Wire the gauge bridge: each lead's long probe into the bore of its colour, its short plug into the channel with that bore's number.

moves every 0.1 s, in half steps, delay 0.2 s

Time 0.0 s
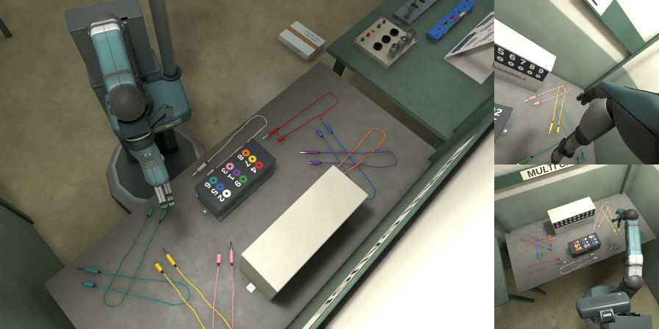C565 R457726342501600500535500406096t515488623i521606624m504606625e413702446

hold
R500498500
R500494500e500494500
R500486500e500486500
R500478500e500476500
R500472500e500470500
R500466500e500464500
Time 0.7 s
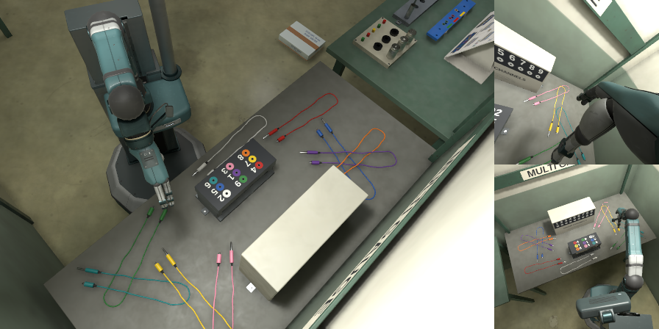C565 R457725342501600500535500406096t515488623i521606624m504606625e413700446

R500460500e500460500
R500454500e500458500
R500448500e502458498
R500448500e502458498
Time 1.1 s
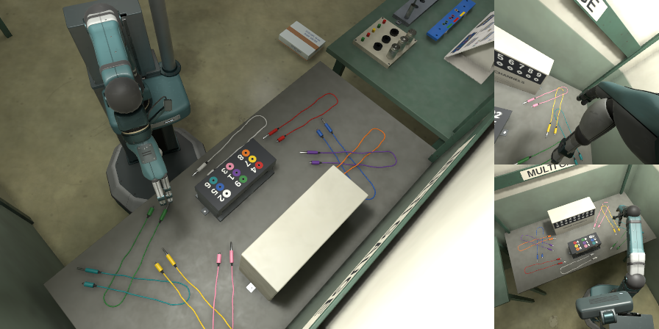C565 R457718342501600500535500406096t515488623i521606624m504606625e413693446

R500454500e500458500
R500456500e500458500
R500456500e500458500
R500460500e500456500
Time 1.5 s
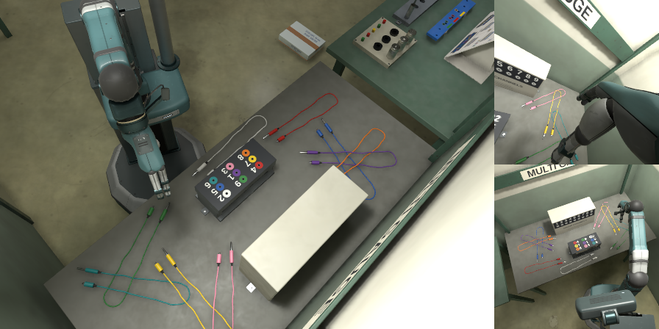C565 R457707342501600500535500406096t515488623i521606624m504606625e413685445

R498460500e500456502
R498456500e500456500
R500458500e500456500
R500458500e500456500
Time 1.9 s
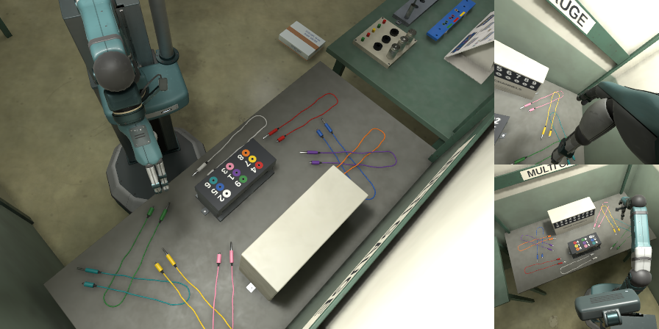C565 R457697342501600500535500406096t515488623i521606624m504606625e413673446

R500458500e500456500
R500454500e500456500
R500456500e500456500
R500458500e500456500
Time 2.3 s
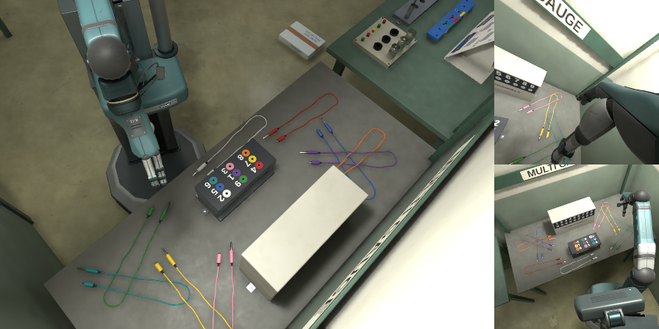C565 R457690342501600500535500406096t515488623i521606624m504606625e413667446

R500456500e500456500
R500454500e500456500
R500456500e500456500
R500456500e500456500
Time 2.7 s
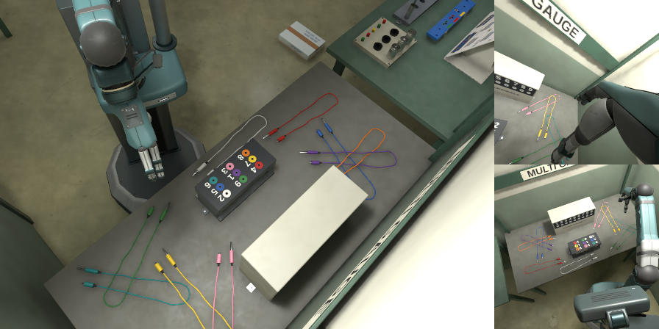C565 R457681342501600500535500406096t515488623i521606624m504606625e413658446

R500456500e500456500
R500456500e500456500
R500456500e500456500
R500456498e500456500
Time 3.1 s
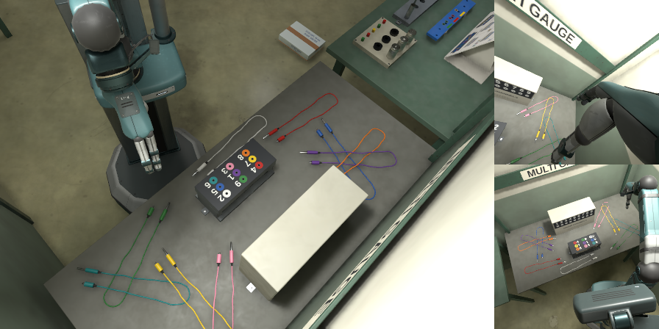C565 R457671342501600500535500406096t515488623i521606624m504606625e413648446

R500456500e500456500
R500458500e500456500
R500456500e500456500
R500456500e500456500
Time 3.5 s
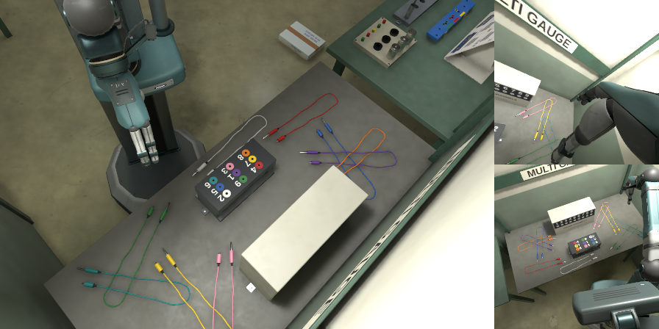C565 R457662342501600500535500406096t515488623i521606624m504606625e413639445

R500456500e500456500
R498458500e500456500
R498456500e500456500
R500456500e500458500
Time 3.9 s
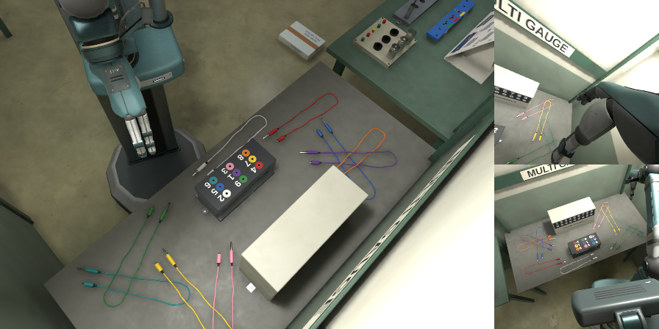C565 R457653342501600500535500406096t515488623i521606624m504606625e413630445

R500458500e500458500
R500458500e500458500
R500456500e500456500
R500456500e500456500
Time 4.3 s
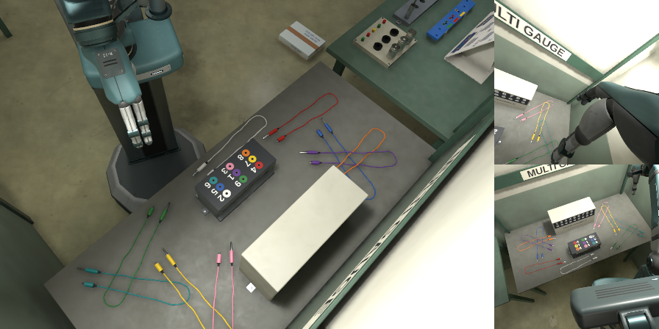C565 R457644342501600500535500406096t515488623i521606624m504606625e413621446

R500458500e500456500
R500462500e500456502
R500468500e499456504
R500474500e498464502
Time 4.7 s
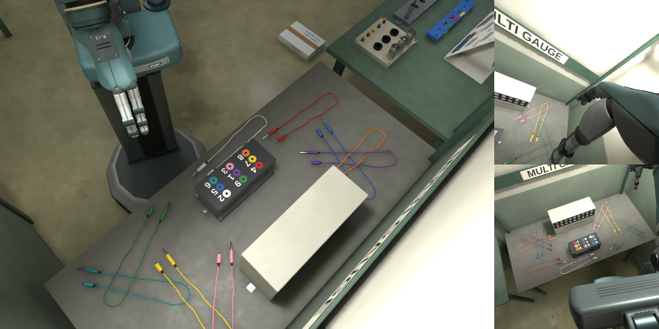C565 R457635342501600500535500406096t515488623i521606624m504606625e413612446

R500480500e500476502
R500488500e500488500
hold
hold
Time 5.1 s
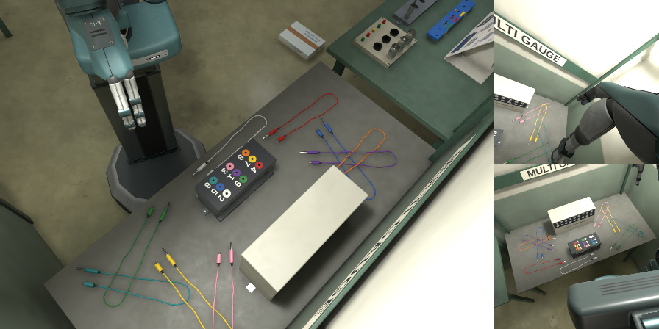C565 R457630342501600500535500406096t515488623i521606624m504606625e413605446

hold
Rm500498500
Ri498500500m500481499
Ri496500500m500456485
Ri495500500m501445462
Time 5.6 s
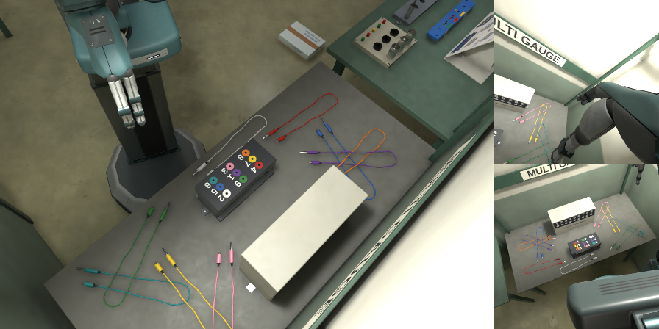C565 R457629342501600500535500406096t515488623i521606624m504605625e413604446

Rm502459456
Ri498500500m502482469
Rm501496487
Rm500499494
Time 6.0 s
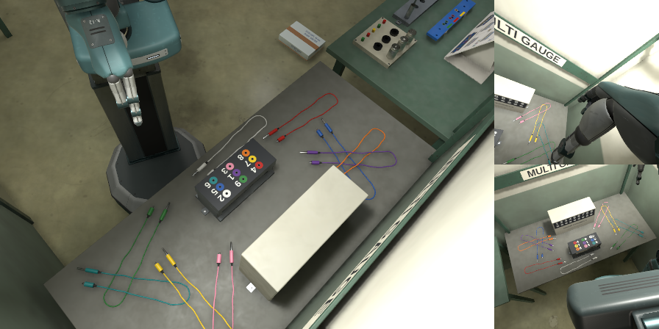C565 R457629342501600500535500406072t515488623i516604624m505545585e413604446

Rt500501500i499499500m500500495
R500506498t500511501i499489501
R499518496t500514501
R501540492500498502500t500513499i500486496
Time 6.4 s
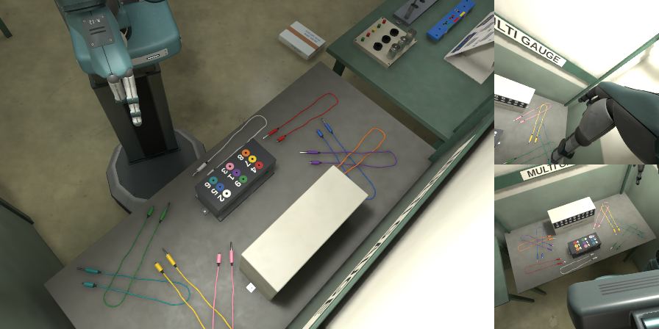C565 R457629342501600500535500406070t515489623i515604624m506544575e413604446

R500560488498498502500t500511493i500487489
R498584486498496502500t500513485i501486483
R496606488496496503500t500511485i501489487
R493624495497496505500t501511489i502490493
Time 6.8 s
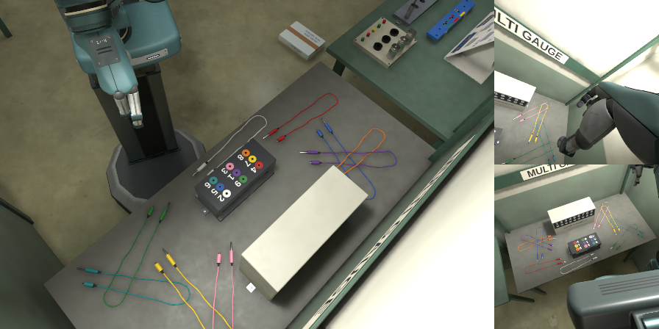C565 R457639340500600500536500407041t515507620i515583618m506544574e413604446

R488634502499496504500t501512495i501490499
R485636508499496504500t501509498i500495500
R484636513497496505500t500503499i500496500
R484636515497496505500
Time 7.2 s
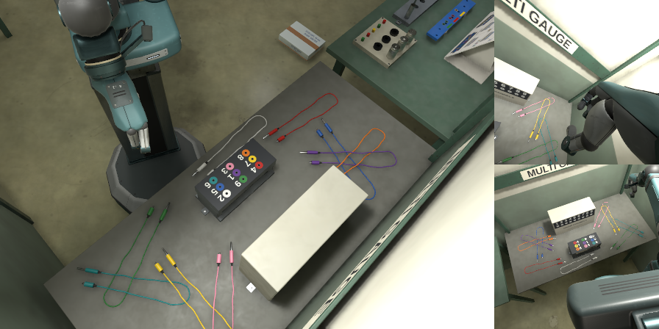C565 R456665339497600499539500408020t516522607i517570608m506544574e412604448

R484636513497496505500t500499500
R485636510499496504500t501502500
R487638506499496504500t500501500i500497499
R488638504497496505500t500505498i501494497m500500497
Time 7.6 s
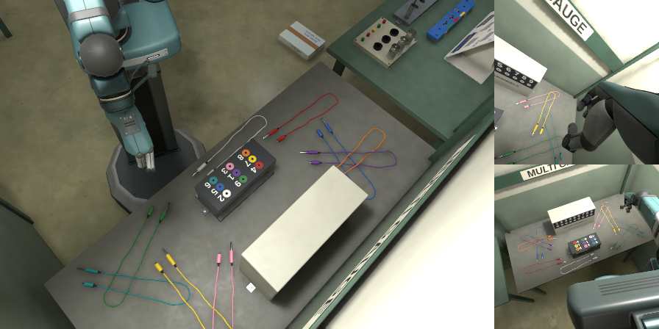C565 R452693342494600496542499409017t516524606i517568608m506544574e413605445

R488636504497496505500t500501499i500498499m501500500
R488638504497496505500t501501500i500502501m500500501
R488638502497496505500t500499501
R490636500497494505500
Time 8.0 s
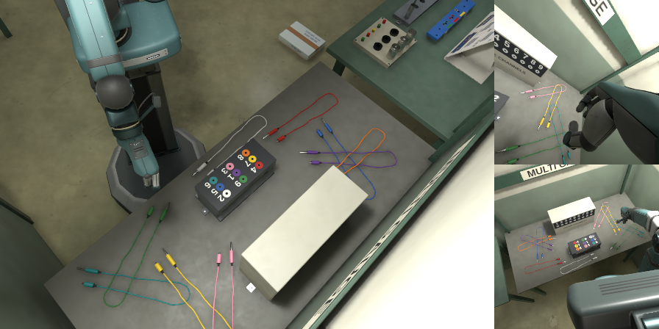C565 R450722343491599495545499411012t517527605i518565606m507543573e417608432

R491634497497494505500
R491634495499496504500
R491636493499496504500
R492636491497496505500
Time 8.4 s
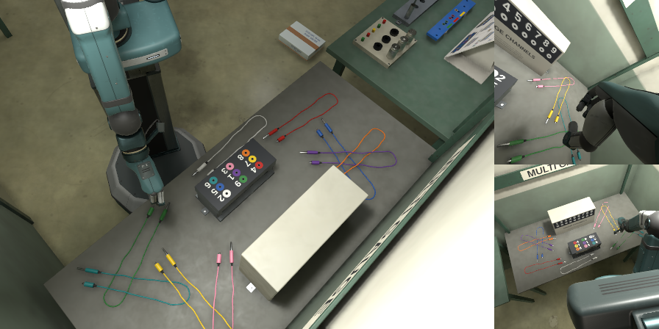C565 R448750343488599493548499412014t517526606i518567608m506544574e423618412

R491636495497494505500
R490636504497496505500
R487628510497496505500
R486612514
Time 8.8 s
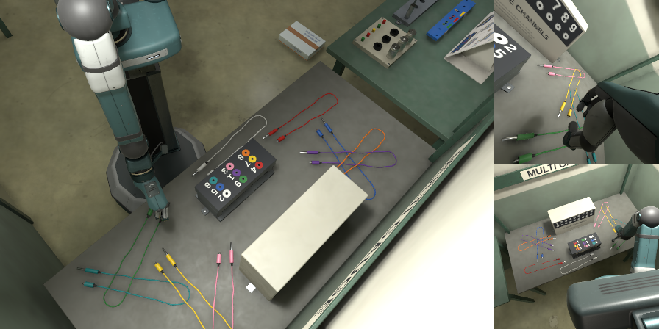C565 R446779341485598491551500414014t517526606i518567608m506544574e429638393

R488592516498498502500
R490568516498498502500
R494546513498498502500
R495524509
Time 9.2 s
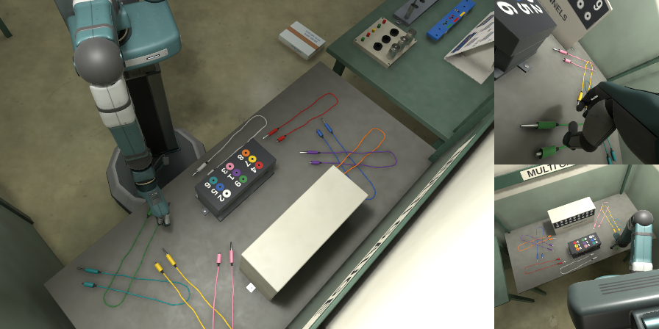C565 R443801344483598490553500415014t517526606i518567608m506544574e431659381

R498510502
R500502500
hold
hold
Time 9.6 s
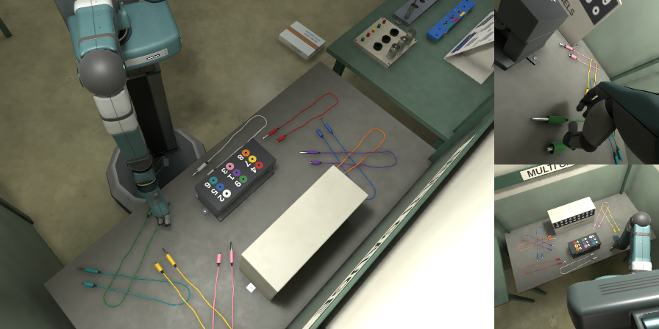C565 R442805345482598489553500415014t517526606i518567608m506544574e432665379

R500506502
R500516502
R500528502
R502538502
R500542502
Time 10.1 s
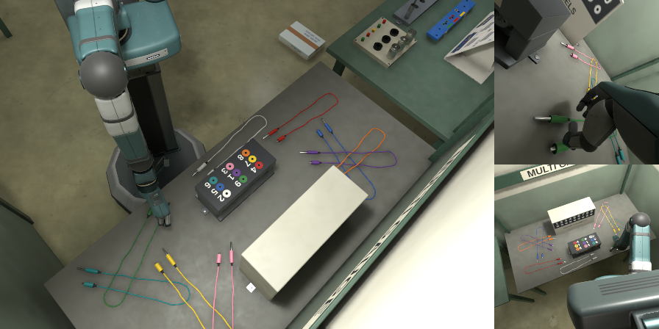C565 R443807346482598489553500415014t517526606i518567608m506544574e432666379

R500536502
R500522500
R500512502
R500506500
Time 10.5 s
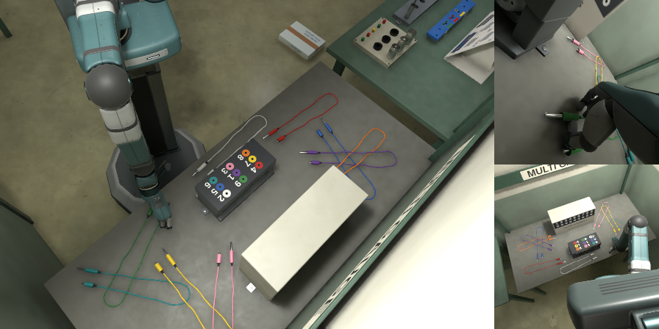C565 R443815346482598489553500415014t517526606i518567608m506544574e432674377

hold
Ri499501501
hold
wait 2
R500500502
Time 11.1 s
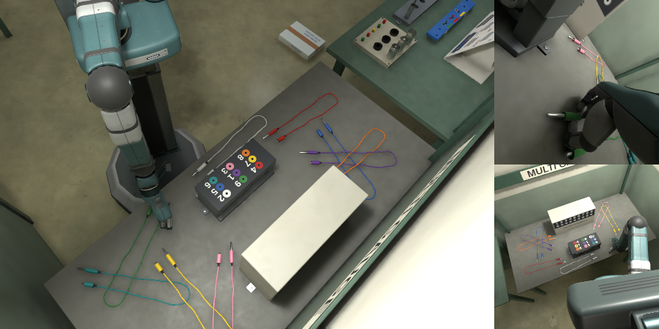C565 R443816346483598489553500415014t517526606i517567607m506544574e432676377

Ri499502502
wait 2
Rt501505500i501496501
Ri501495500
Ri501495500
Rt500502500i500495500
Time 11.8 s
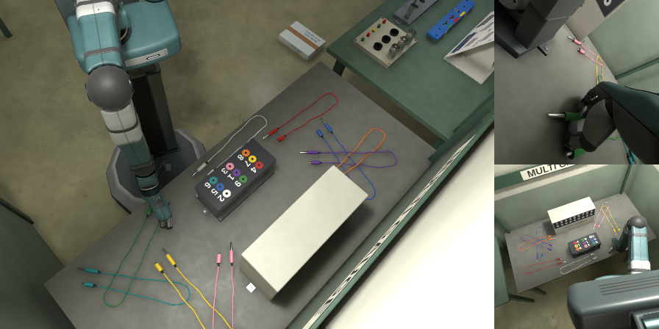C565 R443816346483598489553500415013t517527606i517567608m506544574e433675377

Ri500495500
Rt500502500i500495500
Rt500503500i500501500
Rt500500499i500499500
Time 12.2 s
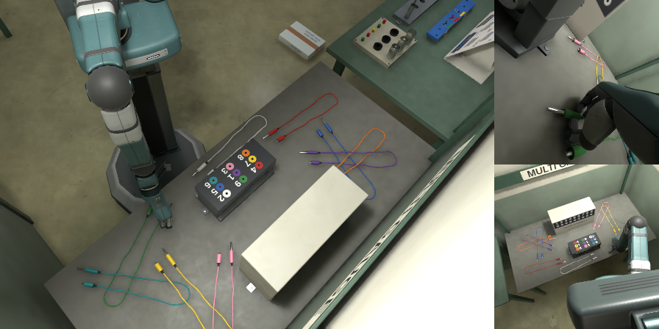C565 R443816346483598489553500415006t518531606i518561608m506543574e433675377

Rt500501499i500498499m500500498
Rm500500497
Rt500502499i500497499m500500497
Rm500500497
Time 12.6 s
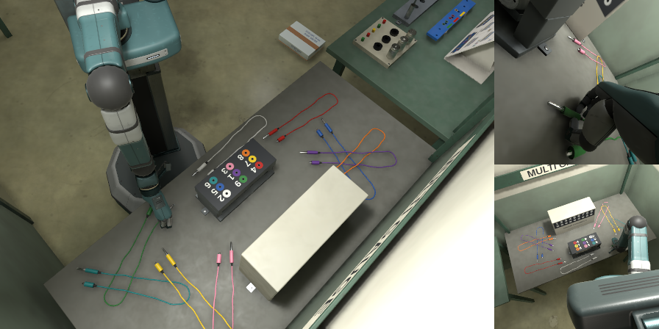C565 R443816346483598489553500415004t517532606i518559607m506543574e433675377

Rm500500497
Rt500501500m500500497
Ri500498500
hold
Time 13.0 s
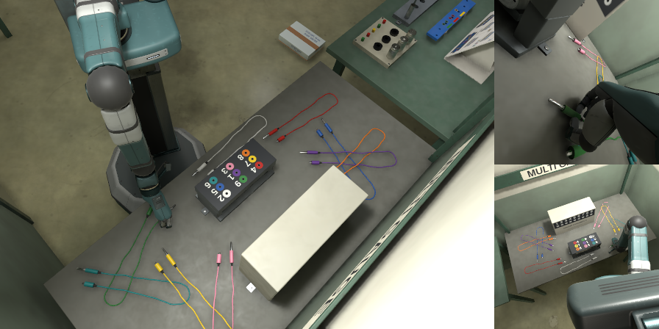C565 R443816346483598489553500415003t518533605i518559607m506544570e433675377

R498500500501508496500
R498502500506518489500
R498502498509530480500
R498502498512540474500
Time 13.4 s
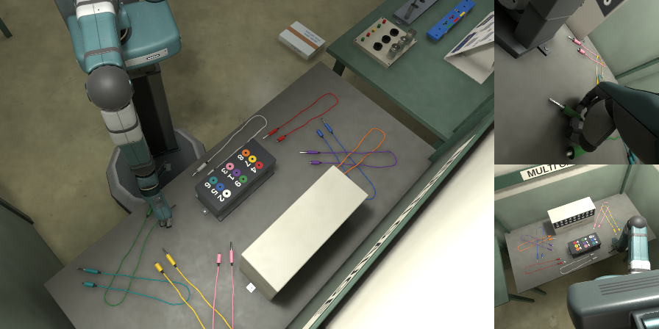C565 R443816346484598490552500414002t518534606i518558608m506544568e432675377

R498502500511546468500
R498502500509548466500
R496502501505548467500
R496502501502546465500
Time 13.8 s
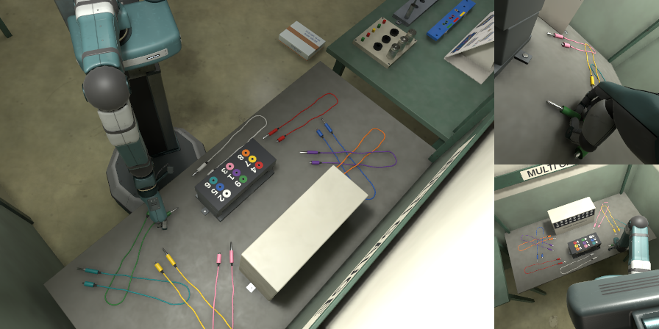C565 R443816347500600499528499404002t518534606i518558608m506544568e431675377

R496502501500546464500
R498502502498546462500
R498502502494544461500
R498504502489540459500
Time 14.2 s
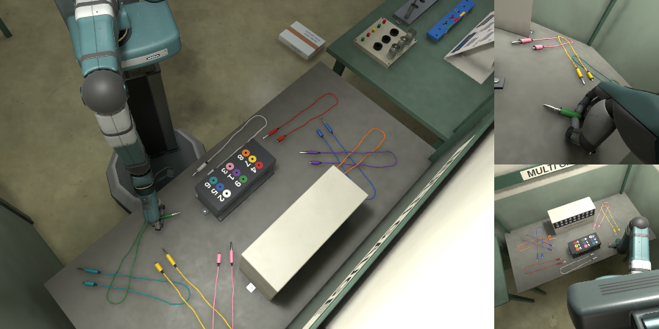C565 R444816347525597498494499400002t518534606i518558608m506544568e429678376

R498504502487538458500
R498502502485534460500
R498502500487524468500i500498499
R498502500491514479500i500497499
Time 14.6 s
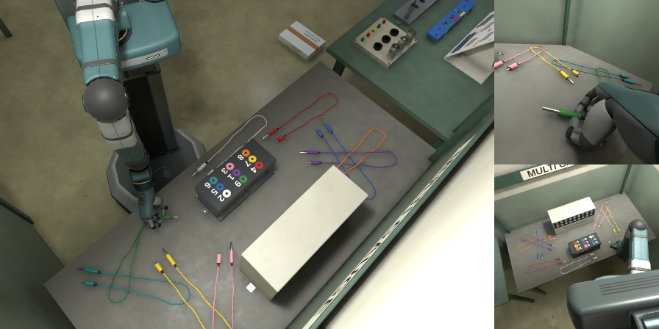C565 R445816346548585481465499406002t518534606i518558608m506544568e429685375

R498502502494508489500m500500499
R500500500
hold
Ri500498499
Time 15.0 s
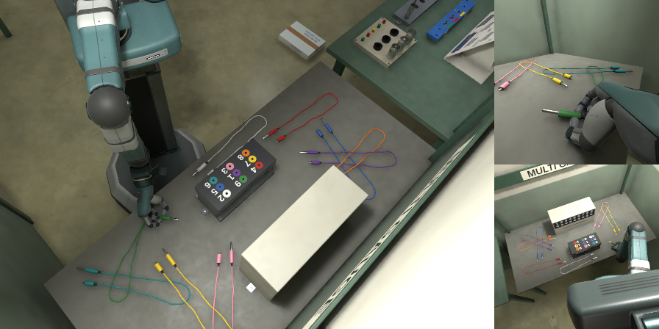C565 R445816346559575469453500412002t517534606i518558608m506544567e428692375

Rm500500501
hold
R500498500
R500494500
R500486500
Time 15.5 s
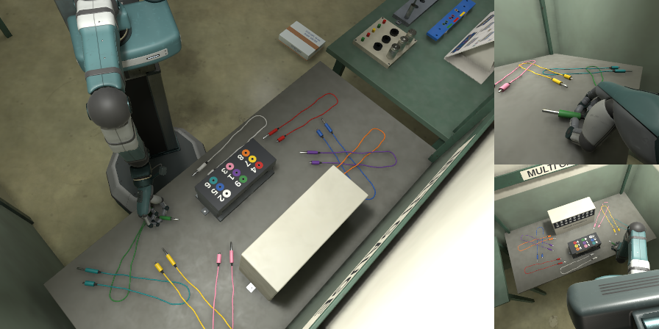C565 R445816346559574469453500412002t517534606i518558608m506543567e428692375

R500478498m500500499
R503462493498498502500
R508444485497494507500
R514424475496490511500
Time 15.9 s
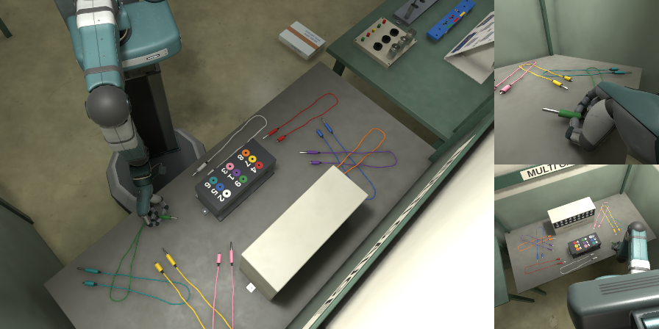C565 R445813346559574469453500412002t517534606i518558608m506543567e428689375

R519406469494486515500t501502500i501497499
R525390464493480519500
R528380463492478524500
R529374467490476526500
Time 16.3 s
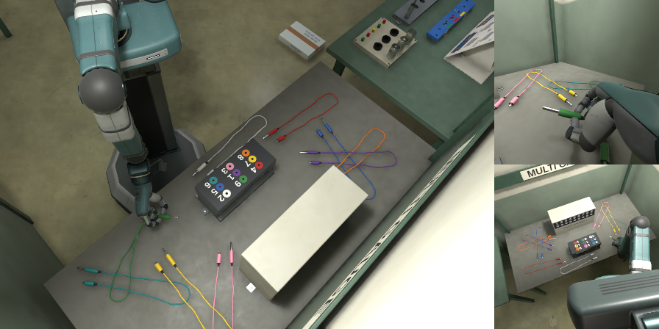C565 R447798341556578470459494409002t518534606i518558608m506543567e429674376

R526370475490474528500
R522370486488474528500
R522372497488474528500
R526384508486472529500t500503498i500497498m500501500
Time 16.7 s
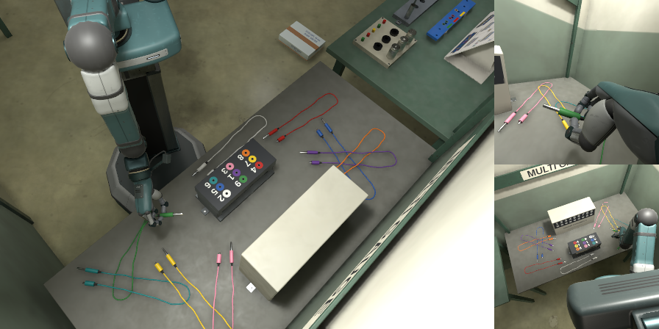C565 R452773335545585473477482404002t518533607i519557608m506543567e429648386

R529404518487470531500t500504498i500496498m500501499
R539434526485466531500m500501498
R549464529481462533500t500505498i501495498m500500497
R560494533479458536500t500504498i501496498m500500498
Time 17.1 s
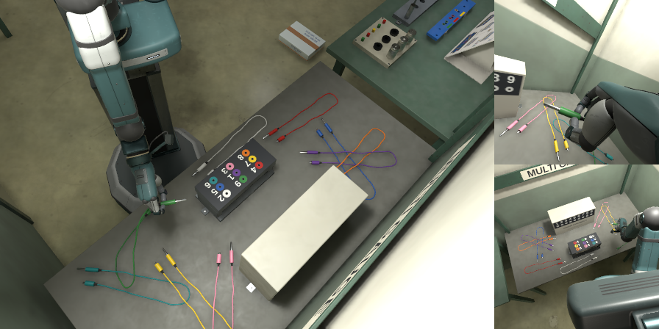C565 R456750336532591473502471404002t518534606i519557607m506544566e427627402

R569516536477456536500t500502499i500498499
R571528539475454534500m500500501
R571528541473454535500m500500502
R570528543471454535500
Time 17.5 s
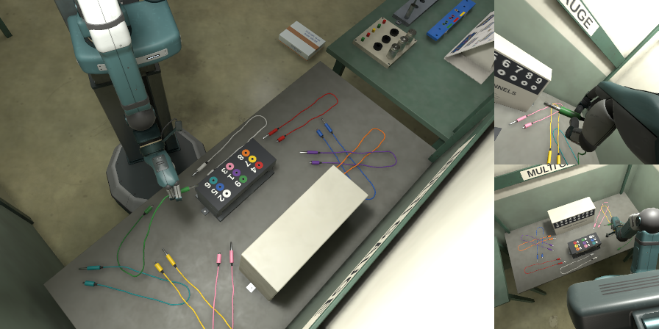C565 R466747342517593467537462415002t518534606i519557607m506544564e432625407

R568526546469456533500
R568526548469456531500m500500501
R566524548467456532500
R565524550467456532500
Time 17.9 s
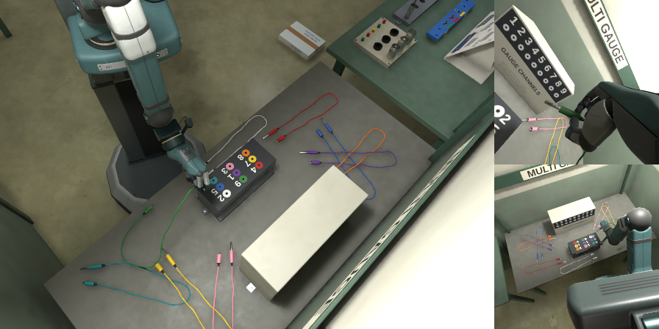C565 R480752350508587452570461441002t518534606i518557608m506544566e442630406

R563522553465456532500
R563522555462458530500
R562520555462458528500
R557522554463462524500
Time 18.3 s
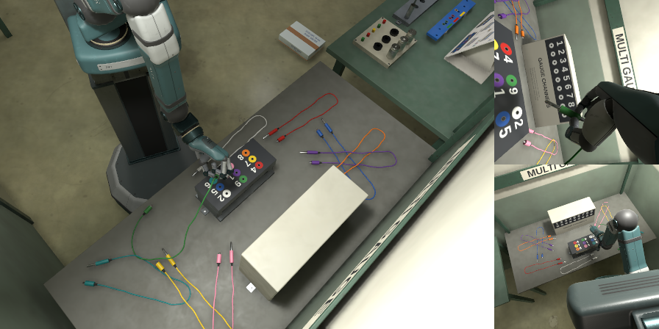C565 R493757359506575434592470475002t518534606i518557608m506544566e453636408

R550526549467466522500
R543532540472472517500
R533536529480480511500
R523538517487488506500
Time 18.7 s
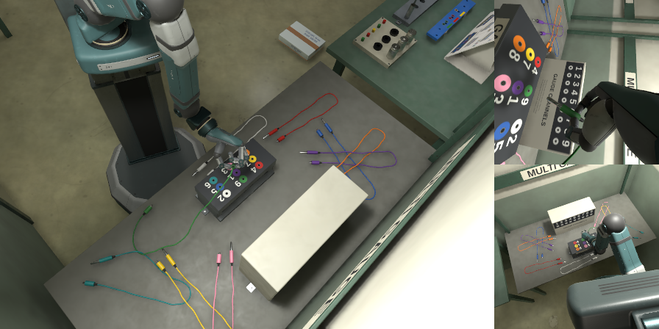C565 R504761369514557419599486507002t518534606i518557608m506544566e463643411

R513538506494494503500
R506528501
R502518500
hold
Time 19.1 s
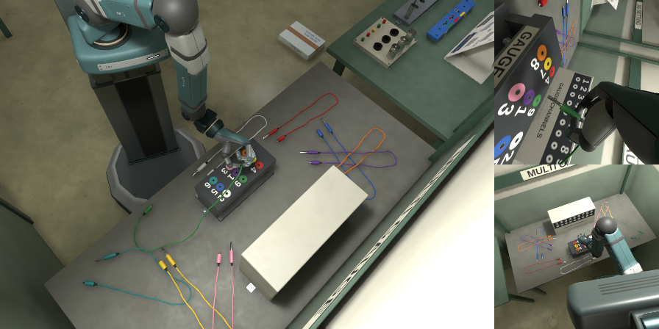C565 R510768372519549415598493518002t518534606i518557608m506544566e469652411

R500504502
hold
R500500500
hold
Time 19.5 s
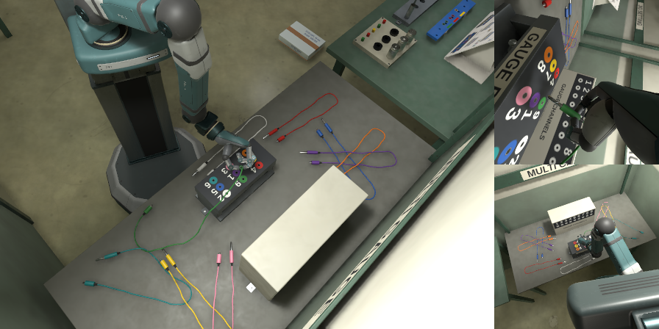C565 R510770372519549415598493518002t518534606i518557608m506544566e470655410

hold
hold
R502500498494498499500
R505502495488496498500
R509504494479494495500
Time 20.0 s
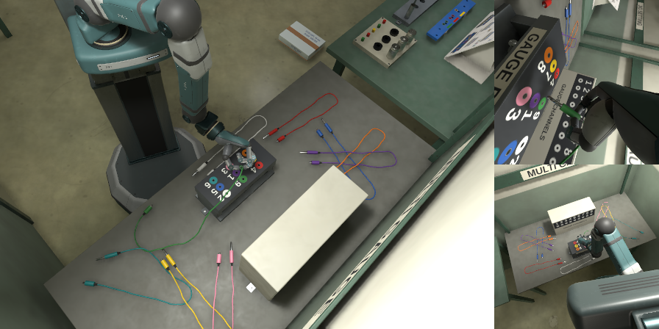C565 R510770372520549415598493518002t518534606i518557608m506544566e470655410

R511504492472494492500
R507506495470494493500
R506504497468496493500
R502502500468496493500
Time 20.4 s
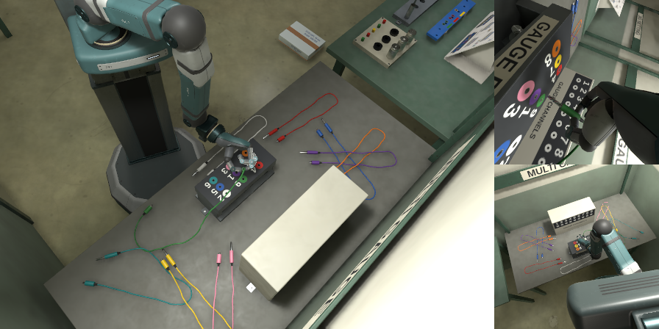C565 R512771371524534409597493523002t518534606i518557608m506544566e472661409

R498502500470496493500
R498502502475498494500
R496502503481498495500
hold
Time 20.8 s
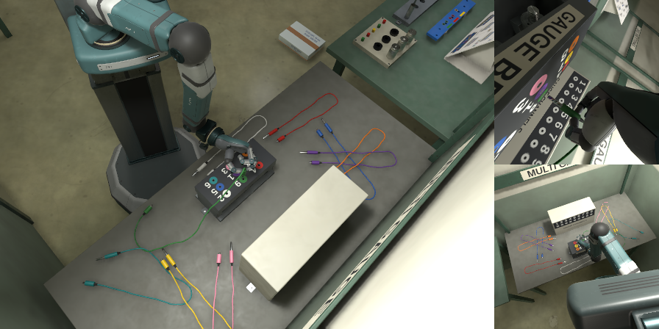C565 R513770370528513405596493527002t518534606i518557608m506544566e475672408

hold
hold
R500504502498500500500
R502510502498500498500
R502514502498500498500
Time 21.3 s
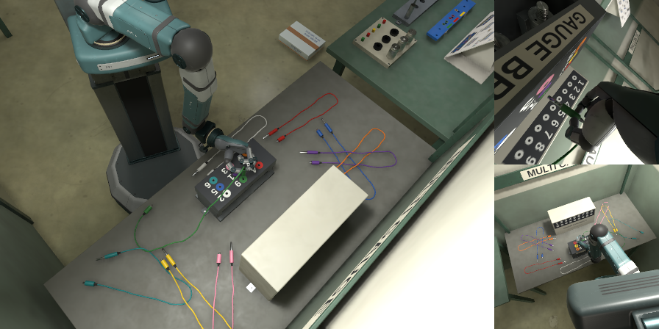C565 R512770371528507404596493528002t518534606i518557608m506544566e476676408

R500516500
R498514502
R500510500
hold
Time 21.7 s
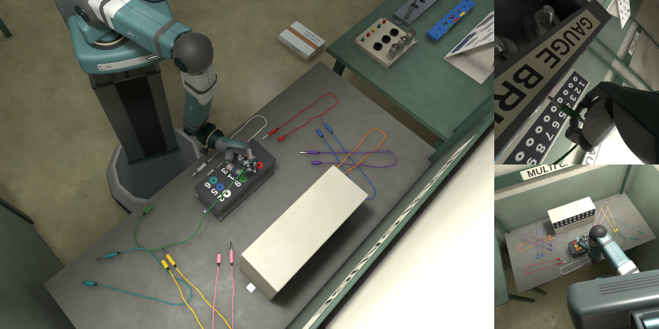C565 R513773371529505404596493528002t518534606i518557608m506544566e476679407

R500502500
hold
hold
R500502500508500501500
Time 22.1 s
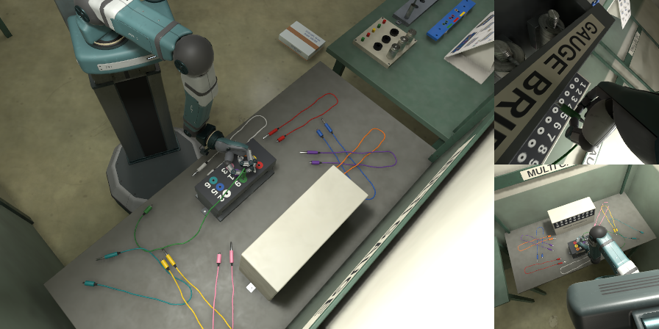C565 R513774371529505404596493528002t518534606i518557608m506544566e476681407

R500506500516500501500
R502506498525502504500
R502506498530502507500
R500506498528504508500
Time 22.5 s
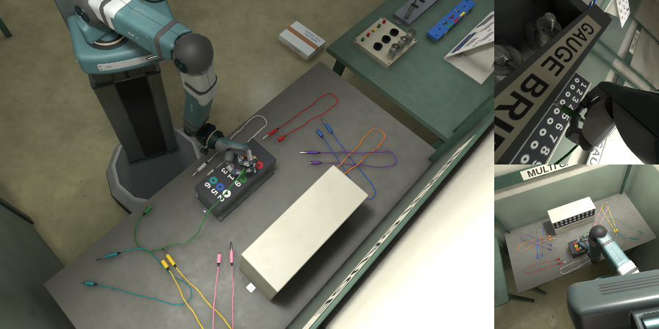C565 R513775371529511405596492528002t518534606i518557608m506544566e476679407

R498504500521502507500
R500502500513502504500
Rt501503498i501496498
Rt500502499m500500499
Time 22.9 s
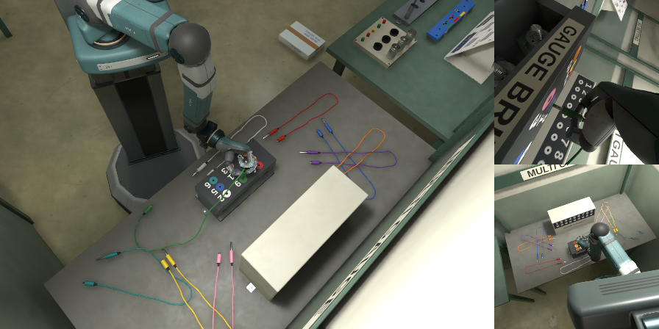C565 R513777371526529408597492524002t517534606i518557608m506544566e475671408

Rt501503499
Rm500500498
Rt501504498i501495498
R500500500500500502500t501507497i501493497
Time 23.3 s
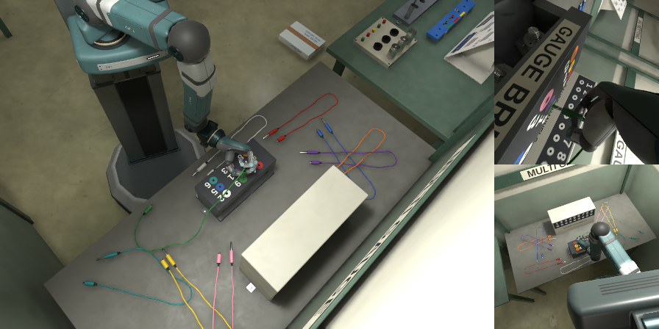C565 R513777371525531408597492524001t517534606i519557607m506544565e475670408

R500500500497498509500t502515492i503486492m500500501
R500502500496496515500t503523486i504479485m500500501
R500508498498498511500t503520488i504482487m500501499
R499516496t502515492i503485491m500501498
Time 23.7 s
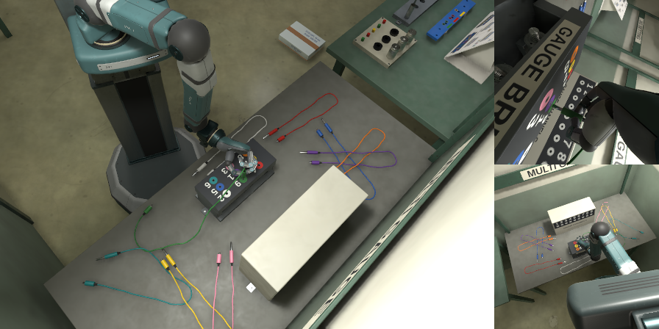C565 R513777371525532408597494524000t517535606i519556607m506544564e475669408

R497524496t503516491i504484490
R497528496t503519489i504482488
R498528498500500500500t504521487i505480486
R499530496t505523485i505479484
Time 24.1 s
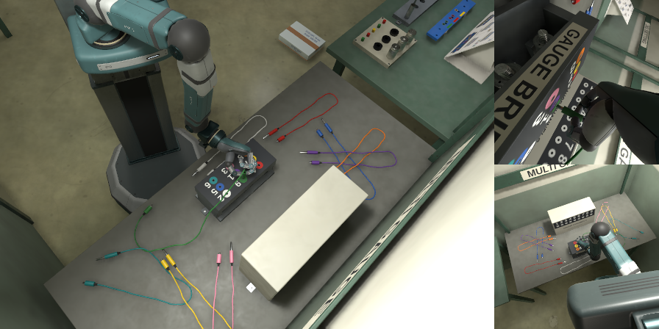C565 R513779370524531408597499525000t517536606i519556607m506545563e475670408

hold
R501516496500500500500
hold
R500506498
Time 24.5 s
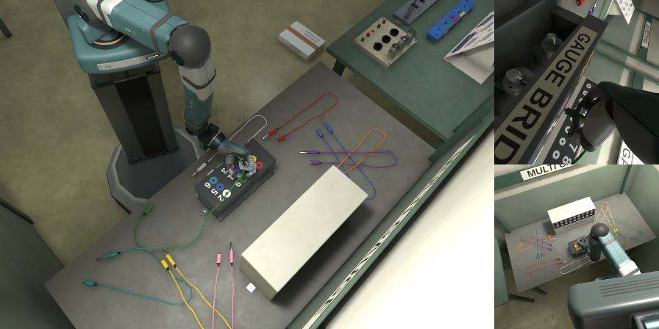C565 R513783370524532408597498525000t516536605i519556607m506545563e475674407

hold
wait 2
R499510496
R499514496
R499518494
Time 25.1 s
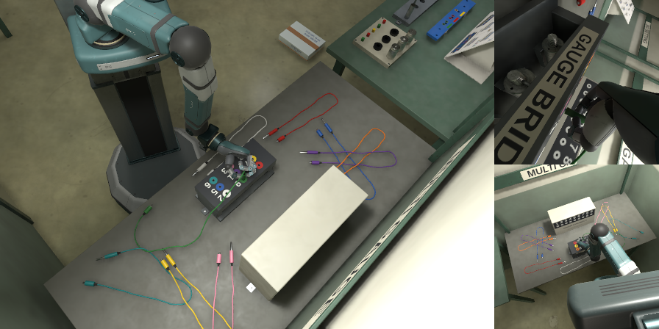C565 R513783370524532408597498525000t516537605i519556607m506545563e475674407

R501520494
R501518494
R501518494500500502500
hold
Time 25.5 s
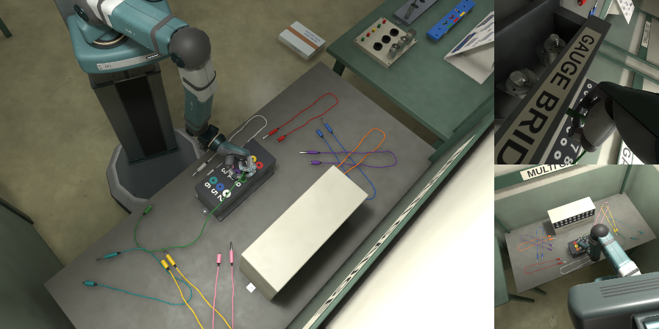C565 R513784370524531408597497525000t515537604i519556607m506545563e475675407

hold
R500506498
R500496502
R500496502
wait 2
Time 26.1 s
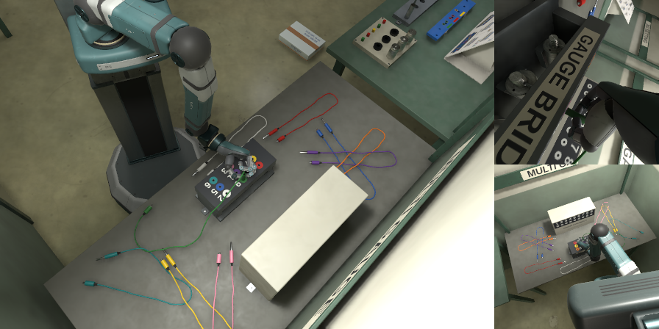C565 R513783370524532409597498525000t515536605i519556607m506545563e475674407

Rt502512493i502488493
Rt499500500i500499500
Rt500498500i500502500
Rt500496500i498503499
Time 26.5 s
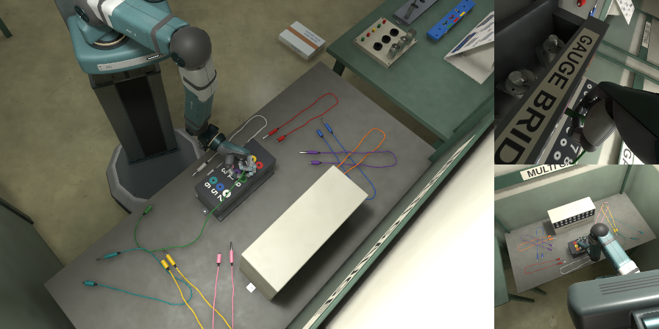C565 R513783370524532408597498525000t516536605i520556607m506545563e475674407

Rt500493500i498507499m500499503
Rt501492501i498508499m500499507
Rt502497501i499505500m500498507
Rm500499507
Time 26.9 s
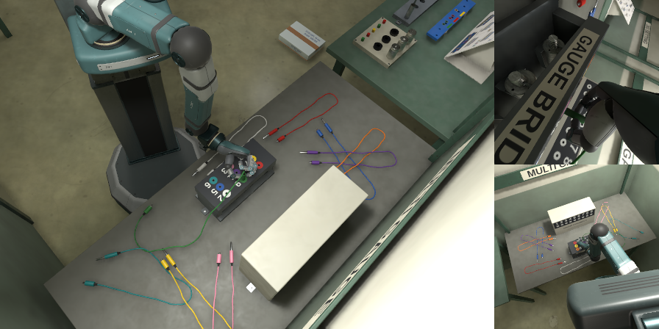C565 R513783371524532408597498525006t516531605i518560607m506545564e475674407

R500492500500500500500i500500501
R500480500m500501503
R500466502
R500456502m500500501
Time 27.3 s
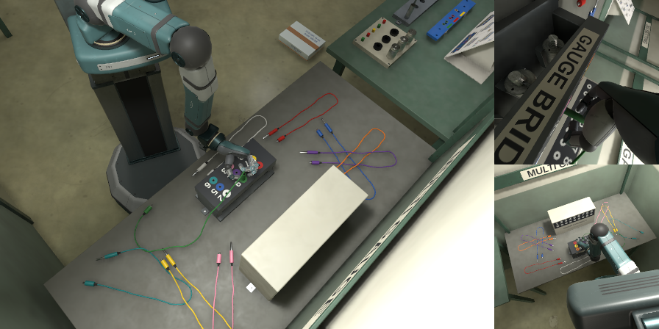C565 R513783370524532408597498525011t517528606i517566607m507543572e475674408

R500452500
R500458498
R500472498
R500486500
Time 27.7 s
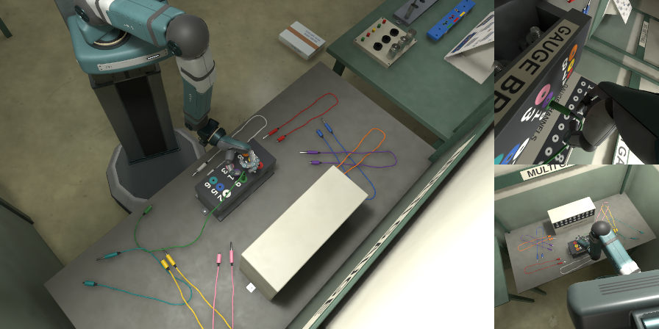C565 R513774371525532408597498525011t517528606i518566608m507543574e474665409

hold
hold
hold
R495494495500502502500
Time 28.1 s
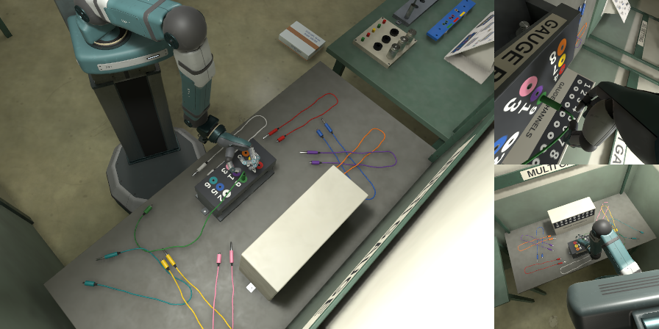C565 R513770371524532408597498525011t518529606i518566608m507543574e473662409

R490486487501502506500
R485476480502504512500
R478468475503504518500
R469456471506506523500
R458448468508506527500
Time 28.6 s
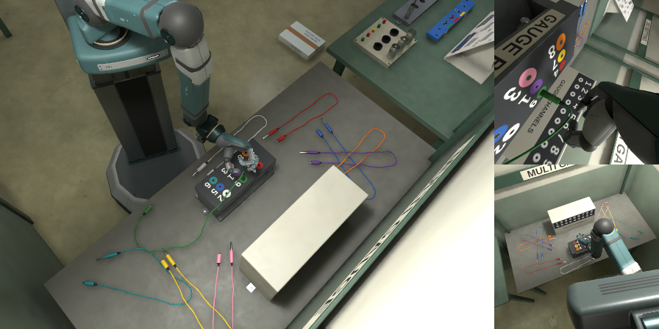C565 R511768369522533408597502524011t518529606i518566608m507543574e471657409

R451440469511506529500
R445438470511506529500
R445438474511506529500
R446440476510506527500
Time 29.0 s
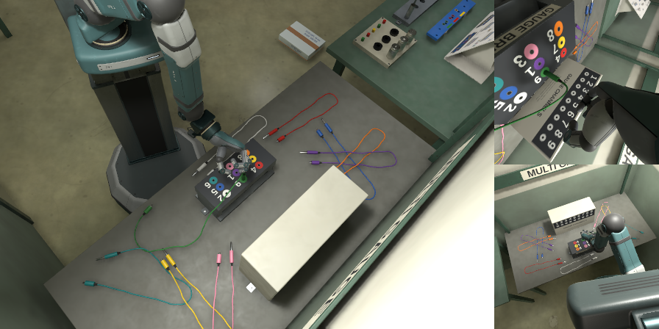C565 R503758363512541410596519521011t518529606i518566608m507543574e460640411

R446442480512504524500
R447448486512504522500
R456456489509504519500
R464464492508502515500
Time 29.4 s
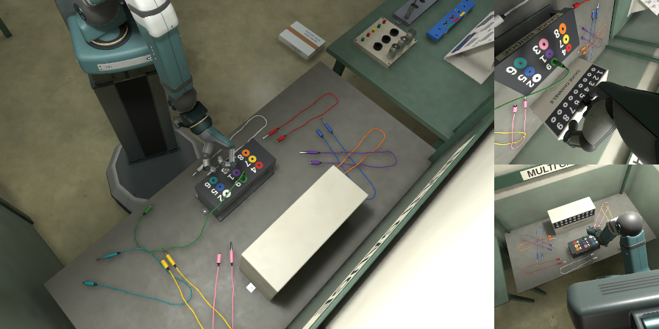C565 R492746359500549413592535520011t518529606i518566608m507543574e446624418

R475474494506502511500
R483482497
R489492498503502504500
hold
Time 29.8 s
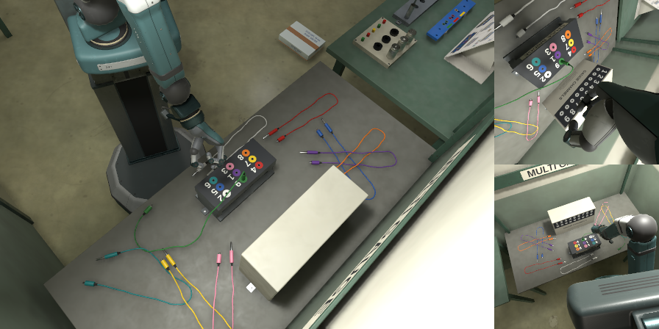C565 R484738357494553416588544521011t518529606i518566608m507543574e438616424

hold
hold
hold
B500500505
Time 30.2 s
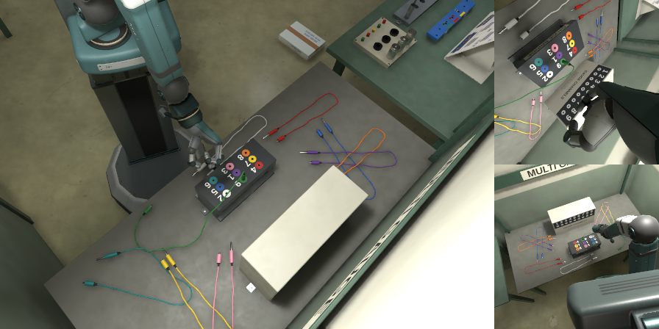C565 R483737357492554417587545521011t518529606i518566608m507543574e436616425

B499500513
B497500524
B496500534
R501498504 B496500543
B495500551
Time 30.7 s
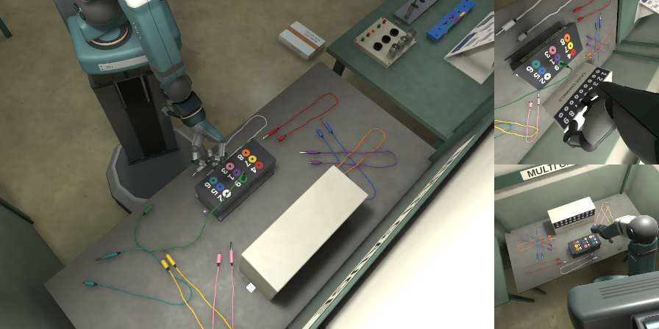C565 R486738360495555416586545524011t518529606i518566608m507543574e438616426

R502500500 B494500558
R500500500498498500500 B493500566
R500500502 B493500572
R500500502500500500500 B492499577
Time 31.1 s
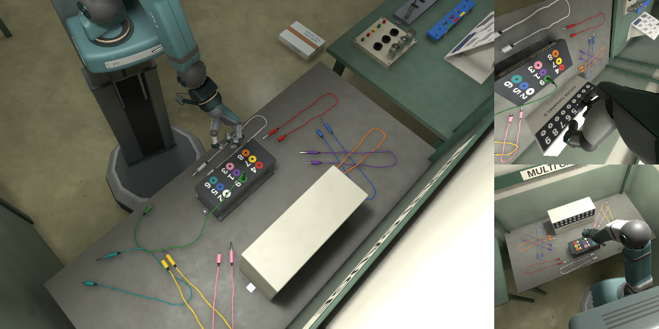C565 R500737375507555416582545536011t518529606i518566608m507543574e443615434

B492499581
B492499583
B492499586
B491499586
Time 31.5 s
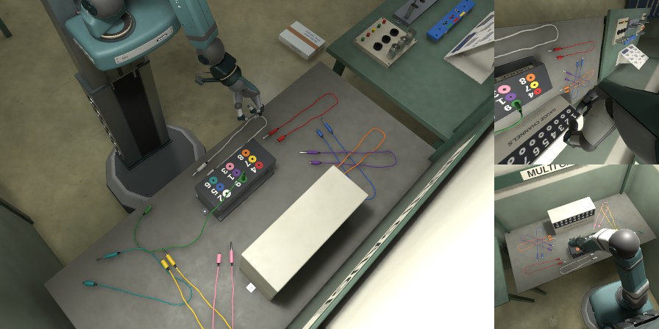C565 R518737401525554420572545553011t518529606i518566608m507543574e449616446

B491499585
B491499583
B492499580
B493499576
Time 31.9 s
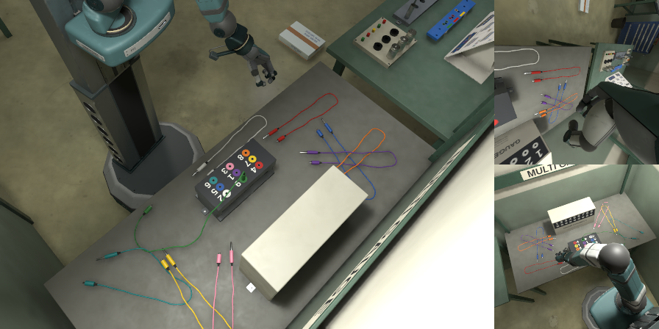C565 R530737435544554428557545569011t518529606i518566608m507543574e452616461

B493499570
B494499564
B494499557
B495499550
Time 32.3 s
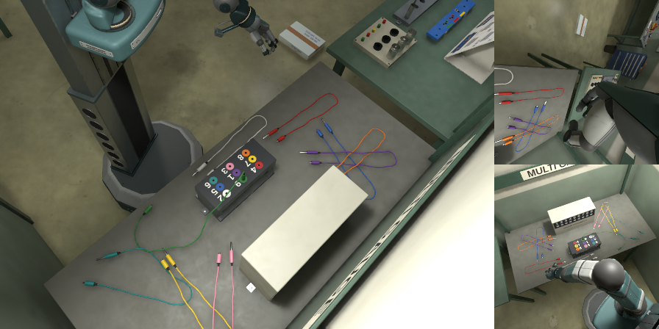C565 R534737466559554440541545580011t518529606i518566608m507543574e452616475

B496500541
R500500498 B497500531
B498500521
B499500512
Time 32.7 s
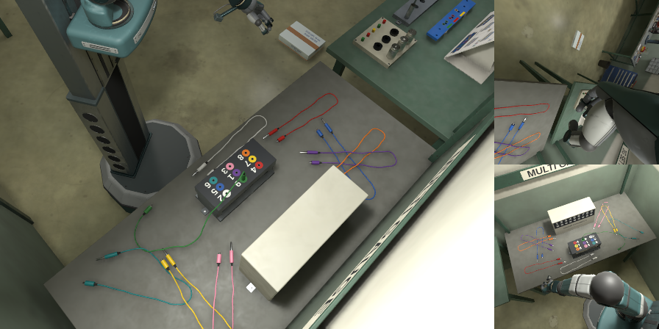C565 R532737488567554449529545585011t518529606i518566608m507543574e450616484

R500500498 B502500504
B509500500
B520500499
B532500500
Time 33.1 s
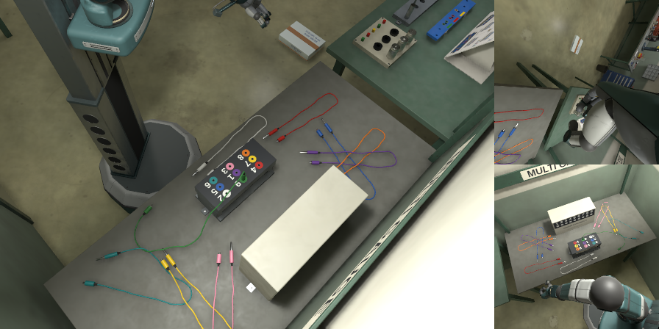C565 R531737493569554452525545586011t518529606i518566608m507543574e451616486

B541500501
B550500502
B557500502
B564500502
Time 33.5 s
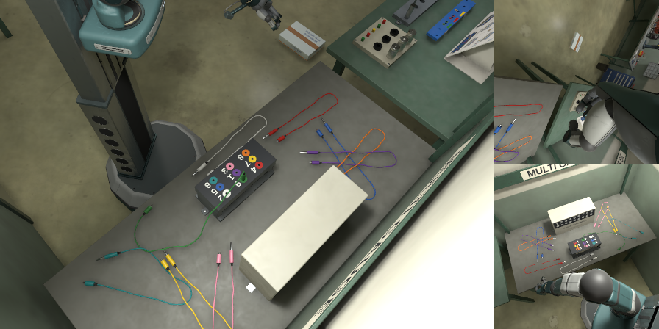C565 R543737490569554451525545586011t518529606i518566608m507543574e461616484

B568500501
B571500500
B571500500
B571500500
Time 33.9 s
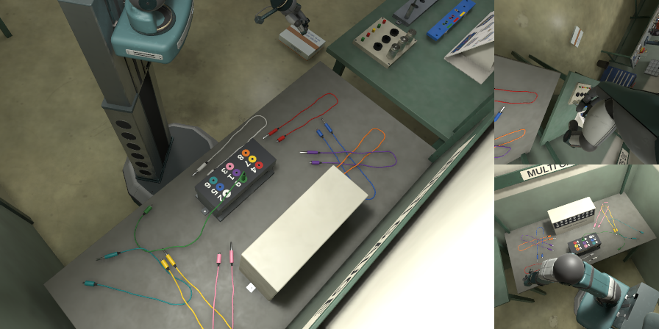C565 R568737486569554452525545586011t518529606i518566608m507543574e486616480

B569500500
B564500500
B558500500
B551500500
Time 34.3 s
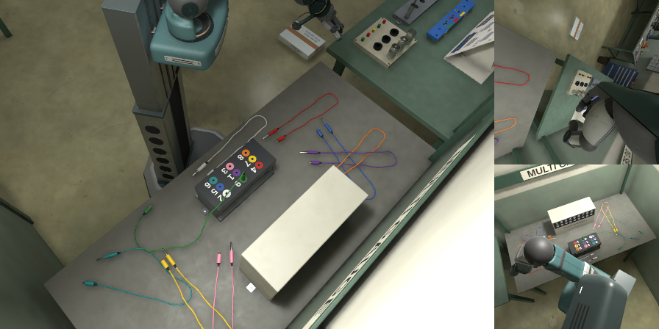C565 R597737481569554452525545586011t518529606i518566608m507543574e515616475

B542500500
B532500500
B521500500
B511500500
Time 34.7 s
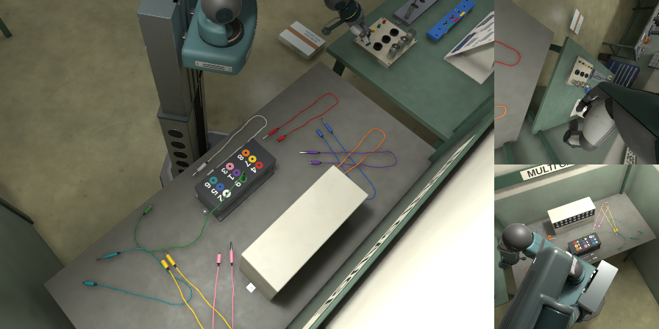C565 R618738478569554452525545586011t518529606i518566608m507543574e536616471

hold
hold
hold
hold
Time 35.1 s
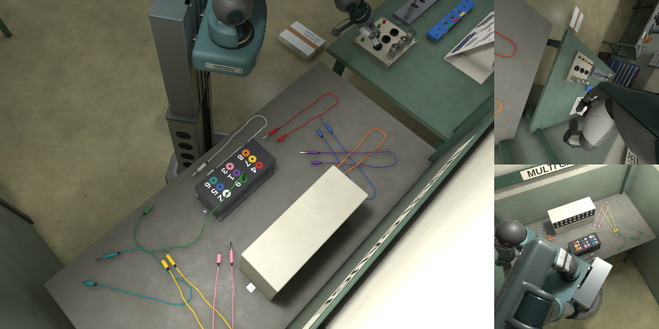C565 R624737477569554452525545586011t518529606i518566608m507543574e542616470

hold
hold
hold
R501510492499500504500
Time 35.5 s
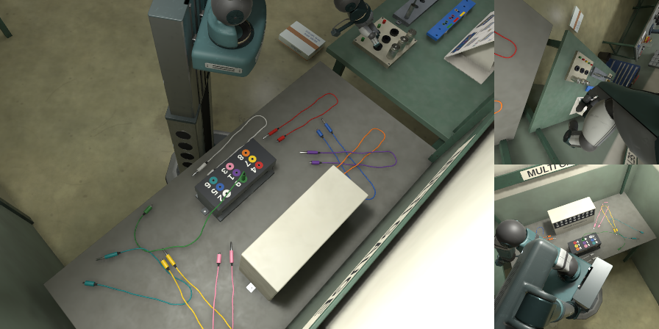C565 R624737477569554452525545586011t518529606i518566608m507543574e542616470

R503524481495500509500
R505544467491502518500
R503560455490502524500
R498582438487502532500
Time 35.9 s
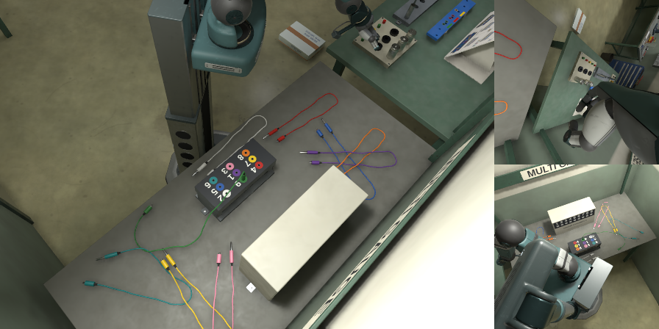C565 R624741474566556450523548585011t518529606i518566608m507543574e544617470

R492596424486500539500
R484604413485500545500
R477602410490500548500
R469596410492500550500
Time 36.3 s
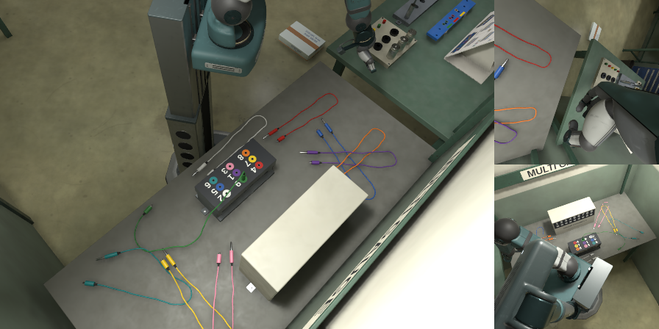C565 R622759461551565444511560579011t518529606i518566608m507543574e555625467

R464584413496498549500
R460566415500498549500
R457550420504498550500
R457536424508498547500
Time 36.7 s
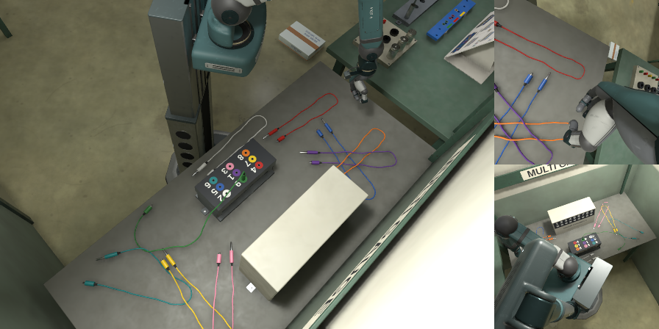C565 R615778443527576441488564576011t518529606i518566608m507543574e568639457

R458526428511498545500
R463524433513498544500
R466530437517498544500
R466542439519500542500
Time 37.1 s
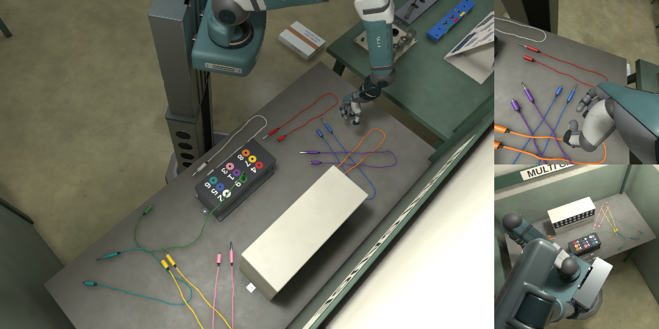C565 R605786427501584446467551579011t518529606i518566608m507543574e573650446

R466550441522500539500
R463556445524500537500
R462558451526500534500
R461550462523502529500
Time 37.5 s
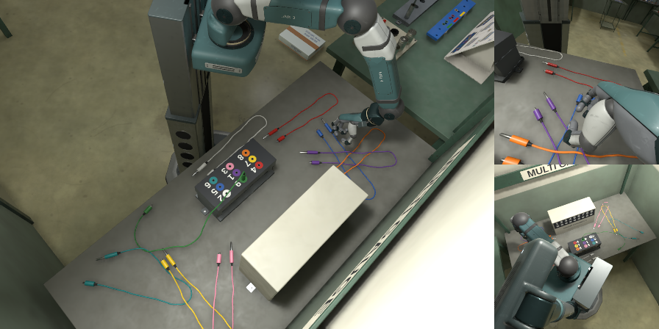C565 R596796413473588461454523585011t518529606i518566608m507543574e577674430

R465538473520502523500
R475524484512502514500
R483516493508500509500
R491508497505500505500
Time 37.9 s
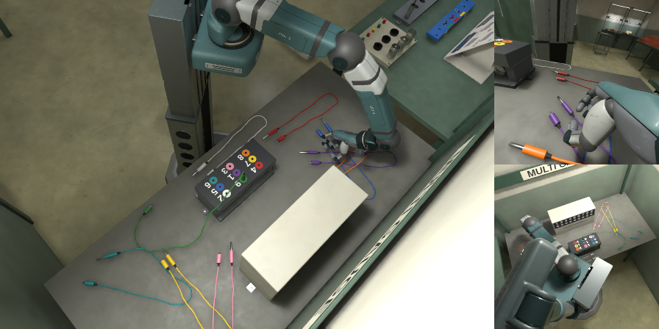C565 R588804407459587474452504588011t518529606i518566608m507543574e575690424

hold
hold
hold
hold
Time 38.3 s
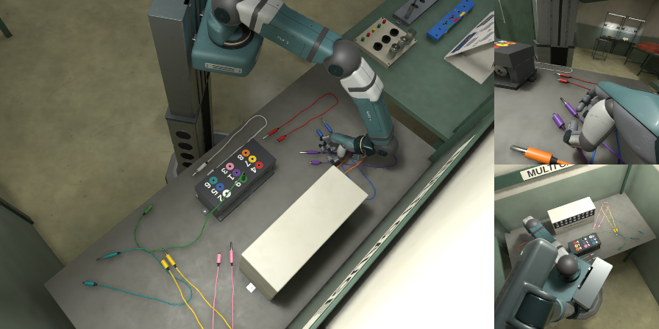C565 R587806406456587477452499588011t518529606i518566608m507543574e574696422

hold
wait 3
R491506508t500498500i500502500
R482514517500498500500
R472524527
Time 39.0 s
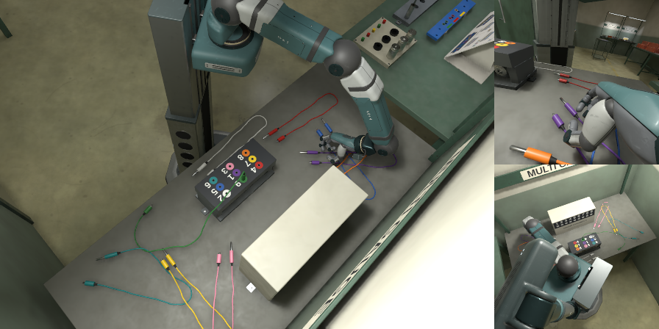C565 R587806406456587476452500588011t518528606i518566608m507543574e574696422

R466532530500496500500
R471536523
R484534513
R492526503
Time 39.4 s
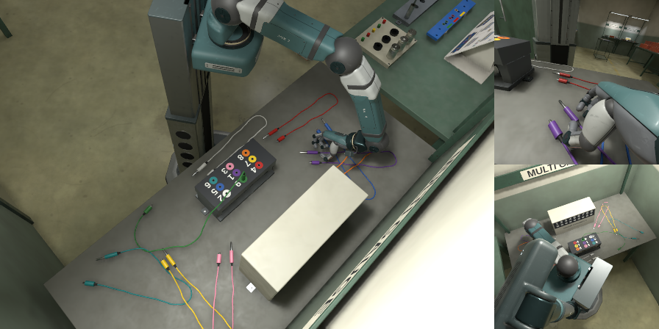C565 R581811411456587475450500587014t518527606i517568608m507543574e575695424

R498516500
hold
R500502500
hold
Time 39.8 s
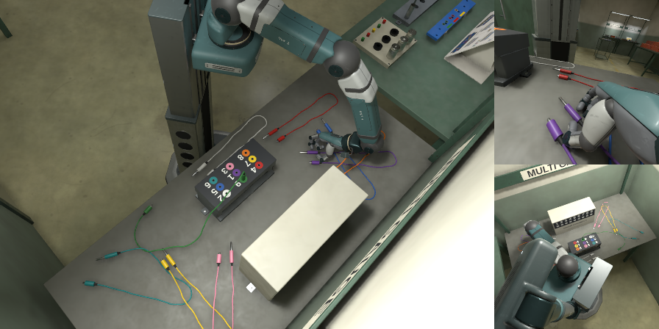C565 R580816412456586475450500587014t518527606i517568608m507543574e575699424

hold
hold
Rt500505500i500495500
hold
Ri500495500
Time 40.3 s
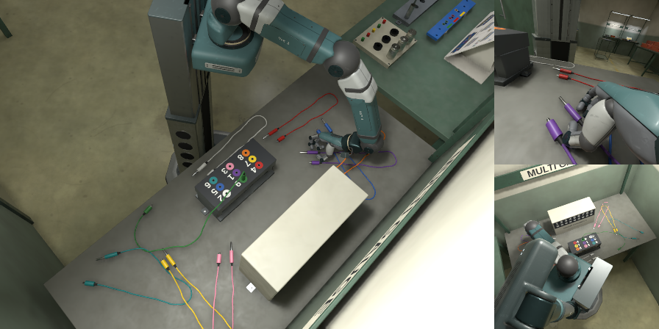C565 R580816412456587475450500587013t518527606i518567608m507543574e575699424

Ri501495500
Rt500501500i501495500
Rt500502500i501495500
Rt500499499i500499499
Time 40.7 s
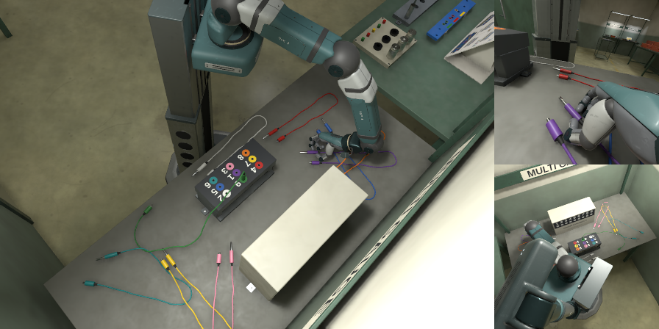C565 R580816412456587475450500587006t518532606i518561608m507543574e575699424

Rt500500499i500499498m500500498
Rt500501499i500497498m500500497
Rt500502500m500500497
Ri500498500m500500497
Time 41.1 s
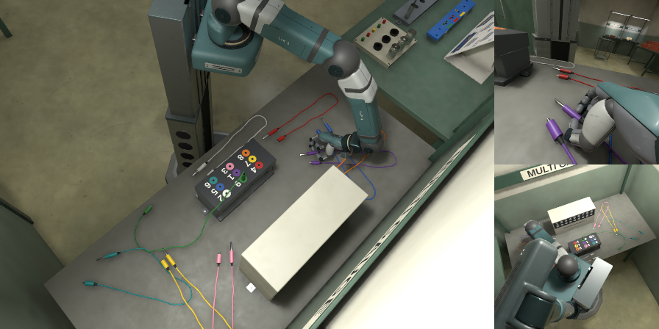C565 R580816412456587475450500587005t518531606i518559607m507543573e575699424

hold
Rt500502500i500498500m500500498
hold
R500500500497504505500t500502499
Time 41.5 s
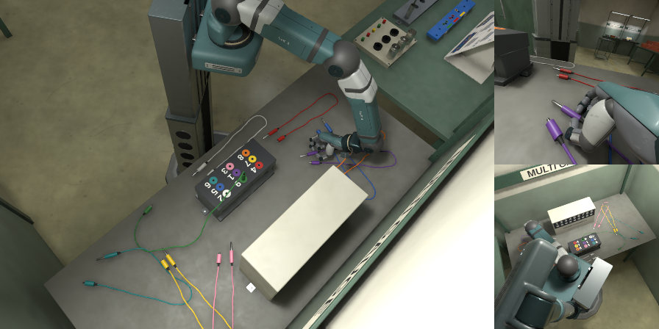C565 R580816412456586475450500587003t518533606i518558608m507543569e575699424

R500500500494510511500
R502502500491514518500
R502502500488518524500
R500500500489514522500
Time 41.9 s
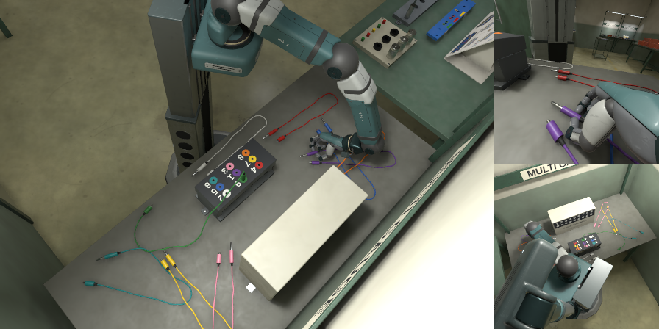C565 R579816412451583475454500589002t518534606i518558608m507543569e575701424

R500500502492510515500
hold
hold
Ri501497498
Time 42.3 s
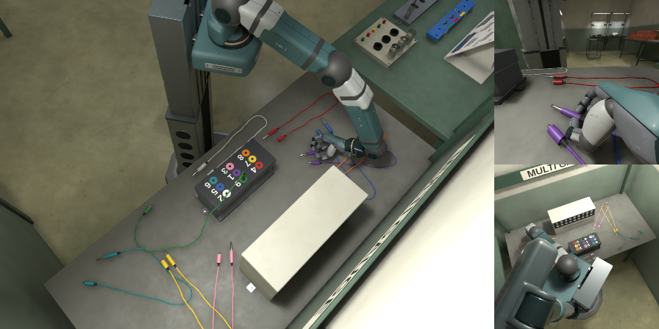C565 R579816412438574475463500593002t518534606i518558608m507543569e573711425

hold
hold
R500498500
R500494500m500501499
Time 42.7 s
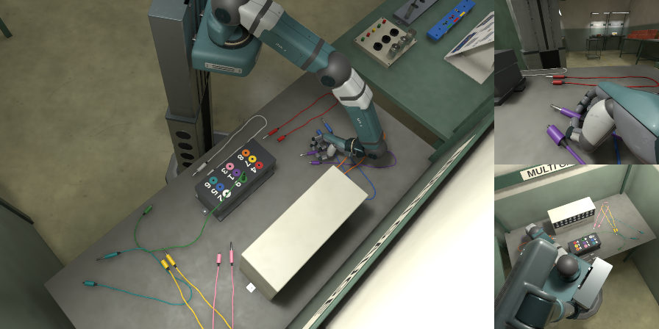C565 R579816412438574475463500593002t518534606i519558608m507543569e573712426

R500486498
R502478498
R506464497498500498500
R511448494495502497500
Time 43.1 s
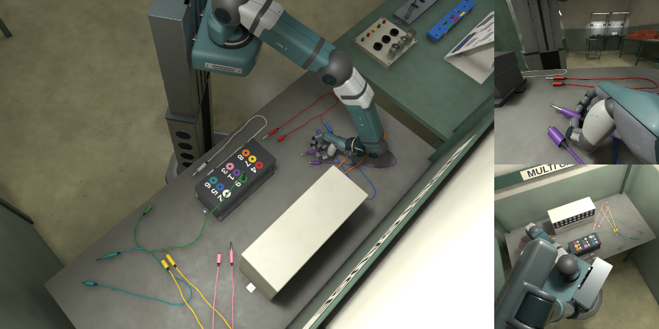C565 R579814412438574475463500593002t518534606i519558608m507544568e573710425

R519426491491504493500
R526410486487506492500
R530392485484508488500i500496498m500500499
R530382483479510485500t500502499
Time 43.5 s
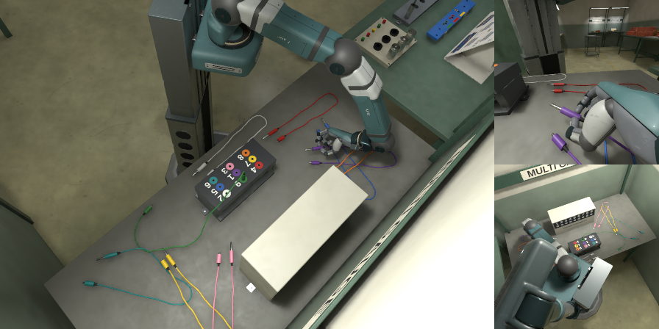C565 R582801411440575473465506593002t518534606i519558608m507544568e575697424

R526372486477512481500i501495498m500500498
R517372491477514481500t501503499m500500497
R507382493476516479500i501495497
R501396492476518476500t501504498i501494497m500501498
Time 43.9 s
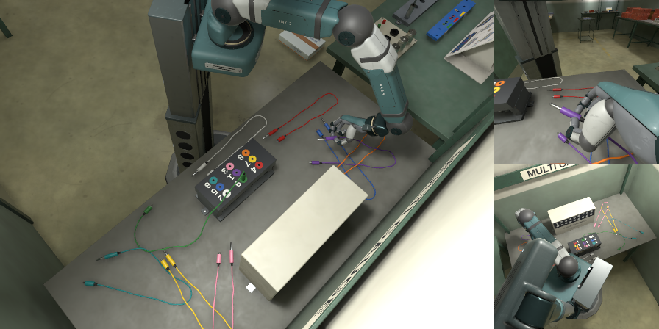C565 R588777408447578466474523594002t517534606i519557608m507544566e574670425

R500420486475520472500
R503444479475522468500t501505498m500500499
R507470468472524466500i501494497m500500499
R514484459472526462500t500503499i500495498
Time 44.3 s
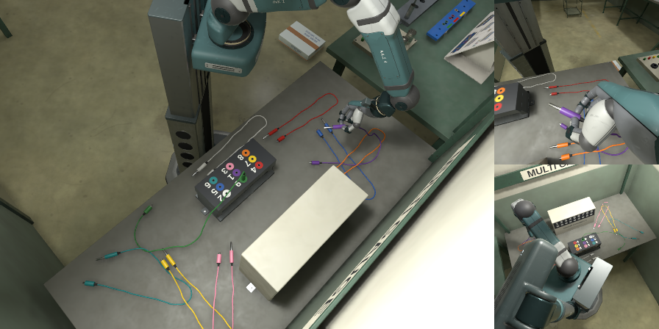C565 R589758405457580458492543590002t518534606i519557608m507545564e564644429

R517490455471528458500t500501500i500497499m500500501
R518490450471528456500t501502499i501496498m500499502
R518486450473528456500t501503499i501495497
R518482448473528456500
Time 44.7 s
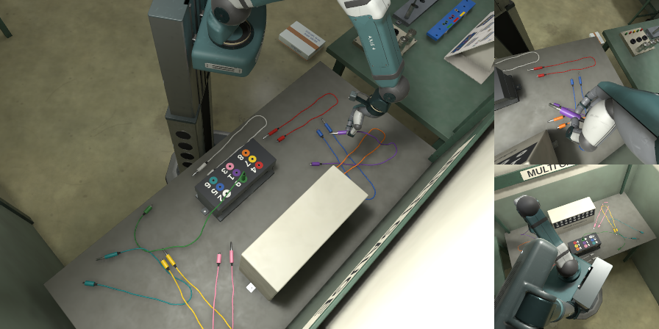C565 R593754397470580448523558578002t517534606i518557608m507545563e554632430

R516478449474528453500t501504498i501494497m500501499
R514474449475526455500t500505498
R512468451477524455500
R510466452477524457500t501505498i501494496m500500499
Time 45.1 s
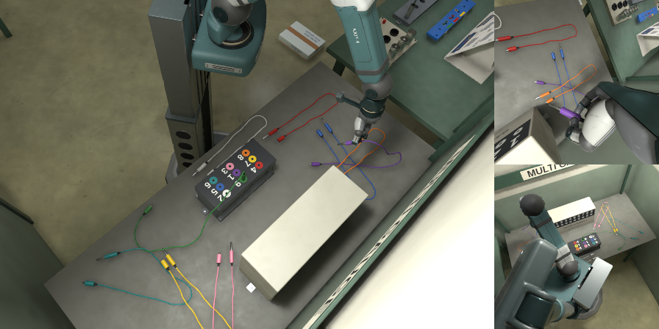C565 R597750386484577438556559558002t518534606i519557608m507545564e546625431

R505466459480520461500
R502466465482516466500i501494497
R500470476488512476500t501504498i501495497
R499480484494508485500t501502499i501497498
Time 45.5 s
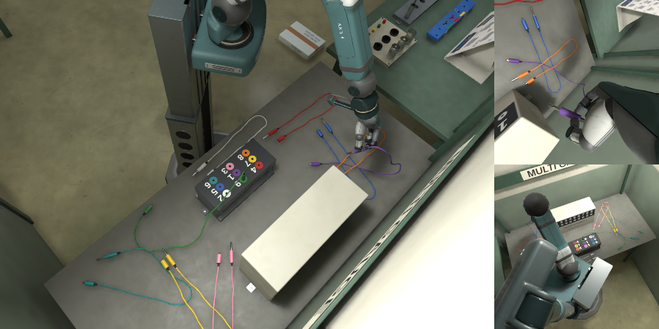C565 R599743376495570429580546539002t517534606i519556608m507545563e540620432

R499490492497504492500m500500502
R499496496m500499503
R500498498498500498500
hold
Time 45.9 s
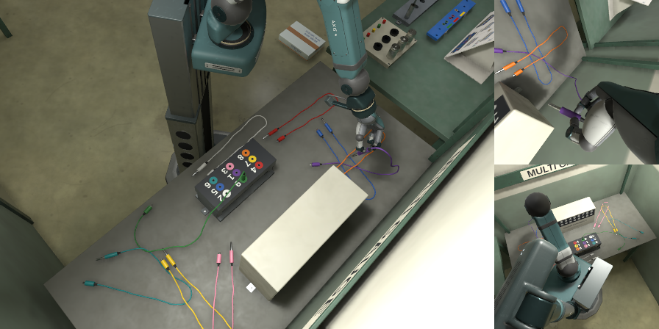C565 R599739373498567426586540533002t518534606i519557608m507545564e537619432

R500500500
hold
hold
hold
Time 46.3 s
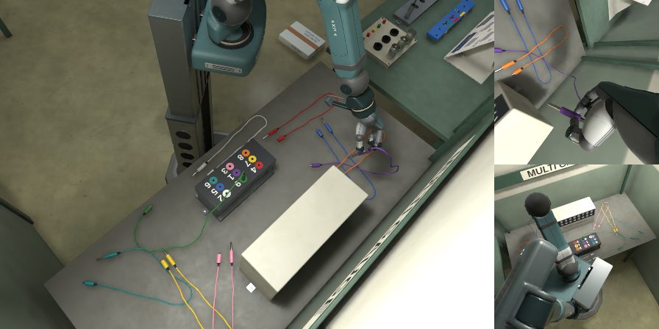C565 R599739373498566425586539533001t518534606i519557608m507544566e537619432

hold
B495500500
B486500500
B474500500
B464500500
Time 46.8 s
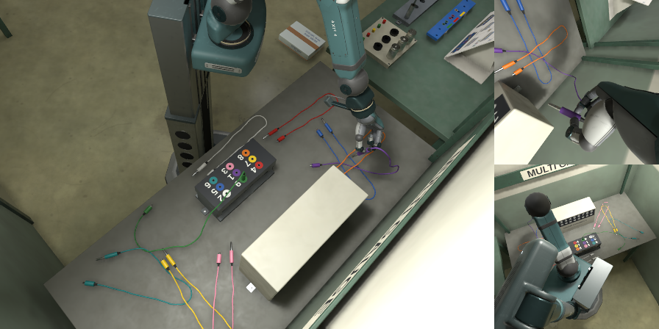C565 R598739373498566425586539533001t518534606i519557608m507544566e537619432

B454500501
B446500501
B440500500
B435500500
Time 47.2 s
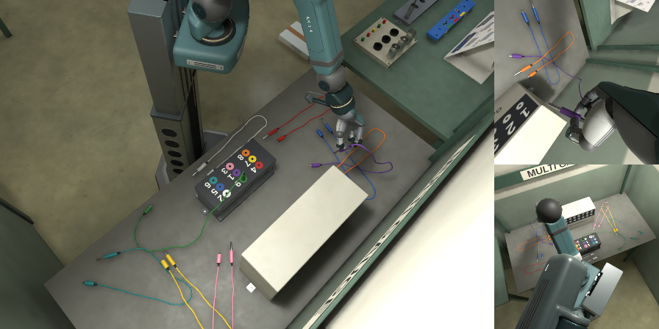C565 R583739376498566425586539533001t518534606i519557608m507544566e523619435

B431500500
B428500501
B428500500
B430500500
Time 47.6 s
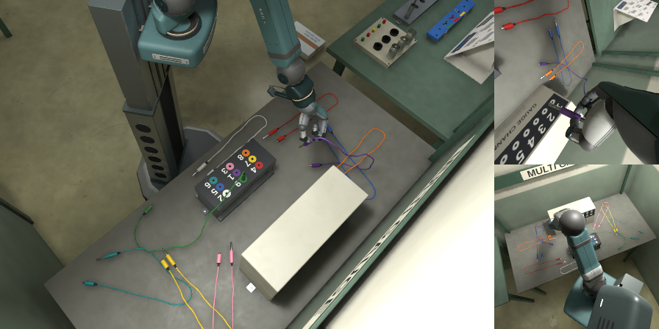C565 R556739381498566425586539533001t518534606i519557608m507544566e497619439

B433500500
B438500501
B444500501
B452500500
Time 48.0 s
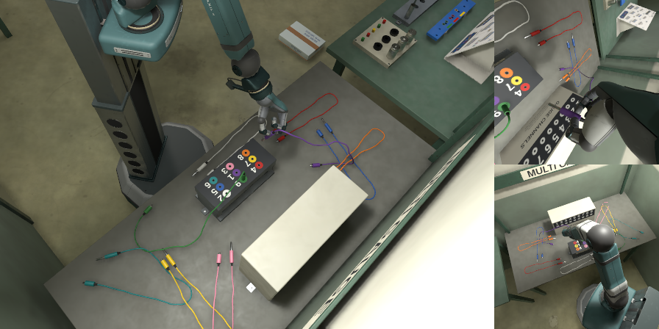C565 R527739386499566425586539533001t518534606i519557608m507544566e469619444

B461500500
B471500500
B482500500
hold
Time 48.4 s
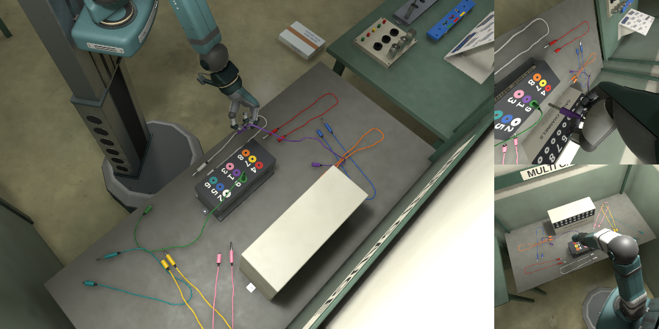C565 R509739389499566425586539533001t518534606i519557608m507544566e448619448

hold
hold
B499500500
hold
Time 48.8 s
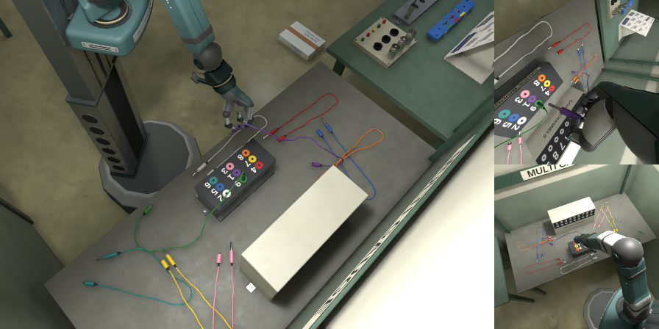C565 R506739390499566425586539533001t518534606i519557608m507544566e444619449

hold
hold
hold
hold
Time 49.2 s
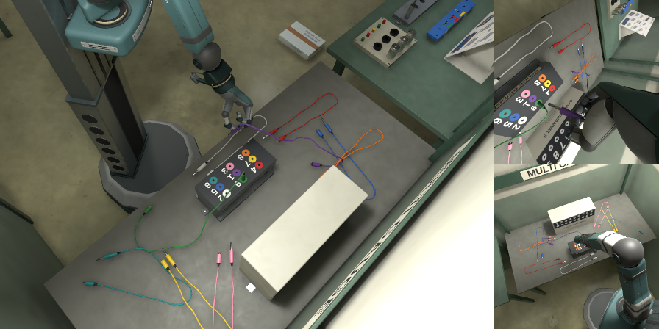C565 R506739390499566425586539533001t518534606i519557608m507544566e444619449

R498504498499502496500
R499512494497502494500
R502522488494504491500
R501530484494508485500
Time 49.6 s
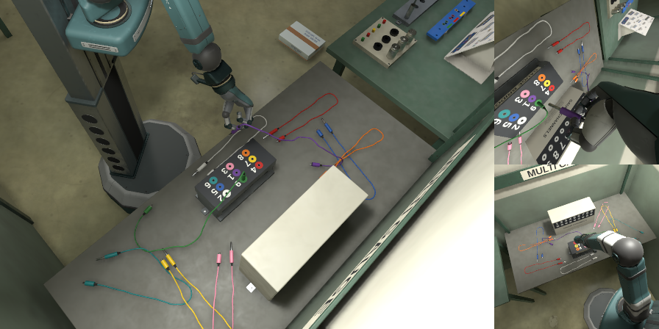C565 R506740389499566425587538532001t518534606i519557608m507544566e444619448

R499538480491510479500
R498542476488510476500
R496544476488512474500
R493546479488512474500t501501500m500500501
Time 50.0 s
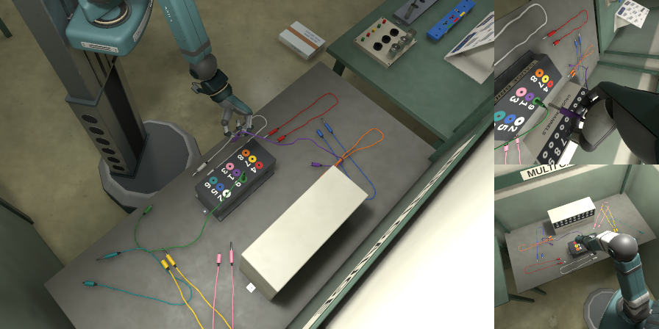C565 R506746386502562421592529526001t518534606i519557608m507544566e448623444

R489550483488510476500
R492554485491508479500t500502500i500496498
R494560487493506483500
R496562490494504489500
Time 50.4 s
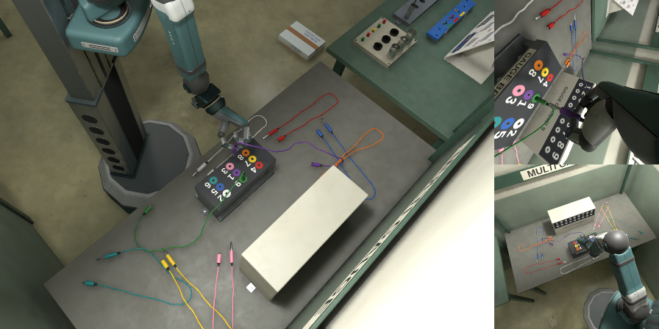C565 R505756381506555416598514517002t518534607i519557608m507544567e454633436

R499554494t501502499
R501544496498500498500
R504530497500500498500
R502520500
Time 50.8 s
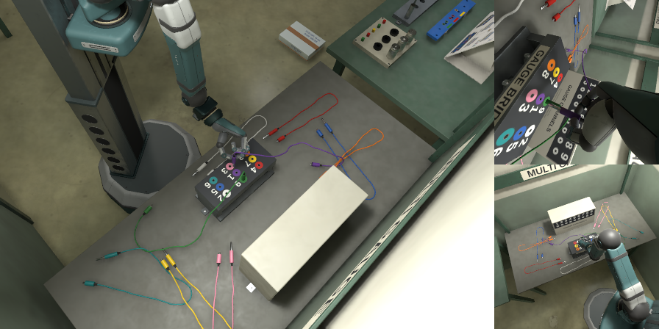C565 R504767379508551415599508514002t518533607i518557608m507544567e460647429

hold
hold
hold
hold
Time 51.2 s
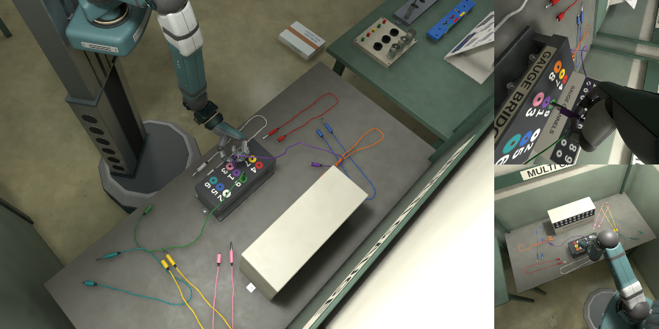C565 R504771379508551415599507513002t518533607i518557608m507544567e462651427

R505504495
R509506492500500502500
R511512490
R511516490500500502500
R507520495
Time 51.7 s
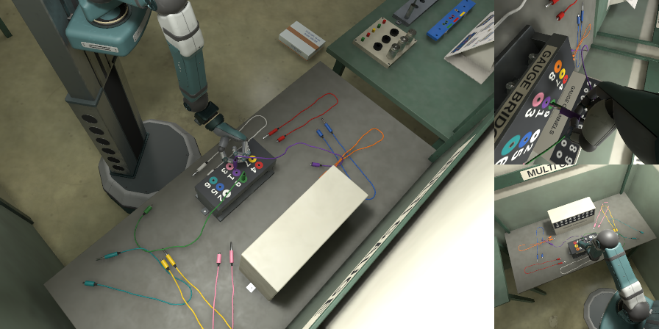C565 R505772378508552415599508514002t518533607i518557608m507544567e462652427

R504518499
R500514502
R500510502
R500506500500500500500
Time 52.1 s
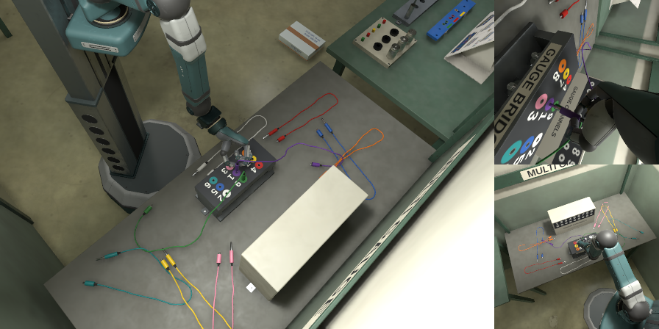C565 R507775377508552415599508514002t518533607i519557608m507544567e463655426

hold
hold
hold
hold
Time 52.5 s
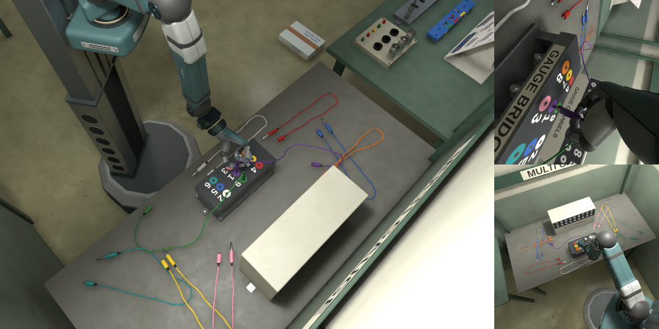C565 R507777377508552415599508514002t518533607i519557608m507544567e464656425

R500500500501504492500t501506497i501494497
R500502500503508483500t501510495i502491495
R498508500502506486500t501513493i502489493m500500498
R498516500501504492500t502513493i503487492
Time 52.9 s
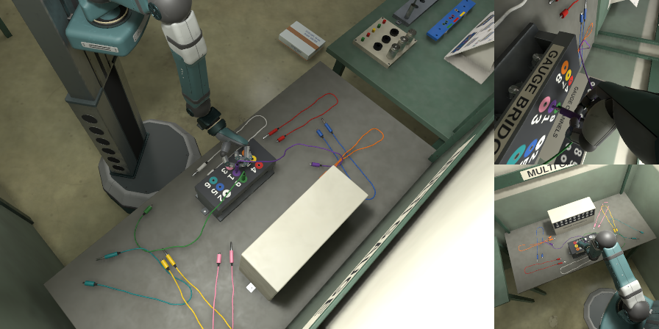C565 R507776377508552415599505512001t518534606i519556608m507544567e464657425

R500520498t503515492i503485491m500501497
R499524496500502498500t503518490i504483488
R499524496t504520488i505481486
R498526498t505522486i505479484
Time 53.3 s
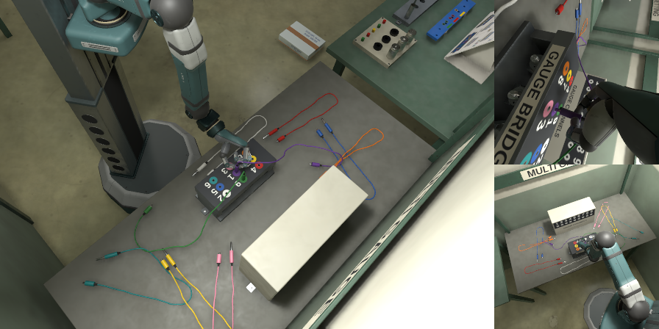C565 R507779377509552415600499510001t517535606i519556608m507545564e465660424

R498530498t506524485i506477482
R499532496t505523485m500500499
R500522498
R500518498i505477483
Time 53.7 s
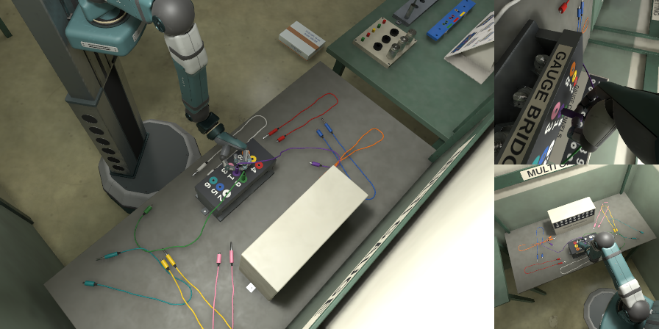C565 R507782376509552415600498509000t516535605i519556607m507545563e465664423

hold
hold
hold
hold
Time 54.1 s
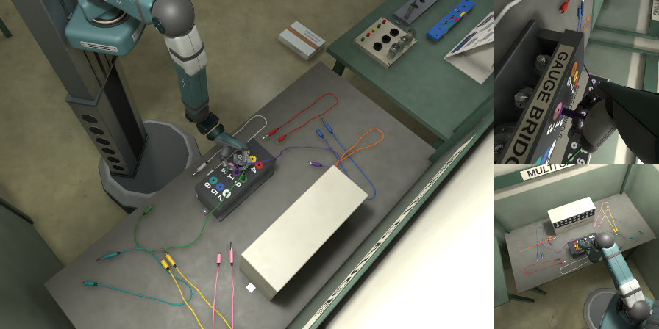C565 R506782376509552415600497509000t515536605i519556608m507545562e466665423

hold
hold
R500506500
R500496502
R500494502
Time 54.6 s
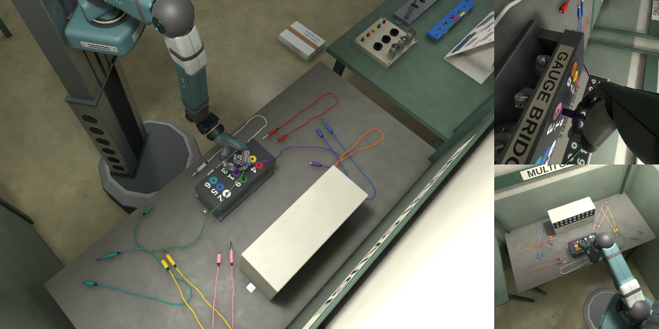C565 R506782376509552415600497509000t515536605i519556608m507545562e466665423

hold
hold
Rt502513493i502487492
Rt499500500i500499500
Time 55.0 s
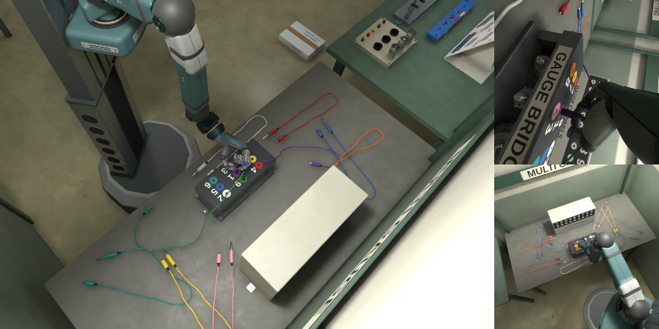C565 R507782376509552415600498510000t516535606i519556608m507545562e466664423

Rt499498500i499502500
Rt500496500i499504499
Rt500492499i498509498m500499503
Rt501492500i499509499m500499507
Rt501497500i499505500m500498507
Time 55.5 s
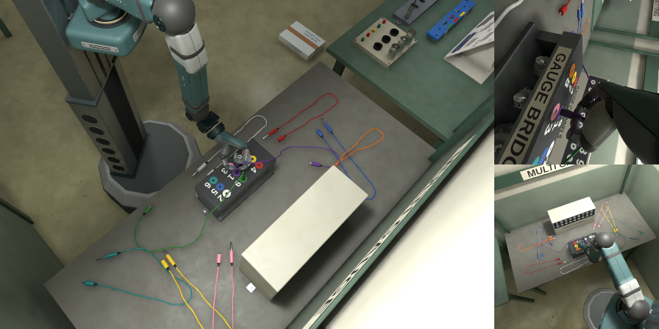C565 R507782377509552415600498510004t516533607i519558609m507545562e466664423

Rt501501500i500501500m500499507
R500494500m499500505
R500484500t500502500
R500472500500500500500t500501500m500501502
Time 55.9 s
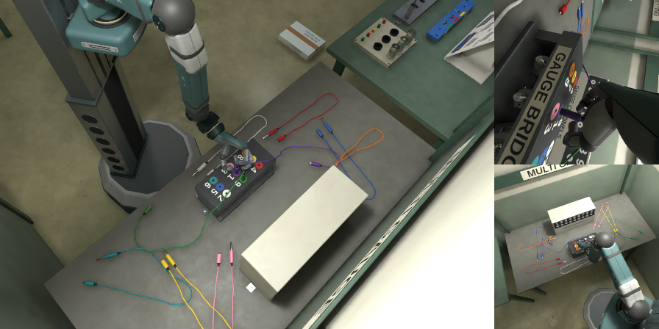C565 R507782377509552415600498510012t517527606i518566608m507543570e466664423

R500462500
R502458500
R500464500
R498478500
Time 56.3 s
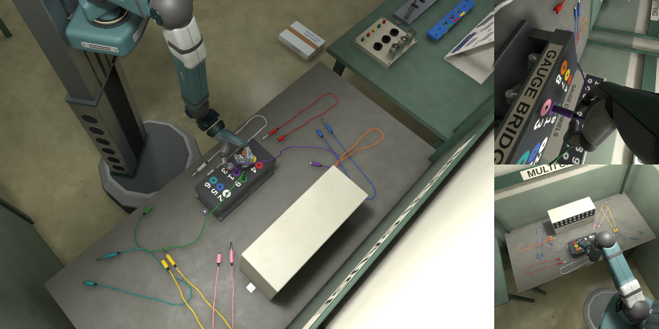C565 R507776377509552415600498510011t517529606i518566608m506544574e464659425

R500490498
hold
hold
Ri500499500
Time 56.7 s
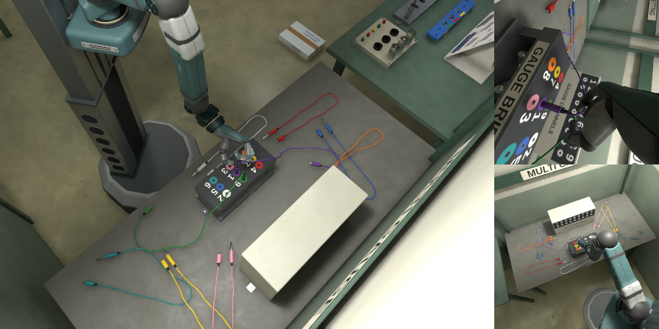C565 R507771377509552415600498510011t517529606i518566608m507544574e463654426

hold
hold
hold
hold
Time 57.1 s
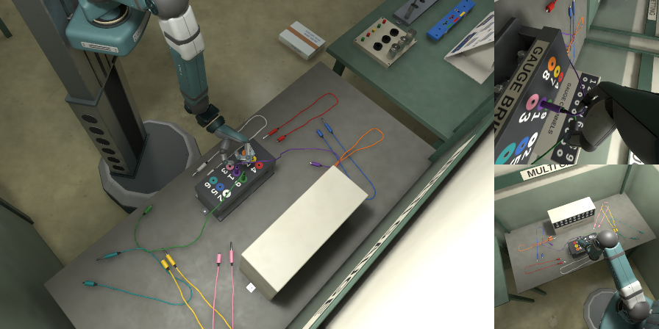C565 R507771376509552415600498510011t517529606i518565608m507544574e463654426

R502490510506500499500
R501480520512502498500i499500500
R502468538519502495500
R505460554525504494500
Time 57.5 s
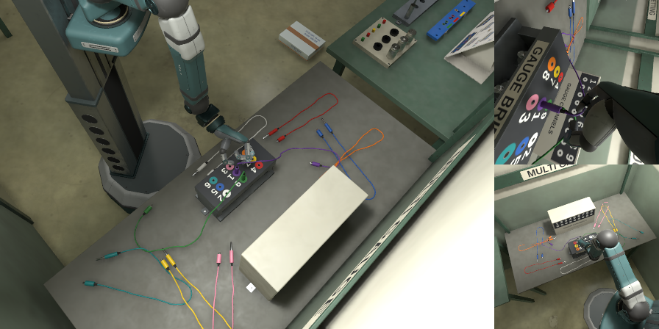C565 R507771377509553416600498509010t517529606i518565608m507544574e463653426

R504454576537506492500
R501456593547510492500
R499468606552514494500
R497486610554516495500
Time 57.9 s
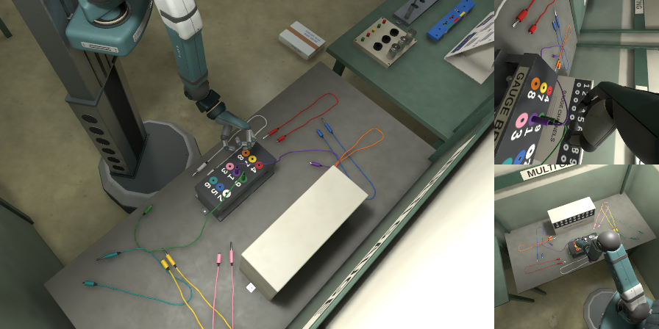C565 R508764388509567427600492506011t517529606i517565608m507544574e460641434

R495516606552518498500
R493542596549520500500
R488570587541518502500
R480584580535516502500
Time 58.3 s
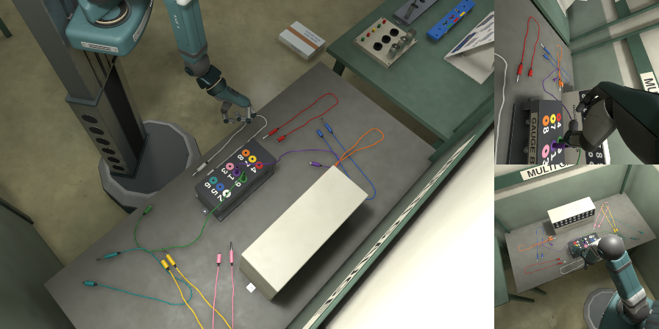C565 R506761411506589454599489491011t517529606i517565608m507544574e457630445

R471594572529514503500
R464594565523512504500
R462582553517510503500
R467564544514508502500
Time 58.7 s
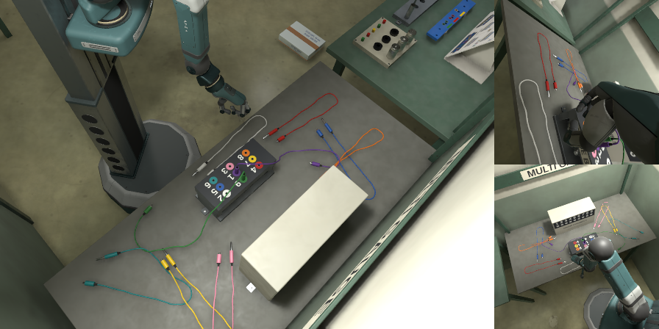C565 R502778428500598478597495477011t517529606i517565608m507544574e467639446

R475544532510506500500
R483528521506504501500
R491514509
hold
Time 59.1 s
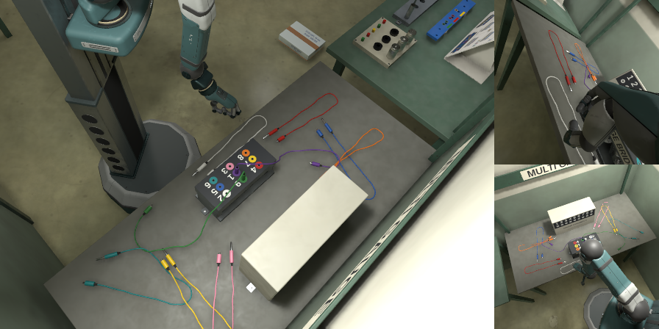C565 R495792437497599489595499470011t517529606i517565608m507544574e475652445

hold
hold
B500500498
B501500493
R500500500 B501500485
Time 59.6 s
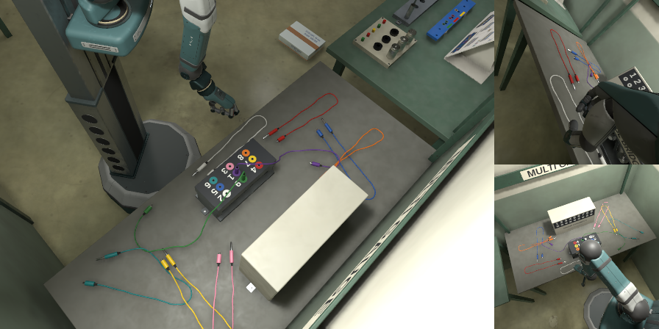C565 R494794439497599490595500470011t517529606i517565608m507544574e475653445

B502500477
B502500469
B503500461
R500500498 B504500454
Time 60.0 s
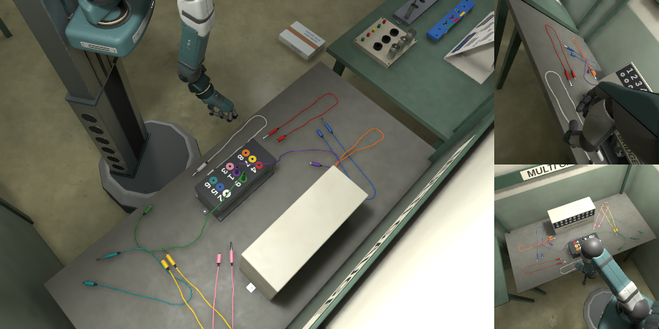C565 R492794434496599490594500465011t517529606i517565608m507544574e475653442

B504500448
B504500441
B505500435
B506500430
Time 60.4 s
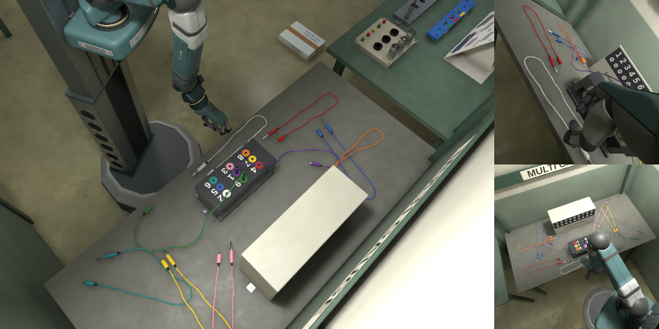C565 R486794420495599491588500453011t517529606i517565608m507544574e470653431

B506500426
B506500421
B506500418
B506499415
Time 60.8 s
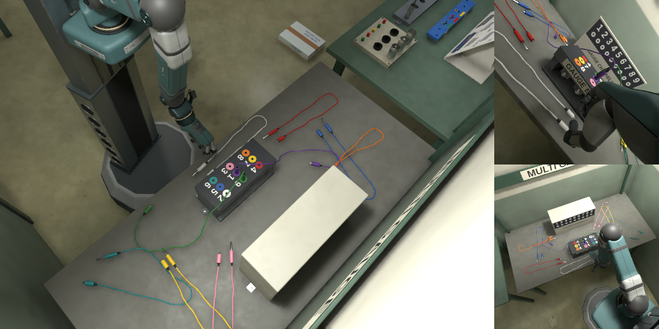C565 R474794401493599492577500436011t517529606i517565608m507544574e461653416

R498500498 B506499414
B507499412
B507499411
R500500500 B507499412
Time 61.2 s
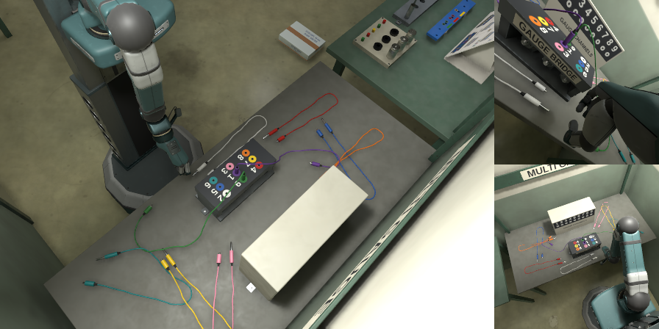C565 R454794383491599494559500419011t517529606i517565608m507544574e446653401

B507499413
B507499415
B506499418
B506499421
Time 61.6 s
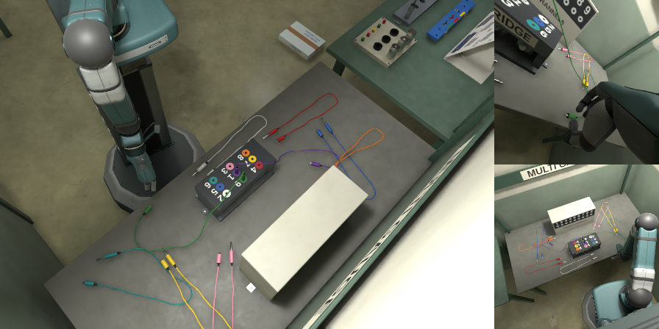C565 R431794369490599496537500407011t517529606i517565608m507544574e426653388

B505499425
B505499430
R500500500 B505500435
B505500441
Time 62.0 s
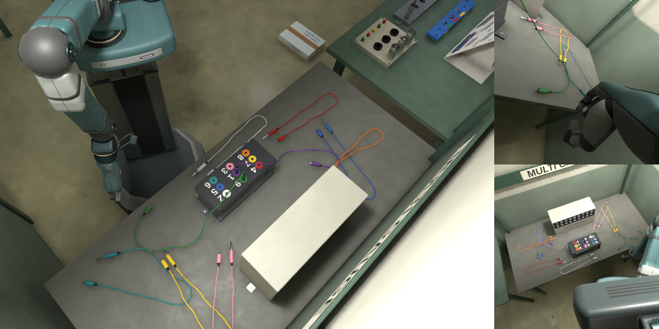C565 R407794362489599499515500401011t517529606i517565608m507544574e407653382

B504500447
B503500453
B503500461
B502500468
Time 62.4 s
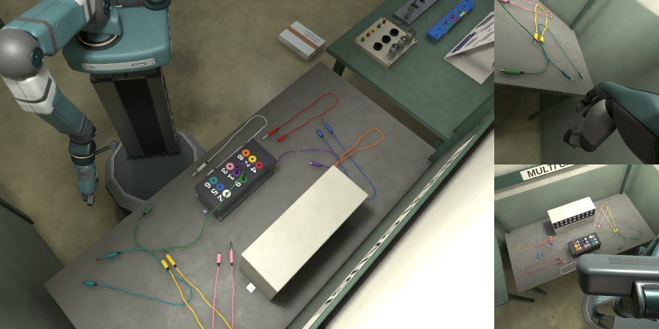C565 R389794361489599500498500400011t517529606i517565608m507544574e391653380

R502500500 B502500476
B501500484
B501500492
B504500499
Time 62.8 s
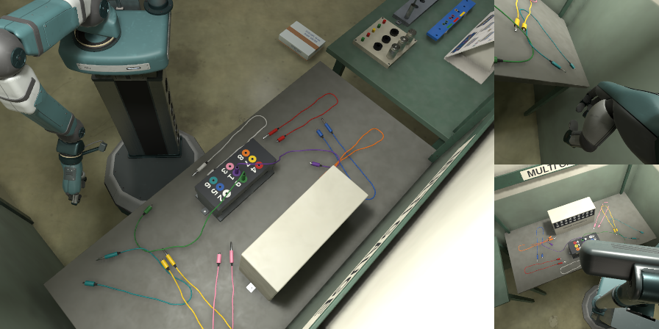C565 R380794361490599501490500401011t517529606i517565608m507544574e382653380

B512500506
B523500512
R501502496 B535500517
B545501522
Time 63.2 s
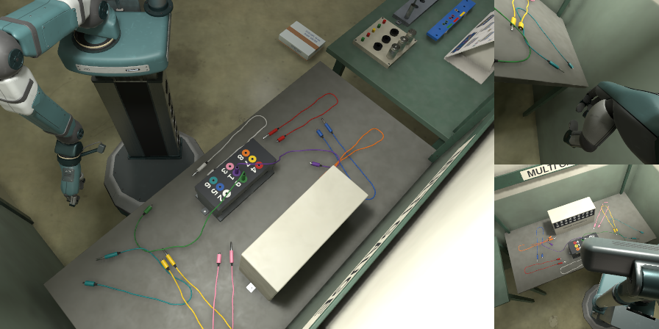C565 R380794359490599501490500401011t517529606i517565608m507544574e382653379

B554501526
B561501528
B566502529
B569502532
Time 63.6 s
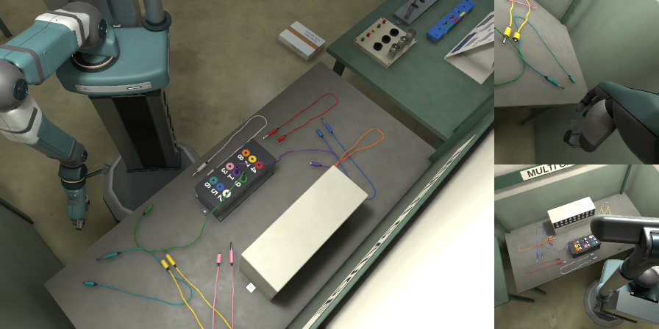C565 R388794338490599500496500400011t517529606i517565608m507544574e388653360

R502500500 B570502531
B569502530
B567502530
B562502527
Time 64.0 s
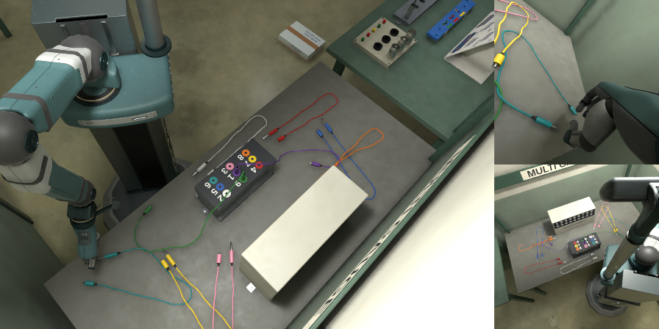C565 R402794309490599500505500400011t517529606i517565608m507544574e400653332

B554501524
B546501520
B536501516
R498498502 B526501512
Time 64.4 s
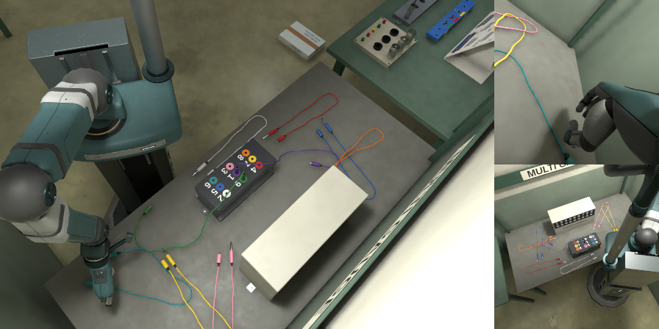C565 R416794285490599499513500401011t517529606i517565608m507544574e413653306

B514500505
hold
hold
hold
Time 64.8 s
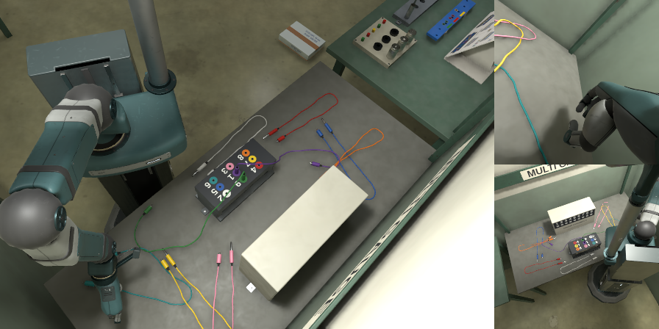C565 R422794276489599499516500401011t517529606i517565608m507544574e419653295

hold
hold
R512502500500496500500
R527504504500492500500
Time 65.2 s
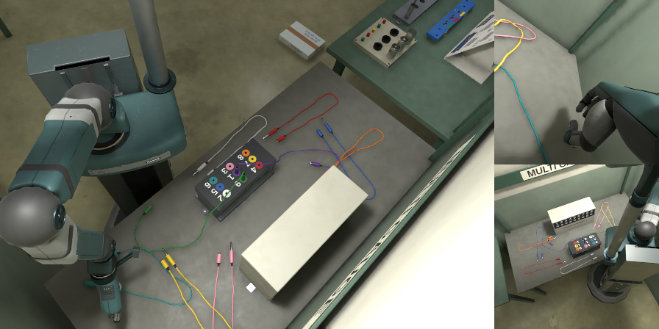C565 R422794276490599498515500401011t517529606i517565608m507544574e419653296

R552508506500484500500
R575510510500478500500
R599512521500470500500
R616514530500466500500
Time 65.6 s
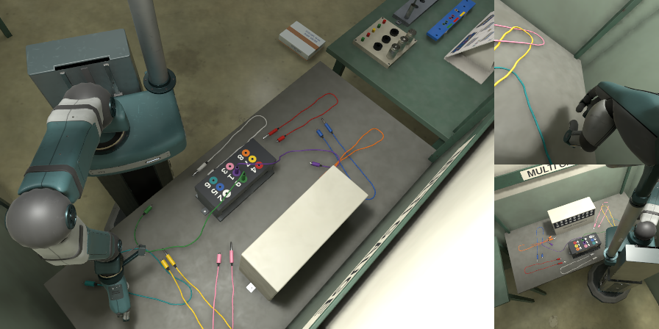C565 R429795277490599498523500403011t517529606i517565608m507544574e423654295

R626516542500462500500
R632516554500458500500
R630518566500458500500
R627518575500458498500
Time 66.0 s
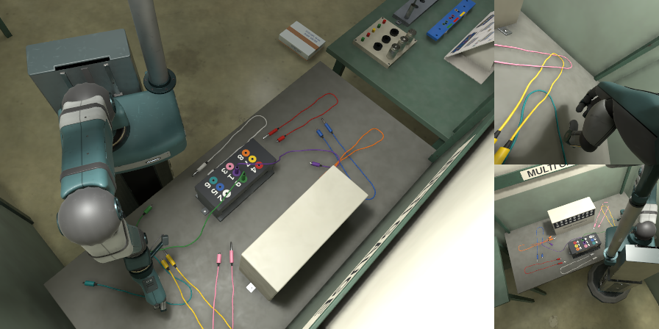C565 R452798284490599495547500412011t517529606i517565608m507544574e441657297

R618520580500460498500
R604522582502462498500
R585520575502468500500
R567518566500472500500
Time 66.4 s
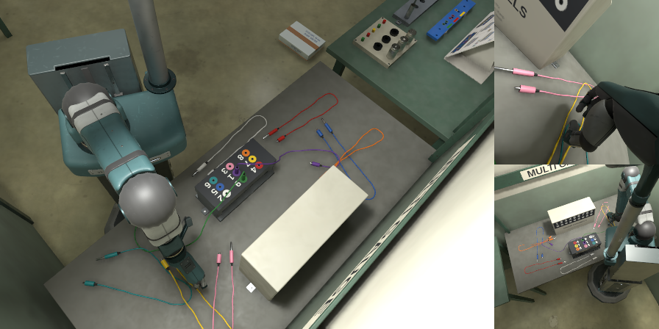C565 R476802298492599492570500429011t517529606i517565608m507544574e463661306

R546514549500480498500
R530510536500488498500
R515504520
R508500509502498500500
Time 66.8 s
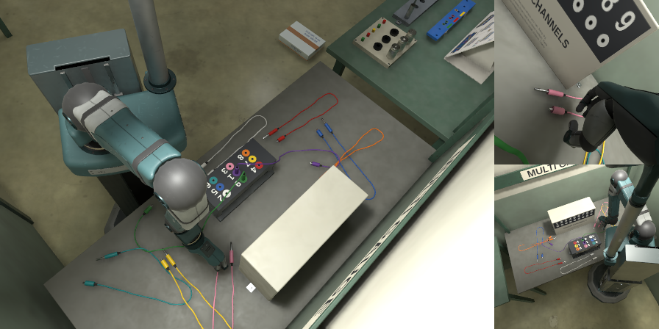C565 R488805310494599491582500442011t517529606i517565608m507544574e477665316

hold
R500500500
hold
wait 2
R498500500
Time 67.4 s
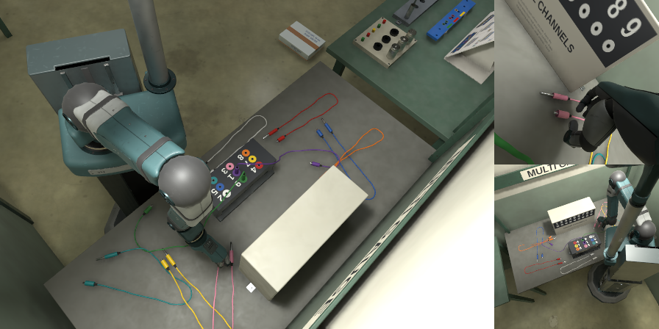C565 R489806311494599492582500443011t517529606i517565608m507544574e479666318

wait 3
R506508497t500497500i500503500
R511516494500498500500
R515528494
R515536494
R511538494
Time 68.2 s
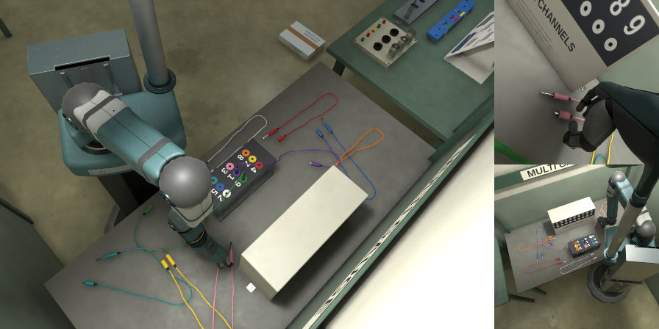C565 R490807311494599492583500444014t517527606i517567608m507544574e479668318

R504532497
R500520500
R500510500
hold
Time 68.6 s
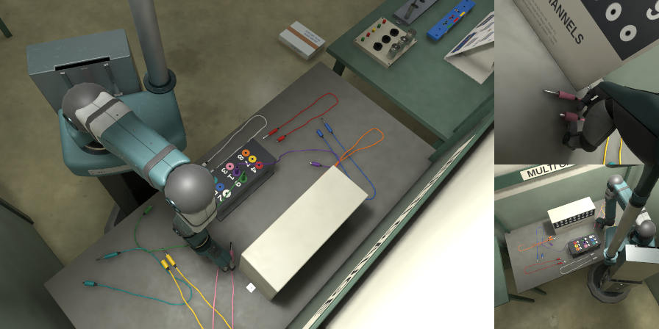C565 R492814310494599492583500444015t517526606i517568608m507544574e481675317

hold
R500500500
hold
hold
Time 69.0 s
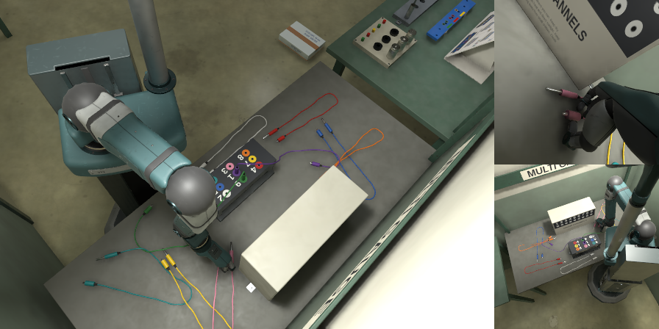C565 R492816310494599492583500444015t517526606i517568608m507544574e481676317

Rt500505500i500495500
hold
Ri500495500
Ri500495500
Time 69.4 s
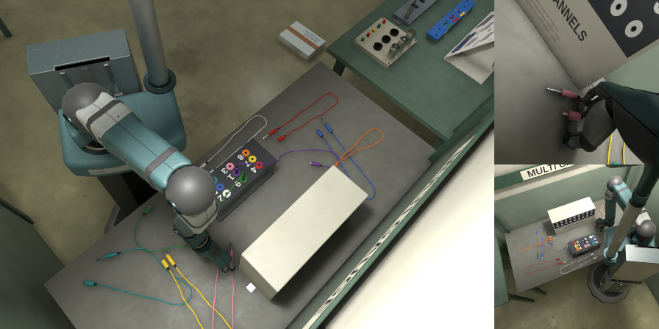C565 R492816310494599492583500444014t517527606i517567608m507544574e481676317

Rt500501500i500495500
Rt500502500i500495500
Rt500499499i500499499
Rt500501499i500499499m500500498
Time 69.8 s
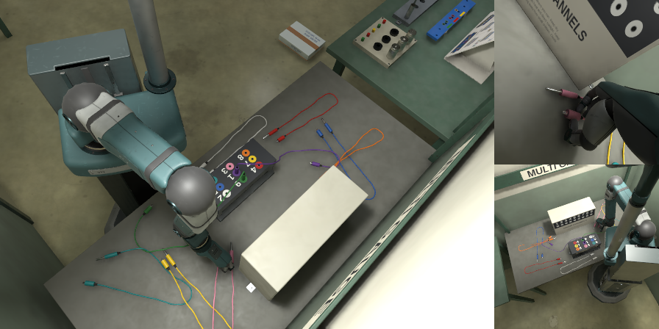C565 R492816310494599492583500444006t517531606i518561608m507544574e481676317

Rm500500497
Rt501503499i501497499m500500497
Rm500500497
Rm500500497
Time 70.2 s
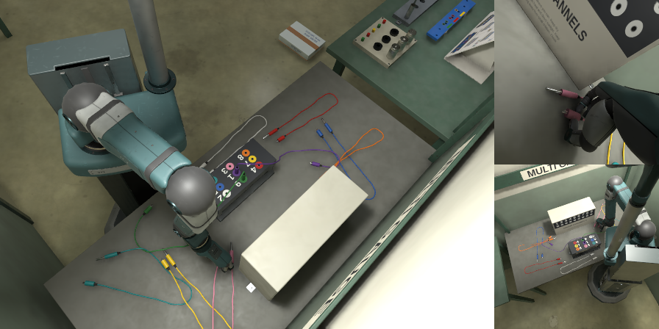C565 R492816310494599492583500444006t517531606i518559608m507544572e481676317

Rt500502500i500497499m500500497
Rm500500497
hold
hold
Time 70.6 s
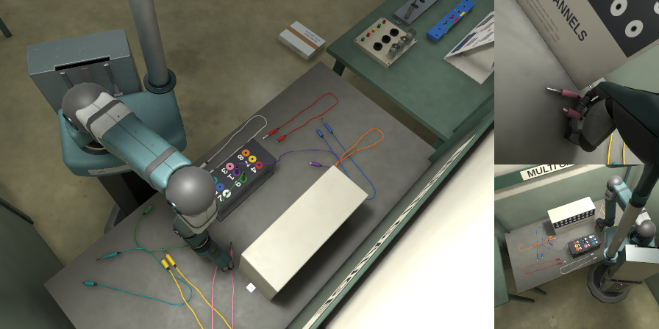C565 R492816310494599492583500444004t518533606i519559608m507544568e481676317

R500500500503508495500
R498502500511520490500
R498502500518534483500
R498502498523546478500
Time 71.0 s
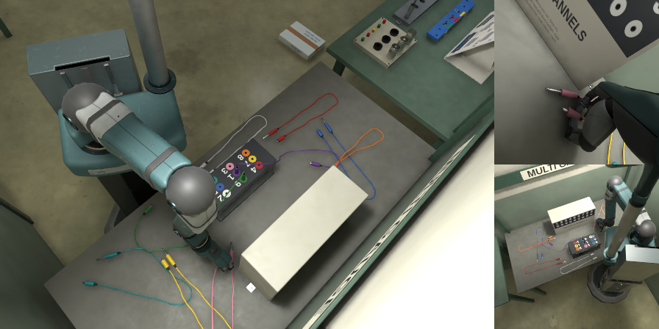C565 R492816310495600493582500443004t518533606i518559608m507544567e481676317

R496502499524552472500
R496502501524552470500
R496502501521550466500
R498502500518550463500
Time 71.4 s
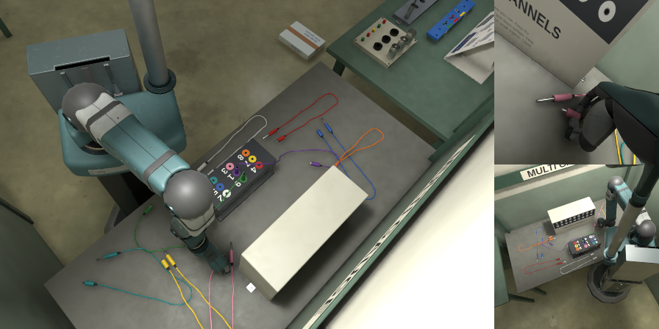C565 R493816310510599507561499421003t518533606i518559608m507544567e479678315

R498502500515548457500
R498502500513546453500
R498502500510540450500
R498502500508536450500
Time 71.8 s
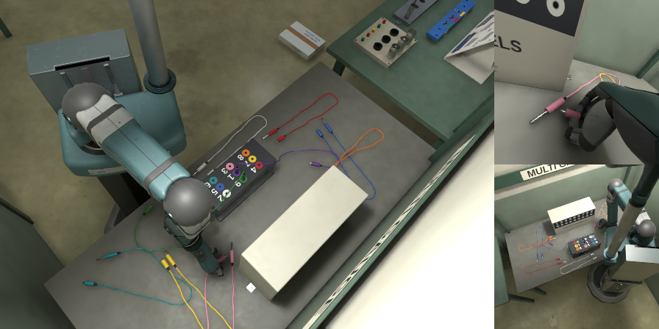C565 R493816311539591512530499405003t518533606i518559608m507544567e479685314

R498502500505526457500
R496500503503518469500
R498500500501508484500
R498500500
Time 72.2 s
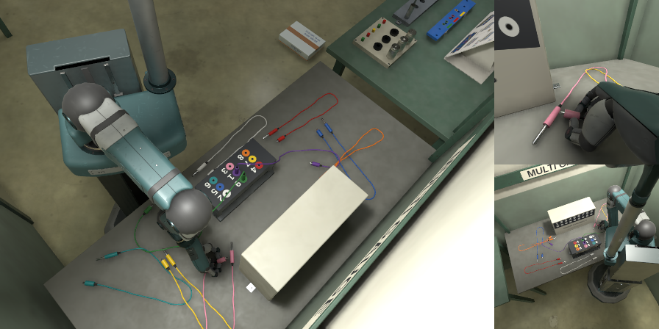C565 R494815310569572503505500400003t518533606i518559608m507544567e478698313

hold
hold
R500498500t500504498i501495498m500500499
R500496500t500505497i501493497m500501498
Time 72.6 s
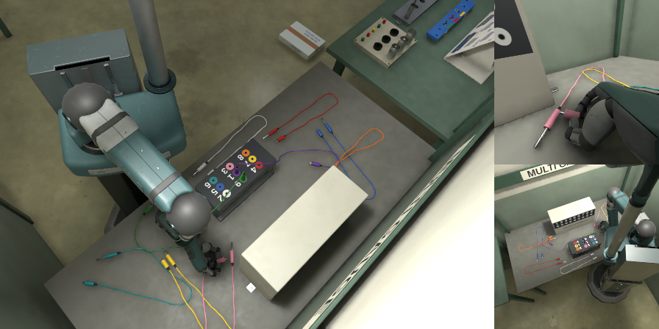C565 R494815310574567501501500400003t518533606i518559608m507544567e478701314

R500488500m500501498
R500482500t500506497i501493497m500501498
R502474498502500502500m500500498
R503470495505500503500
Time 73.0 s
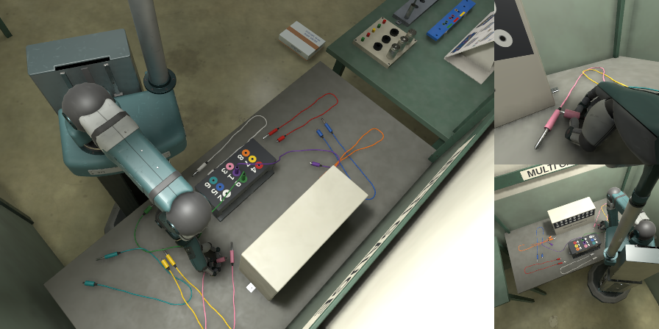C565 R494814310574567501501500400003t518533606i518558607m507545565e478700314

R507468493507500507500
R509470491512500512500
R512472488517500518500
R511476490520500521500
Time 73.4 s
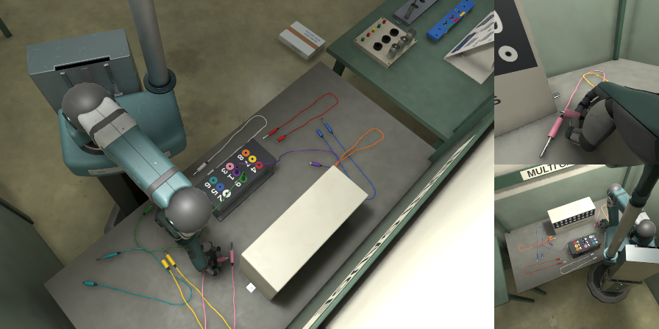C565 R495809310572569503501503400003t518534606i518558608m507545563e478692313

R507476493522500523500
R504472497524500524500
R498468502524500524500
R493464505524500524500
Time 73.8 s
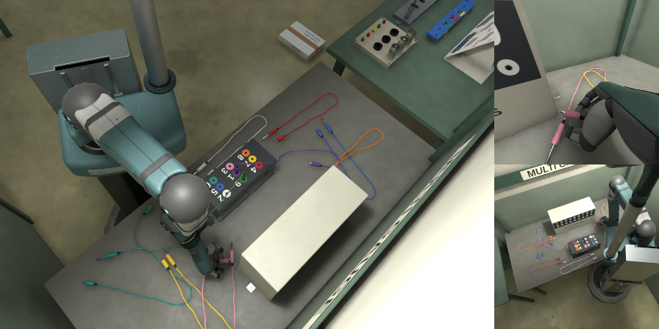C565 R497804308562577513500517401003t518534606i518558608m507545563e478675314

R487458510524500524500
R486454514524500524500
R486454525524502522500
R489456532526506520500
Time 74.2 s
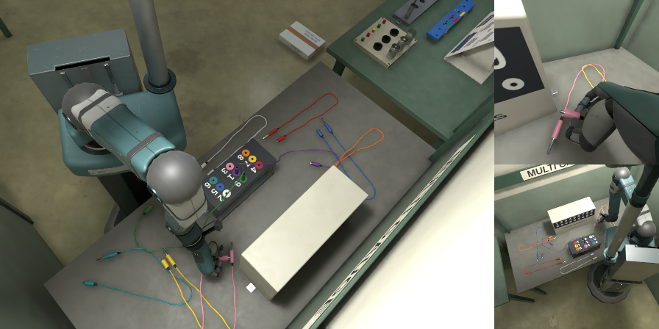C565 R495797310548583527495533406003t518534606i518558608m507545563e474657317

R497462545529516518500
R507468558529524516500
R516478572529536514500
R521486582527544514500
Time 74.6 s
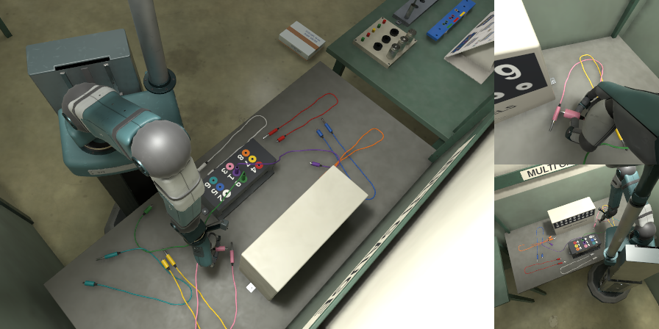C565 R492788317539583540485548414003t518534606i518558608m507545563e470643324

R522490586525550516500
R520486586521552519500
R517474578515552518500
R517462570509548517500
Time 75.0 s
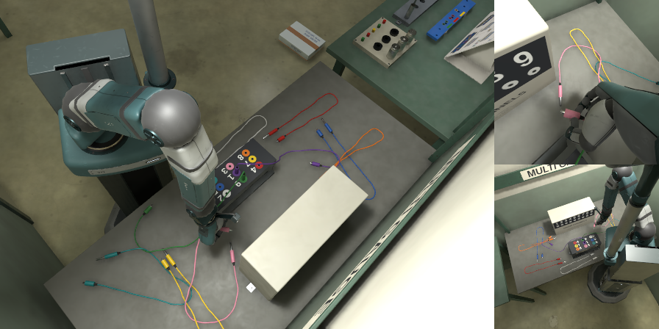C565 R496784333543579544456561433003t518534606i518558608m507545563e475638336

R529450554504542512500
R545442537500536502500
R564438522496530488500
R579438512494524477500
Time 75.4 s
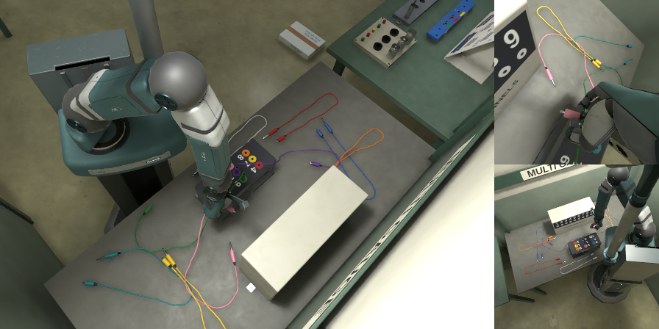C565 R500777347548581534431558458003t518534606i518558608m507545563e476631351

R590438504493518467500
R597438501493516459500
R598436503495514456500
R592434507497512458500
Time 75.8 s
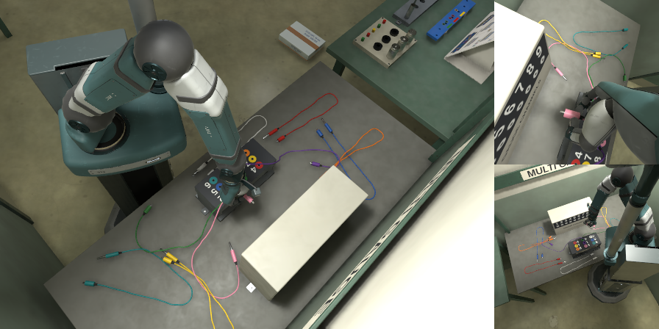C565 R516764349564574521433567468003t518534606i518558608m507545563e471623359

R577438510498510464500
R560446509499508470500
R541460505500506478500
R525474506501504484500
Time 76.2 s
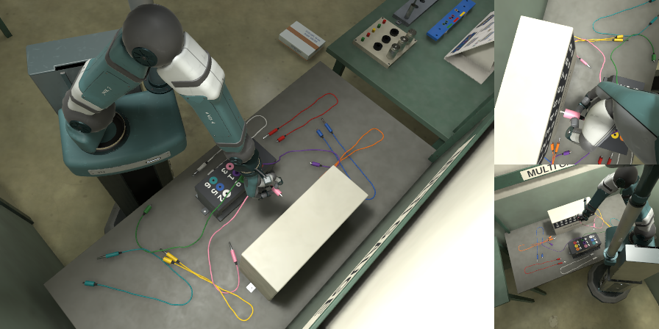C565 R536750350584554512451583471003t518534606i518558608m507545563e467620363

R513486504
hold
hold
hold
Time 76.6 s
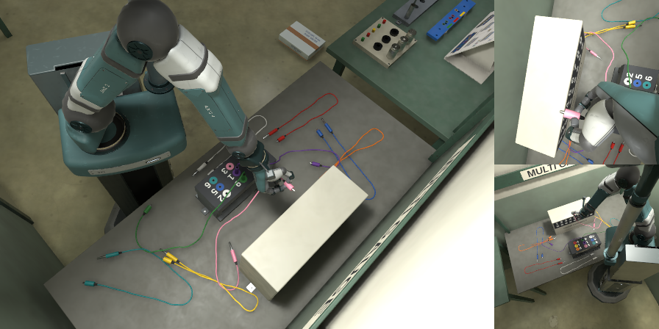C565 R542743351590543509461588473003t518534606i518558608m507545563e465618365

B495500500
B483500500
B469500500
B462500499
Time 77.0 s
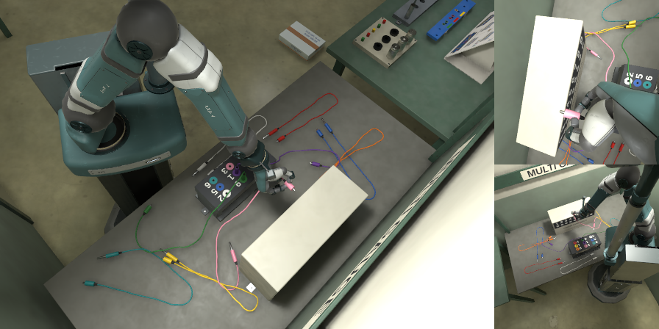C565 R542743351590543510461588473003t518534606i518558608m507545563e465618365

B467500498
B482500498
hold
hold
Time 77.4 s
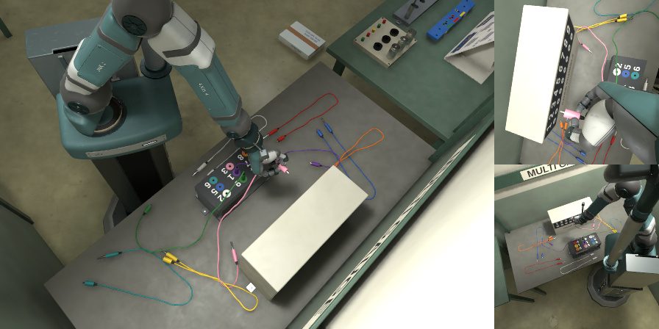C565 R538743365590543510461588473003t518534606i518558608m507545563e461618378

hold
hold
hold
hold
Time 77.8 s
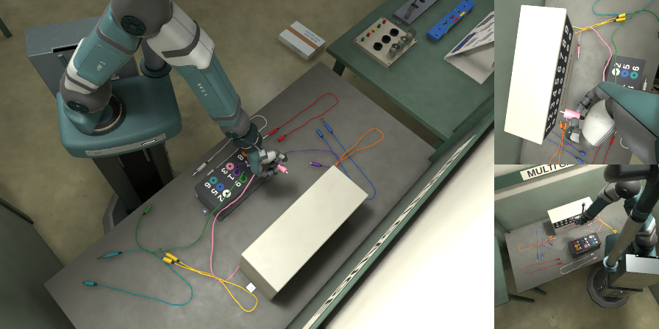C565 R538743364590543509461588473003t518534606i518558608m507545563e461618379

hold
hold
hold
hold
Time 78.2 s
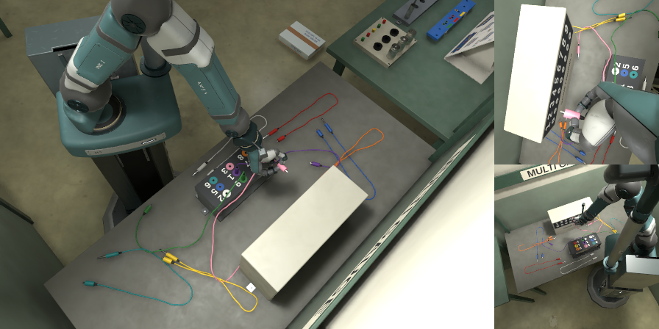C565 R538743365590543509461588473003t518534606i518558608m507545563e461618379

hold
R508510499
R516524497
R530544495
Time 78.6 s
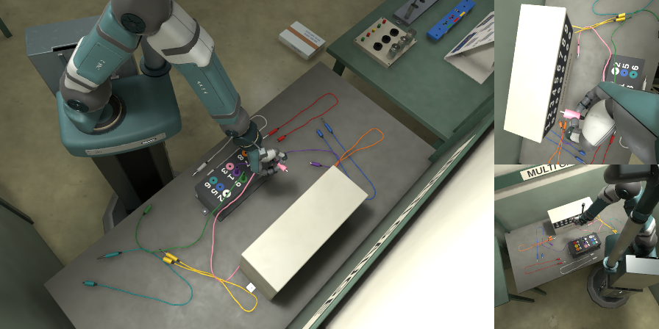C565 R538743365590543509461588473003t518534606i518558608m507545563e461618379

R539562494
R545580493
R545594493
R538594494
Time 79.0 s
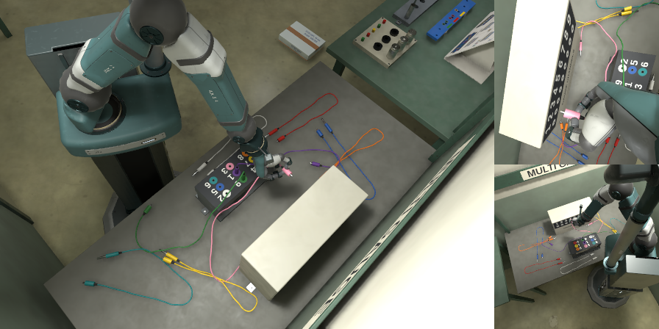C565 R544752364590543510461588473003t518534606i518558608m507545563e469625377

R528586496
R515568495
R508552497
R504532497
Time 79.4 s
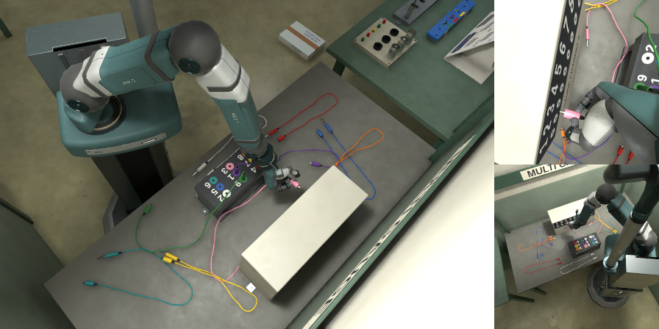C565 R552770363590543510461588473003t518534606i518558608m507545563e483641375

R502520500
R502508500
hold
hold
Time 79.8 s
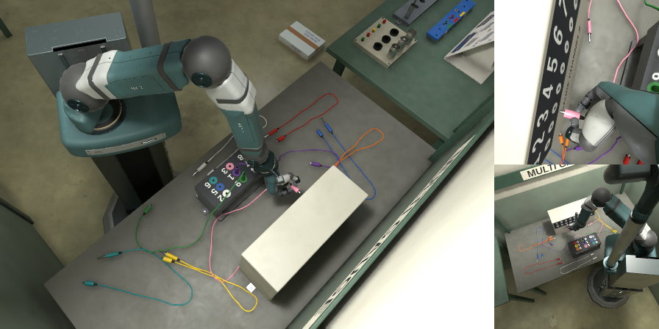C565 R553778363590543510461588473003t518534606i518558608m507545563e487648374

hold
R500502498499498506500
R502504498500496512500
R503504495499494520500
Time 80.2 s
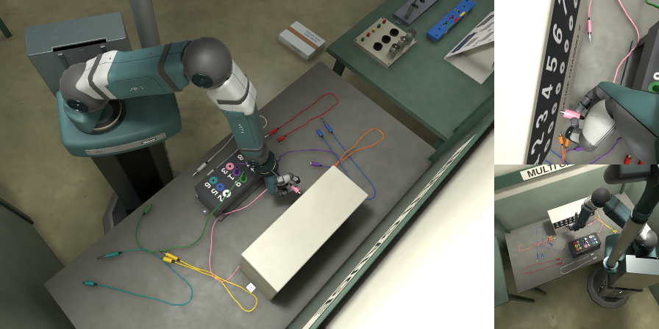C565 R553779363590543510460588473003t518534606i518558608m507545563e487649374

R503502493500492526500
R501498494500492528500
R503496493502492526500
R507496491501494516500
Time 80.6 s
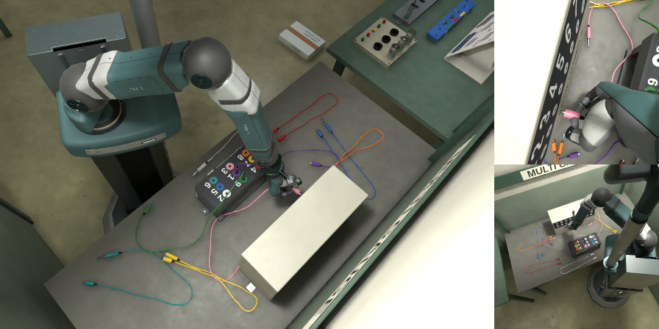C565 R554780362581556514449581471003t518534606i518558608m507545563e487648374

R508498489499496508500
R507500491
R505500493
R503500495500502500500
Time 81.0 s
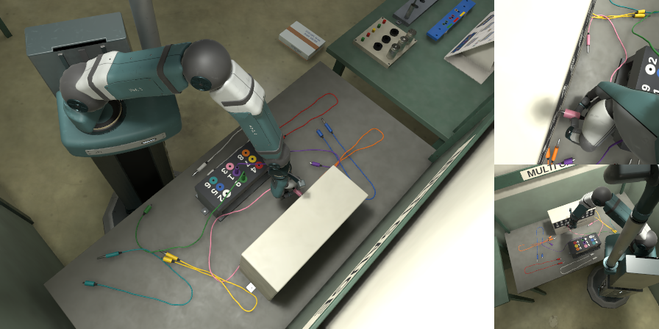C565 R555780360574565517442575469003t518534606i518558608m507545563e487649373

hold
hold
hold
R502498500500498498500t502512493i502488494m500500501
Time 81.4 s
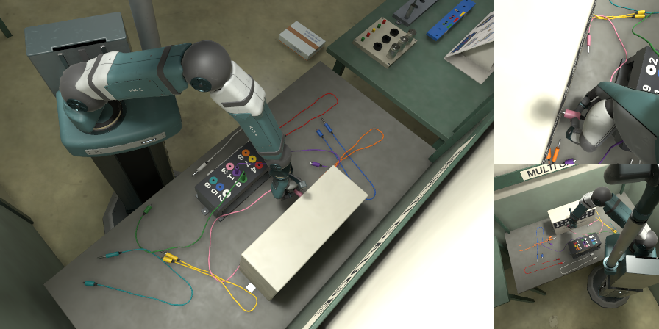C565 R555780360574565517442575470002t517534606i518558608m507545563e487649372

R502496500497496494500t503520487i504481488m500500502
R502496500496494490500t504524483i505477484m500500501
R502496498496494490500t504524483
R503496495t504525483m500500499
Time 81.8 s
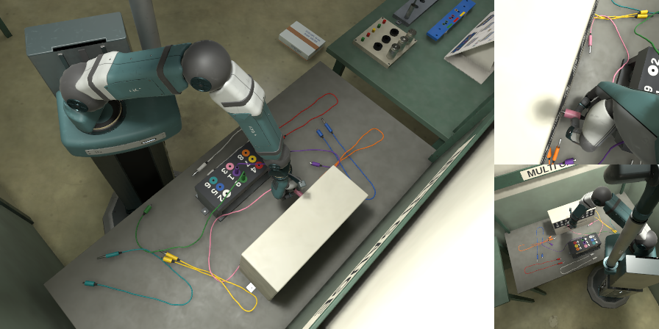C565 R555780360576563517444576468001t517534606i519557607m507545564e487649372

R509496491
R512496488500500500500
R514496486
R516496485500500500500
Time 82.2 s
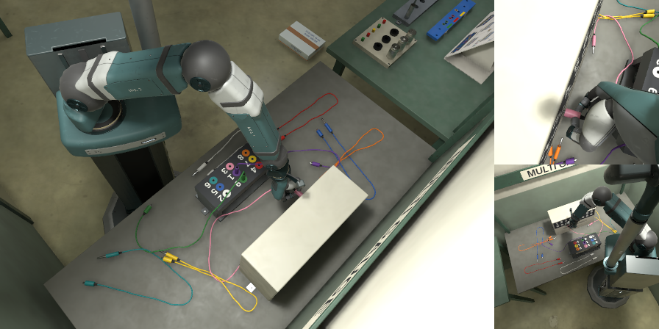C565 R556779359577561518447577466001t517535606i519557607m507545563e487649372

R520496485
Rt506523484i505476483
R517496489
hold
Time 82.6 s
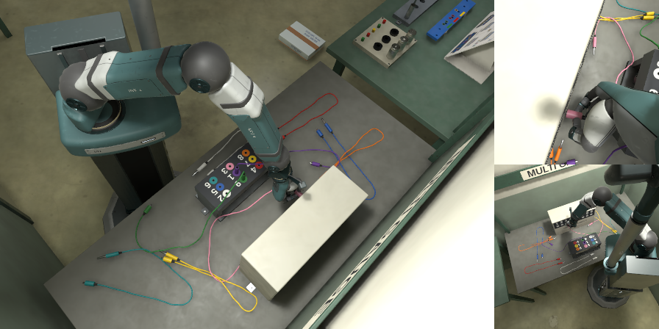C565 R556779358576562518446577466000t513536605i519557607m507545563e487649371

hold
R519498493
R519498495
hold
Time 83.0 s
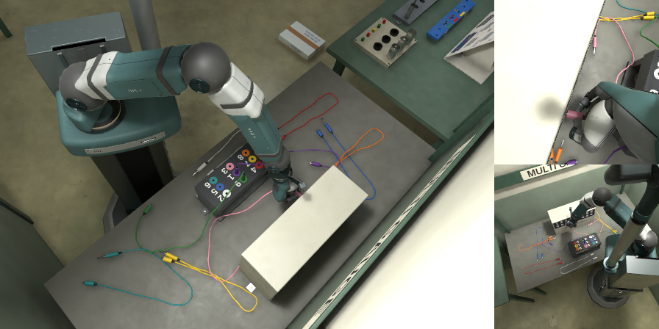C565 R556779358576562518446577466000t513536605i519557607m507545563e487649371

R519496495
hold
hold
R522498497
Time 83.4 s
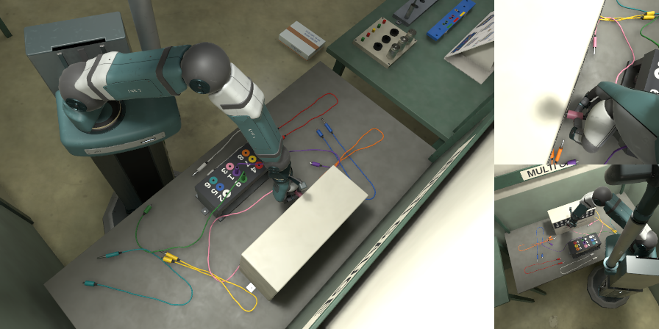C565 R556780358576562518446577466000t513536605i519557607m507545563e487650371

R524498498
hold
R516496497
hold
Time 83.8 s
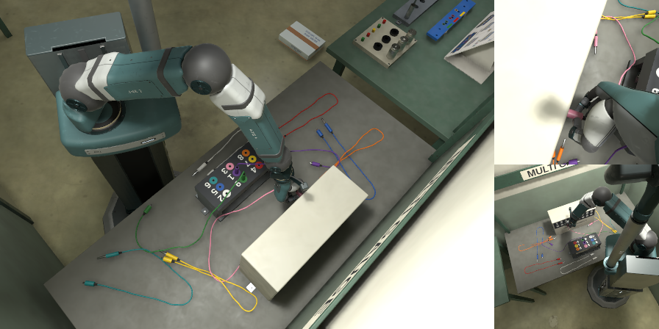C565 R558780358577562518446577466000t514536605i519557607m507545563e488650371

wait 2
R506498499
R496500503
R496500503
R496500503
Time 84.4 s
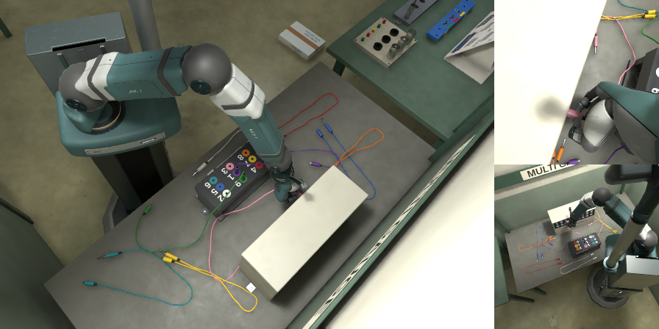C565 R557780358577562518446577466000t514536605i519557608m507545563e488650371

hold
hold
Rt502513493i502487492
Rt499500500i500499500
Rt500498500i499501500
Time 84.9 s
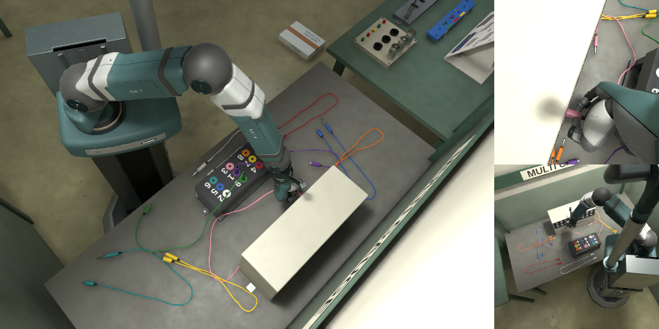C565 R557780358577561518447577466000t515536605i519557608m507545563e487649371

Rt500496500i499503499
Rt501492500i499508499m500499503
Rt502491500i499509499m500499506
Rt502496501i499506500m500499507
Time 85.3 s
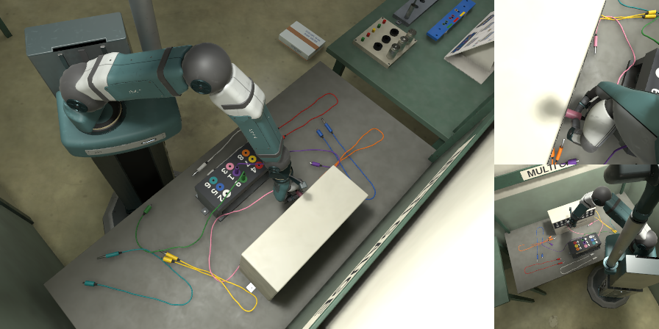C565 R557780358577561518446577466005t515532606i519560608m507545563e487649371

Rt501500500i499501500m500500506
R494500503m500500505
R486498512500498500500
R478490516
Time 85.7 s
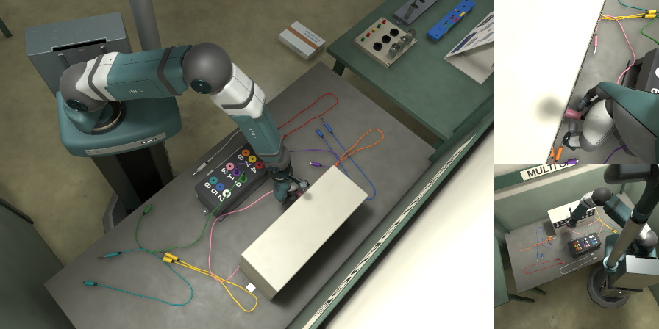C565 R557780358577561518446577466014t517526606i517567607m507543571e487649372

R471478511
R472470504
R475470498500502500500
R483478497
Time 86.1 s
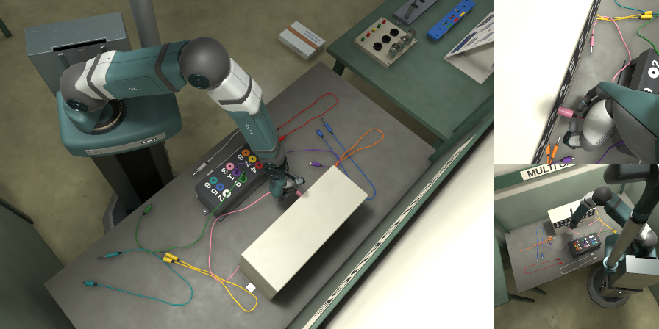C565 R553778361577561519447577465013t517527606i517567608m507543574e486646373

R492490499
hold
R500500500
hold
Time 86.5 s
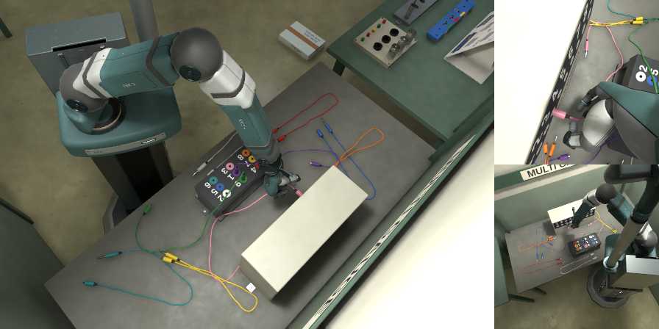C565 R549773360577561518447577466013t517527606i517567608m507543574e483641373

R498492500
R494480501
R488460502
R480438503
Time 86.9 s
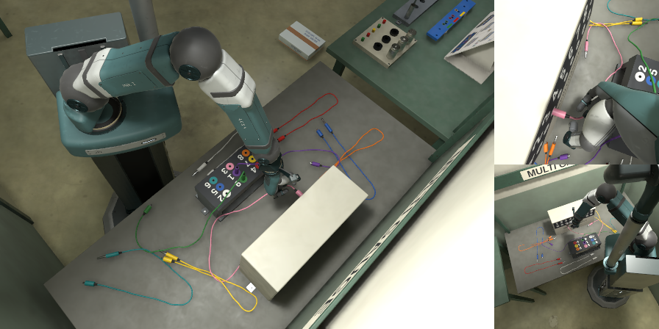C565 R549772361577561518447577466013t517527606i517567608m507543574e482641373

R473426506
R467422507
R469434507
R479452505
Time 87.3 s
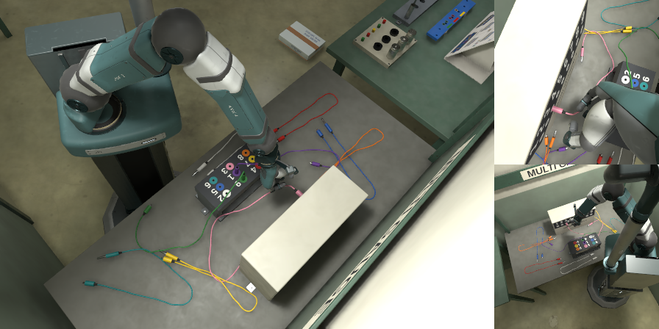C565 R545759361577561518447577466013t517527606i517566608m507543574e475632374

R486474504
hold
R500498500
hold
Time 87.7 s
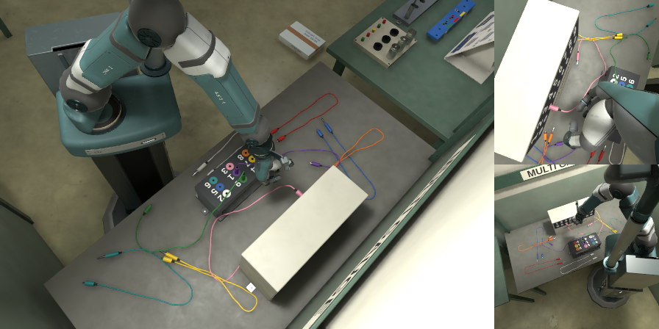C565 R540751362577561518447577466013t517527606i517566608m507543574e467623376

hold
Rt504502501i500503502m499500502
Rt525514503i499521509m499502518
Rt543532496i501547507m497528545
Rt544549482i506563493m497579544
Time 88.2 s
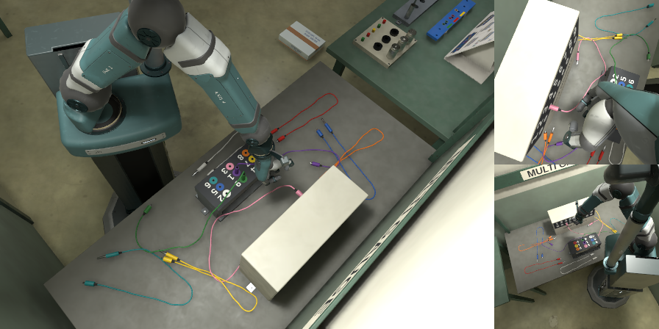C565 R541751362577561518447577466013t518528606i517567608m506543574e467623376

Rt523556470i508553481m499599513
Rt496549468i509529482m501581481
Rt487530480
Rt490512492i503501499m501512490
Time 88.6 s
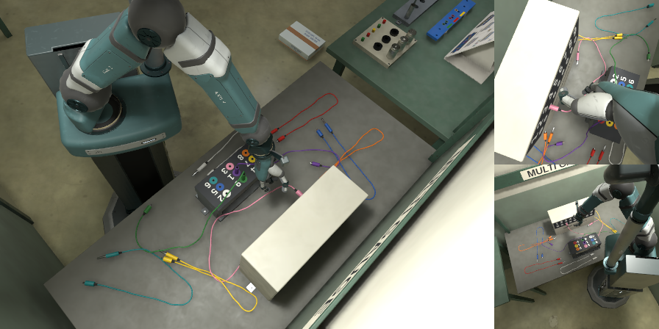C565 R541751362577561518447577466034t570574593i521632607m503614626e467623376

Rt497497505i502494506m500483512
Rt493488514i502481516m500424520
Rt486482518i502475518m501393484
Rt478480516m501415448
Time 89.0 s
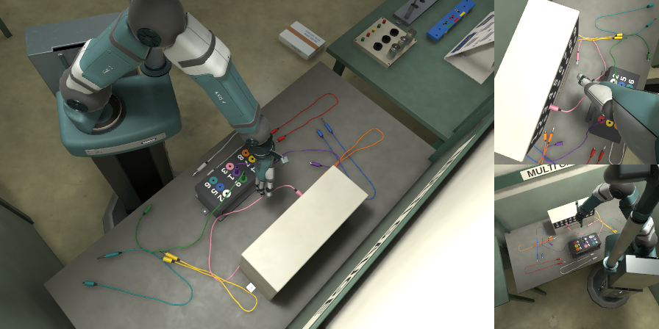C565 R541751362577561518446577466027t558602575i527640600m504648607e467623376

Rt482488508i501490506m501463447
Rt488495501i500494504
Rt496498500i500494503m500499493
Rt499497500m500500494
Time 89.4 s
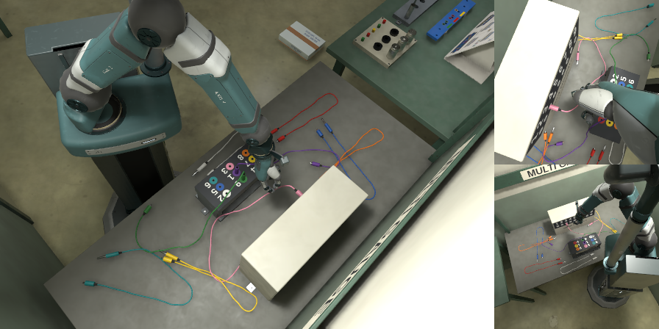C565 R541751362577561518447577466000t537581595i529616618m505540576e467623376

R498502498498496500500m500501495
R495508495496488499500t500498500
R492518487490476500500
R486528478484462499500
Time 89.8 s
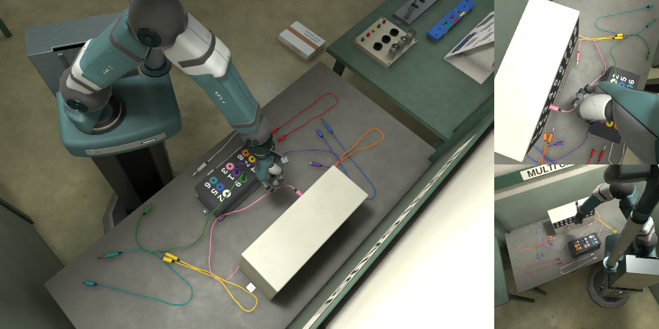C565 R540751362577562519447577465000t533579595i529610621m505540565e467623376

R481536471477450498500
R472544466473440498500
R466548463470434501500
R461552462466432501500
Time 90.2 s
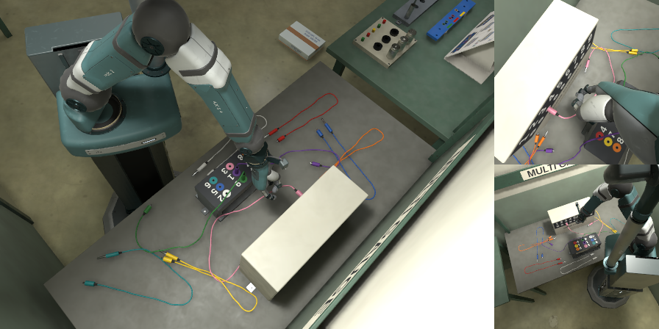C565 R538756359571563531459573445000t533578595i529610621m505540564e469626372

R457554462464432502500
R455554461462432504500
R451554461462432506500
R449554460461434506500
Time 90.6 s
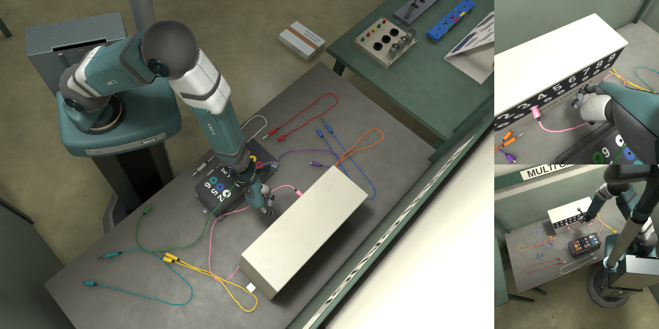C565 R530767352552573545492556418000t533578595i529610621m505540564e473632365

R447550460461436508500
R445544458459436511500
R447544458459438511500
R449548458459440513500
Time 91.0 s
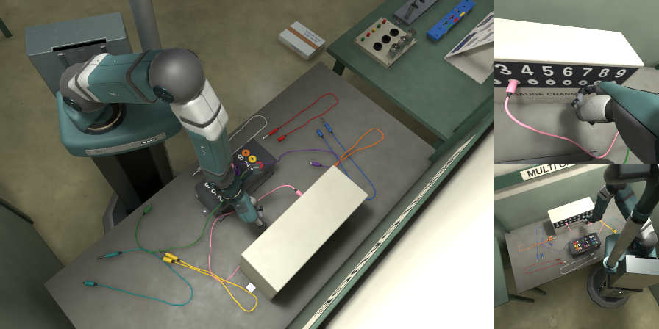C565 R519779344527587541532533411000t533578595i529610621m505540564e475639356

R455558461465448512500
R466564467471460511500
R479564473481474507500
R493558479488486504500
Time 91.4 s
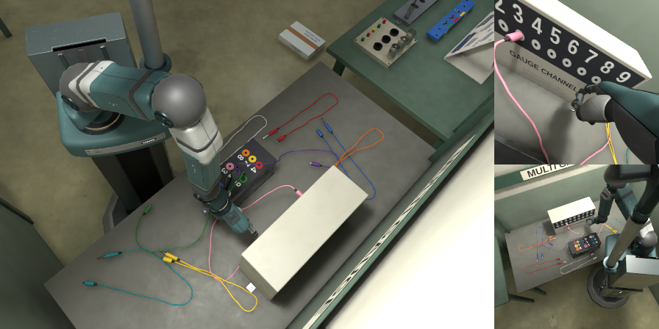C565 R508789335505597522565514425000t533578595i529610621m505540564e476647347

R501550484
R504542489
R505532491
R503522493
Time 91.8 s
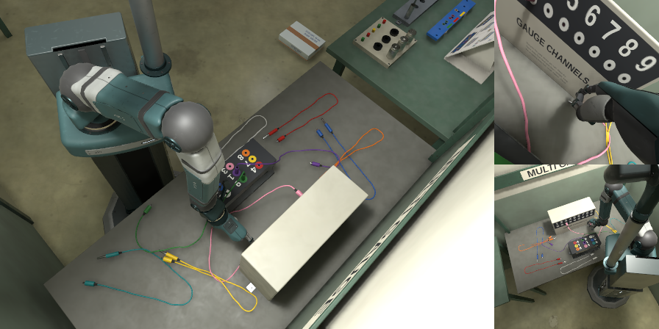C565 R505802331499599513573509433000t533578595i529610621m505540564e479659342

R501512496
hold
R498502500
hold
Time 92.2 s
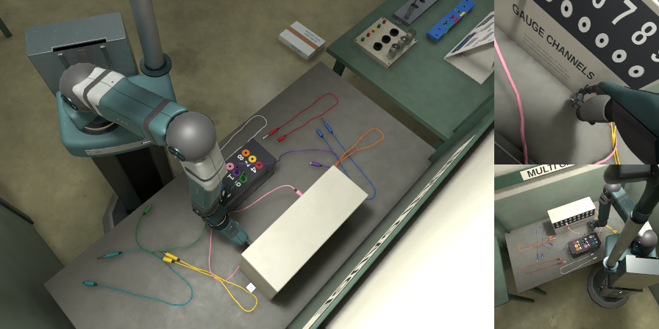C565 R506807329499599513573509432000t533578595i529610621m505540564e480664341

hold
R502504498
R505510495
R503518495
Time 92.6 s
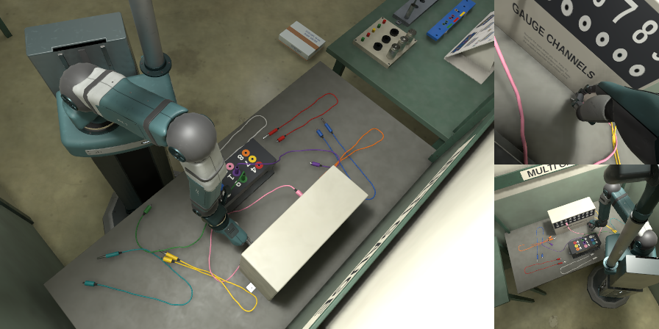C565 R506807329500599513573509432000t533578595i529610621m505540564e481665341

R499520496500502500500
R492514501
R485506505
R479502507500502500500
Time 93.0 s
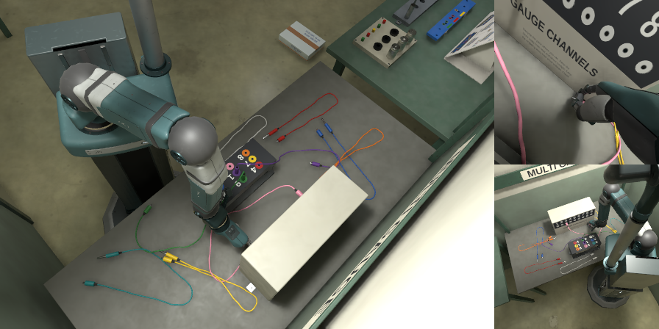C565 R507810328500599513573509432000t533578595i529610621m505540564e481668340

R475500508
R477500506500502500500
R484500501500502500500
R494500491500504500500
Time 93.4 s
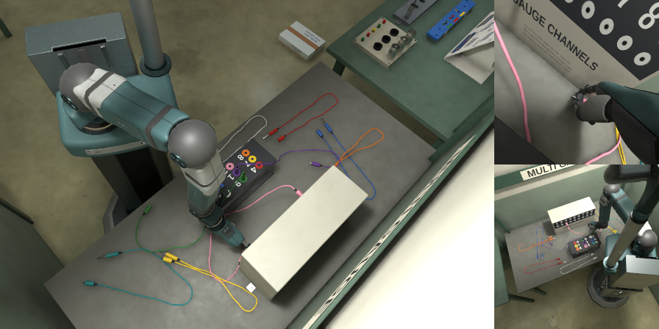C565 R503811330500599513572509431000t533578595i529610621m505540564e481668339

R503500479500504500500
R502500473500506500500
R496500472500506500500
R490498475500506500500
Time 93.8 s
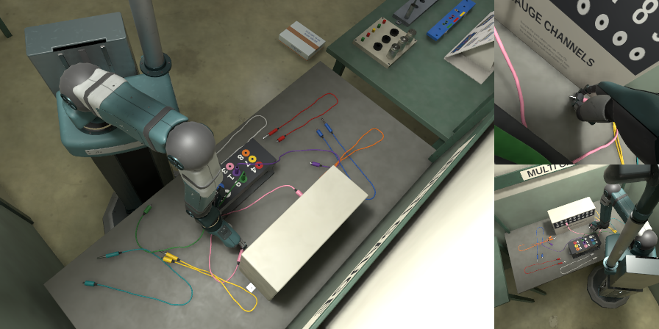C565 R501811328500599513570509430000t533578595i529610621m505540564e480669338

R488498478500506500500
R480500487500506500500
R471502499500504500500
R464502504500504500500
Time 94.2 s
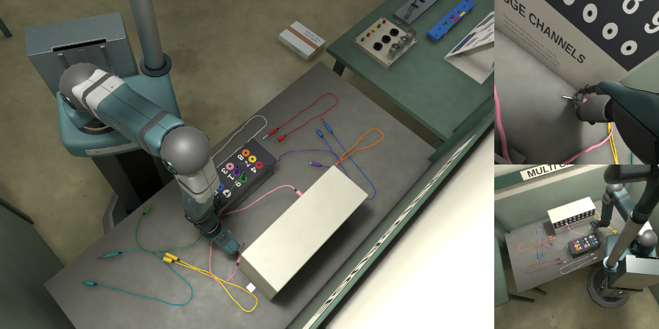C565 R500811323501599513567509427000t533578595i529610621m505540564e477668335

R461500506500506500500
R461500506500506500500
R462500506500506500500
R468496505
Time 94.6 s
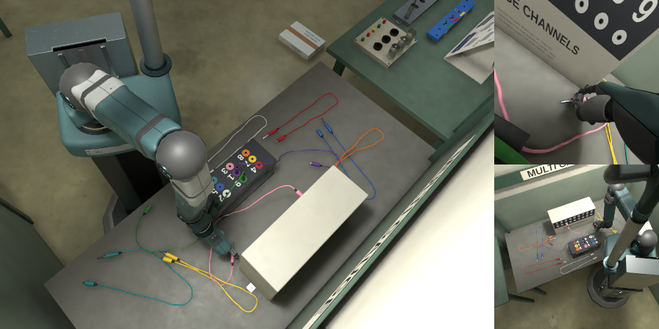C565 R493811323501599513564509424000t533578595i529610621m505540564e475669332

R476488504500504500500
R485470496
R491452491500504500500
R489438492500504500500
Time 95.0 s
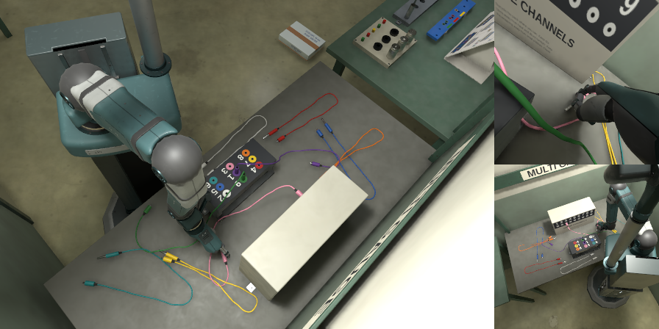C565 R487810325502599513562509422000t533578595i529610621m505540564e473668330

R485434494500504500500
R483440497500504502500
R485454496
R491474497500502500500
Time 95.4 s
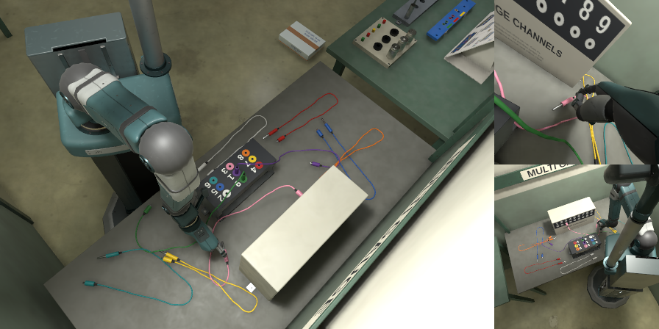C565 R484799323502599512560509420000t533578595i529610621m505540564e469657331

hold
hold
hold
hold
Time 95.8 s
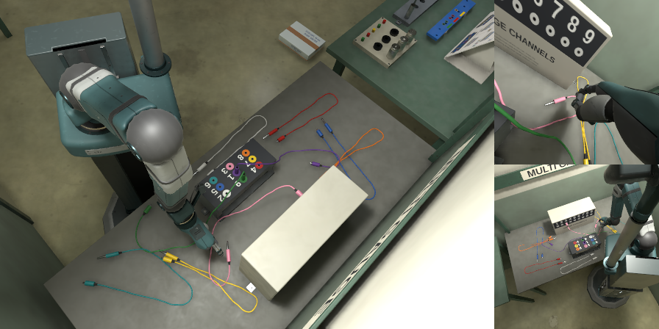C565 R483792323502599513558509419000t533578595i529610621m505540564e466650333

hold
hold
hold
hold
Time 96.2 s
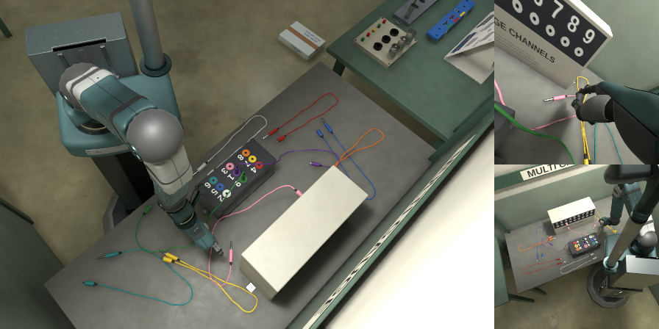C565 R483792323502599513558509419000t533578595i529610621m505540564e466650332

hold
hold
Rt500499501i499500500
Rt499489512i496499501m500500501
Rt495464528i491498502m501501504
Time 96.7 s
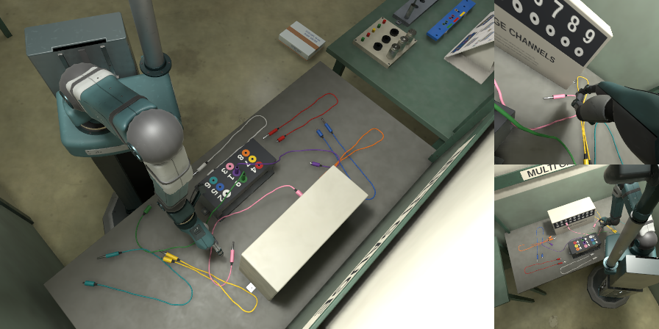C565 R483792323502599513558509419000t533578595i529610621m505540564e466650333

Rt490437530i490496502m501501505
Rt487430518i492496502m501503508
Rt486443502i494497501m500503507
Rt491467495
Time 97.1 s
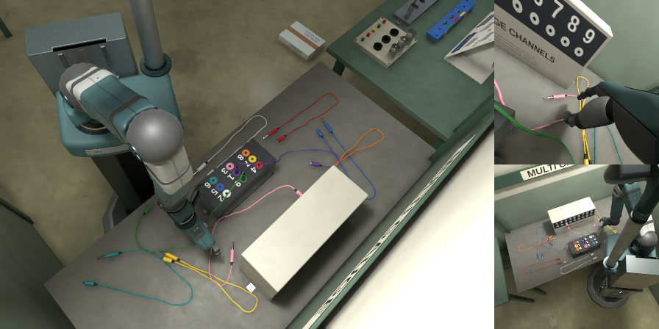C565 R483792323502599513558509419026t527533626i520607623m506541569e466650333

hold
hold
R504504497496494503500t500512501i500491502
R507506495492486503500t500517499i500489502
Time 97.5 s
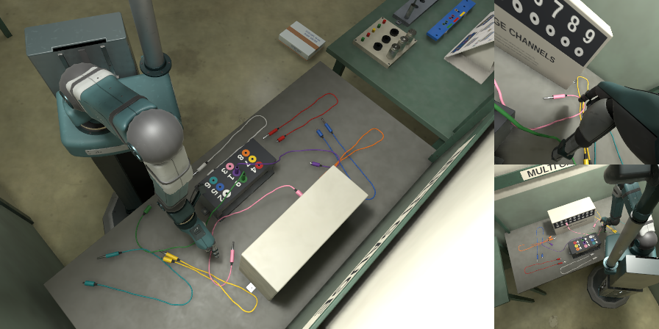C565 R483792323502599513558509419070t515489623i515605624m506544574e466650333

R513512490485474506500t500516495i500487500
R518514487477464508500t500513487i500489494
R525518482467452511500t500511485i500489489
R531522479462444514500t501512488i501488483
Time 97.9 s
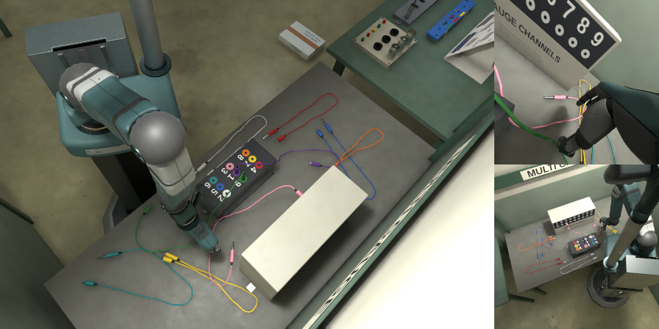C565 R484794321498600505568505427046t516507620i515591625m506544575e467652332

R534526474456440517500t501513494i501490488
R536528474456442517500i501490493
R531526479460452515500t500504499i501491498
R526526484467460511500t500500499i501495500
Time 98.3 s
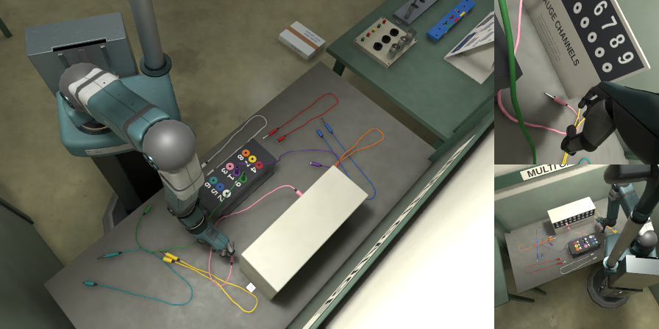C565 R490799315491596475591498459023t517522607i516576608m506544575e471658332

R517522489475472508500t500499500i501495500
R511520494483482507500
R508510497t500503500
R502504500498498500500t500502500
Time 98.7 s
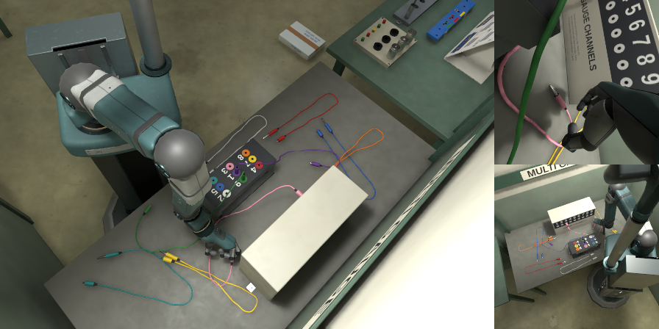C565 R495803311493588452599499484017t517524606i517568608m506544575e475667332

Rt500504499i500496499m500500499
R500500502500500500500t501502500i500499500m500500499
Rt501504499i501496499m500500499
R500500500t501501500i500502500m500500501
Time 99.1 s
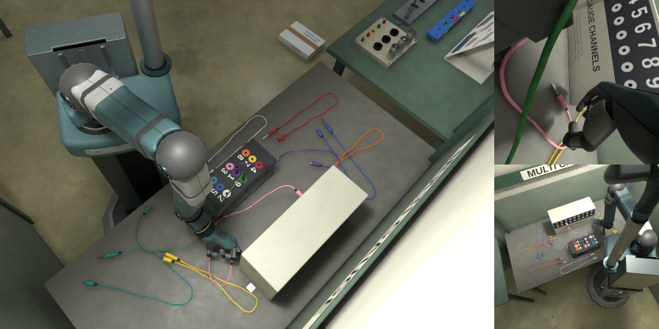C565 R496804311493587450599500486012t517527606i518565607m506544574e476669332

R504502499m500500501
R514508498500498500500t500499501i499502501
R528518498500496500500
R536532498500494500500
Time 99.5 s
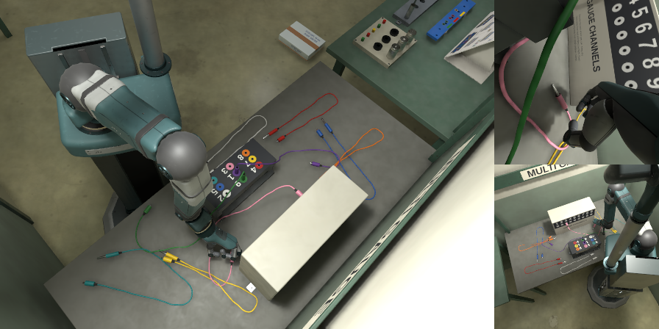C565 R496805311493587451599500487011t518528606i518566607m506544574e476669333

R532538499
R520536499500496500500
R508528501
R504520497i500501500
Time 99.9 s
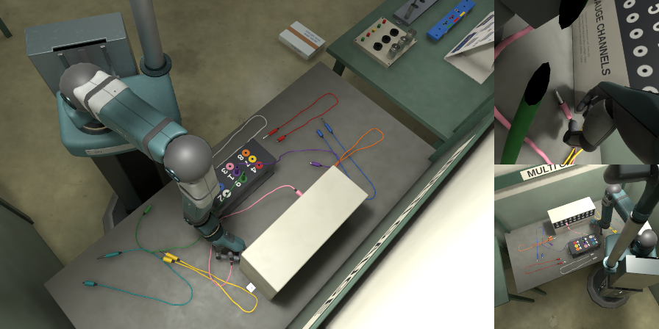C565 R503811310495587450599500490011t518528607i517565608m506544574e478675334

hold
R501504496
hold
Ri500502500
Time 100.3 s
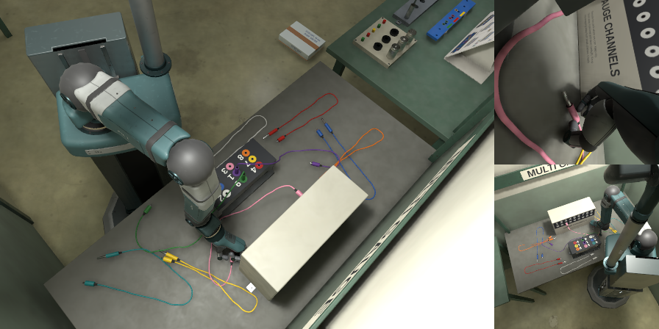C565 R503815311496586450600500491011t518528607i518565608m506544574e479679334

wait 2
R499500494i499502500
R497502494
hold
R499500494
Rt500499500
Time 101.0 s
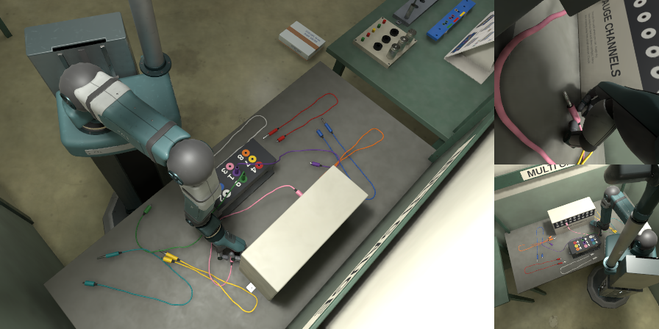C565 R503815311496586450600500491012t517528607i517566608m506544574e480680334

hold
Rt500505500i500496500
Rt500505500
Ri500495500
Ri500495500
Rt500501500i500495500
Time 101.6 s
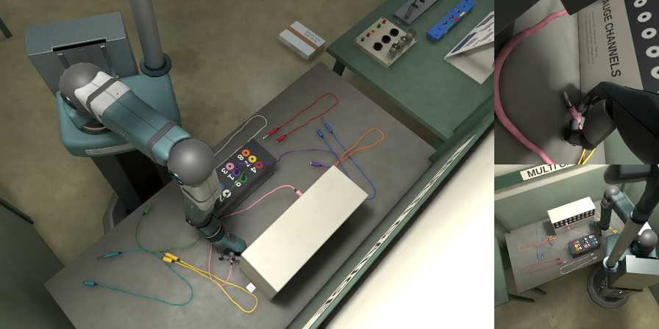C565 R504815311496586450600500491007t517532606i518563608m506544574e480680334

Rt500497500i500495500
Rt500496500i500495500
Ri500495500
Ri500495500
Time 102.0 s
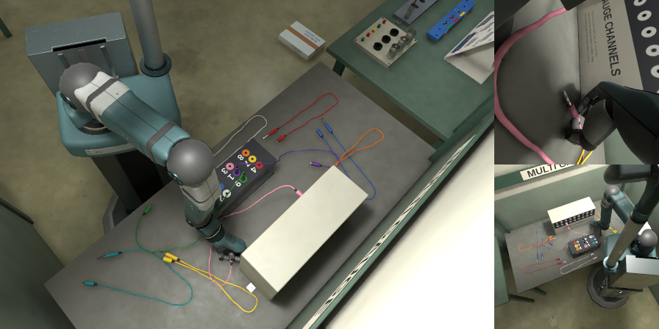C565 R503815310495586450600500491004t517532606i518558608m506543574e479679334

Ri500495500
Rt500502499i500499499
Rt500504499i500499499m500500497
hold
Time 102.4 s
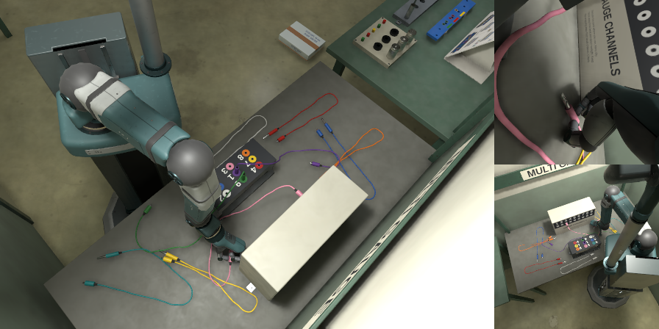C565 R503815310495586450600500491004t517529607i519553608m506543574e479679334

Ri500498499m500500497
Rm500500497
Rm500500497
Rm500500497
R498500498504504499500
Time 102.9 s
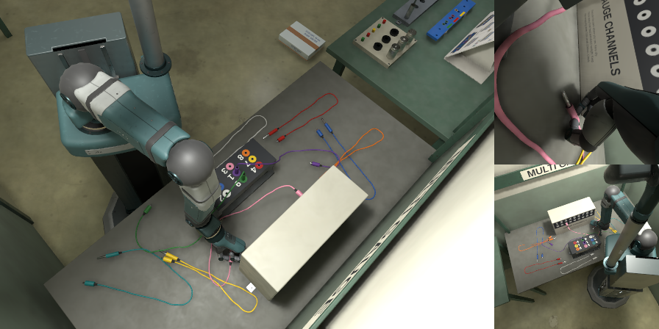C565 R503815310495587450600500491002t517532606i519555608m506544570e479679334

R493502497510512498500m500501498
R487502494519522495500
R480502491529536493500
R476502490535544490500
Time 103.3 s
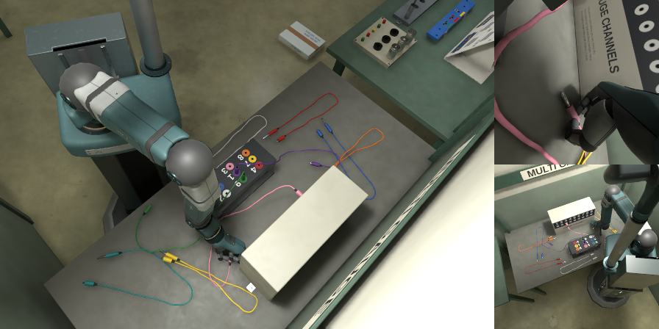C565 R503815310494589455599499485003t517532606i519555608m506544567e479679333

R476500488534548486500
R476502490532550485500
R478502489532552483500
R478502489529552479500
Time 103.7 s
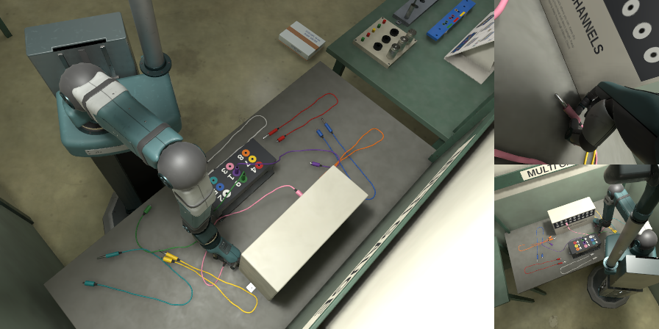C565 R498815309491597479589499455003t517532606i519555608m506545567e476676330

R476502490525552478500
R478502491522552476500
R483502495522552472500
R489502498519550469500
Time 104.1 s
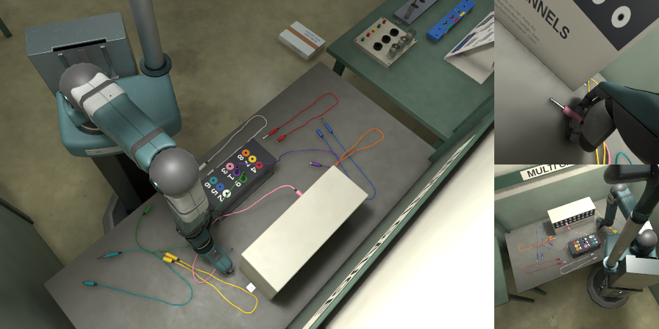C565 R494816308502600501567499425003t517532606i519555608m506545567e472675327

R492502499517550467500
R496502499516548463500
R498504500514546459500
R498502500509542456500
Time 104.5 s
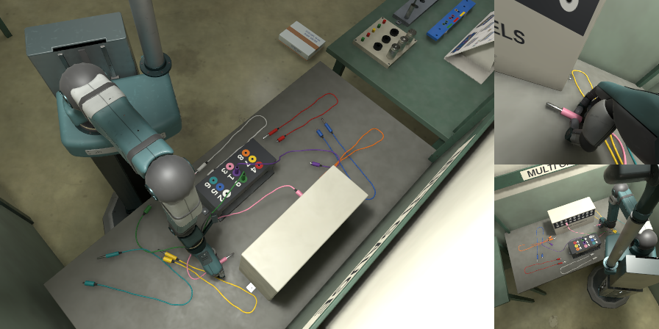C565 R493816308527596509536499407003t517532606i519555608m506545567e470678324

R498502500507538454500
R498502500505532459500t501502499i501496498
R498502500503522467500
R498500500500514478500
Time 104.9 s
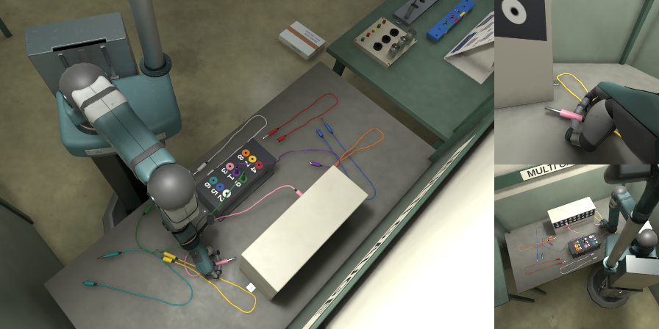C565 R494816308557582504507500400003t517532606i519555608m506545567e469686323

R498500500
hold
hold
hold
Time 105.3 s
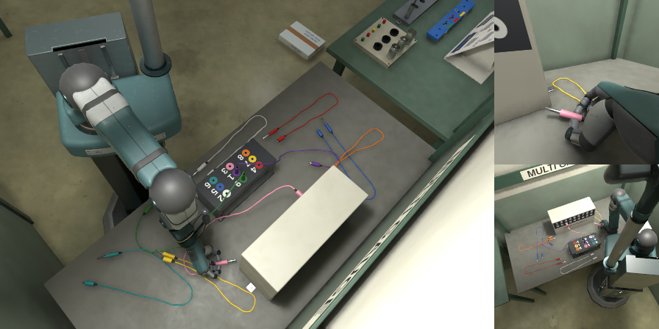C565 R494815308567574499499500400002t518532606i519555608m506545567e469692323

hold
R500498500t501504498i501494498m500500499
R500496500t501505497i501493497m500500498
R500490500m500500497
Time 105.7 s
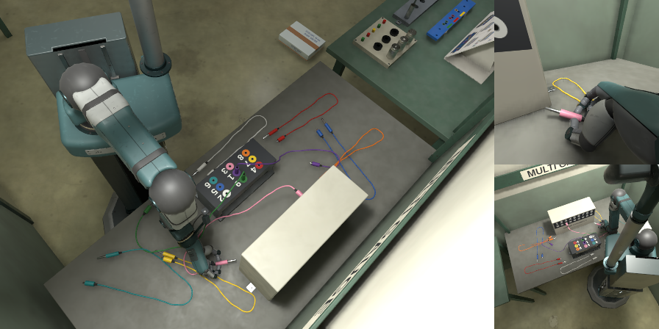C565 R494815308567574499499500400002t518532606i519555608m506545566e469692323

R500480500t500506497i501492496
R502468498496498503500
R502456498493494505500
R503442495488488512500
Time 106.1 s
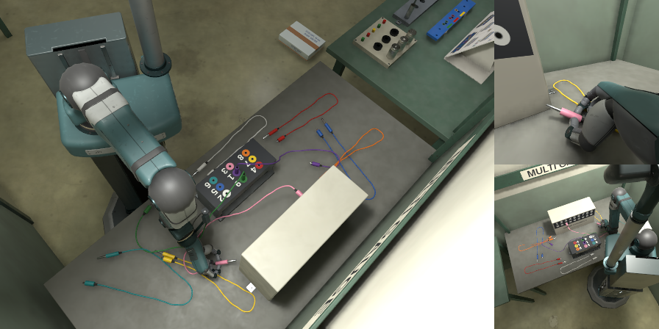C565 R494812308567574499499500400001t518533607i519555609m506545564e469690323

R503430495481482517500
R503422493474474525500
R501420494468470529500
R498426498471468533500
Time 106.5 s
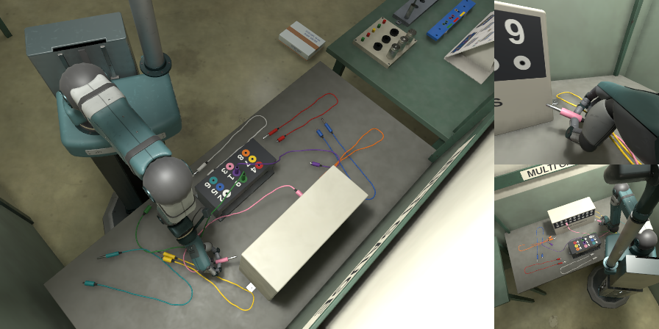C565 R494800307559580497510489401001t518534607i519555609m506544563e469678323

R494436503475470534500
R491456509487472534500
R486476516498476535500
R482496525510482535500
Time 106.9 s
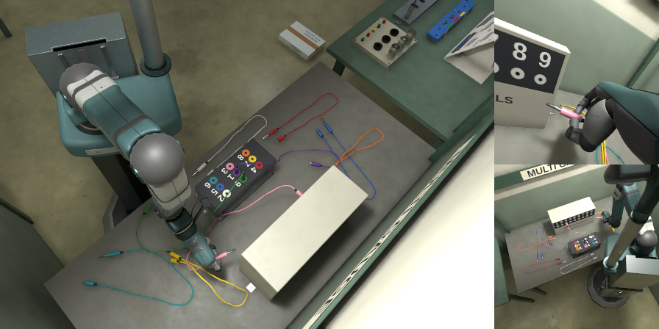C565 R493786306540591491535476409001t518534607i519555609m506544563e466661326

R477508532520486533500
R474510539526488534500
R470508543528488534500
R469500544528486534500
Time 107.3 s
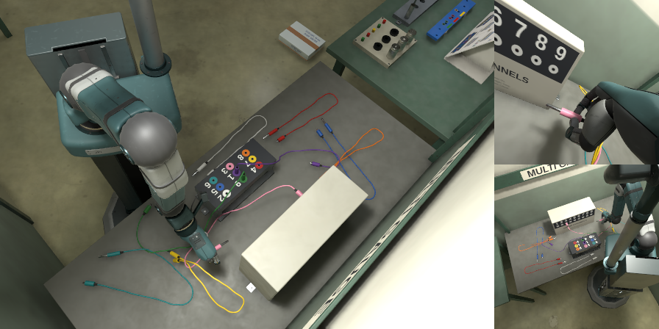C565 R487786312517598503550494414001t518534607i519555609m506544563e463649330

R469494544525484532500
R475482536519478529500
R486472529512472526500
R503456516503464520500
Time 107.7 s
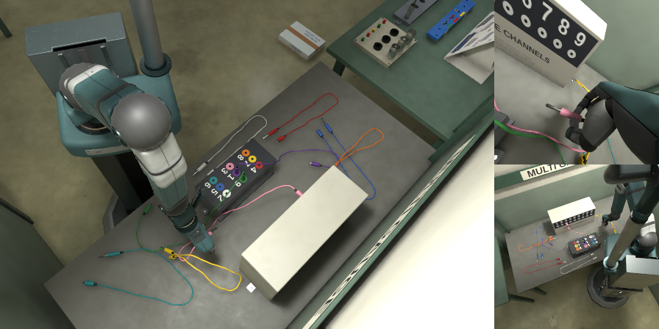C565 R480786322493597521557522421001t518534607i519555609m506544563e461642335

R518442501494458513500
R536432484485456505500
R550428472477460496500
R562424460469466487500
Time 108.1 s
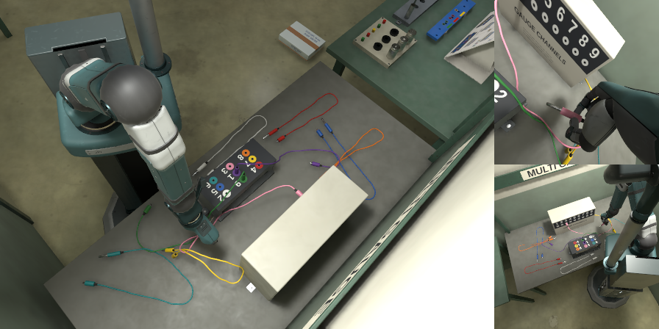C565 R481776324475596516573529438001t518534607i519555609m506544563e458632342

R567424453464474479500
R570424446461480472500
R572422444458484468500
R566418447458488466500
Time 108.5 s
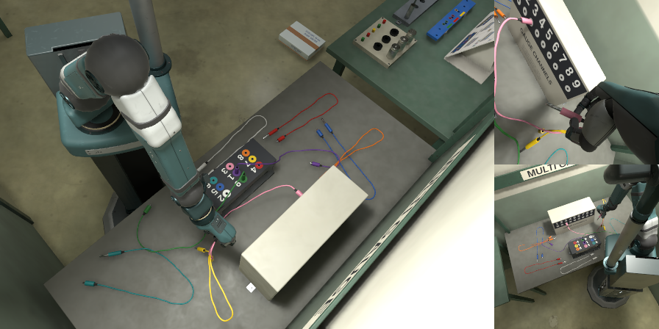C565 R494761314485598490587509452001t518534607i519555609m506545563e454624350

R561414454458490468500
R549420464465492473500
R536434474472494478500
R525452482479496483500
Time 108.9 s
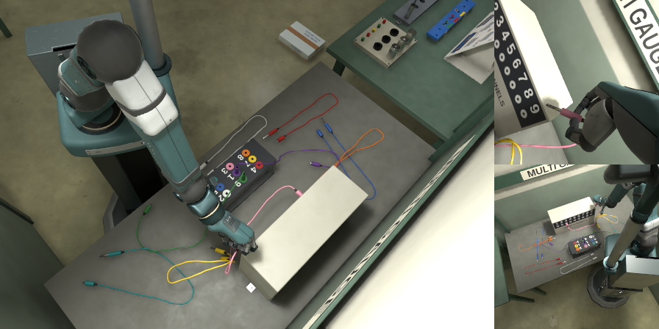C565 R508743303508592461589476462001t518534607i519555609m506545563e451620354

R516468487486498488500
R507484495491498495500
R502494498
hold
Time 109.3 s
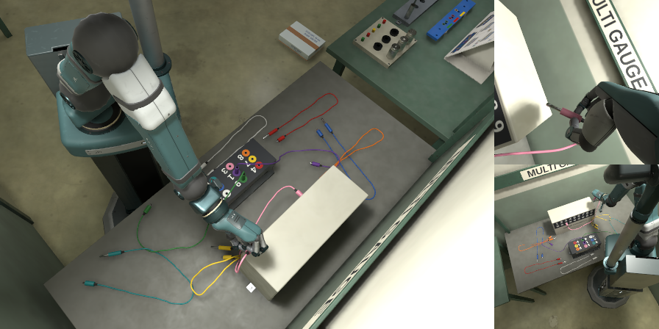C565 R514734299518585450587462468001t518534607i519555609m506545563e450618355

R500500500
hold
hold
hold
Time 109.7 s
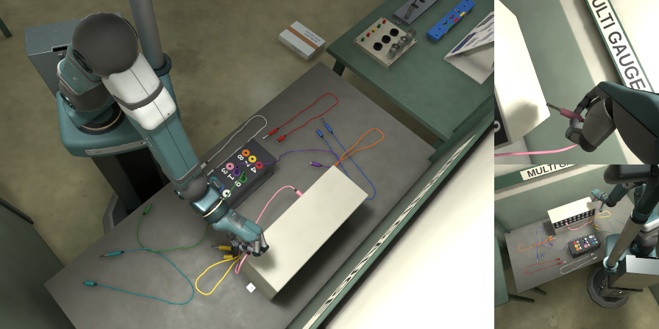C565 R514733299518584449587462469001t518534607i519555609m506545563e449618355

hold
hold
B496500500
B486500500
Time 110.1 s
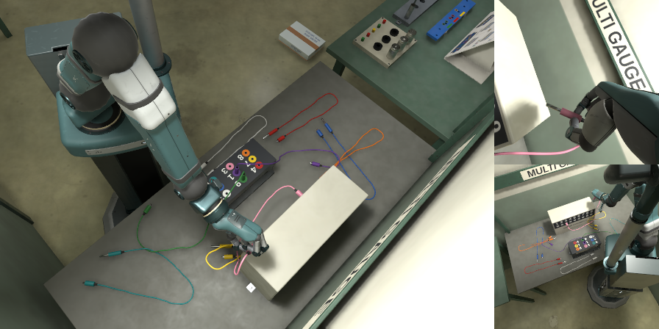C565 R514733299518584449587462469001t518534607i519555609m506545563e449618355

B474500500
B463500500
B453500500
B444500500
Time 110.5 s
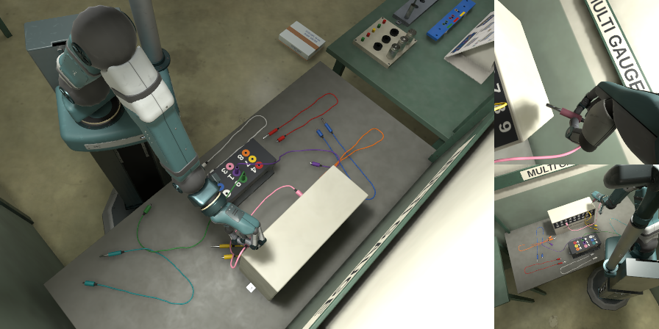C565 R512734305518584449587462469001t518534607i519555609m506545563e448618360

B437500500
B433500500
B430500500
B431500500
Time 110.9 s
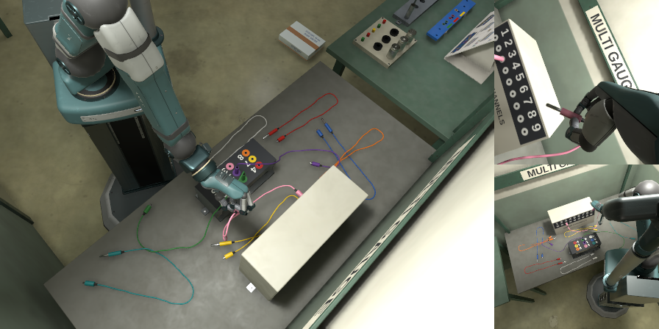C565 R505734328518584449587462469001t518534607i519555609m506545563e442618381

B433500500
B437500500
B443500500
B451500500
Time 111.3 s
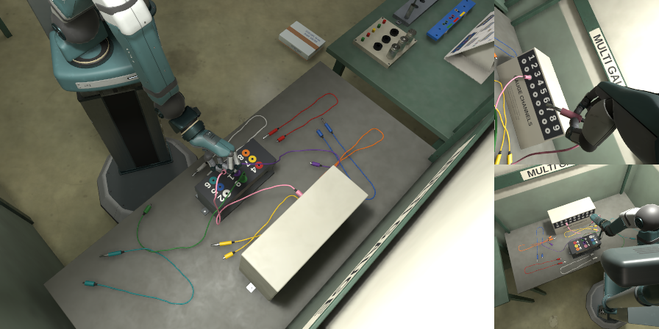C565 R496733358518584449587462469001t518534607i519555609m506545563e432618415

B460500500
B471500500
B483500500
hold
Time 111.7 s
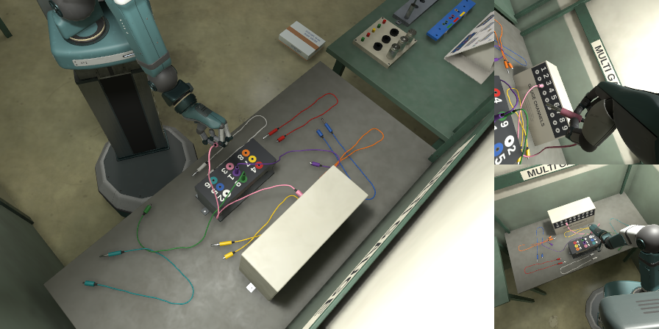C565 R491733374518584449587462469001t518534607i519555609m506545563e427618429

hold
hold
hold
hold
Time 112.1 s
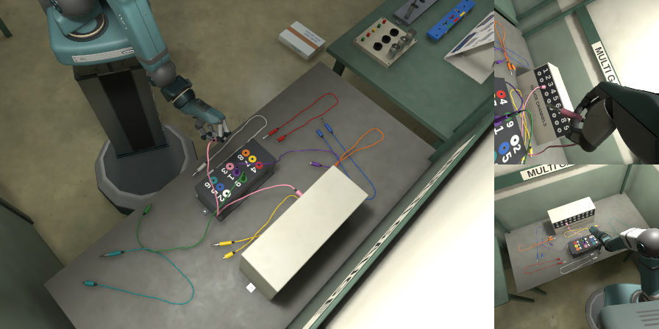C565 R490734376518584449587462469001t518534607i519555609m506545563e426618433

R502506502496496503500
R504516501491492506500
R509530507483488509500
R512540512476482514500
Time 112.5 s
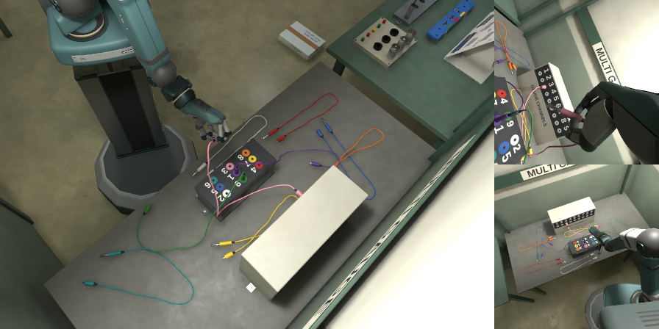C565 R491734376518583448588463471001t518534607i519555609m506545563e427619433

R515554518469476519500
R516564522463472520500
R516568526459470523500
R515568528457470523500
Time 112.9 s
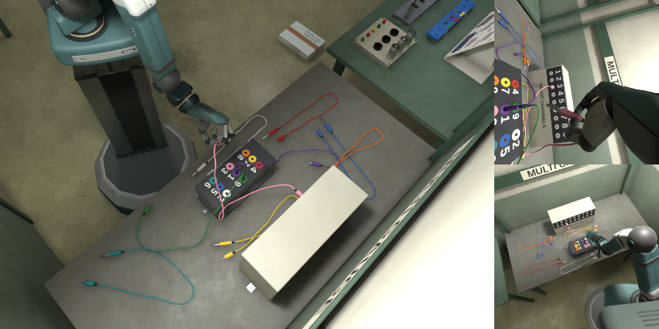C565 R493743378518574436595469490001t518534607i519555609m506545563e434625429

R514566526459474521500
R514566522464478516500
R513562516474482512500
R510558511481488509500
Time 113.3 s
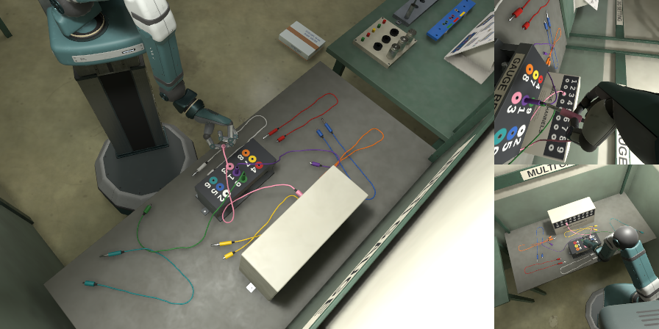C565 R496756383522556420598485516001t518534607i519555609m506545563e446638424

R507548505489492506500
R507540503
R506526499
R502518500
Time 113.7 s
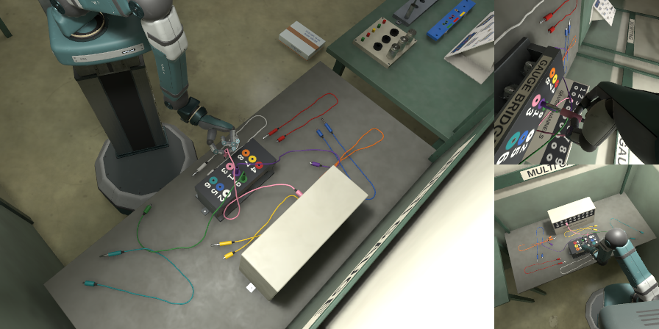C565 R499767384525547415597494525001t518534607i519555609m506545563e454652422

R500508500
hold
hold
hold
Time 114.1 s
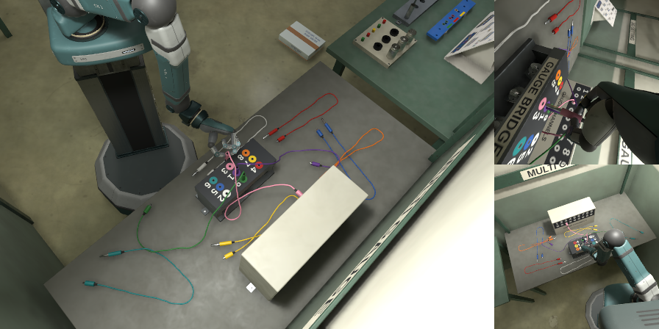C565 R499771384525547415597494525001t518534607i519555609m506545563e456656421

R504502497493498495500
R509506492489498492500
R511512492484498488500
R511516492484498486500
R506520497488498490500
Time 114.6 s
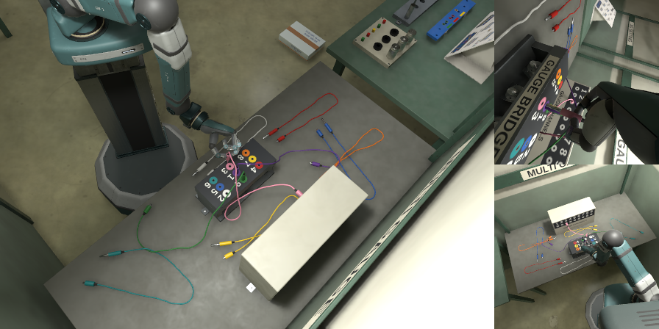C565 R501771383528541413596491527001t518534607i519555609m506545563e457659420

R502520500
R500516500
R500514500
hold
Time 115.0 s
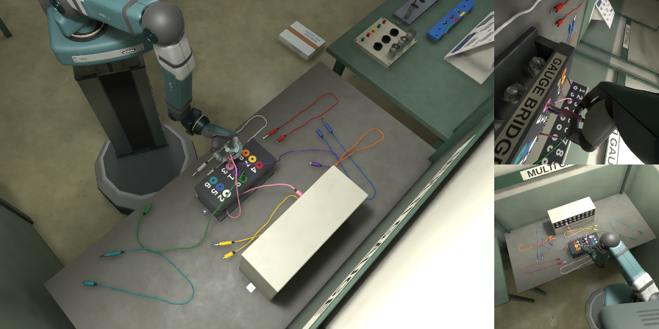C565 R502775382531534411595488528001t518534607i519555609m506545563e459668419

hold
hold
R498500500497498507500t501511494i503486492m500500501
R500500500496498513500t503520488i505479485
R500500500494496515500t503525483i506476480
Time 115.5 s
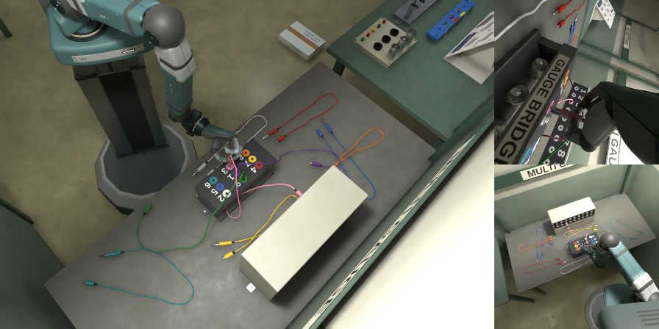C565 R502776382531534411595488528001t518534607i519555609m506544563e459669419

R500502500494496515500t503525483m500500499
R498508500497498509500i506476481
R498516498500500502500t503525483
R497522496m500501499
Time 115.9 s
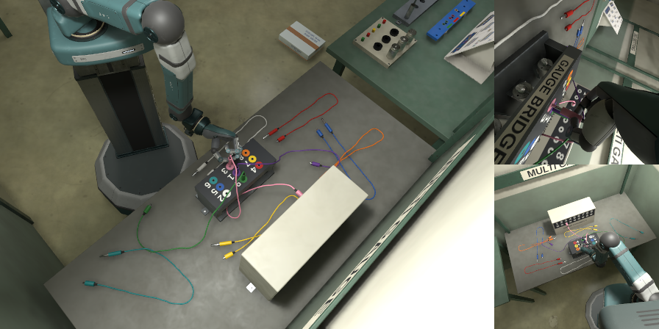C565 R502776382529533410595498531000t518534606i519554608m506544564e459667419

R499524496
R498522498502500500500
R498528498
R499534496
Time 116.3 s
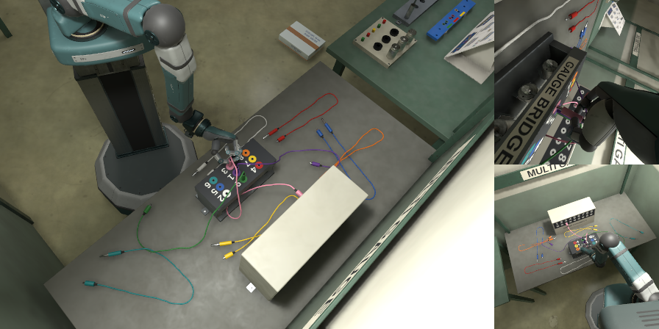C565 R502779382529533410595498530000t517535606i519554608m506545563e460670419

R499528496500500500500
R499522496
hold
hold
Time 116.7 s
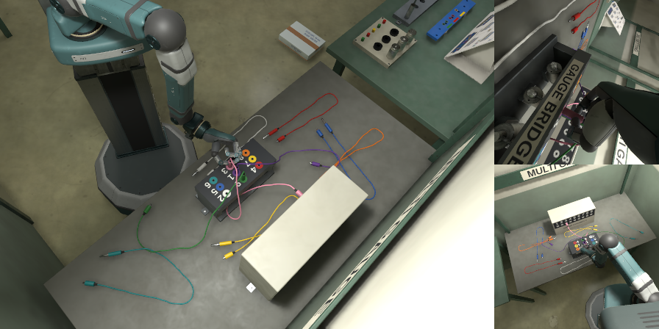C565 R502782382529534410595497530000t516535606i519554608m506545562e460673418

R499516496
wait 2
R500504498
R498494502
hold
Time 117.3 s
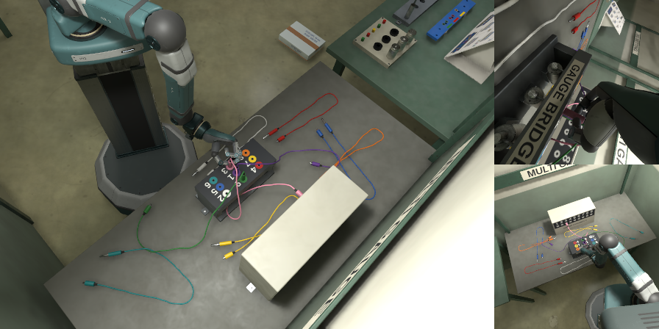C565 R502783382529534411595497530000t515536605i519555609m506545562e460674418

R498496500
R498496500498500500500
Ri506475479
Rt503519488i505480485
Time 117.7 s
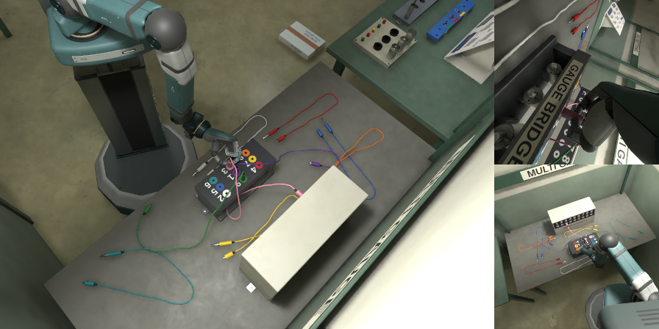C565 R502782382529534411595498530000t517535606i519555609m506545562e460672419

Rt501507497i502492496
R500498500t500499500i500501500
Rt500497500i499502500
Rt500495499i499504499
Rt499490501i498511498m500499505
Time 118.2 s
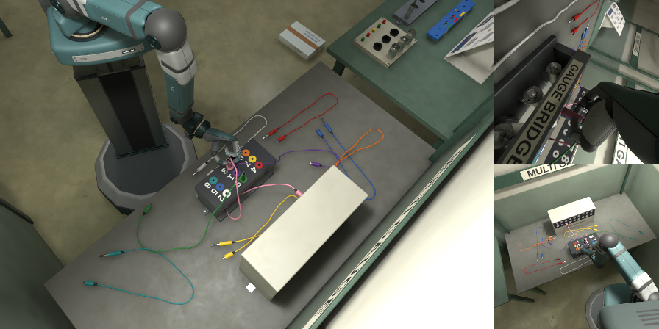C565 R502782382529534410595498530001t517534607i520556610m506545562e460672419

Rt500491501i499510498m500498507
Rt500499500i499505499m500498507
R498500502m500500506
R496490511500498500500t501504499m500500505
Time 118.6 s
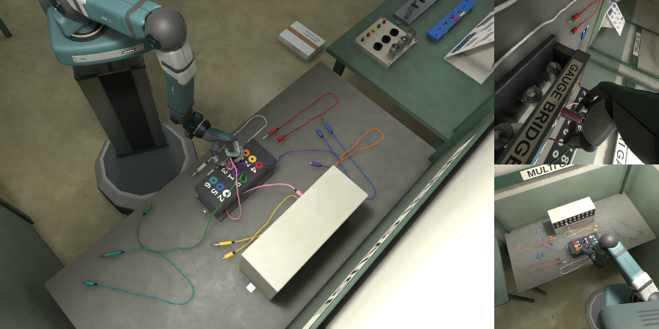C565 R502782382529534410595498530015t516525607i517566608m506544567e460672419

R493480521i500499500
R490474526500496500500
R490476526500496500500
R494484515
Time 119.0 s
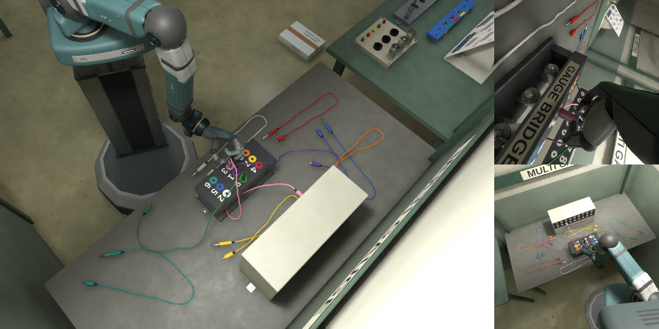C565 R501780384530534411595498531012t517528606i517566608m506543573e460670420

hold
R500500500
hold
R500498500
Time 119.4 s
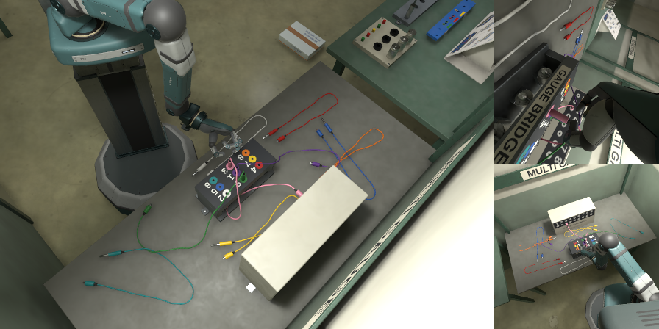C565 R500776388532534411594498533011t517529606i517566608m506543574e460667421

R499488492500502502500
R495474483501502504500
R491450471501506508500
R484430462502508510500
R472410450502510514500
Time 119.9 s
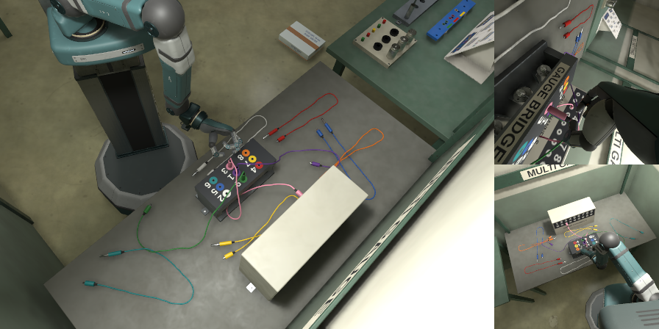C565 R500774386530534411595499532011t517529606i517566608m506543574e459664421

R454402443503512520500
R435408436506516523500
R418424432508518527500
R405444426511520529500
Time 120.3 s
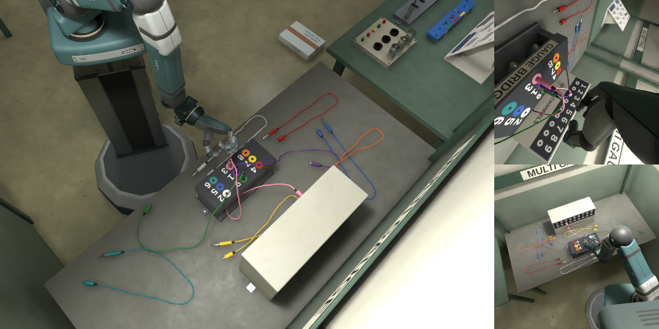C565 R494757377521538410596509526011t518529606i517566608m506543574e448643421

R397458423513520530500
R391468428515520530500
R390472435515518530500
R403474449514514524500
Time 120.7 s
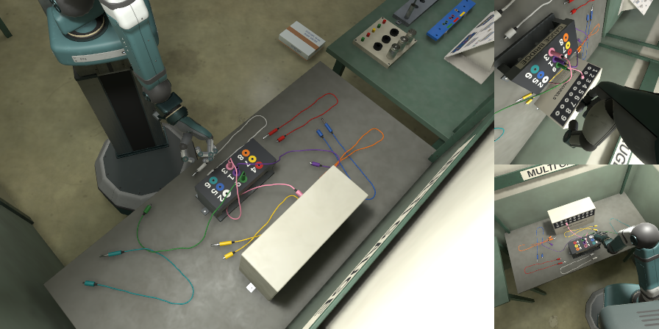C565 R475745363501547412595526515011t518529606i517566608m506543574e429625423

R421474460513512520500
R443478475510508513500
R463482484505506507500
R480490491
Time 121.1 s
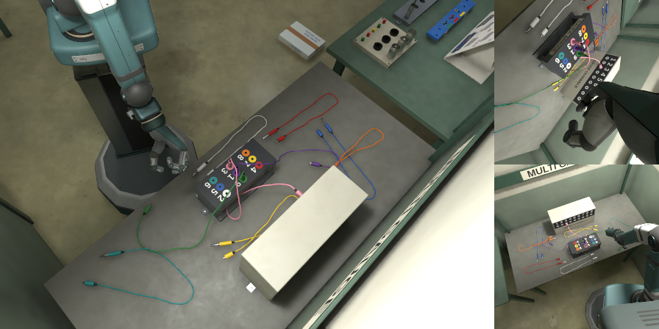C565 R456739353483554417591542509011t518529606i517566608m506543574e417618425

hold
hold
hold
hold
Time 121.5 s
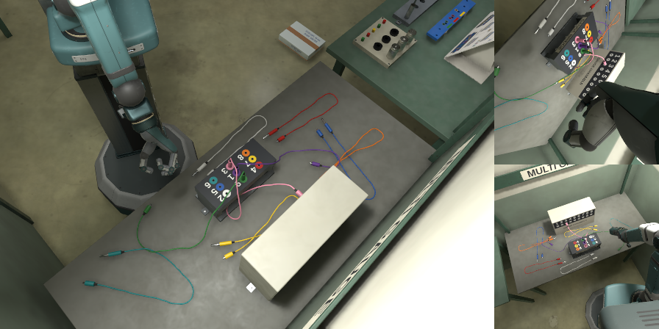C565 R451737352480555419589544508011t518529606i517566608m506543574e414616427

B503500506
B509500516
B516500530
B522501541
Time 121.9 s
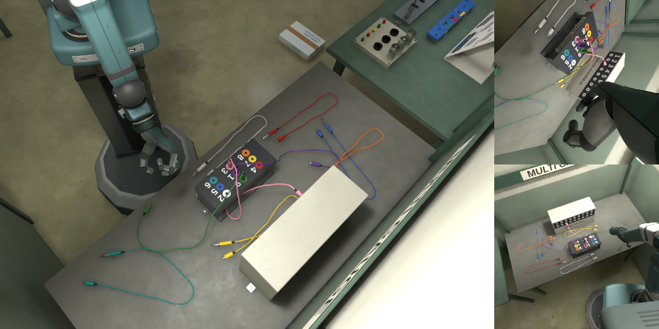C565 R452737352480555419589544508011t518529606i517566608m506543574e414616427

R502502498 B528501552
R502500502 B533502561
B537502569
B540503574
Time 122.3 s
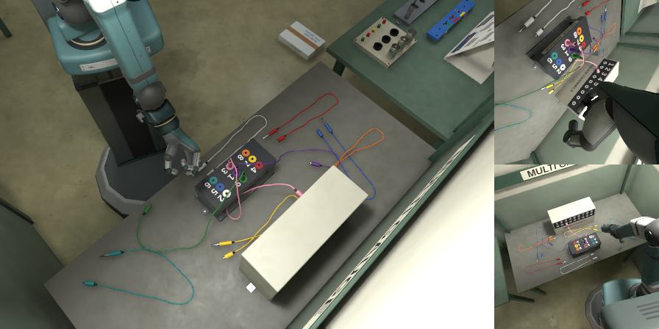C565 R471737352490555417588544519011t518529606i517566608m506543574e422616422

B542503578
B544503582
B544504582
B544504581
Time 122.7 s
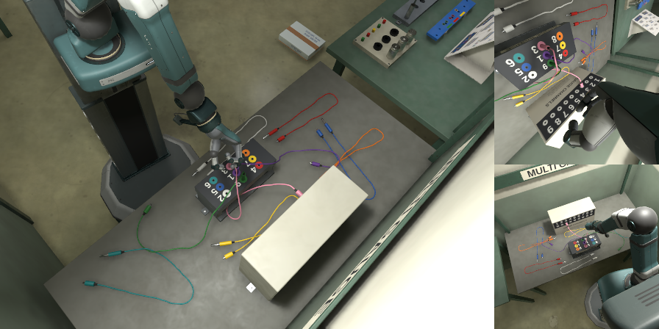C565 R503737358509555417581544538011t518529606i517566608m506543574e440616416

R502500502 B541503576
B539503569
B535503565
B531502556
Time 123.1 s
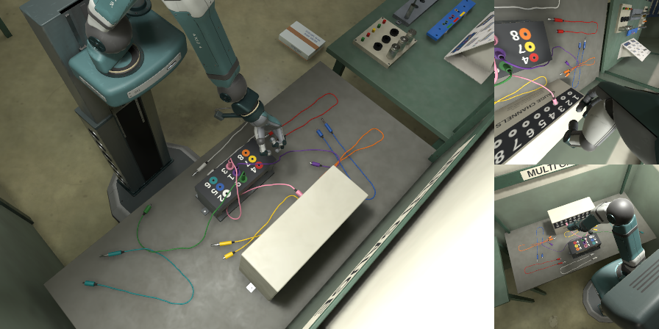C565 R535737371527555421570544556011t518529606i517566608m506543574e460616414

R500500500 B525502545
B519501535
R498498498 B513501524
B507501512
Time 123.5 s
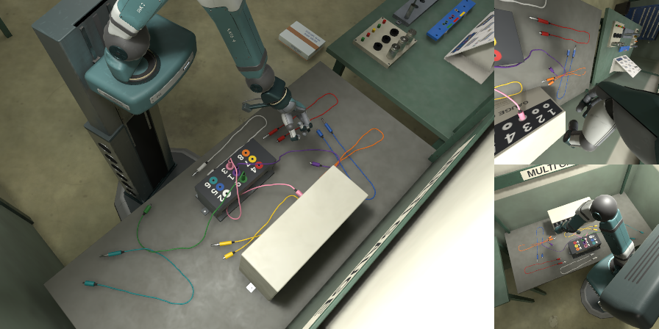C565 R554737385539555427561544566011t518529606i517566608m506543574e475616415

R498498498
R498500498
hold
hold
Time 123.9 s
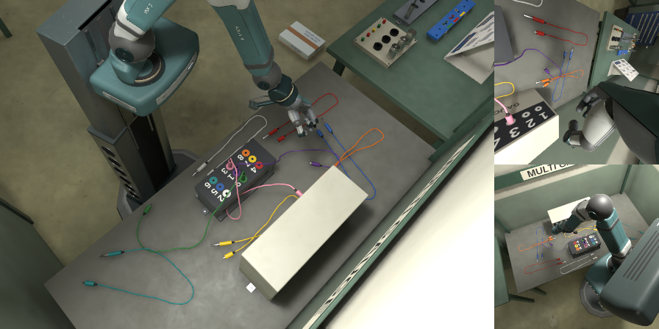C565 R558737387541555428559544568011t518529606i517566608m506543574e479616415

hold
hold
hold
R501512504499498504500 B500500500
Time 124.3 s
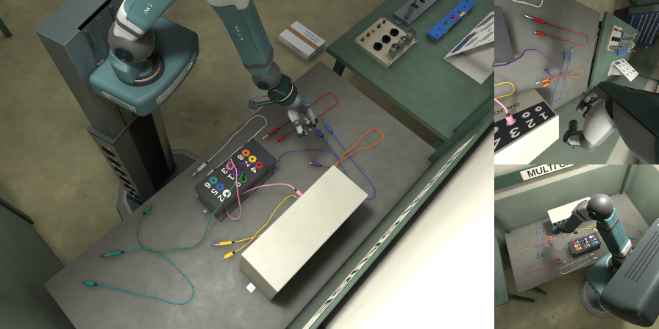C565 R558737387542555428559544568011t518529606i517566608m506543574e479616415

R504528510500494512500
R509552519498488523500
R511570529497482531500
R511594541496474541500
R508608549498470549500
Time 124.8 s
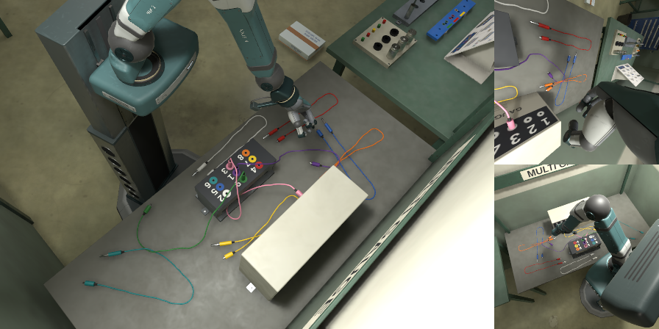C565 R558743389540558429552549570011t518529606i517566608m506543574e483619415

R505616556498466553500
R499612557498464553500
R493604560500462553500
R491592558500462553500
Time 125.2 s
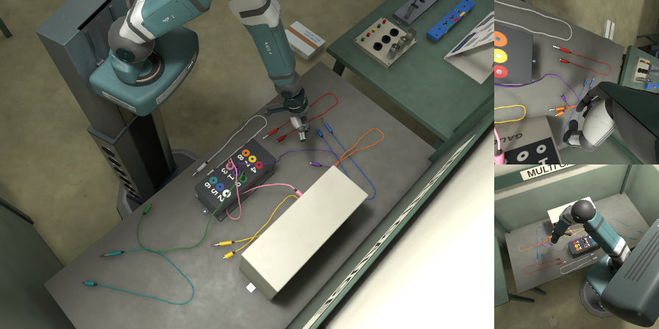C565 R560764398533569435518562576011t518529606i517566608m506543574e498632417

R490578554502464550500
R490568550502466548500
R489556546503466546500
R489546544505468546500
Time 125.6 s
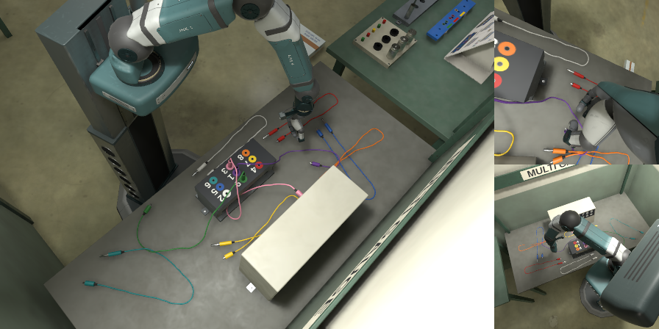C565 R558784410522579443474561575011t518529606i517566608m506543574e511650422

R491536542505470544500
R494530539505472542500
R496524537506472539500
R498520535506474538500
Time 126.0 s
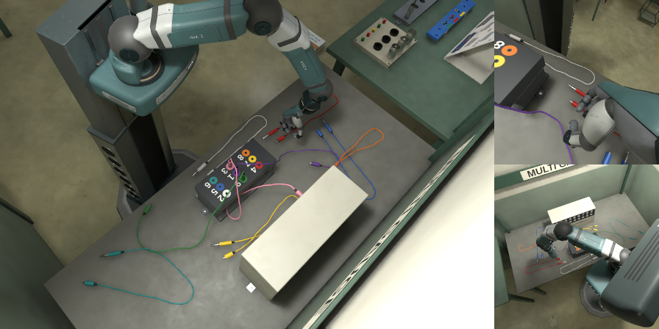C565 R555795420507586449440544566011t518529606i517566608m506543574e518667428

R498514535506476536500
R499512535506478536500
R497514531505482532500
R494518525504484526500
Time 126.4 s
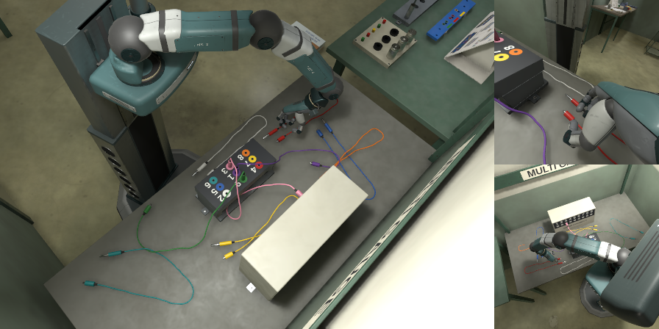C565 R554799427493588453419522555011t518529606i517566608m506543574e520686433

R493518519503488520500
R492518513502492514500
R495516507501496508500
R496516503
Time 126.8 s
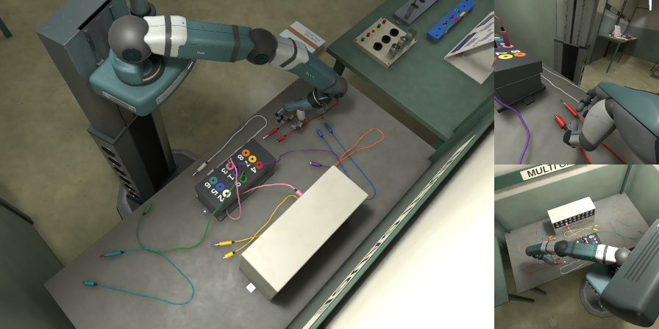C565 R553802433481587455411504545011t518529606i517566608m506543574e518705437

hold
R500504500500500500500
R500500500
hold
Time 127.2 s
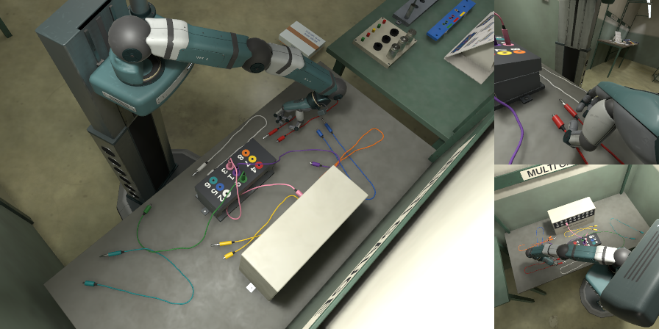C565 R552805434478587455410500543011t518529606i517566608m506543574e516713438

hold
R490506502
R478514502500498500500
R464524504
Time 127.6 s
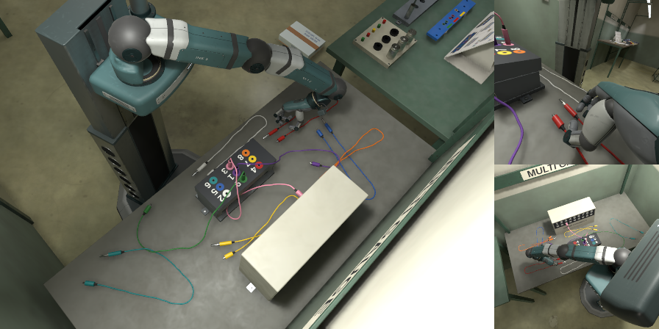C565 R552805434478587455410500543011t518529606i517566608m506543574e516713438

R456530503500498500500
R464536502500498500500
R480536499
R492530499
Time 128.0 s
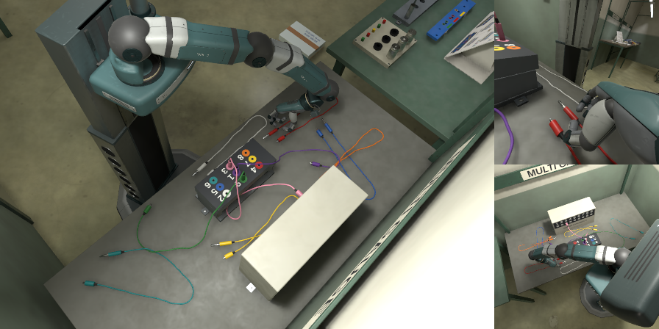C565 R545810435479586454409500542011t518529606i517566608m506543574e518708439

R498518498
hold
hold
hold
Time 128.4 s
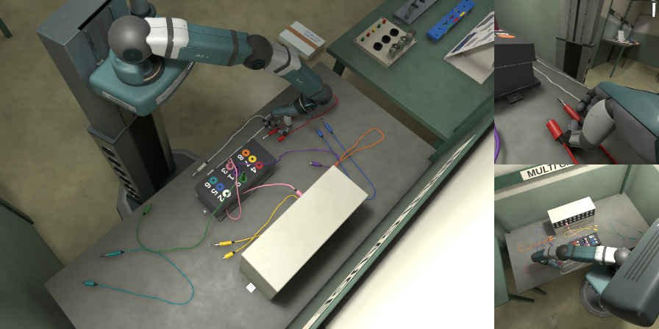C565 R543816435479586454409500542011t518529606i517566608m506543574e517712439

R500500500t500504500i501495500
hold
Ri501495500
Rt500502500i500495500
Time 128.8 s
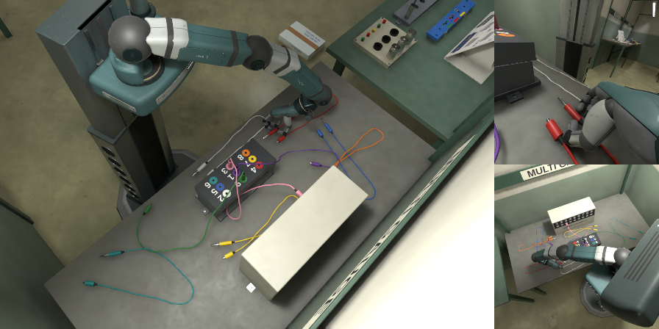C565 R543816435479586454409500542010t518529606i518565608m506543574e517712439

Rt500499500i500499499
Rt500500499i500498498m500500499
Rm500500497
Rt500502499i500497499
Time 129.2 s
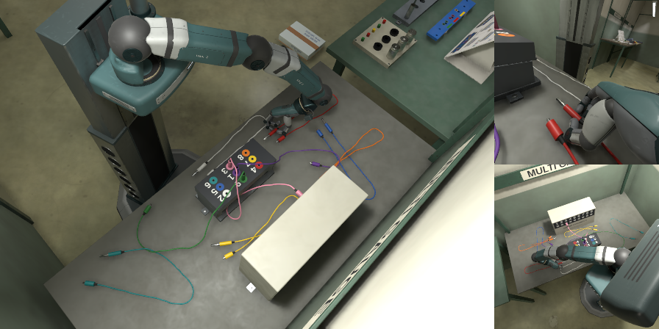C565 R543816435479586454409500542005t517532606i518560608m506543574e517712439

Rm500500497
Rm500500497
Rt500501500i500498500m500500497
R500498500t501503499i501496499m500500497
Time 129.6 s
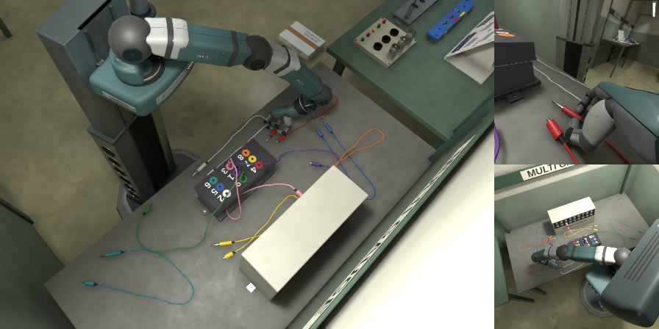C565 R543816435479586454409500542003t517533605i518558607m507543571e517712439

R500496500t501504499i501495498m500500497
R500492500m500500497
R500486500t500505499i501495498m500500497
R502476500500500498500t500505498m500501498
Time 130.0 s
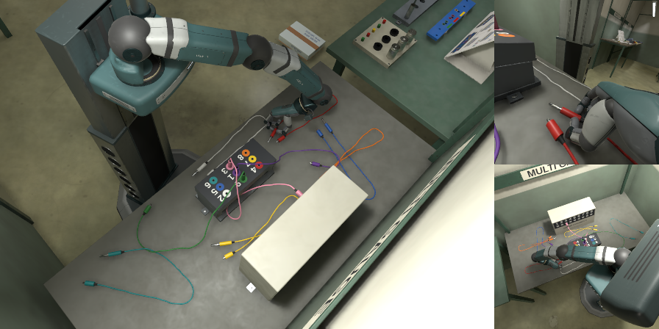C565 R543815435479586454409500542001t518534605i519557607m507543567e517711439

R506466501499502494500i501494498m500501498
R514456502496506486500t501506498m500501499
R523448502493512479500i501494497m500501499
R531440501491516471500t501505498
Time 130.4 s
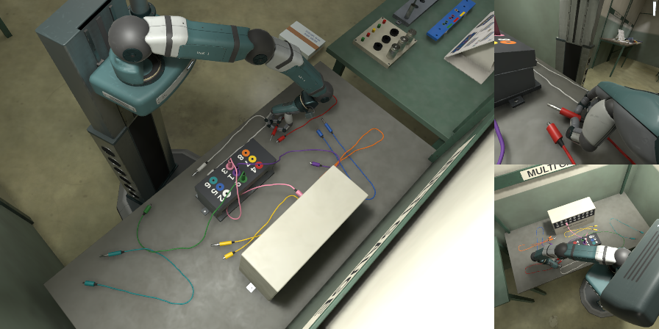C565 R543811435481587454409502542001t517534606i519556608m507544564e518704440

R536436500490522461500t501503499i500496498
R539436494491528455500t501502499i500497498m500499502
R540440483492532453500
R539446467496534452500m500499503
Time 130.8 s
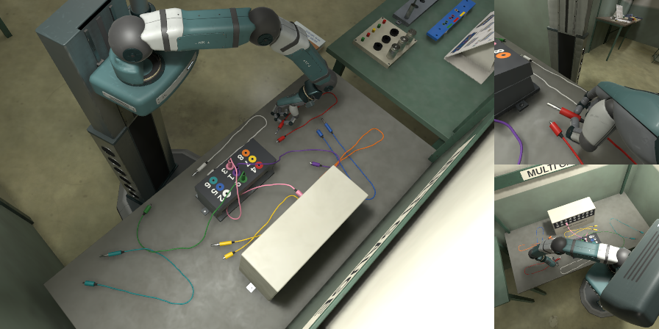C565 R550799435493587450417523551001t517534606i519556608m507545563e519684440

R539452453498536452500t501503499i501496498m500500501
R539454443498538452500
R538454435500538451500t501504498m500501499
R537450429500536451500t501505498i501495497m500501498
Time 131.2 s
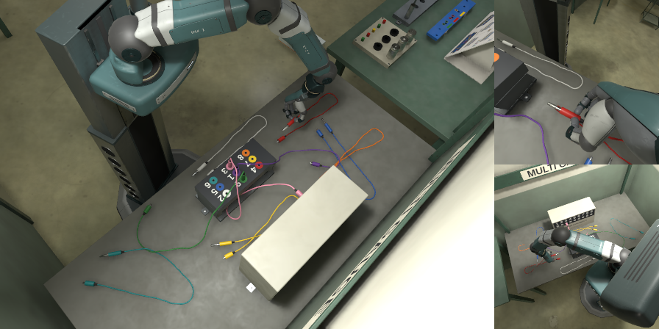C565 R559788430510584446444549567001t518534606i519556608m507544565e516663434

R537444425500536451500
R534436424501536453500i501494496
R532430422501536453500t501506497m500500499
R528424421502536451500
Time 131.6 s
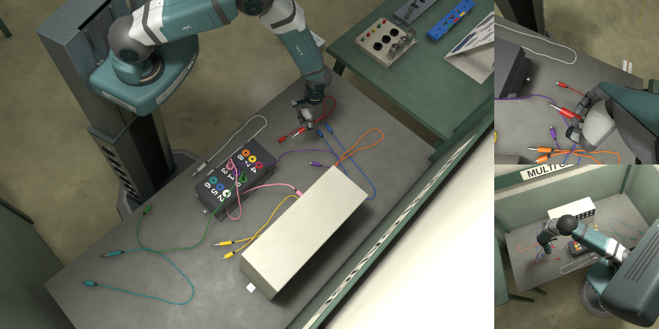C565 R567778415523578442484562577001t518534606i519556608m507545564e510648425

R523418417502536451500
R517414418503534453500
R513412419501532453500
R508416426501528457500
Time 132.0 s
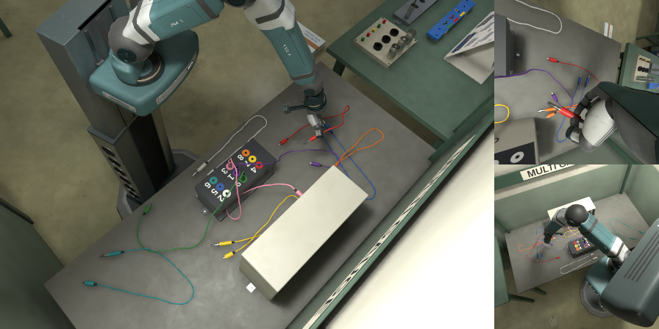C565 R574760397533568435530558576001t518534606i519556608m507545563e499633416

R502428437501524465500
R498444452500518474500t501505498i501494497
R499460466499512482500t501503499i501496498
R498478478500506490500m500500502
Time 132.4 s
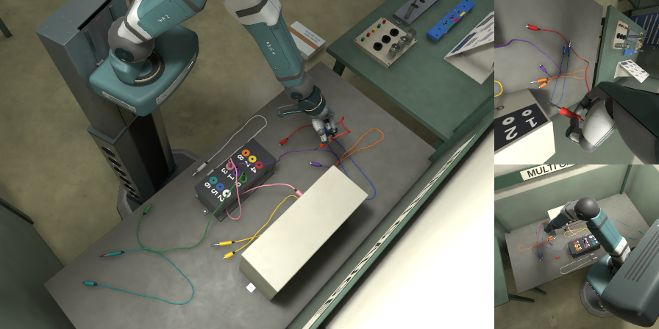C565 R575745384538560429556546569001t518534606i519556608m507545563e492626413

R498492490m500499503
R499498496500500498500t500503499
Rm500499502
hold
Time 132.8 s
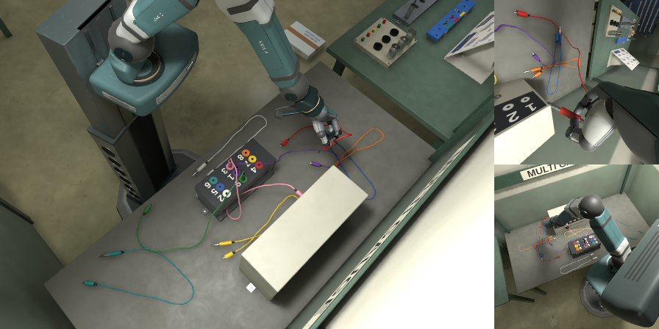C565 R575739379539557427564541565001t518534606i519556608m507544565e488624412

hold
hold
Rt501503499i500496498
hold
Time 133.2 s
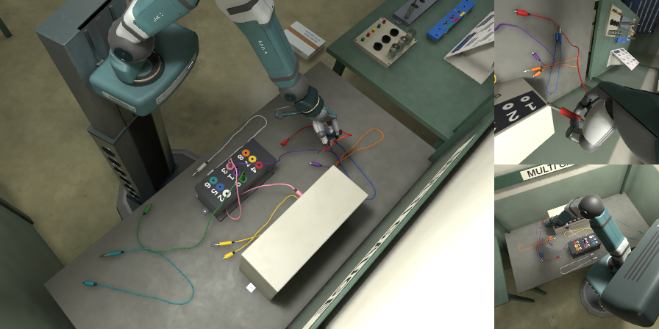C565 R575739379539556427564541565001t517534606i519556608m507544566e488624412

hold
Rm500501499 B497500500
Rt501504499 B488500500
B474500500
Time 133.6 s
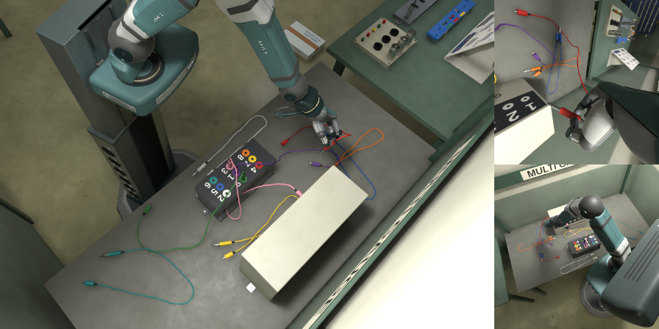C565 R575739379539556427564541565001t518534606i519556608m507544566e488624412

Rm500500499 B460500501
Ri501495497 B448500501
B441500501
Rt501504498m500500499 B437500501
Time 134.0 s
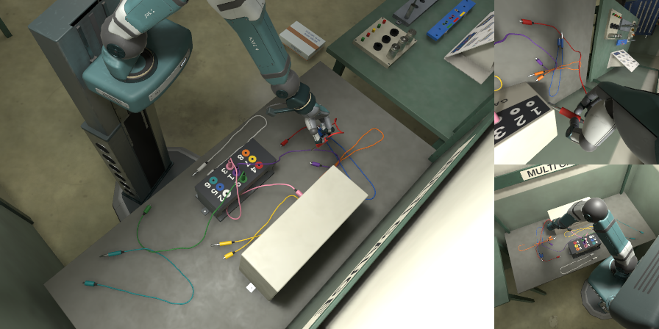C565 R568739383539556427564541565001t518534607i519556608m507545565e480624416

B436500501
B439500501
Rm500500499 B447500500
B457500500
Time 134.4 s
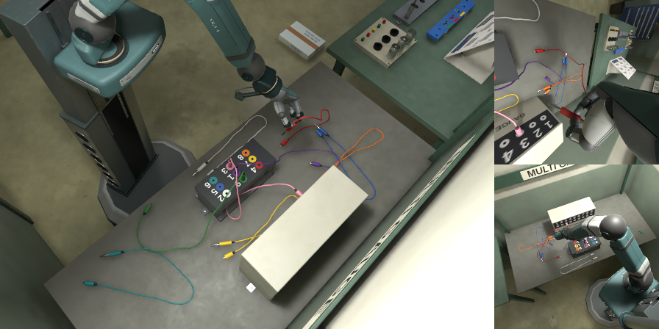C565 R545739396539556427564541565001t518534607i519556608m507545564e458624429

B470500500
B485500500
hold
hold
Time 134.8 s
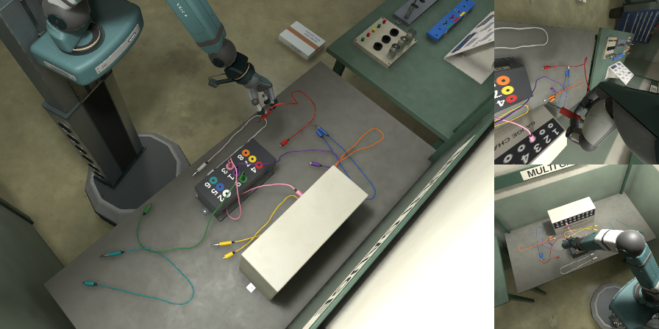C565 R528738406539556427564540565001t518534607i519556608m507545563e442624438

hold
hold
R496498503500500500500
hold
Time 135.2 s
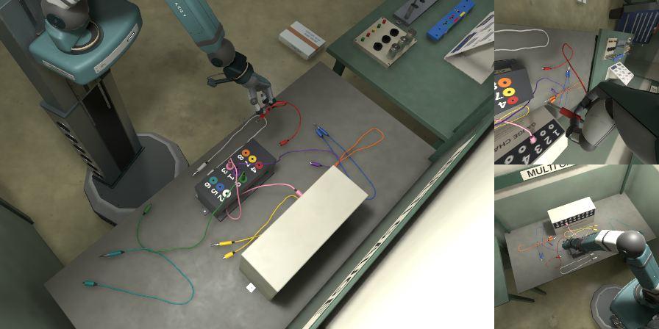C565 R528739406539556427564541565001t518534607i519556608m507545563e441624438

hold
hold
hold
hold
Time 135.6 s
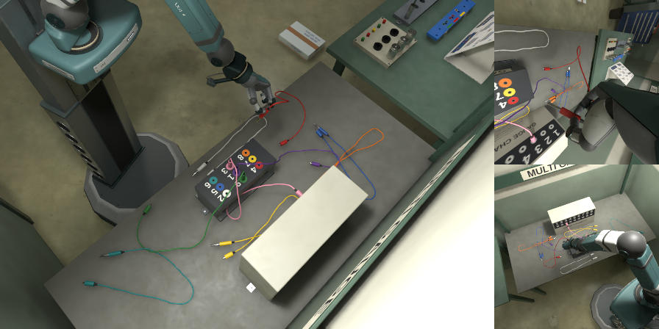C565 R528739406539556427564541565001t518534607i519556608m507545563e441624438

hold
hold
hold
hold
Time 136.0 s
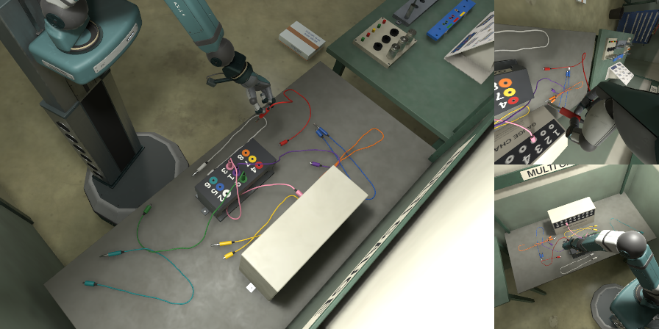C565 R528739406539556427564541565001t518534607i519556608m507545563e441624438

hold
hold
R499506496500502498500
R500514490501504494500
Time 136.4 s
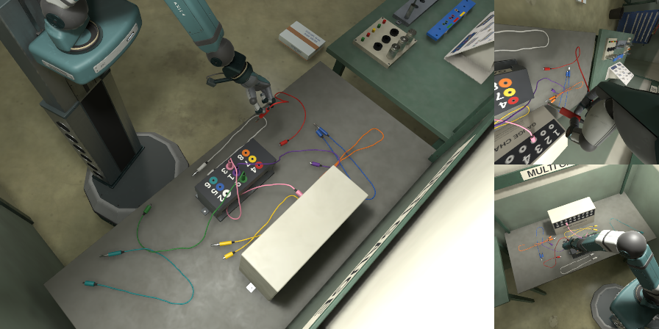C565 R528739406539556427564541565001t518534607i519556608m507545563e441624438

R499524480500508488500
R499534470499510484500
R496544462500512478500
R493550457500514474500
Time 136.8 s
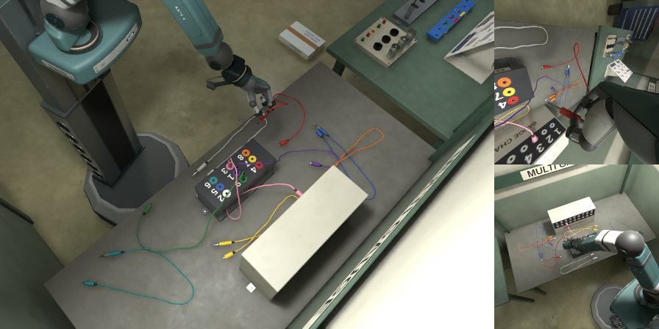C565 R528741404539555426568537564001t518534607i519556608m507545563e443626437

R486552454500516472500
R483552454501516469500t500505498i501494496m500501499
R479552459500514472500t500506498i501493496
R480552465498512476500
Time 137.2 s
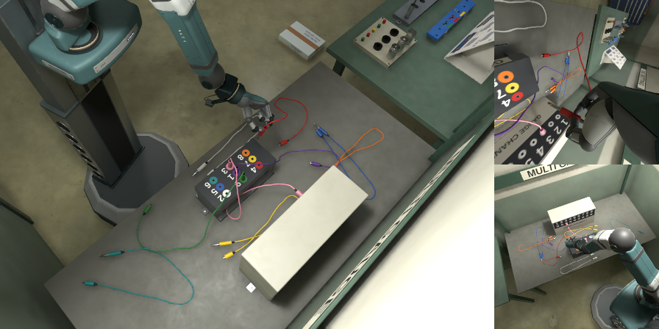C565 R527751395541548422579525556001t518534607i519556608m507545563e450635431

R485550472499510482500
R493550479500506486500
R498544486499504492500
R501540492499502496500
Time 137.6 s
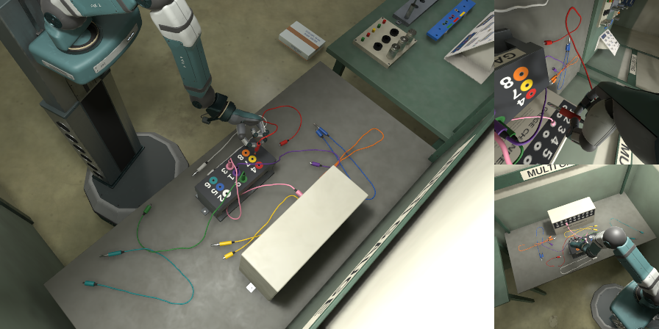C565 R523761388541541419587510549001t517534607i519556608m507545562e457648424

R502528498
R502518500
R502508500
hold
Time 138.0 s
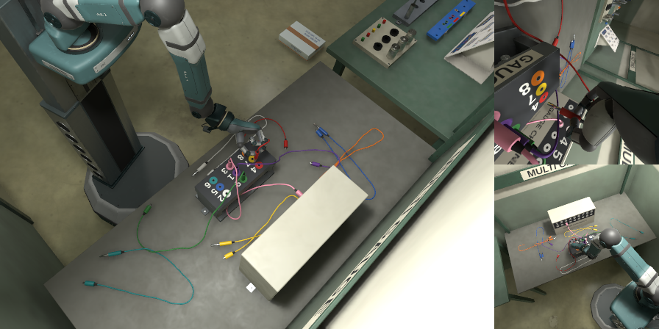C565 R523769386541539418588507547001t517534607i519556608m507545562e460657421

hold
hold
hold
R500484500
R500468500502500498500
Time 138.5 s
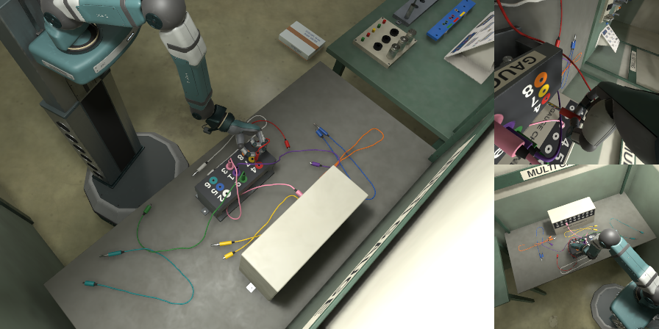C565 R523770386541539418588507547001t517534607i519556608m507545562e461658421

R500454498501502496500
R500446498501502494500
R498444498501502494500
R498442498501502494500
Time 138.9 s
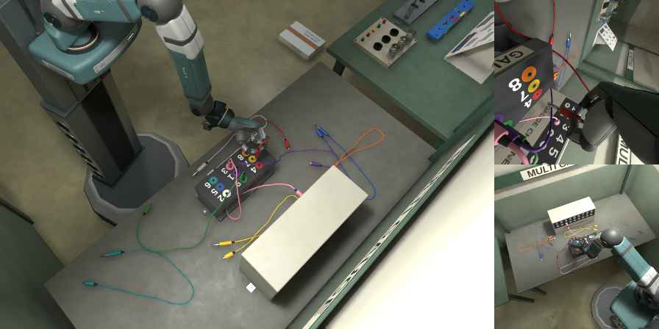C565 R523764385541539418588505547001t517534607i519556608m507545562e459653422

R496442499499502494500
R496444501499500494500
R503458508
R512476514502498498500
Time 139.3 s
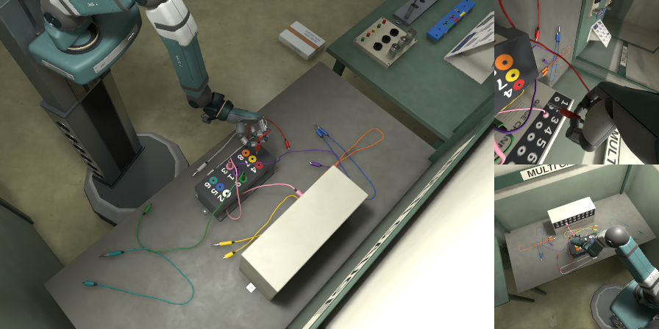C565 R523752385542537417589501546001t517534607i519556608m507545562e454644423

R516506514502498498500
R513532508500498498500
R509552503
R504556501
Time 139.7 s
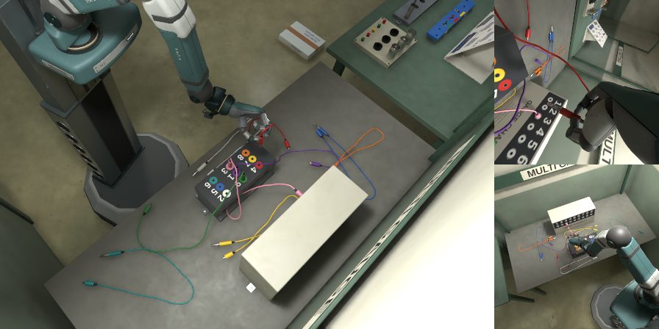C565 R525749388544537418588499547001t517534607i519556608m507545562e453641425

R500558502
R500556502
R498558502
R496554501
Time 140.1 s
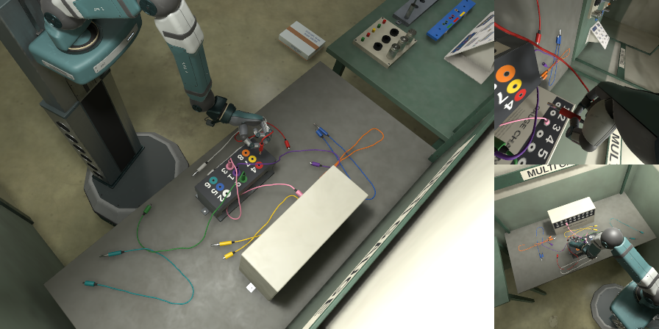C565 R526761388545537418588499548001t517534607i519556608m507545562e458650424

R497544496
R501530492
R504514487500502500500
R505504483
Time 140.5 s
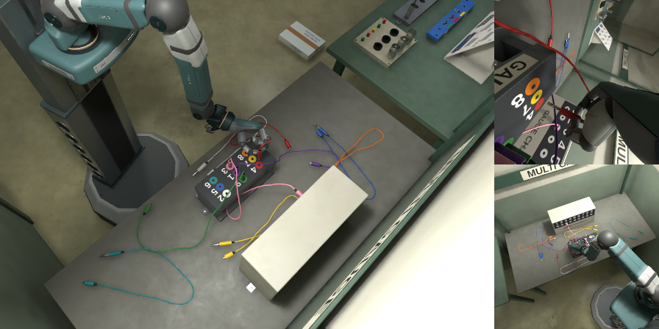C565 R525771388544536418588499547001t517534607i519556608m507545562e462660422

R504500487
hold
hold
hold
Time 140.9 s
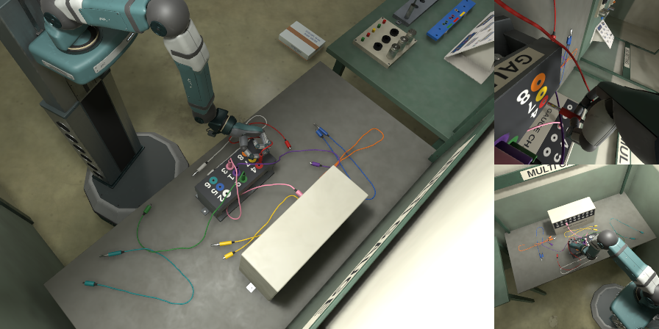C565 R526772385543536418589499546001t517534607i519556608m507545562e463663420

R500504498498500498500
R500508498496500499500
R500514498496498499500
R500516500496498499500
R500516500
R498514500
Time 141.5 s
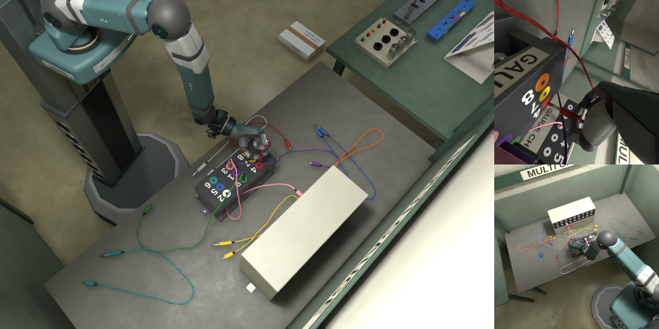C565 R526773385544534417588499547001t517534607i519556608m507545562e463665420

hold
R500508500
hold
hold
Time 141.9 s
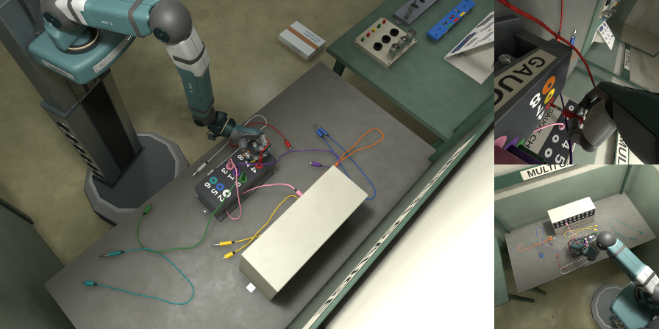C565 R526775385544533417588499547001t516535607i519556608m507545562e464667420

hold
hold
R500494498
R498486498
R500486498i501494497
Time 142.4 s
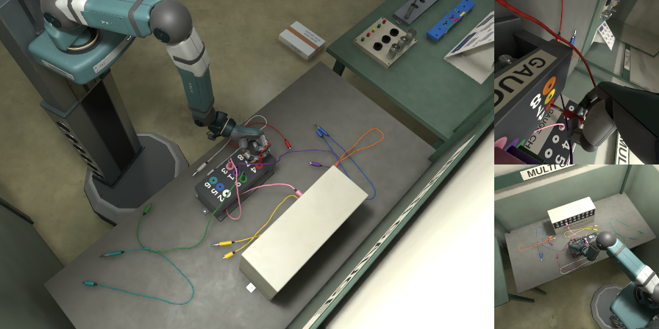C565 R526775385544533417588500547001t516535606i519556608m507545562e464667420

hold
hold
R500500500500500500500
R500498500
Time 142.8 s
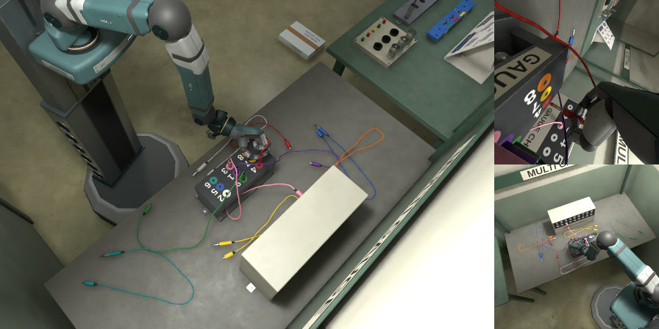C565 R526773385544533417588500547001t517535607i518556608m507545562e463665420

R500486500
R502472500
R504456497
R504448497
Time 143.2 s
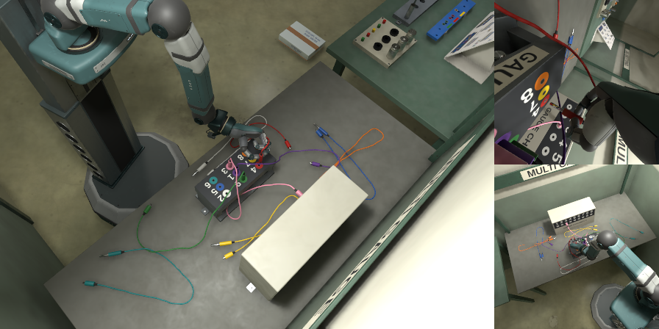C565 R526772385544533417588500547001t517535607i518556608m507545562e463664420

R502444498
R500444500498500500500
R498442500
R498442500
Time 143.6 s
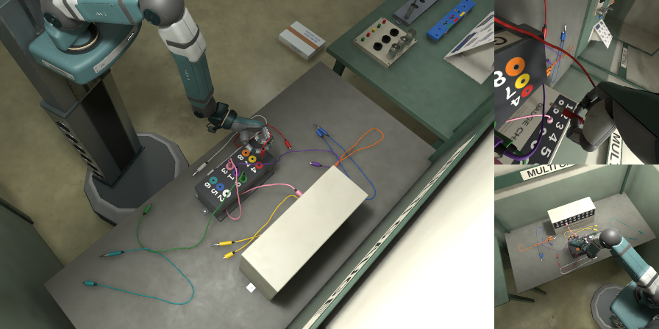C565 R527761384544533417588500547001t517535607i518556608m507545562e460655421

R497448496
R501458492500502498500
R505480481
R510506474500504500500
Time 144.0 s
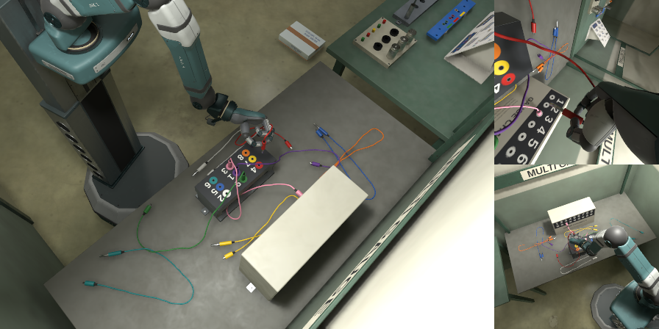C565 R527750384544532416588500547001t517535607i518556608m507545562e455645423

R509534478
R506548489
R502556498
R500556500
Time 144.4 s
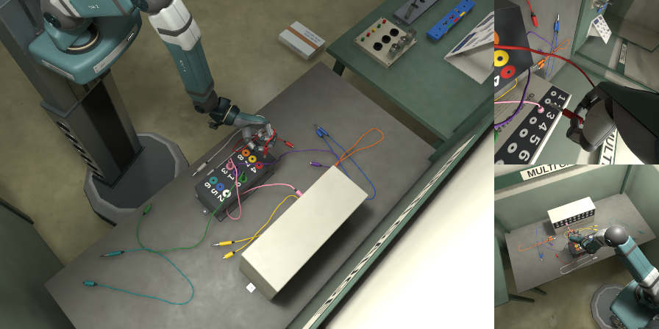C565 R528753380543532416589500545001t517535607i518556608m507545562e455646422

R498556502
R498556502
R498554502
R497548505
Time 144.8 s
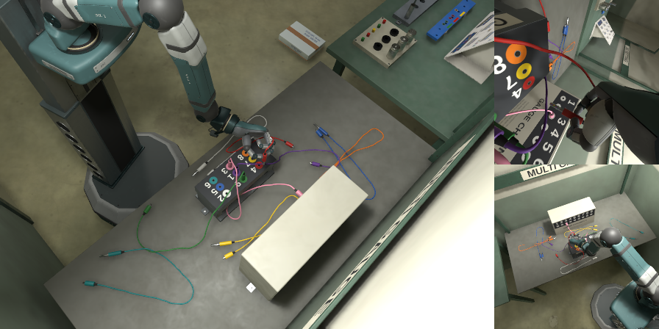C565 R528764380543532416589500545001t517535607i518556608m507545562e460656420

R494532511500498500500
R491516520
R491504522500496500500
R493502521
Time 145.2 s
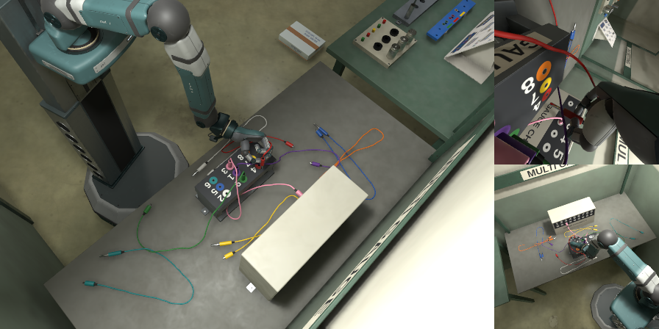C565 R527772382543532416589500546001t517535607i518556608m507545562e463665419

hold
R499500504
hold
hold
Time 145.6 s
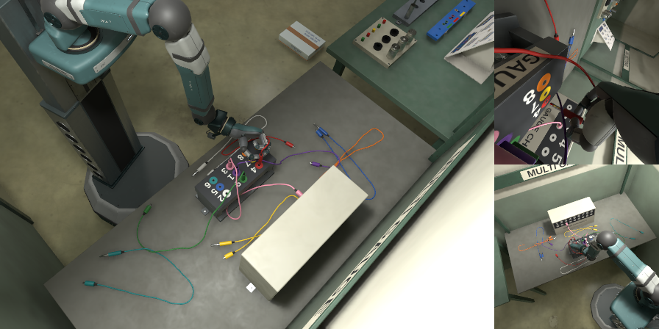C565 R526773385545532417588500547001t517535607i518556609m507545562e463665420

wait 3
R500504500
R500510500502500502500
R500514500504500501500
R500516500
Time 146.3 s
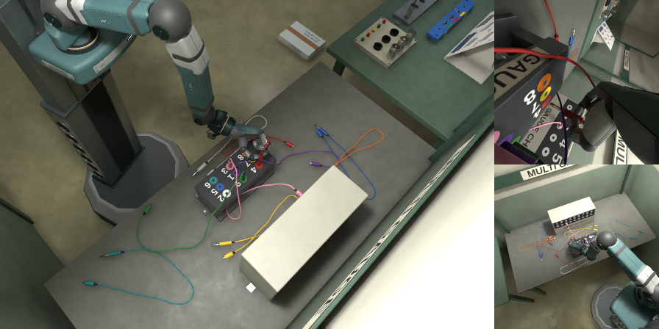C565 R526774385545532417588500547001t517535607i518556609m507545562e463665420

R500516500
R500512500500500502500
R500506500t501504498i501496498m500499501
Rt501503498m500499502
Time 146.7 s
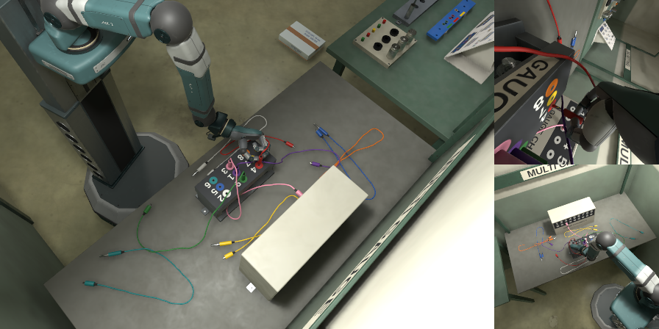C565 R526777385544534417588500547001t517535607i518556609m507545562e464668420

Rm500499503
hold
Rm500500502
R500504500
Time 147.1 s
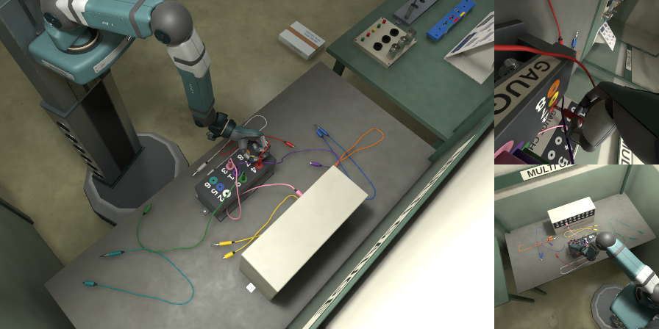C565 R526777385544534417588500547001t517534606i519556609m507544565e464668420

R500508500
R500510500
R500510500t501504499
Rt502505498i501495497
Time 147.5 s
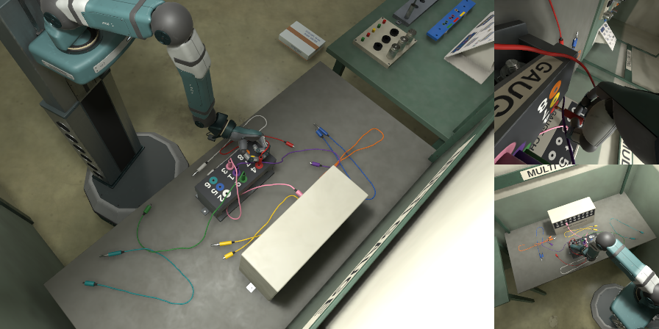C565 R526778385544534417588500547001t517534606i519556609m507544566e464669420

R500506500m500500499
Rt502506498i501494497m500500498
Rt502507497i501494496m500500497
hold
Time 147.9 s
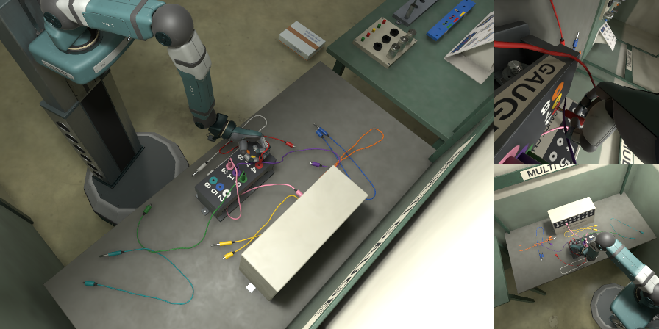C565 R526779385544534417588500547001t516534606i519556609m507544566e464670420

Rt501504498i500497497m500500501
Rt501499500i499504499m500500506
Rt501495501i499508499
Rt501494500i499508500m500499505
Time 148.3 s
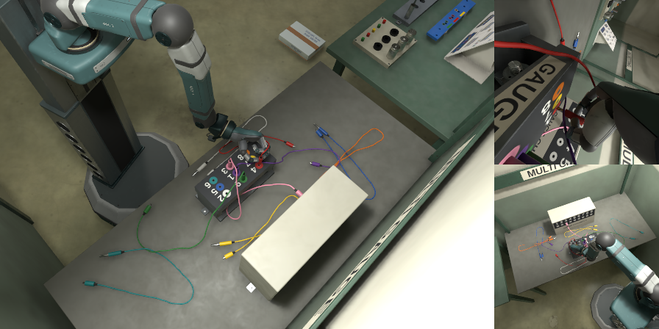C565 R526779385544534417588500547001t516534606i518556608m507544564e464670420

Rt501495500m500500503
Rt501497500m499500505
Rt501498500
Rm500500502
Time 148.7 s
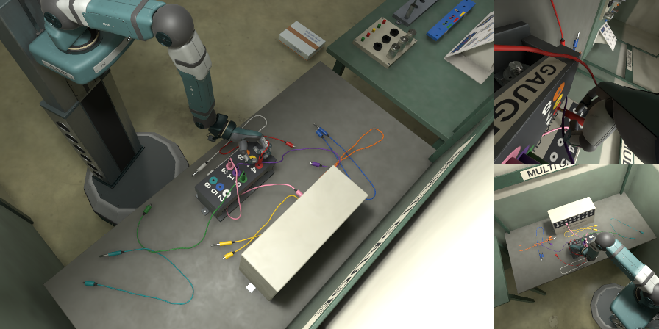C565 R526779385544534417588500547010t518529606i518565608m507544571e464670420

Rt500499500m500500501
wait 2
R501496496509502505500t499500501
R503492493516504512500t499501501
R503488493521506515500
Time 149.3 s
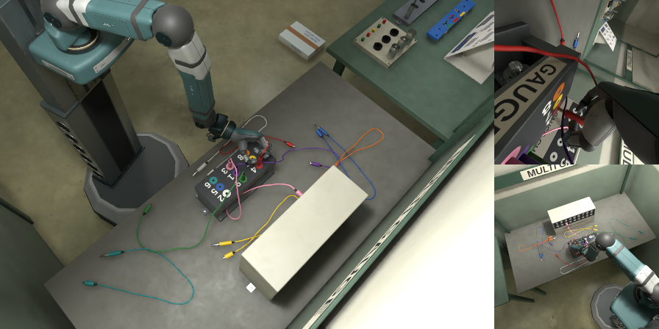C565 R526779385544535417588500547012t518528606i517565608m506544574e464670420

R501488496521506515500
hold
R500496500505502503500t500501499
R500500500
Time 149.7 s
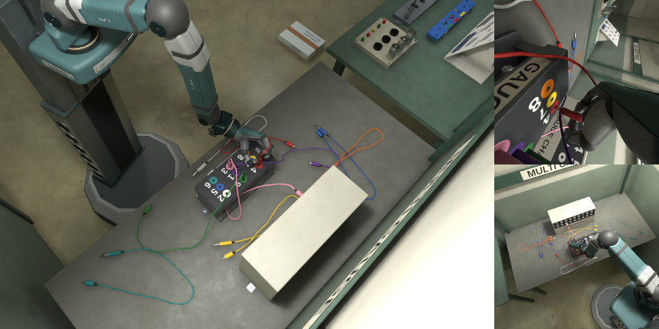C565 R527778384536550421590503543011t517529607i517565608m506544574e462663420

hold
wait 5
Rt500504500i500495500
R502500500
Ri500495500
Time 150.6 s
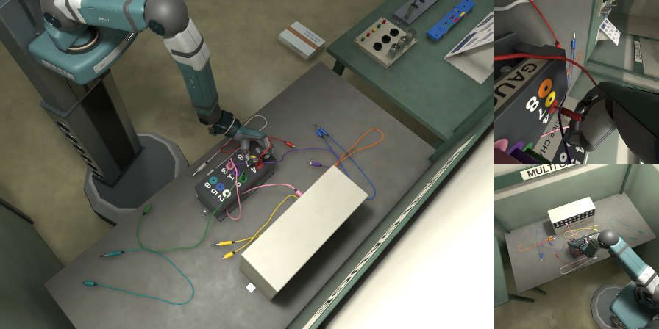C565 R527778384536551422590503543010t517530606i517565608m506544574e462661420

Rt501500500i500495500
Rt500497500i501495500
Ri501495500
Rt500499500i500499499
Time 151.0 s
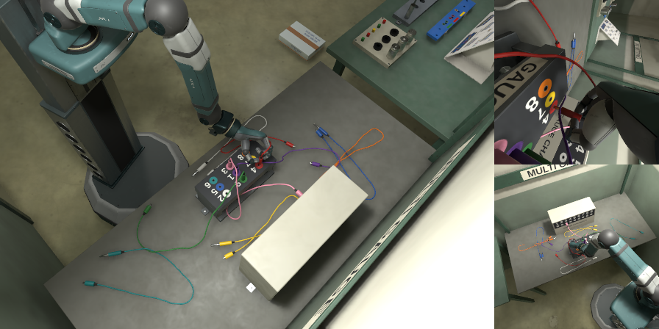C565 R527778384536551422590503543004t518532606i518559608m506544574e462661420

Rt500503499i500498498
Rt501506498i501496497m500500497
Rt501507497i501495497
Ri501495498m500500497
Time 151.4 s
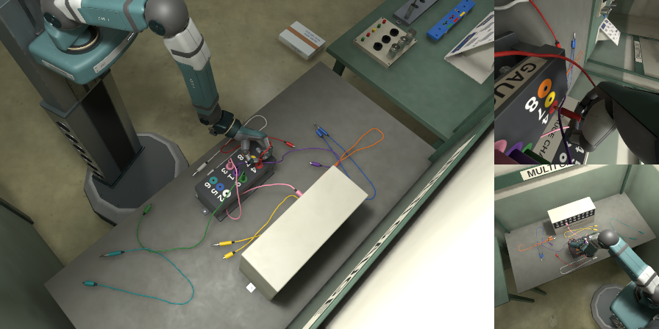C565 R527778384536551422590503543003t518532606i519557608m506544574e462661420

Rt500505498i501494498m500500497
Rm500500497
Rt500505498m500500497
R500500500i501493497m500500497
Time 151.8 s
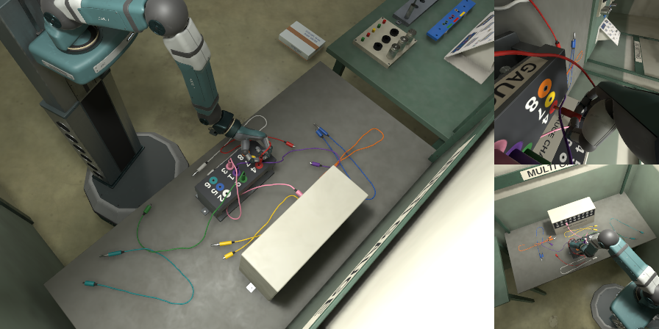C565 R527778384536551422590503543001t518534606i519556608m506544570e462661420

R500500500500500498500t501512494i502488493m500500497
R498500500499500494500t502520488i504480487
R498504500499500492500t503525483i505477482m500501498
R498510500499500492500t503522486i505480485m500501498
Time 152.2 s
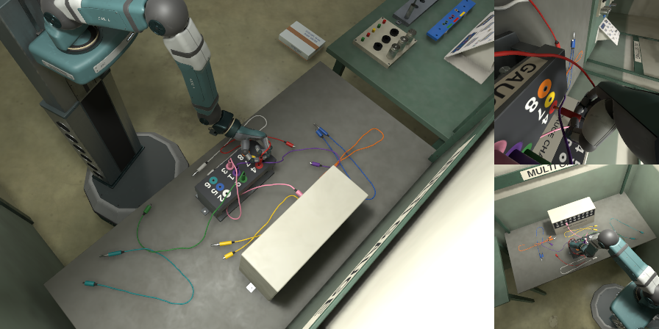C565 R527777384536550421590502543001t518534606i519556608m506544566e462662420

R500516498t503519489i504483488m500500497
R499520496502502498500i504482488m500501498
R499522496t503521487i504480486
R499528496t504523485i505478484
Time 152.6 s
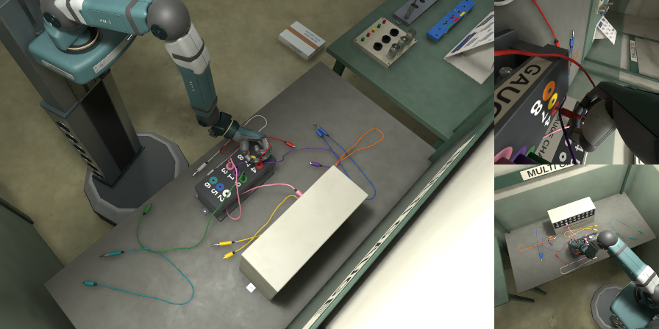C565 R527779384538548421590498543000t517535606i519555608m506544563e463665420

R501530496t505525483i506476482
R501530496
R501528494
hold
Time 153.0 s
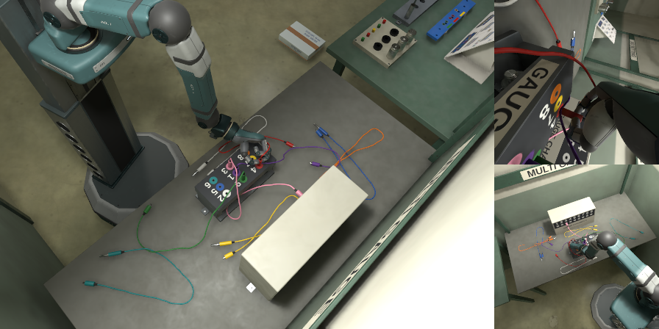C565 R527781384538548421591497542000t516535605i519555608m506545562e463667419

hold
R502520498t507523486
hold
hold
R502514498
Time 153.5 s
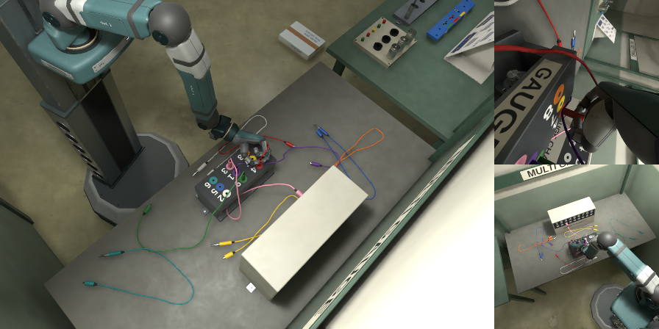C565 R527782384538548421591497542000t514536604i519556608m506545562e464669419

R500506500
R500500500
R500496500
R500496500
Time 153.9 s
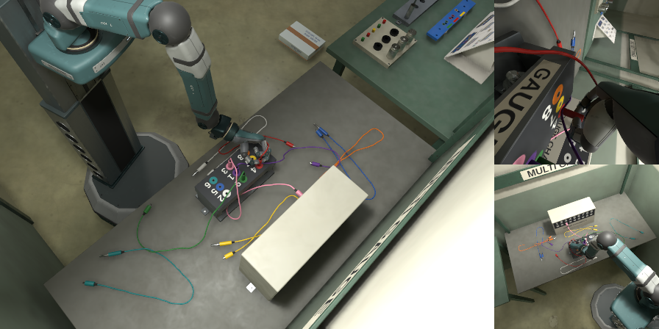C565 R527782384538548421591497542000t515536605i519555608m506545562e464668419

Rt506525484i506476481
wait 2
Rt505523486i505478483m500499501
Rt503512493i502489491m500499505
Rt502498500i500504498m500499508
Rt501493501i498510499m500501508
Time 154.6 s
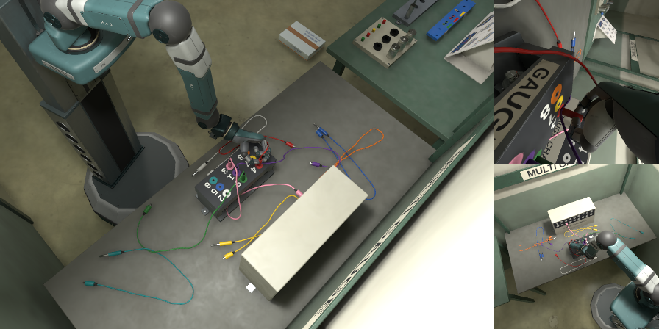C565 R527781384538548421591498542000t516536605i519555609m506545563e463667419

Rt501492502i496510499m500500506
Rt501493501i497507500m500499505
Ri499502500m500499504
hold
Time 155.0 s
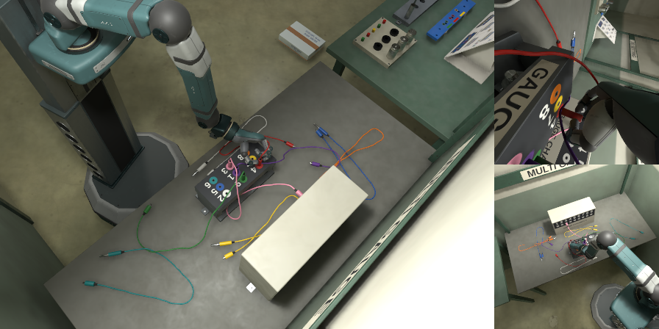C565 R527781384538548421591498542009t517530606i518564607m506545572e463667419

R500492500i500499500m500500502
R500480500
R500466500
R498454500
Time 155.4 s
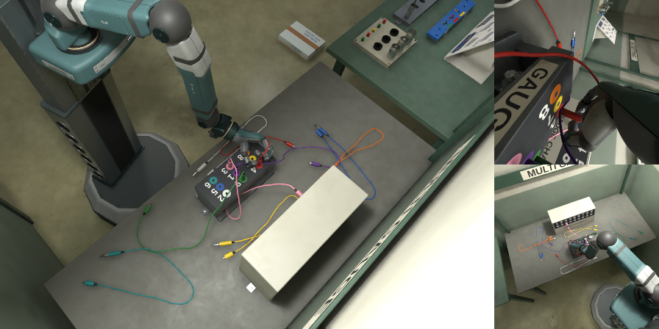C565 R527781384538548421591498542013t518527606i517566607m506543575e463666419

R500450500t499501500m500500499
R500458500t499502500
R500470500t500502500
Rm500501500
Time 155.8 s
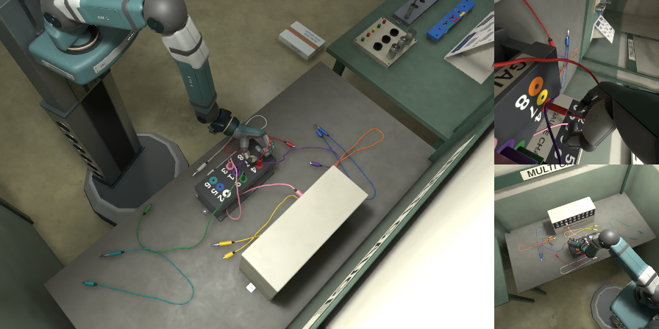C565 R527773384538548421591498542013t518527607i517566607m506543576e461659420

hold
hold
hold
Rt500501499i500499500m500500499
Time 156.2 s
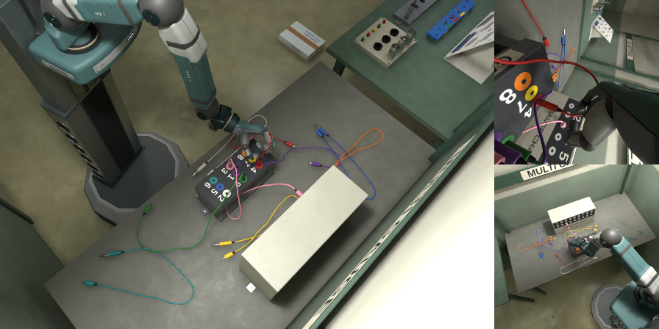C565 R527769384538548421591498542011t518528607i517565607m506544575e460655421

Rt500504499i501496499m500500497
Rt500501500i500499500m500500499
Rm500500501
hold
Rt500499500m500500502
hold
R500504500
R500510498500500502500
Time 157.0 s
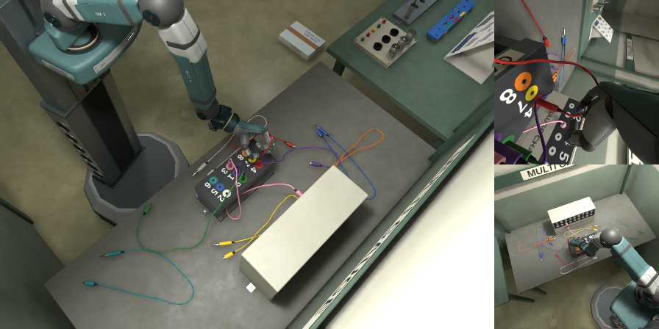C565 R527769384538548421591498542009t518530606i518564607m506543575e460655421

R502518498
R502522498502500502500
R500524500502500502500m500500499
R500526500503500504500
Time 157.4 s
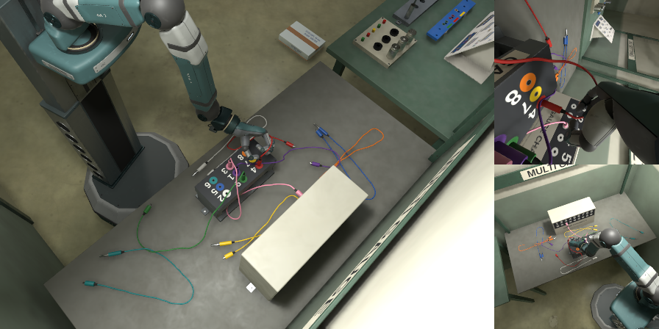C565 R527771384538549421591498542009t518530606i518564607m506543575e460657421

R500526498
R500526498502500502500
R500524500502500502500
R500520500502500502500
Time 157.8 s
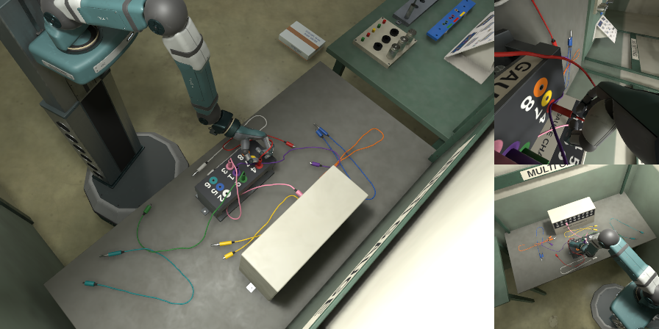C565 R527777383536551422591500542009t518530606i518564607m506543574e462661420

R498514500
hold
R500504500m500500501
hold
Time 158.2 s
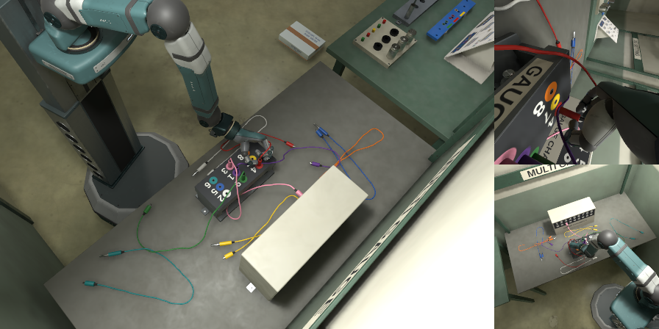C565 R527780384536552422591500542009t518530606i518564607m506544574e463664419

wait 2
Rt500505500i501495500
hold
Ri500495500
Rt500498500i500495500
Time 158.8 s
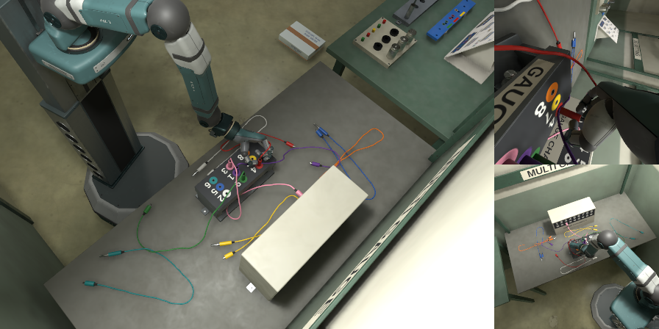C565 R527781384536552422591500542008t518530606i518563608m506544574e463664419

Rt500497500i500495501
Ri500495500
Rt500500499i500499499
R500500498t501504499i501497498m500500499
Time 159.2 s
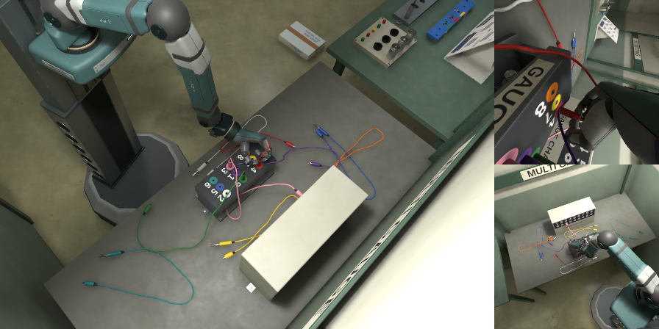C565 R527781384536552422591500542004t517531607i518557608m506544574e463664419

Rt501506498i501496497m500500497
Rt501506498i501495497
Rt500506498i501494497m500500497
Rt500504499i501495498m500500497
Rm500500497
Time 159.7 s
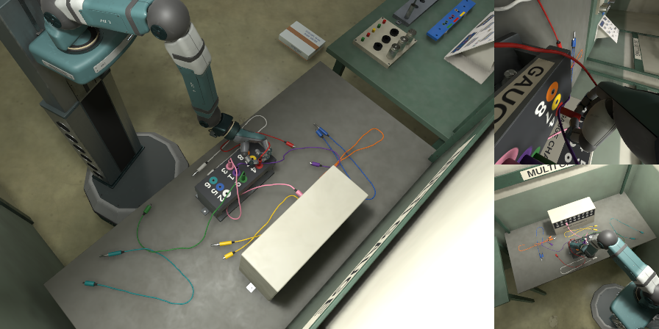C565 R527781383536552422591500542001t518533606i519556608m507544571e463664419

Rt500502499i500497499m500500497
Ri500496499m500500497
Rt500505498i501493497
Rt500509495i502489494
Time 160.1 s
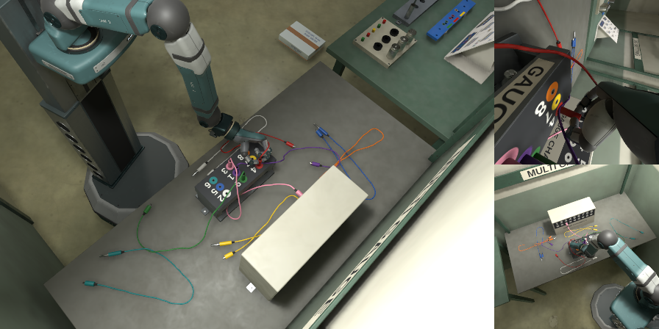C565 R526781384536552422591500542001t518534606i519556608m507544568e463664419

Rt501512494i503487493m500500499
Rm500501498
Rt501512494i503487493
Rm500501498
hold
R500496500
R500488500
R500480498t501514493i503486491
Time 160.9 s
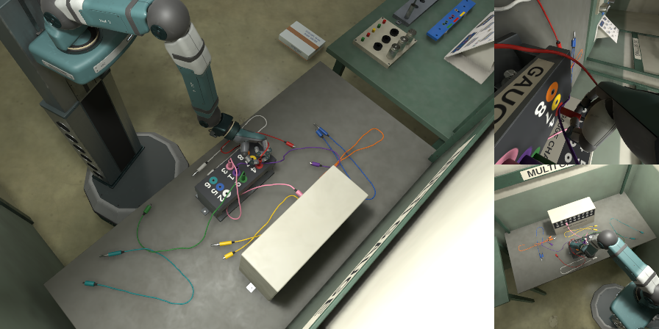C565 R527781384536552422591500542001t518534606i519555608m507545563e463664419

R500472498500500500500t501517491i503484489
R500474500t501520489i504481487
R500482500t502522487i505479485
Rt503524484i505477482
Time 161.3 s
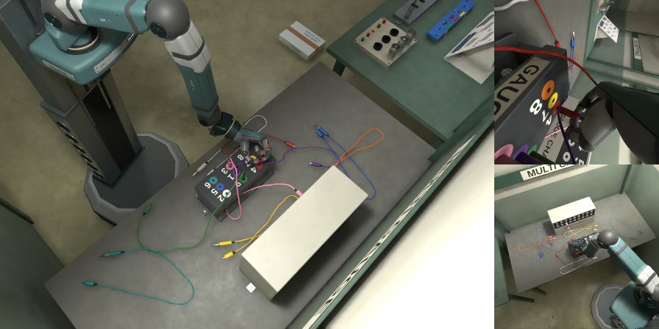C565 R527778383535552422591500542001t519535606i519555609m507545563e462662420

Rt503523485i505478483
Rt502519488i504481486m500500498
Rt501515492i503484490m500501498
Rt501512494i503487492m500500499
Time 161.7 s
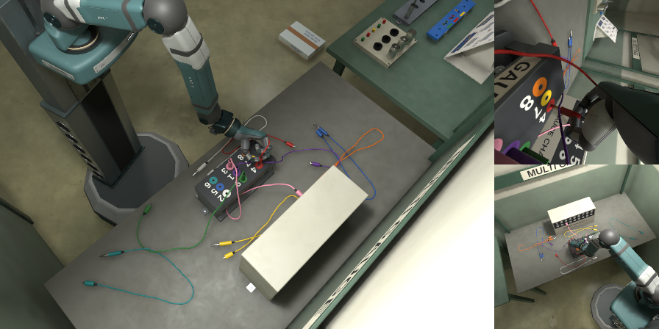C565 R527776383536552422591500542000t518535606i519555608m507545563e461660420

R498502500t501514493i503485491
Rt502517491i504483489
R498500500t501513493i503486492
Rm500500501
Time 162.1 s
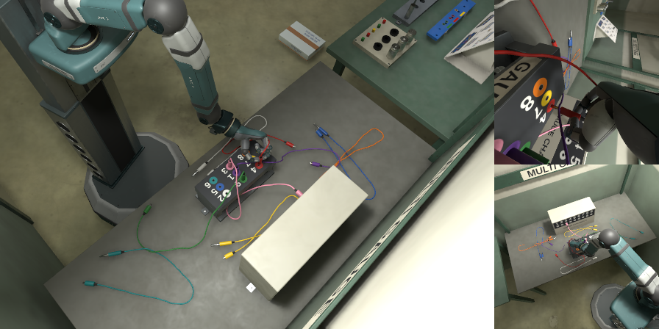C565 R527776384535552422591500542001t518535606i519555609m507545561e461660420

hold
hold
R500484500t501512494i503488492
R500470500t500509496i502490494
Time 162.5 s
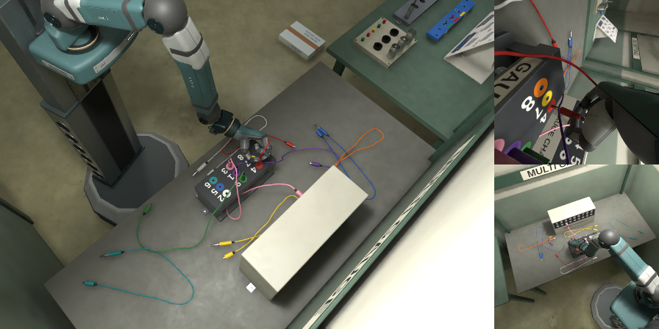C565 R526776384535552422591500542001t518535606i519555609m507545562e461660420

R498474500
Rt501507497i502492496
R500498498t501506497i501493496
Ri501494497
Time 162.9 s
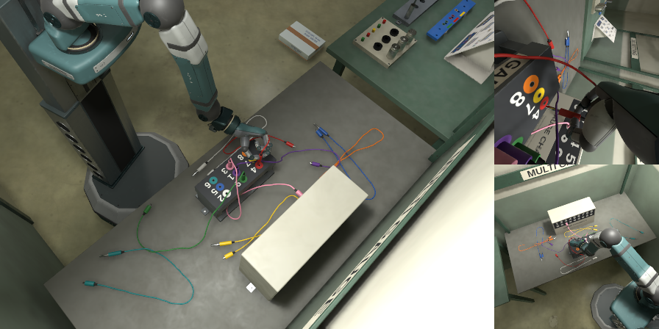C565 R526772384535552422591500542001t517534607i519555609m507545562e460657420

Rt501505498
Ri501494497m500499501
Rm500499502
R502498500i501495497
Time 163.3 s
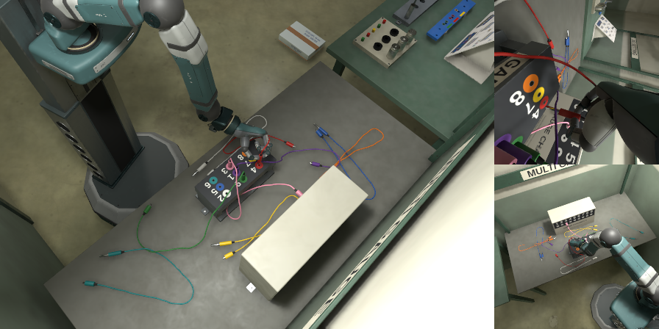C565 R526772384535552422591500541002t517534607i518555609m507545562e460656420

Rt500505498m500500502
hold
Rt501504498m500500502
hold
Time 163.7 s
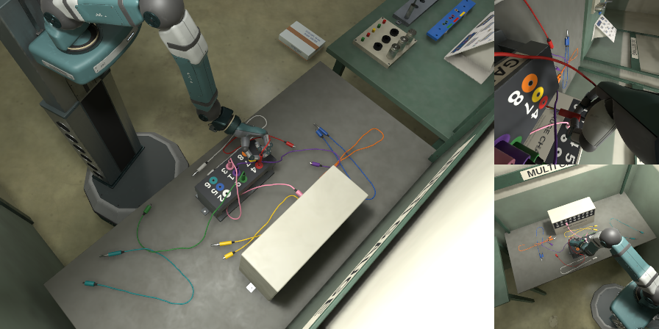C565 R526772383535552422591500542001t517534607i518556609m507544565e460656420

R496500503498500498500
R489498506495498495500
R483498511495498493500
R482496511492498491500
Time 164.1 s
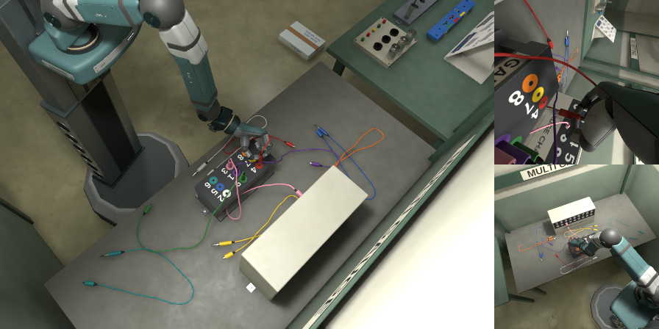C565 R526772384536551422591500542001t517534607i518556609m507544566e460656420

R485496508495498493500
R492498503
hold
R498500500500500500500
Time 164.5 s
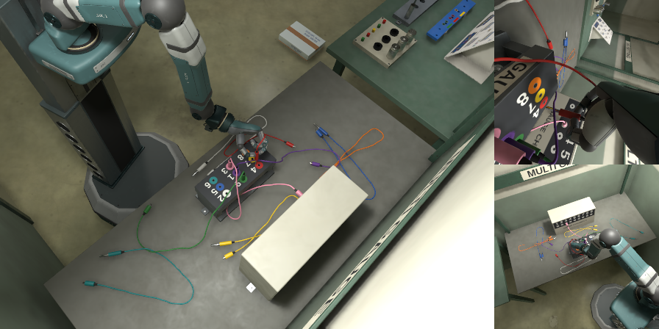C565 R523771386540546420590497543001t517534607i518556609m507544566e461657421

hold
R502494500504502501500
R510486498513504504500
R514476500519506507500
R514464502519506507500
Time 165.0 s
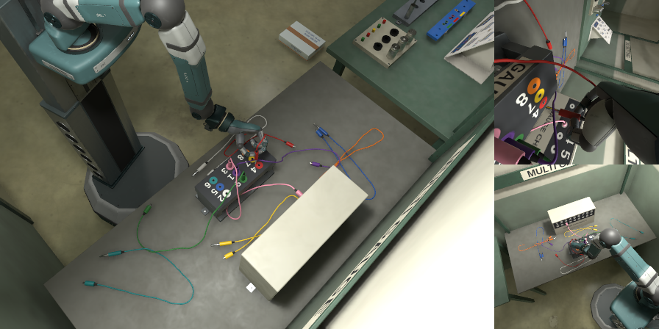C565 R523770386539548421591496542001t518534607i518556609m507544566e460657421

R507462507515504506500
R496470513
R487484518502498502500
R483494523
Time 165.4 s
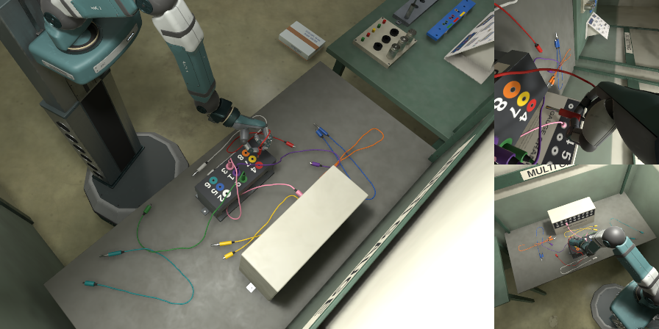C565 R525764387534558426592495539001t518534607i518556609m507544566e457648423

R487498518500498500500
R491500509
hold
hold
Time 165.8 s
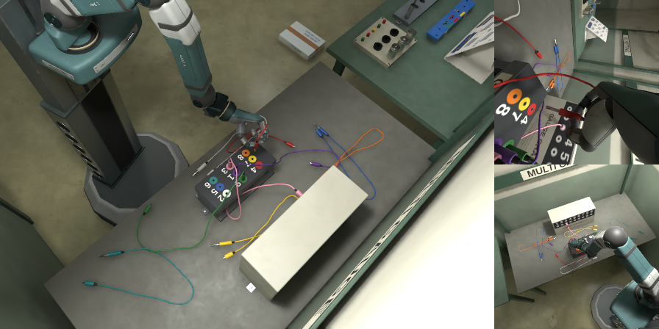C565 R522763391535559427592496540001t518534607i518556609m507544566e456645425

hold
hold
hold
hold
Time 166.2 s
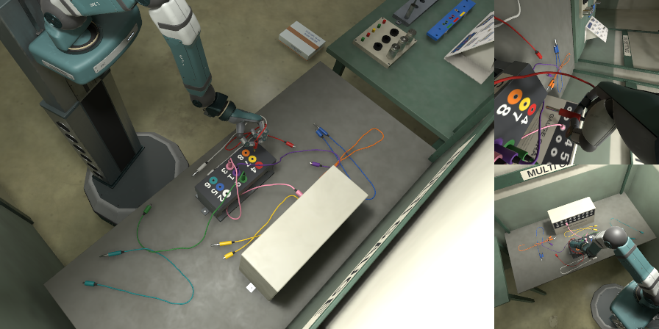C565 R522763391535559427592496540001t518534607i518556609m507544566e456645425

hold
hold
hold
hold
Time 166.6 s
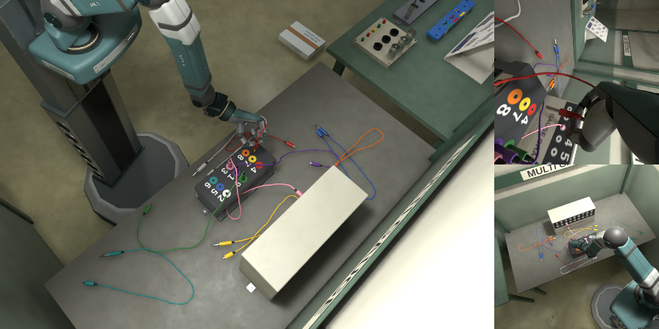C565 R522763391535559427592496540001t518534607i518556609m507544566e456645425

R500502500
R502512498498500498500
R503526495495500497500
R505538493495500495500
R507542493495500495500
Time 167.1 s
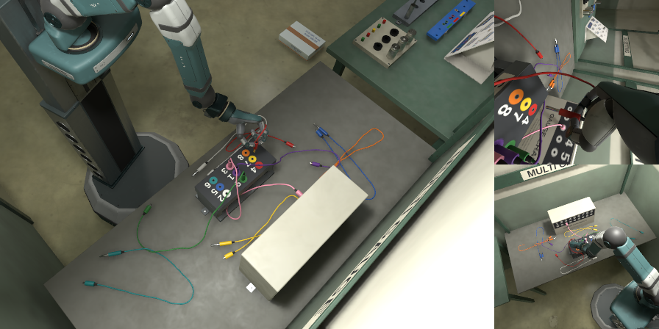C565 R522764390535558426591495540001t517534607i518556609m507544566e456646424

R512536486495500495500
R517524477498502498500
R522512470500504500500
R525504468500504500500
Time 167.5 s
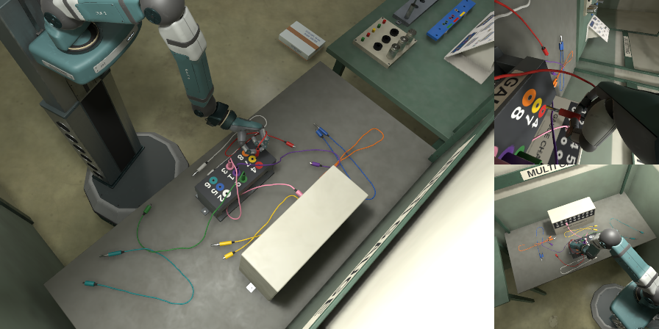C565 R524772388537554424591494540001t518534607i518556609m507544566e460655422

R525502466500504500500
R523498468500504500500
R516498475
hold
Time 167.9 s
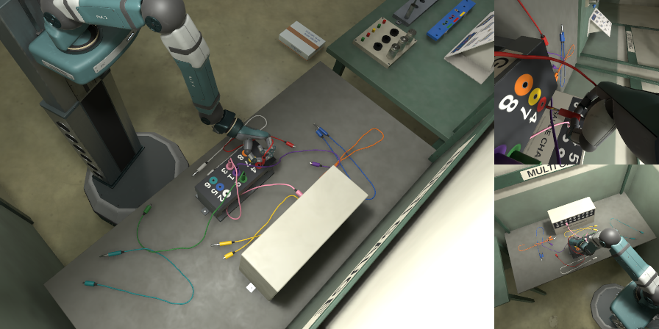C565 R529773381535554423592494538001t518534607i518556609m507544566e461659420

R491498509
R478498526500498500500
R476500530500496500500
R479500524
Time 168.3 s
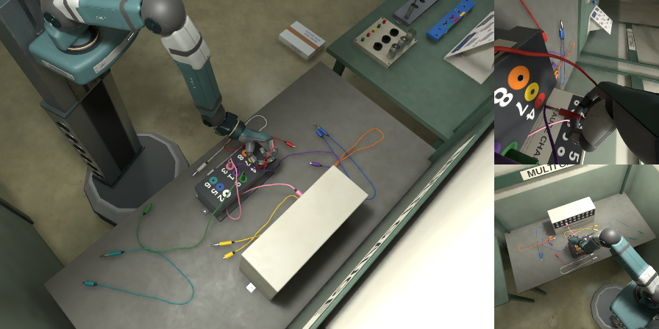C565 R530773380535554423593494537001t518534607i518556609m507544566e460659419

R488500514
hold
hold
hold
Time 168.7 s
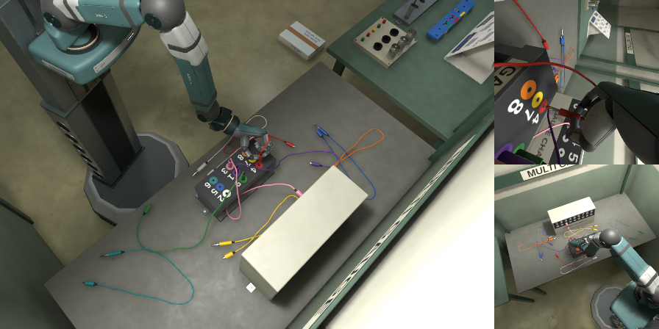C565 R526773384536554424592494539001t518534607i518556609m507544566e460657420

R502500500497500496500
hold
R502502500497500496500
hold
hold
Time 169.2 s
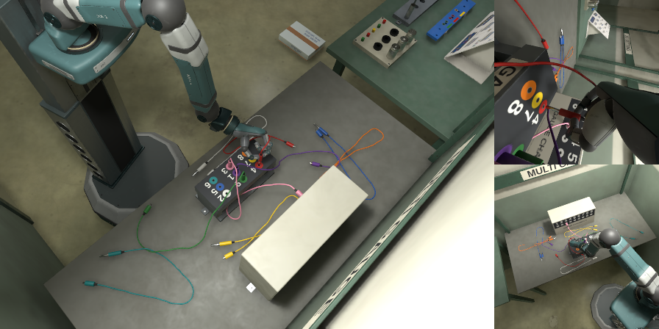C565 R527773384537553423592493539001t518534607i518556609m507544566e461658420

hold
R498502500
R498506500498500502500
R498512500
R500516500
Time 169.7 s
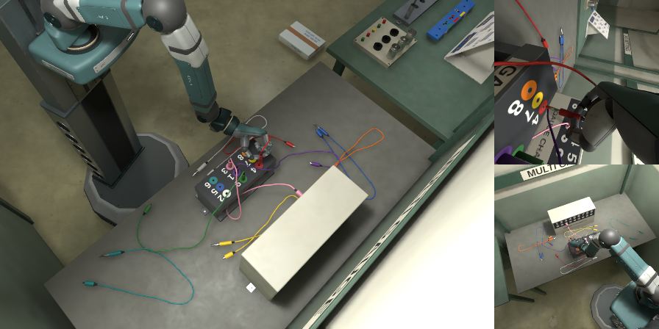C565 R527773384537552423592492539001t518534607i518556609m507544566e461659420

R500514500
R500510500500500500500
hold
hold
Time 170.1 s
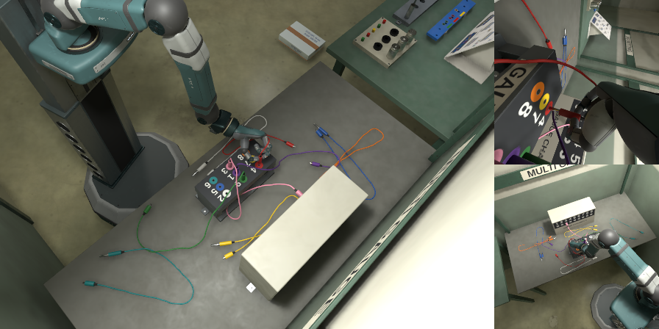C565 R526776384537552423592493540001t517534607i518556609m507544566e462661420

R500500500
hold
R500500500500500502500t500505498i501494497m500500501
R500500500499498508500t501509496i502490495
R500502498498496512500t502514493i503487492m500500499
R500508498i503486491m500500498
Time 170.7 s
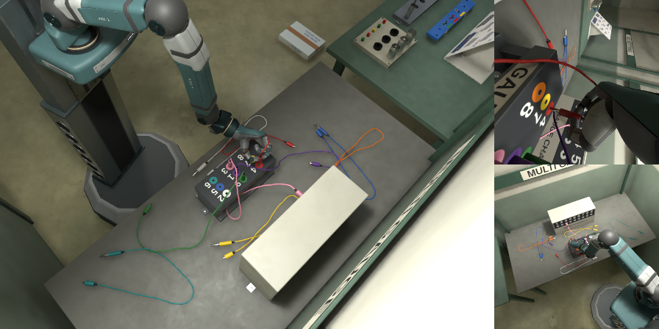C565 R526776384537552423592494540001t517534607i518556609m507544567e462662420

R500514498500500502500m500500497
R500520498t502515492i503485490m500501498
R499522496t502517490i504483489m500501498
R499524496t503520488i504481486
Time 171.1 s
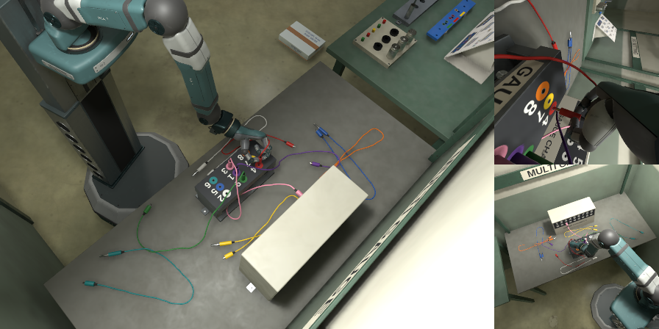C565 R526778384535553423591499541000t517534606i519555609m507544564e462661420

R497526496500500500500t504522487i505479485
R499530496t504523485i505477483
R499526496t504525483i506476481
R499520496
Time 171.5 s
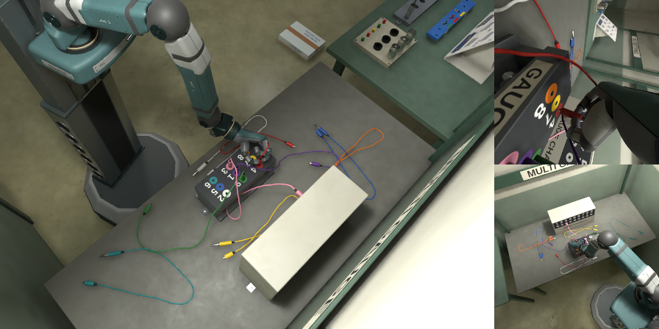C565 R527781384535553423591498541000t517535606i519555608m507545563e463665419

Rt505525484
R499518496500500502500
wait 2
R500510498
R500504498
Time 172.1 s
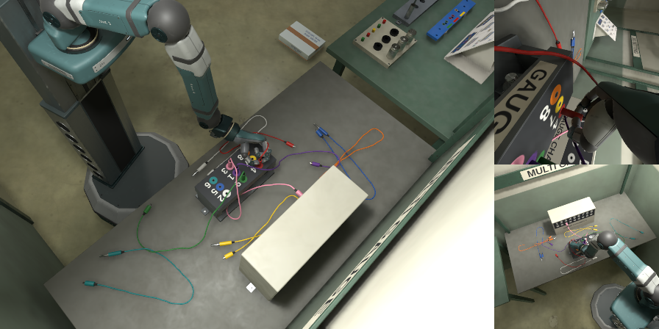C565 R527782384536553423591497540000t516536605i519555608m507545563e463666419

R500500500
R498496500
R498496500
hold
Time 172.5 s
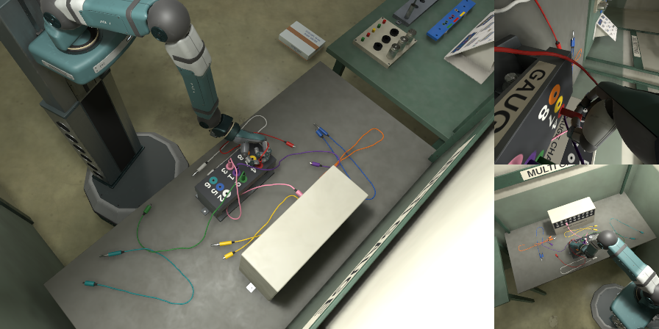C565 R527782384535553423591498540000t516536606i519555608m507545563e463666419

hold
Rt504523485i505478483m500500501
Rt502512493i502490492m500499505
Rt501499499i500504498m500499506
Rt500493501i498510499m500498508
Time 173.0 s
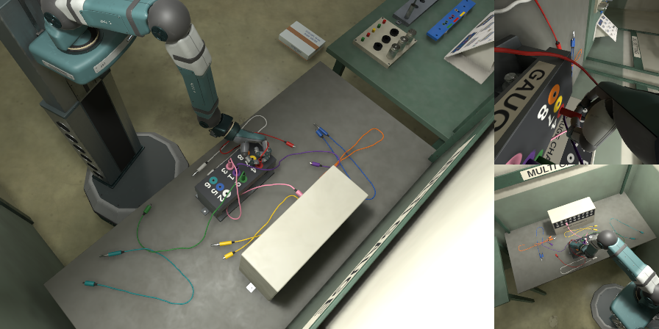C565 R527782384535553423591498541000t517535606i519555608m507545563e463665419

Rt499492502i495510499m499499507
Rt499493501i497507500
Rt499498500i498502500
R502500498t500501499m500501503
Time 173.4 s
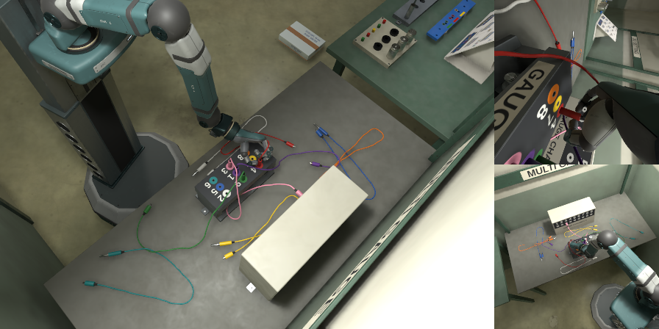C565 R526781384535553423591498541010t518529607i518565607m506543572e463665419

R502492498i500499500
R502480500
R502466500m500501502
R500454498
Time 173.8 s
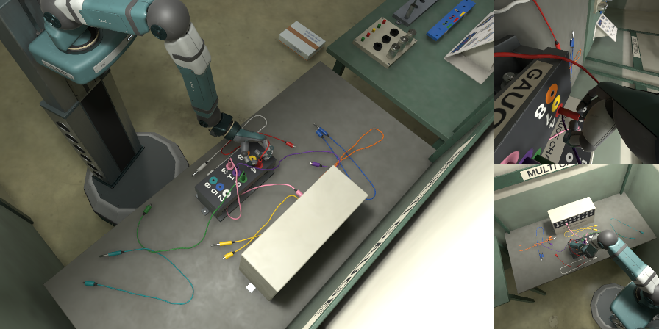C565 R526780384535553423591498541011t517528606i517566607m506543574e463664419

R500452498
R500456500
R500470500
R500486500m500501500
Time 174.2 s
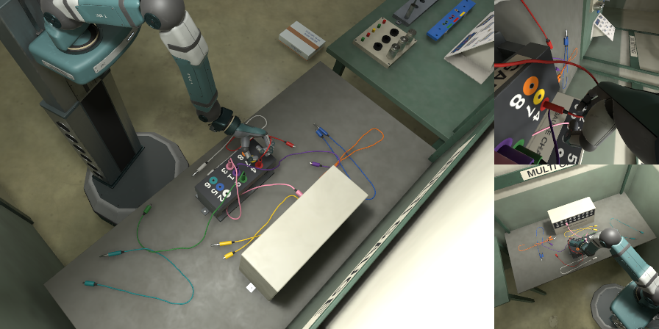C565 R527772384535553423591498541011t518529606i517566607m506544576e460657420

Rm500500499
hold
hold
R491492491504504499500
R477486483508508499500
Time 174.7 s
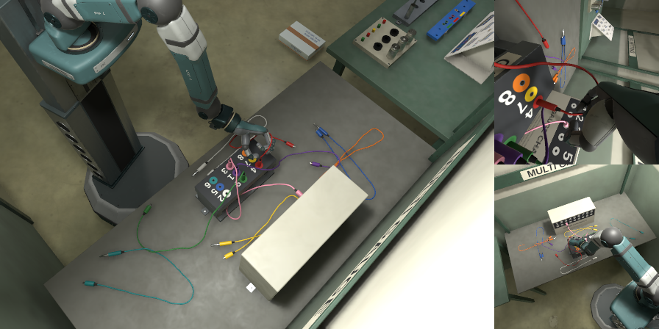C565 R527769384535553423591498541011t518529606i517566607m506544575e459654421

R459476470514514496500
R443468459517522493500
R421456448523528492500i500499500
R400448443529534491500
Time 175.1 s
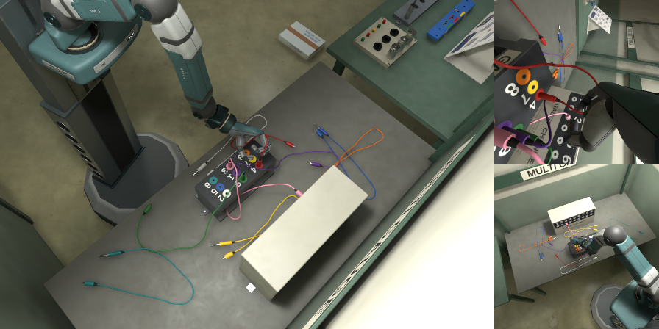C565 R521766380531558424594494533011t518529606i517567608m506544574e456650419

R386446445531538489500i500496499
R385448452530540487500
R397456464526536488500i501494498
R410460472520530489500
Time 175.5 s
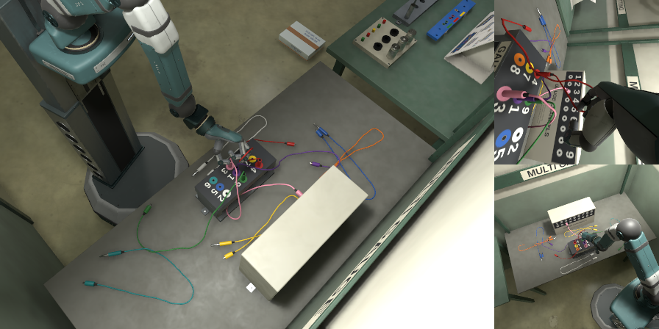C565 R498756369516572432598482504014t518529606i517572610m506544574e442635414

R428468481515522490500i501489495m501500500
R451480488509516492500i501490495
R470484489505510495500i500482492
Ri499478490m499500500
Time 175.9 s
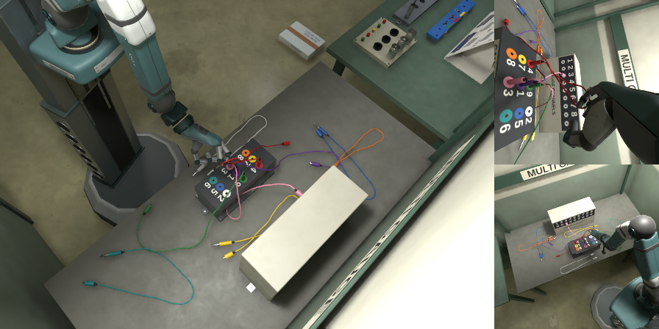C565 R486752367510578439597478488017t518529606i519578612m507544574e435629413

Ri499476488m499500500
Ri500474487
Ri500472485
Ri501471484
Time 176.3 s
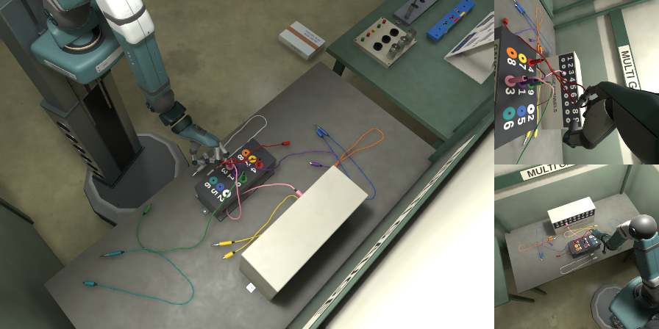C565 R485752366508579440597479486017t518529606i520579613m506544574e433628413

Rt500500499i502470482
Ri502470482
Ri503469481
hold
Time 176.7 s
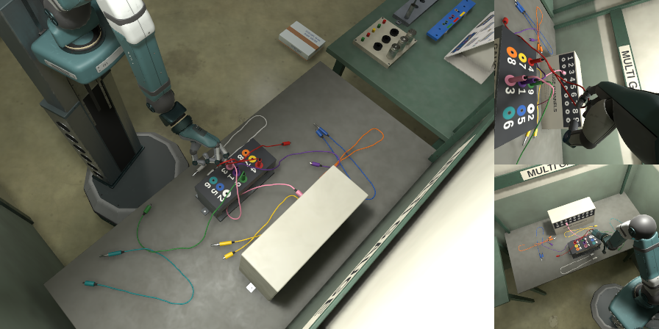C565 R485752366508579440597479486015t518529606i519575611m506544574e433628413

R481482495
B501500503
R486482500 B502500512
Ri505482488 B504500523
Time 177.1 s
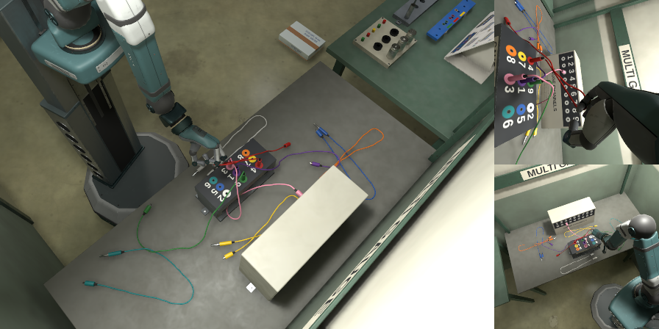C565 R485752365508579439597479485010t518529605i518563606m506543574e433628413

B506500533
R493486509t500500501i503488492 B509500543
Ri502493495 B511500552
R506496513500498498500i500499498m501501501 B512501561
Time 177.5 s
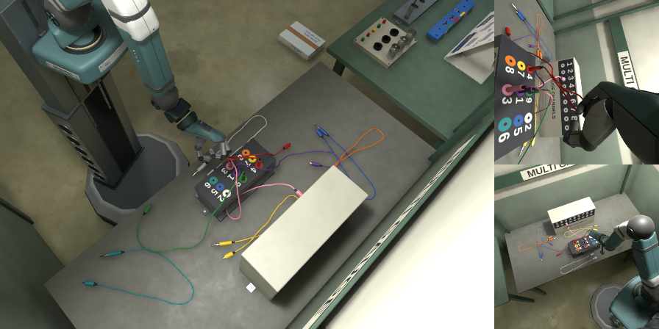C565 R491751371513579440597477491004t518529605i520553600m506543574e436628415

Ri498503501 B513501569
Ri497506502 B515501574
Ri496507503 B516501578
Ri495508504 B517501581
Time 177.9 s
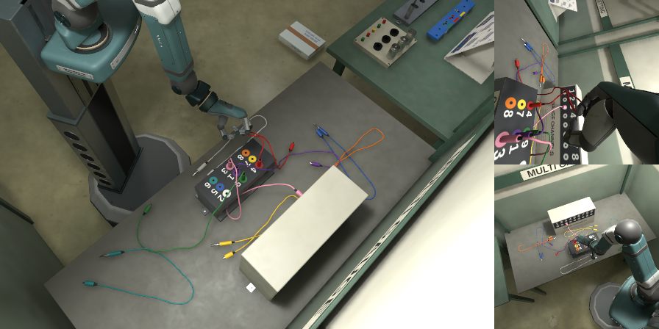C565 R509750392524579443597476508003t518529606i521550598m507544574e447627425

Ri494508505 B517501585
R500500502i493508506 B517501586
Ri493507504 B517501587
Ri493509499 B517502587
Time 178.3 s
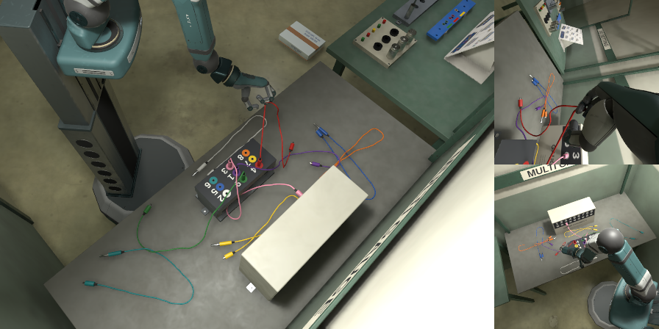C565 R527751421536579450593477530008t518529606i518560607m507544575e459628439

R487496518498500502500t500506500i497501499 B499500496
Ri500494499m499499500
Ri501493498
Ri501496499
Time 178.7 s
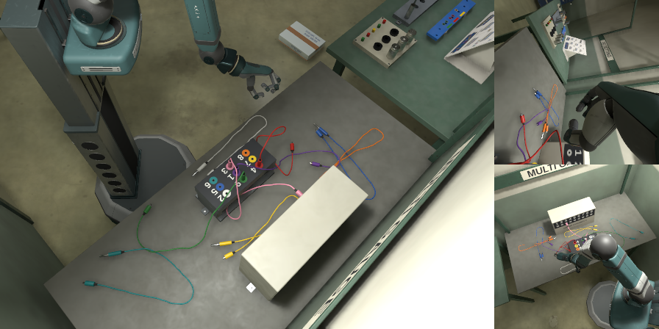C565 R529752431538579452591478536008t518532606i517565609m507544575e464629445

Rt500501499
hold
Rt500499501
Rt500499501
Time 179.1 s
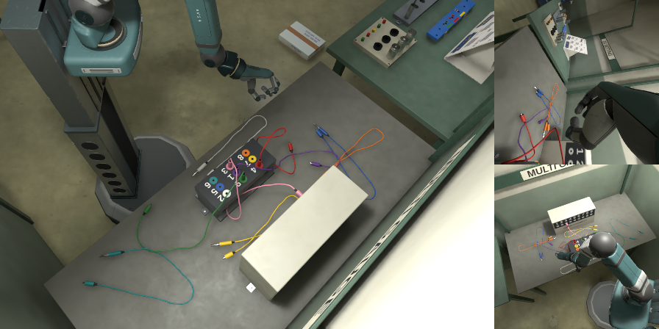C565 R530753430538579452591478535001t518535606i518560608m506543575e465630445

hold
hold
hold
hold
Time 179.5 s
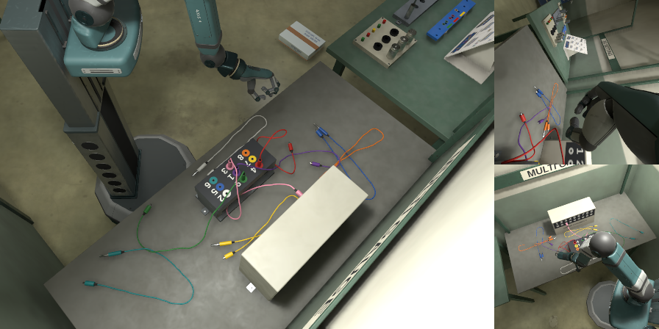C565 R530753429538579452591478535002t518534607i518560608m506543575e465630445

hold
hold
hold
Rt500494500i499506500
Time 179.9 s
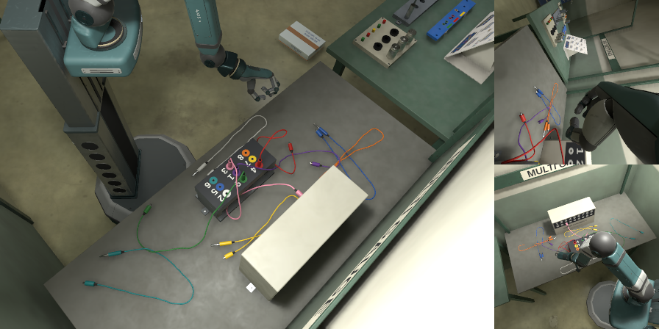C565 R530753429538579452591478535002t518534606i518560608m506543575e465630445

Rt500491502i499508500
hold
Rt500497500
hold
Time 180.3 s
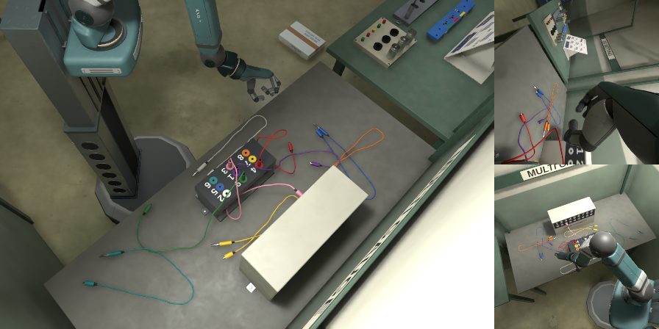C565 R530753429538579452591478535011t518528607i518566608m506543575e465630445

hold
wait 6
B503500501
B512500505
B526500511
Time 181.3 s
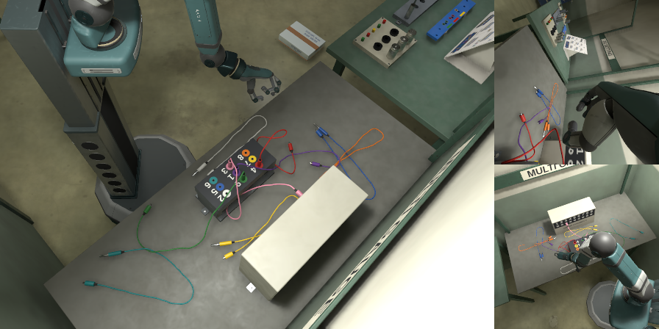C565 R530753429538579452591478535014t518527607i517568608m506543575e465630445

B540501517
B551501522
R504502501 B559501525
B564502526
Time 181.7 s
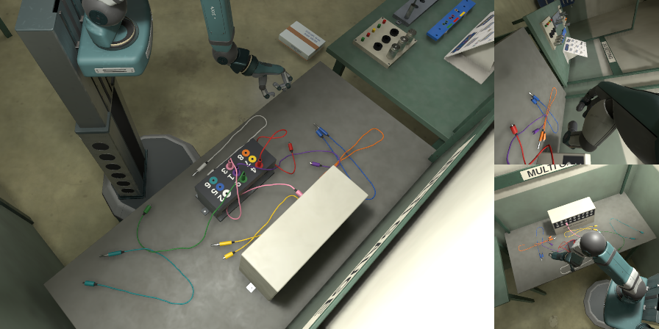C565 R543753435539579454590478539014t518527607i517568608m506543575e474629447

B566502528
B565502527
B560501524
B552501521
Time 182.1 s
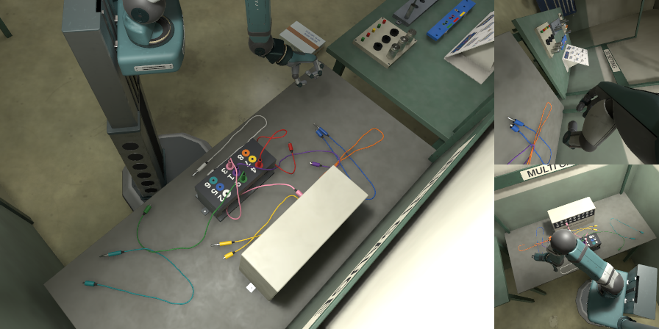C565 R571753448543579457586478545014t518527607i517568608m506543575e500629456

B541501517
R496498499 B528501512
R496498499 B514500505
hold
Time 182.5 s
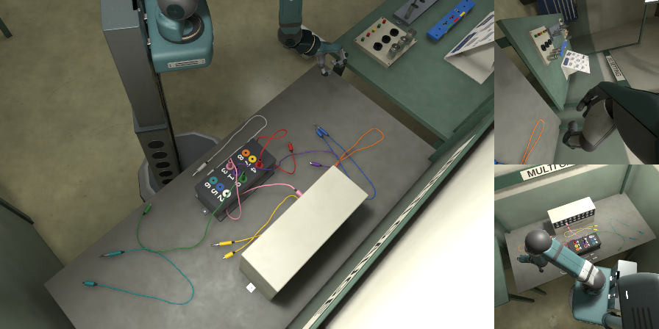C565 R591753461545580459584478550014t518527607i517568608m506543575e522629464

hold
hold
hold
hold
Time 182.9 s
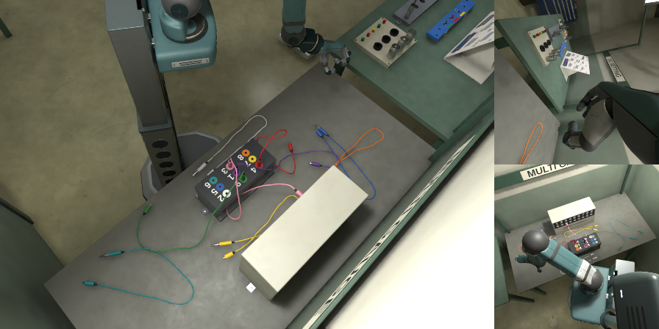C565 R592753461545579459583478551014t518527607i517568608m506543575e526629465

hold
hold
hold
R498508490500502502500
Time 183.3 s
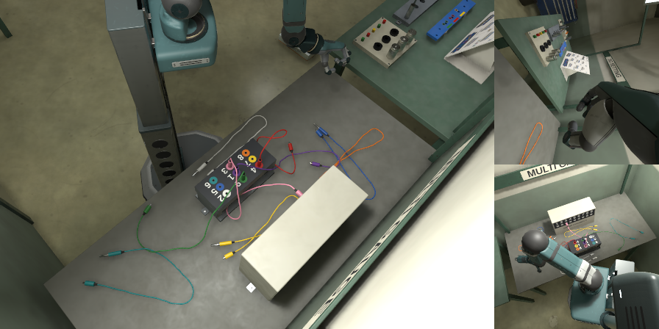C565 R593753461545579459583478551014t518527607i517568608m506543575e526630465

R495518479503506504500
R488534463505512505500
R482548448505516507500
R473564431508520511500
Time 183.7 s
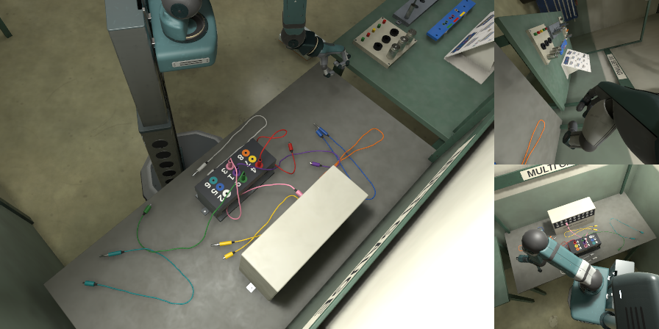C565 R592755458543581459585479548014t518527607i517568608m506543575e526630464

R462576417508526515500
R453584408510530515500
R447588407510530515500
R441590410512532514500
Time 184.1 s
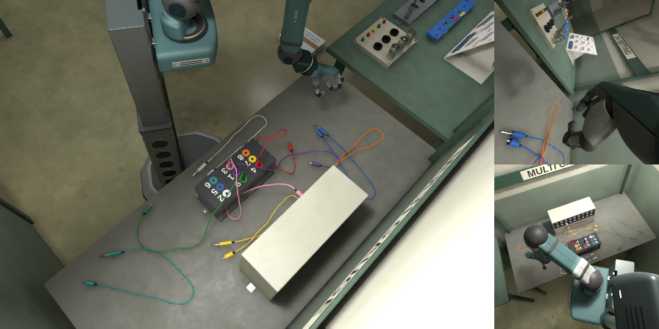C565 R585770444529586458593484533014t518527607i517568608m506543575e532638457

R435590413512532514500
R432588420512532514500
R431582426512532512500
R438570441512528510500
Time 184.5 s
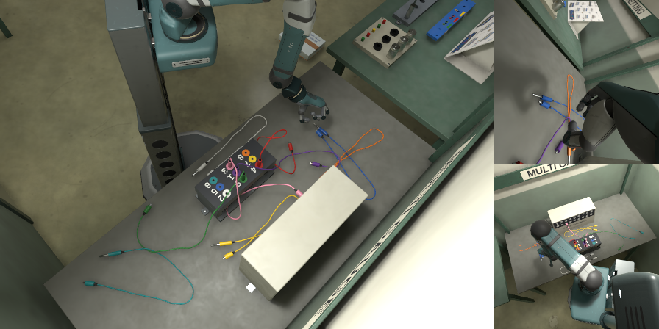C565 R572788427512592462599492510014t518527607i517568608m506543575e537651443

R450556453509522509500
R462540468505516507500
R474526478503510504500
R486512490
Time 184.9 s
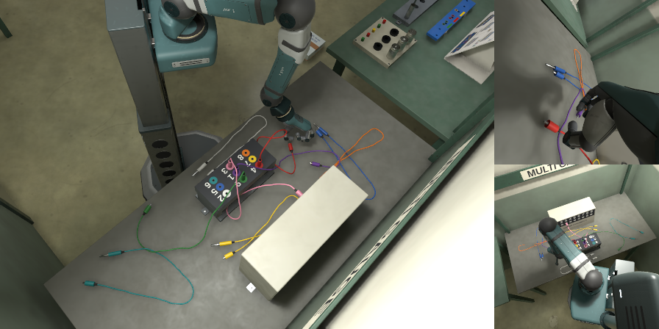C565 R560802416499595468600499491014t518527607i517568608m506543575e537663430

R495504495500502502500
hold
R500498500500500500500
hold
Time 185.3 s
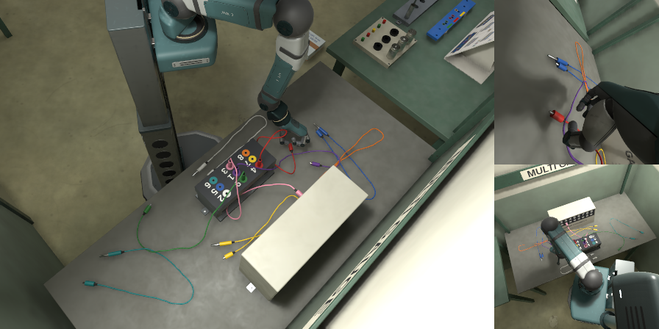C565 R558805414496595470599500488014t518527607i517568608m506543575e536666427

hold
R500514498
R502530498
R502544498
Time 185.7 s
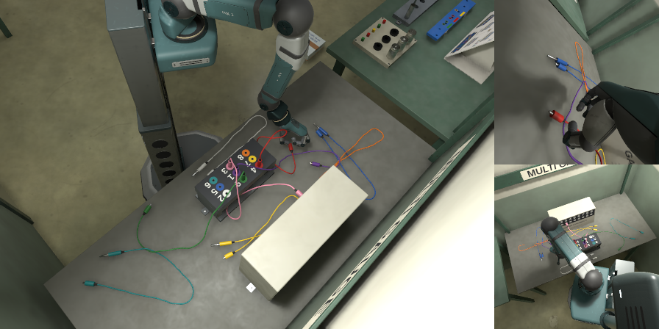C565 R558805414496595469599500488014t518527607i517568608m506543575e536665427

R500546500
R498536500
R500520500
R500508500
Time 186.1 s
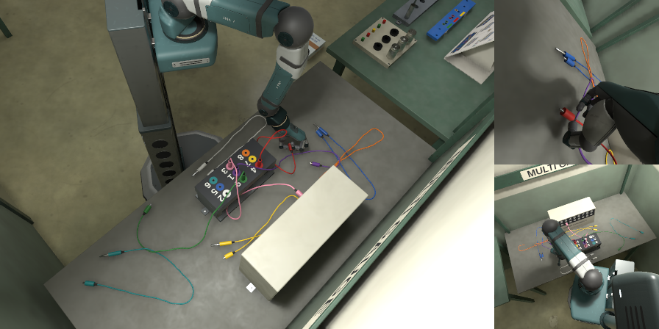C565 R558813414496595469599500488014t518527607i517568608m506543575e538673426

hold
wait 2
Rt500506500i500494500
hold
Ri501494499
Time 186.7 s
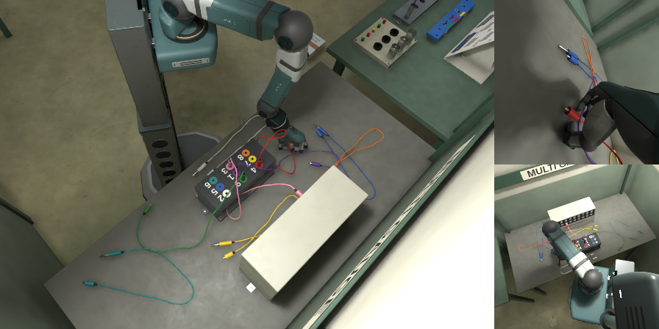C565 R558815414496595469599500488014t518527607i517568608m506543575e538676426

Ri501494499
Ri501495500
Rt500499499i500499500
Rt500499498i500499499m500500499
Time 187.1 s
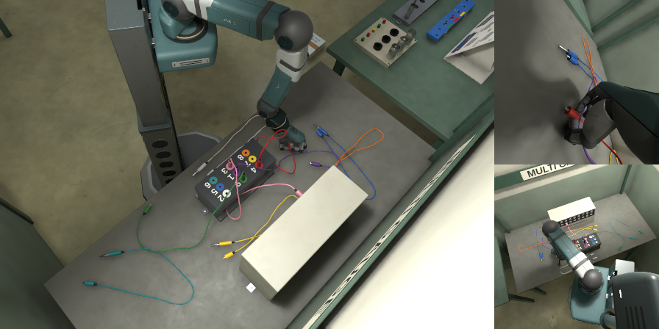C565 R558815414496595469599500488005t518532607i518561608m506543575e538676426

Rt500500498i500499498m500500497
Rt500503499i500497499
Rm500500497
Rm500500497
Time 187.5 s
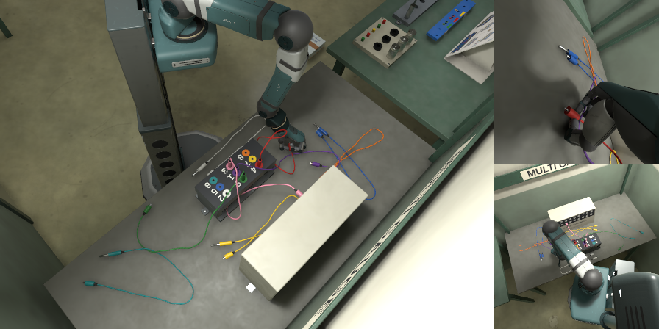C565 R558815414496595469599500488005t518531606i518559607m506543573e538676426

Ri500497499m500500497
Rm500500497
R500500500504504499500i501496498m500500497
R500500500510512498500m500501498
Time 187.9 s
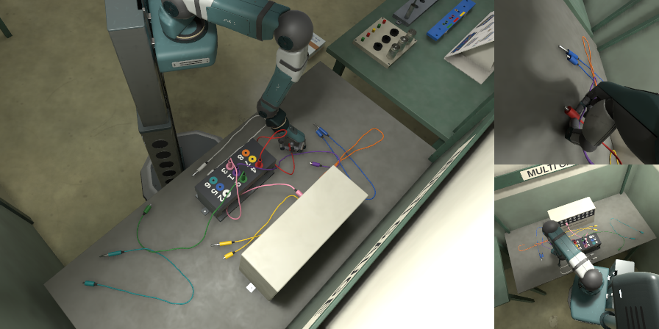C565 R558815414496595469599500488003t518533606i518559608m506543569e538676426

R500500500517524495500
R498502498527536492500
R498502498531544489500
R498500498532548487500
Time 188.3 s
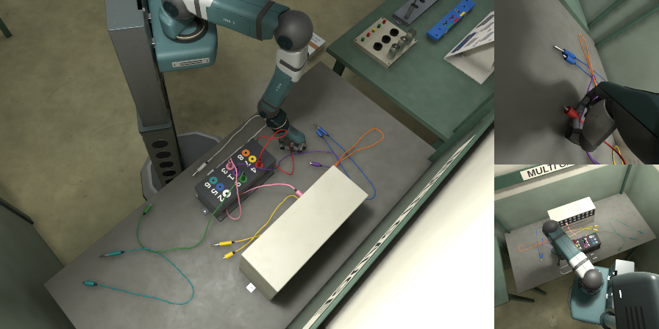C565 R558815414495597476598500480003t518533606i519559608m506544567e538676425

R498500498532550485500
R498502498531550481500
R498502500529550477500
R498502500528550475500
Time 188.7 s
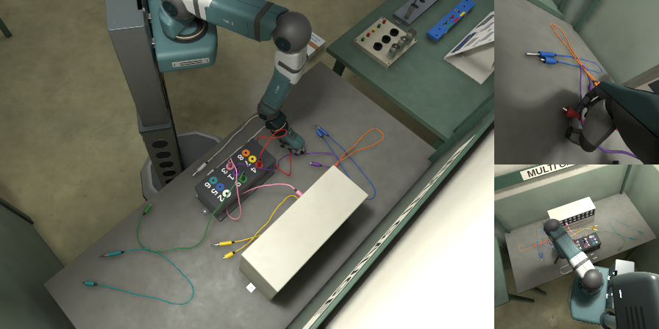C565 R558815415501600499586499449003t518533606i519559608m506544567e536675423

R496502501526548472500
R498502498523546468500
R498502498523544464500
R498502498522542460500
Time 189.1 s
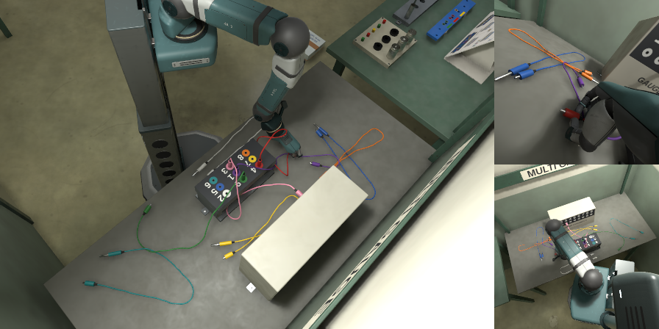C565 R558816415521596516562499422003t518533606i519558608m506544567e536679421

R498502500520538458500
R498502500517534455500
R498502500513528457500
R496502503511520466500
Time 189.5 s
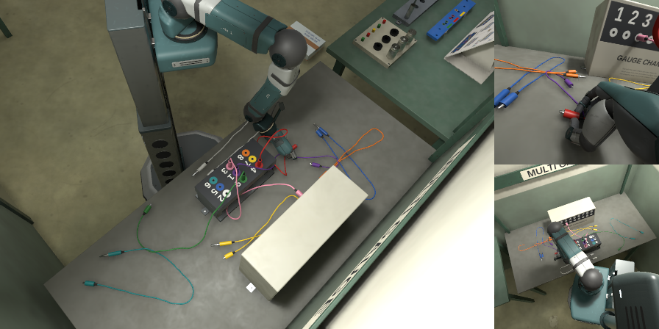C565 R559815415551584519536499407003t517533606i519558607m506544567e536687420

R498500502507512479500
R498500500
hold
hold
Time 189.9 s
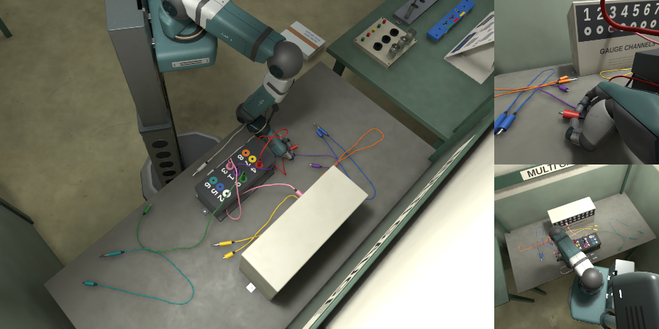C565 R559815415572568516521500402003t517533606i519558607m506544567e535697420

hold
hold
hold
hold
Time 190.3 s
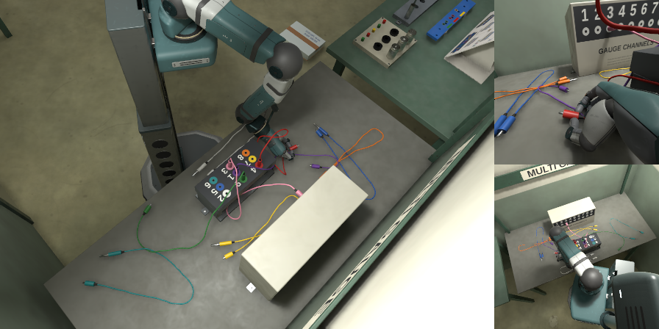C565 R559815415573567516521500402003t517533606i519558607m506544567e535698420

hold
R500498500t501504498i501495498m500500499
R500494500t501506497i501493497m500500498
R500488500m500501497
R502480500
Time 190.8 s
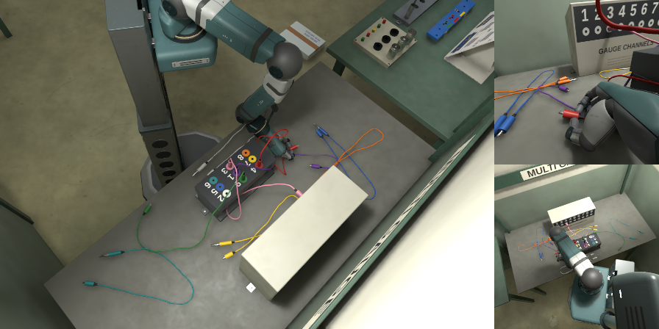C565 R559815415572567516521500402003t518533606i519558607m506544566e535698420

R506464497504502499500
R511448492510506496500
R518428487517510495500
R525412482523516494500
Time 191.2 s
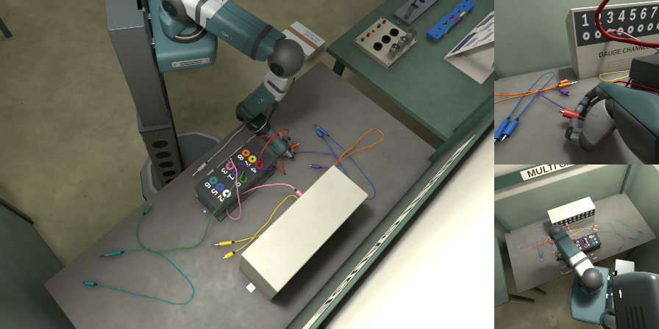C565 R560810415573567516520501402003t518533606i519557607m506545563e536693420

R531398479528518496500
R534390474530520495500
R538384474526518496500
R538382474518514497500
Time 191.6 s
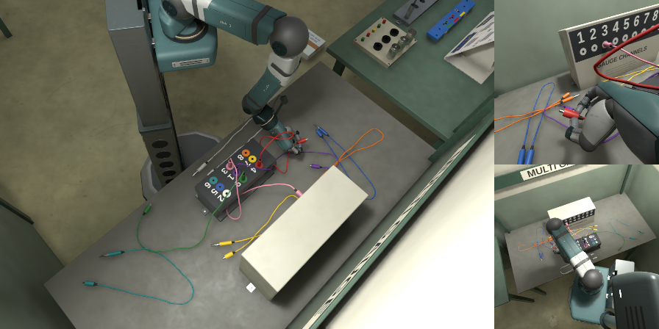C565 R565793412577562518511516402003t518533606i519557607m506545563e534672421

R539382476510508498500
R537386476
R529396481
R522412486500500500500
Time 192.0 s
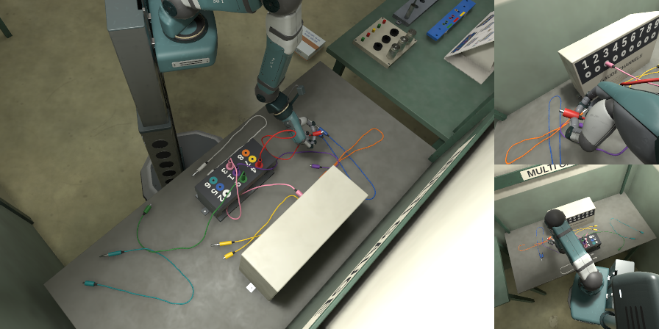C565 R572769406580557519501529404003t518534606i519557607m506545563e525645427

R513438492
R510460496
R506480497
R502492500
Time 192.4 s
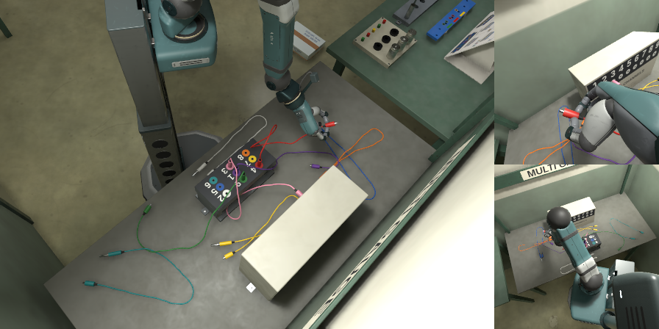C565 R577751403580557519501530405003t518534606i519557607m506545563e515629433

hold
hold
hold
hold
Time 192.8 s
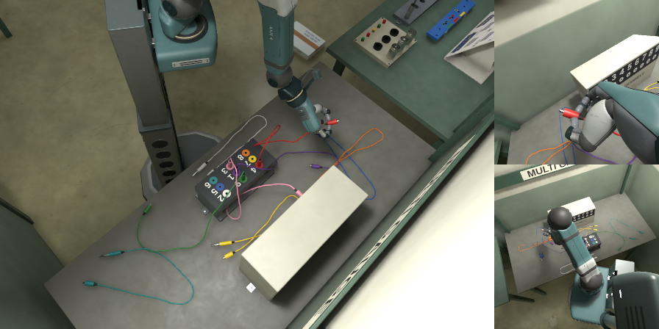C565 R578748403580557519501530404003t518534606i519557607m506545563e513627434

B494500500
B483500500
B470500499
B459500499
B449500499
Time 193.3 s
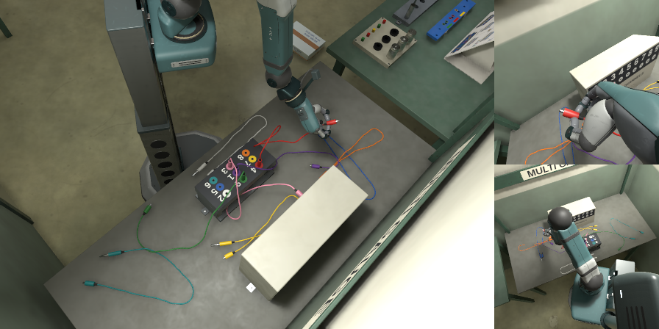C565 R576748403580557519501530404003t518534606i519557607m506545563e511627434

B441500499
R498500500 B435500499
B432500499
B431500499
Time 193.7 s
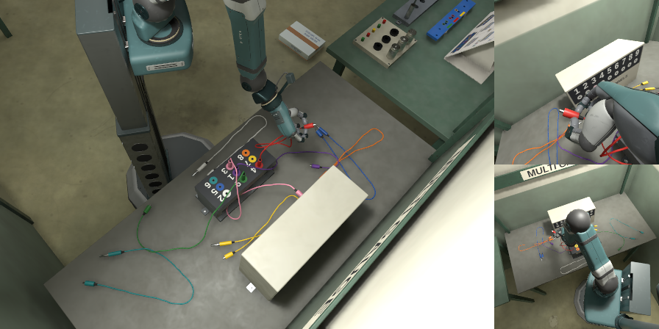C565 R556748398580557519501530404003t518534606i519557607m506545563e491627430

B433500499
B437500500
B444500500
B452500500
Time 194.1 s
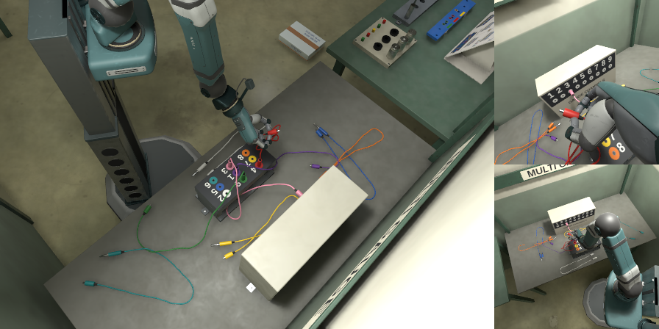C565 R528748392580557519501530404003t518534606i519557607m506545563e464627424

B462500500
B474500500
B486500500
hold
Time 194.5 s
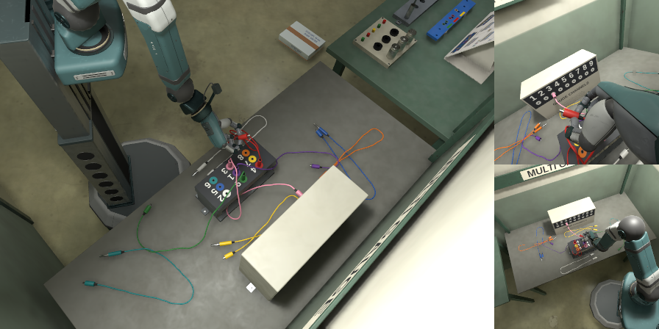C565 R506748388580557519501530404003t518534606i519557607m506545563e441627419

hold
hold
hold
hold
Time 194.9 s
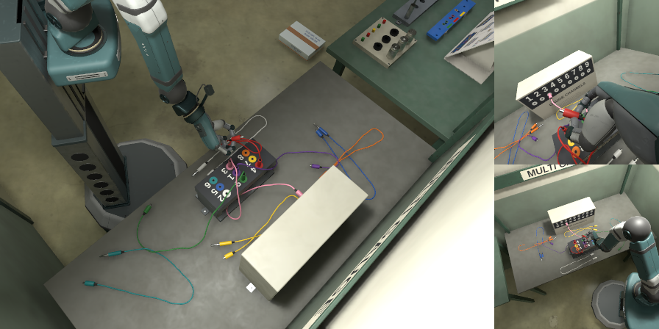C565 R504748387580557518501530404003t518534606i519557607m506545563e440627419

hold
R502502500
R509506494504504501500
R520510485510508500500
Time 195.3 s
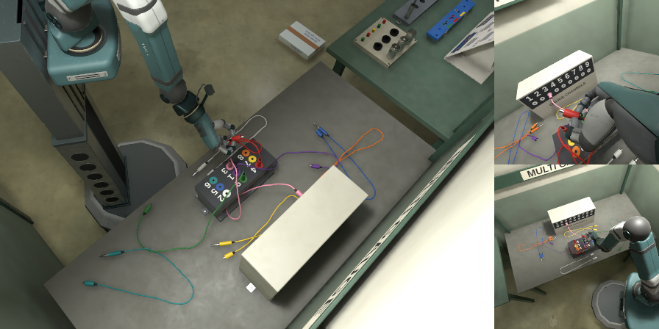C565 R504748387580557519501530404003t518534606i519557607m506545563e440627419

R538520472518514501500
R554528461527520502500
R569536450535526502500
R576538441539532504500
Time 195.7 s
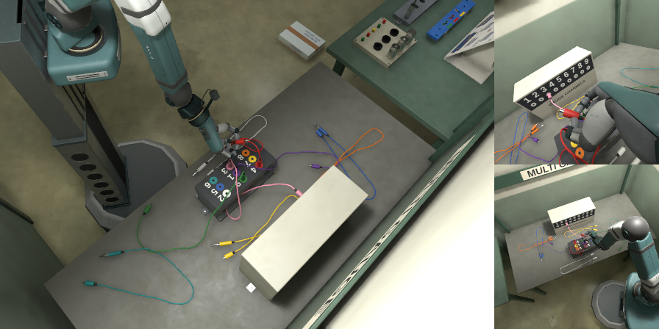C565 R509750384581556519496537407003t518534606i519557607m506545563e442629418

R575538439539534506500
R575536437538536508500
R571536440535536506500
R564534443532536507500
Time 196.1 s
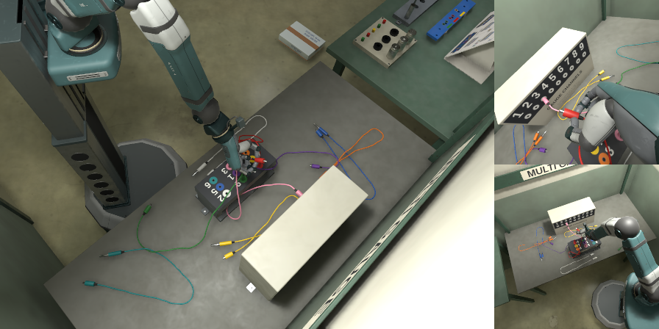C565 R524758373583553516477559423003t518534606i519557607m506545563e449638414

R557536450528532508500
R550538456523528506500
R539544465517524505500
R528546473513518504500
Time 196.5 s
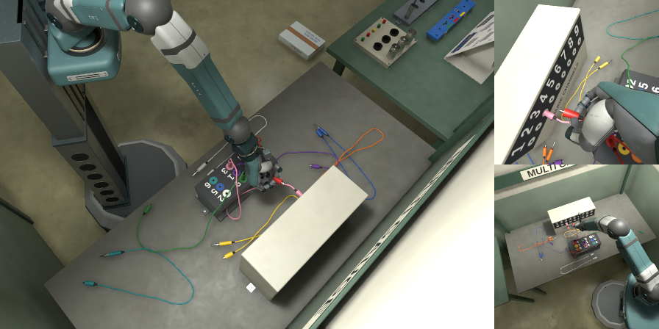C565 R538766362583555507457573447003t518534606i519557607m506545563e456652409

R518544483507510503500
R511538490
R505528495500502500500
R504520497
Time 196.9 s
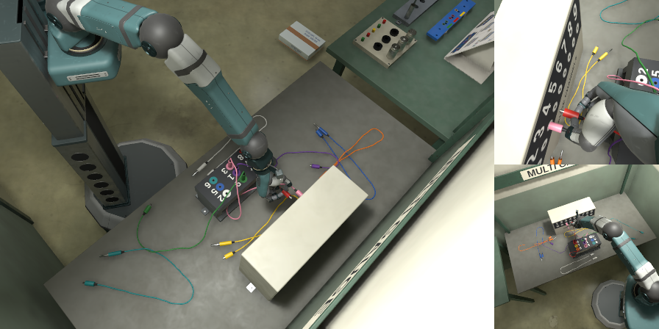C565 R545775356582558502448576460003t518534606i519557607m506545563e460666406

R502510498
hold
hold
hold
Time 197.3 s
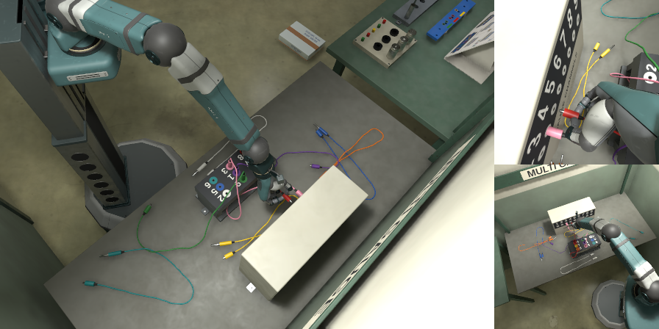C565 R546780355582558502448576461003t518534606i519557607m506545563e461671406

R502500498501498506500
R501502496504494512500
R503502493507492519500
R505500493509490521500
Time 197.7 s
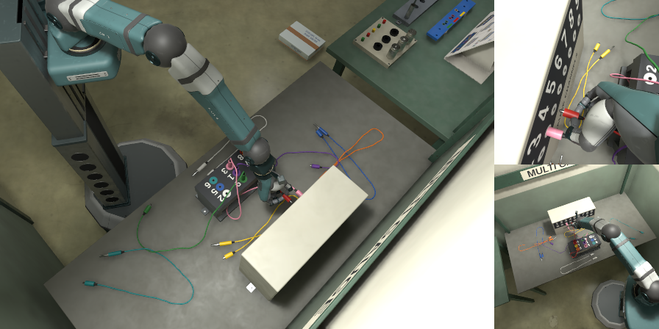C565 R546780355580559503446575461003t518534606i519557607m506545563e461671405

R507498493506492515500
R507498491503496508500
R507498491
R505500493
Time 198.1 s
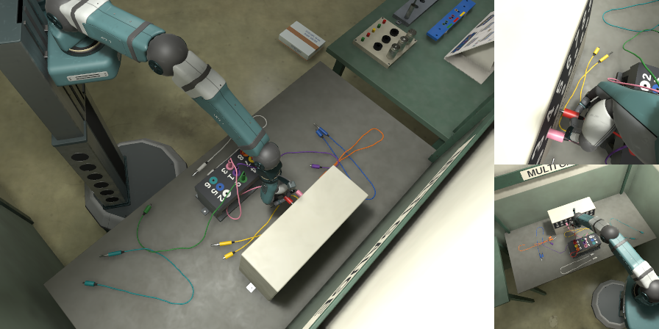C565 R547780354572568511440570461003t518534606i519557607m506545563e462678404

hold
hold
hold
R502500498495494497500t501512494i502488494m500499501
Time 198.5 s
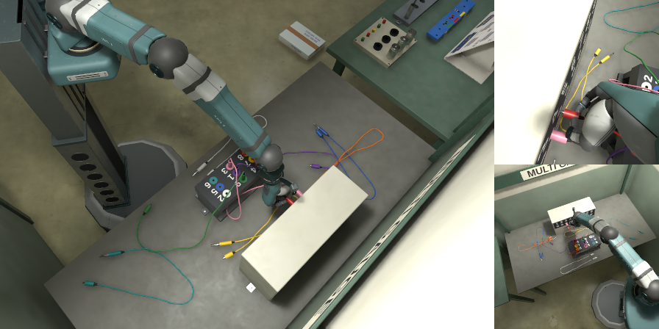C565 R547780353572568511440570461003t518534606i519557607m506545563e462680404

R502498498493490493500t502520488i504481487
R503498495t503524484i505477484
R507496493t504524484i505478484m500501499
R511496490502502502500t504525484i505477484
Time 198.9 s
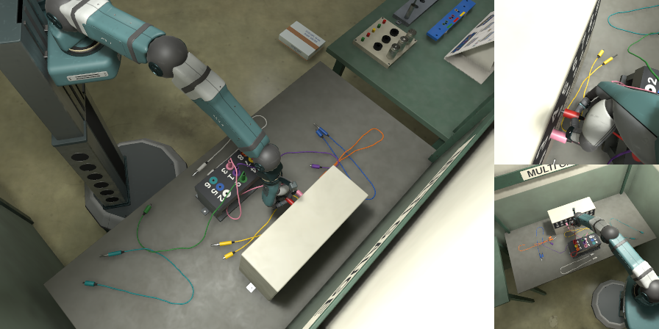C565 R547780353573567512443570457001t517534606i519556607m506544564e462679404

R512494488
R514496486i505477483
R514498486
hold
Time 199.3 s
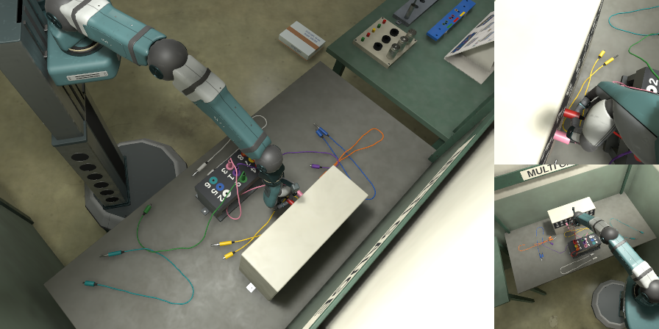C565 R549780351573567512442570458001t516535606i519557607m506545563e462682404

R508496489
hold
hold
R501498496
R494500503
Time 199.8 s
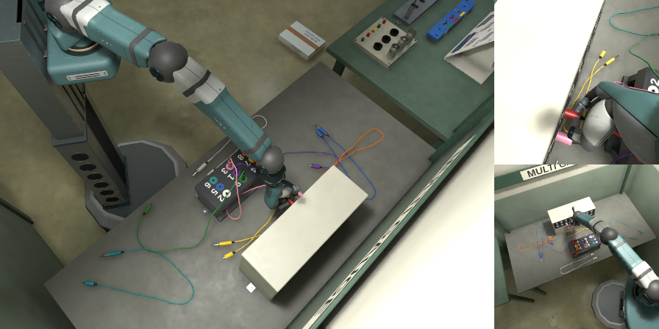C565 R549780351573568512442570458001t515535606i519557607m506545563e462684403

R494500503500500500500
hold
R498500502
R498500502
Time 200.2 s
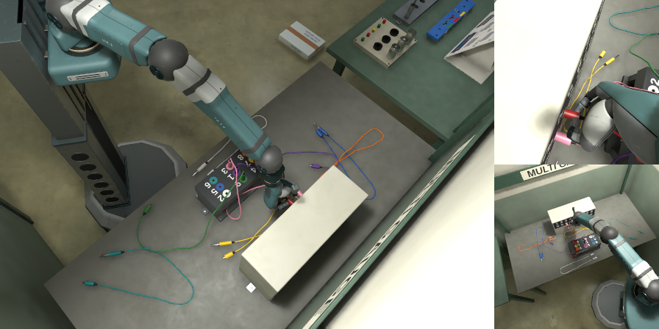C565 R549780351573567512442570458001t516535606i519556607m506545563e462681404

Rt504519488i504482488
Rt501507497i501493497
Rt500499500i500501500
Rt500497500i500503500
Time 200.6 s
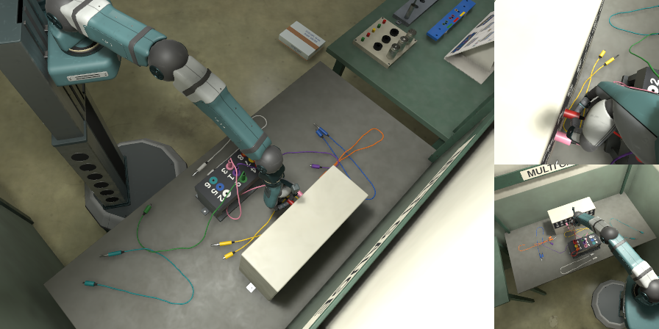C565 R549780351573567512442570458001t516535607i519556607m506545563e462682404

Rt500495501i500504500
Rt500492499i499509499m500499505
Rm500500506
Rt501499499i499504500m500500506
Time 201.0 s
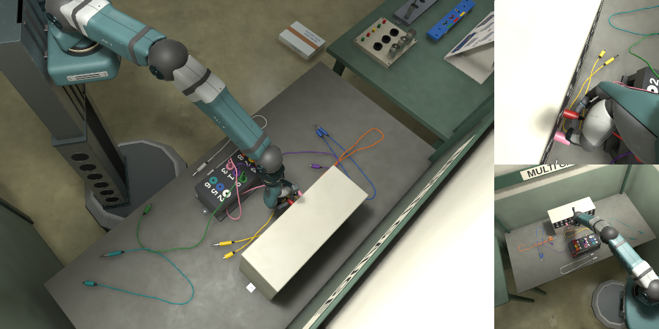C565 R548780352573567512442570458006t517531607i519560608m506545563e462681404

R498498502m500500505
R491498509m500499505
R482496517
R474484514
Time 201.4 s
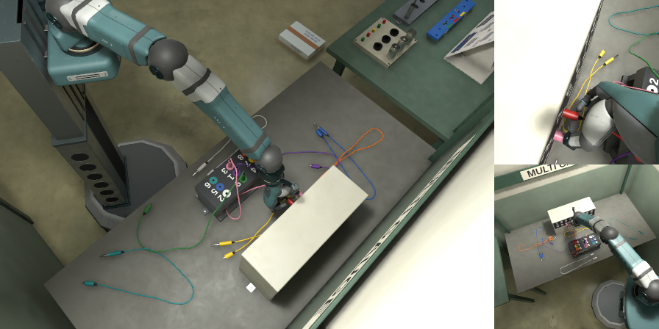C565 R548780352573567512442570458014t517527606i517566608m506545570e462681404

R471472509500502500500
R474468502m500500501
R480472499
R489484498
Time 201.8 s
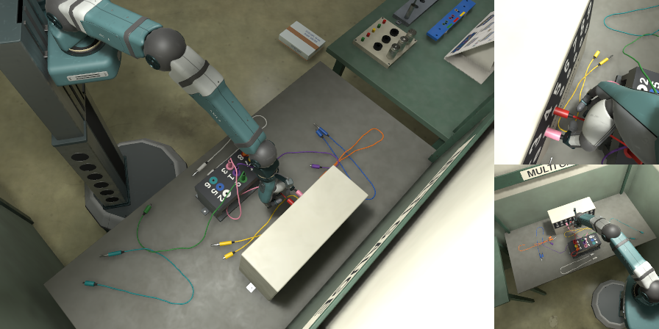C565 R544777354573567511442570458013t518527606i517566608m506544574e461672404

hold
R500500500
hold
R500496502
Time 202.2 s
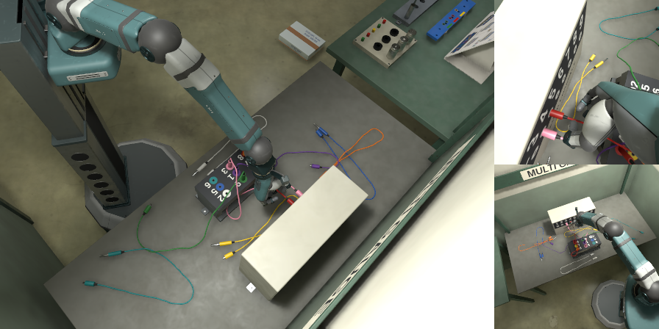C565 R541773354573567511442570459012t517528606i517566608m506544574e459667404

R496486503
R493472505
R487450508
R480432513
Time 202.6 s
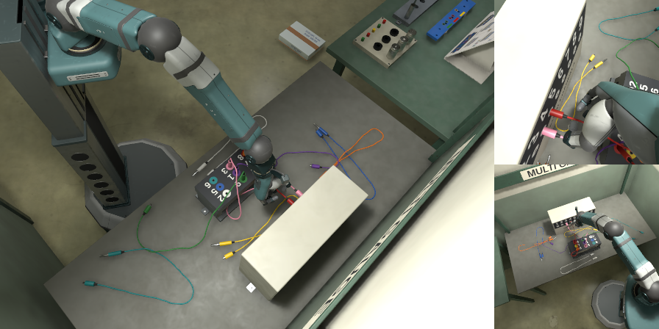C565 R541771354573567511442570459012t517528606i517566608m506544574e459666405

R475422518
R473424519
R478440516
R485462510
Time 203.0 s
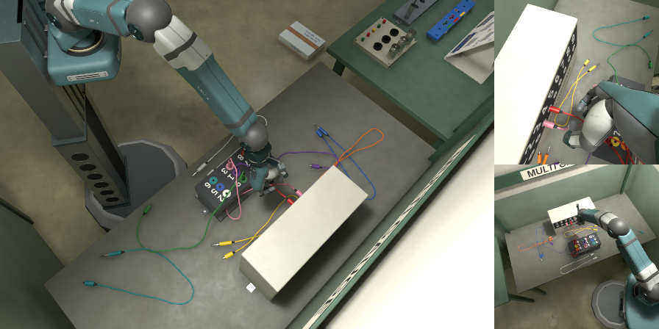C565 R536758357573567511442570458012t517528606i517566608m506544574e455653407

R493484507
R498494502
hold
hold
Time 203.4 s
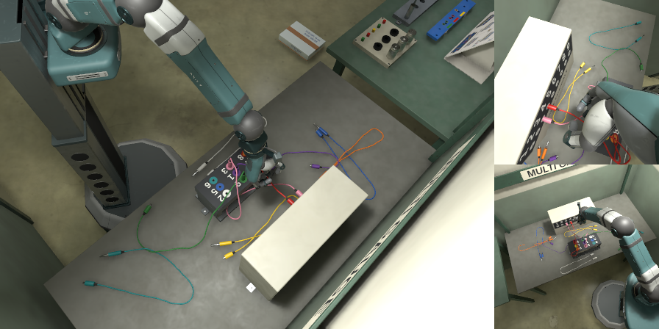C565 R534751359573567511442570459012t517528606i517566608m506544574e451645410

hold
Rt500498504i499504506
Rt500487514i497516515
Rt500473517i498530516
Rt498466511i499532508
Rt498473503i501521501
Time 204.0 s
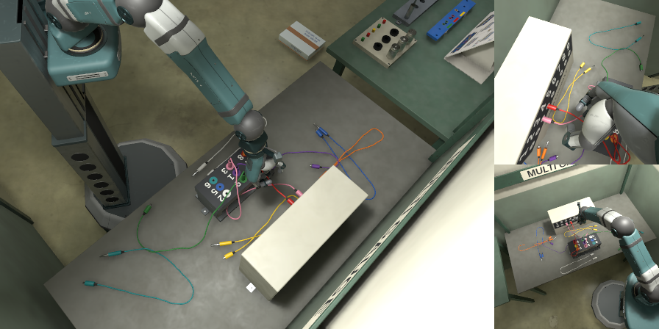C565 R534751359573567511442570459026t518520616i515578620m506544574e451645410

Ri501509498
hold
Ri500501500
hold
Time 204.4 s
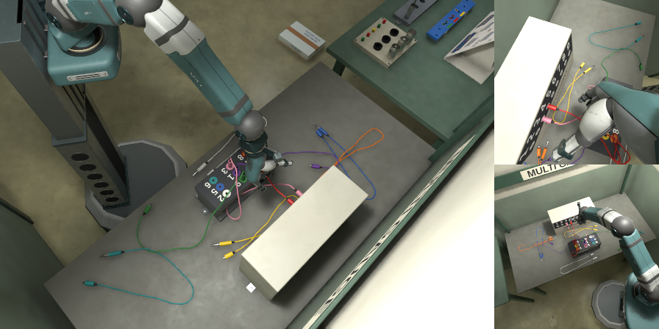C565 R534751359573567511442570459070t516489623i515605624m506544574e451645410

hold
hold
R497500494498494500500t500510502i500494502
R494500485494486501500t500517502i500489502
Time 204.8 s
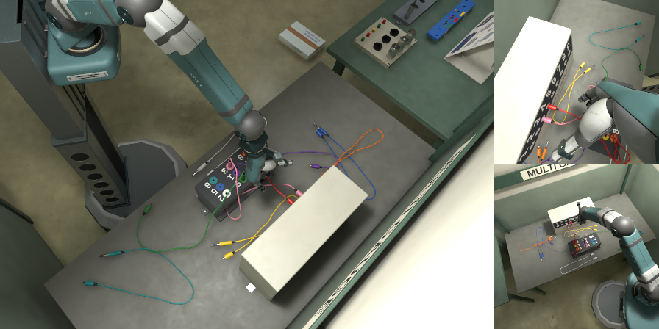C565 R534751359573567511442570459072t516488623i515606624m506544574e451645410

R490502473488476500500i500489501
R486502464484464501500t500510500i500489500
R476502451476452504500t500508499i500490499
R468502440470444505500t500510500i500489500
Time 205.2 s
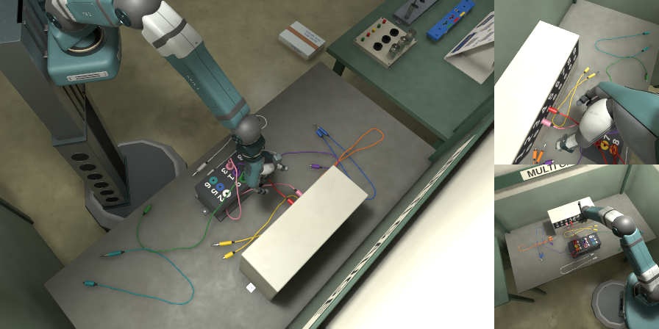C565 R532751356571568516448567447050t516504625i515594626m506544574e451645408

R459504434467438507500t500511500i500488500
R454504430463436512500t500511500i500487500
R448504429462436514500t500509500i500488500
R444504428460436517500t500508500i500495500
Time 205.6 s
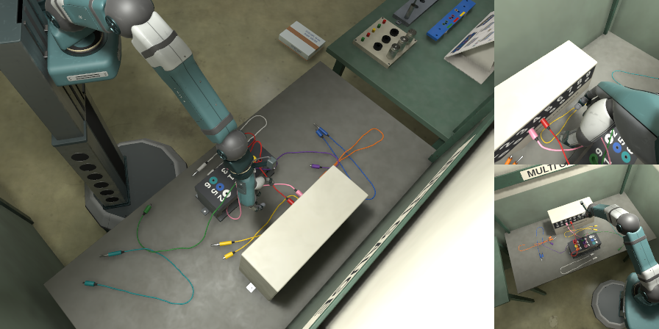C565 R525752344558576528473551418032t516515625i515579625m506544574e447646403

R438504427458438519500t500502500i500495500
R436504427459440521500t500504500
R436510429459444523500t500503499i500495499
R441520433463450522500t500514497i501486497m500500497
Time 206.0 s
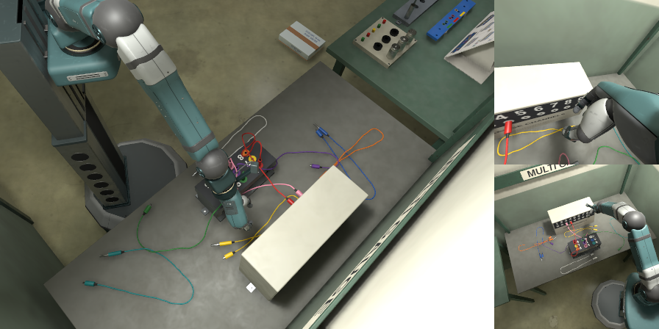C565 R512753329536590525509524403019t516523625i515570625m506544574e442647397

R450542439469458521500t500505499i500495499m500500499
R461564449475468518500t500511498i501491498m500500498
R474588464482480511500t499494502i499507502m500500502
R484608478489488506500
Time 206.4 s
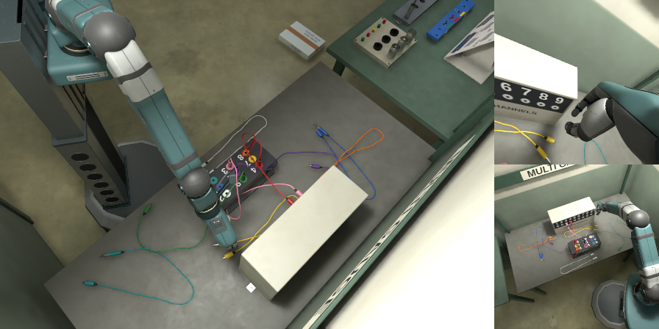C565 R500760315514598511539504408006t516532623i516561624m506544573e437650390

R492622491494494503500t500492501
R496624499
R495612505
R493590507
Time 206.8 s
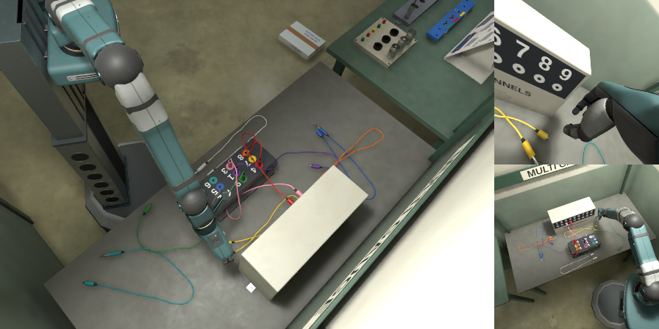C565 R497782311509599505547500412014t515526625i515567626m506544574e439666384

R493562507
R495540507
R499518504
R500506502
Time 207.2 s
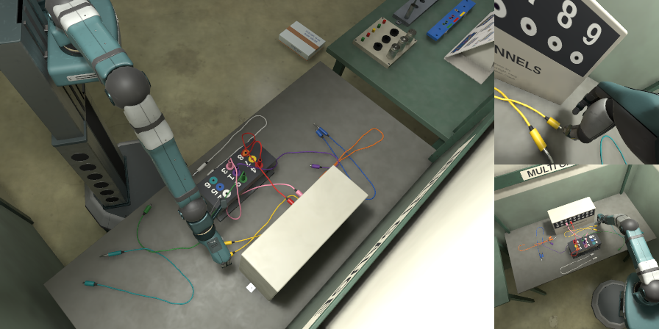C565 R496799312509599505546500411015t515526624i515567626m506544575e441681382

hold
R500500500
R500502500
R505510503
R511518508500498500500
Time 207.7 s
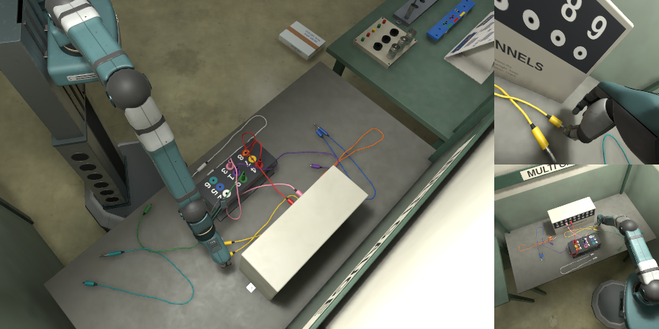C565 R496801313509599505546500411015t515526624i515567626m506544575e441683382

R516530510500496500500
R518536509
R513536508500498500500
R507528505
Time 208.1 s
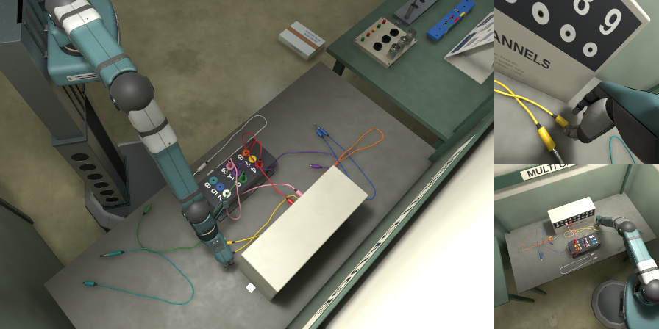C565 R499806314509599505548500412015t515526624i515567626m506544575e442687382

R503520504
R502512502
hold
hold
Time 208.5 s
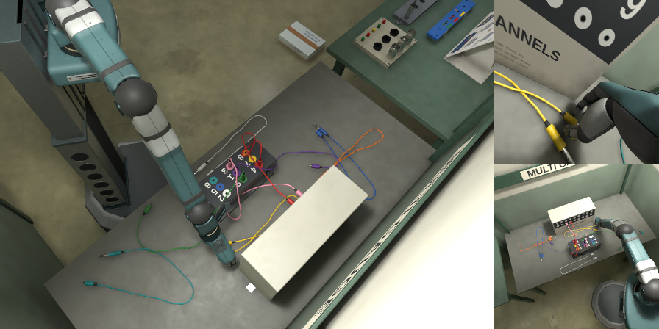C565 R500811315509599505548500413015t515526624i515567626m506544575e442693383

hold
Rt500505500i500494500
hold
Ri501494500
Rt500504500i501494500
Ri501494500
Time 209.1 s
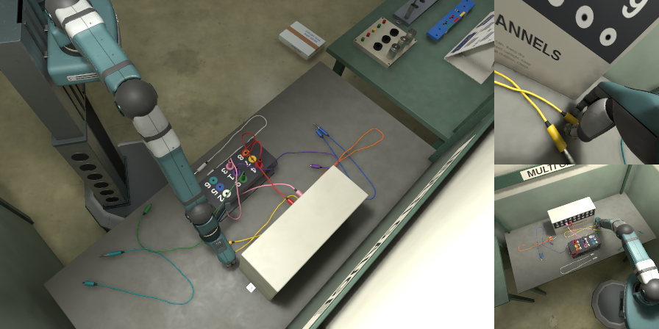C565 R500811315509599505548500413009t515529624i515563626m506544574e442694383

Rt499503500i500494499
Rt499500500i500497499
Rt500504499i500494498m500500499
Rt501509497i501491497m500500497
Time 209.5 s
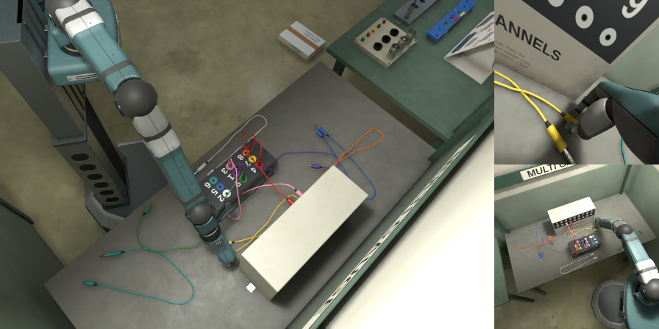C565 R500811315509599505548500413004t515532624i516558626m506544574e442694383

Rt502511497i502490497
Rm500500497
Rt501511497i502490496m500500497
Rm500500497
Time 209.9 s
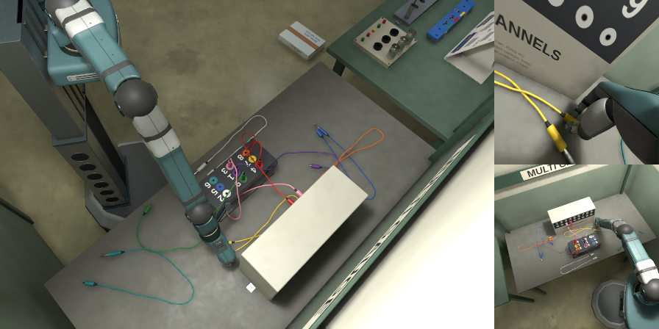C565 R500811315509599505548500413003t515532624i516556626m506544572e442694383

Rm500500497
hold
R496500499i501490497m500500497
R491498493
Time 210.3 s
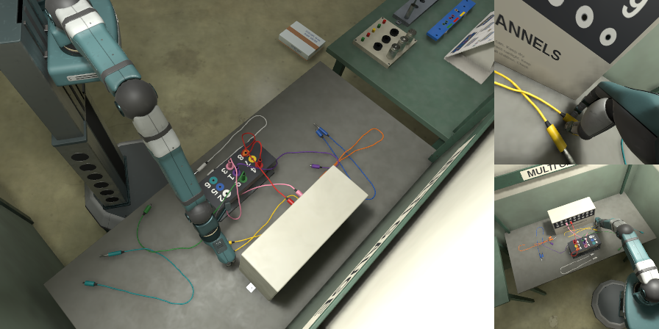C565 R500811315509599505548500413003t515532624i517556625m506544569e442694383

R484496486500504500500m500500497
R472494480500506500500
R464496475500508500500m500500497
R459498472500508500500
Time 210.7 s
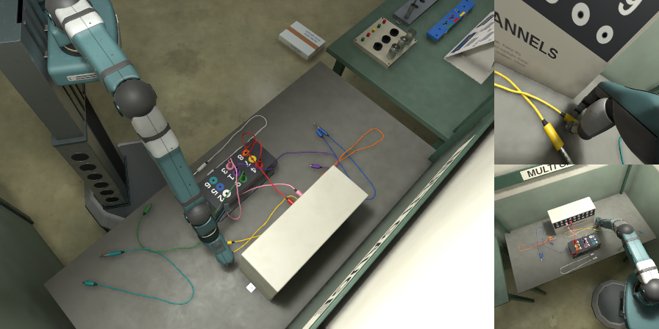C565 R498811314509599505548500412003t515532624i516556626m507544566e442694382

R459500470500508500500
R458500468500508500500
R459500470500508500500
R459500472500508500500
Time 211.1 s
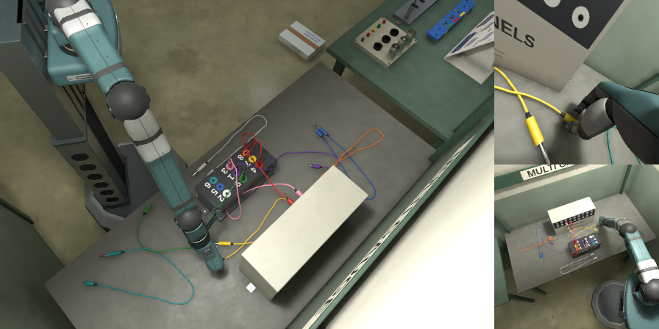C565 R491810308510599504543500409003t515532624i516556626m507544563e438693380

R466502477500506500500
R475502484500504500500
R484500490500502500500
hold
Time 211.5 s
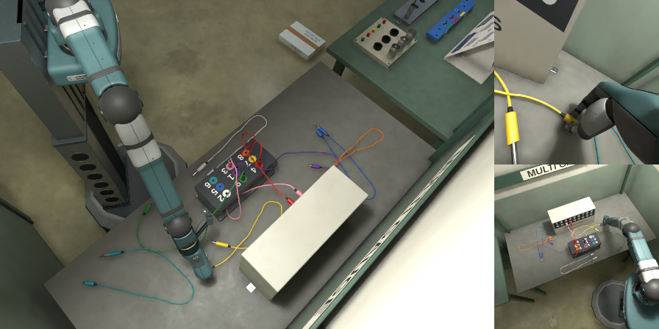C565 R483811303510599504538500407003t515532624i516556626m507544563e434693377

hold
R500500500500500500500
hold
Rt501505499i501495499
Rt501500500i500499500
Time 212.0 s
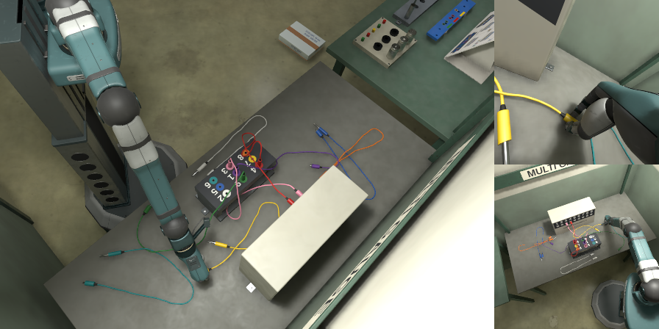C565 R481811302510599504537500407003t515532624i516556626m507544563e433694377

Rt500498500i500502500
Rt500496500i500504500
Rt500492500i499511499m500500502
Rt500494500m500499507
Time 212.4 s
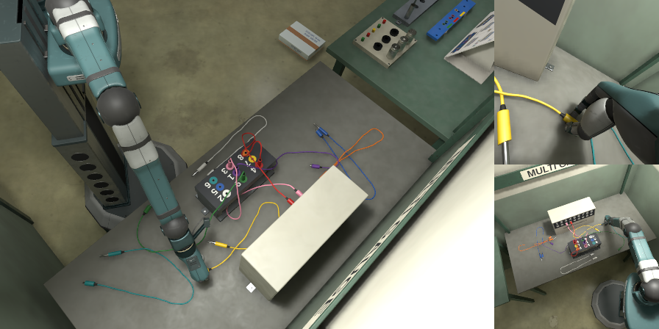C565 R481811302510599504537500407006t515530624i516558626m507544563e433694377

Rt500498500i499506500m500500505
Rt500501500m500500503
Rm500500502
hold
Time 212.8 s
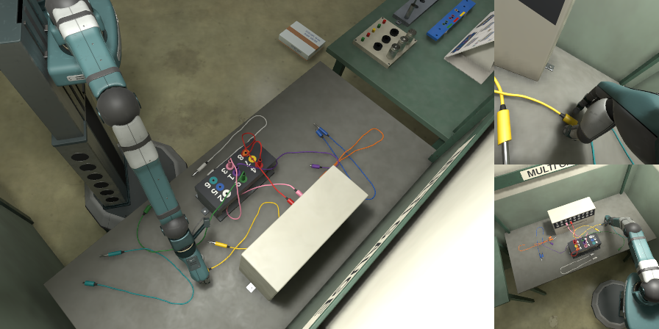C565 R481811302510599504537500407015t515525624i515568626m507544568e433694377

Rm500500502
Rm500500502
Rm500500502
R500494500m500500502
R500484500m499500502
R495470497m499500502
R487458492500502500500m500500502
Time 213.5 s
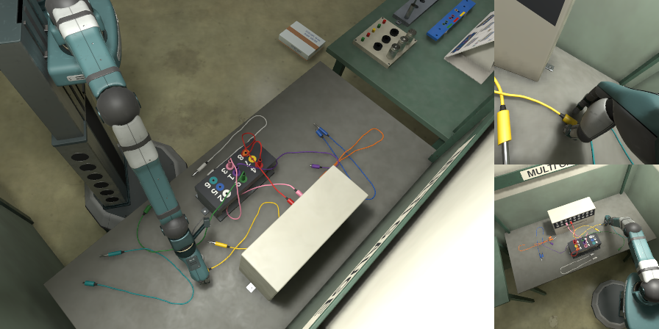C565 R481810301510599504537500407015t515526624i515568626m507543572e433693377

R480458489500504500500
R478466489500504500500m500501501
R483480493
R491490495500502500500
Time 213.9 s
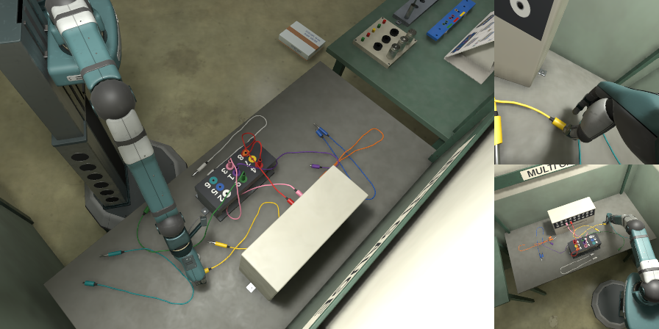C565 R478802300510599503535500406014t515526624i515568626m507543574e432686376

hold
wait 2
Rt504502500i500502500m500500501
Rt527513498i500518500m499502517
Rt546533485i501550491m498527545
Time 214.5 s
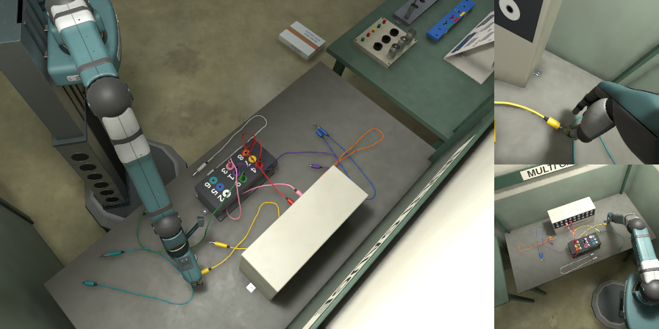C565 R477800299510599503534500406015t515526624i515568626m506544574e431683376

Rt546551469i509566476m497579544
Rt521559457i509550475m499599514
Rt495549462i508524483m500581481
Rt487528478i505508493
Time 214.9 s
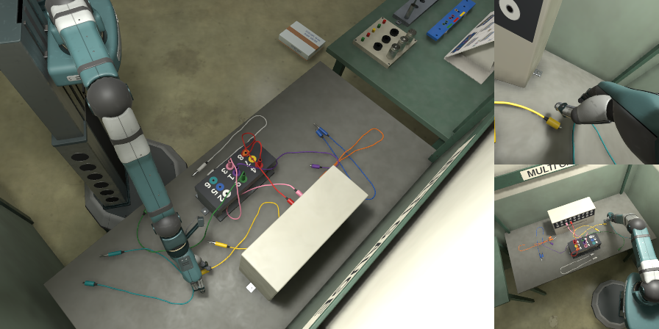C565 R477801299510599503534500406023t561555612i517615619m504572621e431683376

Rt494508493i503502499m501512490
Rt496497506i503493507m500477516
Rt492489514i502484513m501419519
Rt483483517i503481514m501393479
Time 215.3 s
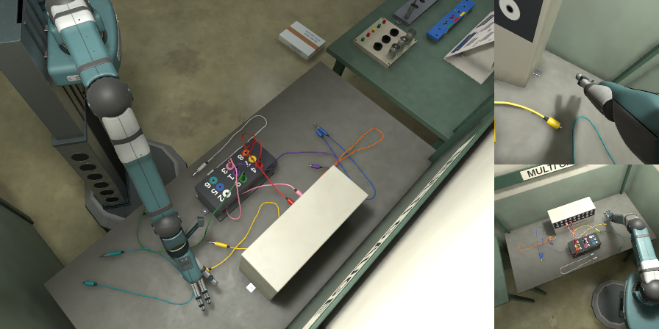C565 R477800299510599503534500406029t560602575i526640601m504652603e431683376

Rt478482512i502480512m501421441
Rt482487508i501485508
Rt490496499i499490505
Rt497498500m500501493
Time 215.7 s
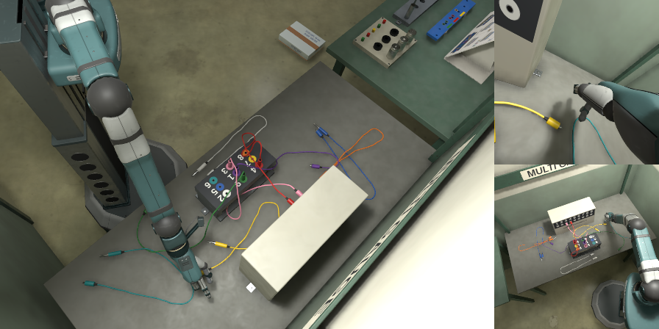C565 R477801299510599503534500406000t543586593i529620617m505543591e431683376

Rt500497501
R504488499t500497501m500500499
R508470499500498502500
R514436500500496502500
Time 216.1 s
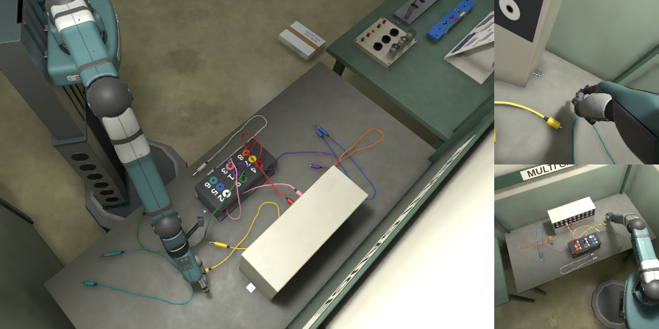C565 R477800299510599503534500406000t533580594i528610622m505541564e431683376

R520402501500494502500
R525374506501492504500
R524360512499490504500
R521360519499490504500
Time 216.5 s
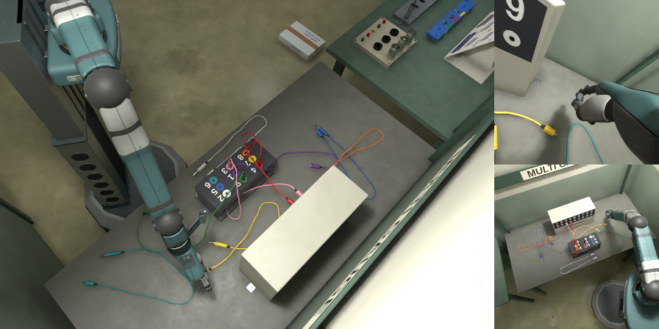C565 R479789299509600503536500407000t533578594i528610622m505540564e431674377

R521360527501488504500
R529378544501484508500
R544404562500476510500
R566438581496464515500
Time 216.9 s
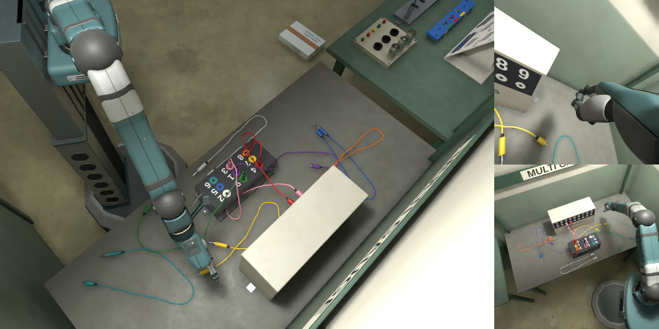C565 R484760302506600503543500410000t533578594i528610622m505540564e430652385

R585468598495454517500
R595486610495448519500
R594494619493446519500
R591502623493444519500
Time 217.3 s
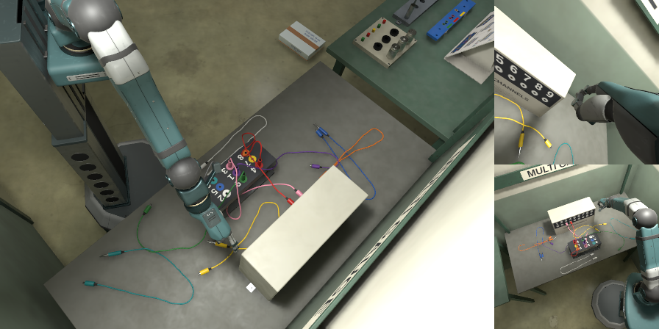C565 R495745318496600500563503422000t533578594i528610622m505540564e433640395

R582516622493446517500
R574538620492448515500
R565560617492450515500
R553574603492456513500
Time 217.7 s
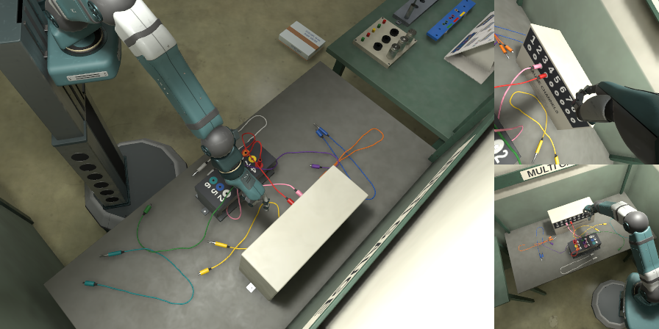C565 R512746341484598491587510452000t533578594i528610622m505540564e442638405

R542576584493464509500
R528574558495476505500
R515568530498488502500
R506566513
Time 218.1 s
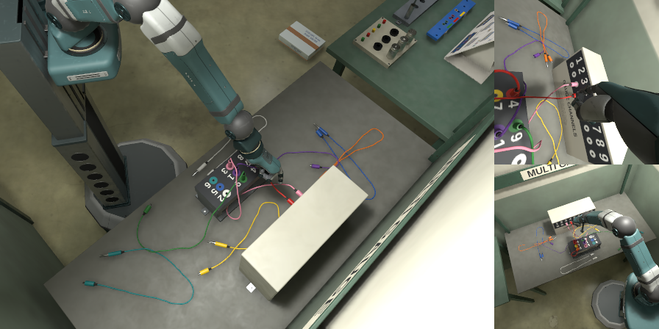C565 R523759361479596479597517481000t533578594i528610622m505540564e451644410

R501564504
R496558501
R491550495500502500500
R486538488
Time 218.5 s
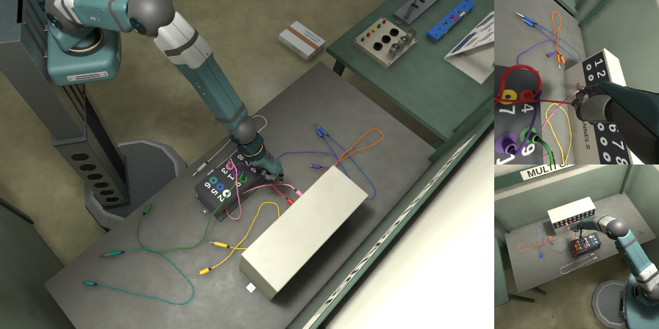C565 R525773365479595477597518486000t533578594i528610622m505540564e456653410

R477524481500506500500
R472512474500508498500
R471504470500508498500
R471502468500508500500
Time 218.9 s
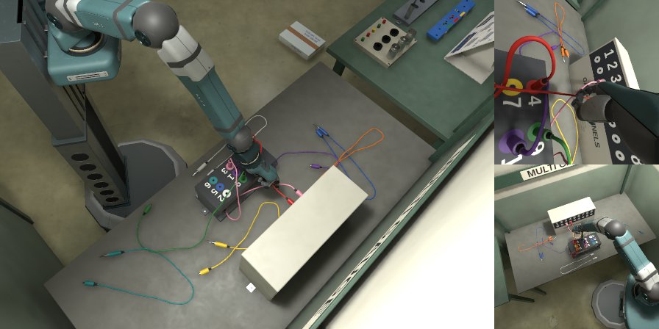C565 R522782363479595478597518484000t533578594i528610622m505540564e457658407

R470500466500508500500
R468500465500508500500
R468500467500508500500i500499500
R468502467500508500500
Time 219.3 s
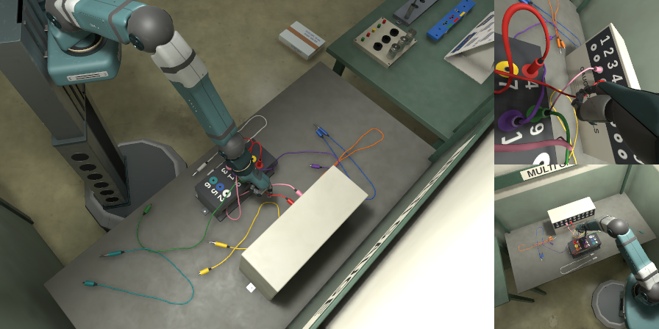C565 R516782357478595479596517478000t533578594i529611621m505540564e455658404

R468502467500508500500
R468502467500508500500
R469500469500508500500i499498501
R472500474500506500500
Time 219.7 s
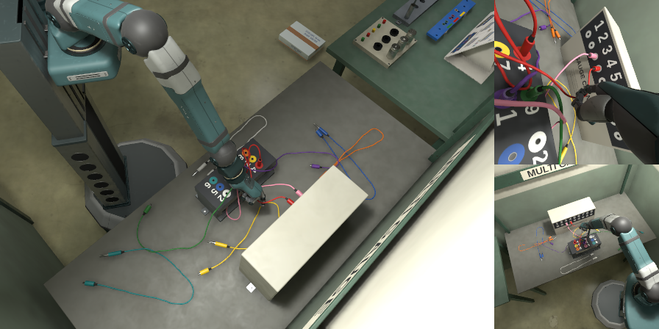C565 R510783350477595480595517473000t533578594i529611621m505540564e452657400

R478500479500504500500i499497501
R488500490
R493500495500502500500
hold
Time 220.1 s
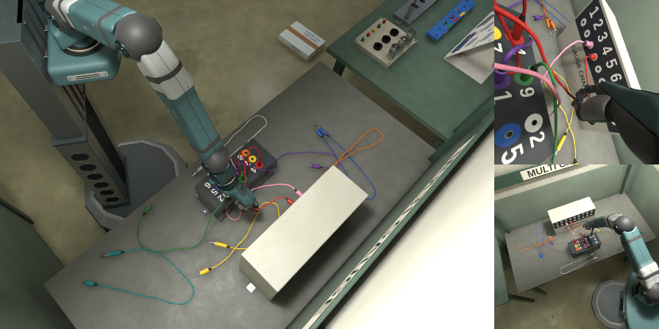C565 R505783345476595481593517469000t533578594i529610621m505540564e449657397

hold
Rt499500500
Ri498499500
hold
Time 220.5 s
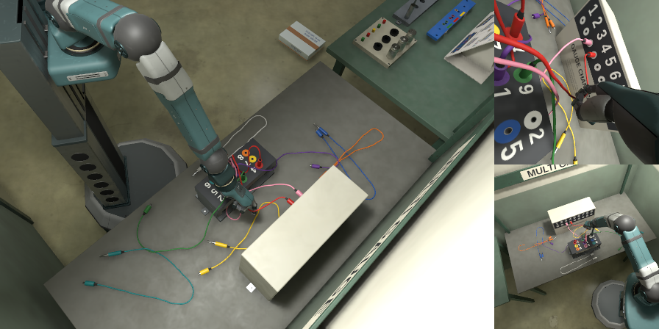C565 R504783345476595481593517468000t533578594i529609621m505540564e449657397

R497500496i498500501
R494502491500502500500t501500500i499500501
R489502483500504500500
R482502477500506500500
R479502471500508500500
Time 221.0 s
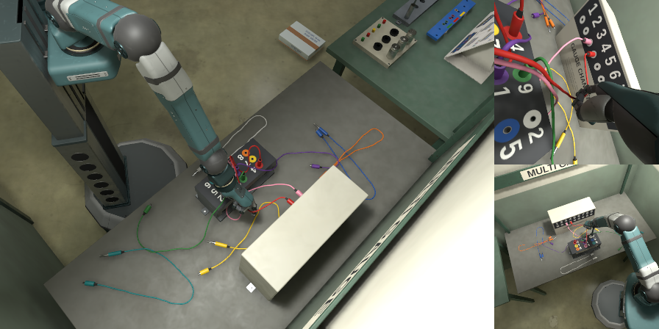C565 R504783344476595481593517468000t532578594i529611621m505540564e449657397

R477504469500508500500t500499501
R479502469500506500500
R479502473500506500500i498497501
R487498482i497497501
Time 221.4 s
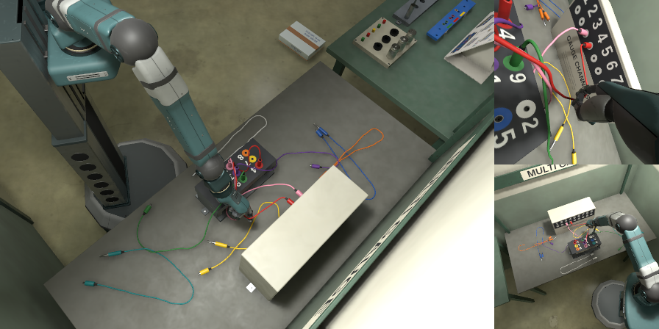C565 R500783339475595482592517464000t533578594i529611621m505540564e447658394

R497492492i497497501
R509480503500500500500
R512470510500498500500
R510460511500498500500
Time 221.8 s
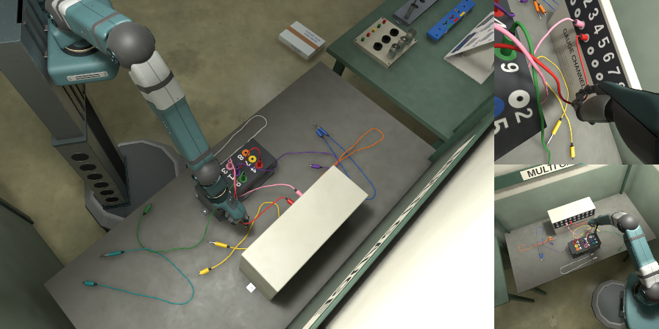C565 R498783336475595483591518462000t533578595i528609622m505540564e446659393

R503454508i501501500
R501448506
R499446506i501501499
R499452506
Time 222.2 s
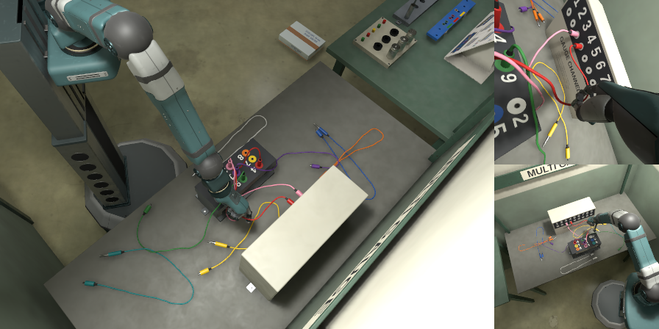C565 R500775338475595483591517463000t533578595i527608622m505540564e445653395

R499462504i501501499
R498478502
R500490500500500500500
hold
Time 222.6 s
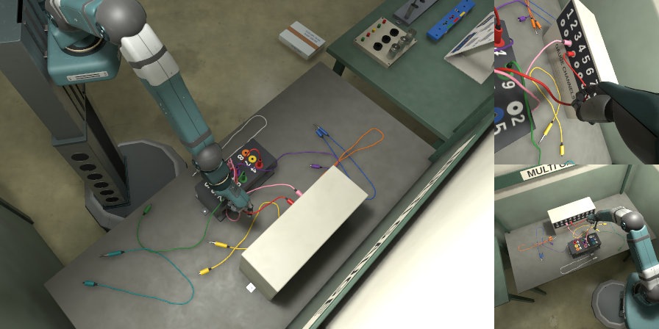C565 R500766339475595483591517463000t533578595i529610621m505540564e443646398

Ri499500501
hold
Ri498499501
hold
R498500498
Ri499499500
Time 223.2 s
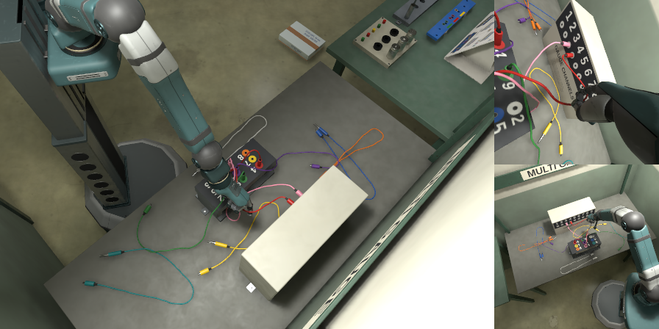C565 R500765339475595483591518464000t533578595i529610622m505540564e442645399

hold
hold
R502512500
R504526497
R503544495
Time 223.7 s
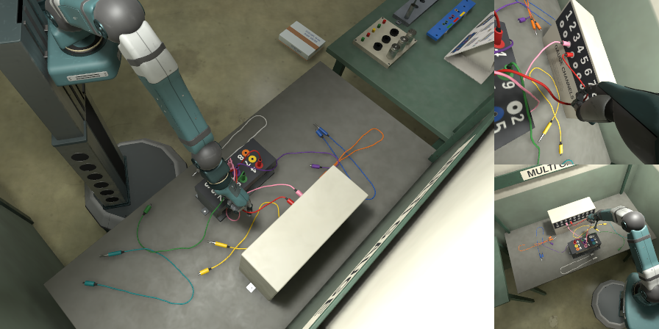C565 R500765339475595483591518463000t533578595i529610622m505540564e442645399

R503556495
R502564498i501500500
R502564500
R500564502
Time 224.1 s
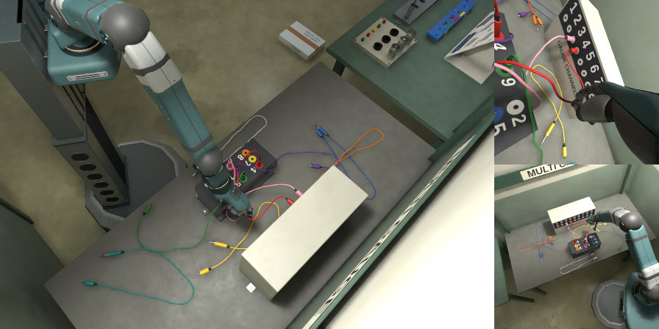C565 R500773338475595483591518463000t533578595i528609622m505540564e445651396

R500564502
R501562504
R501558506500498500500
R510542515500496500500
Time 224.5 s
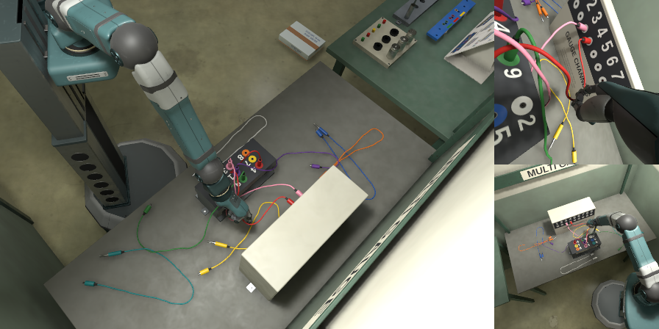C565 R500786338475595483591518463000t533578595i529609622m505540564e448661393

R520526523500494500500i499500500
R529512530500492500500
R532504533500492500500
R529490532500492498500
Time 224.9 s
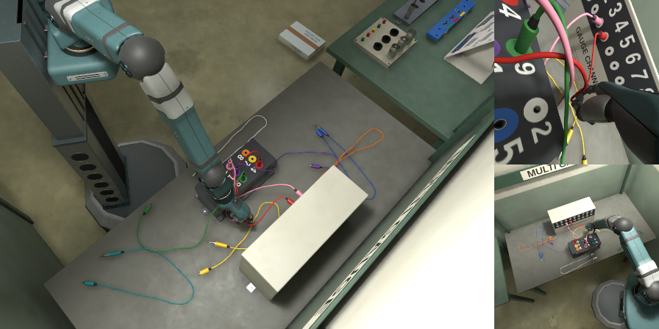C565 R503795341475595482592518466000t533578595i529610621m505540564e451669394

R523476527500494498500
R518464525500494500500
R516458522
R513448516500496500500
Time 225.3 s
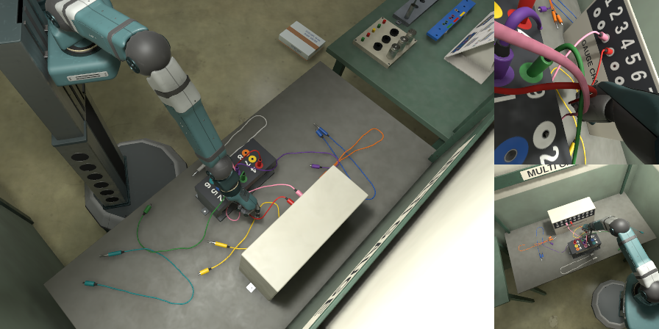C565 R509793347476595481594517471000t533578595i529610621m505540564e453665397

R508440509
R503434506
R500432502
R500432502
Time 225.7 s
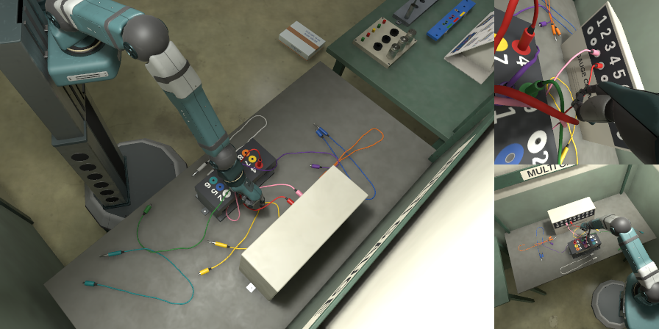C565 R511783350477595480595517473000t533578595i529610621m505540564e452658400

R499432504
R497432505
R495434505
R497444505
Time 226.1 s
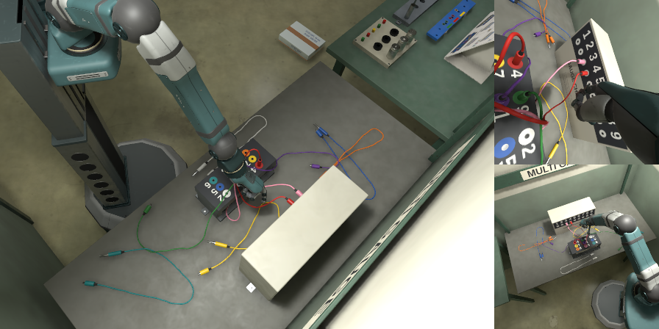C565 R511769351477595480595517473000t533578595i529610621m505540564e449648403

R497460505
R498478502
hold
hold
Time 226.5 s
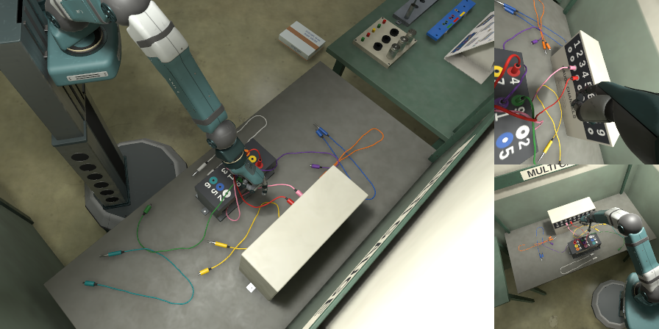C565 R510758352477595480595517473000t533578595i529610621m505540564e445640406

hold
Rt500499502
Rt499485515i496499501m500500501
Rt493453531i491498502m501501505
Rt488426527i490496502m501501506
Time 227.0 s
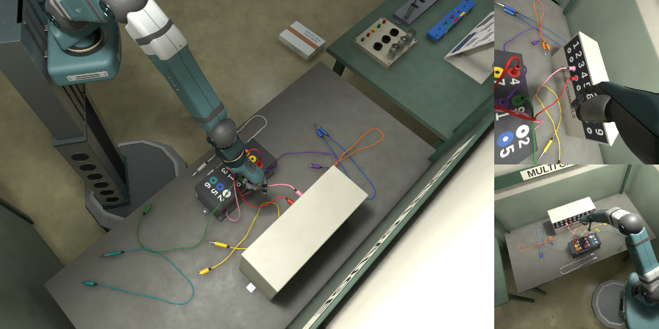C565 R510757352477595480595517473000t533577596i528610621m505540564e445640407

Rt485429513i491496502m501502508
Rt488452499m500502505
Rt493477495m500502504
Rt497491497
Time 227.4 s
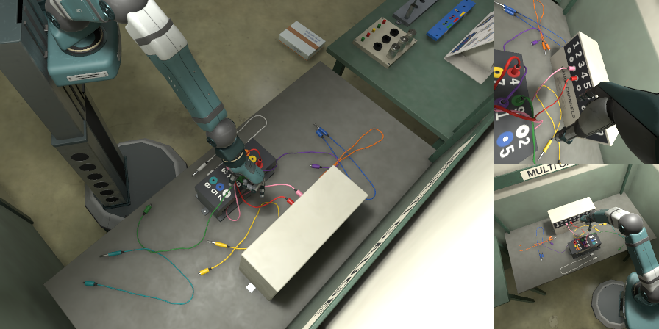C565 R510757352477595480595517473057t520503627i517607623m506542572e445640407

hold
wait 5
Rt500506501i500496501
Rt500516500i500487501
Rt500517497i500488501
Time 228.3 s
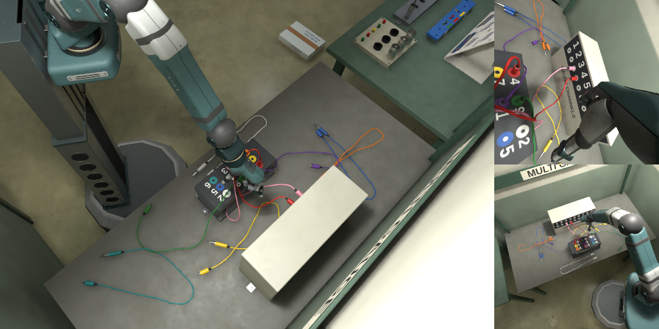C565 R510757352477595480595517473070t515488623i515604624m506543574e445640407

Rt500514492i500492498
Rt500514484i499492489
Rt501511486i500489483
Rt501512491i501490485
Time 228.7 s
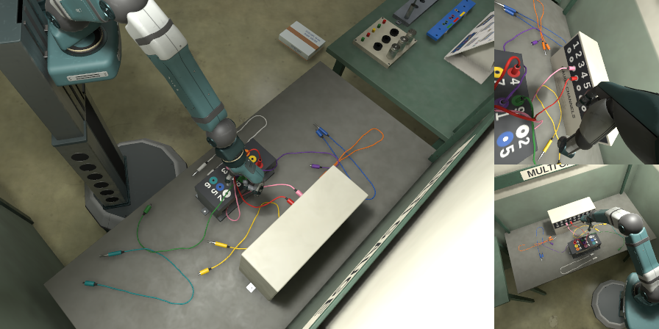C565 R510757352477595480595517473045t516506620i516590626m506543574e445640407

Rt501510497i502491492
Rt500505499i501490497
Ri501494499
Ri501495500
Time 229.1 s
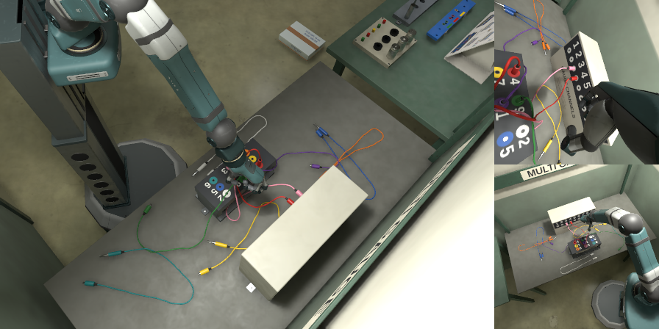C565 R510757352477595480595517473024t517521607i516576609m506543574e445640407

Ri500497500
Rt500502500i500497500
Rt501504500
Rt500502499i500497499m500500499
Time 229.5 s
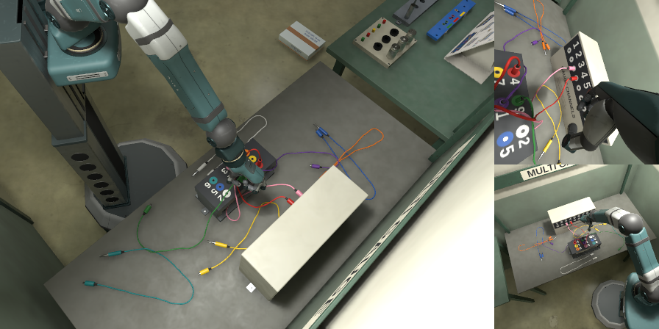C565 R510757352477595480595517473018t517523606i517568608m506543574e445640407

Rt500501500i500499500m499500500
Rt500502499i500497499m500500499
Rt501501500i500501500m500500501
hold
Rt500500501m500500501
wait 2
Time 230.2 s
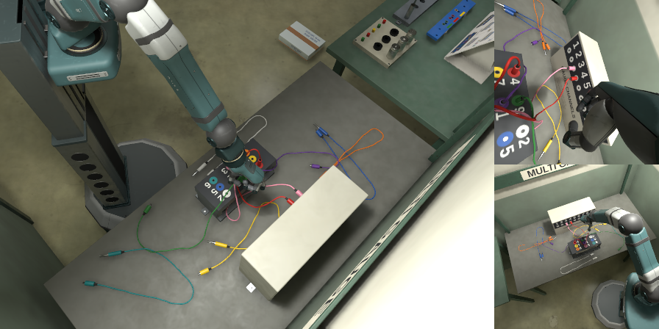C565 R510757352477595480595517473013t518527606i517567607m506543575e445640407

B497500503
B487500515
B473499534
R496498503500498500500 B461498550
R494496503 B457498553
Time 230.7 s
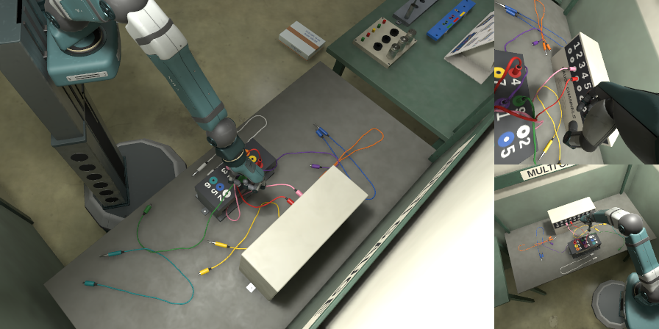C565 R510757353477595480595518474013t517527607i517567607m506543575e444640407

B463498545
B476499529
R504502499
R504502499
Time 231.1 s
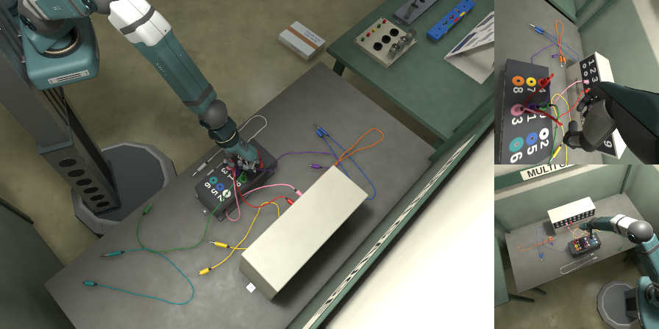C565 R506757369480595477598517489013t517527607i517567607m506543575e433640413

hold
hold
hold
R500500500
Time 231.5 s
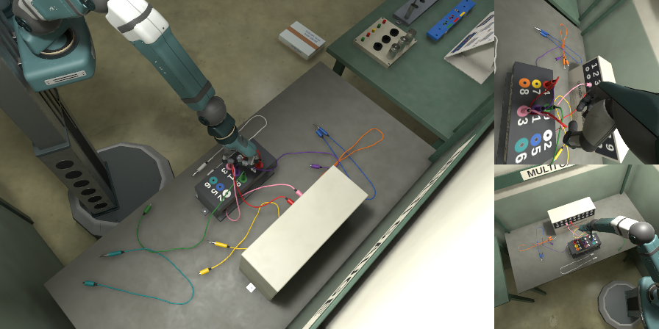C565 R506757370480595476598518491013t517527607i517567607m506543575e432640413

hold
hold
hold
R499490492502506498500
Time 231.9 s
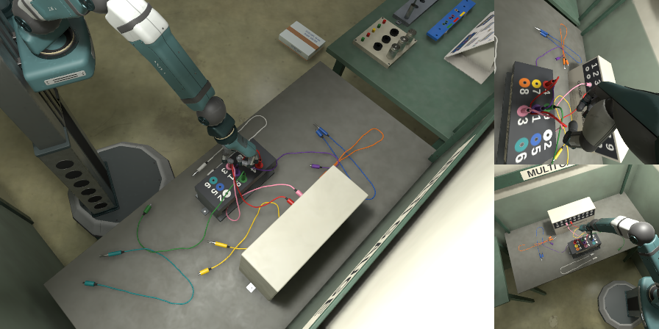C565 R505757370480595476598518491013t517527607i517567607m506543575e432640413

R499482484505514493500
R501476469508526489500
R499474456512536486500
R496474440515548479500
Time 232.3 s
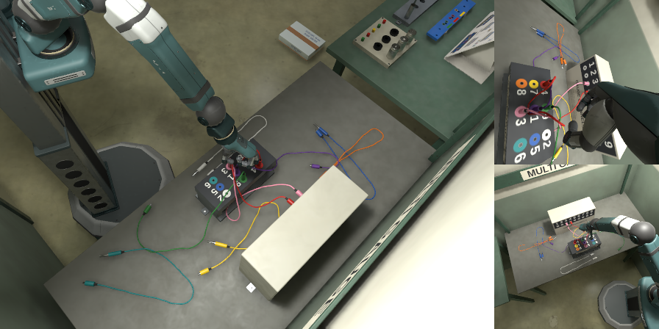C565 R505755369481596478598516486013t517527607i517567607m506543575e431639413

R494476426518558473500
R493486416520564471500
R490496411521564468500
R485500407521566466500
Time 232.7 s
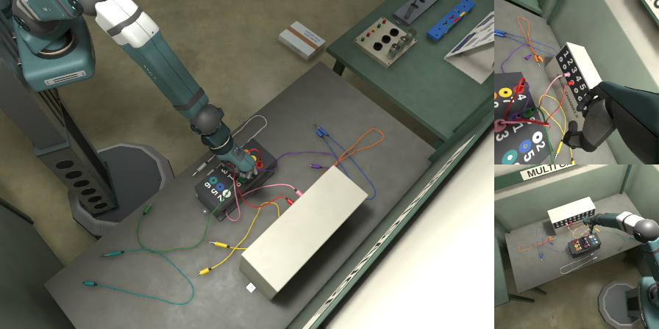C565 R505750358491599493590505456013t517527607i517567607m506543575e428638409

R481500406521564464500
R478502402520564462500
R476508403518562463500
R475522409517554465500
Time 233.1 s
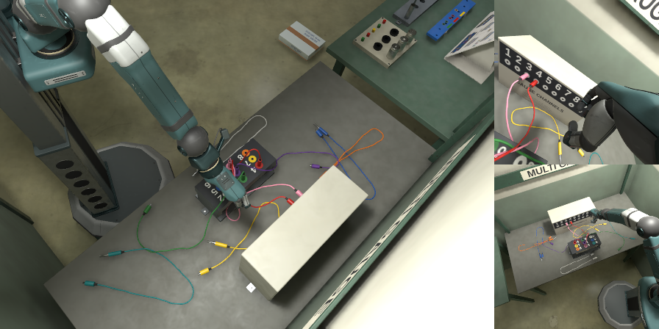C565 R504750340514599508561497421013t517527607i517567607m506543575e425642401

R479540420513544469500
R486566435510534476500
R492590451507524483500
R497614468503512491500
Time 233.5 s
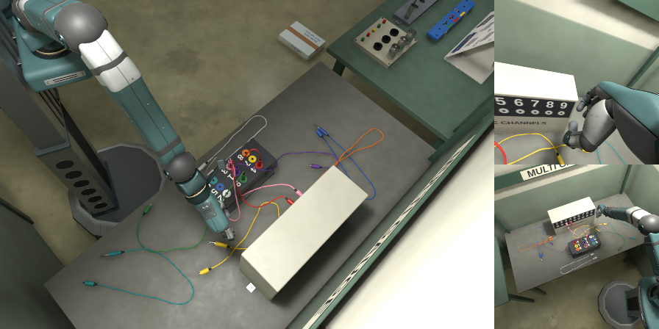C565 R501753322541591509525498403013t517527607i517567607m506543575e423650393

R499630484499504496500
R498638498
R493634507
R489616510500500500500
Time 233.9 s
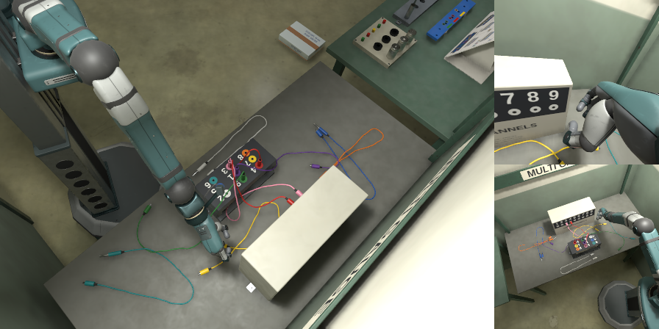C565 R501775315549587507514500401013t517527607i517567607m506543575e426669386

R490592512
R491566509
R493542507
R496520503
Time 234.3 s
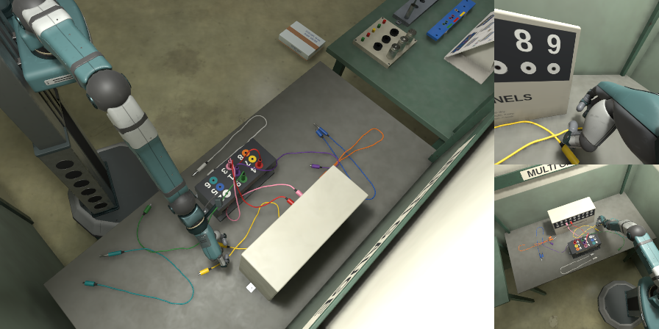C565 R499799316549587507514500401013t517527607i517567607m506543575e428688384

hold
hold
hold
R498508511
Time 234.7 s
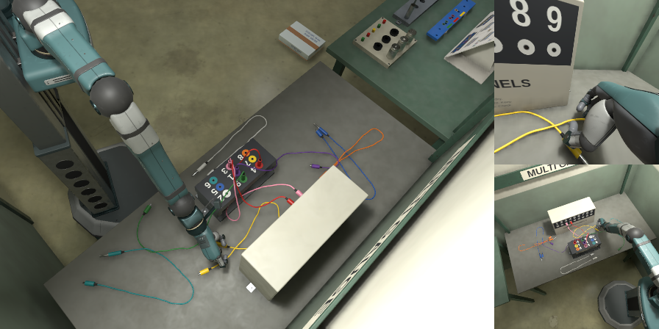C565 R498805317550587507514500401013t517527607i517567607m506543575e428693384

R497516521500498500500
R497530529
R497536529500496500500
R496540523
R498534511
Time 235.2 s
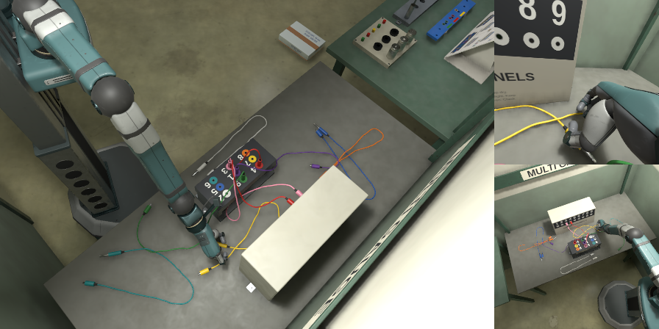C565 R498808320550587507515500401013t517527607i517567607m506543575e428694385

R501524504
R500514500
R500506500
hold
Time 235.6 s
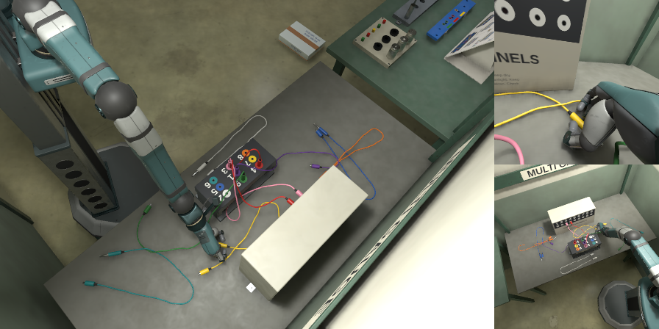C565 R497815323549587508516500401013t517527607i517567607m506543575e429700385

hold
R500500500
R500502500
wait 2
Rt500505500i500496501
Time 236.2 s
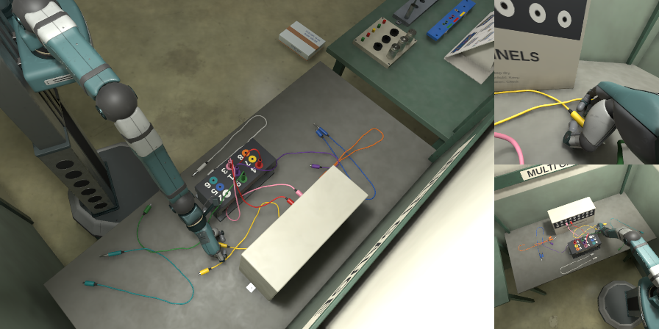C565 R498816323549587508516500401013t517527607i517567607m506543575e429701386

hold
Ri500495500
Ri501495500
Rt500501500i501495500
Rt500498500i501495500
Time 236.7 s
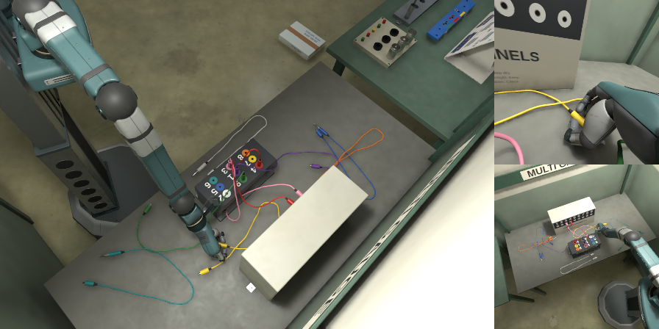C565 R498816323549587508516500401007t517531607i518563608m506543575e429701386

Ri500499500
Rt500501499i500498499m500500498
Ri500498498m500500497
Rt500503499i500497499m500500497
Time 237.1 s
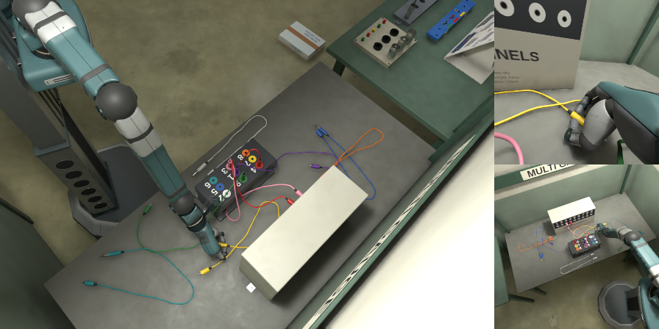C565 R497816323549587508516500401005t518531606i519559608m506543575e429701386

Rm500500497
Rm500500497
Rm500500497
Rt500502500
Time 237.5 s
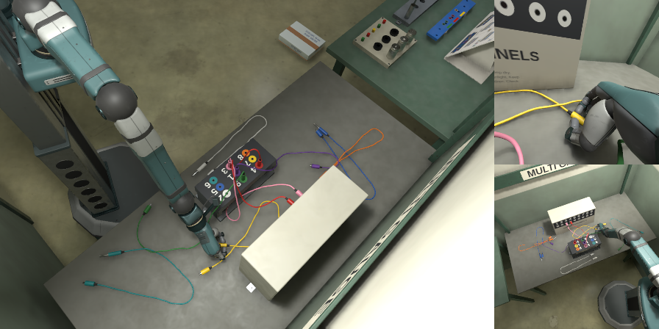C565 R497816323549587508516500401003t518533606i518558608m506543571e429701386

R498500498498498502500
R491500497497496507500
R483500493496492513500
R474500488495486519500
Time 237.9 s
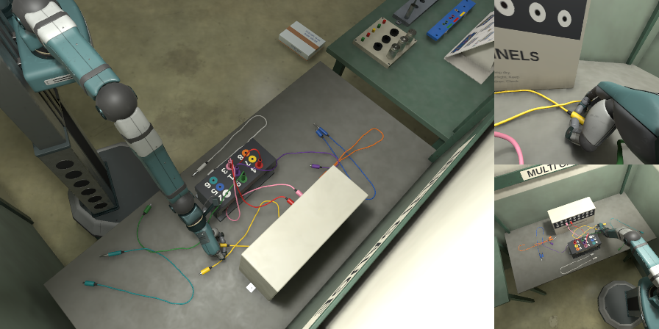C565 R497816323549587508516500401002t518533606i518558608m506543568e429701386

R468500487494484523500
R464500488494480525500
R464500488494478525500
R463500486492478526500
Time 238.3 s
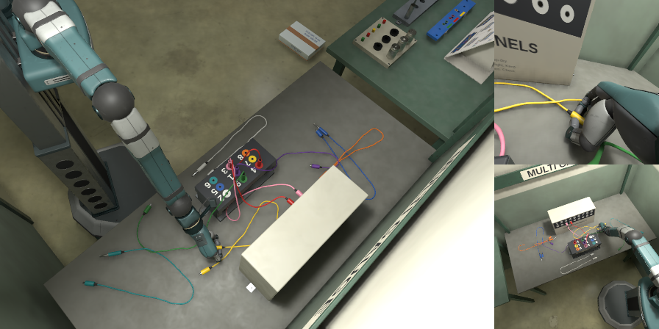C565 R492816321537592509525499403002t518534606i518558608m506543568e427699384

R463500486490476524500
R463500486490474524500
R464500488488472524500
R466498487487472522500
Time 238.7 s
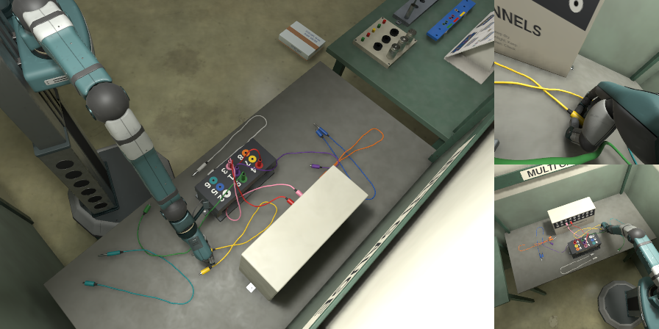C565 R484816318519598507540499409002t518534606i518558608m506543568e425696382

R466498487485472521500
R466500487485470521500
R470500489483468521500
R478500491479464522500
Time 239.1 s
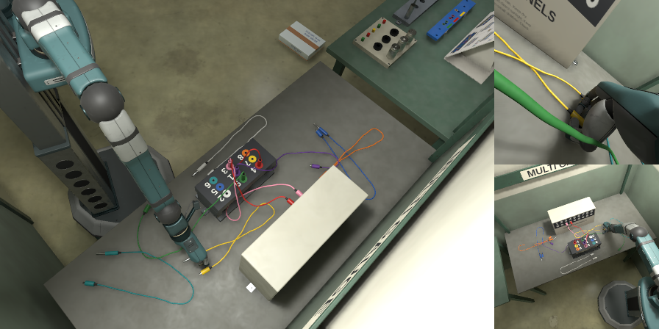C565 R476816315502600500558499419002t518534606i518558608m506543568e423694380

R487500496475458522500
R496500499471454523500
R500500500467454522500
R502502502463454520500
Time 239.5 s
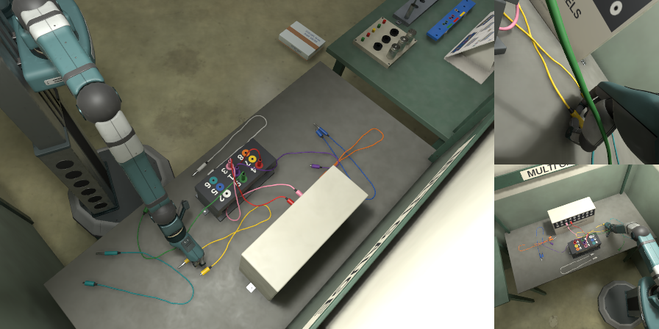C565 R470816313488598484577499436002t518534606i518557608m506543568e421692379

R501502504460458519500
R501502504458462517500
R500500502462468514500
R500500502471478509500
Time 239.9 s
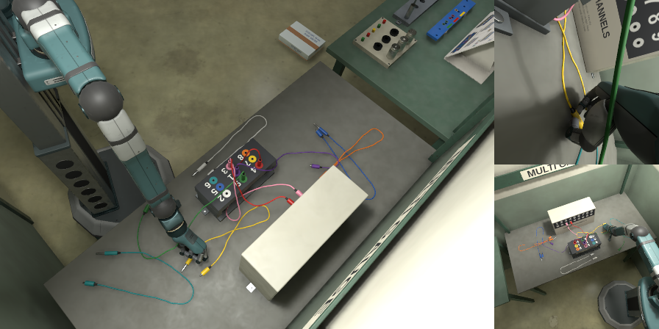C565 R470815312484588455593499464002t518534606i518557608m506543568e423692380

R500500502481486505500t500502499i500497499
hold
hold
hold
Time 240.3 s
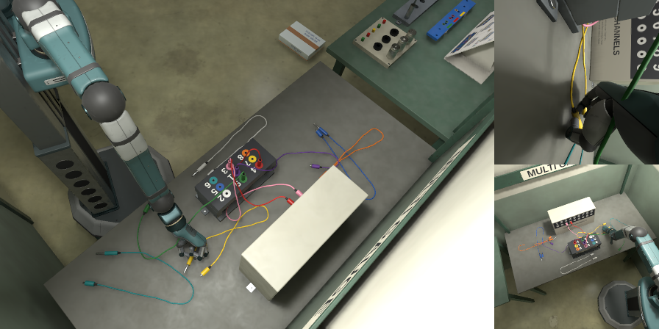C565 R471815312487575435598500481002t518534606i518557608m506543568e424694380

hold
hold
hold
R500502502
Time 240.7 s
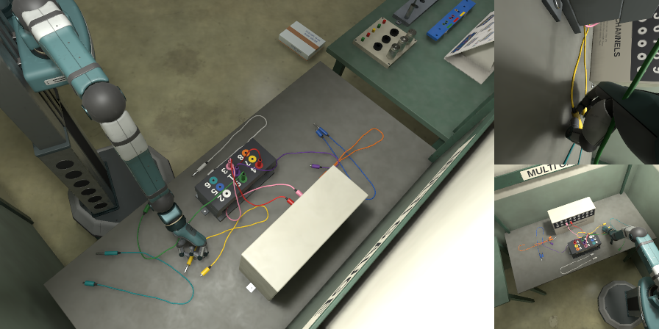C565 R471815312488574434598500482002t518534606i518557608m506543568e424694380

hold
hold
R500498502
R500494500t500503499
R502488500t500502499m500501499
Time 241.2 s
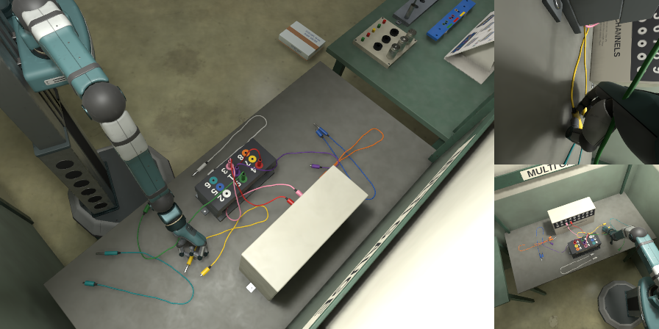C565 R471815312488574434598500482002t518534606i518557608m506543568e424694380

R500478500
R502464502501504496500
R502450502505508491500
R503436506510514484500
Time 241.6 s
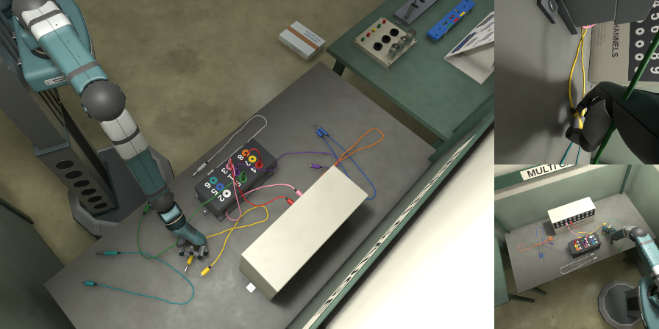C565 R471812312488574434598500482002t518534606i518557608m506544567e424692380

R502424510514520475500
R502414514521528466500
R501408518524532462500t501503499i501496499
R493406519526534457500i501496498m500500499
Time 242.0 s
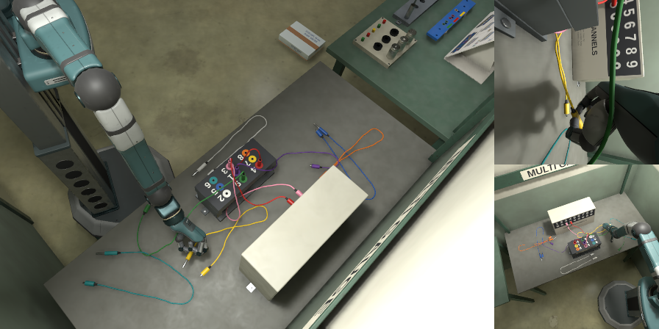C565 R471800313491580440596490473002t518534606i518557608m506544567e423680381

R485406521525536455500t500504498i501495498m500500498
R471406519525538455500t500505498i501495497m500500497
R458406517525538455500t500506497i501494497
R446406517523540456500m500501498
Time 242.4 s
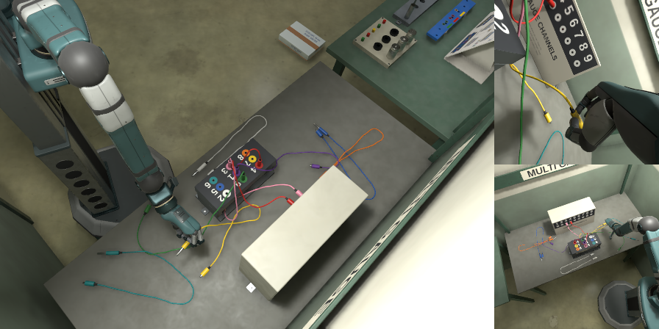C565 R471781318504590456580471448002t518534606i519557608m506544566e420661384

R436408518521538454500
R431412521521538454500
R429416524519536456500m500500499
R437426524516532461500
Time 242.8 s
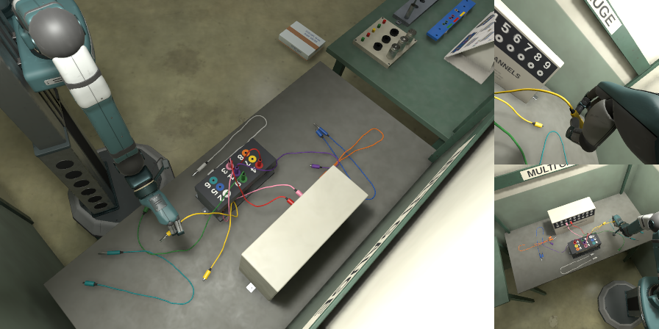C565 R461762323523592467551460424001t517534606i519556608m506545564e412644388

R447440523513526466500
R462458516510518476500
R475474510506512485500
R486488504503506493500t501505498
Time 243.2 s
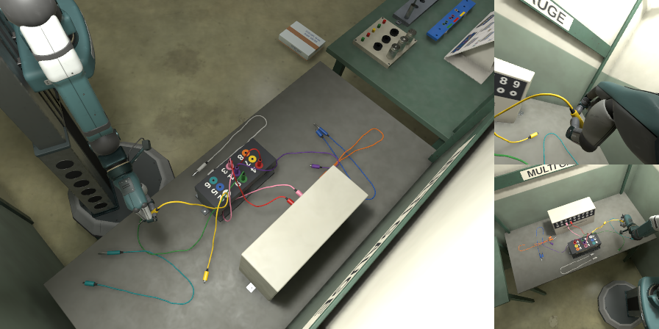C565 R449746328542586471520460411001t517534606i519556608m506545563e403631394

Rt501503499i500496498
R500500500500500500500t501502499i500497499m500499502
Rm500499503
hold
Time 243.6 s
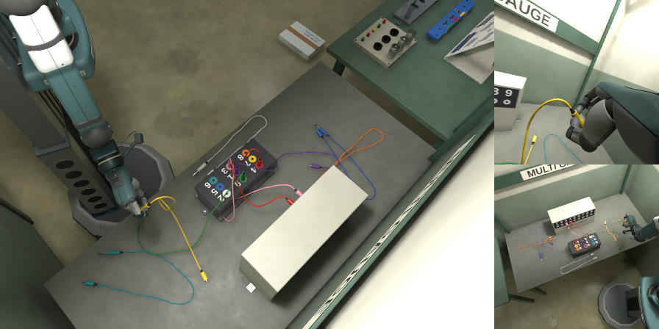C565 R446743329546584471512461409001t517534606i519556608m506545563e401628396

Rm500500502
hold
hold
hold
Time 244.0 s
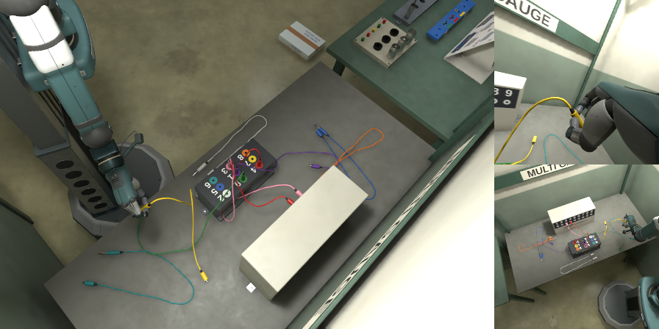C565 R446743329546583470512461409001t518534606i518557608m506544566e401628396

hold
B504500500
B511500500
B521500502
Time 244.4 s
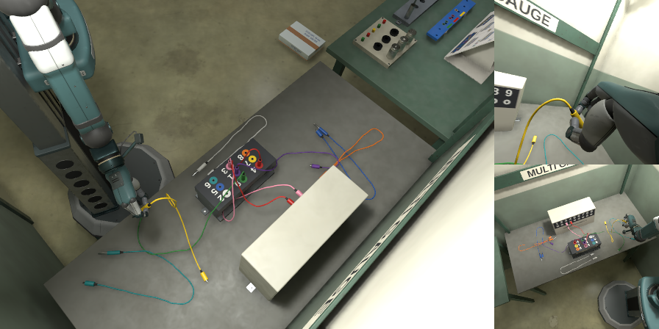C565 R446743329546584470512461409001t518534606i518557608m506544566e401628396

B531500505
B540501508
B548501509
B555501509
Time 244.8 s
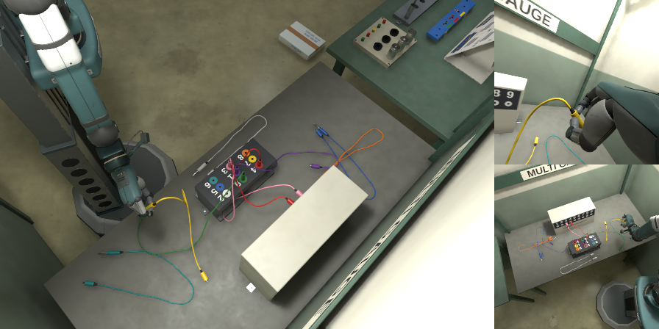C565 R451743330546583470510461408001t518534606i518557608m506544566e407628398

B561502507
B566502507
B570502505
B573502502
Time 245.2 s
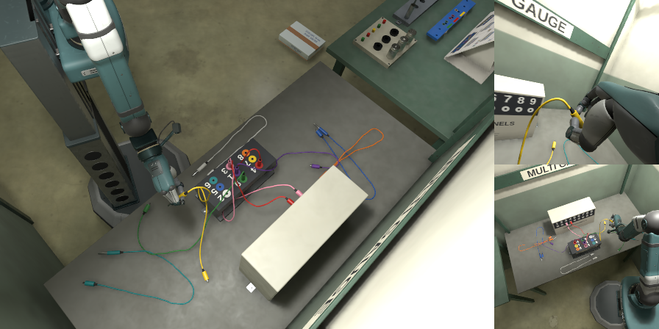C565 R473743339546583470511461409001t518534606i518557608m506544566e428628406

B573502502
B573502500
B571502499
B568501498
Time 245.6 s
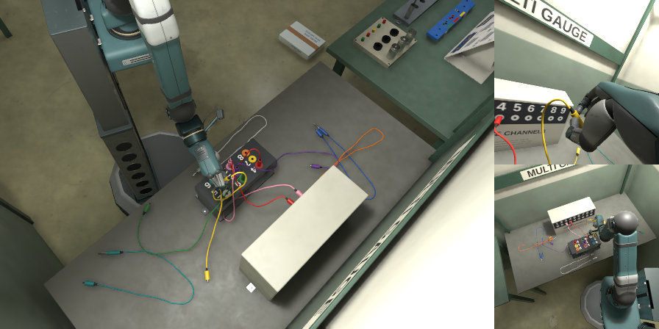C565 R501743351546584471512461409001t518534606i518557608m506544566e456628417

B563501497
B558501497
B551501498
B543501498
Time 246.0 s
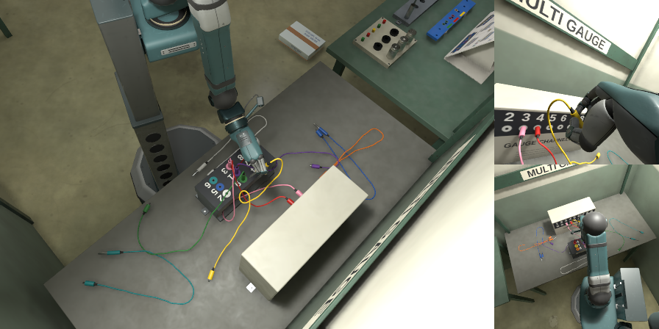C565 R528743362546584471512461409001t518534606i518557608m506544566e482628428

B535501498
B525501498
B516501497
hold
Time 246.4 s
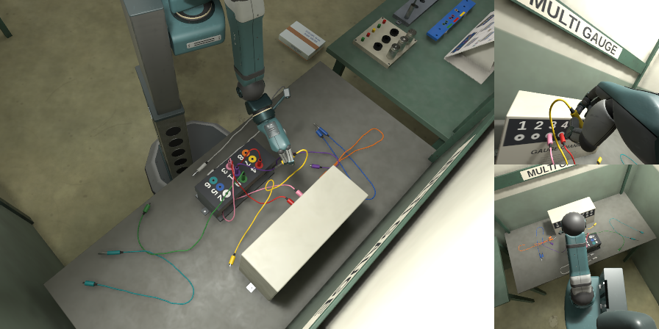C565 R545743369546584471512461409001t518534606i518557608m506544566e499628435

hold
hold
hold
hold
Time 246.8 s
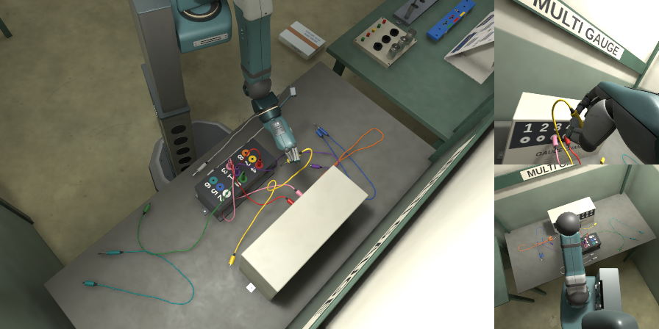C565 R548743370546584470511461409001t518534606i518557608m506544566e503628436

hold
hold
Rt499502499i501496497m500500501
hold
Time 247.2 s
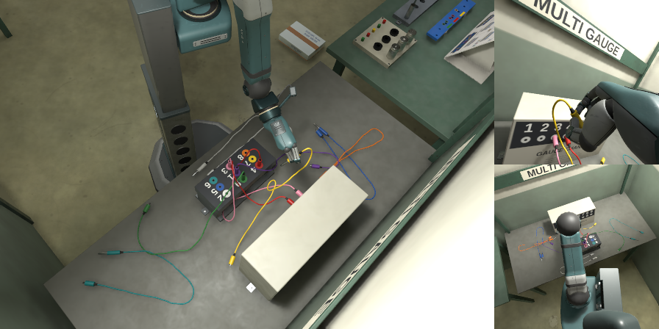C565 R548743370546584470512461409001t518534606i518557608m506544566e503628436

hold
B500500500
hold
R496504501501502496500
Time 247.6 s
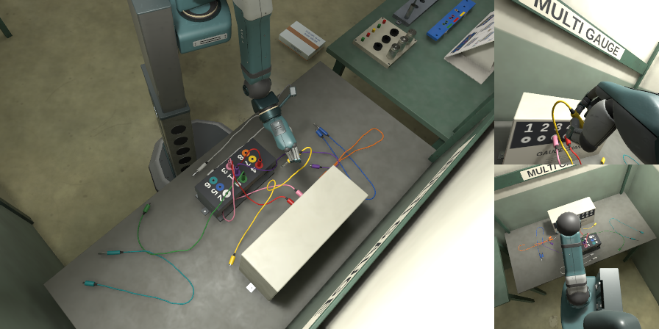C565 R548743370546584470512461409001t517534607i519556608m506544567e503628436

R492512501503506491500
R482524501505512483500
R472534502508518474500
R459544507511524466500
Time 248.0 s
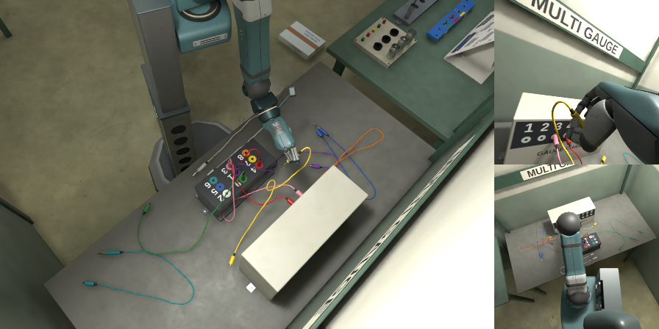C565 R548744370548582470509462408001t517534607i519556608m506544567e503629435

R447552511513528457500
R440554518514532451500
R437554522514532449500
R440548530511528454500
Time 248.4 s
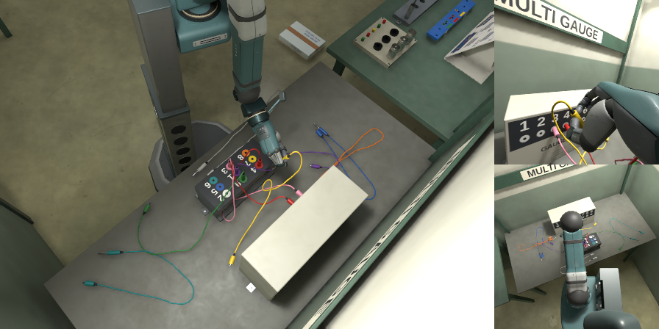C565 R540752371561572467486469406001t517534607i519556608m506544567e504638427

R443544536510524460500
R452540540507518468500
R460538543505512479500
R469534548502506488500
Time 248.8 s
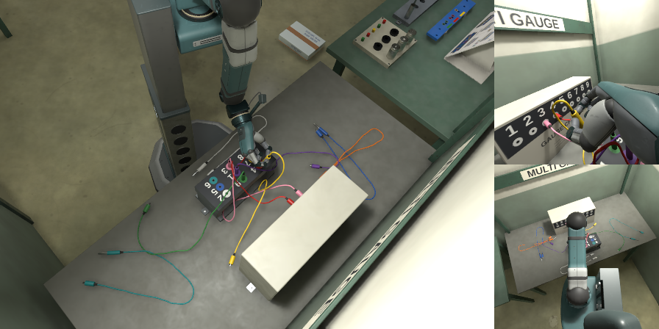C565 R529761377575553459460487409001t517534607i519556608m506544567e503652417

R475532549t501503499i500497499
R481528546
R484522541500500500500
R489516530
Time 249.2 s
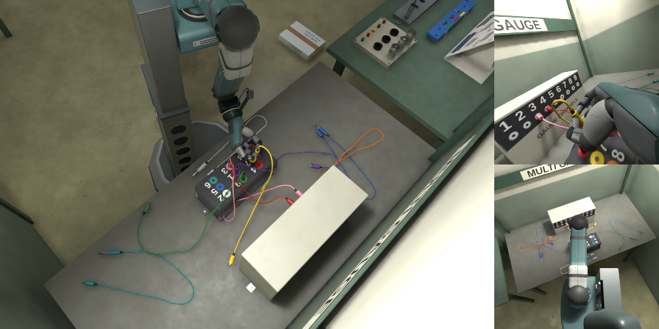C565 R522768386577545455453493412001t517534607i519556608m506544567e503664412

R493512521
R498506512
hold
R500500500
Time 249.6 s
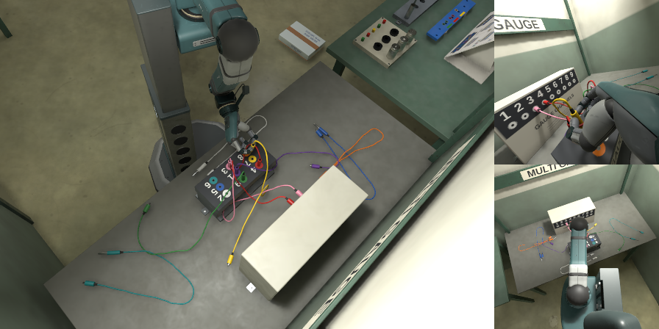C565 R520772393577545455453493412002t517534607i518557608m506544567e503671410

hold
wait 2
R503502495499502494500
R504504489496502488500
R508510487495504485500
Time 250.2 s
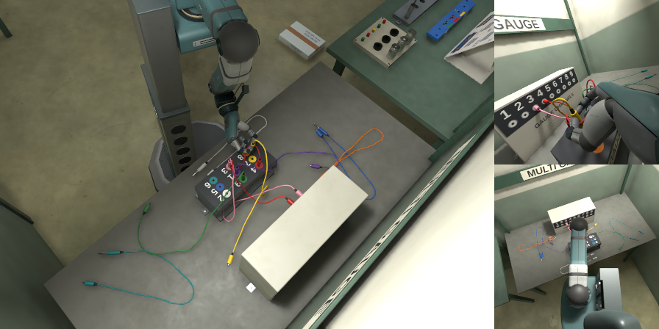C565 R520772393577545455453493412002t517534607i518557608m506544567e503671410

R506516487497504484500
R505520491498502490500
R501520496
R500518500
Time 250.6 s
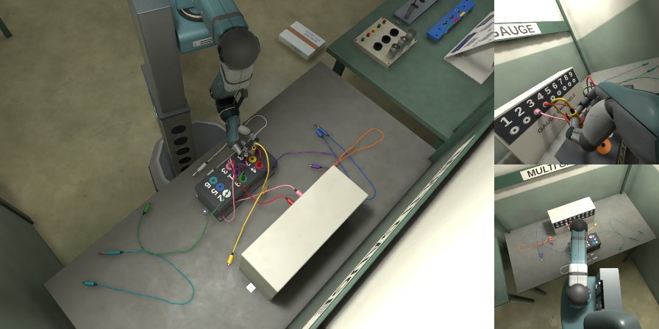C565 R521774391581536453451496413002t517534607i518557608m506544567e504677410

R500512500
R500506500
hold
hold
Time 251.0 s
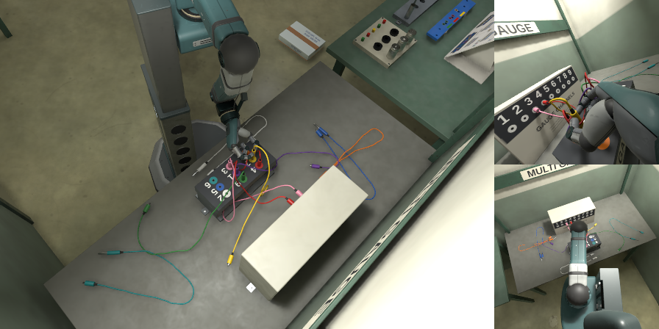C565 R521777391581535453451496413002t517534607i518557608m506544567e504681409

R498500500504502497500t501504498i501496498
R498502500505502495500t501508496i501492496
R500508500t502512493i503488493m500500499
R502516500500500498500t502513493m500501498
R502520500498500500500m500500497
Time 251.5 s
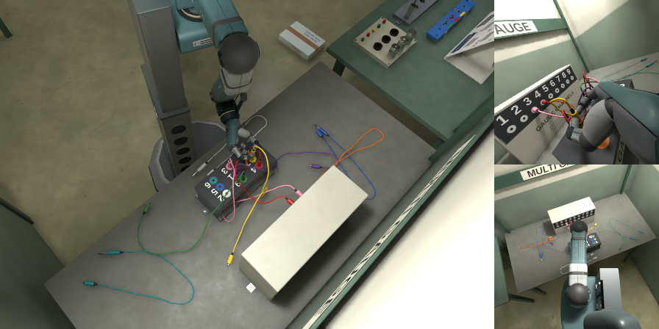C565 R521777391581535453450499413001t517534606i519556608m506544567e504680409

R504522499t502515493i503486492m500501497
R502522502t503517491i504484490
R502524502500500500500t502519489i504482488
R502524500t503521487i505480485
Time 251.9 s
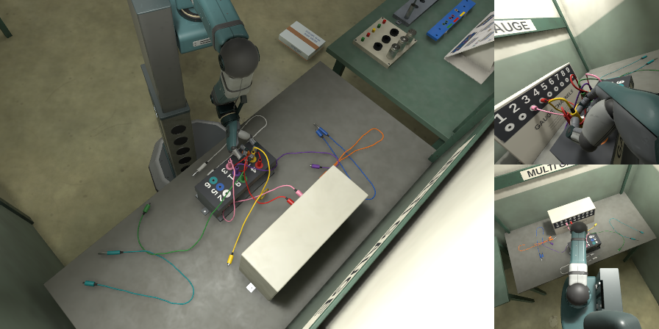C565 R521780390581534453450498413000t518535605i519556608m506545564e504684409

R502524500t503523485i505478483
R502520500t503524485i506477483
R502516500502500502500i505477483
hold
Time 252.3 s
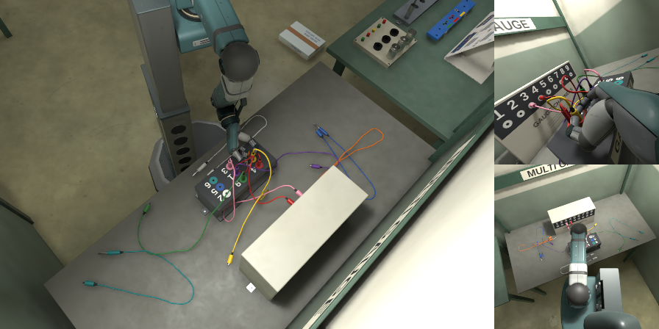C565 R522784390581533452450498413000t520536604i519556607m506545563e505688409

hold
R500504500
R498496500
R498494500
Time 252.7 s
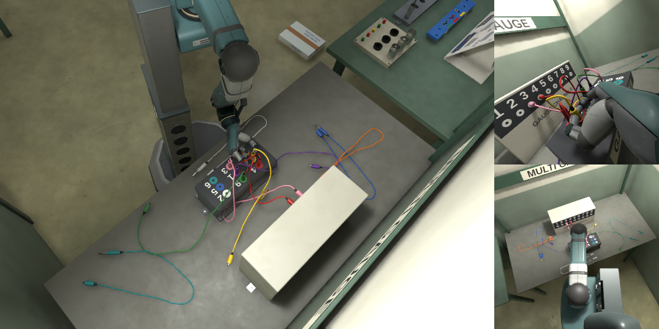C565 R522784390581534453451498413000t521536604i519556607m506545563e505688409

R500496500
Rt502524484i505476481
hold
hold
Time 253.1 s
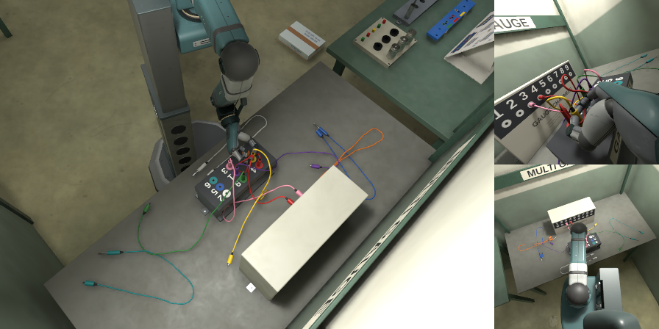C565 R521783390581535453450498413000t519536605i519556608m506545563e504687409

Rt502518490i504483488m500499502
Rt500504498i501497496m500500506
Rt499494502i499508499m500498508
Rt499492503i499509499m500499505
Rt499491503i499509500m500500502
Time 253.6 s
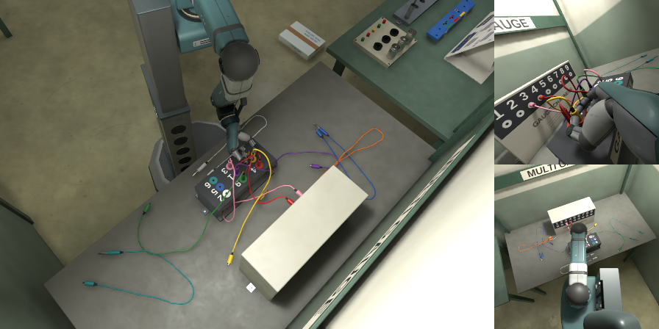C565 R521783390581534453450498413000t519536605i518557608m507544565e504687409

Rt499493501i499506501m500500502
Ri500502500m500500504
R500500500t498498499i500499500
R500490500t499503498i500498499
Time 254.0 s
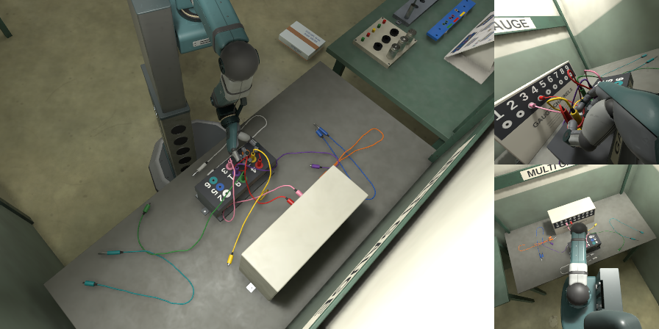C565 R521783390581534453450498413013t518528608i517567608m507544571e504686409

R498478500t500508497i501494498m500500498
R498466500t501512496i502491496m500500497
R500458498t501510497m500500497
R500460500t501505499i501496499m500500497
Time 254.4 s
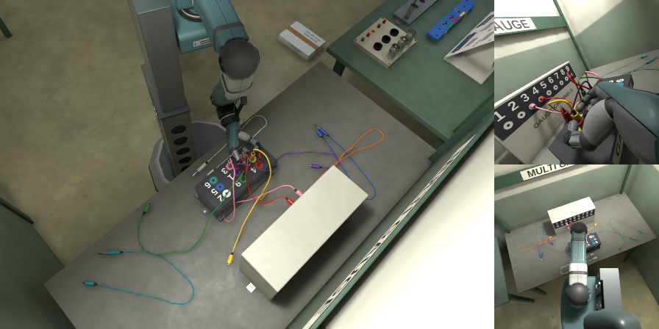C565 R521781390581535453450498413010t517529605i518565607m507543574e504684409

R500470500t500501501i499500502m500500497
R500484500t499489504i498508504m500500504
Rt499487504m500500502
Rt499492502m500500502
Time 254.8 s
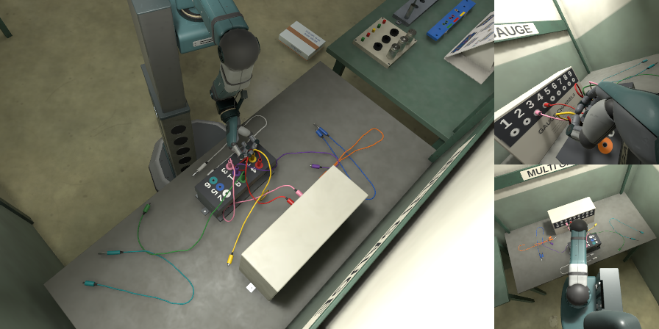C565 R521773390581535453450498413000t518538604i519558605m507543569e504676410

Rt500498500m500500502
Rt500501499
R502498500
R503492493t500501500
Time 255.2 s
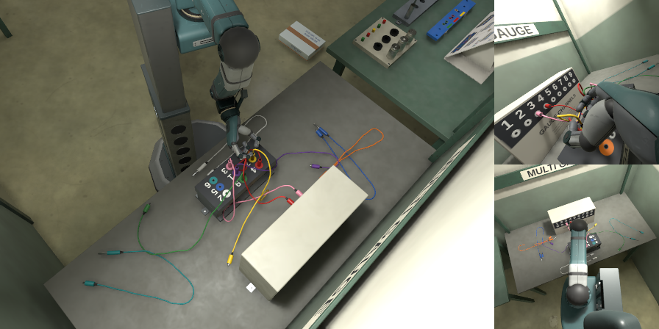C565 R521773390581534453450498413011t517528607i517565608m507543573e504676410

R506484485
R508476476
R512470472
R510472474
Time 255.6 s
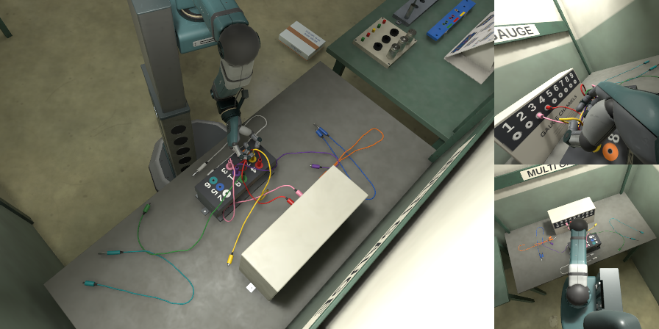C565 R522771388581534453450498413011t517529607i517565608m507543574e504674410

R507476481
R504486489
hold
hold
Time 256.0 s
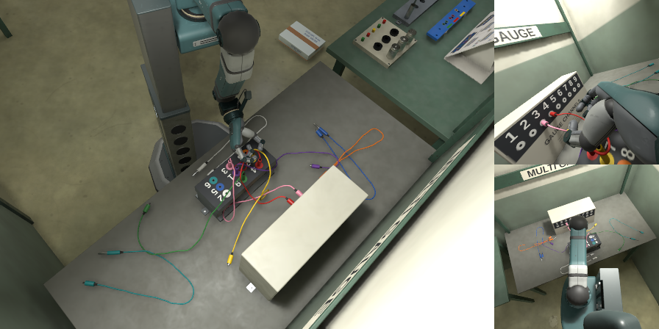C565 R524765384581534453450498413011t517529607i517565608m507543574e503666412

hold
Rt500499501i500501502
Rt501493509i498509511
Rt501479517i497524517
Rt501469516i498532513
Rt498468507i500525505
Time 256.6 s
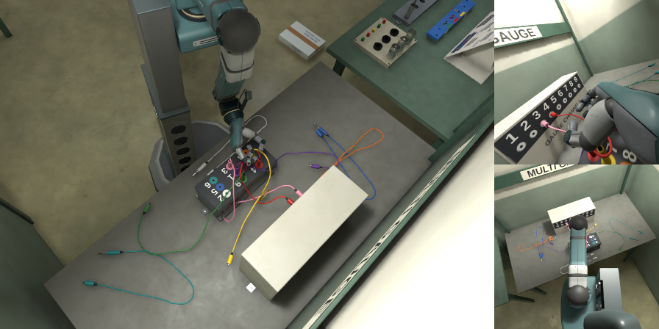C565 R524765383581534453450498413014t518527609i517568612m507543574e503665412

Rt497480500i501516498
Rt497490498
hold
Ri500503499
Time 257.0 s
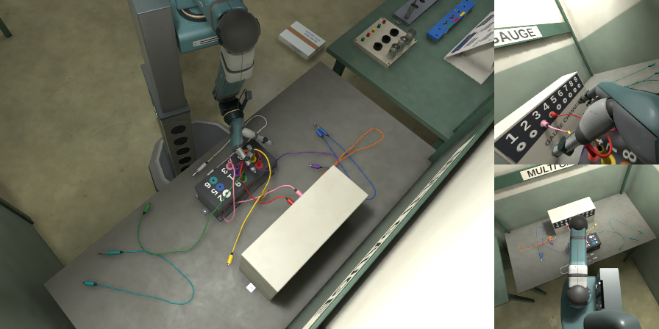C565 R524765383581534453450498413066t517492624i515603625m507543574e503665412

hold
R501494496t500511501i500488500
R504486487i500487501
R508472476t500514501i500488500
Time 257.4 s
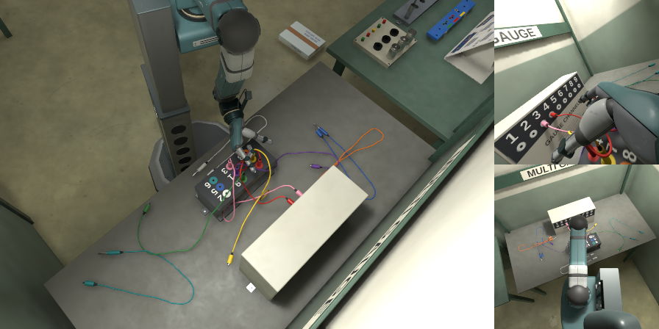C565 R524765383581534453450498413070t515489623i515603625m507543574e503665412

R513458466t500512500i500489500
R516448459t500512500i500489500
R516444459t500511500i500488500
R515450465t500511500i500488500
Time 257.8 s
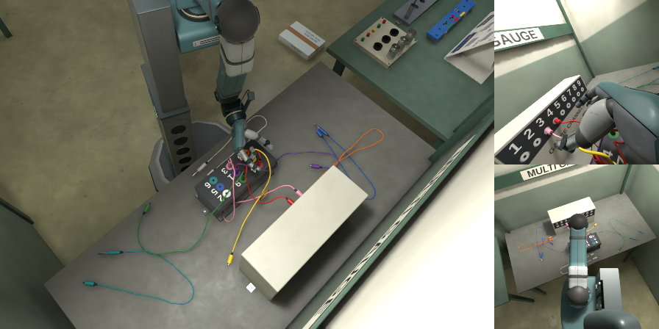C565 R526758378581534453450498413043t515506625i515585626m507543574e502658414

R510462474t500510500i500488500
R505474483t500509500i500494500
Rt500509500i500495500
Rt500503499i500493498
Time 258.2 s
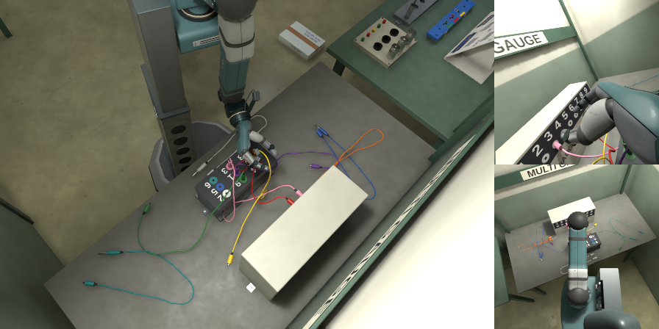C565 R529749371581534453450498413023t515519625i515570626m507543574e501647419

Rt502517496i503479494m500500497
Rt500504499i500495499m499500500
Rt501513497i502491498m500500498 B504500500
Rt499495502i498512503m500500502 B517500500
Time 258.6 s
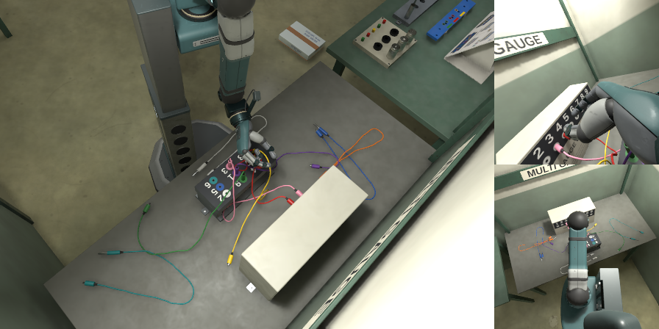C565 R529748371581534453450498413004t516531623i517556622m507543573e500645420

B533500500
B546500500
B550500500
B545500500
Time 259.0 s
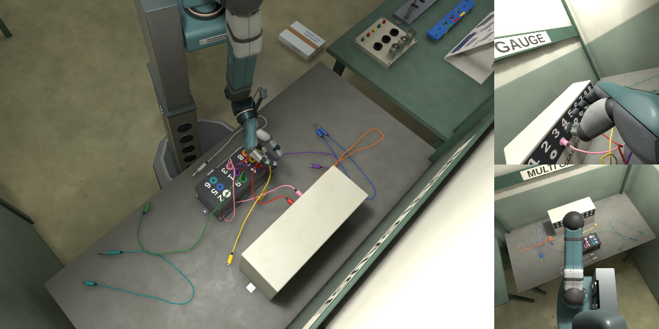C565 R537748374581534453450499413010t515529624i515565625m506543574e506646422

Rt500499500 B531500500
hold
hold
hold
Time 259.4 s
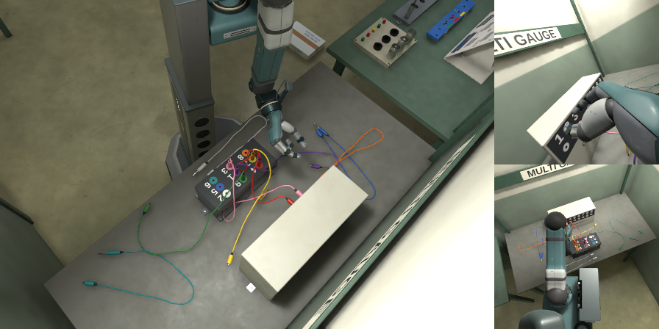C565 R553749380581535453450498413013t515527624i515567625m506543575e523646429

hold
hold
hold
hold
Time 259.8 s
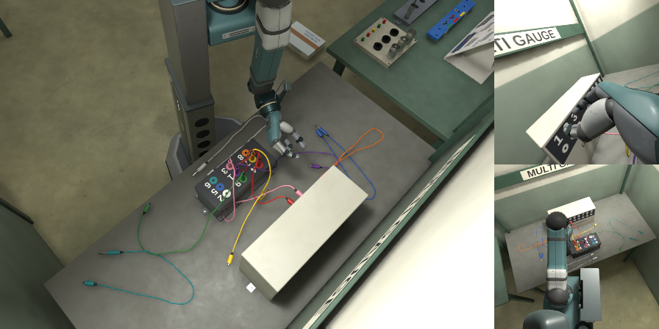C565 R552748380581534453450498413013t515527624i515567625m506543575e523646429

hold
hold
hold
R500500500
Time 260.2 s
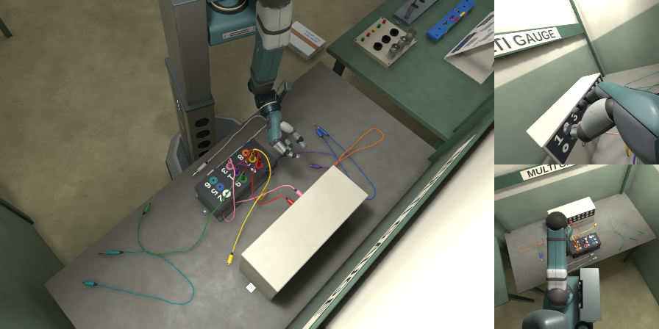C565 R552748380581534453450498413013t515527624i515567625m506543575e523646429

R506506501501498506500
R516516501502494514500
R529528503502488524500
R539538506503482534500
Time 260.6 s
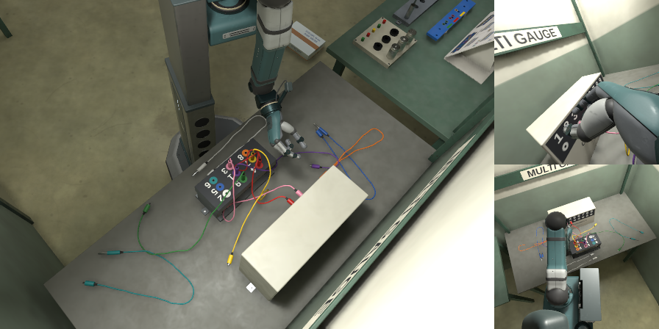C565 R553749380581537454452497413013t515527624i515567625m506543575e523646429

R551544512503474546500
R559544517503468554500
R562538522503462556500
R561532527503458558500
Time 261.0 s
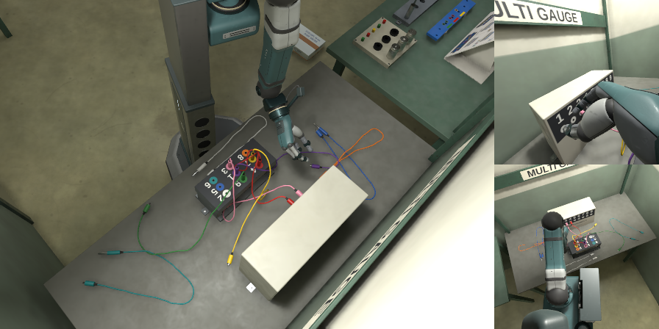C565 R561758382574558467467488406013t515527624i515567625m506543575e527646431

R555532528503458554500
R549538525501462546500
R540556520500468536500
R533576515500474528500
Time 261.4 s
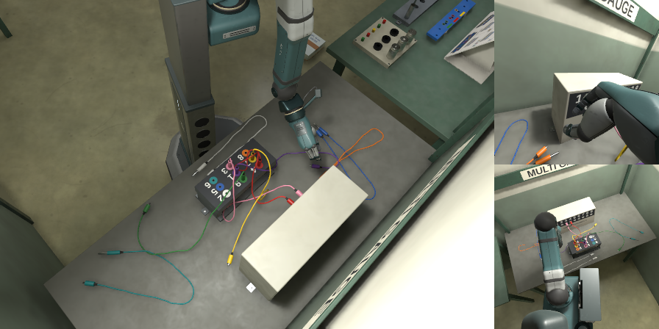C565 R572767388552584486501483401013t515527624i515567625m506543575e532643436

R522598513501480520500
R514610510500486514500
R504604512499490508500
R500584512499494506500
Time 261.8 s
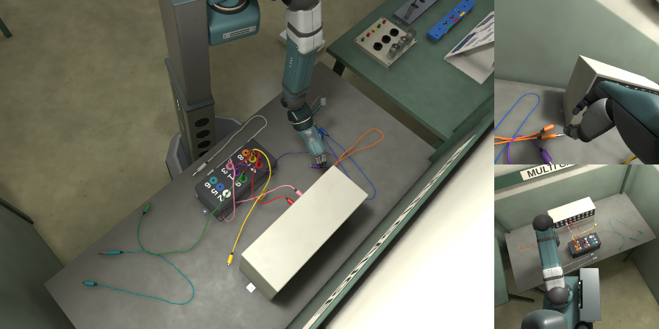C565 R577784391537593494521485403013t515527624i515567625m506543575e539651434

R498560512501496504500
R499540508500498502500
R501520504
hold
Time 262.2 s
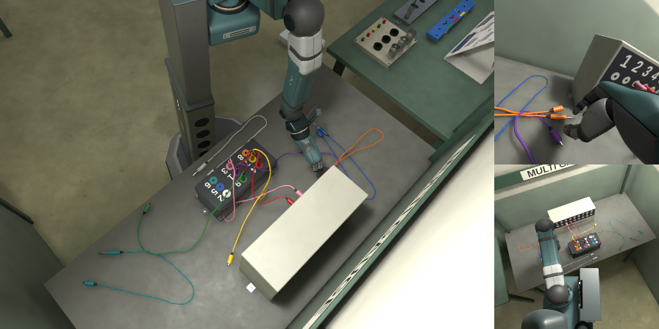C565 R577800393533594496526486404013t515527624i515567625m506543575e543667430

hold
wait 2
R501488496
R506476489
R513474478
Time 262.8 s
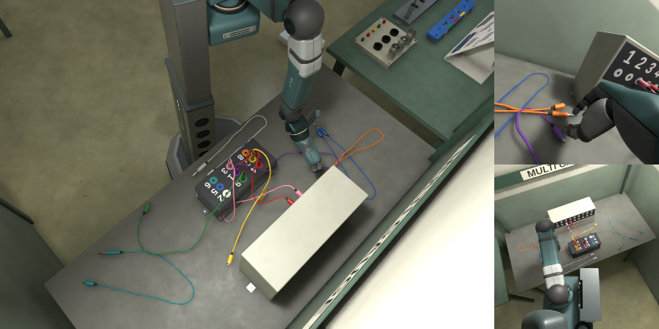C565 R577802394534594496526486404013t515527624i515567625m506543575e544670429

R518484471
R520512471
R519540477
R516550485
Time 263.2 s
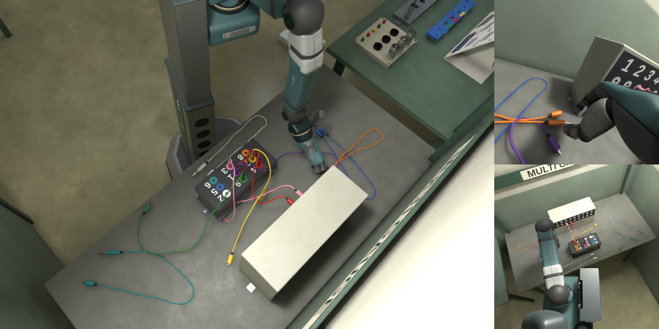C565 R580798390533594495526486404013t515527624i515567625m506543575e543666430

R513546494500498500500
R508534499
R504526501
R500516500
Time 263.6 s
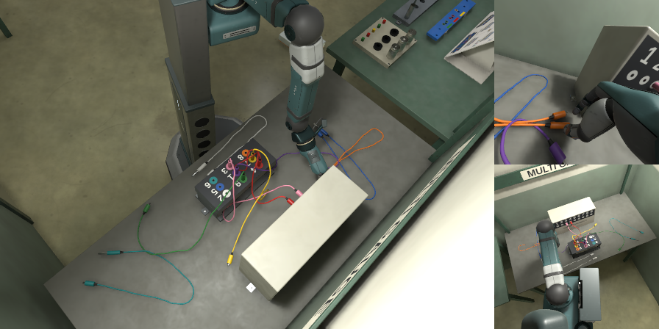C565 R583807386533594496527487405013t515527624i515567625m506543575e545675429

R500510500
R500504500
hold
hold
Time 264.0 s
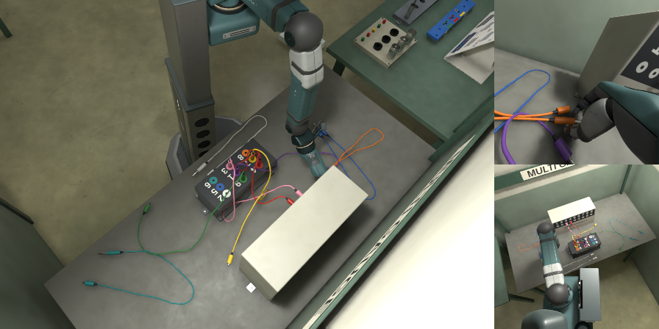C565 R584811386533594496527486405013t515527624i515567625m506543575e545679428

Rt500505500i500496500
hold
Rt500505500i500495500
Rt500504500i501495500
Rt500504500i501495500
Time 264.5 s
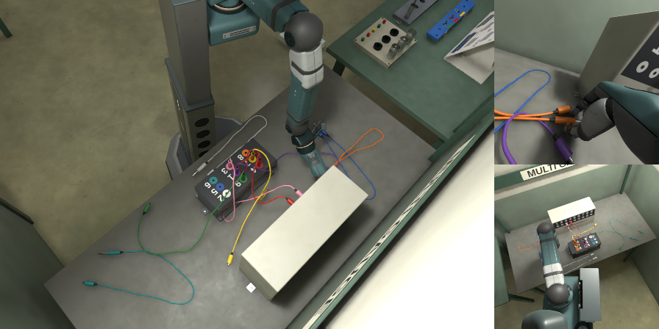C565 R584811387533594496527487405008t515530624i515564625m506543575e545680428

Rt499504500i500495500
Rt499500500i500498500
Rt500504499i500496499m500500499
Rt501506498i501494498m500500497
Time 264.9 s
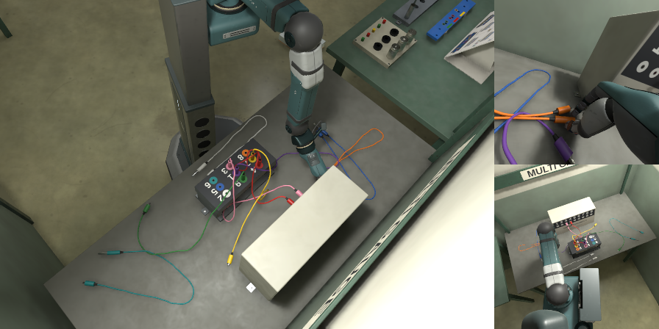C565 R584811387533594496527486405003t516534625i516560626m506543575e545680428

Rt501507498
Rt501509497i501492497m500500497
Rt501509497i502491497m500500497
Rt501510497i502491497m500500497
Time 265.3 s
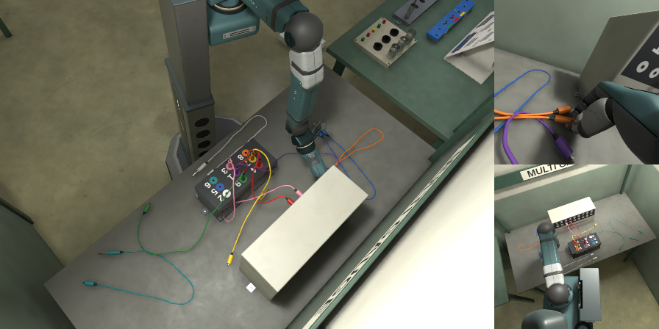C565 R584811387533594496527486405001t515535624i516558625m507543572e545680428

Ri502491497m500500497
Rm500500497
R498500500m500500497
R494500499
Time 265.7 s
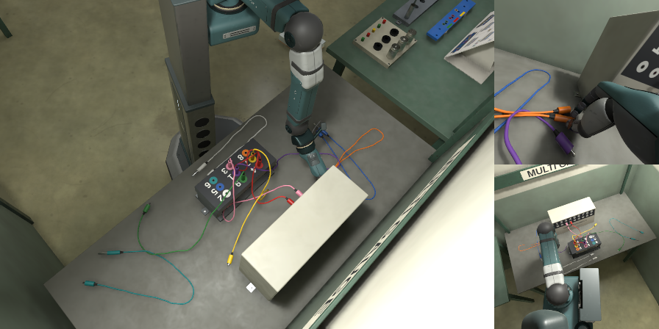C565 R584811387533594496527486405000t516536624i517557625m507544568e545680428

R486498498500502500500m500500497
R473496496500504500500
R463496496500506500500
R457498495500508500500m500501498
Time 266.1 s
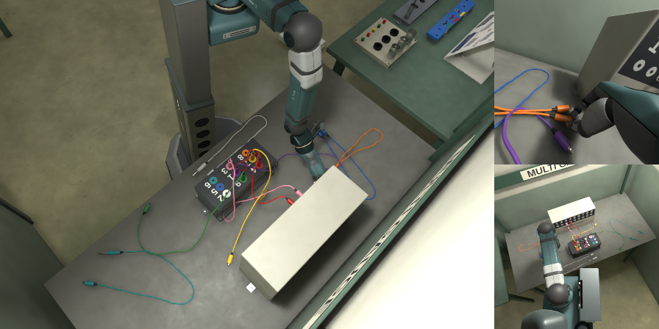C565 R582811386533594496526486404000t516537624i517557625m507544565e545679428

R453500495500510500500t501504499i500496499
R453504495500510500500t500502500m500501500
R457504495500508500500t500503499i500497499m500500501
R467502497500506500500t499500502i499500502m500499512
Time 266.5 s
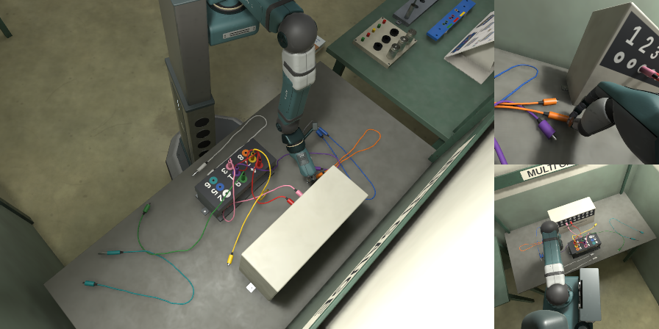C565 R573810385533594494520486403000t516541623i517553624m507545563e541678426

R477500498500504500500
R488500498t499502501i500497500
Rt500503499i501495498m499500502
Rt501507497i502491497m500500498
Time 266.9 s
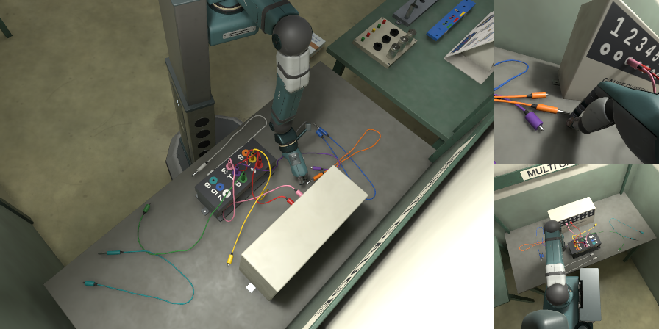C565 R567810385533594492516486402000t515540625i516554626m507543573e537678424

Rt501505498i501494498m500500497
Rm500500497
Rt500504499i500496499m500500498
Rt500498499i500502500m500499500
Rt500490500i499511501m500500502
Rt500486500i498517500m500500503
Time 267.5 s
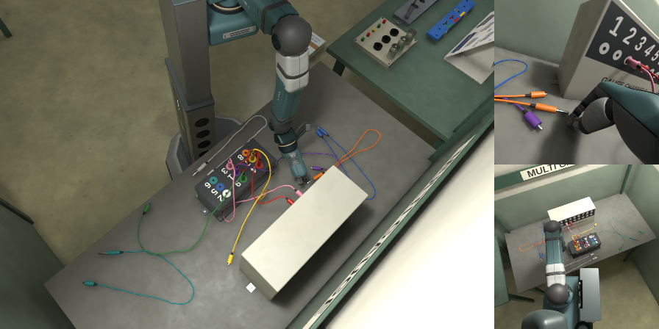C565 R567810385533594492516486402000t515540624i517552626m506543571e537678424

Ri498518500
Ri499509498
Rt500498500i500503499m500500501
hold
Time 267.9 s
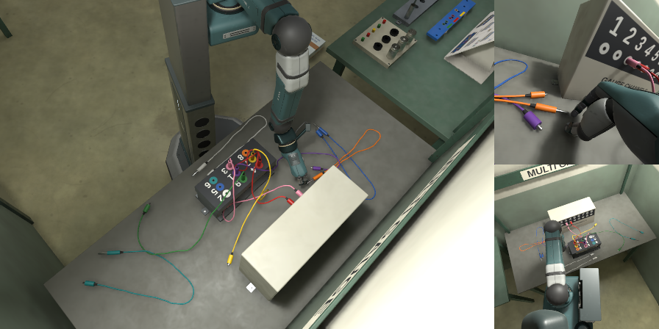C565 R567810385533594492516486402010t515528624i515564626m506543574e537678424

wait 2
R498488500
R497474505500500500500
R488466516
R478466530
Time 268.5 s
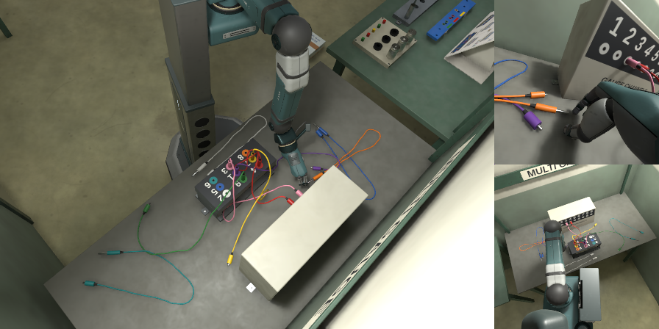C565 R567810385533594492516486402014t515526624i515567625m506543574e537677424

R473472537500502500500
R477482532
R487492518
hold
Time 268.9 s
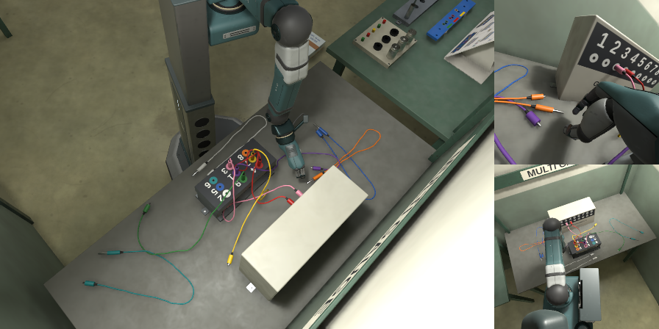C565 R562803390533594491515486402014t515526624i515567625m506543574e536670424

hold
hold
R506492499499494504500
R512486496500488510500
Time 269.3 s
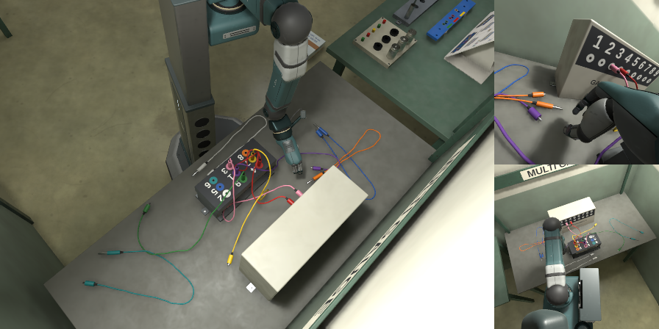C565 R561802392533594492515486402014t515526624i515567625m506543574e536669425

R521482491499480520500
R528482487498470527500
R536484484496460535500
R538492486496454539500
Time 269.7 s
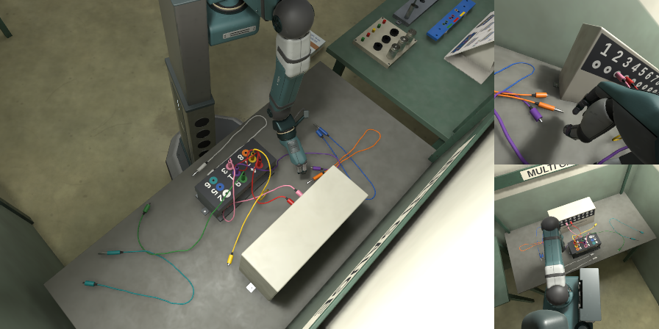C565 R564799391524597494527487405014t515526624i515567625m506543574e536666426

R538502486496456535500
R533510489497462529500
R525514492497472521500
R517512495498480514500
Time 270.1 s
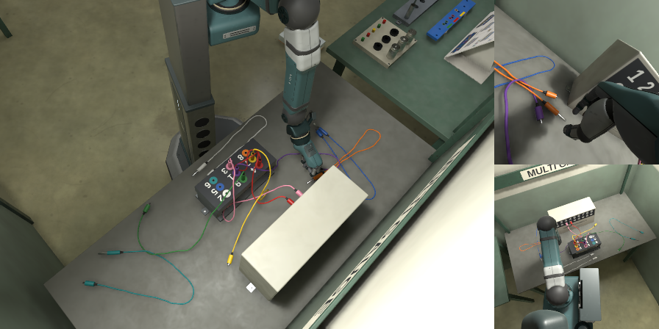C565 R570799388501600494556495418014t515526624i515567625m506543574e539662429

R508508499
hold
R500500500500500500500
hold
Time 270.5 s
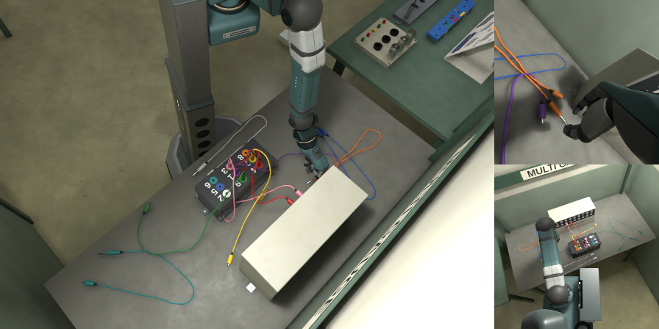C565 R573801387492599493566500425014t515526624i515567625m506543574e541664430

R502500500
R512508500500498500500
R522518500500496500500
R530530499500496500500
R531536501500496500500
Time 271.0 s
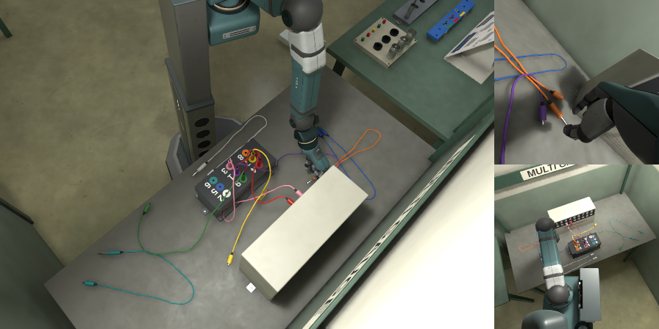C565 R574802386492599493567500426014t515526624i515567625m506543574e542664430

R522536500500496500500
R512530502
R505520503
R502512502
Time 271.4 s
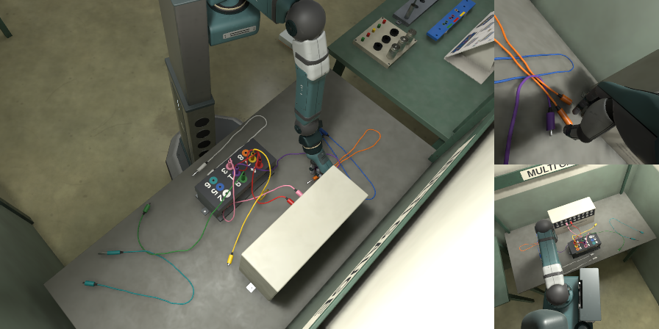C565 R579809386492599493569500428014t515526624i515567625m506543574e545671430

hold
hold
hold
Rt500505500i500495500
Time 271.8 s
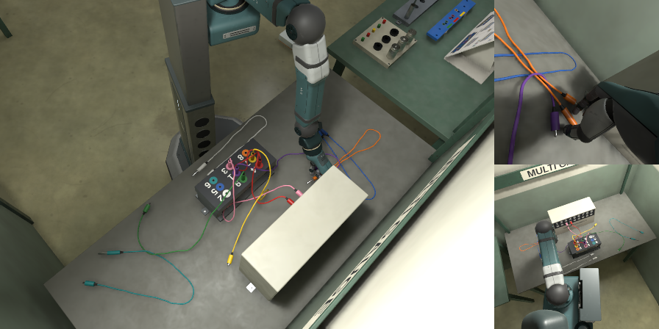C565 R580811387493599493569500428014t515526624i515567625m506543574e546674430

hold
Rt500505500i500495500
Rt500504500i500494500
Rt500504500i501494500
Rt500504500i501494500
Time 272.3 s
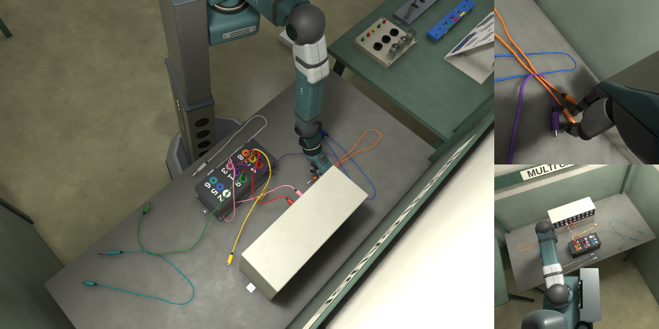C565 R580811387493599493569500428006t515532624i515562626m506543574e546674430

Rt500504500i501494500
Rt500503499i500496498m500500499
Rt500507498i501492497m500500497
Rt501511496i502488495
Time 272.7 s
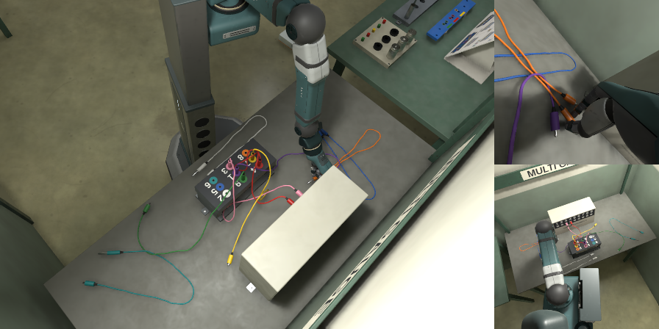C565 R580811387493599493569500428002t515534625i516558627m506543574e546674430

Ri502489496m500500497
Rt501512496i502488496m500500497
Rm500500497
Rm500500497
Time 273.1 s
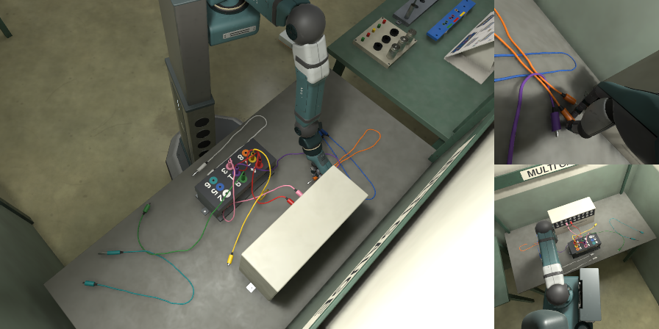C565 R580811387493599493569500428000t515535624i516557625m506544571e546674430

hold
Rm500500497
hold
R496502499m500500497
R488502498500502500500
R475502496500504500500m500501497
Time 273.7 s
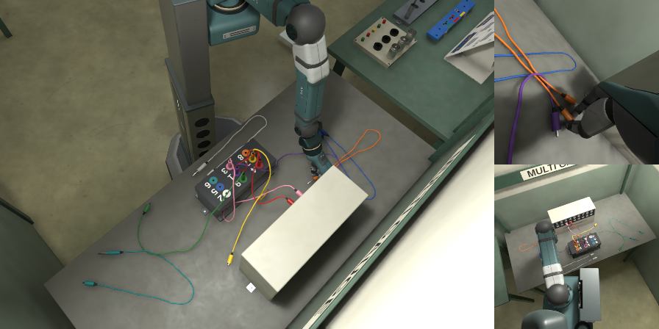C565 R580811387493599493569500428000t515535624i516557626m507544566e546674430

R463502494500508500500
R452502492500510500500
R448502490500510500500
R454502491500508500500
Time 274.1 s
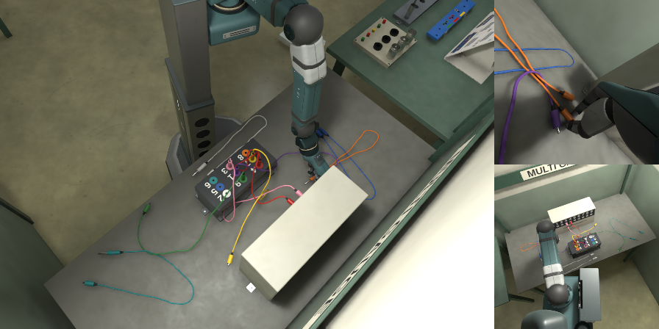C565 R575811386492599493567500426001t515535624i516557626m507545563e544674428

R465502494500506502500
R477502496
R490502500500502500500
hold
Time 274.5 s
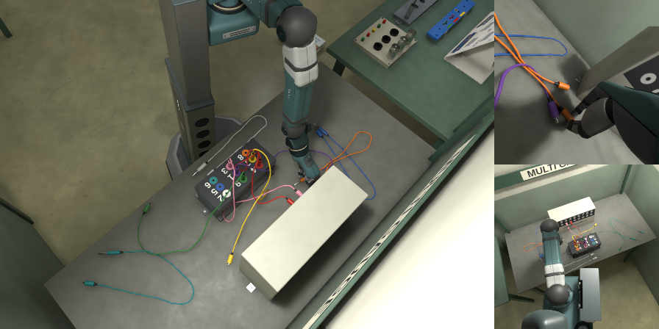C565 R567811384492599493563500422001t515535624i516557626m507545563e539673426

hold
Rt501506499i501493498
Rm500500502
hold
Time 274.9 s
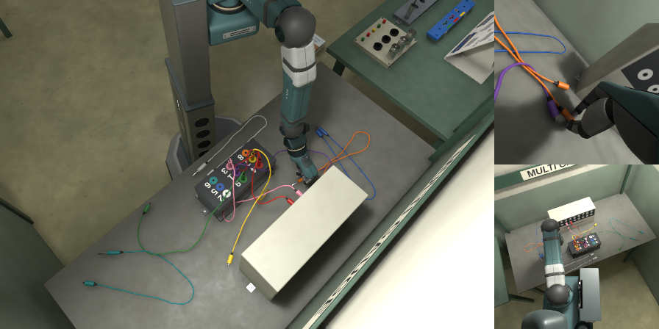C565 R566811384492599493562499421001t515535624i516557626m507545563e539673425

Rm500499503
hold
Rt501506498i501494498m500500502
Rt500503499i500497499m500501500
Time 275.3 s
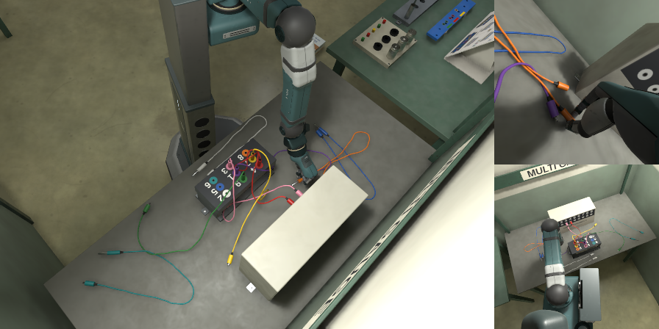C565 R566811384492599493562499421001t515535625i516557626m507544565e539673425

Rt500499500i500501500m500501499
Rt500497500i500503500
Rt500495500i499505500
Rt500491500i499511500m500500502
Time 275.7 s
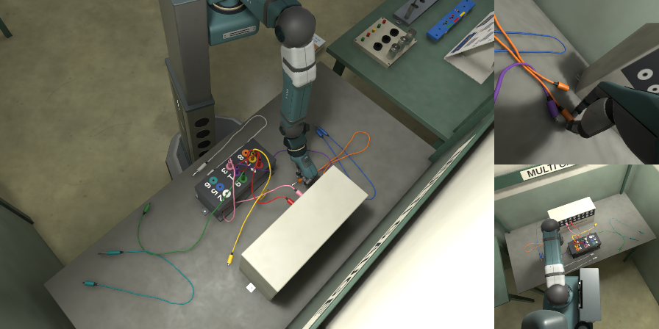C565 R566811384492599493562500421002t515534624i516558626m507545566e539673425

Rt500490500i499512500m500501503
Rt500491500i499511500m500498505
Rm500499505
Rm499500502
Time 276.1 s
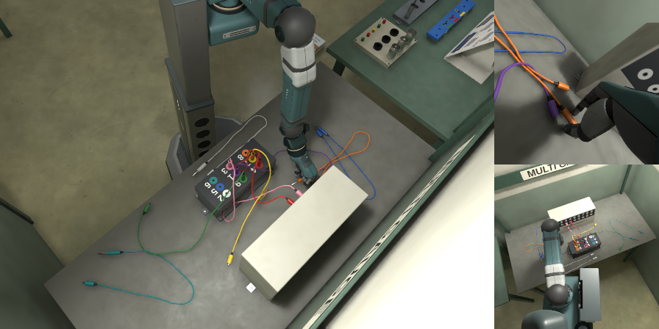C565 R565811384492599493562500421014t515526624i515566625m507545567e539673425

Rt500502500i500501500m499500504
Rt501514498i502489498m500499501
Rt503526493i504476493m500499499
Rt504535486i505466486m500500497
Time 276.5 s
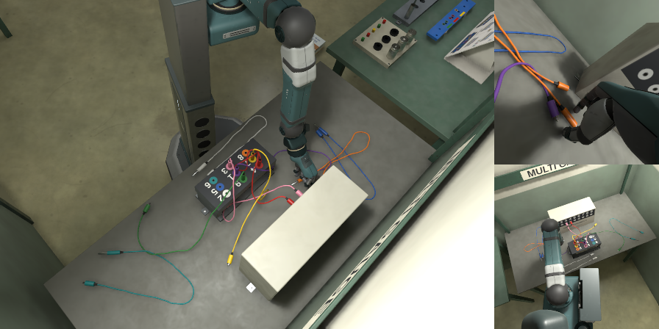C565 R565811384492599493562500421021t515522624i515572625m506544572e539673425

Rt502524490i503477490m500500497
Rt501514495i501487495m500500497
Rt501506499i498494499m500500497
Rt502498501i496502501m500500497
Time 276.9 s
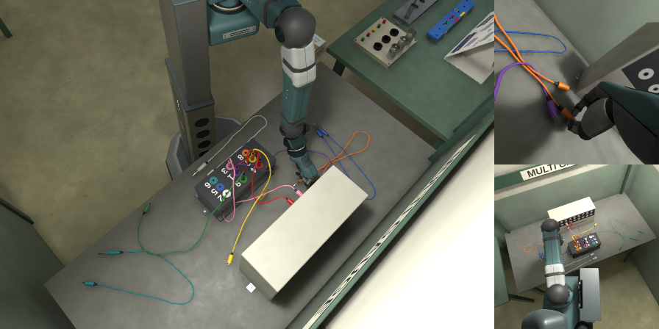C565 R565811384492599493562500421000t516538621i519557622m506543570e539673425

Rt502491502i498509502m500500497
Rm500501498
Rt500494501i499506501m500501501
Rt499495501i499504501m500500506
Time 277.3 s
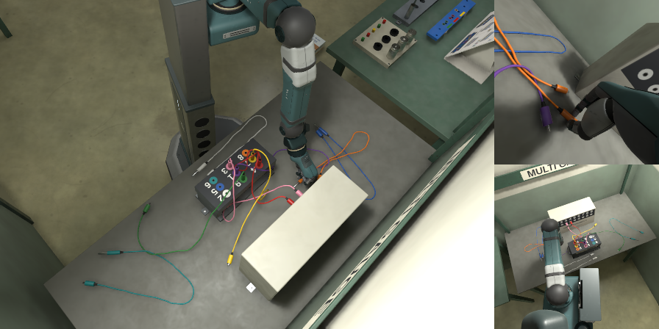C565 R566811384492599493562500422002t515535623i516560624m506543566e539673425

Rt499496501m500500505
Rm500500503
R500496500m500500502
R500484500t500498500i500501500m500500502
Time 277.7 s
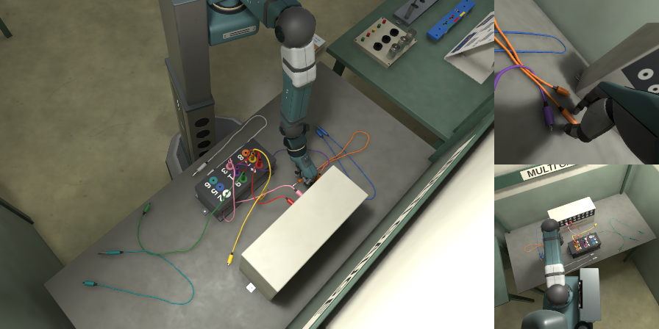C565 R566811384492599493562500422012t515528624i515567625m506544570e539673425

R494470499500502500500t500499500m500500502
R482458499500504500500i500499500m500500502
R470456501500506500500m500500502
R468464501500506500500
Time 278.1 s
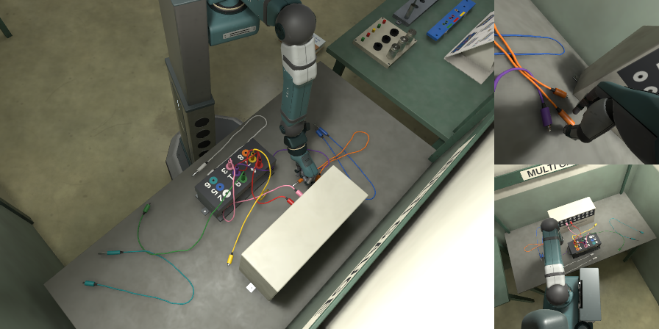C565 R565808384492599493562500421015t515526624i515569625m506544572e538670426

R474478502t500501500
hold
R496498499
hold
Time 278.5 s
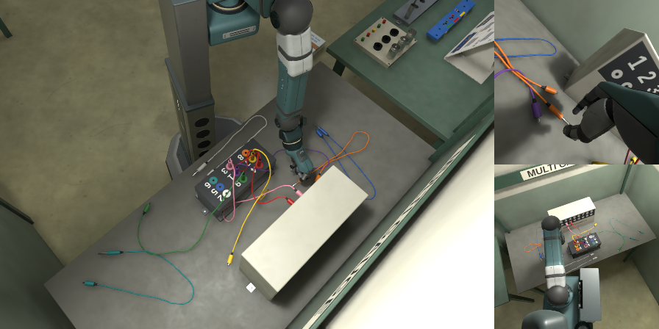C565 R559801384492599493559499419015t515526624i515568626m506543574e534662426

hold
R498486502
R497470507
R494446511
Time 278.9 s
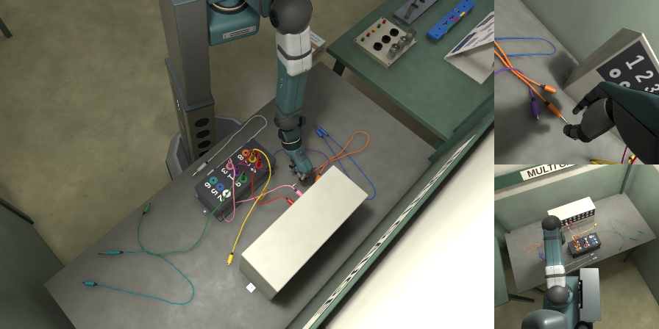C565 R559801384492599493559500419014t515526624i515568626m506543574e534662426

R491428518
R486414525
R483408531
R481412535
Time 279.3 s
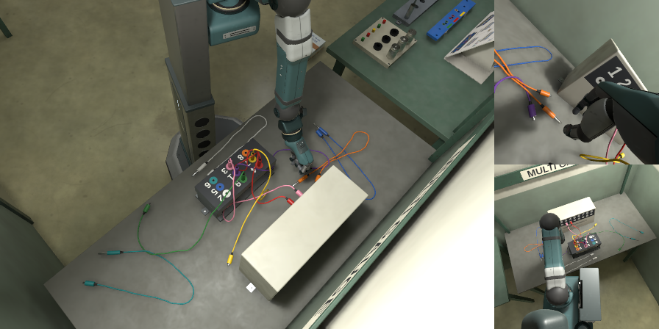C565 R558789387492599493559499419014t515527624i515568626m506543574e532653429

R481424535
R486444527
R491464518
R495484509
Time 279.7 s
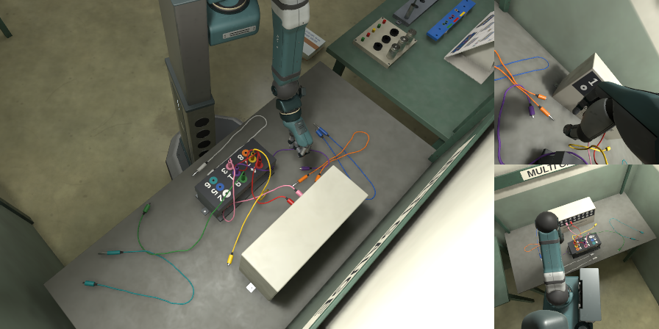C565 R554772394492599493559499419014t515527624i515568626m506543574e528636439

hold
R498500500
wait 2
Rt500496501i500505501
Rt500484502i499518502
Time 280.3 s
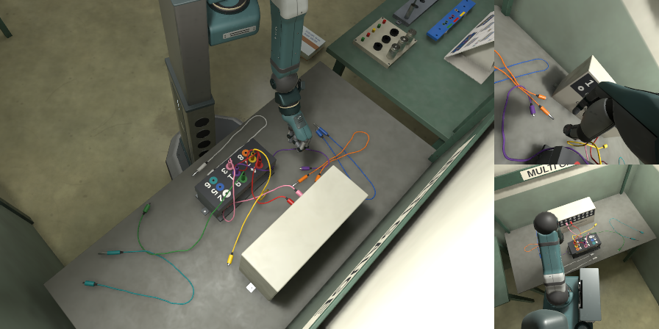C565 R553768396492599493559500419014t515527624i515568626m506543574e526631442

Rt500471501i500530500
Rt500468498i500531497
Rt500476496
hold
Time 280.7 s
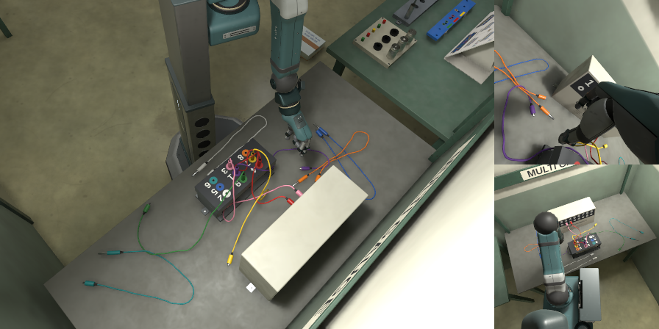C565 R553768396492599493559500419047t515505627i515592627m506544574e526631442

hold
Rt500498500
hold
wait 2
R511496506t500511502i500495502
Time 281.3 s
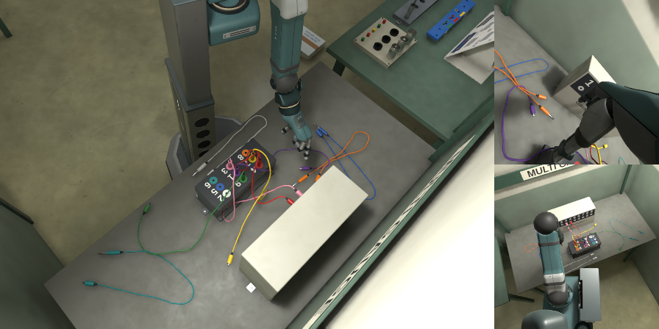C565 R553768396492599493559500419072t515487623i515605624m506544574e526631442

R522492513502496500500t500517501i500488502
R538486524502492500500t500515499
R552482536502488498500t500510493i500489496
R569474552502484498500t500511487i500491492
R581470566501480496500t501510485i501488484
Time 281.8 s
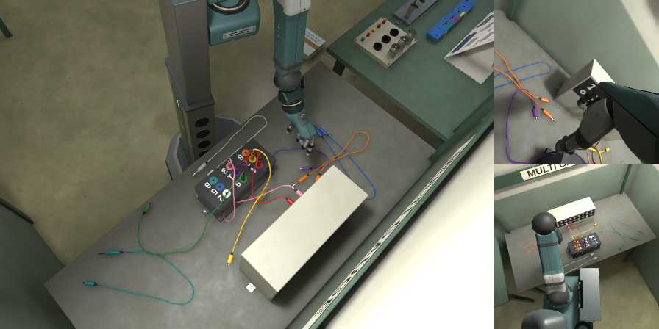C565 R557767398492600494561500421051t515503624i515594626m506544574e527630444

R590466581503478495500t501512488i501489485
R592466591503476495500t501512494i501490491
R584466594504476497500t501508498i501490497
R573468591506478497500i501494499
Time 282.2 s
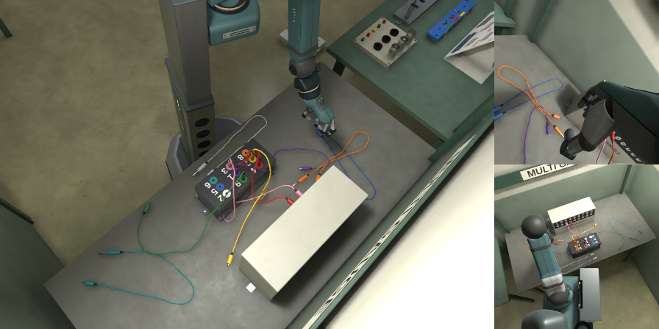C565 R572761411495600495571500430030t516516609i516579611m506544574e533625454

R560472582506482497500t500500499i501494500
R547478567504486497500i501496500
R532486550502490498500i500497500
R522490535502492498500t501503500
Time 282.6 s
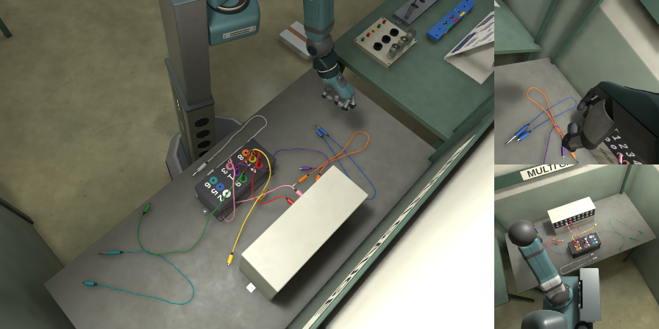C565 R587754428498600496581500441017t517524607i517569608m506544574e536621465

R511496520
Rt500501501
Rt500502500i501496499m500500499
Ri500499500m500500501
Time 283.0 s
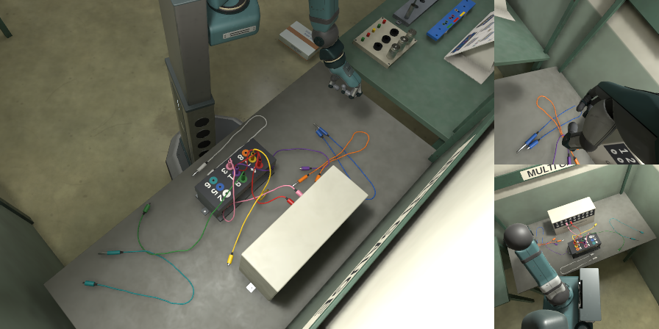C565 R592752436499600497584499446015t517525606i517567608m506544574e537619470

Rt500503499i500497499m500500499
Rt500501500i499502500m500500501 B500500494
B500500484
Ri500502501 B500500471
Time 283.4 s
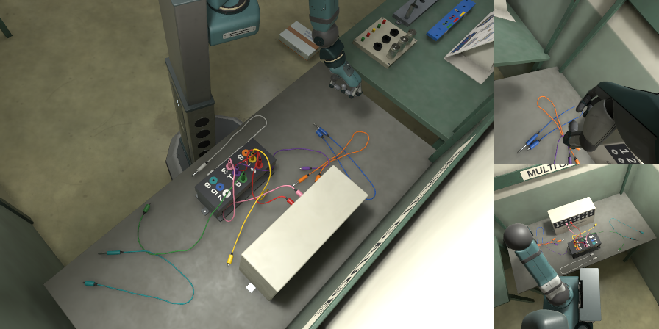C565 R592752436499600497584499446012t517527606i518565607m506543574e537619470

R500498498 B500500459
B500500448
R500500498 B500500439
B500500432
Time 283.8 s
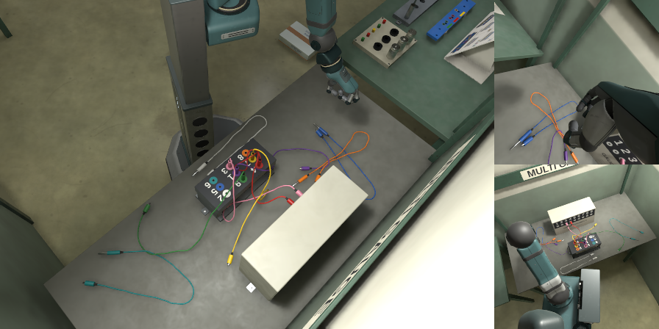C565 R587752428499600498580499440012t517528606i517566608m506543574e535619466

R500500498 B500500425
B500500421
B500500418
B500500418
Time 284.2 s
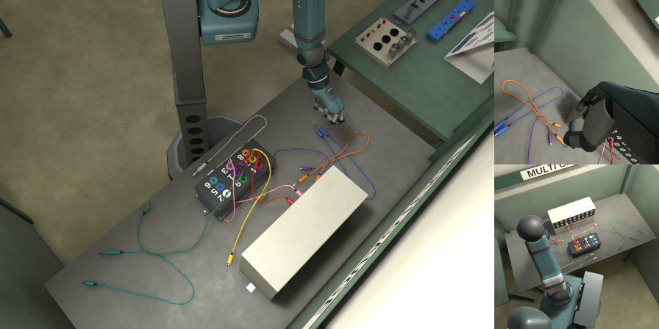C565 R573752409498600498567499426012t517528606i518567608m506543574e529619456

B500500419
B500500421
R498500500 B500500426
B500500433
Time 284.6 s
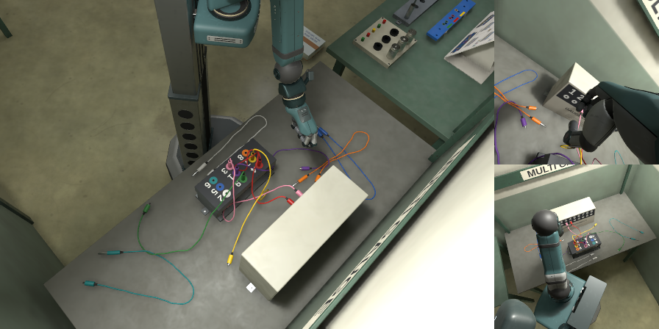C565 R549752388498600498546499411012t517528606i518567608m506543574e517619444

B500500441
R500500500 B500500450
B500500460
B500500472
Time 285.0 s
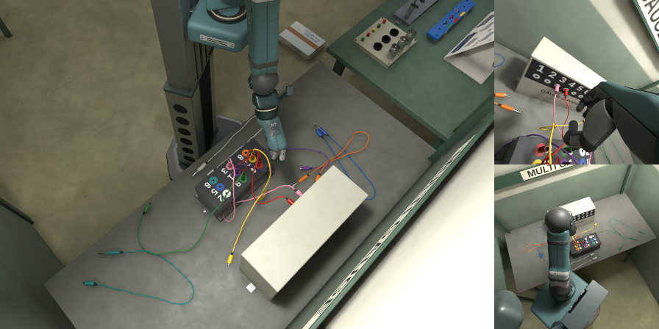C565 R530752379498600499530499405012t517528606i518567608m506543574e510619440

R500500500 B500500484
R502500502 B497500491
B486500483
B469501466
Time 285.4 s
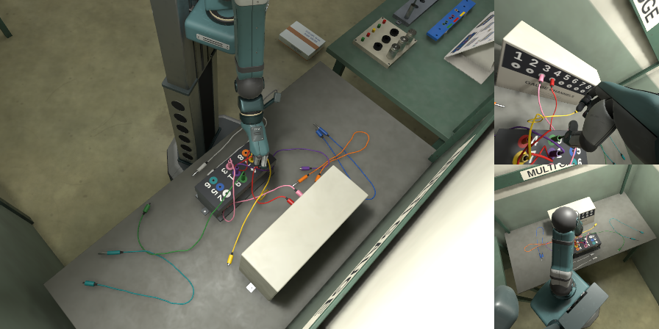C565 R520752375497600499521499402012t517528606i518567608m506543574e505619438

R492498501 B454502448
R488496502 B446503438
B446503437
R504500501500500500500 B451503443
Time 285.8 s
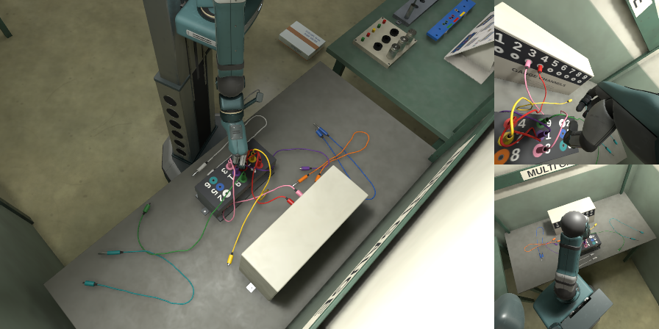C565 R500752376497600499513500401012t517528606i518567608m506543574e490619441

B464502459
B480501478
R506502497
hold
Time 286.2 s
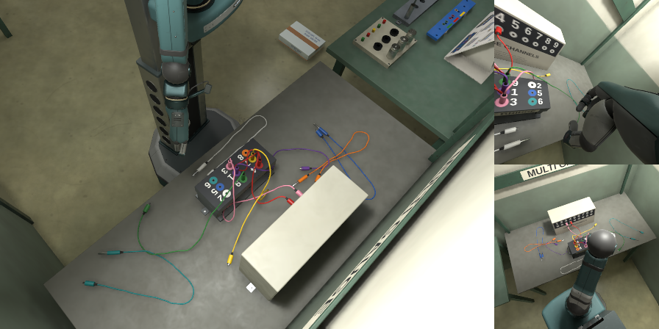C565 R462752385498600499496499400012t517528606i518567608m506543574e464619449

hold
hold
hold
hold
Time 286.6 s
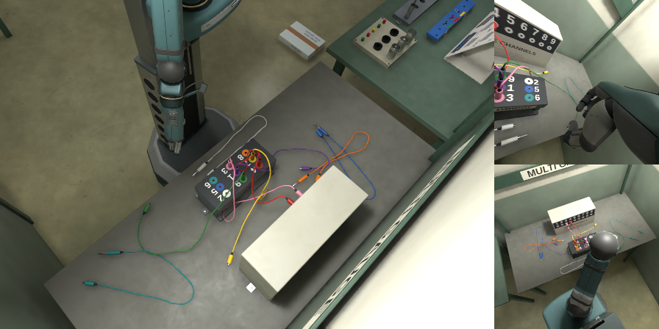C565 R461752385497600500496500400012t517528606i518567608m506543574e463619450

hold
hold
hold
R512502496500498500500
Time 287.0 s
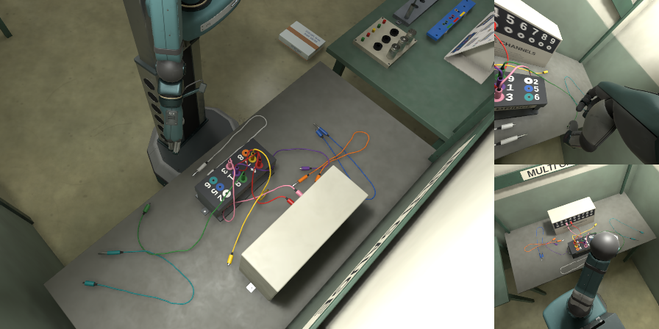C565 R461752385497600500495500400012t517528606i518567608m506543574e463619450

R527506490500494500500
R546510483500488500500
R565514477500484500500
R589518474500480498500
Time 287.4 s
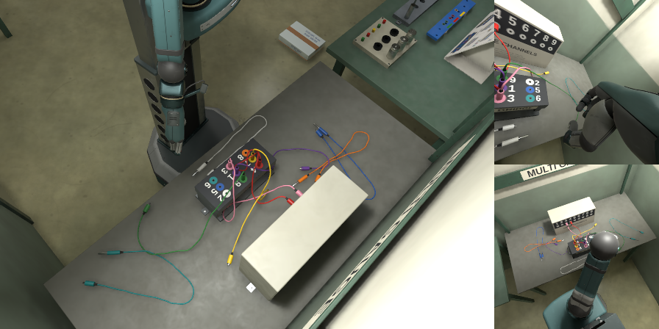C565 R463753385498600500497500400012t517528606i518567608m506543574e463620449

R611518472500476498500
R628518475500474498500
R637516482500472498500
R640510492500472498500
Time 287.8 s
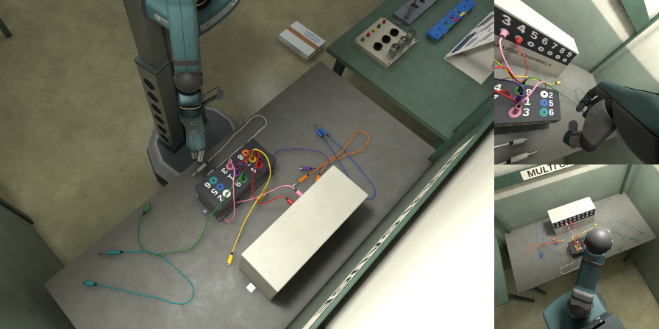C565 R479756379498600499511500401012t517528606i518567608m506543574e471623445

R644504499500470498500
R645502507502472498500
R646500513502472498500
R643500522500472498500
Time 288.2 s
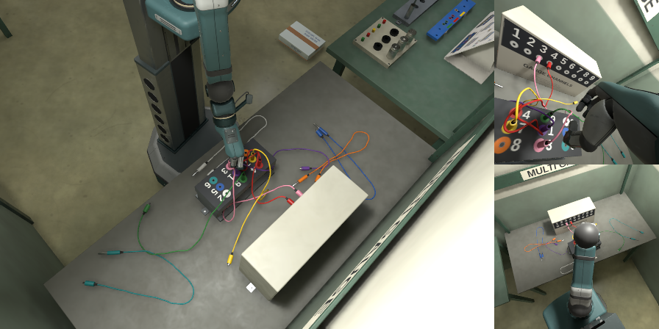C565 R507759377499600499531500405012t517528606i518567608m506543575e483628442

R640500528500472498500
R631510534500476498500
R617522532502478498500
R598544527502482498500
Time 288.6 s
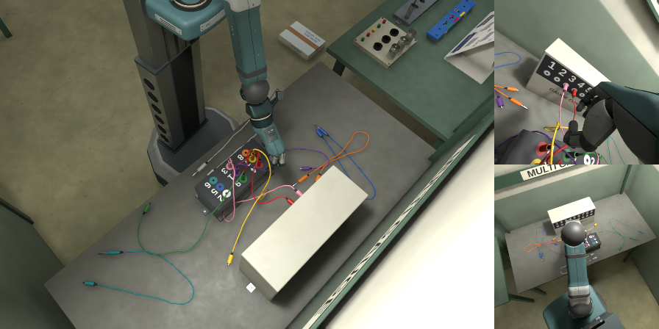C565 R535759380499600500549500413012t517528606i518567608m506543574e496631444

R578566520500486498500
R553592512500492498500
R532612507
R513622504500498500500
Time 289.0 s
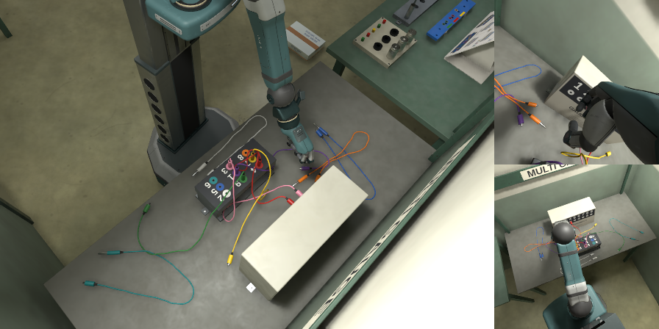C565 R555767385500600500560500420012t517528606i518567608m506543575e508639443

R501622506
R493606509
R491584509
R493558507
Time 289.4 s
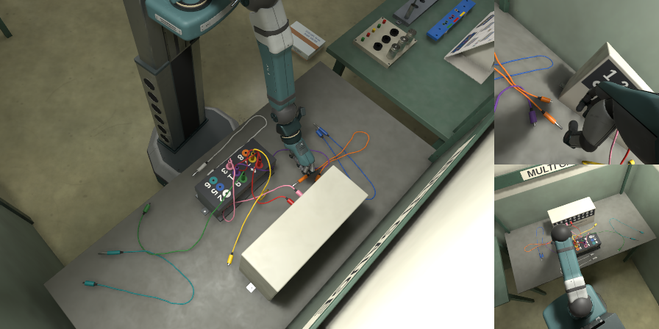C565 R559791386499600501562501421012t517528606i518567608m506543575e515659436

R495538505
R496518503
hold
R500500500
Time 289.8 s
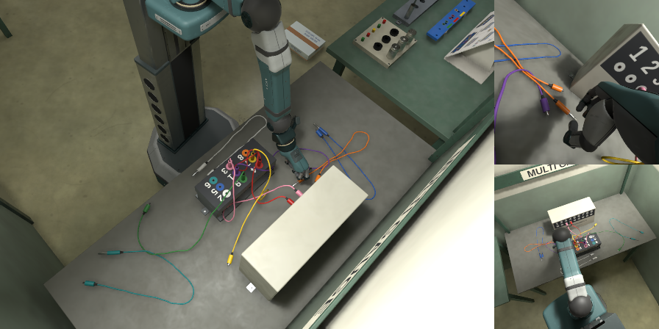C565 R558805388500600500562501421012t517528606i518567608m506543575e518670433

hold
R502502500
R512506498500498500500
R528512496
R543522491500496500500
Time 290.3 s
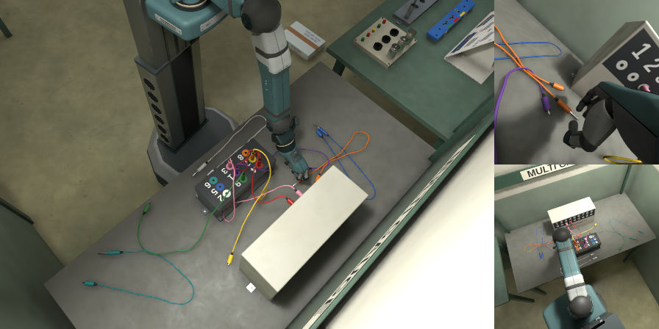C565 R558805388500600500562500421012t517528606i518567608m506543575e518671433

R551532490500494500500
R539538494
R522538498498496500500
R508528501
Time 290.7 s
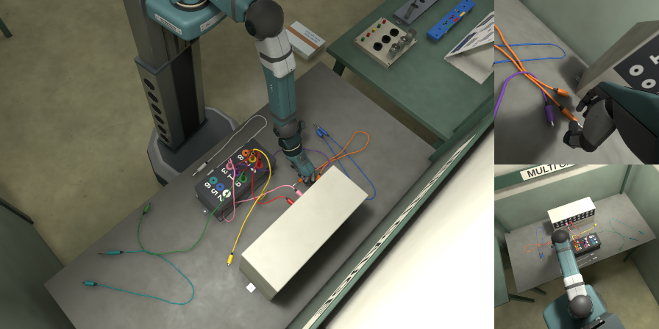C565 R566810386500600501564501423012t517528606i518567608m506543575e521677434

R502516502
hold
R500502500
hold
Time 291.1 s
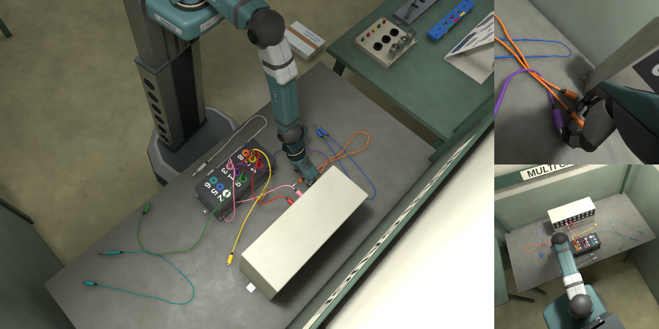C565 R569816386500600500565500424012t517528606i518567608m506543575e522684434

hold
Rt500505500i500495500
hold
Ri500495500
Ri501495500
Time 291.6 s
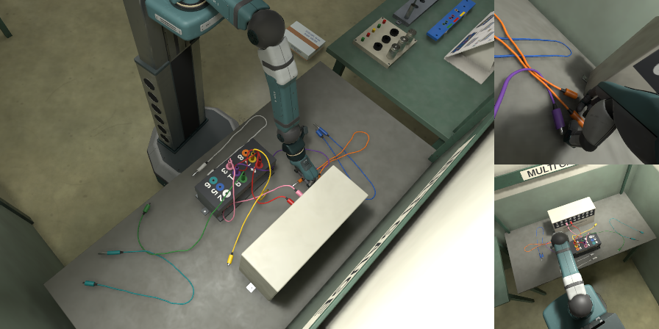C565 R569816386500600500565500424009t517530606i518564608m506543575e522684434

Ri501495500
Rt501501500i501495500
Rt500503500i500495500
Rt500500499i500499499m500500499
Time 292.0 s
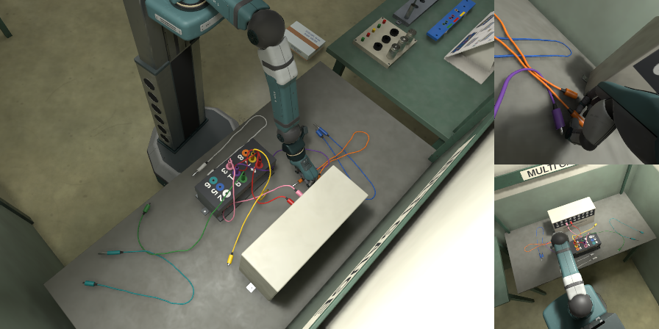C565 R569816386500600500565500424003t517533606i519558608m506543575e522684434

Rt500501498i500498498m500500497
hold
Rt501504499i501497499m500500497
Rm500500497
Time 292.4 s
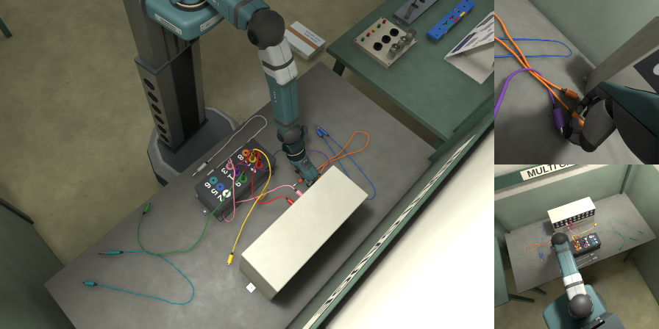C565 R569816386500600500565500424002t517533606i518557608m507544573e522684434

Rm500500497
Rt500503499m500500497
R500500500496492503500
R500500500491482509500
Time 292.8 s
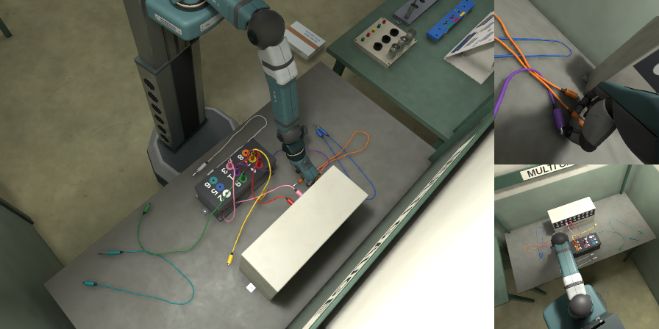C565 R569816386500600500565500424001t518534606i519557608m507544569e522684434

R502500502482468515500m500500498
R502500502475458520500
R502500502471452521500
R500500502467452522500
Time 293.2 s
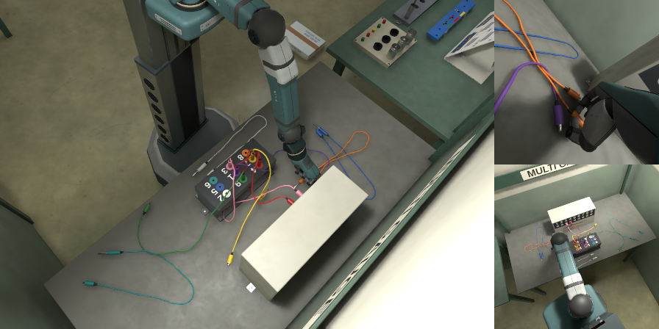C565 R569816385493599490577499436001t518534606i519557608m507544567e522684435

R500502502462452518500
R500502502460454517500
R501502504458458513500
R501502504457462511500
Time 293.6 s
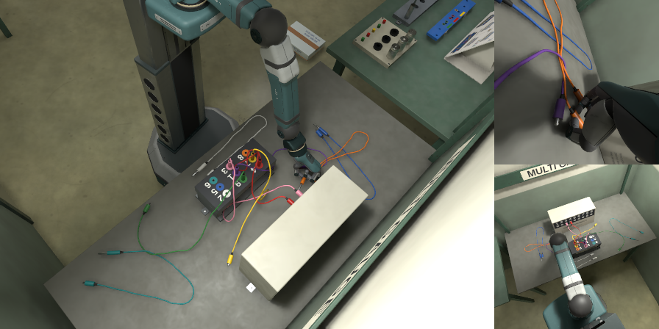C565 R569815385487592463594499466001t518534606i519557608m507544566e524684436

R500502502463472508500
R498500500472482504500
R498500500486490502500
hold
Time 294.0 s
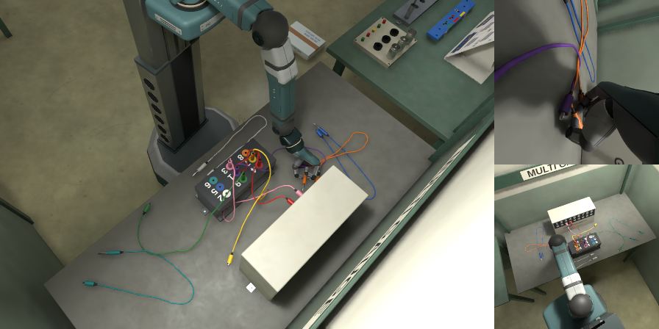C565 R569815384493577437599500489001t518534606i519557608m507544566e525687437

hold
hold
R500498500t500504498i500495497m500501500
R500496500t500505497i500494497m500501498
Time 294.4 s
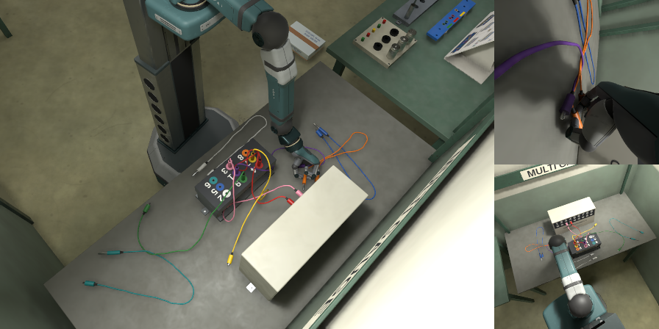C565 R569814384494574434600500492001t518534606i519557608m507544566e525688437

R500490500t500506497i501493497
R500480498m500501498
R502464498
R502450498
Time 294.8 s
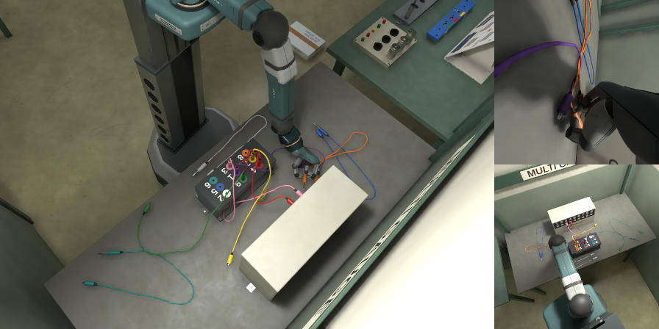C565 R569813384494575434600500491001t518534606i519556608m507545564e525687437

R505430495
R505412493
R505394493
R501384494
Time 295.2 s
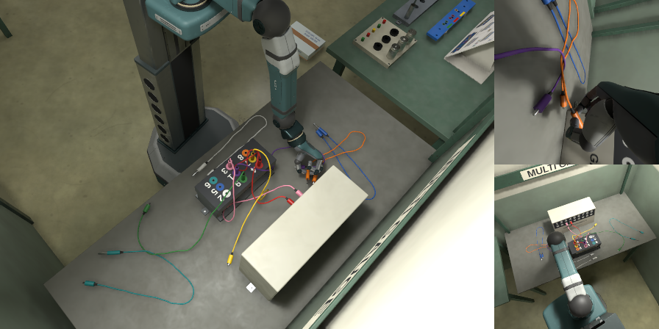C565 R570801384494574434600500492002t518534606i519556608m507545564e525678438

R496386499502502498500
R488396502503506493500
R476416504508514489500
R468438503511520482500
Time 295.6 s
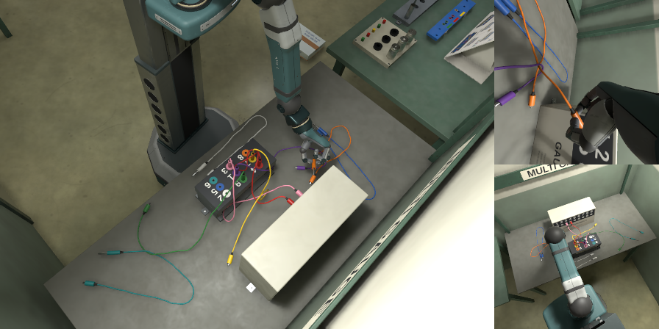C565 R570778383494575434600499490001t517534606i519556608m507545563e521658442

R462464500516528473500
R455482499519534469500
R451494498523538464500
R451494500524540460500
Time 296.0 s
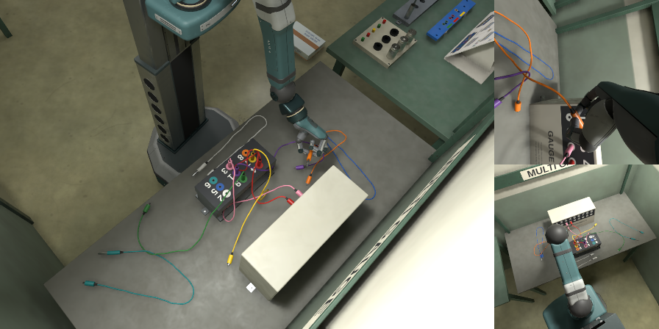C565 R563767384496581442595486474001t517534606i519556608m507545563e515645444

R453494499522540458500
R453492499522538458500
R453488499522538458500
R454486501522538458500
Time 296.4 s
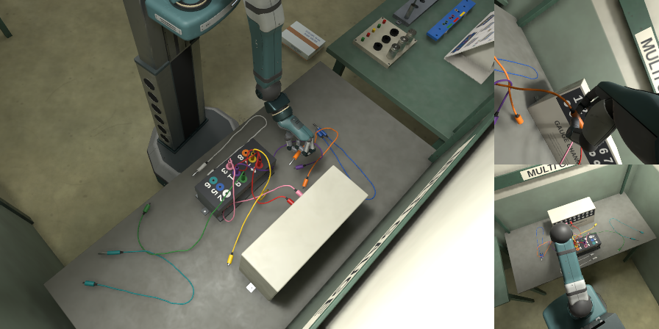C565 R554766385507589456577467446001t517534606i519556608m507545563e511643442

R454484501521536456500
R454484501519536456500
R454482501519536454500
R454484501519534454500
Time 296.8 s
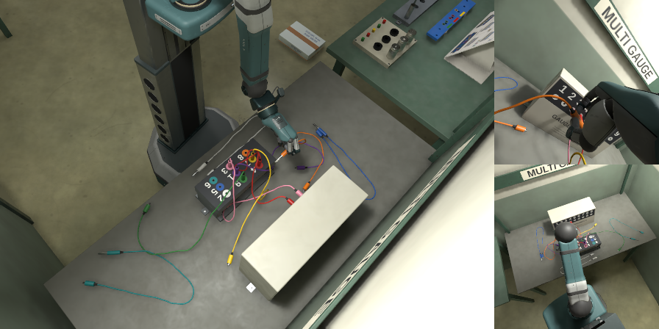C565 R545763386525591466548458423001t517534606i519556608m507545563e506642440

R454488501519534452500
R454494501517534453500
R454500503516532451500
R452504504516532451500
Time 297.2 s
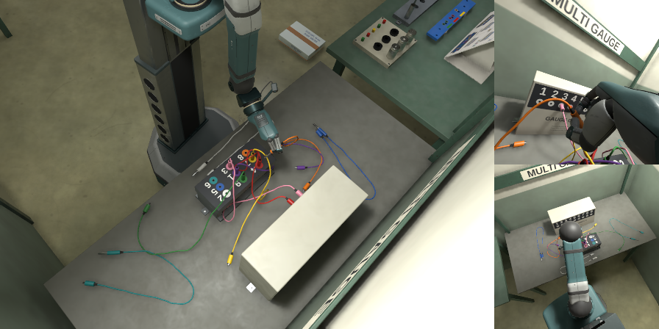C565 R537760387546583469512459410001t517534606i519556608m507545563e501641438

R450510504516532449500
R450514506514530449500
R451516510512528451500
R451518512511526456500
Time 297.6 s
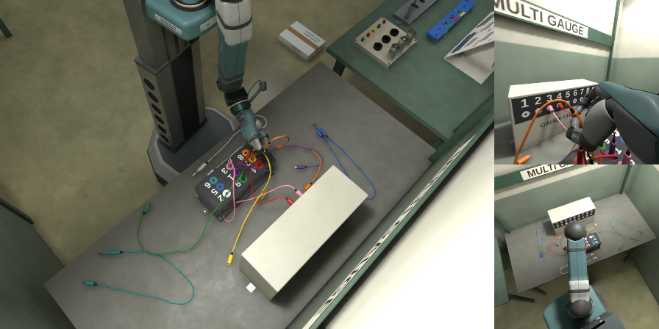C565 R528760387566567465478472407001t517534606i519556608m507545563e498646432

R456522517510522462500
R463528524507516470500
R471532531505510481500
R477534534502506489500
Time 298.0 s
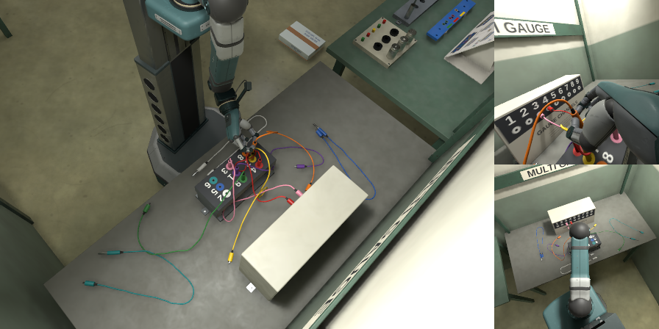C565 R519764390576548457457489411001t517534606i519556608m507545563e496656426

R483530533
R486526529
R491520522
R494512515
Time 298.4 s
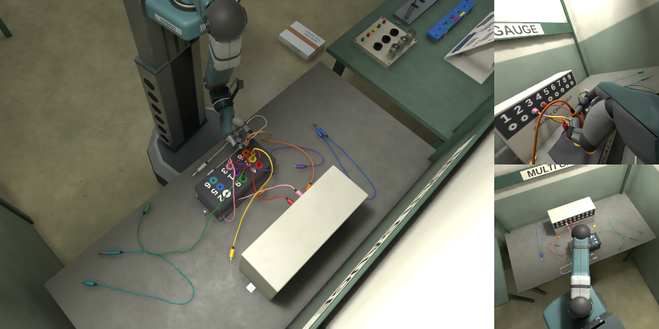C565 R515770397578544455453493412001t517534606i519556608m507545563e496666422

R499506506
R500502502
hold
hold
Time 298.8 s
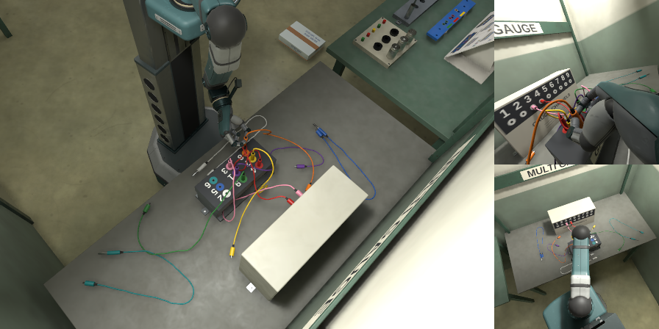C565 R514772399578544455453493412001t517534606i519556608m507545563e496670421

hold
R501502496501502494500
R504506489502504489500
R506512487502504486500
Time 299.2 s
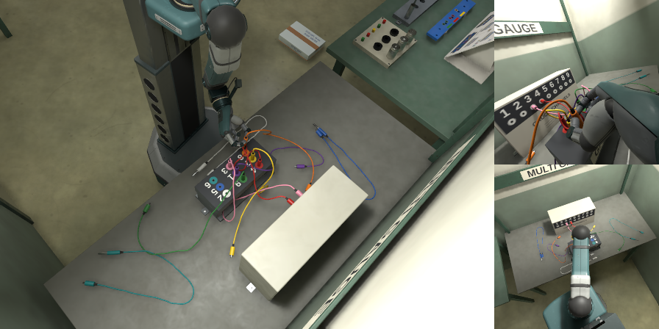C565 R514772399578544455453493412001t517534606i519556608m507545563e496670421

R506516487502504488500
R503518491501502492500
R501518496
R500516500
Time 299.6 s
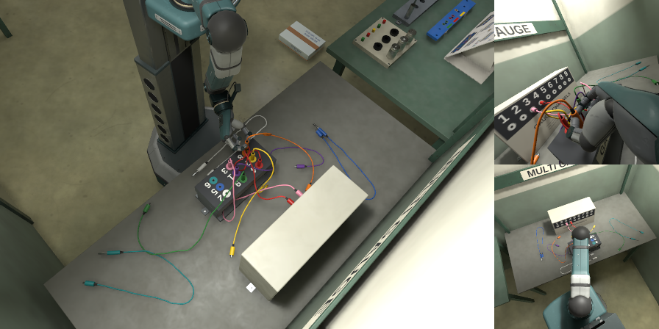C565 R515775397580537453450499413001t517534606i519556608m507545563e496674421

R500512500
hold
R498502500
hold
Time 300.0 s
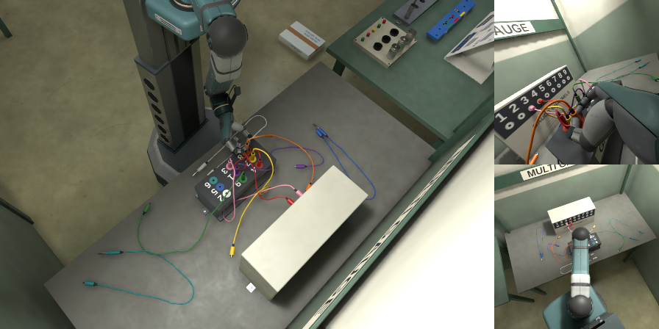C565 R516777396581536453450499413001t517534606i519556608m507545563e497677420

hold
hold
R500500500502500500500t502508496i502491495
Rt503516491i504484490m500499501
R500506500t504524484i505477482
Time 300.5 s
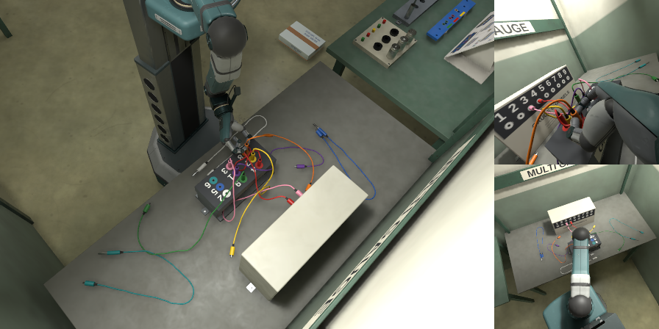C565 R515778396580536453450499413001t517534606i519556608m507545563e497678420

R500514500498500502500t504525483i505477481
R502520500498498502500m500500499
R504524499t504525484
R502522500i505477482
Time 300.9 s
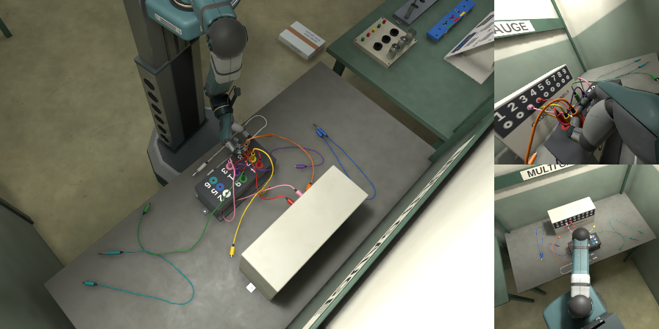C565 R515779396580537453450499413000t517535605i519555608m507544564e497679420

R500524502
R502528500
R504526499
hold
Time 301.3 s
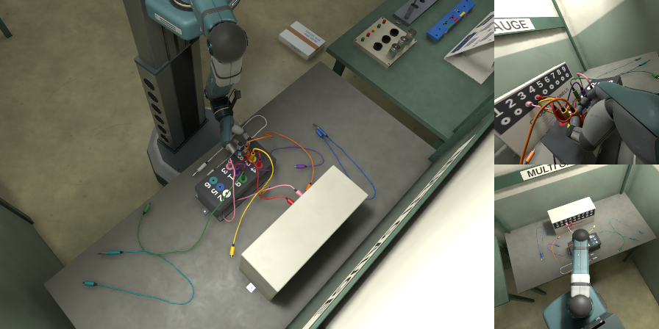C565 R516783396581537453451498413000t518536605i519555608m507545563e497682420

R502516500
hold
hold
R500504500
R498494500
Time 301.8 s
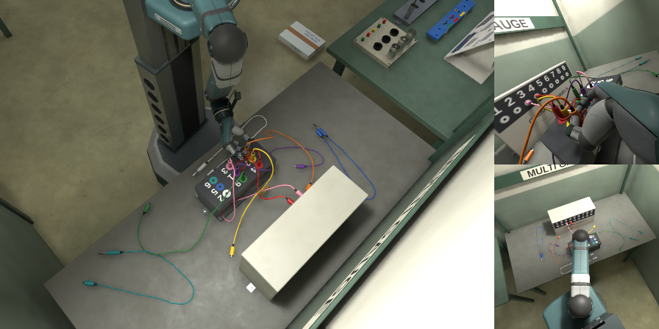C565 R516784396581537454451498413000t519536605i519555608m507545563e497684420

R498494500
hold
hold
Rt503522486i505478484
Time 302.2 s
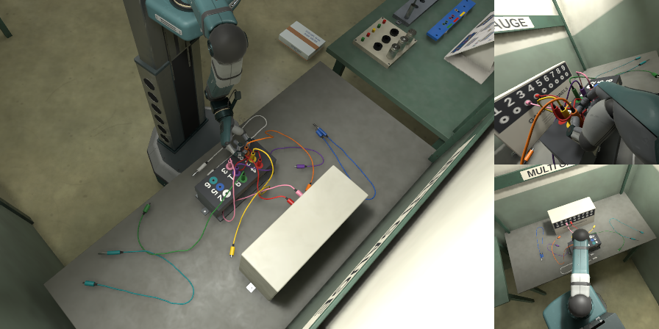C565 R516783396580537454450499413000t518536605i519556608m507545563e497683420

Rt502511495i502490492m500499504
Rt501498500i500504498m500498508
Rt500493501i499509499m500500507
Rt500492501i498510499m500500506
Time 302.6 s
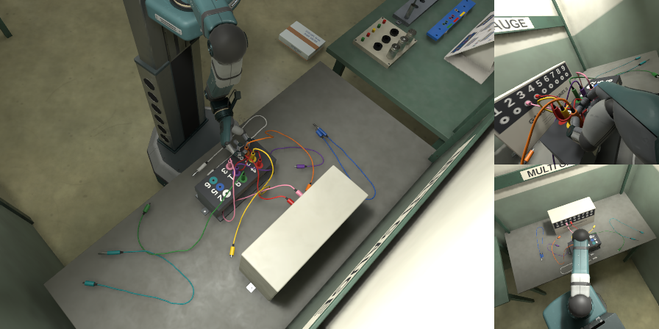C565 R516783396580537454450499413000t517536606i519556608m507544565e497683420

Rt500493501m500501504
Rt500498501i499504501
Rt500501500
R500494500
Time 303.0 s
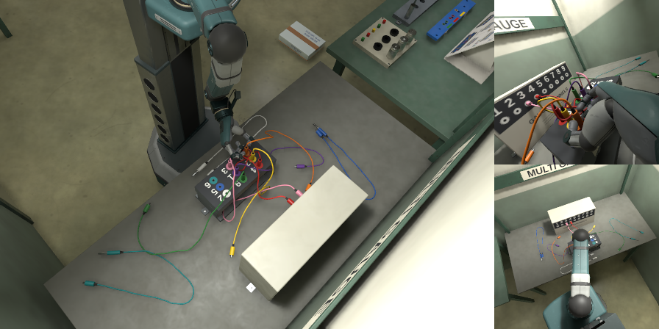C565 R516783396580537453450499413013t517527606i517566607m507544573e497683420

R500484500
R498472498
R500462498i500499500
R500458500i500498500
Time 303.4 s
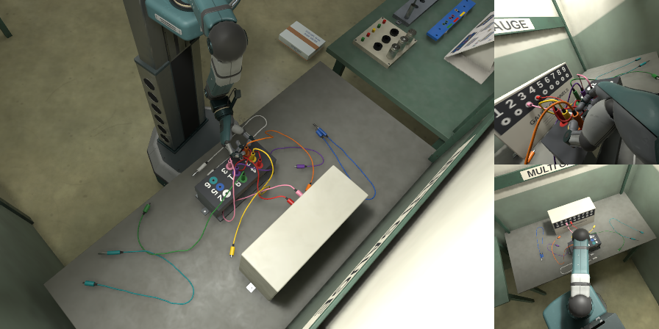C565 R516780396580537453450499413012t517529606i517567608m507544574e497680420

R500464502
R500476500
R500490500
hold
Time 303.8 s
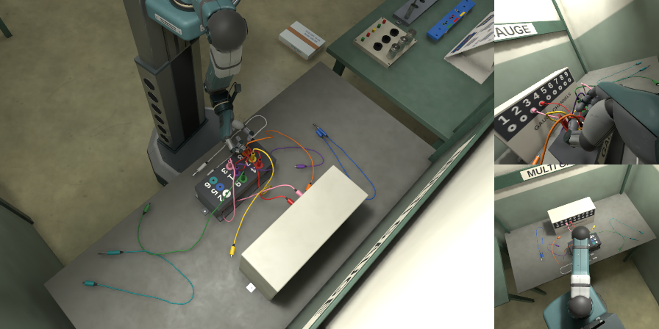C565 R516773396580537453450499413011t518529606i517565608m507544574e496673421

hold
R498492488499500504500
R496482474498500512500
R489468457497500521500
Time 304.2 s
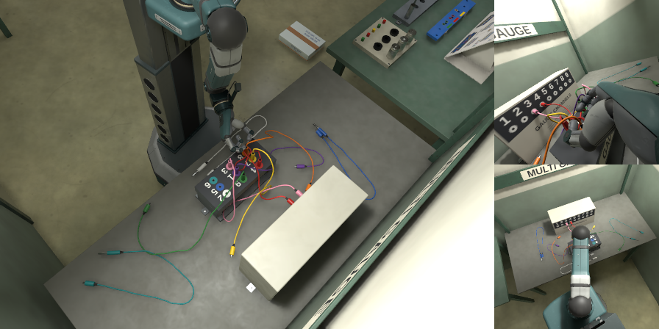C565 R516772396580537453450498413011t517529606i517565608m507544574e496672421

R481456442497500529500
R470438430496500539500
R462428427497498545500
R458428438499498543500
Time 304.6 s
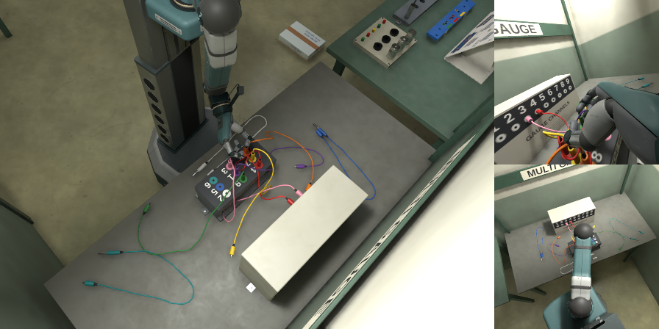C565 R513766386573549453452488413011t517529606i517565608m507544574e492661423

R460436452499498535500
R469452469500498524500
R478468479501498516500
R488486490501500508500
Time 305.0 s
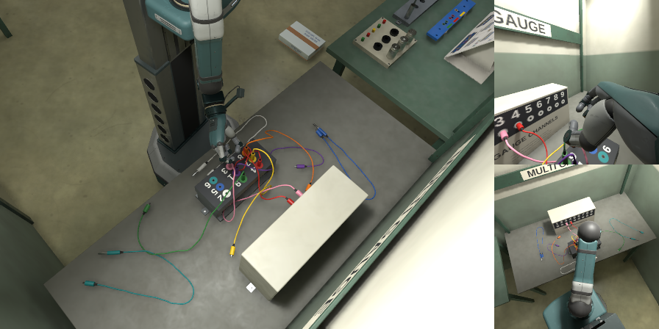C565 R504752374558567453458475413011t517529606i517565608m507544574e483640431

R495496497501500504500
hold
R500500500
B500500501
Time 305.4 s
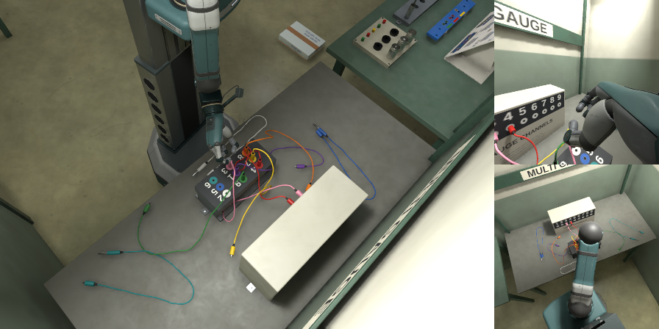C565 R502750373554570454460473412011t517529606i517565608m507544574e480635434

B502500506
B504500516
B508500528
B511500539
R502500502 B514501548
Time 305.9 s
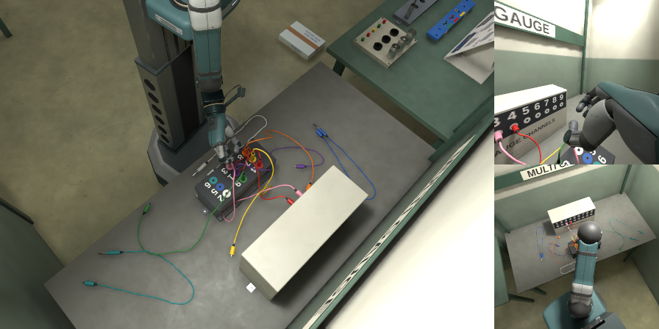C565 R505750373555570455462473412011t517529606i517565608m507544574e482635434

R502500502500500500500 B515501557
B517501564
R502500500 B519501570
R502500500 B521501576
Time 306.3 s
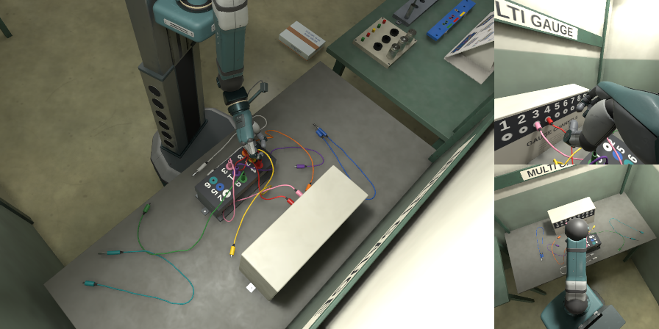C565 R529750379561570463475473407011t517529606i517565608m507544574e497635436

B521501579
B521502580
R500498502 B521502579
B520502576
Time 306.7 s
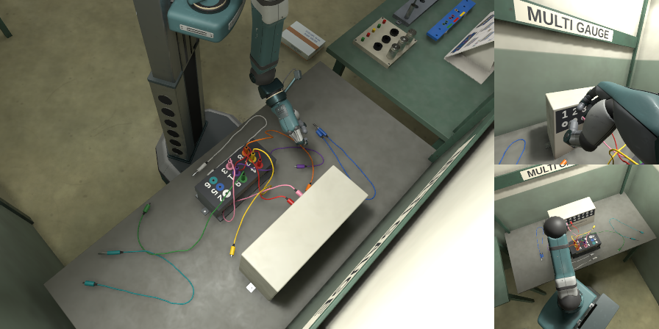C565 R563750394567570477496473404011t517529606i517565608m507544574e519635443

B518501571
B516501565
B515501557
R498500500 B512501549
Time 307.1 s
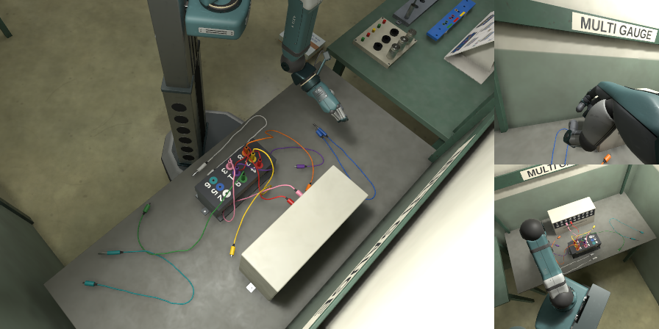C565 R593750416571570493517473405011t517529606i517565608m507544574e539635454

B509501537
R498500498 B506501527
B503501515
R500498498 B498501507
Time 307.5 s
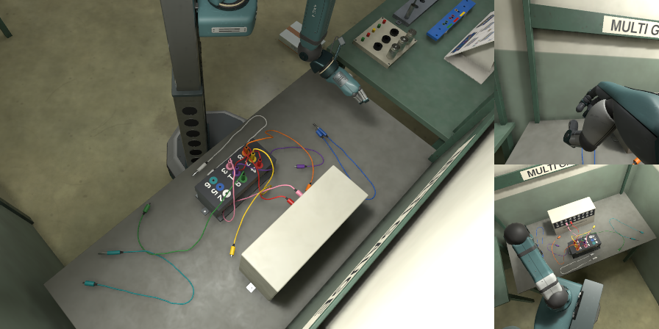C565 R609750433571570503530473409011t517529606i517565608m507544574e551635463

R500500498 B490500506
B479500511
B469500518
B459499524
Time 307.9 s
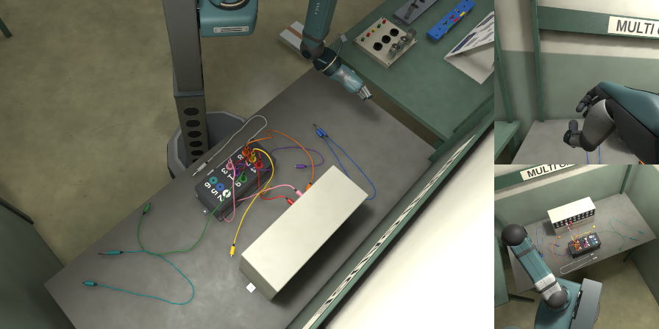C565 R610750435571570504532473409011t517529606i517565608m507544574e551635465

R498498502 B451498529
B443498530
B438498530
B433497531
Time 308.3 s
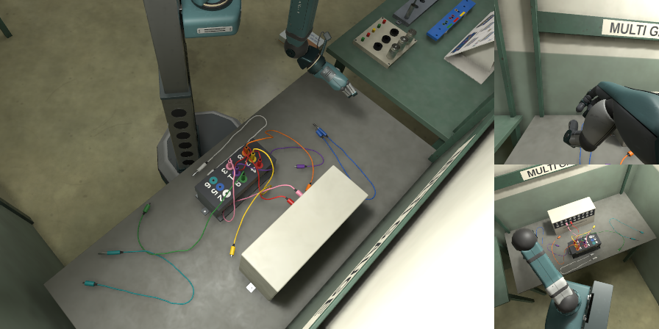C565 R597750439571570507536473411011t517529606i517565608m507544574e537635466

B430497533
B427496532
B427497529
B429497528
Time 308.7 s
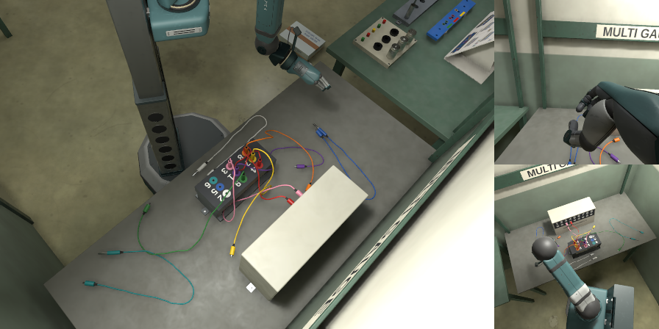C565 R574750445570570513543473414011t517529606i517565608m507544574e512635467

B432497525
B438497524
B444497520
B451498516
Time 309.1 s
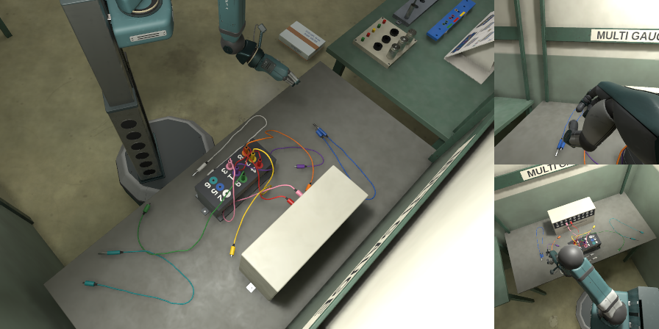C565 R549749449569570518550473418011t517529606i517565608m507544574e486635465

R502500498 B459498512
B468498508
B479498506
B490499501
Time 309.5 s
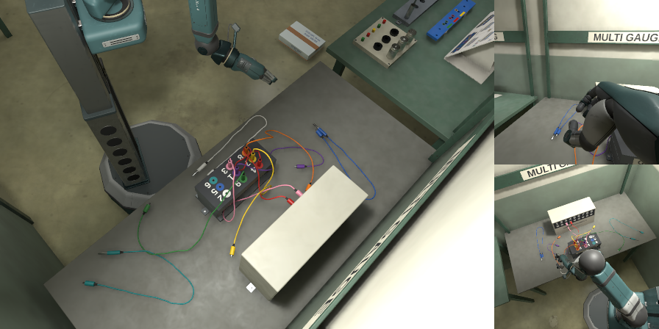C565 R531749449568570522554473421011t517529606i517565608m507544574e467635462

hold
hold
hold
R498500500
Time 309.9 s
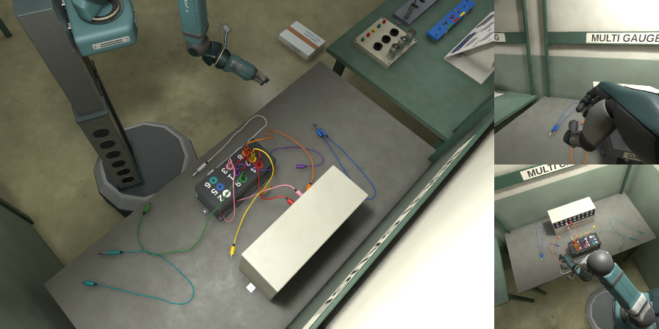C565 R526749448568570523555473421011t517529606i517565608m507544574e462635461

hold
hold
hold
hold
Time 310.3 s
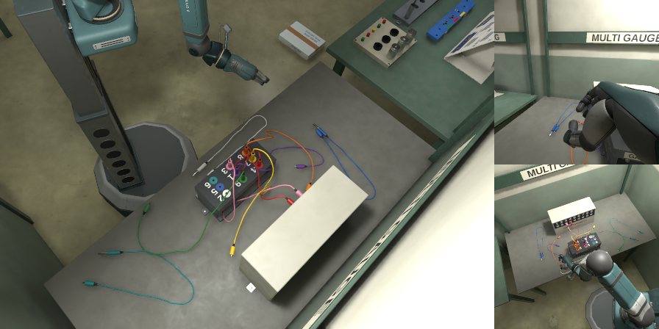C565 R526749449568570523555473421011t517529606i517565608m507544574e462635461

hold
hold
R497508492494500503500 B500500500
R492518485489498508500
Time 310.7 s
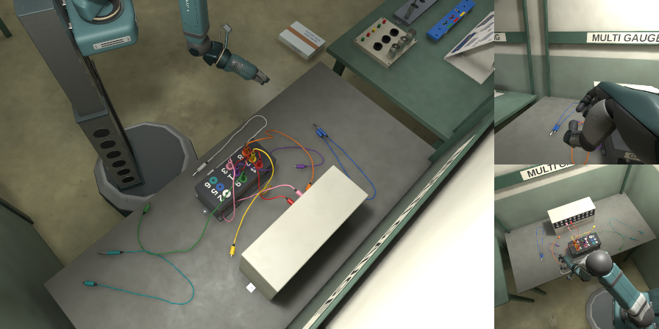C565 R527750449567570523555473421011t517529606i517565608m507544574e462635461

R485532470482498513500
R479544457475496518500
R468560442467494523500
R459572432460492531500
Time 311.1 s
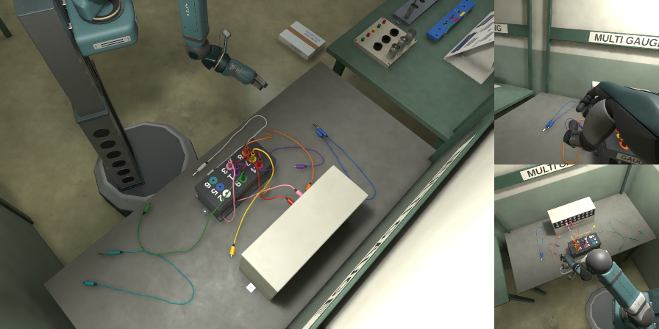C565 R524755445562576517558469425011t517529606i517565608m507544574e463637459

R447582425457490535500
R441584422456488540500
R435584421456486542500
R431582422458484543500
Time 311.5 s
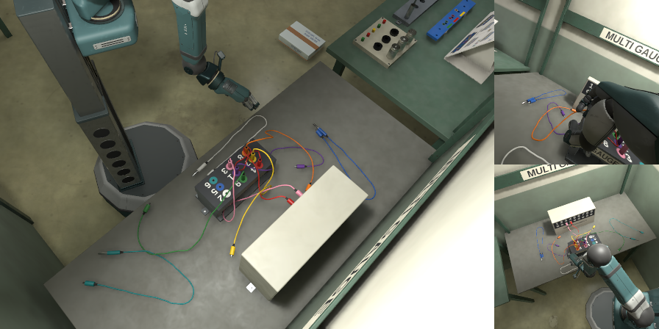C565 R515770430543590497570464439011t517529606i517565608m507544574e465645450

R427580423461482545500
R423578425463480545500
R422574430467480544500
R423568435470480543500
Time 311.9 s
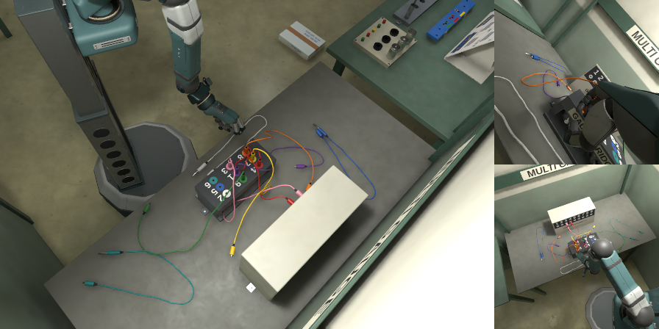C565 R500788414517595473587473458011t517529606i517565608m507544574e464655438

R431558448476480538500
R443546461481484531500
R459532472487488522500
R472520480492492513500
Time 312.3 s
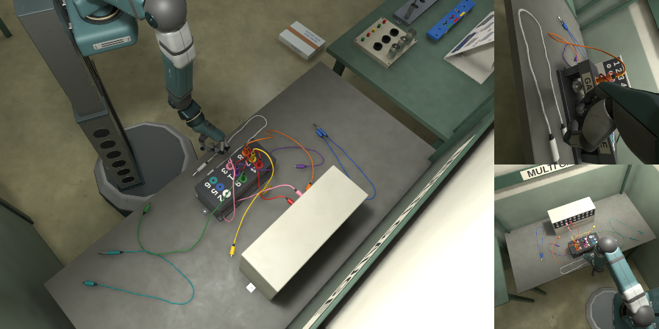C565 R484801401496590456597492475011t517529606i517565608m507544574e460665427

R484510490
R493504495498500502500
hold
hold
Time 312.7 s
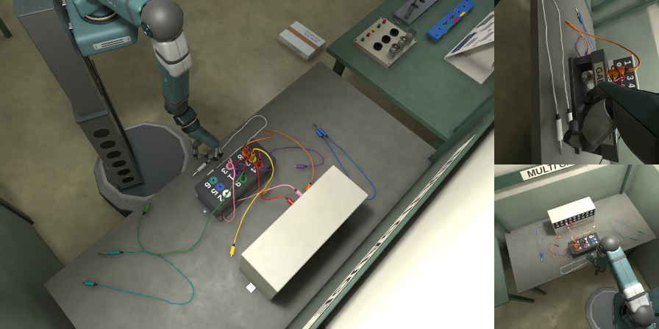C565 R479805398490587451598500480011t517529606i517565608m507544574e458669423

R497506496t500498500i500502500
R492516491500502500500
R488528488500504500500
R488538488500504500500
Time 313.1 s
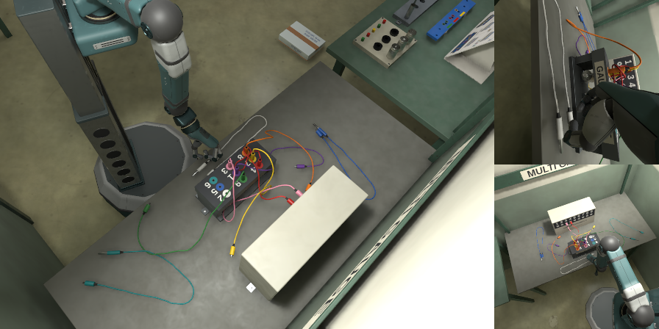C565 R479806397490586451598500479012t517528606i517566608m507544574e458669423

R491538491500504500500
R495532497
R498520500
R500510500
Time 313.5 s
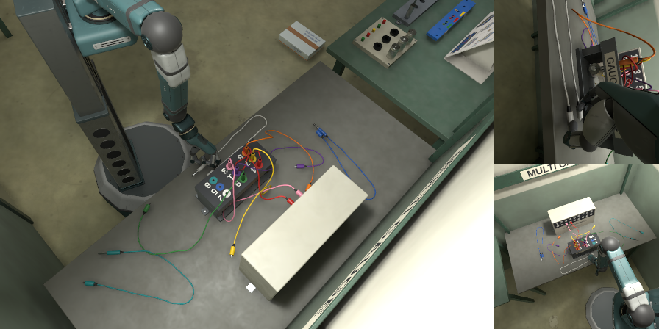C565 R476813395488587451597500477014t517527606i517567608m507544574e457676421

R500504500
hold
hold
Rt500505500i500495500
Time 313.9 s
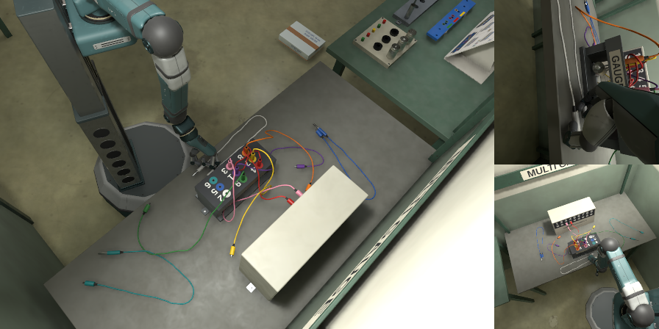C565 R476815395488587451597500477014t517527606i517567608m507544574e457679420

hold
Ri500495500
Ri501495500
Rt500501500i500495500
Rt501502500i501495500
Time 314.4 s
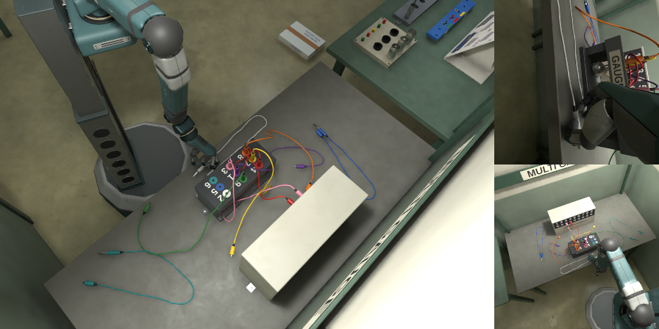C565 R476815395488587451597500477006t517532606i518562608m507544574e457679420

Rt501503500i501495500
Rt500500499i500498499
Rt500501498i500498498m500500497
hold
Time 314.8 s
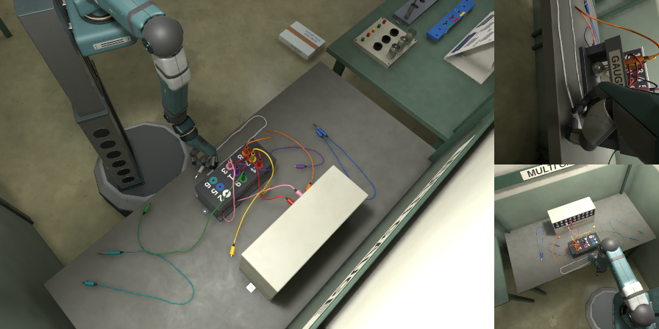C565 R476815395488587451597500477003t518533607i519558609m507544574e457679420

Rt500504499i500497499m500500497
Rm500500497
Rm500500497
Rm500500497
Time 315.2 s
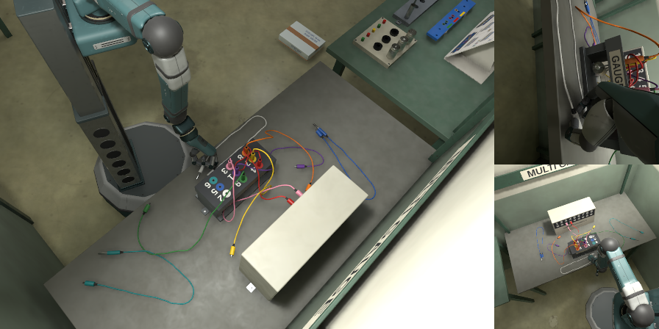C565 R476815395488587451597500477002t518533606i518557608m507544571e457679420

R500500500496496501500m500500497
R500500500488490502500
R500500502480484503500
R500500502474480504500
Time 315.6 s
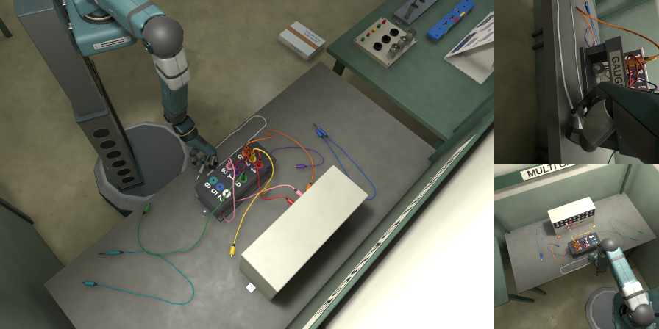C565 R477815395489585449598500478002t518533607i518557608m507544567e457679420

R500500502476482504500
R500500502482488503500
hold
hold
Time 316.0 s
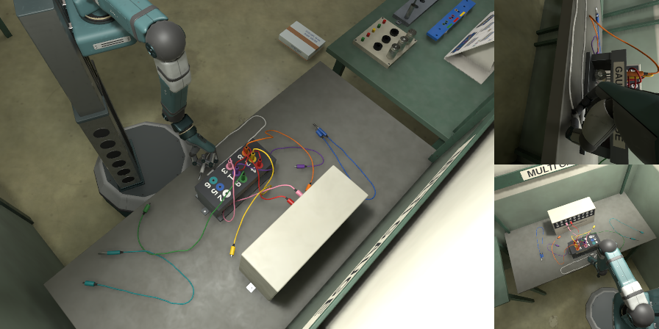C565 R477814395494576435600500490002t518533607i518557608m507544566e458684421

hold
R500498500t501505497i501496498
R500494500t501506497i501495498m500501498
R500488500i501494497
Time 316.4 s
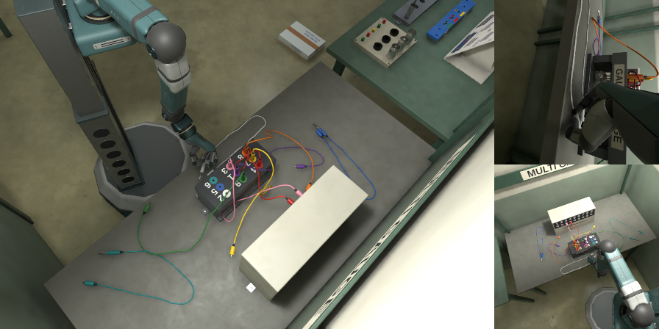C565 R477814395494575434600500492002t517533607i518557608m507544566e459685421

R500482500m500501498
R502470498502502498500m500500498
R504458497505506493500
R506446497510512488500
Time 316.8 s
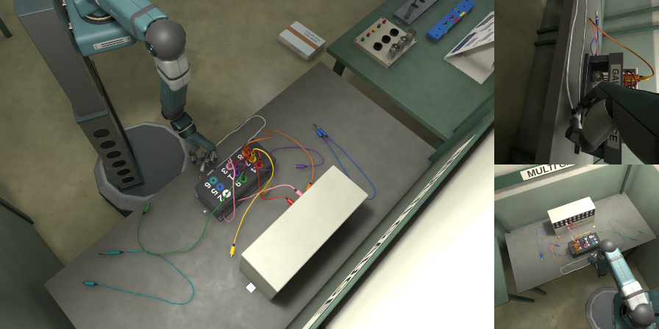C565 R477811395494575434600500492002t518534607i518557608m507545564e458682421

R509436494516518483500
R511428494522526476500
R513424494527532469500
R515420494529534467500
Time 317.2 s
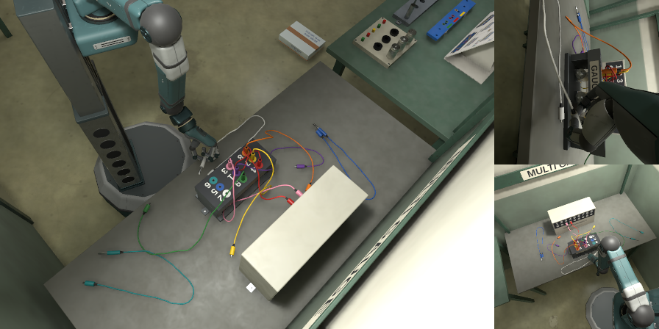C565 R479800394496581441598492481002t518533607i518557608m507545563e457672422

R515414492531536465500
R516408487531536465500
R517404481531536465500
R520398474531536465500
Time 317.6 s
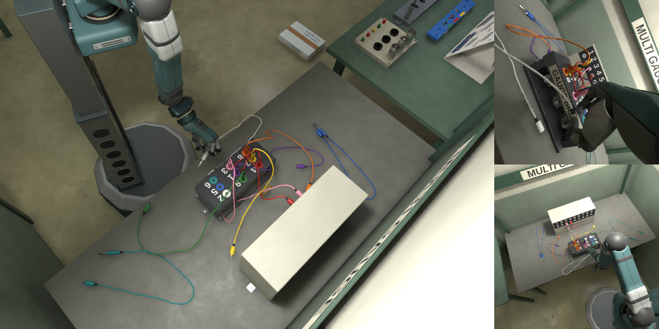C565 R482783393504591460586476454002t518533607i518557608m507545563e453655425

R520396471529536465500
R517400467529536465500
R517414465529538465500
R516434461529538465500i501495498
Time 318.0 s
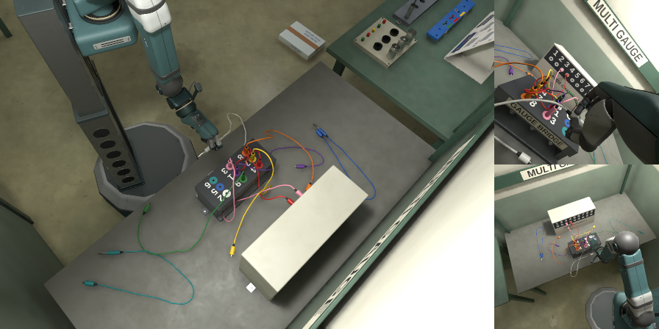C565 R486762389520595477563469429002t518534607i519556608m507545563e444637432

R516452459528538463500t500505497i501496498
R515468457527538463500
R515482455527538463500t500504498i500497499m500500501
R514498451528538463500i500496498
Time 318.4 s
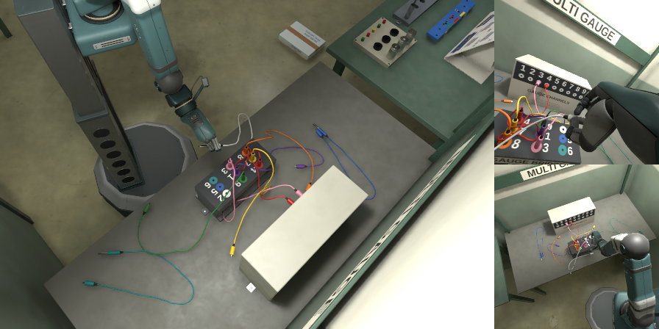C565 R491750382540591489534474409002t518534606i519556608m507545563e437628436

R514510447528538461500t501505498
R511522445526538461500t501505497i501495497
R510534448526536461500t501506497i501494497
R506546450523534464500m500500499
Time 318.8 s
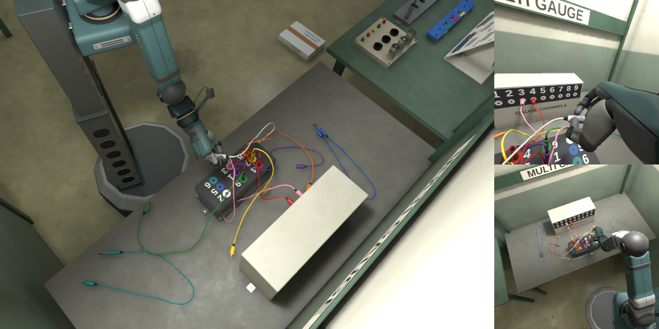C565 R495749372560579493503489401002t518534606i518557609m507545564e438631433

R503554455519530469500
R502558461516524475500i501494496
R501558471511518482500
R499550482507510491500
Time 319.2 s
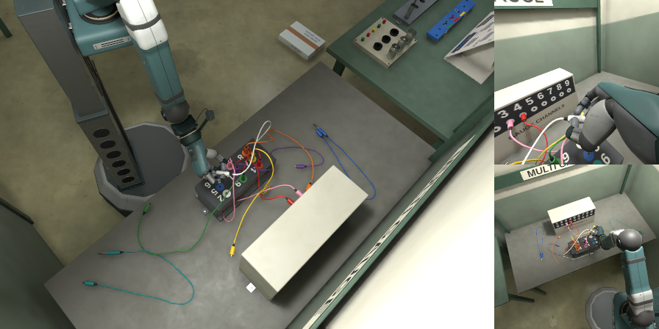C565 R497758362576564489480507402002t518534606i518557609m507545563e441642425

R500540488503504495500t500504498i501495497
R499528494t500502499i501497498m500500501
R499516496m500500502
R498508498m500499503
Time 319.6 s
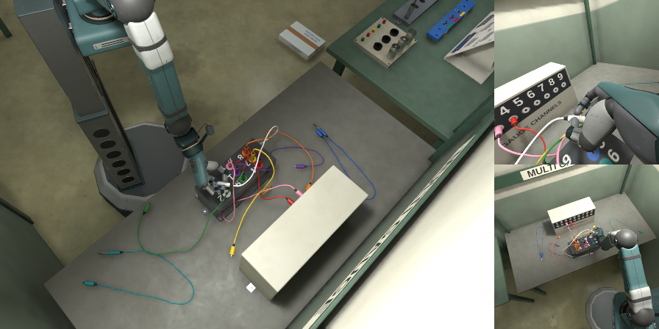C565 R498768358579559487474513404002t518534606i518557609m507545563e444652419

hold
R498500500500500500500
hold
hold
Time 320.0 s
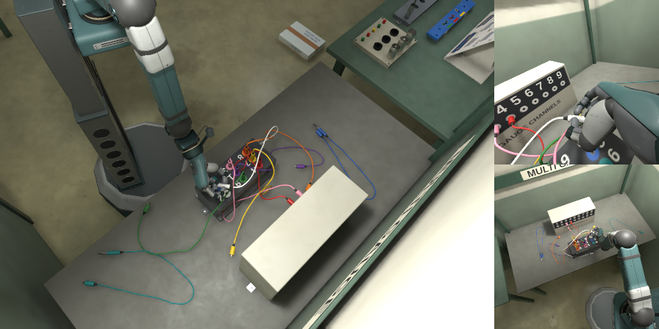C565 R498770358579559487474513404001t518534606i519557608m507544565e444655418

R496494503496498503500
R491488508493494507500
R481480517490492512500
R470476525488490514500
R457478533490492514500
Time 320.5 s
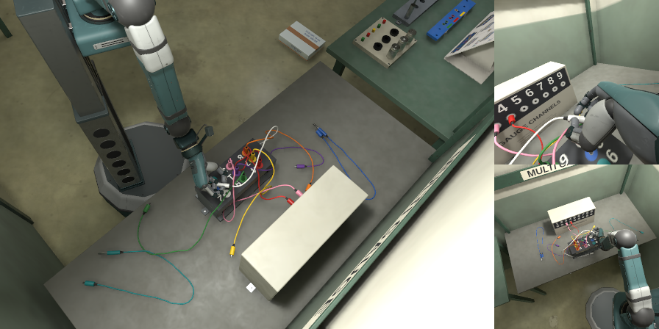C565 R497769359578561487476510404001t518534606i519557608m507544566e444653419

R448484541492496511500
R440490544495500507500
R436498543498504502500t500503499i500496498m500500501
R438510532500508500500m499500500
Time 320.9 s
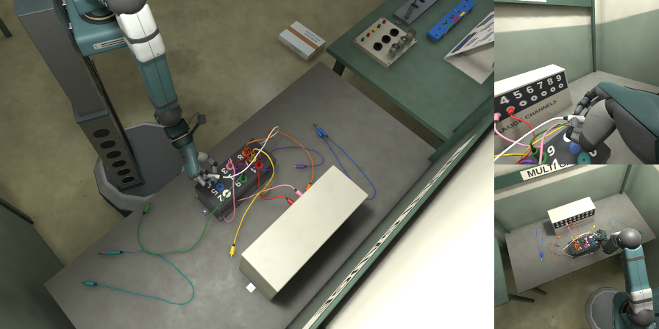C565 R488764365573567486480501402001t518534606i519557608m507544566e440647421

R442520519500508500500t501504498i501495497m500501499
R447532498500510500500i501496498m500501498
R449542484500512500500t501503498i501497498m500500499
R449550474500512500500m500500501
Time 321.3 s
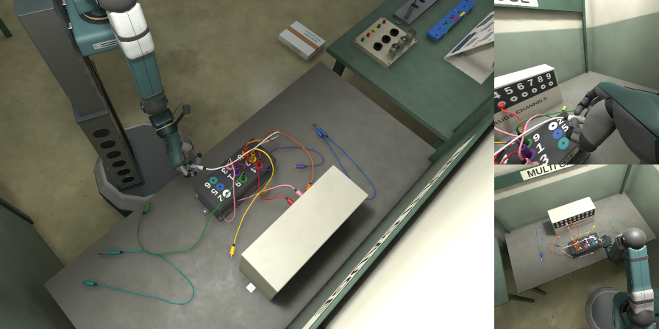C565 R475766372572568482476500403001t517534607i518556608m506544566e437645419

R449558472500512500500
R452562469500512500500t500502499m500500502
R459564470500512500500
R467566471500510500500
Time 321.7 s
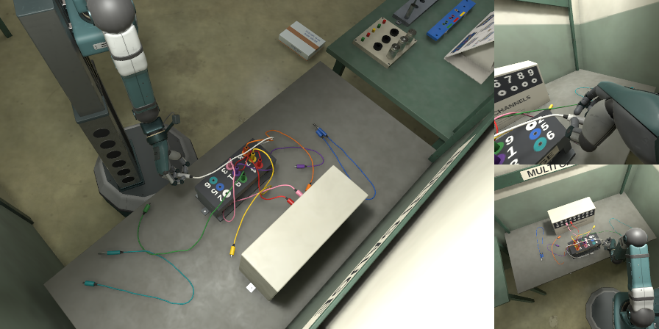C565 R465776367570567476468500405002t518534606i519557608m507545565e433655412

R471570472500508502500
R477572473500506502500
R482572477500506500500t500503498i500496498
R487570482t500504498m500500499
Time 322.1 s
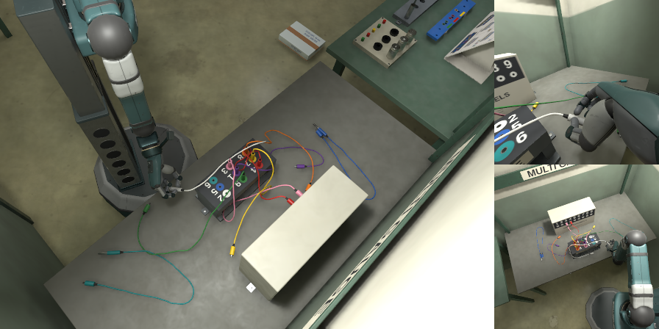C565 R459790361568567472462500408002t518534606i519557608m507544567e431668406

R488566488i501495498m500500498
R491556493t500504499i501496499m500500497
R494546499t500502501i500498501m500499509
R496536501500500500500t500502502
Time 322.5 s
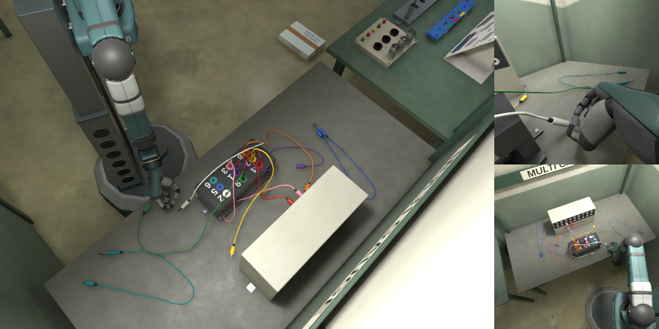C565 R456804357567567470459500409000t518537605i519553606m507544566e429683403

R498526500t500503501
R498516500t500504500
Rt500500499
Rt500501499i500497499m500500498
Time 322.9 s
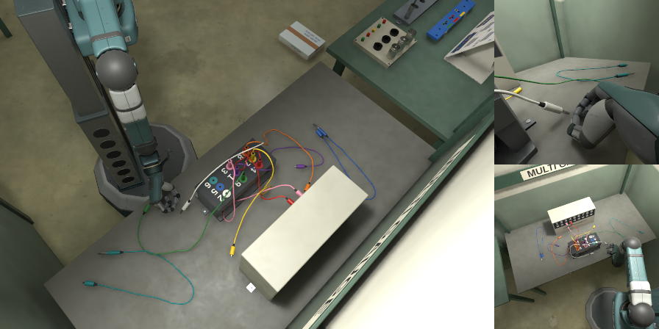C565 R455812357567568470459500409000t518539606i519552608m507543574e429691402

R500500500
R500496500t500500499i500500499
R500488500499498504500t500495500i499507500
R502478498495494509500t500490502i498513500m499500502
R508470497494490513500t500489501i498513500
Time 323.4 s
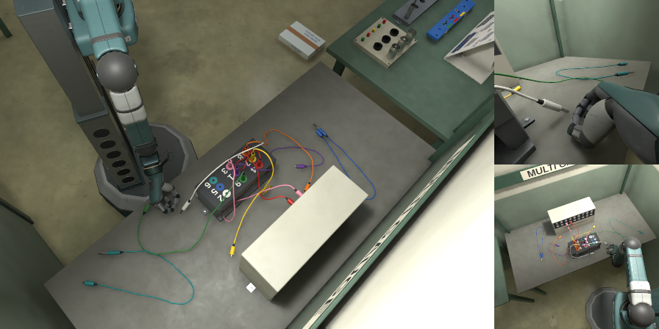C565 R455813357567568470459500409000t518539606i519551608m507543572e429692402

R517460491489482520500
R524452486484476529500t500497499
R531450479479472534500
R537452476477468536500
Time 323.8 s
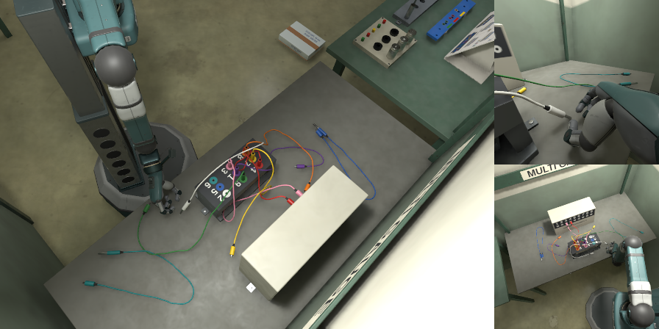C565 R457807356563572471466492406010t517529607i517565608m506543574e429686402

R539460476477470536500
R535466478481474531500
R528474483485482523500
R518482489488488514500
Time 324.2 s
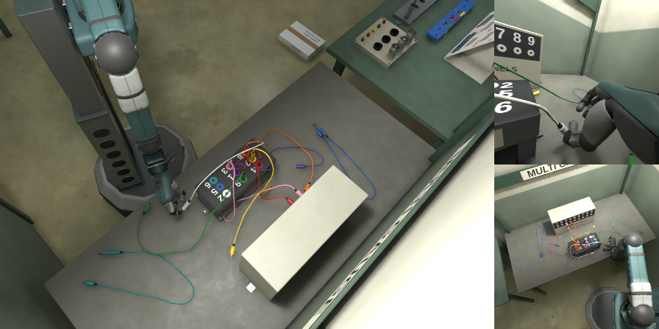C565 R463798351549582471491472404011t518528606i517566608m506543574e432677404

R509490494493494507500
hold
hold
R500500502500500500500
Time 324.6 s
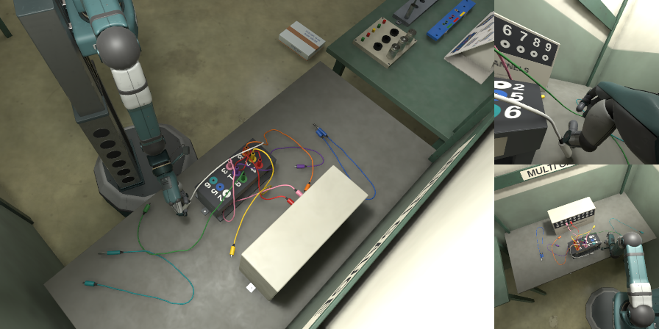C565 R466794349542585468504463407011t518528606i517566608m506543574e434674405

hold
R497504507
R493508517
R488518528502500500500
R486526537
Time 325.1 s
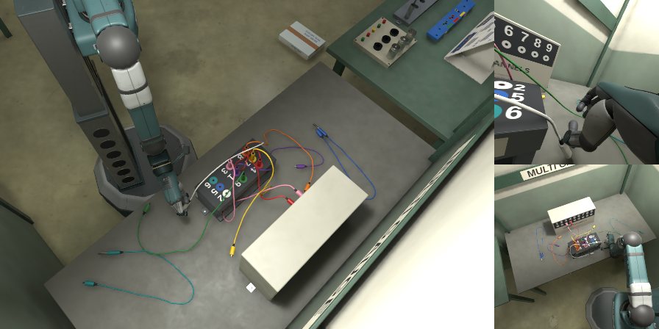C565 R466794349541585468505463407011t518528606i517566608m506543574e434674405

R491534530
R500536514500498502500
R508532501
R512526496
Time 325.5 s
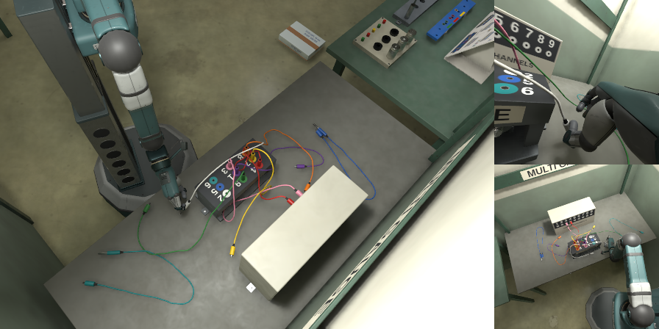C565 R464799355542586469505464407012t518528606i517566608m506543574e434678405

R509518494
R506512497500500500500
R504506499
R502502500
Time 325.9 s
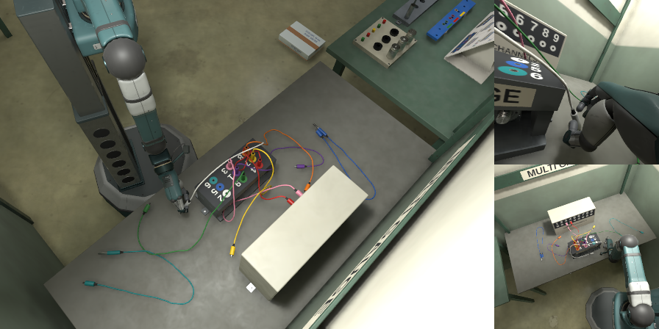C565 R466805355541586470506464407012t518528606i517566608m506543574e435683405

hold
hold
Rt500505500i501495500
hold
Ri501495500
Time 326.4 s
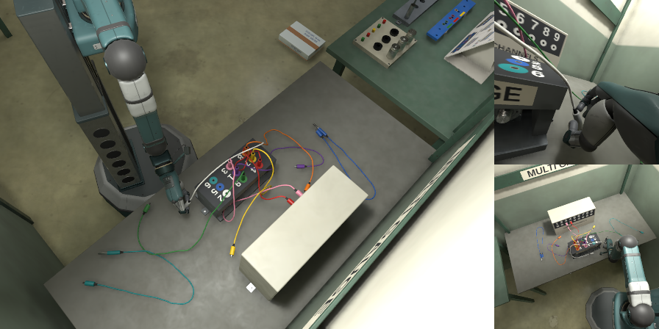C565 R466806355541586470506464407012t518528606i517566608m506543574e435684405

Ri500495500
Rt500501500i500495500
Rt500502500i500495500
Rt500503500i501495500
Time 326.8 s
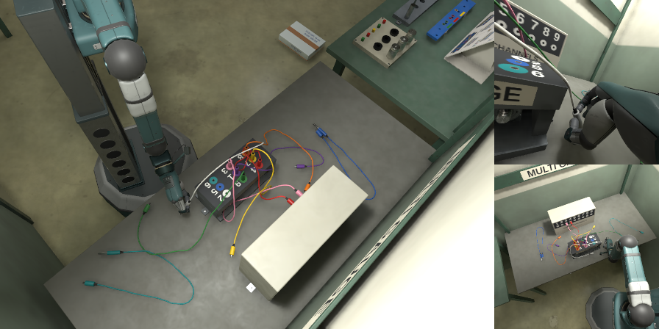C565 R466806355541586470506464407004t518533606i518560608m506543574e435684405

Rt500500499i500499499
Rt501502498i501497497m500500497
hold
Rt501504498i501496498m501500497
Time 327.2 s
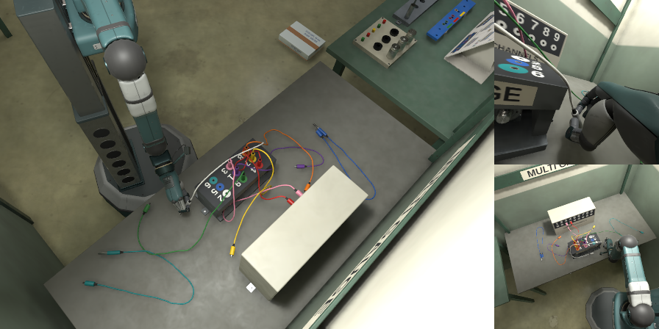C565 R466806355541586470506464407002t517533607i519557609m506543574e435684405

Rt500504499m501500497
Rm500500497
Rm500500497
Rm500500497
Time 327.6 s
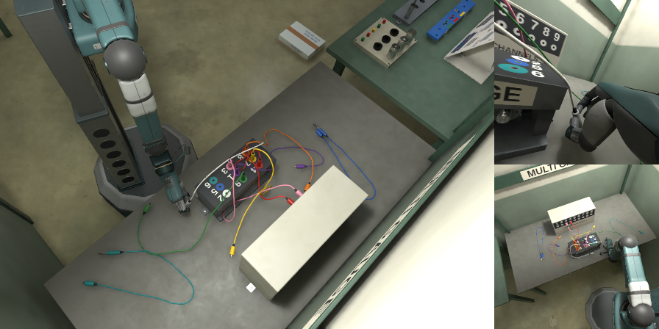C565 R466806355541586470506464407001t518534606i519557608m507543571e435684405

Rt500504498i500495497m500500497
R500498500t500505498i500494497m500500497
R500494500i501494497m500500497
R500486500m500501498
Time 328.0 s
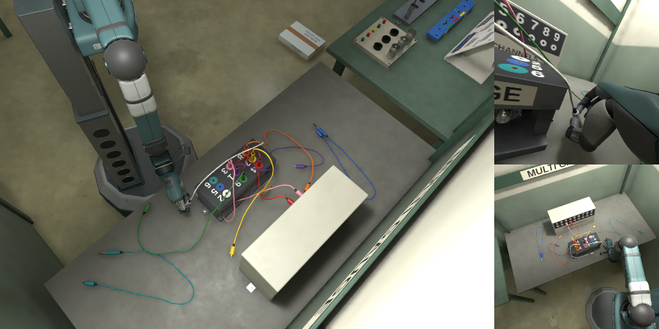C565 R466806355541586470506464407001t518534606i518557608m507543566e435684405

R500474500i501494497
R502456500
R502438498500500500500m500501499
R504418497
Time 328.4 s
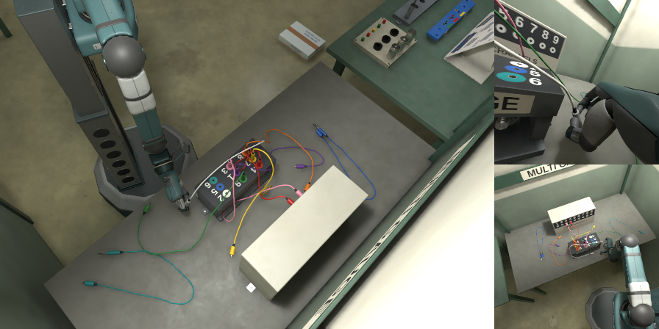C565 R466802355541586470506464407001t518534606i518557608m507544564e435681405

R505400495502500498500
R508384497501502496500
R510374498503502493500
R512374502505502493500
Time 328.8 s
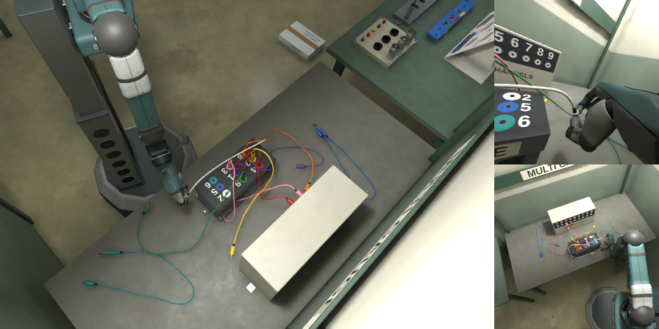C565 R467784354542586470506465407001t518534606i518557608m506545563e434666408

R519380503508504489500
R528396508511508480500
R536418510514510473500
R547442513519514467500
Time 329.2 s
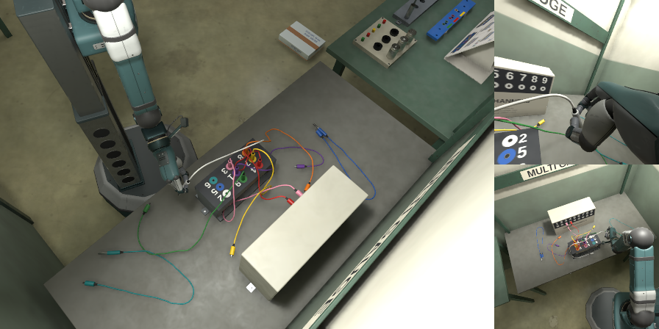C565 R470758354547584473501468405001t518534606i518557608m506545563e431643417

R556464511524516460500
R565494512529518453500
R569520511531520451500
R566544510531520454500
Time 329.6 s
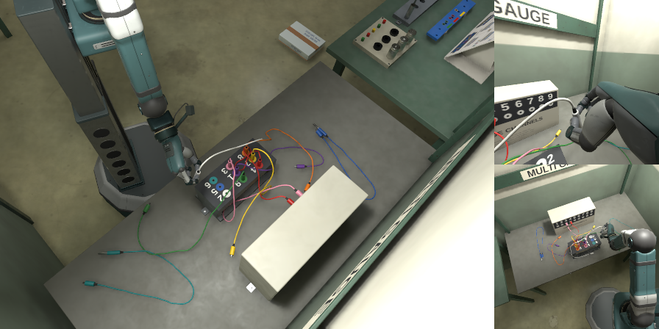C565 R480747357565573478485485402001t518534606i518557608m506545563e431634425

R558560507528518459500
R544572507521514468500
R531574503515510479500
R518564499508504489500
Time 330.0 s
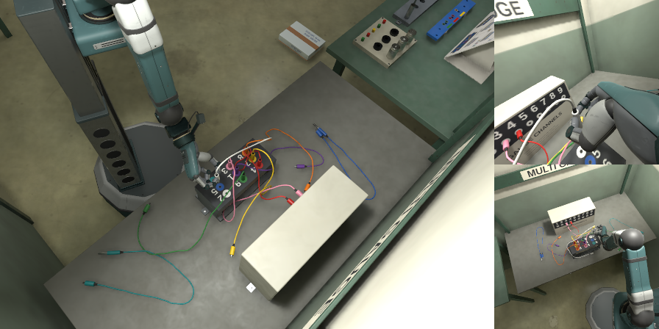C565 R495758359583552482470514406001t518534606i518557608m506545563e441647421

R510548496503502493500
R504530497
R500518498
hold
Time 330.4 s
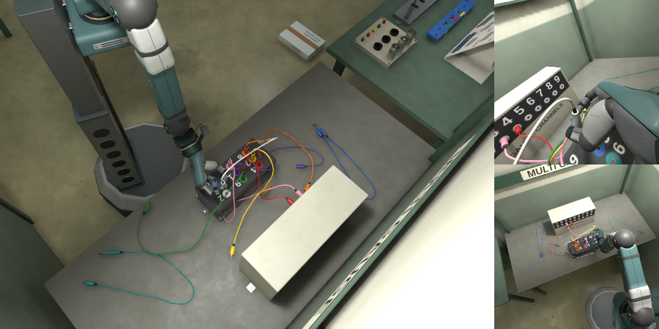C565 R498768359586548482469519407001t518534606i518557608m506545563e445656418

hold
hold
R500500500502500500500
hold
R502502502497498505500
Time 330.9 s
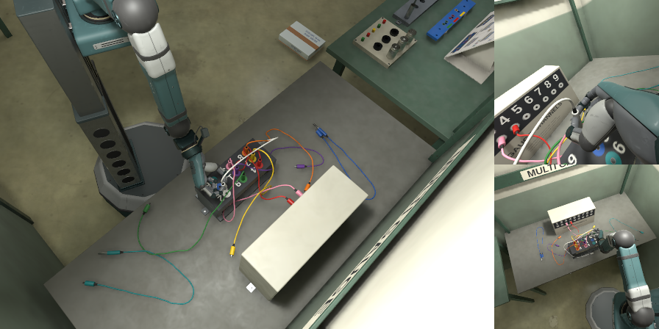C565 R498770358586548481469519407001t518534606i518557608m506545563e445658417

R502504502491494508500
R507510503486488512500
R509512503481484517500
R509516503481484517500
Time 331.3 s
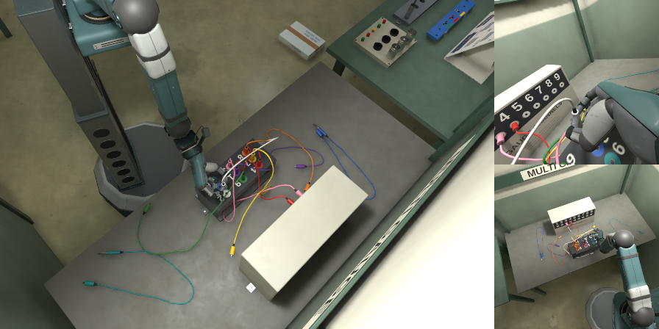C565 R498771359585550482471515405001t518534606i518557608m506545563e445658417

R509518503482486517500
R505520503487490510500
R502522502493496505500
R500520502
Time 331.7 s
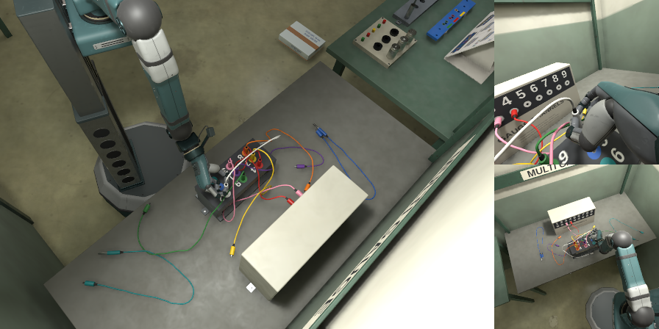C565 R500775359580558484481498402001t518534606i518557608m506545563e447663416

R500514500
R500510502500500500500
hold
R500500500
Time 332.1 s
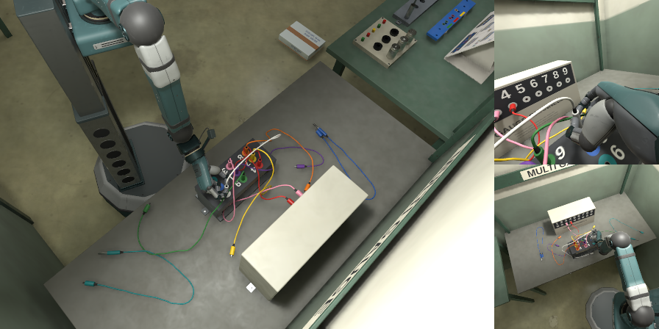C565 R500778359579559484481498402001t518534606i518557608m506545563e448666416

hold
Ri502493496
R500500500502500502500t502513494i503487492m500500502
R502500502505500503500t503521488i505480485
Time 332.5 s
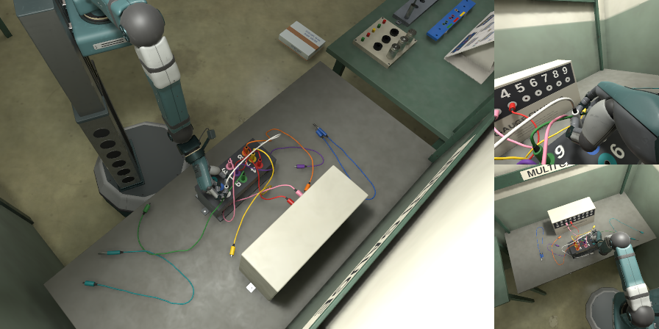C565 R500779359579559484482497402001t518534606i518557608m506545563e448666416

R502506502t503525484i505477481m500500501
R500512502i506476481m500500499
R500518502t504524484
R502520502498498500500t504524483
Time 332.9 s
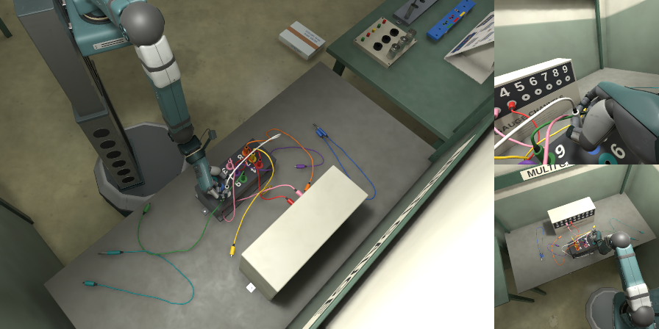C565 R500780359579560485482499402000t518535606i519557608m506545564e448666416

R502522502t504525483
R500524502
R502524502
R502526502
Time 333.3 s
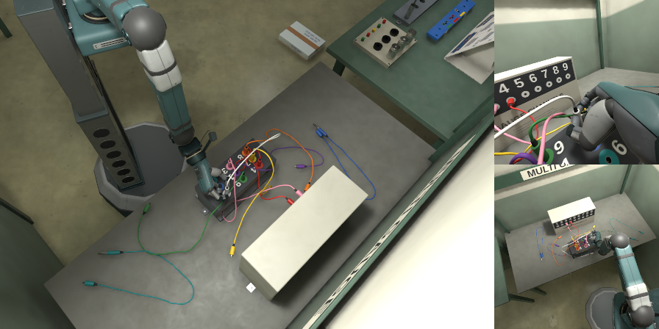C565 R501782360579560484482497402000t518536605i519556608m507545563e448669415

R502522502
hold
R502516500
hold
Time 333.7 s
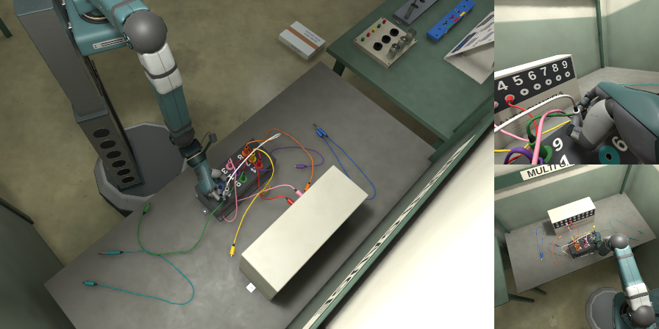C565 R501784360579559484483497402000t518537604i519556607m507545563e449672415

hold
R500506500
R498496500
R498494500
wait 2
Rt503521486i505478484
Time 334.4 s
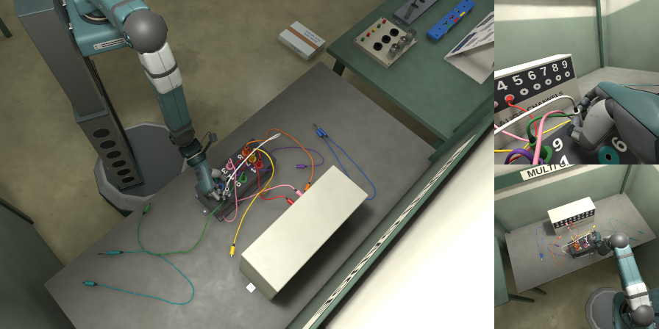C565 R501784360578560485482498402000t518537605i519556608m507545563e449670415

Rt502511494i503489492m500499504
Rt501497500i500503498m500501507
Rt500492502i499509499m500499510
Rt500491503i499509500
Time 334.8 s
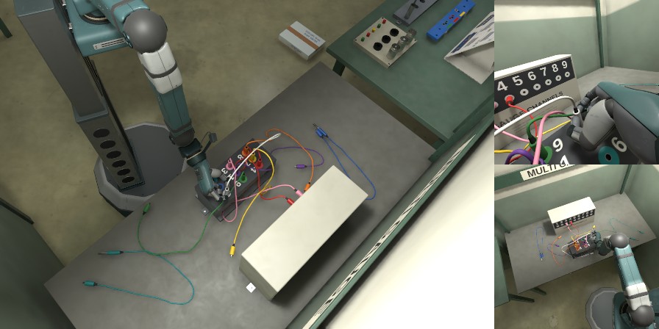C565 R500784360579560485482498402000t517536605i518557608m507544565e449670415

Rt500493502i499507501
Rt500498500i500502501
Rt500501499
R494494501i500499500
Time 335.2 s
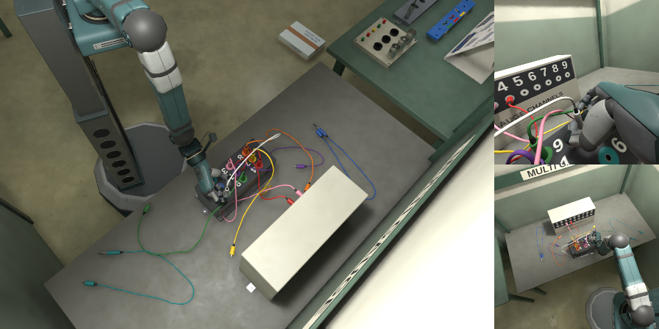C565 R500783360578560485482498402012t517527607i517566608m507543574e449670415

R486482502500502500500
R480472503
R479468505500502500500
R483474505500502500500
hold
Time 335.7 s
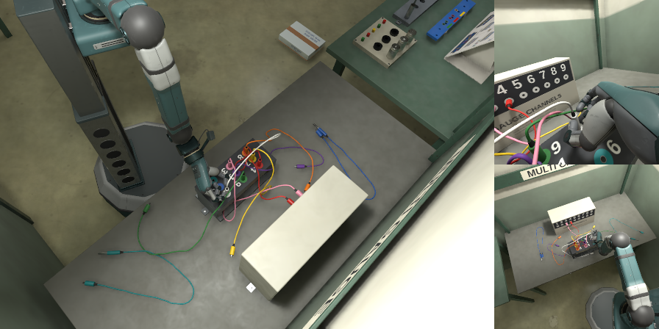C565 R498780360578560484481498402011t517529607i517565608m507543574e447667415

hold
R500500500
hold
R498492502
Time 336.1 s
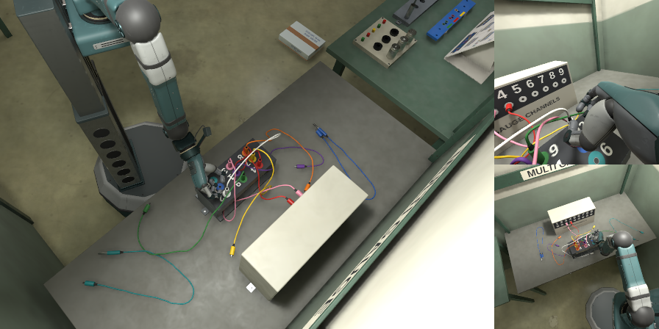C565 R496777361578560483480498402011t517529607i517565608m507543574e446663416

R497480505
R492460511
R487440520
R485436523
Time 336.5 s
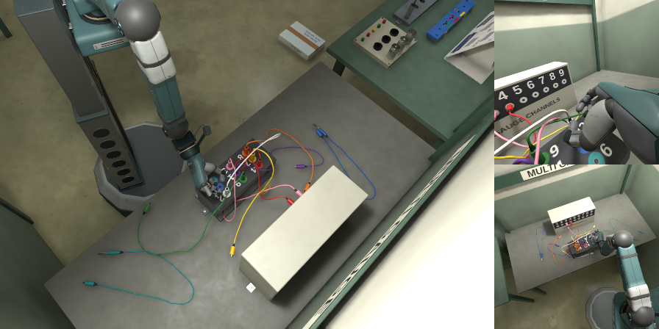C565 R495775361578560483480498402011t517529607i517565608m507543574e446661416

R489448518
R494470511
R499488506
R500498502
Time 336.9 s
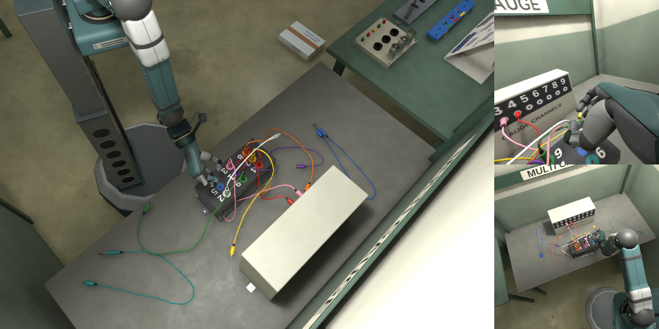C565 R493764365578560483480498402011t517529607i517565608m507543574e443650420

hold
hold
Rt504502501i500502501m500500501
Rt525514502i498519509m499500514
Rt542531495i500551506m497529546
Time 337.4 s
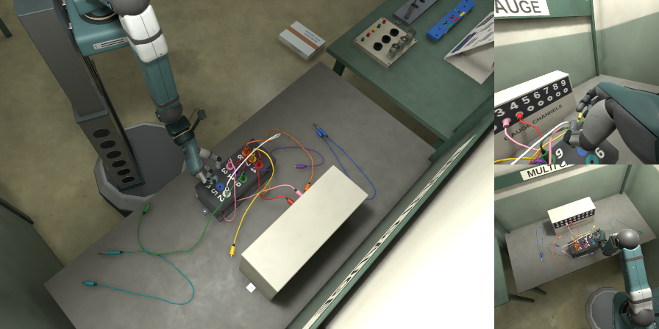C565 R492762365578560483480498402011t517529607i517565608m507543574e442648421

Rt543548482i503563495m497582544
Rt522555470i508550485m499602514
Rt496549468i508525486m501576486
Rt487530480i507509492
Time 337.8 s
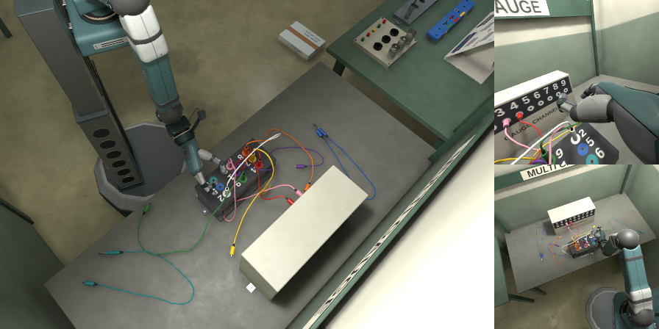C565 R492762365578560483480498402029t566565599i518623612m503595627e442648421

Rt490512493i504502498m500506494
Rt498496506i503494506m500476514
Rt494488514i502485513m500421512
Rt485482517i503481514m501398472
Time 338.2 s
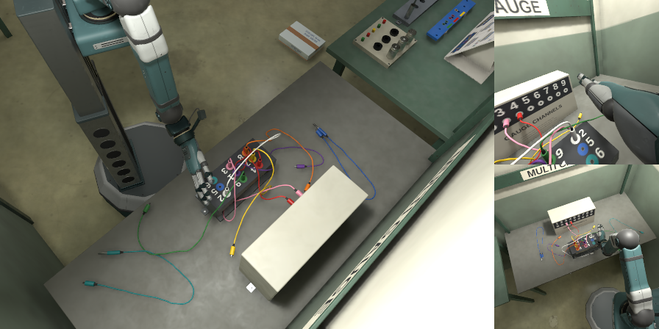C565 R492762365578560483480498402024t558603574i526638602m504646609e442648421

Rt475484514i502479513m501424444
Rt476489507i501487507
Rt485494501i500493504m500497478
Rt492495499i499497501m500500493
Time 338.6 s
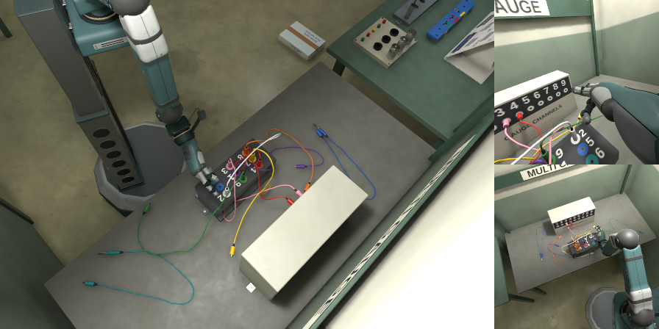C565 R492762365578560483480498402000t544585595i529615619m505540580e442648421

Rt498492495i500498501m500501494
R499496504496498501500t499490499
R496492511490496500500t499494501
R490484524482494499500t499497501i500499500
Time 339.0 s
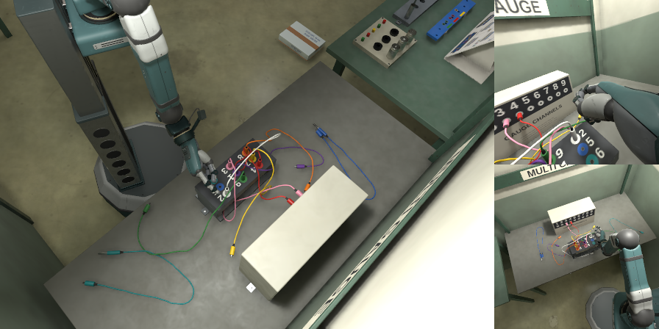C565 R492762365578560483480498402000t534582594i529611621m505540565e442648421

R484476537470492501500
R479468544462490500500
R476462550460490500500
R476470554461490506500
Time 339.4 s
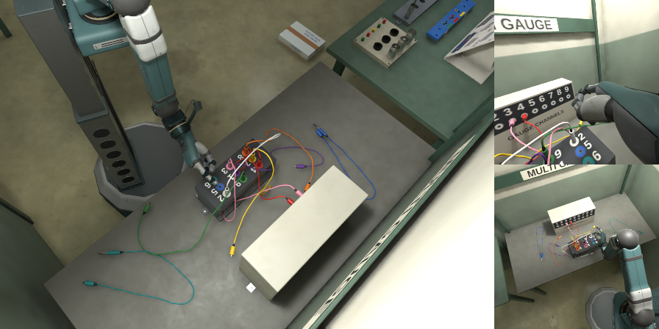C565 R490758371579557477485482403000t532578595i529609621m505540564e443648421

R477490556460488519500
R477526558465486534500
R479562558470482551500
R477584558472480563500
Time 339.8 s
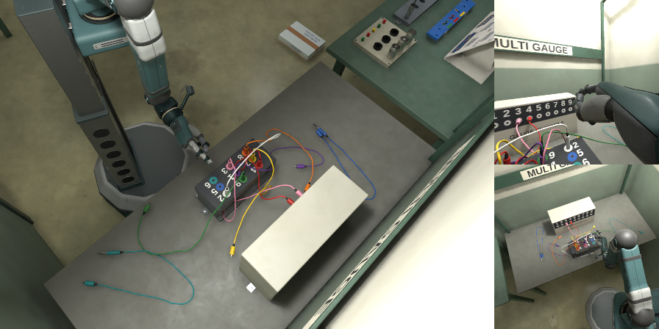C565 R484754381576557467496454411000t532578595i529610621m505540564e444650421

R473590557472478567500
R472590553476476565500
R475586545483476559500
R482580529496480551500
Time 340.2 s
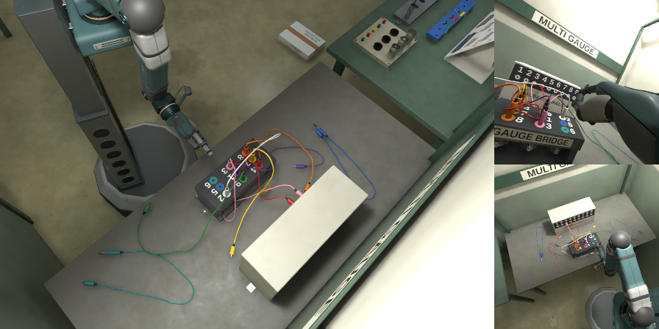C565 R477771392550578463531443424000t532578595i529610621m505540564e449659419

R494574513513488541500
R502566502525494530500
R504560497531498527500
R502554498528500526500
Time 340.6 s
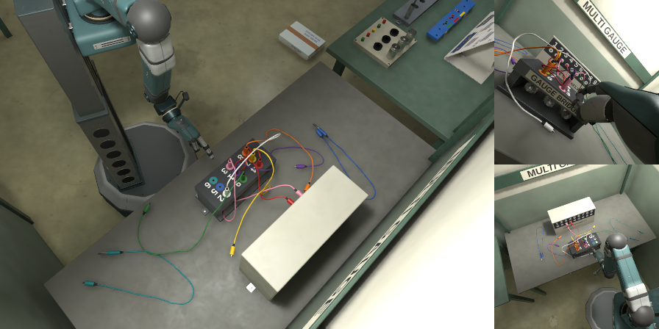C565 R474789398527591468557459429000t532578595i529609621m505540564e451666419

R502550498526500522500
R504550497521500517500
R505550495512500510500
R505550495
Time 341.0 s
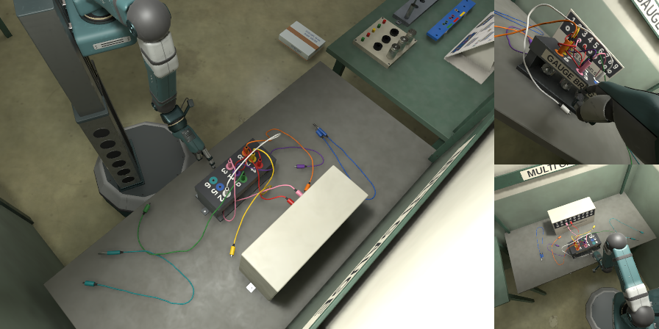C565 R474800398511599487562483424000t532578595i529610621m505540564e451665419

R503546495
R502538498500500500500
R498528502
R493518509
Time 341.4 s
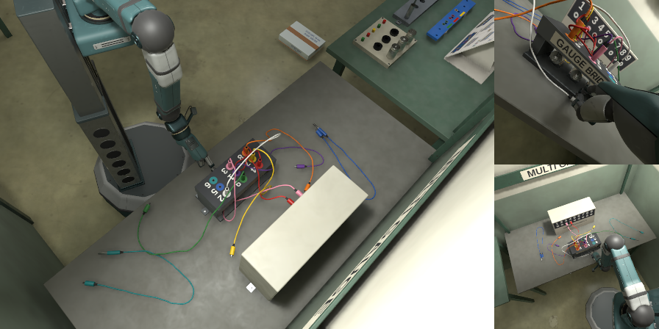C565 R474810397508599490563488423000t532578595i529610621m505540564e453673418

R486512516
R481510519i500497502
R479508522i499493503
R479504522i499490504
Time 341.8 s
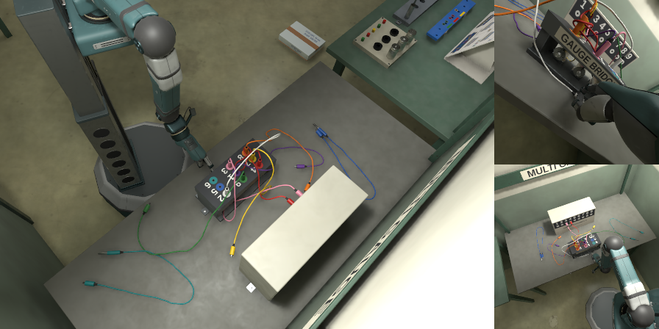C565 R473813399509599489563486423000t532578595i529616618m505540564e453677417

R482498517i499489505
R487484508503502504500i499488505
R491466497
R491448491502504502500i500499500
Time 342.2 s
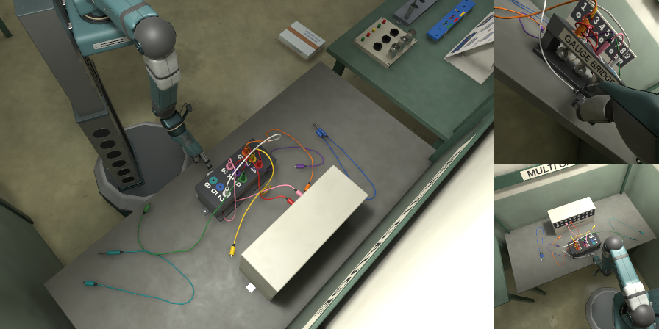C565 R470813403508599489563487423000t532578595i529610621m505540564e453677417

R485436492i500504499
R483438495500504500500i500504498
R487452496500504500500
R491472497
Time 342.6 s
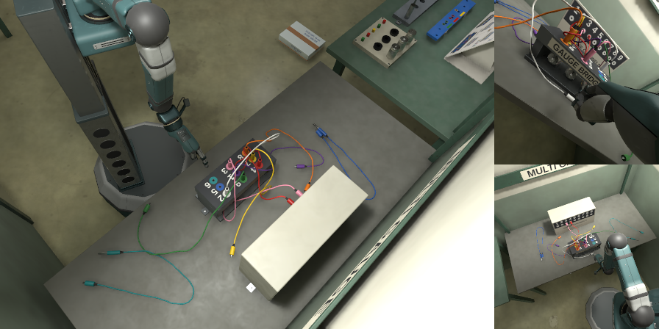C565 R467802401507599490561488422000t532578595i529608622m505540564e450667417

Ri500501500
hold
hold
Rt500498502i499500500
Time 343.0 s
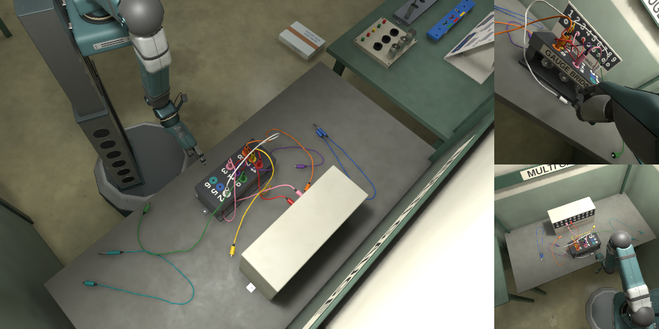C565 R466797401507599490560488421000t532578595i529610621m505540564e448660418

Rt499484516i496499501m500501502
Rt494457529i491498502m501501505
Rt489431527i491496502m501502507
Rt486431514i492496502m501501506
Rt488449501i495497501m500502505
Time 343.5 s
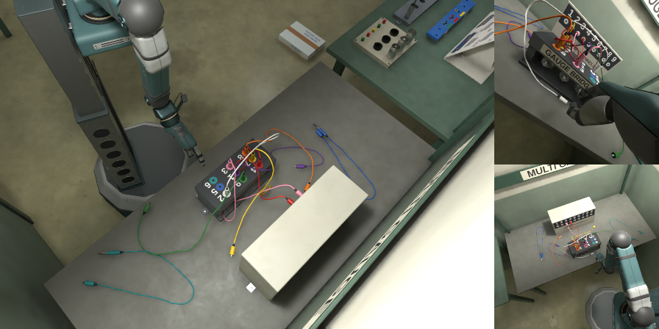C565 R466797401507599490560488421008t530552618i522610623m506541567e448660418

Rt492473496m500502504
hold
hold
R507504495494496499500t500511501i500489502
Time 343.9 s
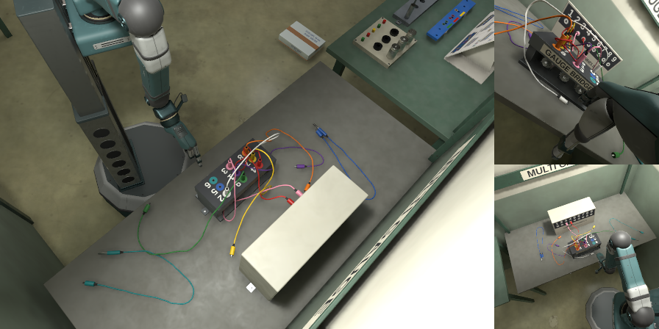C565 R466797401507599490560488421069t516490624i516606624m506543574e448660418

R516510487486490498500t500515501
R527516479473482498500t500514501i499487501
R536520474465478499500t500511500i499489500
R540520473459476498500t500512500i500490500
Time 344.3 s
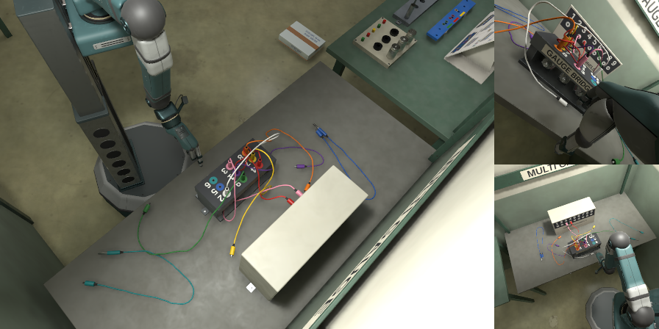C565 R468798399508598484563482425054t515501625i516595626m506544574e449663418

R537518476459478498500t500512500i500490500
R528514483465482499500t500510500i500490500
R521510491476488500500t500509500i500490500
R512504496488494500500t500509500i500488500
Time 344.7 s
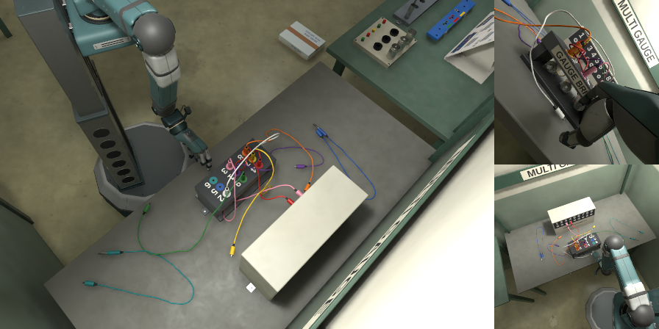C565 R476802393513590459574464443034t515514625i515582626m506544574e453675417

Rt500508500i500493500
Rt500503500i500494500
Rt500501499i500495499
R502500500t500501500i500498500
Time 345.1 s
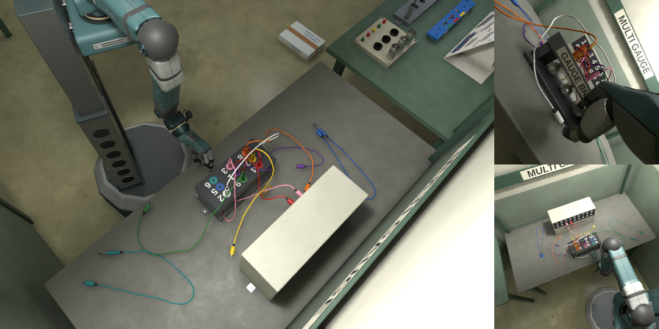C565 R478802391515587453576460449018t515524625i515570626m506544574e454680418

R512502496494496503500
R523506490489492506500i500501500
R528514485489490506500t500501500
R526524484491492506500
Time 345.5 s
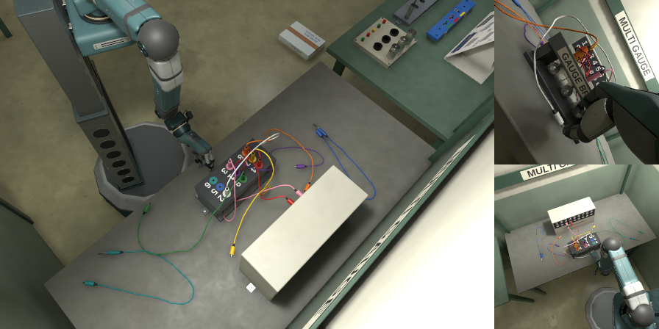C565 R479803391515586451578459452016t515525625i515568626m506544574e455680418

R516528487
R505528493
R500520498500500500500
R500514498
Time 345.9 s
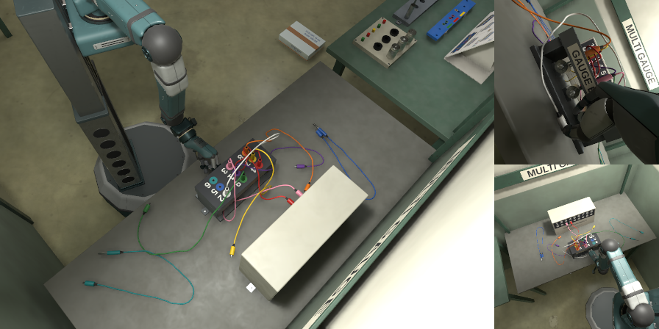C565 R483807388514584447581459458015t515525625i515568625m506544574e456685419

hold
R500504500
Rt501498500
hold
Rt501503500i500495500
Rt502509498i501489497m500500499
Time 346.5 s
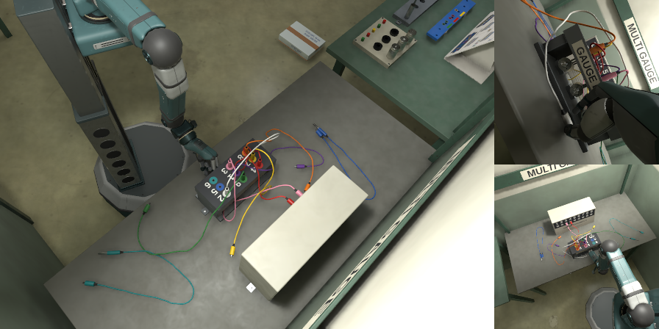C565 R483809387514584447581459458013t514528624i515568625m506544574e456688418

R500504500t503525491i504474490m500500497
R500504500t505537482i507464481
R500504502t503527487i504476487m500500497
Rt503516493i503483492m500500497
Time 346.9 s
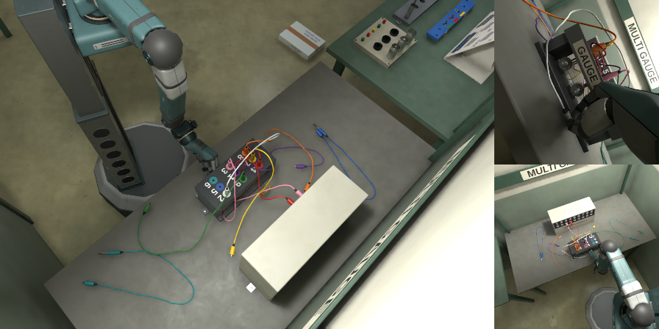C565 R483810387514584447581459458000t516540620i517554622m506544573e456688418

R502508500t502508497i502490496m500500497
R500508500t502500501i501495499m500500497
Rt502496502i500499500m500500497
Rt501493503i499502501m500500497
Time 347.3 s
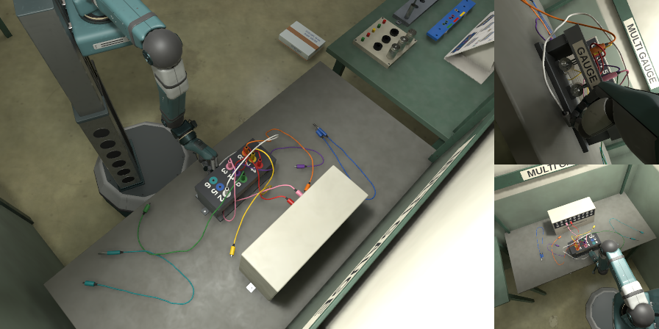C565 R483810388514583447581459458000t514545619i517554622m506544569e456688418

Rt500488504i498510503m500500506
Rt500497503m500500508
Ri499506502
Rt500503501
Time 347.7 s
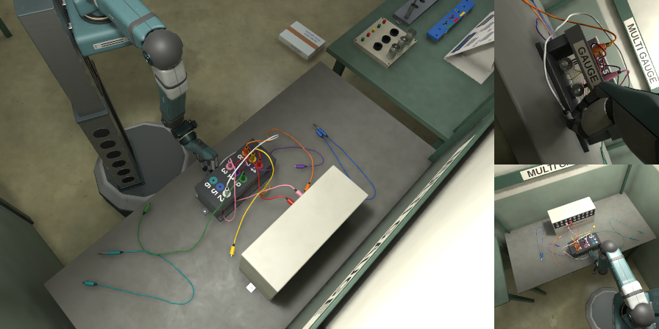C565 R483810388514583447581459458001t515536623i516561625m507543570e456689418

Rt501503501
Rt501503501
Rt501504500
Rt500502499i500495499m500500499
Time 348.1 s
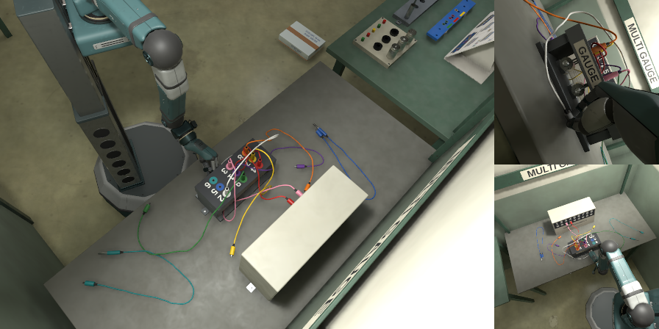C565 R483810388514584447581459458000t515539624i515563626m506544575e456689418

Rt501504498i501492498m500500497
hold
Rt500506498i501493498m500500497
Rm500500497
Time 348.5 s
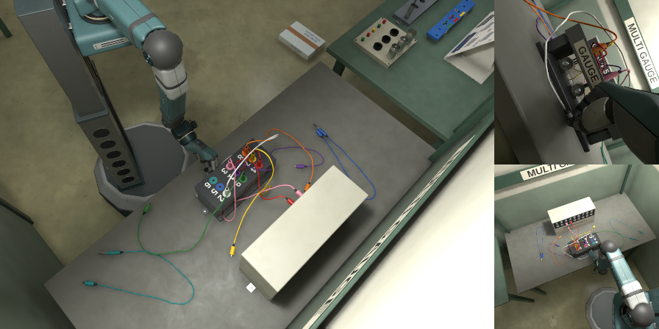C565 R483811388514583447581459458000t515542624i515561625m507544573e456689418

Rm500500497
Rt501504499m500500497
Rm500500497
R499502506m500500497
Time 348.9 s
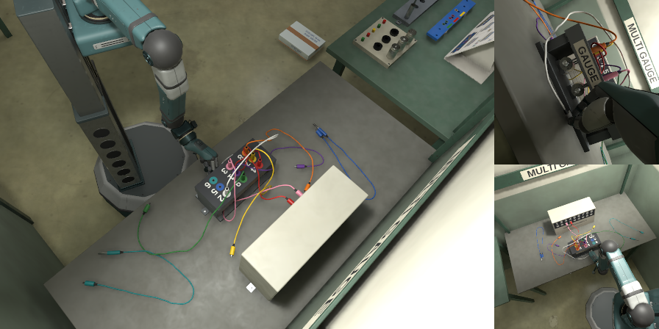C565 R483810388514583447581459458000t515543623i516560625m507544569e456689418

R496502515500498500500
R495504529500496500500m500500498
R490504540500494500500
R489504544500494502500i501495499
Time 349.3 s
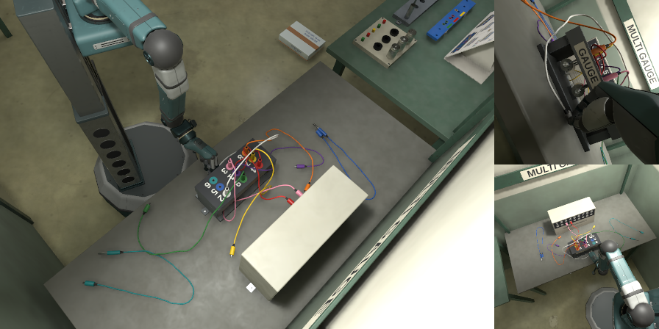C565 R483810389515583447581459458000t515544623i516560625m507544566e456689419

R489504544500494502500
R492504536
R494504525
R498504514500498500500
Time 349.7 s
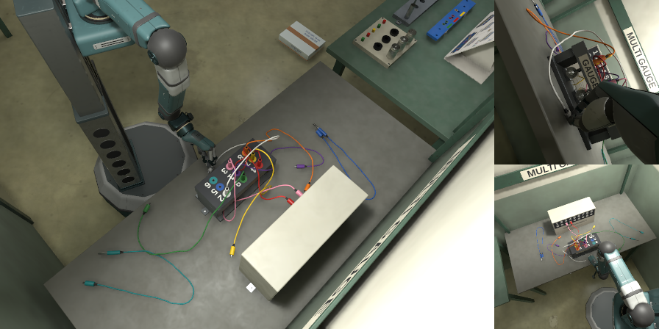C565 R481810398517583447583459462000t516546623i516560625m507544565e458690421

hold
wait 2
Rt500499500i501496499
Rt500491501i500501500m500499503
Rt500483501i500506500m499499508
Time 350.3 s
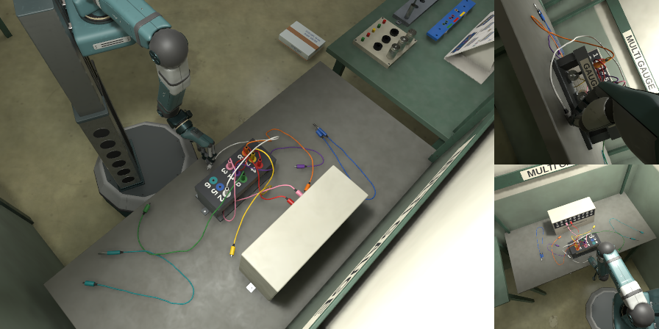C565 R481810400517583447583458462000t516546623i516559625m507544565e459691421

Rt499482501i499508500
Ri500507500
Rt500488501i500505500m500500502
R498502500t501488502i500501500m500500502
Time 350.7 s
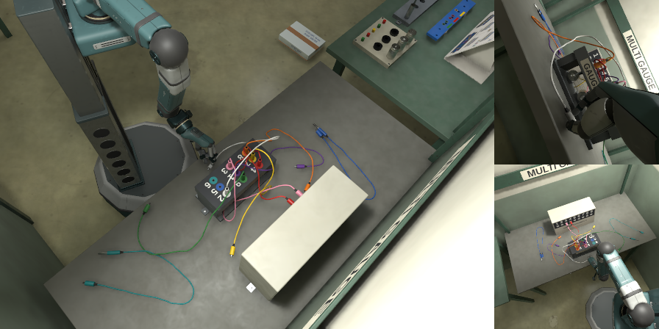C565 R481810400517583447583459463005t515535623i515566625m506543572e459691422

Rt501487502
Rt502487503
Rt502487503
Rt502486503
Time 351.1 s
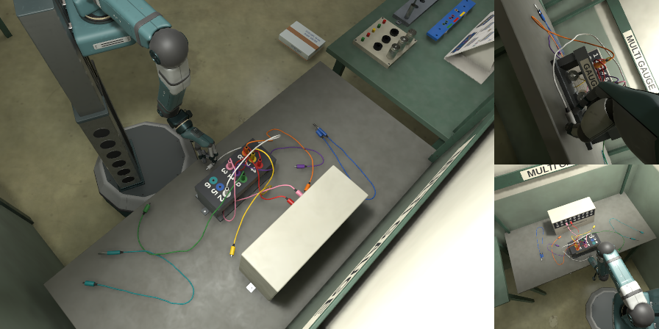C565 R481810400517583447583459463009t514531623i515568625m506543574e459690422

hold
Rt502485502
R498502502t503484502
R498492502
R498476502t503485502
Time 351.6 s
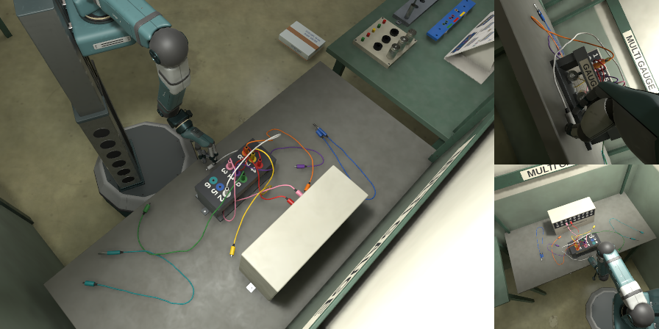C565 R481810400517583447583459463011t514530623i515568625m506543574e459690422

R500458500
R502452500t500502500
R500458500t499509499
R500472500t498511499
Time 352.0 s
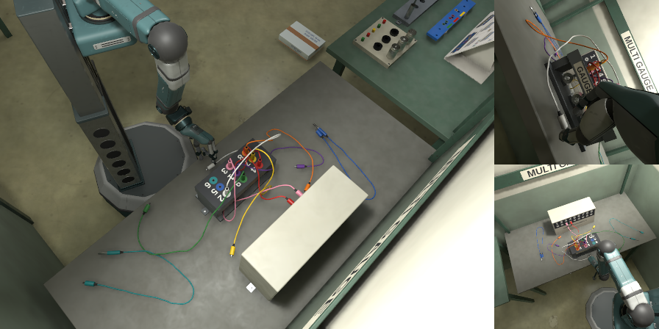C565 R481804400517583447583459462026t517515625i515568625m506543574e459685422

hold
hold
hold
hold
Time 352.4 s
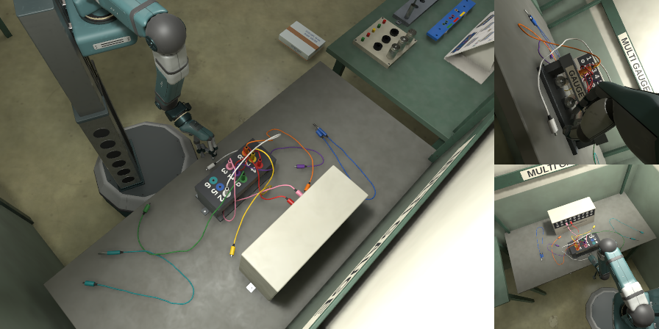C565 R481799400517583447583459462015t515525624i515568625m506543574e459679422

R497486505
R491470509
R490462512
R489466510
R495480507
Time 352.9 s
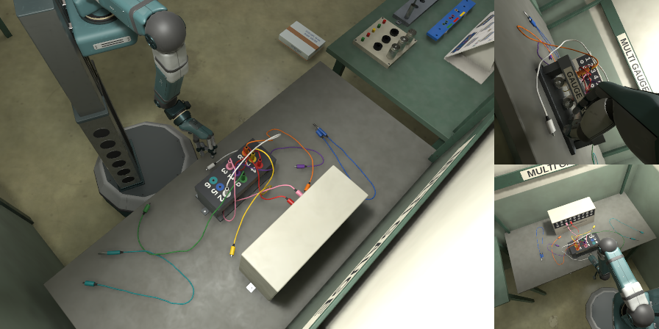C565 R480796401517583447583459462015t515526624i515568625m506543574e459676422

R498492502
hold
hold
hold
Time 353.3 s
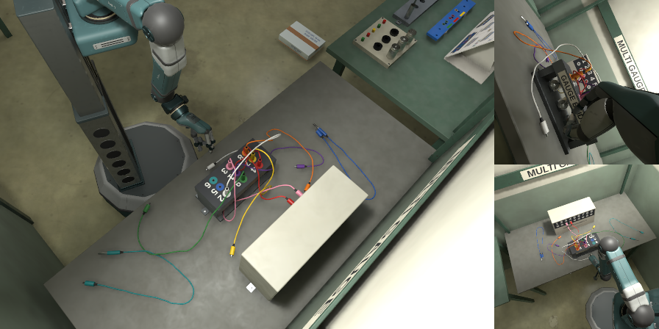C565 R479791402517583447583459463015t515526624i515568625m506543574e458672423

Rt500496501i499505502
Rt500485502i499517502
Rt500472501i500528500
Rt500468498i500530497
Rt500476496
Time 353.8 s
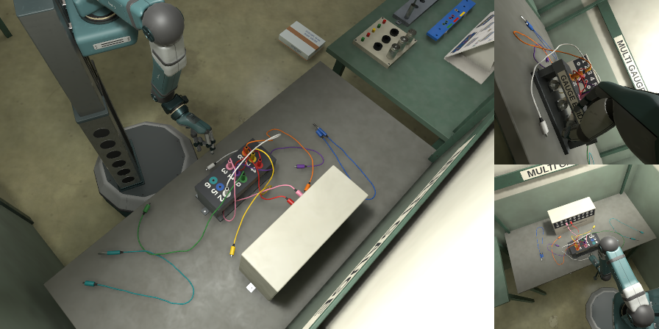C565 R479791402517583447583459463030t515517626i515580627m506543574e458672423

hold
hold
hold
hold
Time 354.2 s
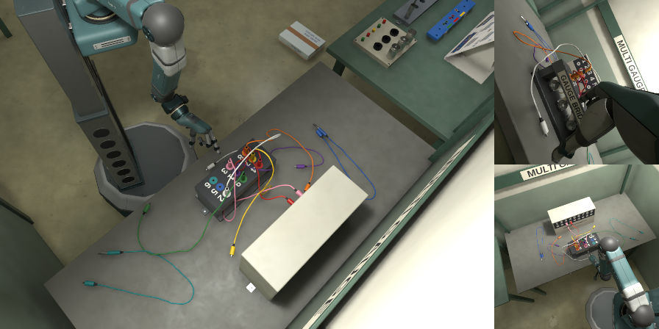C565 R479791402517583447583459463070t515489623i515604624m506543574e458672423

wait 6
R500496500t500515501i500490501
R500490500t500517499i500488501
R500486500t500515497i500487499
R500486500t500511490i500489490
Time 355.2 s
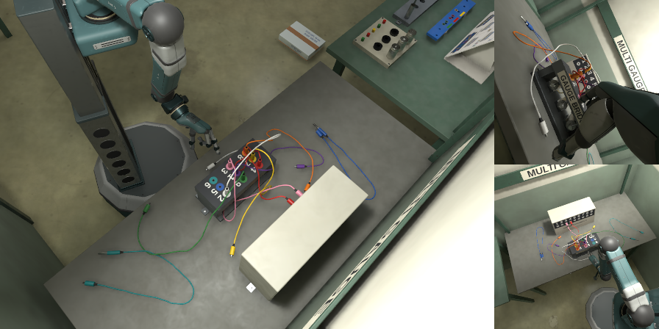C565 R479791402517583447583459463060t515496624i515598625m506543574e458672423

R500488500t501512484i501487482
R500488500t501511487i501490485
Rt501512492i502490492
Rt501510497i502490498
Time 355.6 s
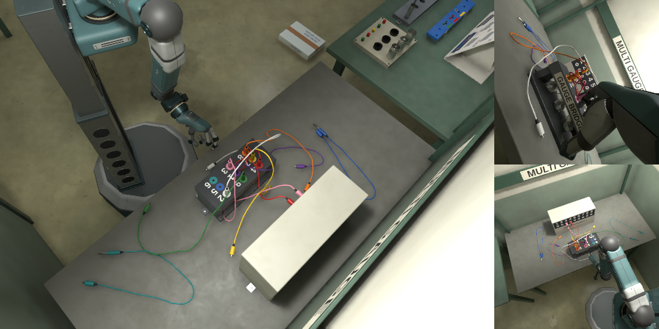C565 R479788402517583447583459462033t516514611i515579612m506543574e458669423

Rt501505499i501495500
Ri500496500
hold
hold
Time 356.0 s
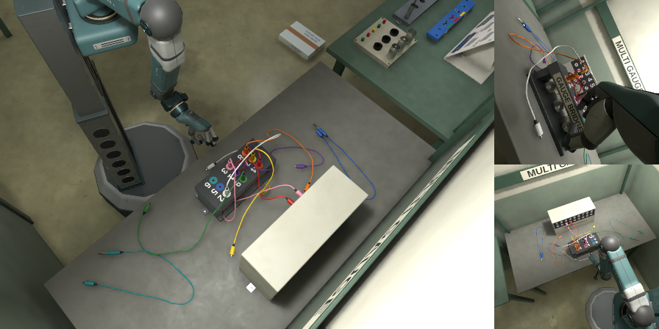C565 R479788402517583447583459463018t517524606i517570608m506543574e458668423

Ri500498499
Rt500504499i501494498m500500498 B501500494
Rt499501499i500498499m500501500 B504500484
Rt500505499i501495499m500500498 B507500471
R500500500t500500501i500503501m500500501 B509500459
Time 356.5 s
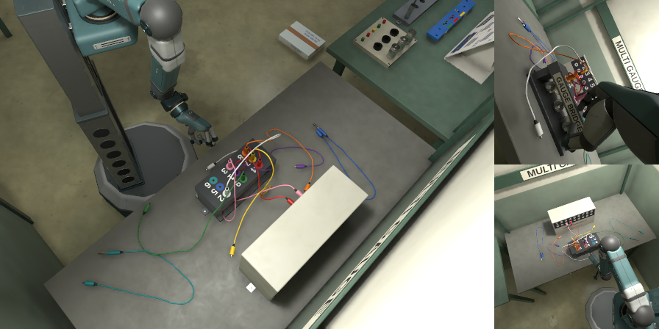C565 R478788402517583447583459462016t517524606i517567607m506543574e458668423

Rt500500501m500500501 B511499448
Ri499504501 B513499439
R500500498 B515499432
B517499426
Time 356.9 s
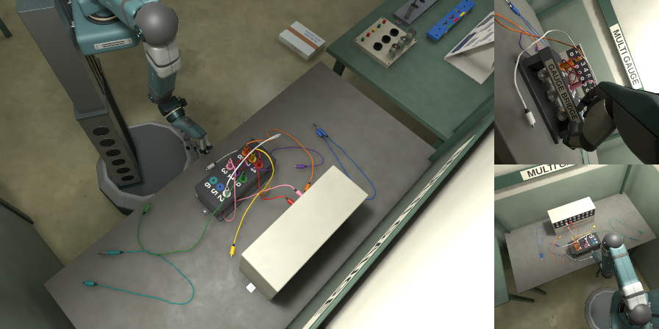C565 R473788394511583446578459453014t517526606i518567607m506543574e455668417

B518499421
B518499418
B518498417
R498500500 B518499419
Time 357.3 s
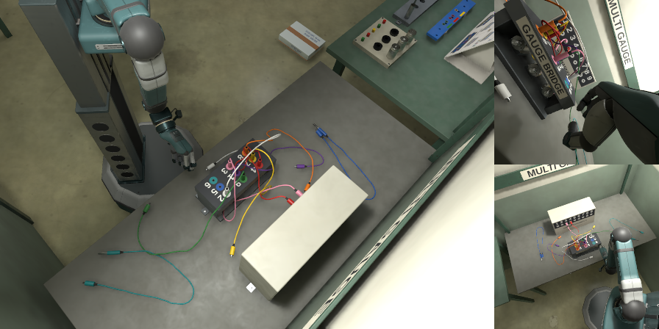C565 R460788379500583444567459438015t517526607i517568608m506543574e447668406

B517499422
B516499428
B515499432
B513499441
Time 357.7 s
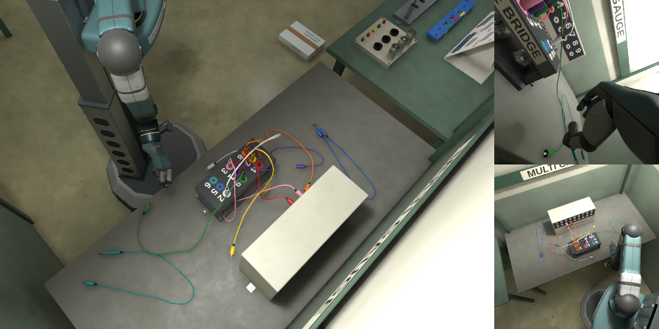C565 R443788366487583446551459424015t517526607i517568608m506543574e436668395

B511499451
R500498500 B509499462
B506500474
R502500500 B503500486
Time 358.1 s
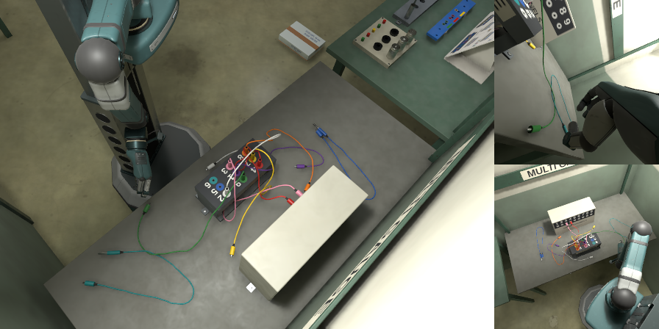C565 R428788360477583449537459417015t517526607i517568608m506543574e426668389

hold
R500500502
hold
hold
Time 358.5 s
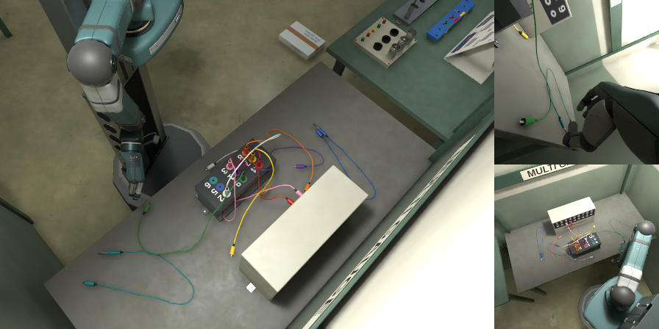C565 R423788358475583450533459415015t517526607i517568608m506543574e423668388

hold
R502502502504500499500
R507504503508498501500
R513508506516496501500
R518510509523494502500
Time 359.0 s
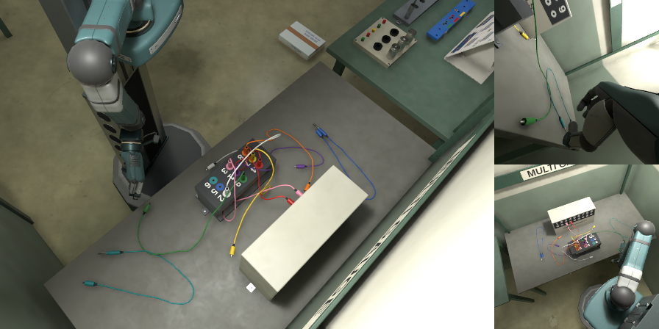C565 R424788359475584451533460415015t517526607i517568608m506543574e424667388

R523510515531492503500
R526510522537492502500
R529506532541490504500
R530502538543490505500
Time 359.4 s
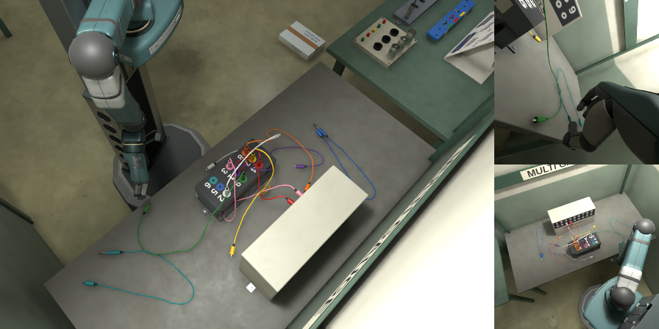C565 R428790361476591466538477410015t517526607i517568608m506543574e427659391

R529496544543490505500
R528490548543490505500
R529486554541488505500
R534482559542484507500
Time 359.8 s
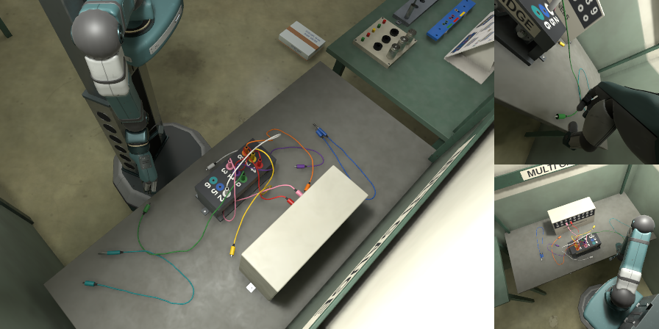C565 R433791369474596489544501410015t517526607i517568608m506543574e431651395

R547480565540478510500
R562480569536470510500
R579482578532458511500
R593486584531450513500
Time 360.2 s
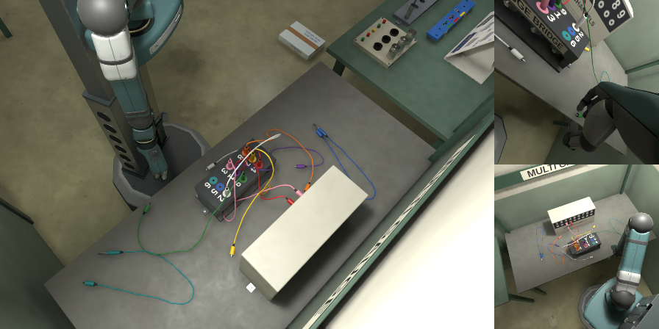C565 R439788382469594513553529420015t517526607i517568608m506543574e436641401

R595494588526446512500
R593504584518446511500
R580516570507452505500
R566528548498462500500
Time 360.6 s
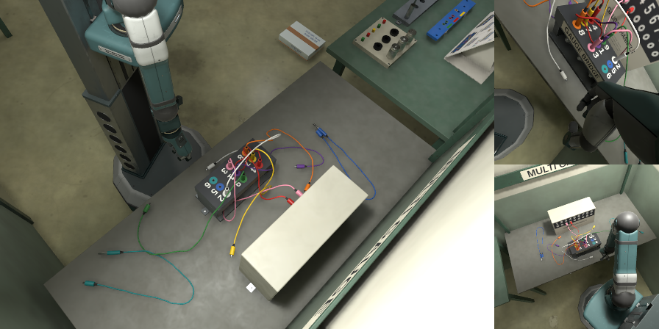C565 R455784399455587520571548449015t517526607i517568608m506543574e452637409

R554538520489476492500
R544546497479486485500
R535548480474494480500
R530548475472498476500
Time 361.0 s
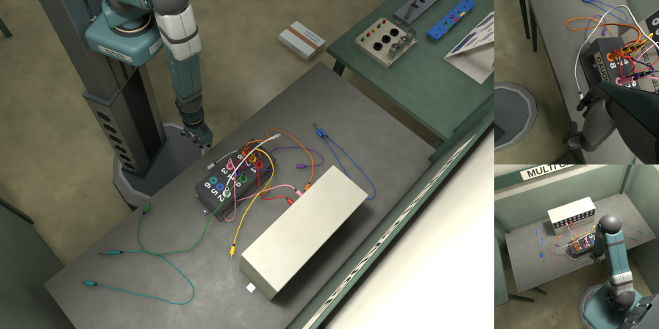C565 R469789408450586506582549470015t517526607i517568608m506543574e466641414

R526542474470500475500
R524536474470500475500
R521530478470500476500
R517524481472500476500
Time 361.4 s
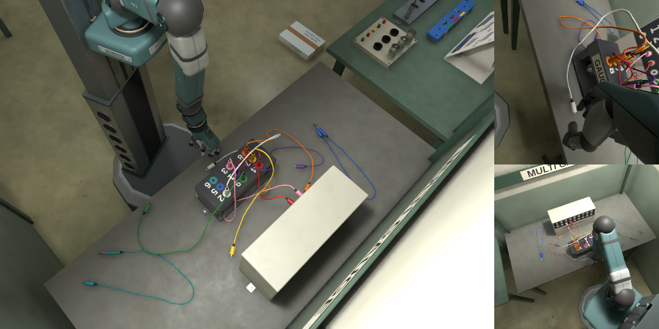C565 R475799403464592488589530465015t517526607i517568608m506543574e472653410

R512516486474500480500
R509510491479500483500
R505506495484500488500
R504502497491500491500
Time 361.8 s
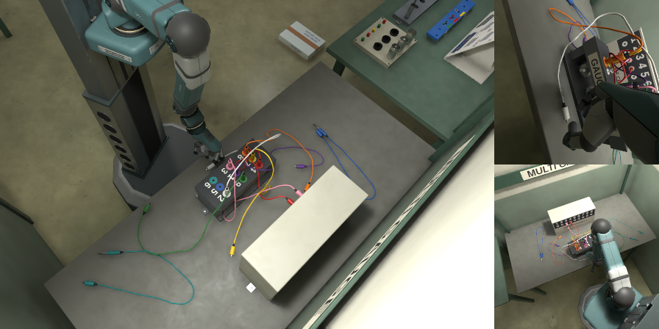C565 R480804398478593470592509461015t517526607i517568608m506543574e475665407

R502502498495500497500
hold
hold
hold
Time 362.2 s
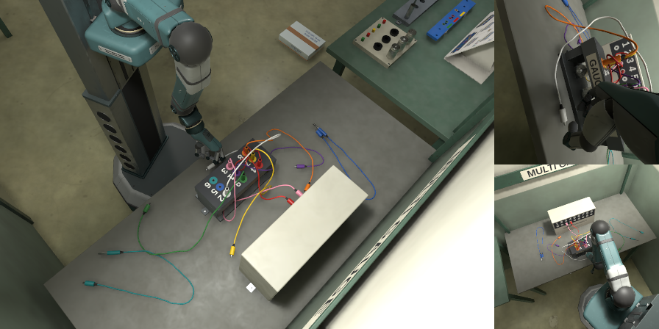C565 R481805397484591463592500461015t517526607i517568608m506543574e476670406

R504508499
R510516496500498500500
R515530494
R517538491500498500500
R512538496500498500500
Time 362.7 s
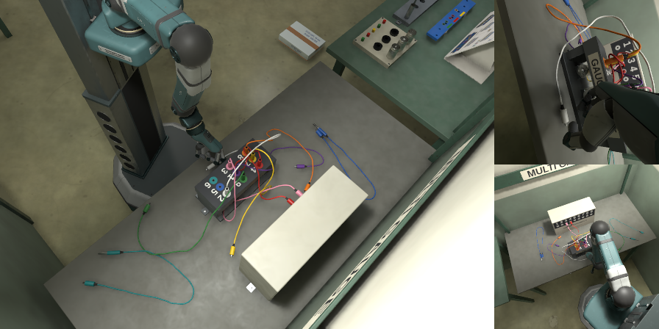C565 R482807396484591463592500462015t517526607i517568608m506543574e476672406

R506530499
R502520500
R500512500
hold
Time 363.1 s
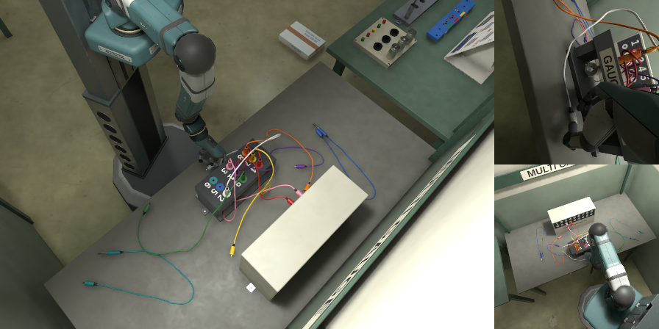C565 R484814395485591462593500463015t517526607i517568608m506543574e478678406

hold
hold
Rt501505500i501495500
hold
Ri501495500
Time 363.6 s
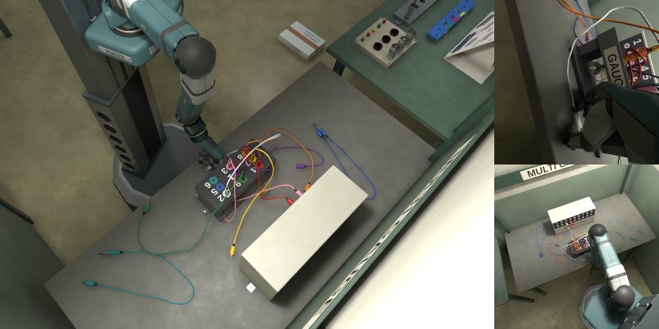C565 R484815395485591462593500463015t517526607i517568608m506543574e478680405

Ri500495500
Rt500501500i500495500
Rt500502500i500495500
Rt500503500i501495500
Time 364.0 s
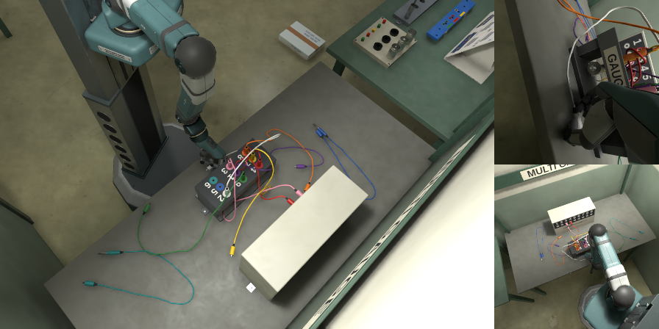C565 R484815395485591462593500463006t518531607i518561608m506543574e478680405

Rt500500499i500499499
Rt500501498i500498498m500500498
Rm500500497
Rt500503499i500497499m500500497
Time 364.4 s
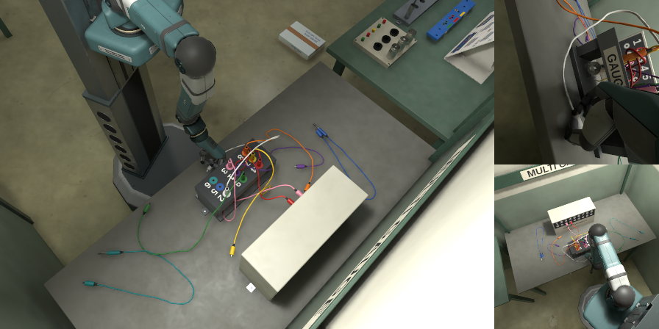C565 R484815395485591462593500463005t518531607i518559608m506543574e478680405

Rt500502500i500498500m500500497
Rm500500497
hold
hold
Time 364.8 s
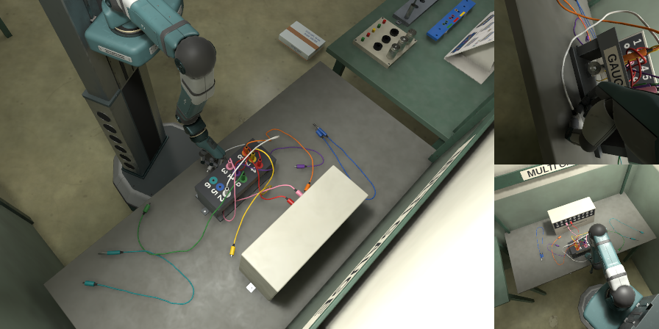C565 R484815395485591462593500463003t518532606i518558608m506543570e478680405

R500500500494494503500
R500500500486486504500
R500500502477478506500
R500500502467470509500
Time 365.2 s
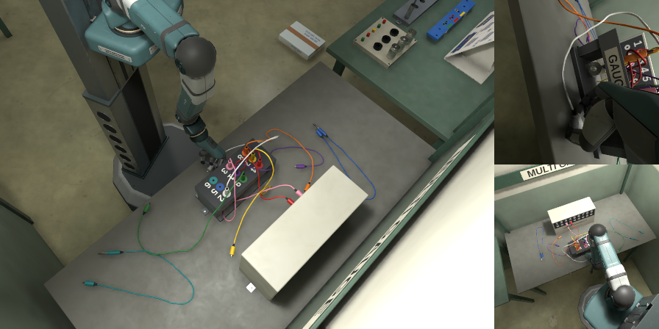C565 R484815395485590460594500465003t518533607i518559608m506543569e478680405

R500500502461468508500
R500500502459472507500
R500500502466478505500
R500500502476486504500
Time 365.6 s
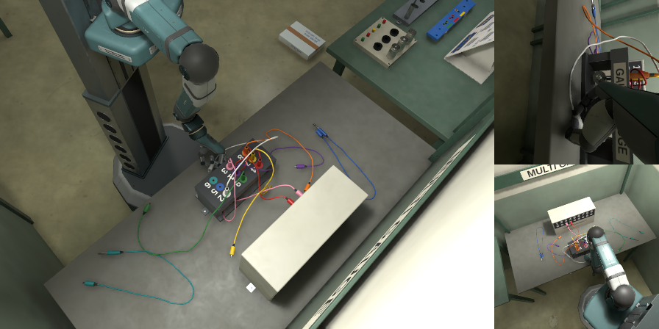C565 R484815395491577437599500485003t518533607i518559608m506543569e480687406

R500500502488494502500
hold
hold
R500498500500500500500
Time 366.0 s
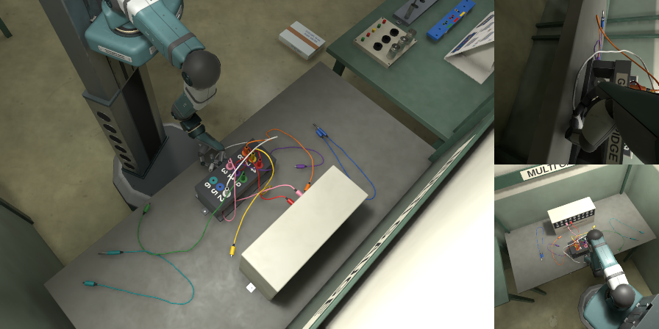C565 R485814394495567426600500494003t518533607i518559608m506543569e481694407

R500494500m500500499
R500488500
R500480500m500501498
R502472498500498502500t501503499i501496499
R504468497501496508500
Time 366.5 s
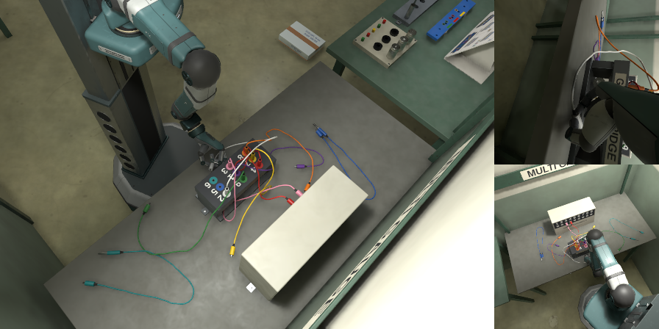C565 R485813395495567426600500494003t518533607i518559608m506543568e481693407

R508468497502492514500
R508468499505488521500
R510470500509484529500
R511472502510480535500
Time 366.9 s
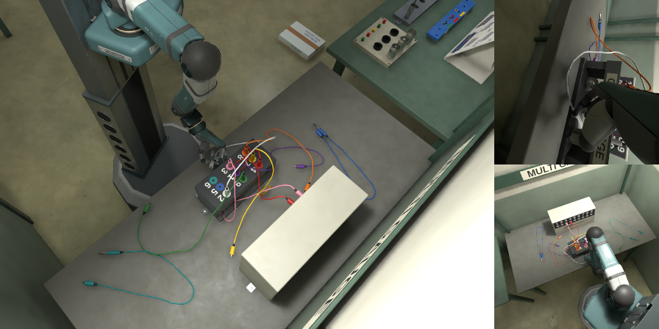C565 R485807394494567426600505497003t518533607i519558608m506544567e481684408

R509470505512478537500t500503498
R506468509512476537500t500504498i500496498m500500499
R502462514514474536500t500505498m500500498
R499458516514474536500t500504498m500500497
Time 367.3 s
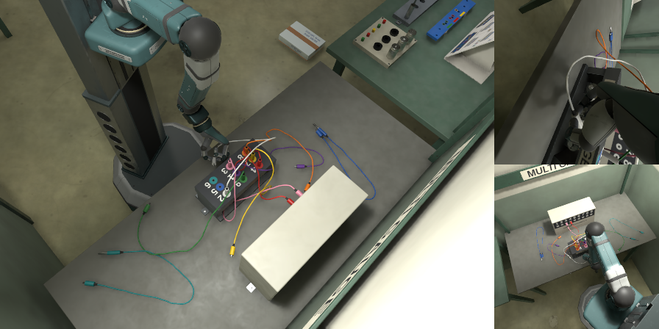C565 R487801395488570430595528511003t518533607i519558608m506544567e481668411

R502450514513474532500
R506440511513474528500t501505497i501495497
R513426506510476527500t501506497i501494497
R520416501510478523500m500501499
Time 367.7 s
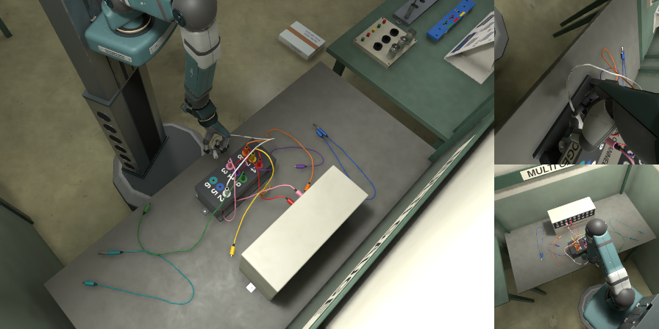C565 R487793398483572433582548531003t518533607i518558608m506544564e478651418

R524404496509480519500
R526394496506480515500
R524388498506482513500
R524386498506482513500
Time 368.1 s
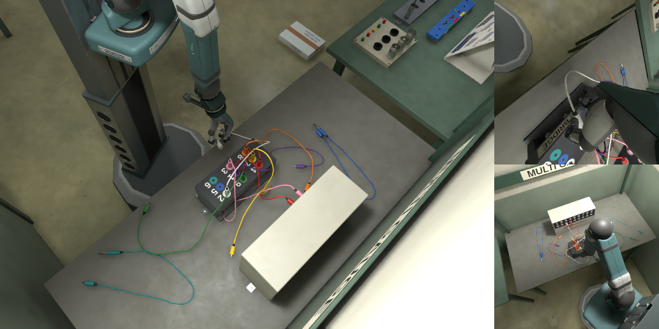C565 R491776399482574435566558548003t518533606i518558608m506545563e471632428

R525386494504486510500
R530388487501488506500
R537390478500492502500
R542392469498496498500
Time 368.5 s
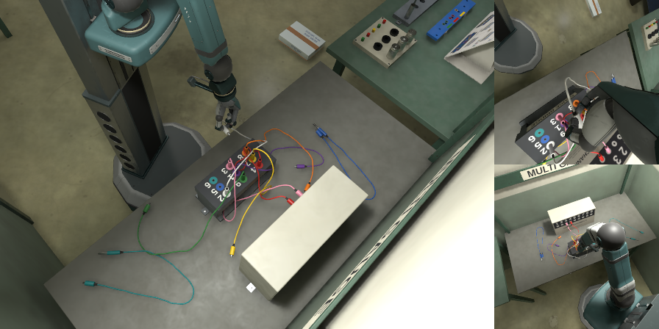C565 R496752398484575435554561557003t518533606i518558608m506545563e459617441

R545392464495498497500
R545388464495498495500
R541386467495500493500
R538386470495500493500
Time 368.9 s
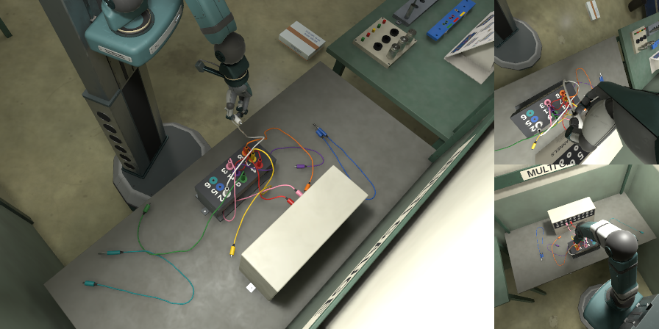C565 R505729393487574434552562559003t518533606i518558608m506545563e450611449

R538398472495500495500
R544418473495498495500
R558452470497496496500
R572486466497496496500
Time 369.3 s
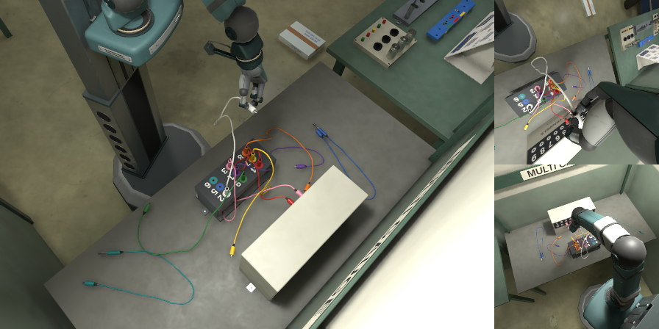C565 R513706387491572431555561557003t518533606i518558608m506545563e445608454

R583524462498496498500
R591552463500494498500
R590576465500494500500
R582590469500494500500
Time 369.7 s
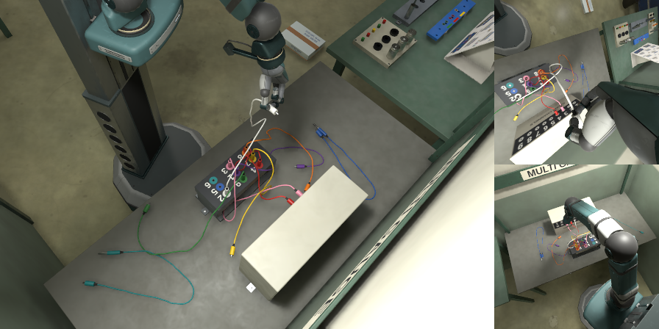C565 R527702380494571430554561557003t518533606i518558608m506545563e453612449

R571602472
R559610476498496498500
R549616480
R540622481
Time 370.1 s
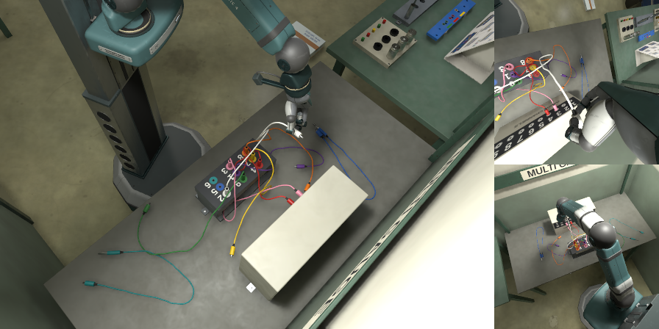C565 R544719373496571430552561559003t518533606i518558608m506545563e469625438

R534624484
R528626487
R521622493
R515618495
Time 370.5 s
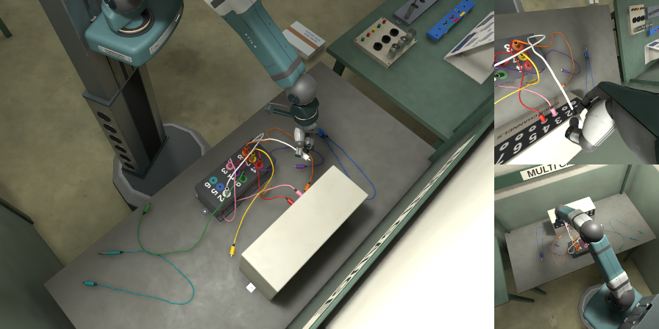C565 R553743369497571430552561560003t518533606i518558608m506545563e481641430

R514606498
R512592498
R508570499
R506550499500498500500
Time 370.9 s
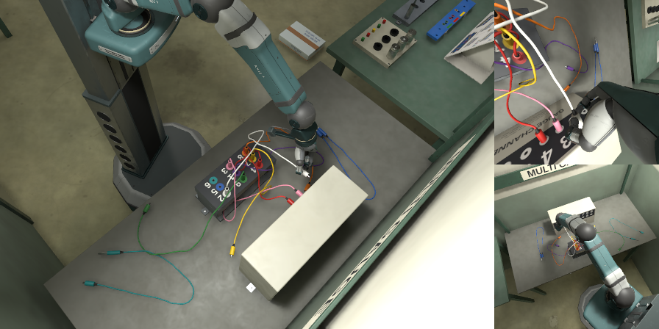C565 R557767367497571430552561560003t518533606i518558608m506545563e489657425

R504532499t501505498i501495498
R502520500t500503499i500497499
R502510500t500502499m500499501
R500504500500500498500m500499502
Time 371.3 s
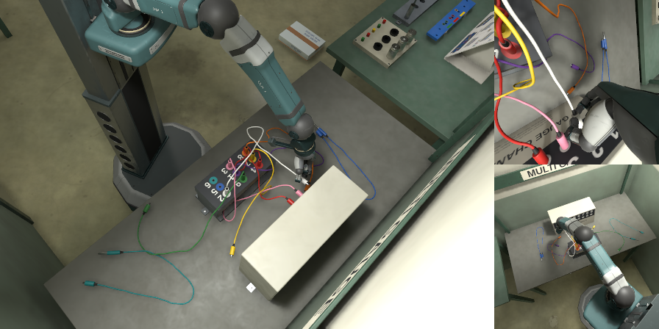C565 R558779367498571430551561560003t518533606i518558608m506545563e491667424

Rm500499503
hold
R500498500
R504498497502502502500
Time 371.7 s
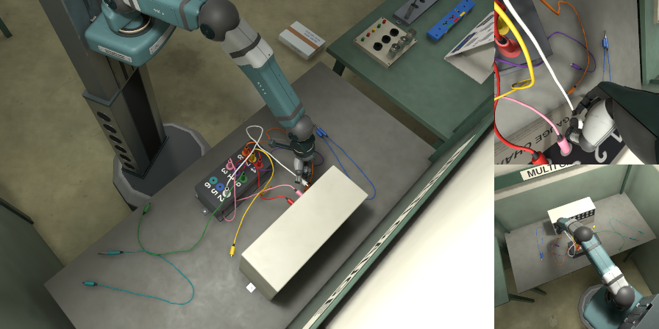C565 R558780367498571429552561560003t518533607i518558608m506544564e492668424

R509496492503502504500
R513498490503502504500
R512498488503502504500
R509498491502502502500
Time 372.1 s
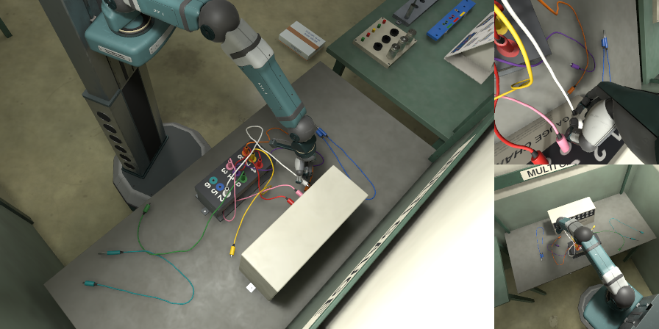C565 R559780366497572430551561560003t518533607i518558608m506544566e492669423

R505498493
hold
hold
hold
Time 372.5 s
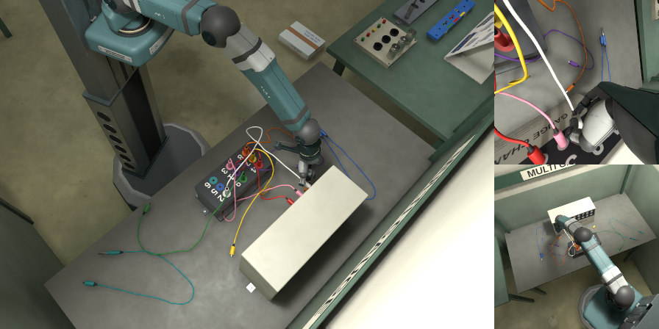C565 R561779364495572431551561560003t518533607i518558608m506544566e492672423

R500500500500504498500t501505497i501494497m500500501
R502498500499506496500t501510495i502490495
R505496495500502498500t501512493i502488493m500500499
R507496491500498500500m500501498
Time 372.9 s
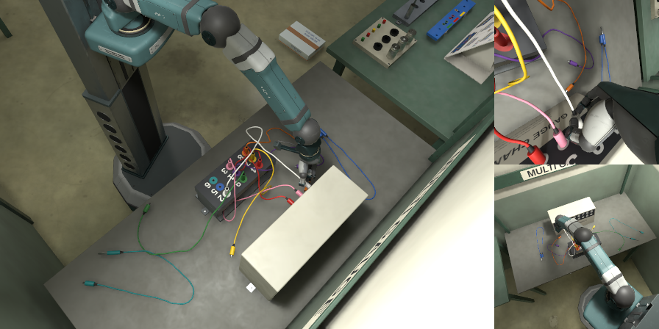C565 R561779364494572431553561560002t518533607i518558608m506544566e492672423

R510498488500496502500t502515492i503486492
R512498486500496502500t502518490i504483489m500501498
R514496486t501520489i504481488
R514496484t501522487i505479485
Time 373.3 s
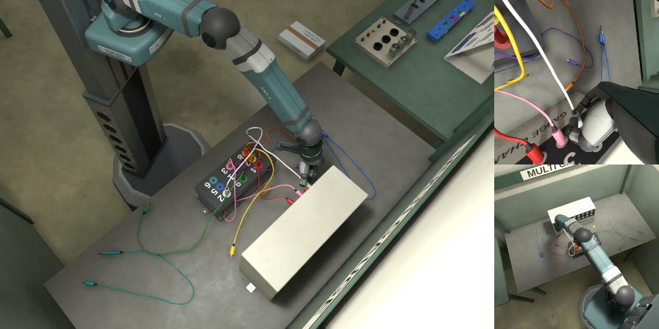C565 R562779363494572431551561560002t520534606i518557608m506545564e493674423

R510496486500500500500t500523485i506477482
Rt499524484i505476481
Rt499524484i505476482
R506496487
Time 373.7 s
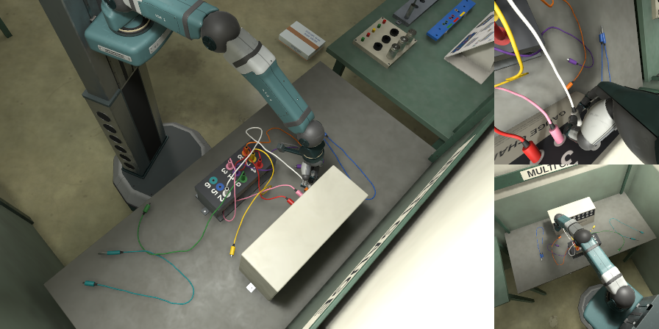C565 R563779363494573432550561561001t522535606i518558608m506545563e493677422

hold
hold
R508496487
R506498487
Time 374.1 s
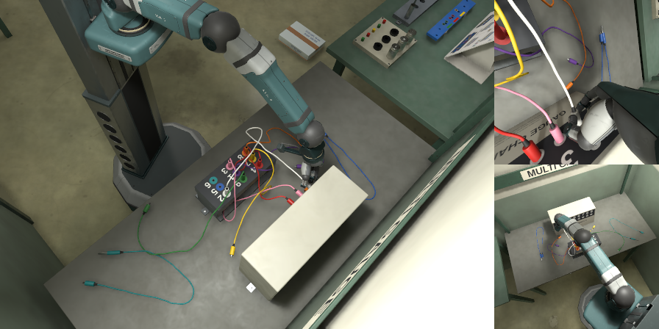C565 R563779362494573431550561561001t522536606i519558608m506545563e493677422

hold
hold
R499498496
R497500505
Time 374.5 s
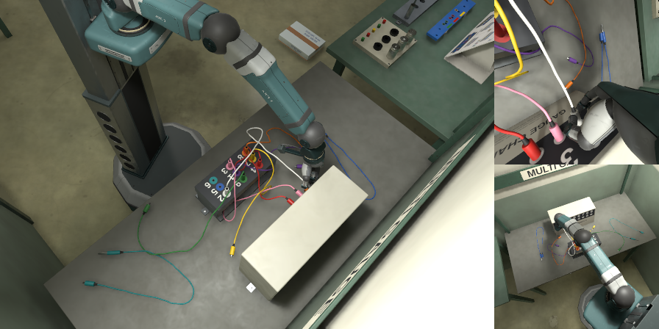C565 R563779362494573431550561561001t522536606i519558608m506545563e493678422

R497500505
R497500505
hold
hold
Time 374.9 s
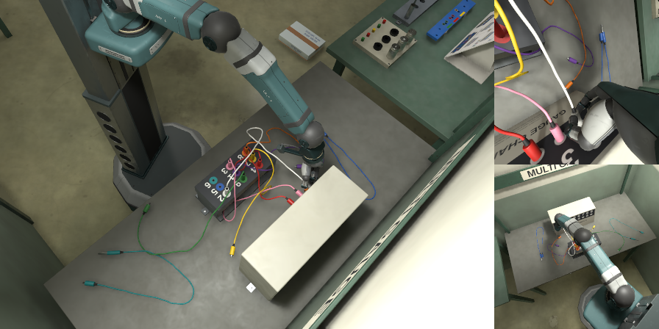C565 R563779362495573431551561561001t521536606i519558609m506545563e493676422

hold
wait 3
R498500502t501518488i504480486
Rt500507496i501492496
Rt500499500i500501500
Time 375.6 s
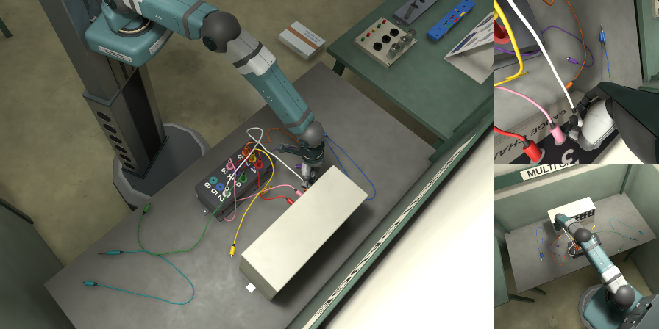C565 R563779362494573431551561561001t521536606i519558609m506545563e493676422

Rt500497501i500503500
Rt500495500i500505499
Rt498491500i499508498m500499505
Rt497492500i499506499m500500506
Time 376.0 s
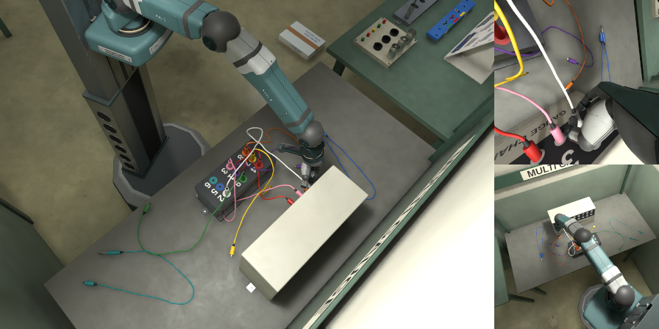C565 R563779362494573431551561561004t520534607i518560609m506545563e493676422

Rt497498500i499503500m500500506
R500498502t499501500m500500505
R501486508500498500500m500499505
R500474514i500499500m500499504
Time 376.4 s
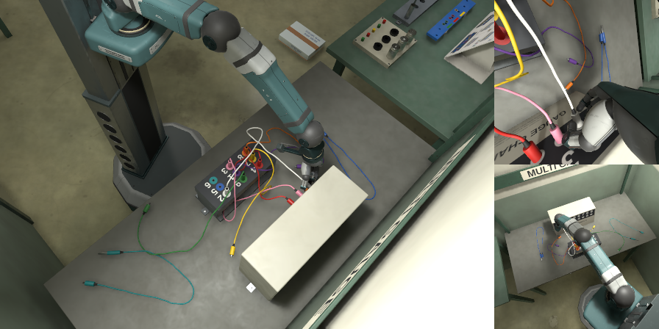C565 R563779363495573431551561561015t518526607i517567608m506545569e493676422

R501466518500498500500
R501468518500498500500
R502478512
hold
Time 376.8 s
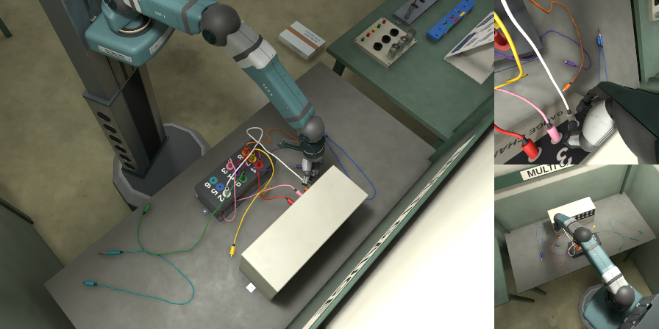C565 R563775365495573431550561561013t518527607i517566608m506544574e493671424

hold
hold
R504502512500502498500t499502499i500498499
R512502524499504494500t500507497i501493497m500500498
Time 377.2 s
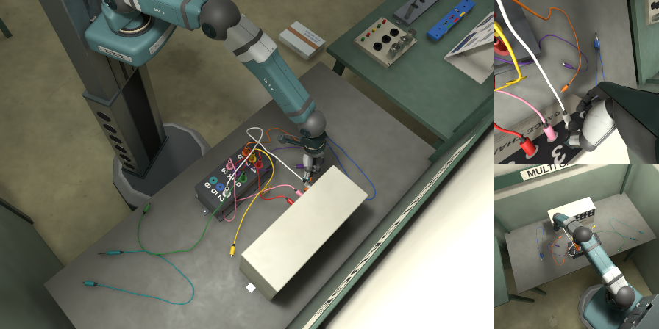C565 R563772366496573431550561562013t518527607i517566608m506544574e492668425

R523502543498506488500t500503499i501497499m499500500
R532502558499510482500t501508497i502492497m500500498
R540504583500514478500t500499501i500499501m500500501
R543506601504516473500t500504499i500495499m500500499
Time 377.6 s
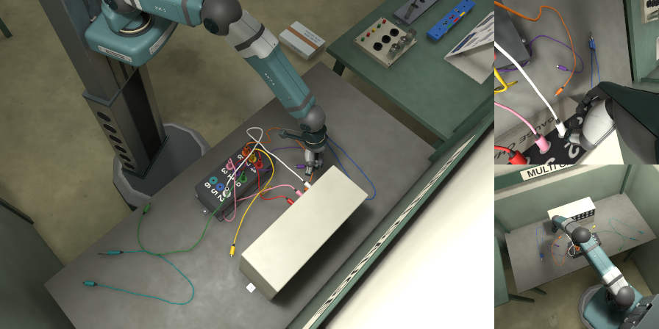C565 R567773372498572431555558559006t518532605i518562606m506543573e493666427

R545508616505518469500t500496502i499504502m500500502
R540512623509518466500
R538522624511516466500
R533536618513512468500
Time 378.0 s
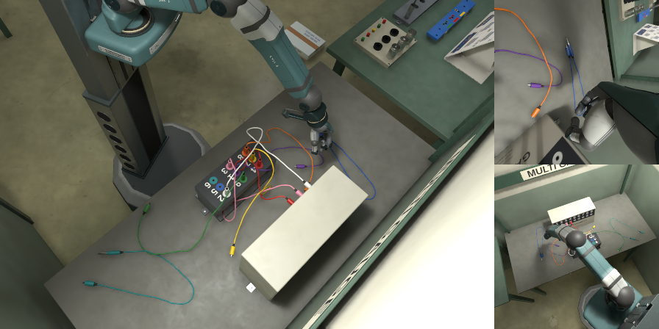C565 R575774393504574433572544553004t518533605i518560607m506543573e496660436

R528554609513510469500
R522568602514510471500
R515580591514508475500
R509584582515506479500
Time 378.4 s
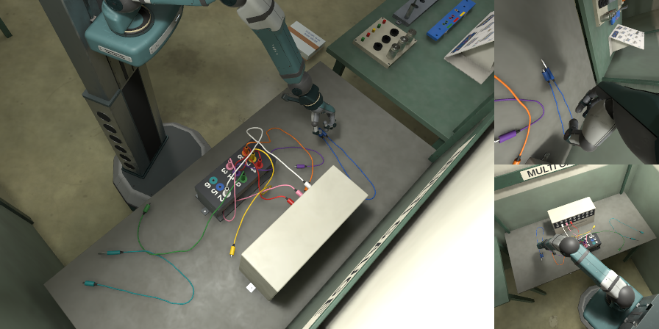C565 R582783416516578439585522549007t518531606i518563607m506543574e501661446

R505576566512504484500
R501564555510502486500
R498546539507502491500
R496530527505502493500
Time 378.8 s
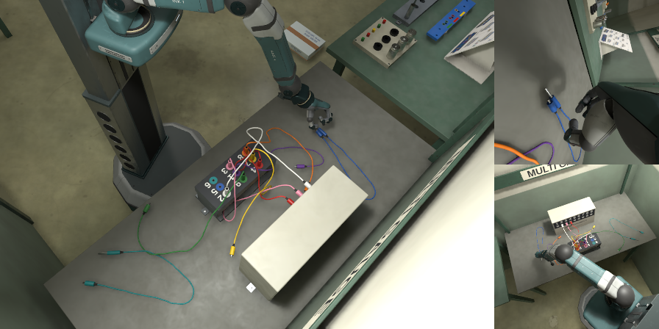C565 R584799431524580445588505546007t518531606i518563607m506543574e506674452

R498514514
hold
hold
hold
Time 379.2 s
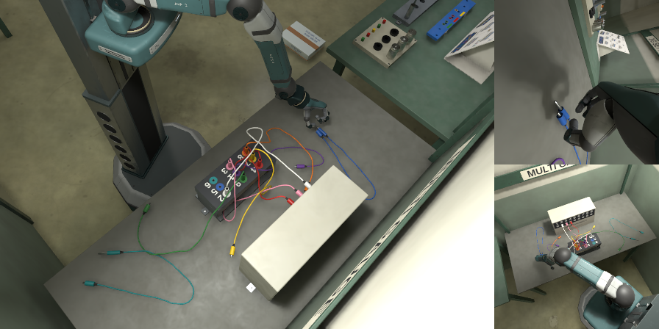C565 R584804436527581448589500546007t518531606i518563607m506543574e507680455

R501506508500498500500
R502516514
R501528520500496500500
R502536522500496500500
R503536516
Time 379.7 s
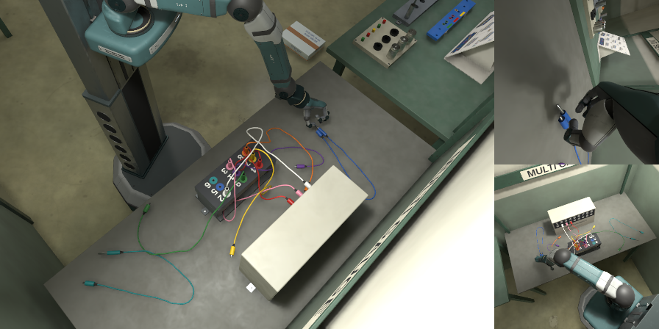C565 R584807438527581448588500547007t518531606i518563607m506543574e507682456

R501532508
R501522504
R500512502
hold
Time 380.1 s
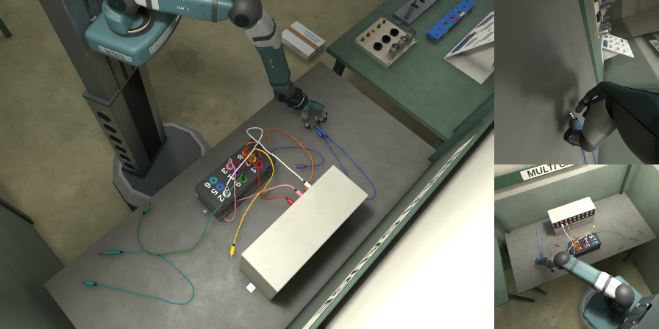C565 R584814441528581449588500548007t518531606i518563607m506543574e508689457

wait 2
R500500500
Rt500505500i500496500
hold
Ri500495500
Ri501495500
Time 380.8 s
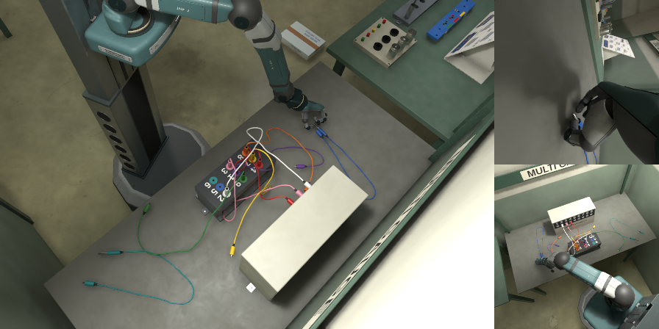C565 R584815441528581449588500548006t518531606i518562608m506543574e508690457

Rt500501500i501495500
Rt500502500i501495500
Rt500497500i500498500
Rt500500499i500499499m500500499
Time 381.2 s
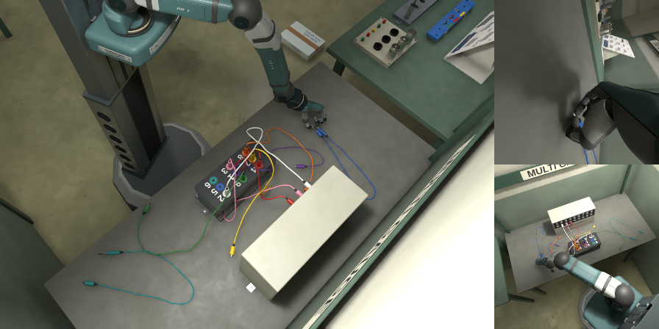C565 R584815441528581449588500548000t518536606i519556608m506543574e508690457

Rt500502498i500498498m500500497
Rt500503499i500497499
Ri500498499m500500497
Rm500500497
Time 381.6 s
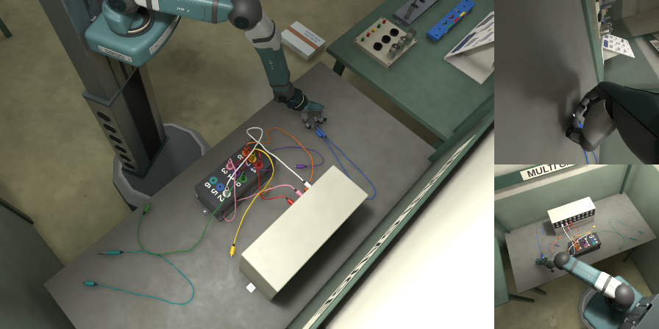C565 R584815441528581449588500548000t518535606i519554607m506544573e508690457

Ri500498499m500500497
Rt500502499m500500497
Rm500500497
R500500502t500503499
R503500504500498500500
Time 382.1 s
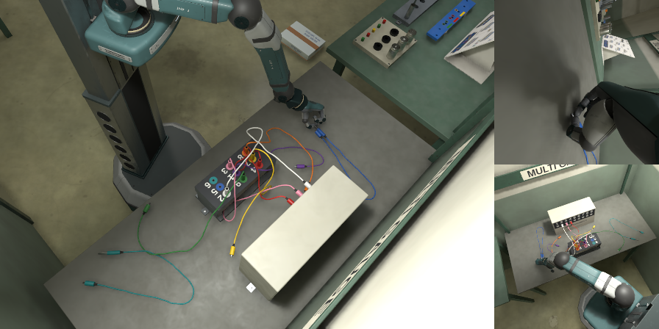C565 R584815441528581449588500548000t518536606i519553607m506544568e508690457

R508500509i500497499m500501499
R513500518500496500500
R516500526500494500500m500501499
R519500529500494500500t501504499m500500499
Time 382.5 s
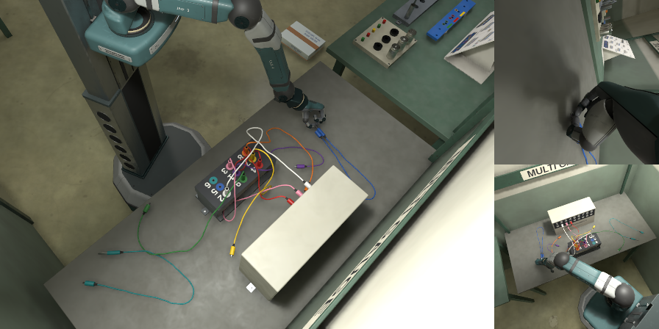C565 R585814442529581449587500549000t518536606i519553607m506544566e508690458

R522500533500494500500i501496498
R523500533500494500500m500500499
R519500529500494500500m500500499
R514500522t501505498m500500499
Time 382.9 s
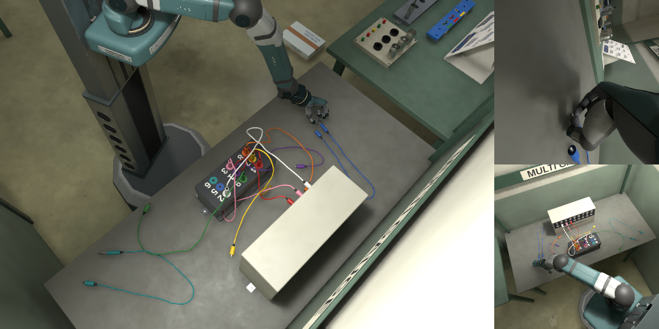C565 R589814448531581450585500552000t518537606i519553608m506545565e508692461

R511502517m500500499
hold
Ri501495497
R500502500500500500500t501506497m500500499
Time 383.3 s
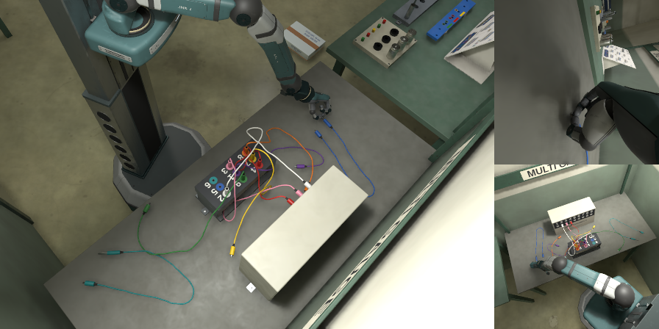C565 R592814452532581451584500554000t518537606i519553608m506545564e509693463

Ri501494497
Rt500505498i500496498
R498502500t500502499i500499499
Rt500499500i500501500m500500501
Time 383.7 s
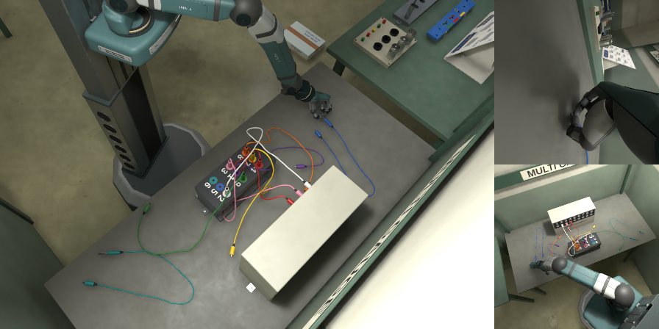C565 R593814453532581451584500555000t518537606i520553608m506545563e509694464

Rt500496500i500503500
Rt501494501i500505500
Rt500490501i499512500m500499505
Rt500494500m500499507
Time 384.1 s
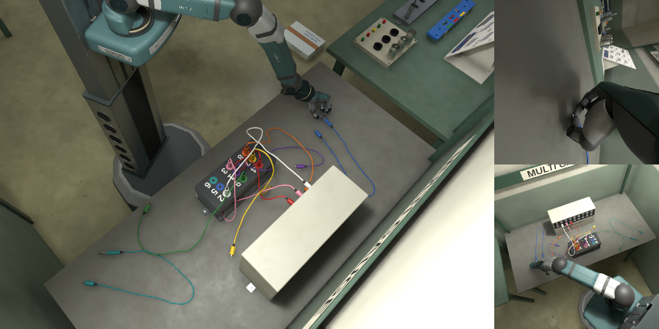C565 R592815453532581451584500555000t517536606i519554608m506545563e509694464

Ri499507500m500499507
Ri499502500m500500506
Rt500501500
hold
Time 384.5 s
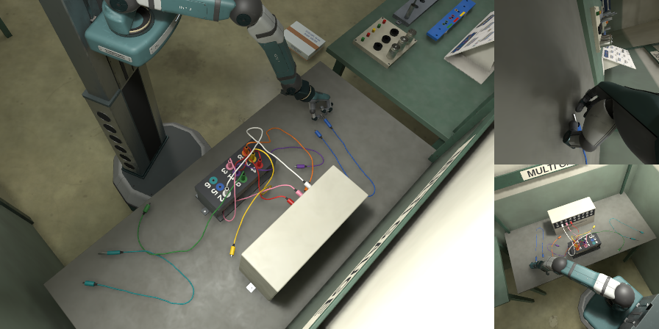C565 R592815453532581451584500555012t517528607i518565608m506543570e509694464

hold
R500488500
R502476500
R502470500m500500501
R500474500
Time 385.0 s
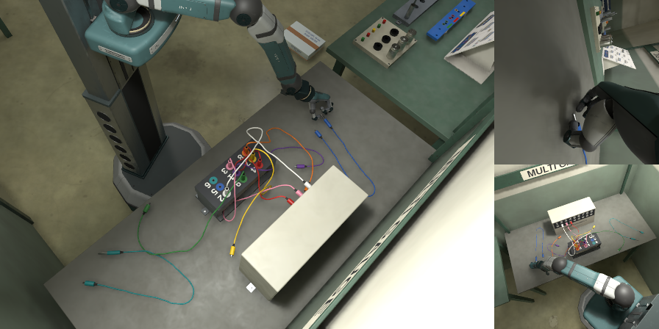C565 R592814453532581451584500555011t517528607i518565608m506543574e509693464

R500482498
hold
hold
R500500500
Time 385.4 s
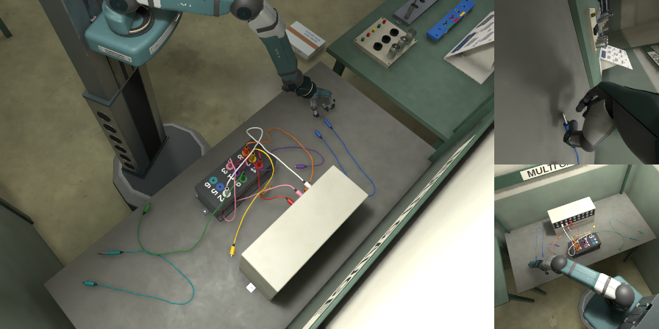C565 R593809453532581451584500555011t517529607i518565608m506543574e509688464

R500498500
R499492494502502500500
R499482484504506501500
R499476468507512505500
R496476452511518506500
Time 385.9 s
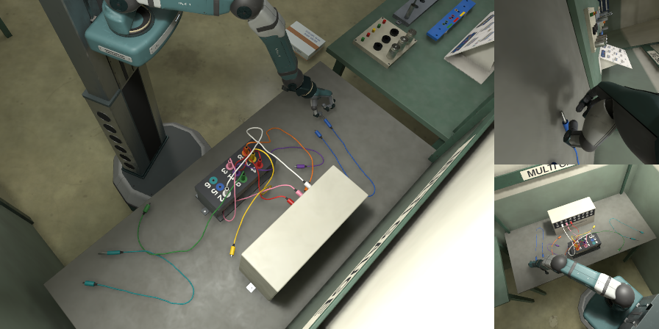C565 R592808452532581451584500554011t517529607i518565608m506543574e509687463

R494480438513522506500
R491486431515526508500
R489492431515526508500
R490500439515524506500
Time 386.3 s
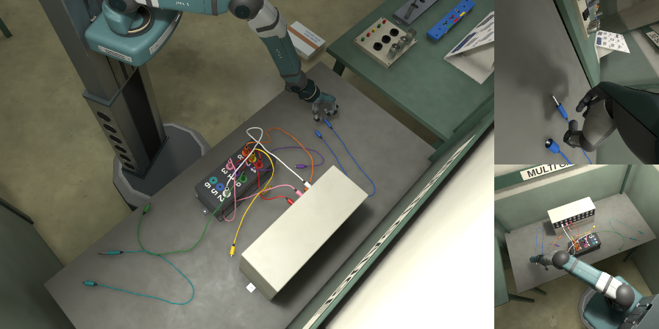C565 R591803442522586454591499542011t517529607i518565608m506543574e508682459

R492508453511518504500
R493512469507512503500
R495508483
hold
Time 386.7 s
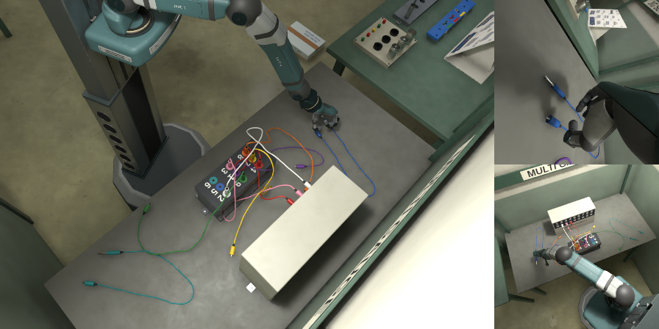C565 R589804431512591460596500528011t517529607i518565608m506543574e507682452

R500500498500500500500
hold
Rt500498500i500502500
R498508498
R495518497
R493532495500502500500
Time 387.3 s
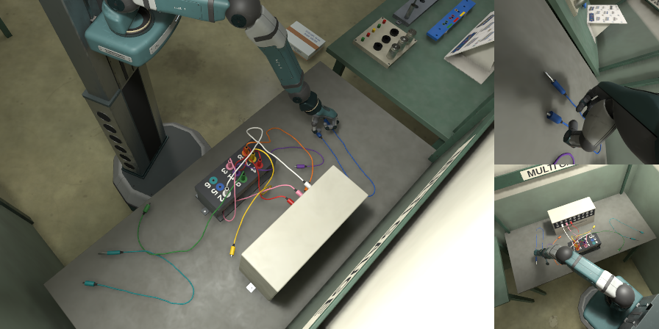C565 R589805430511591461597500526012t517528607i518566608m506543574e507684451

R493540495
R495538497
R498530500
R498518500
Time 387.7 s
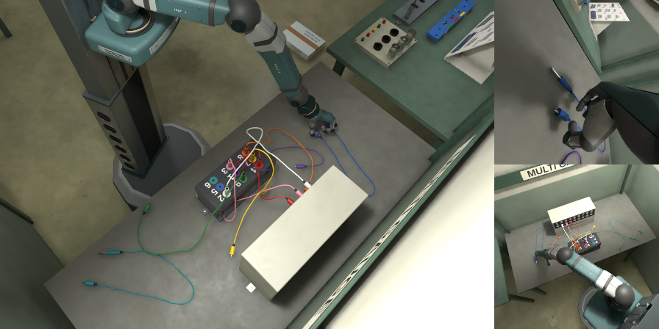C565 R588810429510591461597500525014t517527607i518567608m506543575e507688451

R498510500
R500504500
hold
hold
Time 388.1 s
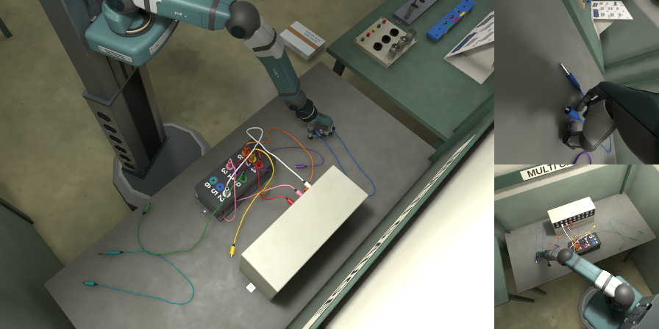C565 R587815429510591461597500525014t517527607i518567608m506543575e507693450

hold
R500500500
R500502500
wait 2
Rt500505500i500495500
hold
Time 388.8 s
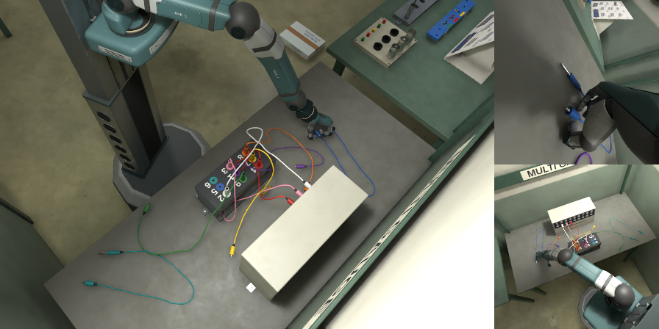C565 R587815429510591461597500525013t517527607i518567608m506543575e507693451

Ri500495500
Rt500502500i500495500
Ri501495500
Rt500502500i501495500
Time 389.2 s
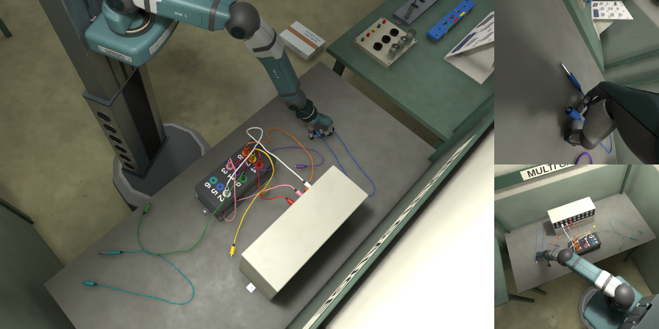C565 R587815429510591461597500525006t518531607i518562608m506543574e507693451

Rt500499499i500500499
Rt500501498i500498498m500500498
Ri500499499m500500497
Rm500500497
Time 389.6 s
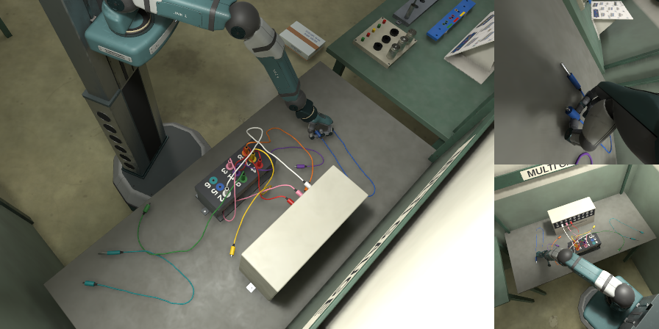C565 R587815429510591461597500525005t517531606i518559607m506543574e507693451

Rt500501500m500500497
Ri500498500m500500497
Rm500500497
R500500500502502500500
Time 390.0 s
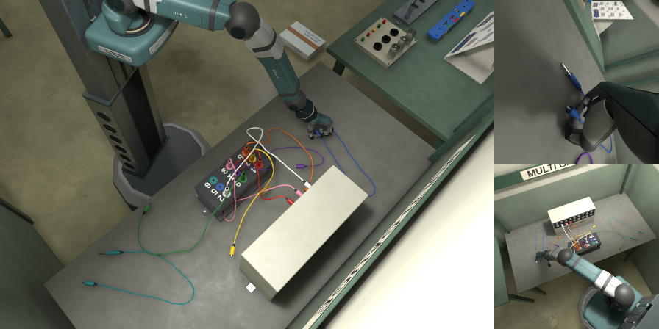C565 R587815429510591461597500525004t518532606i518559607m507544571e507693451

R500500498506506501500
R500502498512514502500
R500500498523526502500
R500500498531536503500
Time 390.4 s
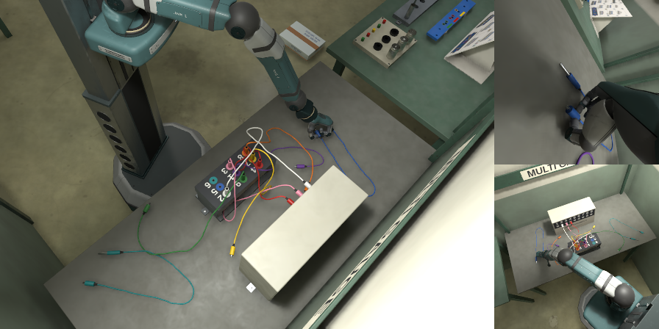C565 R587815429509592463597500522004t518532606i518559608m507544568e507693450

R500500498537544502500
R500500498536546500500
R500500498536548496500
R500500498533548493500
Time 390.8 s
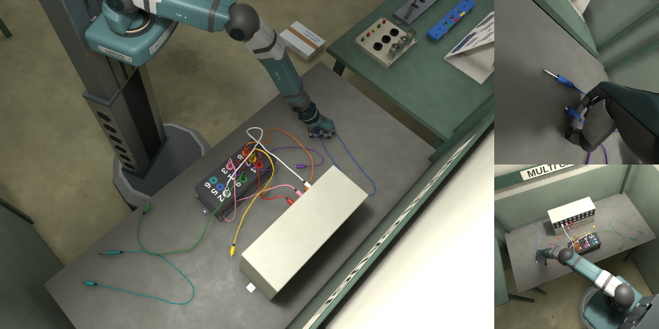C565 R587816430500599484600499496004t518532606i518559608m507544568e506693449

R498502498533548491500
R498502498532546487500
R498502498532546485500
R498502498531546481500
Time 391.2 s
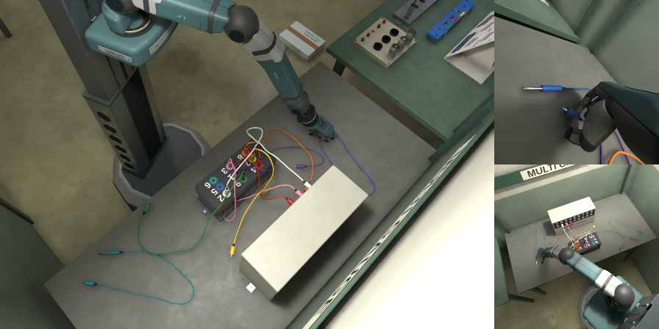C565 R587816430504600508593499462004t518532606i518559608m507544568e506693448

R498502498533544477500
R498502500532544475500
R498502500532540471500
R498502500529538467500
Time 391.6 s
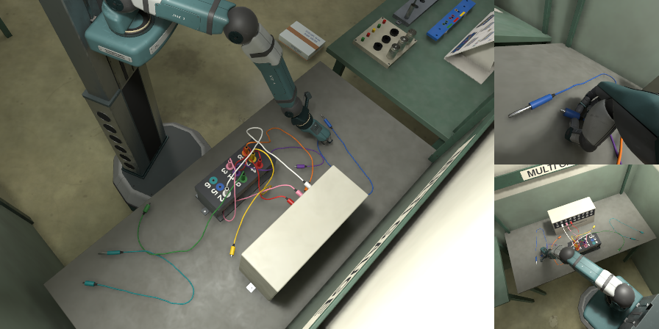C565 R587816431524594526575499434004t517532606i518559608m507544568e505694447

R498502498528534463500
R498500498527530463500
R496500501522522470500
R498500500515514477500
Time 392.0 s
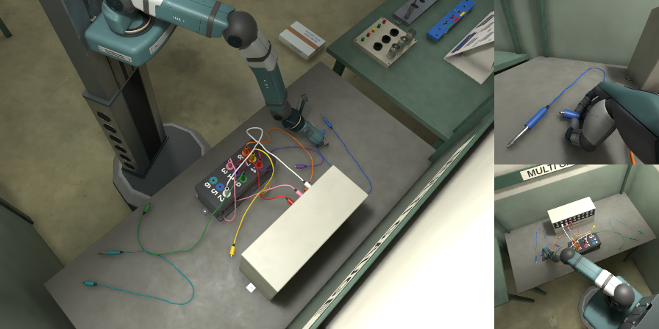C565 R588816431553578534556499417004t517532606i518559608m507544568e505697446

hold
hold
R500498500500500500500
hold
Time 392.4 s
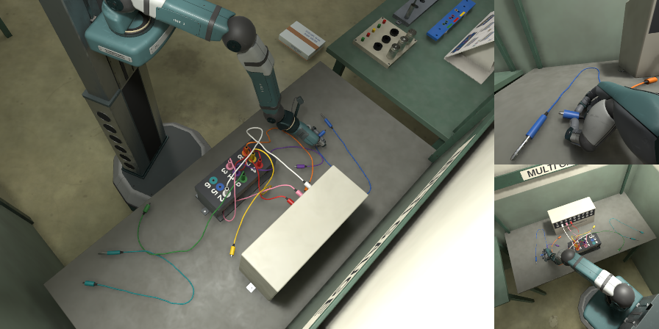C565 R588815431565567536548500412004t517532606i518559608m507544568e505702447

hold
hold
R500496498t501502500i501497499
R500486498m500500499
R500476498
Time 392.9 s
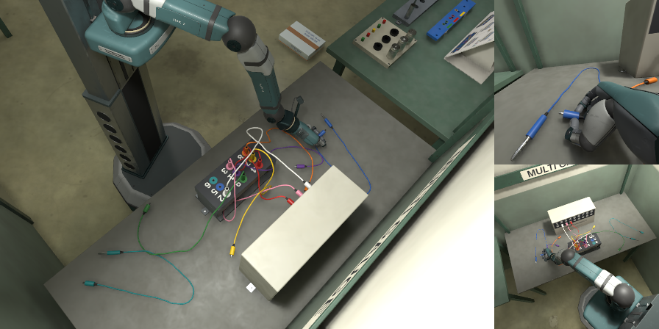C565 R588815431565567536548500412004t517532606i518559608m507544568e505701447

R501462496502502500500t500503499i500497499m500501498
R501446492504504501500
R499424484509508503500
R493408479513510506500i501496498
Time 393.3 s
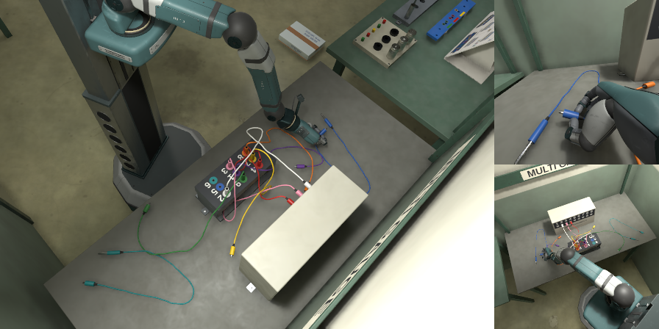C565 R588811431565567536548500412003t518533607i519558608m507544567e505697446

R486392474517514507500
R477382469520518509500t501504498m500500499
R468384463522522509500i501495498m500500498
R460390454524526510500t501505497i501495497m500500498
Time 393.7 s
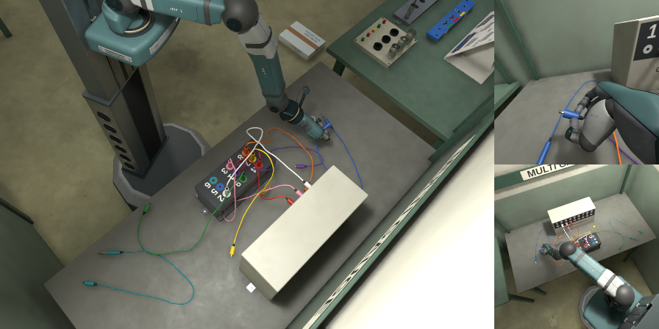C565 R587792427566566536541509409003t518533607i519558608m507545566e504677444

R454402443526530510500i501494497m500500498
R450410431528534512500t501506497
R445420420528538512500t500506498
R441428412530542511500
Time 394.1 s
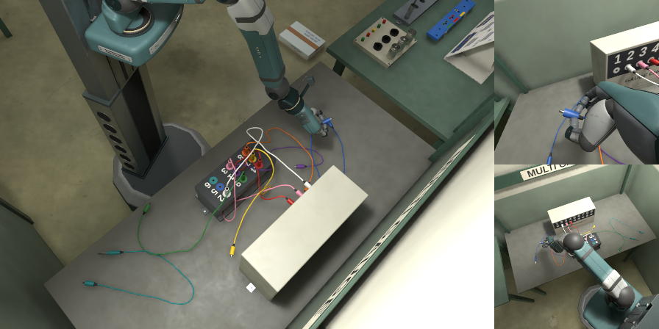C565 R579770417568564535523527407003t518533606i519558607m507545564e495653441

R438442405530544511500
R435454401528544512500
R433466397528546510500
R431480396526548508500
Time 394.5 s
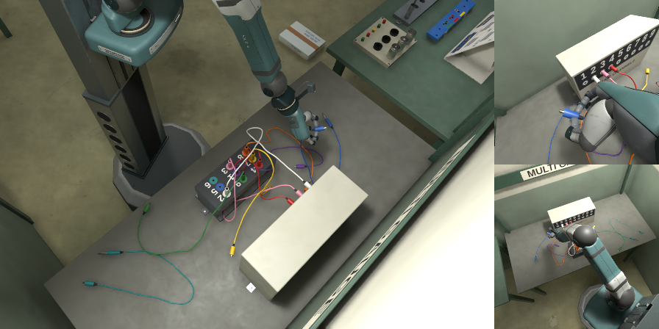C565 R567755400573563528494547412003t518533607i519558608m507545563e484639437

R430496394526548508500
R432512393524546508500
R437530397519542507500
R442548404515536506500
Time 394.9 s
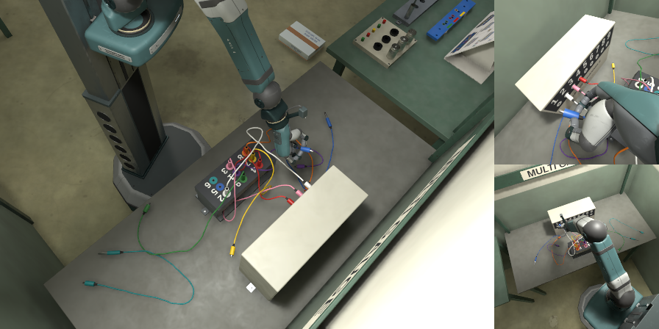C565 R554750379576563515464561429003t518533607i519558608m507545563e476636430

R452566415513530504500
R460578425509526503500
R470580442506520501500
R479576455504514501500
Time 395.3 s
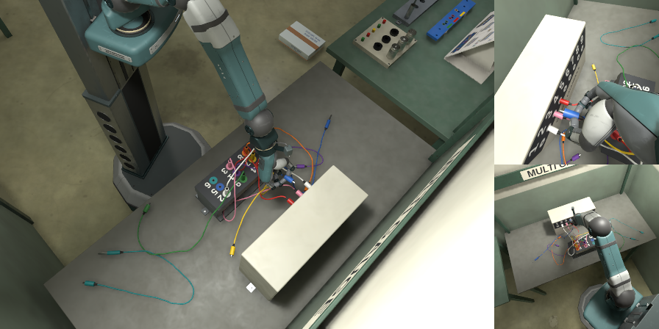C565 R543760359576565503445567450003t518533607i519558608m507545563e475644419

R487562472
R494548485500504500500
R499532492t501504498i500496498m500501499
R499520496t501502499i500497499m500501500
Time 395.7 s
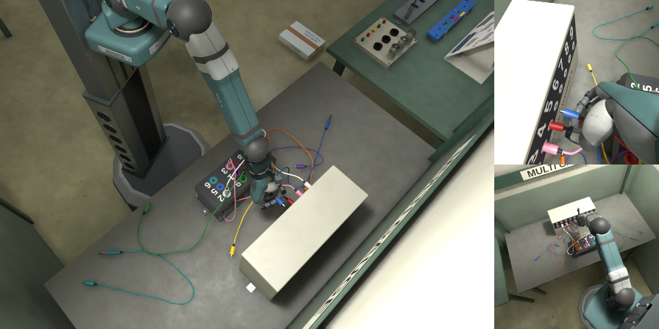C565 R538775350575566498439568458003t518533607i519558608m507545563e476657411

R500510498m500500501
Rm500499502
Rm500499502
hold
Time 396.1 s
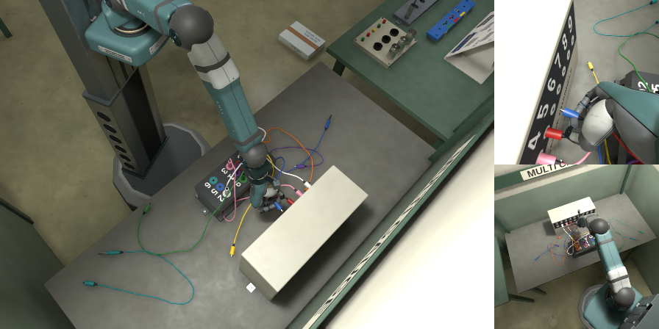C565 R538780349576565497439568459003t519533607i518558608m507545563e477661410

hold
R500498498501494504500
R501498496504488510500
R503498493506480515500
R503498491509478517500
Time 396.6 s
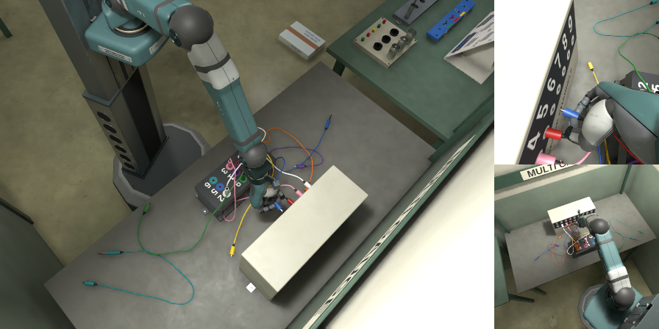C565 R538780348575566498439568458003t519533607i518558608m507544565e477661410

R504498489506482513500
R508498489503490508500
R509500491
R507500493
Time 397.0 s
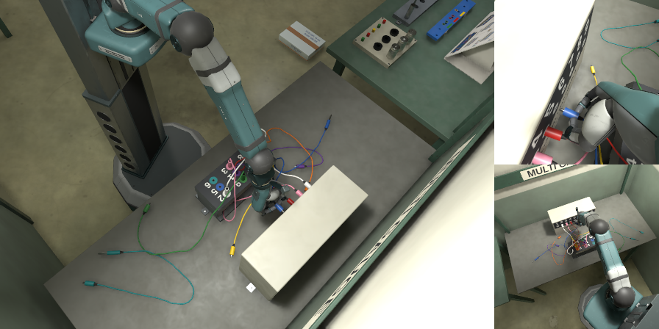C565 R539780347567573511439563453003t519533607i518558608m507544565e477665408

R503500495500500500500
hold
Rt499503498
R502500500i501496498
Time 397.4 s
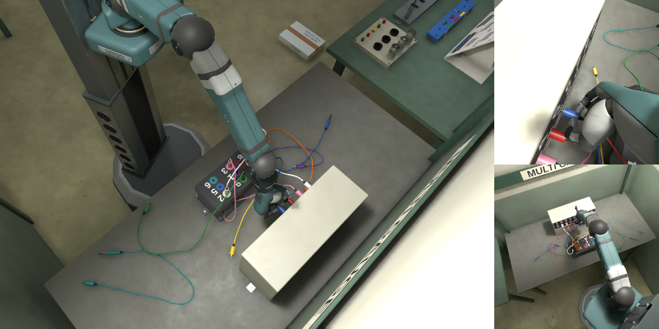C565 R540780346566574513439563452003t519533607i518558608m507544565e477667408

Rt500506497i501493496
R502498500498498500500t501513493i502487492
R502498498498498498500t502520488i504481487
R505496495t502518490i502484489m500500499
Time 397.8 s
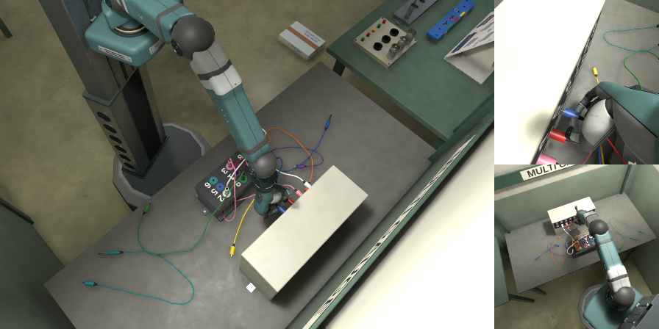C565 R540780346566574512439563452003t518533606i519558608m507544565e477667408

R509494492500502500500t502519489i500481486m500501498
R511496490502502502500t504521487i503480485
R512498488502502502500t504523485i505478484
R514498486
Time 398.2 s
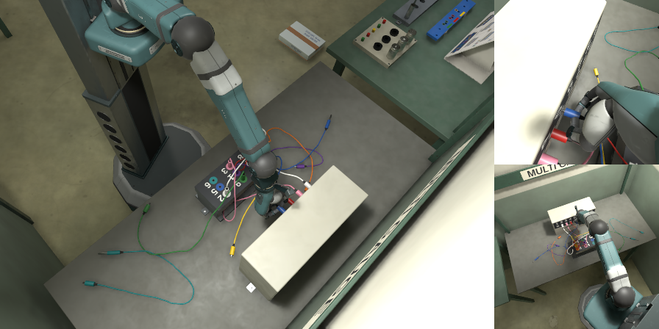C565 R541779345566574512439563452001t517535606i519557607m507545564e477668408

R516498485
R516498485t506522486
hold
hold
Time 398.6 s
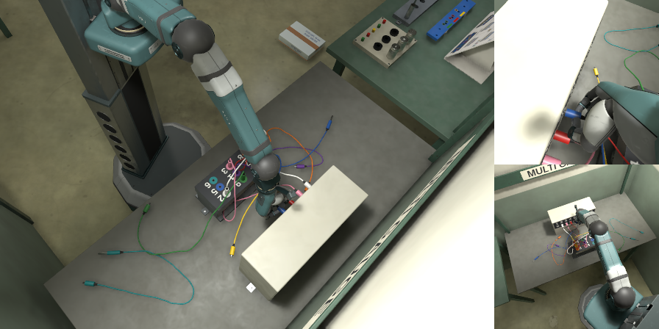C565 R541780345566574513438563454000t515536605i519557607m507545563e478670408

hold
hold
R515498490
R517498491
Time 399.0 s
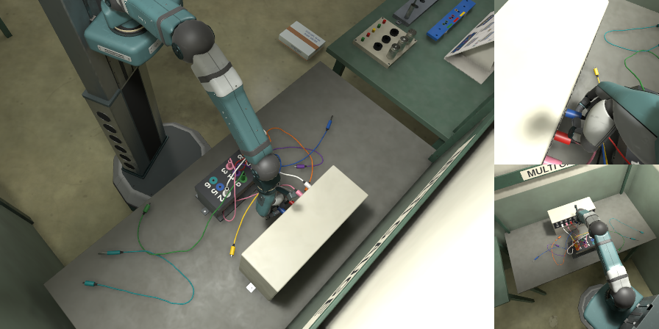C565 R541780344566574512438563454000t515536605i519557607m507545563e478670407

R517498491
Rt505522485
hold
hold
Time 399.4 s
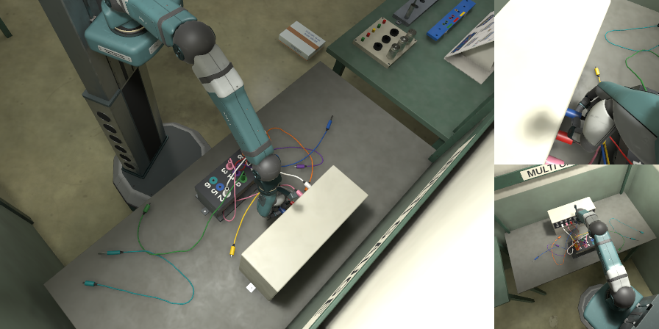C565 R542780344566574512438563454000t515536605i519557607m507545563e478671408

R504498497
R496500503
R497500505
hold
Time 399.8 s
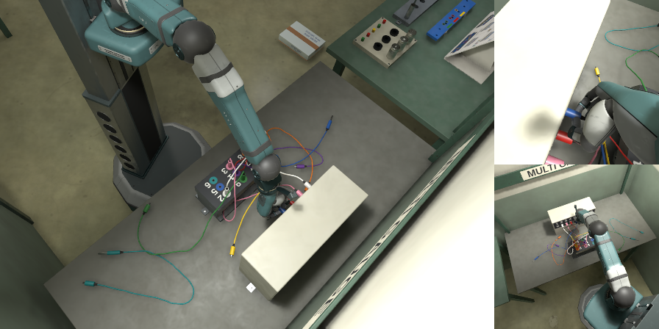C565 R542780344566574512438563454000t516536605i519557607m507545563e478670408

Rt504519487i504481487m500500499
Rt504518488i504482488
Rt503515492i503485491
Rt500506497i501494497
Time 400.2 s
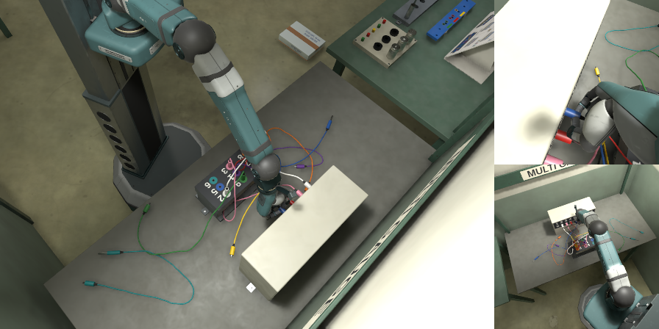C565 R542780345566574512438563453001t517535605i519557607m507545563e478669408

Rt499499500i500501500m500500501
Rt499497501i499502500
R498500500t499495501i499504500
Rt500492501i499507500m500499505
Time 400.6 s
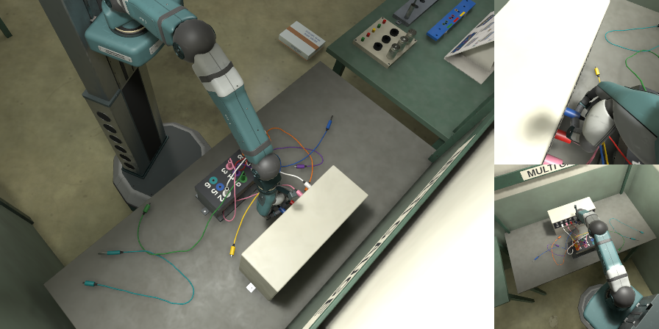C565 R542780345566574513438563453003t517534606i519559608m507545563e478669408

Ri499507500m500500506
Rt501498499i500504500m500500506
R500498500t501501499i500501500m500500506
R494486499500502500500m500499505
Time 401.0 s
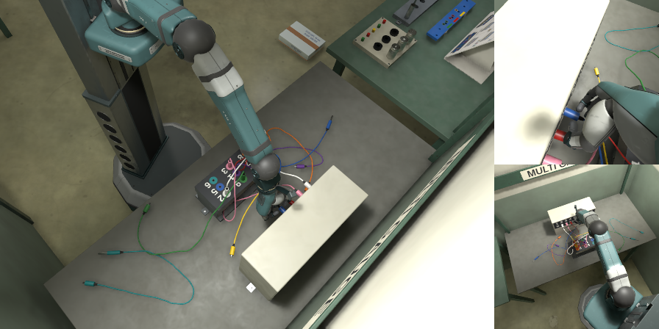C565 R542780345566574513438563453014t516526607i517566608m507545568e478669408

R485472496
R481466497500504500500
R482468499
R490480500
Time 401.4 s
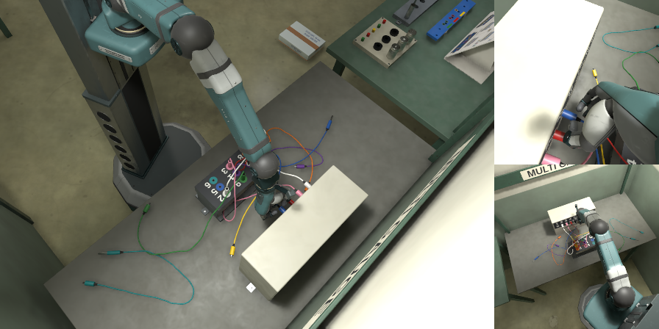C565 R540776344566574512438563454012t517528606i517566608m507544574e477666408

hold
hold
hold
R491490508505506503500
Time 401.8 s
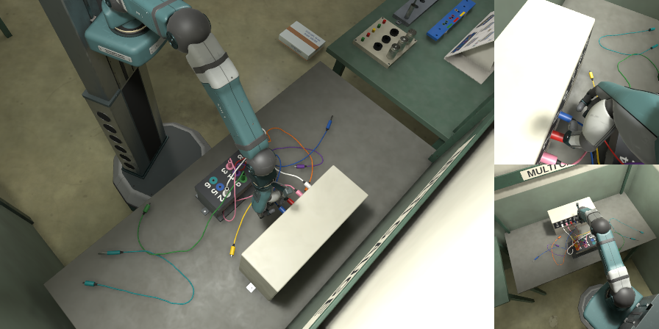C565 R538773344566574511437563455012t517528606i517566608m507544574e475662408

R480480515511512506500
R464462528518522509500
R450450542525530514500
R436432557529540520500
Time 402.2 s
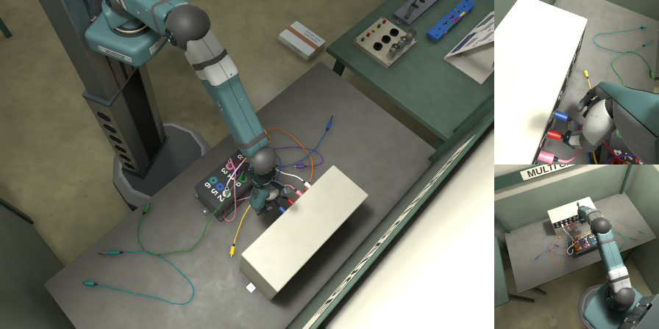C565 R535770346565575511433564462012t517528606i517566608m507544574e475660409

R426422567532544525500
R427424564530542525500
R436436557524534524500
R454454540517524518500
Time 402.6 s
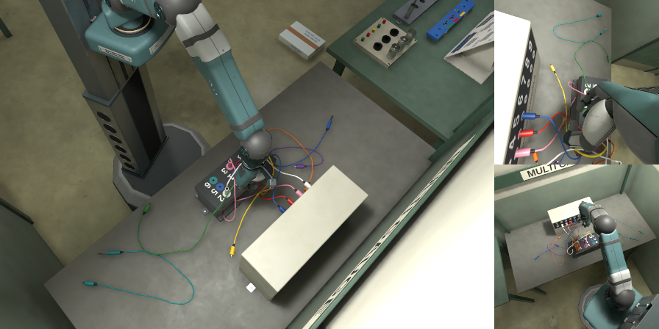C565 R522757358557582509418558495012t517528606i517566608m507544574e470647413

R470470527512514512500
R486486512507508507500
R495496505
R500500500
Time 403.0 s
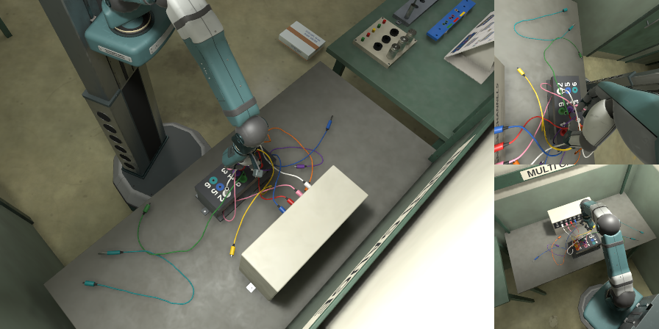C565 R512748366549587510413548514012t517528606i517566608m507544574e466638417

hold
hold
B502500507
B504500521
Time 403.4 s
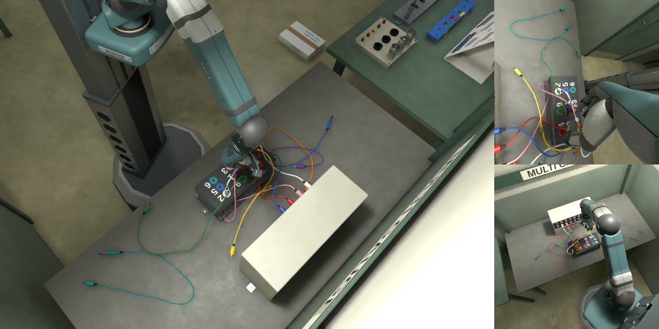C565 R512748366549587510413547515012t517528606i517566608m507544574e467638417

R502500502 B507500537
B510500551
R503500504 B512501562
B514501571
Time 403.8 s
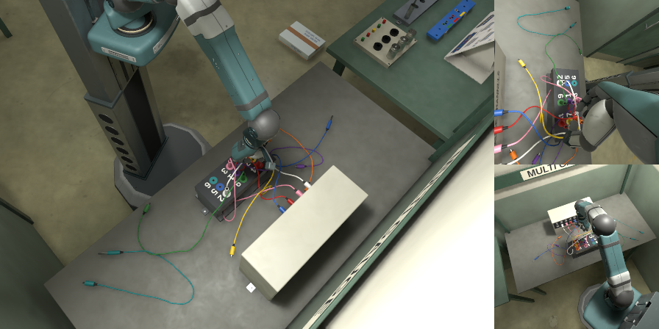C565 R522748372548587513412547509012t517528606i517566608m507544574e471638420

R502500502500498500500 B515501575
B515501576
R502500502 B515501575
B514501570
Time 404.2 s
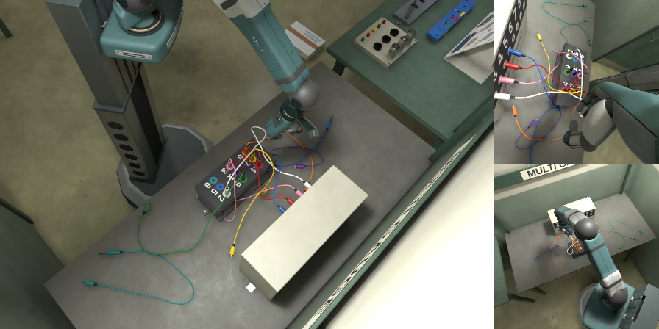C565 R546748396544587523412547490012t517528606i517566608m507544574e486638431

B513501563
B510501552
R498500498 B507500539
R497498496 B504500523
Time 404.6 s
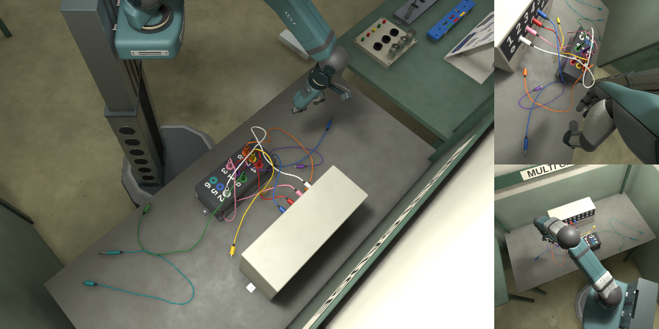C565 R565748423539587531416547473012t517528606i517566608m507544574e499638446

R497498494500502500500 B503500509
R497500494 B510500501
B523500499
R504502499 B537500499
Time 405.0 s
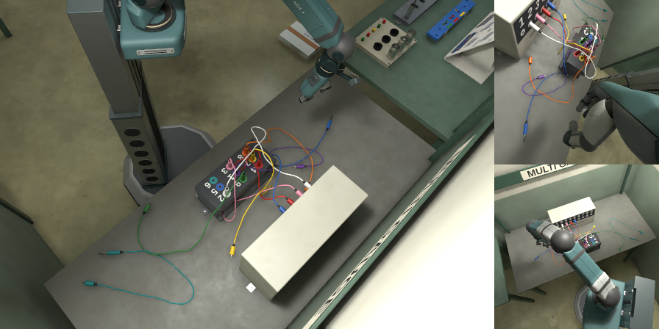C565 R569748431537587533418547469012t517528606i517566608m507544574e504638452

B549500499
B558500499
B564500499
B565500500
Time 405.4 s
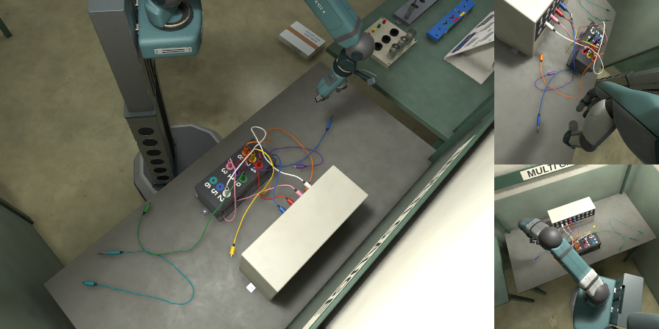C565 R585748432537587533417547469012t517528606i517566608m507544574e517638453

B563500500
B556500500
B547500500
B535500500
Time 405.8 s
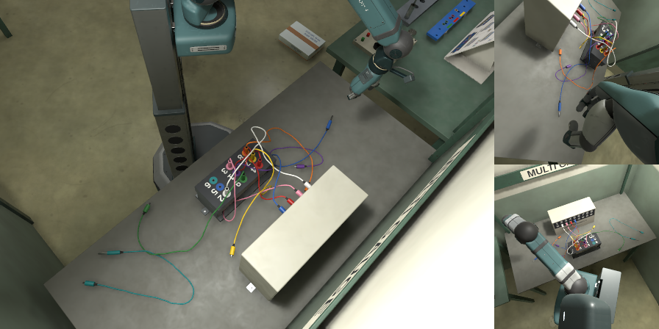C565 R612748436537587533417547469012t517528606i517566608m507544574e543638457

B521500500
hold
hold
hold
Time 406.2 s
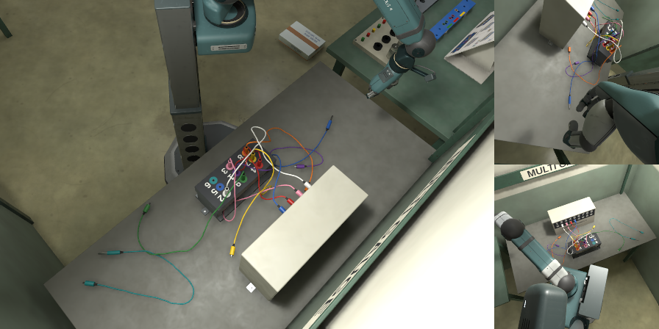C565 R625748437537587533417547469012t517528606i517566608m507544574e558638458

hold
hold
hold
hold
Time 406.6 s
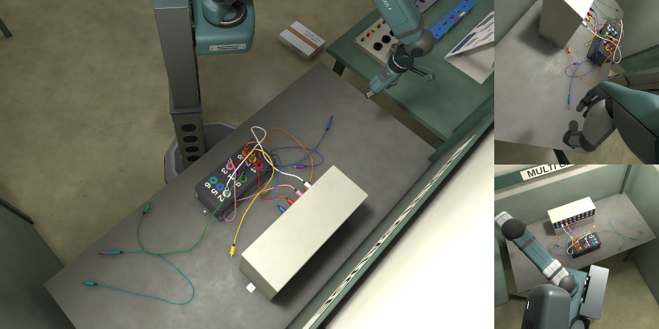C565 R624748437537587533417547469012t517528606i517566608m507544574e558638458

R494512501500502502500
R488528502501506506500
R476550504502512510500
R466566505502516514500
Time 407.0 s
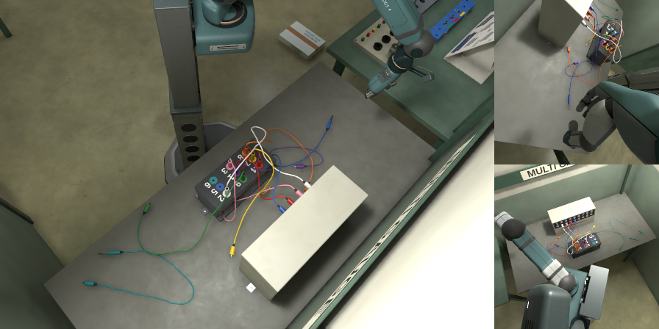C565 R623750437537587533417546470012t517528606i517566608m507544574e559639458

R453588508501520520500
R443606509502524526500
R433618513500528528500
R429620513499528531500
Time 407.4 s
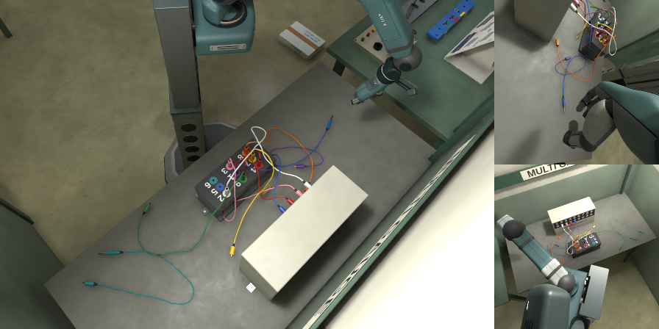C565 R615765438530591530409536481012t517528606i517566608m507544574e563645456

R430616515497528531500
R432610515497526529500
R439594514496522525500
R449574512497518521500
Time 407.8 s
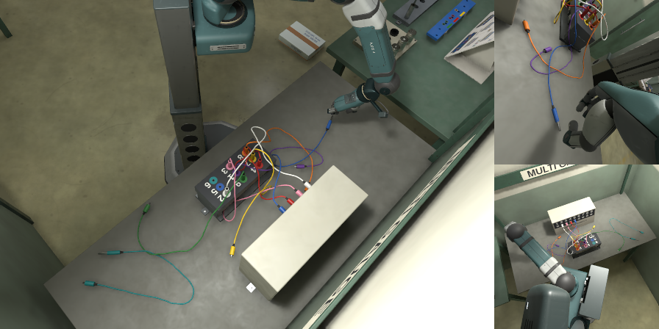C565 R600790441515596524401515500012t517528606i517566608m507544574e569662453

R463552510497512517500
R477534506498508511500
R488516504499504504500
R496506501
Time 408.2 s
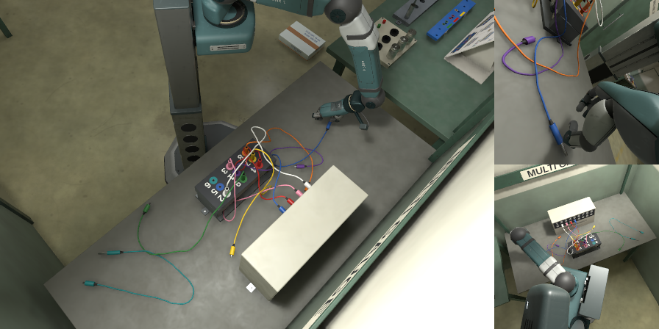C565 R590804443504598521401501511012t517528606i517566608m507544574e572676451

hold
hold
R510506498
R520514499500498500500
R528526498
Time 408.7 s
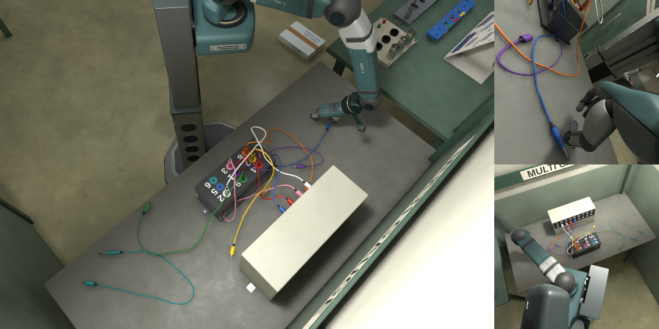C565 R589805443503598521401500512012t517528606i517566608m507544574e573678451

R530536497500498500500
R520538497
R510534498
R504524499
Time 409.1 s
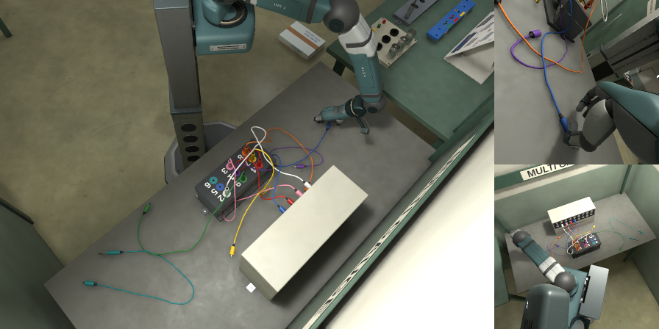C565 R594810442502598521401500511012t517528606i517566608m507544574e574686451

R502514500
hold
hold
hold
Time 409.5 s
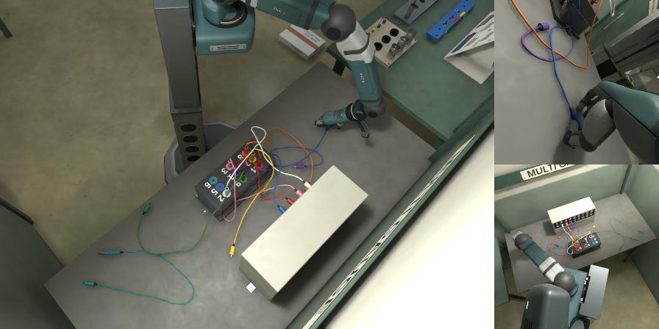C565 R596816442502598521401500511012t517528606i517566608m507544574e574693452

hold
Rt500504500i500495500
hold
Rt500504500i500495500
Ri500495500
Rt500502500i500495500
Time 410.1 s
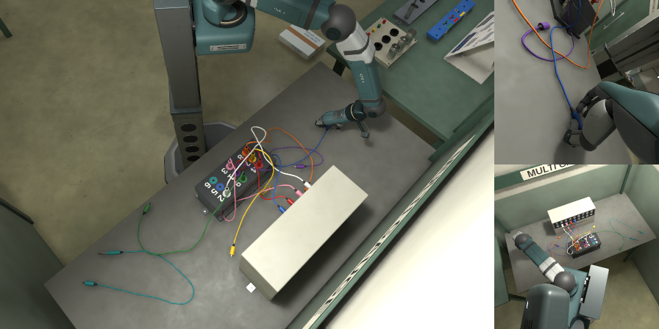C565 R596816442503598520401500511008t517530606i518563608m507544574e574693452

Rt500502500i500495500
Rt500498500i500499500
Rt500501499i500498499m500500499
Rm500500497
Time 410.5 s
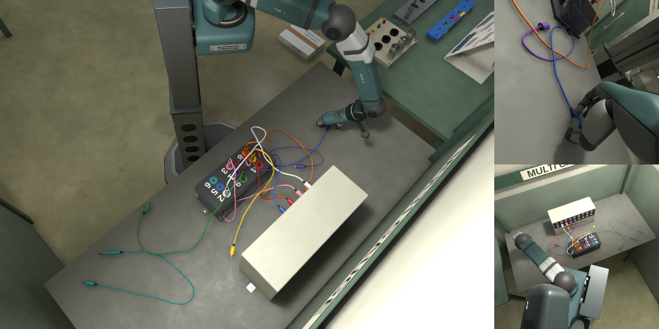C565 R596816442503598520401500511003t517533606i518558608m507544574e574692452

Rt501504499i501497499
Rm500500497
Rm500500497
Ri500497499m500500497
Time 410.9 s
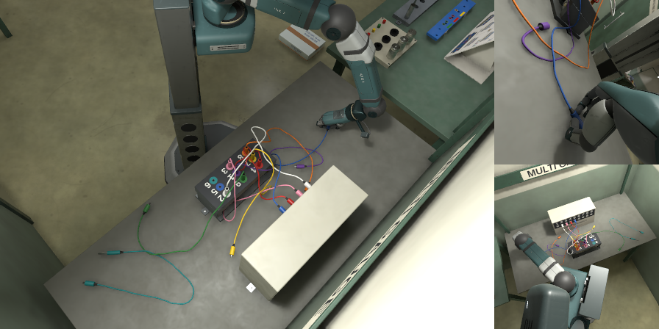C565 R596816442503598520401500511003t517533606i518557608m507544571e574693452

R500500500502498500500m500500497
R500500500506492501500
R500500500514486500500
R500500498526474500500
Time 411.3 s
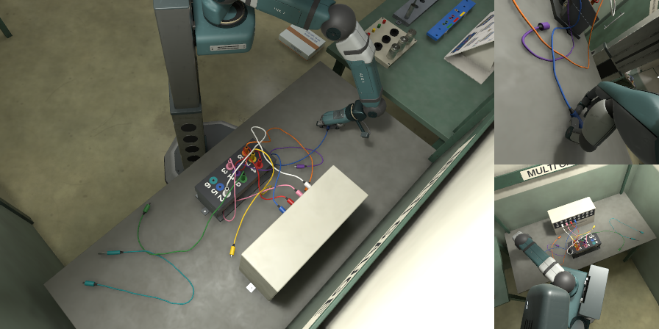C565 R596816442503598521401500511002t518533606i518557608m507544568e574693452

R500500498536466500500
R499502496543464503500
R501502496543466505500
R502502498540472508500
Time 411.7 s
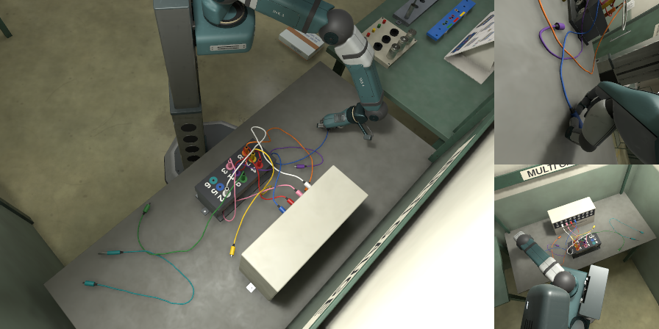C565 R595815443497593537400500494002t518533606i518557608m507544567e573697450

R500500500532480507500
R498500500523486504500
R498500498515492504500
R498500498
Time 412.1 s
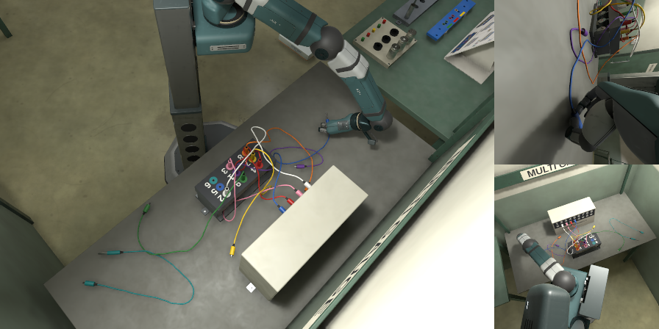C565 R595815443484579559403500474002t518534606i518557608m507544567e569712450

hold
hold
hold
R500498500t500504498i501495498m500500499
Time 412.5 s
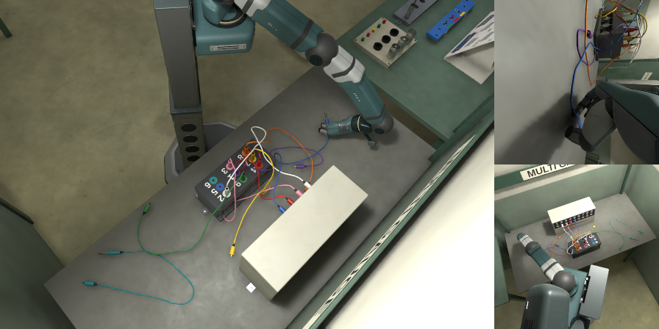C565 R595814443480575564404500471002t518534606i518557608m507544567e568718450

R500494500t500505497i501494497m500501498
R500488500t500506497i501494497m500501497
R502480500i501494497
R503472495502500498500t500506497
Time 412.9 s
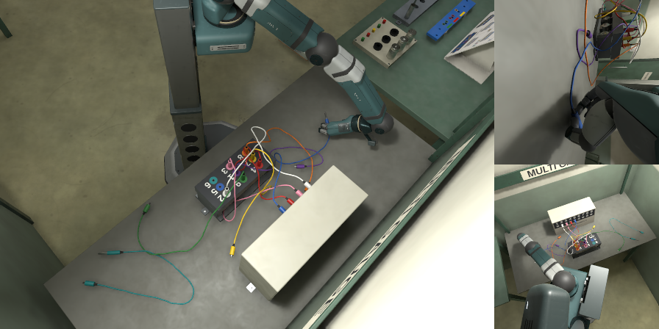C565 R595814443480575564404500471002t518534606i519556608m507544566e568717450

R503464493501500494500
R504456489498500490500
R504450485497500484500
R501446480498498478500
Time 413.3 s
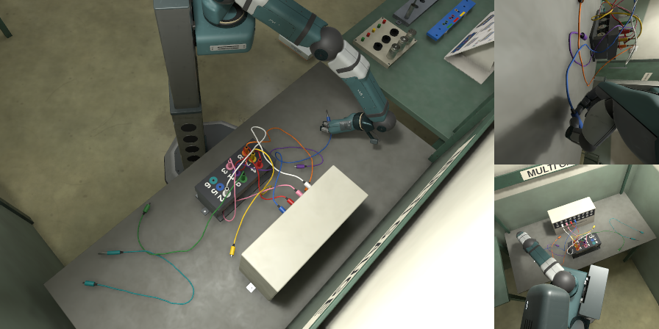C565 R595809442482575564404502470002t518534606i519556608m507545564e570708448

R497446478496498474500
R491444479496498472500
R483440482493498471500
R475440486493498471500
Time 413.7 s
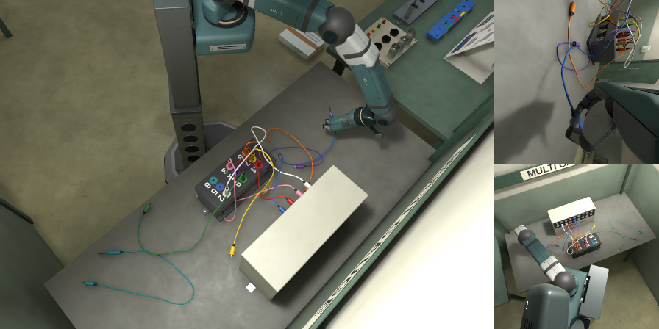C565 R596798438492578562406515470002t518534606i519556608m507545564e571686445

R468438491492498473500
R463436494492496473500
R456434493492496473500
R453430485492498475500
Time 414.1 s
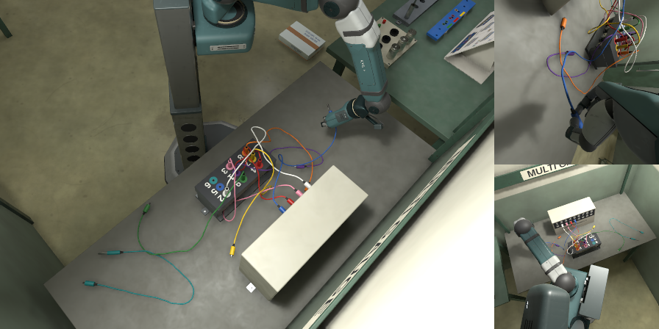C565 R591786435508581558411533467002t518534606i519556608m507545564e564662443

R453424475490502475500
R452420463490504477500
R448414454488506478500
R445412448488506478500
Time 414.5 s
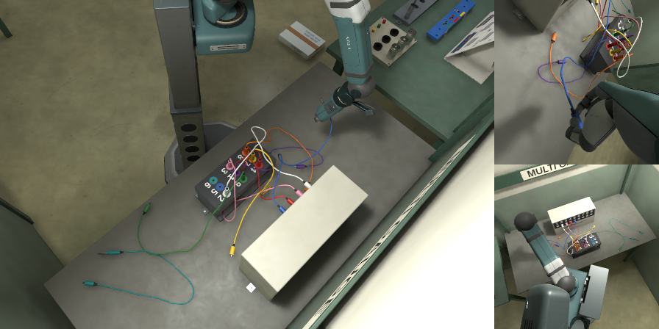C565 R583772431524582553420547464002t518534606i519556608m507545564e552640444

R441412449487506480500
R433416450485508480500
R428422453483510481500
R423434450483510482500
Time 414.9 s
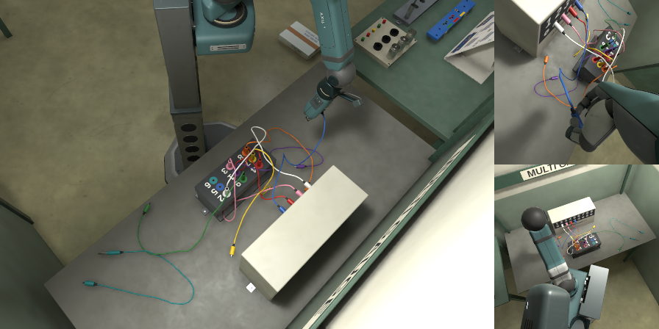C565 R570751418541581543427557462002t518534606i519556608m507545564e528619448

R420450446482510487500
R419468436482514489500
R416480428482516491500
R409490426483516493500
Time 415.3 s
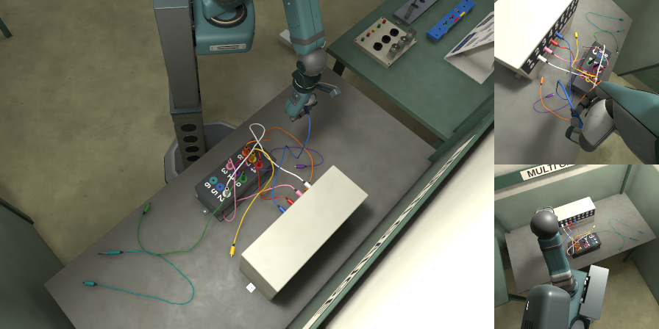C565 R556740408552580531431560460002t518534606i519556608m507545564e515612453

R403496426483518495500
R399502427483518497500
R397506429481516497500
R396512432478516500500
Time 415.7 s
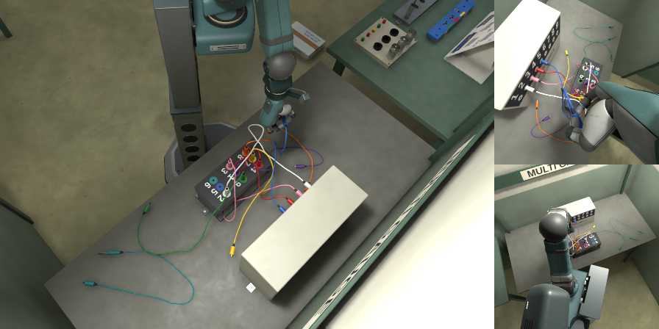C565 R538737393559579514430559460002t518534606i519556608m507545564e506610453

R396518434476516500500
R396526436474514502500
R399532437472512502500
R406538444470512505500
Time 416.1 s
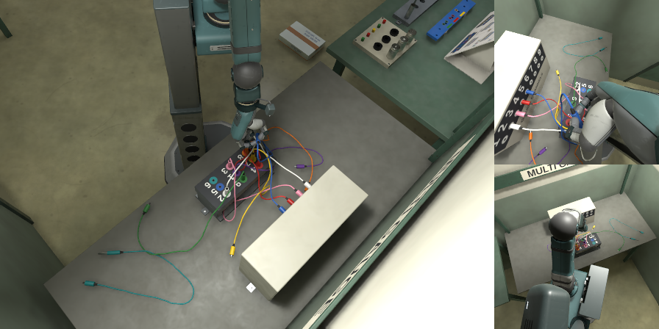C565 R518739379561579496426554460001t518534606i519556608m507545564e499611448

R415540453470512505500
R429540463470510505500
R443538471470506505500
R458538478468506505500
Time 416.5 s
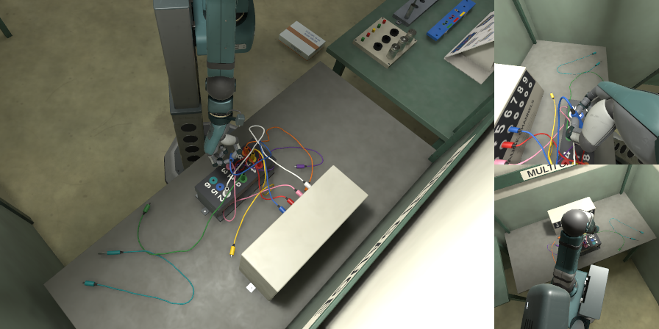C565 R500745367558578475421544456001t518534606i519556608m507545564e493616439

R467536483468504505500
R474532488468504505500
R478530491470502505500
R485530496470502505500
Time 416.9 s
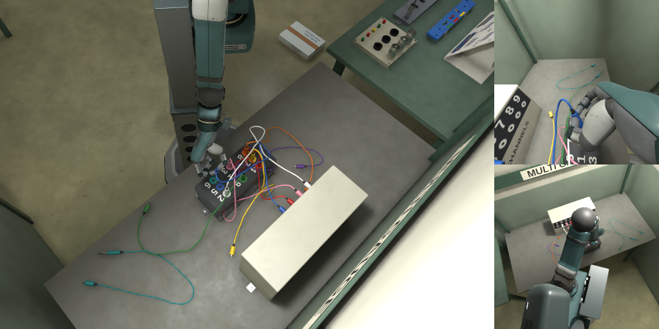C565 R491752361553573457418531452001t518534606i519556608m507545564e489624428

R489530498470500505500
R496530501470500505500
R502530502470498505500
R508532509470498505500
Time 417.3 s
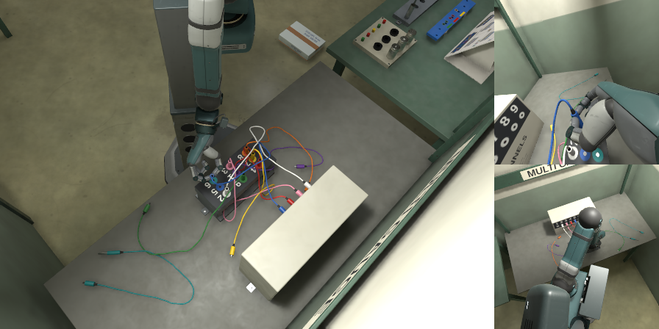C565 R488758359550564442417518447001t518534606i519556608m507545564e486634418

R510532515472498504500
R516534522474496504500
R519534527478496503500
R517532528484496503500
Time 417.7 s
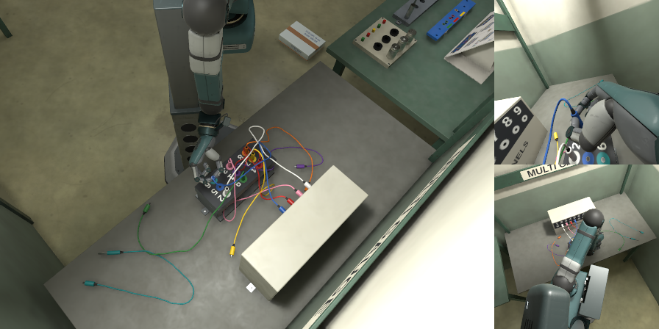C565 R489764360549553431417504444001t518534606i519556608m507545564e485650408

R514526526488496502500
R511520520490498502500
R508512513494498499500
R505506505
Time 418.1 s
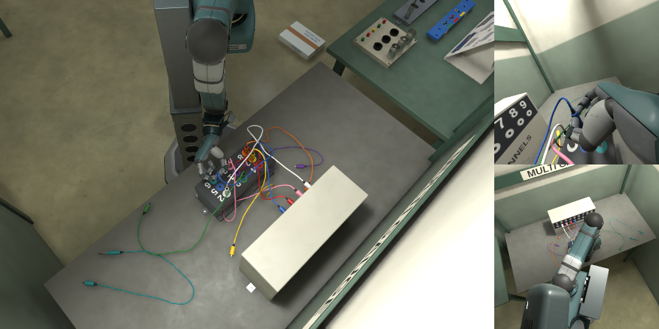C565 R492770366550546426419495442001t518534606i519556608m507545564e486665402

hold
hold
hold
hold
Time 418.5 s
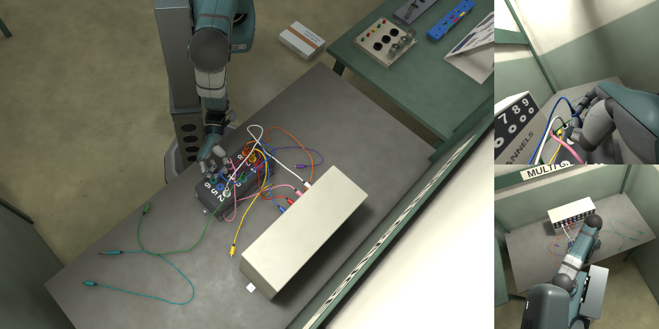C565 R493772367550543425419493442001t518534606i519556608m507545564e487669401

R501502494498500498500
R500504488493500497500
R499510484493502497500
R497516484493502497500
R498518490
R499520496
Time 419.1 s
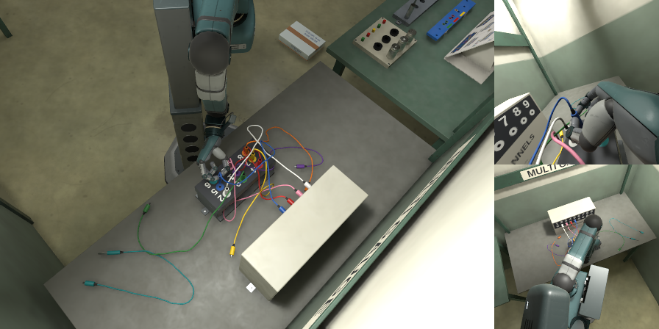C565 R493773365551540424419493442001t518534606i519556608m507545564e487671400

R500516500
R500510500
R500504500
R500502500
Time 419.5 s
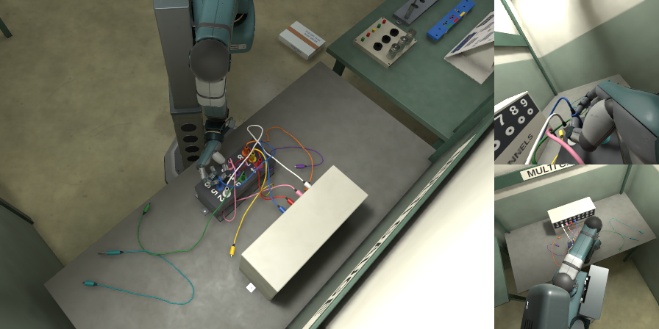C565 R493776364551538423419492442001t518534606i519556608m507545564e487676399

hold
hold
R500500500505502493500t501508496i502492496
R500502502508504487500t502516491i503485491m500500501
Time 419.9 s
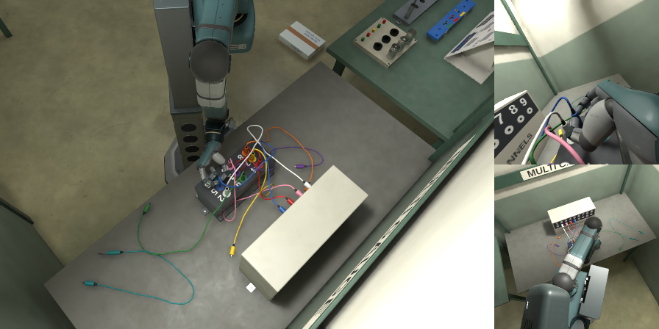C565 R493777364551538423419492442001t518534606i519556608m507545564e487677399

R500508502t503524484i505478483
R502514500502500498500t504525483i505477482
R502520500t504525483m500500499
R504522499500498502500
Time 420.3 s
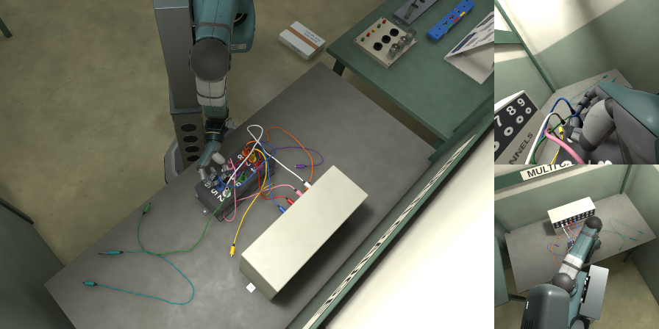C565 R493778364552538423417499444001t517535606i519556608m507545564e487675399

R502522500
R502526500
R502528500
R502524500
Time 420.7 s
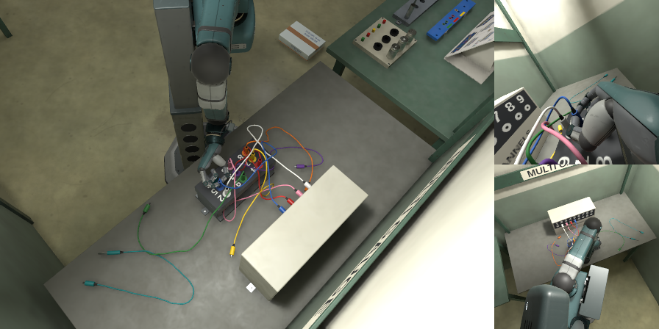C565 R494781364552538424418498443000t518536605i519556608m507545563e487679399

R502518500
hold
hold
hold
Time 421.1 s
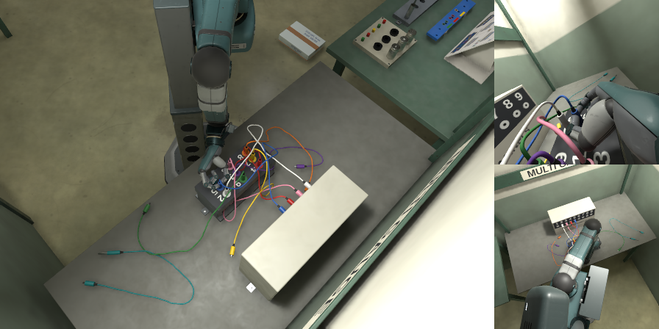C565 R494783363552538424418498443000t520537604i519556607m507545563e488682398

R500504500
R500496502
R500494502
hold
hold
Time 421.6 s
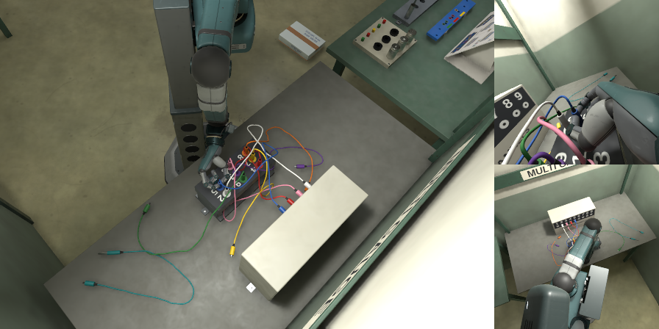C565 R494783363552539424418498443000t519537604i519556608m507545563e488681399

R500498500
Rt502518489i504481487
Rt501506497i502493497
Rt500499500i500501500
Rt500497500i499503500
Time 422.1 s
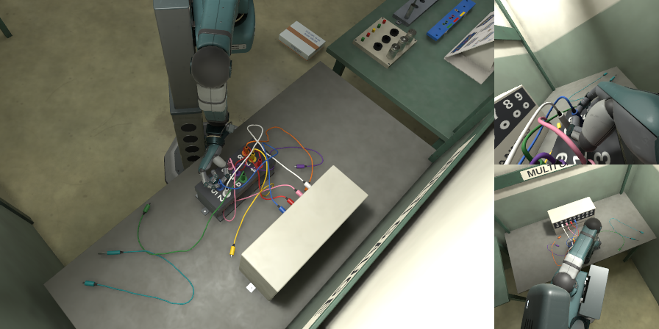C565 R494783364552538424418498443000t518537605i519556608m507545563e488680399

Rt500495500i499504499
Rt500491501i499508499m500499505
Rm500498507
Rt499498501i499504499m500499507
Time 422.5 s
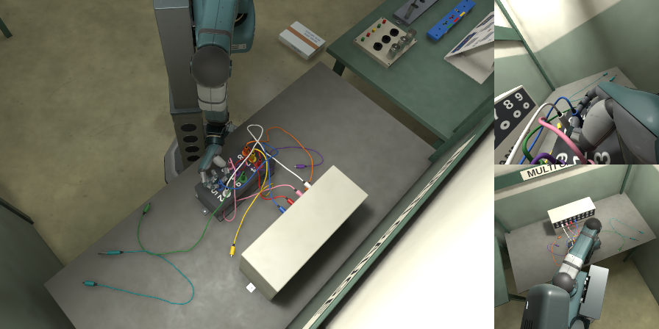C565 R494783363552538424418498443005t518532605i518561608m507545563e488680399

R500498500t500501501i499500500m499500506
R498490500i500499500
R498478500
R498466500m500500501
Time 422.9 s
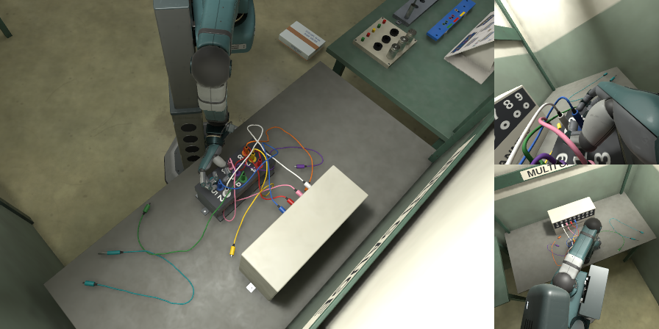C565 R494782363552538424418498443012t517528606i517566608m507543571e488680399

R500458500m500500501
R500460500
R500470500
R500484500
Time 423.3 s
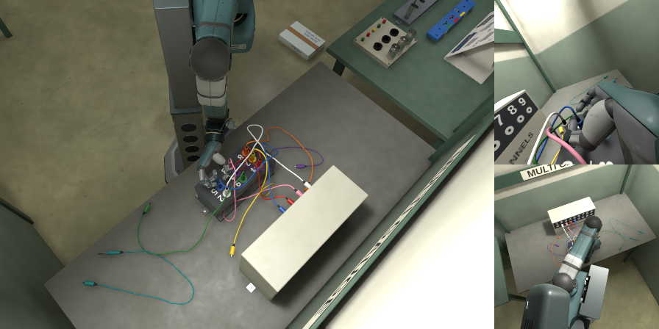C565 R494775363552538424418498443011t518529607i517566608m506543574e488671400

hold
hold
hold
R500496498502500500500t499497500i499503500
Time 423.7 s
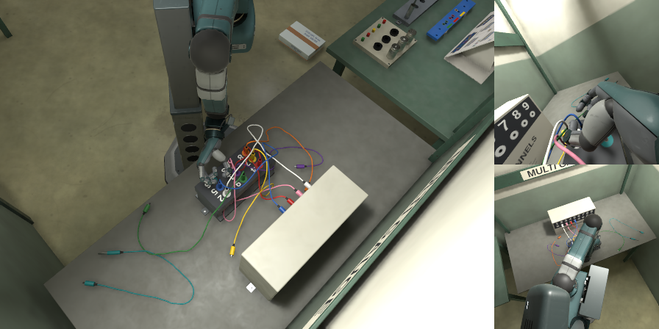C565 R494772364552538424418498443011t518529607i517566608m506543574e488669400

R499490494506500499500
R498484488512500500500i500502500
R496480488516500499500t500499500
R496470488522500500500
R494464491526500500500
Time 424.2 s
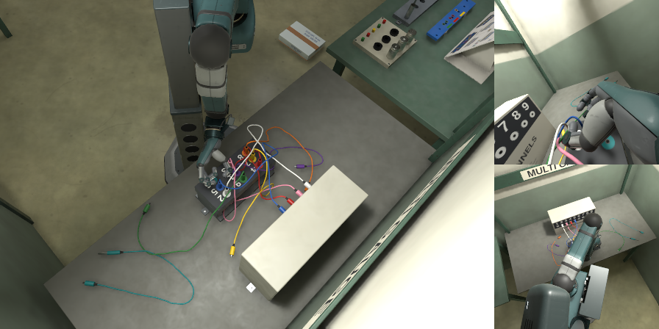C565 R494771362552541425418501443015t517526607i517568608m506543574e488665402

R497462494529498501500
R499464496529498503500
R503466495531494503500
R505468495529494505500
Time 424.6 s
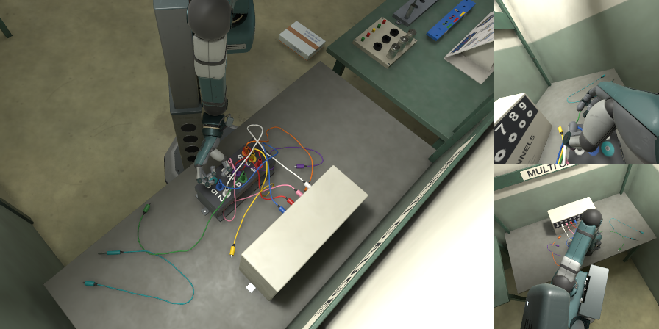C565 R493764361552554434418511444015t517526606i517568608m506543574e488648409

R507470495529492505500
R509470494530490507500
R512468496528488508500
R512464502528488508500
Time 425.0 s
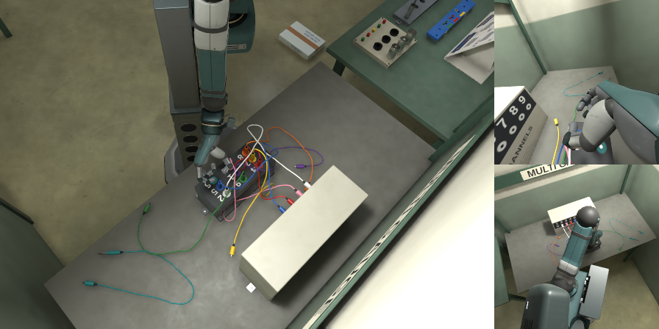C565 R494758360553568449420520444015t517526606i517568608m506543574e489632419

R517460507528486508500
R526458512526482508500
R543462517522476509500
R560468523518468511500
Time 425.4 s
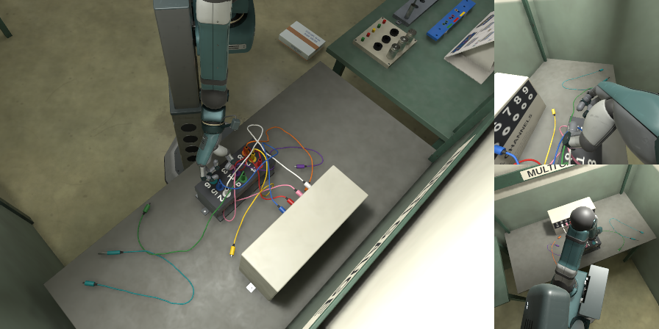C565 R496751361553578468424527441015t517526606i517568608m506543574e491622430

R583476527514458514500
R602482532510450515500
R618488540506444515500
R625492547503438516500
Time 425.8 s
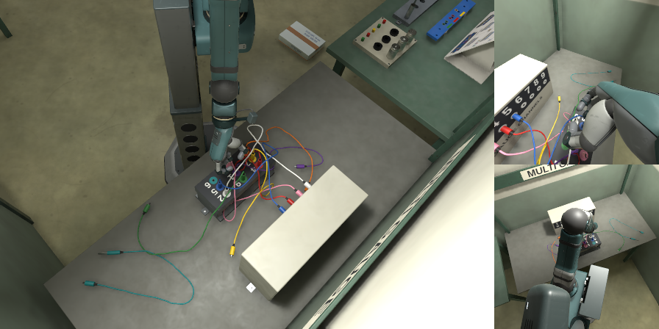C565 R507745367551586490436530429015t517526606i517568608m506543574e496616438

R627494557501434516500
R626494565501434516500
R624494575501432516500
R621494582499430516500
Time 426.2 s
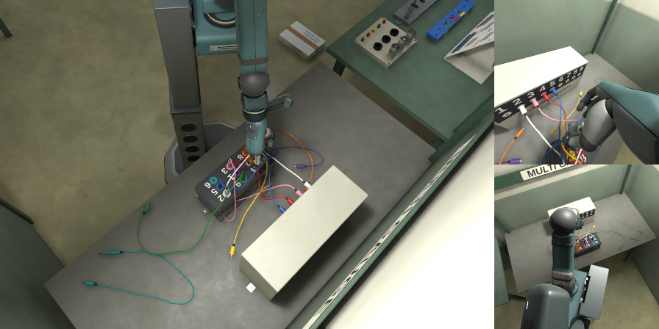C565 R530743376539591512467526409015t517526606i517568608m506543574e504614443

R614494589496430515500
R609494596496430515500
R605498599494428515500
R601502599490426514500
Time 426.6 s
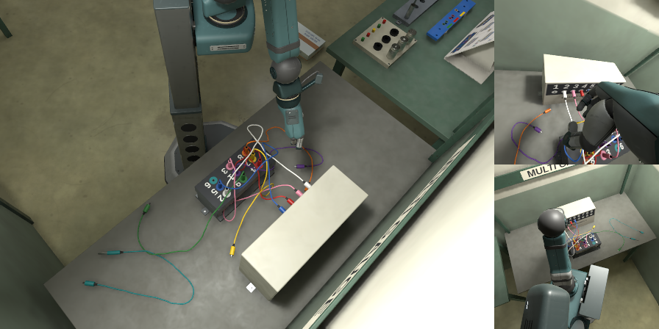C565 R552742392518595525511523403015t517526606i517568608m506543574e512612450

R599508600487426510500
R595512600487428508500
R591518603485428506500
R590522605483426505500
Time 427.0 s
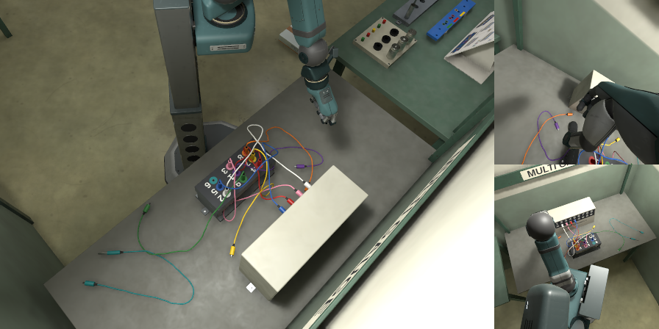C565 R570742411495597522556521420015t517526606i517568608m506543574e520612457

R586524608481426505500
R581526613480426503500
R572526618480426501500
R564524623480426499500
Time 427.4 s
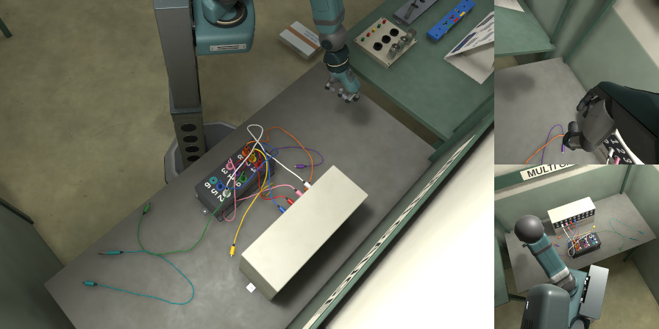C565 R587746430482598504588517456015t517526606i517568608m506543574e529614462

R556524623480430499500
R550522620481434497500
R537520605483444497500
R526516589487454496500
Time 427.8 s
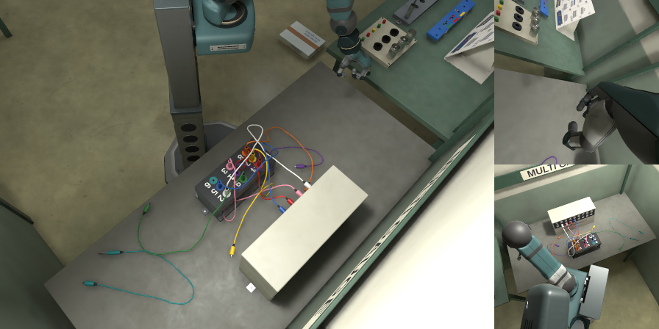C565 R600751452485597480599516503015t517526606i517568608m506543574e539617470

R517512566491468497500
R511508545494478499500
R506504525498488498500
hold
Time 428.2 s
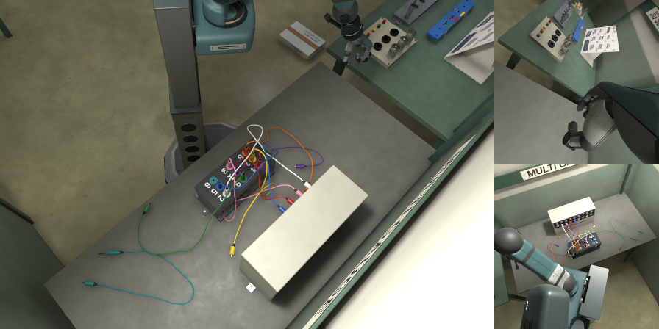C565 R606754469496594467593516534015t517526606i517568608m506543574e544620477

hold
hold
hold
B495500502
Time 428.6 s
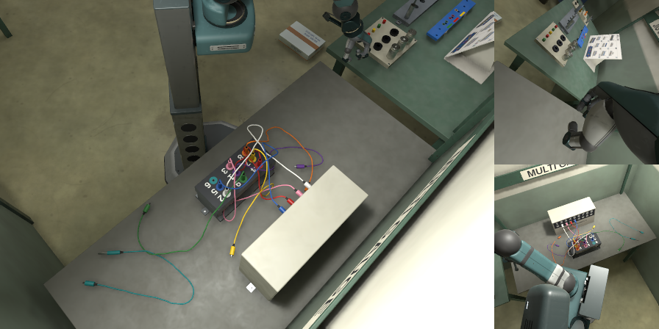C565 R607754472498594465591516538015t517526606i517568608m506543574e544620479

B487500505
R496498499500500500500 B477500510
B468500515
B459499519
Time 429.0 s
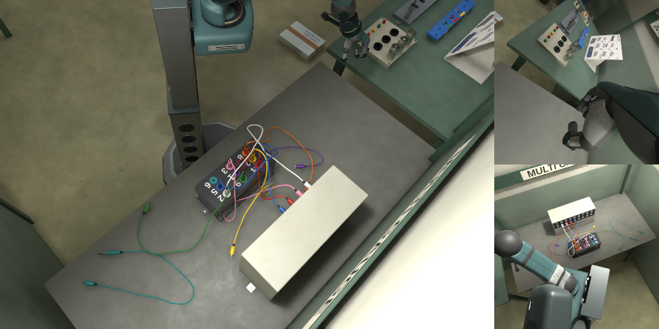C565 R604755473498594466591516539015t517526606i517568608m506543574e542620479

R498500500 B451499522
B444499524
R498498500 B438499526
R498498500 B434498529
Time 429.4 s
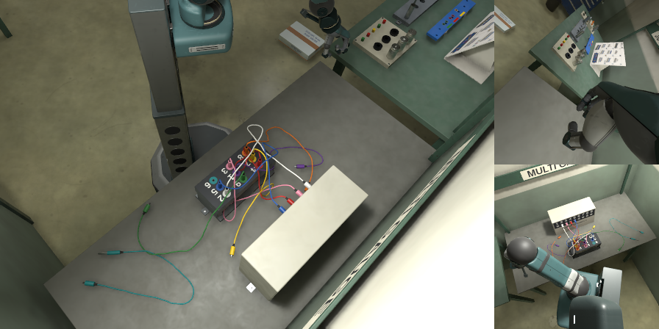C565 R587754477500594465588516544015t517526606i517568608m506543574e527620480

B430498531
B427498531
B427498531
B427498532
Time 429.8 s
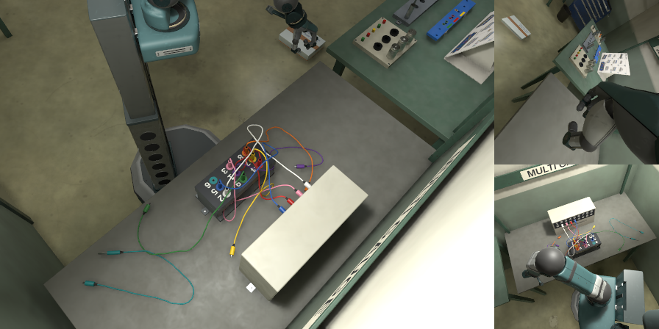C565 R559754482503594466584516551015t517526606i517568608m506543574e500620479

B430498531
B432498529
B436498527
B442498524
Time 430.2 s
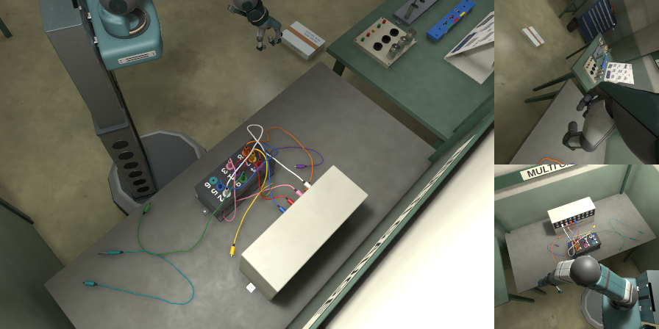C565 R529754484506594466579516559015t517526606i517568608m506543574e470620476

B449499522
B457499518
R504502499 B465499515
B474499511
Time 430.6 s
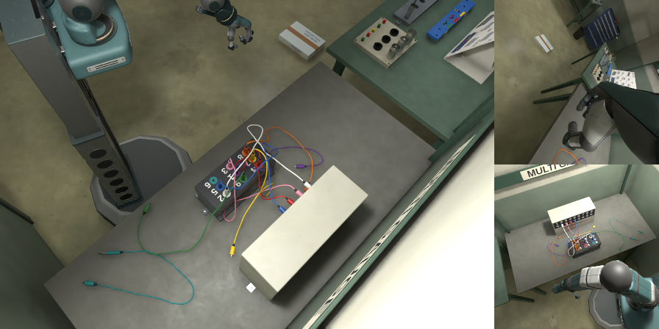C565 R506754483509594467575516564015t517526606i517568608m506543574e447620472

B483500506
hold
B498500497
B498500489
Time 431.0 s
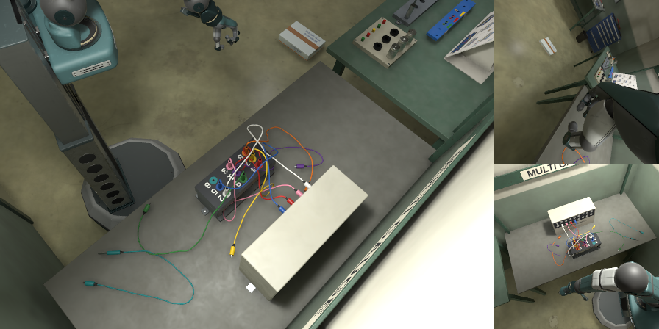C565 R496754482510594467573516566015t517526606i517568608m506543574e436620469

B495500480
B493500470
B492500462
R502500500 B490500454
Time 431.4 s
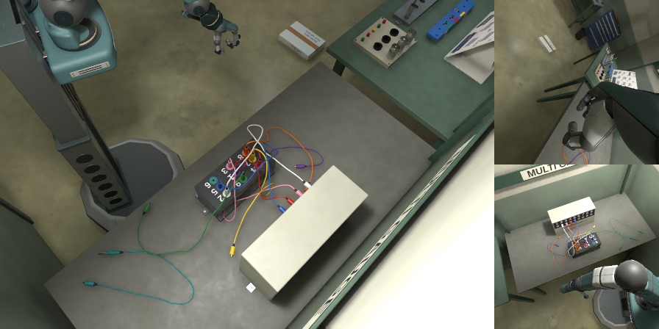C565 R496754477508594466576516563015t517526606i517568608m506543574e435620466

B488500447
R500500498 B486500439
B485501433
R500500498 B483501427
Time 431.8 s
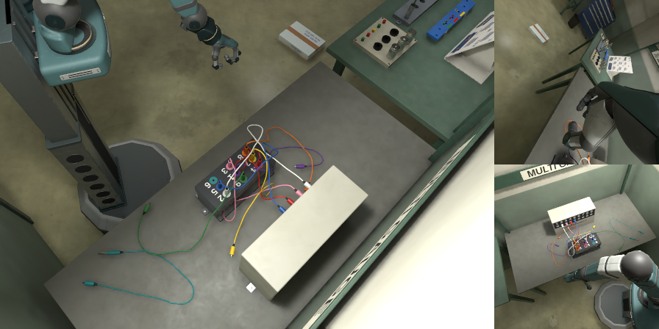C565 R495754458503594465584516552015t517526606i517568608m506543574e433620457

B482501423
B482501419
B481501415
B480501413
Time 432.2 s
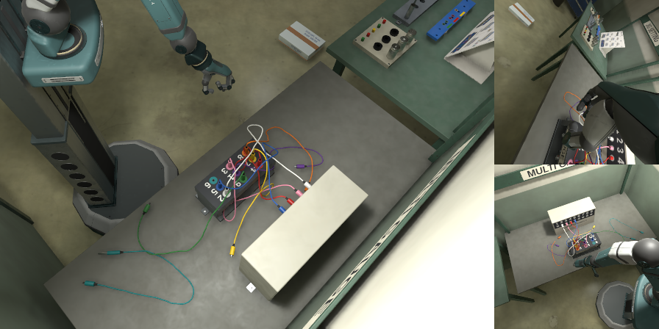C565 R488754430496594465593516534015t517526606i517568608m506543574e427620442

B480502411
B480502409
B480502411
B480502414
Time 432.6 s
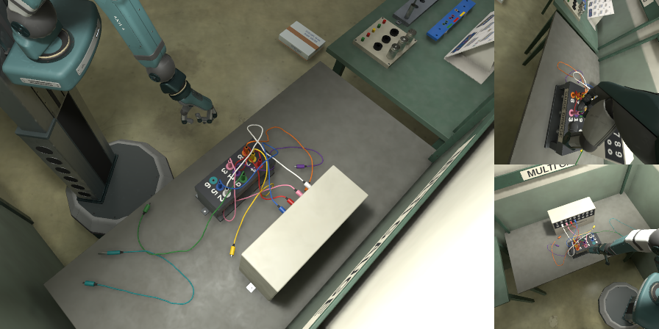C565 R472754400488594468598516510015t517526606i517568608m506543574e416620427

B481502416
B482501420
B482501423
B483501428
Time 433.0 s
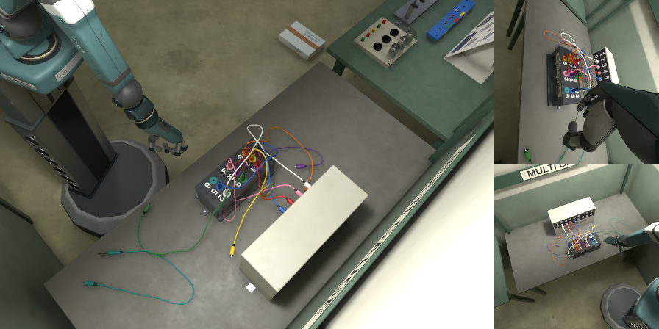C565 R449754375480594471598516486015t517526606i517568608m506543574e402620414

B485501433
B487501441
B488501448
B489501455
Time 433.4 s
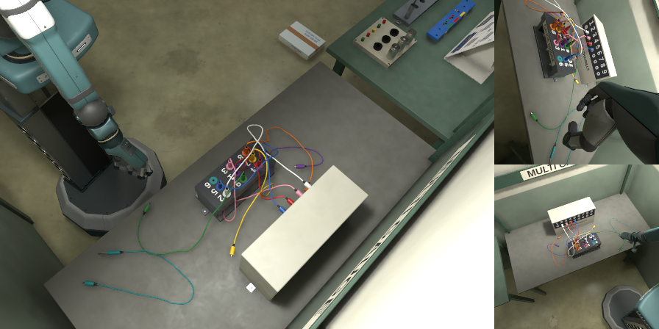C565 R427754359475594476593516467015t517526606i517568608m506543574e387620407

B491501463
R500500500 B493501472
R502500500 B496500481
B498500489
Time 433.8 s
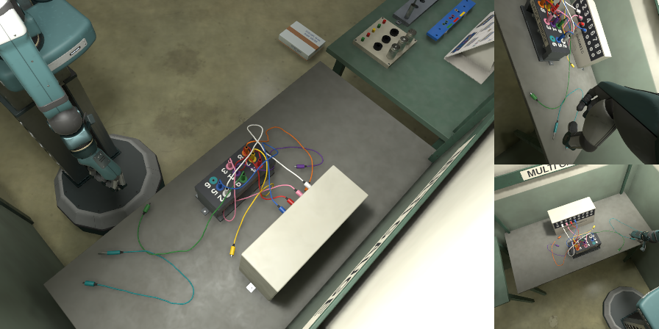C565 R411754351472594479588516455015t517526606i517568608m506543574e377620403

R502500502 B502500495
B510500494
B523500487
B537500479
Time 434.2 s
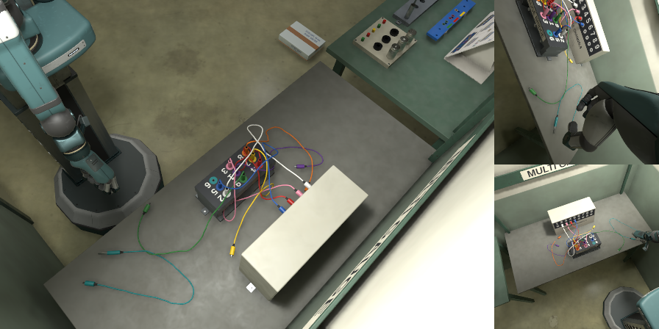C565 R408754350472594480587516453015t517526606i517568608m506543574e375620403

R503504493 B549499472
B558499467
B563498464
B566498463
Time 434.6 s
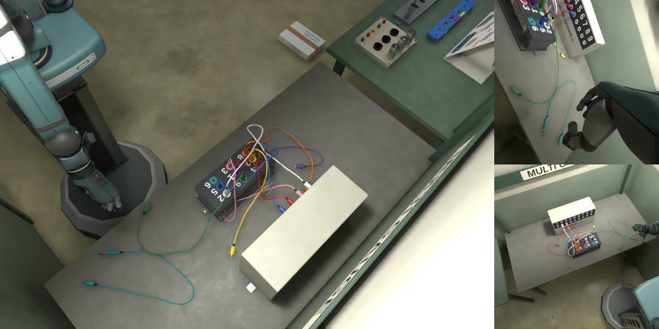C565 R413754333471594482584516448015t517526606i517568608m506543574e382620391

R500500498 B566498463
B564498466
B558498468
B549499473
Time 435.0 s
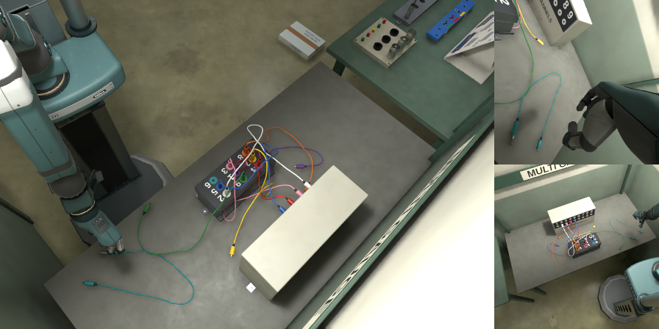C565 R418754306469594485578516439015t517526606i517568608m506543574e393620367

B539499479
B526500486
R499498504 B513500493
hold
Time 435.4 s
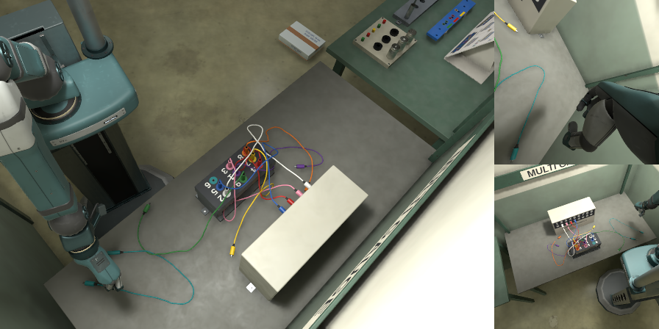C565 R420754286468594488573516433015t517526606i517568608m506543574e400620348

hold
hold
hold
R512508498500498500500 B500500500
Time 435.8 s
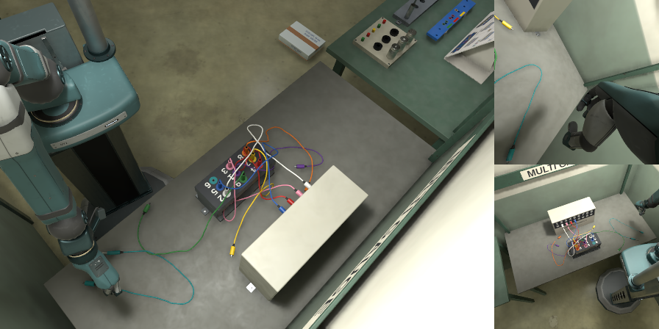C565 R420754285468594488572516433015t517526606i517568608m506543574e401620344

R524514500498494500500
R542524499496488501500
R561534500494484499500
R582548503492478499500
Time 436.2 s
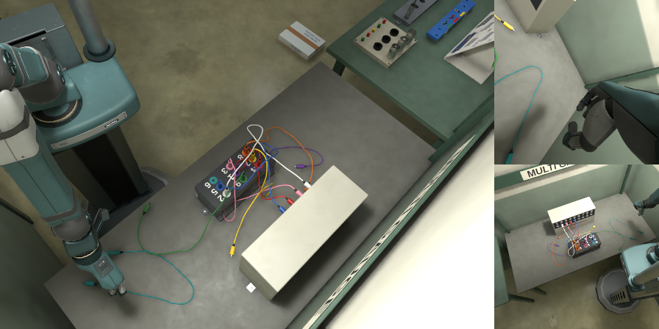C565 R424756285468594486574516435015t517526606i517568608m506543574e402621343

R597558511492474499500
R610564519489470498500
R618568526489468498500
R619570534489468498500
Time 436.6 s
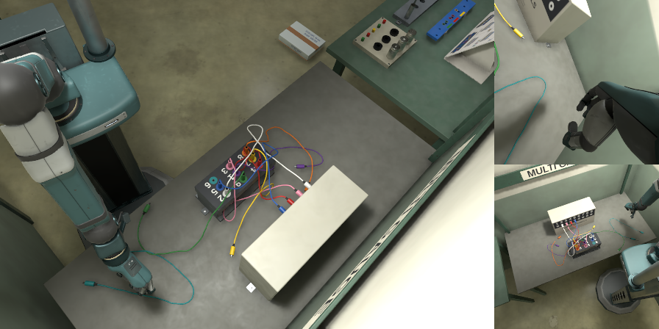C565 R440766285471593476584512447015t517526606i517568608m506543574e412629338

R618570542491470495500
R617566548491470495500
R616566552489468496500
R615564559489468496500
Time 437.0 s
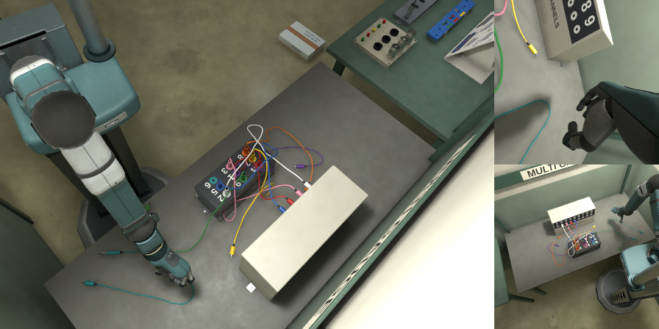C565 R464781291479591465594508466015t517526606i517568608m506543574e428642336

R609564563491470493500
R604560568493472493500
R594558570493474495500
R579548562493478495500
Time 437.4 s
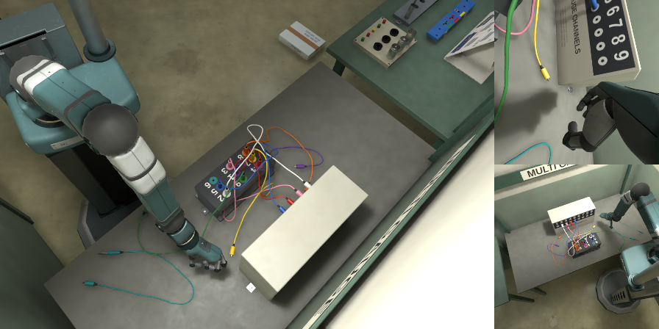C565 R486794302490589455599504486015t517526606i517568608m506543574e444657340

R561538553495482495500
R543526540497486496500
R529518528498492498500
R515508516500496498500
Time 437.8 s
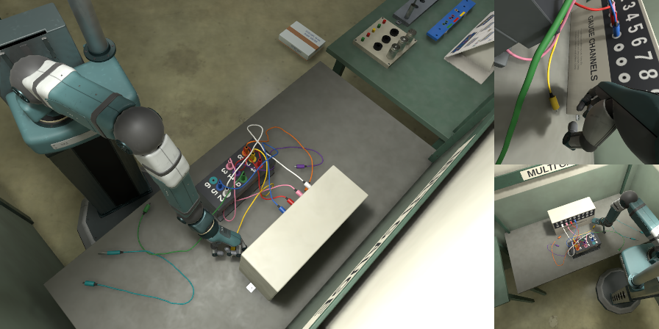C565 R501803313500587451600501501015t517526606i517568608m506543574e453669346

hold
hold
hold
R500514502
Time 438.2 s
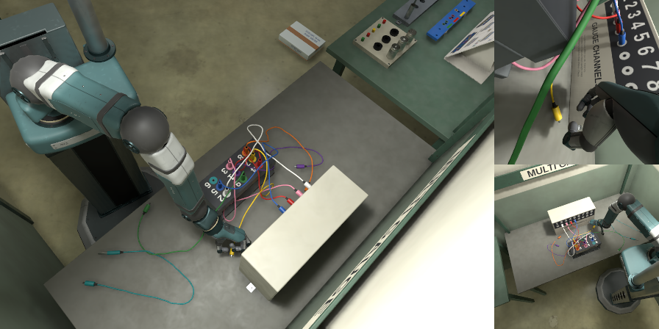C565 R504805316502587450600500504015t517526606i517568608m506543574e456672348

R500528502
R500542502500498500500
R500546502
R498536502
R500520502
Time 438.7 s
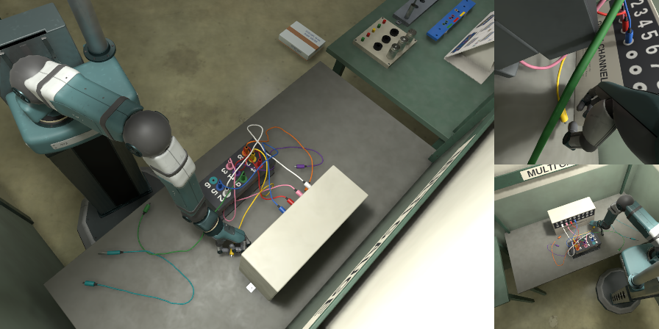C565 R504809316502587450600500504015t517526606i517568608m506543574e456676348

hold
R500502500500500500500
R498500500
hold
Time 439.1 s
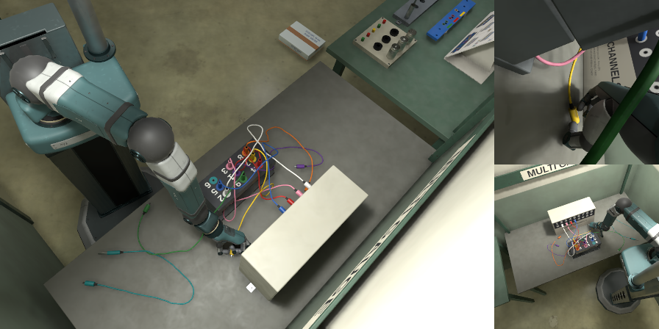C565 R504815316502587450600500504015t517526606i517568608m506543574e457681348

Rt500505500i500495500
hold
Ri501495500
Ri501495500
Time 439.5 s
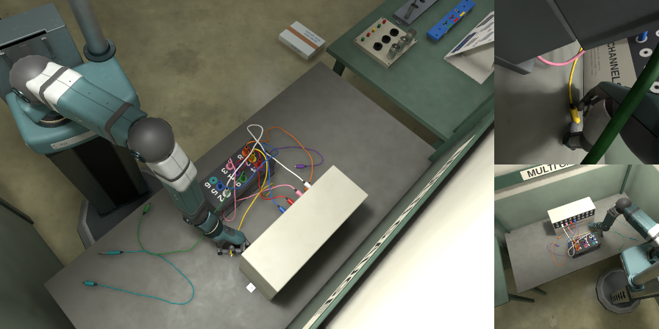C565 R504815316502587450600500504014t517527607i517567608m506543574e457681348

Ri501495500
Rt500502500i500495500
Rt500503500i500495500
Rt501501500i500499500
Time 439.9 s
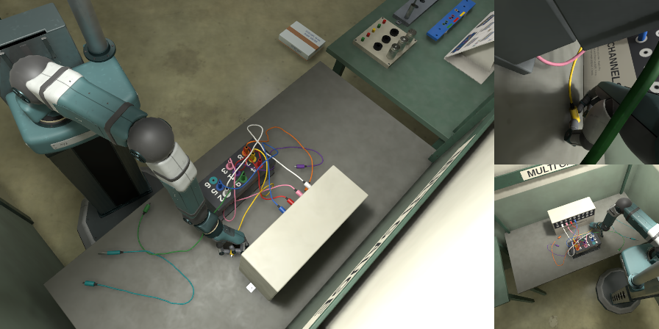C565 R504815316502587450600500504006t517531607i518561608m506543574e457681348

Rt501501498i501498498m500500499
Rt501502498i501497497m500500497
hold
Rt500503499i500496499m500500497
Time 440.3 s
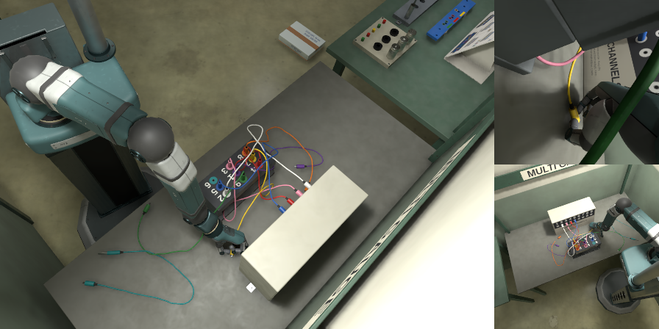C565 R504815316502587450600500504004t517532607i518559608m506543574e457681348

Rm500500497
Rm500500497
Rm500500497
hold
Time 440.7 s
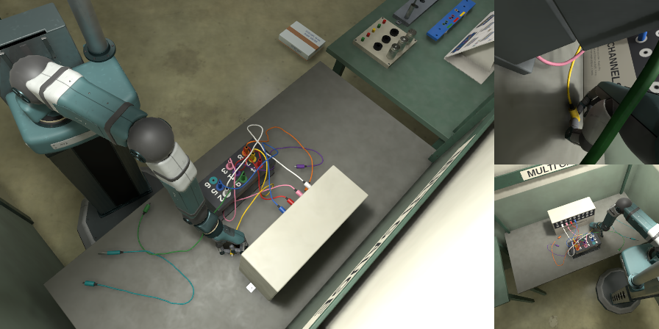C565 R504815316502587450600500504003t518533607i518558608m506543570e457681348

R493500497m500500497
R485500492500502500500
R472498488500506500500
R461498484502510500500m500501499
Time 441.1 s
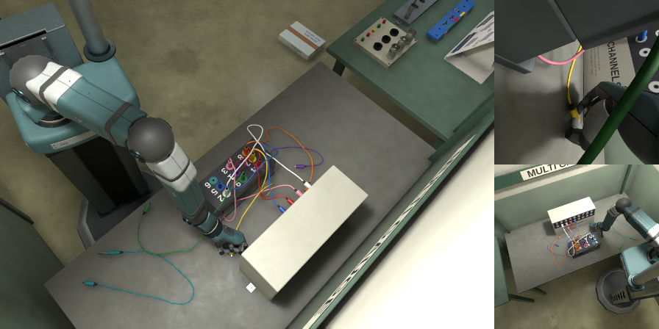C565 R503815316502587450600500504003t518533607i518558608m506543566e457681348

R454498479508516499500
R453498475514522498500
R453500473520528497500
R455500471524534496500
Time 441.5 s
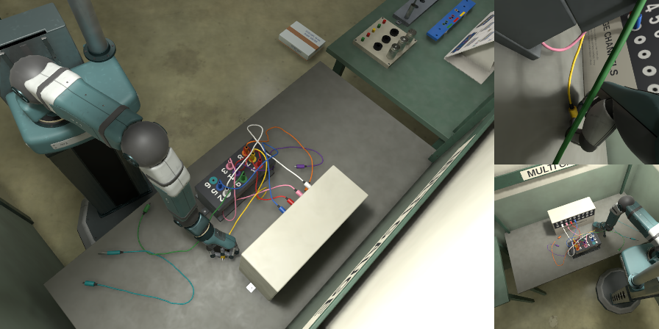C565 R495814313498588453600500495003t518533607i518558608m506544564e455680345

R457502472525538494500
R460502476527542492500
R462502478527544490500
R466502477527544490500
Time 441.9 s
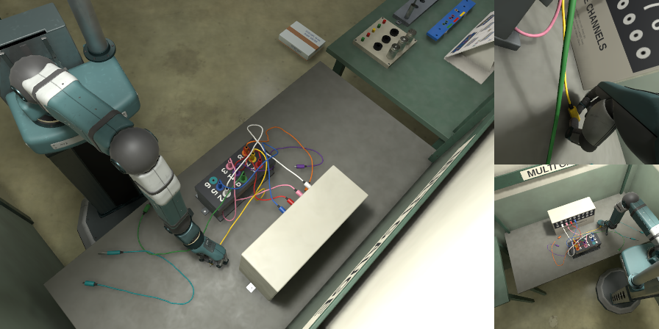C565 R486815308492595470596499470003t518533607i518558608m506544564e450677339

R468502479526544486500
R468504479524546484500
R471504480521546482500
R471504480519544481500
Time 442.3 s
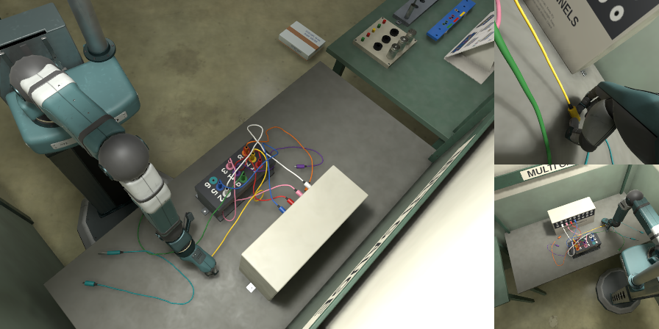C565 R480815305495599491581499442003t518533606i518558608m506544564e446676334

R473506482517544481500
R475506484517542481500
R480504487514532486500
R486504490509520491500
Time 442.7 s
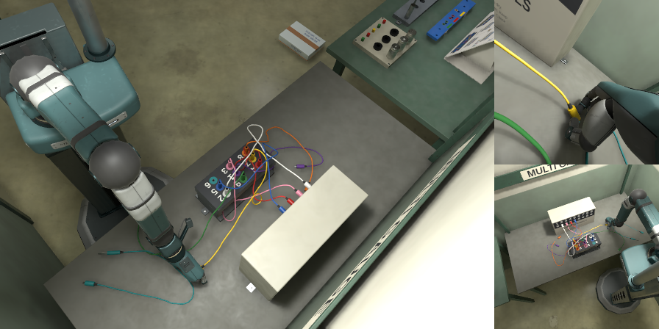C565 R475815302508600505559499419003t518533606i518558608m506544564e442676330

R493504495503510495500
hold
hold
Rt499501499i501497499
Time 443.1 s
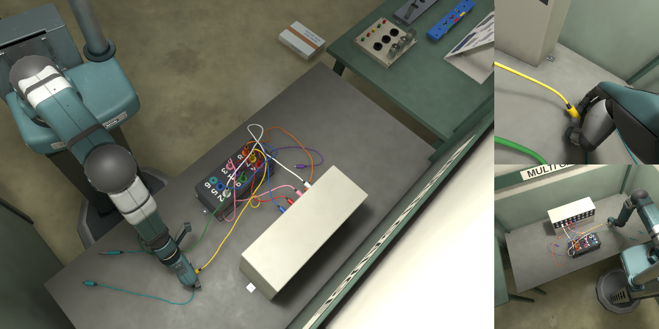C565 R473815300515598509547501412003t518533606i518558608m506544564e440677328

Ri500499500
Rt500499500i500501500
Rt500496501i499503500
Rt500494501i499505500
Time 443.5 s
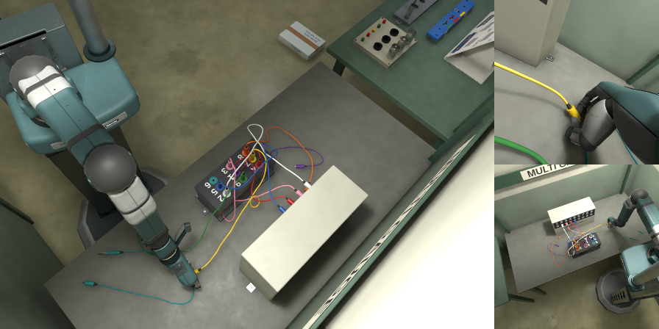C565 R473815300515598509547501412003t518533606i518559608m506544564e440677328

Rt500492500i499509499m500499504
Rt499496500i499507499m500500506
Ri500503500m500500506
Rt500501500m500500506
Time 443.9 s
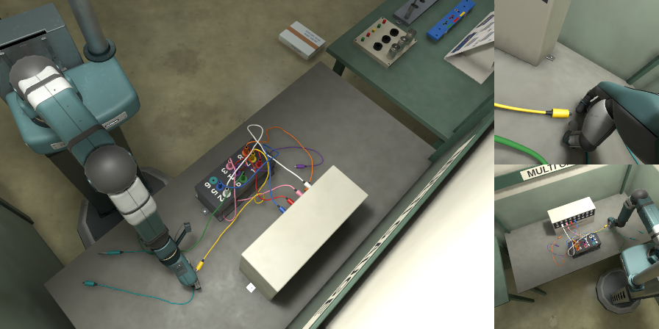C565 R473816300515599509547501412014t518526606i517566608m506544567e440677328

Rt500501500
hold
hold
R500492498
R500480498
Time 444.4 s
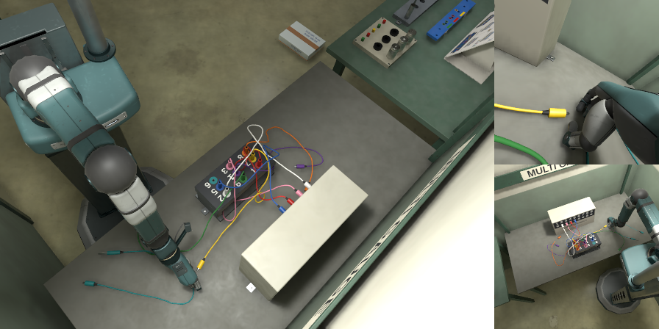C565 R473816300515599509548500412014t517526606i518567608m506543574e440677328

R500464498
R500454500
R500456500
R500468500
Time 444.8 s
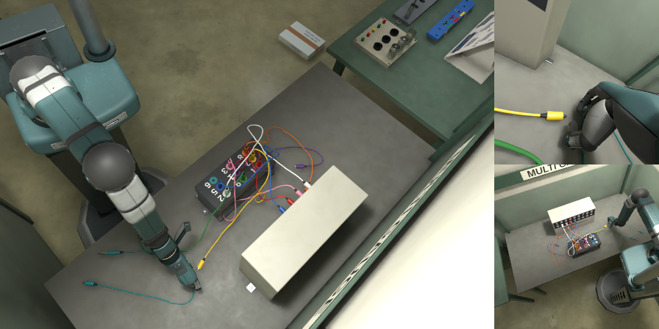C565 R473812300515599508548500412014t517526606i518567608m506544574e439673329

R500484500
R500494500
hold
hold
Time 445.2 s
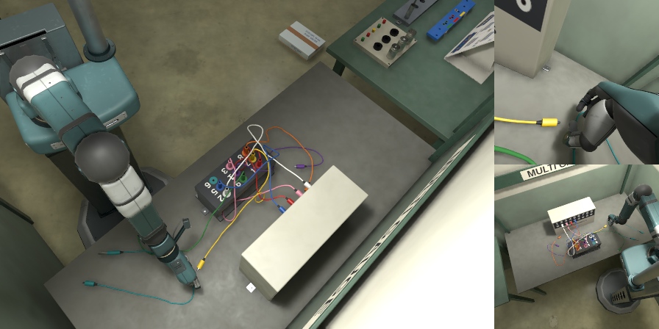C565 R473805300515599508547500412014t517526606i518567608m506544574e438667330

R502500502498496502500
R505500503495490505500
R507502505491482509500
R509502509490474512500
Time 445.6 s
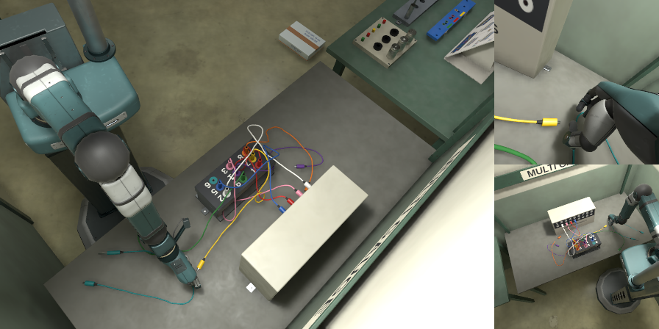C565 R473805300514599508549500413014t517526606i518567608m506544574e439667330

R512502510486468516500
R514500510484466517500
R512500510486466516500
R511500508488470514500
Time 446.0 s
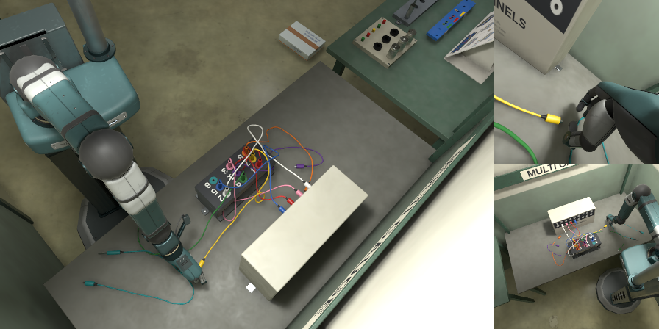C565 R474805301503600501565499424014t517526606i518567608m506544574e440667331

R509500507490478512500
R505500505493486507500
R503500504496492503500
hold
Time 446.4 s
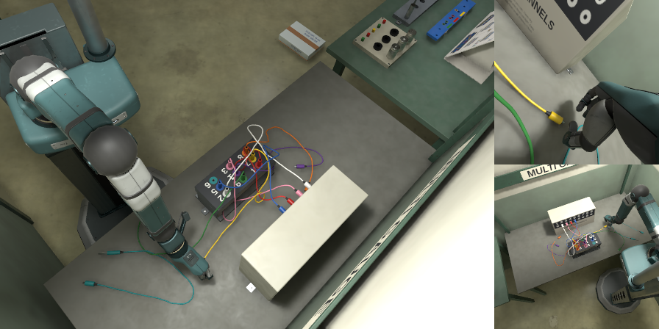C565 R476805303494600493578500438014t517526606i518567608m506544574e442666333

hold
hold
R503508508
R506516515500498500500
R509528521500496502500
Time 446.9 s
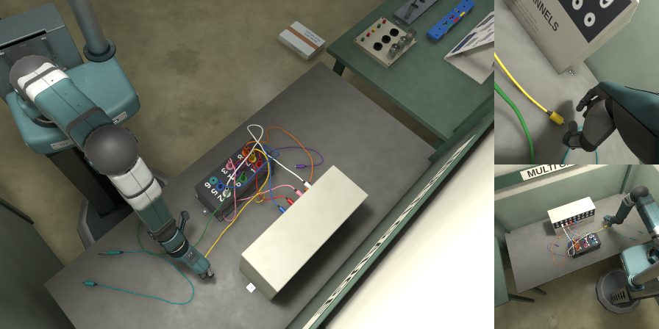C565 R476805303494599491580500440014t517526606i518567608m506544574e442666334

R510536523500494502500
R507538517500496500500
R504534510
R500522502
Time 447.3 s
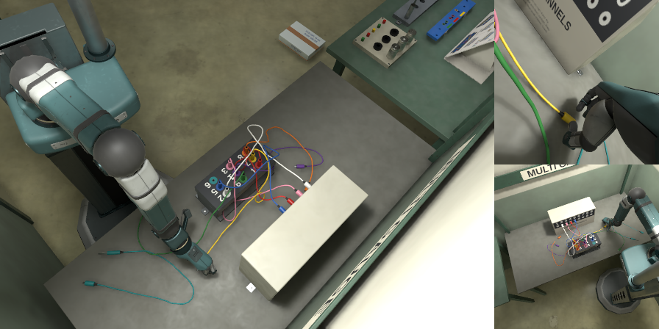C565 R478812307493599492582501442014t517526606i518567608m506544574e445671335

R500512500
hold
hold
hold
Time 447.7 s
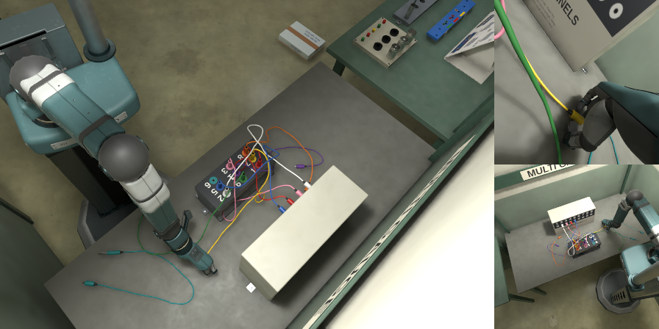C565 R478816308494599492582500442014t517526606i518567608m506544574e446676334

Rt500505500i500495500
hold
Ri500495500
Ri501495500
Rt500501500i501495500
Rt500502500i501495500
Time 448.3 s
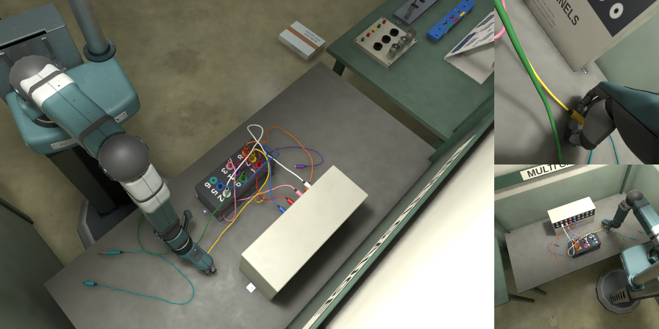C565 R478816308494599492582500442007t517531606i518563608m506544574e446676334

Rt500503500i500495500
Rt500500499i500499499
Rt501502498i501497497m500500498
Ri501497497m500500497
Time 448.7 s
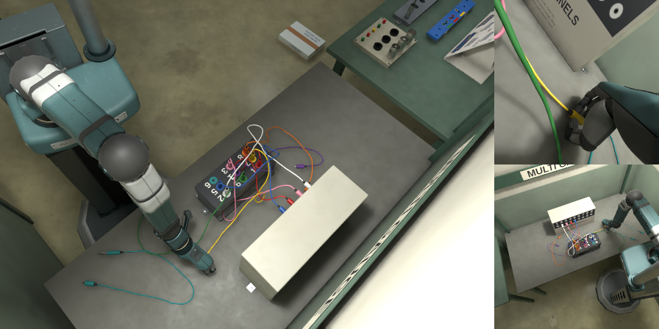C565 R478816308494599492582500442003t517532607i518558609m506544574e446676334

Rt500504499i500496499m500500497
R500500500i500496499m500500497
Rt500502499m500500497
Rm500500497
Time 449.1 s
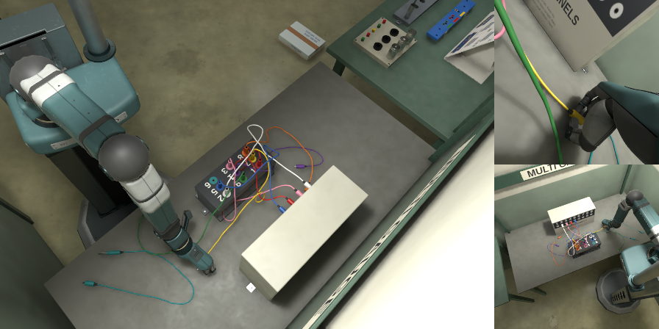C565 R478816308494599492582500442003t518533606i519558608m506544571e446676334

Rm500500497
R500498500t500504498i501494497m500500497
R500494500m500500497
R498486502m500500497
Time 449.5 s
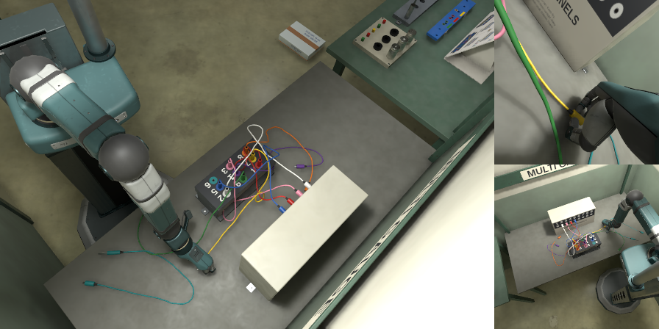C565 R478816308494599492582500442002t518533606i518558608m506544567e446676334

R499476504m500501498
R497464509500498500500m500501498
R494454513
R487454522500498500500
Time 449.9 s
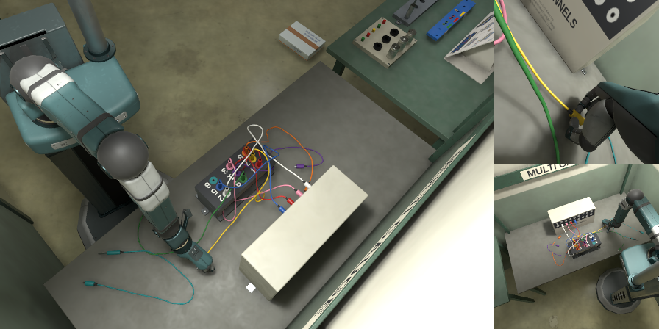C565 R478813308494599492582500443002t518534606i518558608m506544564e446673335

R481460533500498500500
R474472543500496500500
R466484552
R462494555500496500500
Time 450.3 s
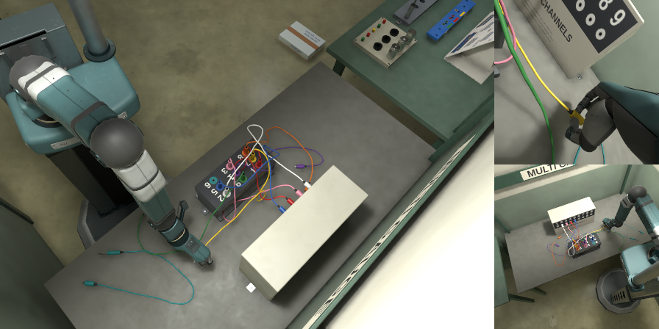C565 R476804312494599491583500444002t518534606i518558608m506545563e445664337

R462500555500496500500
R466510550500496502500
R470520543500496502500
R475530534
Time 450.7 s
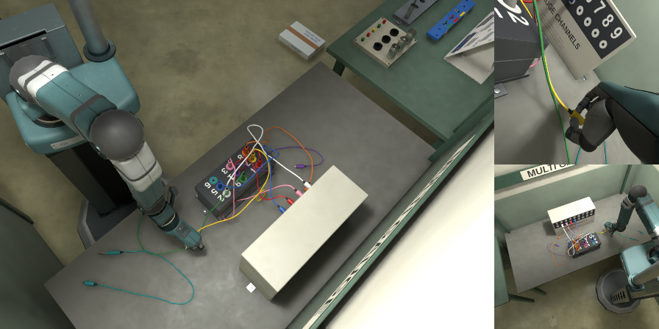C565 R468802323495599491584499446002t518534606i518558608m506545563e446661340

R480538528502500500500
R483540523
R486536516504504497500
R490530512505510495500
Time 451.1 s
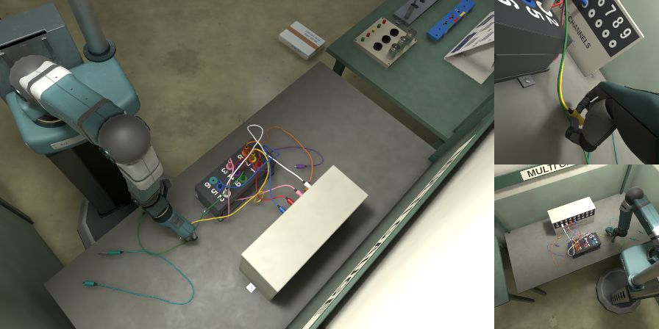C565 R463808331495599491585500448002t518534606i518558608m506545563e448667340

R491524509509516492500
R491516509512524488500
R493508507518532483500
R491504506519538481500
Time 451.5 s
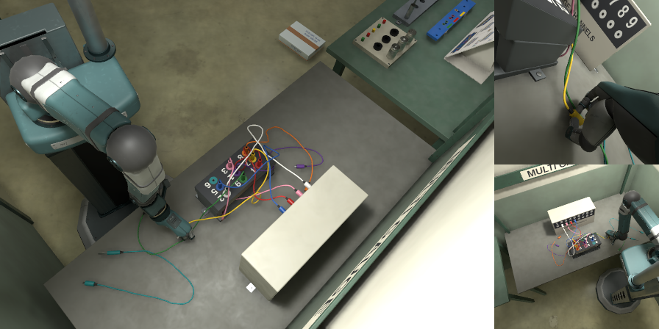C565 R461814334497600496582500442002t518534606i518558608m506545563e450675339

R490502504519538481500
R492502503516530485500
R494502503512522488500
R496502503507512493500
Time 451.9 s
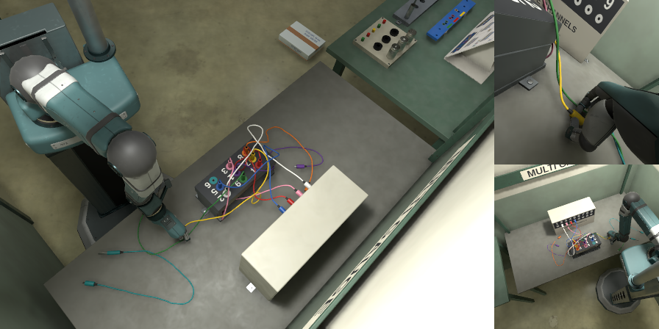C565 R460815336512599509562499422002t518534606i518558608m506545563e449679337

hold
hold
R500500500500500500500t499503499i501495498
Rt500501499i500498499
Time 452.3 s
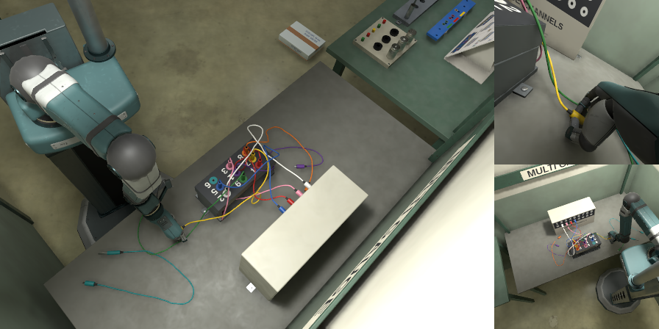C565 R459815336517598512556500417002t518534606i518558608m506545563e449679337

Rt500499500i500501500
R500502500t500496500i499503500
Rt500494500i500505499
Rt499491500i499509499m500499505
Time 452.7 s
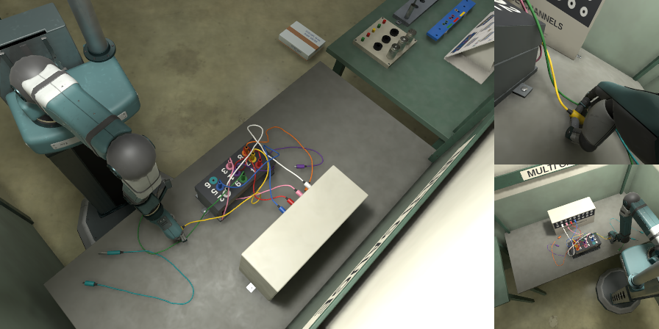C565 R459815336517598512556500417003t518534606i518559608m506545563e449679337

Rt499495501i499507500m500498507
Rt499499500i499504500m500498508
Rt500502500m500500506
Rm500501504
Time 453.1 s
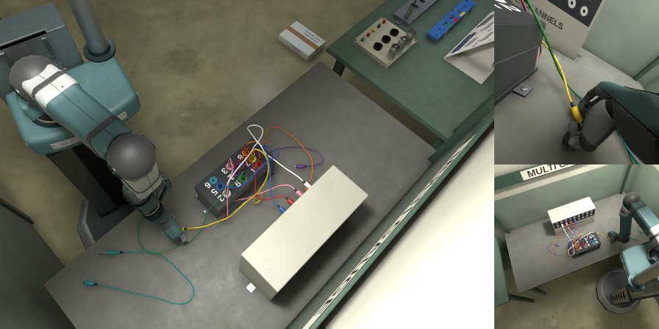C565 R459816336517598512556500417015t517525606i517567607m506543567e449680337

Rm500501503
Ri500499500
hold
R500498500
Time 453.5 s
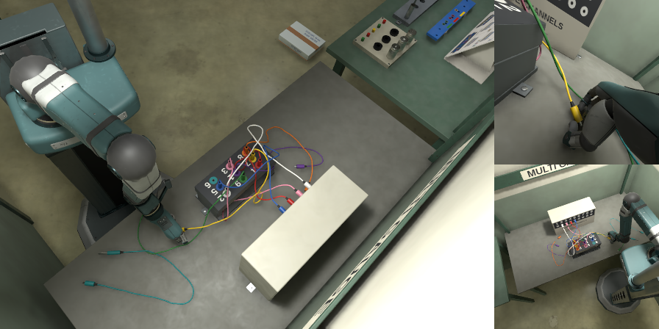C565 R459816336517598512556500417013t517527606i517567608m506543574e449680337

R500488500
R502476500
R502458500
R502444500
R500444500
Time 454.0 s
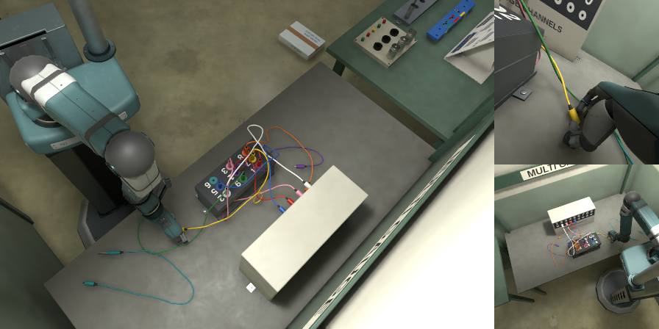C565 R460812336517598512556500417013t517527606i517567608m506543574e448677337

R500458500
R500478500
hold
hold
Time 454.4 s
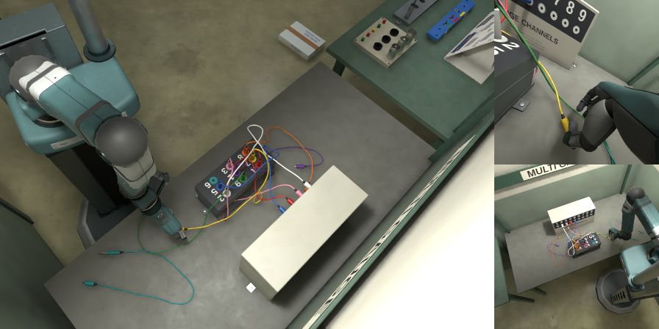C565 R460802336517598512556500417013t517527606i517567608m506543574e447666338

R500500500
hold
R497498496499498504500
R494498491499494508500
R489496483499490516500
R482494477498484523500
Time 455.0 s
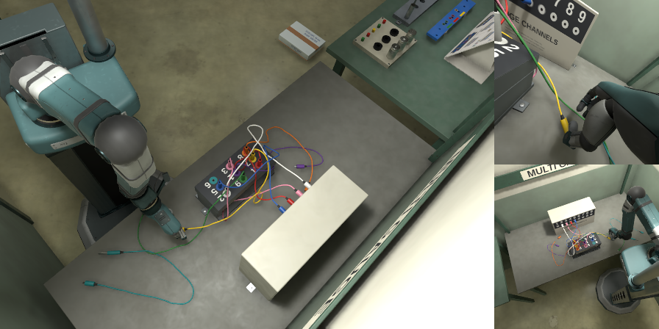C565 R459802336516598512557500418013t517527606i517567608m506543574e446665339

R475492470499478531500
R468492463500472536500
R461490460502466538500
R457486458506462539500
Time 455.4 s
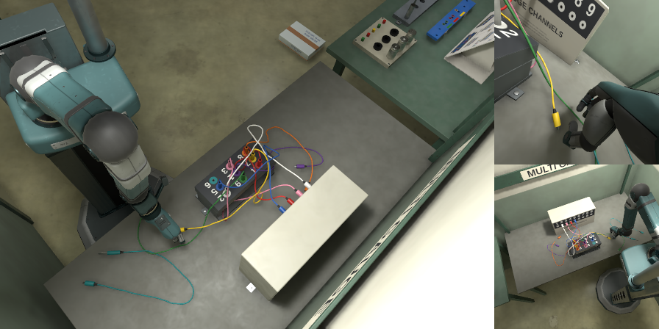C565 R456801331500599511565509424013t517527606i517567608m506543574e442659337

R453486459510460539500
R451488457512460537500
R447490458516456534500
R446488456519454531500
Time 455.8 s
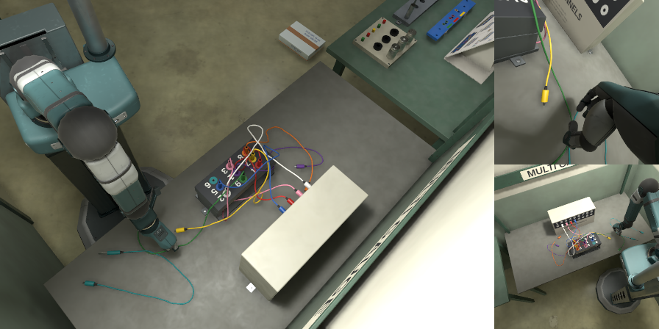C565 R446798323470595511577531443013t517527606i517567608m506543574e435651334

R444490456523454527500
R444492456526452524500
R443496459529450520500
R445496458533450517500
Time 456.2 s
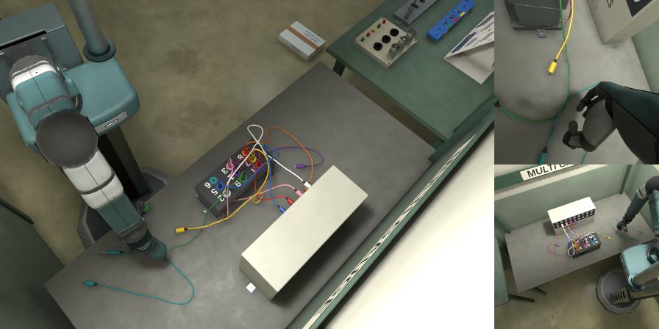C565 R434796314447584509580554474013t517527606i517567608m506543574e427650329

R445498458536450512500
R445500458537450506500
R447504458539452502500
R449506460542452497500
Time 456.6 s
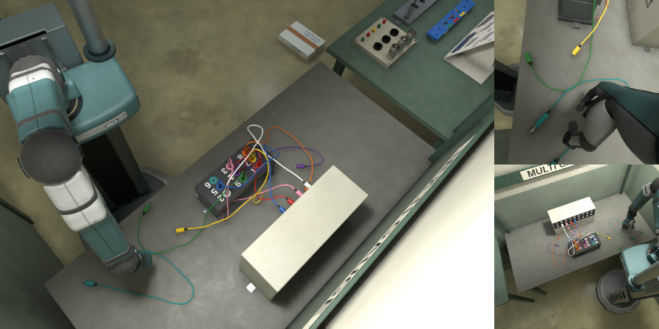C565 R422795305434575505575564516013t517527606i517567608m506543574e420655322

R449510460543454491500
R451512461542456487500
R454518463542460483500
R458522464539464480500
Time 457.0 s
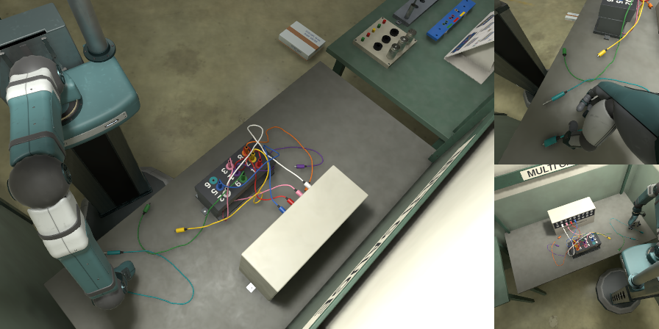C565 R410796296434575505563552558013t517527606i517567608m506543574e413666315

R462524468537468478500
R465524473535472478500
R471524480529478479500
R480522487521484482500
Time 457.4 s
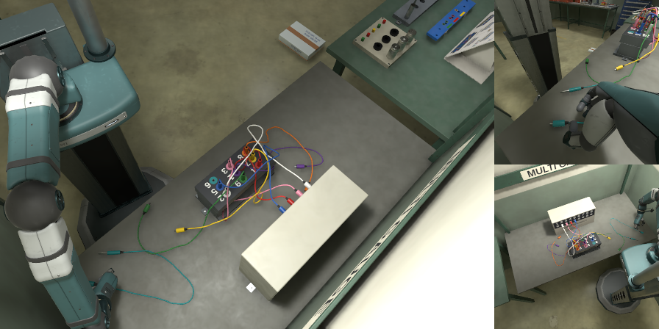C565 R401800289444582511550523584013t517527606i517567608m506543574e405682309

R487516492514490488500
R493510495507494493500
R498504498
hold
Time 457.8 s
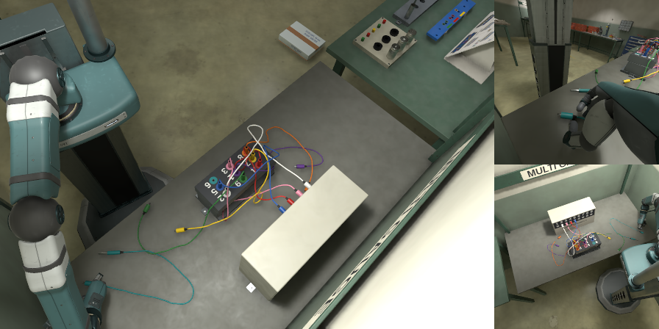C565 R395805286453586519540502591013t517527606i517567608m506543574e400696308

R502500500500500500500
hold
R500500500
R500500502
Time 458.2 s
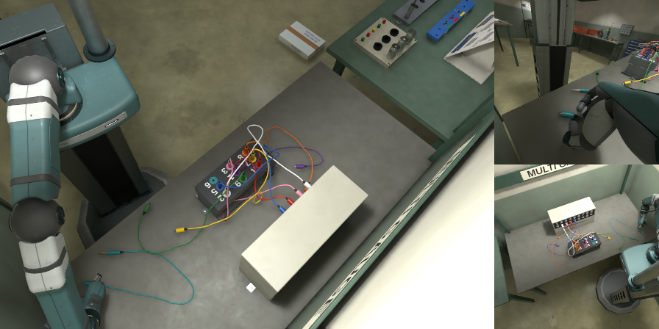C565 R395805286454587520539500592013t517527606i517567608m506543574e400698308

R500506510
R497514521
R497526531
R496534535500498500500
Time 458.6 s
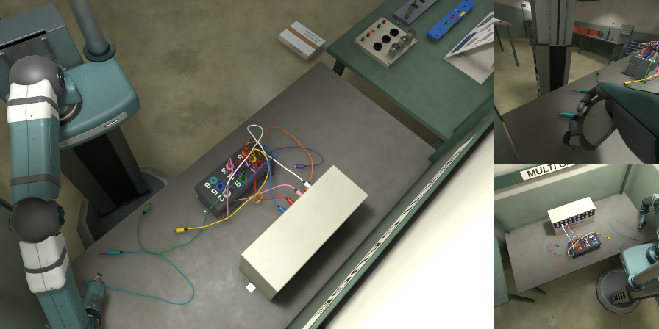C565 R395806286454587520539500592013t517527606i517567608m506543574e400698308

R497538529
R498534514
R499524504500500500500
R500514500
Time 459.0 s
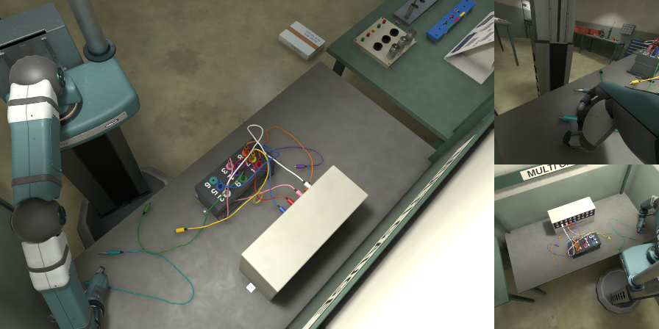C565 R394812293454587519539500592013t517527606i517567608m506543574e400699309

hold
hold
hold
Rt500504500i500495500
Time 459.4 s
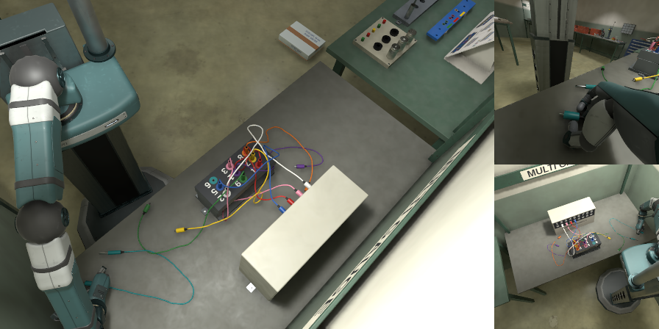C565 R394816293454586519539500592013t517527606i517567608m506543574e400702309

hold
Ri500495500
Rt500503500i500495500
Ri500495500
Rt500498500i500495500
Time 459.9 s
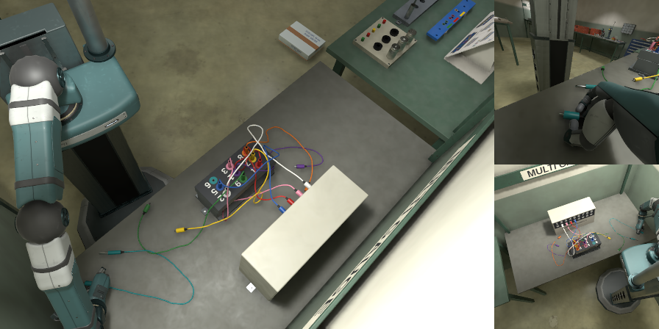C565 R394816293454587519539500592007t517530606i518562608m506543574e400702309

Rt500498500i500499500
Rt500501499i500498499m500500499
Rm500500497
Rt501504499i501497498
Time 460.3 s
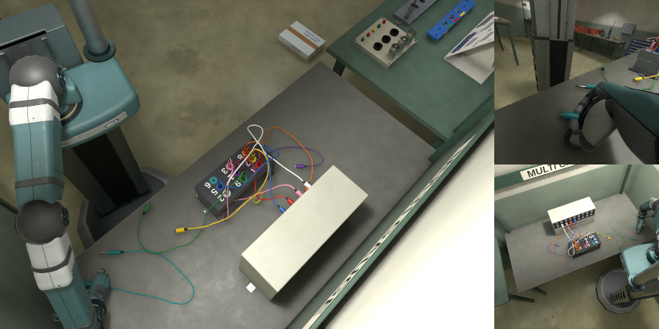C565 R394816293454587519539500592006t517530606i518558608m506543574e400702309

Rm500500497
Rm500500497
Rt500502499i500497499m500500497
R500500500503502504500m500500497
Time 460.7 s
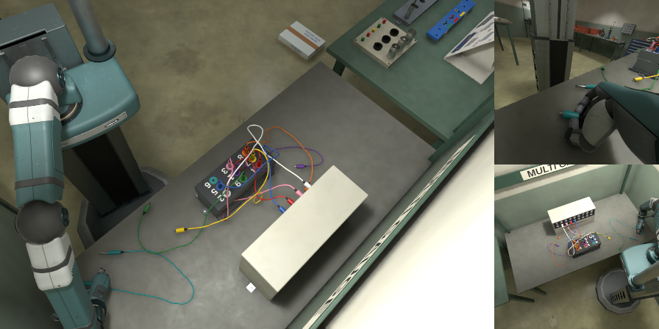C565 R394816293454587519539500592003t518532606i519558607m506544571e400702309

R500500500505506507500
R500502498506512515500
R500502498510518523500
R500500500512516522500
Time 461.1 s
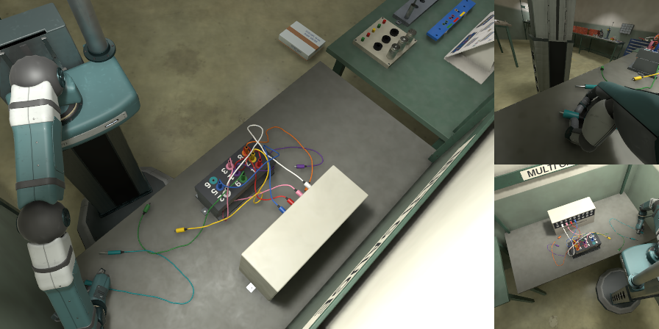C565 R394816293452585522540499591003t518533606i518558608m507544567e400704309

R500500500509512517500
R500500502506506511500
hold
hold
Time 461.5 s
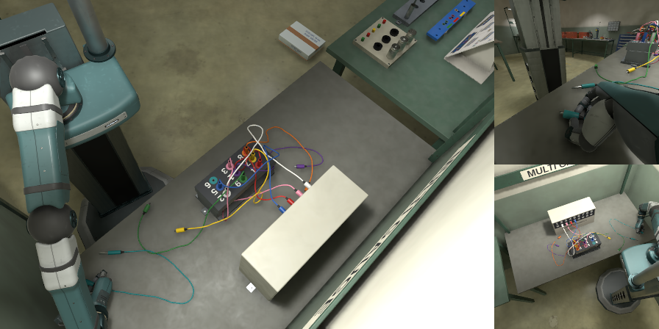C565 R394815293444576533550500587003t518533606i518558608m507544567e400716312

R500500500500500500500
hold
R500498500t499503498i501495497m500501499
R500496500t499505498i501493497m500501498
R500492498m500500497
R500486498t500506497i501493497m500500497
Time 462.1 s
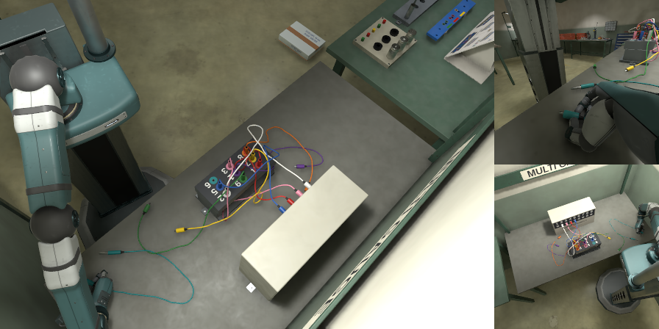C565 R394815294442574534551500586003t518533606i518558608m507544567e399718313

R500474498498502500500
R501464496494504503500
R503454491489508508500
R503446491484512513500
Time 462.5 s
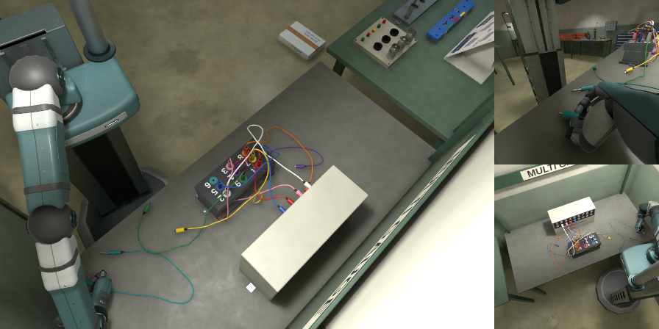C565 R394812293442574534551500586002t517533606i518557608m507544563e400713312

R503438491474518516500
R503436495469524521500
R502434500465530524500
R503434504463536524500
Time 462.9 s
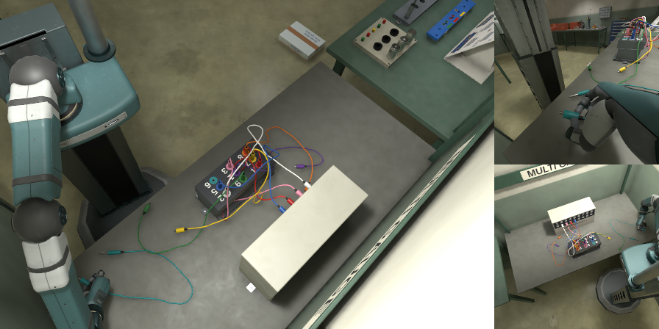C565 R395802291439573530557515581002t517533606i518557608m507544563e401695308

R501436508463540524500
R504442512467544523500
R506448509470550525500
R509456505470554525500
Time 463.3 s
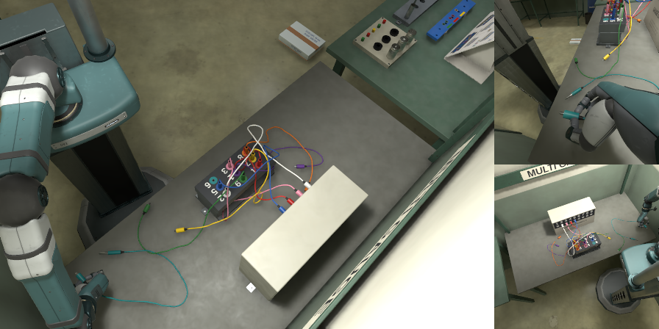C565 R395788292434570527569544557002t517533606i518557608m507544563e401670310

R511460502472560525500
R511462502473562523500
R512464502475564520500
R514466502475564518500
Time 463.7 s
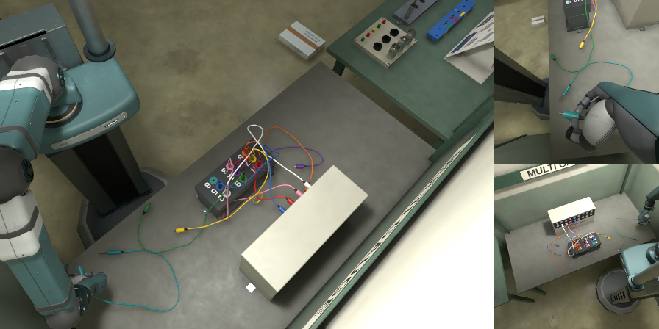C565 R397778294434565538574565517002t517533606i518557608m507544563e400654315

R516466501476564516500
R518466499476566512500
R518468499475568510500
R520470501477568508500
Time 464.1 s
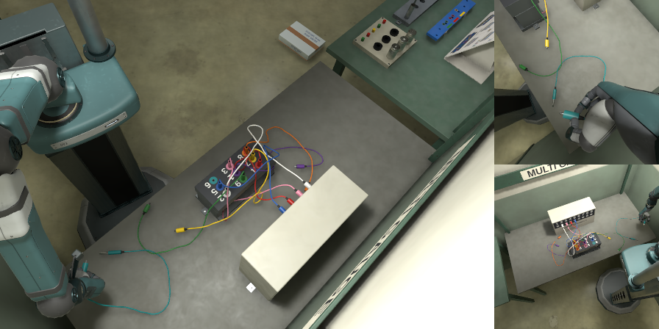C565 R401771295447565554562574472002t517533606i518557608m507544563e399644321

R527474504479568505500
R533480505481568505500
R538486508482570503500
R542492511484570501500
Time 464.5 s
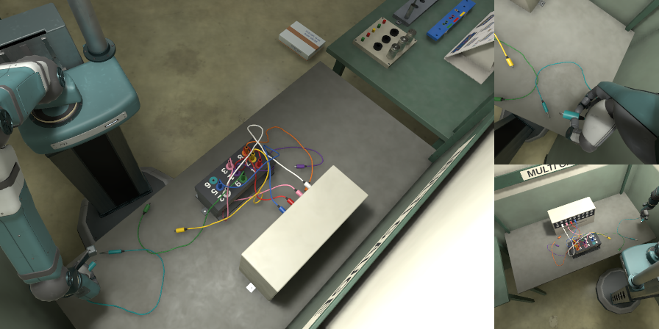C565 R407765296471572563534569436002t517533606i518557608m507544563e398634328

R547494515486570498500
R547496515487572496500
R547494513489572494500
R543494513489572492500
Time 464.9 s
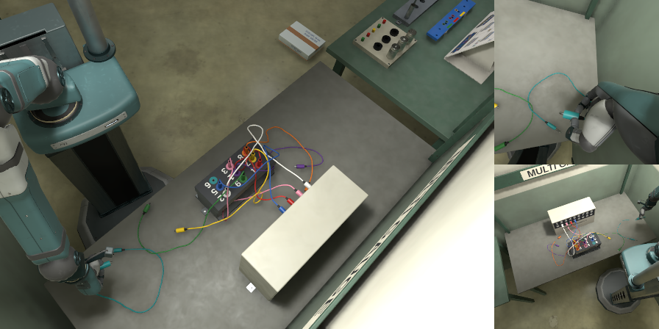C565 R417764298502579561497561421002t517533606i518557608m507544563e400629333

R541492514490570489500
R541490516490568487500
R547490515492566487500
R559494517494560485500
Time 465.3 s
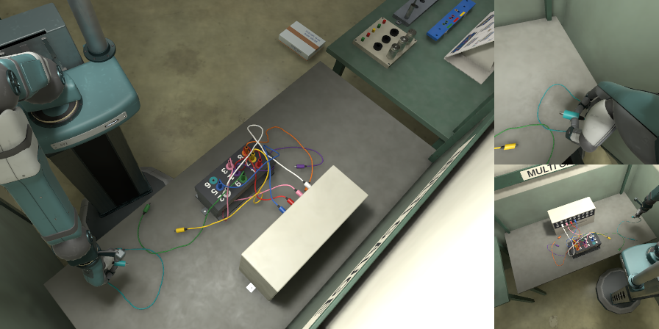C565 R427763300533583545461555427002t517533606i518557608m507544563e403625338

R574498519495554483500
R589502526495546483500
R603504534497540480500
R613506545499536480500
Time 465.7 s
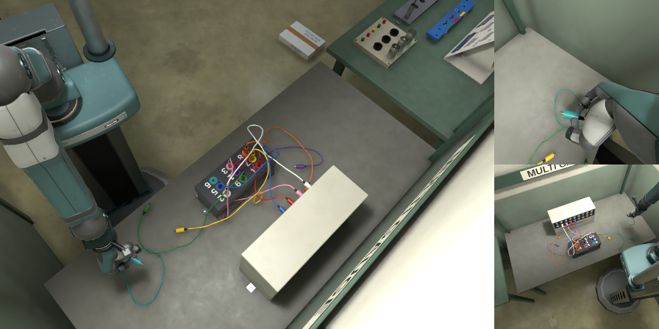C565 R440761302556580521439557446002t517533606i518557608m507544563e409623343

R618506552503532479500
R616508556503526479500
R617508558503518481500
R617508558503512483500
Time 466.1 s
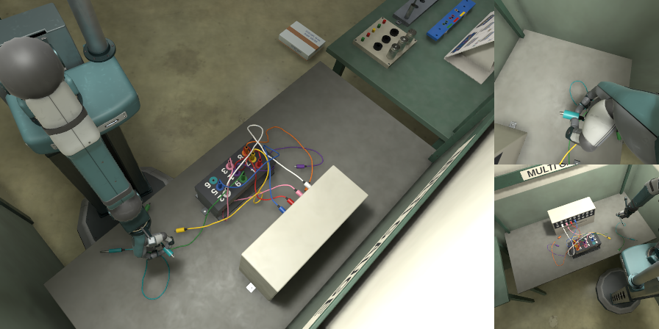C565 R462762310570571503435566462002t517533606i518557608m507544563e421625349

R617510560504506485500
R617512560504500487500
R613512559502496489500
R609514557503492491500
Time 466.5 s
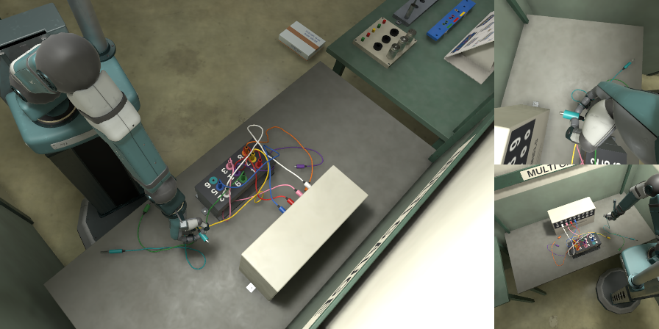C565 R486763321578562498440574470002t517533606i518557608m507544563e433629355

R604514554503492491500
R599514549503492493500
R592514544501490496500
R581518538501490496500
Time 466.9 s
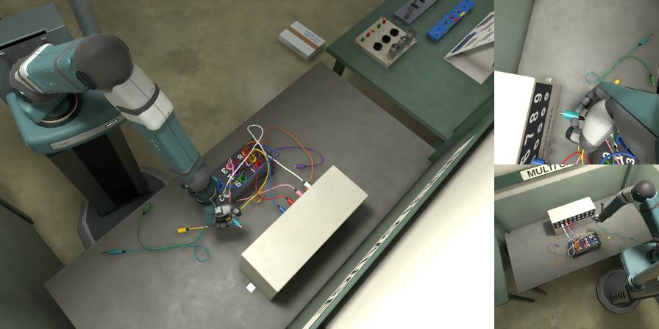C565 R508766332582557502446578470002t517533606i518557608m507544563e444636362

R568526530501492496500
R552532522500494498500
R537536514
R521538507
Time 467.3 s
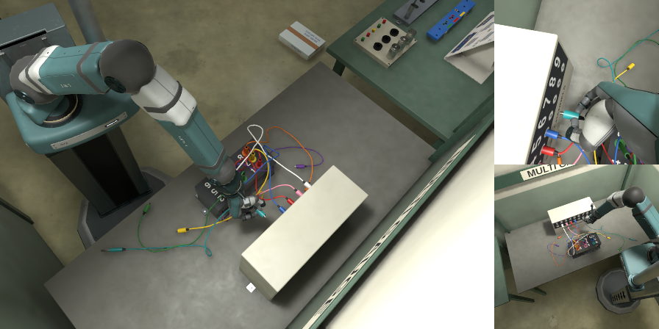C565 R525770340583555507450580467002t517533606i518557608m507544563e452644366

R511532502
R504522499500500500500
R502512500
R500506498
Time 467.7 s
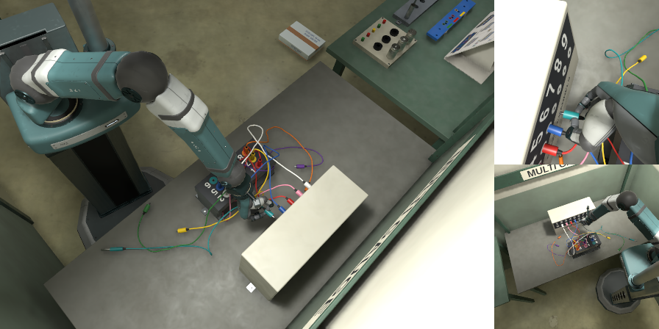C565 R531778342583555509451580467002t517533606i518557608m507544563e456652366

hold
hold
hold
hold
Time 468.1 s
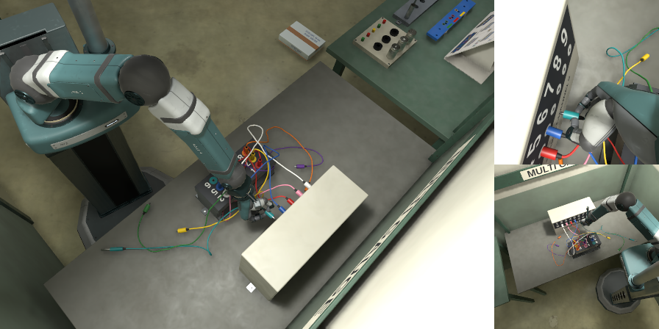C565 R531779341583555509451580466002t517533606i518557608m507544563e457653366

R503500495500502498500
R507502491502506498500
R510502488502506498500
R510500486502506500500
R508500489
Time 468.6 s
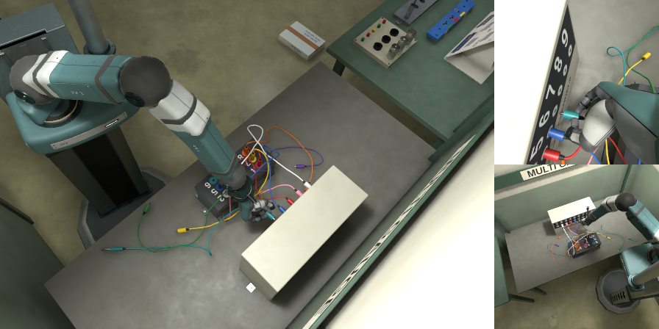C565 R532780340584554507451581468002t517533606i518557608m507544563e457654365

R505500493
hold
Rt501506496i501494498m500501499
hold
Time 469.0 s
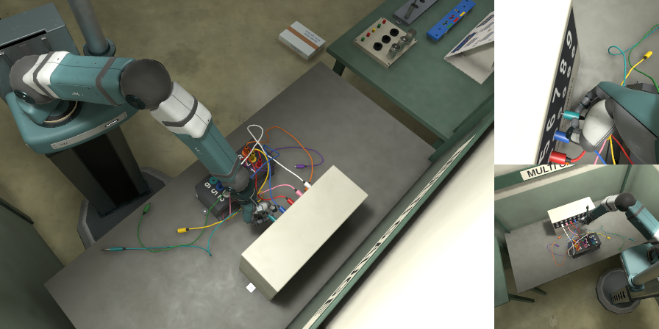C565 R533779339584554506450581470002t517534606i518557608m507544563e458655365

hold
hold
R502498498498496498500t502512493i503487493m500499502
R504498497496492499500t503520487i504480487
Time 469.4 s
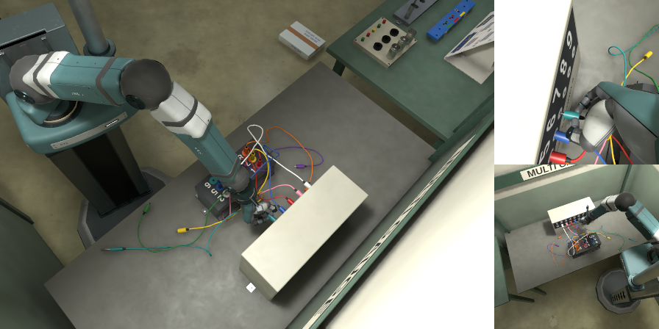C565 R533779339584554506450581470003t517534606i518558608m507545562e458655365

R505498495t504524483i506477483m500500501
R511496492
R513496490500502502500t504525482i506476482
R516496485t504525483m500500499
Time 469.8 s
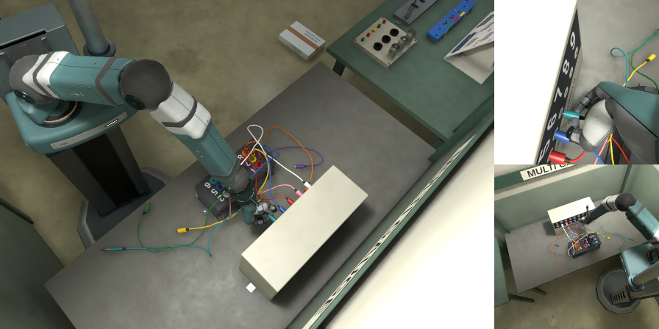C565 R534779338584554508451581466002t517534606i518557608m507545564e457655364

R518498485
R520498485500500500500
R520496487
hold
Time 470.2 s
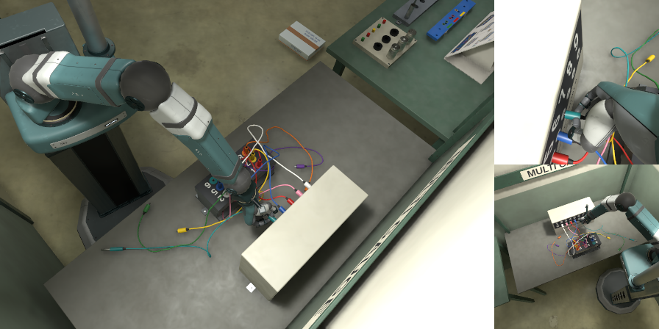C565 R534779337583555507450580467001t514535606i518558608m507545563e458656364

R517496489
hold
hold
hold
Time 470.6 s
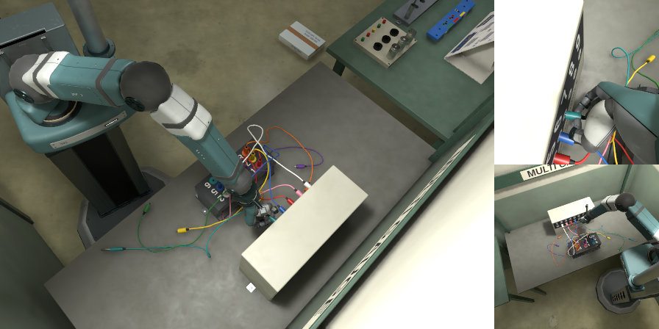C565 R535779336583555507450580467001t513536605i518558608m507545563e458656364

R515496492
R517496493
R519496493
hold
hold
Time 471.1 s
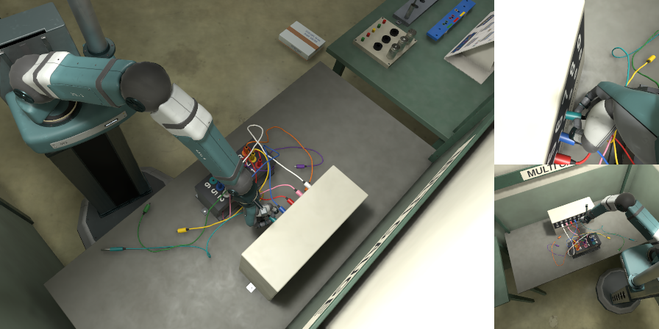C565 R535779336583555507450580467001t513536606i518558608m507545563e458656364

hold
R506498499
R496500503
R495500505
R496500503
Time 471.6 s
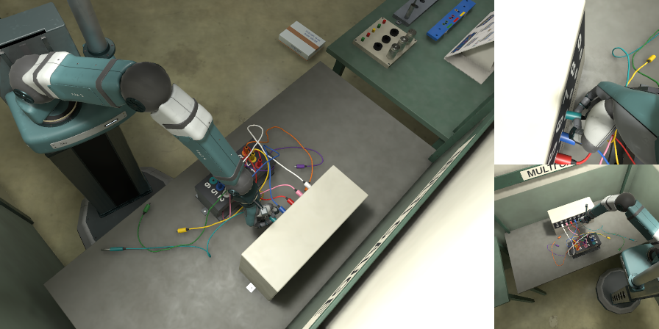C565 R535779336583555507450580468001t513536606i518558608m507545563e458656364

hold
hold
Rt503514492i503486492
Rt499500500i500499500
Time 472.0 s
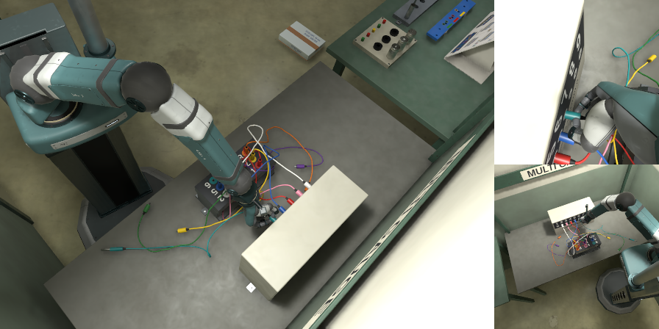C565 R535779337583555507450580467001t514535606i518557608m507545563e458656364

Rt500498500i500502500
Rt500496500i500504500
Rt501492499i499509499m500499503
Rt502492500i499509499m500499506
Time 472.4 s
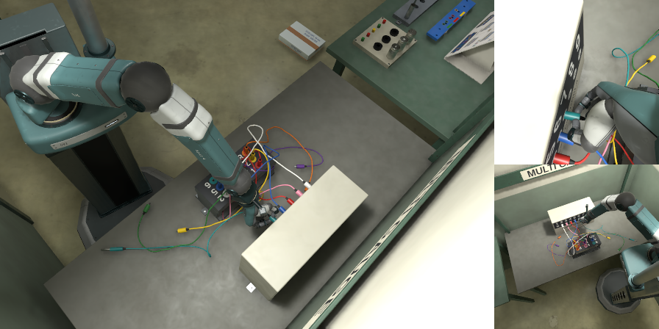C565 R535779337583555507450580467004t514533607i518559609m507545563e458656364

Rt502497500i499505499
Rt502501500i500501500m500500506
R495500505i500499500m500500506
R486500514
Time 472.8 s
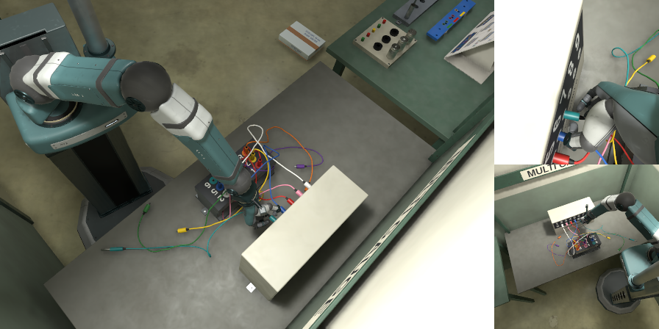C565 R535779337583555507450580467014t516526607i517567608m507544568e458656364

R477492518500498500500
R470478513
R470470505500500500500
R474472500500502500500
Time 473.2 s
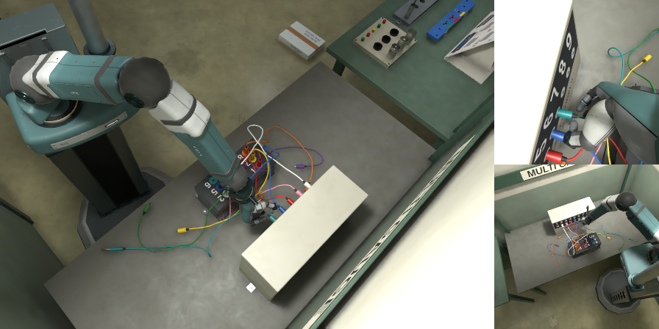C565 R531778340583555508450580467012t517528606i517567608m507544574e457654365

R482480501
hold
R498496500
hold
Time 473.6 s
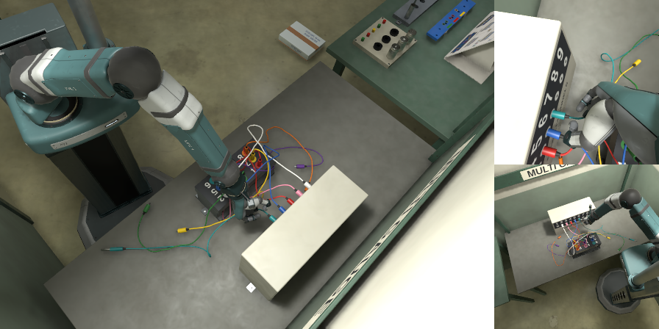C565 R527773340584555507450580467012t517528606i517567608m507544574e454647365

hold
hold
R492496489
R484488476498498502500
R471478458495494507500
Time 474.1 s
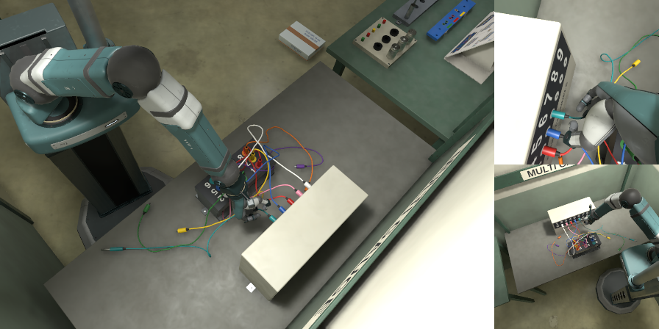C565 R527773340583555507450580467012t517528606i517567608m507544574e453647365

R458470442493492509500
R439460425494490513500
R423454413492488515500
R408448409493486517500
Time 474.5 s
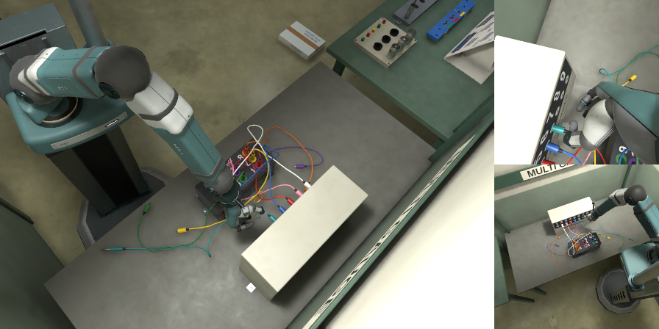C565 R520768330580559509448577462012t517528606i517567608m507544574e449643362

R399446413495486517500
R392446418497486517500
R385448425497484517500
R380450434499482516500
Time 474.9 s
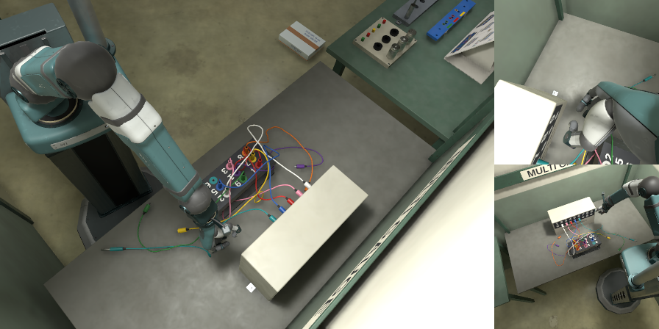C565 R500758313572568513443568454012t517528606i517567608m507544574e437633355

R375452441501482518500
R370462450503482518500
R365472457505482515500
R362482463506482515500
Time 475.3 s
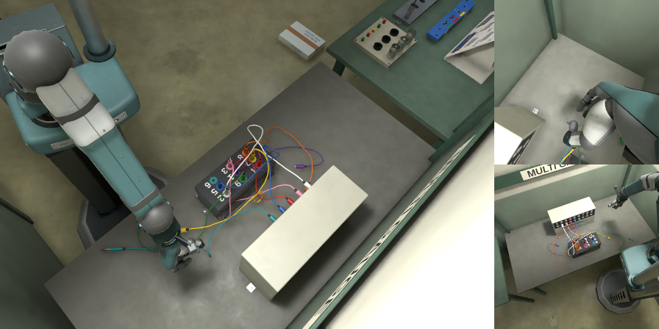C565 R476748301561576521442561446012t517528606i517567608m507544574e422624351

R360488472508480515500
R357494482508480513500
R355498491510480511500
R354500501512478510500
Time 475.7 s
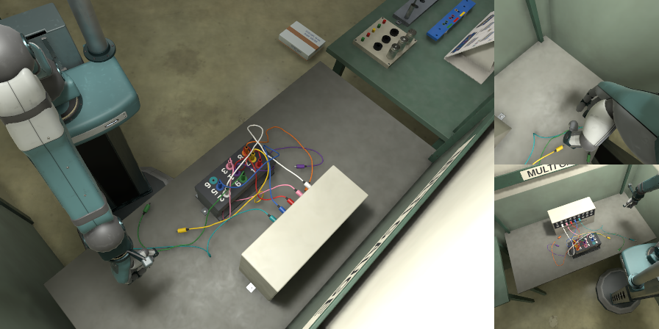C565 R444745294548581533444558440012t517528606i517567608m507544574e406619349

R356500509513478508500
R359500521515478506500
R361498530515476504500
R363502542516476499500
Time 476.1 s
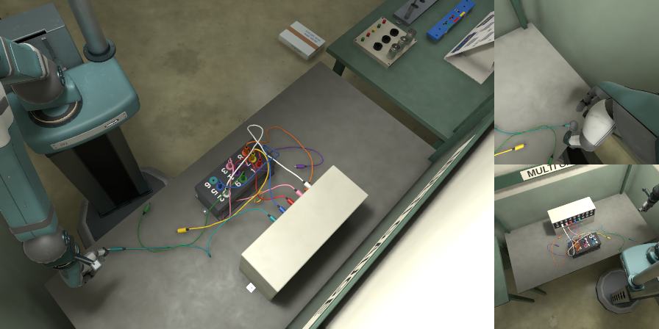C565 R417744296539580545449559438012t517528606i517567608m507544574e397617348

R367504552516476497500
R374512561515476495500
R382516570515474492500
R389524579515474490500
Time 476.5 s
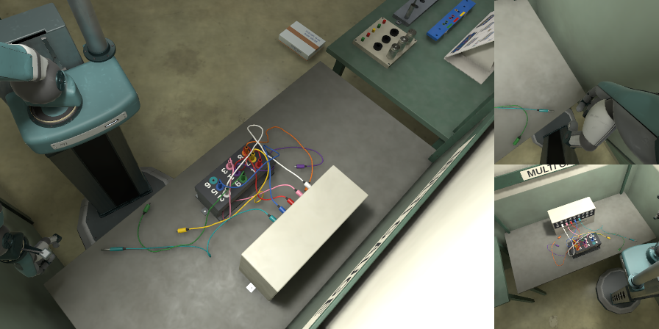C565 R389744305531575559460566437012t517528606i517567608m507544574e384616348

R396526586514474486500
R407528590514476484500
R420526594511476480500
R441522584507480481500
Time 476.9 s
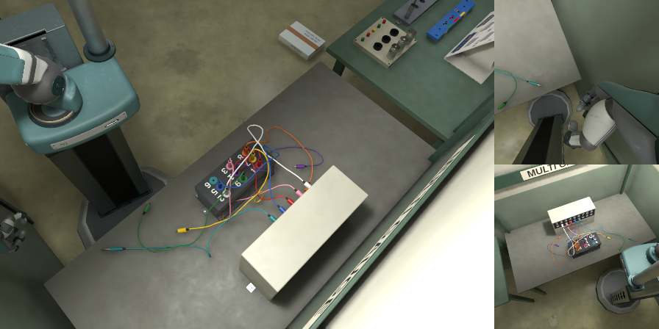C565 R365749323525566571478575438012t517528606i517567608m507544574e371617349

R459518569505484483500
R475512549502488488500
R489508530501490492500
R498504514
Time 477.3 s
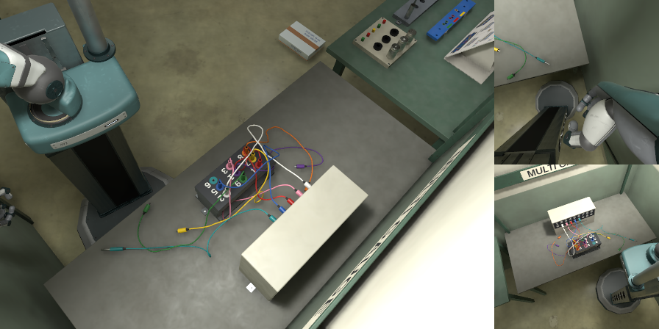C565 R352753340524559577495580440012t517528606i517567608m507544574e359619350

R503502504
hold
hold
hold
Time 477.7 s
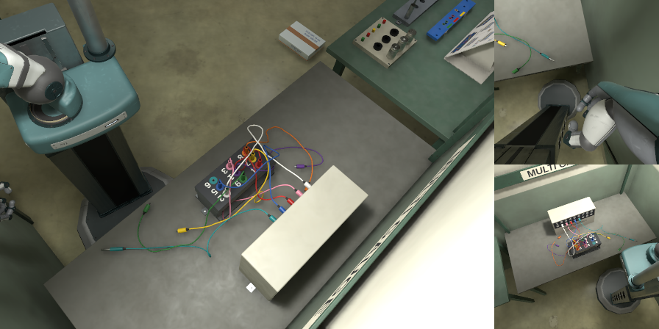C565 R351753343523558578499580440012t517528606i517567608m507544574e356620351

R500500500
B497500503
B488500512
B474499526
B460499541
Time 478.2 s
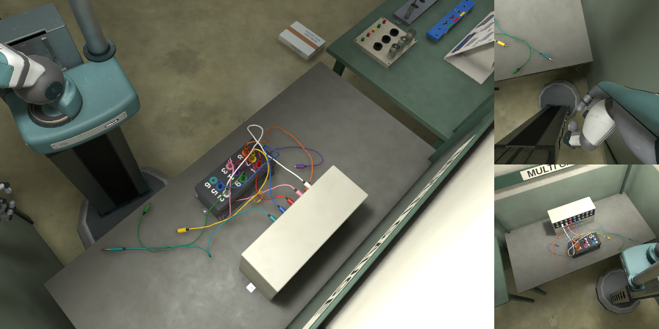C565 R351753343522558578499580440012t517528606i517567608m507544574e356620351

B449498552
B442497559
R500500500 B436496566
B434496567
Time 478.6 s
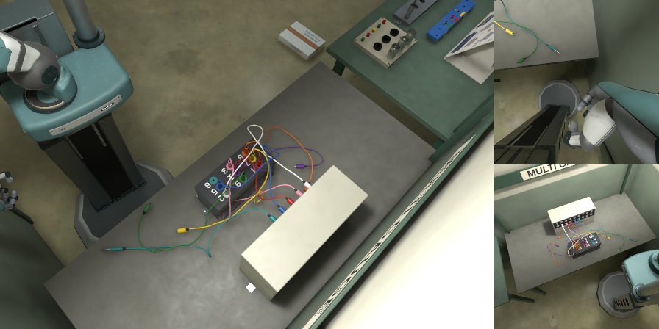C565 R349753353514558580505580440012t517528606i517567608m507544574e354620361

B436496565
B440497560
B447497552
B458498542
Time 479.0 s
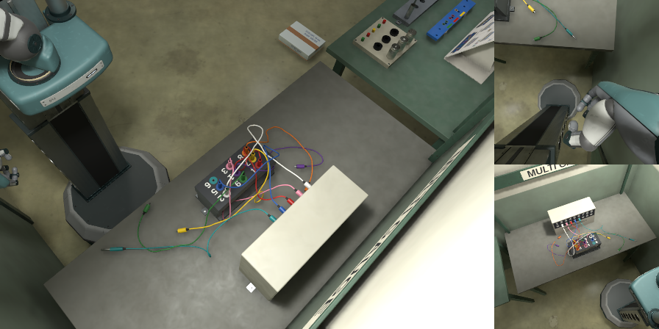C565 R344753370499559581517580442012t517528606i517567608m507544574e347619379

B471499530
B485499514
R501500496 B498499507
B508499510
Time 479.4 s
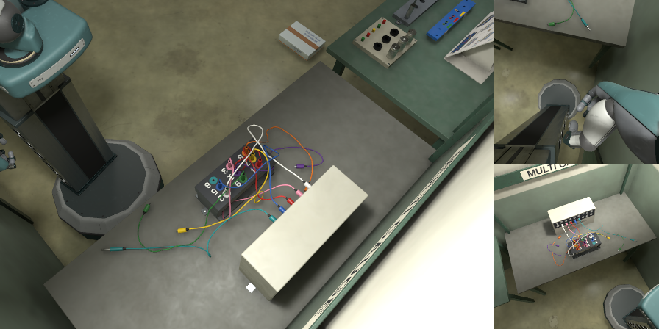C565 R338753381489559580524580445012t517528606i517567608m507544574e340619390

B517500522
R504500499 B525500535
B532501546
B538502555
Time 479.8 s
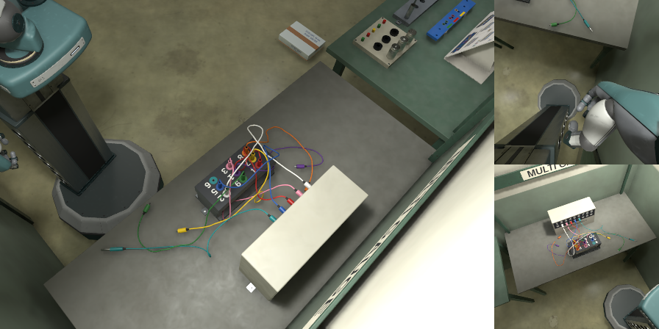C565 R341753380486559580526580446012t517528606i517567608m507544574e343619390

B545502565
B551503570
B555504576
R504500501 B559504581
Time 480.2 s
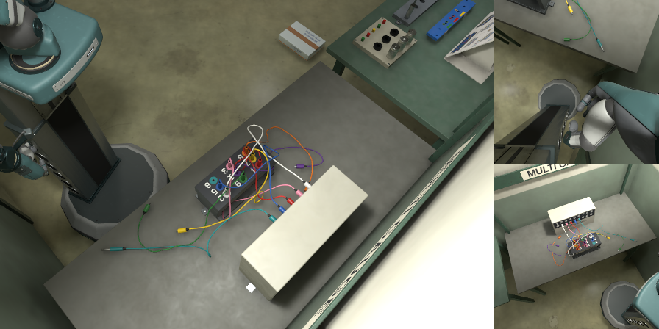C565 R364753374475559577533580450012t517528606i517567608m507544574e364619384

R502500502 B562505584
B562505585
B562505586
B562505583
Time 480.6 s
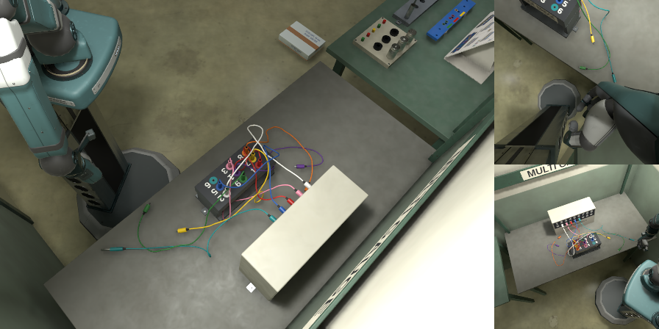C565 R401753371458558570543580459012t517528606i517567608m507544574e399619381

B560505581
B556505576
B551504568
B547504561
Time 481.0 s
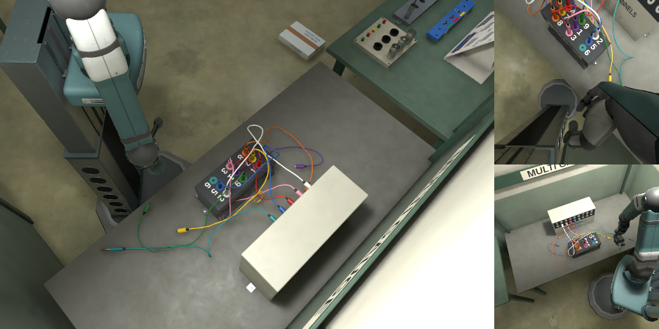C565 R441753378443558557552580471012t517528606i517567608m507544574e436620387

B541503552
B534502543
B526502532
B518501523
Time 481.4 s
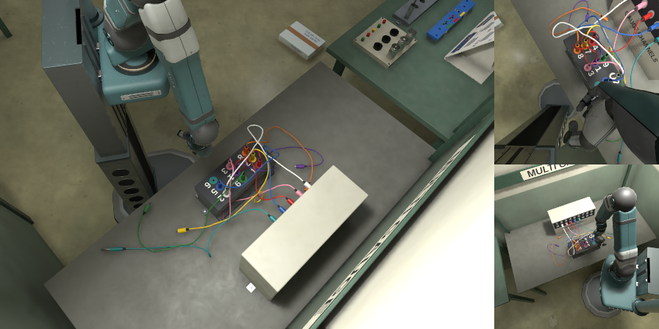C565 R470753390433558546557580481012t517528606i517567608m507544574e463620397

R493500497 B510501513
hold
hold
hold
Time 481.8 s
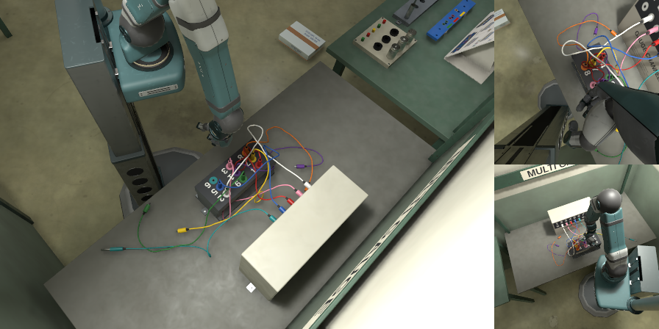C565 R480753396430558541558580485012t517528606i517567608m507544574e474620403

hold
hold
hold
hold
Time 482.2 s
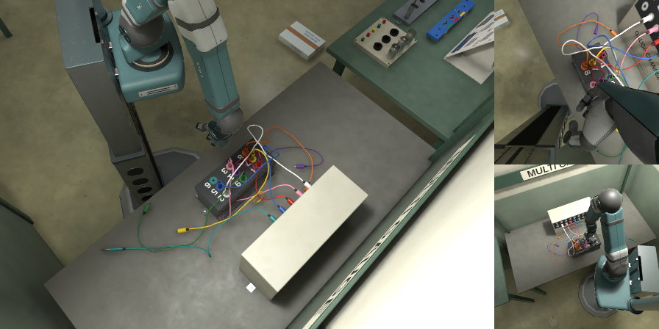C565 R480753396430559541558580485012t517528606i517567608m507544574e474620403

R498498490504494499500 B500500500
R498498478508486499500
R498496460515474495500
R497496442521464495500
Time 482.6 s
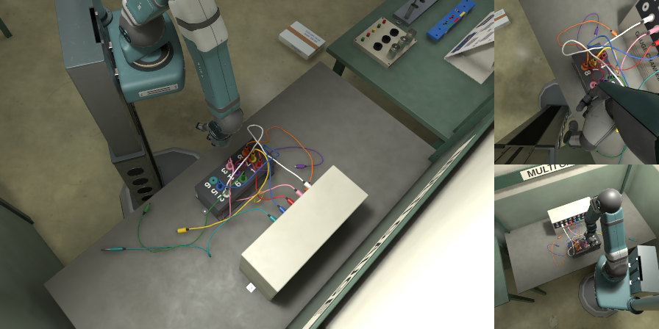C565 R480753395429558540558580486012t517528606i517567608m507544574e474620402

R494496422529454489500
R489498409534446486500
R485500397539440480500
R483504391543440475500
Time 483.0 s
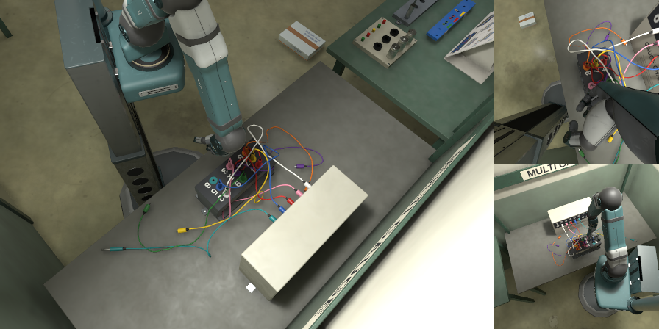C565 R478752383423556531562577513012t517528606i517567608m507544574e474624395

R478510390544440471500
R476514390543444467500
R477522394539450465500
R478532400537454464500
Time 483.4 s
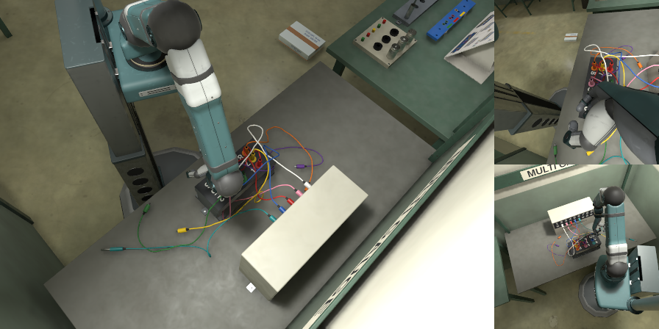C565 R474753360424563516559556559012t517528606i517567608m507544574e472636380

R482550412531460467500
R486570423526468472500
R490594437519476477500
R494614450513482482500
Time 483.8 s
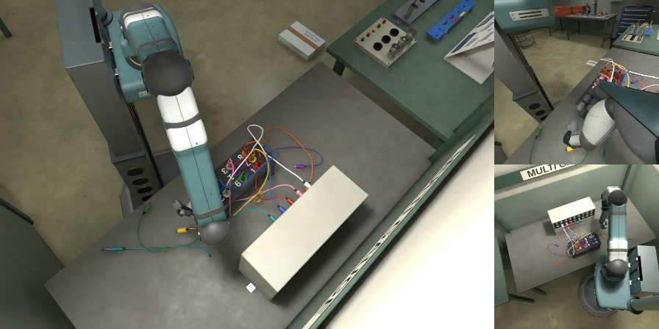C565 R468760339437577512545523586012t517528606i517567608m507544574e468655366

R495628468510486486500
R494632485506490489500
R493618497505492491500
R492596503503492491500
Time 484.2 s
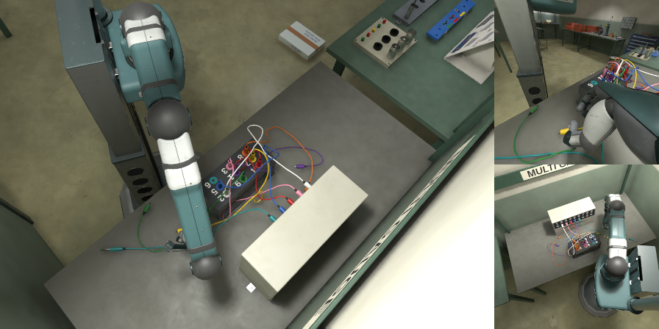C565 R466782328447584515535506594012t517528606i517567608m507544574e466683358

R495568507501494494500
R497544505499496496500
R500522502500498498500
hold
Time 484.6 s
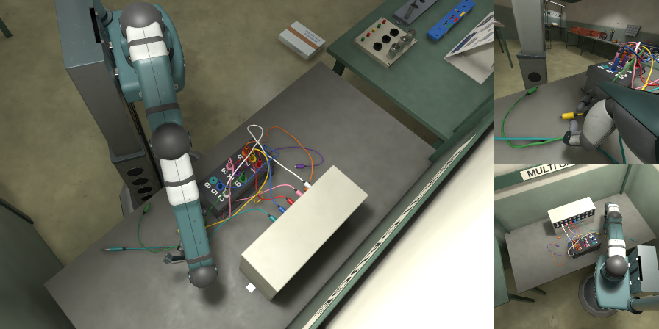C565 R464802328452586515530500595012t517528606i517567608m507544574e464705359

hold
hold
R499504506499496496500
R498510512499492492500
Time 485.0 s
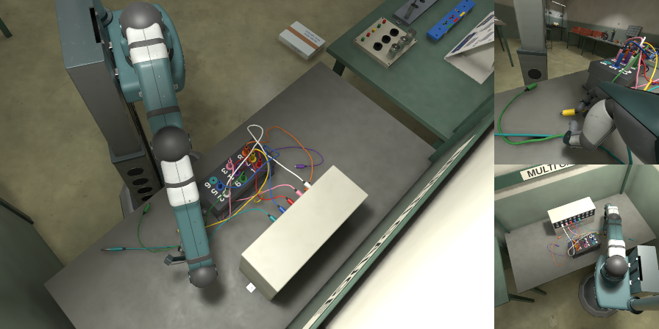C565 R464805328452587515530500595012t517528606i517567608m507544574e464708360

R498514523496486486500
R497516531495482481500
R496518535495482481500
R495522531497484484500
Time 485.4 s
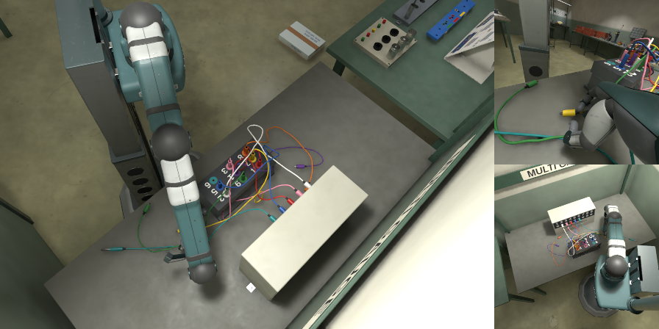C565 R464807330456589512525500597012t517528606i517567608m507544574e464703359

R497526519498490490500
R497528509
R498522502
R498512500
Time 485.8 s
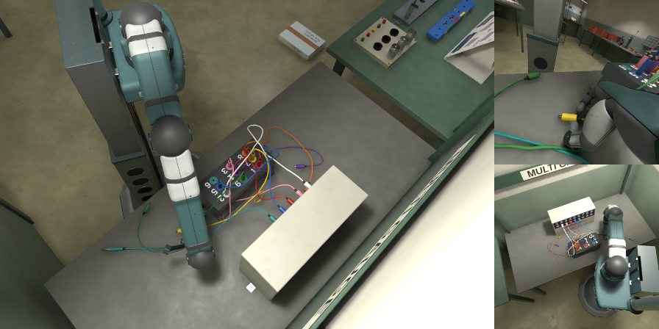C565 R464812336466594505514500599012t517528606i517567608m507544574e465695358

R500506500
hold
hold
hold
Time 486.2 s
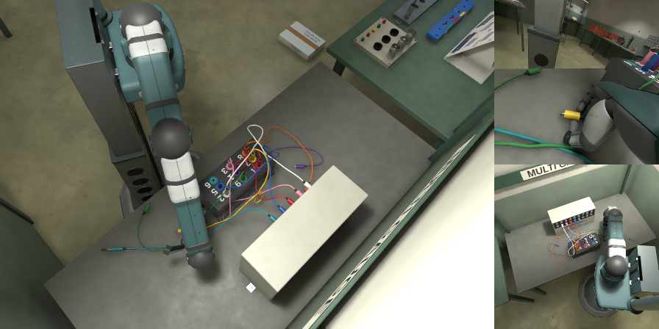C565 R464815336466594505513500599012t517528606i517567608m507544574e465698358

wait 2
Rt501504500i501495500
hold
Ri500495500
Rt500502500i500495500
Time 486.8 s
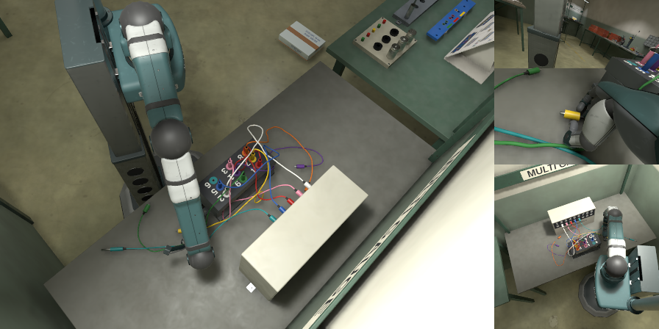C565 R464815336466594505513500599011t517528606i518566608m507544574e465698358

Rt500502500i501495500
Rt500502500i501495500
Rt500500499i500498499
Rt500502498i500497498m500500498
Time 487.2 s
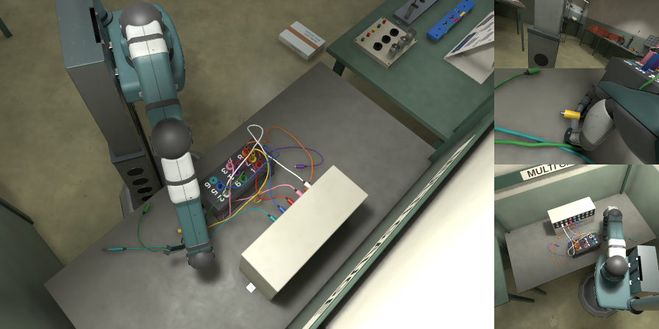C565 R464815336466594505513500599004t518532607i518559608m507544574e465698358

Rt500504498i500496497m500500497
Ri501495498m500500497
Rt500504498m500500497
Rm500500497
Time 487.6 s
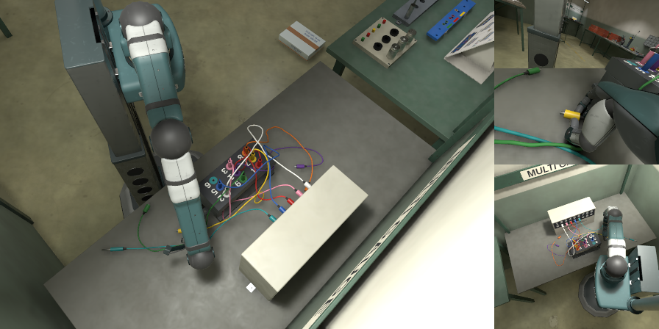C565 R464815336466594505513500599003t518533606i518558608m507544572e465698358

Rm500500497
Rm500500497
hold
R500500500501504504500m500500497
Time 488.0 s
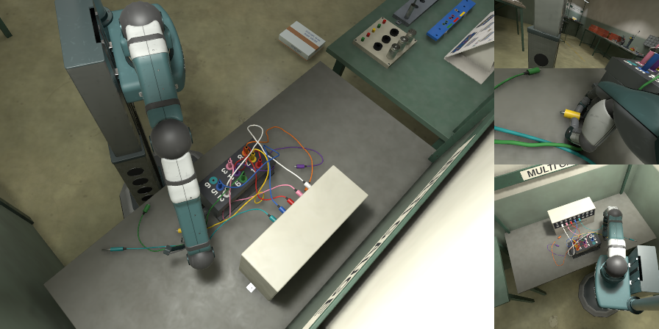C565 R464815336466594505513500599002t518533606i518558608m507544568e465698358

R500502500502510510500
R502504500505516517500
R502506500506524527500m500501498
R502504498507526531500
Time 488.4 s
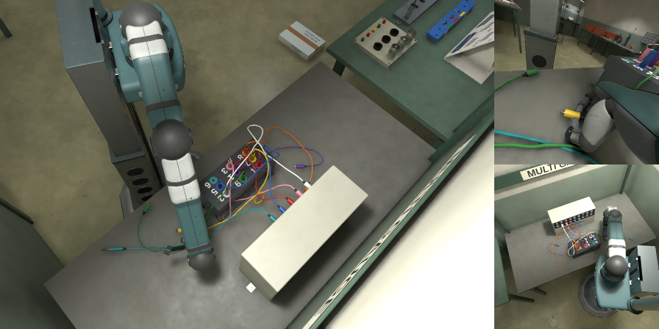C565 R463816336462592507518500598002t518533606i518558608m507544565e465700359

R502504498509522529500
R500502500507516521500
R500500502505510515500
R500500502504506510500
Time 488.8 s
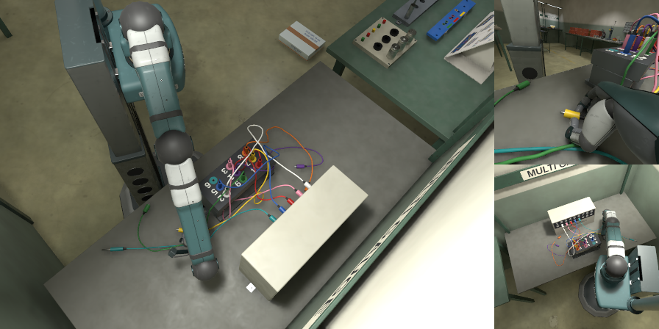C565 R463816336446582520534499594003t518533606i519558608m507545563e464715362

R500500502501502504500
hold
hold
hold
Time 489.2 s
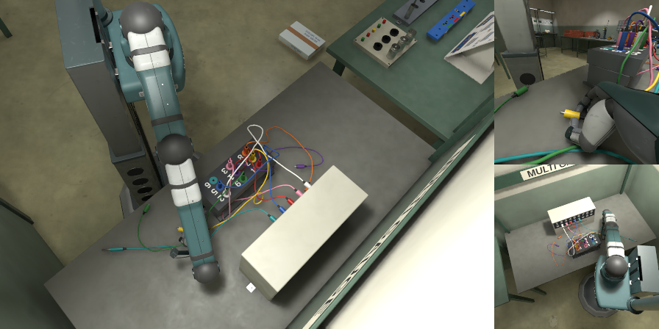C565 R463816336443579523538500593003t518533606i518558608m507545563e463724365

R500498500t500505498i501494497
R500496500t500505497
R500488500i501493496
R502480500
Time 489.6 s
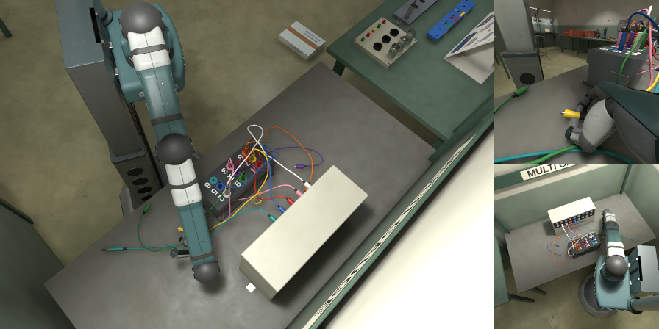C565 R463815336443579523538500593003t518533606i518558608m507545563e464722365

R504470497498500500500
R506462497496500501500
R510452496492500501500
R516446497486502502500
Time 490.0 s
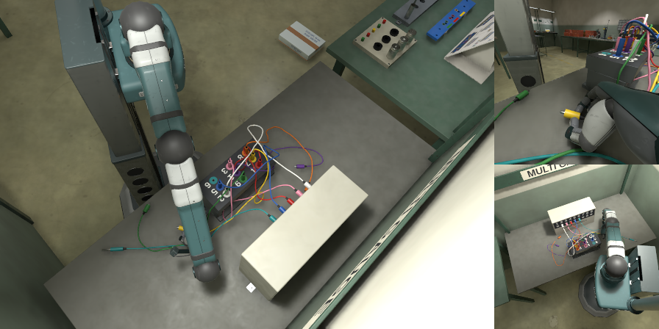C565 R464811336443579522537501593003t518534606i518558608m507545563e465716362

R522440498479504505500
R528434498473508506500
R536426496467514509500
R542418495463520510500
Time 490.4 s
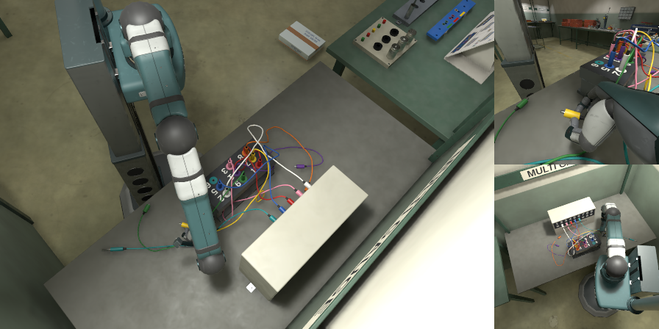C565 R467800335441580514539513591003t518534606i518558608m507545563e468696359

R546410495459526511500
R548408494459532511500
R546412499459540511500
R541420505461546510500
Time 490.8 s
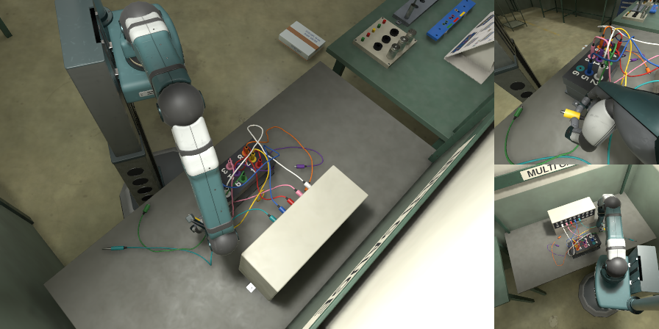C565 R477782334436577501550540577003t518534606i518558608m507545563e473670363

R534434509465552510500
R528446508469560509500
R523460506471566511500
R521468507475570508500
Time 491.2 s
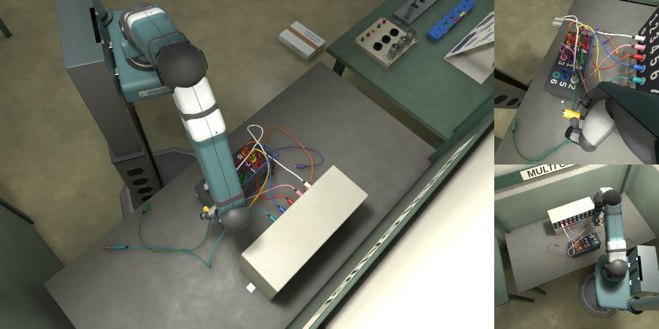C565 R485767336431573504567561543003t518534606i518558608m507545563e475650372

R521474507477572508500
R523474506479574505500
R525474504480574503500
R527474504480574501500
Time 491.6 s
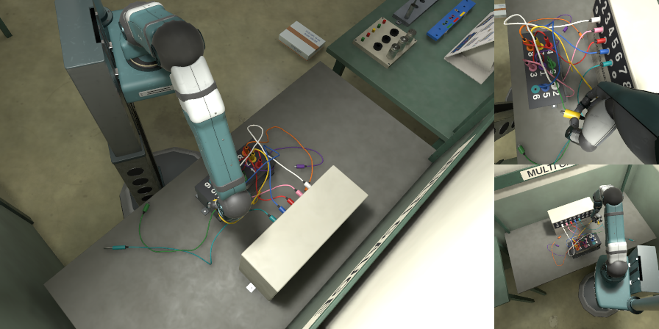C565 R490760338434571525572569495003t518534606i518558608m507545563e474641377

R527478504482574499500
R527484504483574497500
R525490504485576496500
R523496506487576494500
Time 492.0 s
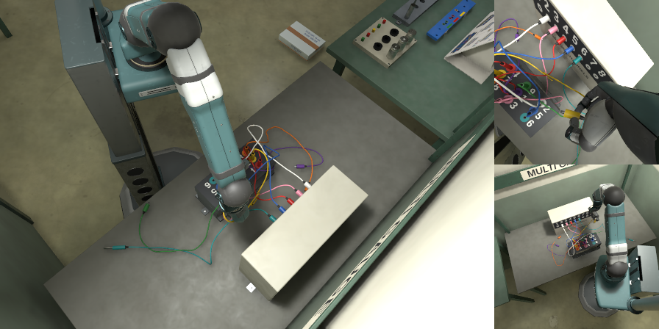C565 R497755339453576545557565450003t518534606i518558608m507545563e472635382

R521500507489576494500
R519504507491576491500
R517506507491576491500
R515506506492576489500
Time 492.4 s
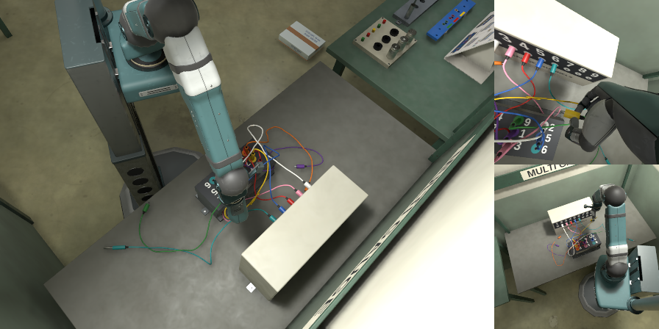C565 R503755341484581556524558422003t518534606i518558608m507545563e471631385

R515504504494576489500
R514504502494576487500
R518510499494574485500
R521516495495572483500
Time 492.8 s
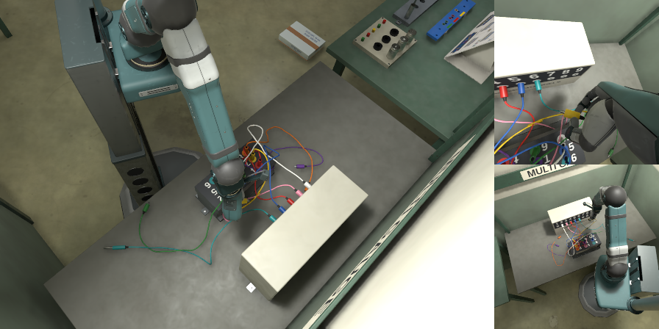C565 R507756342520584551483554417003t518534606i518558608m507545563e470628388

R529526489495570481500
R534538484495566479500
R538548484495560479500
R540556483495552479500
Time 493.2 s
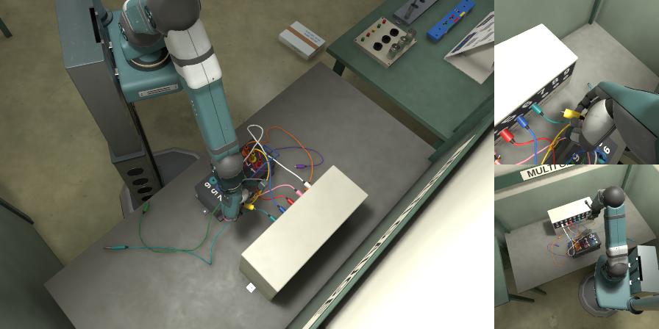C565 R514760340551581529451555432003t518534606i518558608m507545563e472629388

R534558486497540480500
R526556488498530486500
R515548490499518492500
R507542493499508496500
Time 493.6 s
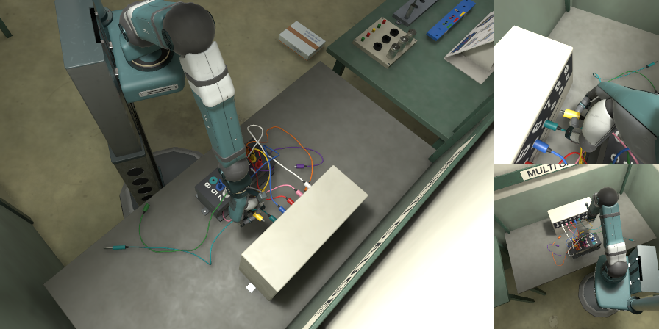C565 R522772336568573507439561450002t518534606i518558608m507545563e479637384

R504530497
R502520498
hold
hold
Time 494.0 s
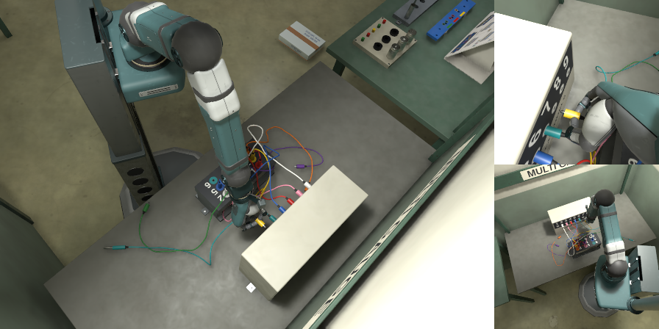C565 R524779334570571503438563453002t518534606i518558608m507545563e482644380

hold
hold
R503502495502504502500
R507502493506506501500
R511502490507506503500
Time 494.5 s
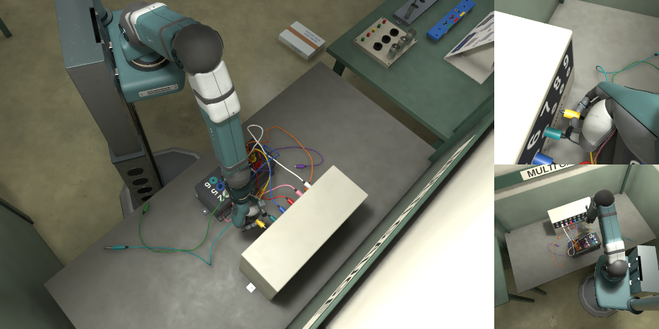C565 R524780334570571502438563453002t518534606i518558608m507545563e483645380

R512500488507504503500
R509500491
R505498493
hold
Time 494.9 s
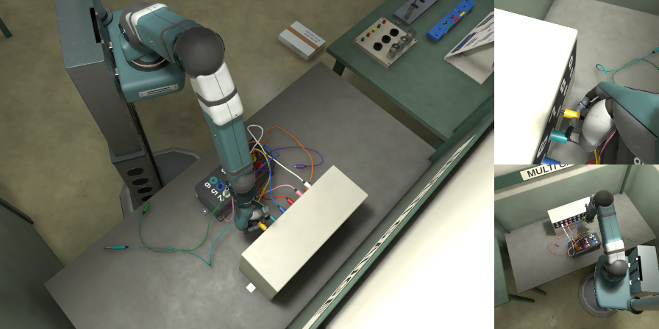C565 R526780332569572503435564458002t518534606i518558608m507545563e483647379

hold
hold
R502500498496492501500t500508496i502491496
R504498497494486501500t501516491i503485491m500500501
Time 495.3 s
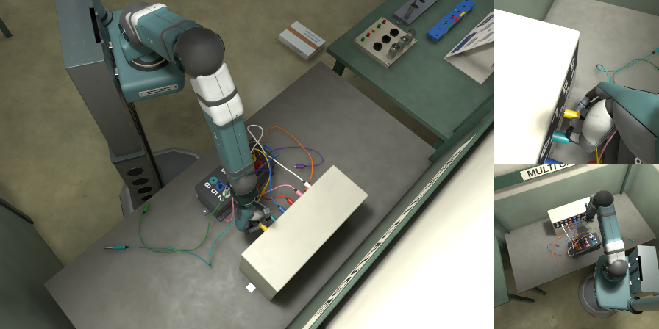C565 R526780332569572503435564459002t518534606i518558607m507545563e484647379

R505498495t503524484i505478484
R509498492i505478484
R511498490502500502500t504525483i505477484m500500499
R513498490502502502500
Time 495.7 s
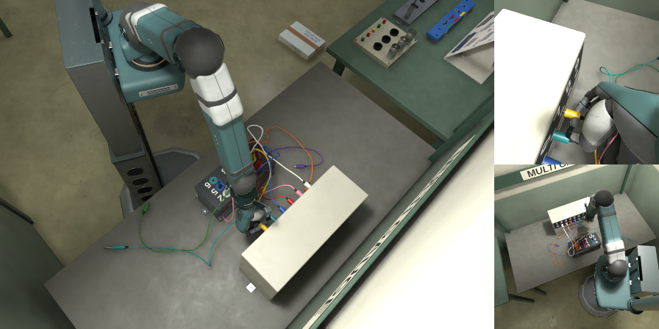C565 R527780331568573506437562453001t517534606i519557607m507545564e483647379

R514498486
R514500486
R512498488
hold
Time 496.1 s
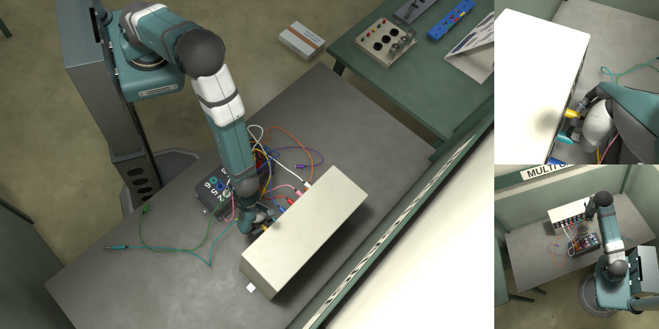C565 R528780330568573506437563454001t517535606i519557607m507545563e484648379

hold
R504500497
R497502505
R497502505
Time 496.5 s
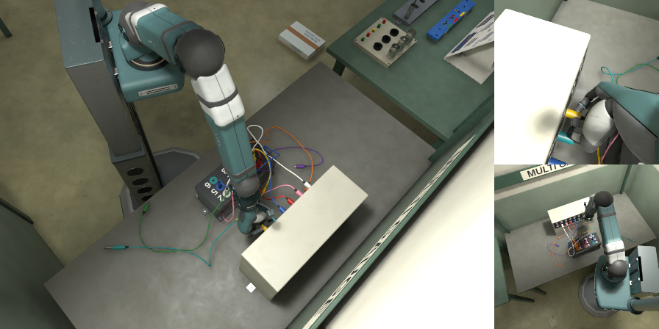C565 R528780330568573506437563455001t516535606i518557607m507545563e484648379

hold
hold
hold
Rt501514492i503487493
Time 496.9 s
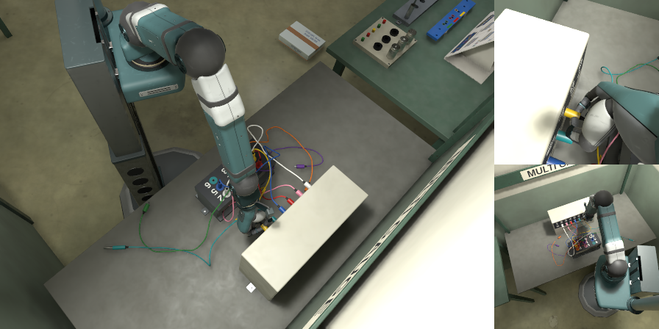C565 R528780330568573506437563454001t518535606i519557607m507545563e484647379

Rt499500500i500499500
Rt500498500i500502500
Rt500495501i500503499
Rt500492500i499508499m500499503
Rt499492500i499509499m500499506
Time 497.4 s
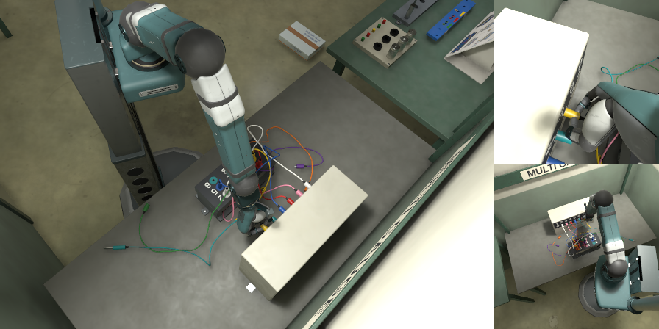C565 R528780330568573506437563454003t518533607i518558608m507545563e484647379

Rt499498499i499506500
Ri500501500m500500506
R496492499i500499501m500500506
R488478498500502500500t500501500
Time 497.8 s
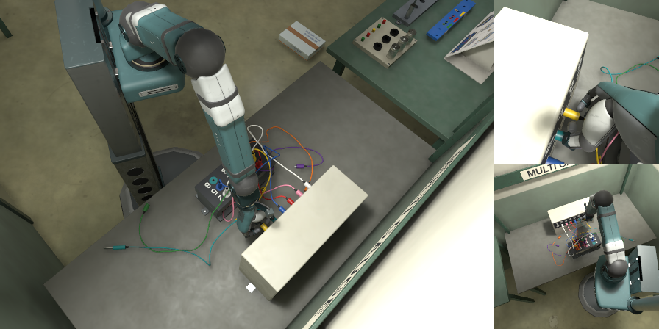C565 R527780331568573506437563454015t518525607i517567607m507544568e484648379

R482468499500504500500
R482466499500504500500
R486474500
hold
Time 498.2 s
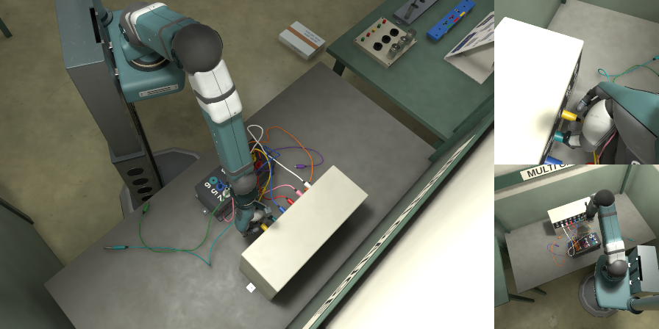C565 R525776330568573505436563455013t517527606i517566608m507544574e482644380

R498496498
hold
hold
R498494502498494500500
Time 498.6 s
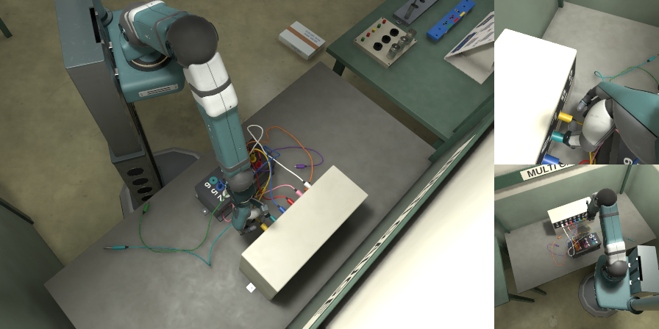C565 R524773330568573505436562456013t517527606i517566608m507544574e480641381

R497488505496488503500
R493480505492476503500
R489472508489466506500
R486462512483454509500
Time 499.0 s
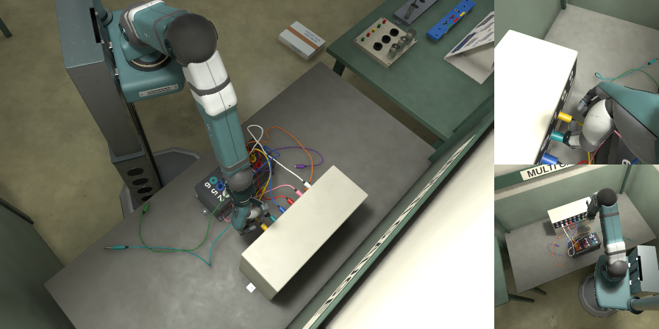C565 R523772331567574506437561452013t517527606i517566608m507544574e480640381

R481456517482446511500
R475452518478438514500
R473450519476436516500
R471448519475434518500
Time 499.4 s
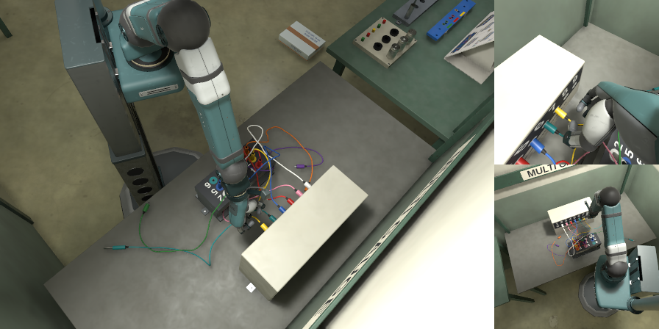C565 R520765333559579518452552429013t517527606i517566608m507544574e476634385

R470450517473436519500
R468452515475438520500
R470456515477444520500
R474462512479452518500
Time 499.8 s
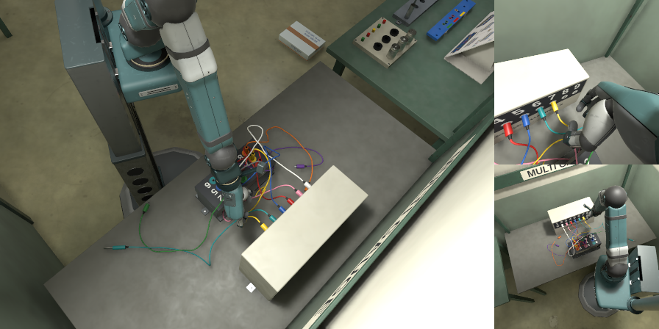C565 R513755337539589525486532406013t517527606i517566608m507544574e470625391

R479472509482462515500
R485480506488472512500
R490488504493482507500
R494494501497492505500
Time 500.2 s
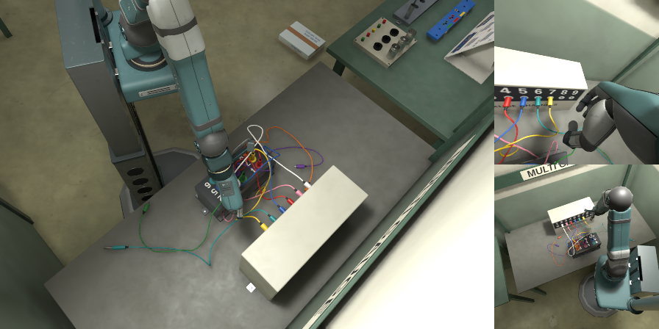C565 R506747339519596520516517403013t517527606i517566608m507544574e464618398

hold
hold
hold
B500500503
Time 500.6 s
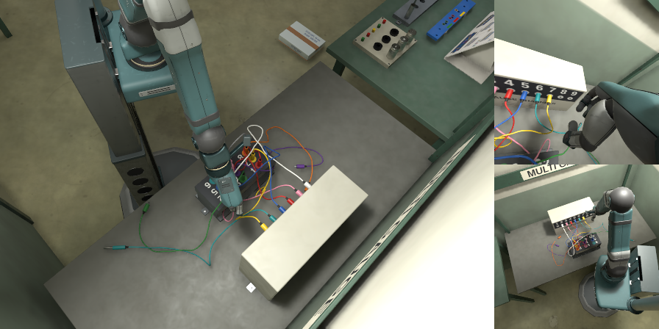C565 R504746340513597518523515404013t517527606i517566608m507544574e463617399

B502500510
B504500522
R502500502 B506500535
B507500547
R500500502 B509500557
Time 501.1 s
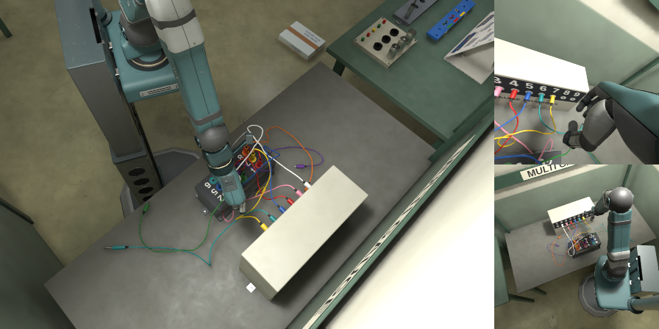C565 R508746342513597519526515405013t517527606i517566608m507544574e465617401

R500500502 B510501566
B511501573
R502500502 B512501578
B513501580
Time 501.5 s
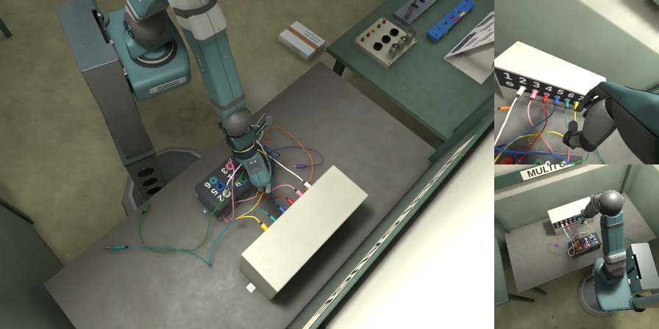C565 R524746357510597520540515410013t517527606i517566608m507544574e473617408

B513501581
B513501581
B513501579
R500500500500500500500 B512501575
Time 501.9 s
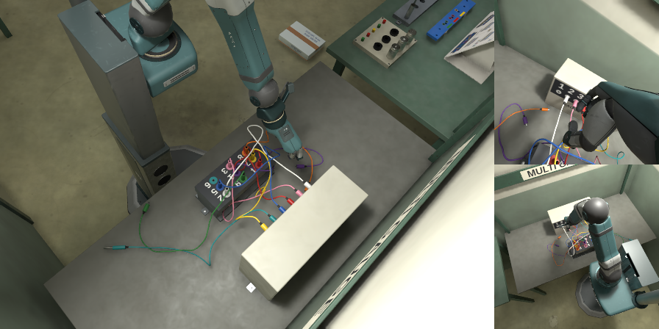C565 R545746384505597522560515421013t517527606i517566608m507544574e483617422

B511501568
B510501561
R498498500 B508501552
B506500541
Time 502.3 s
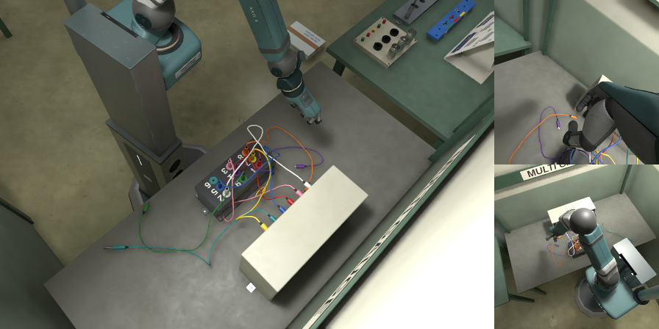C565 R557746413500597523575515436013t517527606i517566608m507544574e489617436

B505500529
R500500498 B503500517
R502500498 B502500505
B504500491
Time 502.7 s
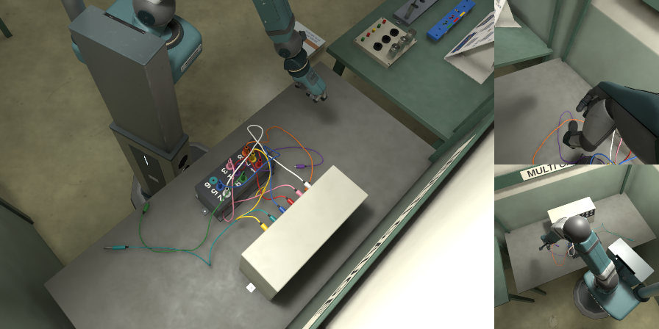C565 R561745430497597522583515446013t517527606i517566608m507544574e491617445

B509500477
B516500463
R500502502 B521499452
B526499440
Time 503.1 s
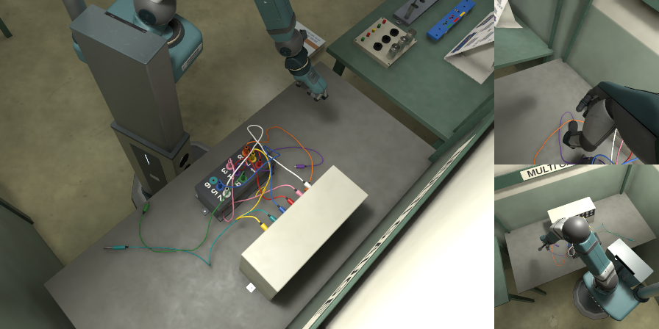C565 R562745429498597523582515445013t517527606i517566608m507544574e491617446

R500500498 B530498432
B533498426
B535498421
B535497419
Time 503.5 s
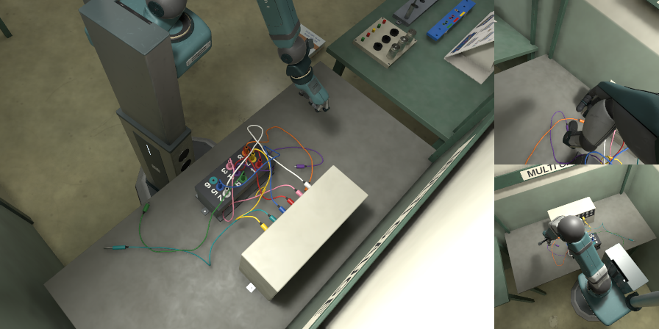C565 R563746419501597522572515432013t517527606i517566608m507544574e496617446

R500500498 B536497418
B535497421
B533498428
B529498434
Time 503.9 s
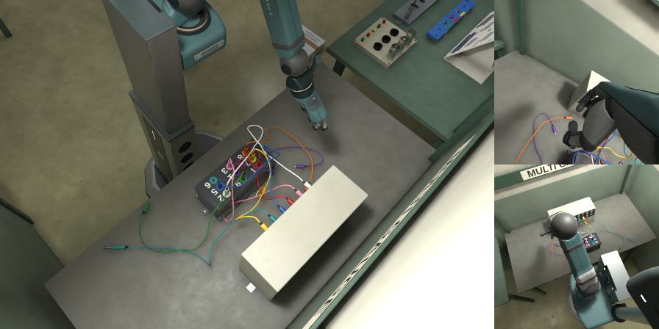C565 R562745403506597522555515418013t517527606i517566608m507544574e503617445

B525498442
B520499453
B516499466
R500500502 B510499479
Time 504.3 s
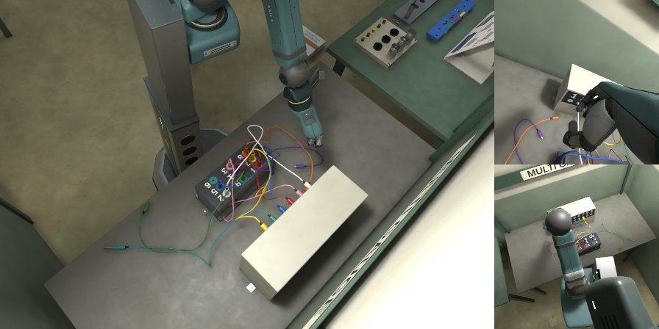C565 R559746390510597520538515409013t517527606i517566608m507544574e509617443

hold
hold
R498502498 B500500500
R502510498496494501500
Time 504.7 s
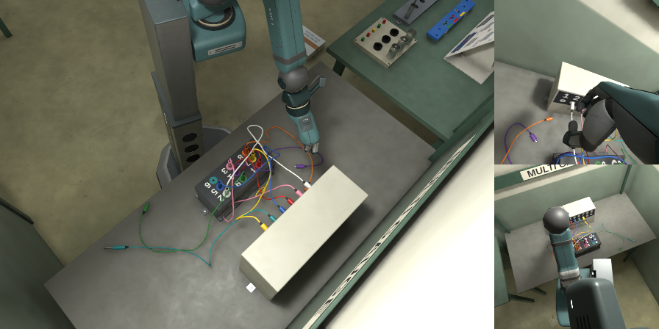C565 R557746386512597519531515406013t517527606i517566608m507544574e511617442

R508524499490486504500
R511542494485476506500
R511560492479466509500
R515580490470454513500
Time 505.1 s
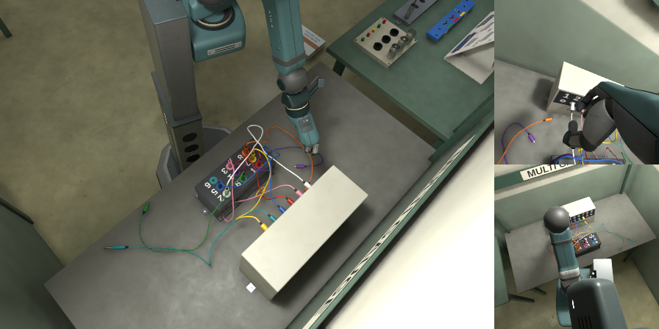C565 R558749386509598516537511408013t517527606i517566608m507544574e513620439

R519596491462446516500
R518602489456442519500
R518602489453442522500
R518602487451442522500
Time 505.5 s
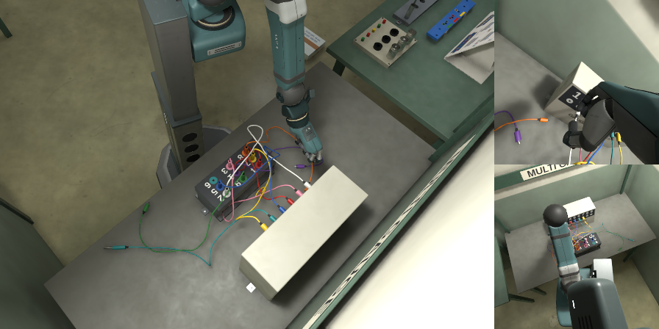C565 R560763383498600498562500421013t517527606i517566608m507544574e521629431

R520600487449444524500
R520598487447446525500
R520592489447450525500
R517578493455460521500
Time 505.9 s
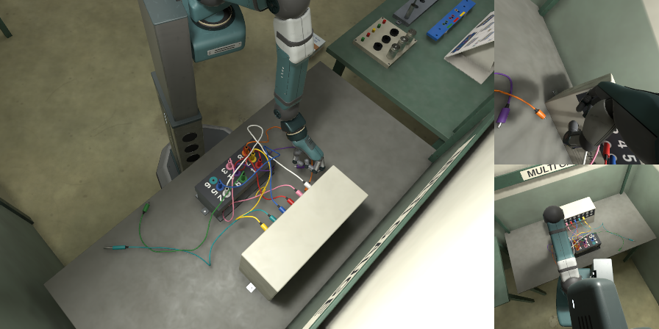C565 R563784379490592463588491454012t517527606i517566608m507544574e532650421

R514564496462468518500
R508544499472478515500
R504530501481486509500
R502514502490492504500
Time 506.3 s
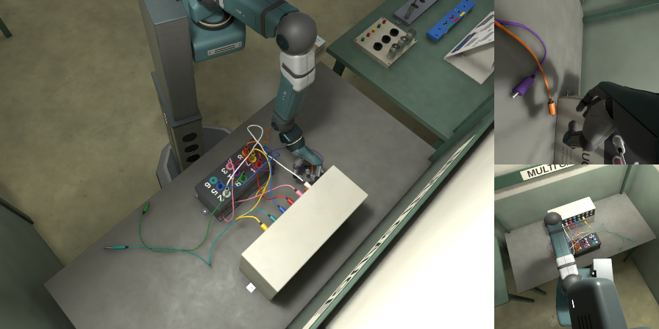C565 R567800376492574433599497485012t517527606i517566608m507544574e539671416

hold
R500500500500500500500
R500500500
R502500500
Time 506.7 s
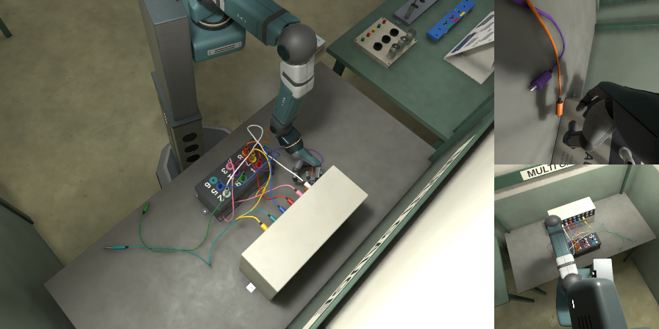C565 R567804376494567426600500492012t517527606i517566608m507544574e540677416

R508506501
R514516500500498500500
R518530499500496500500
R518540499
R514538500500498500500
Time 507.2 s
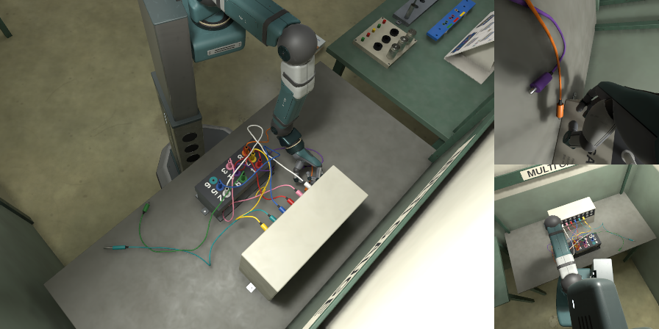C565 R569805375495567426600500492012t517527606i517566608m507544574e540679416

R508532501
R502520502
R500512502
hold
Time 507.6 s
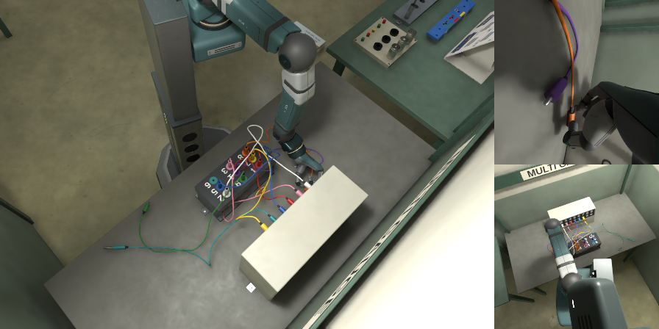C565 R572813375495567426600500494012t517527606i517566608m507544574e542686417

hold
hold
R500502500
hold
R500502500
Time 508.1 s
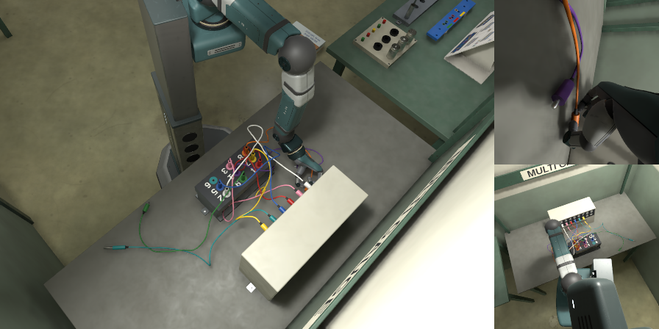C565 R572814375496567426600500494012t517527606i517566608m507544574e542688417

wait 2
Rt501504500i501495500
hold
Rt500504500i500495500
Rt500503500i500495500
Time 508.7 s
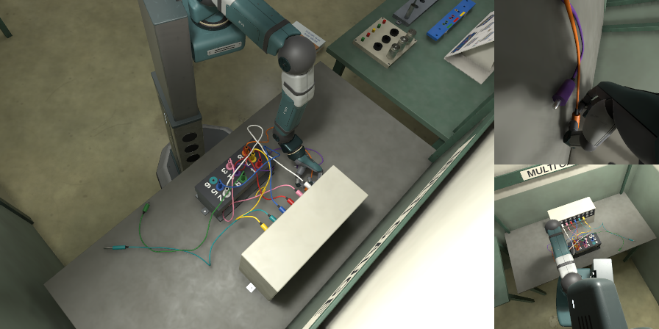C565 R572814375496567426600500494010t517529606i518564608m507544574e542688417

Ri500495500
Rt500498500i501495500
Rt500499499i500499499
Rt501502498i501499498m500500497
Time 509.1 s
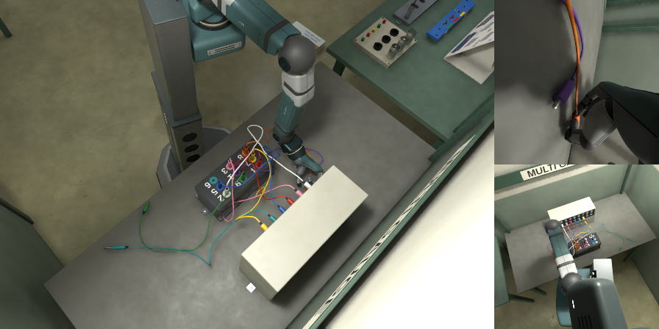C565 R572814375496567426600500494004t517532607i518559608m507544574e542688417

hold
Rt500504499i500498499m500500497
Rt500501500i500498500m500500497
hold
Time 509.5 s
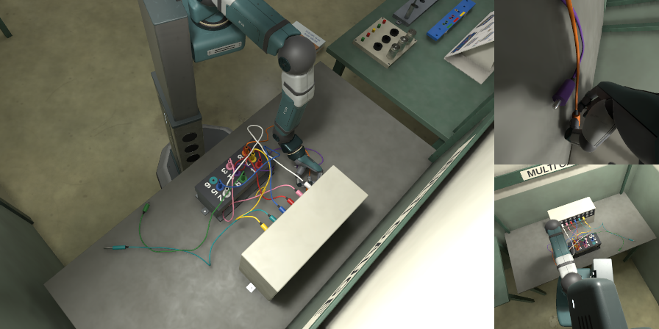C565 R572815375496567426600500494004t518532606i519558607m507544571e542688417

hold
R500498500t500501499m500500499
R498496502i500497499m500500499
R499490504t500502499m500500498
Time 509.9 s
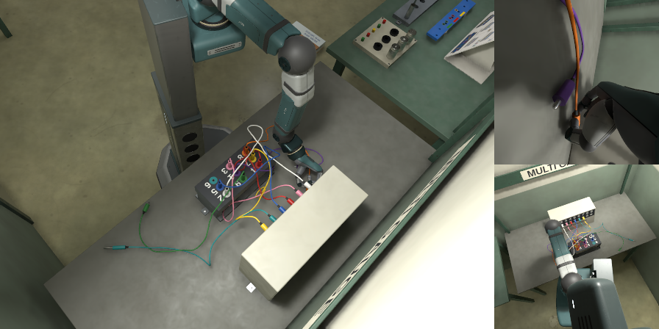C565 R572814375496567426600500494003t518532606i519558608m507544569e542688417

R499486508
R500476510500498500500
R499470516
R503458522501494504500
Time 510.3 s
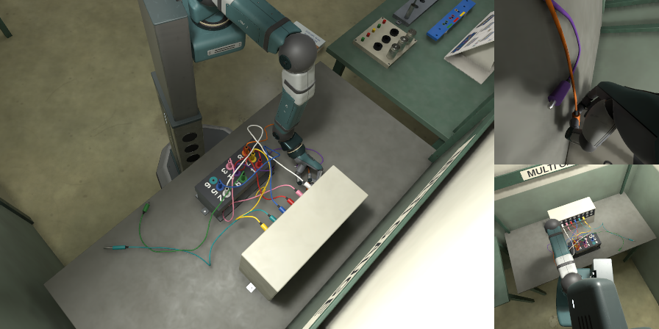C565 R571812377496567426600500494003t518533606i518558608m507544567e542686417

R507450531502490510500
R513440541505486517500
R516438548506480523500t501502499
R517440558507474531500
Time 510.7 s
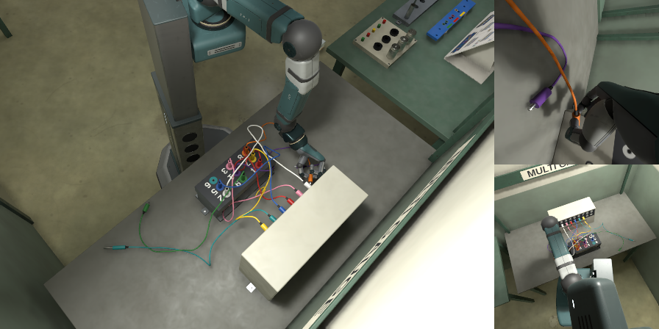C565 R572803382497568426600505500003t518533606i518558608m507544567e543677419

R519446566508470535500t501503498i501496498m500501499
R519456570508466539500i501495498m500501498
R520468572509462541500t500504497m500500497
R522480573509458543500t500505497i501494498m500500498
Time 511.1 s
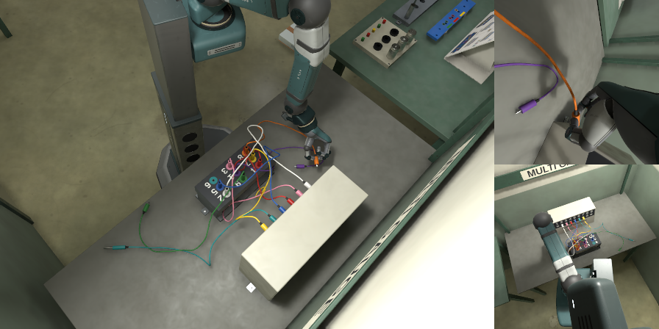C565 R576791394495570429595526519003t518533606i518558608m507544566e545659428

R522488573509454543500t500506497i501494497m500500498
R522490575509452543500
R518488576509450543500
R516486576509448543500
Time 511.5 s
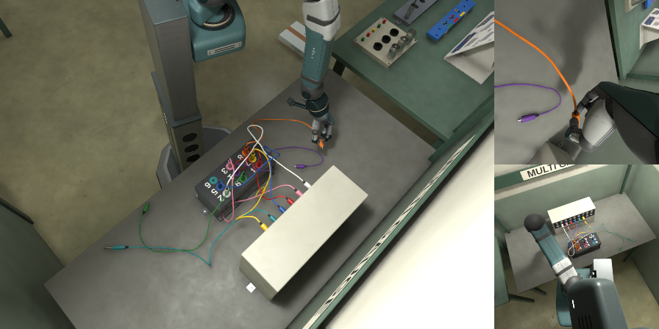C565 R580788409496573431573549548003t518533606i518558608m507545563e547648438

R514488575511448541500
R518494572511448541500
R520504572513448541500
R521516569513448541500
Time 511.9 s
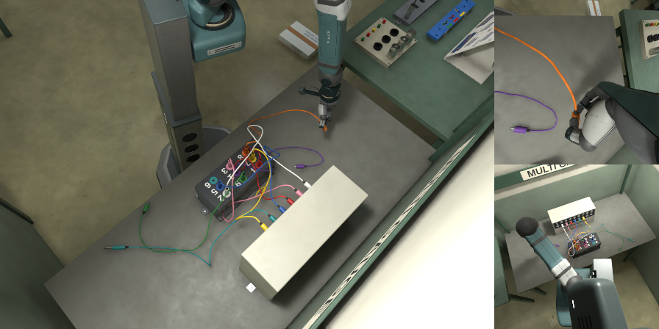C565 R583785424498576435534562571003t518533606i518558608m507545563e550644448

R523526567514448538500
R521530568514448538500
R519530566516450538500
R515528567516450538500
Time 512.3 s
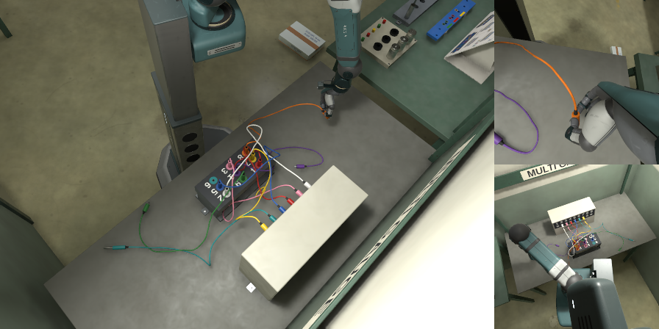C565 R587789439500582442487557581003t518533606i518558608m507545563e556649457

R511526567518450538500
R507522566518452536500
R506522562518456536500
R509524555517462532500
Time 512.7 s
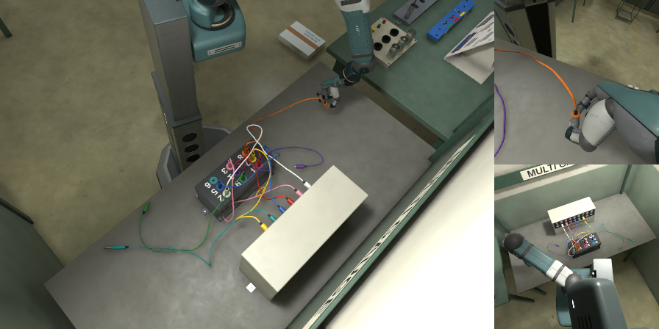C565 R590795456495588453441536572003t518533606i518558608m507545563e566665468

R510528549515466528500
R511532543512472524500
R510534537511476520500
R507532531509482517500
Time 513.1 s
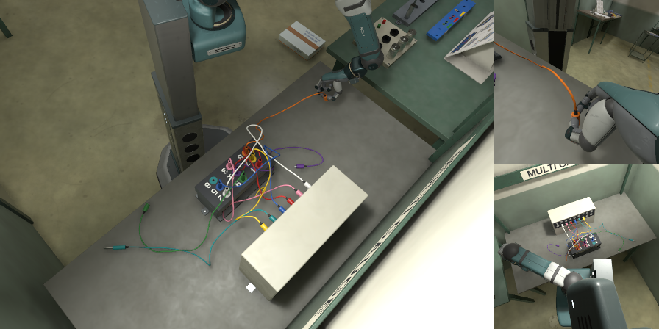C565 R591800466488591460421516559003t518533606i518558608m507545563e569676475

R504526526506486513500t500505497i501494498m500501500
R503518518506490509500t500503498i501496499
R502512510505492505500t500502498i501497499m500500501
R499506504503496504500m500499502
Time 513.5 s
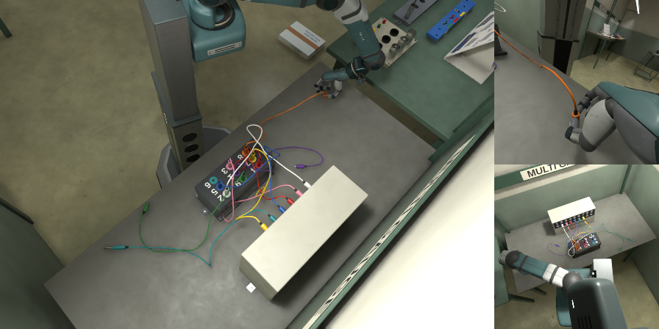C565 R593806472482591463413503549003t518533606i518558608m507545563e570691480

R498502502
Rm500500502
hold
R502500500
R502504498t500501499i500497499m500500501
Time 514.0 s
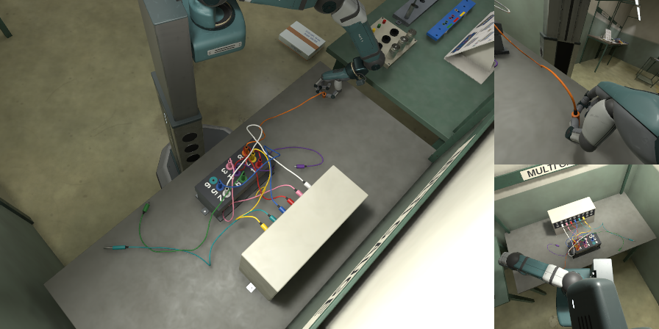C565 R593807473481591464411500547003t518533606i519558608m507544565e570695481

R502508498
R502512498m500499502
R501514496500502500500
R498516490
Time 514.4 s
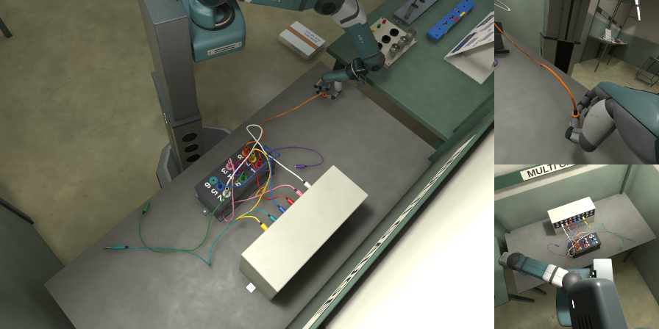C565 R593808473481591464412500547003t518533606i519558609m507545566e570696481

R494514487500504500500
R494512487500504498500
R494516487500504500500
R497518494500502500500
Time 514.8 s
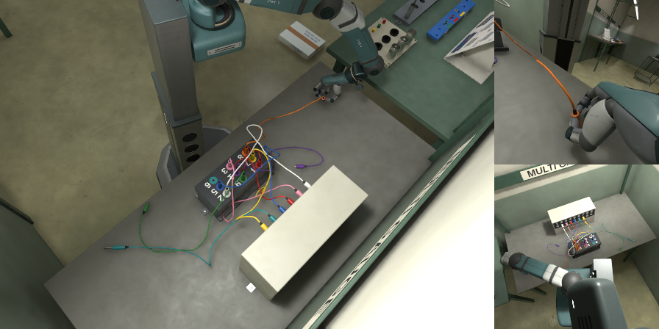C565 R592811471480591465413500548003t518533606i519558608m507544568e569699479

R501520504500500500500
R506514515500496500500
R509510521500494500500
R509506519
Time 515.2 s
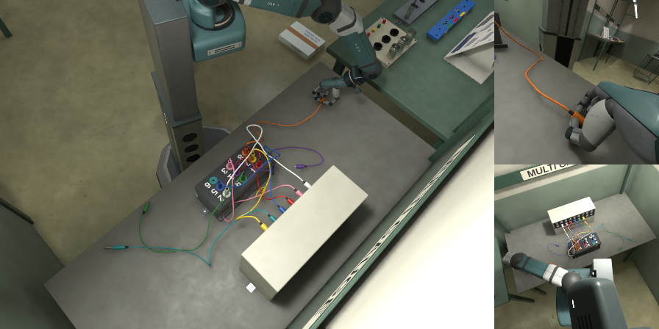C565 R592815470480591465413500549002t518533606i519558609m507544568e569702478

R506504511500498500500
R503502506500498500500
hold
hold
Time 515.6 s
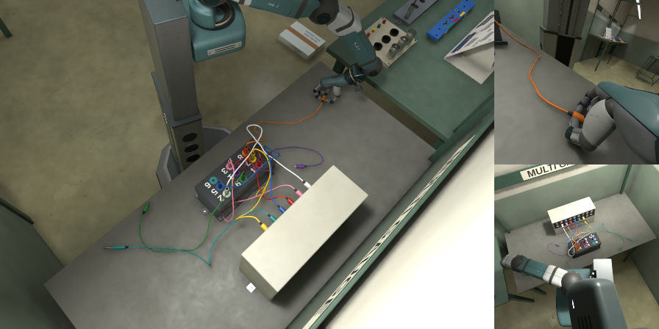C565 R594816473481591464412500547002t518533606i519558609m507544568e568706481

hold
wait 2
Rt500500499i500498499
Rt500499500i500499500
Rt500498500i500502500
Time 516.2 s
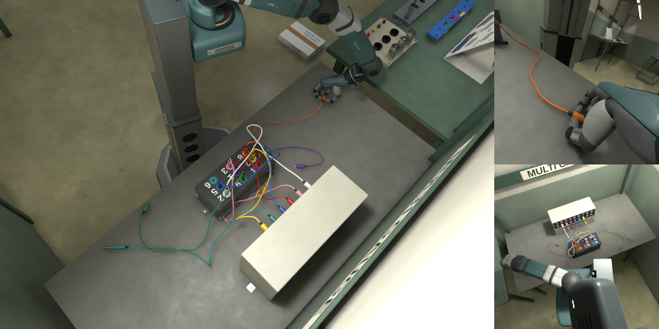C565 R594816473481591464411500546002t518533606i519558609m507544568e568706481

Rt500496502i500505500
Rt499491501i499511499m500500502
Rt499493501m500500504
Rt499496500i499505499m500500505
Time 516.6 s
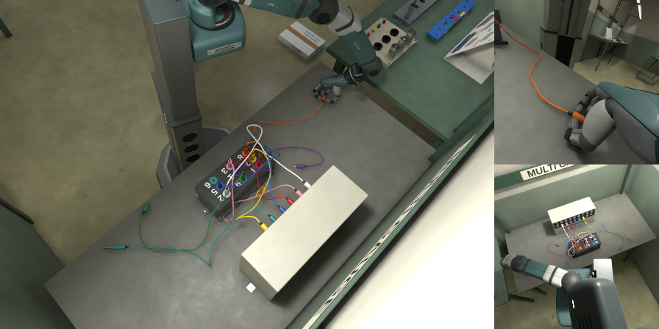C565 R594816473481591464411500546006t518531607i518560609m507544568e568706481

Rt499499499
R500500500m499500503
Rt500501499m499500503
Rm499500503
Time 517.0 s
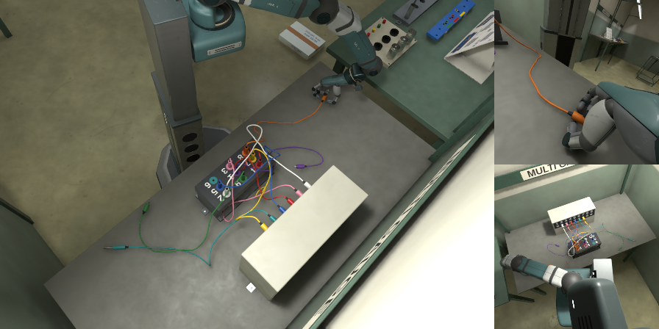C565 R594816473481591464411500546016t517525607i517569608m507543572e568706481

Rm500500503
Rm500501503
R498500500
R498494500m500501503
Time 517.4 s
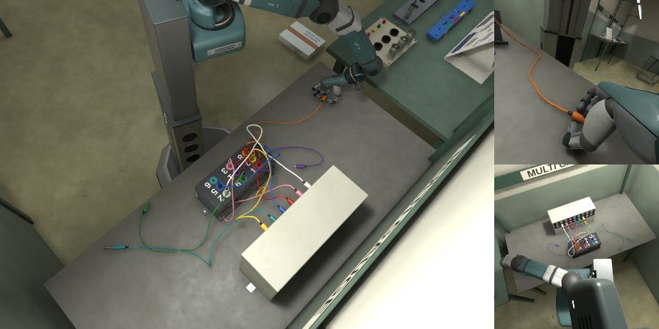C565 R594815473481591464411500546015t517526606i517569608m506543573e568705481

R500480500
R500462500m500500501
R500456500m500500499
R500462500m500500498
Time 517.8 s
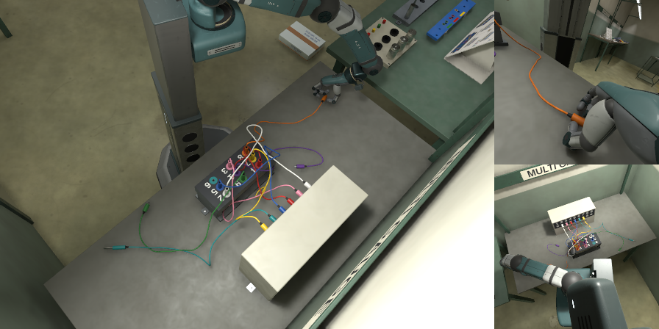C565 R594814473481591464411500546015t517526606i517569608m506544576e569703481

R500474500
hold
hold
hold
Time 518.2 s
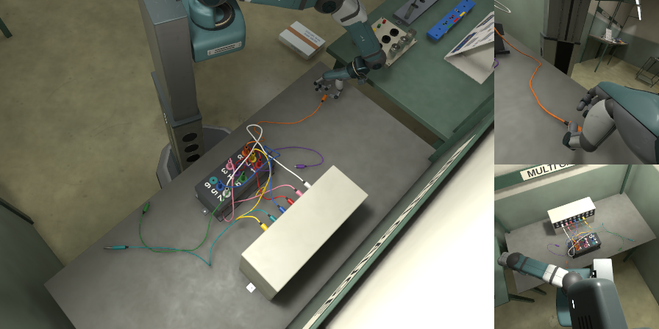C565 R594806473482592464411500546015t517526606i517569608m506544575e570694481

hold
R501496494495506497500
R500490486491514493500
R500482474486524490500
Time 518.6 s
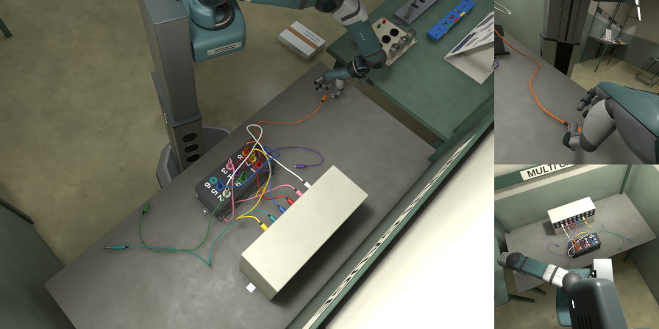C565 R594806473481591464412500547015t517526606i517569608m506544574e570694481

R500474462479532485500
R494466450474546480500
R489458443470554478500
R480452440468562477500
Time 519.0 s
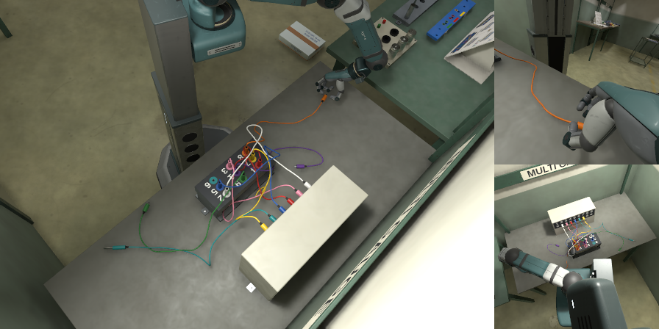C565 R594802467482588457423514562015t517526606i517569608m506544574e570687478

R474450441468566477500
R469452444470568476500
R465454447472568478500
R464460451474570478500
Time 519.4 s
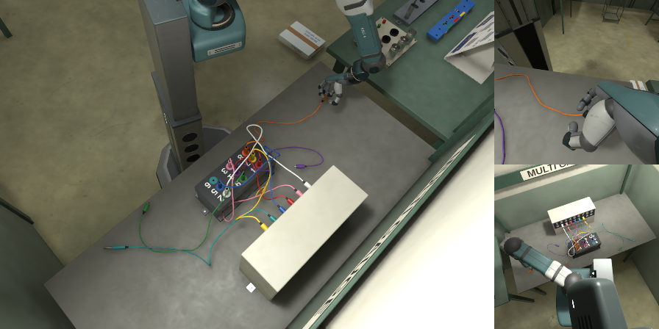C565 R589792454474581447460541582015t517526606i517569608m506544574e567669469

R464468453474572478500
R467478457476572478500
R471486458480572479500
R475494459482572479500
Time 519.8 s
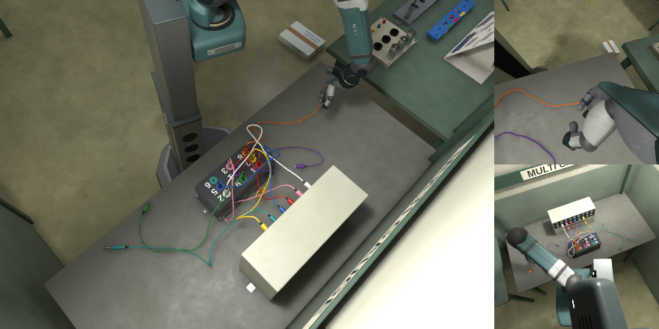C565 R581784444460576449511559580015t517526606i517569608m506544574e560653460

R477498459484572476500
R477500459486572476500
R477500459488572476500
R480504461488572476500
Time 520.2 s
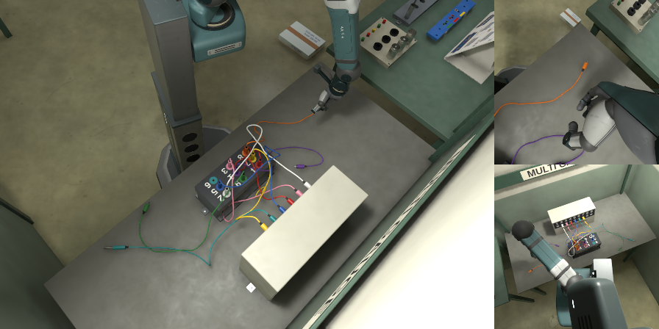C565 R575783436449578463557563554015t517526606i517569608m506544574e553646453

R481506460490572473500
R481510460492574473500
R481516458493572471500
R483526456495572470500
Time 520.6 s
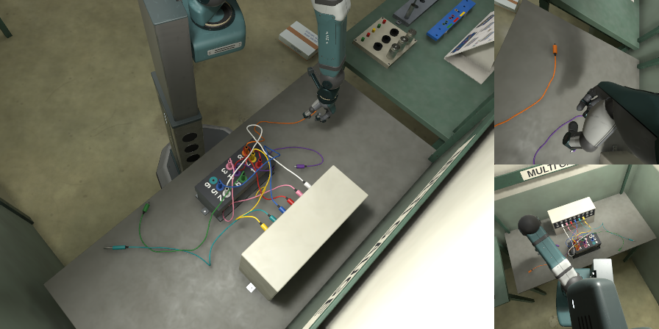C565 R571784429450585484585552511015t517526606i517569608m506544574e547642446

R484534454497572468500
R484542454499570466500
R482546452499570466500
R478548453500568464500
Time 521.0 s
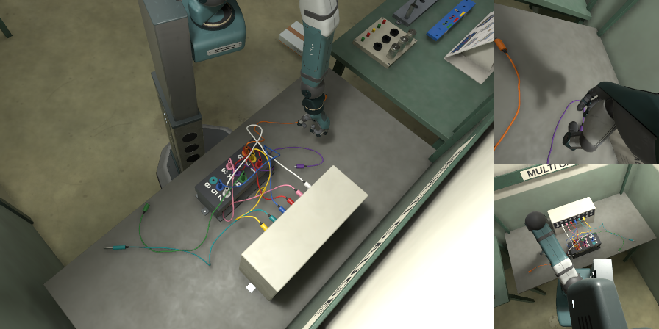C565 R569790420467594504587532464015t517526606i517569608m506544574e544644438

R474548453500568462500
R471542456500564462500
R469536460502560461500
R470528466502552465500
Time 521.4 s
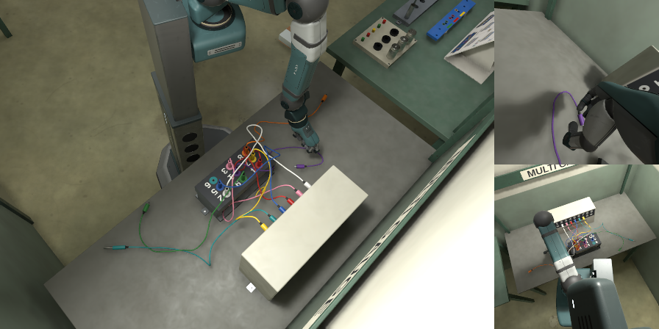C565 R566800411497599514565512425015t517526606i517569608m506544574e543655428

R472520474501542471500
R479512481500530478500
R484508488500518486500
R493504493499508494500
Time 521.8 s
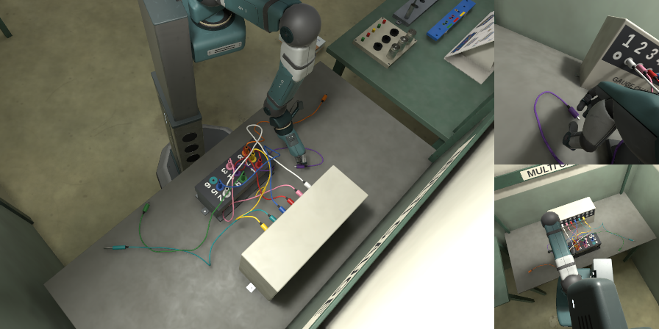C565 R561805405524596512537502407015t517526606i517569608m506544574e540666420

hold
hold
R498498500500500500500
hold
R502500500
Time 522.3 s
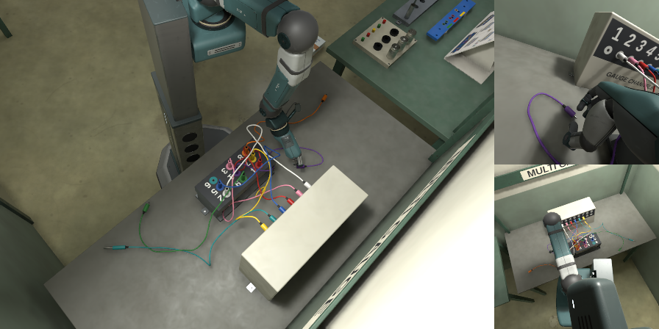C565 R560805404529595510532500405015t517526606i517569608m506544574e539669417

R511508492
R519514483
R532524473500498500500
R537532468
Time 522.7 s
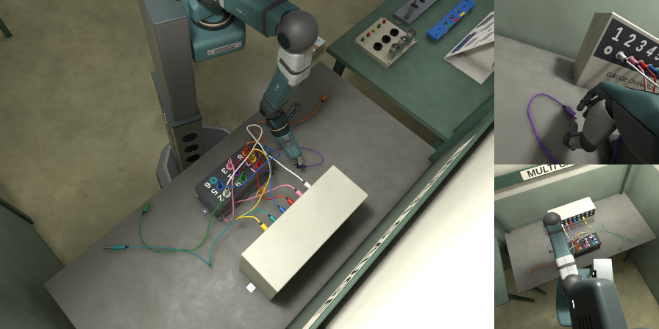C565 R561806403529595510532500405015t517526606i517569608m506544574e539669418

R529538477
R514536488
R503526495
R500514498
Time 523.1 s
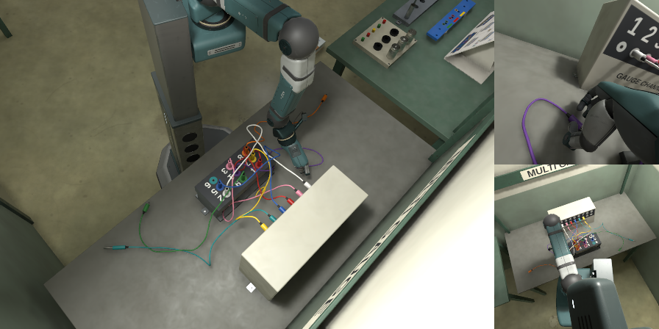C565 R567812398529595510533500406015t517526606i517569608m506544574e540675417

R500506500
hold
hold
hold
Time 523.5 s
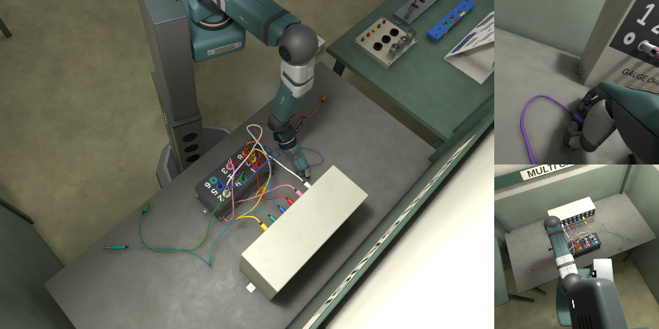C565 R568816397529595510533500406015t517526606i517569608m506544574e541679417

R500502500
hold
R500502500
hold
Rt500500501
Ri500499500
Rt501504501i501495501
Ri500495500
Rt500504500i500495500
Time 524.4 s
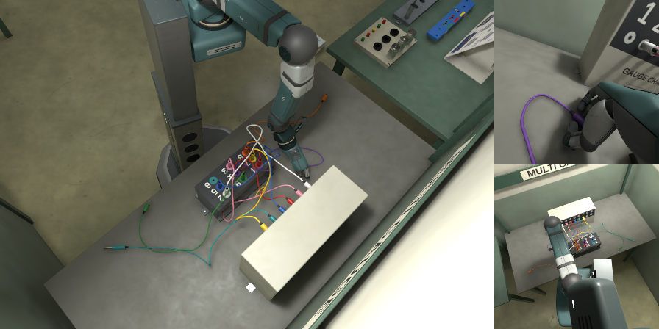C565 R568816397529595510533500406015t517526606i517568607m506544574e541679417

Ri500495500
Rt500502500i501495500
Rt500502500i501495500
Rt500503500i501495500
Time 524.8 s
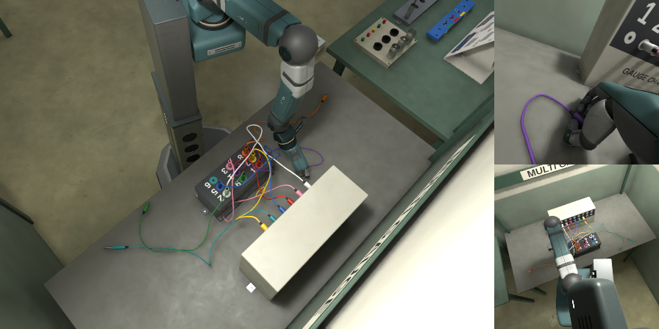C565 R568816397529595510533500406008t518530606i518563608m506544574e541679417

Rt500503500i500495500
Rt500500499i500499499
Rt500501499i500498498m500500497
hold
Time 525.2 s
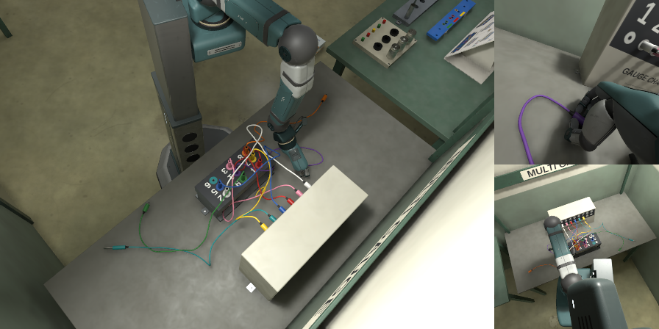C565 R568816397529595510533500406004t518532607i519558608m506544574e541679417

Rt500503499i500497499m500500497
Rm500500497
Rm500500497
hold
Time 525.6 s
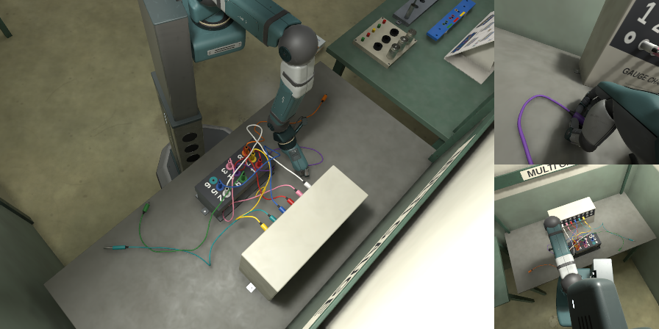C565 R568816397529595510533500406003t518532606i518558608m506544571e541679417

hold
R500500500497492505500
R500500500494484511500
R502500500491472520500
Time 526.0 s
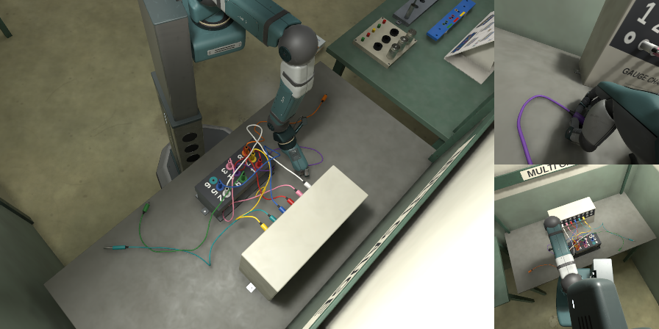C565 R568816397529595510533500406003t518533606i518558608m506544568e541679417

R502498502486464527500
R502498502482456529500
R504498501480454528500
R504500499478454526500
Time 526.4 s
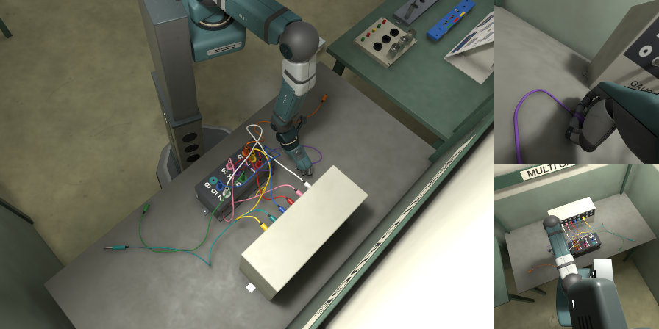C565 R567816397512599506553499415003t518533606i518558608m506544568e541677417

R502500500478454524500
R502500502473452523500
R502500502471452521500
R501502504469454519500
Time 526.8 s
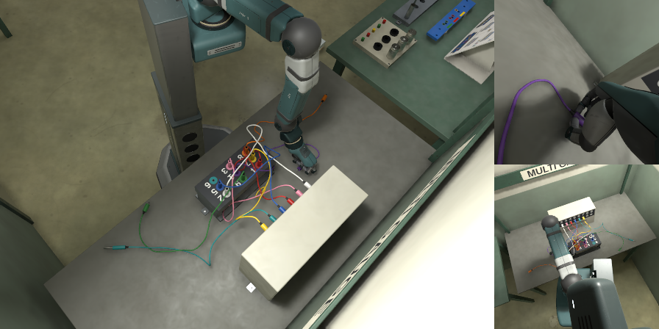C565 R567816397494599491578499437003t518533606i518558608m506544568e542675419

R500502502468456517500
R500502502464458514500
R500502502461458512500
R500500502459462509500
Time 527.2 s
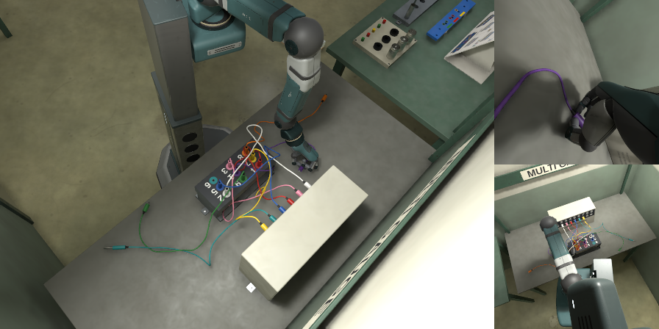C565 R567815396488593466594499466003t518533606i518558608m506544568e544676420

R500500502459466507500
R500500502466474505500m500500499
R498500502476484504500
R498500500488492500500
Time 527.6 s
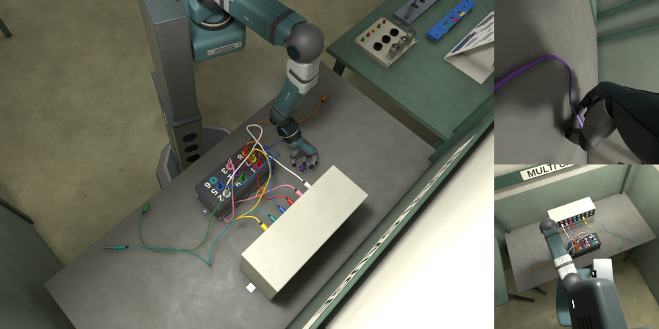C565 R568815395495579439600500492003t518533606i518558608m506544568e546682421

R500500500
hold
hold
hold
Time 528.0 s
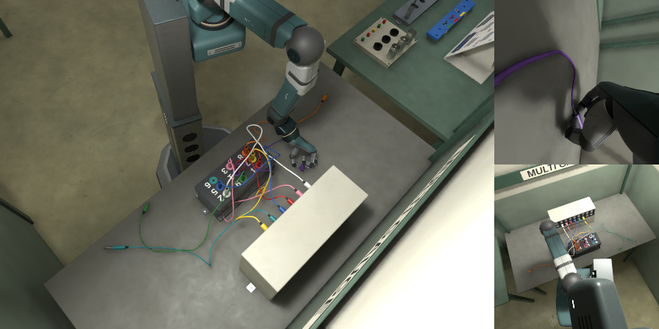C565 R568815395498574433600500497003t518533606i518558608m506544568e547685422

R500498500
R500494500i501496498
R500488500
R500482500m500500499
R500472498501498504500
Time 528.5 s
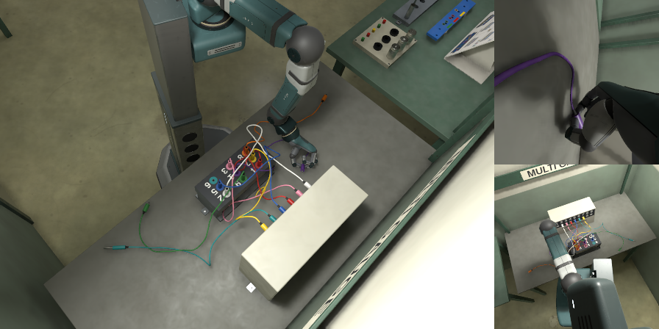C565 R568814395498574433600500497003t518533606i518558608m506544568e547684422

R501460496499496508500
R501448494500492514500
R501440492501490520500
R498436488500484528500
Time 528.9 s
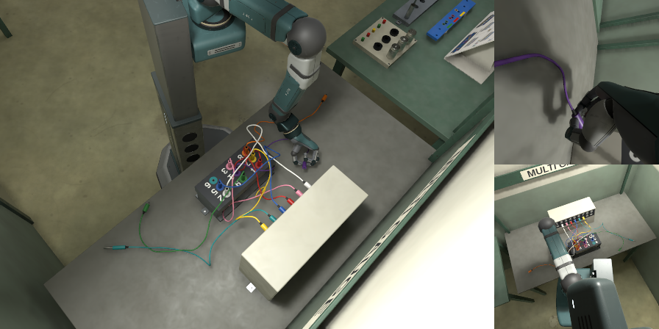C565 R568807395497574433600503499003t518533606i519558608m506544567e546678422

R496434486501480534500
R494440485502476538500m500500499
R493446483504474538500t500502499i501495498
R494454477504474538500t500503499i501494497m500501498
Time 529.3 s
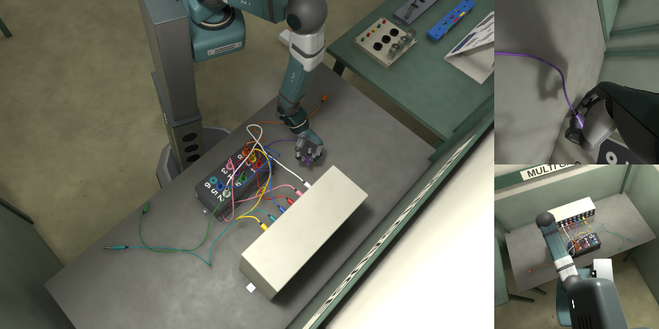C565 R567794393490573433596524511003t518533606i519558608m506544567e543660425

R496458472506472536500t500504498m500501498
R497460470506470536500i501494497m500501498
R495460468508470535500m500500498
R492464465507468533500t500503498i501495497
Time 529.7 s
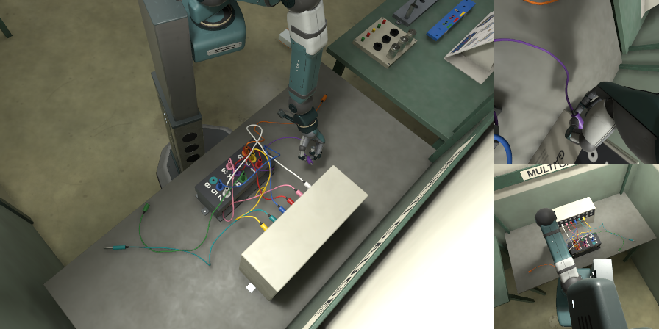C565 R566785388484571432583548530003t518533606i519557608m506545564e538647428

R492468461507466531500i501494497
R494480461506468527500t500504498
R496490460505472521500t500502499i500496498
R497502466505478515500t500503499i500495498
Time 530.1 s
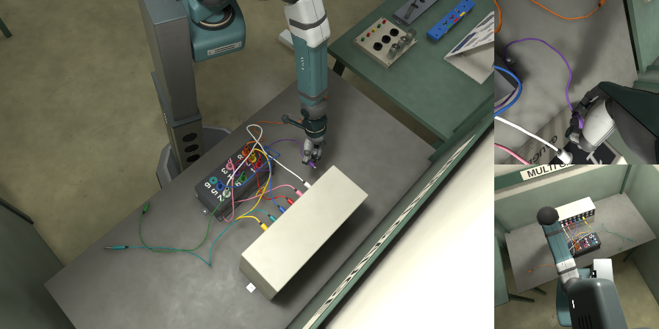C565 R565777381484571431560562550002t518534606i519557608m506545563e533642429

R500510472504484512500t500501499i500496498m500500501
R499514482m500500502
R500512490500498502500
R501508496m500500502
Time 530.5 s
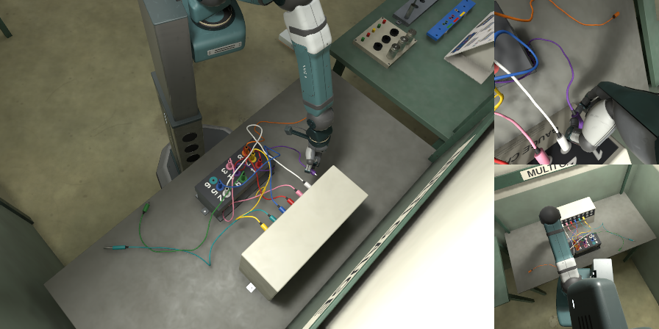C565 R565778374486571431545566560003t518533606i518558608m506545563e533644426

hold
R500500500
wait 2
R504498497502502502500
R509498492507506503500
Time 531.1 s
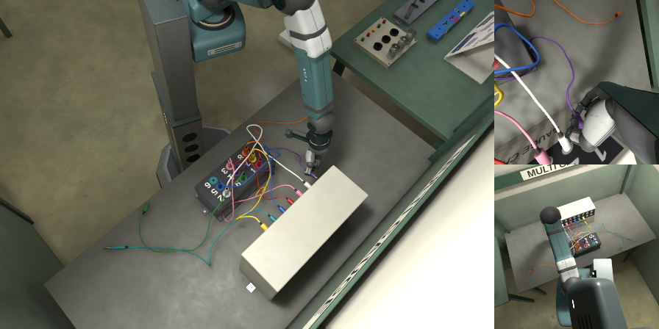C565 R565780373486571431545566560003t518533606i518558608m506545565e533646424

R513500490507508503500
R515500490507506503500
R511500492
R505500495
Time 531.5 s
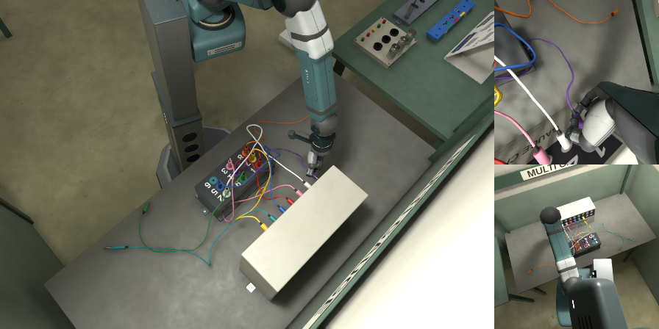C565 R567779372483573434546565560003t518533606i518558608m506545565e534648424

hold
R500498498
hold
R502500498500502500500
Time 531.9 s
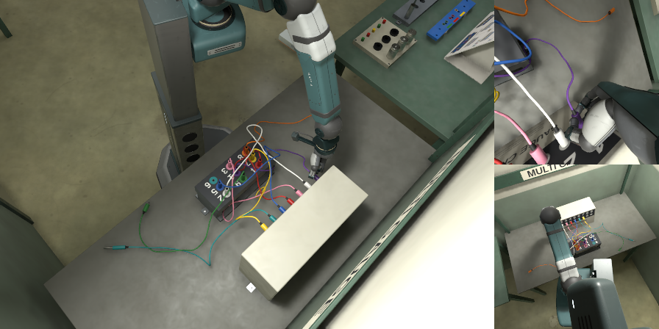C565 R568780371482574435546565561003t518533606i518558608m506545565e534649423

hold
R500500500
hold
Rt500503499m500500501
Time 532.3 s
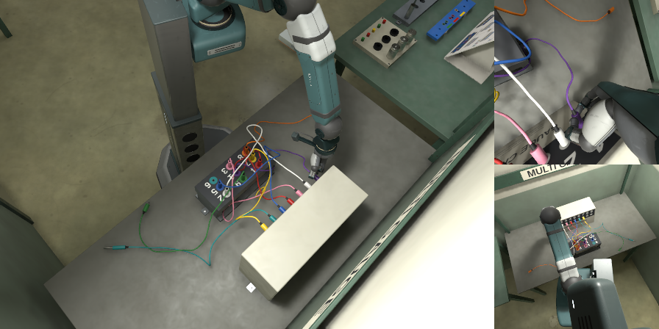C565 R568779371481574436547564561003t518533606i518558608m506545565e534649423

R500498500495502495500t500507497i502492496
R502498500491504491500t500511494i502488493m500500499
R503496495493502493500t501511494m500500498
R507496493498498498500t502513493i503486492
R510496488500496502500t502515492i503484490m500500498
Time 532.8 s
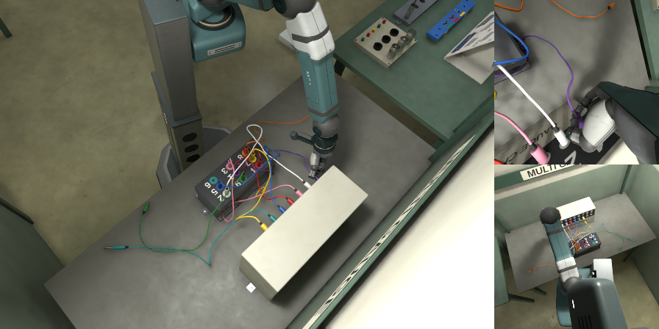C565 R568779371483572433550565557002t517534606i518557608m506545565e534648424

R512498488500496502500t502517490i504482488
R514498486t502519489i504480486
R516496483500500500500t502522487i504478484
R514496486t503524485i505476482
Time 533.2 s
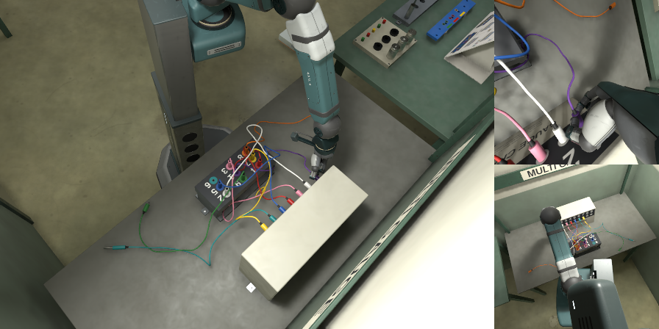C565 R569779370484572433548565559001t518535605i519557608m506545563e534649424

hold
hold
hold
hold
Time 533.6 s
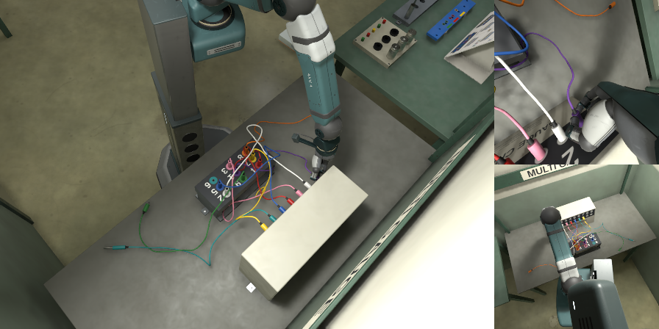C565 R569779369483573433548565559000t519536605i519557608m506545563e534650423

hold
R504498497
R497500505
R495500505500500500500
hold
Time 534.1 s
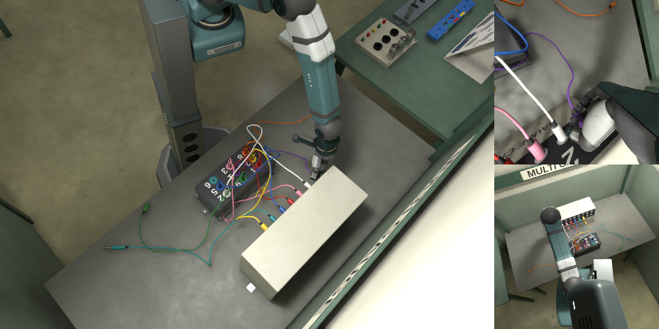C565 R569779369484572433548565559000t519536605i519557608m506545563e534649423

hold
hold
Rt502512494i503486492
Rt501500500i500499500
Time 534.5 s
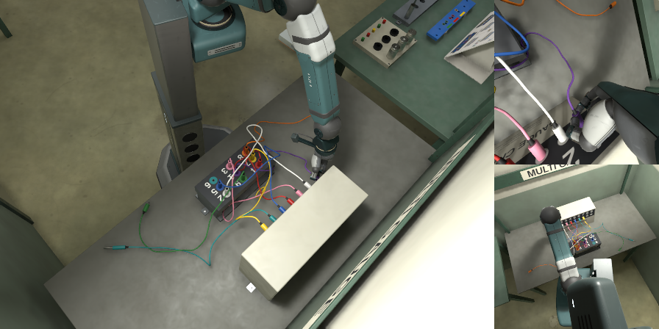C565 R569779369484572433548565558000t518536606i519557608m506545563e534649423

Rt500498500i500502500
Rt500496501i500504500
Rt500492500i500508499m500499503
Rt500491500i499508498m500500506
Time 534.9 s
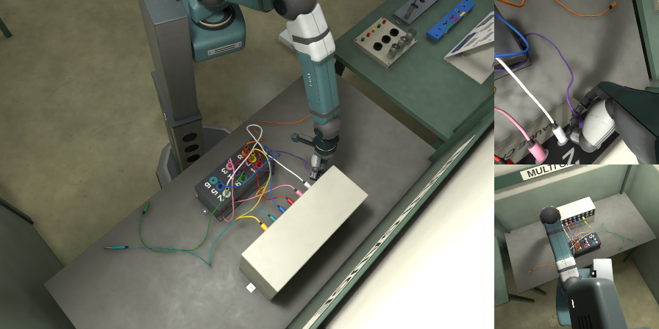C565 R569779369484572433548565559003t518534606i518559609m506545563e534649423

Rt500497500i499505499m500499507
Ri500501500m500500506
R501492504t500502500i500499500m500500505
R504480510500498500500i500499500
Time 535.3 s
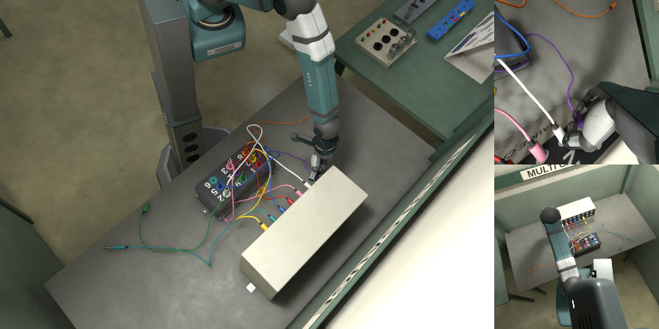C565 R569779370484572433548565559015t517525606i517567607m506544568e534649423

R505470517500496500500m500500502
R503466520
R503472516500498500500m500500501
R501486508
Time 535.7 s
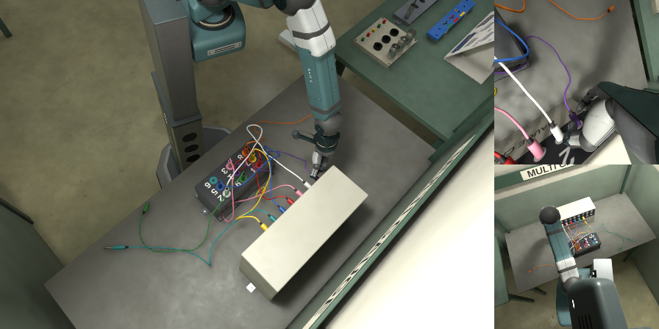C565 R569776371485572433547565559013t517527607i517566608m506544573e534646425

hold
hold
R505496505
R510492515
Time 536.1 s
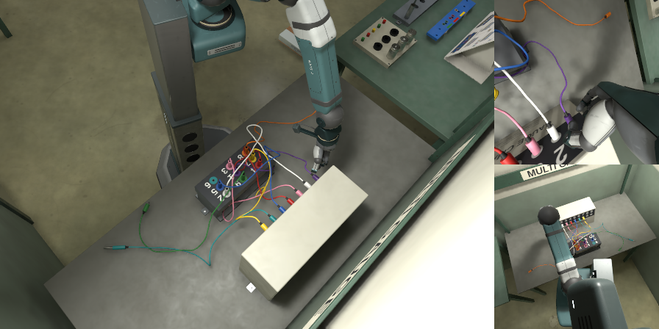C565 R570772373485572433547565560012t517528606i517566608m506544574e533643427

R521494529499506496500
R528502546500516490500
R534516572501530484500
R537528593505542479500
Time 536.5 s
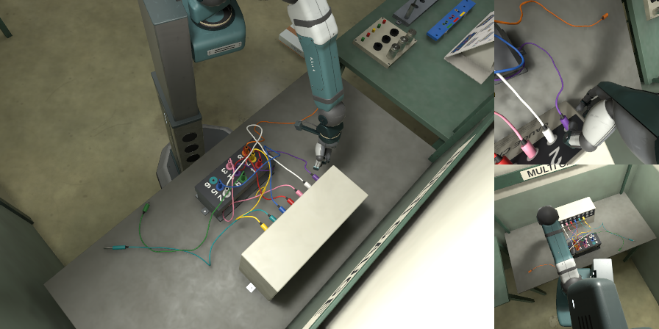C565 R572771376485573433548564559012t517528606i517566608m506544574e534641429

R538540611510554472500
R538548622513562468500
R533548628518564463500
R529540633522566460500
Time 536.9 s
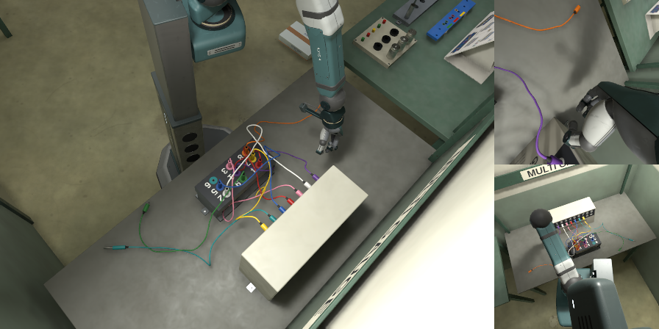C565 R579777394478577441572554544012t517528606i517566608m506544574e540641436

R526530634526564459500
R523524630532562460500
R520524626536560460500
R518526625540558459500
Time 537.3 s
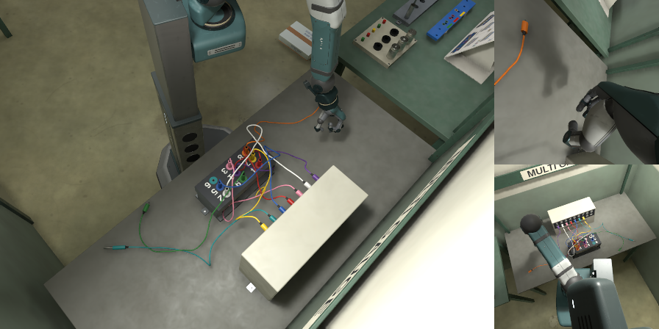C565 R584786420479591464596527510012t517528606i517566608m506544574e548644445

R515534621545556462500
R511542618549554464500
R504550611549550464500
R496554600550544468500
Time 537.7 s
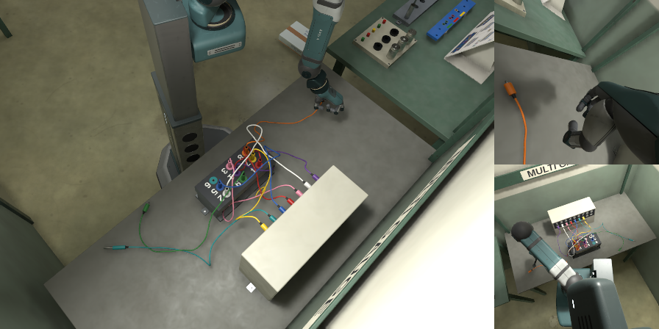C565 R589793449500600500595500468012t517528606i517566608m506544574e559654457

R489550585546538472500
R486540567539530480500
R488526549530520485500
R489516532521514491500
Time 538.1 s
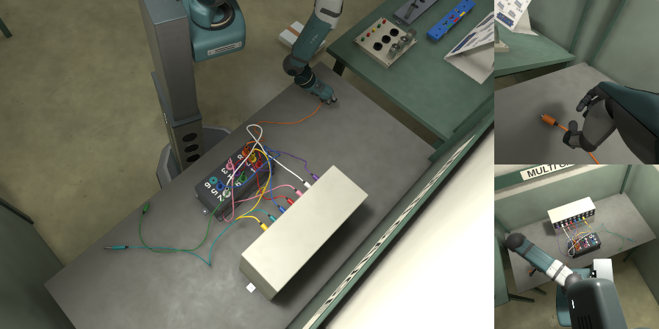C565 R589802468522594526582496443012t517528606i517566608m506544574e566667464

R494508515
R499502506504502497500
hold
R500500500
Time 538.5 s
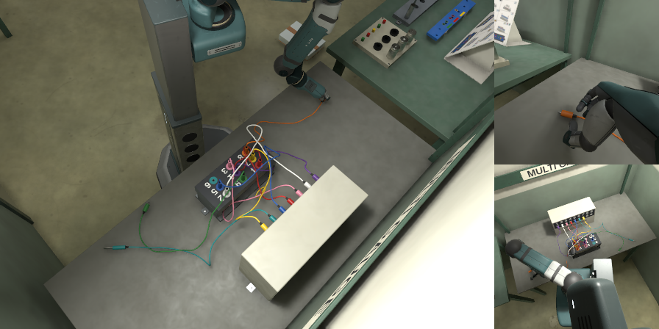C565 R587805475532587537575500434012t517528606i517566608m506544574e568676469

R502502498
R510508496
R522514497
R534526495
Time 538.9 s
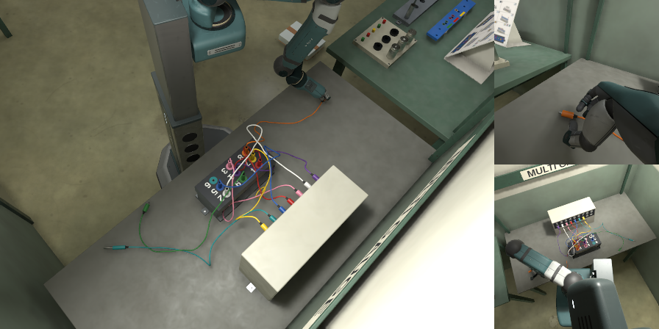C565 R587806475533587538575500434012t517528606i517566608m506544574e568676469

R537534492
R527538492
R514534496
R504526497500500500500
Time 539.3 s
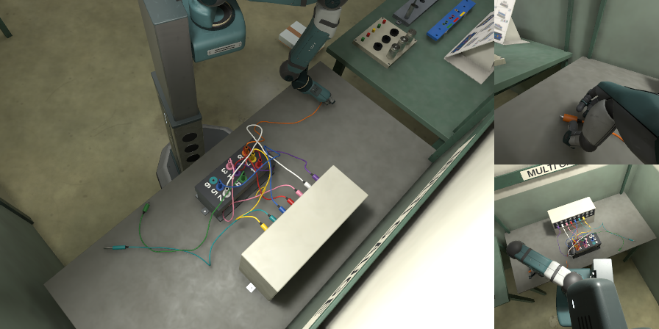C565 R594811474533587538575500434012t517528606i517566608m506544574e569680469

R500514498
R500506498
hold
hold
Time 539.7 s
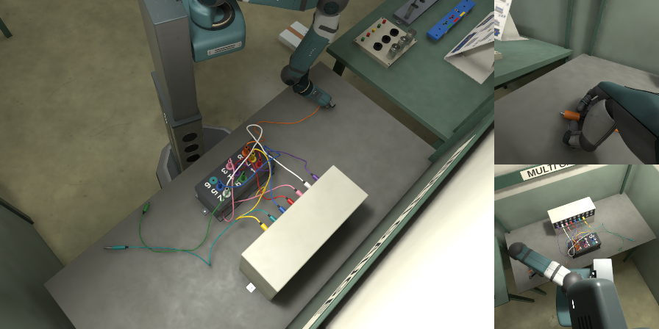C565 R595816474533587537575500434012t518528606i517566608m506544574e569685469

Rt500505500i501495500
hold
Ri500495500
Ri500495500
Rt499502500i500495500
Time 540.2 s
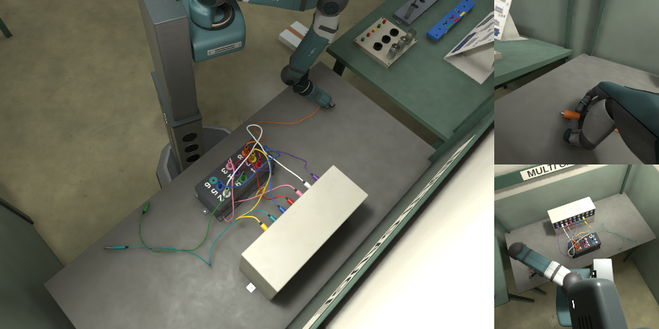C565 R595816474533587537575500434007t518531606i518562608m506544574e569685469

Rt499502500i500495500
Rt499500499i500499499
Rt500502499i501497499m500500498
Rt500503499m500500497
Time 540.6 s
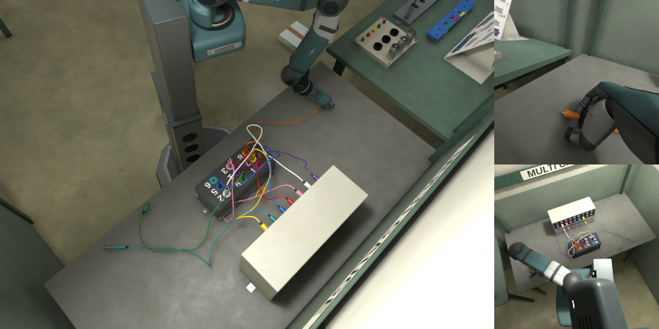C565 R595816474533587537575500434003t518532607i518558608m506544574e569685469

Rm500500497
Ri500497499m500500497
hold
Rm500500497
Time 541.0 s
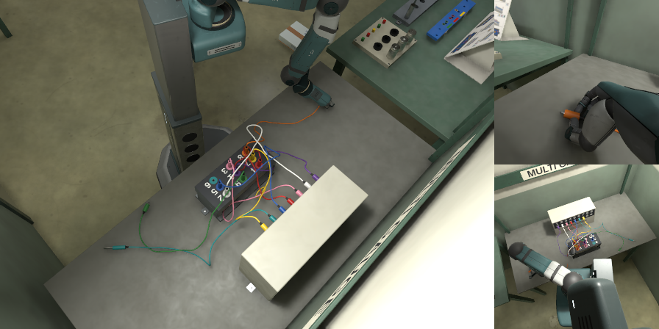C565 R595816474533587537575500434003t518533606i519558608m506544571e569685469

R500502500504504497500
R500502500509510492500m500500497
R500502500516516483500
R498502500524522474500
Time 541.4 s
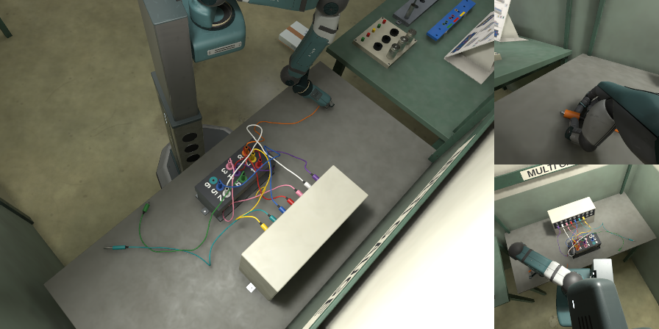C565 R595816474535586538574500433003t518533606i518558608m507544568e569686469

R498502500526524472500
R498500500522518476500
R498500500514510484500
R498500500507504493500
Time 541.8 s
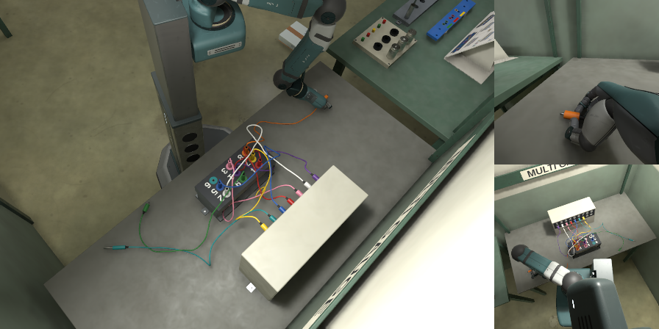C565 R596816474554572544563500423003t518533606i518558608m507544566e569694468

Rt500501499
R500500500m500500501
hold
hold
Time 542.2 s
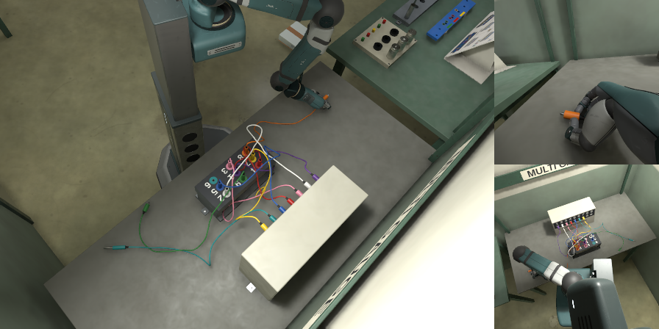C565 R596815474559567545561500421003t518533606i518558608m507544566e569697468

R500498500t500502499
R500492500
R500484500m500500499
R502476498
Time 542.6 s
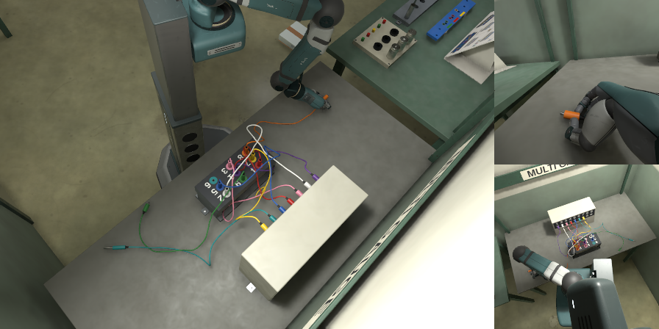C565 R596815474559567545561500421003t518533606i518558608m507544567e569697469

R506468497501500504500
R511464494502502510500
R517462491502502514500
R518464487503504520500
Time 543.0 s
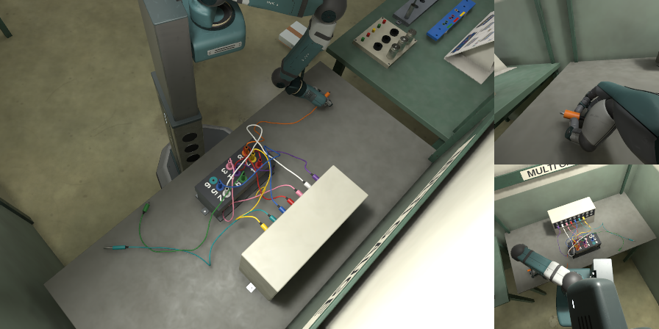C565 R596810474558568545561501421003t518533606i518558608m507544566e569692468

R518466483504504528500
R515464481505504532500i501496498
R509460480505504534500t500503498m500501499
R503454481505504534500t500504498i501495497m500501498
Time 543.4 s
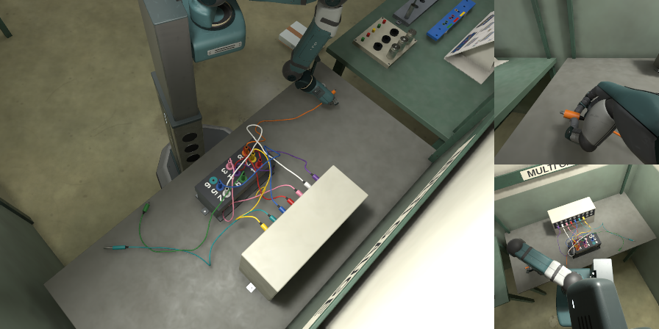C565 R599803471547575546558513419003t518533606i518558608m507544566e568677467

R497450480507506531500m500501498
R492446475507508531500t500505498i501494497m500500498
R489440467507510531500t500506497
R487434459509512529500i501494497m500500499
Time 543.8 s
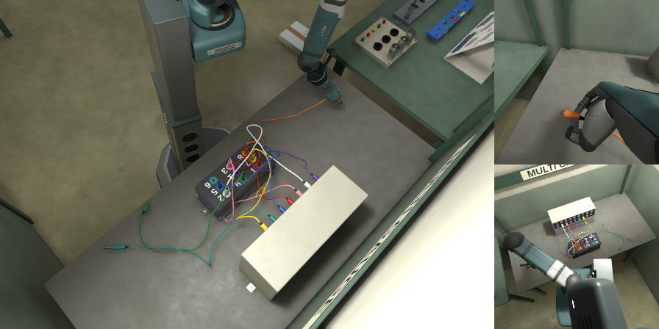C565 R599794467532582548549529418003t518533606i518558608m507545564e563658465

R488428449508516527500
R485422442508520527500
R480416438510520525500
R472412440510522525500
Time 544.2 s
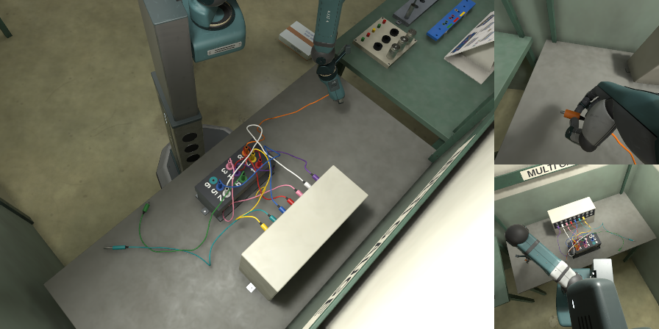C565 R596780458520584550534542416002t518534606i518558608m507545563e553641462

R464408441510522525500
R458406442510522523500
R454406443511524520500
R449410437511528520500
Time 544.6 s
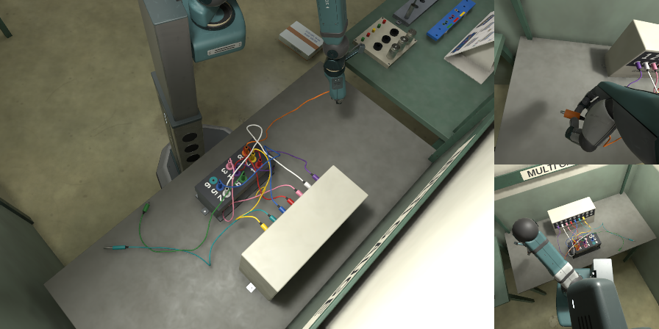C565 R589761447514583554512553416002t518534606i518558608m507545563e539627459

R448416429511530517500
R445424420508534513500
R441432410506538509500
R438438407505540507500
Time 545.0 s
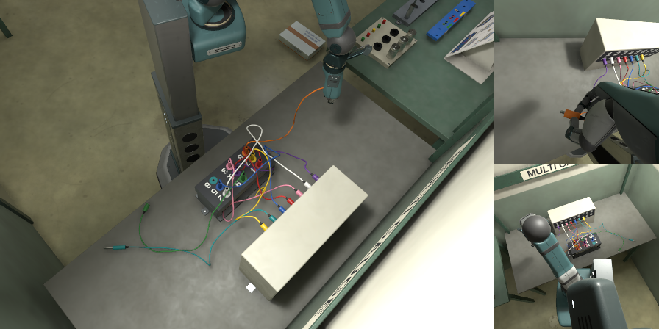C565 R579743434515581557488558420002t518534606i518558608m507545563e524617458

R432442406505540505500
R429446408505540503500
R427454412502540502500
R429466412500540500500
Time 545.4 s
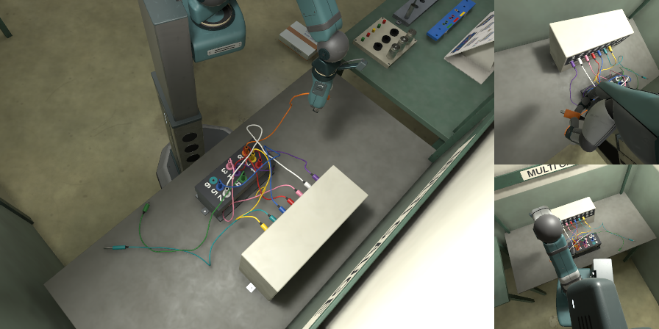C565 R566730415527580554464560429002t518534606i518558608m507545563e512612455

R433480412498538498500
R437498409493536495500
R438514407489534494500
R436522407487532492500
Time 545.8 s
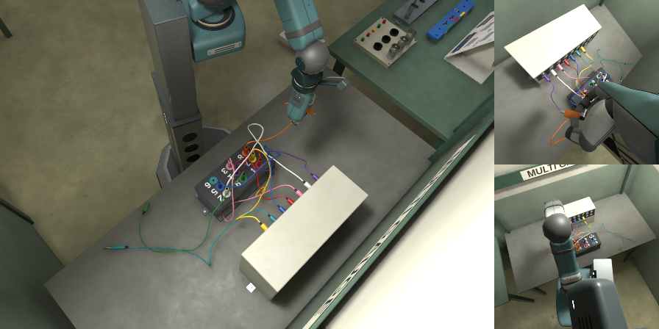C565 R552723397541580544446560441002t518534606i518558608m507545563e504611453

R432524408487532492500
R429526412487532492500
R429528414485530492500
R434534417483526493500
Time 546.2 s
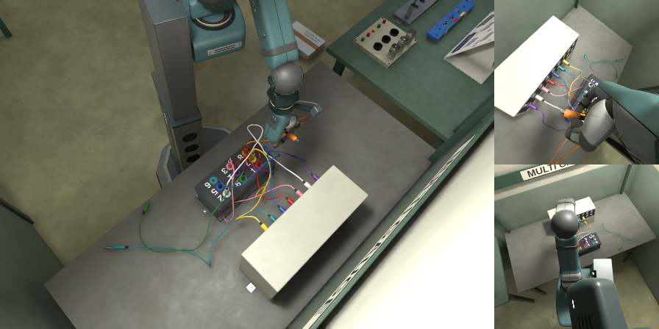C565 R539727378553581526436558450002t518534606i518558608m507545563e501613446

R441540420483522495500
R451546425483516495500
R460554425481512495500
R466560428481508495500
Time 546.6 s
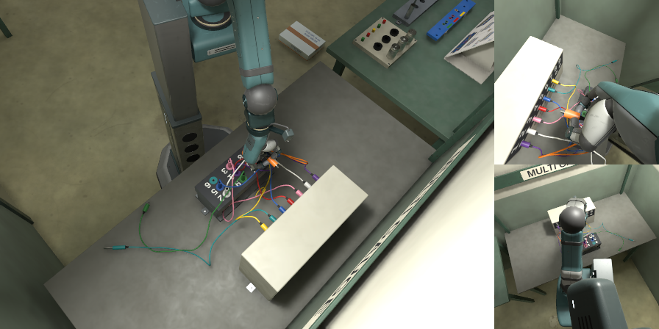C565 R527734361560580508430556456002t518534606i518558608m507545563e497616437

R469564430479508497500
R469566434479506497500
R469566436479506497500
R472568442482504499500
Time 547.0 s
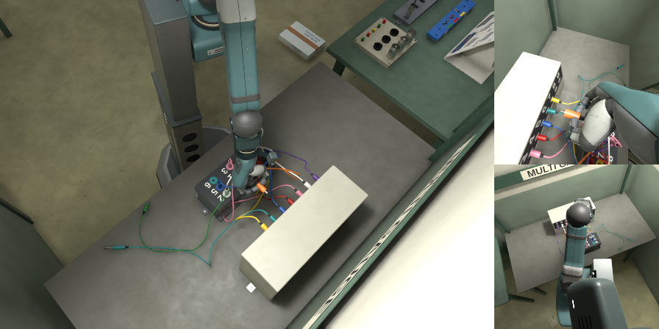C565 R521746347562578495429553453002t518534606i518558608m507545563e496624426

R477568447484502499500
R486568452486498500500
R491568459488496502500
R497568466490496502500
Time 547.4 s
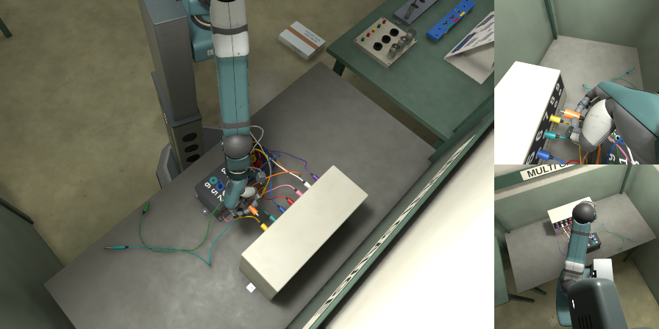C565 R517759335562577485429548449002t518534606i518558608m507545563e495635415

R498566474492498501500
R499560480496498501500
R500550486
R499536492498500500500t500503498i501496498
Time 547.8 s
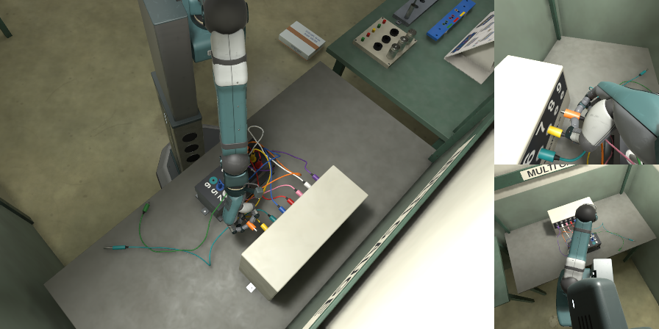C565 R516773328562577482430544444002t518534606i518558608m507545563e496647407

R499524496t500501499i501497499
R498514498m500500501
Ri500497499m500500502
hold
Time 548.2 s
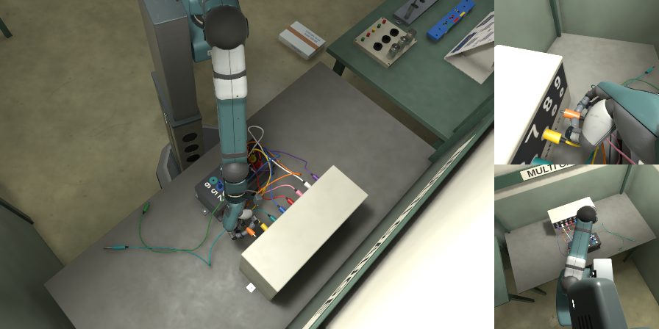C565 R516780327562577482430543444003t518534606i519558608m507545563e496654403

hold
R502500498504500501500
R505502495512498502500
R507502493519498503500
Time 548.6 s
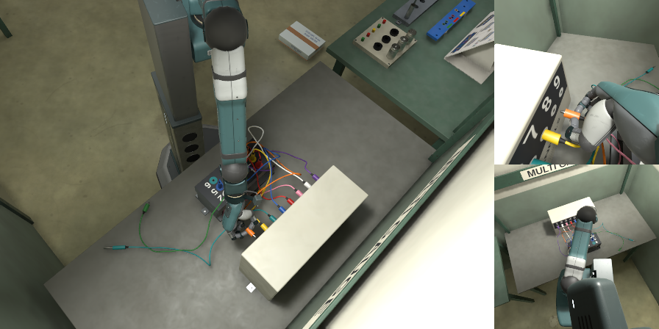C565 R516780326562577482430544444003t518534606i518558608m507545565e496655403

R509500491523498504500
R509496491519498503500
R509496492512500502500
R507498495506500501500
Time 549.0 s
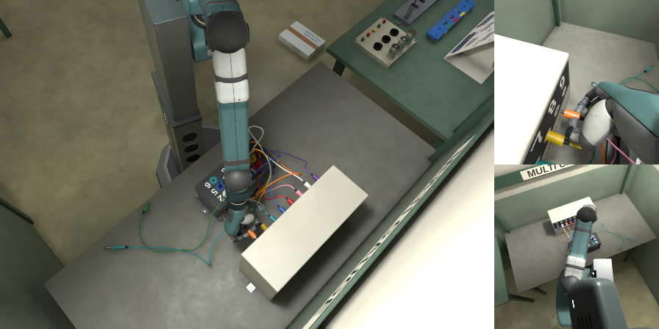C565 R518780325560580493429549449003t518534606i518558608m507545565e497657402

hold
R502500498
hold
hold
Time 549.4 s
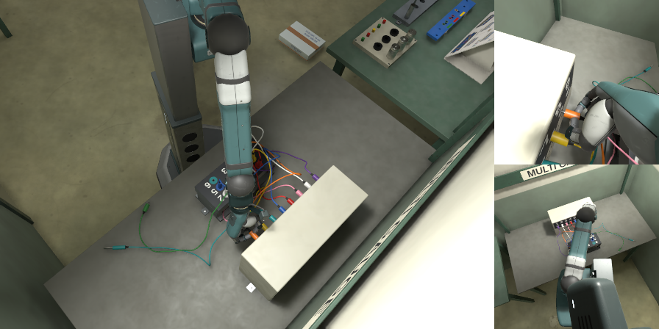C565 R519780324560580497429551451003t518534606i518558608m507545565e497659401

R502498498504496501500t500504498i501494497m500499502
R500498498509492505500t500509495i502490494m500499501
R500498500503490504500t501512494i503487492m500500499
R500500500496490503500m500501498
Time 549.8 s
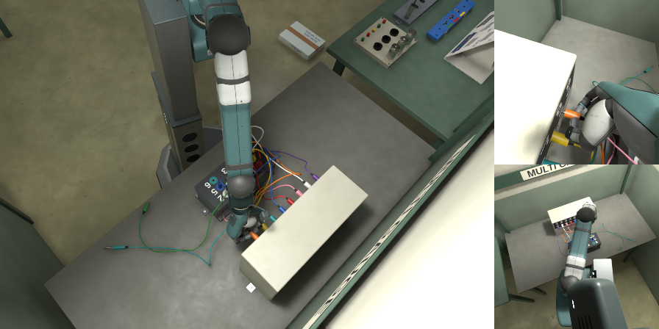C565 R519780324559581499430551451002t518534606i518558608m507544566e497659401

R504498497t501511494i502489494m500501498
R509496492502500500500m500501498
R513498490t501512493i503488493
R512500488502502500500t501515492i503486492
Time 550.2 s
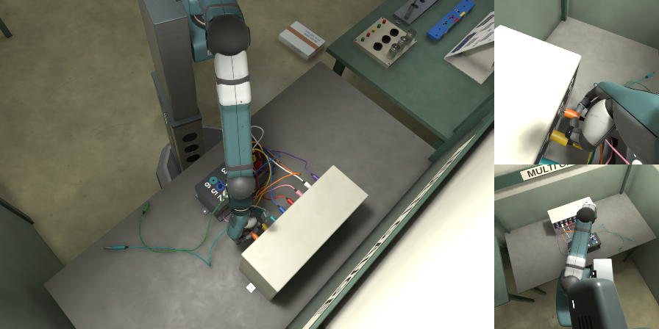C565 R519780324558582502431550447002t518534606i518557607m507545564e497659401

R514498486t502517490i504483489
R514498486t503519489i504481488
R512498488500500500500t504521487i505479486
Rt504523485i505478484
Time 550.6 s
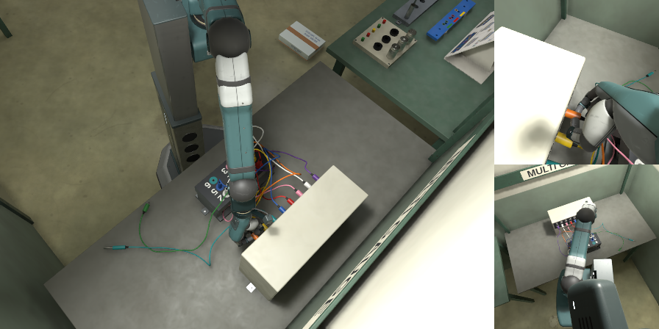C565 R520780323558581503431551449002t517535606i518557607m507545563e498661401

Rt505523485
Ri505477483
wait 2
R502498498
R497500505
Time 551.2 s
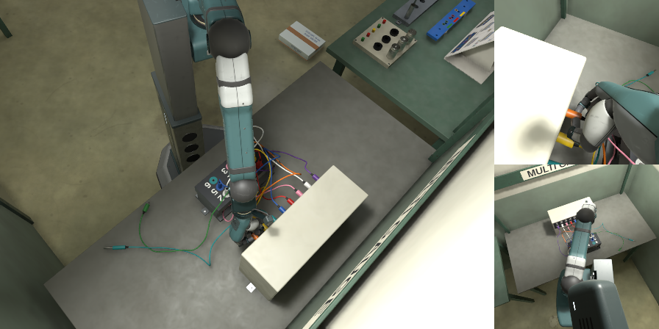C565 R521780323558581502431551450001t516535605i518558607m507545563e498661401

hold
hold
R498500502
hold
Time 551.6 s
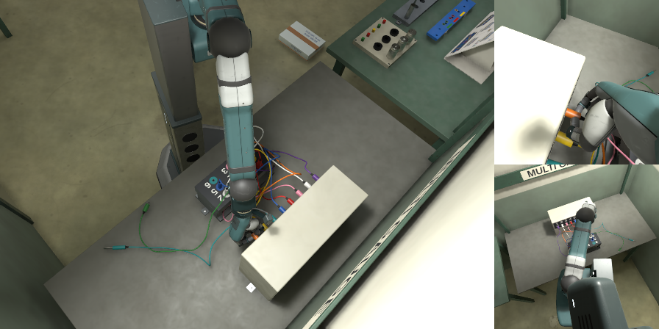C565 R521780323558581502431551449001t517535606i519557608m507545563e498660401

Rt502518489i503482488
Rt500507497i501493497
Rt500499500i500501500
Rt500496501i499503500
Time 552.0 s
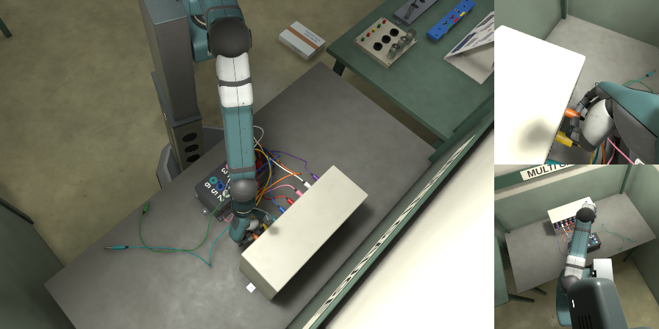C565 R520780323558581502431551449001t518535606i519557608m507545563e498660401

Rt500495501i500505500
Rt500492500i499508499m500499505
Rt500496500m500498507
Rt500499499i499503500m500498507
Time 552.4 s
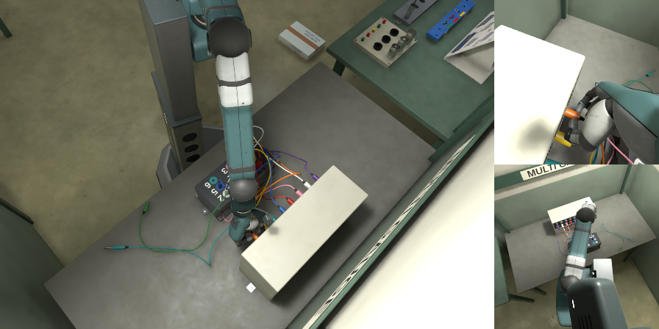C565 R520780323558581502431551449008t518530607i519562608m507545563e498660401

R498498500m500500506
R492488499500502500500m500500504
R482476499500504500500m500500503
R478468500500504500500
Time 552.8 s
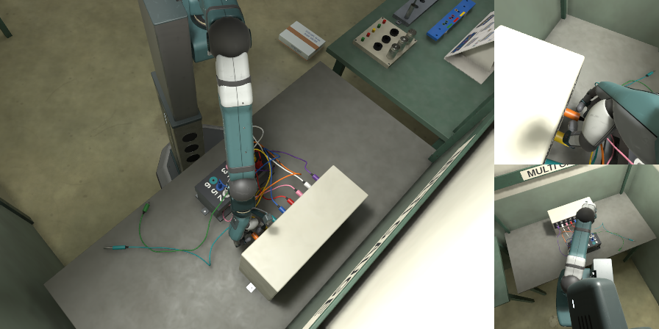C565 R520780323558581502431551449012t518528606i517566608m507543572e498660401

R478468500500504500500
R486482500
hold
R500500500
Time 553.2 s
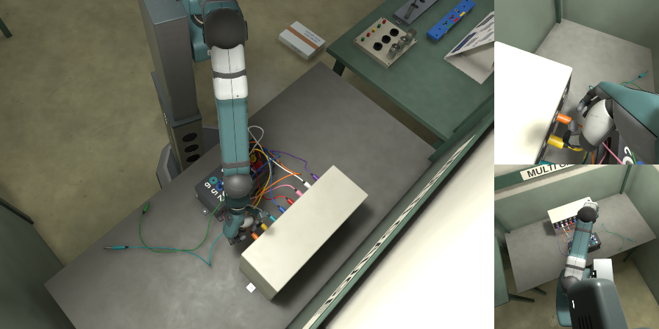C565 R516774323558581501429551451012t518528606i517566608m507543574e496656402

hold
R500498500
R500492502498498500500
R501486506494496501500
R502474512490494500500
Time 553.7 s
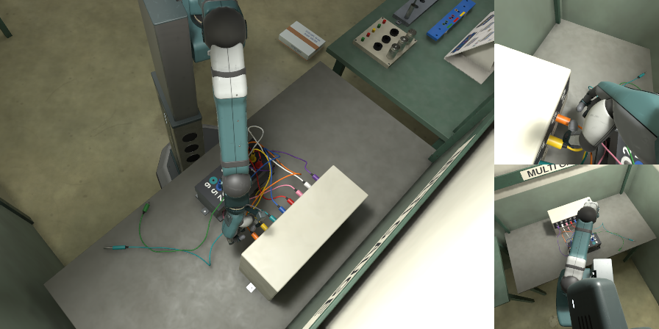C565 R515773323558581501429551451012t518528606i517566608m507543574e495655403

R501464518486492500500
R502454522484490501500
R502450524482490501500
R502450526482490501500
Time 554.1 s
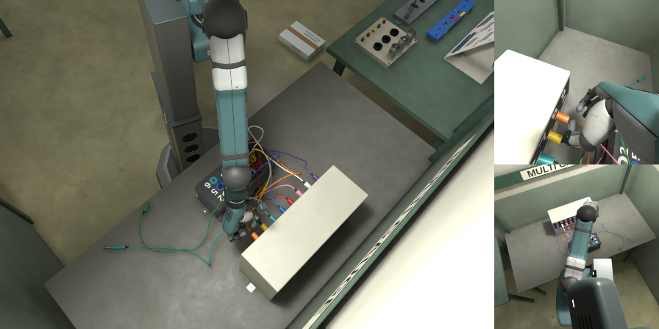C565 R516769325558581498431547445012t518528606i517566608m507543574e495649405

R502456526484490503500
R501466520488492502500
R502478512492496501500
R503488506496498501500
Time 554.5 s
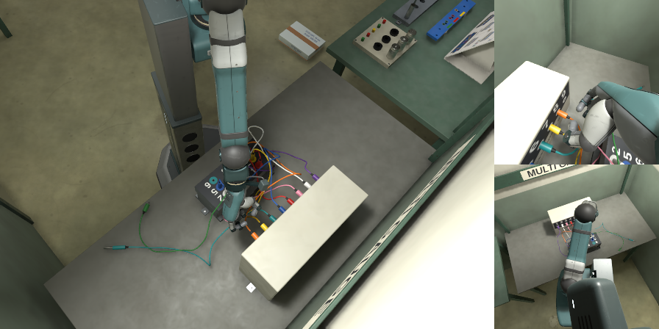C565 R516759330557581491435539435012t518528606i517566608m507543574e494639412

hold
hold
hold
B498500500
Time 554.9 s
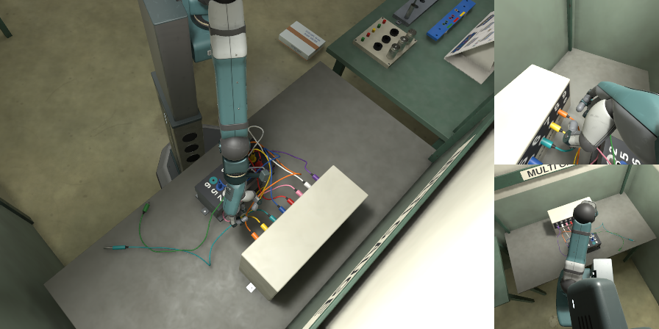C565 R516756332557581490436536432012t518528606i517566608m507543574e494636414

B491500498
B481500496
B470500494
B461500492
B452500490
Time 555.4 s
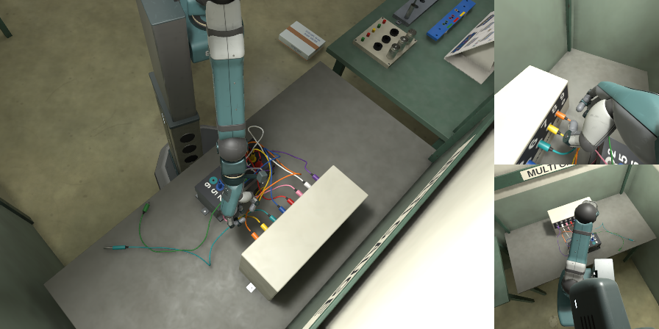C565 R513756330557582489436536432012t518528606i517566608m507543574e491636413

B444501488
B438501487
B433501487
B430501487
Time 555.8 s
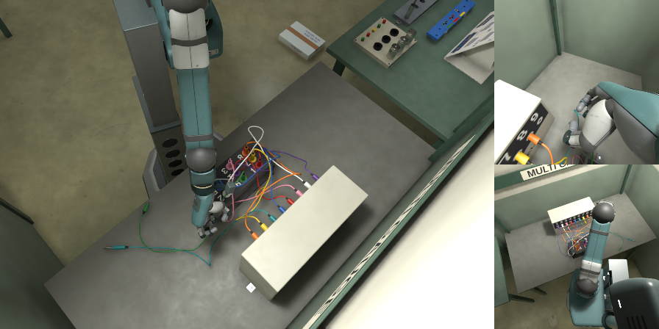C565 R491756322557582488434536434012t518528606i517566608m507543574e472636405

B428501486
B427501486
B429501487
B432501487
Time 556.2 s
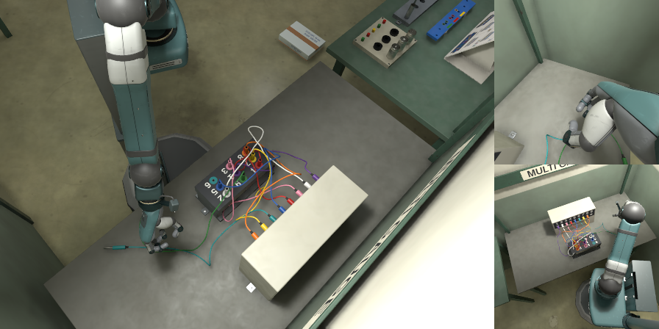C565 R458756311556581486432536437012t518528606i517566608m507543574e442636395

B437501488
B443501489
B449501490
B458500493
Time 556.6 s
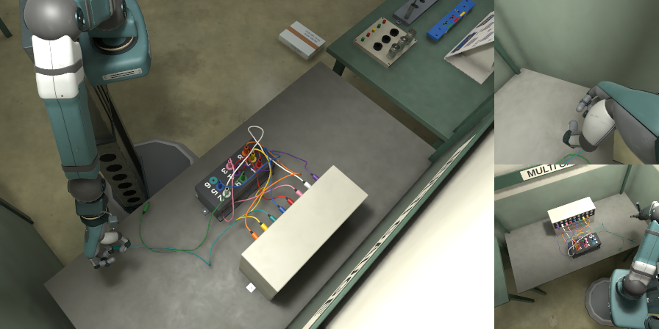C565 R426756301556581484429536439012t518528606i517566608m507543574e413636386

B467500495
B477500496
B488500496
hold
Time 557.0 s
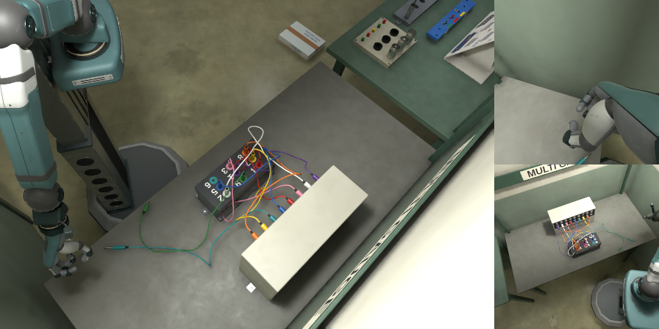C565 R404756296555581482428536441012t518528606i517566608m507543574e394636381

hold
hold
hold
hold
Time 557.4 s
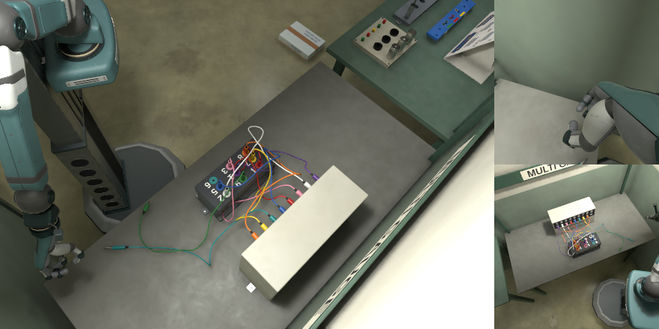C565 R401756295555581482428536441012t518528606i517566608m507543574e391636380

hold
hold
R503508506498494502500
R504518514499488506500
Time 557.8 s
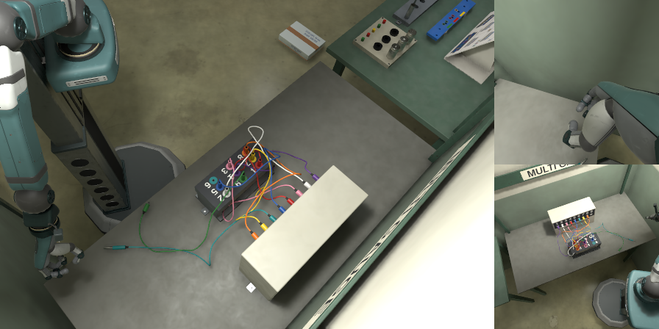C565 R401756295555581482428536441012t518528606i517566608m507543574e391636380

R510534523498476512500
R513548532497468519500
R515564544494456523500
R517576556493448530500
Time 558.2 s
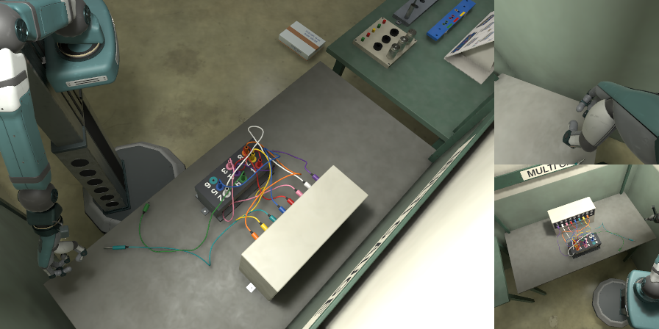C565 R402759297553584486431532435012t518528606i517566608m507543574e391637379

R516584562493442533500
R516586564492440536500
R512588565492438538500
R511590567492438538500
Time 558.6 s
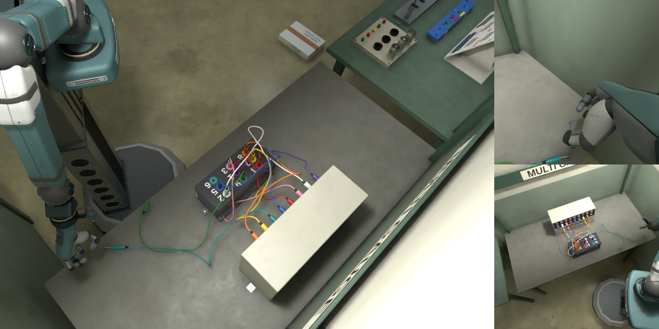C565 R404775309538593498454517413012t518528606i517566608m507543574e393643375

R508584564492442538500
R505576558492444536500
R504564548491454530500
R502550538494464523500
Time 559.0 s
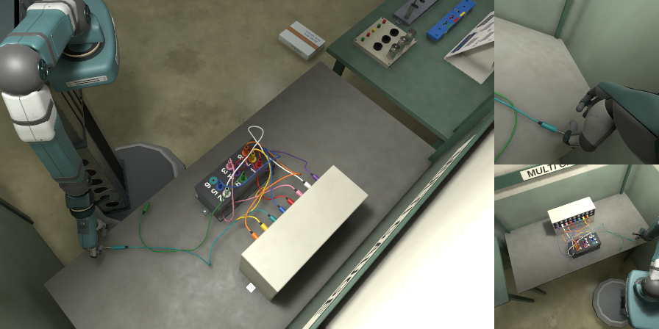C565 R405793322511599503493504400012t518528606i517566608m507543574e396654369

R500536528495474517500
R501524518498482512500
R500512510499490506500
R500502502
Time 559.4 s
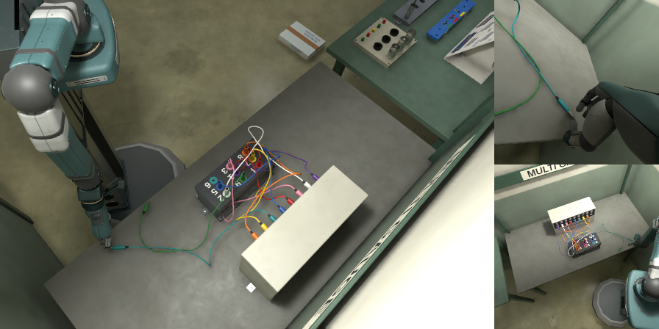C565 R405804330493600498520500402012t518528606i517566608m507543574e398663365

hold
hold
R505504491
R513508482500498500500
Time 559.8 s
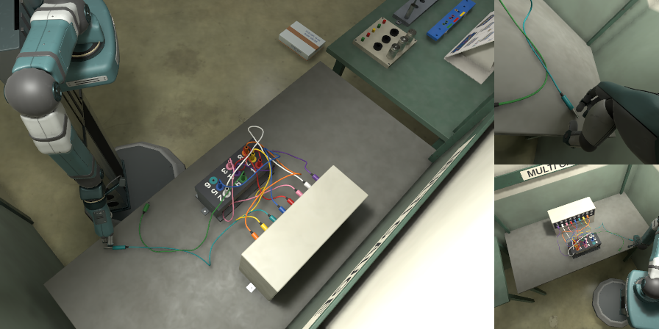C565 R405805331490599497524500403012t518528606i517566608m507543574e399665365

R525514468500496500500
R534520460500494500500
R534526460500494500500
R527530469500494500500
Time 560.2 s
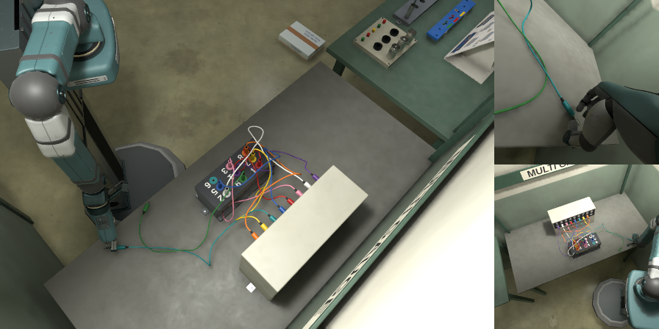C565 R408807326490599497526500403012t518528606i517566608m507543574e400667365

R517530481
R509528492
R504520499
R502512500
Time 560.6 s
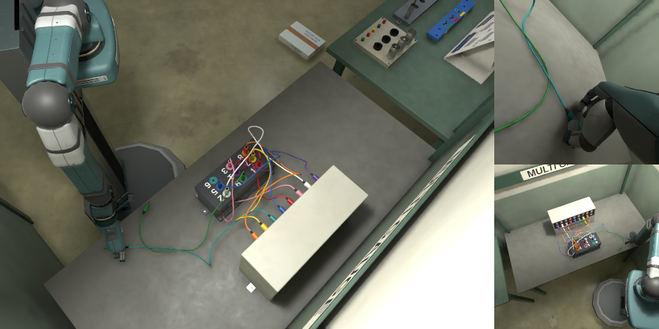C565 R413814321490599497529500404012t518528606i517566608m507543574e404673364

hold
hold
hold
Rt500505500i501495500
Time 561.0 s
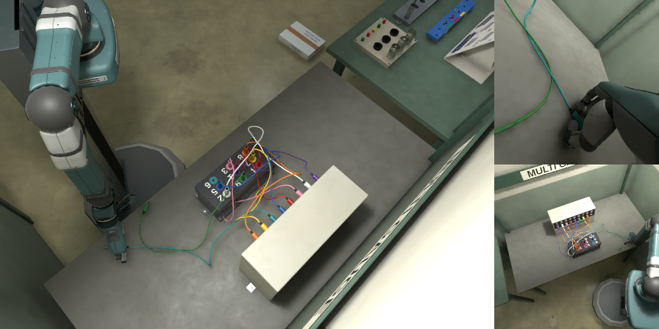C565 R413816321490599497529500404012t518528606i517566608m507543574e404676363

hold
Ri501495500
Ri500495500
Rt500501500i500495500
Rt500502500i500495500
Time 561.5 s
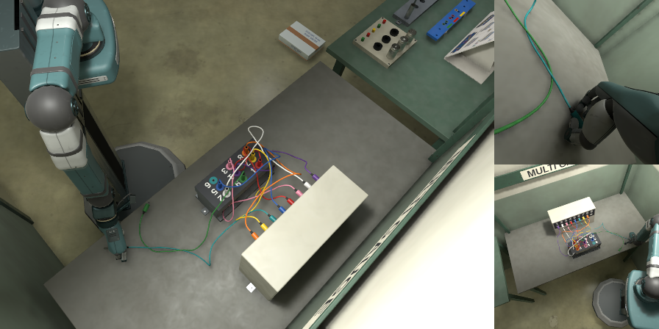C565 R413816321490599497529500404005t518532606i518561608m507543574e404676363

Rt500499500i500500499
Rt500501499i500499499m500500498
Rm500500497
Rt500503499i500497499m500500497
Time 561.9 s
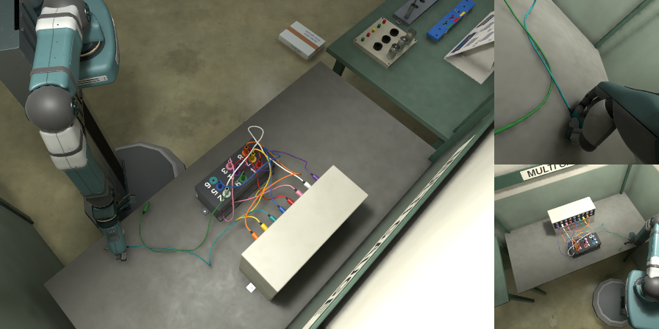C565 R413816321490599497529500404003t518532606i518558608m507543574e404676363

Rm500500497
Rm500500497
Ri500497499m500500497
Rt500502499m500500497
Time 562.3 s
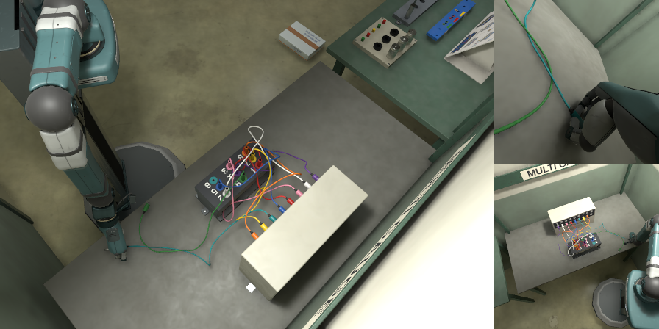C565 R413816321490599497529500404002t518533606i518557608m507543570e404676363

R500500500498496502500m500501498
R500500500495486509500
R500500502493474519500
R502500502486460529500
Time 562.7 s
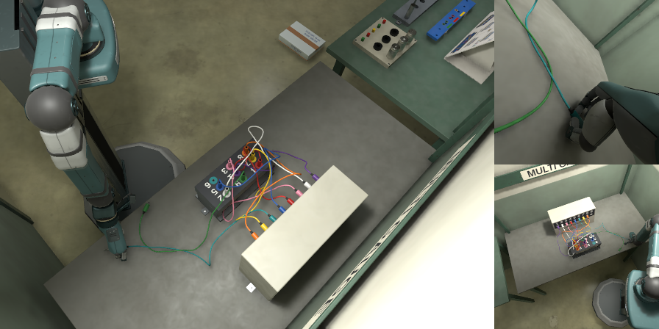C565 R413816321489599496531500405002t518534606i518557608m507544566e404676363

R502500502481452533500
R502500502475452536500
R502500502471454535500
R502500502469458535500
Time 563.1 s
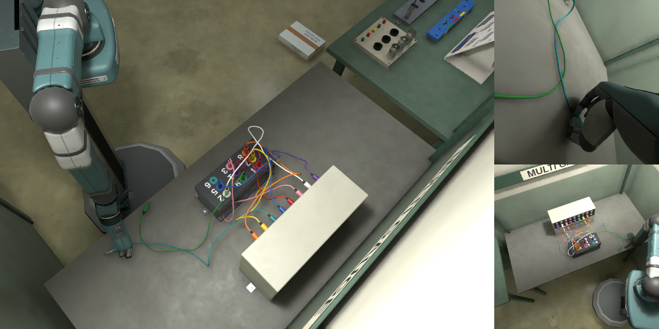C565 R413815320472594480557499418002t518534606i518557608m507544566e406677363

R502500502471464531500
R500500502474474525500
R500500502482484515500
hold
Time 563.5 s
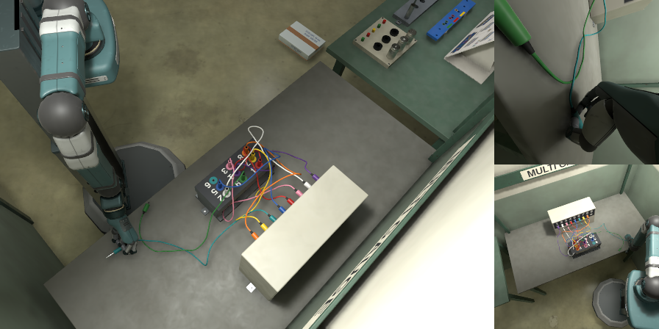C565 R413815319462579452578500437002t518534606i518557608m507544566e408682363

hold
hold
R500498500t500504498i501495498m500500499
R500496500t500505498i501494498m500500498
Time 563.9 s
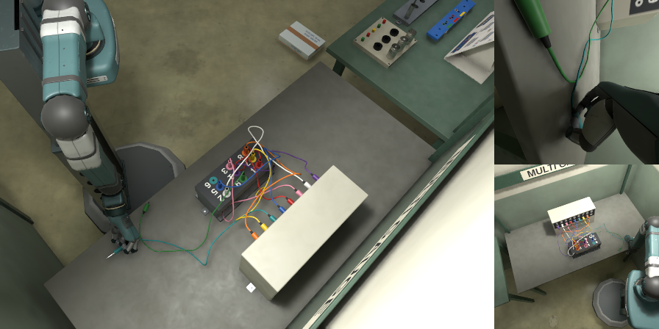C565 R413814319460574446581500441002t518534606i518557608m507544566e408684363

R500488500i501494497
R500480500t501506497m500501498
R502466500500502498500
R508454499501502496500
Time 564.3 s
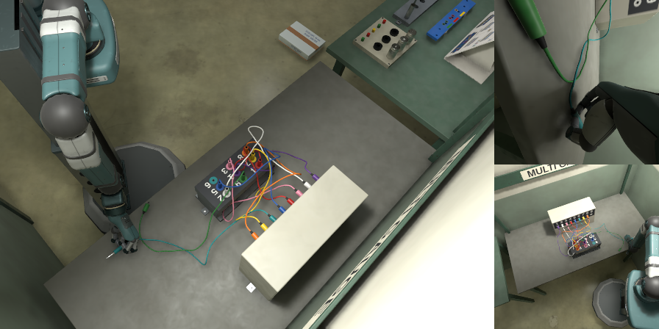C565 R413813319460574446581500441001t518534606i519556608m507544565e408683363

R515442504505504491500
R523432506506508485500
R534424511508512476500
R545422515511518468500
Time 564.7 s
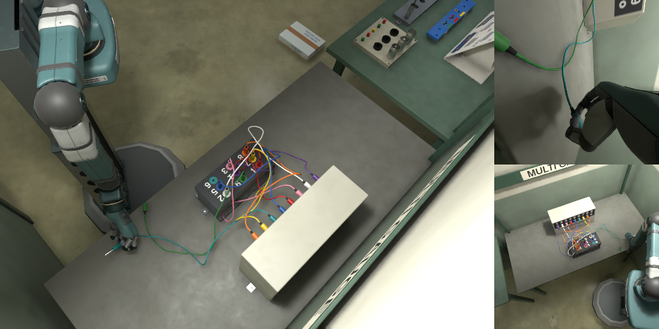C565 R415803320463577449579498439002t518534606i519556608m507545564e409674364

R556422519512522460500
R562424522513526453500
R569426525516528449500
R572430529518530447500
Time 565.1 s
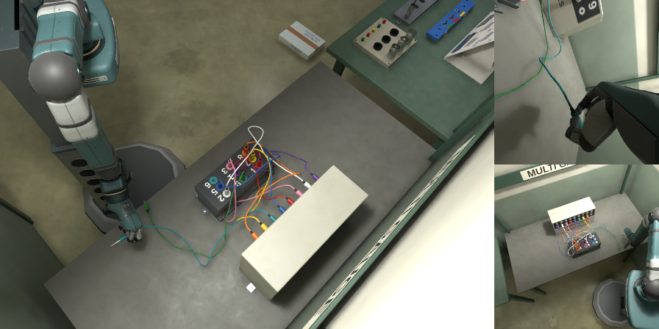C565 R425787324477588459568484428002t518534606i519556608m507545564e412658370

R574436535517530445500
R573446541517528443500
R574456545517528443500
R573464549517526441500
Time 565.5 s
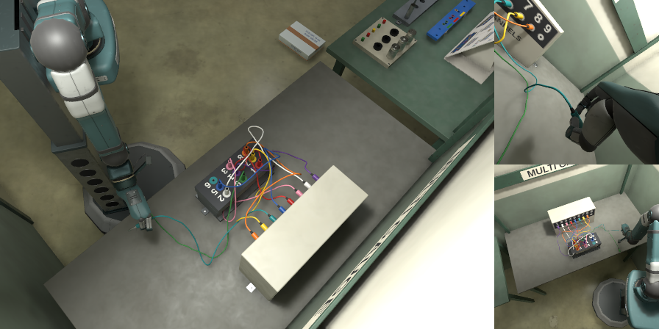C565 R441774330506596472543472414002t518534606i519556608m507545564e417645379

R571470553517524441500
R570474558518522438500
R568476558519518440500
R566480558517514445500
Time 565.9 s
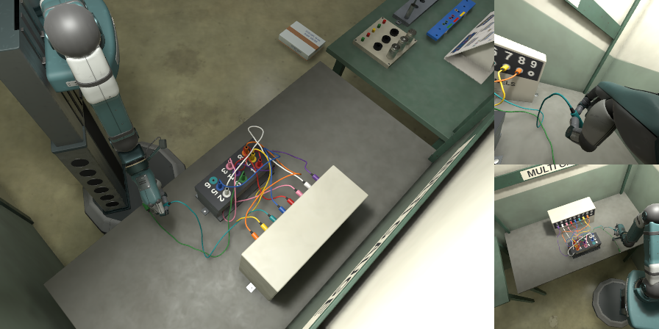C565 R457766341541589479514471405002t518534606i519556608m507545564e423641384

R564488559516508449500
R560494561515504453500
R559500565511500456500
R557506566507496458500
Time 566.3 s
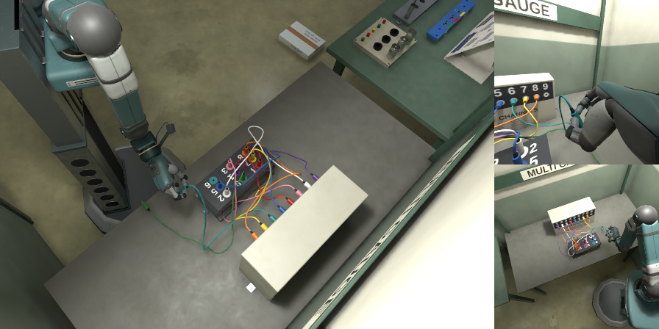C565 R471762353570570484496482402002t518534606i519557608m507545564e432643388

R551512565506492463500
R544516562507492467500
R533524551508492474500
R522532539505494481500
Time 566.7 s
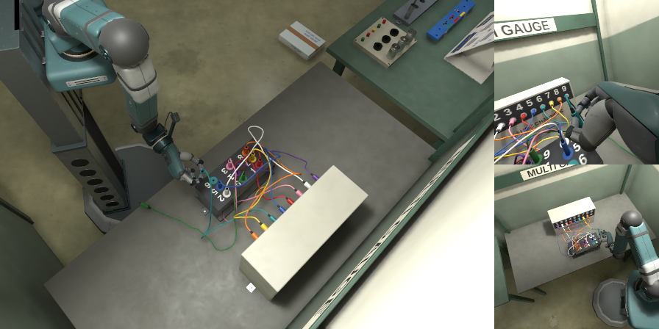C565 R482762366587549490495489401002t518534606i519557608m507545564e444654390

R514536522502496489500
R508534511501498494500
R503528504
R500520500
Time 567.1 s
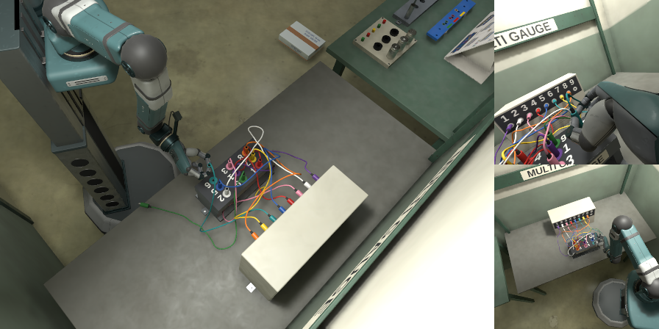C565 R486768373592538495497493400002t518534606i519557608m507545564e451666392

hold
hold
R500500500
hold
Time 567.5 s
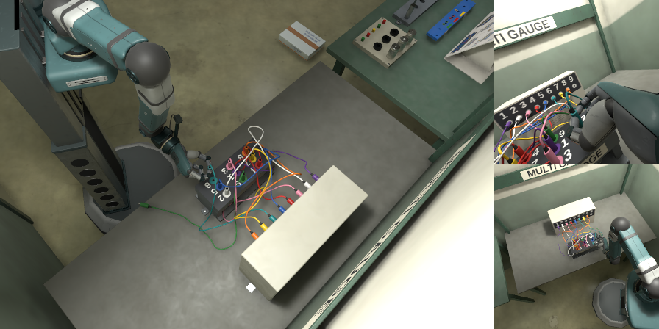C565 R487772373593538495497493400002t518534606i519557608m507545564e453671391

hold
R505502495497500496500
R511506492493500495500
R513512490491500493500
R511518492491500493500
R505520495493500495500
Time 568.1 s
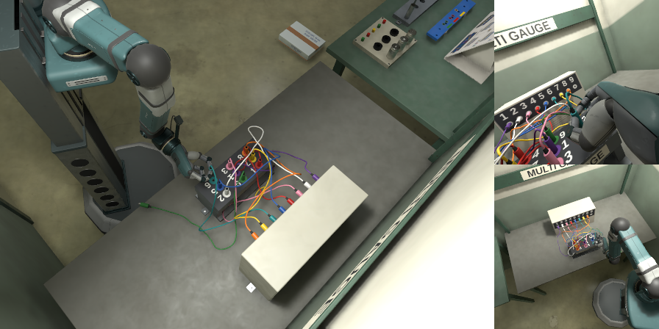C565 R488772372593536494497491400002t518534606i519557608m507545564e453673391

R502520498
R500516500
R498510500
R500504500
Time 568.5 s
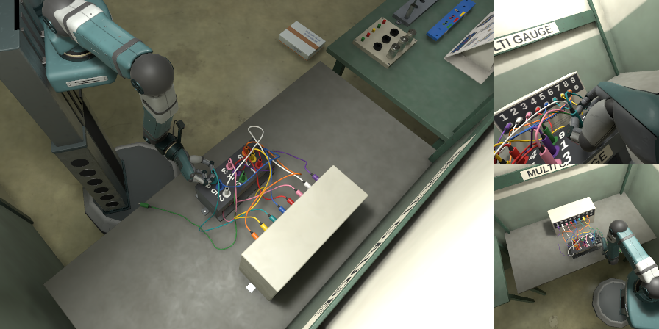C565 R489776371594532493497486401002t518534606i519557608m507545564e454680390

R500502500
hold
hold
R500500500508502499500t500508496i501492496
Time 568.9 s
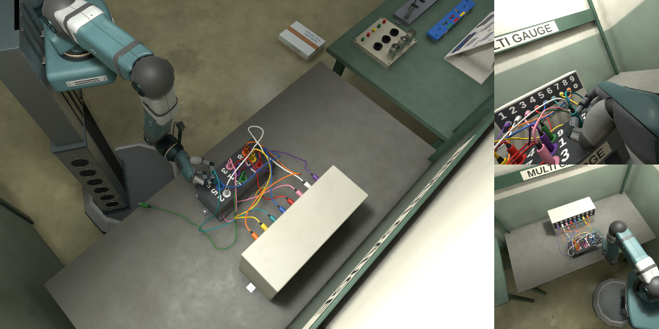C565 R489777371594532493497486401002t518534606i519557608m507545564e454681390

R500500502516502497500t501516492i503485491m500499501
R500500502520502499500t503523485i505478484
R500502502518502499500t504524484i506478483
R498508500t504525484i505477482m500500499
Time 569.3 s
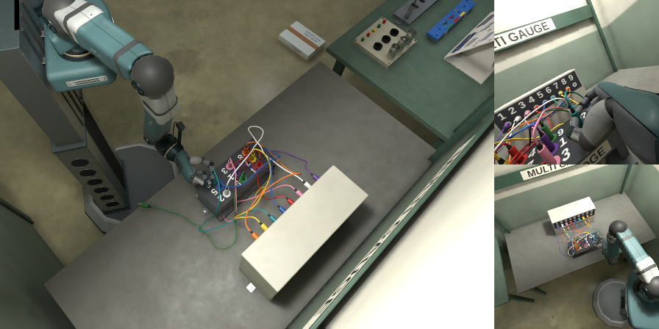C565 R489777371595532494496491400001t518535606i519556608m507545564e454680390

R498514500502500502500t504524484
R500520500
R502522502498500500500
R502522502
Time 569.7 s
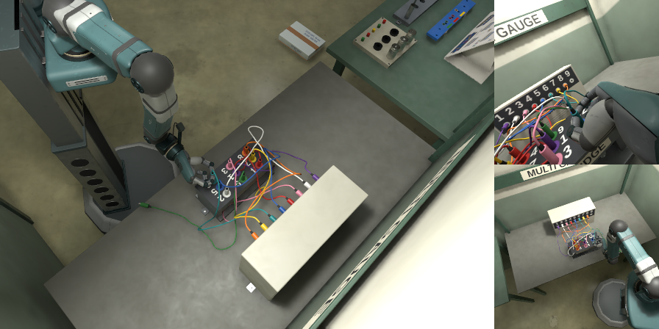C565 R489779371595532495495499400000t517536605i519556608m507544563e454680390

R500524502
R502526500500500502500
R502524502
R500520502
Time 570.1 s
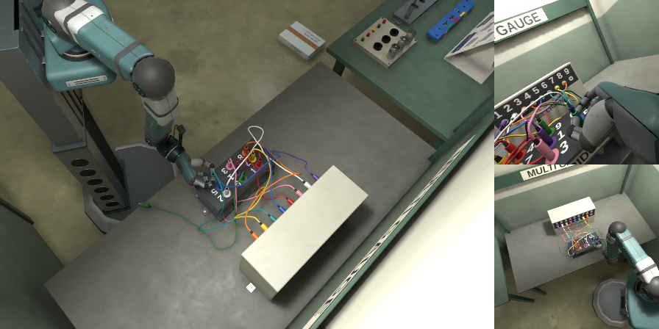C565 R490782371595531495496498400000t518536605i519556608m507544563e454683390

hold
hold
hold
R500504500
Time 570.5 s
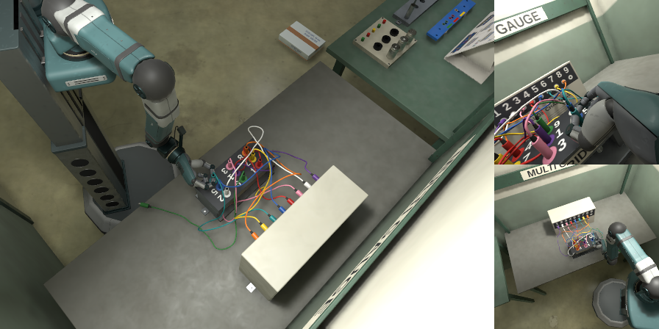C565 R490784371595532495496498400000t520537604i519556607m507544563e455684390

R498496500
R498494500
hold
hold
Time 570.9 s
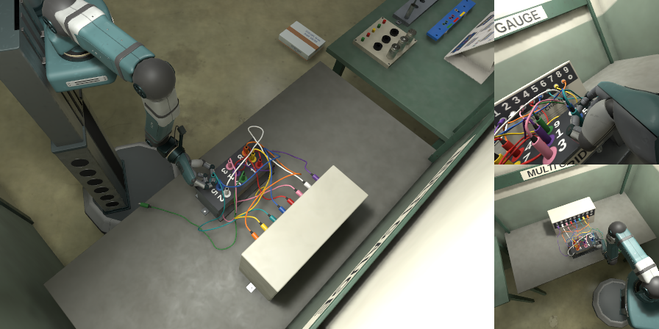C565 R490783371594533495496499400000t519537605i519556608m507544563e454683390

hold
Rt502513493i503486492
Rt501500500i500499500
Rt500498500i500502500
Rt500496500i500503499
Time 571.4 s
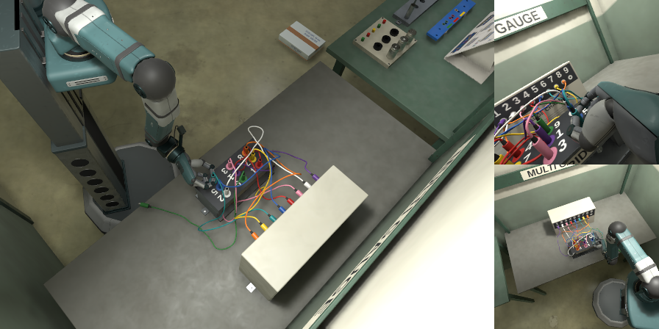C565 R490783371595532495495499400000t518537605i518556608m507544563e454683390

Rt500492501i500508499m500499503
Rt499491502i499508499m500500506
Rt499497501i499505500m500500506
Rm499500506
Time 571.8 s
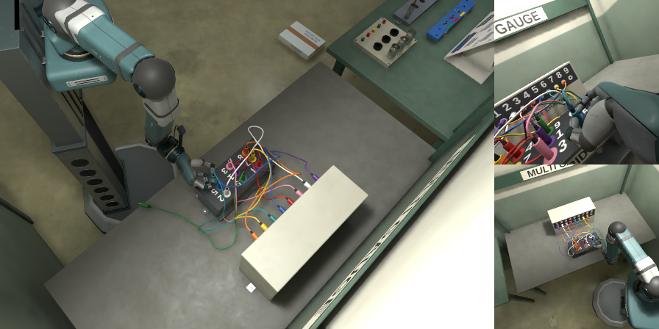C565 R490783371595532495495498400006t518532605i518561608m507544564e454683390

R496494501t500502500i500499500m499499505
R486482500500502500500
R480472499500504500500m500500502
R476468502
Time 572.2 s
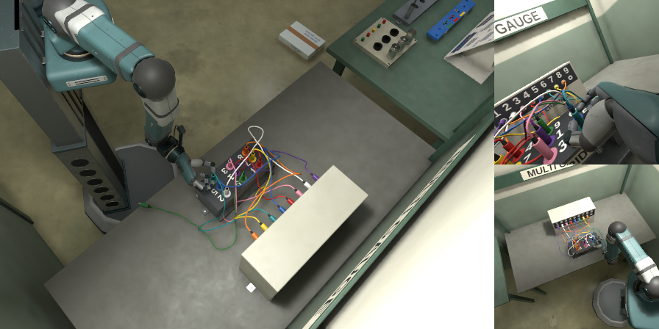C565 R489782371595532495495498400011t517528606i517566608m506543572e454682390

R482476501500502500500
R490488502
Rm500500501
R500500500
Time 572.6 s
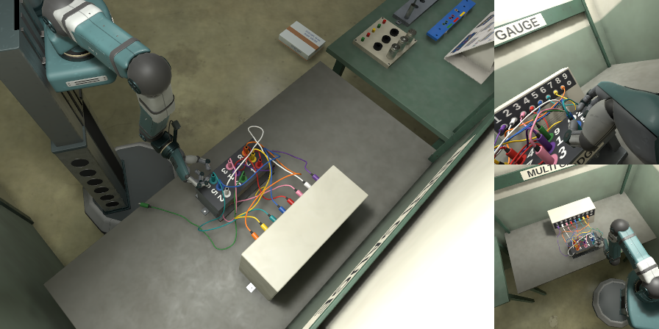C565 R485777372594533493493498400011t517529607i517565608m506543574e453677389

hold
R495500497500500500500
R487498494499502504500
R476496490497504509500
R465494485496506515500
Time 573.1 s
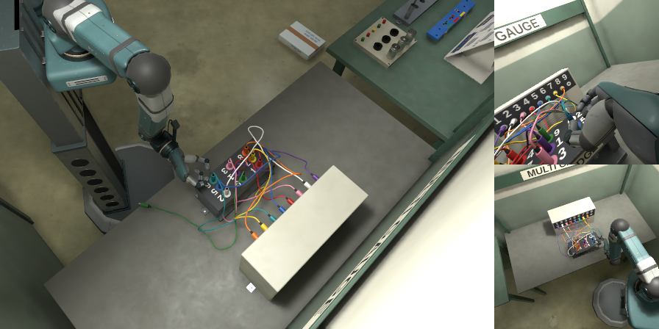C565 R484776371594532493493498400010t517529607i517565608m506543574e452677389

R458496478494506525500
R455498471494504535500
R460502466491500544500
R468506465492492550500
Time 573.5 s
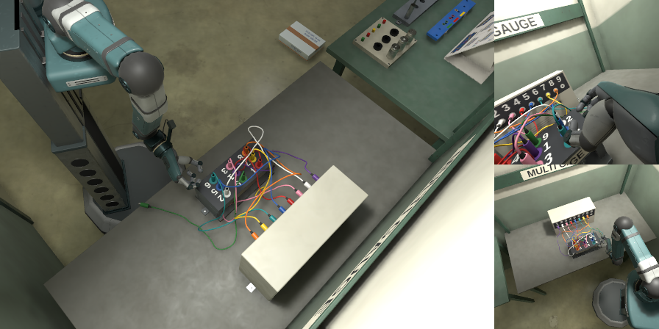C565 R478776368590542489490495401010t517529607i517565608m506543574e448673386

R475508468493486556500
R477506467493482560500
R473500472495478559500
R470496476497474559500
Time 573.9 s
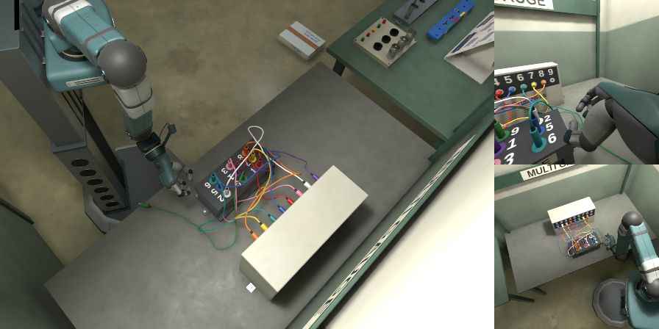C565 R470778361571570489498486401010t517529607i517565608m506543574e441661384

R465492481499470557500
R461488486501468555500
R460490488505464554500
R460500492507460554500
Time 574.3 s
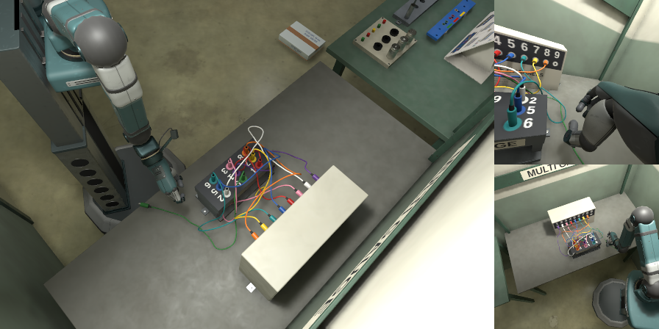C565 R463779357538592496521487403010t517529607i517565608m506543574e433647386

R465512494509452553500
R467522493511446553500
R471528495514442550500
R471532495517438546500
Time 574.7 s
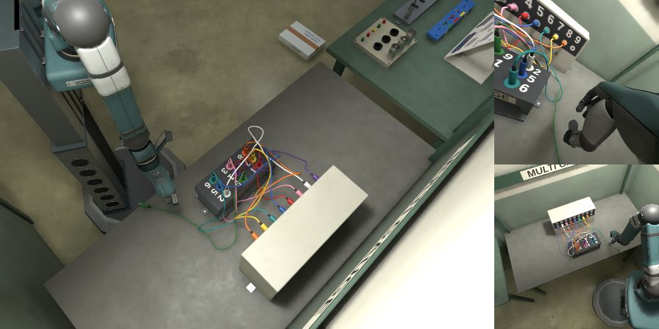C565 R454779356501600505550504413010t517529607i518565608m506543574e427638388

R473532494519434544500
R473526494522432539500
R473520494524432535500
R473512494527430530500
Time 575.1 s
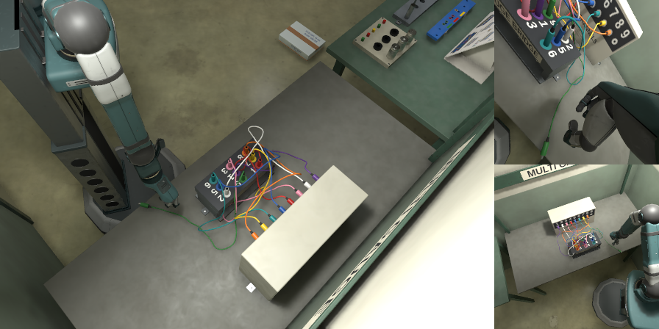C565 R446785354464593508575534444010t517529607i518565608m506543574e427642386

R475506494530430525500
R477500494534428523500
R478498491535428519500
R480498491538430512500
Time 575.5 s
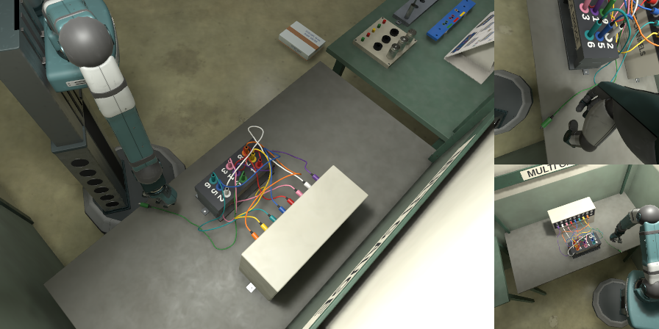C565 R440787353442581501581558493010t517529607i518565608m506543574e428647382

R482506491542434509500
R484514488543436505500
R484528488547440501500
R484542490548444498500
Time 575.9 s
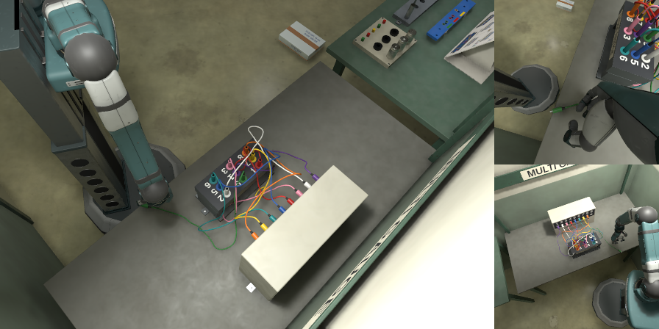C565 R435787351436576491565560547010t517529607i518565608m506543574e429655378

R485550494550448494500
R484552501549452490500
R485548505547458488500
R487542508541466489500
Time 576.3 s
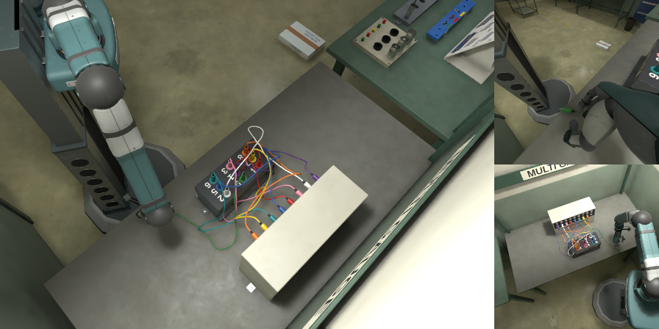C565 R432795348441581492538536585010t517529607i518565608m506543574e430673372

R491530509531476491500
R493520509521484493500
R497510505513490494500
R498504502
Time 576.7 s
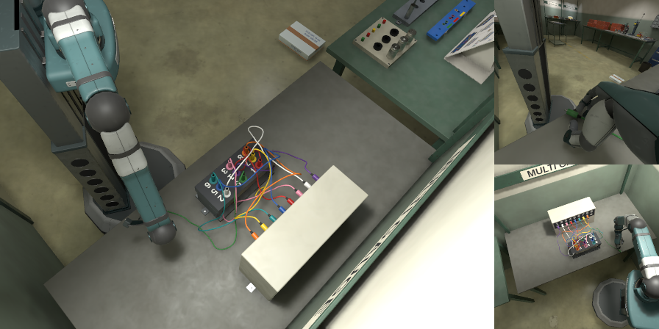C565 R429804350448586503517506598010t517529607i518565608m506543574e429691370

hold
hold
hold
hold
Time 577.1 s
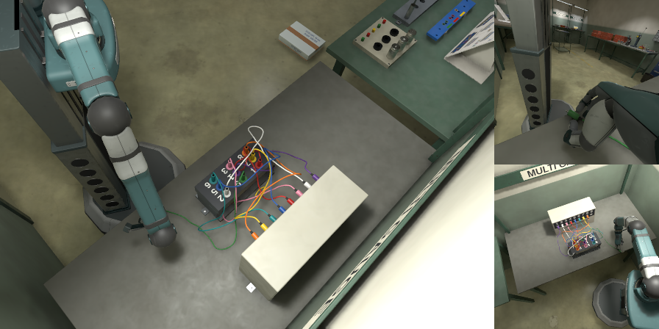C565 R429805350450587506512500599010t517529607i518565608m506543574e428694370

R502508510500498500500t500498500i500502500
R503516522
R503528534500496500500
R502534536500494500500
R500538526
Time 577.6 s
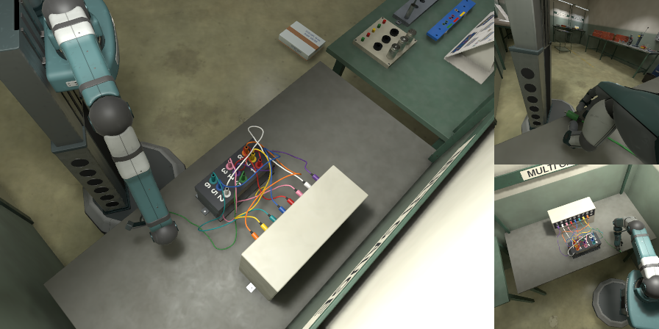C565 R429807353450587505511500599013t517527607i518567608m506543574e429694371

R500534512
R499524504
R500514500
R500506500
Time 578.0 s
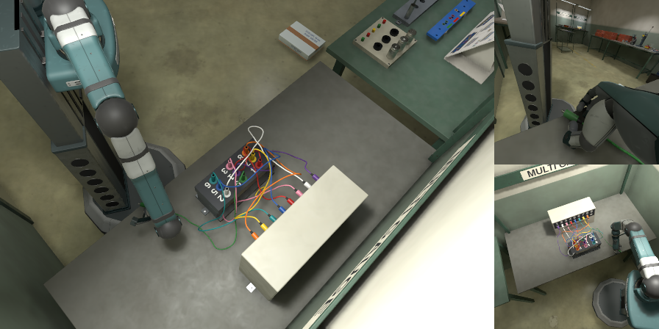C565 R429815358450586504508500600013t517527607i518567608m506543574e431698372

hold
hold
Rt500505500i500495500
hold
Ri500495500
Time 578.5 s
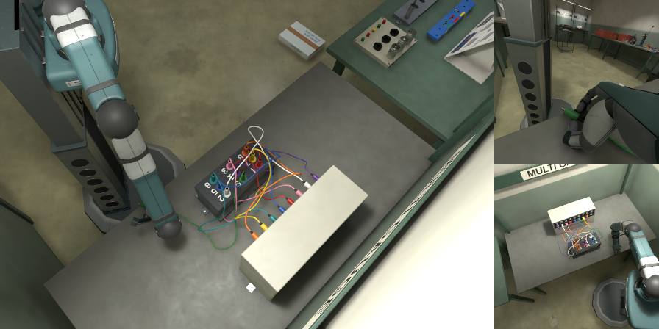C565 R429816358450587504508500600013t517527606i518567608m506543574e431700372

Ri501495500
Rt500501500i501495500
Rt500498500i501495500
Ri500499500
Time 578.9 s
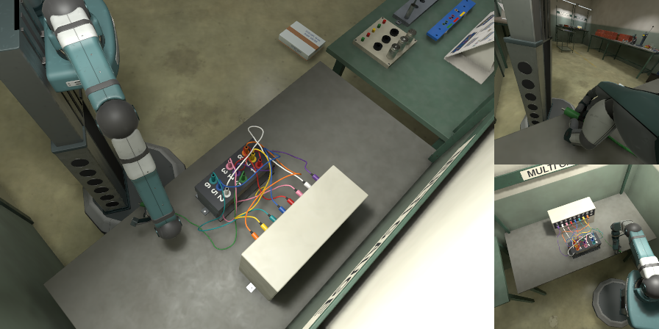C565 R429816358450587504508500600006t518532606i518562608m506543574e431700372

Rt500501499i500499499m500500499
Rt500503499i500499499m500500497
Ri500497499
R500500500m500500497
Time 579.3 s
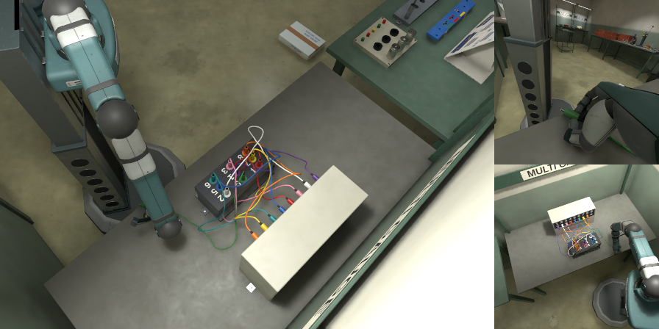C565 R429816358450587504508500600005t518531606i519559608m506543574e431700372

Rm500500497
Rm500500497
hold
hold
R500500500501506508500
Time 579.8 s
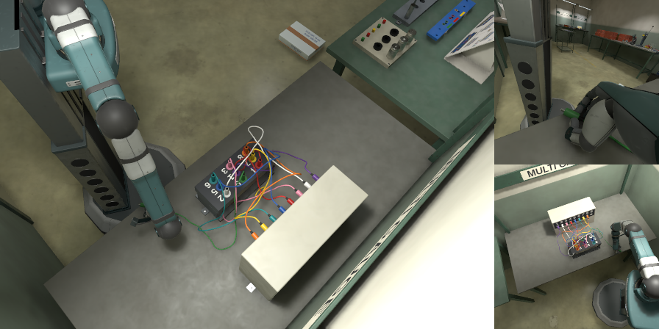C565 R429816358450587504508500600003t518533606i518558608m506543569e431700372

R500502500503512516500
R502502500504516524500
R502502500505518530500
R502502500504516526500
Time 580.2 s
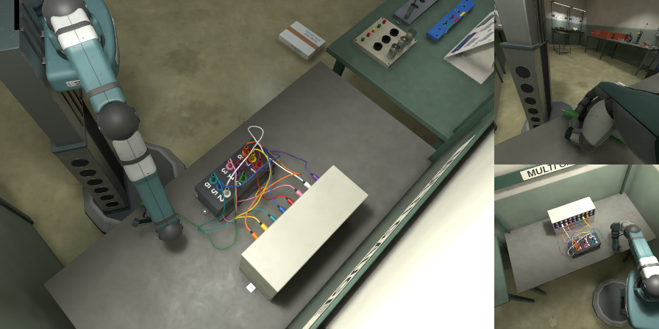C565 R429816358444583508514500599003t518533606i518558608m506543568e431703373

R500500500503510518500
R500500500502506510500
hold
hold
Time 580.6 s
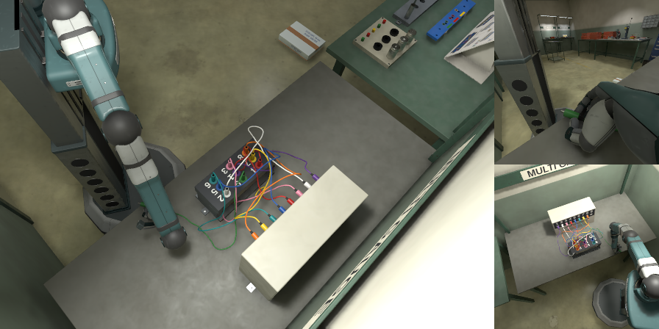C565 R429815358433573516523500597003t518533606i518558608m506543568e430716375

hold
R500498502
R500494500i501497498m500501499
R500486500t500502499
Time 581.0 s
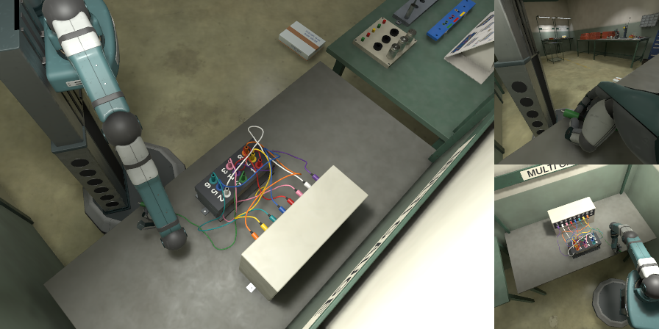C565 R429815358432572516524500597003t518533606i518558608m506543568e429717376

R500478498m500500498
R504468497496500499500m500500499
R509458492491500497500
R515448490485502496500
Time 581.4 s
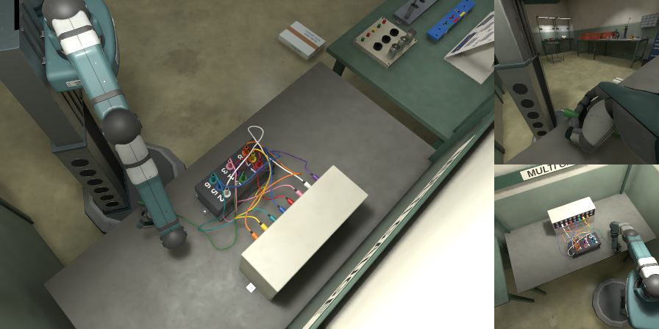C565 R429812358433572516524500597003t518533606i519558608m506544567e430713375

R520442487477504498500
R526436484469510499500
R529434479462518502500
R533434477457528507500
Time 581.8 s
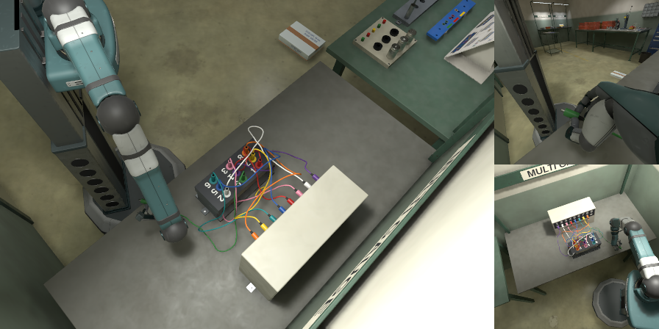C565 R433802355434575508526513596003t518534606i519558608m506544567e433696373

R534434474455538509500i500496498m500500499
R538434474453546512500t500502499i500495498m500500498
R538436474456554513500m500501497
R537440476459558513500t500503498i501494497
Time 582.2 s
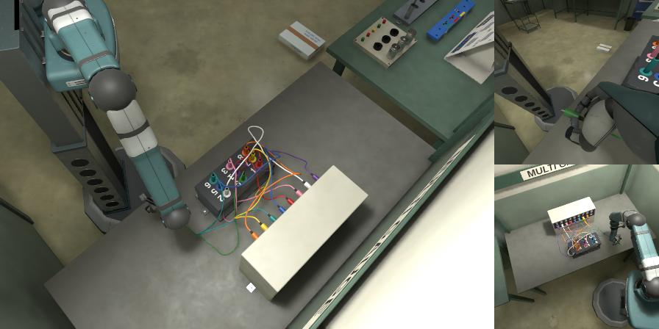C565 R440788350431572499543543579002t518534606i518558608m506544566e435675375

R535446478461562510500t500504498
R530456483465564510500i501493496m500500499
R526466486467568509500
R524476488471572509500
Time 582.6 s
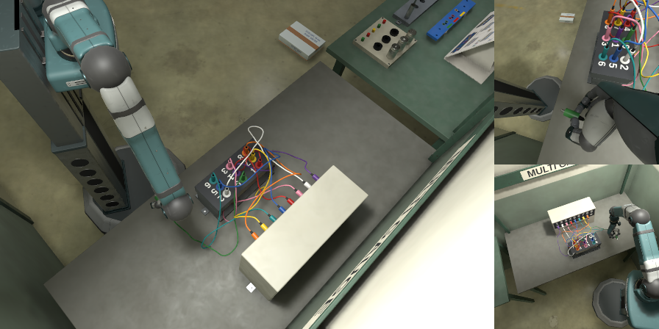C565 R447776346426567509564565540003t517534606i518558608m506545564e434661379

R522484486473574506500t501504498
R522488486477574506500
R522488486479574505500
R526486484480576503500
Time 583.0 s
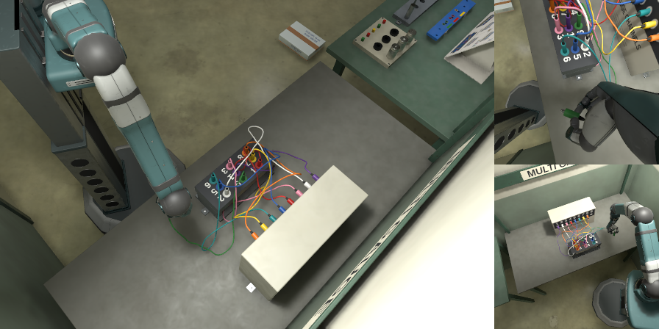C565 R453771344433567532568573491002t518534606i518558608m506545563e433655381

R525486482480576501500
R527488477482576499500
R526488475481576497500
R530488475483576497500
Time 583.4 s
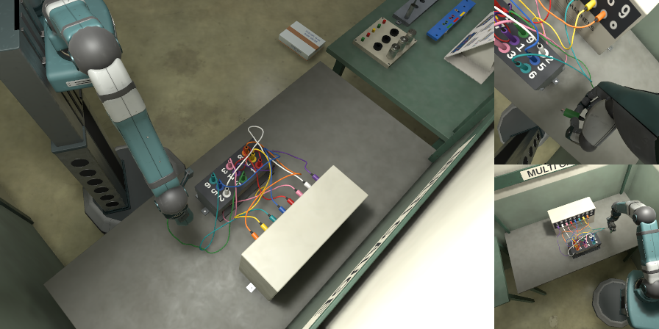C565 R459769342454572553549570448002t518534606i518558608m506545563e431651381

R535488478485576494500
R541490479487576494500
R543494479489574492500
R547496480490572489500
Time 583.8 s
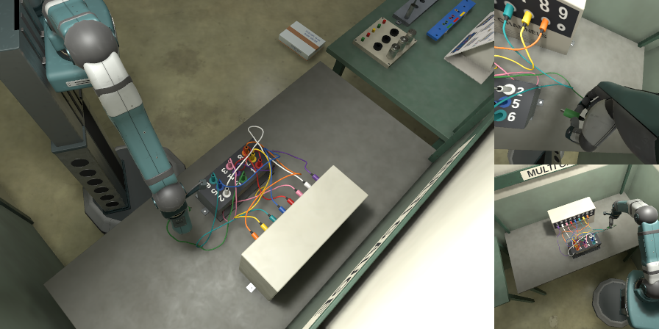C565 R467767337488579560514561422002t518534606i518558608m506545563e430648383

R550498482490572489500
R550496482492572487500
R550496482494572485500
R551498480493566483500
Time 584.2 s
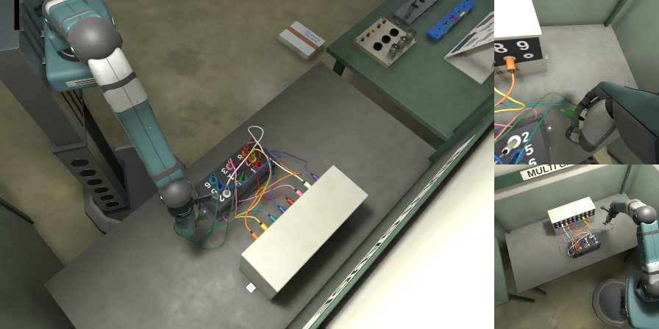C565 R478766332523583551477556421002t518534606i518558608m506545563e432648384

R553504479493562481500
R557510479490554477500
R564514480488546474500
R566520479485538472500
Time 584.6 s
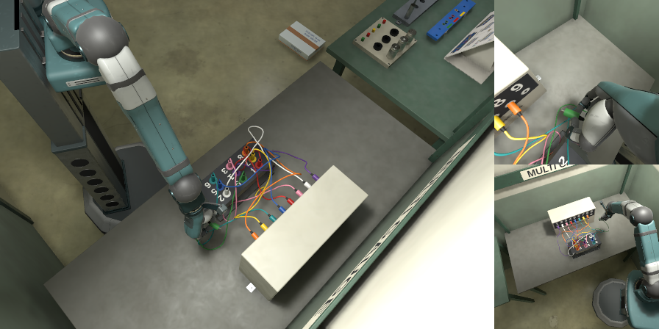C565 R490766327552580530450557435002t518534606i518558608m506545563e435649386

R564526482487530472500
R554532483488522476500
R541538487491514481500
R525540490496508488500
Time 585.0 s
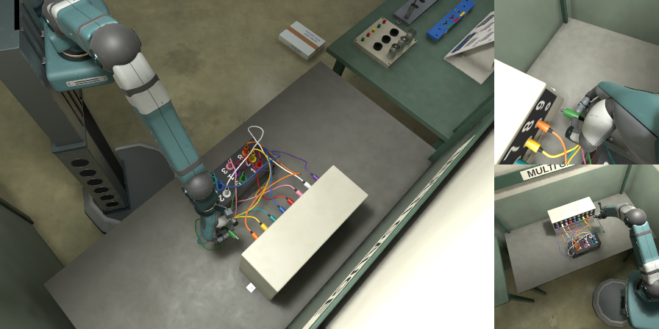C565 R504770322571570507445562443002t518534606i518558608m506545563e440654386

R513538494499504494500
R508528497t500503499i501494497
R502520498500500498500t500501500i501496498
Rt499500500m500500501
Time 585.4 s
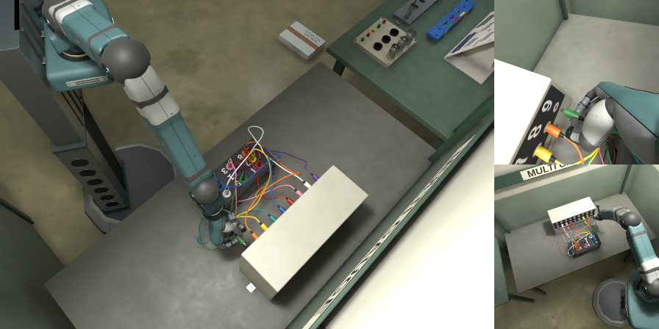C565 R509778320576565501446564444002t518534606i518558608m506545563e443662385

Rm500500502
R500500500500500500500t500501499
R500500500i500497498
hold
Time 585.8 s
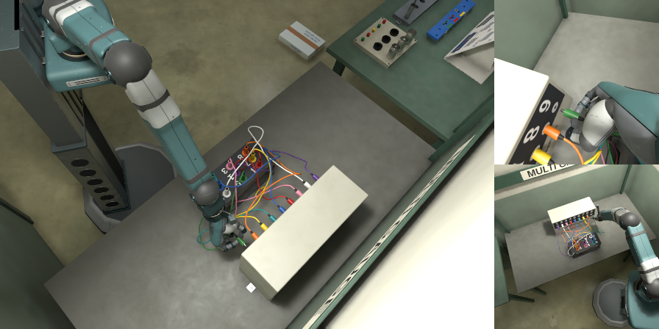C565 R509780320576565500447564444003t517533607i519558608m506545564e444664385

R503500495
R507500491500498502500
R510500488500496502500
R510500486
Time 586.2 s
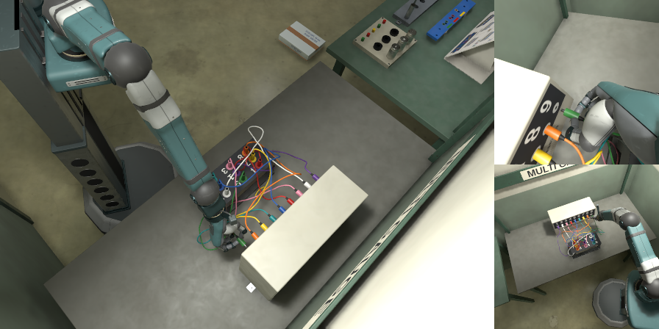C565 R510780320576565501447564444003t518533606i518558608m506545565e444665385

R509500491
R505498493
hold
hold
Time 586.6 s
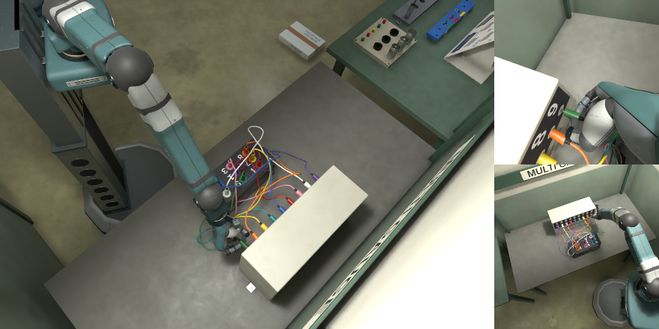C565 R512780317576565502447563443003t518533606i518558608m506545565e444667384

Ri501496498m500499501
Rt500502499i501495498m500499500
Rt500505498i501493497
R502500500502502500500t501512494i502487492
R502502500504506499500t503520488i505480486
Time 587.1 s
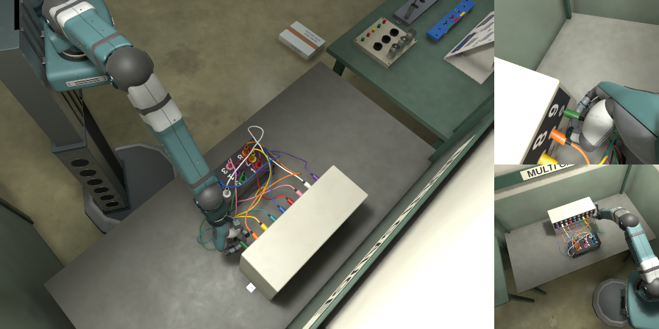C565 R512780317576565502447563443003t517533606i518558608m506544565e444668384

R508498497504508499500t503523485i503477482m500501499
R511496494506508499500t504524485i501476481
R513496492506506501500m500501498
R512498488504506501500
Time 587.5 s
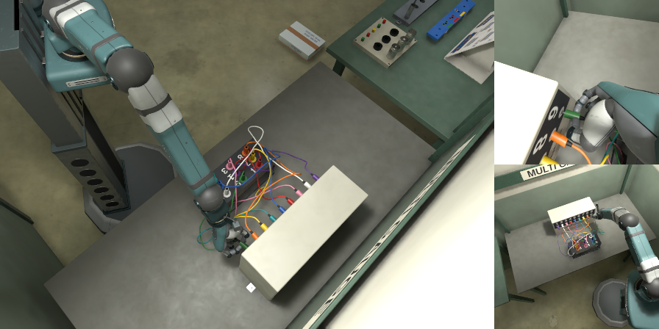C565 R512780317576565500445564447002t516534606i520558608m506544565e445668384

R514498486t506524484
R516498485
R513498490500500500500
hold
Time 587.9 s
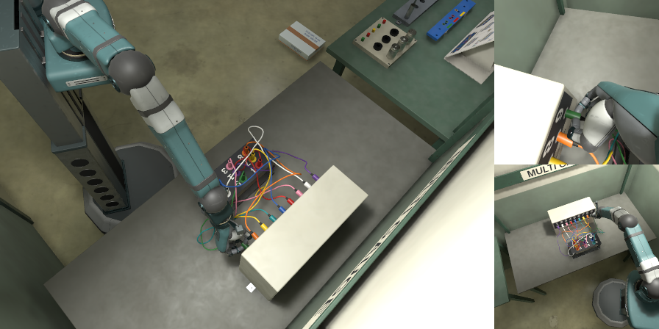C565 R514780315576566500443566451002t515535606i518558608m506545563e445671384

hold
R504500497
R497500505
hold
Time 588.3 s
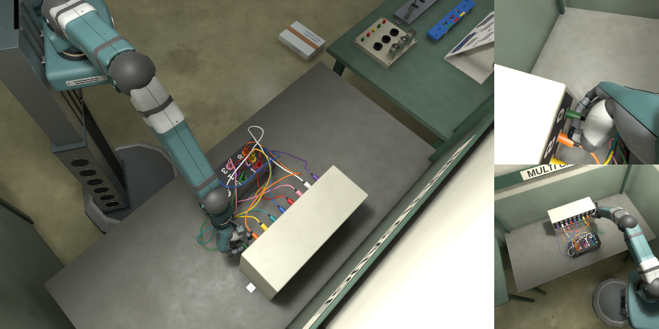C565 R514780315575566500442566452002t515535606i518558608m506545563e445671384

R497500505
hold
Rt504524483i505476482
hold
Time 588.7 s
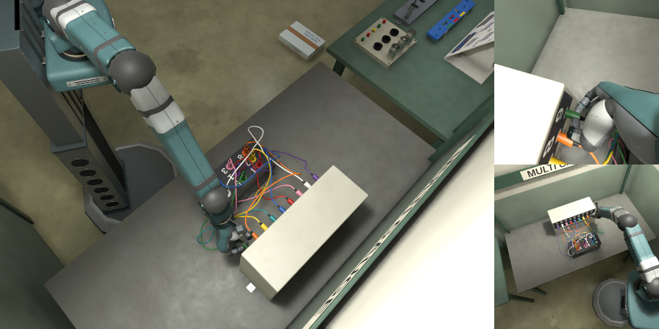C565 R514780316576565500443566451002t516535606i518557608m506545563e445670384

Rt503519488i504481487
Rt501507496i501493496
Rt500499500i500501500
Rt500496500i499503500
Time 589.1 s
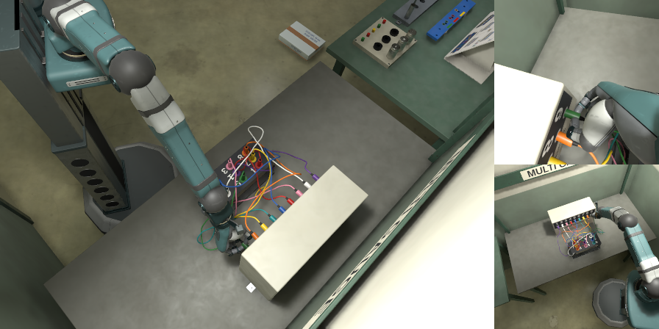C565 R513780316576566500443566451002t517535606i519557609m506545563e445670384

Rt500494500i499505499
Rt500492500i499509499m500499505
Rt500496500i499507499m500499506
R500500500t501499500i500503500m500500506
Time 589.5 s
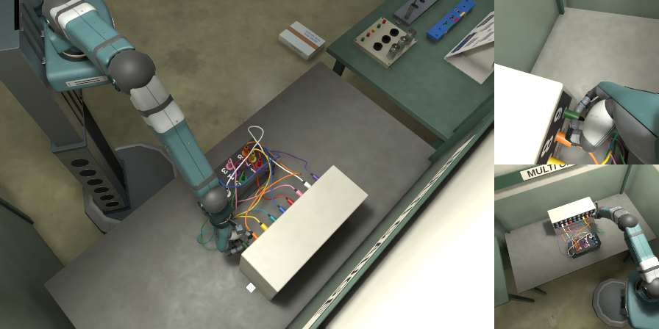C565 R513780316575566500443566451007t516531606i518561609m506545563e445670384

R498500502m500500506
R491500509i500499500m500499505
R482496515m500499504
R474484514500502500500
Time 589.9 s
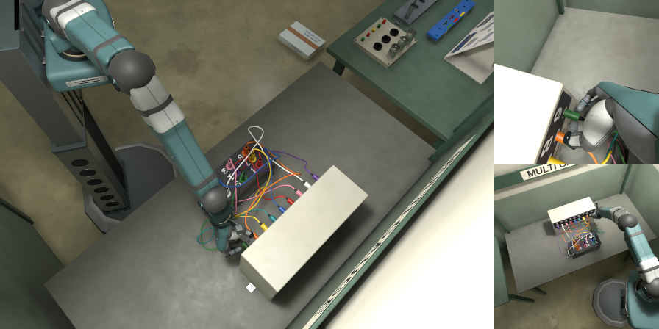C565 R513780316576566500443566451013t517527606i517567608m506544570e445670384

R471472511
R475466506500502500500
R480472503500502500500
R488484502
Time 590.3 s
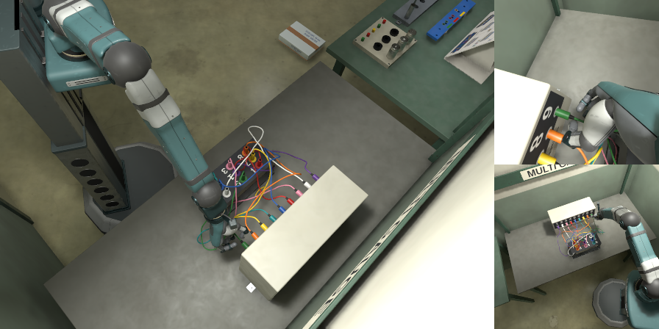C565 R509777319576565499442566452012t517527606i517566608m506543574e443663385

hold
hold
hold
R495486505t499490501i499512500
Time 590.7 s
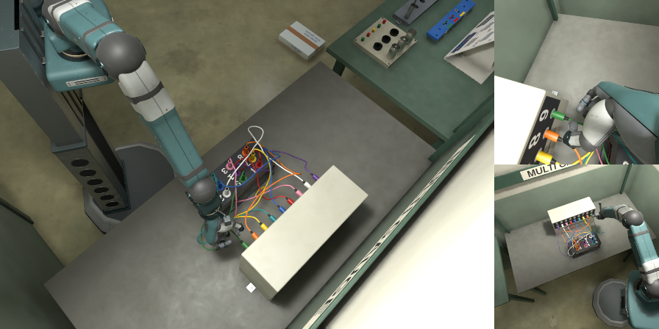C565 R506773319576565498442566452012t517527606i517566608m506543574e442659385

R490472512t497483509i498517508
R479452524t497484509i498516509
R470438537
R458420553t500496502
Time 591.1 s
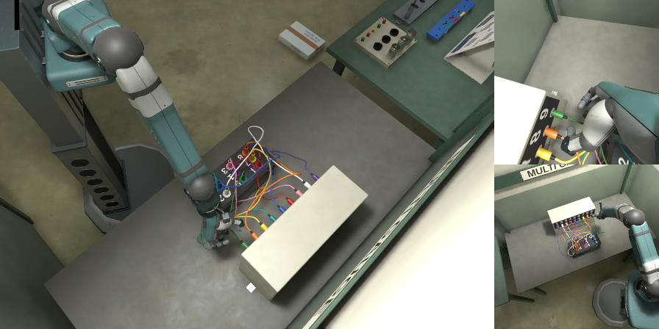C565 R504769321576565498442566452031t516516612i516580613m506543574e441656386

R448416565
R448424565
R453440558
R465458544
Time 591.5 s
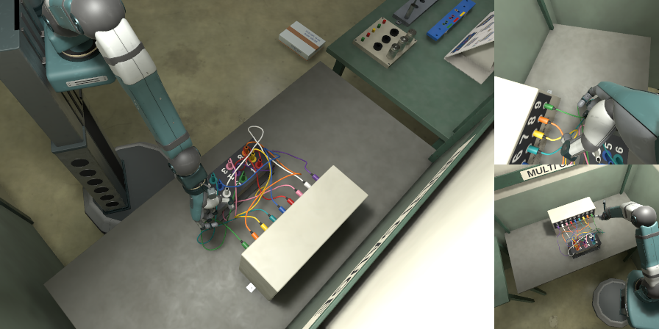C565 R495753332576565498442566452040t515509616i515585617m506543574e434638394

R476474530
R490490516
R497496507
R500500502
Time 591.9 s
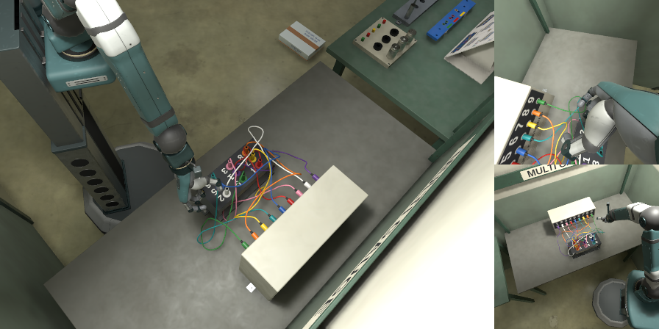C565 R488746340576565498442566452040t515509616i515585617m506543574e428627402

hold
hold
hold
hold
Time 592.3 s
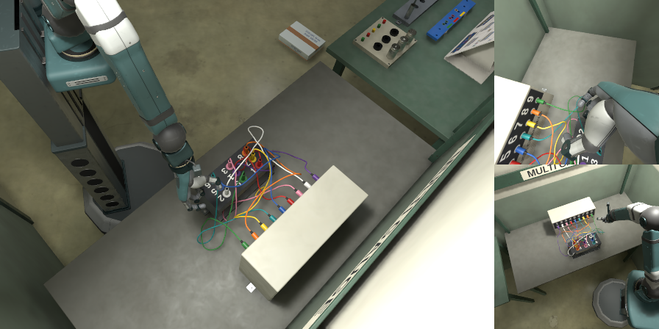C565 R488746340576566498442566452040t515509616i515585617m506543574e427626402

hold
hold
hold
hold
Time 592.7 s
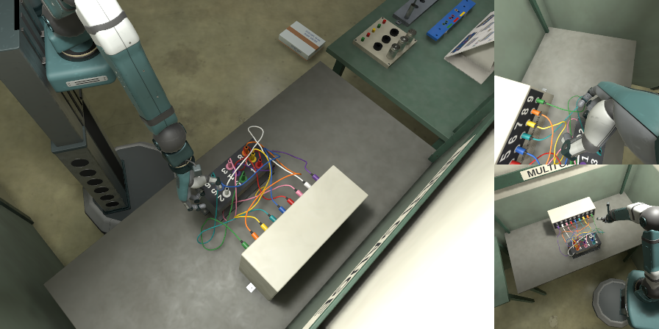C565 R488746340576566498442566452040t515509616i515585617m506543574e428626402

hold
hold
hold
hold
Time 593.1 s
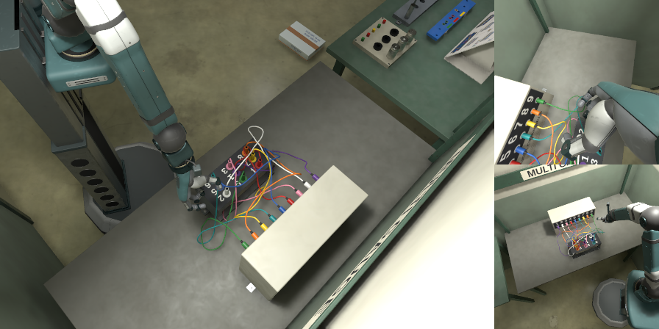C565 R488746340576566498442566452040t515509616i515585617m506543574e428626402

done
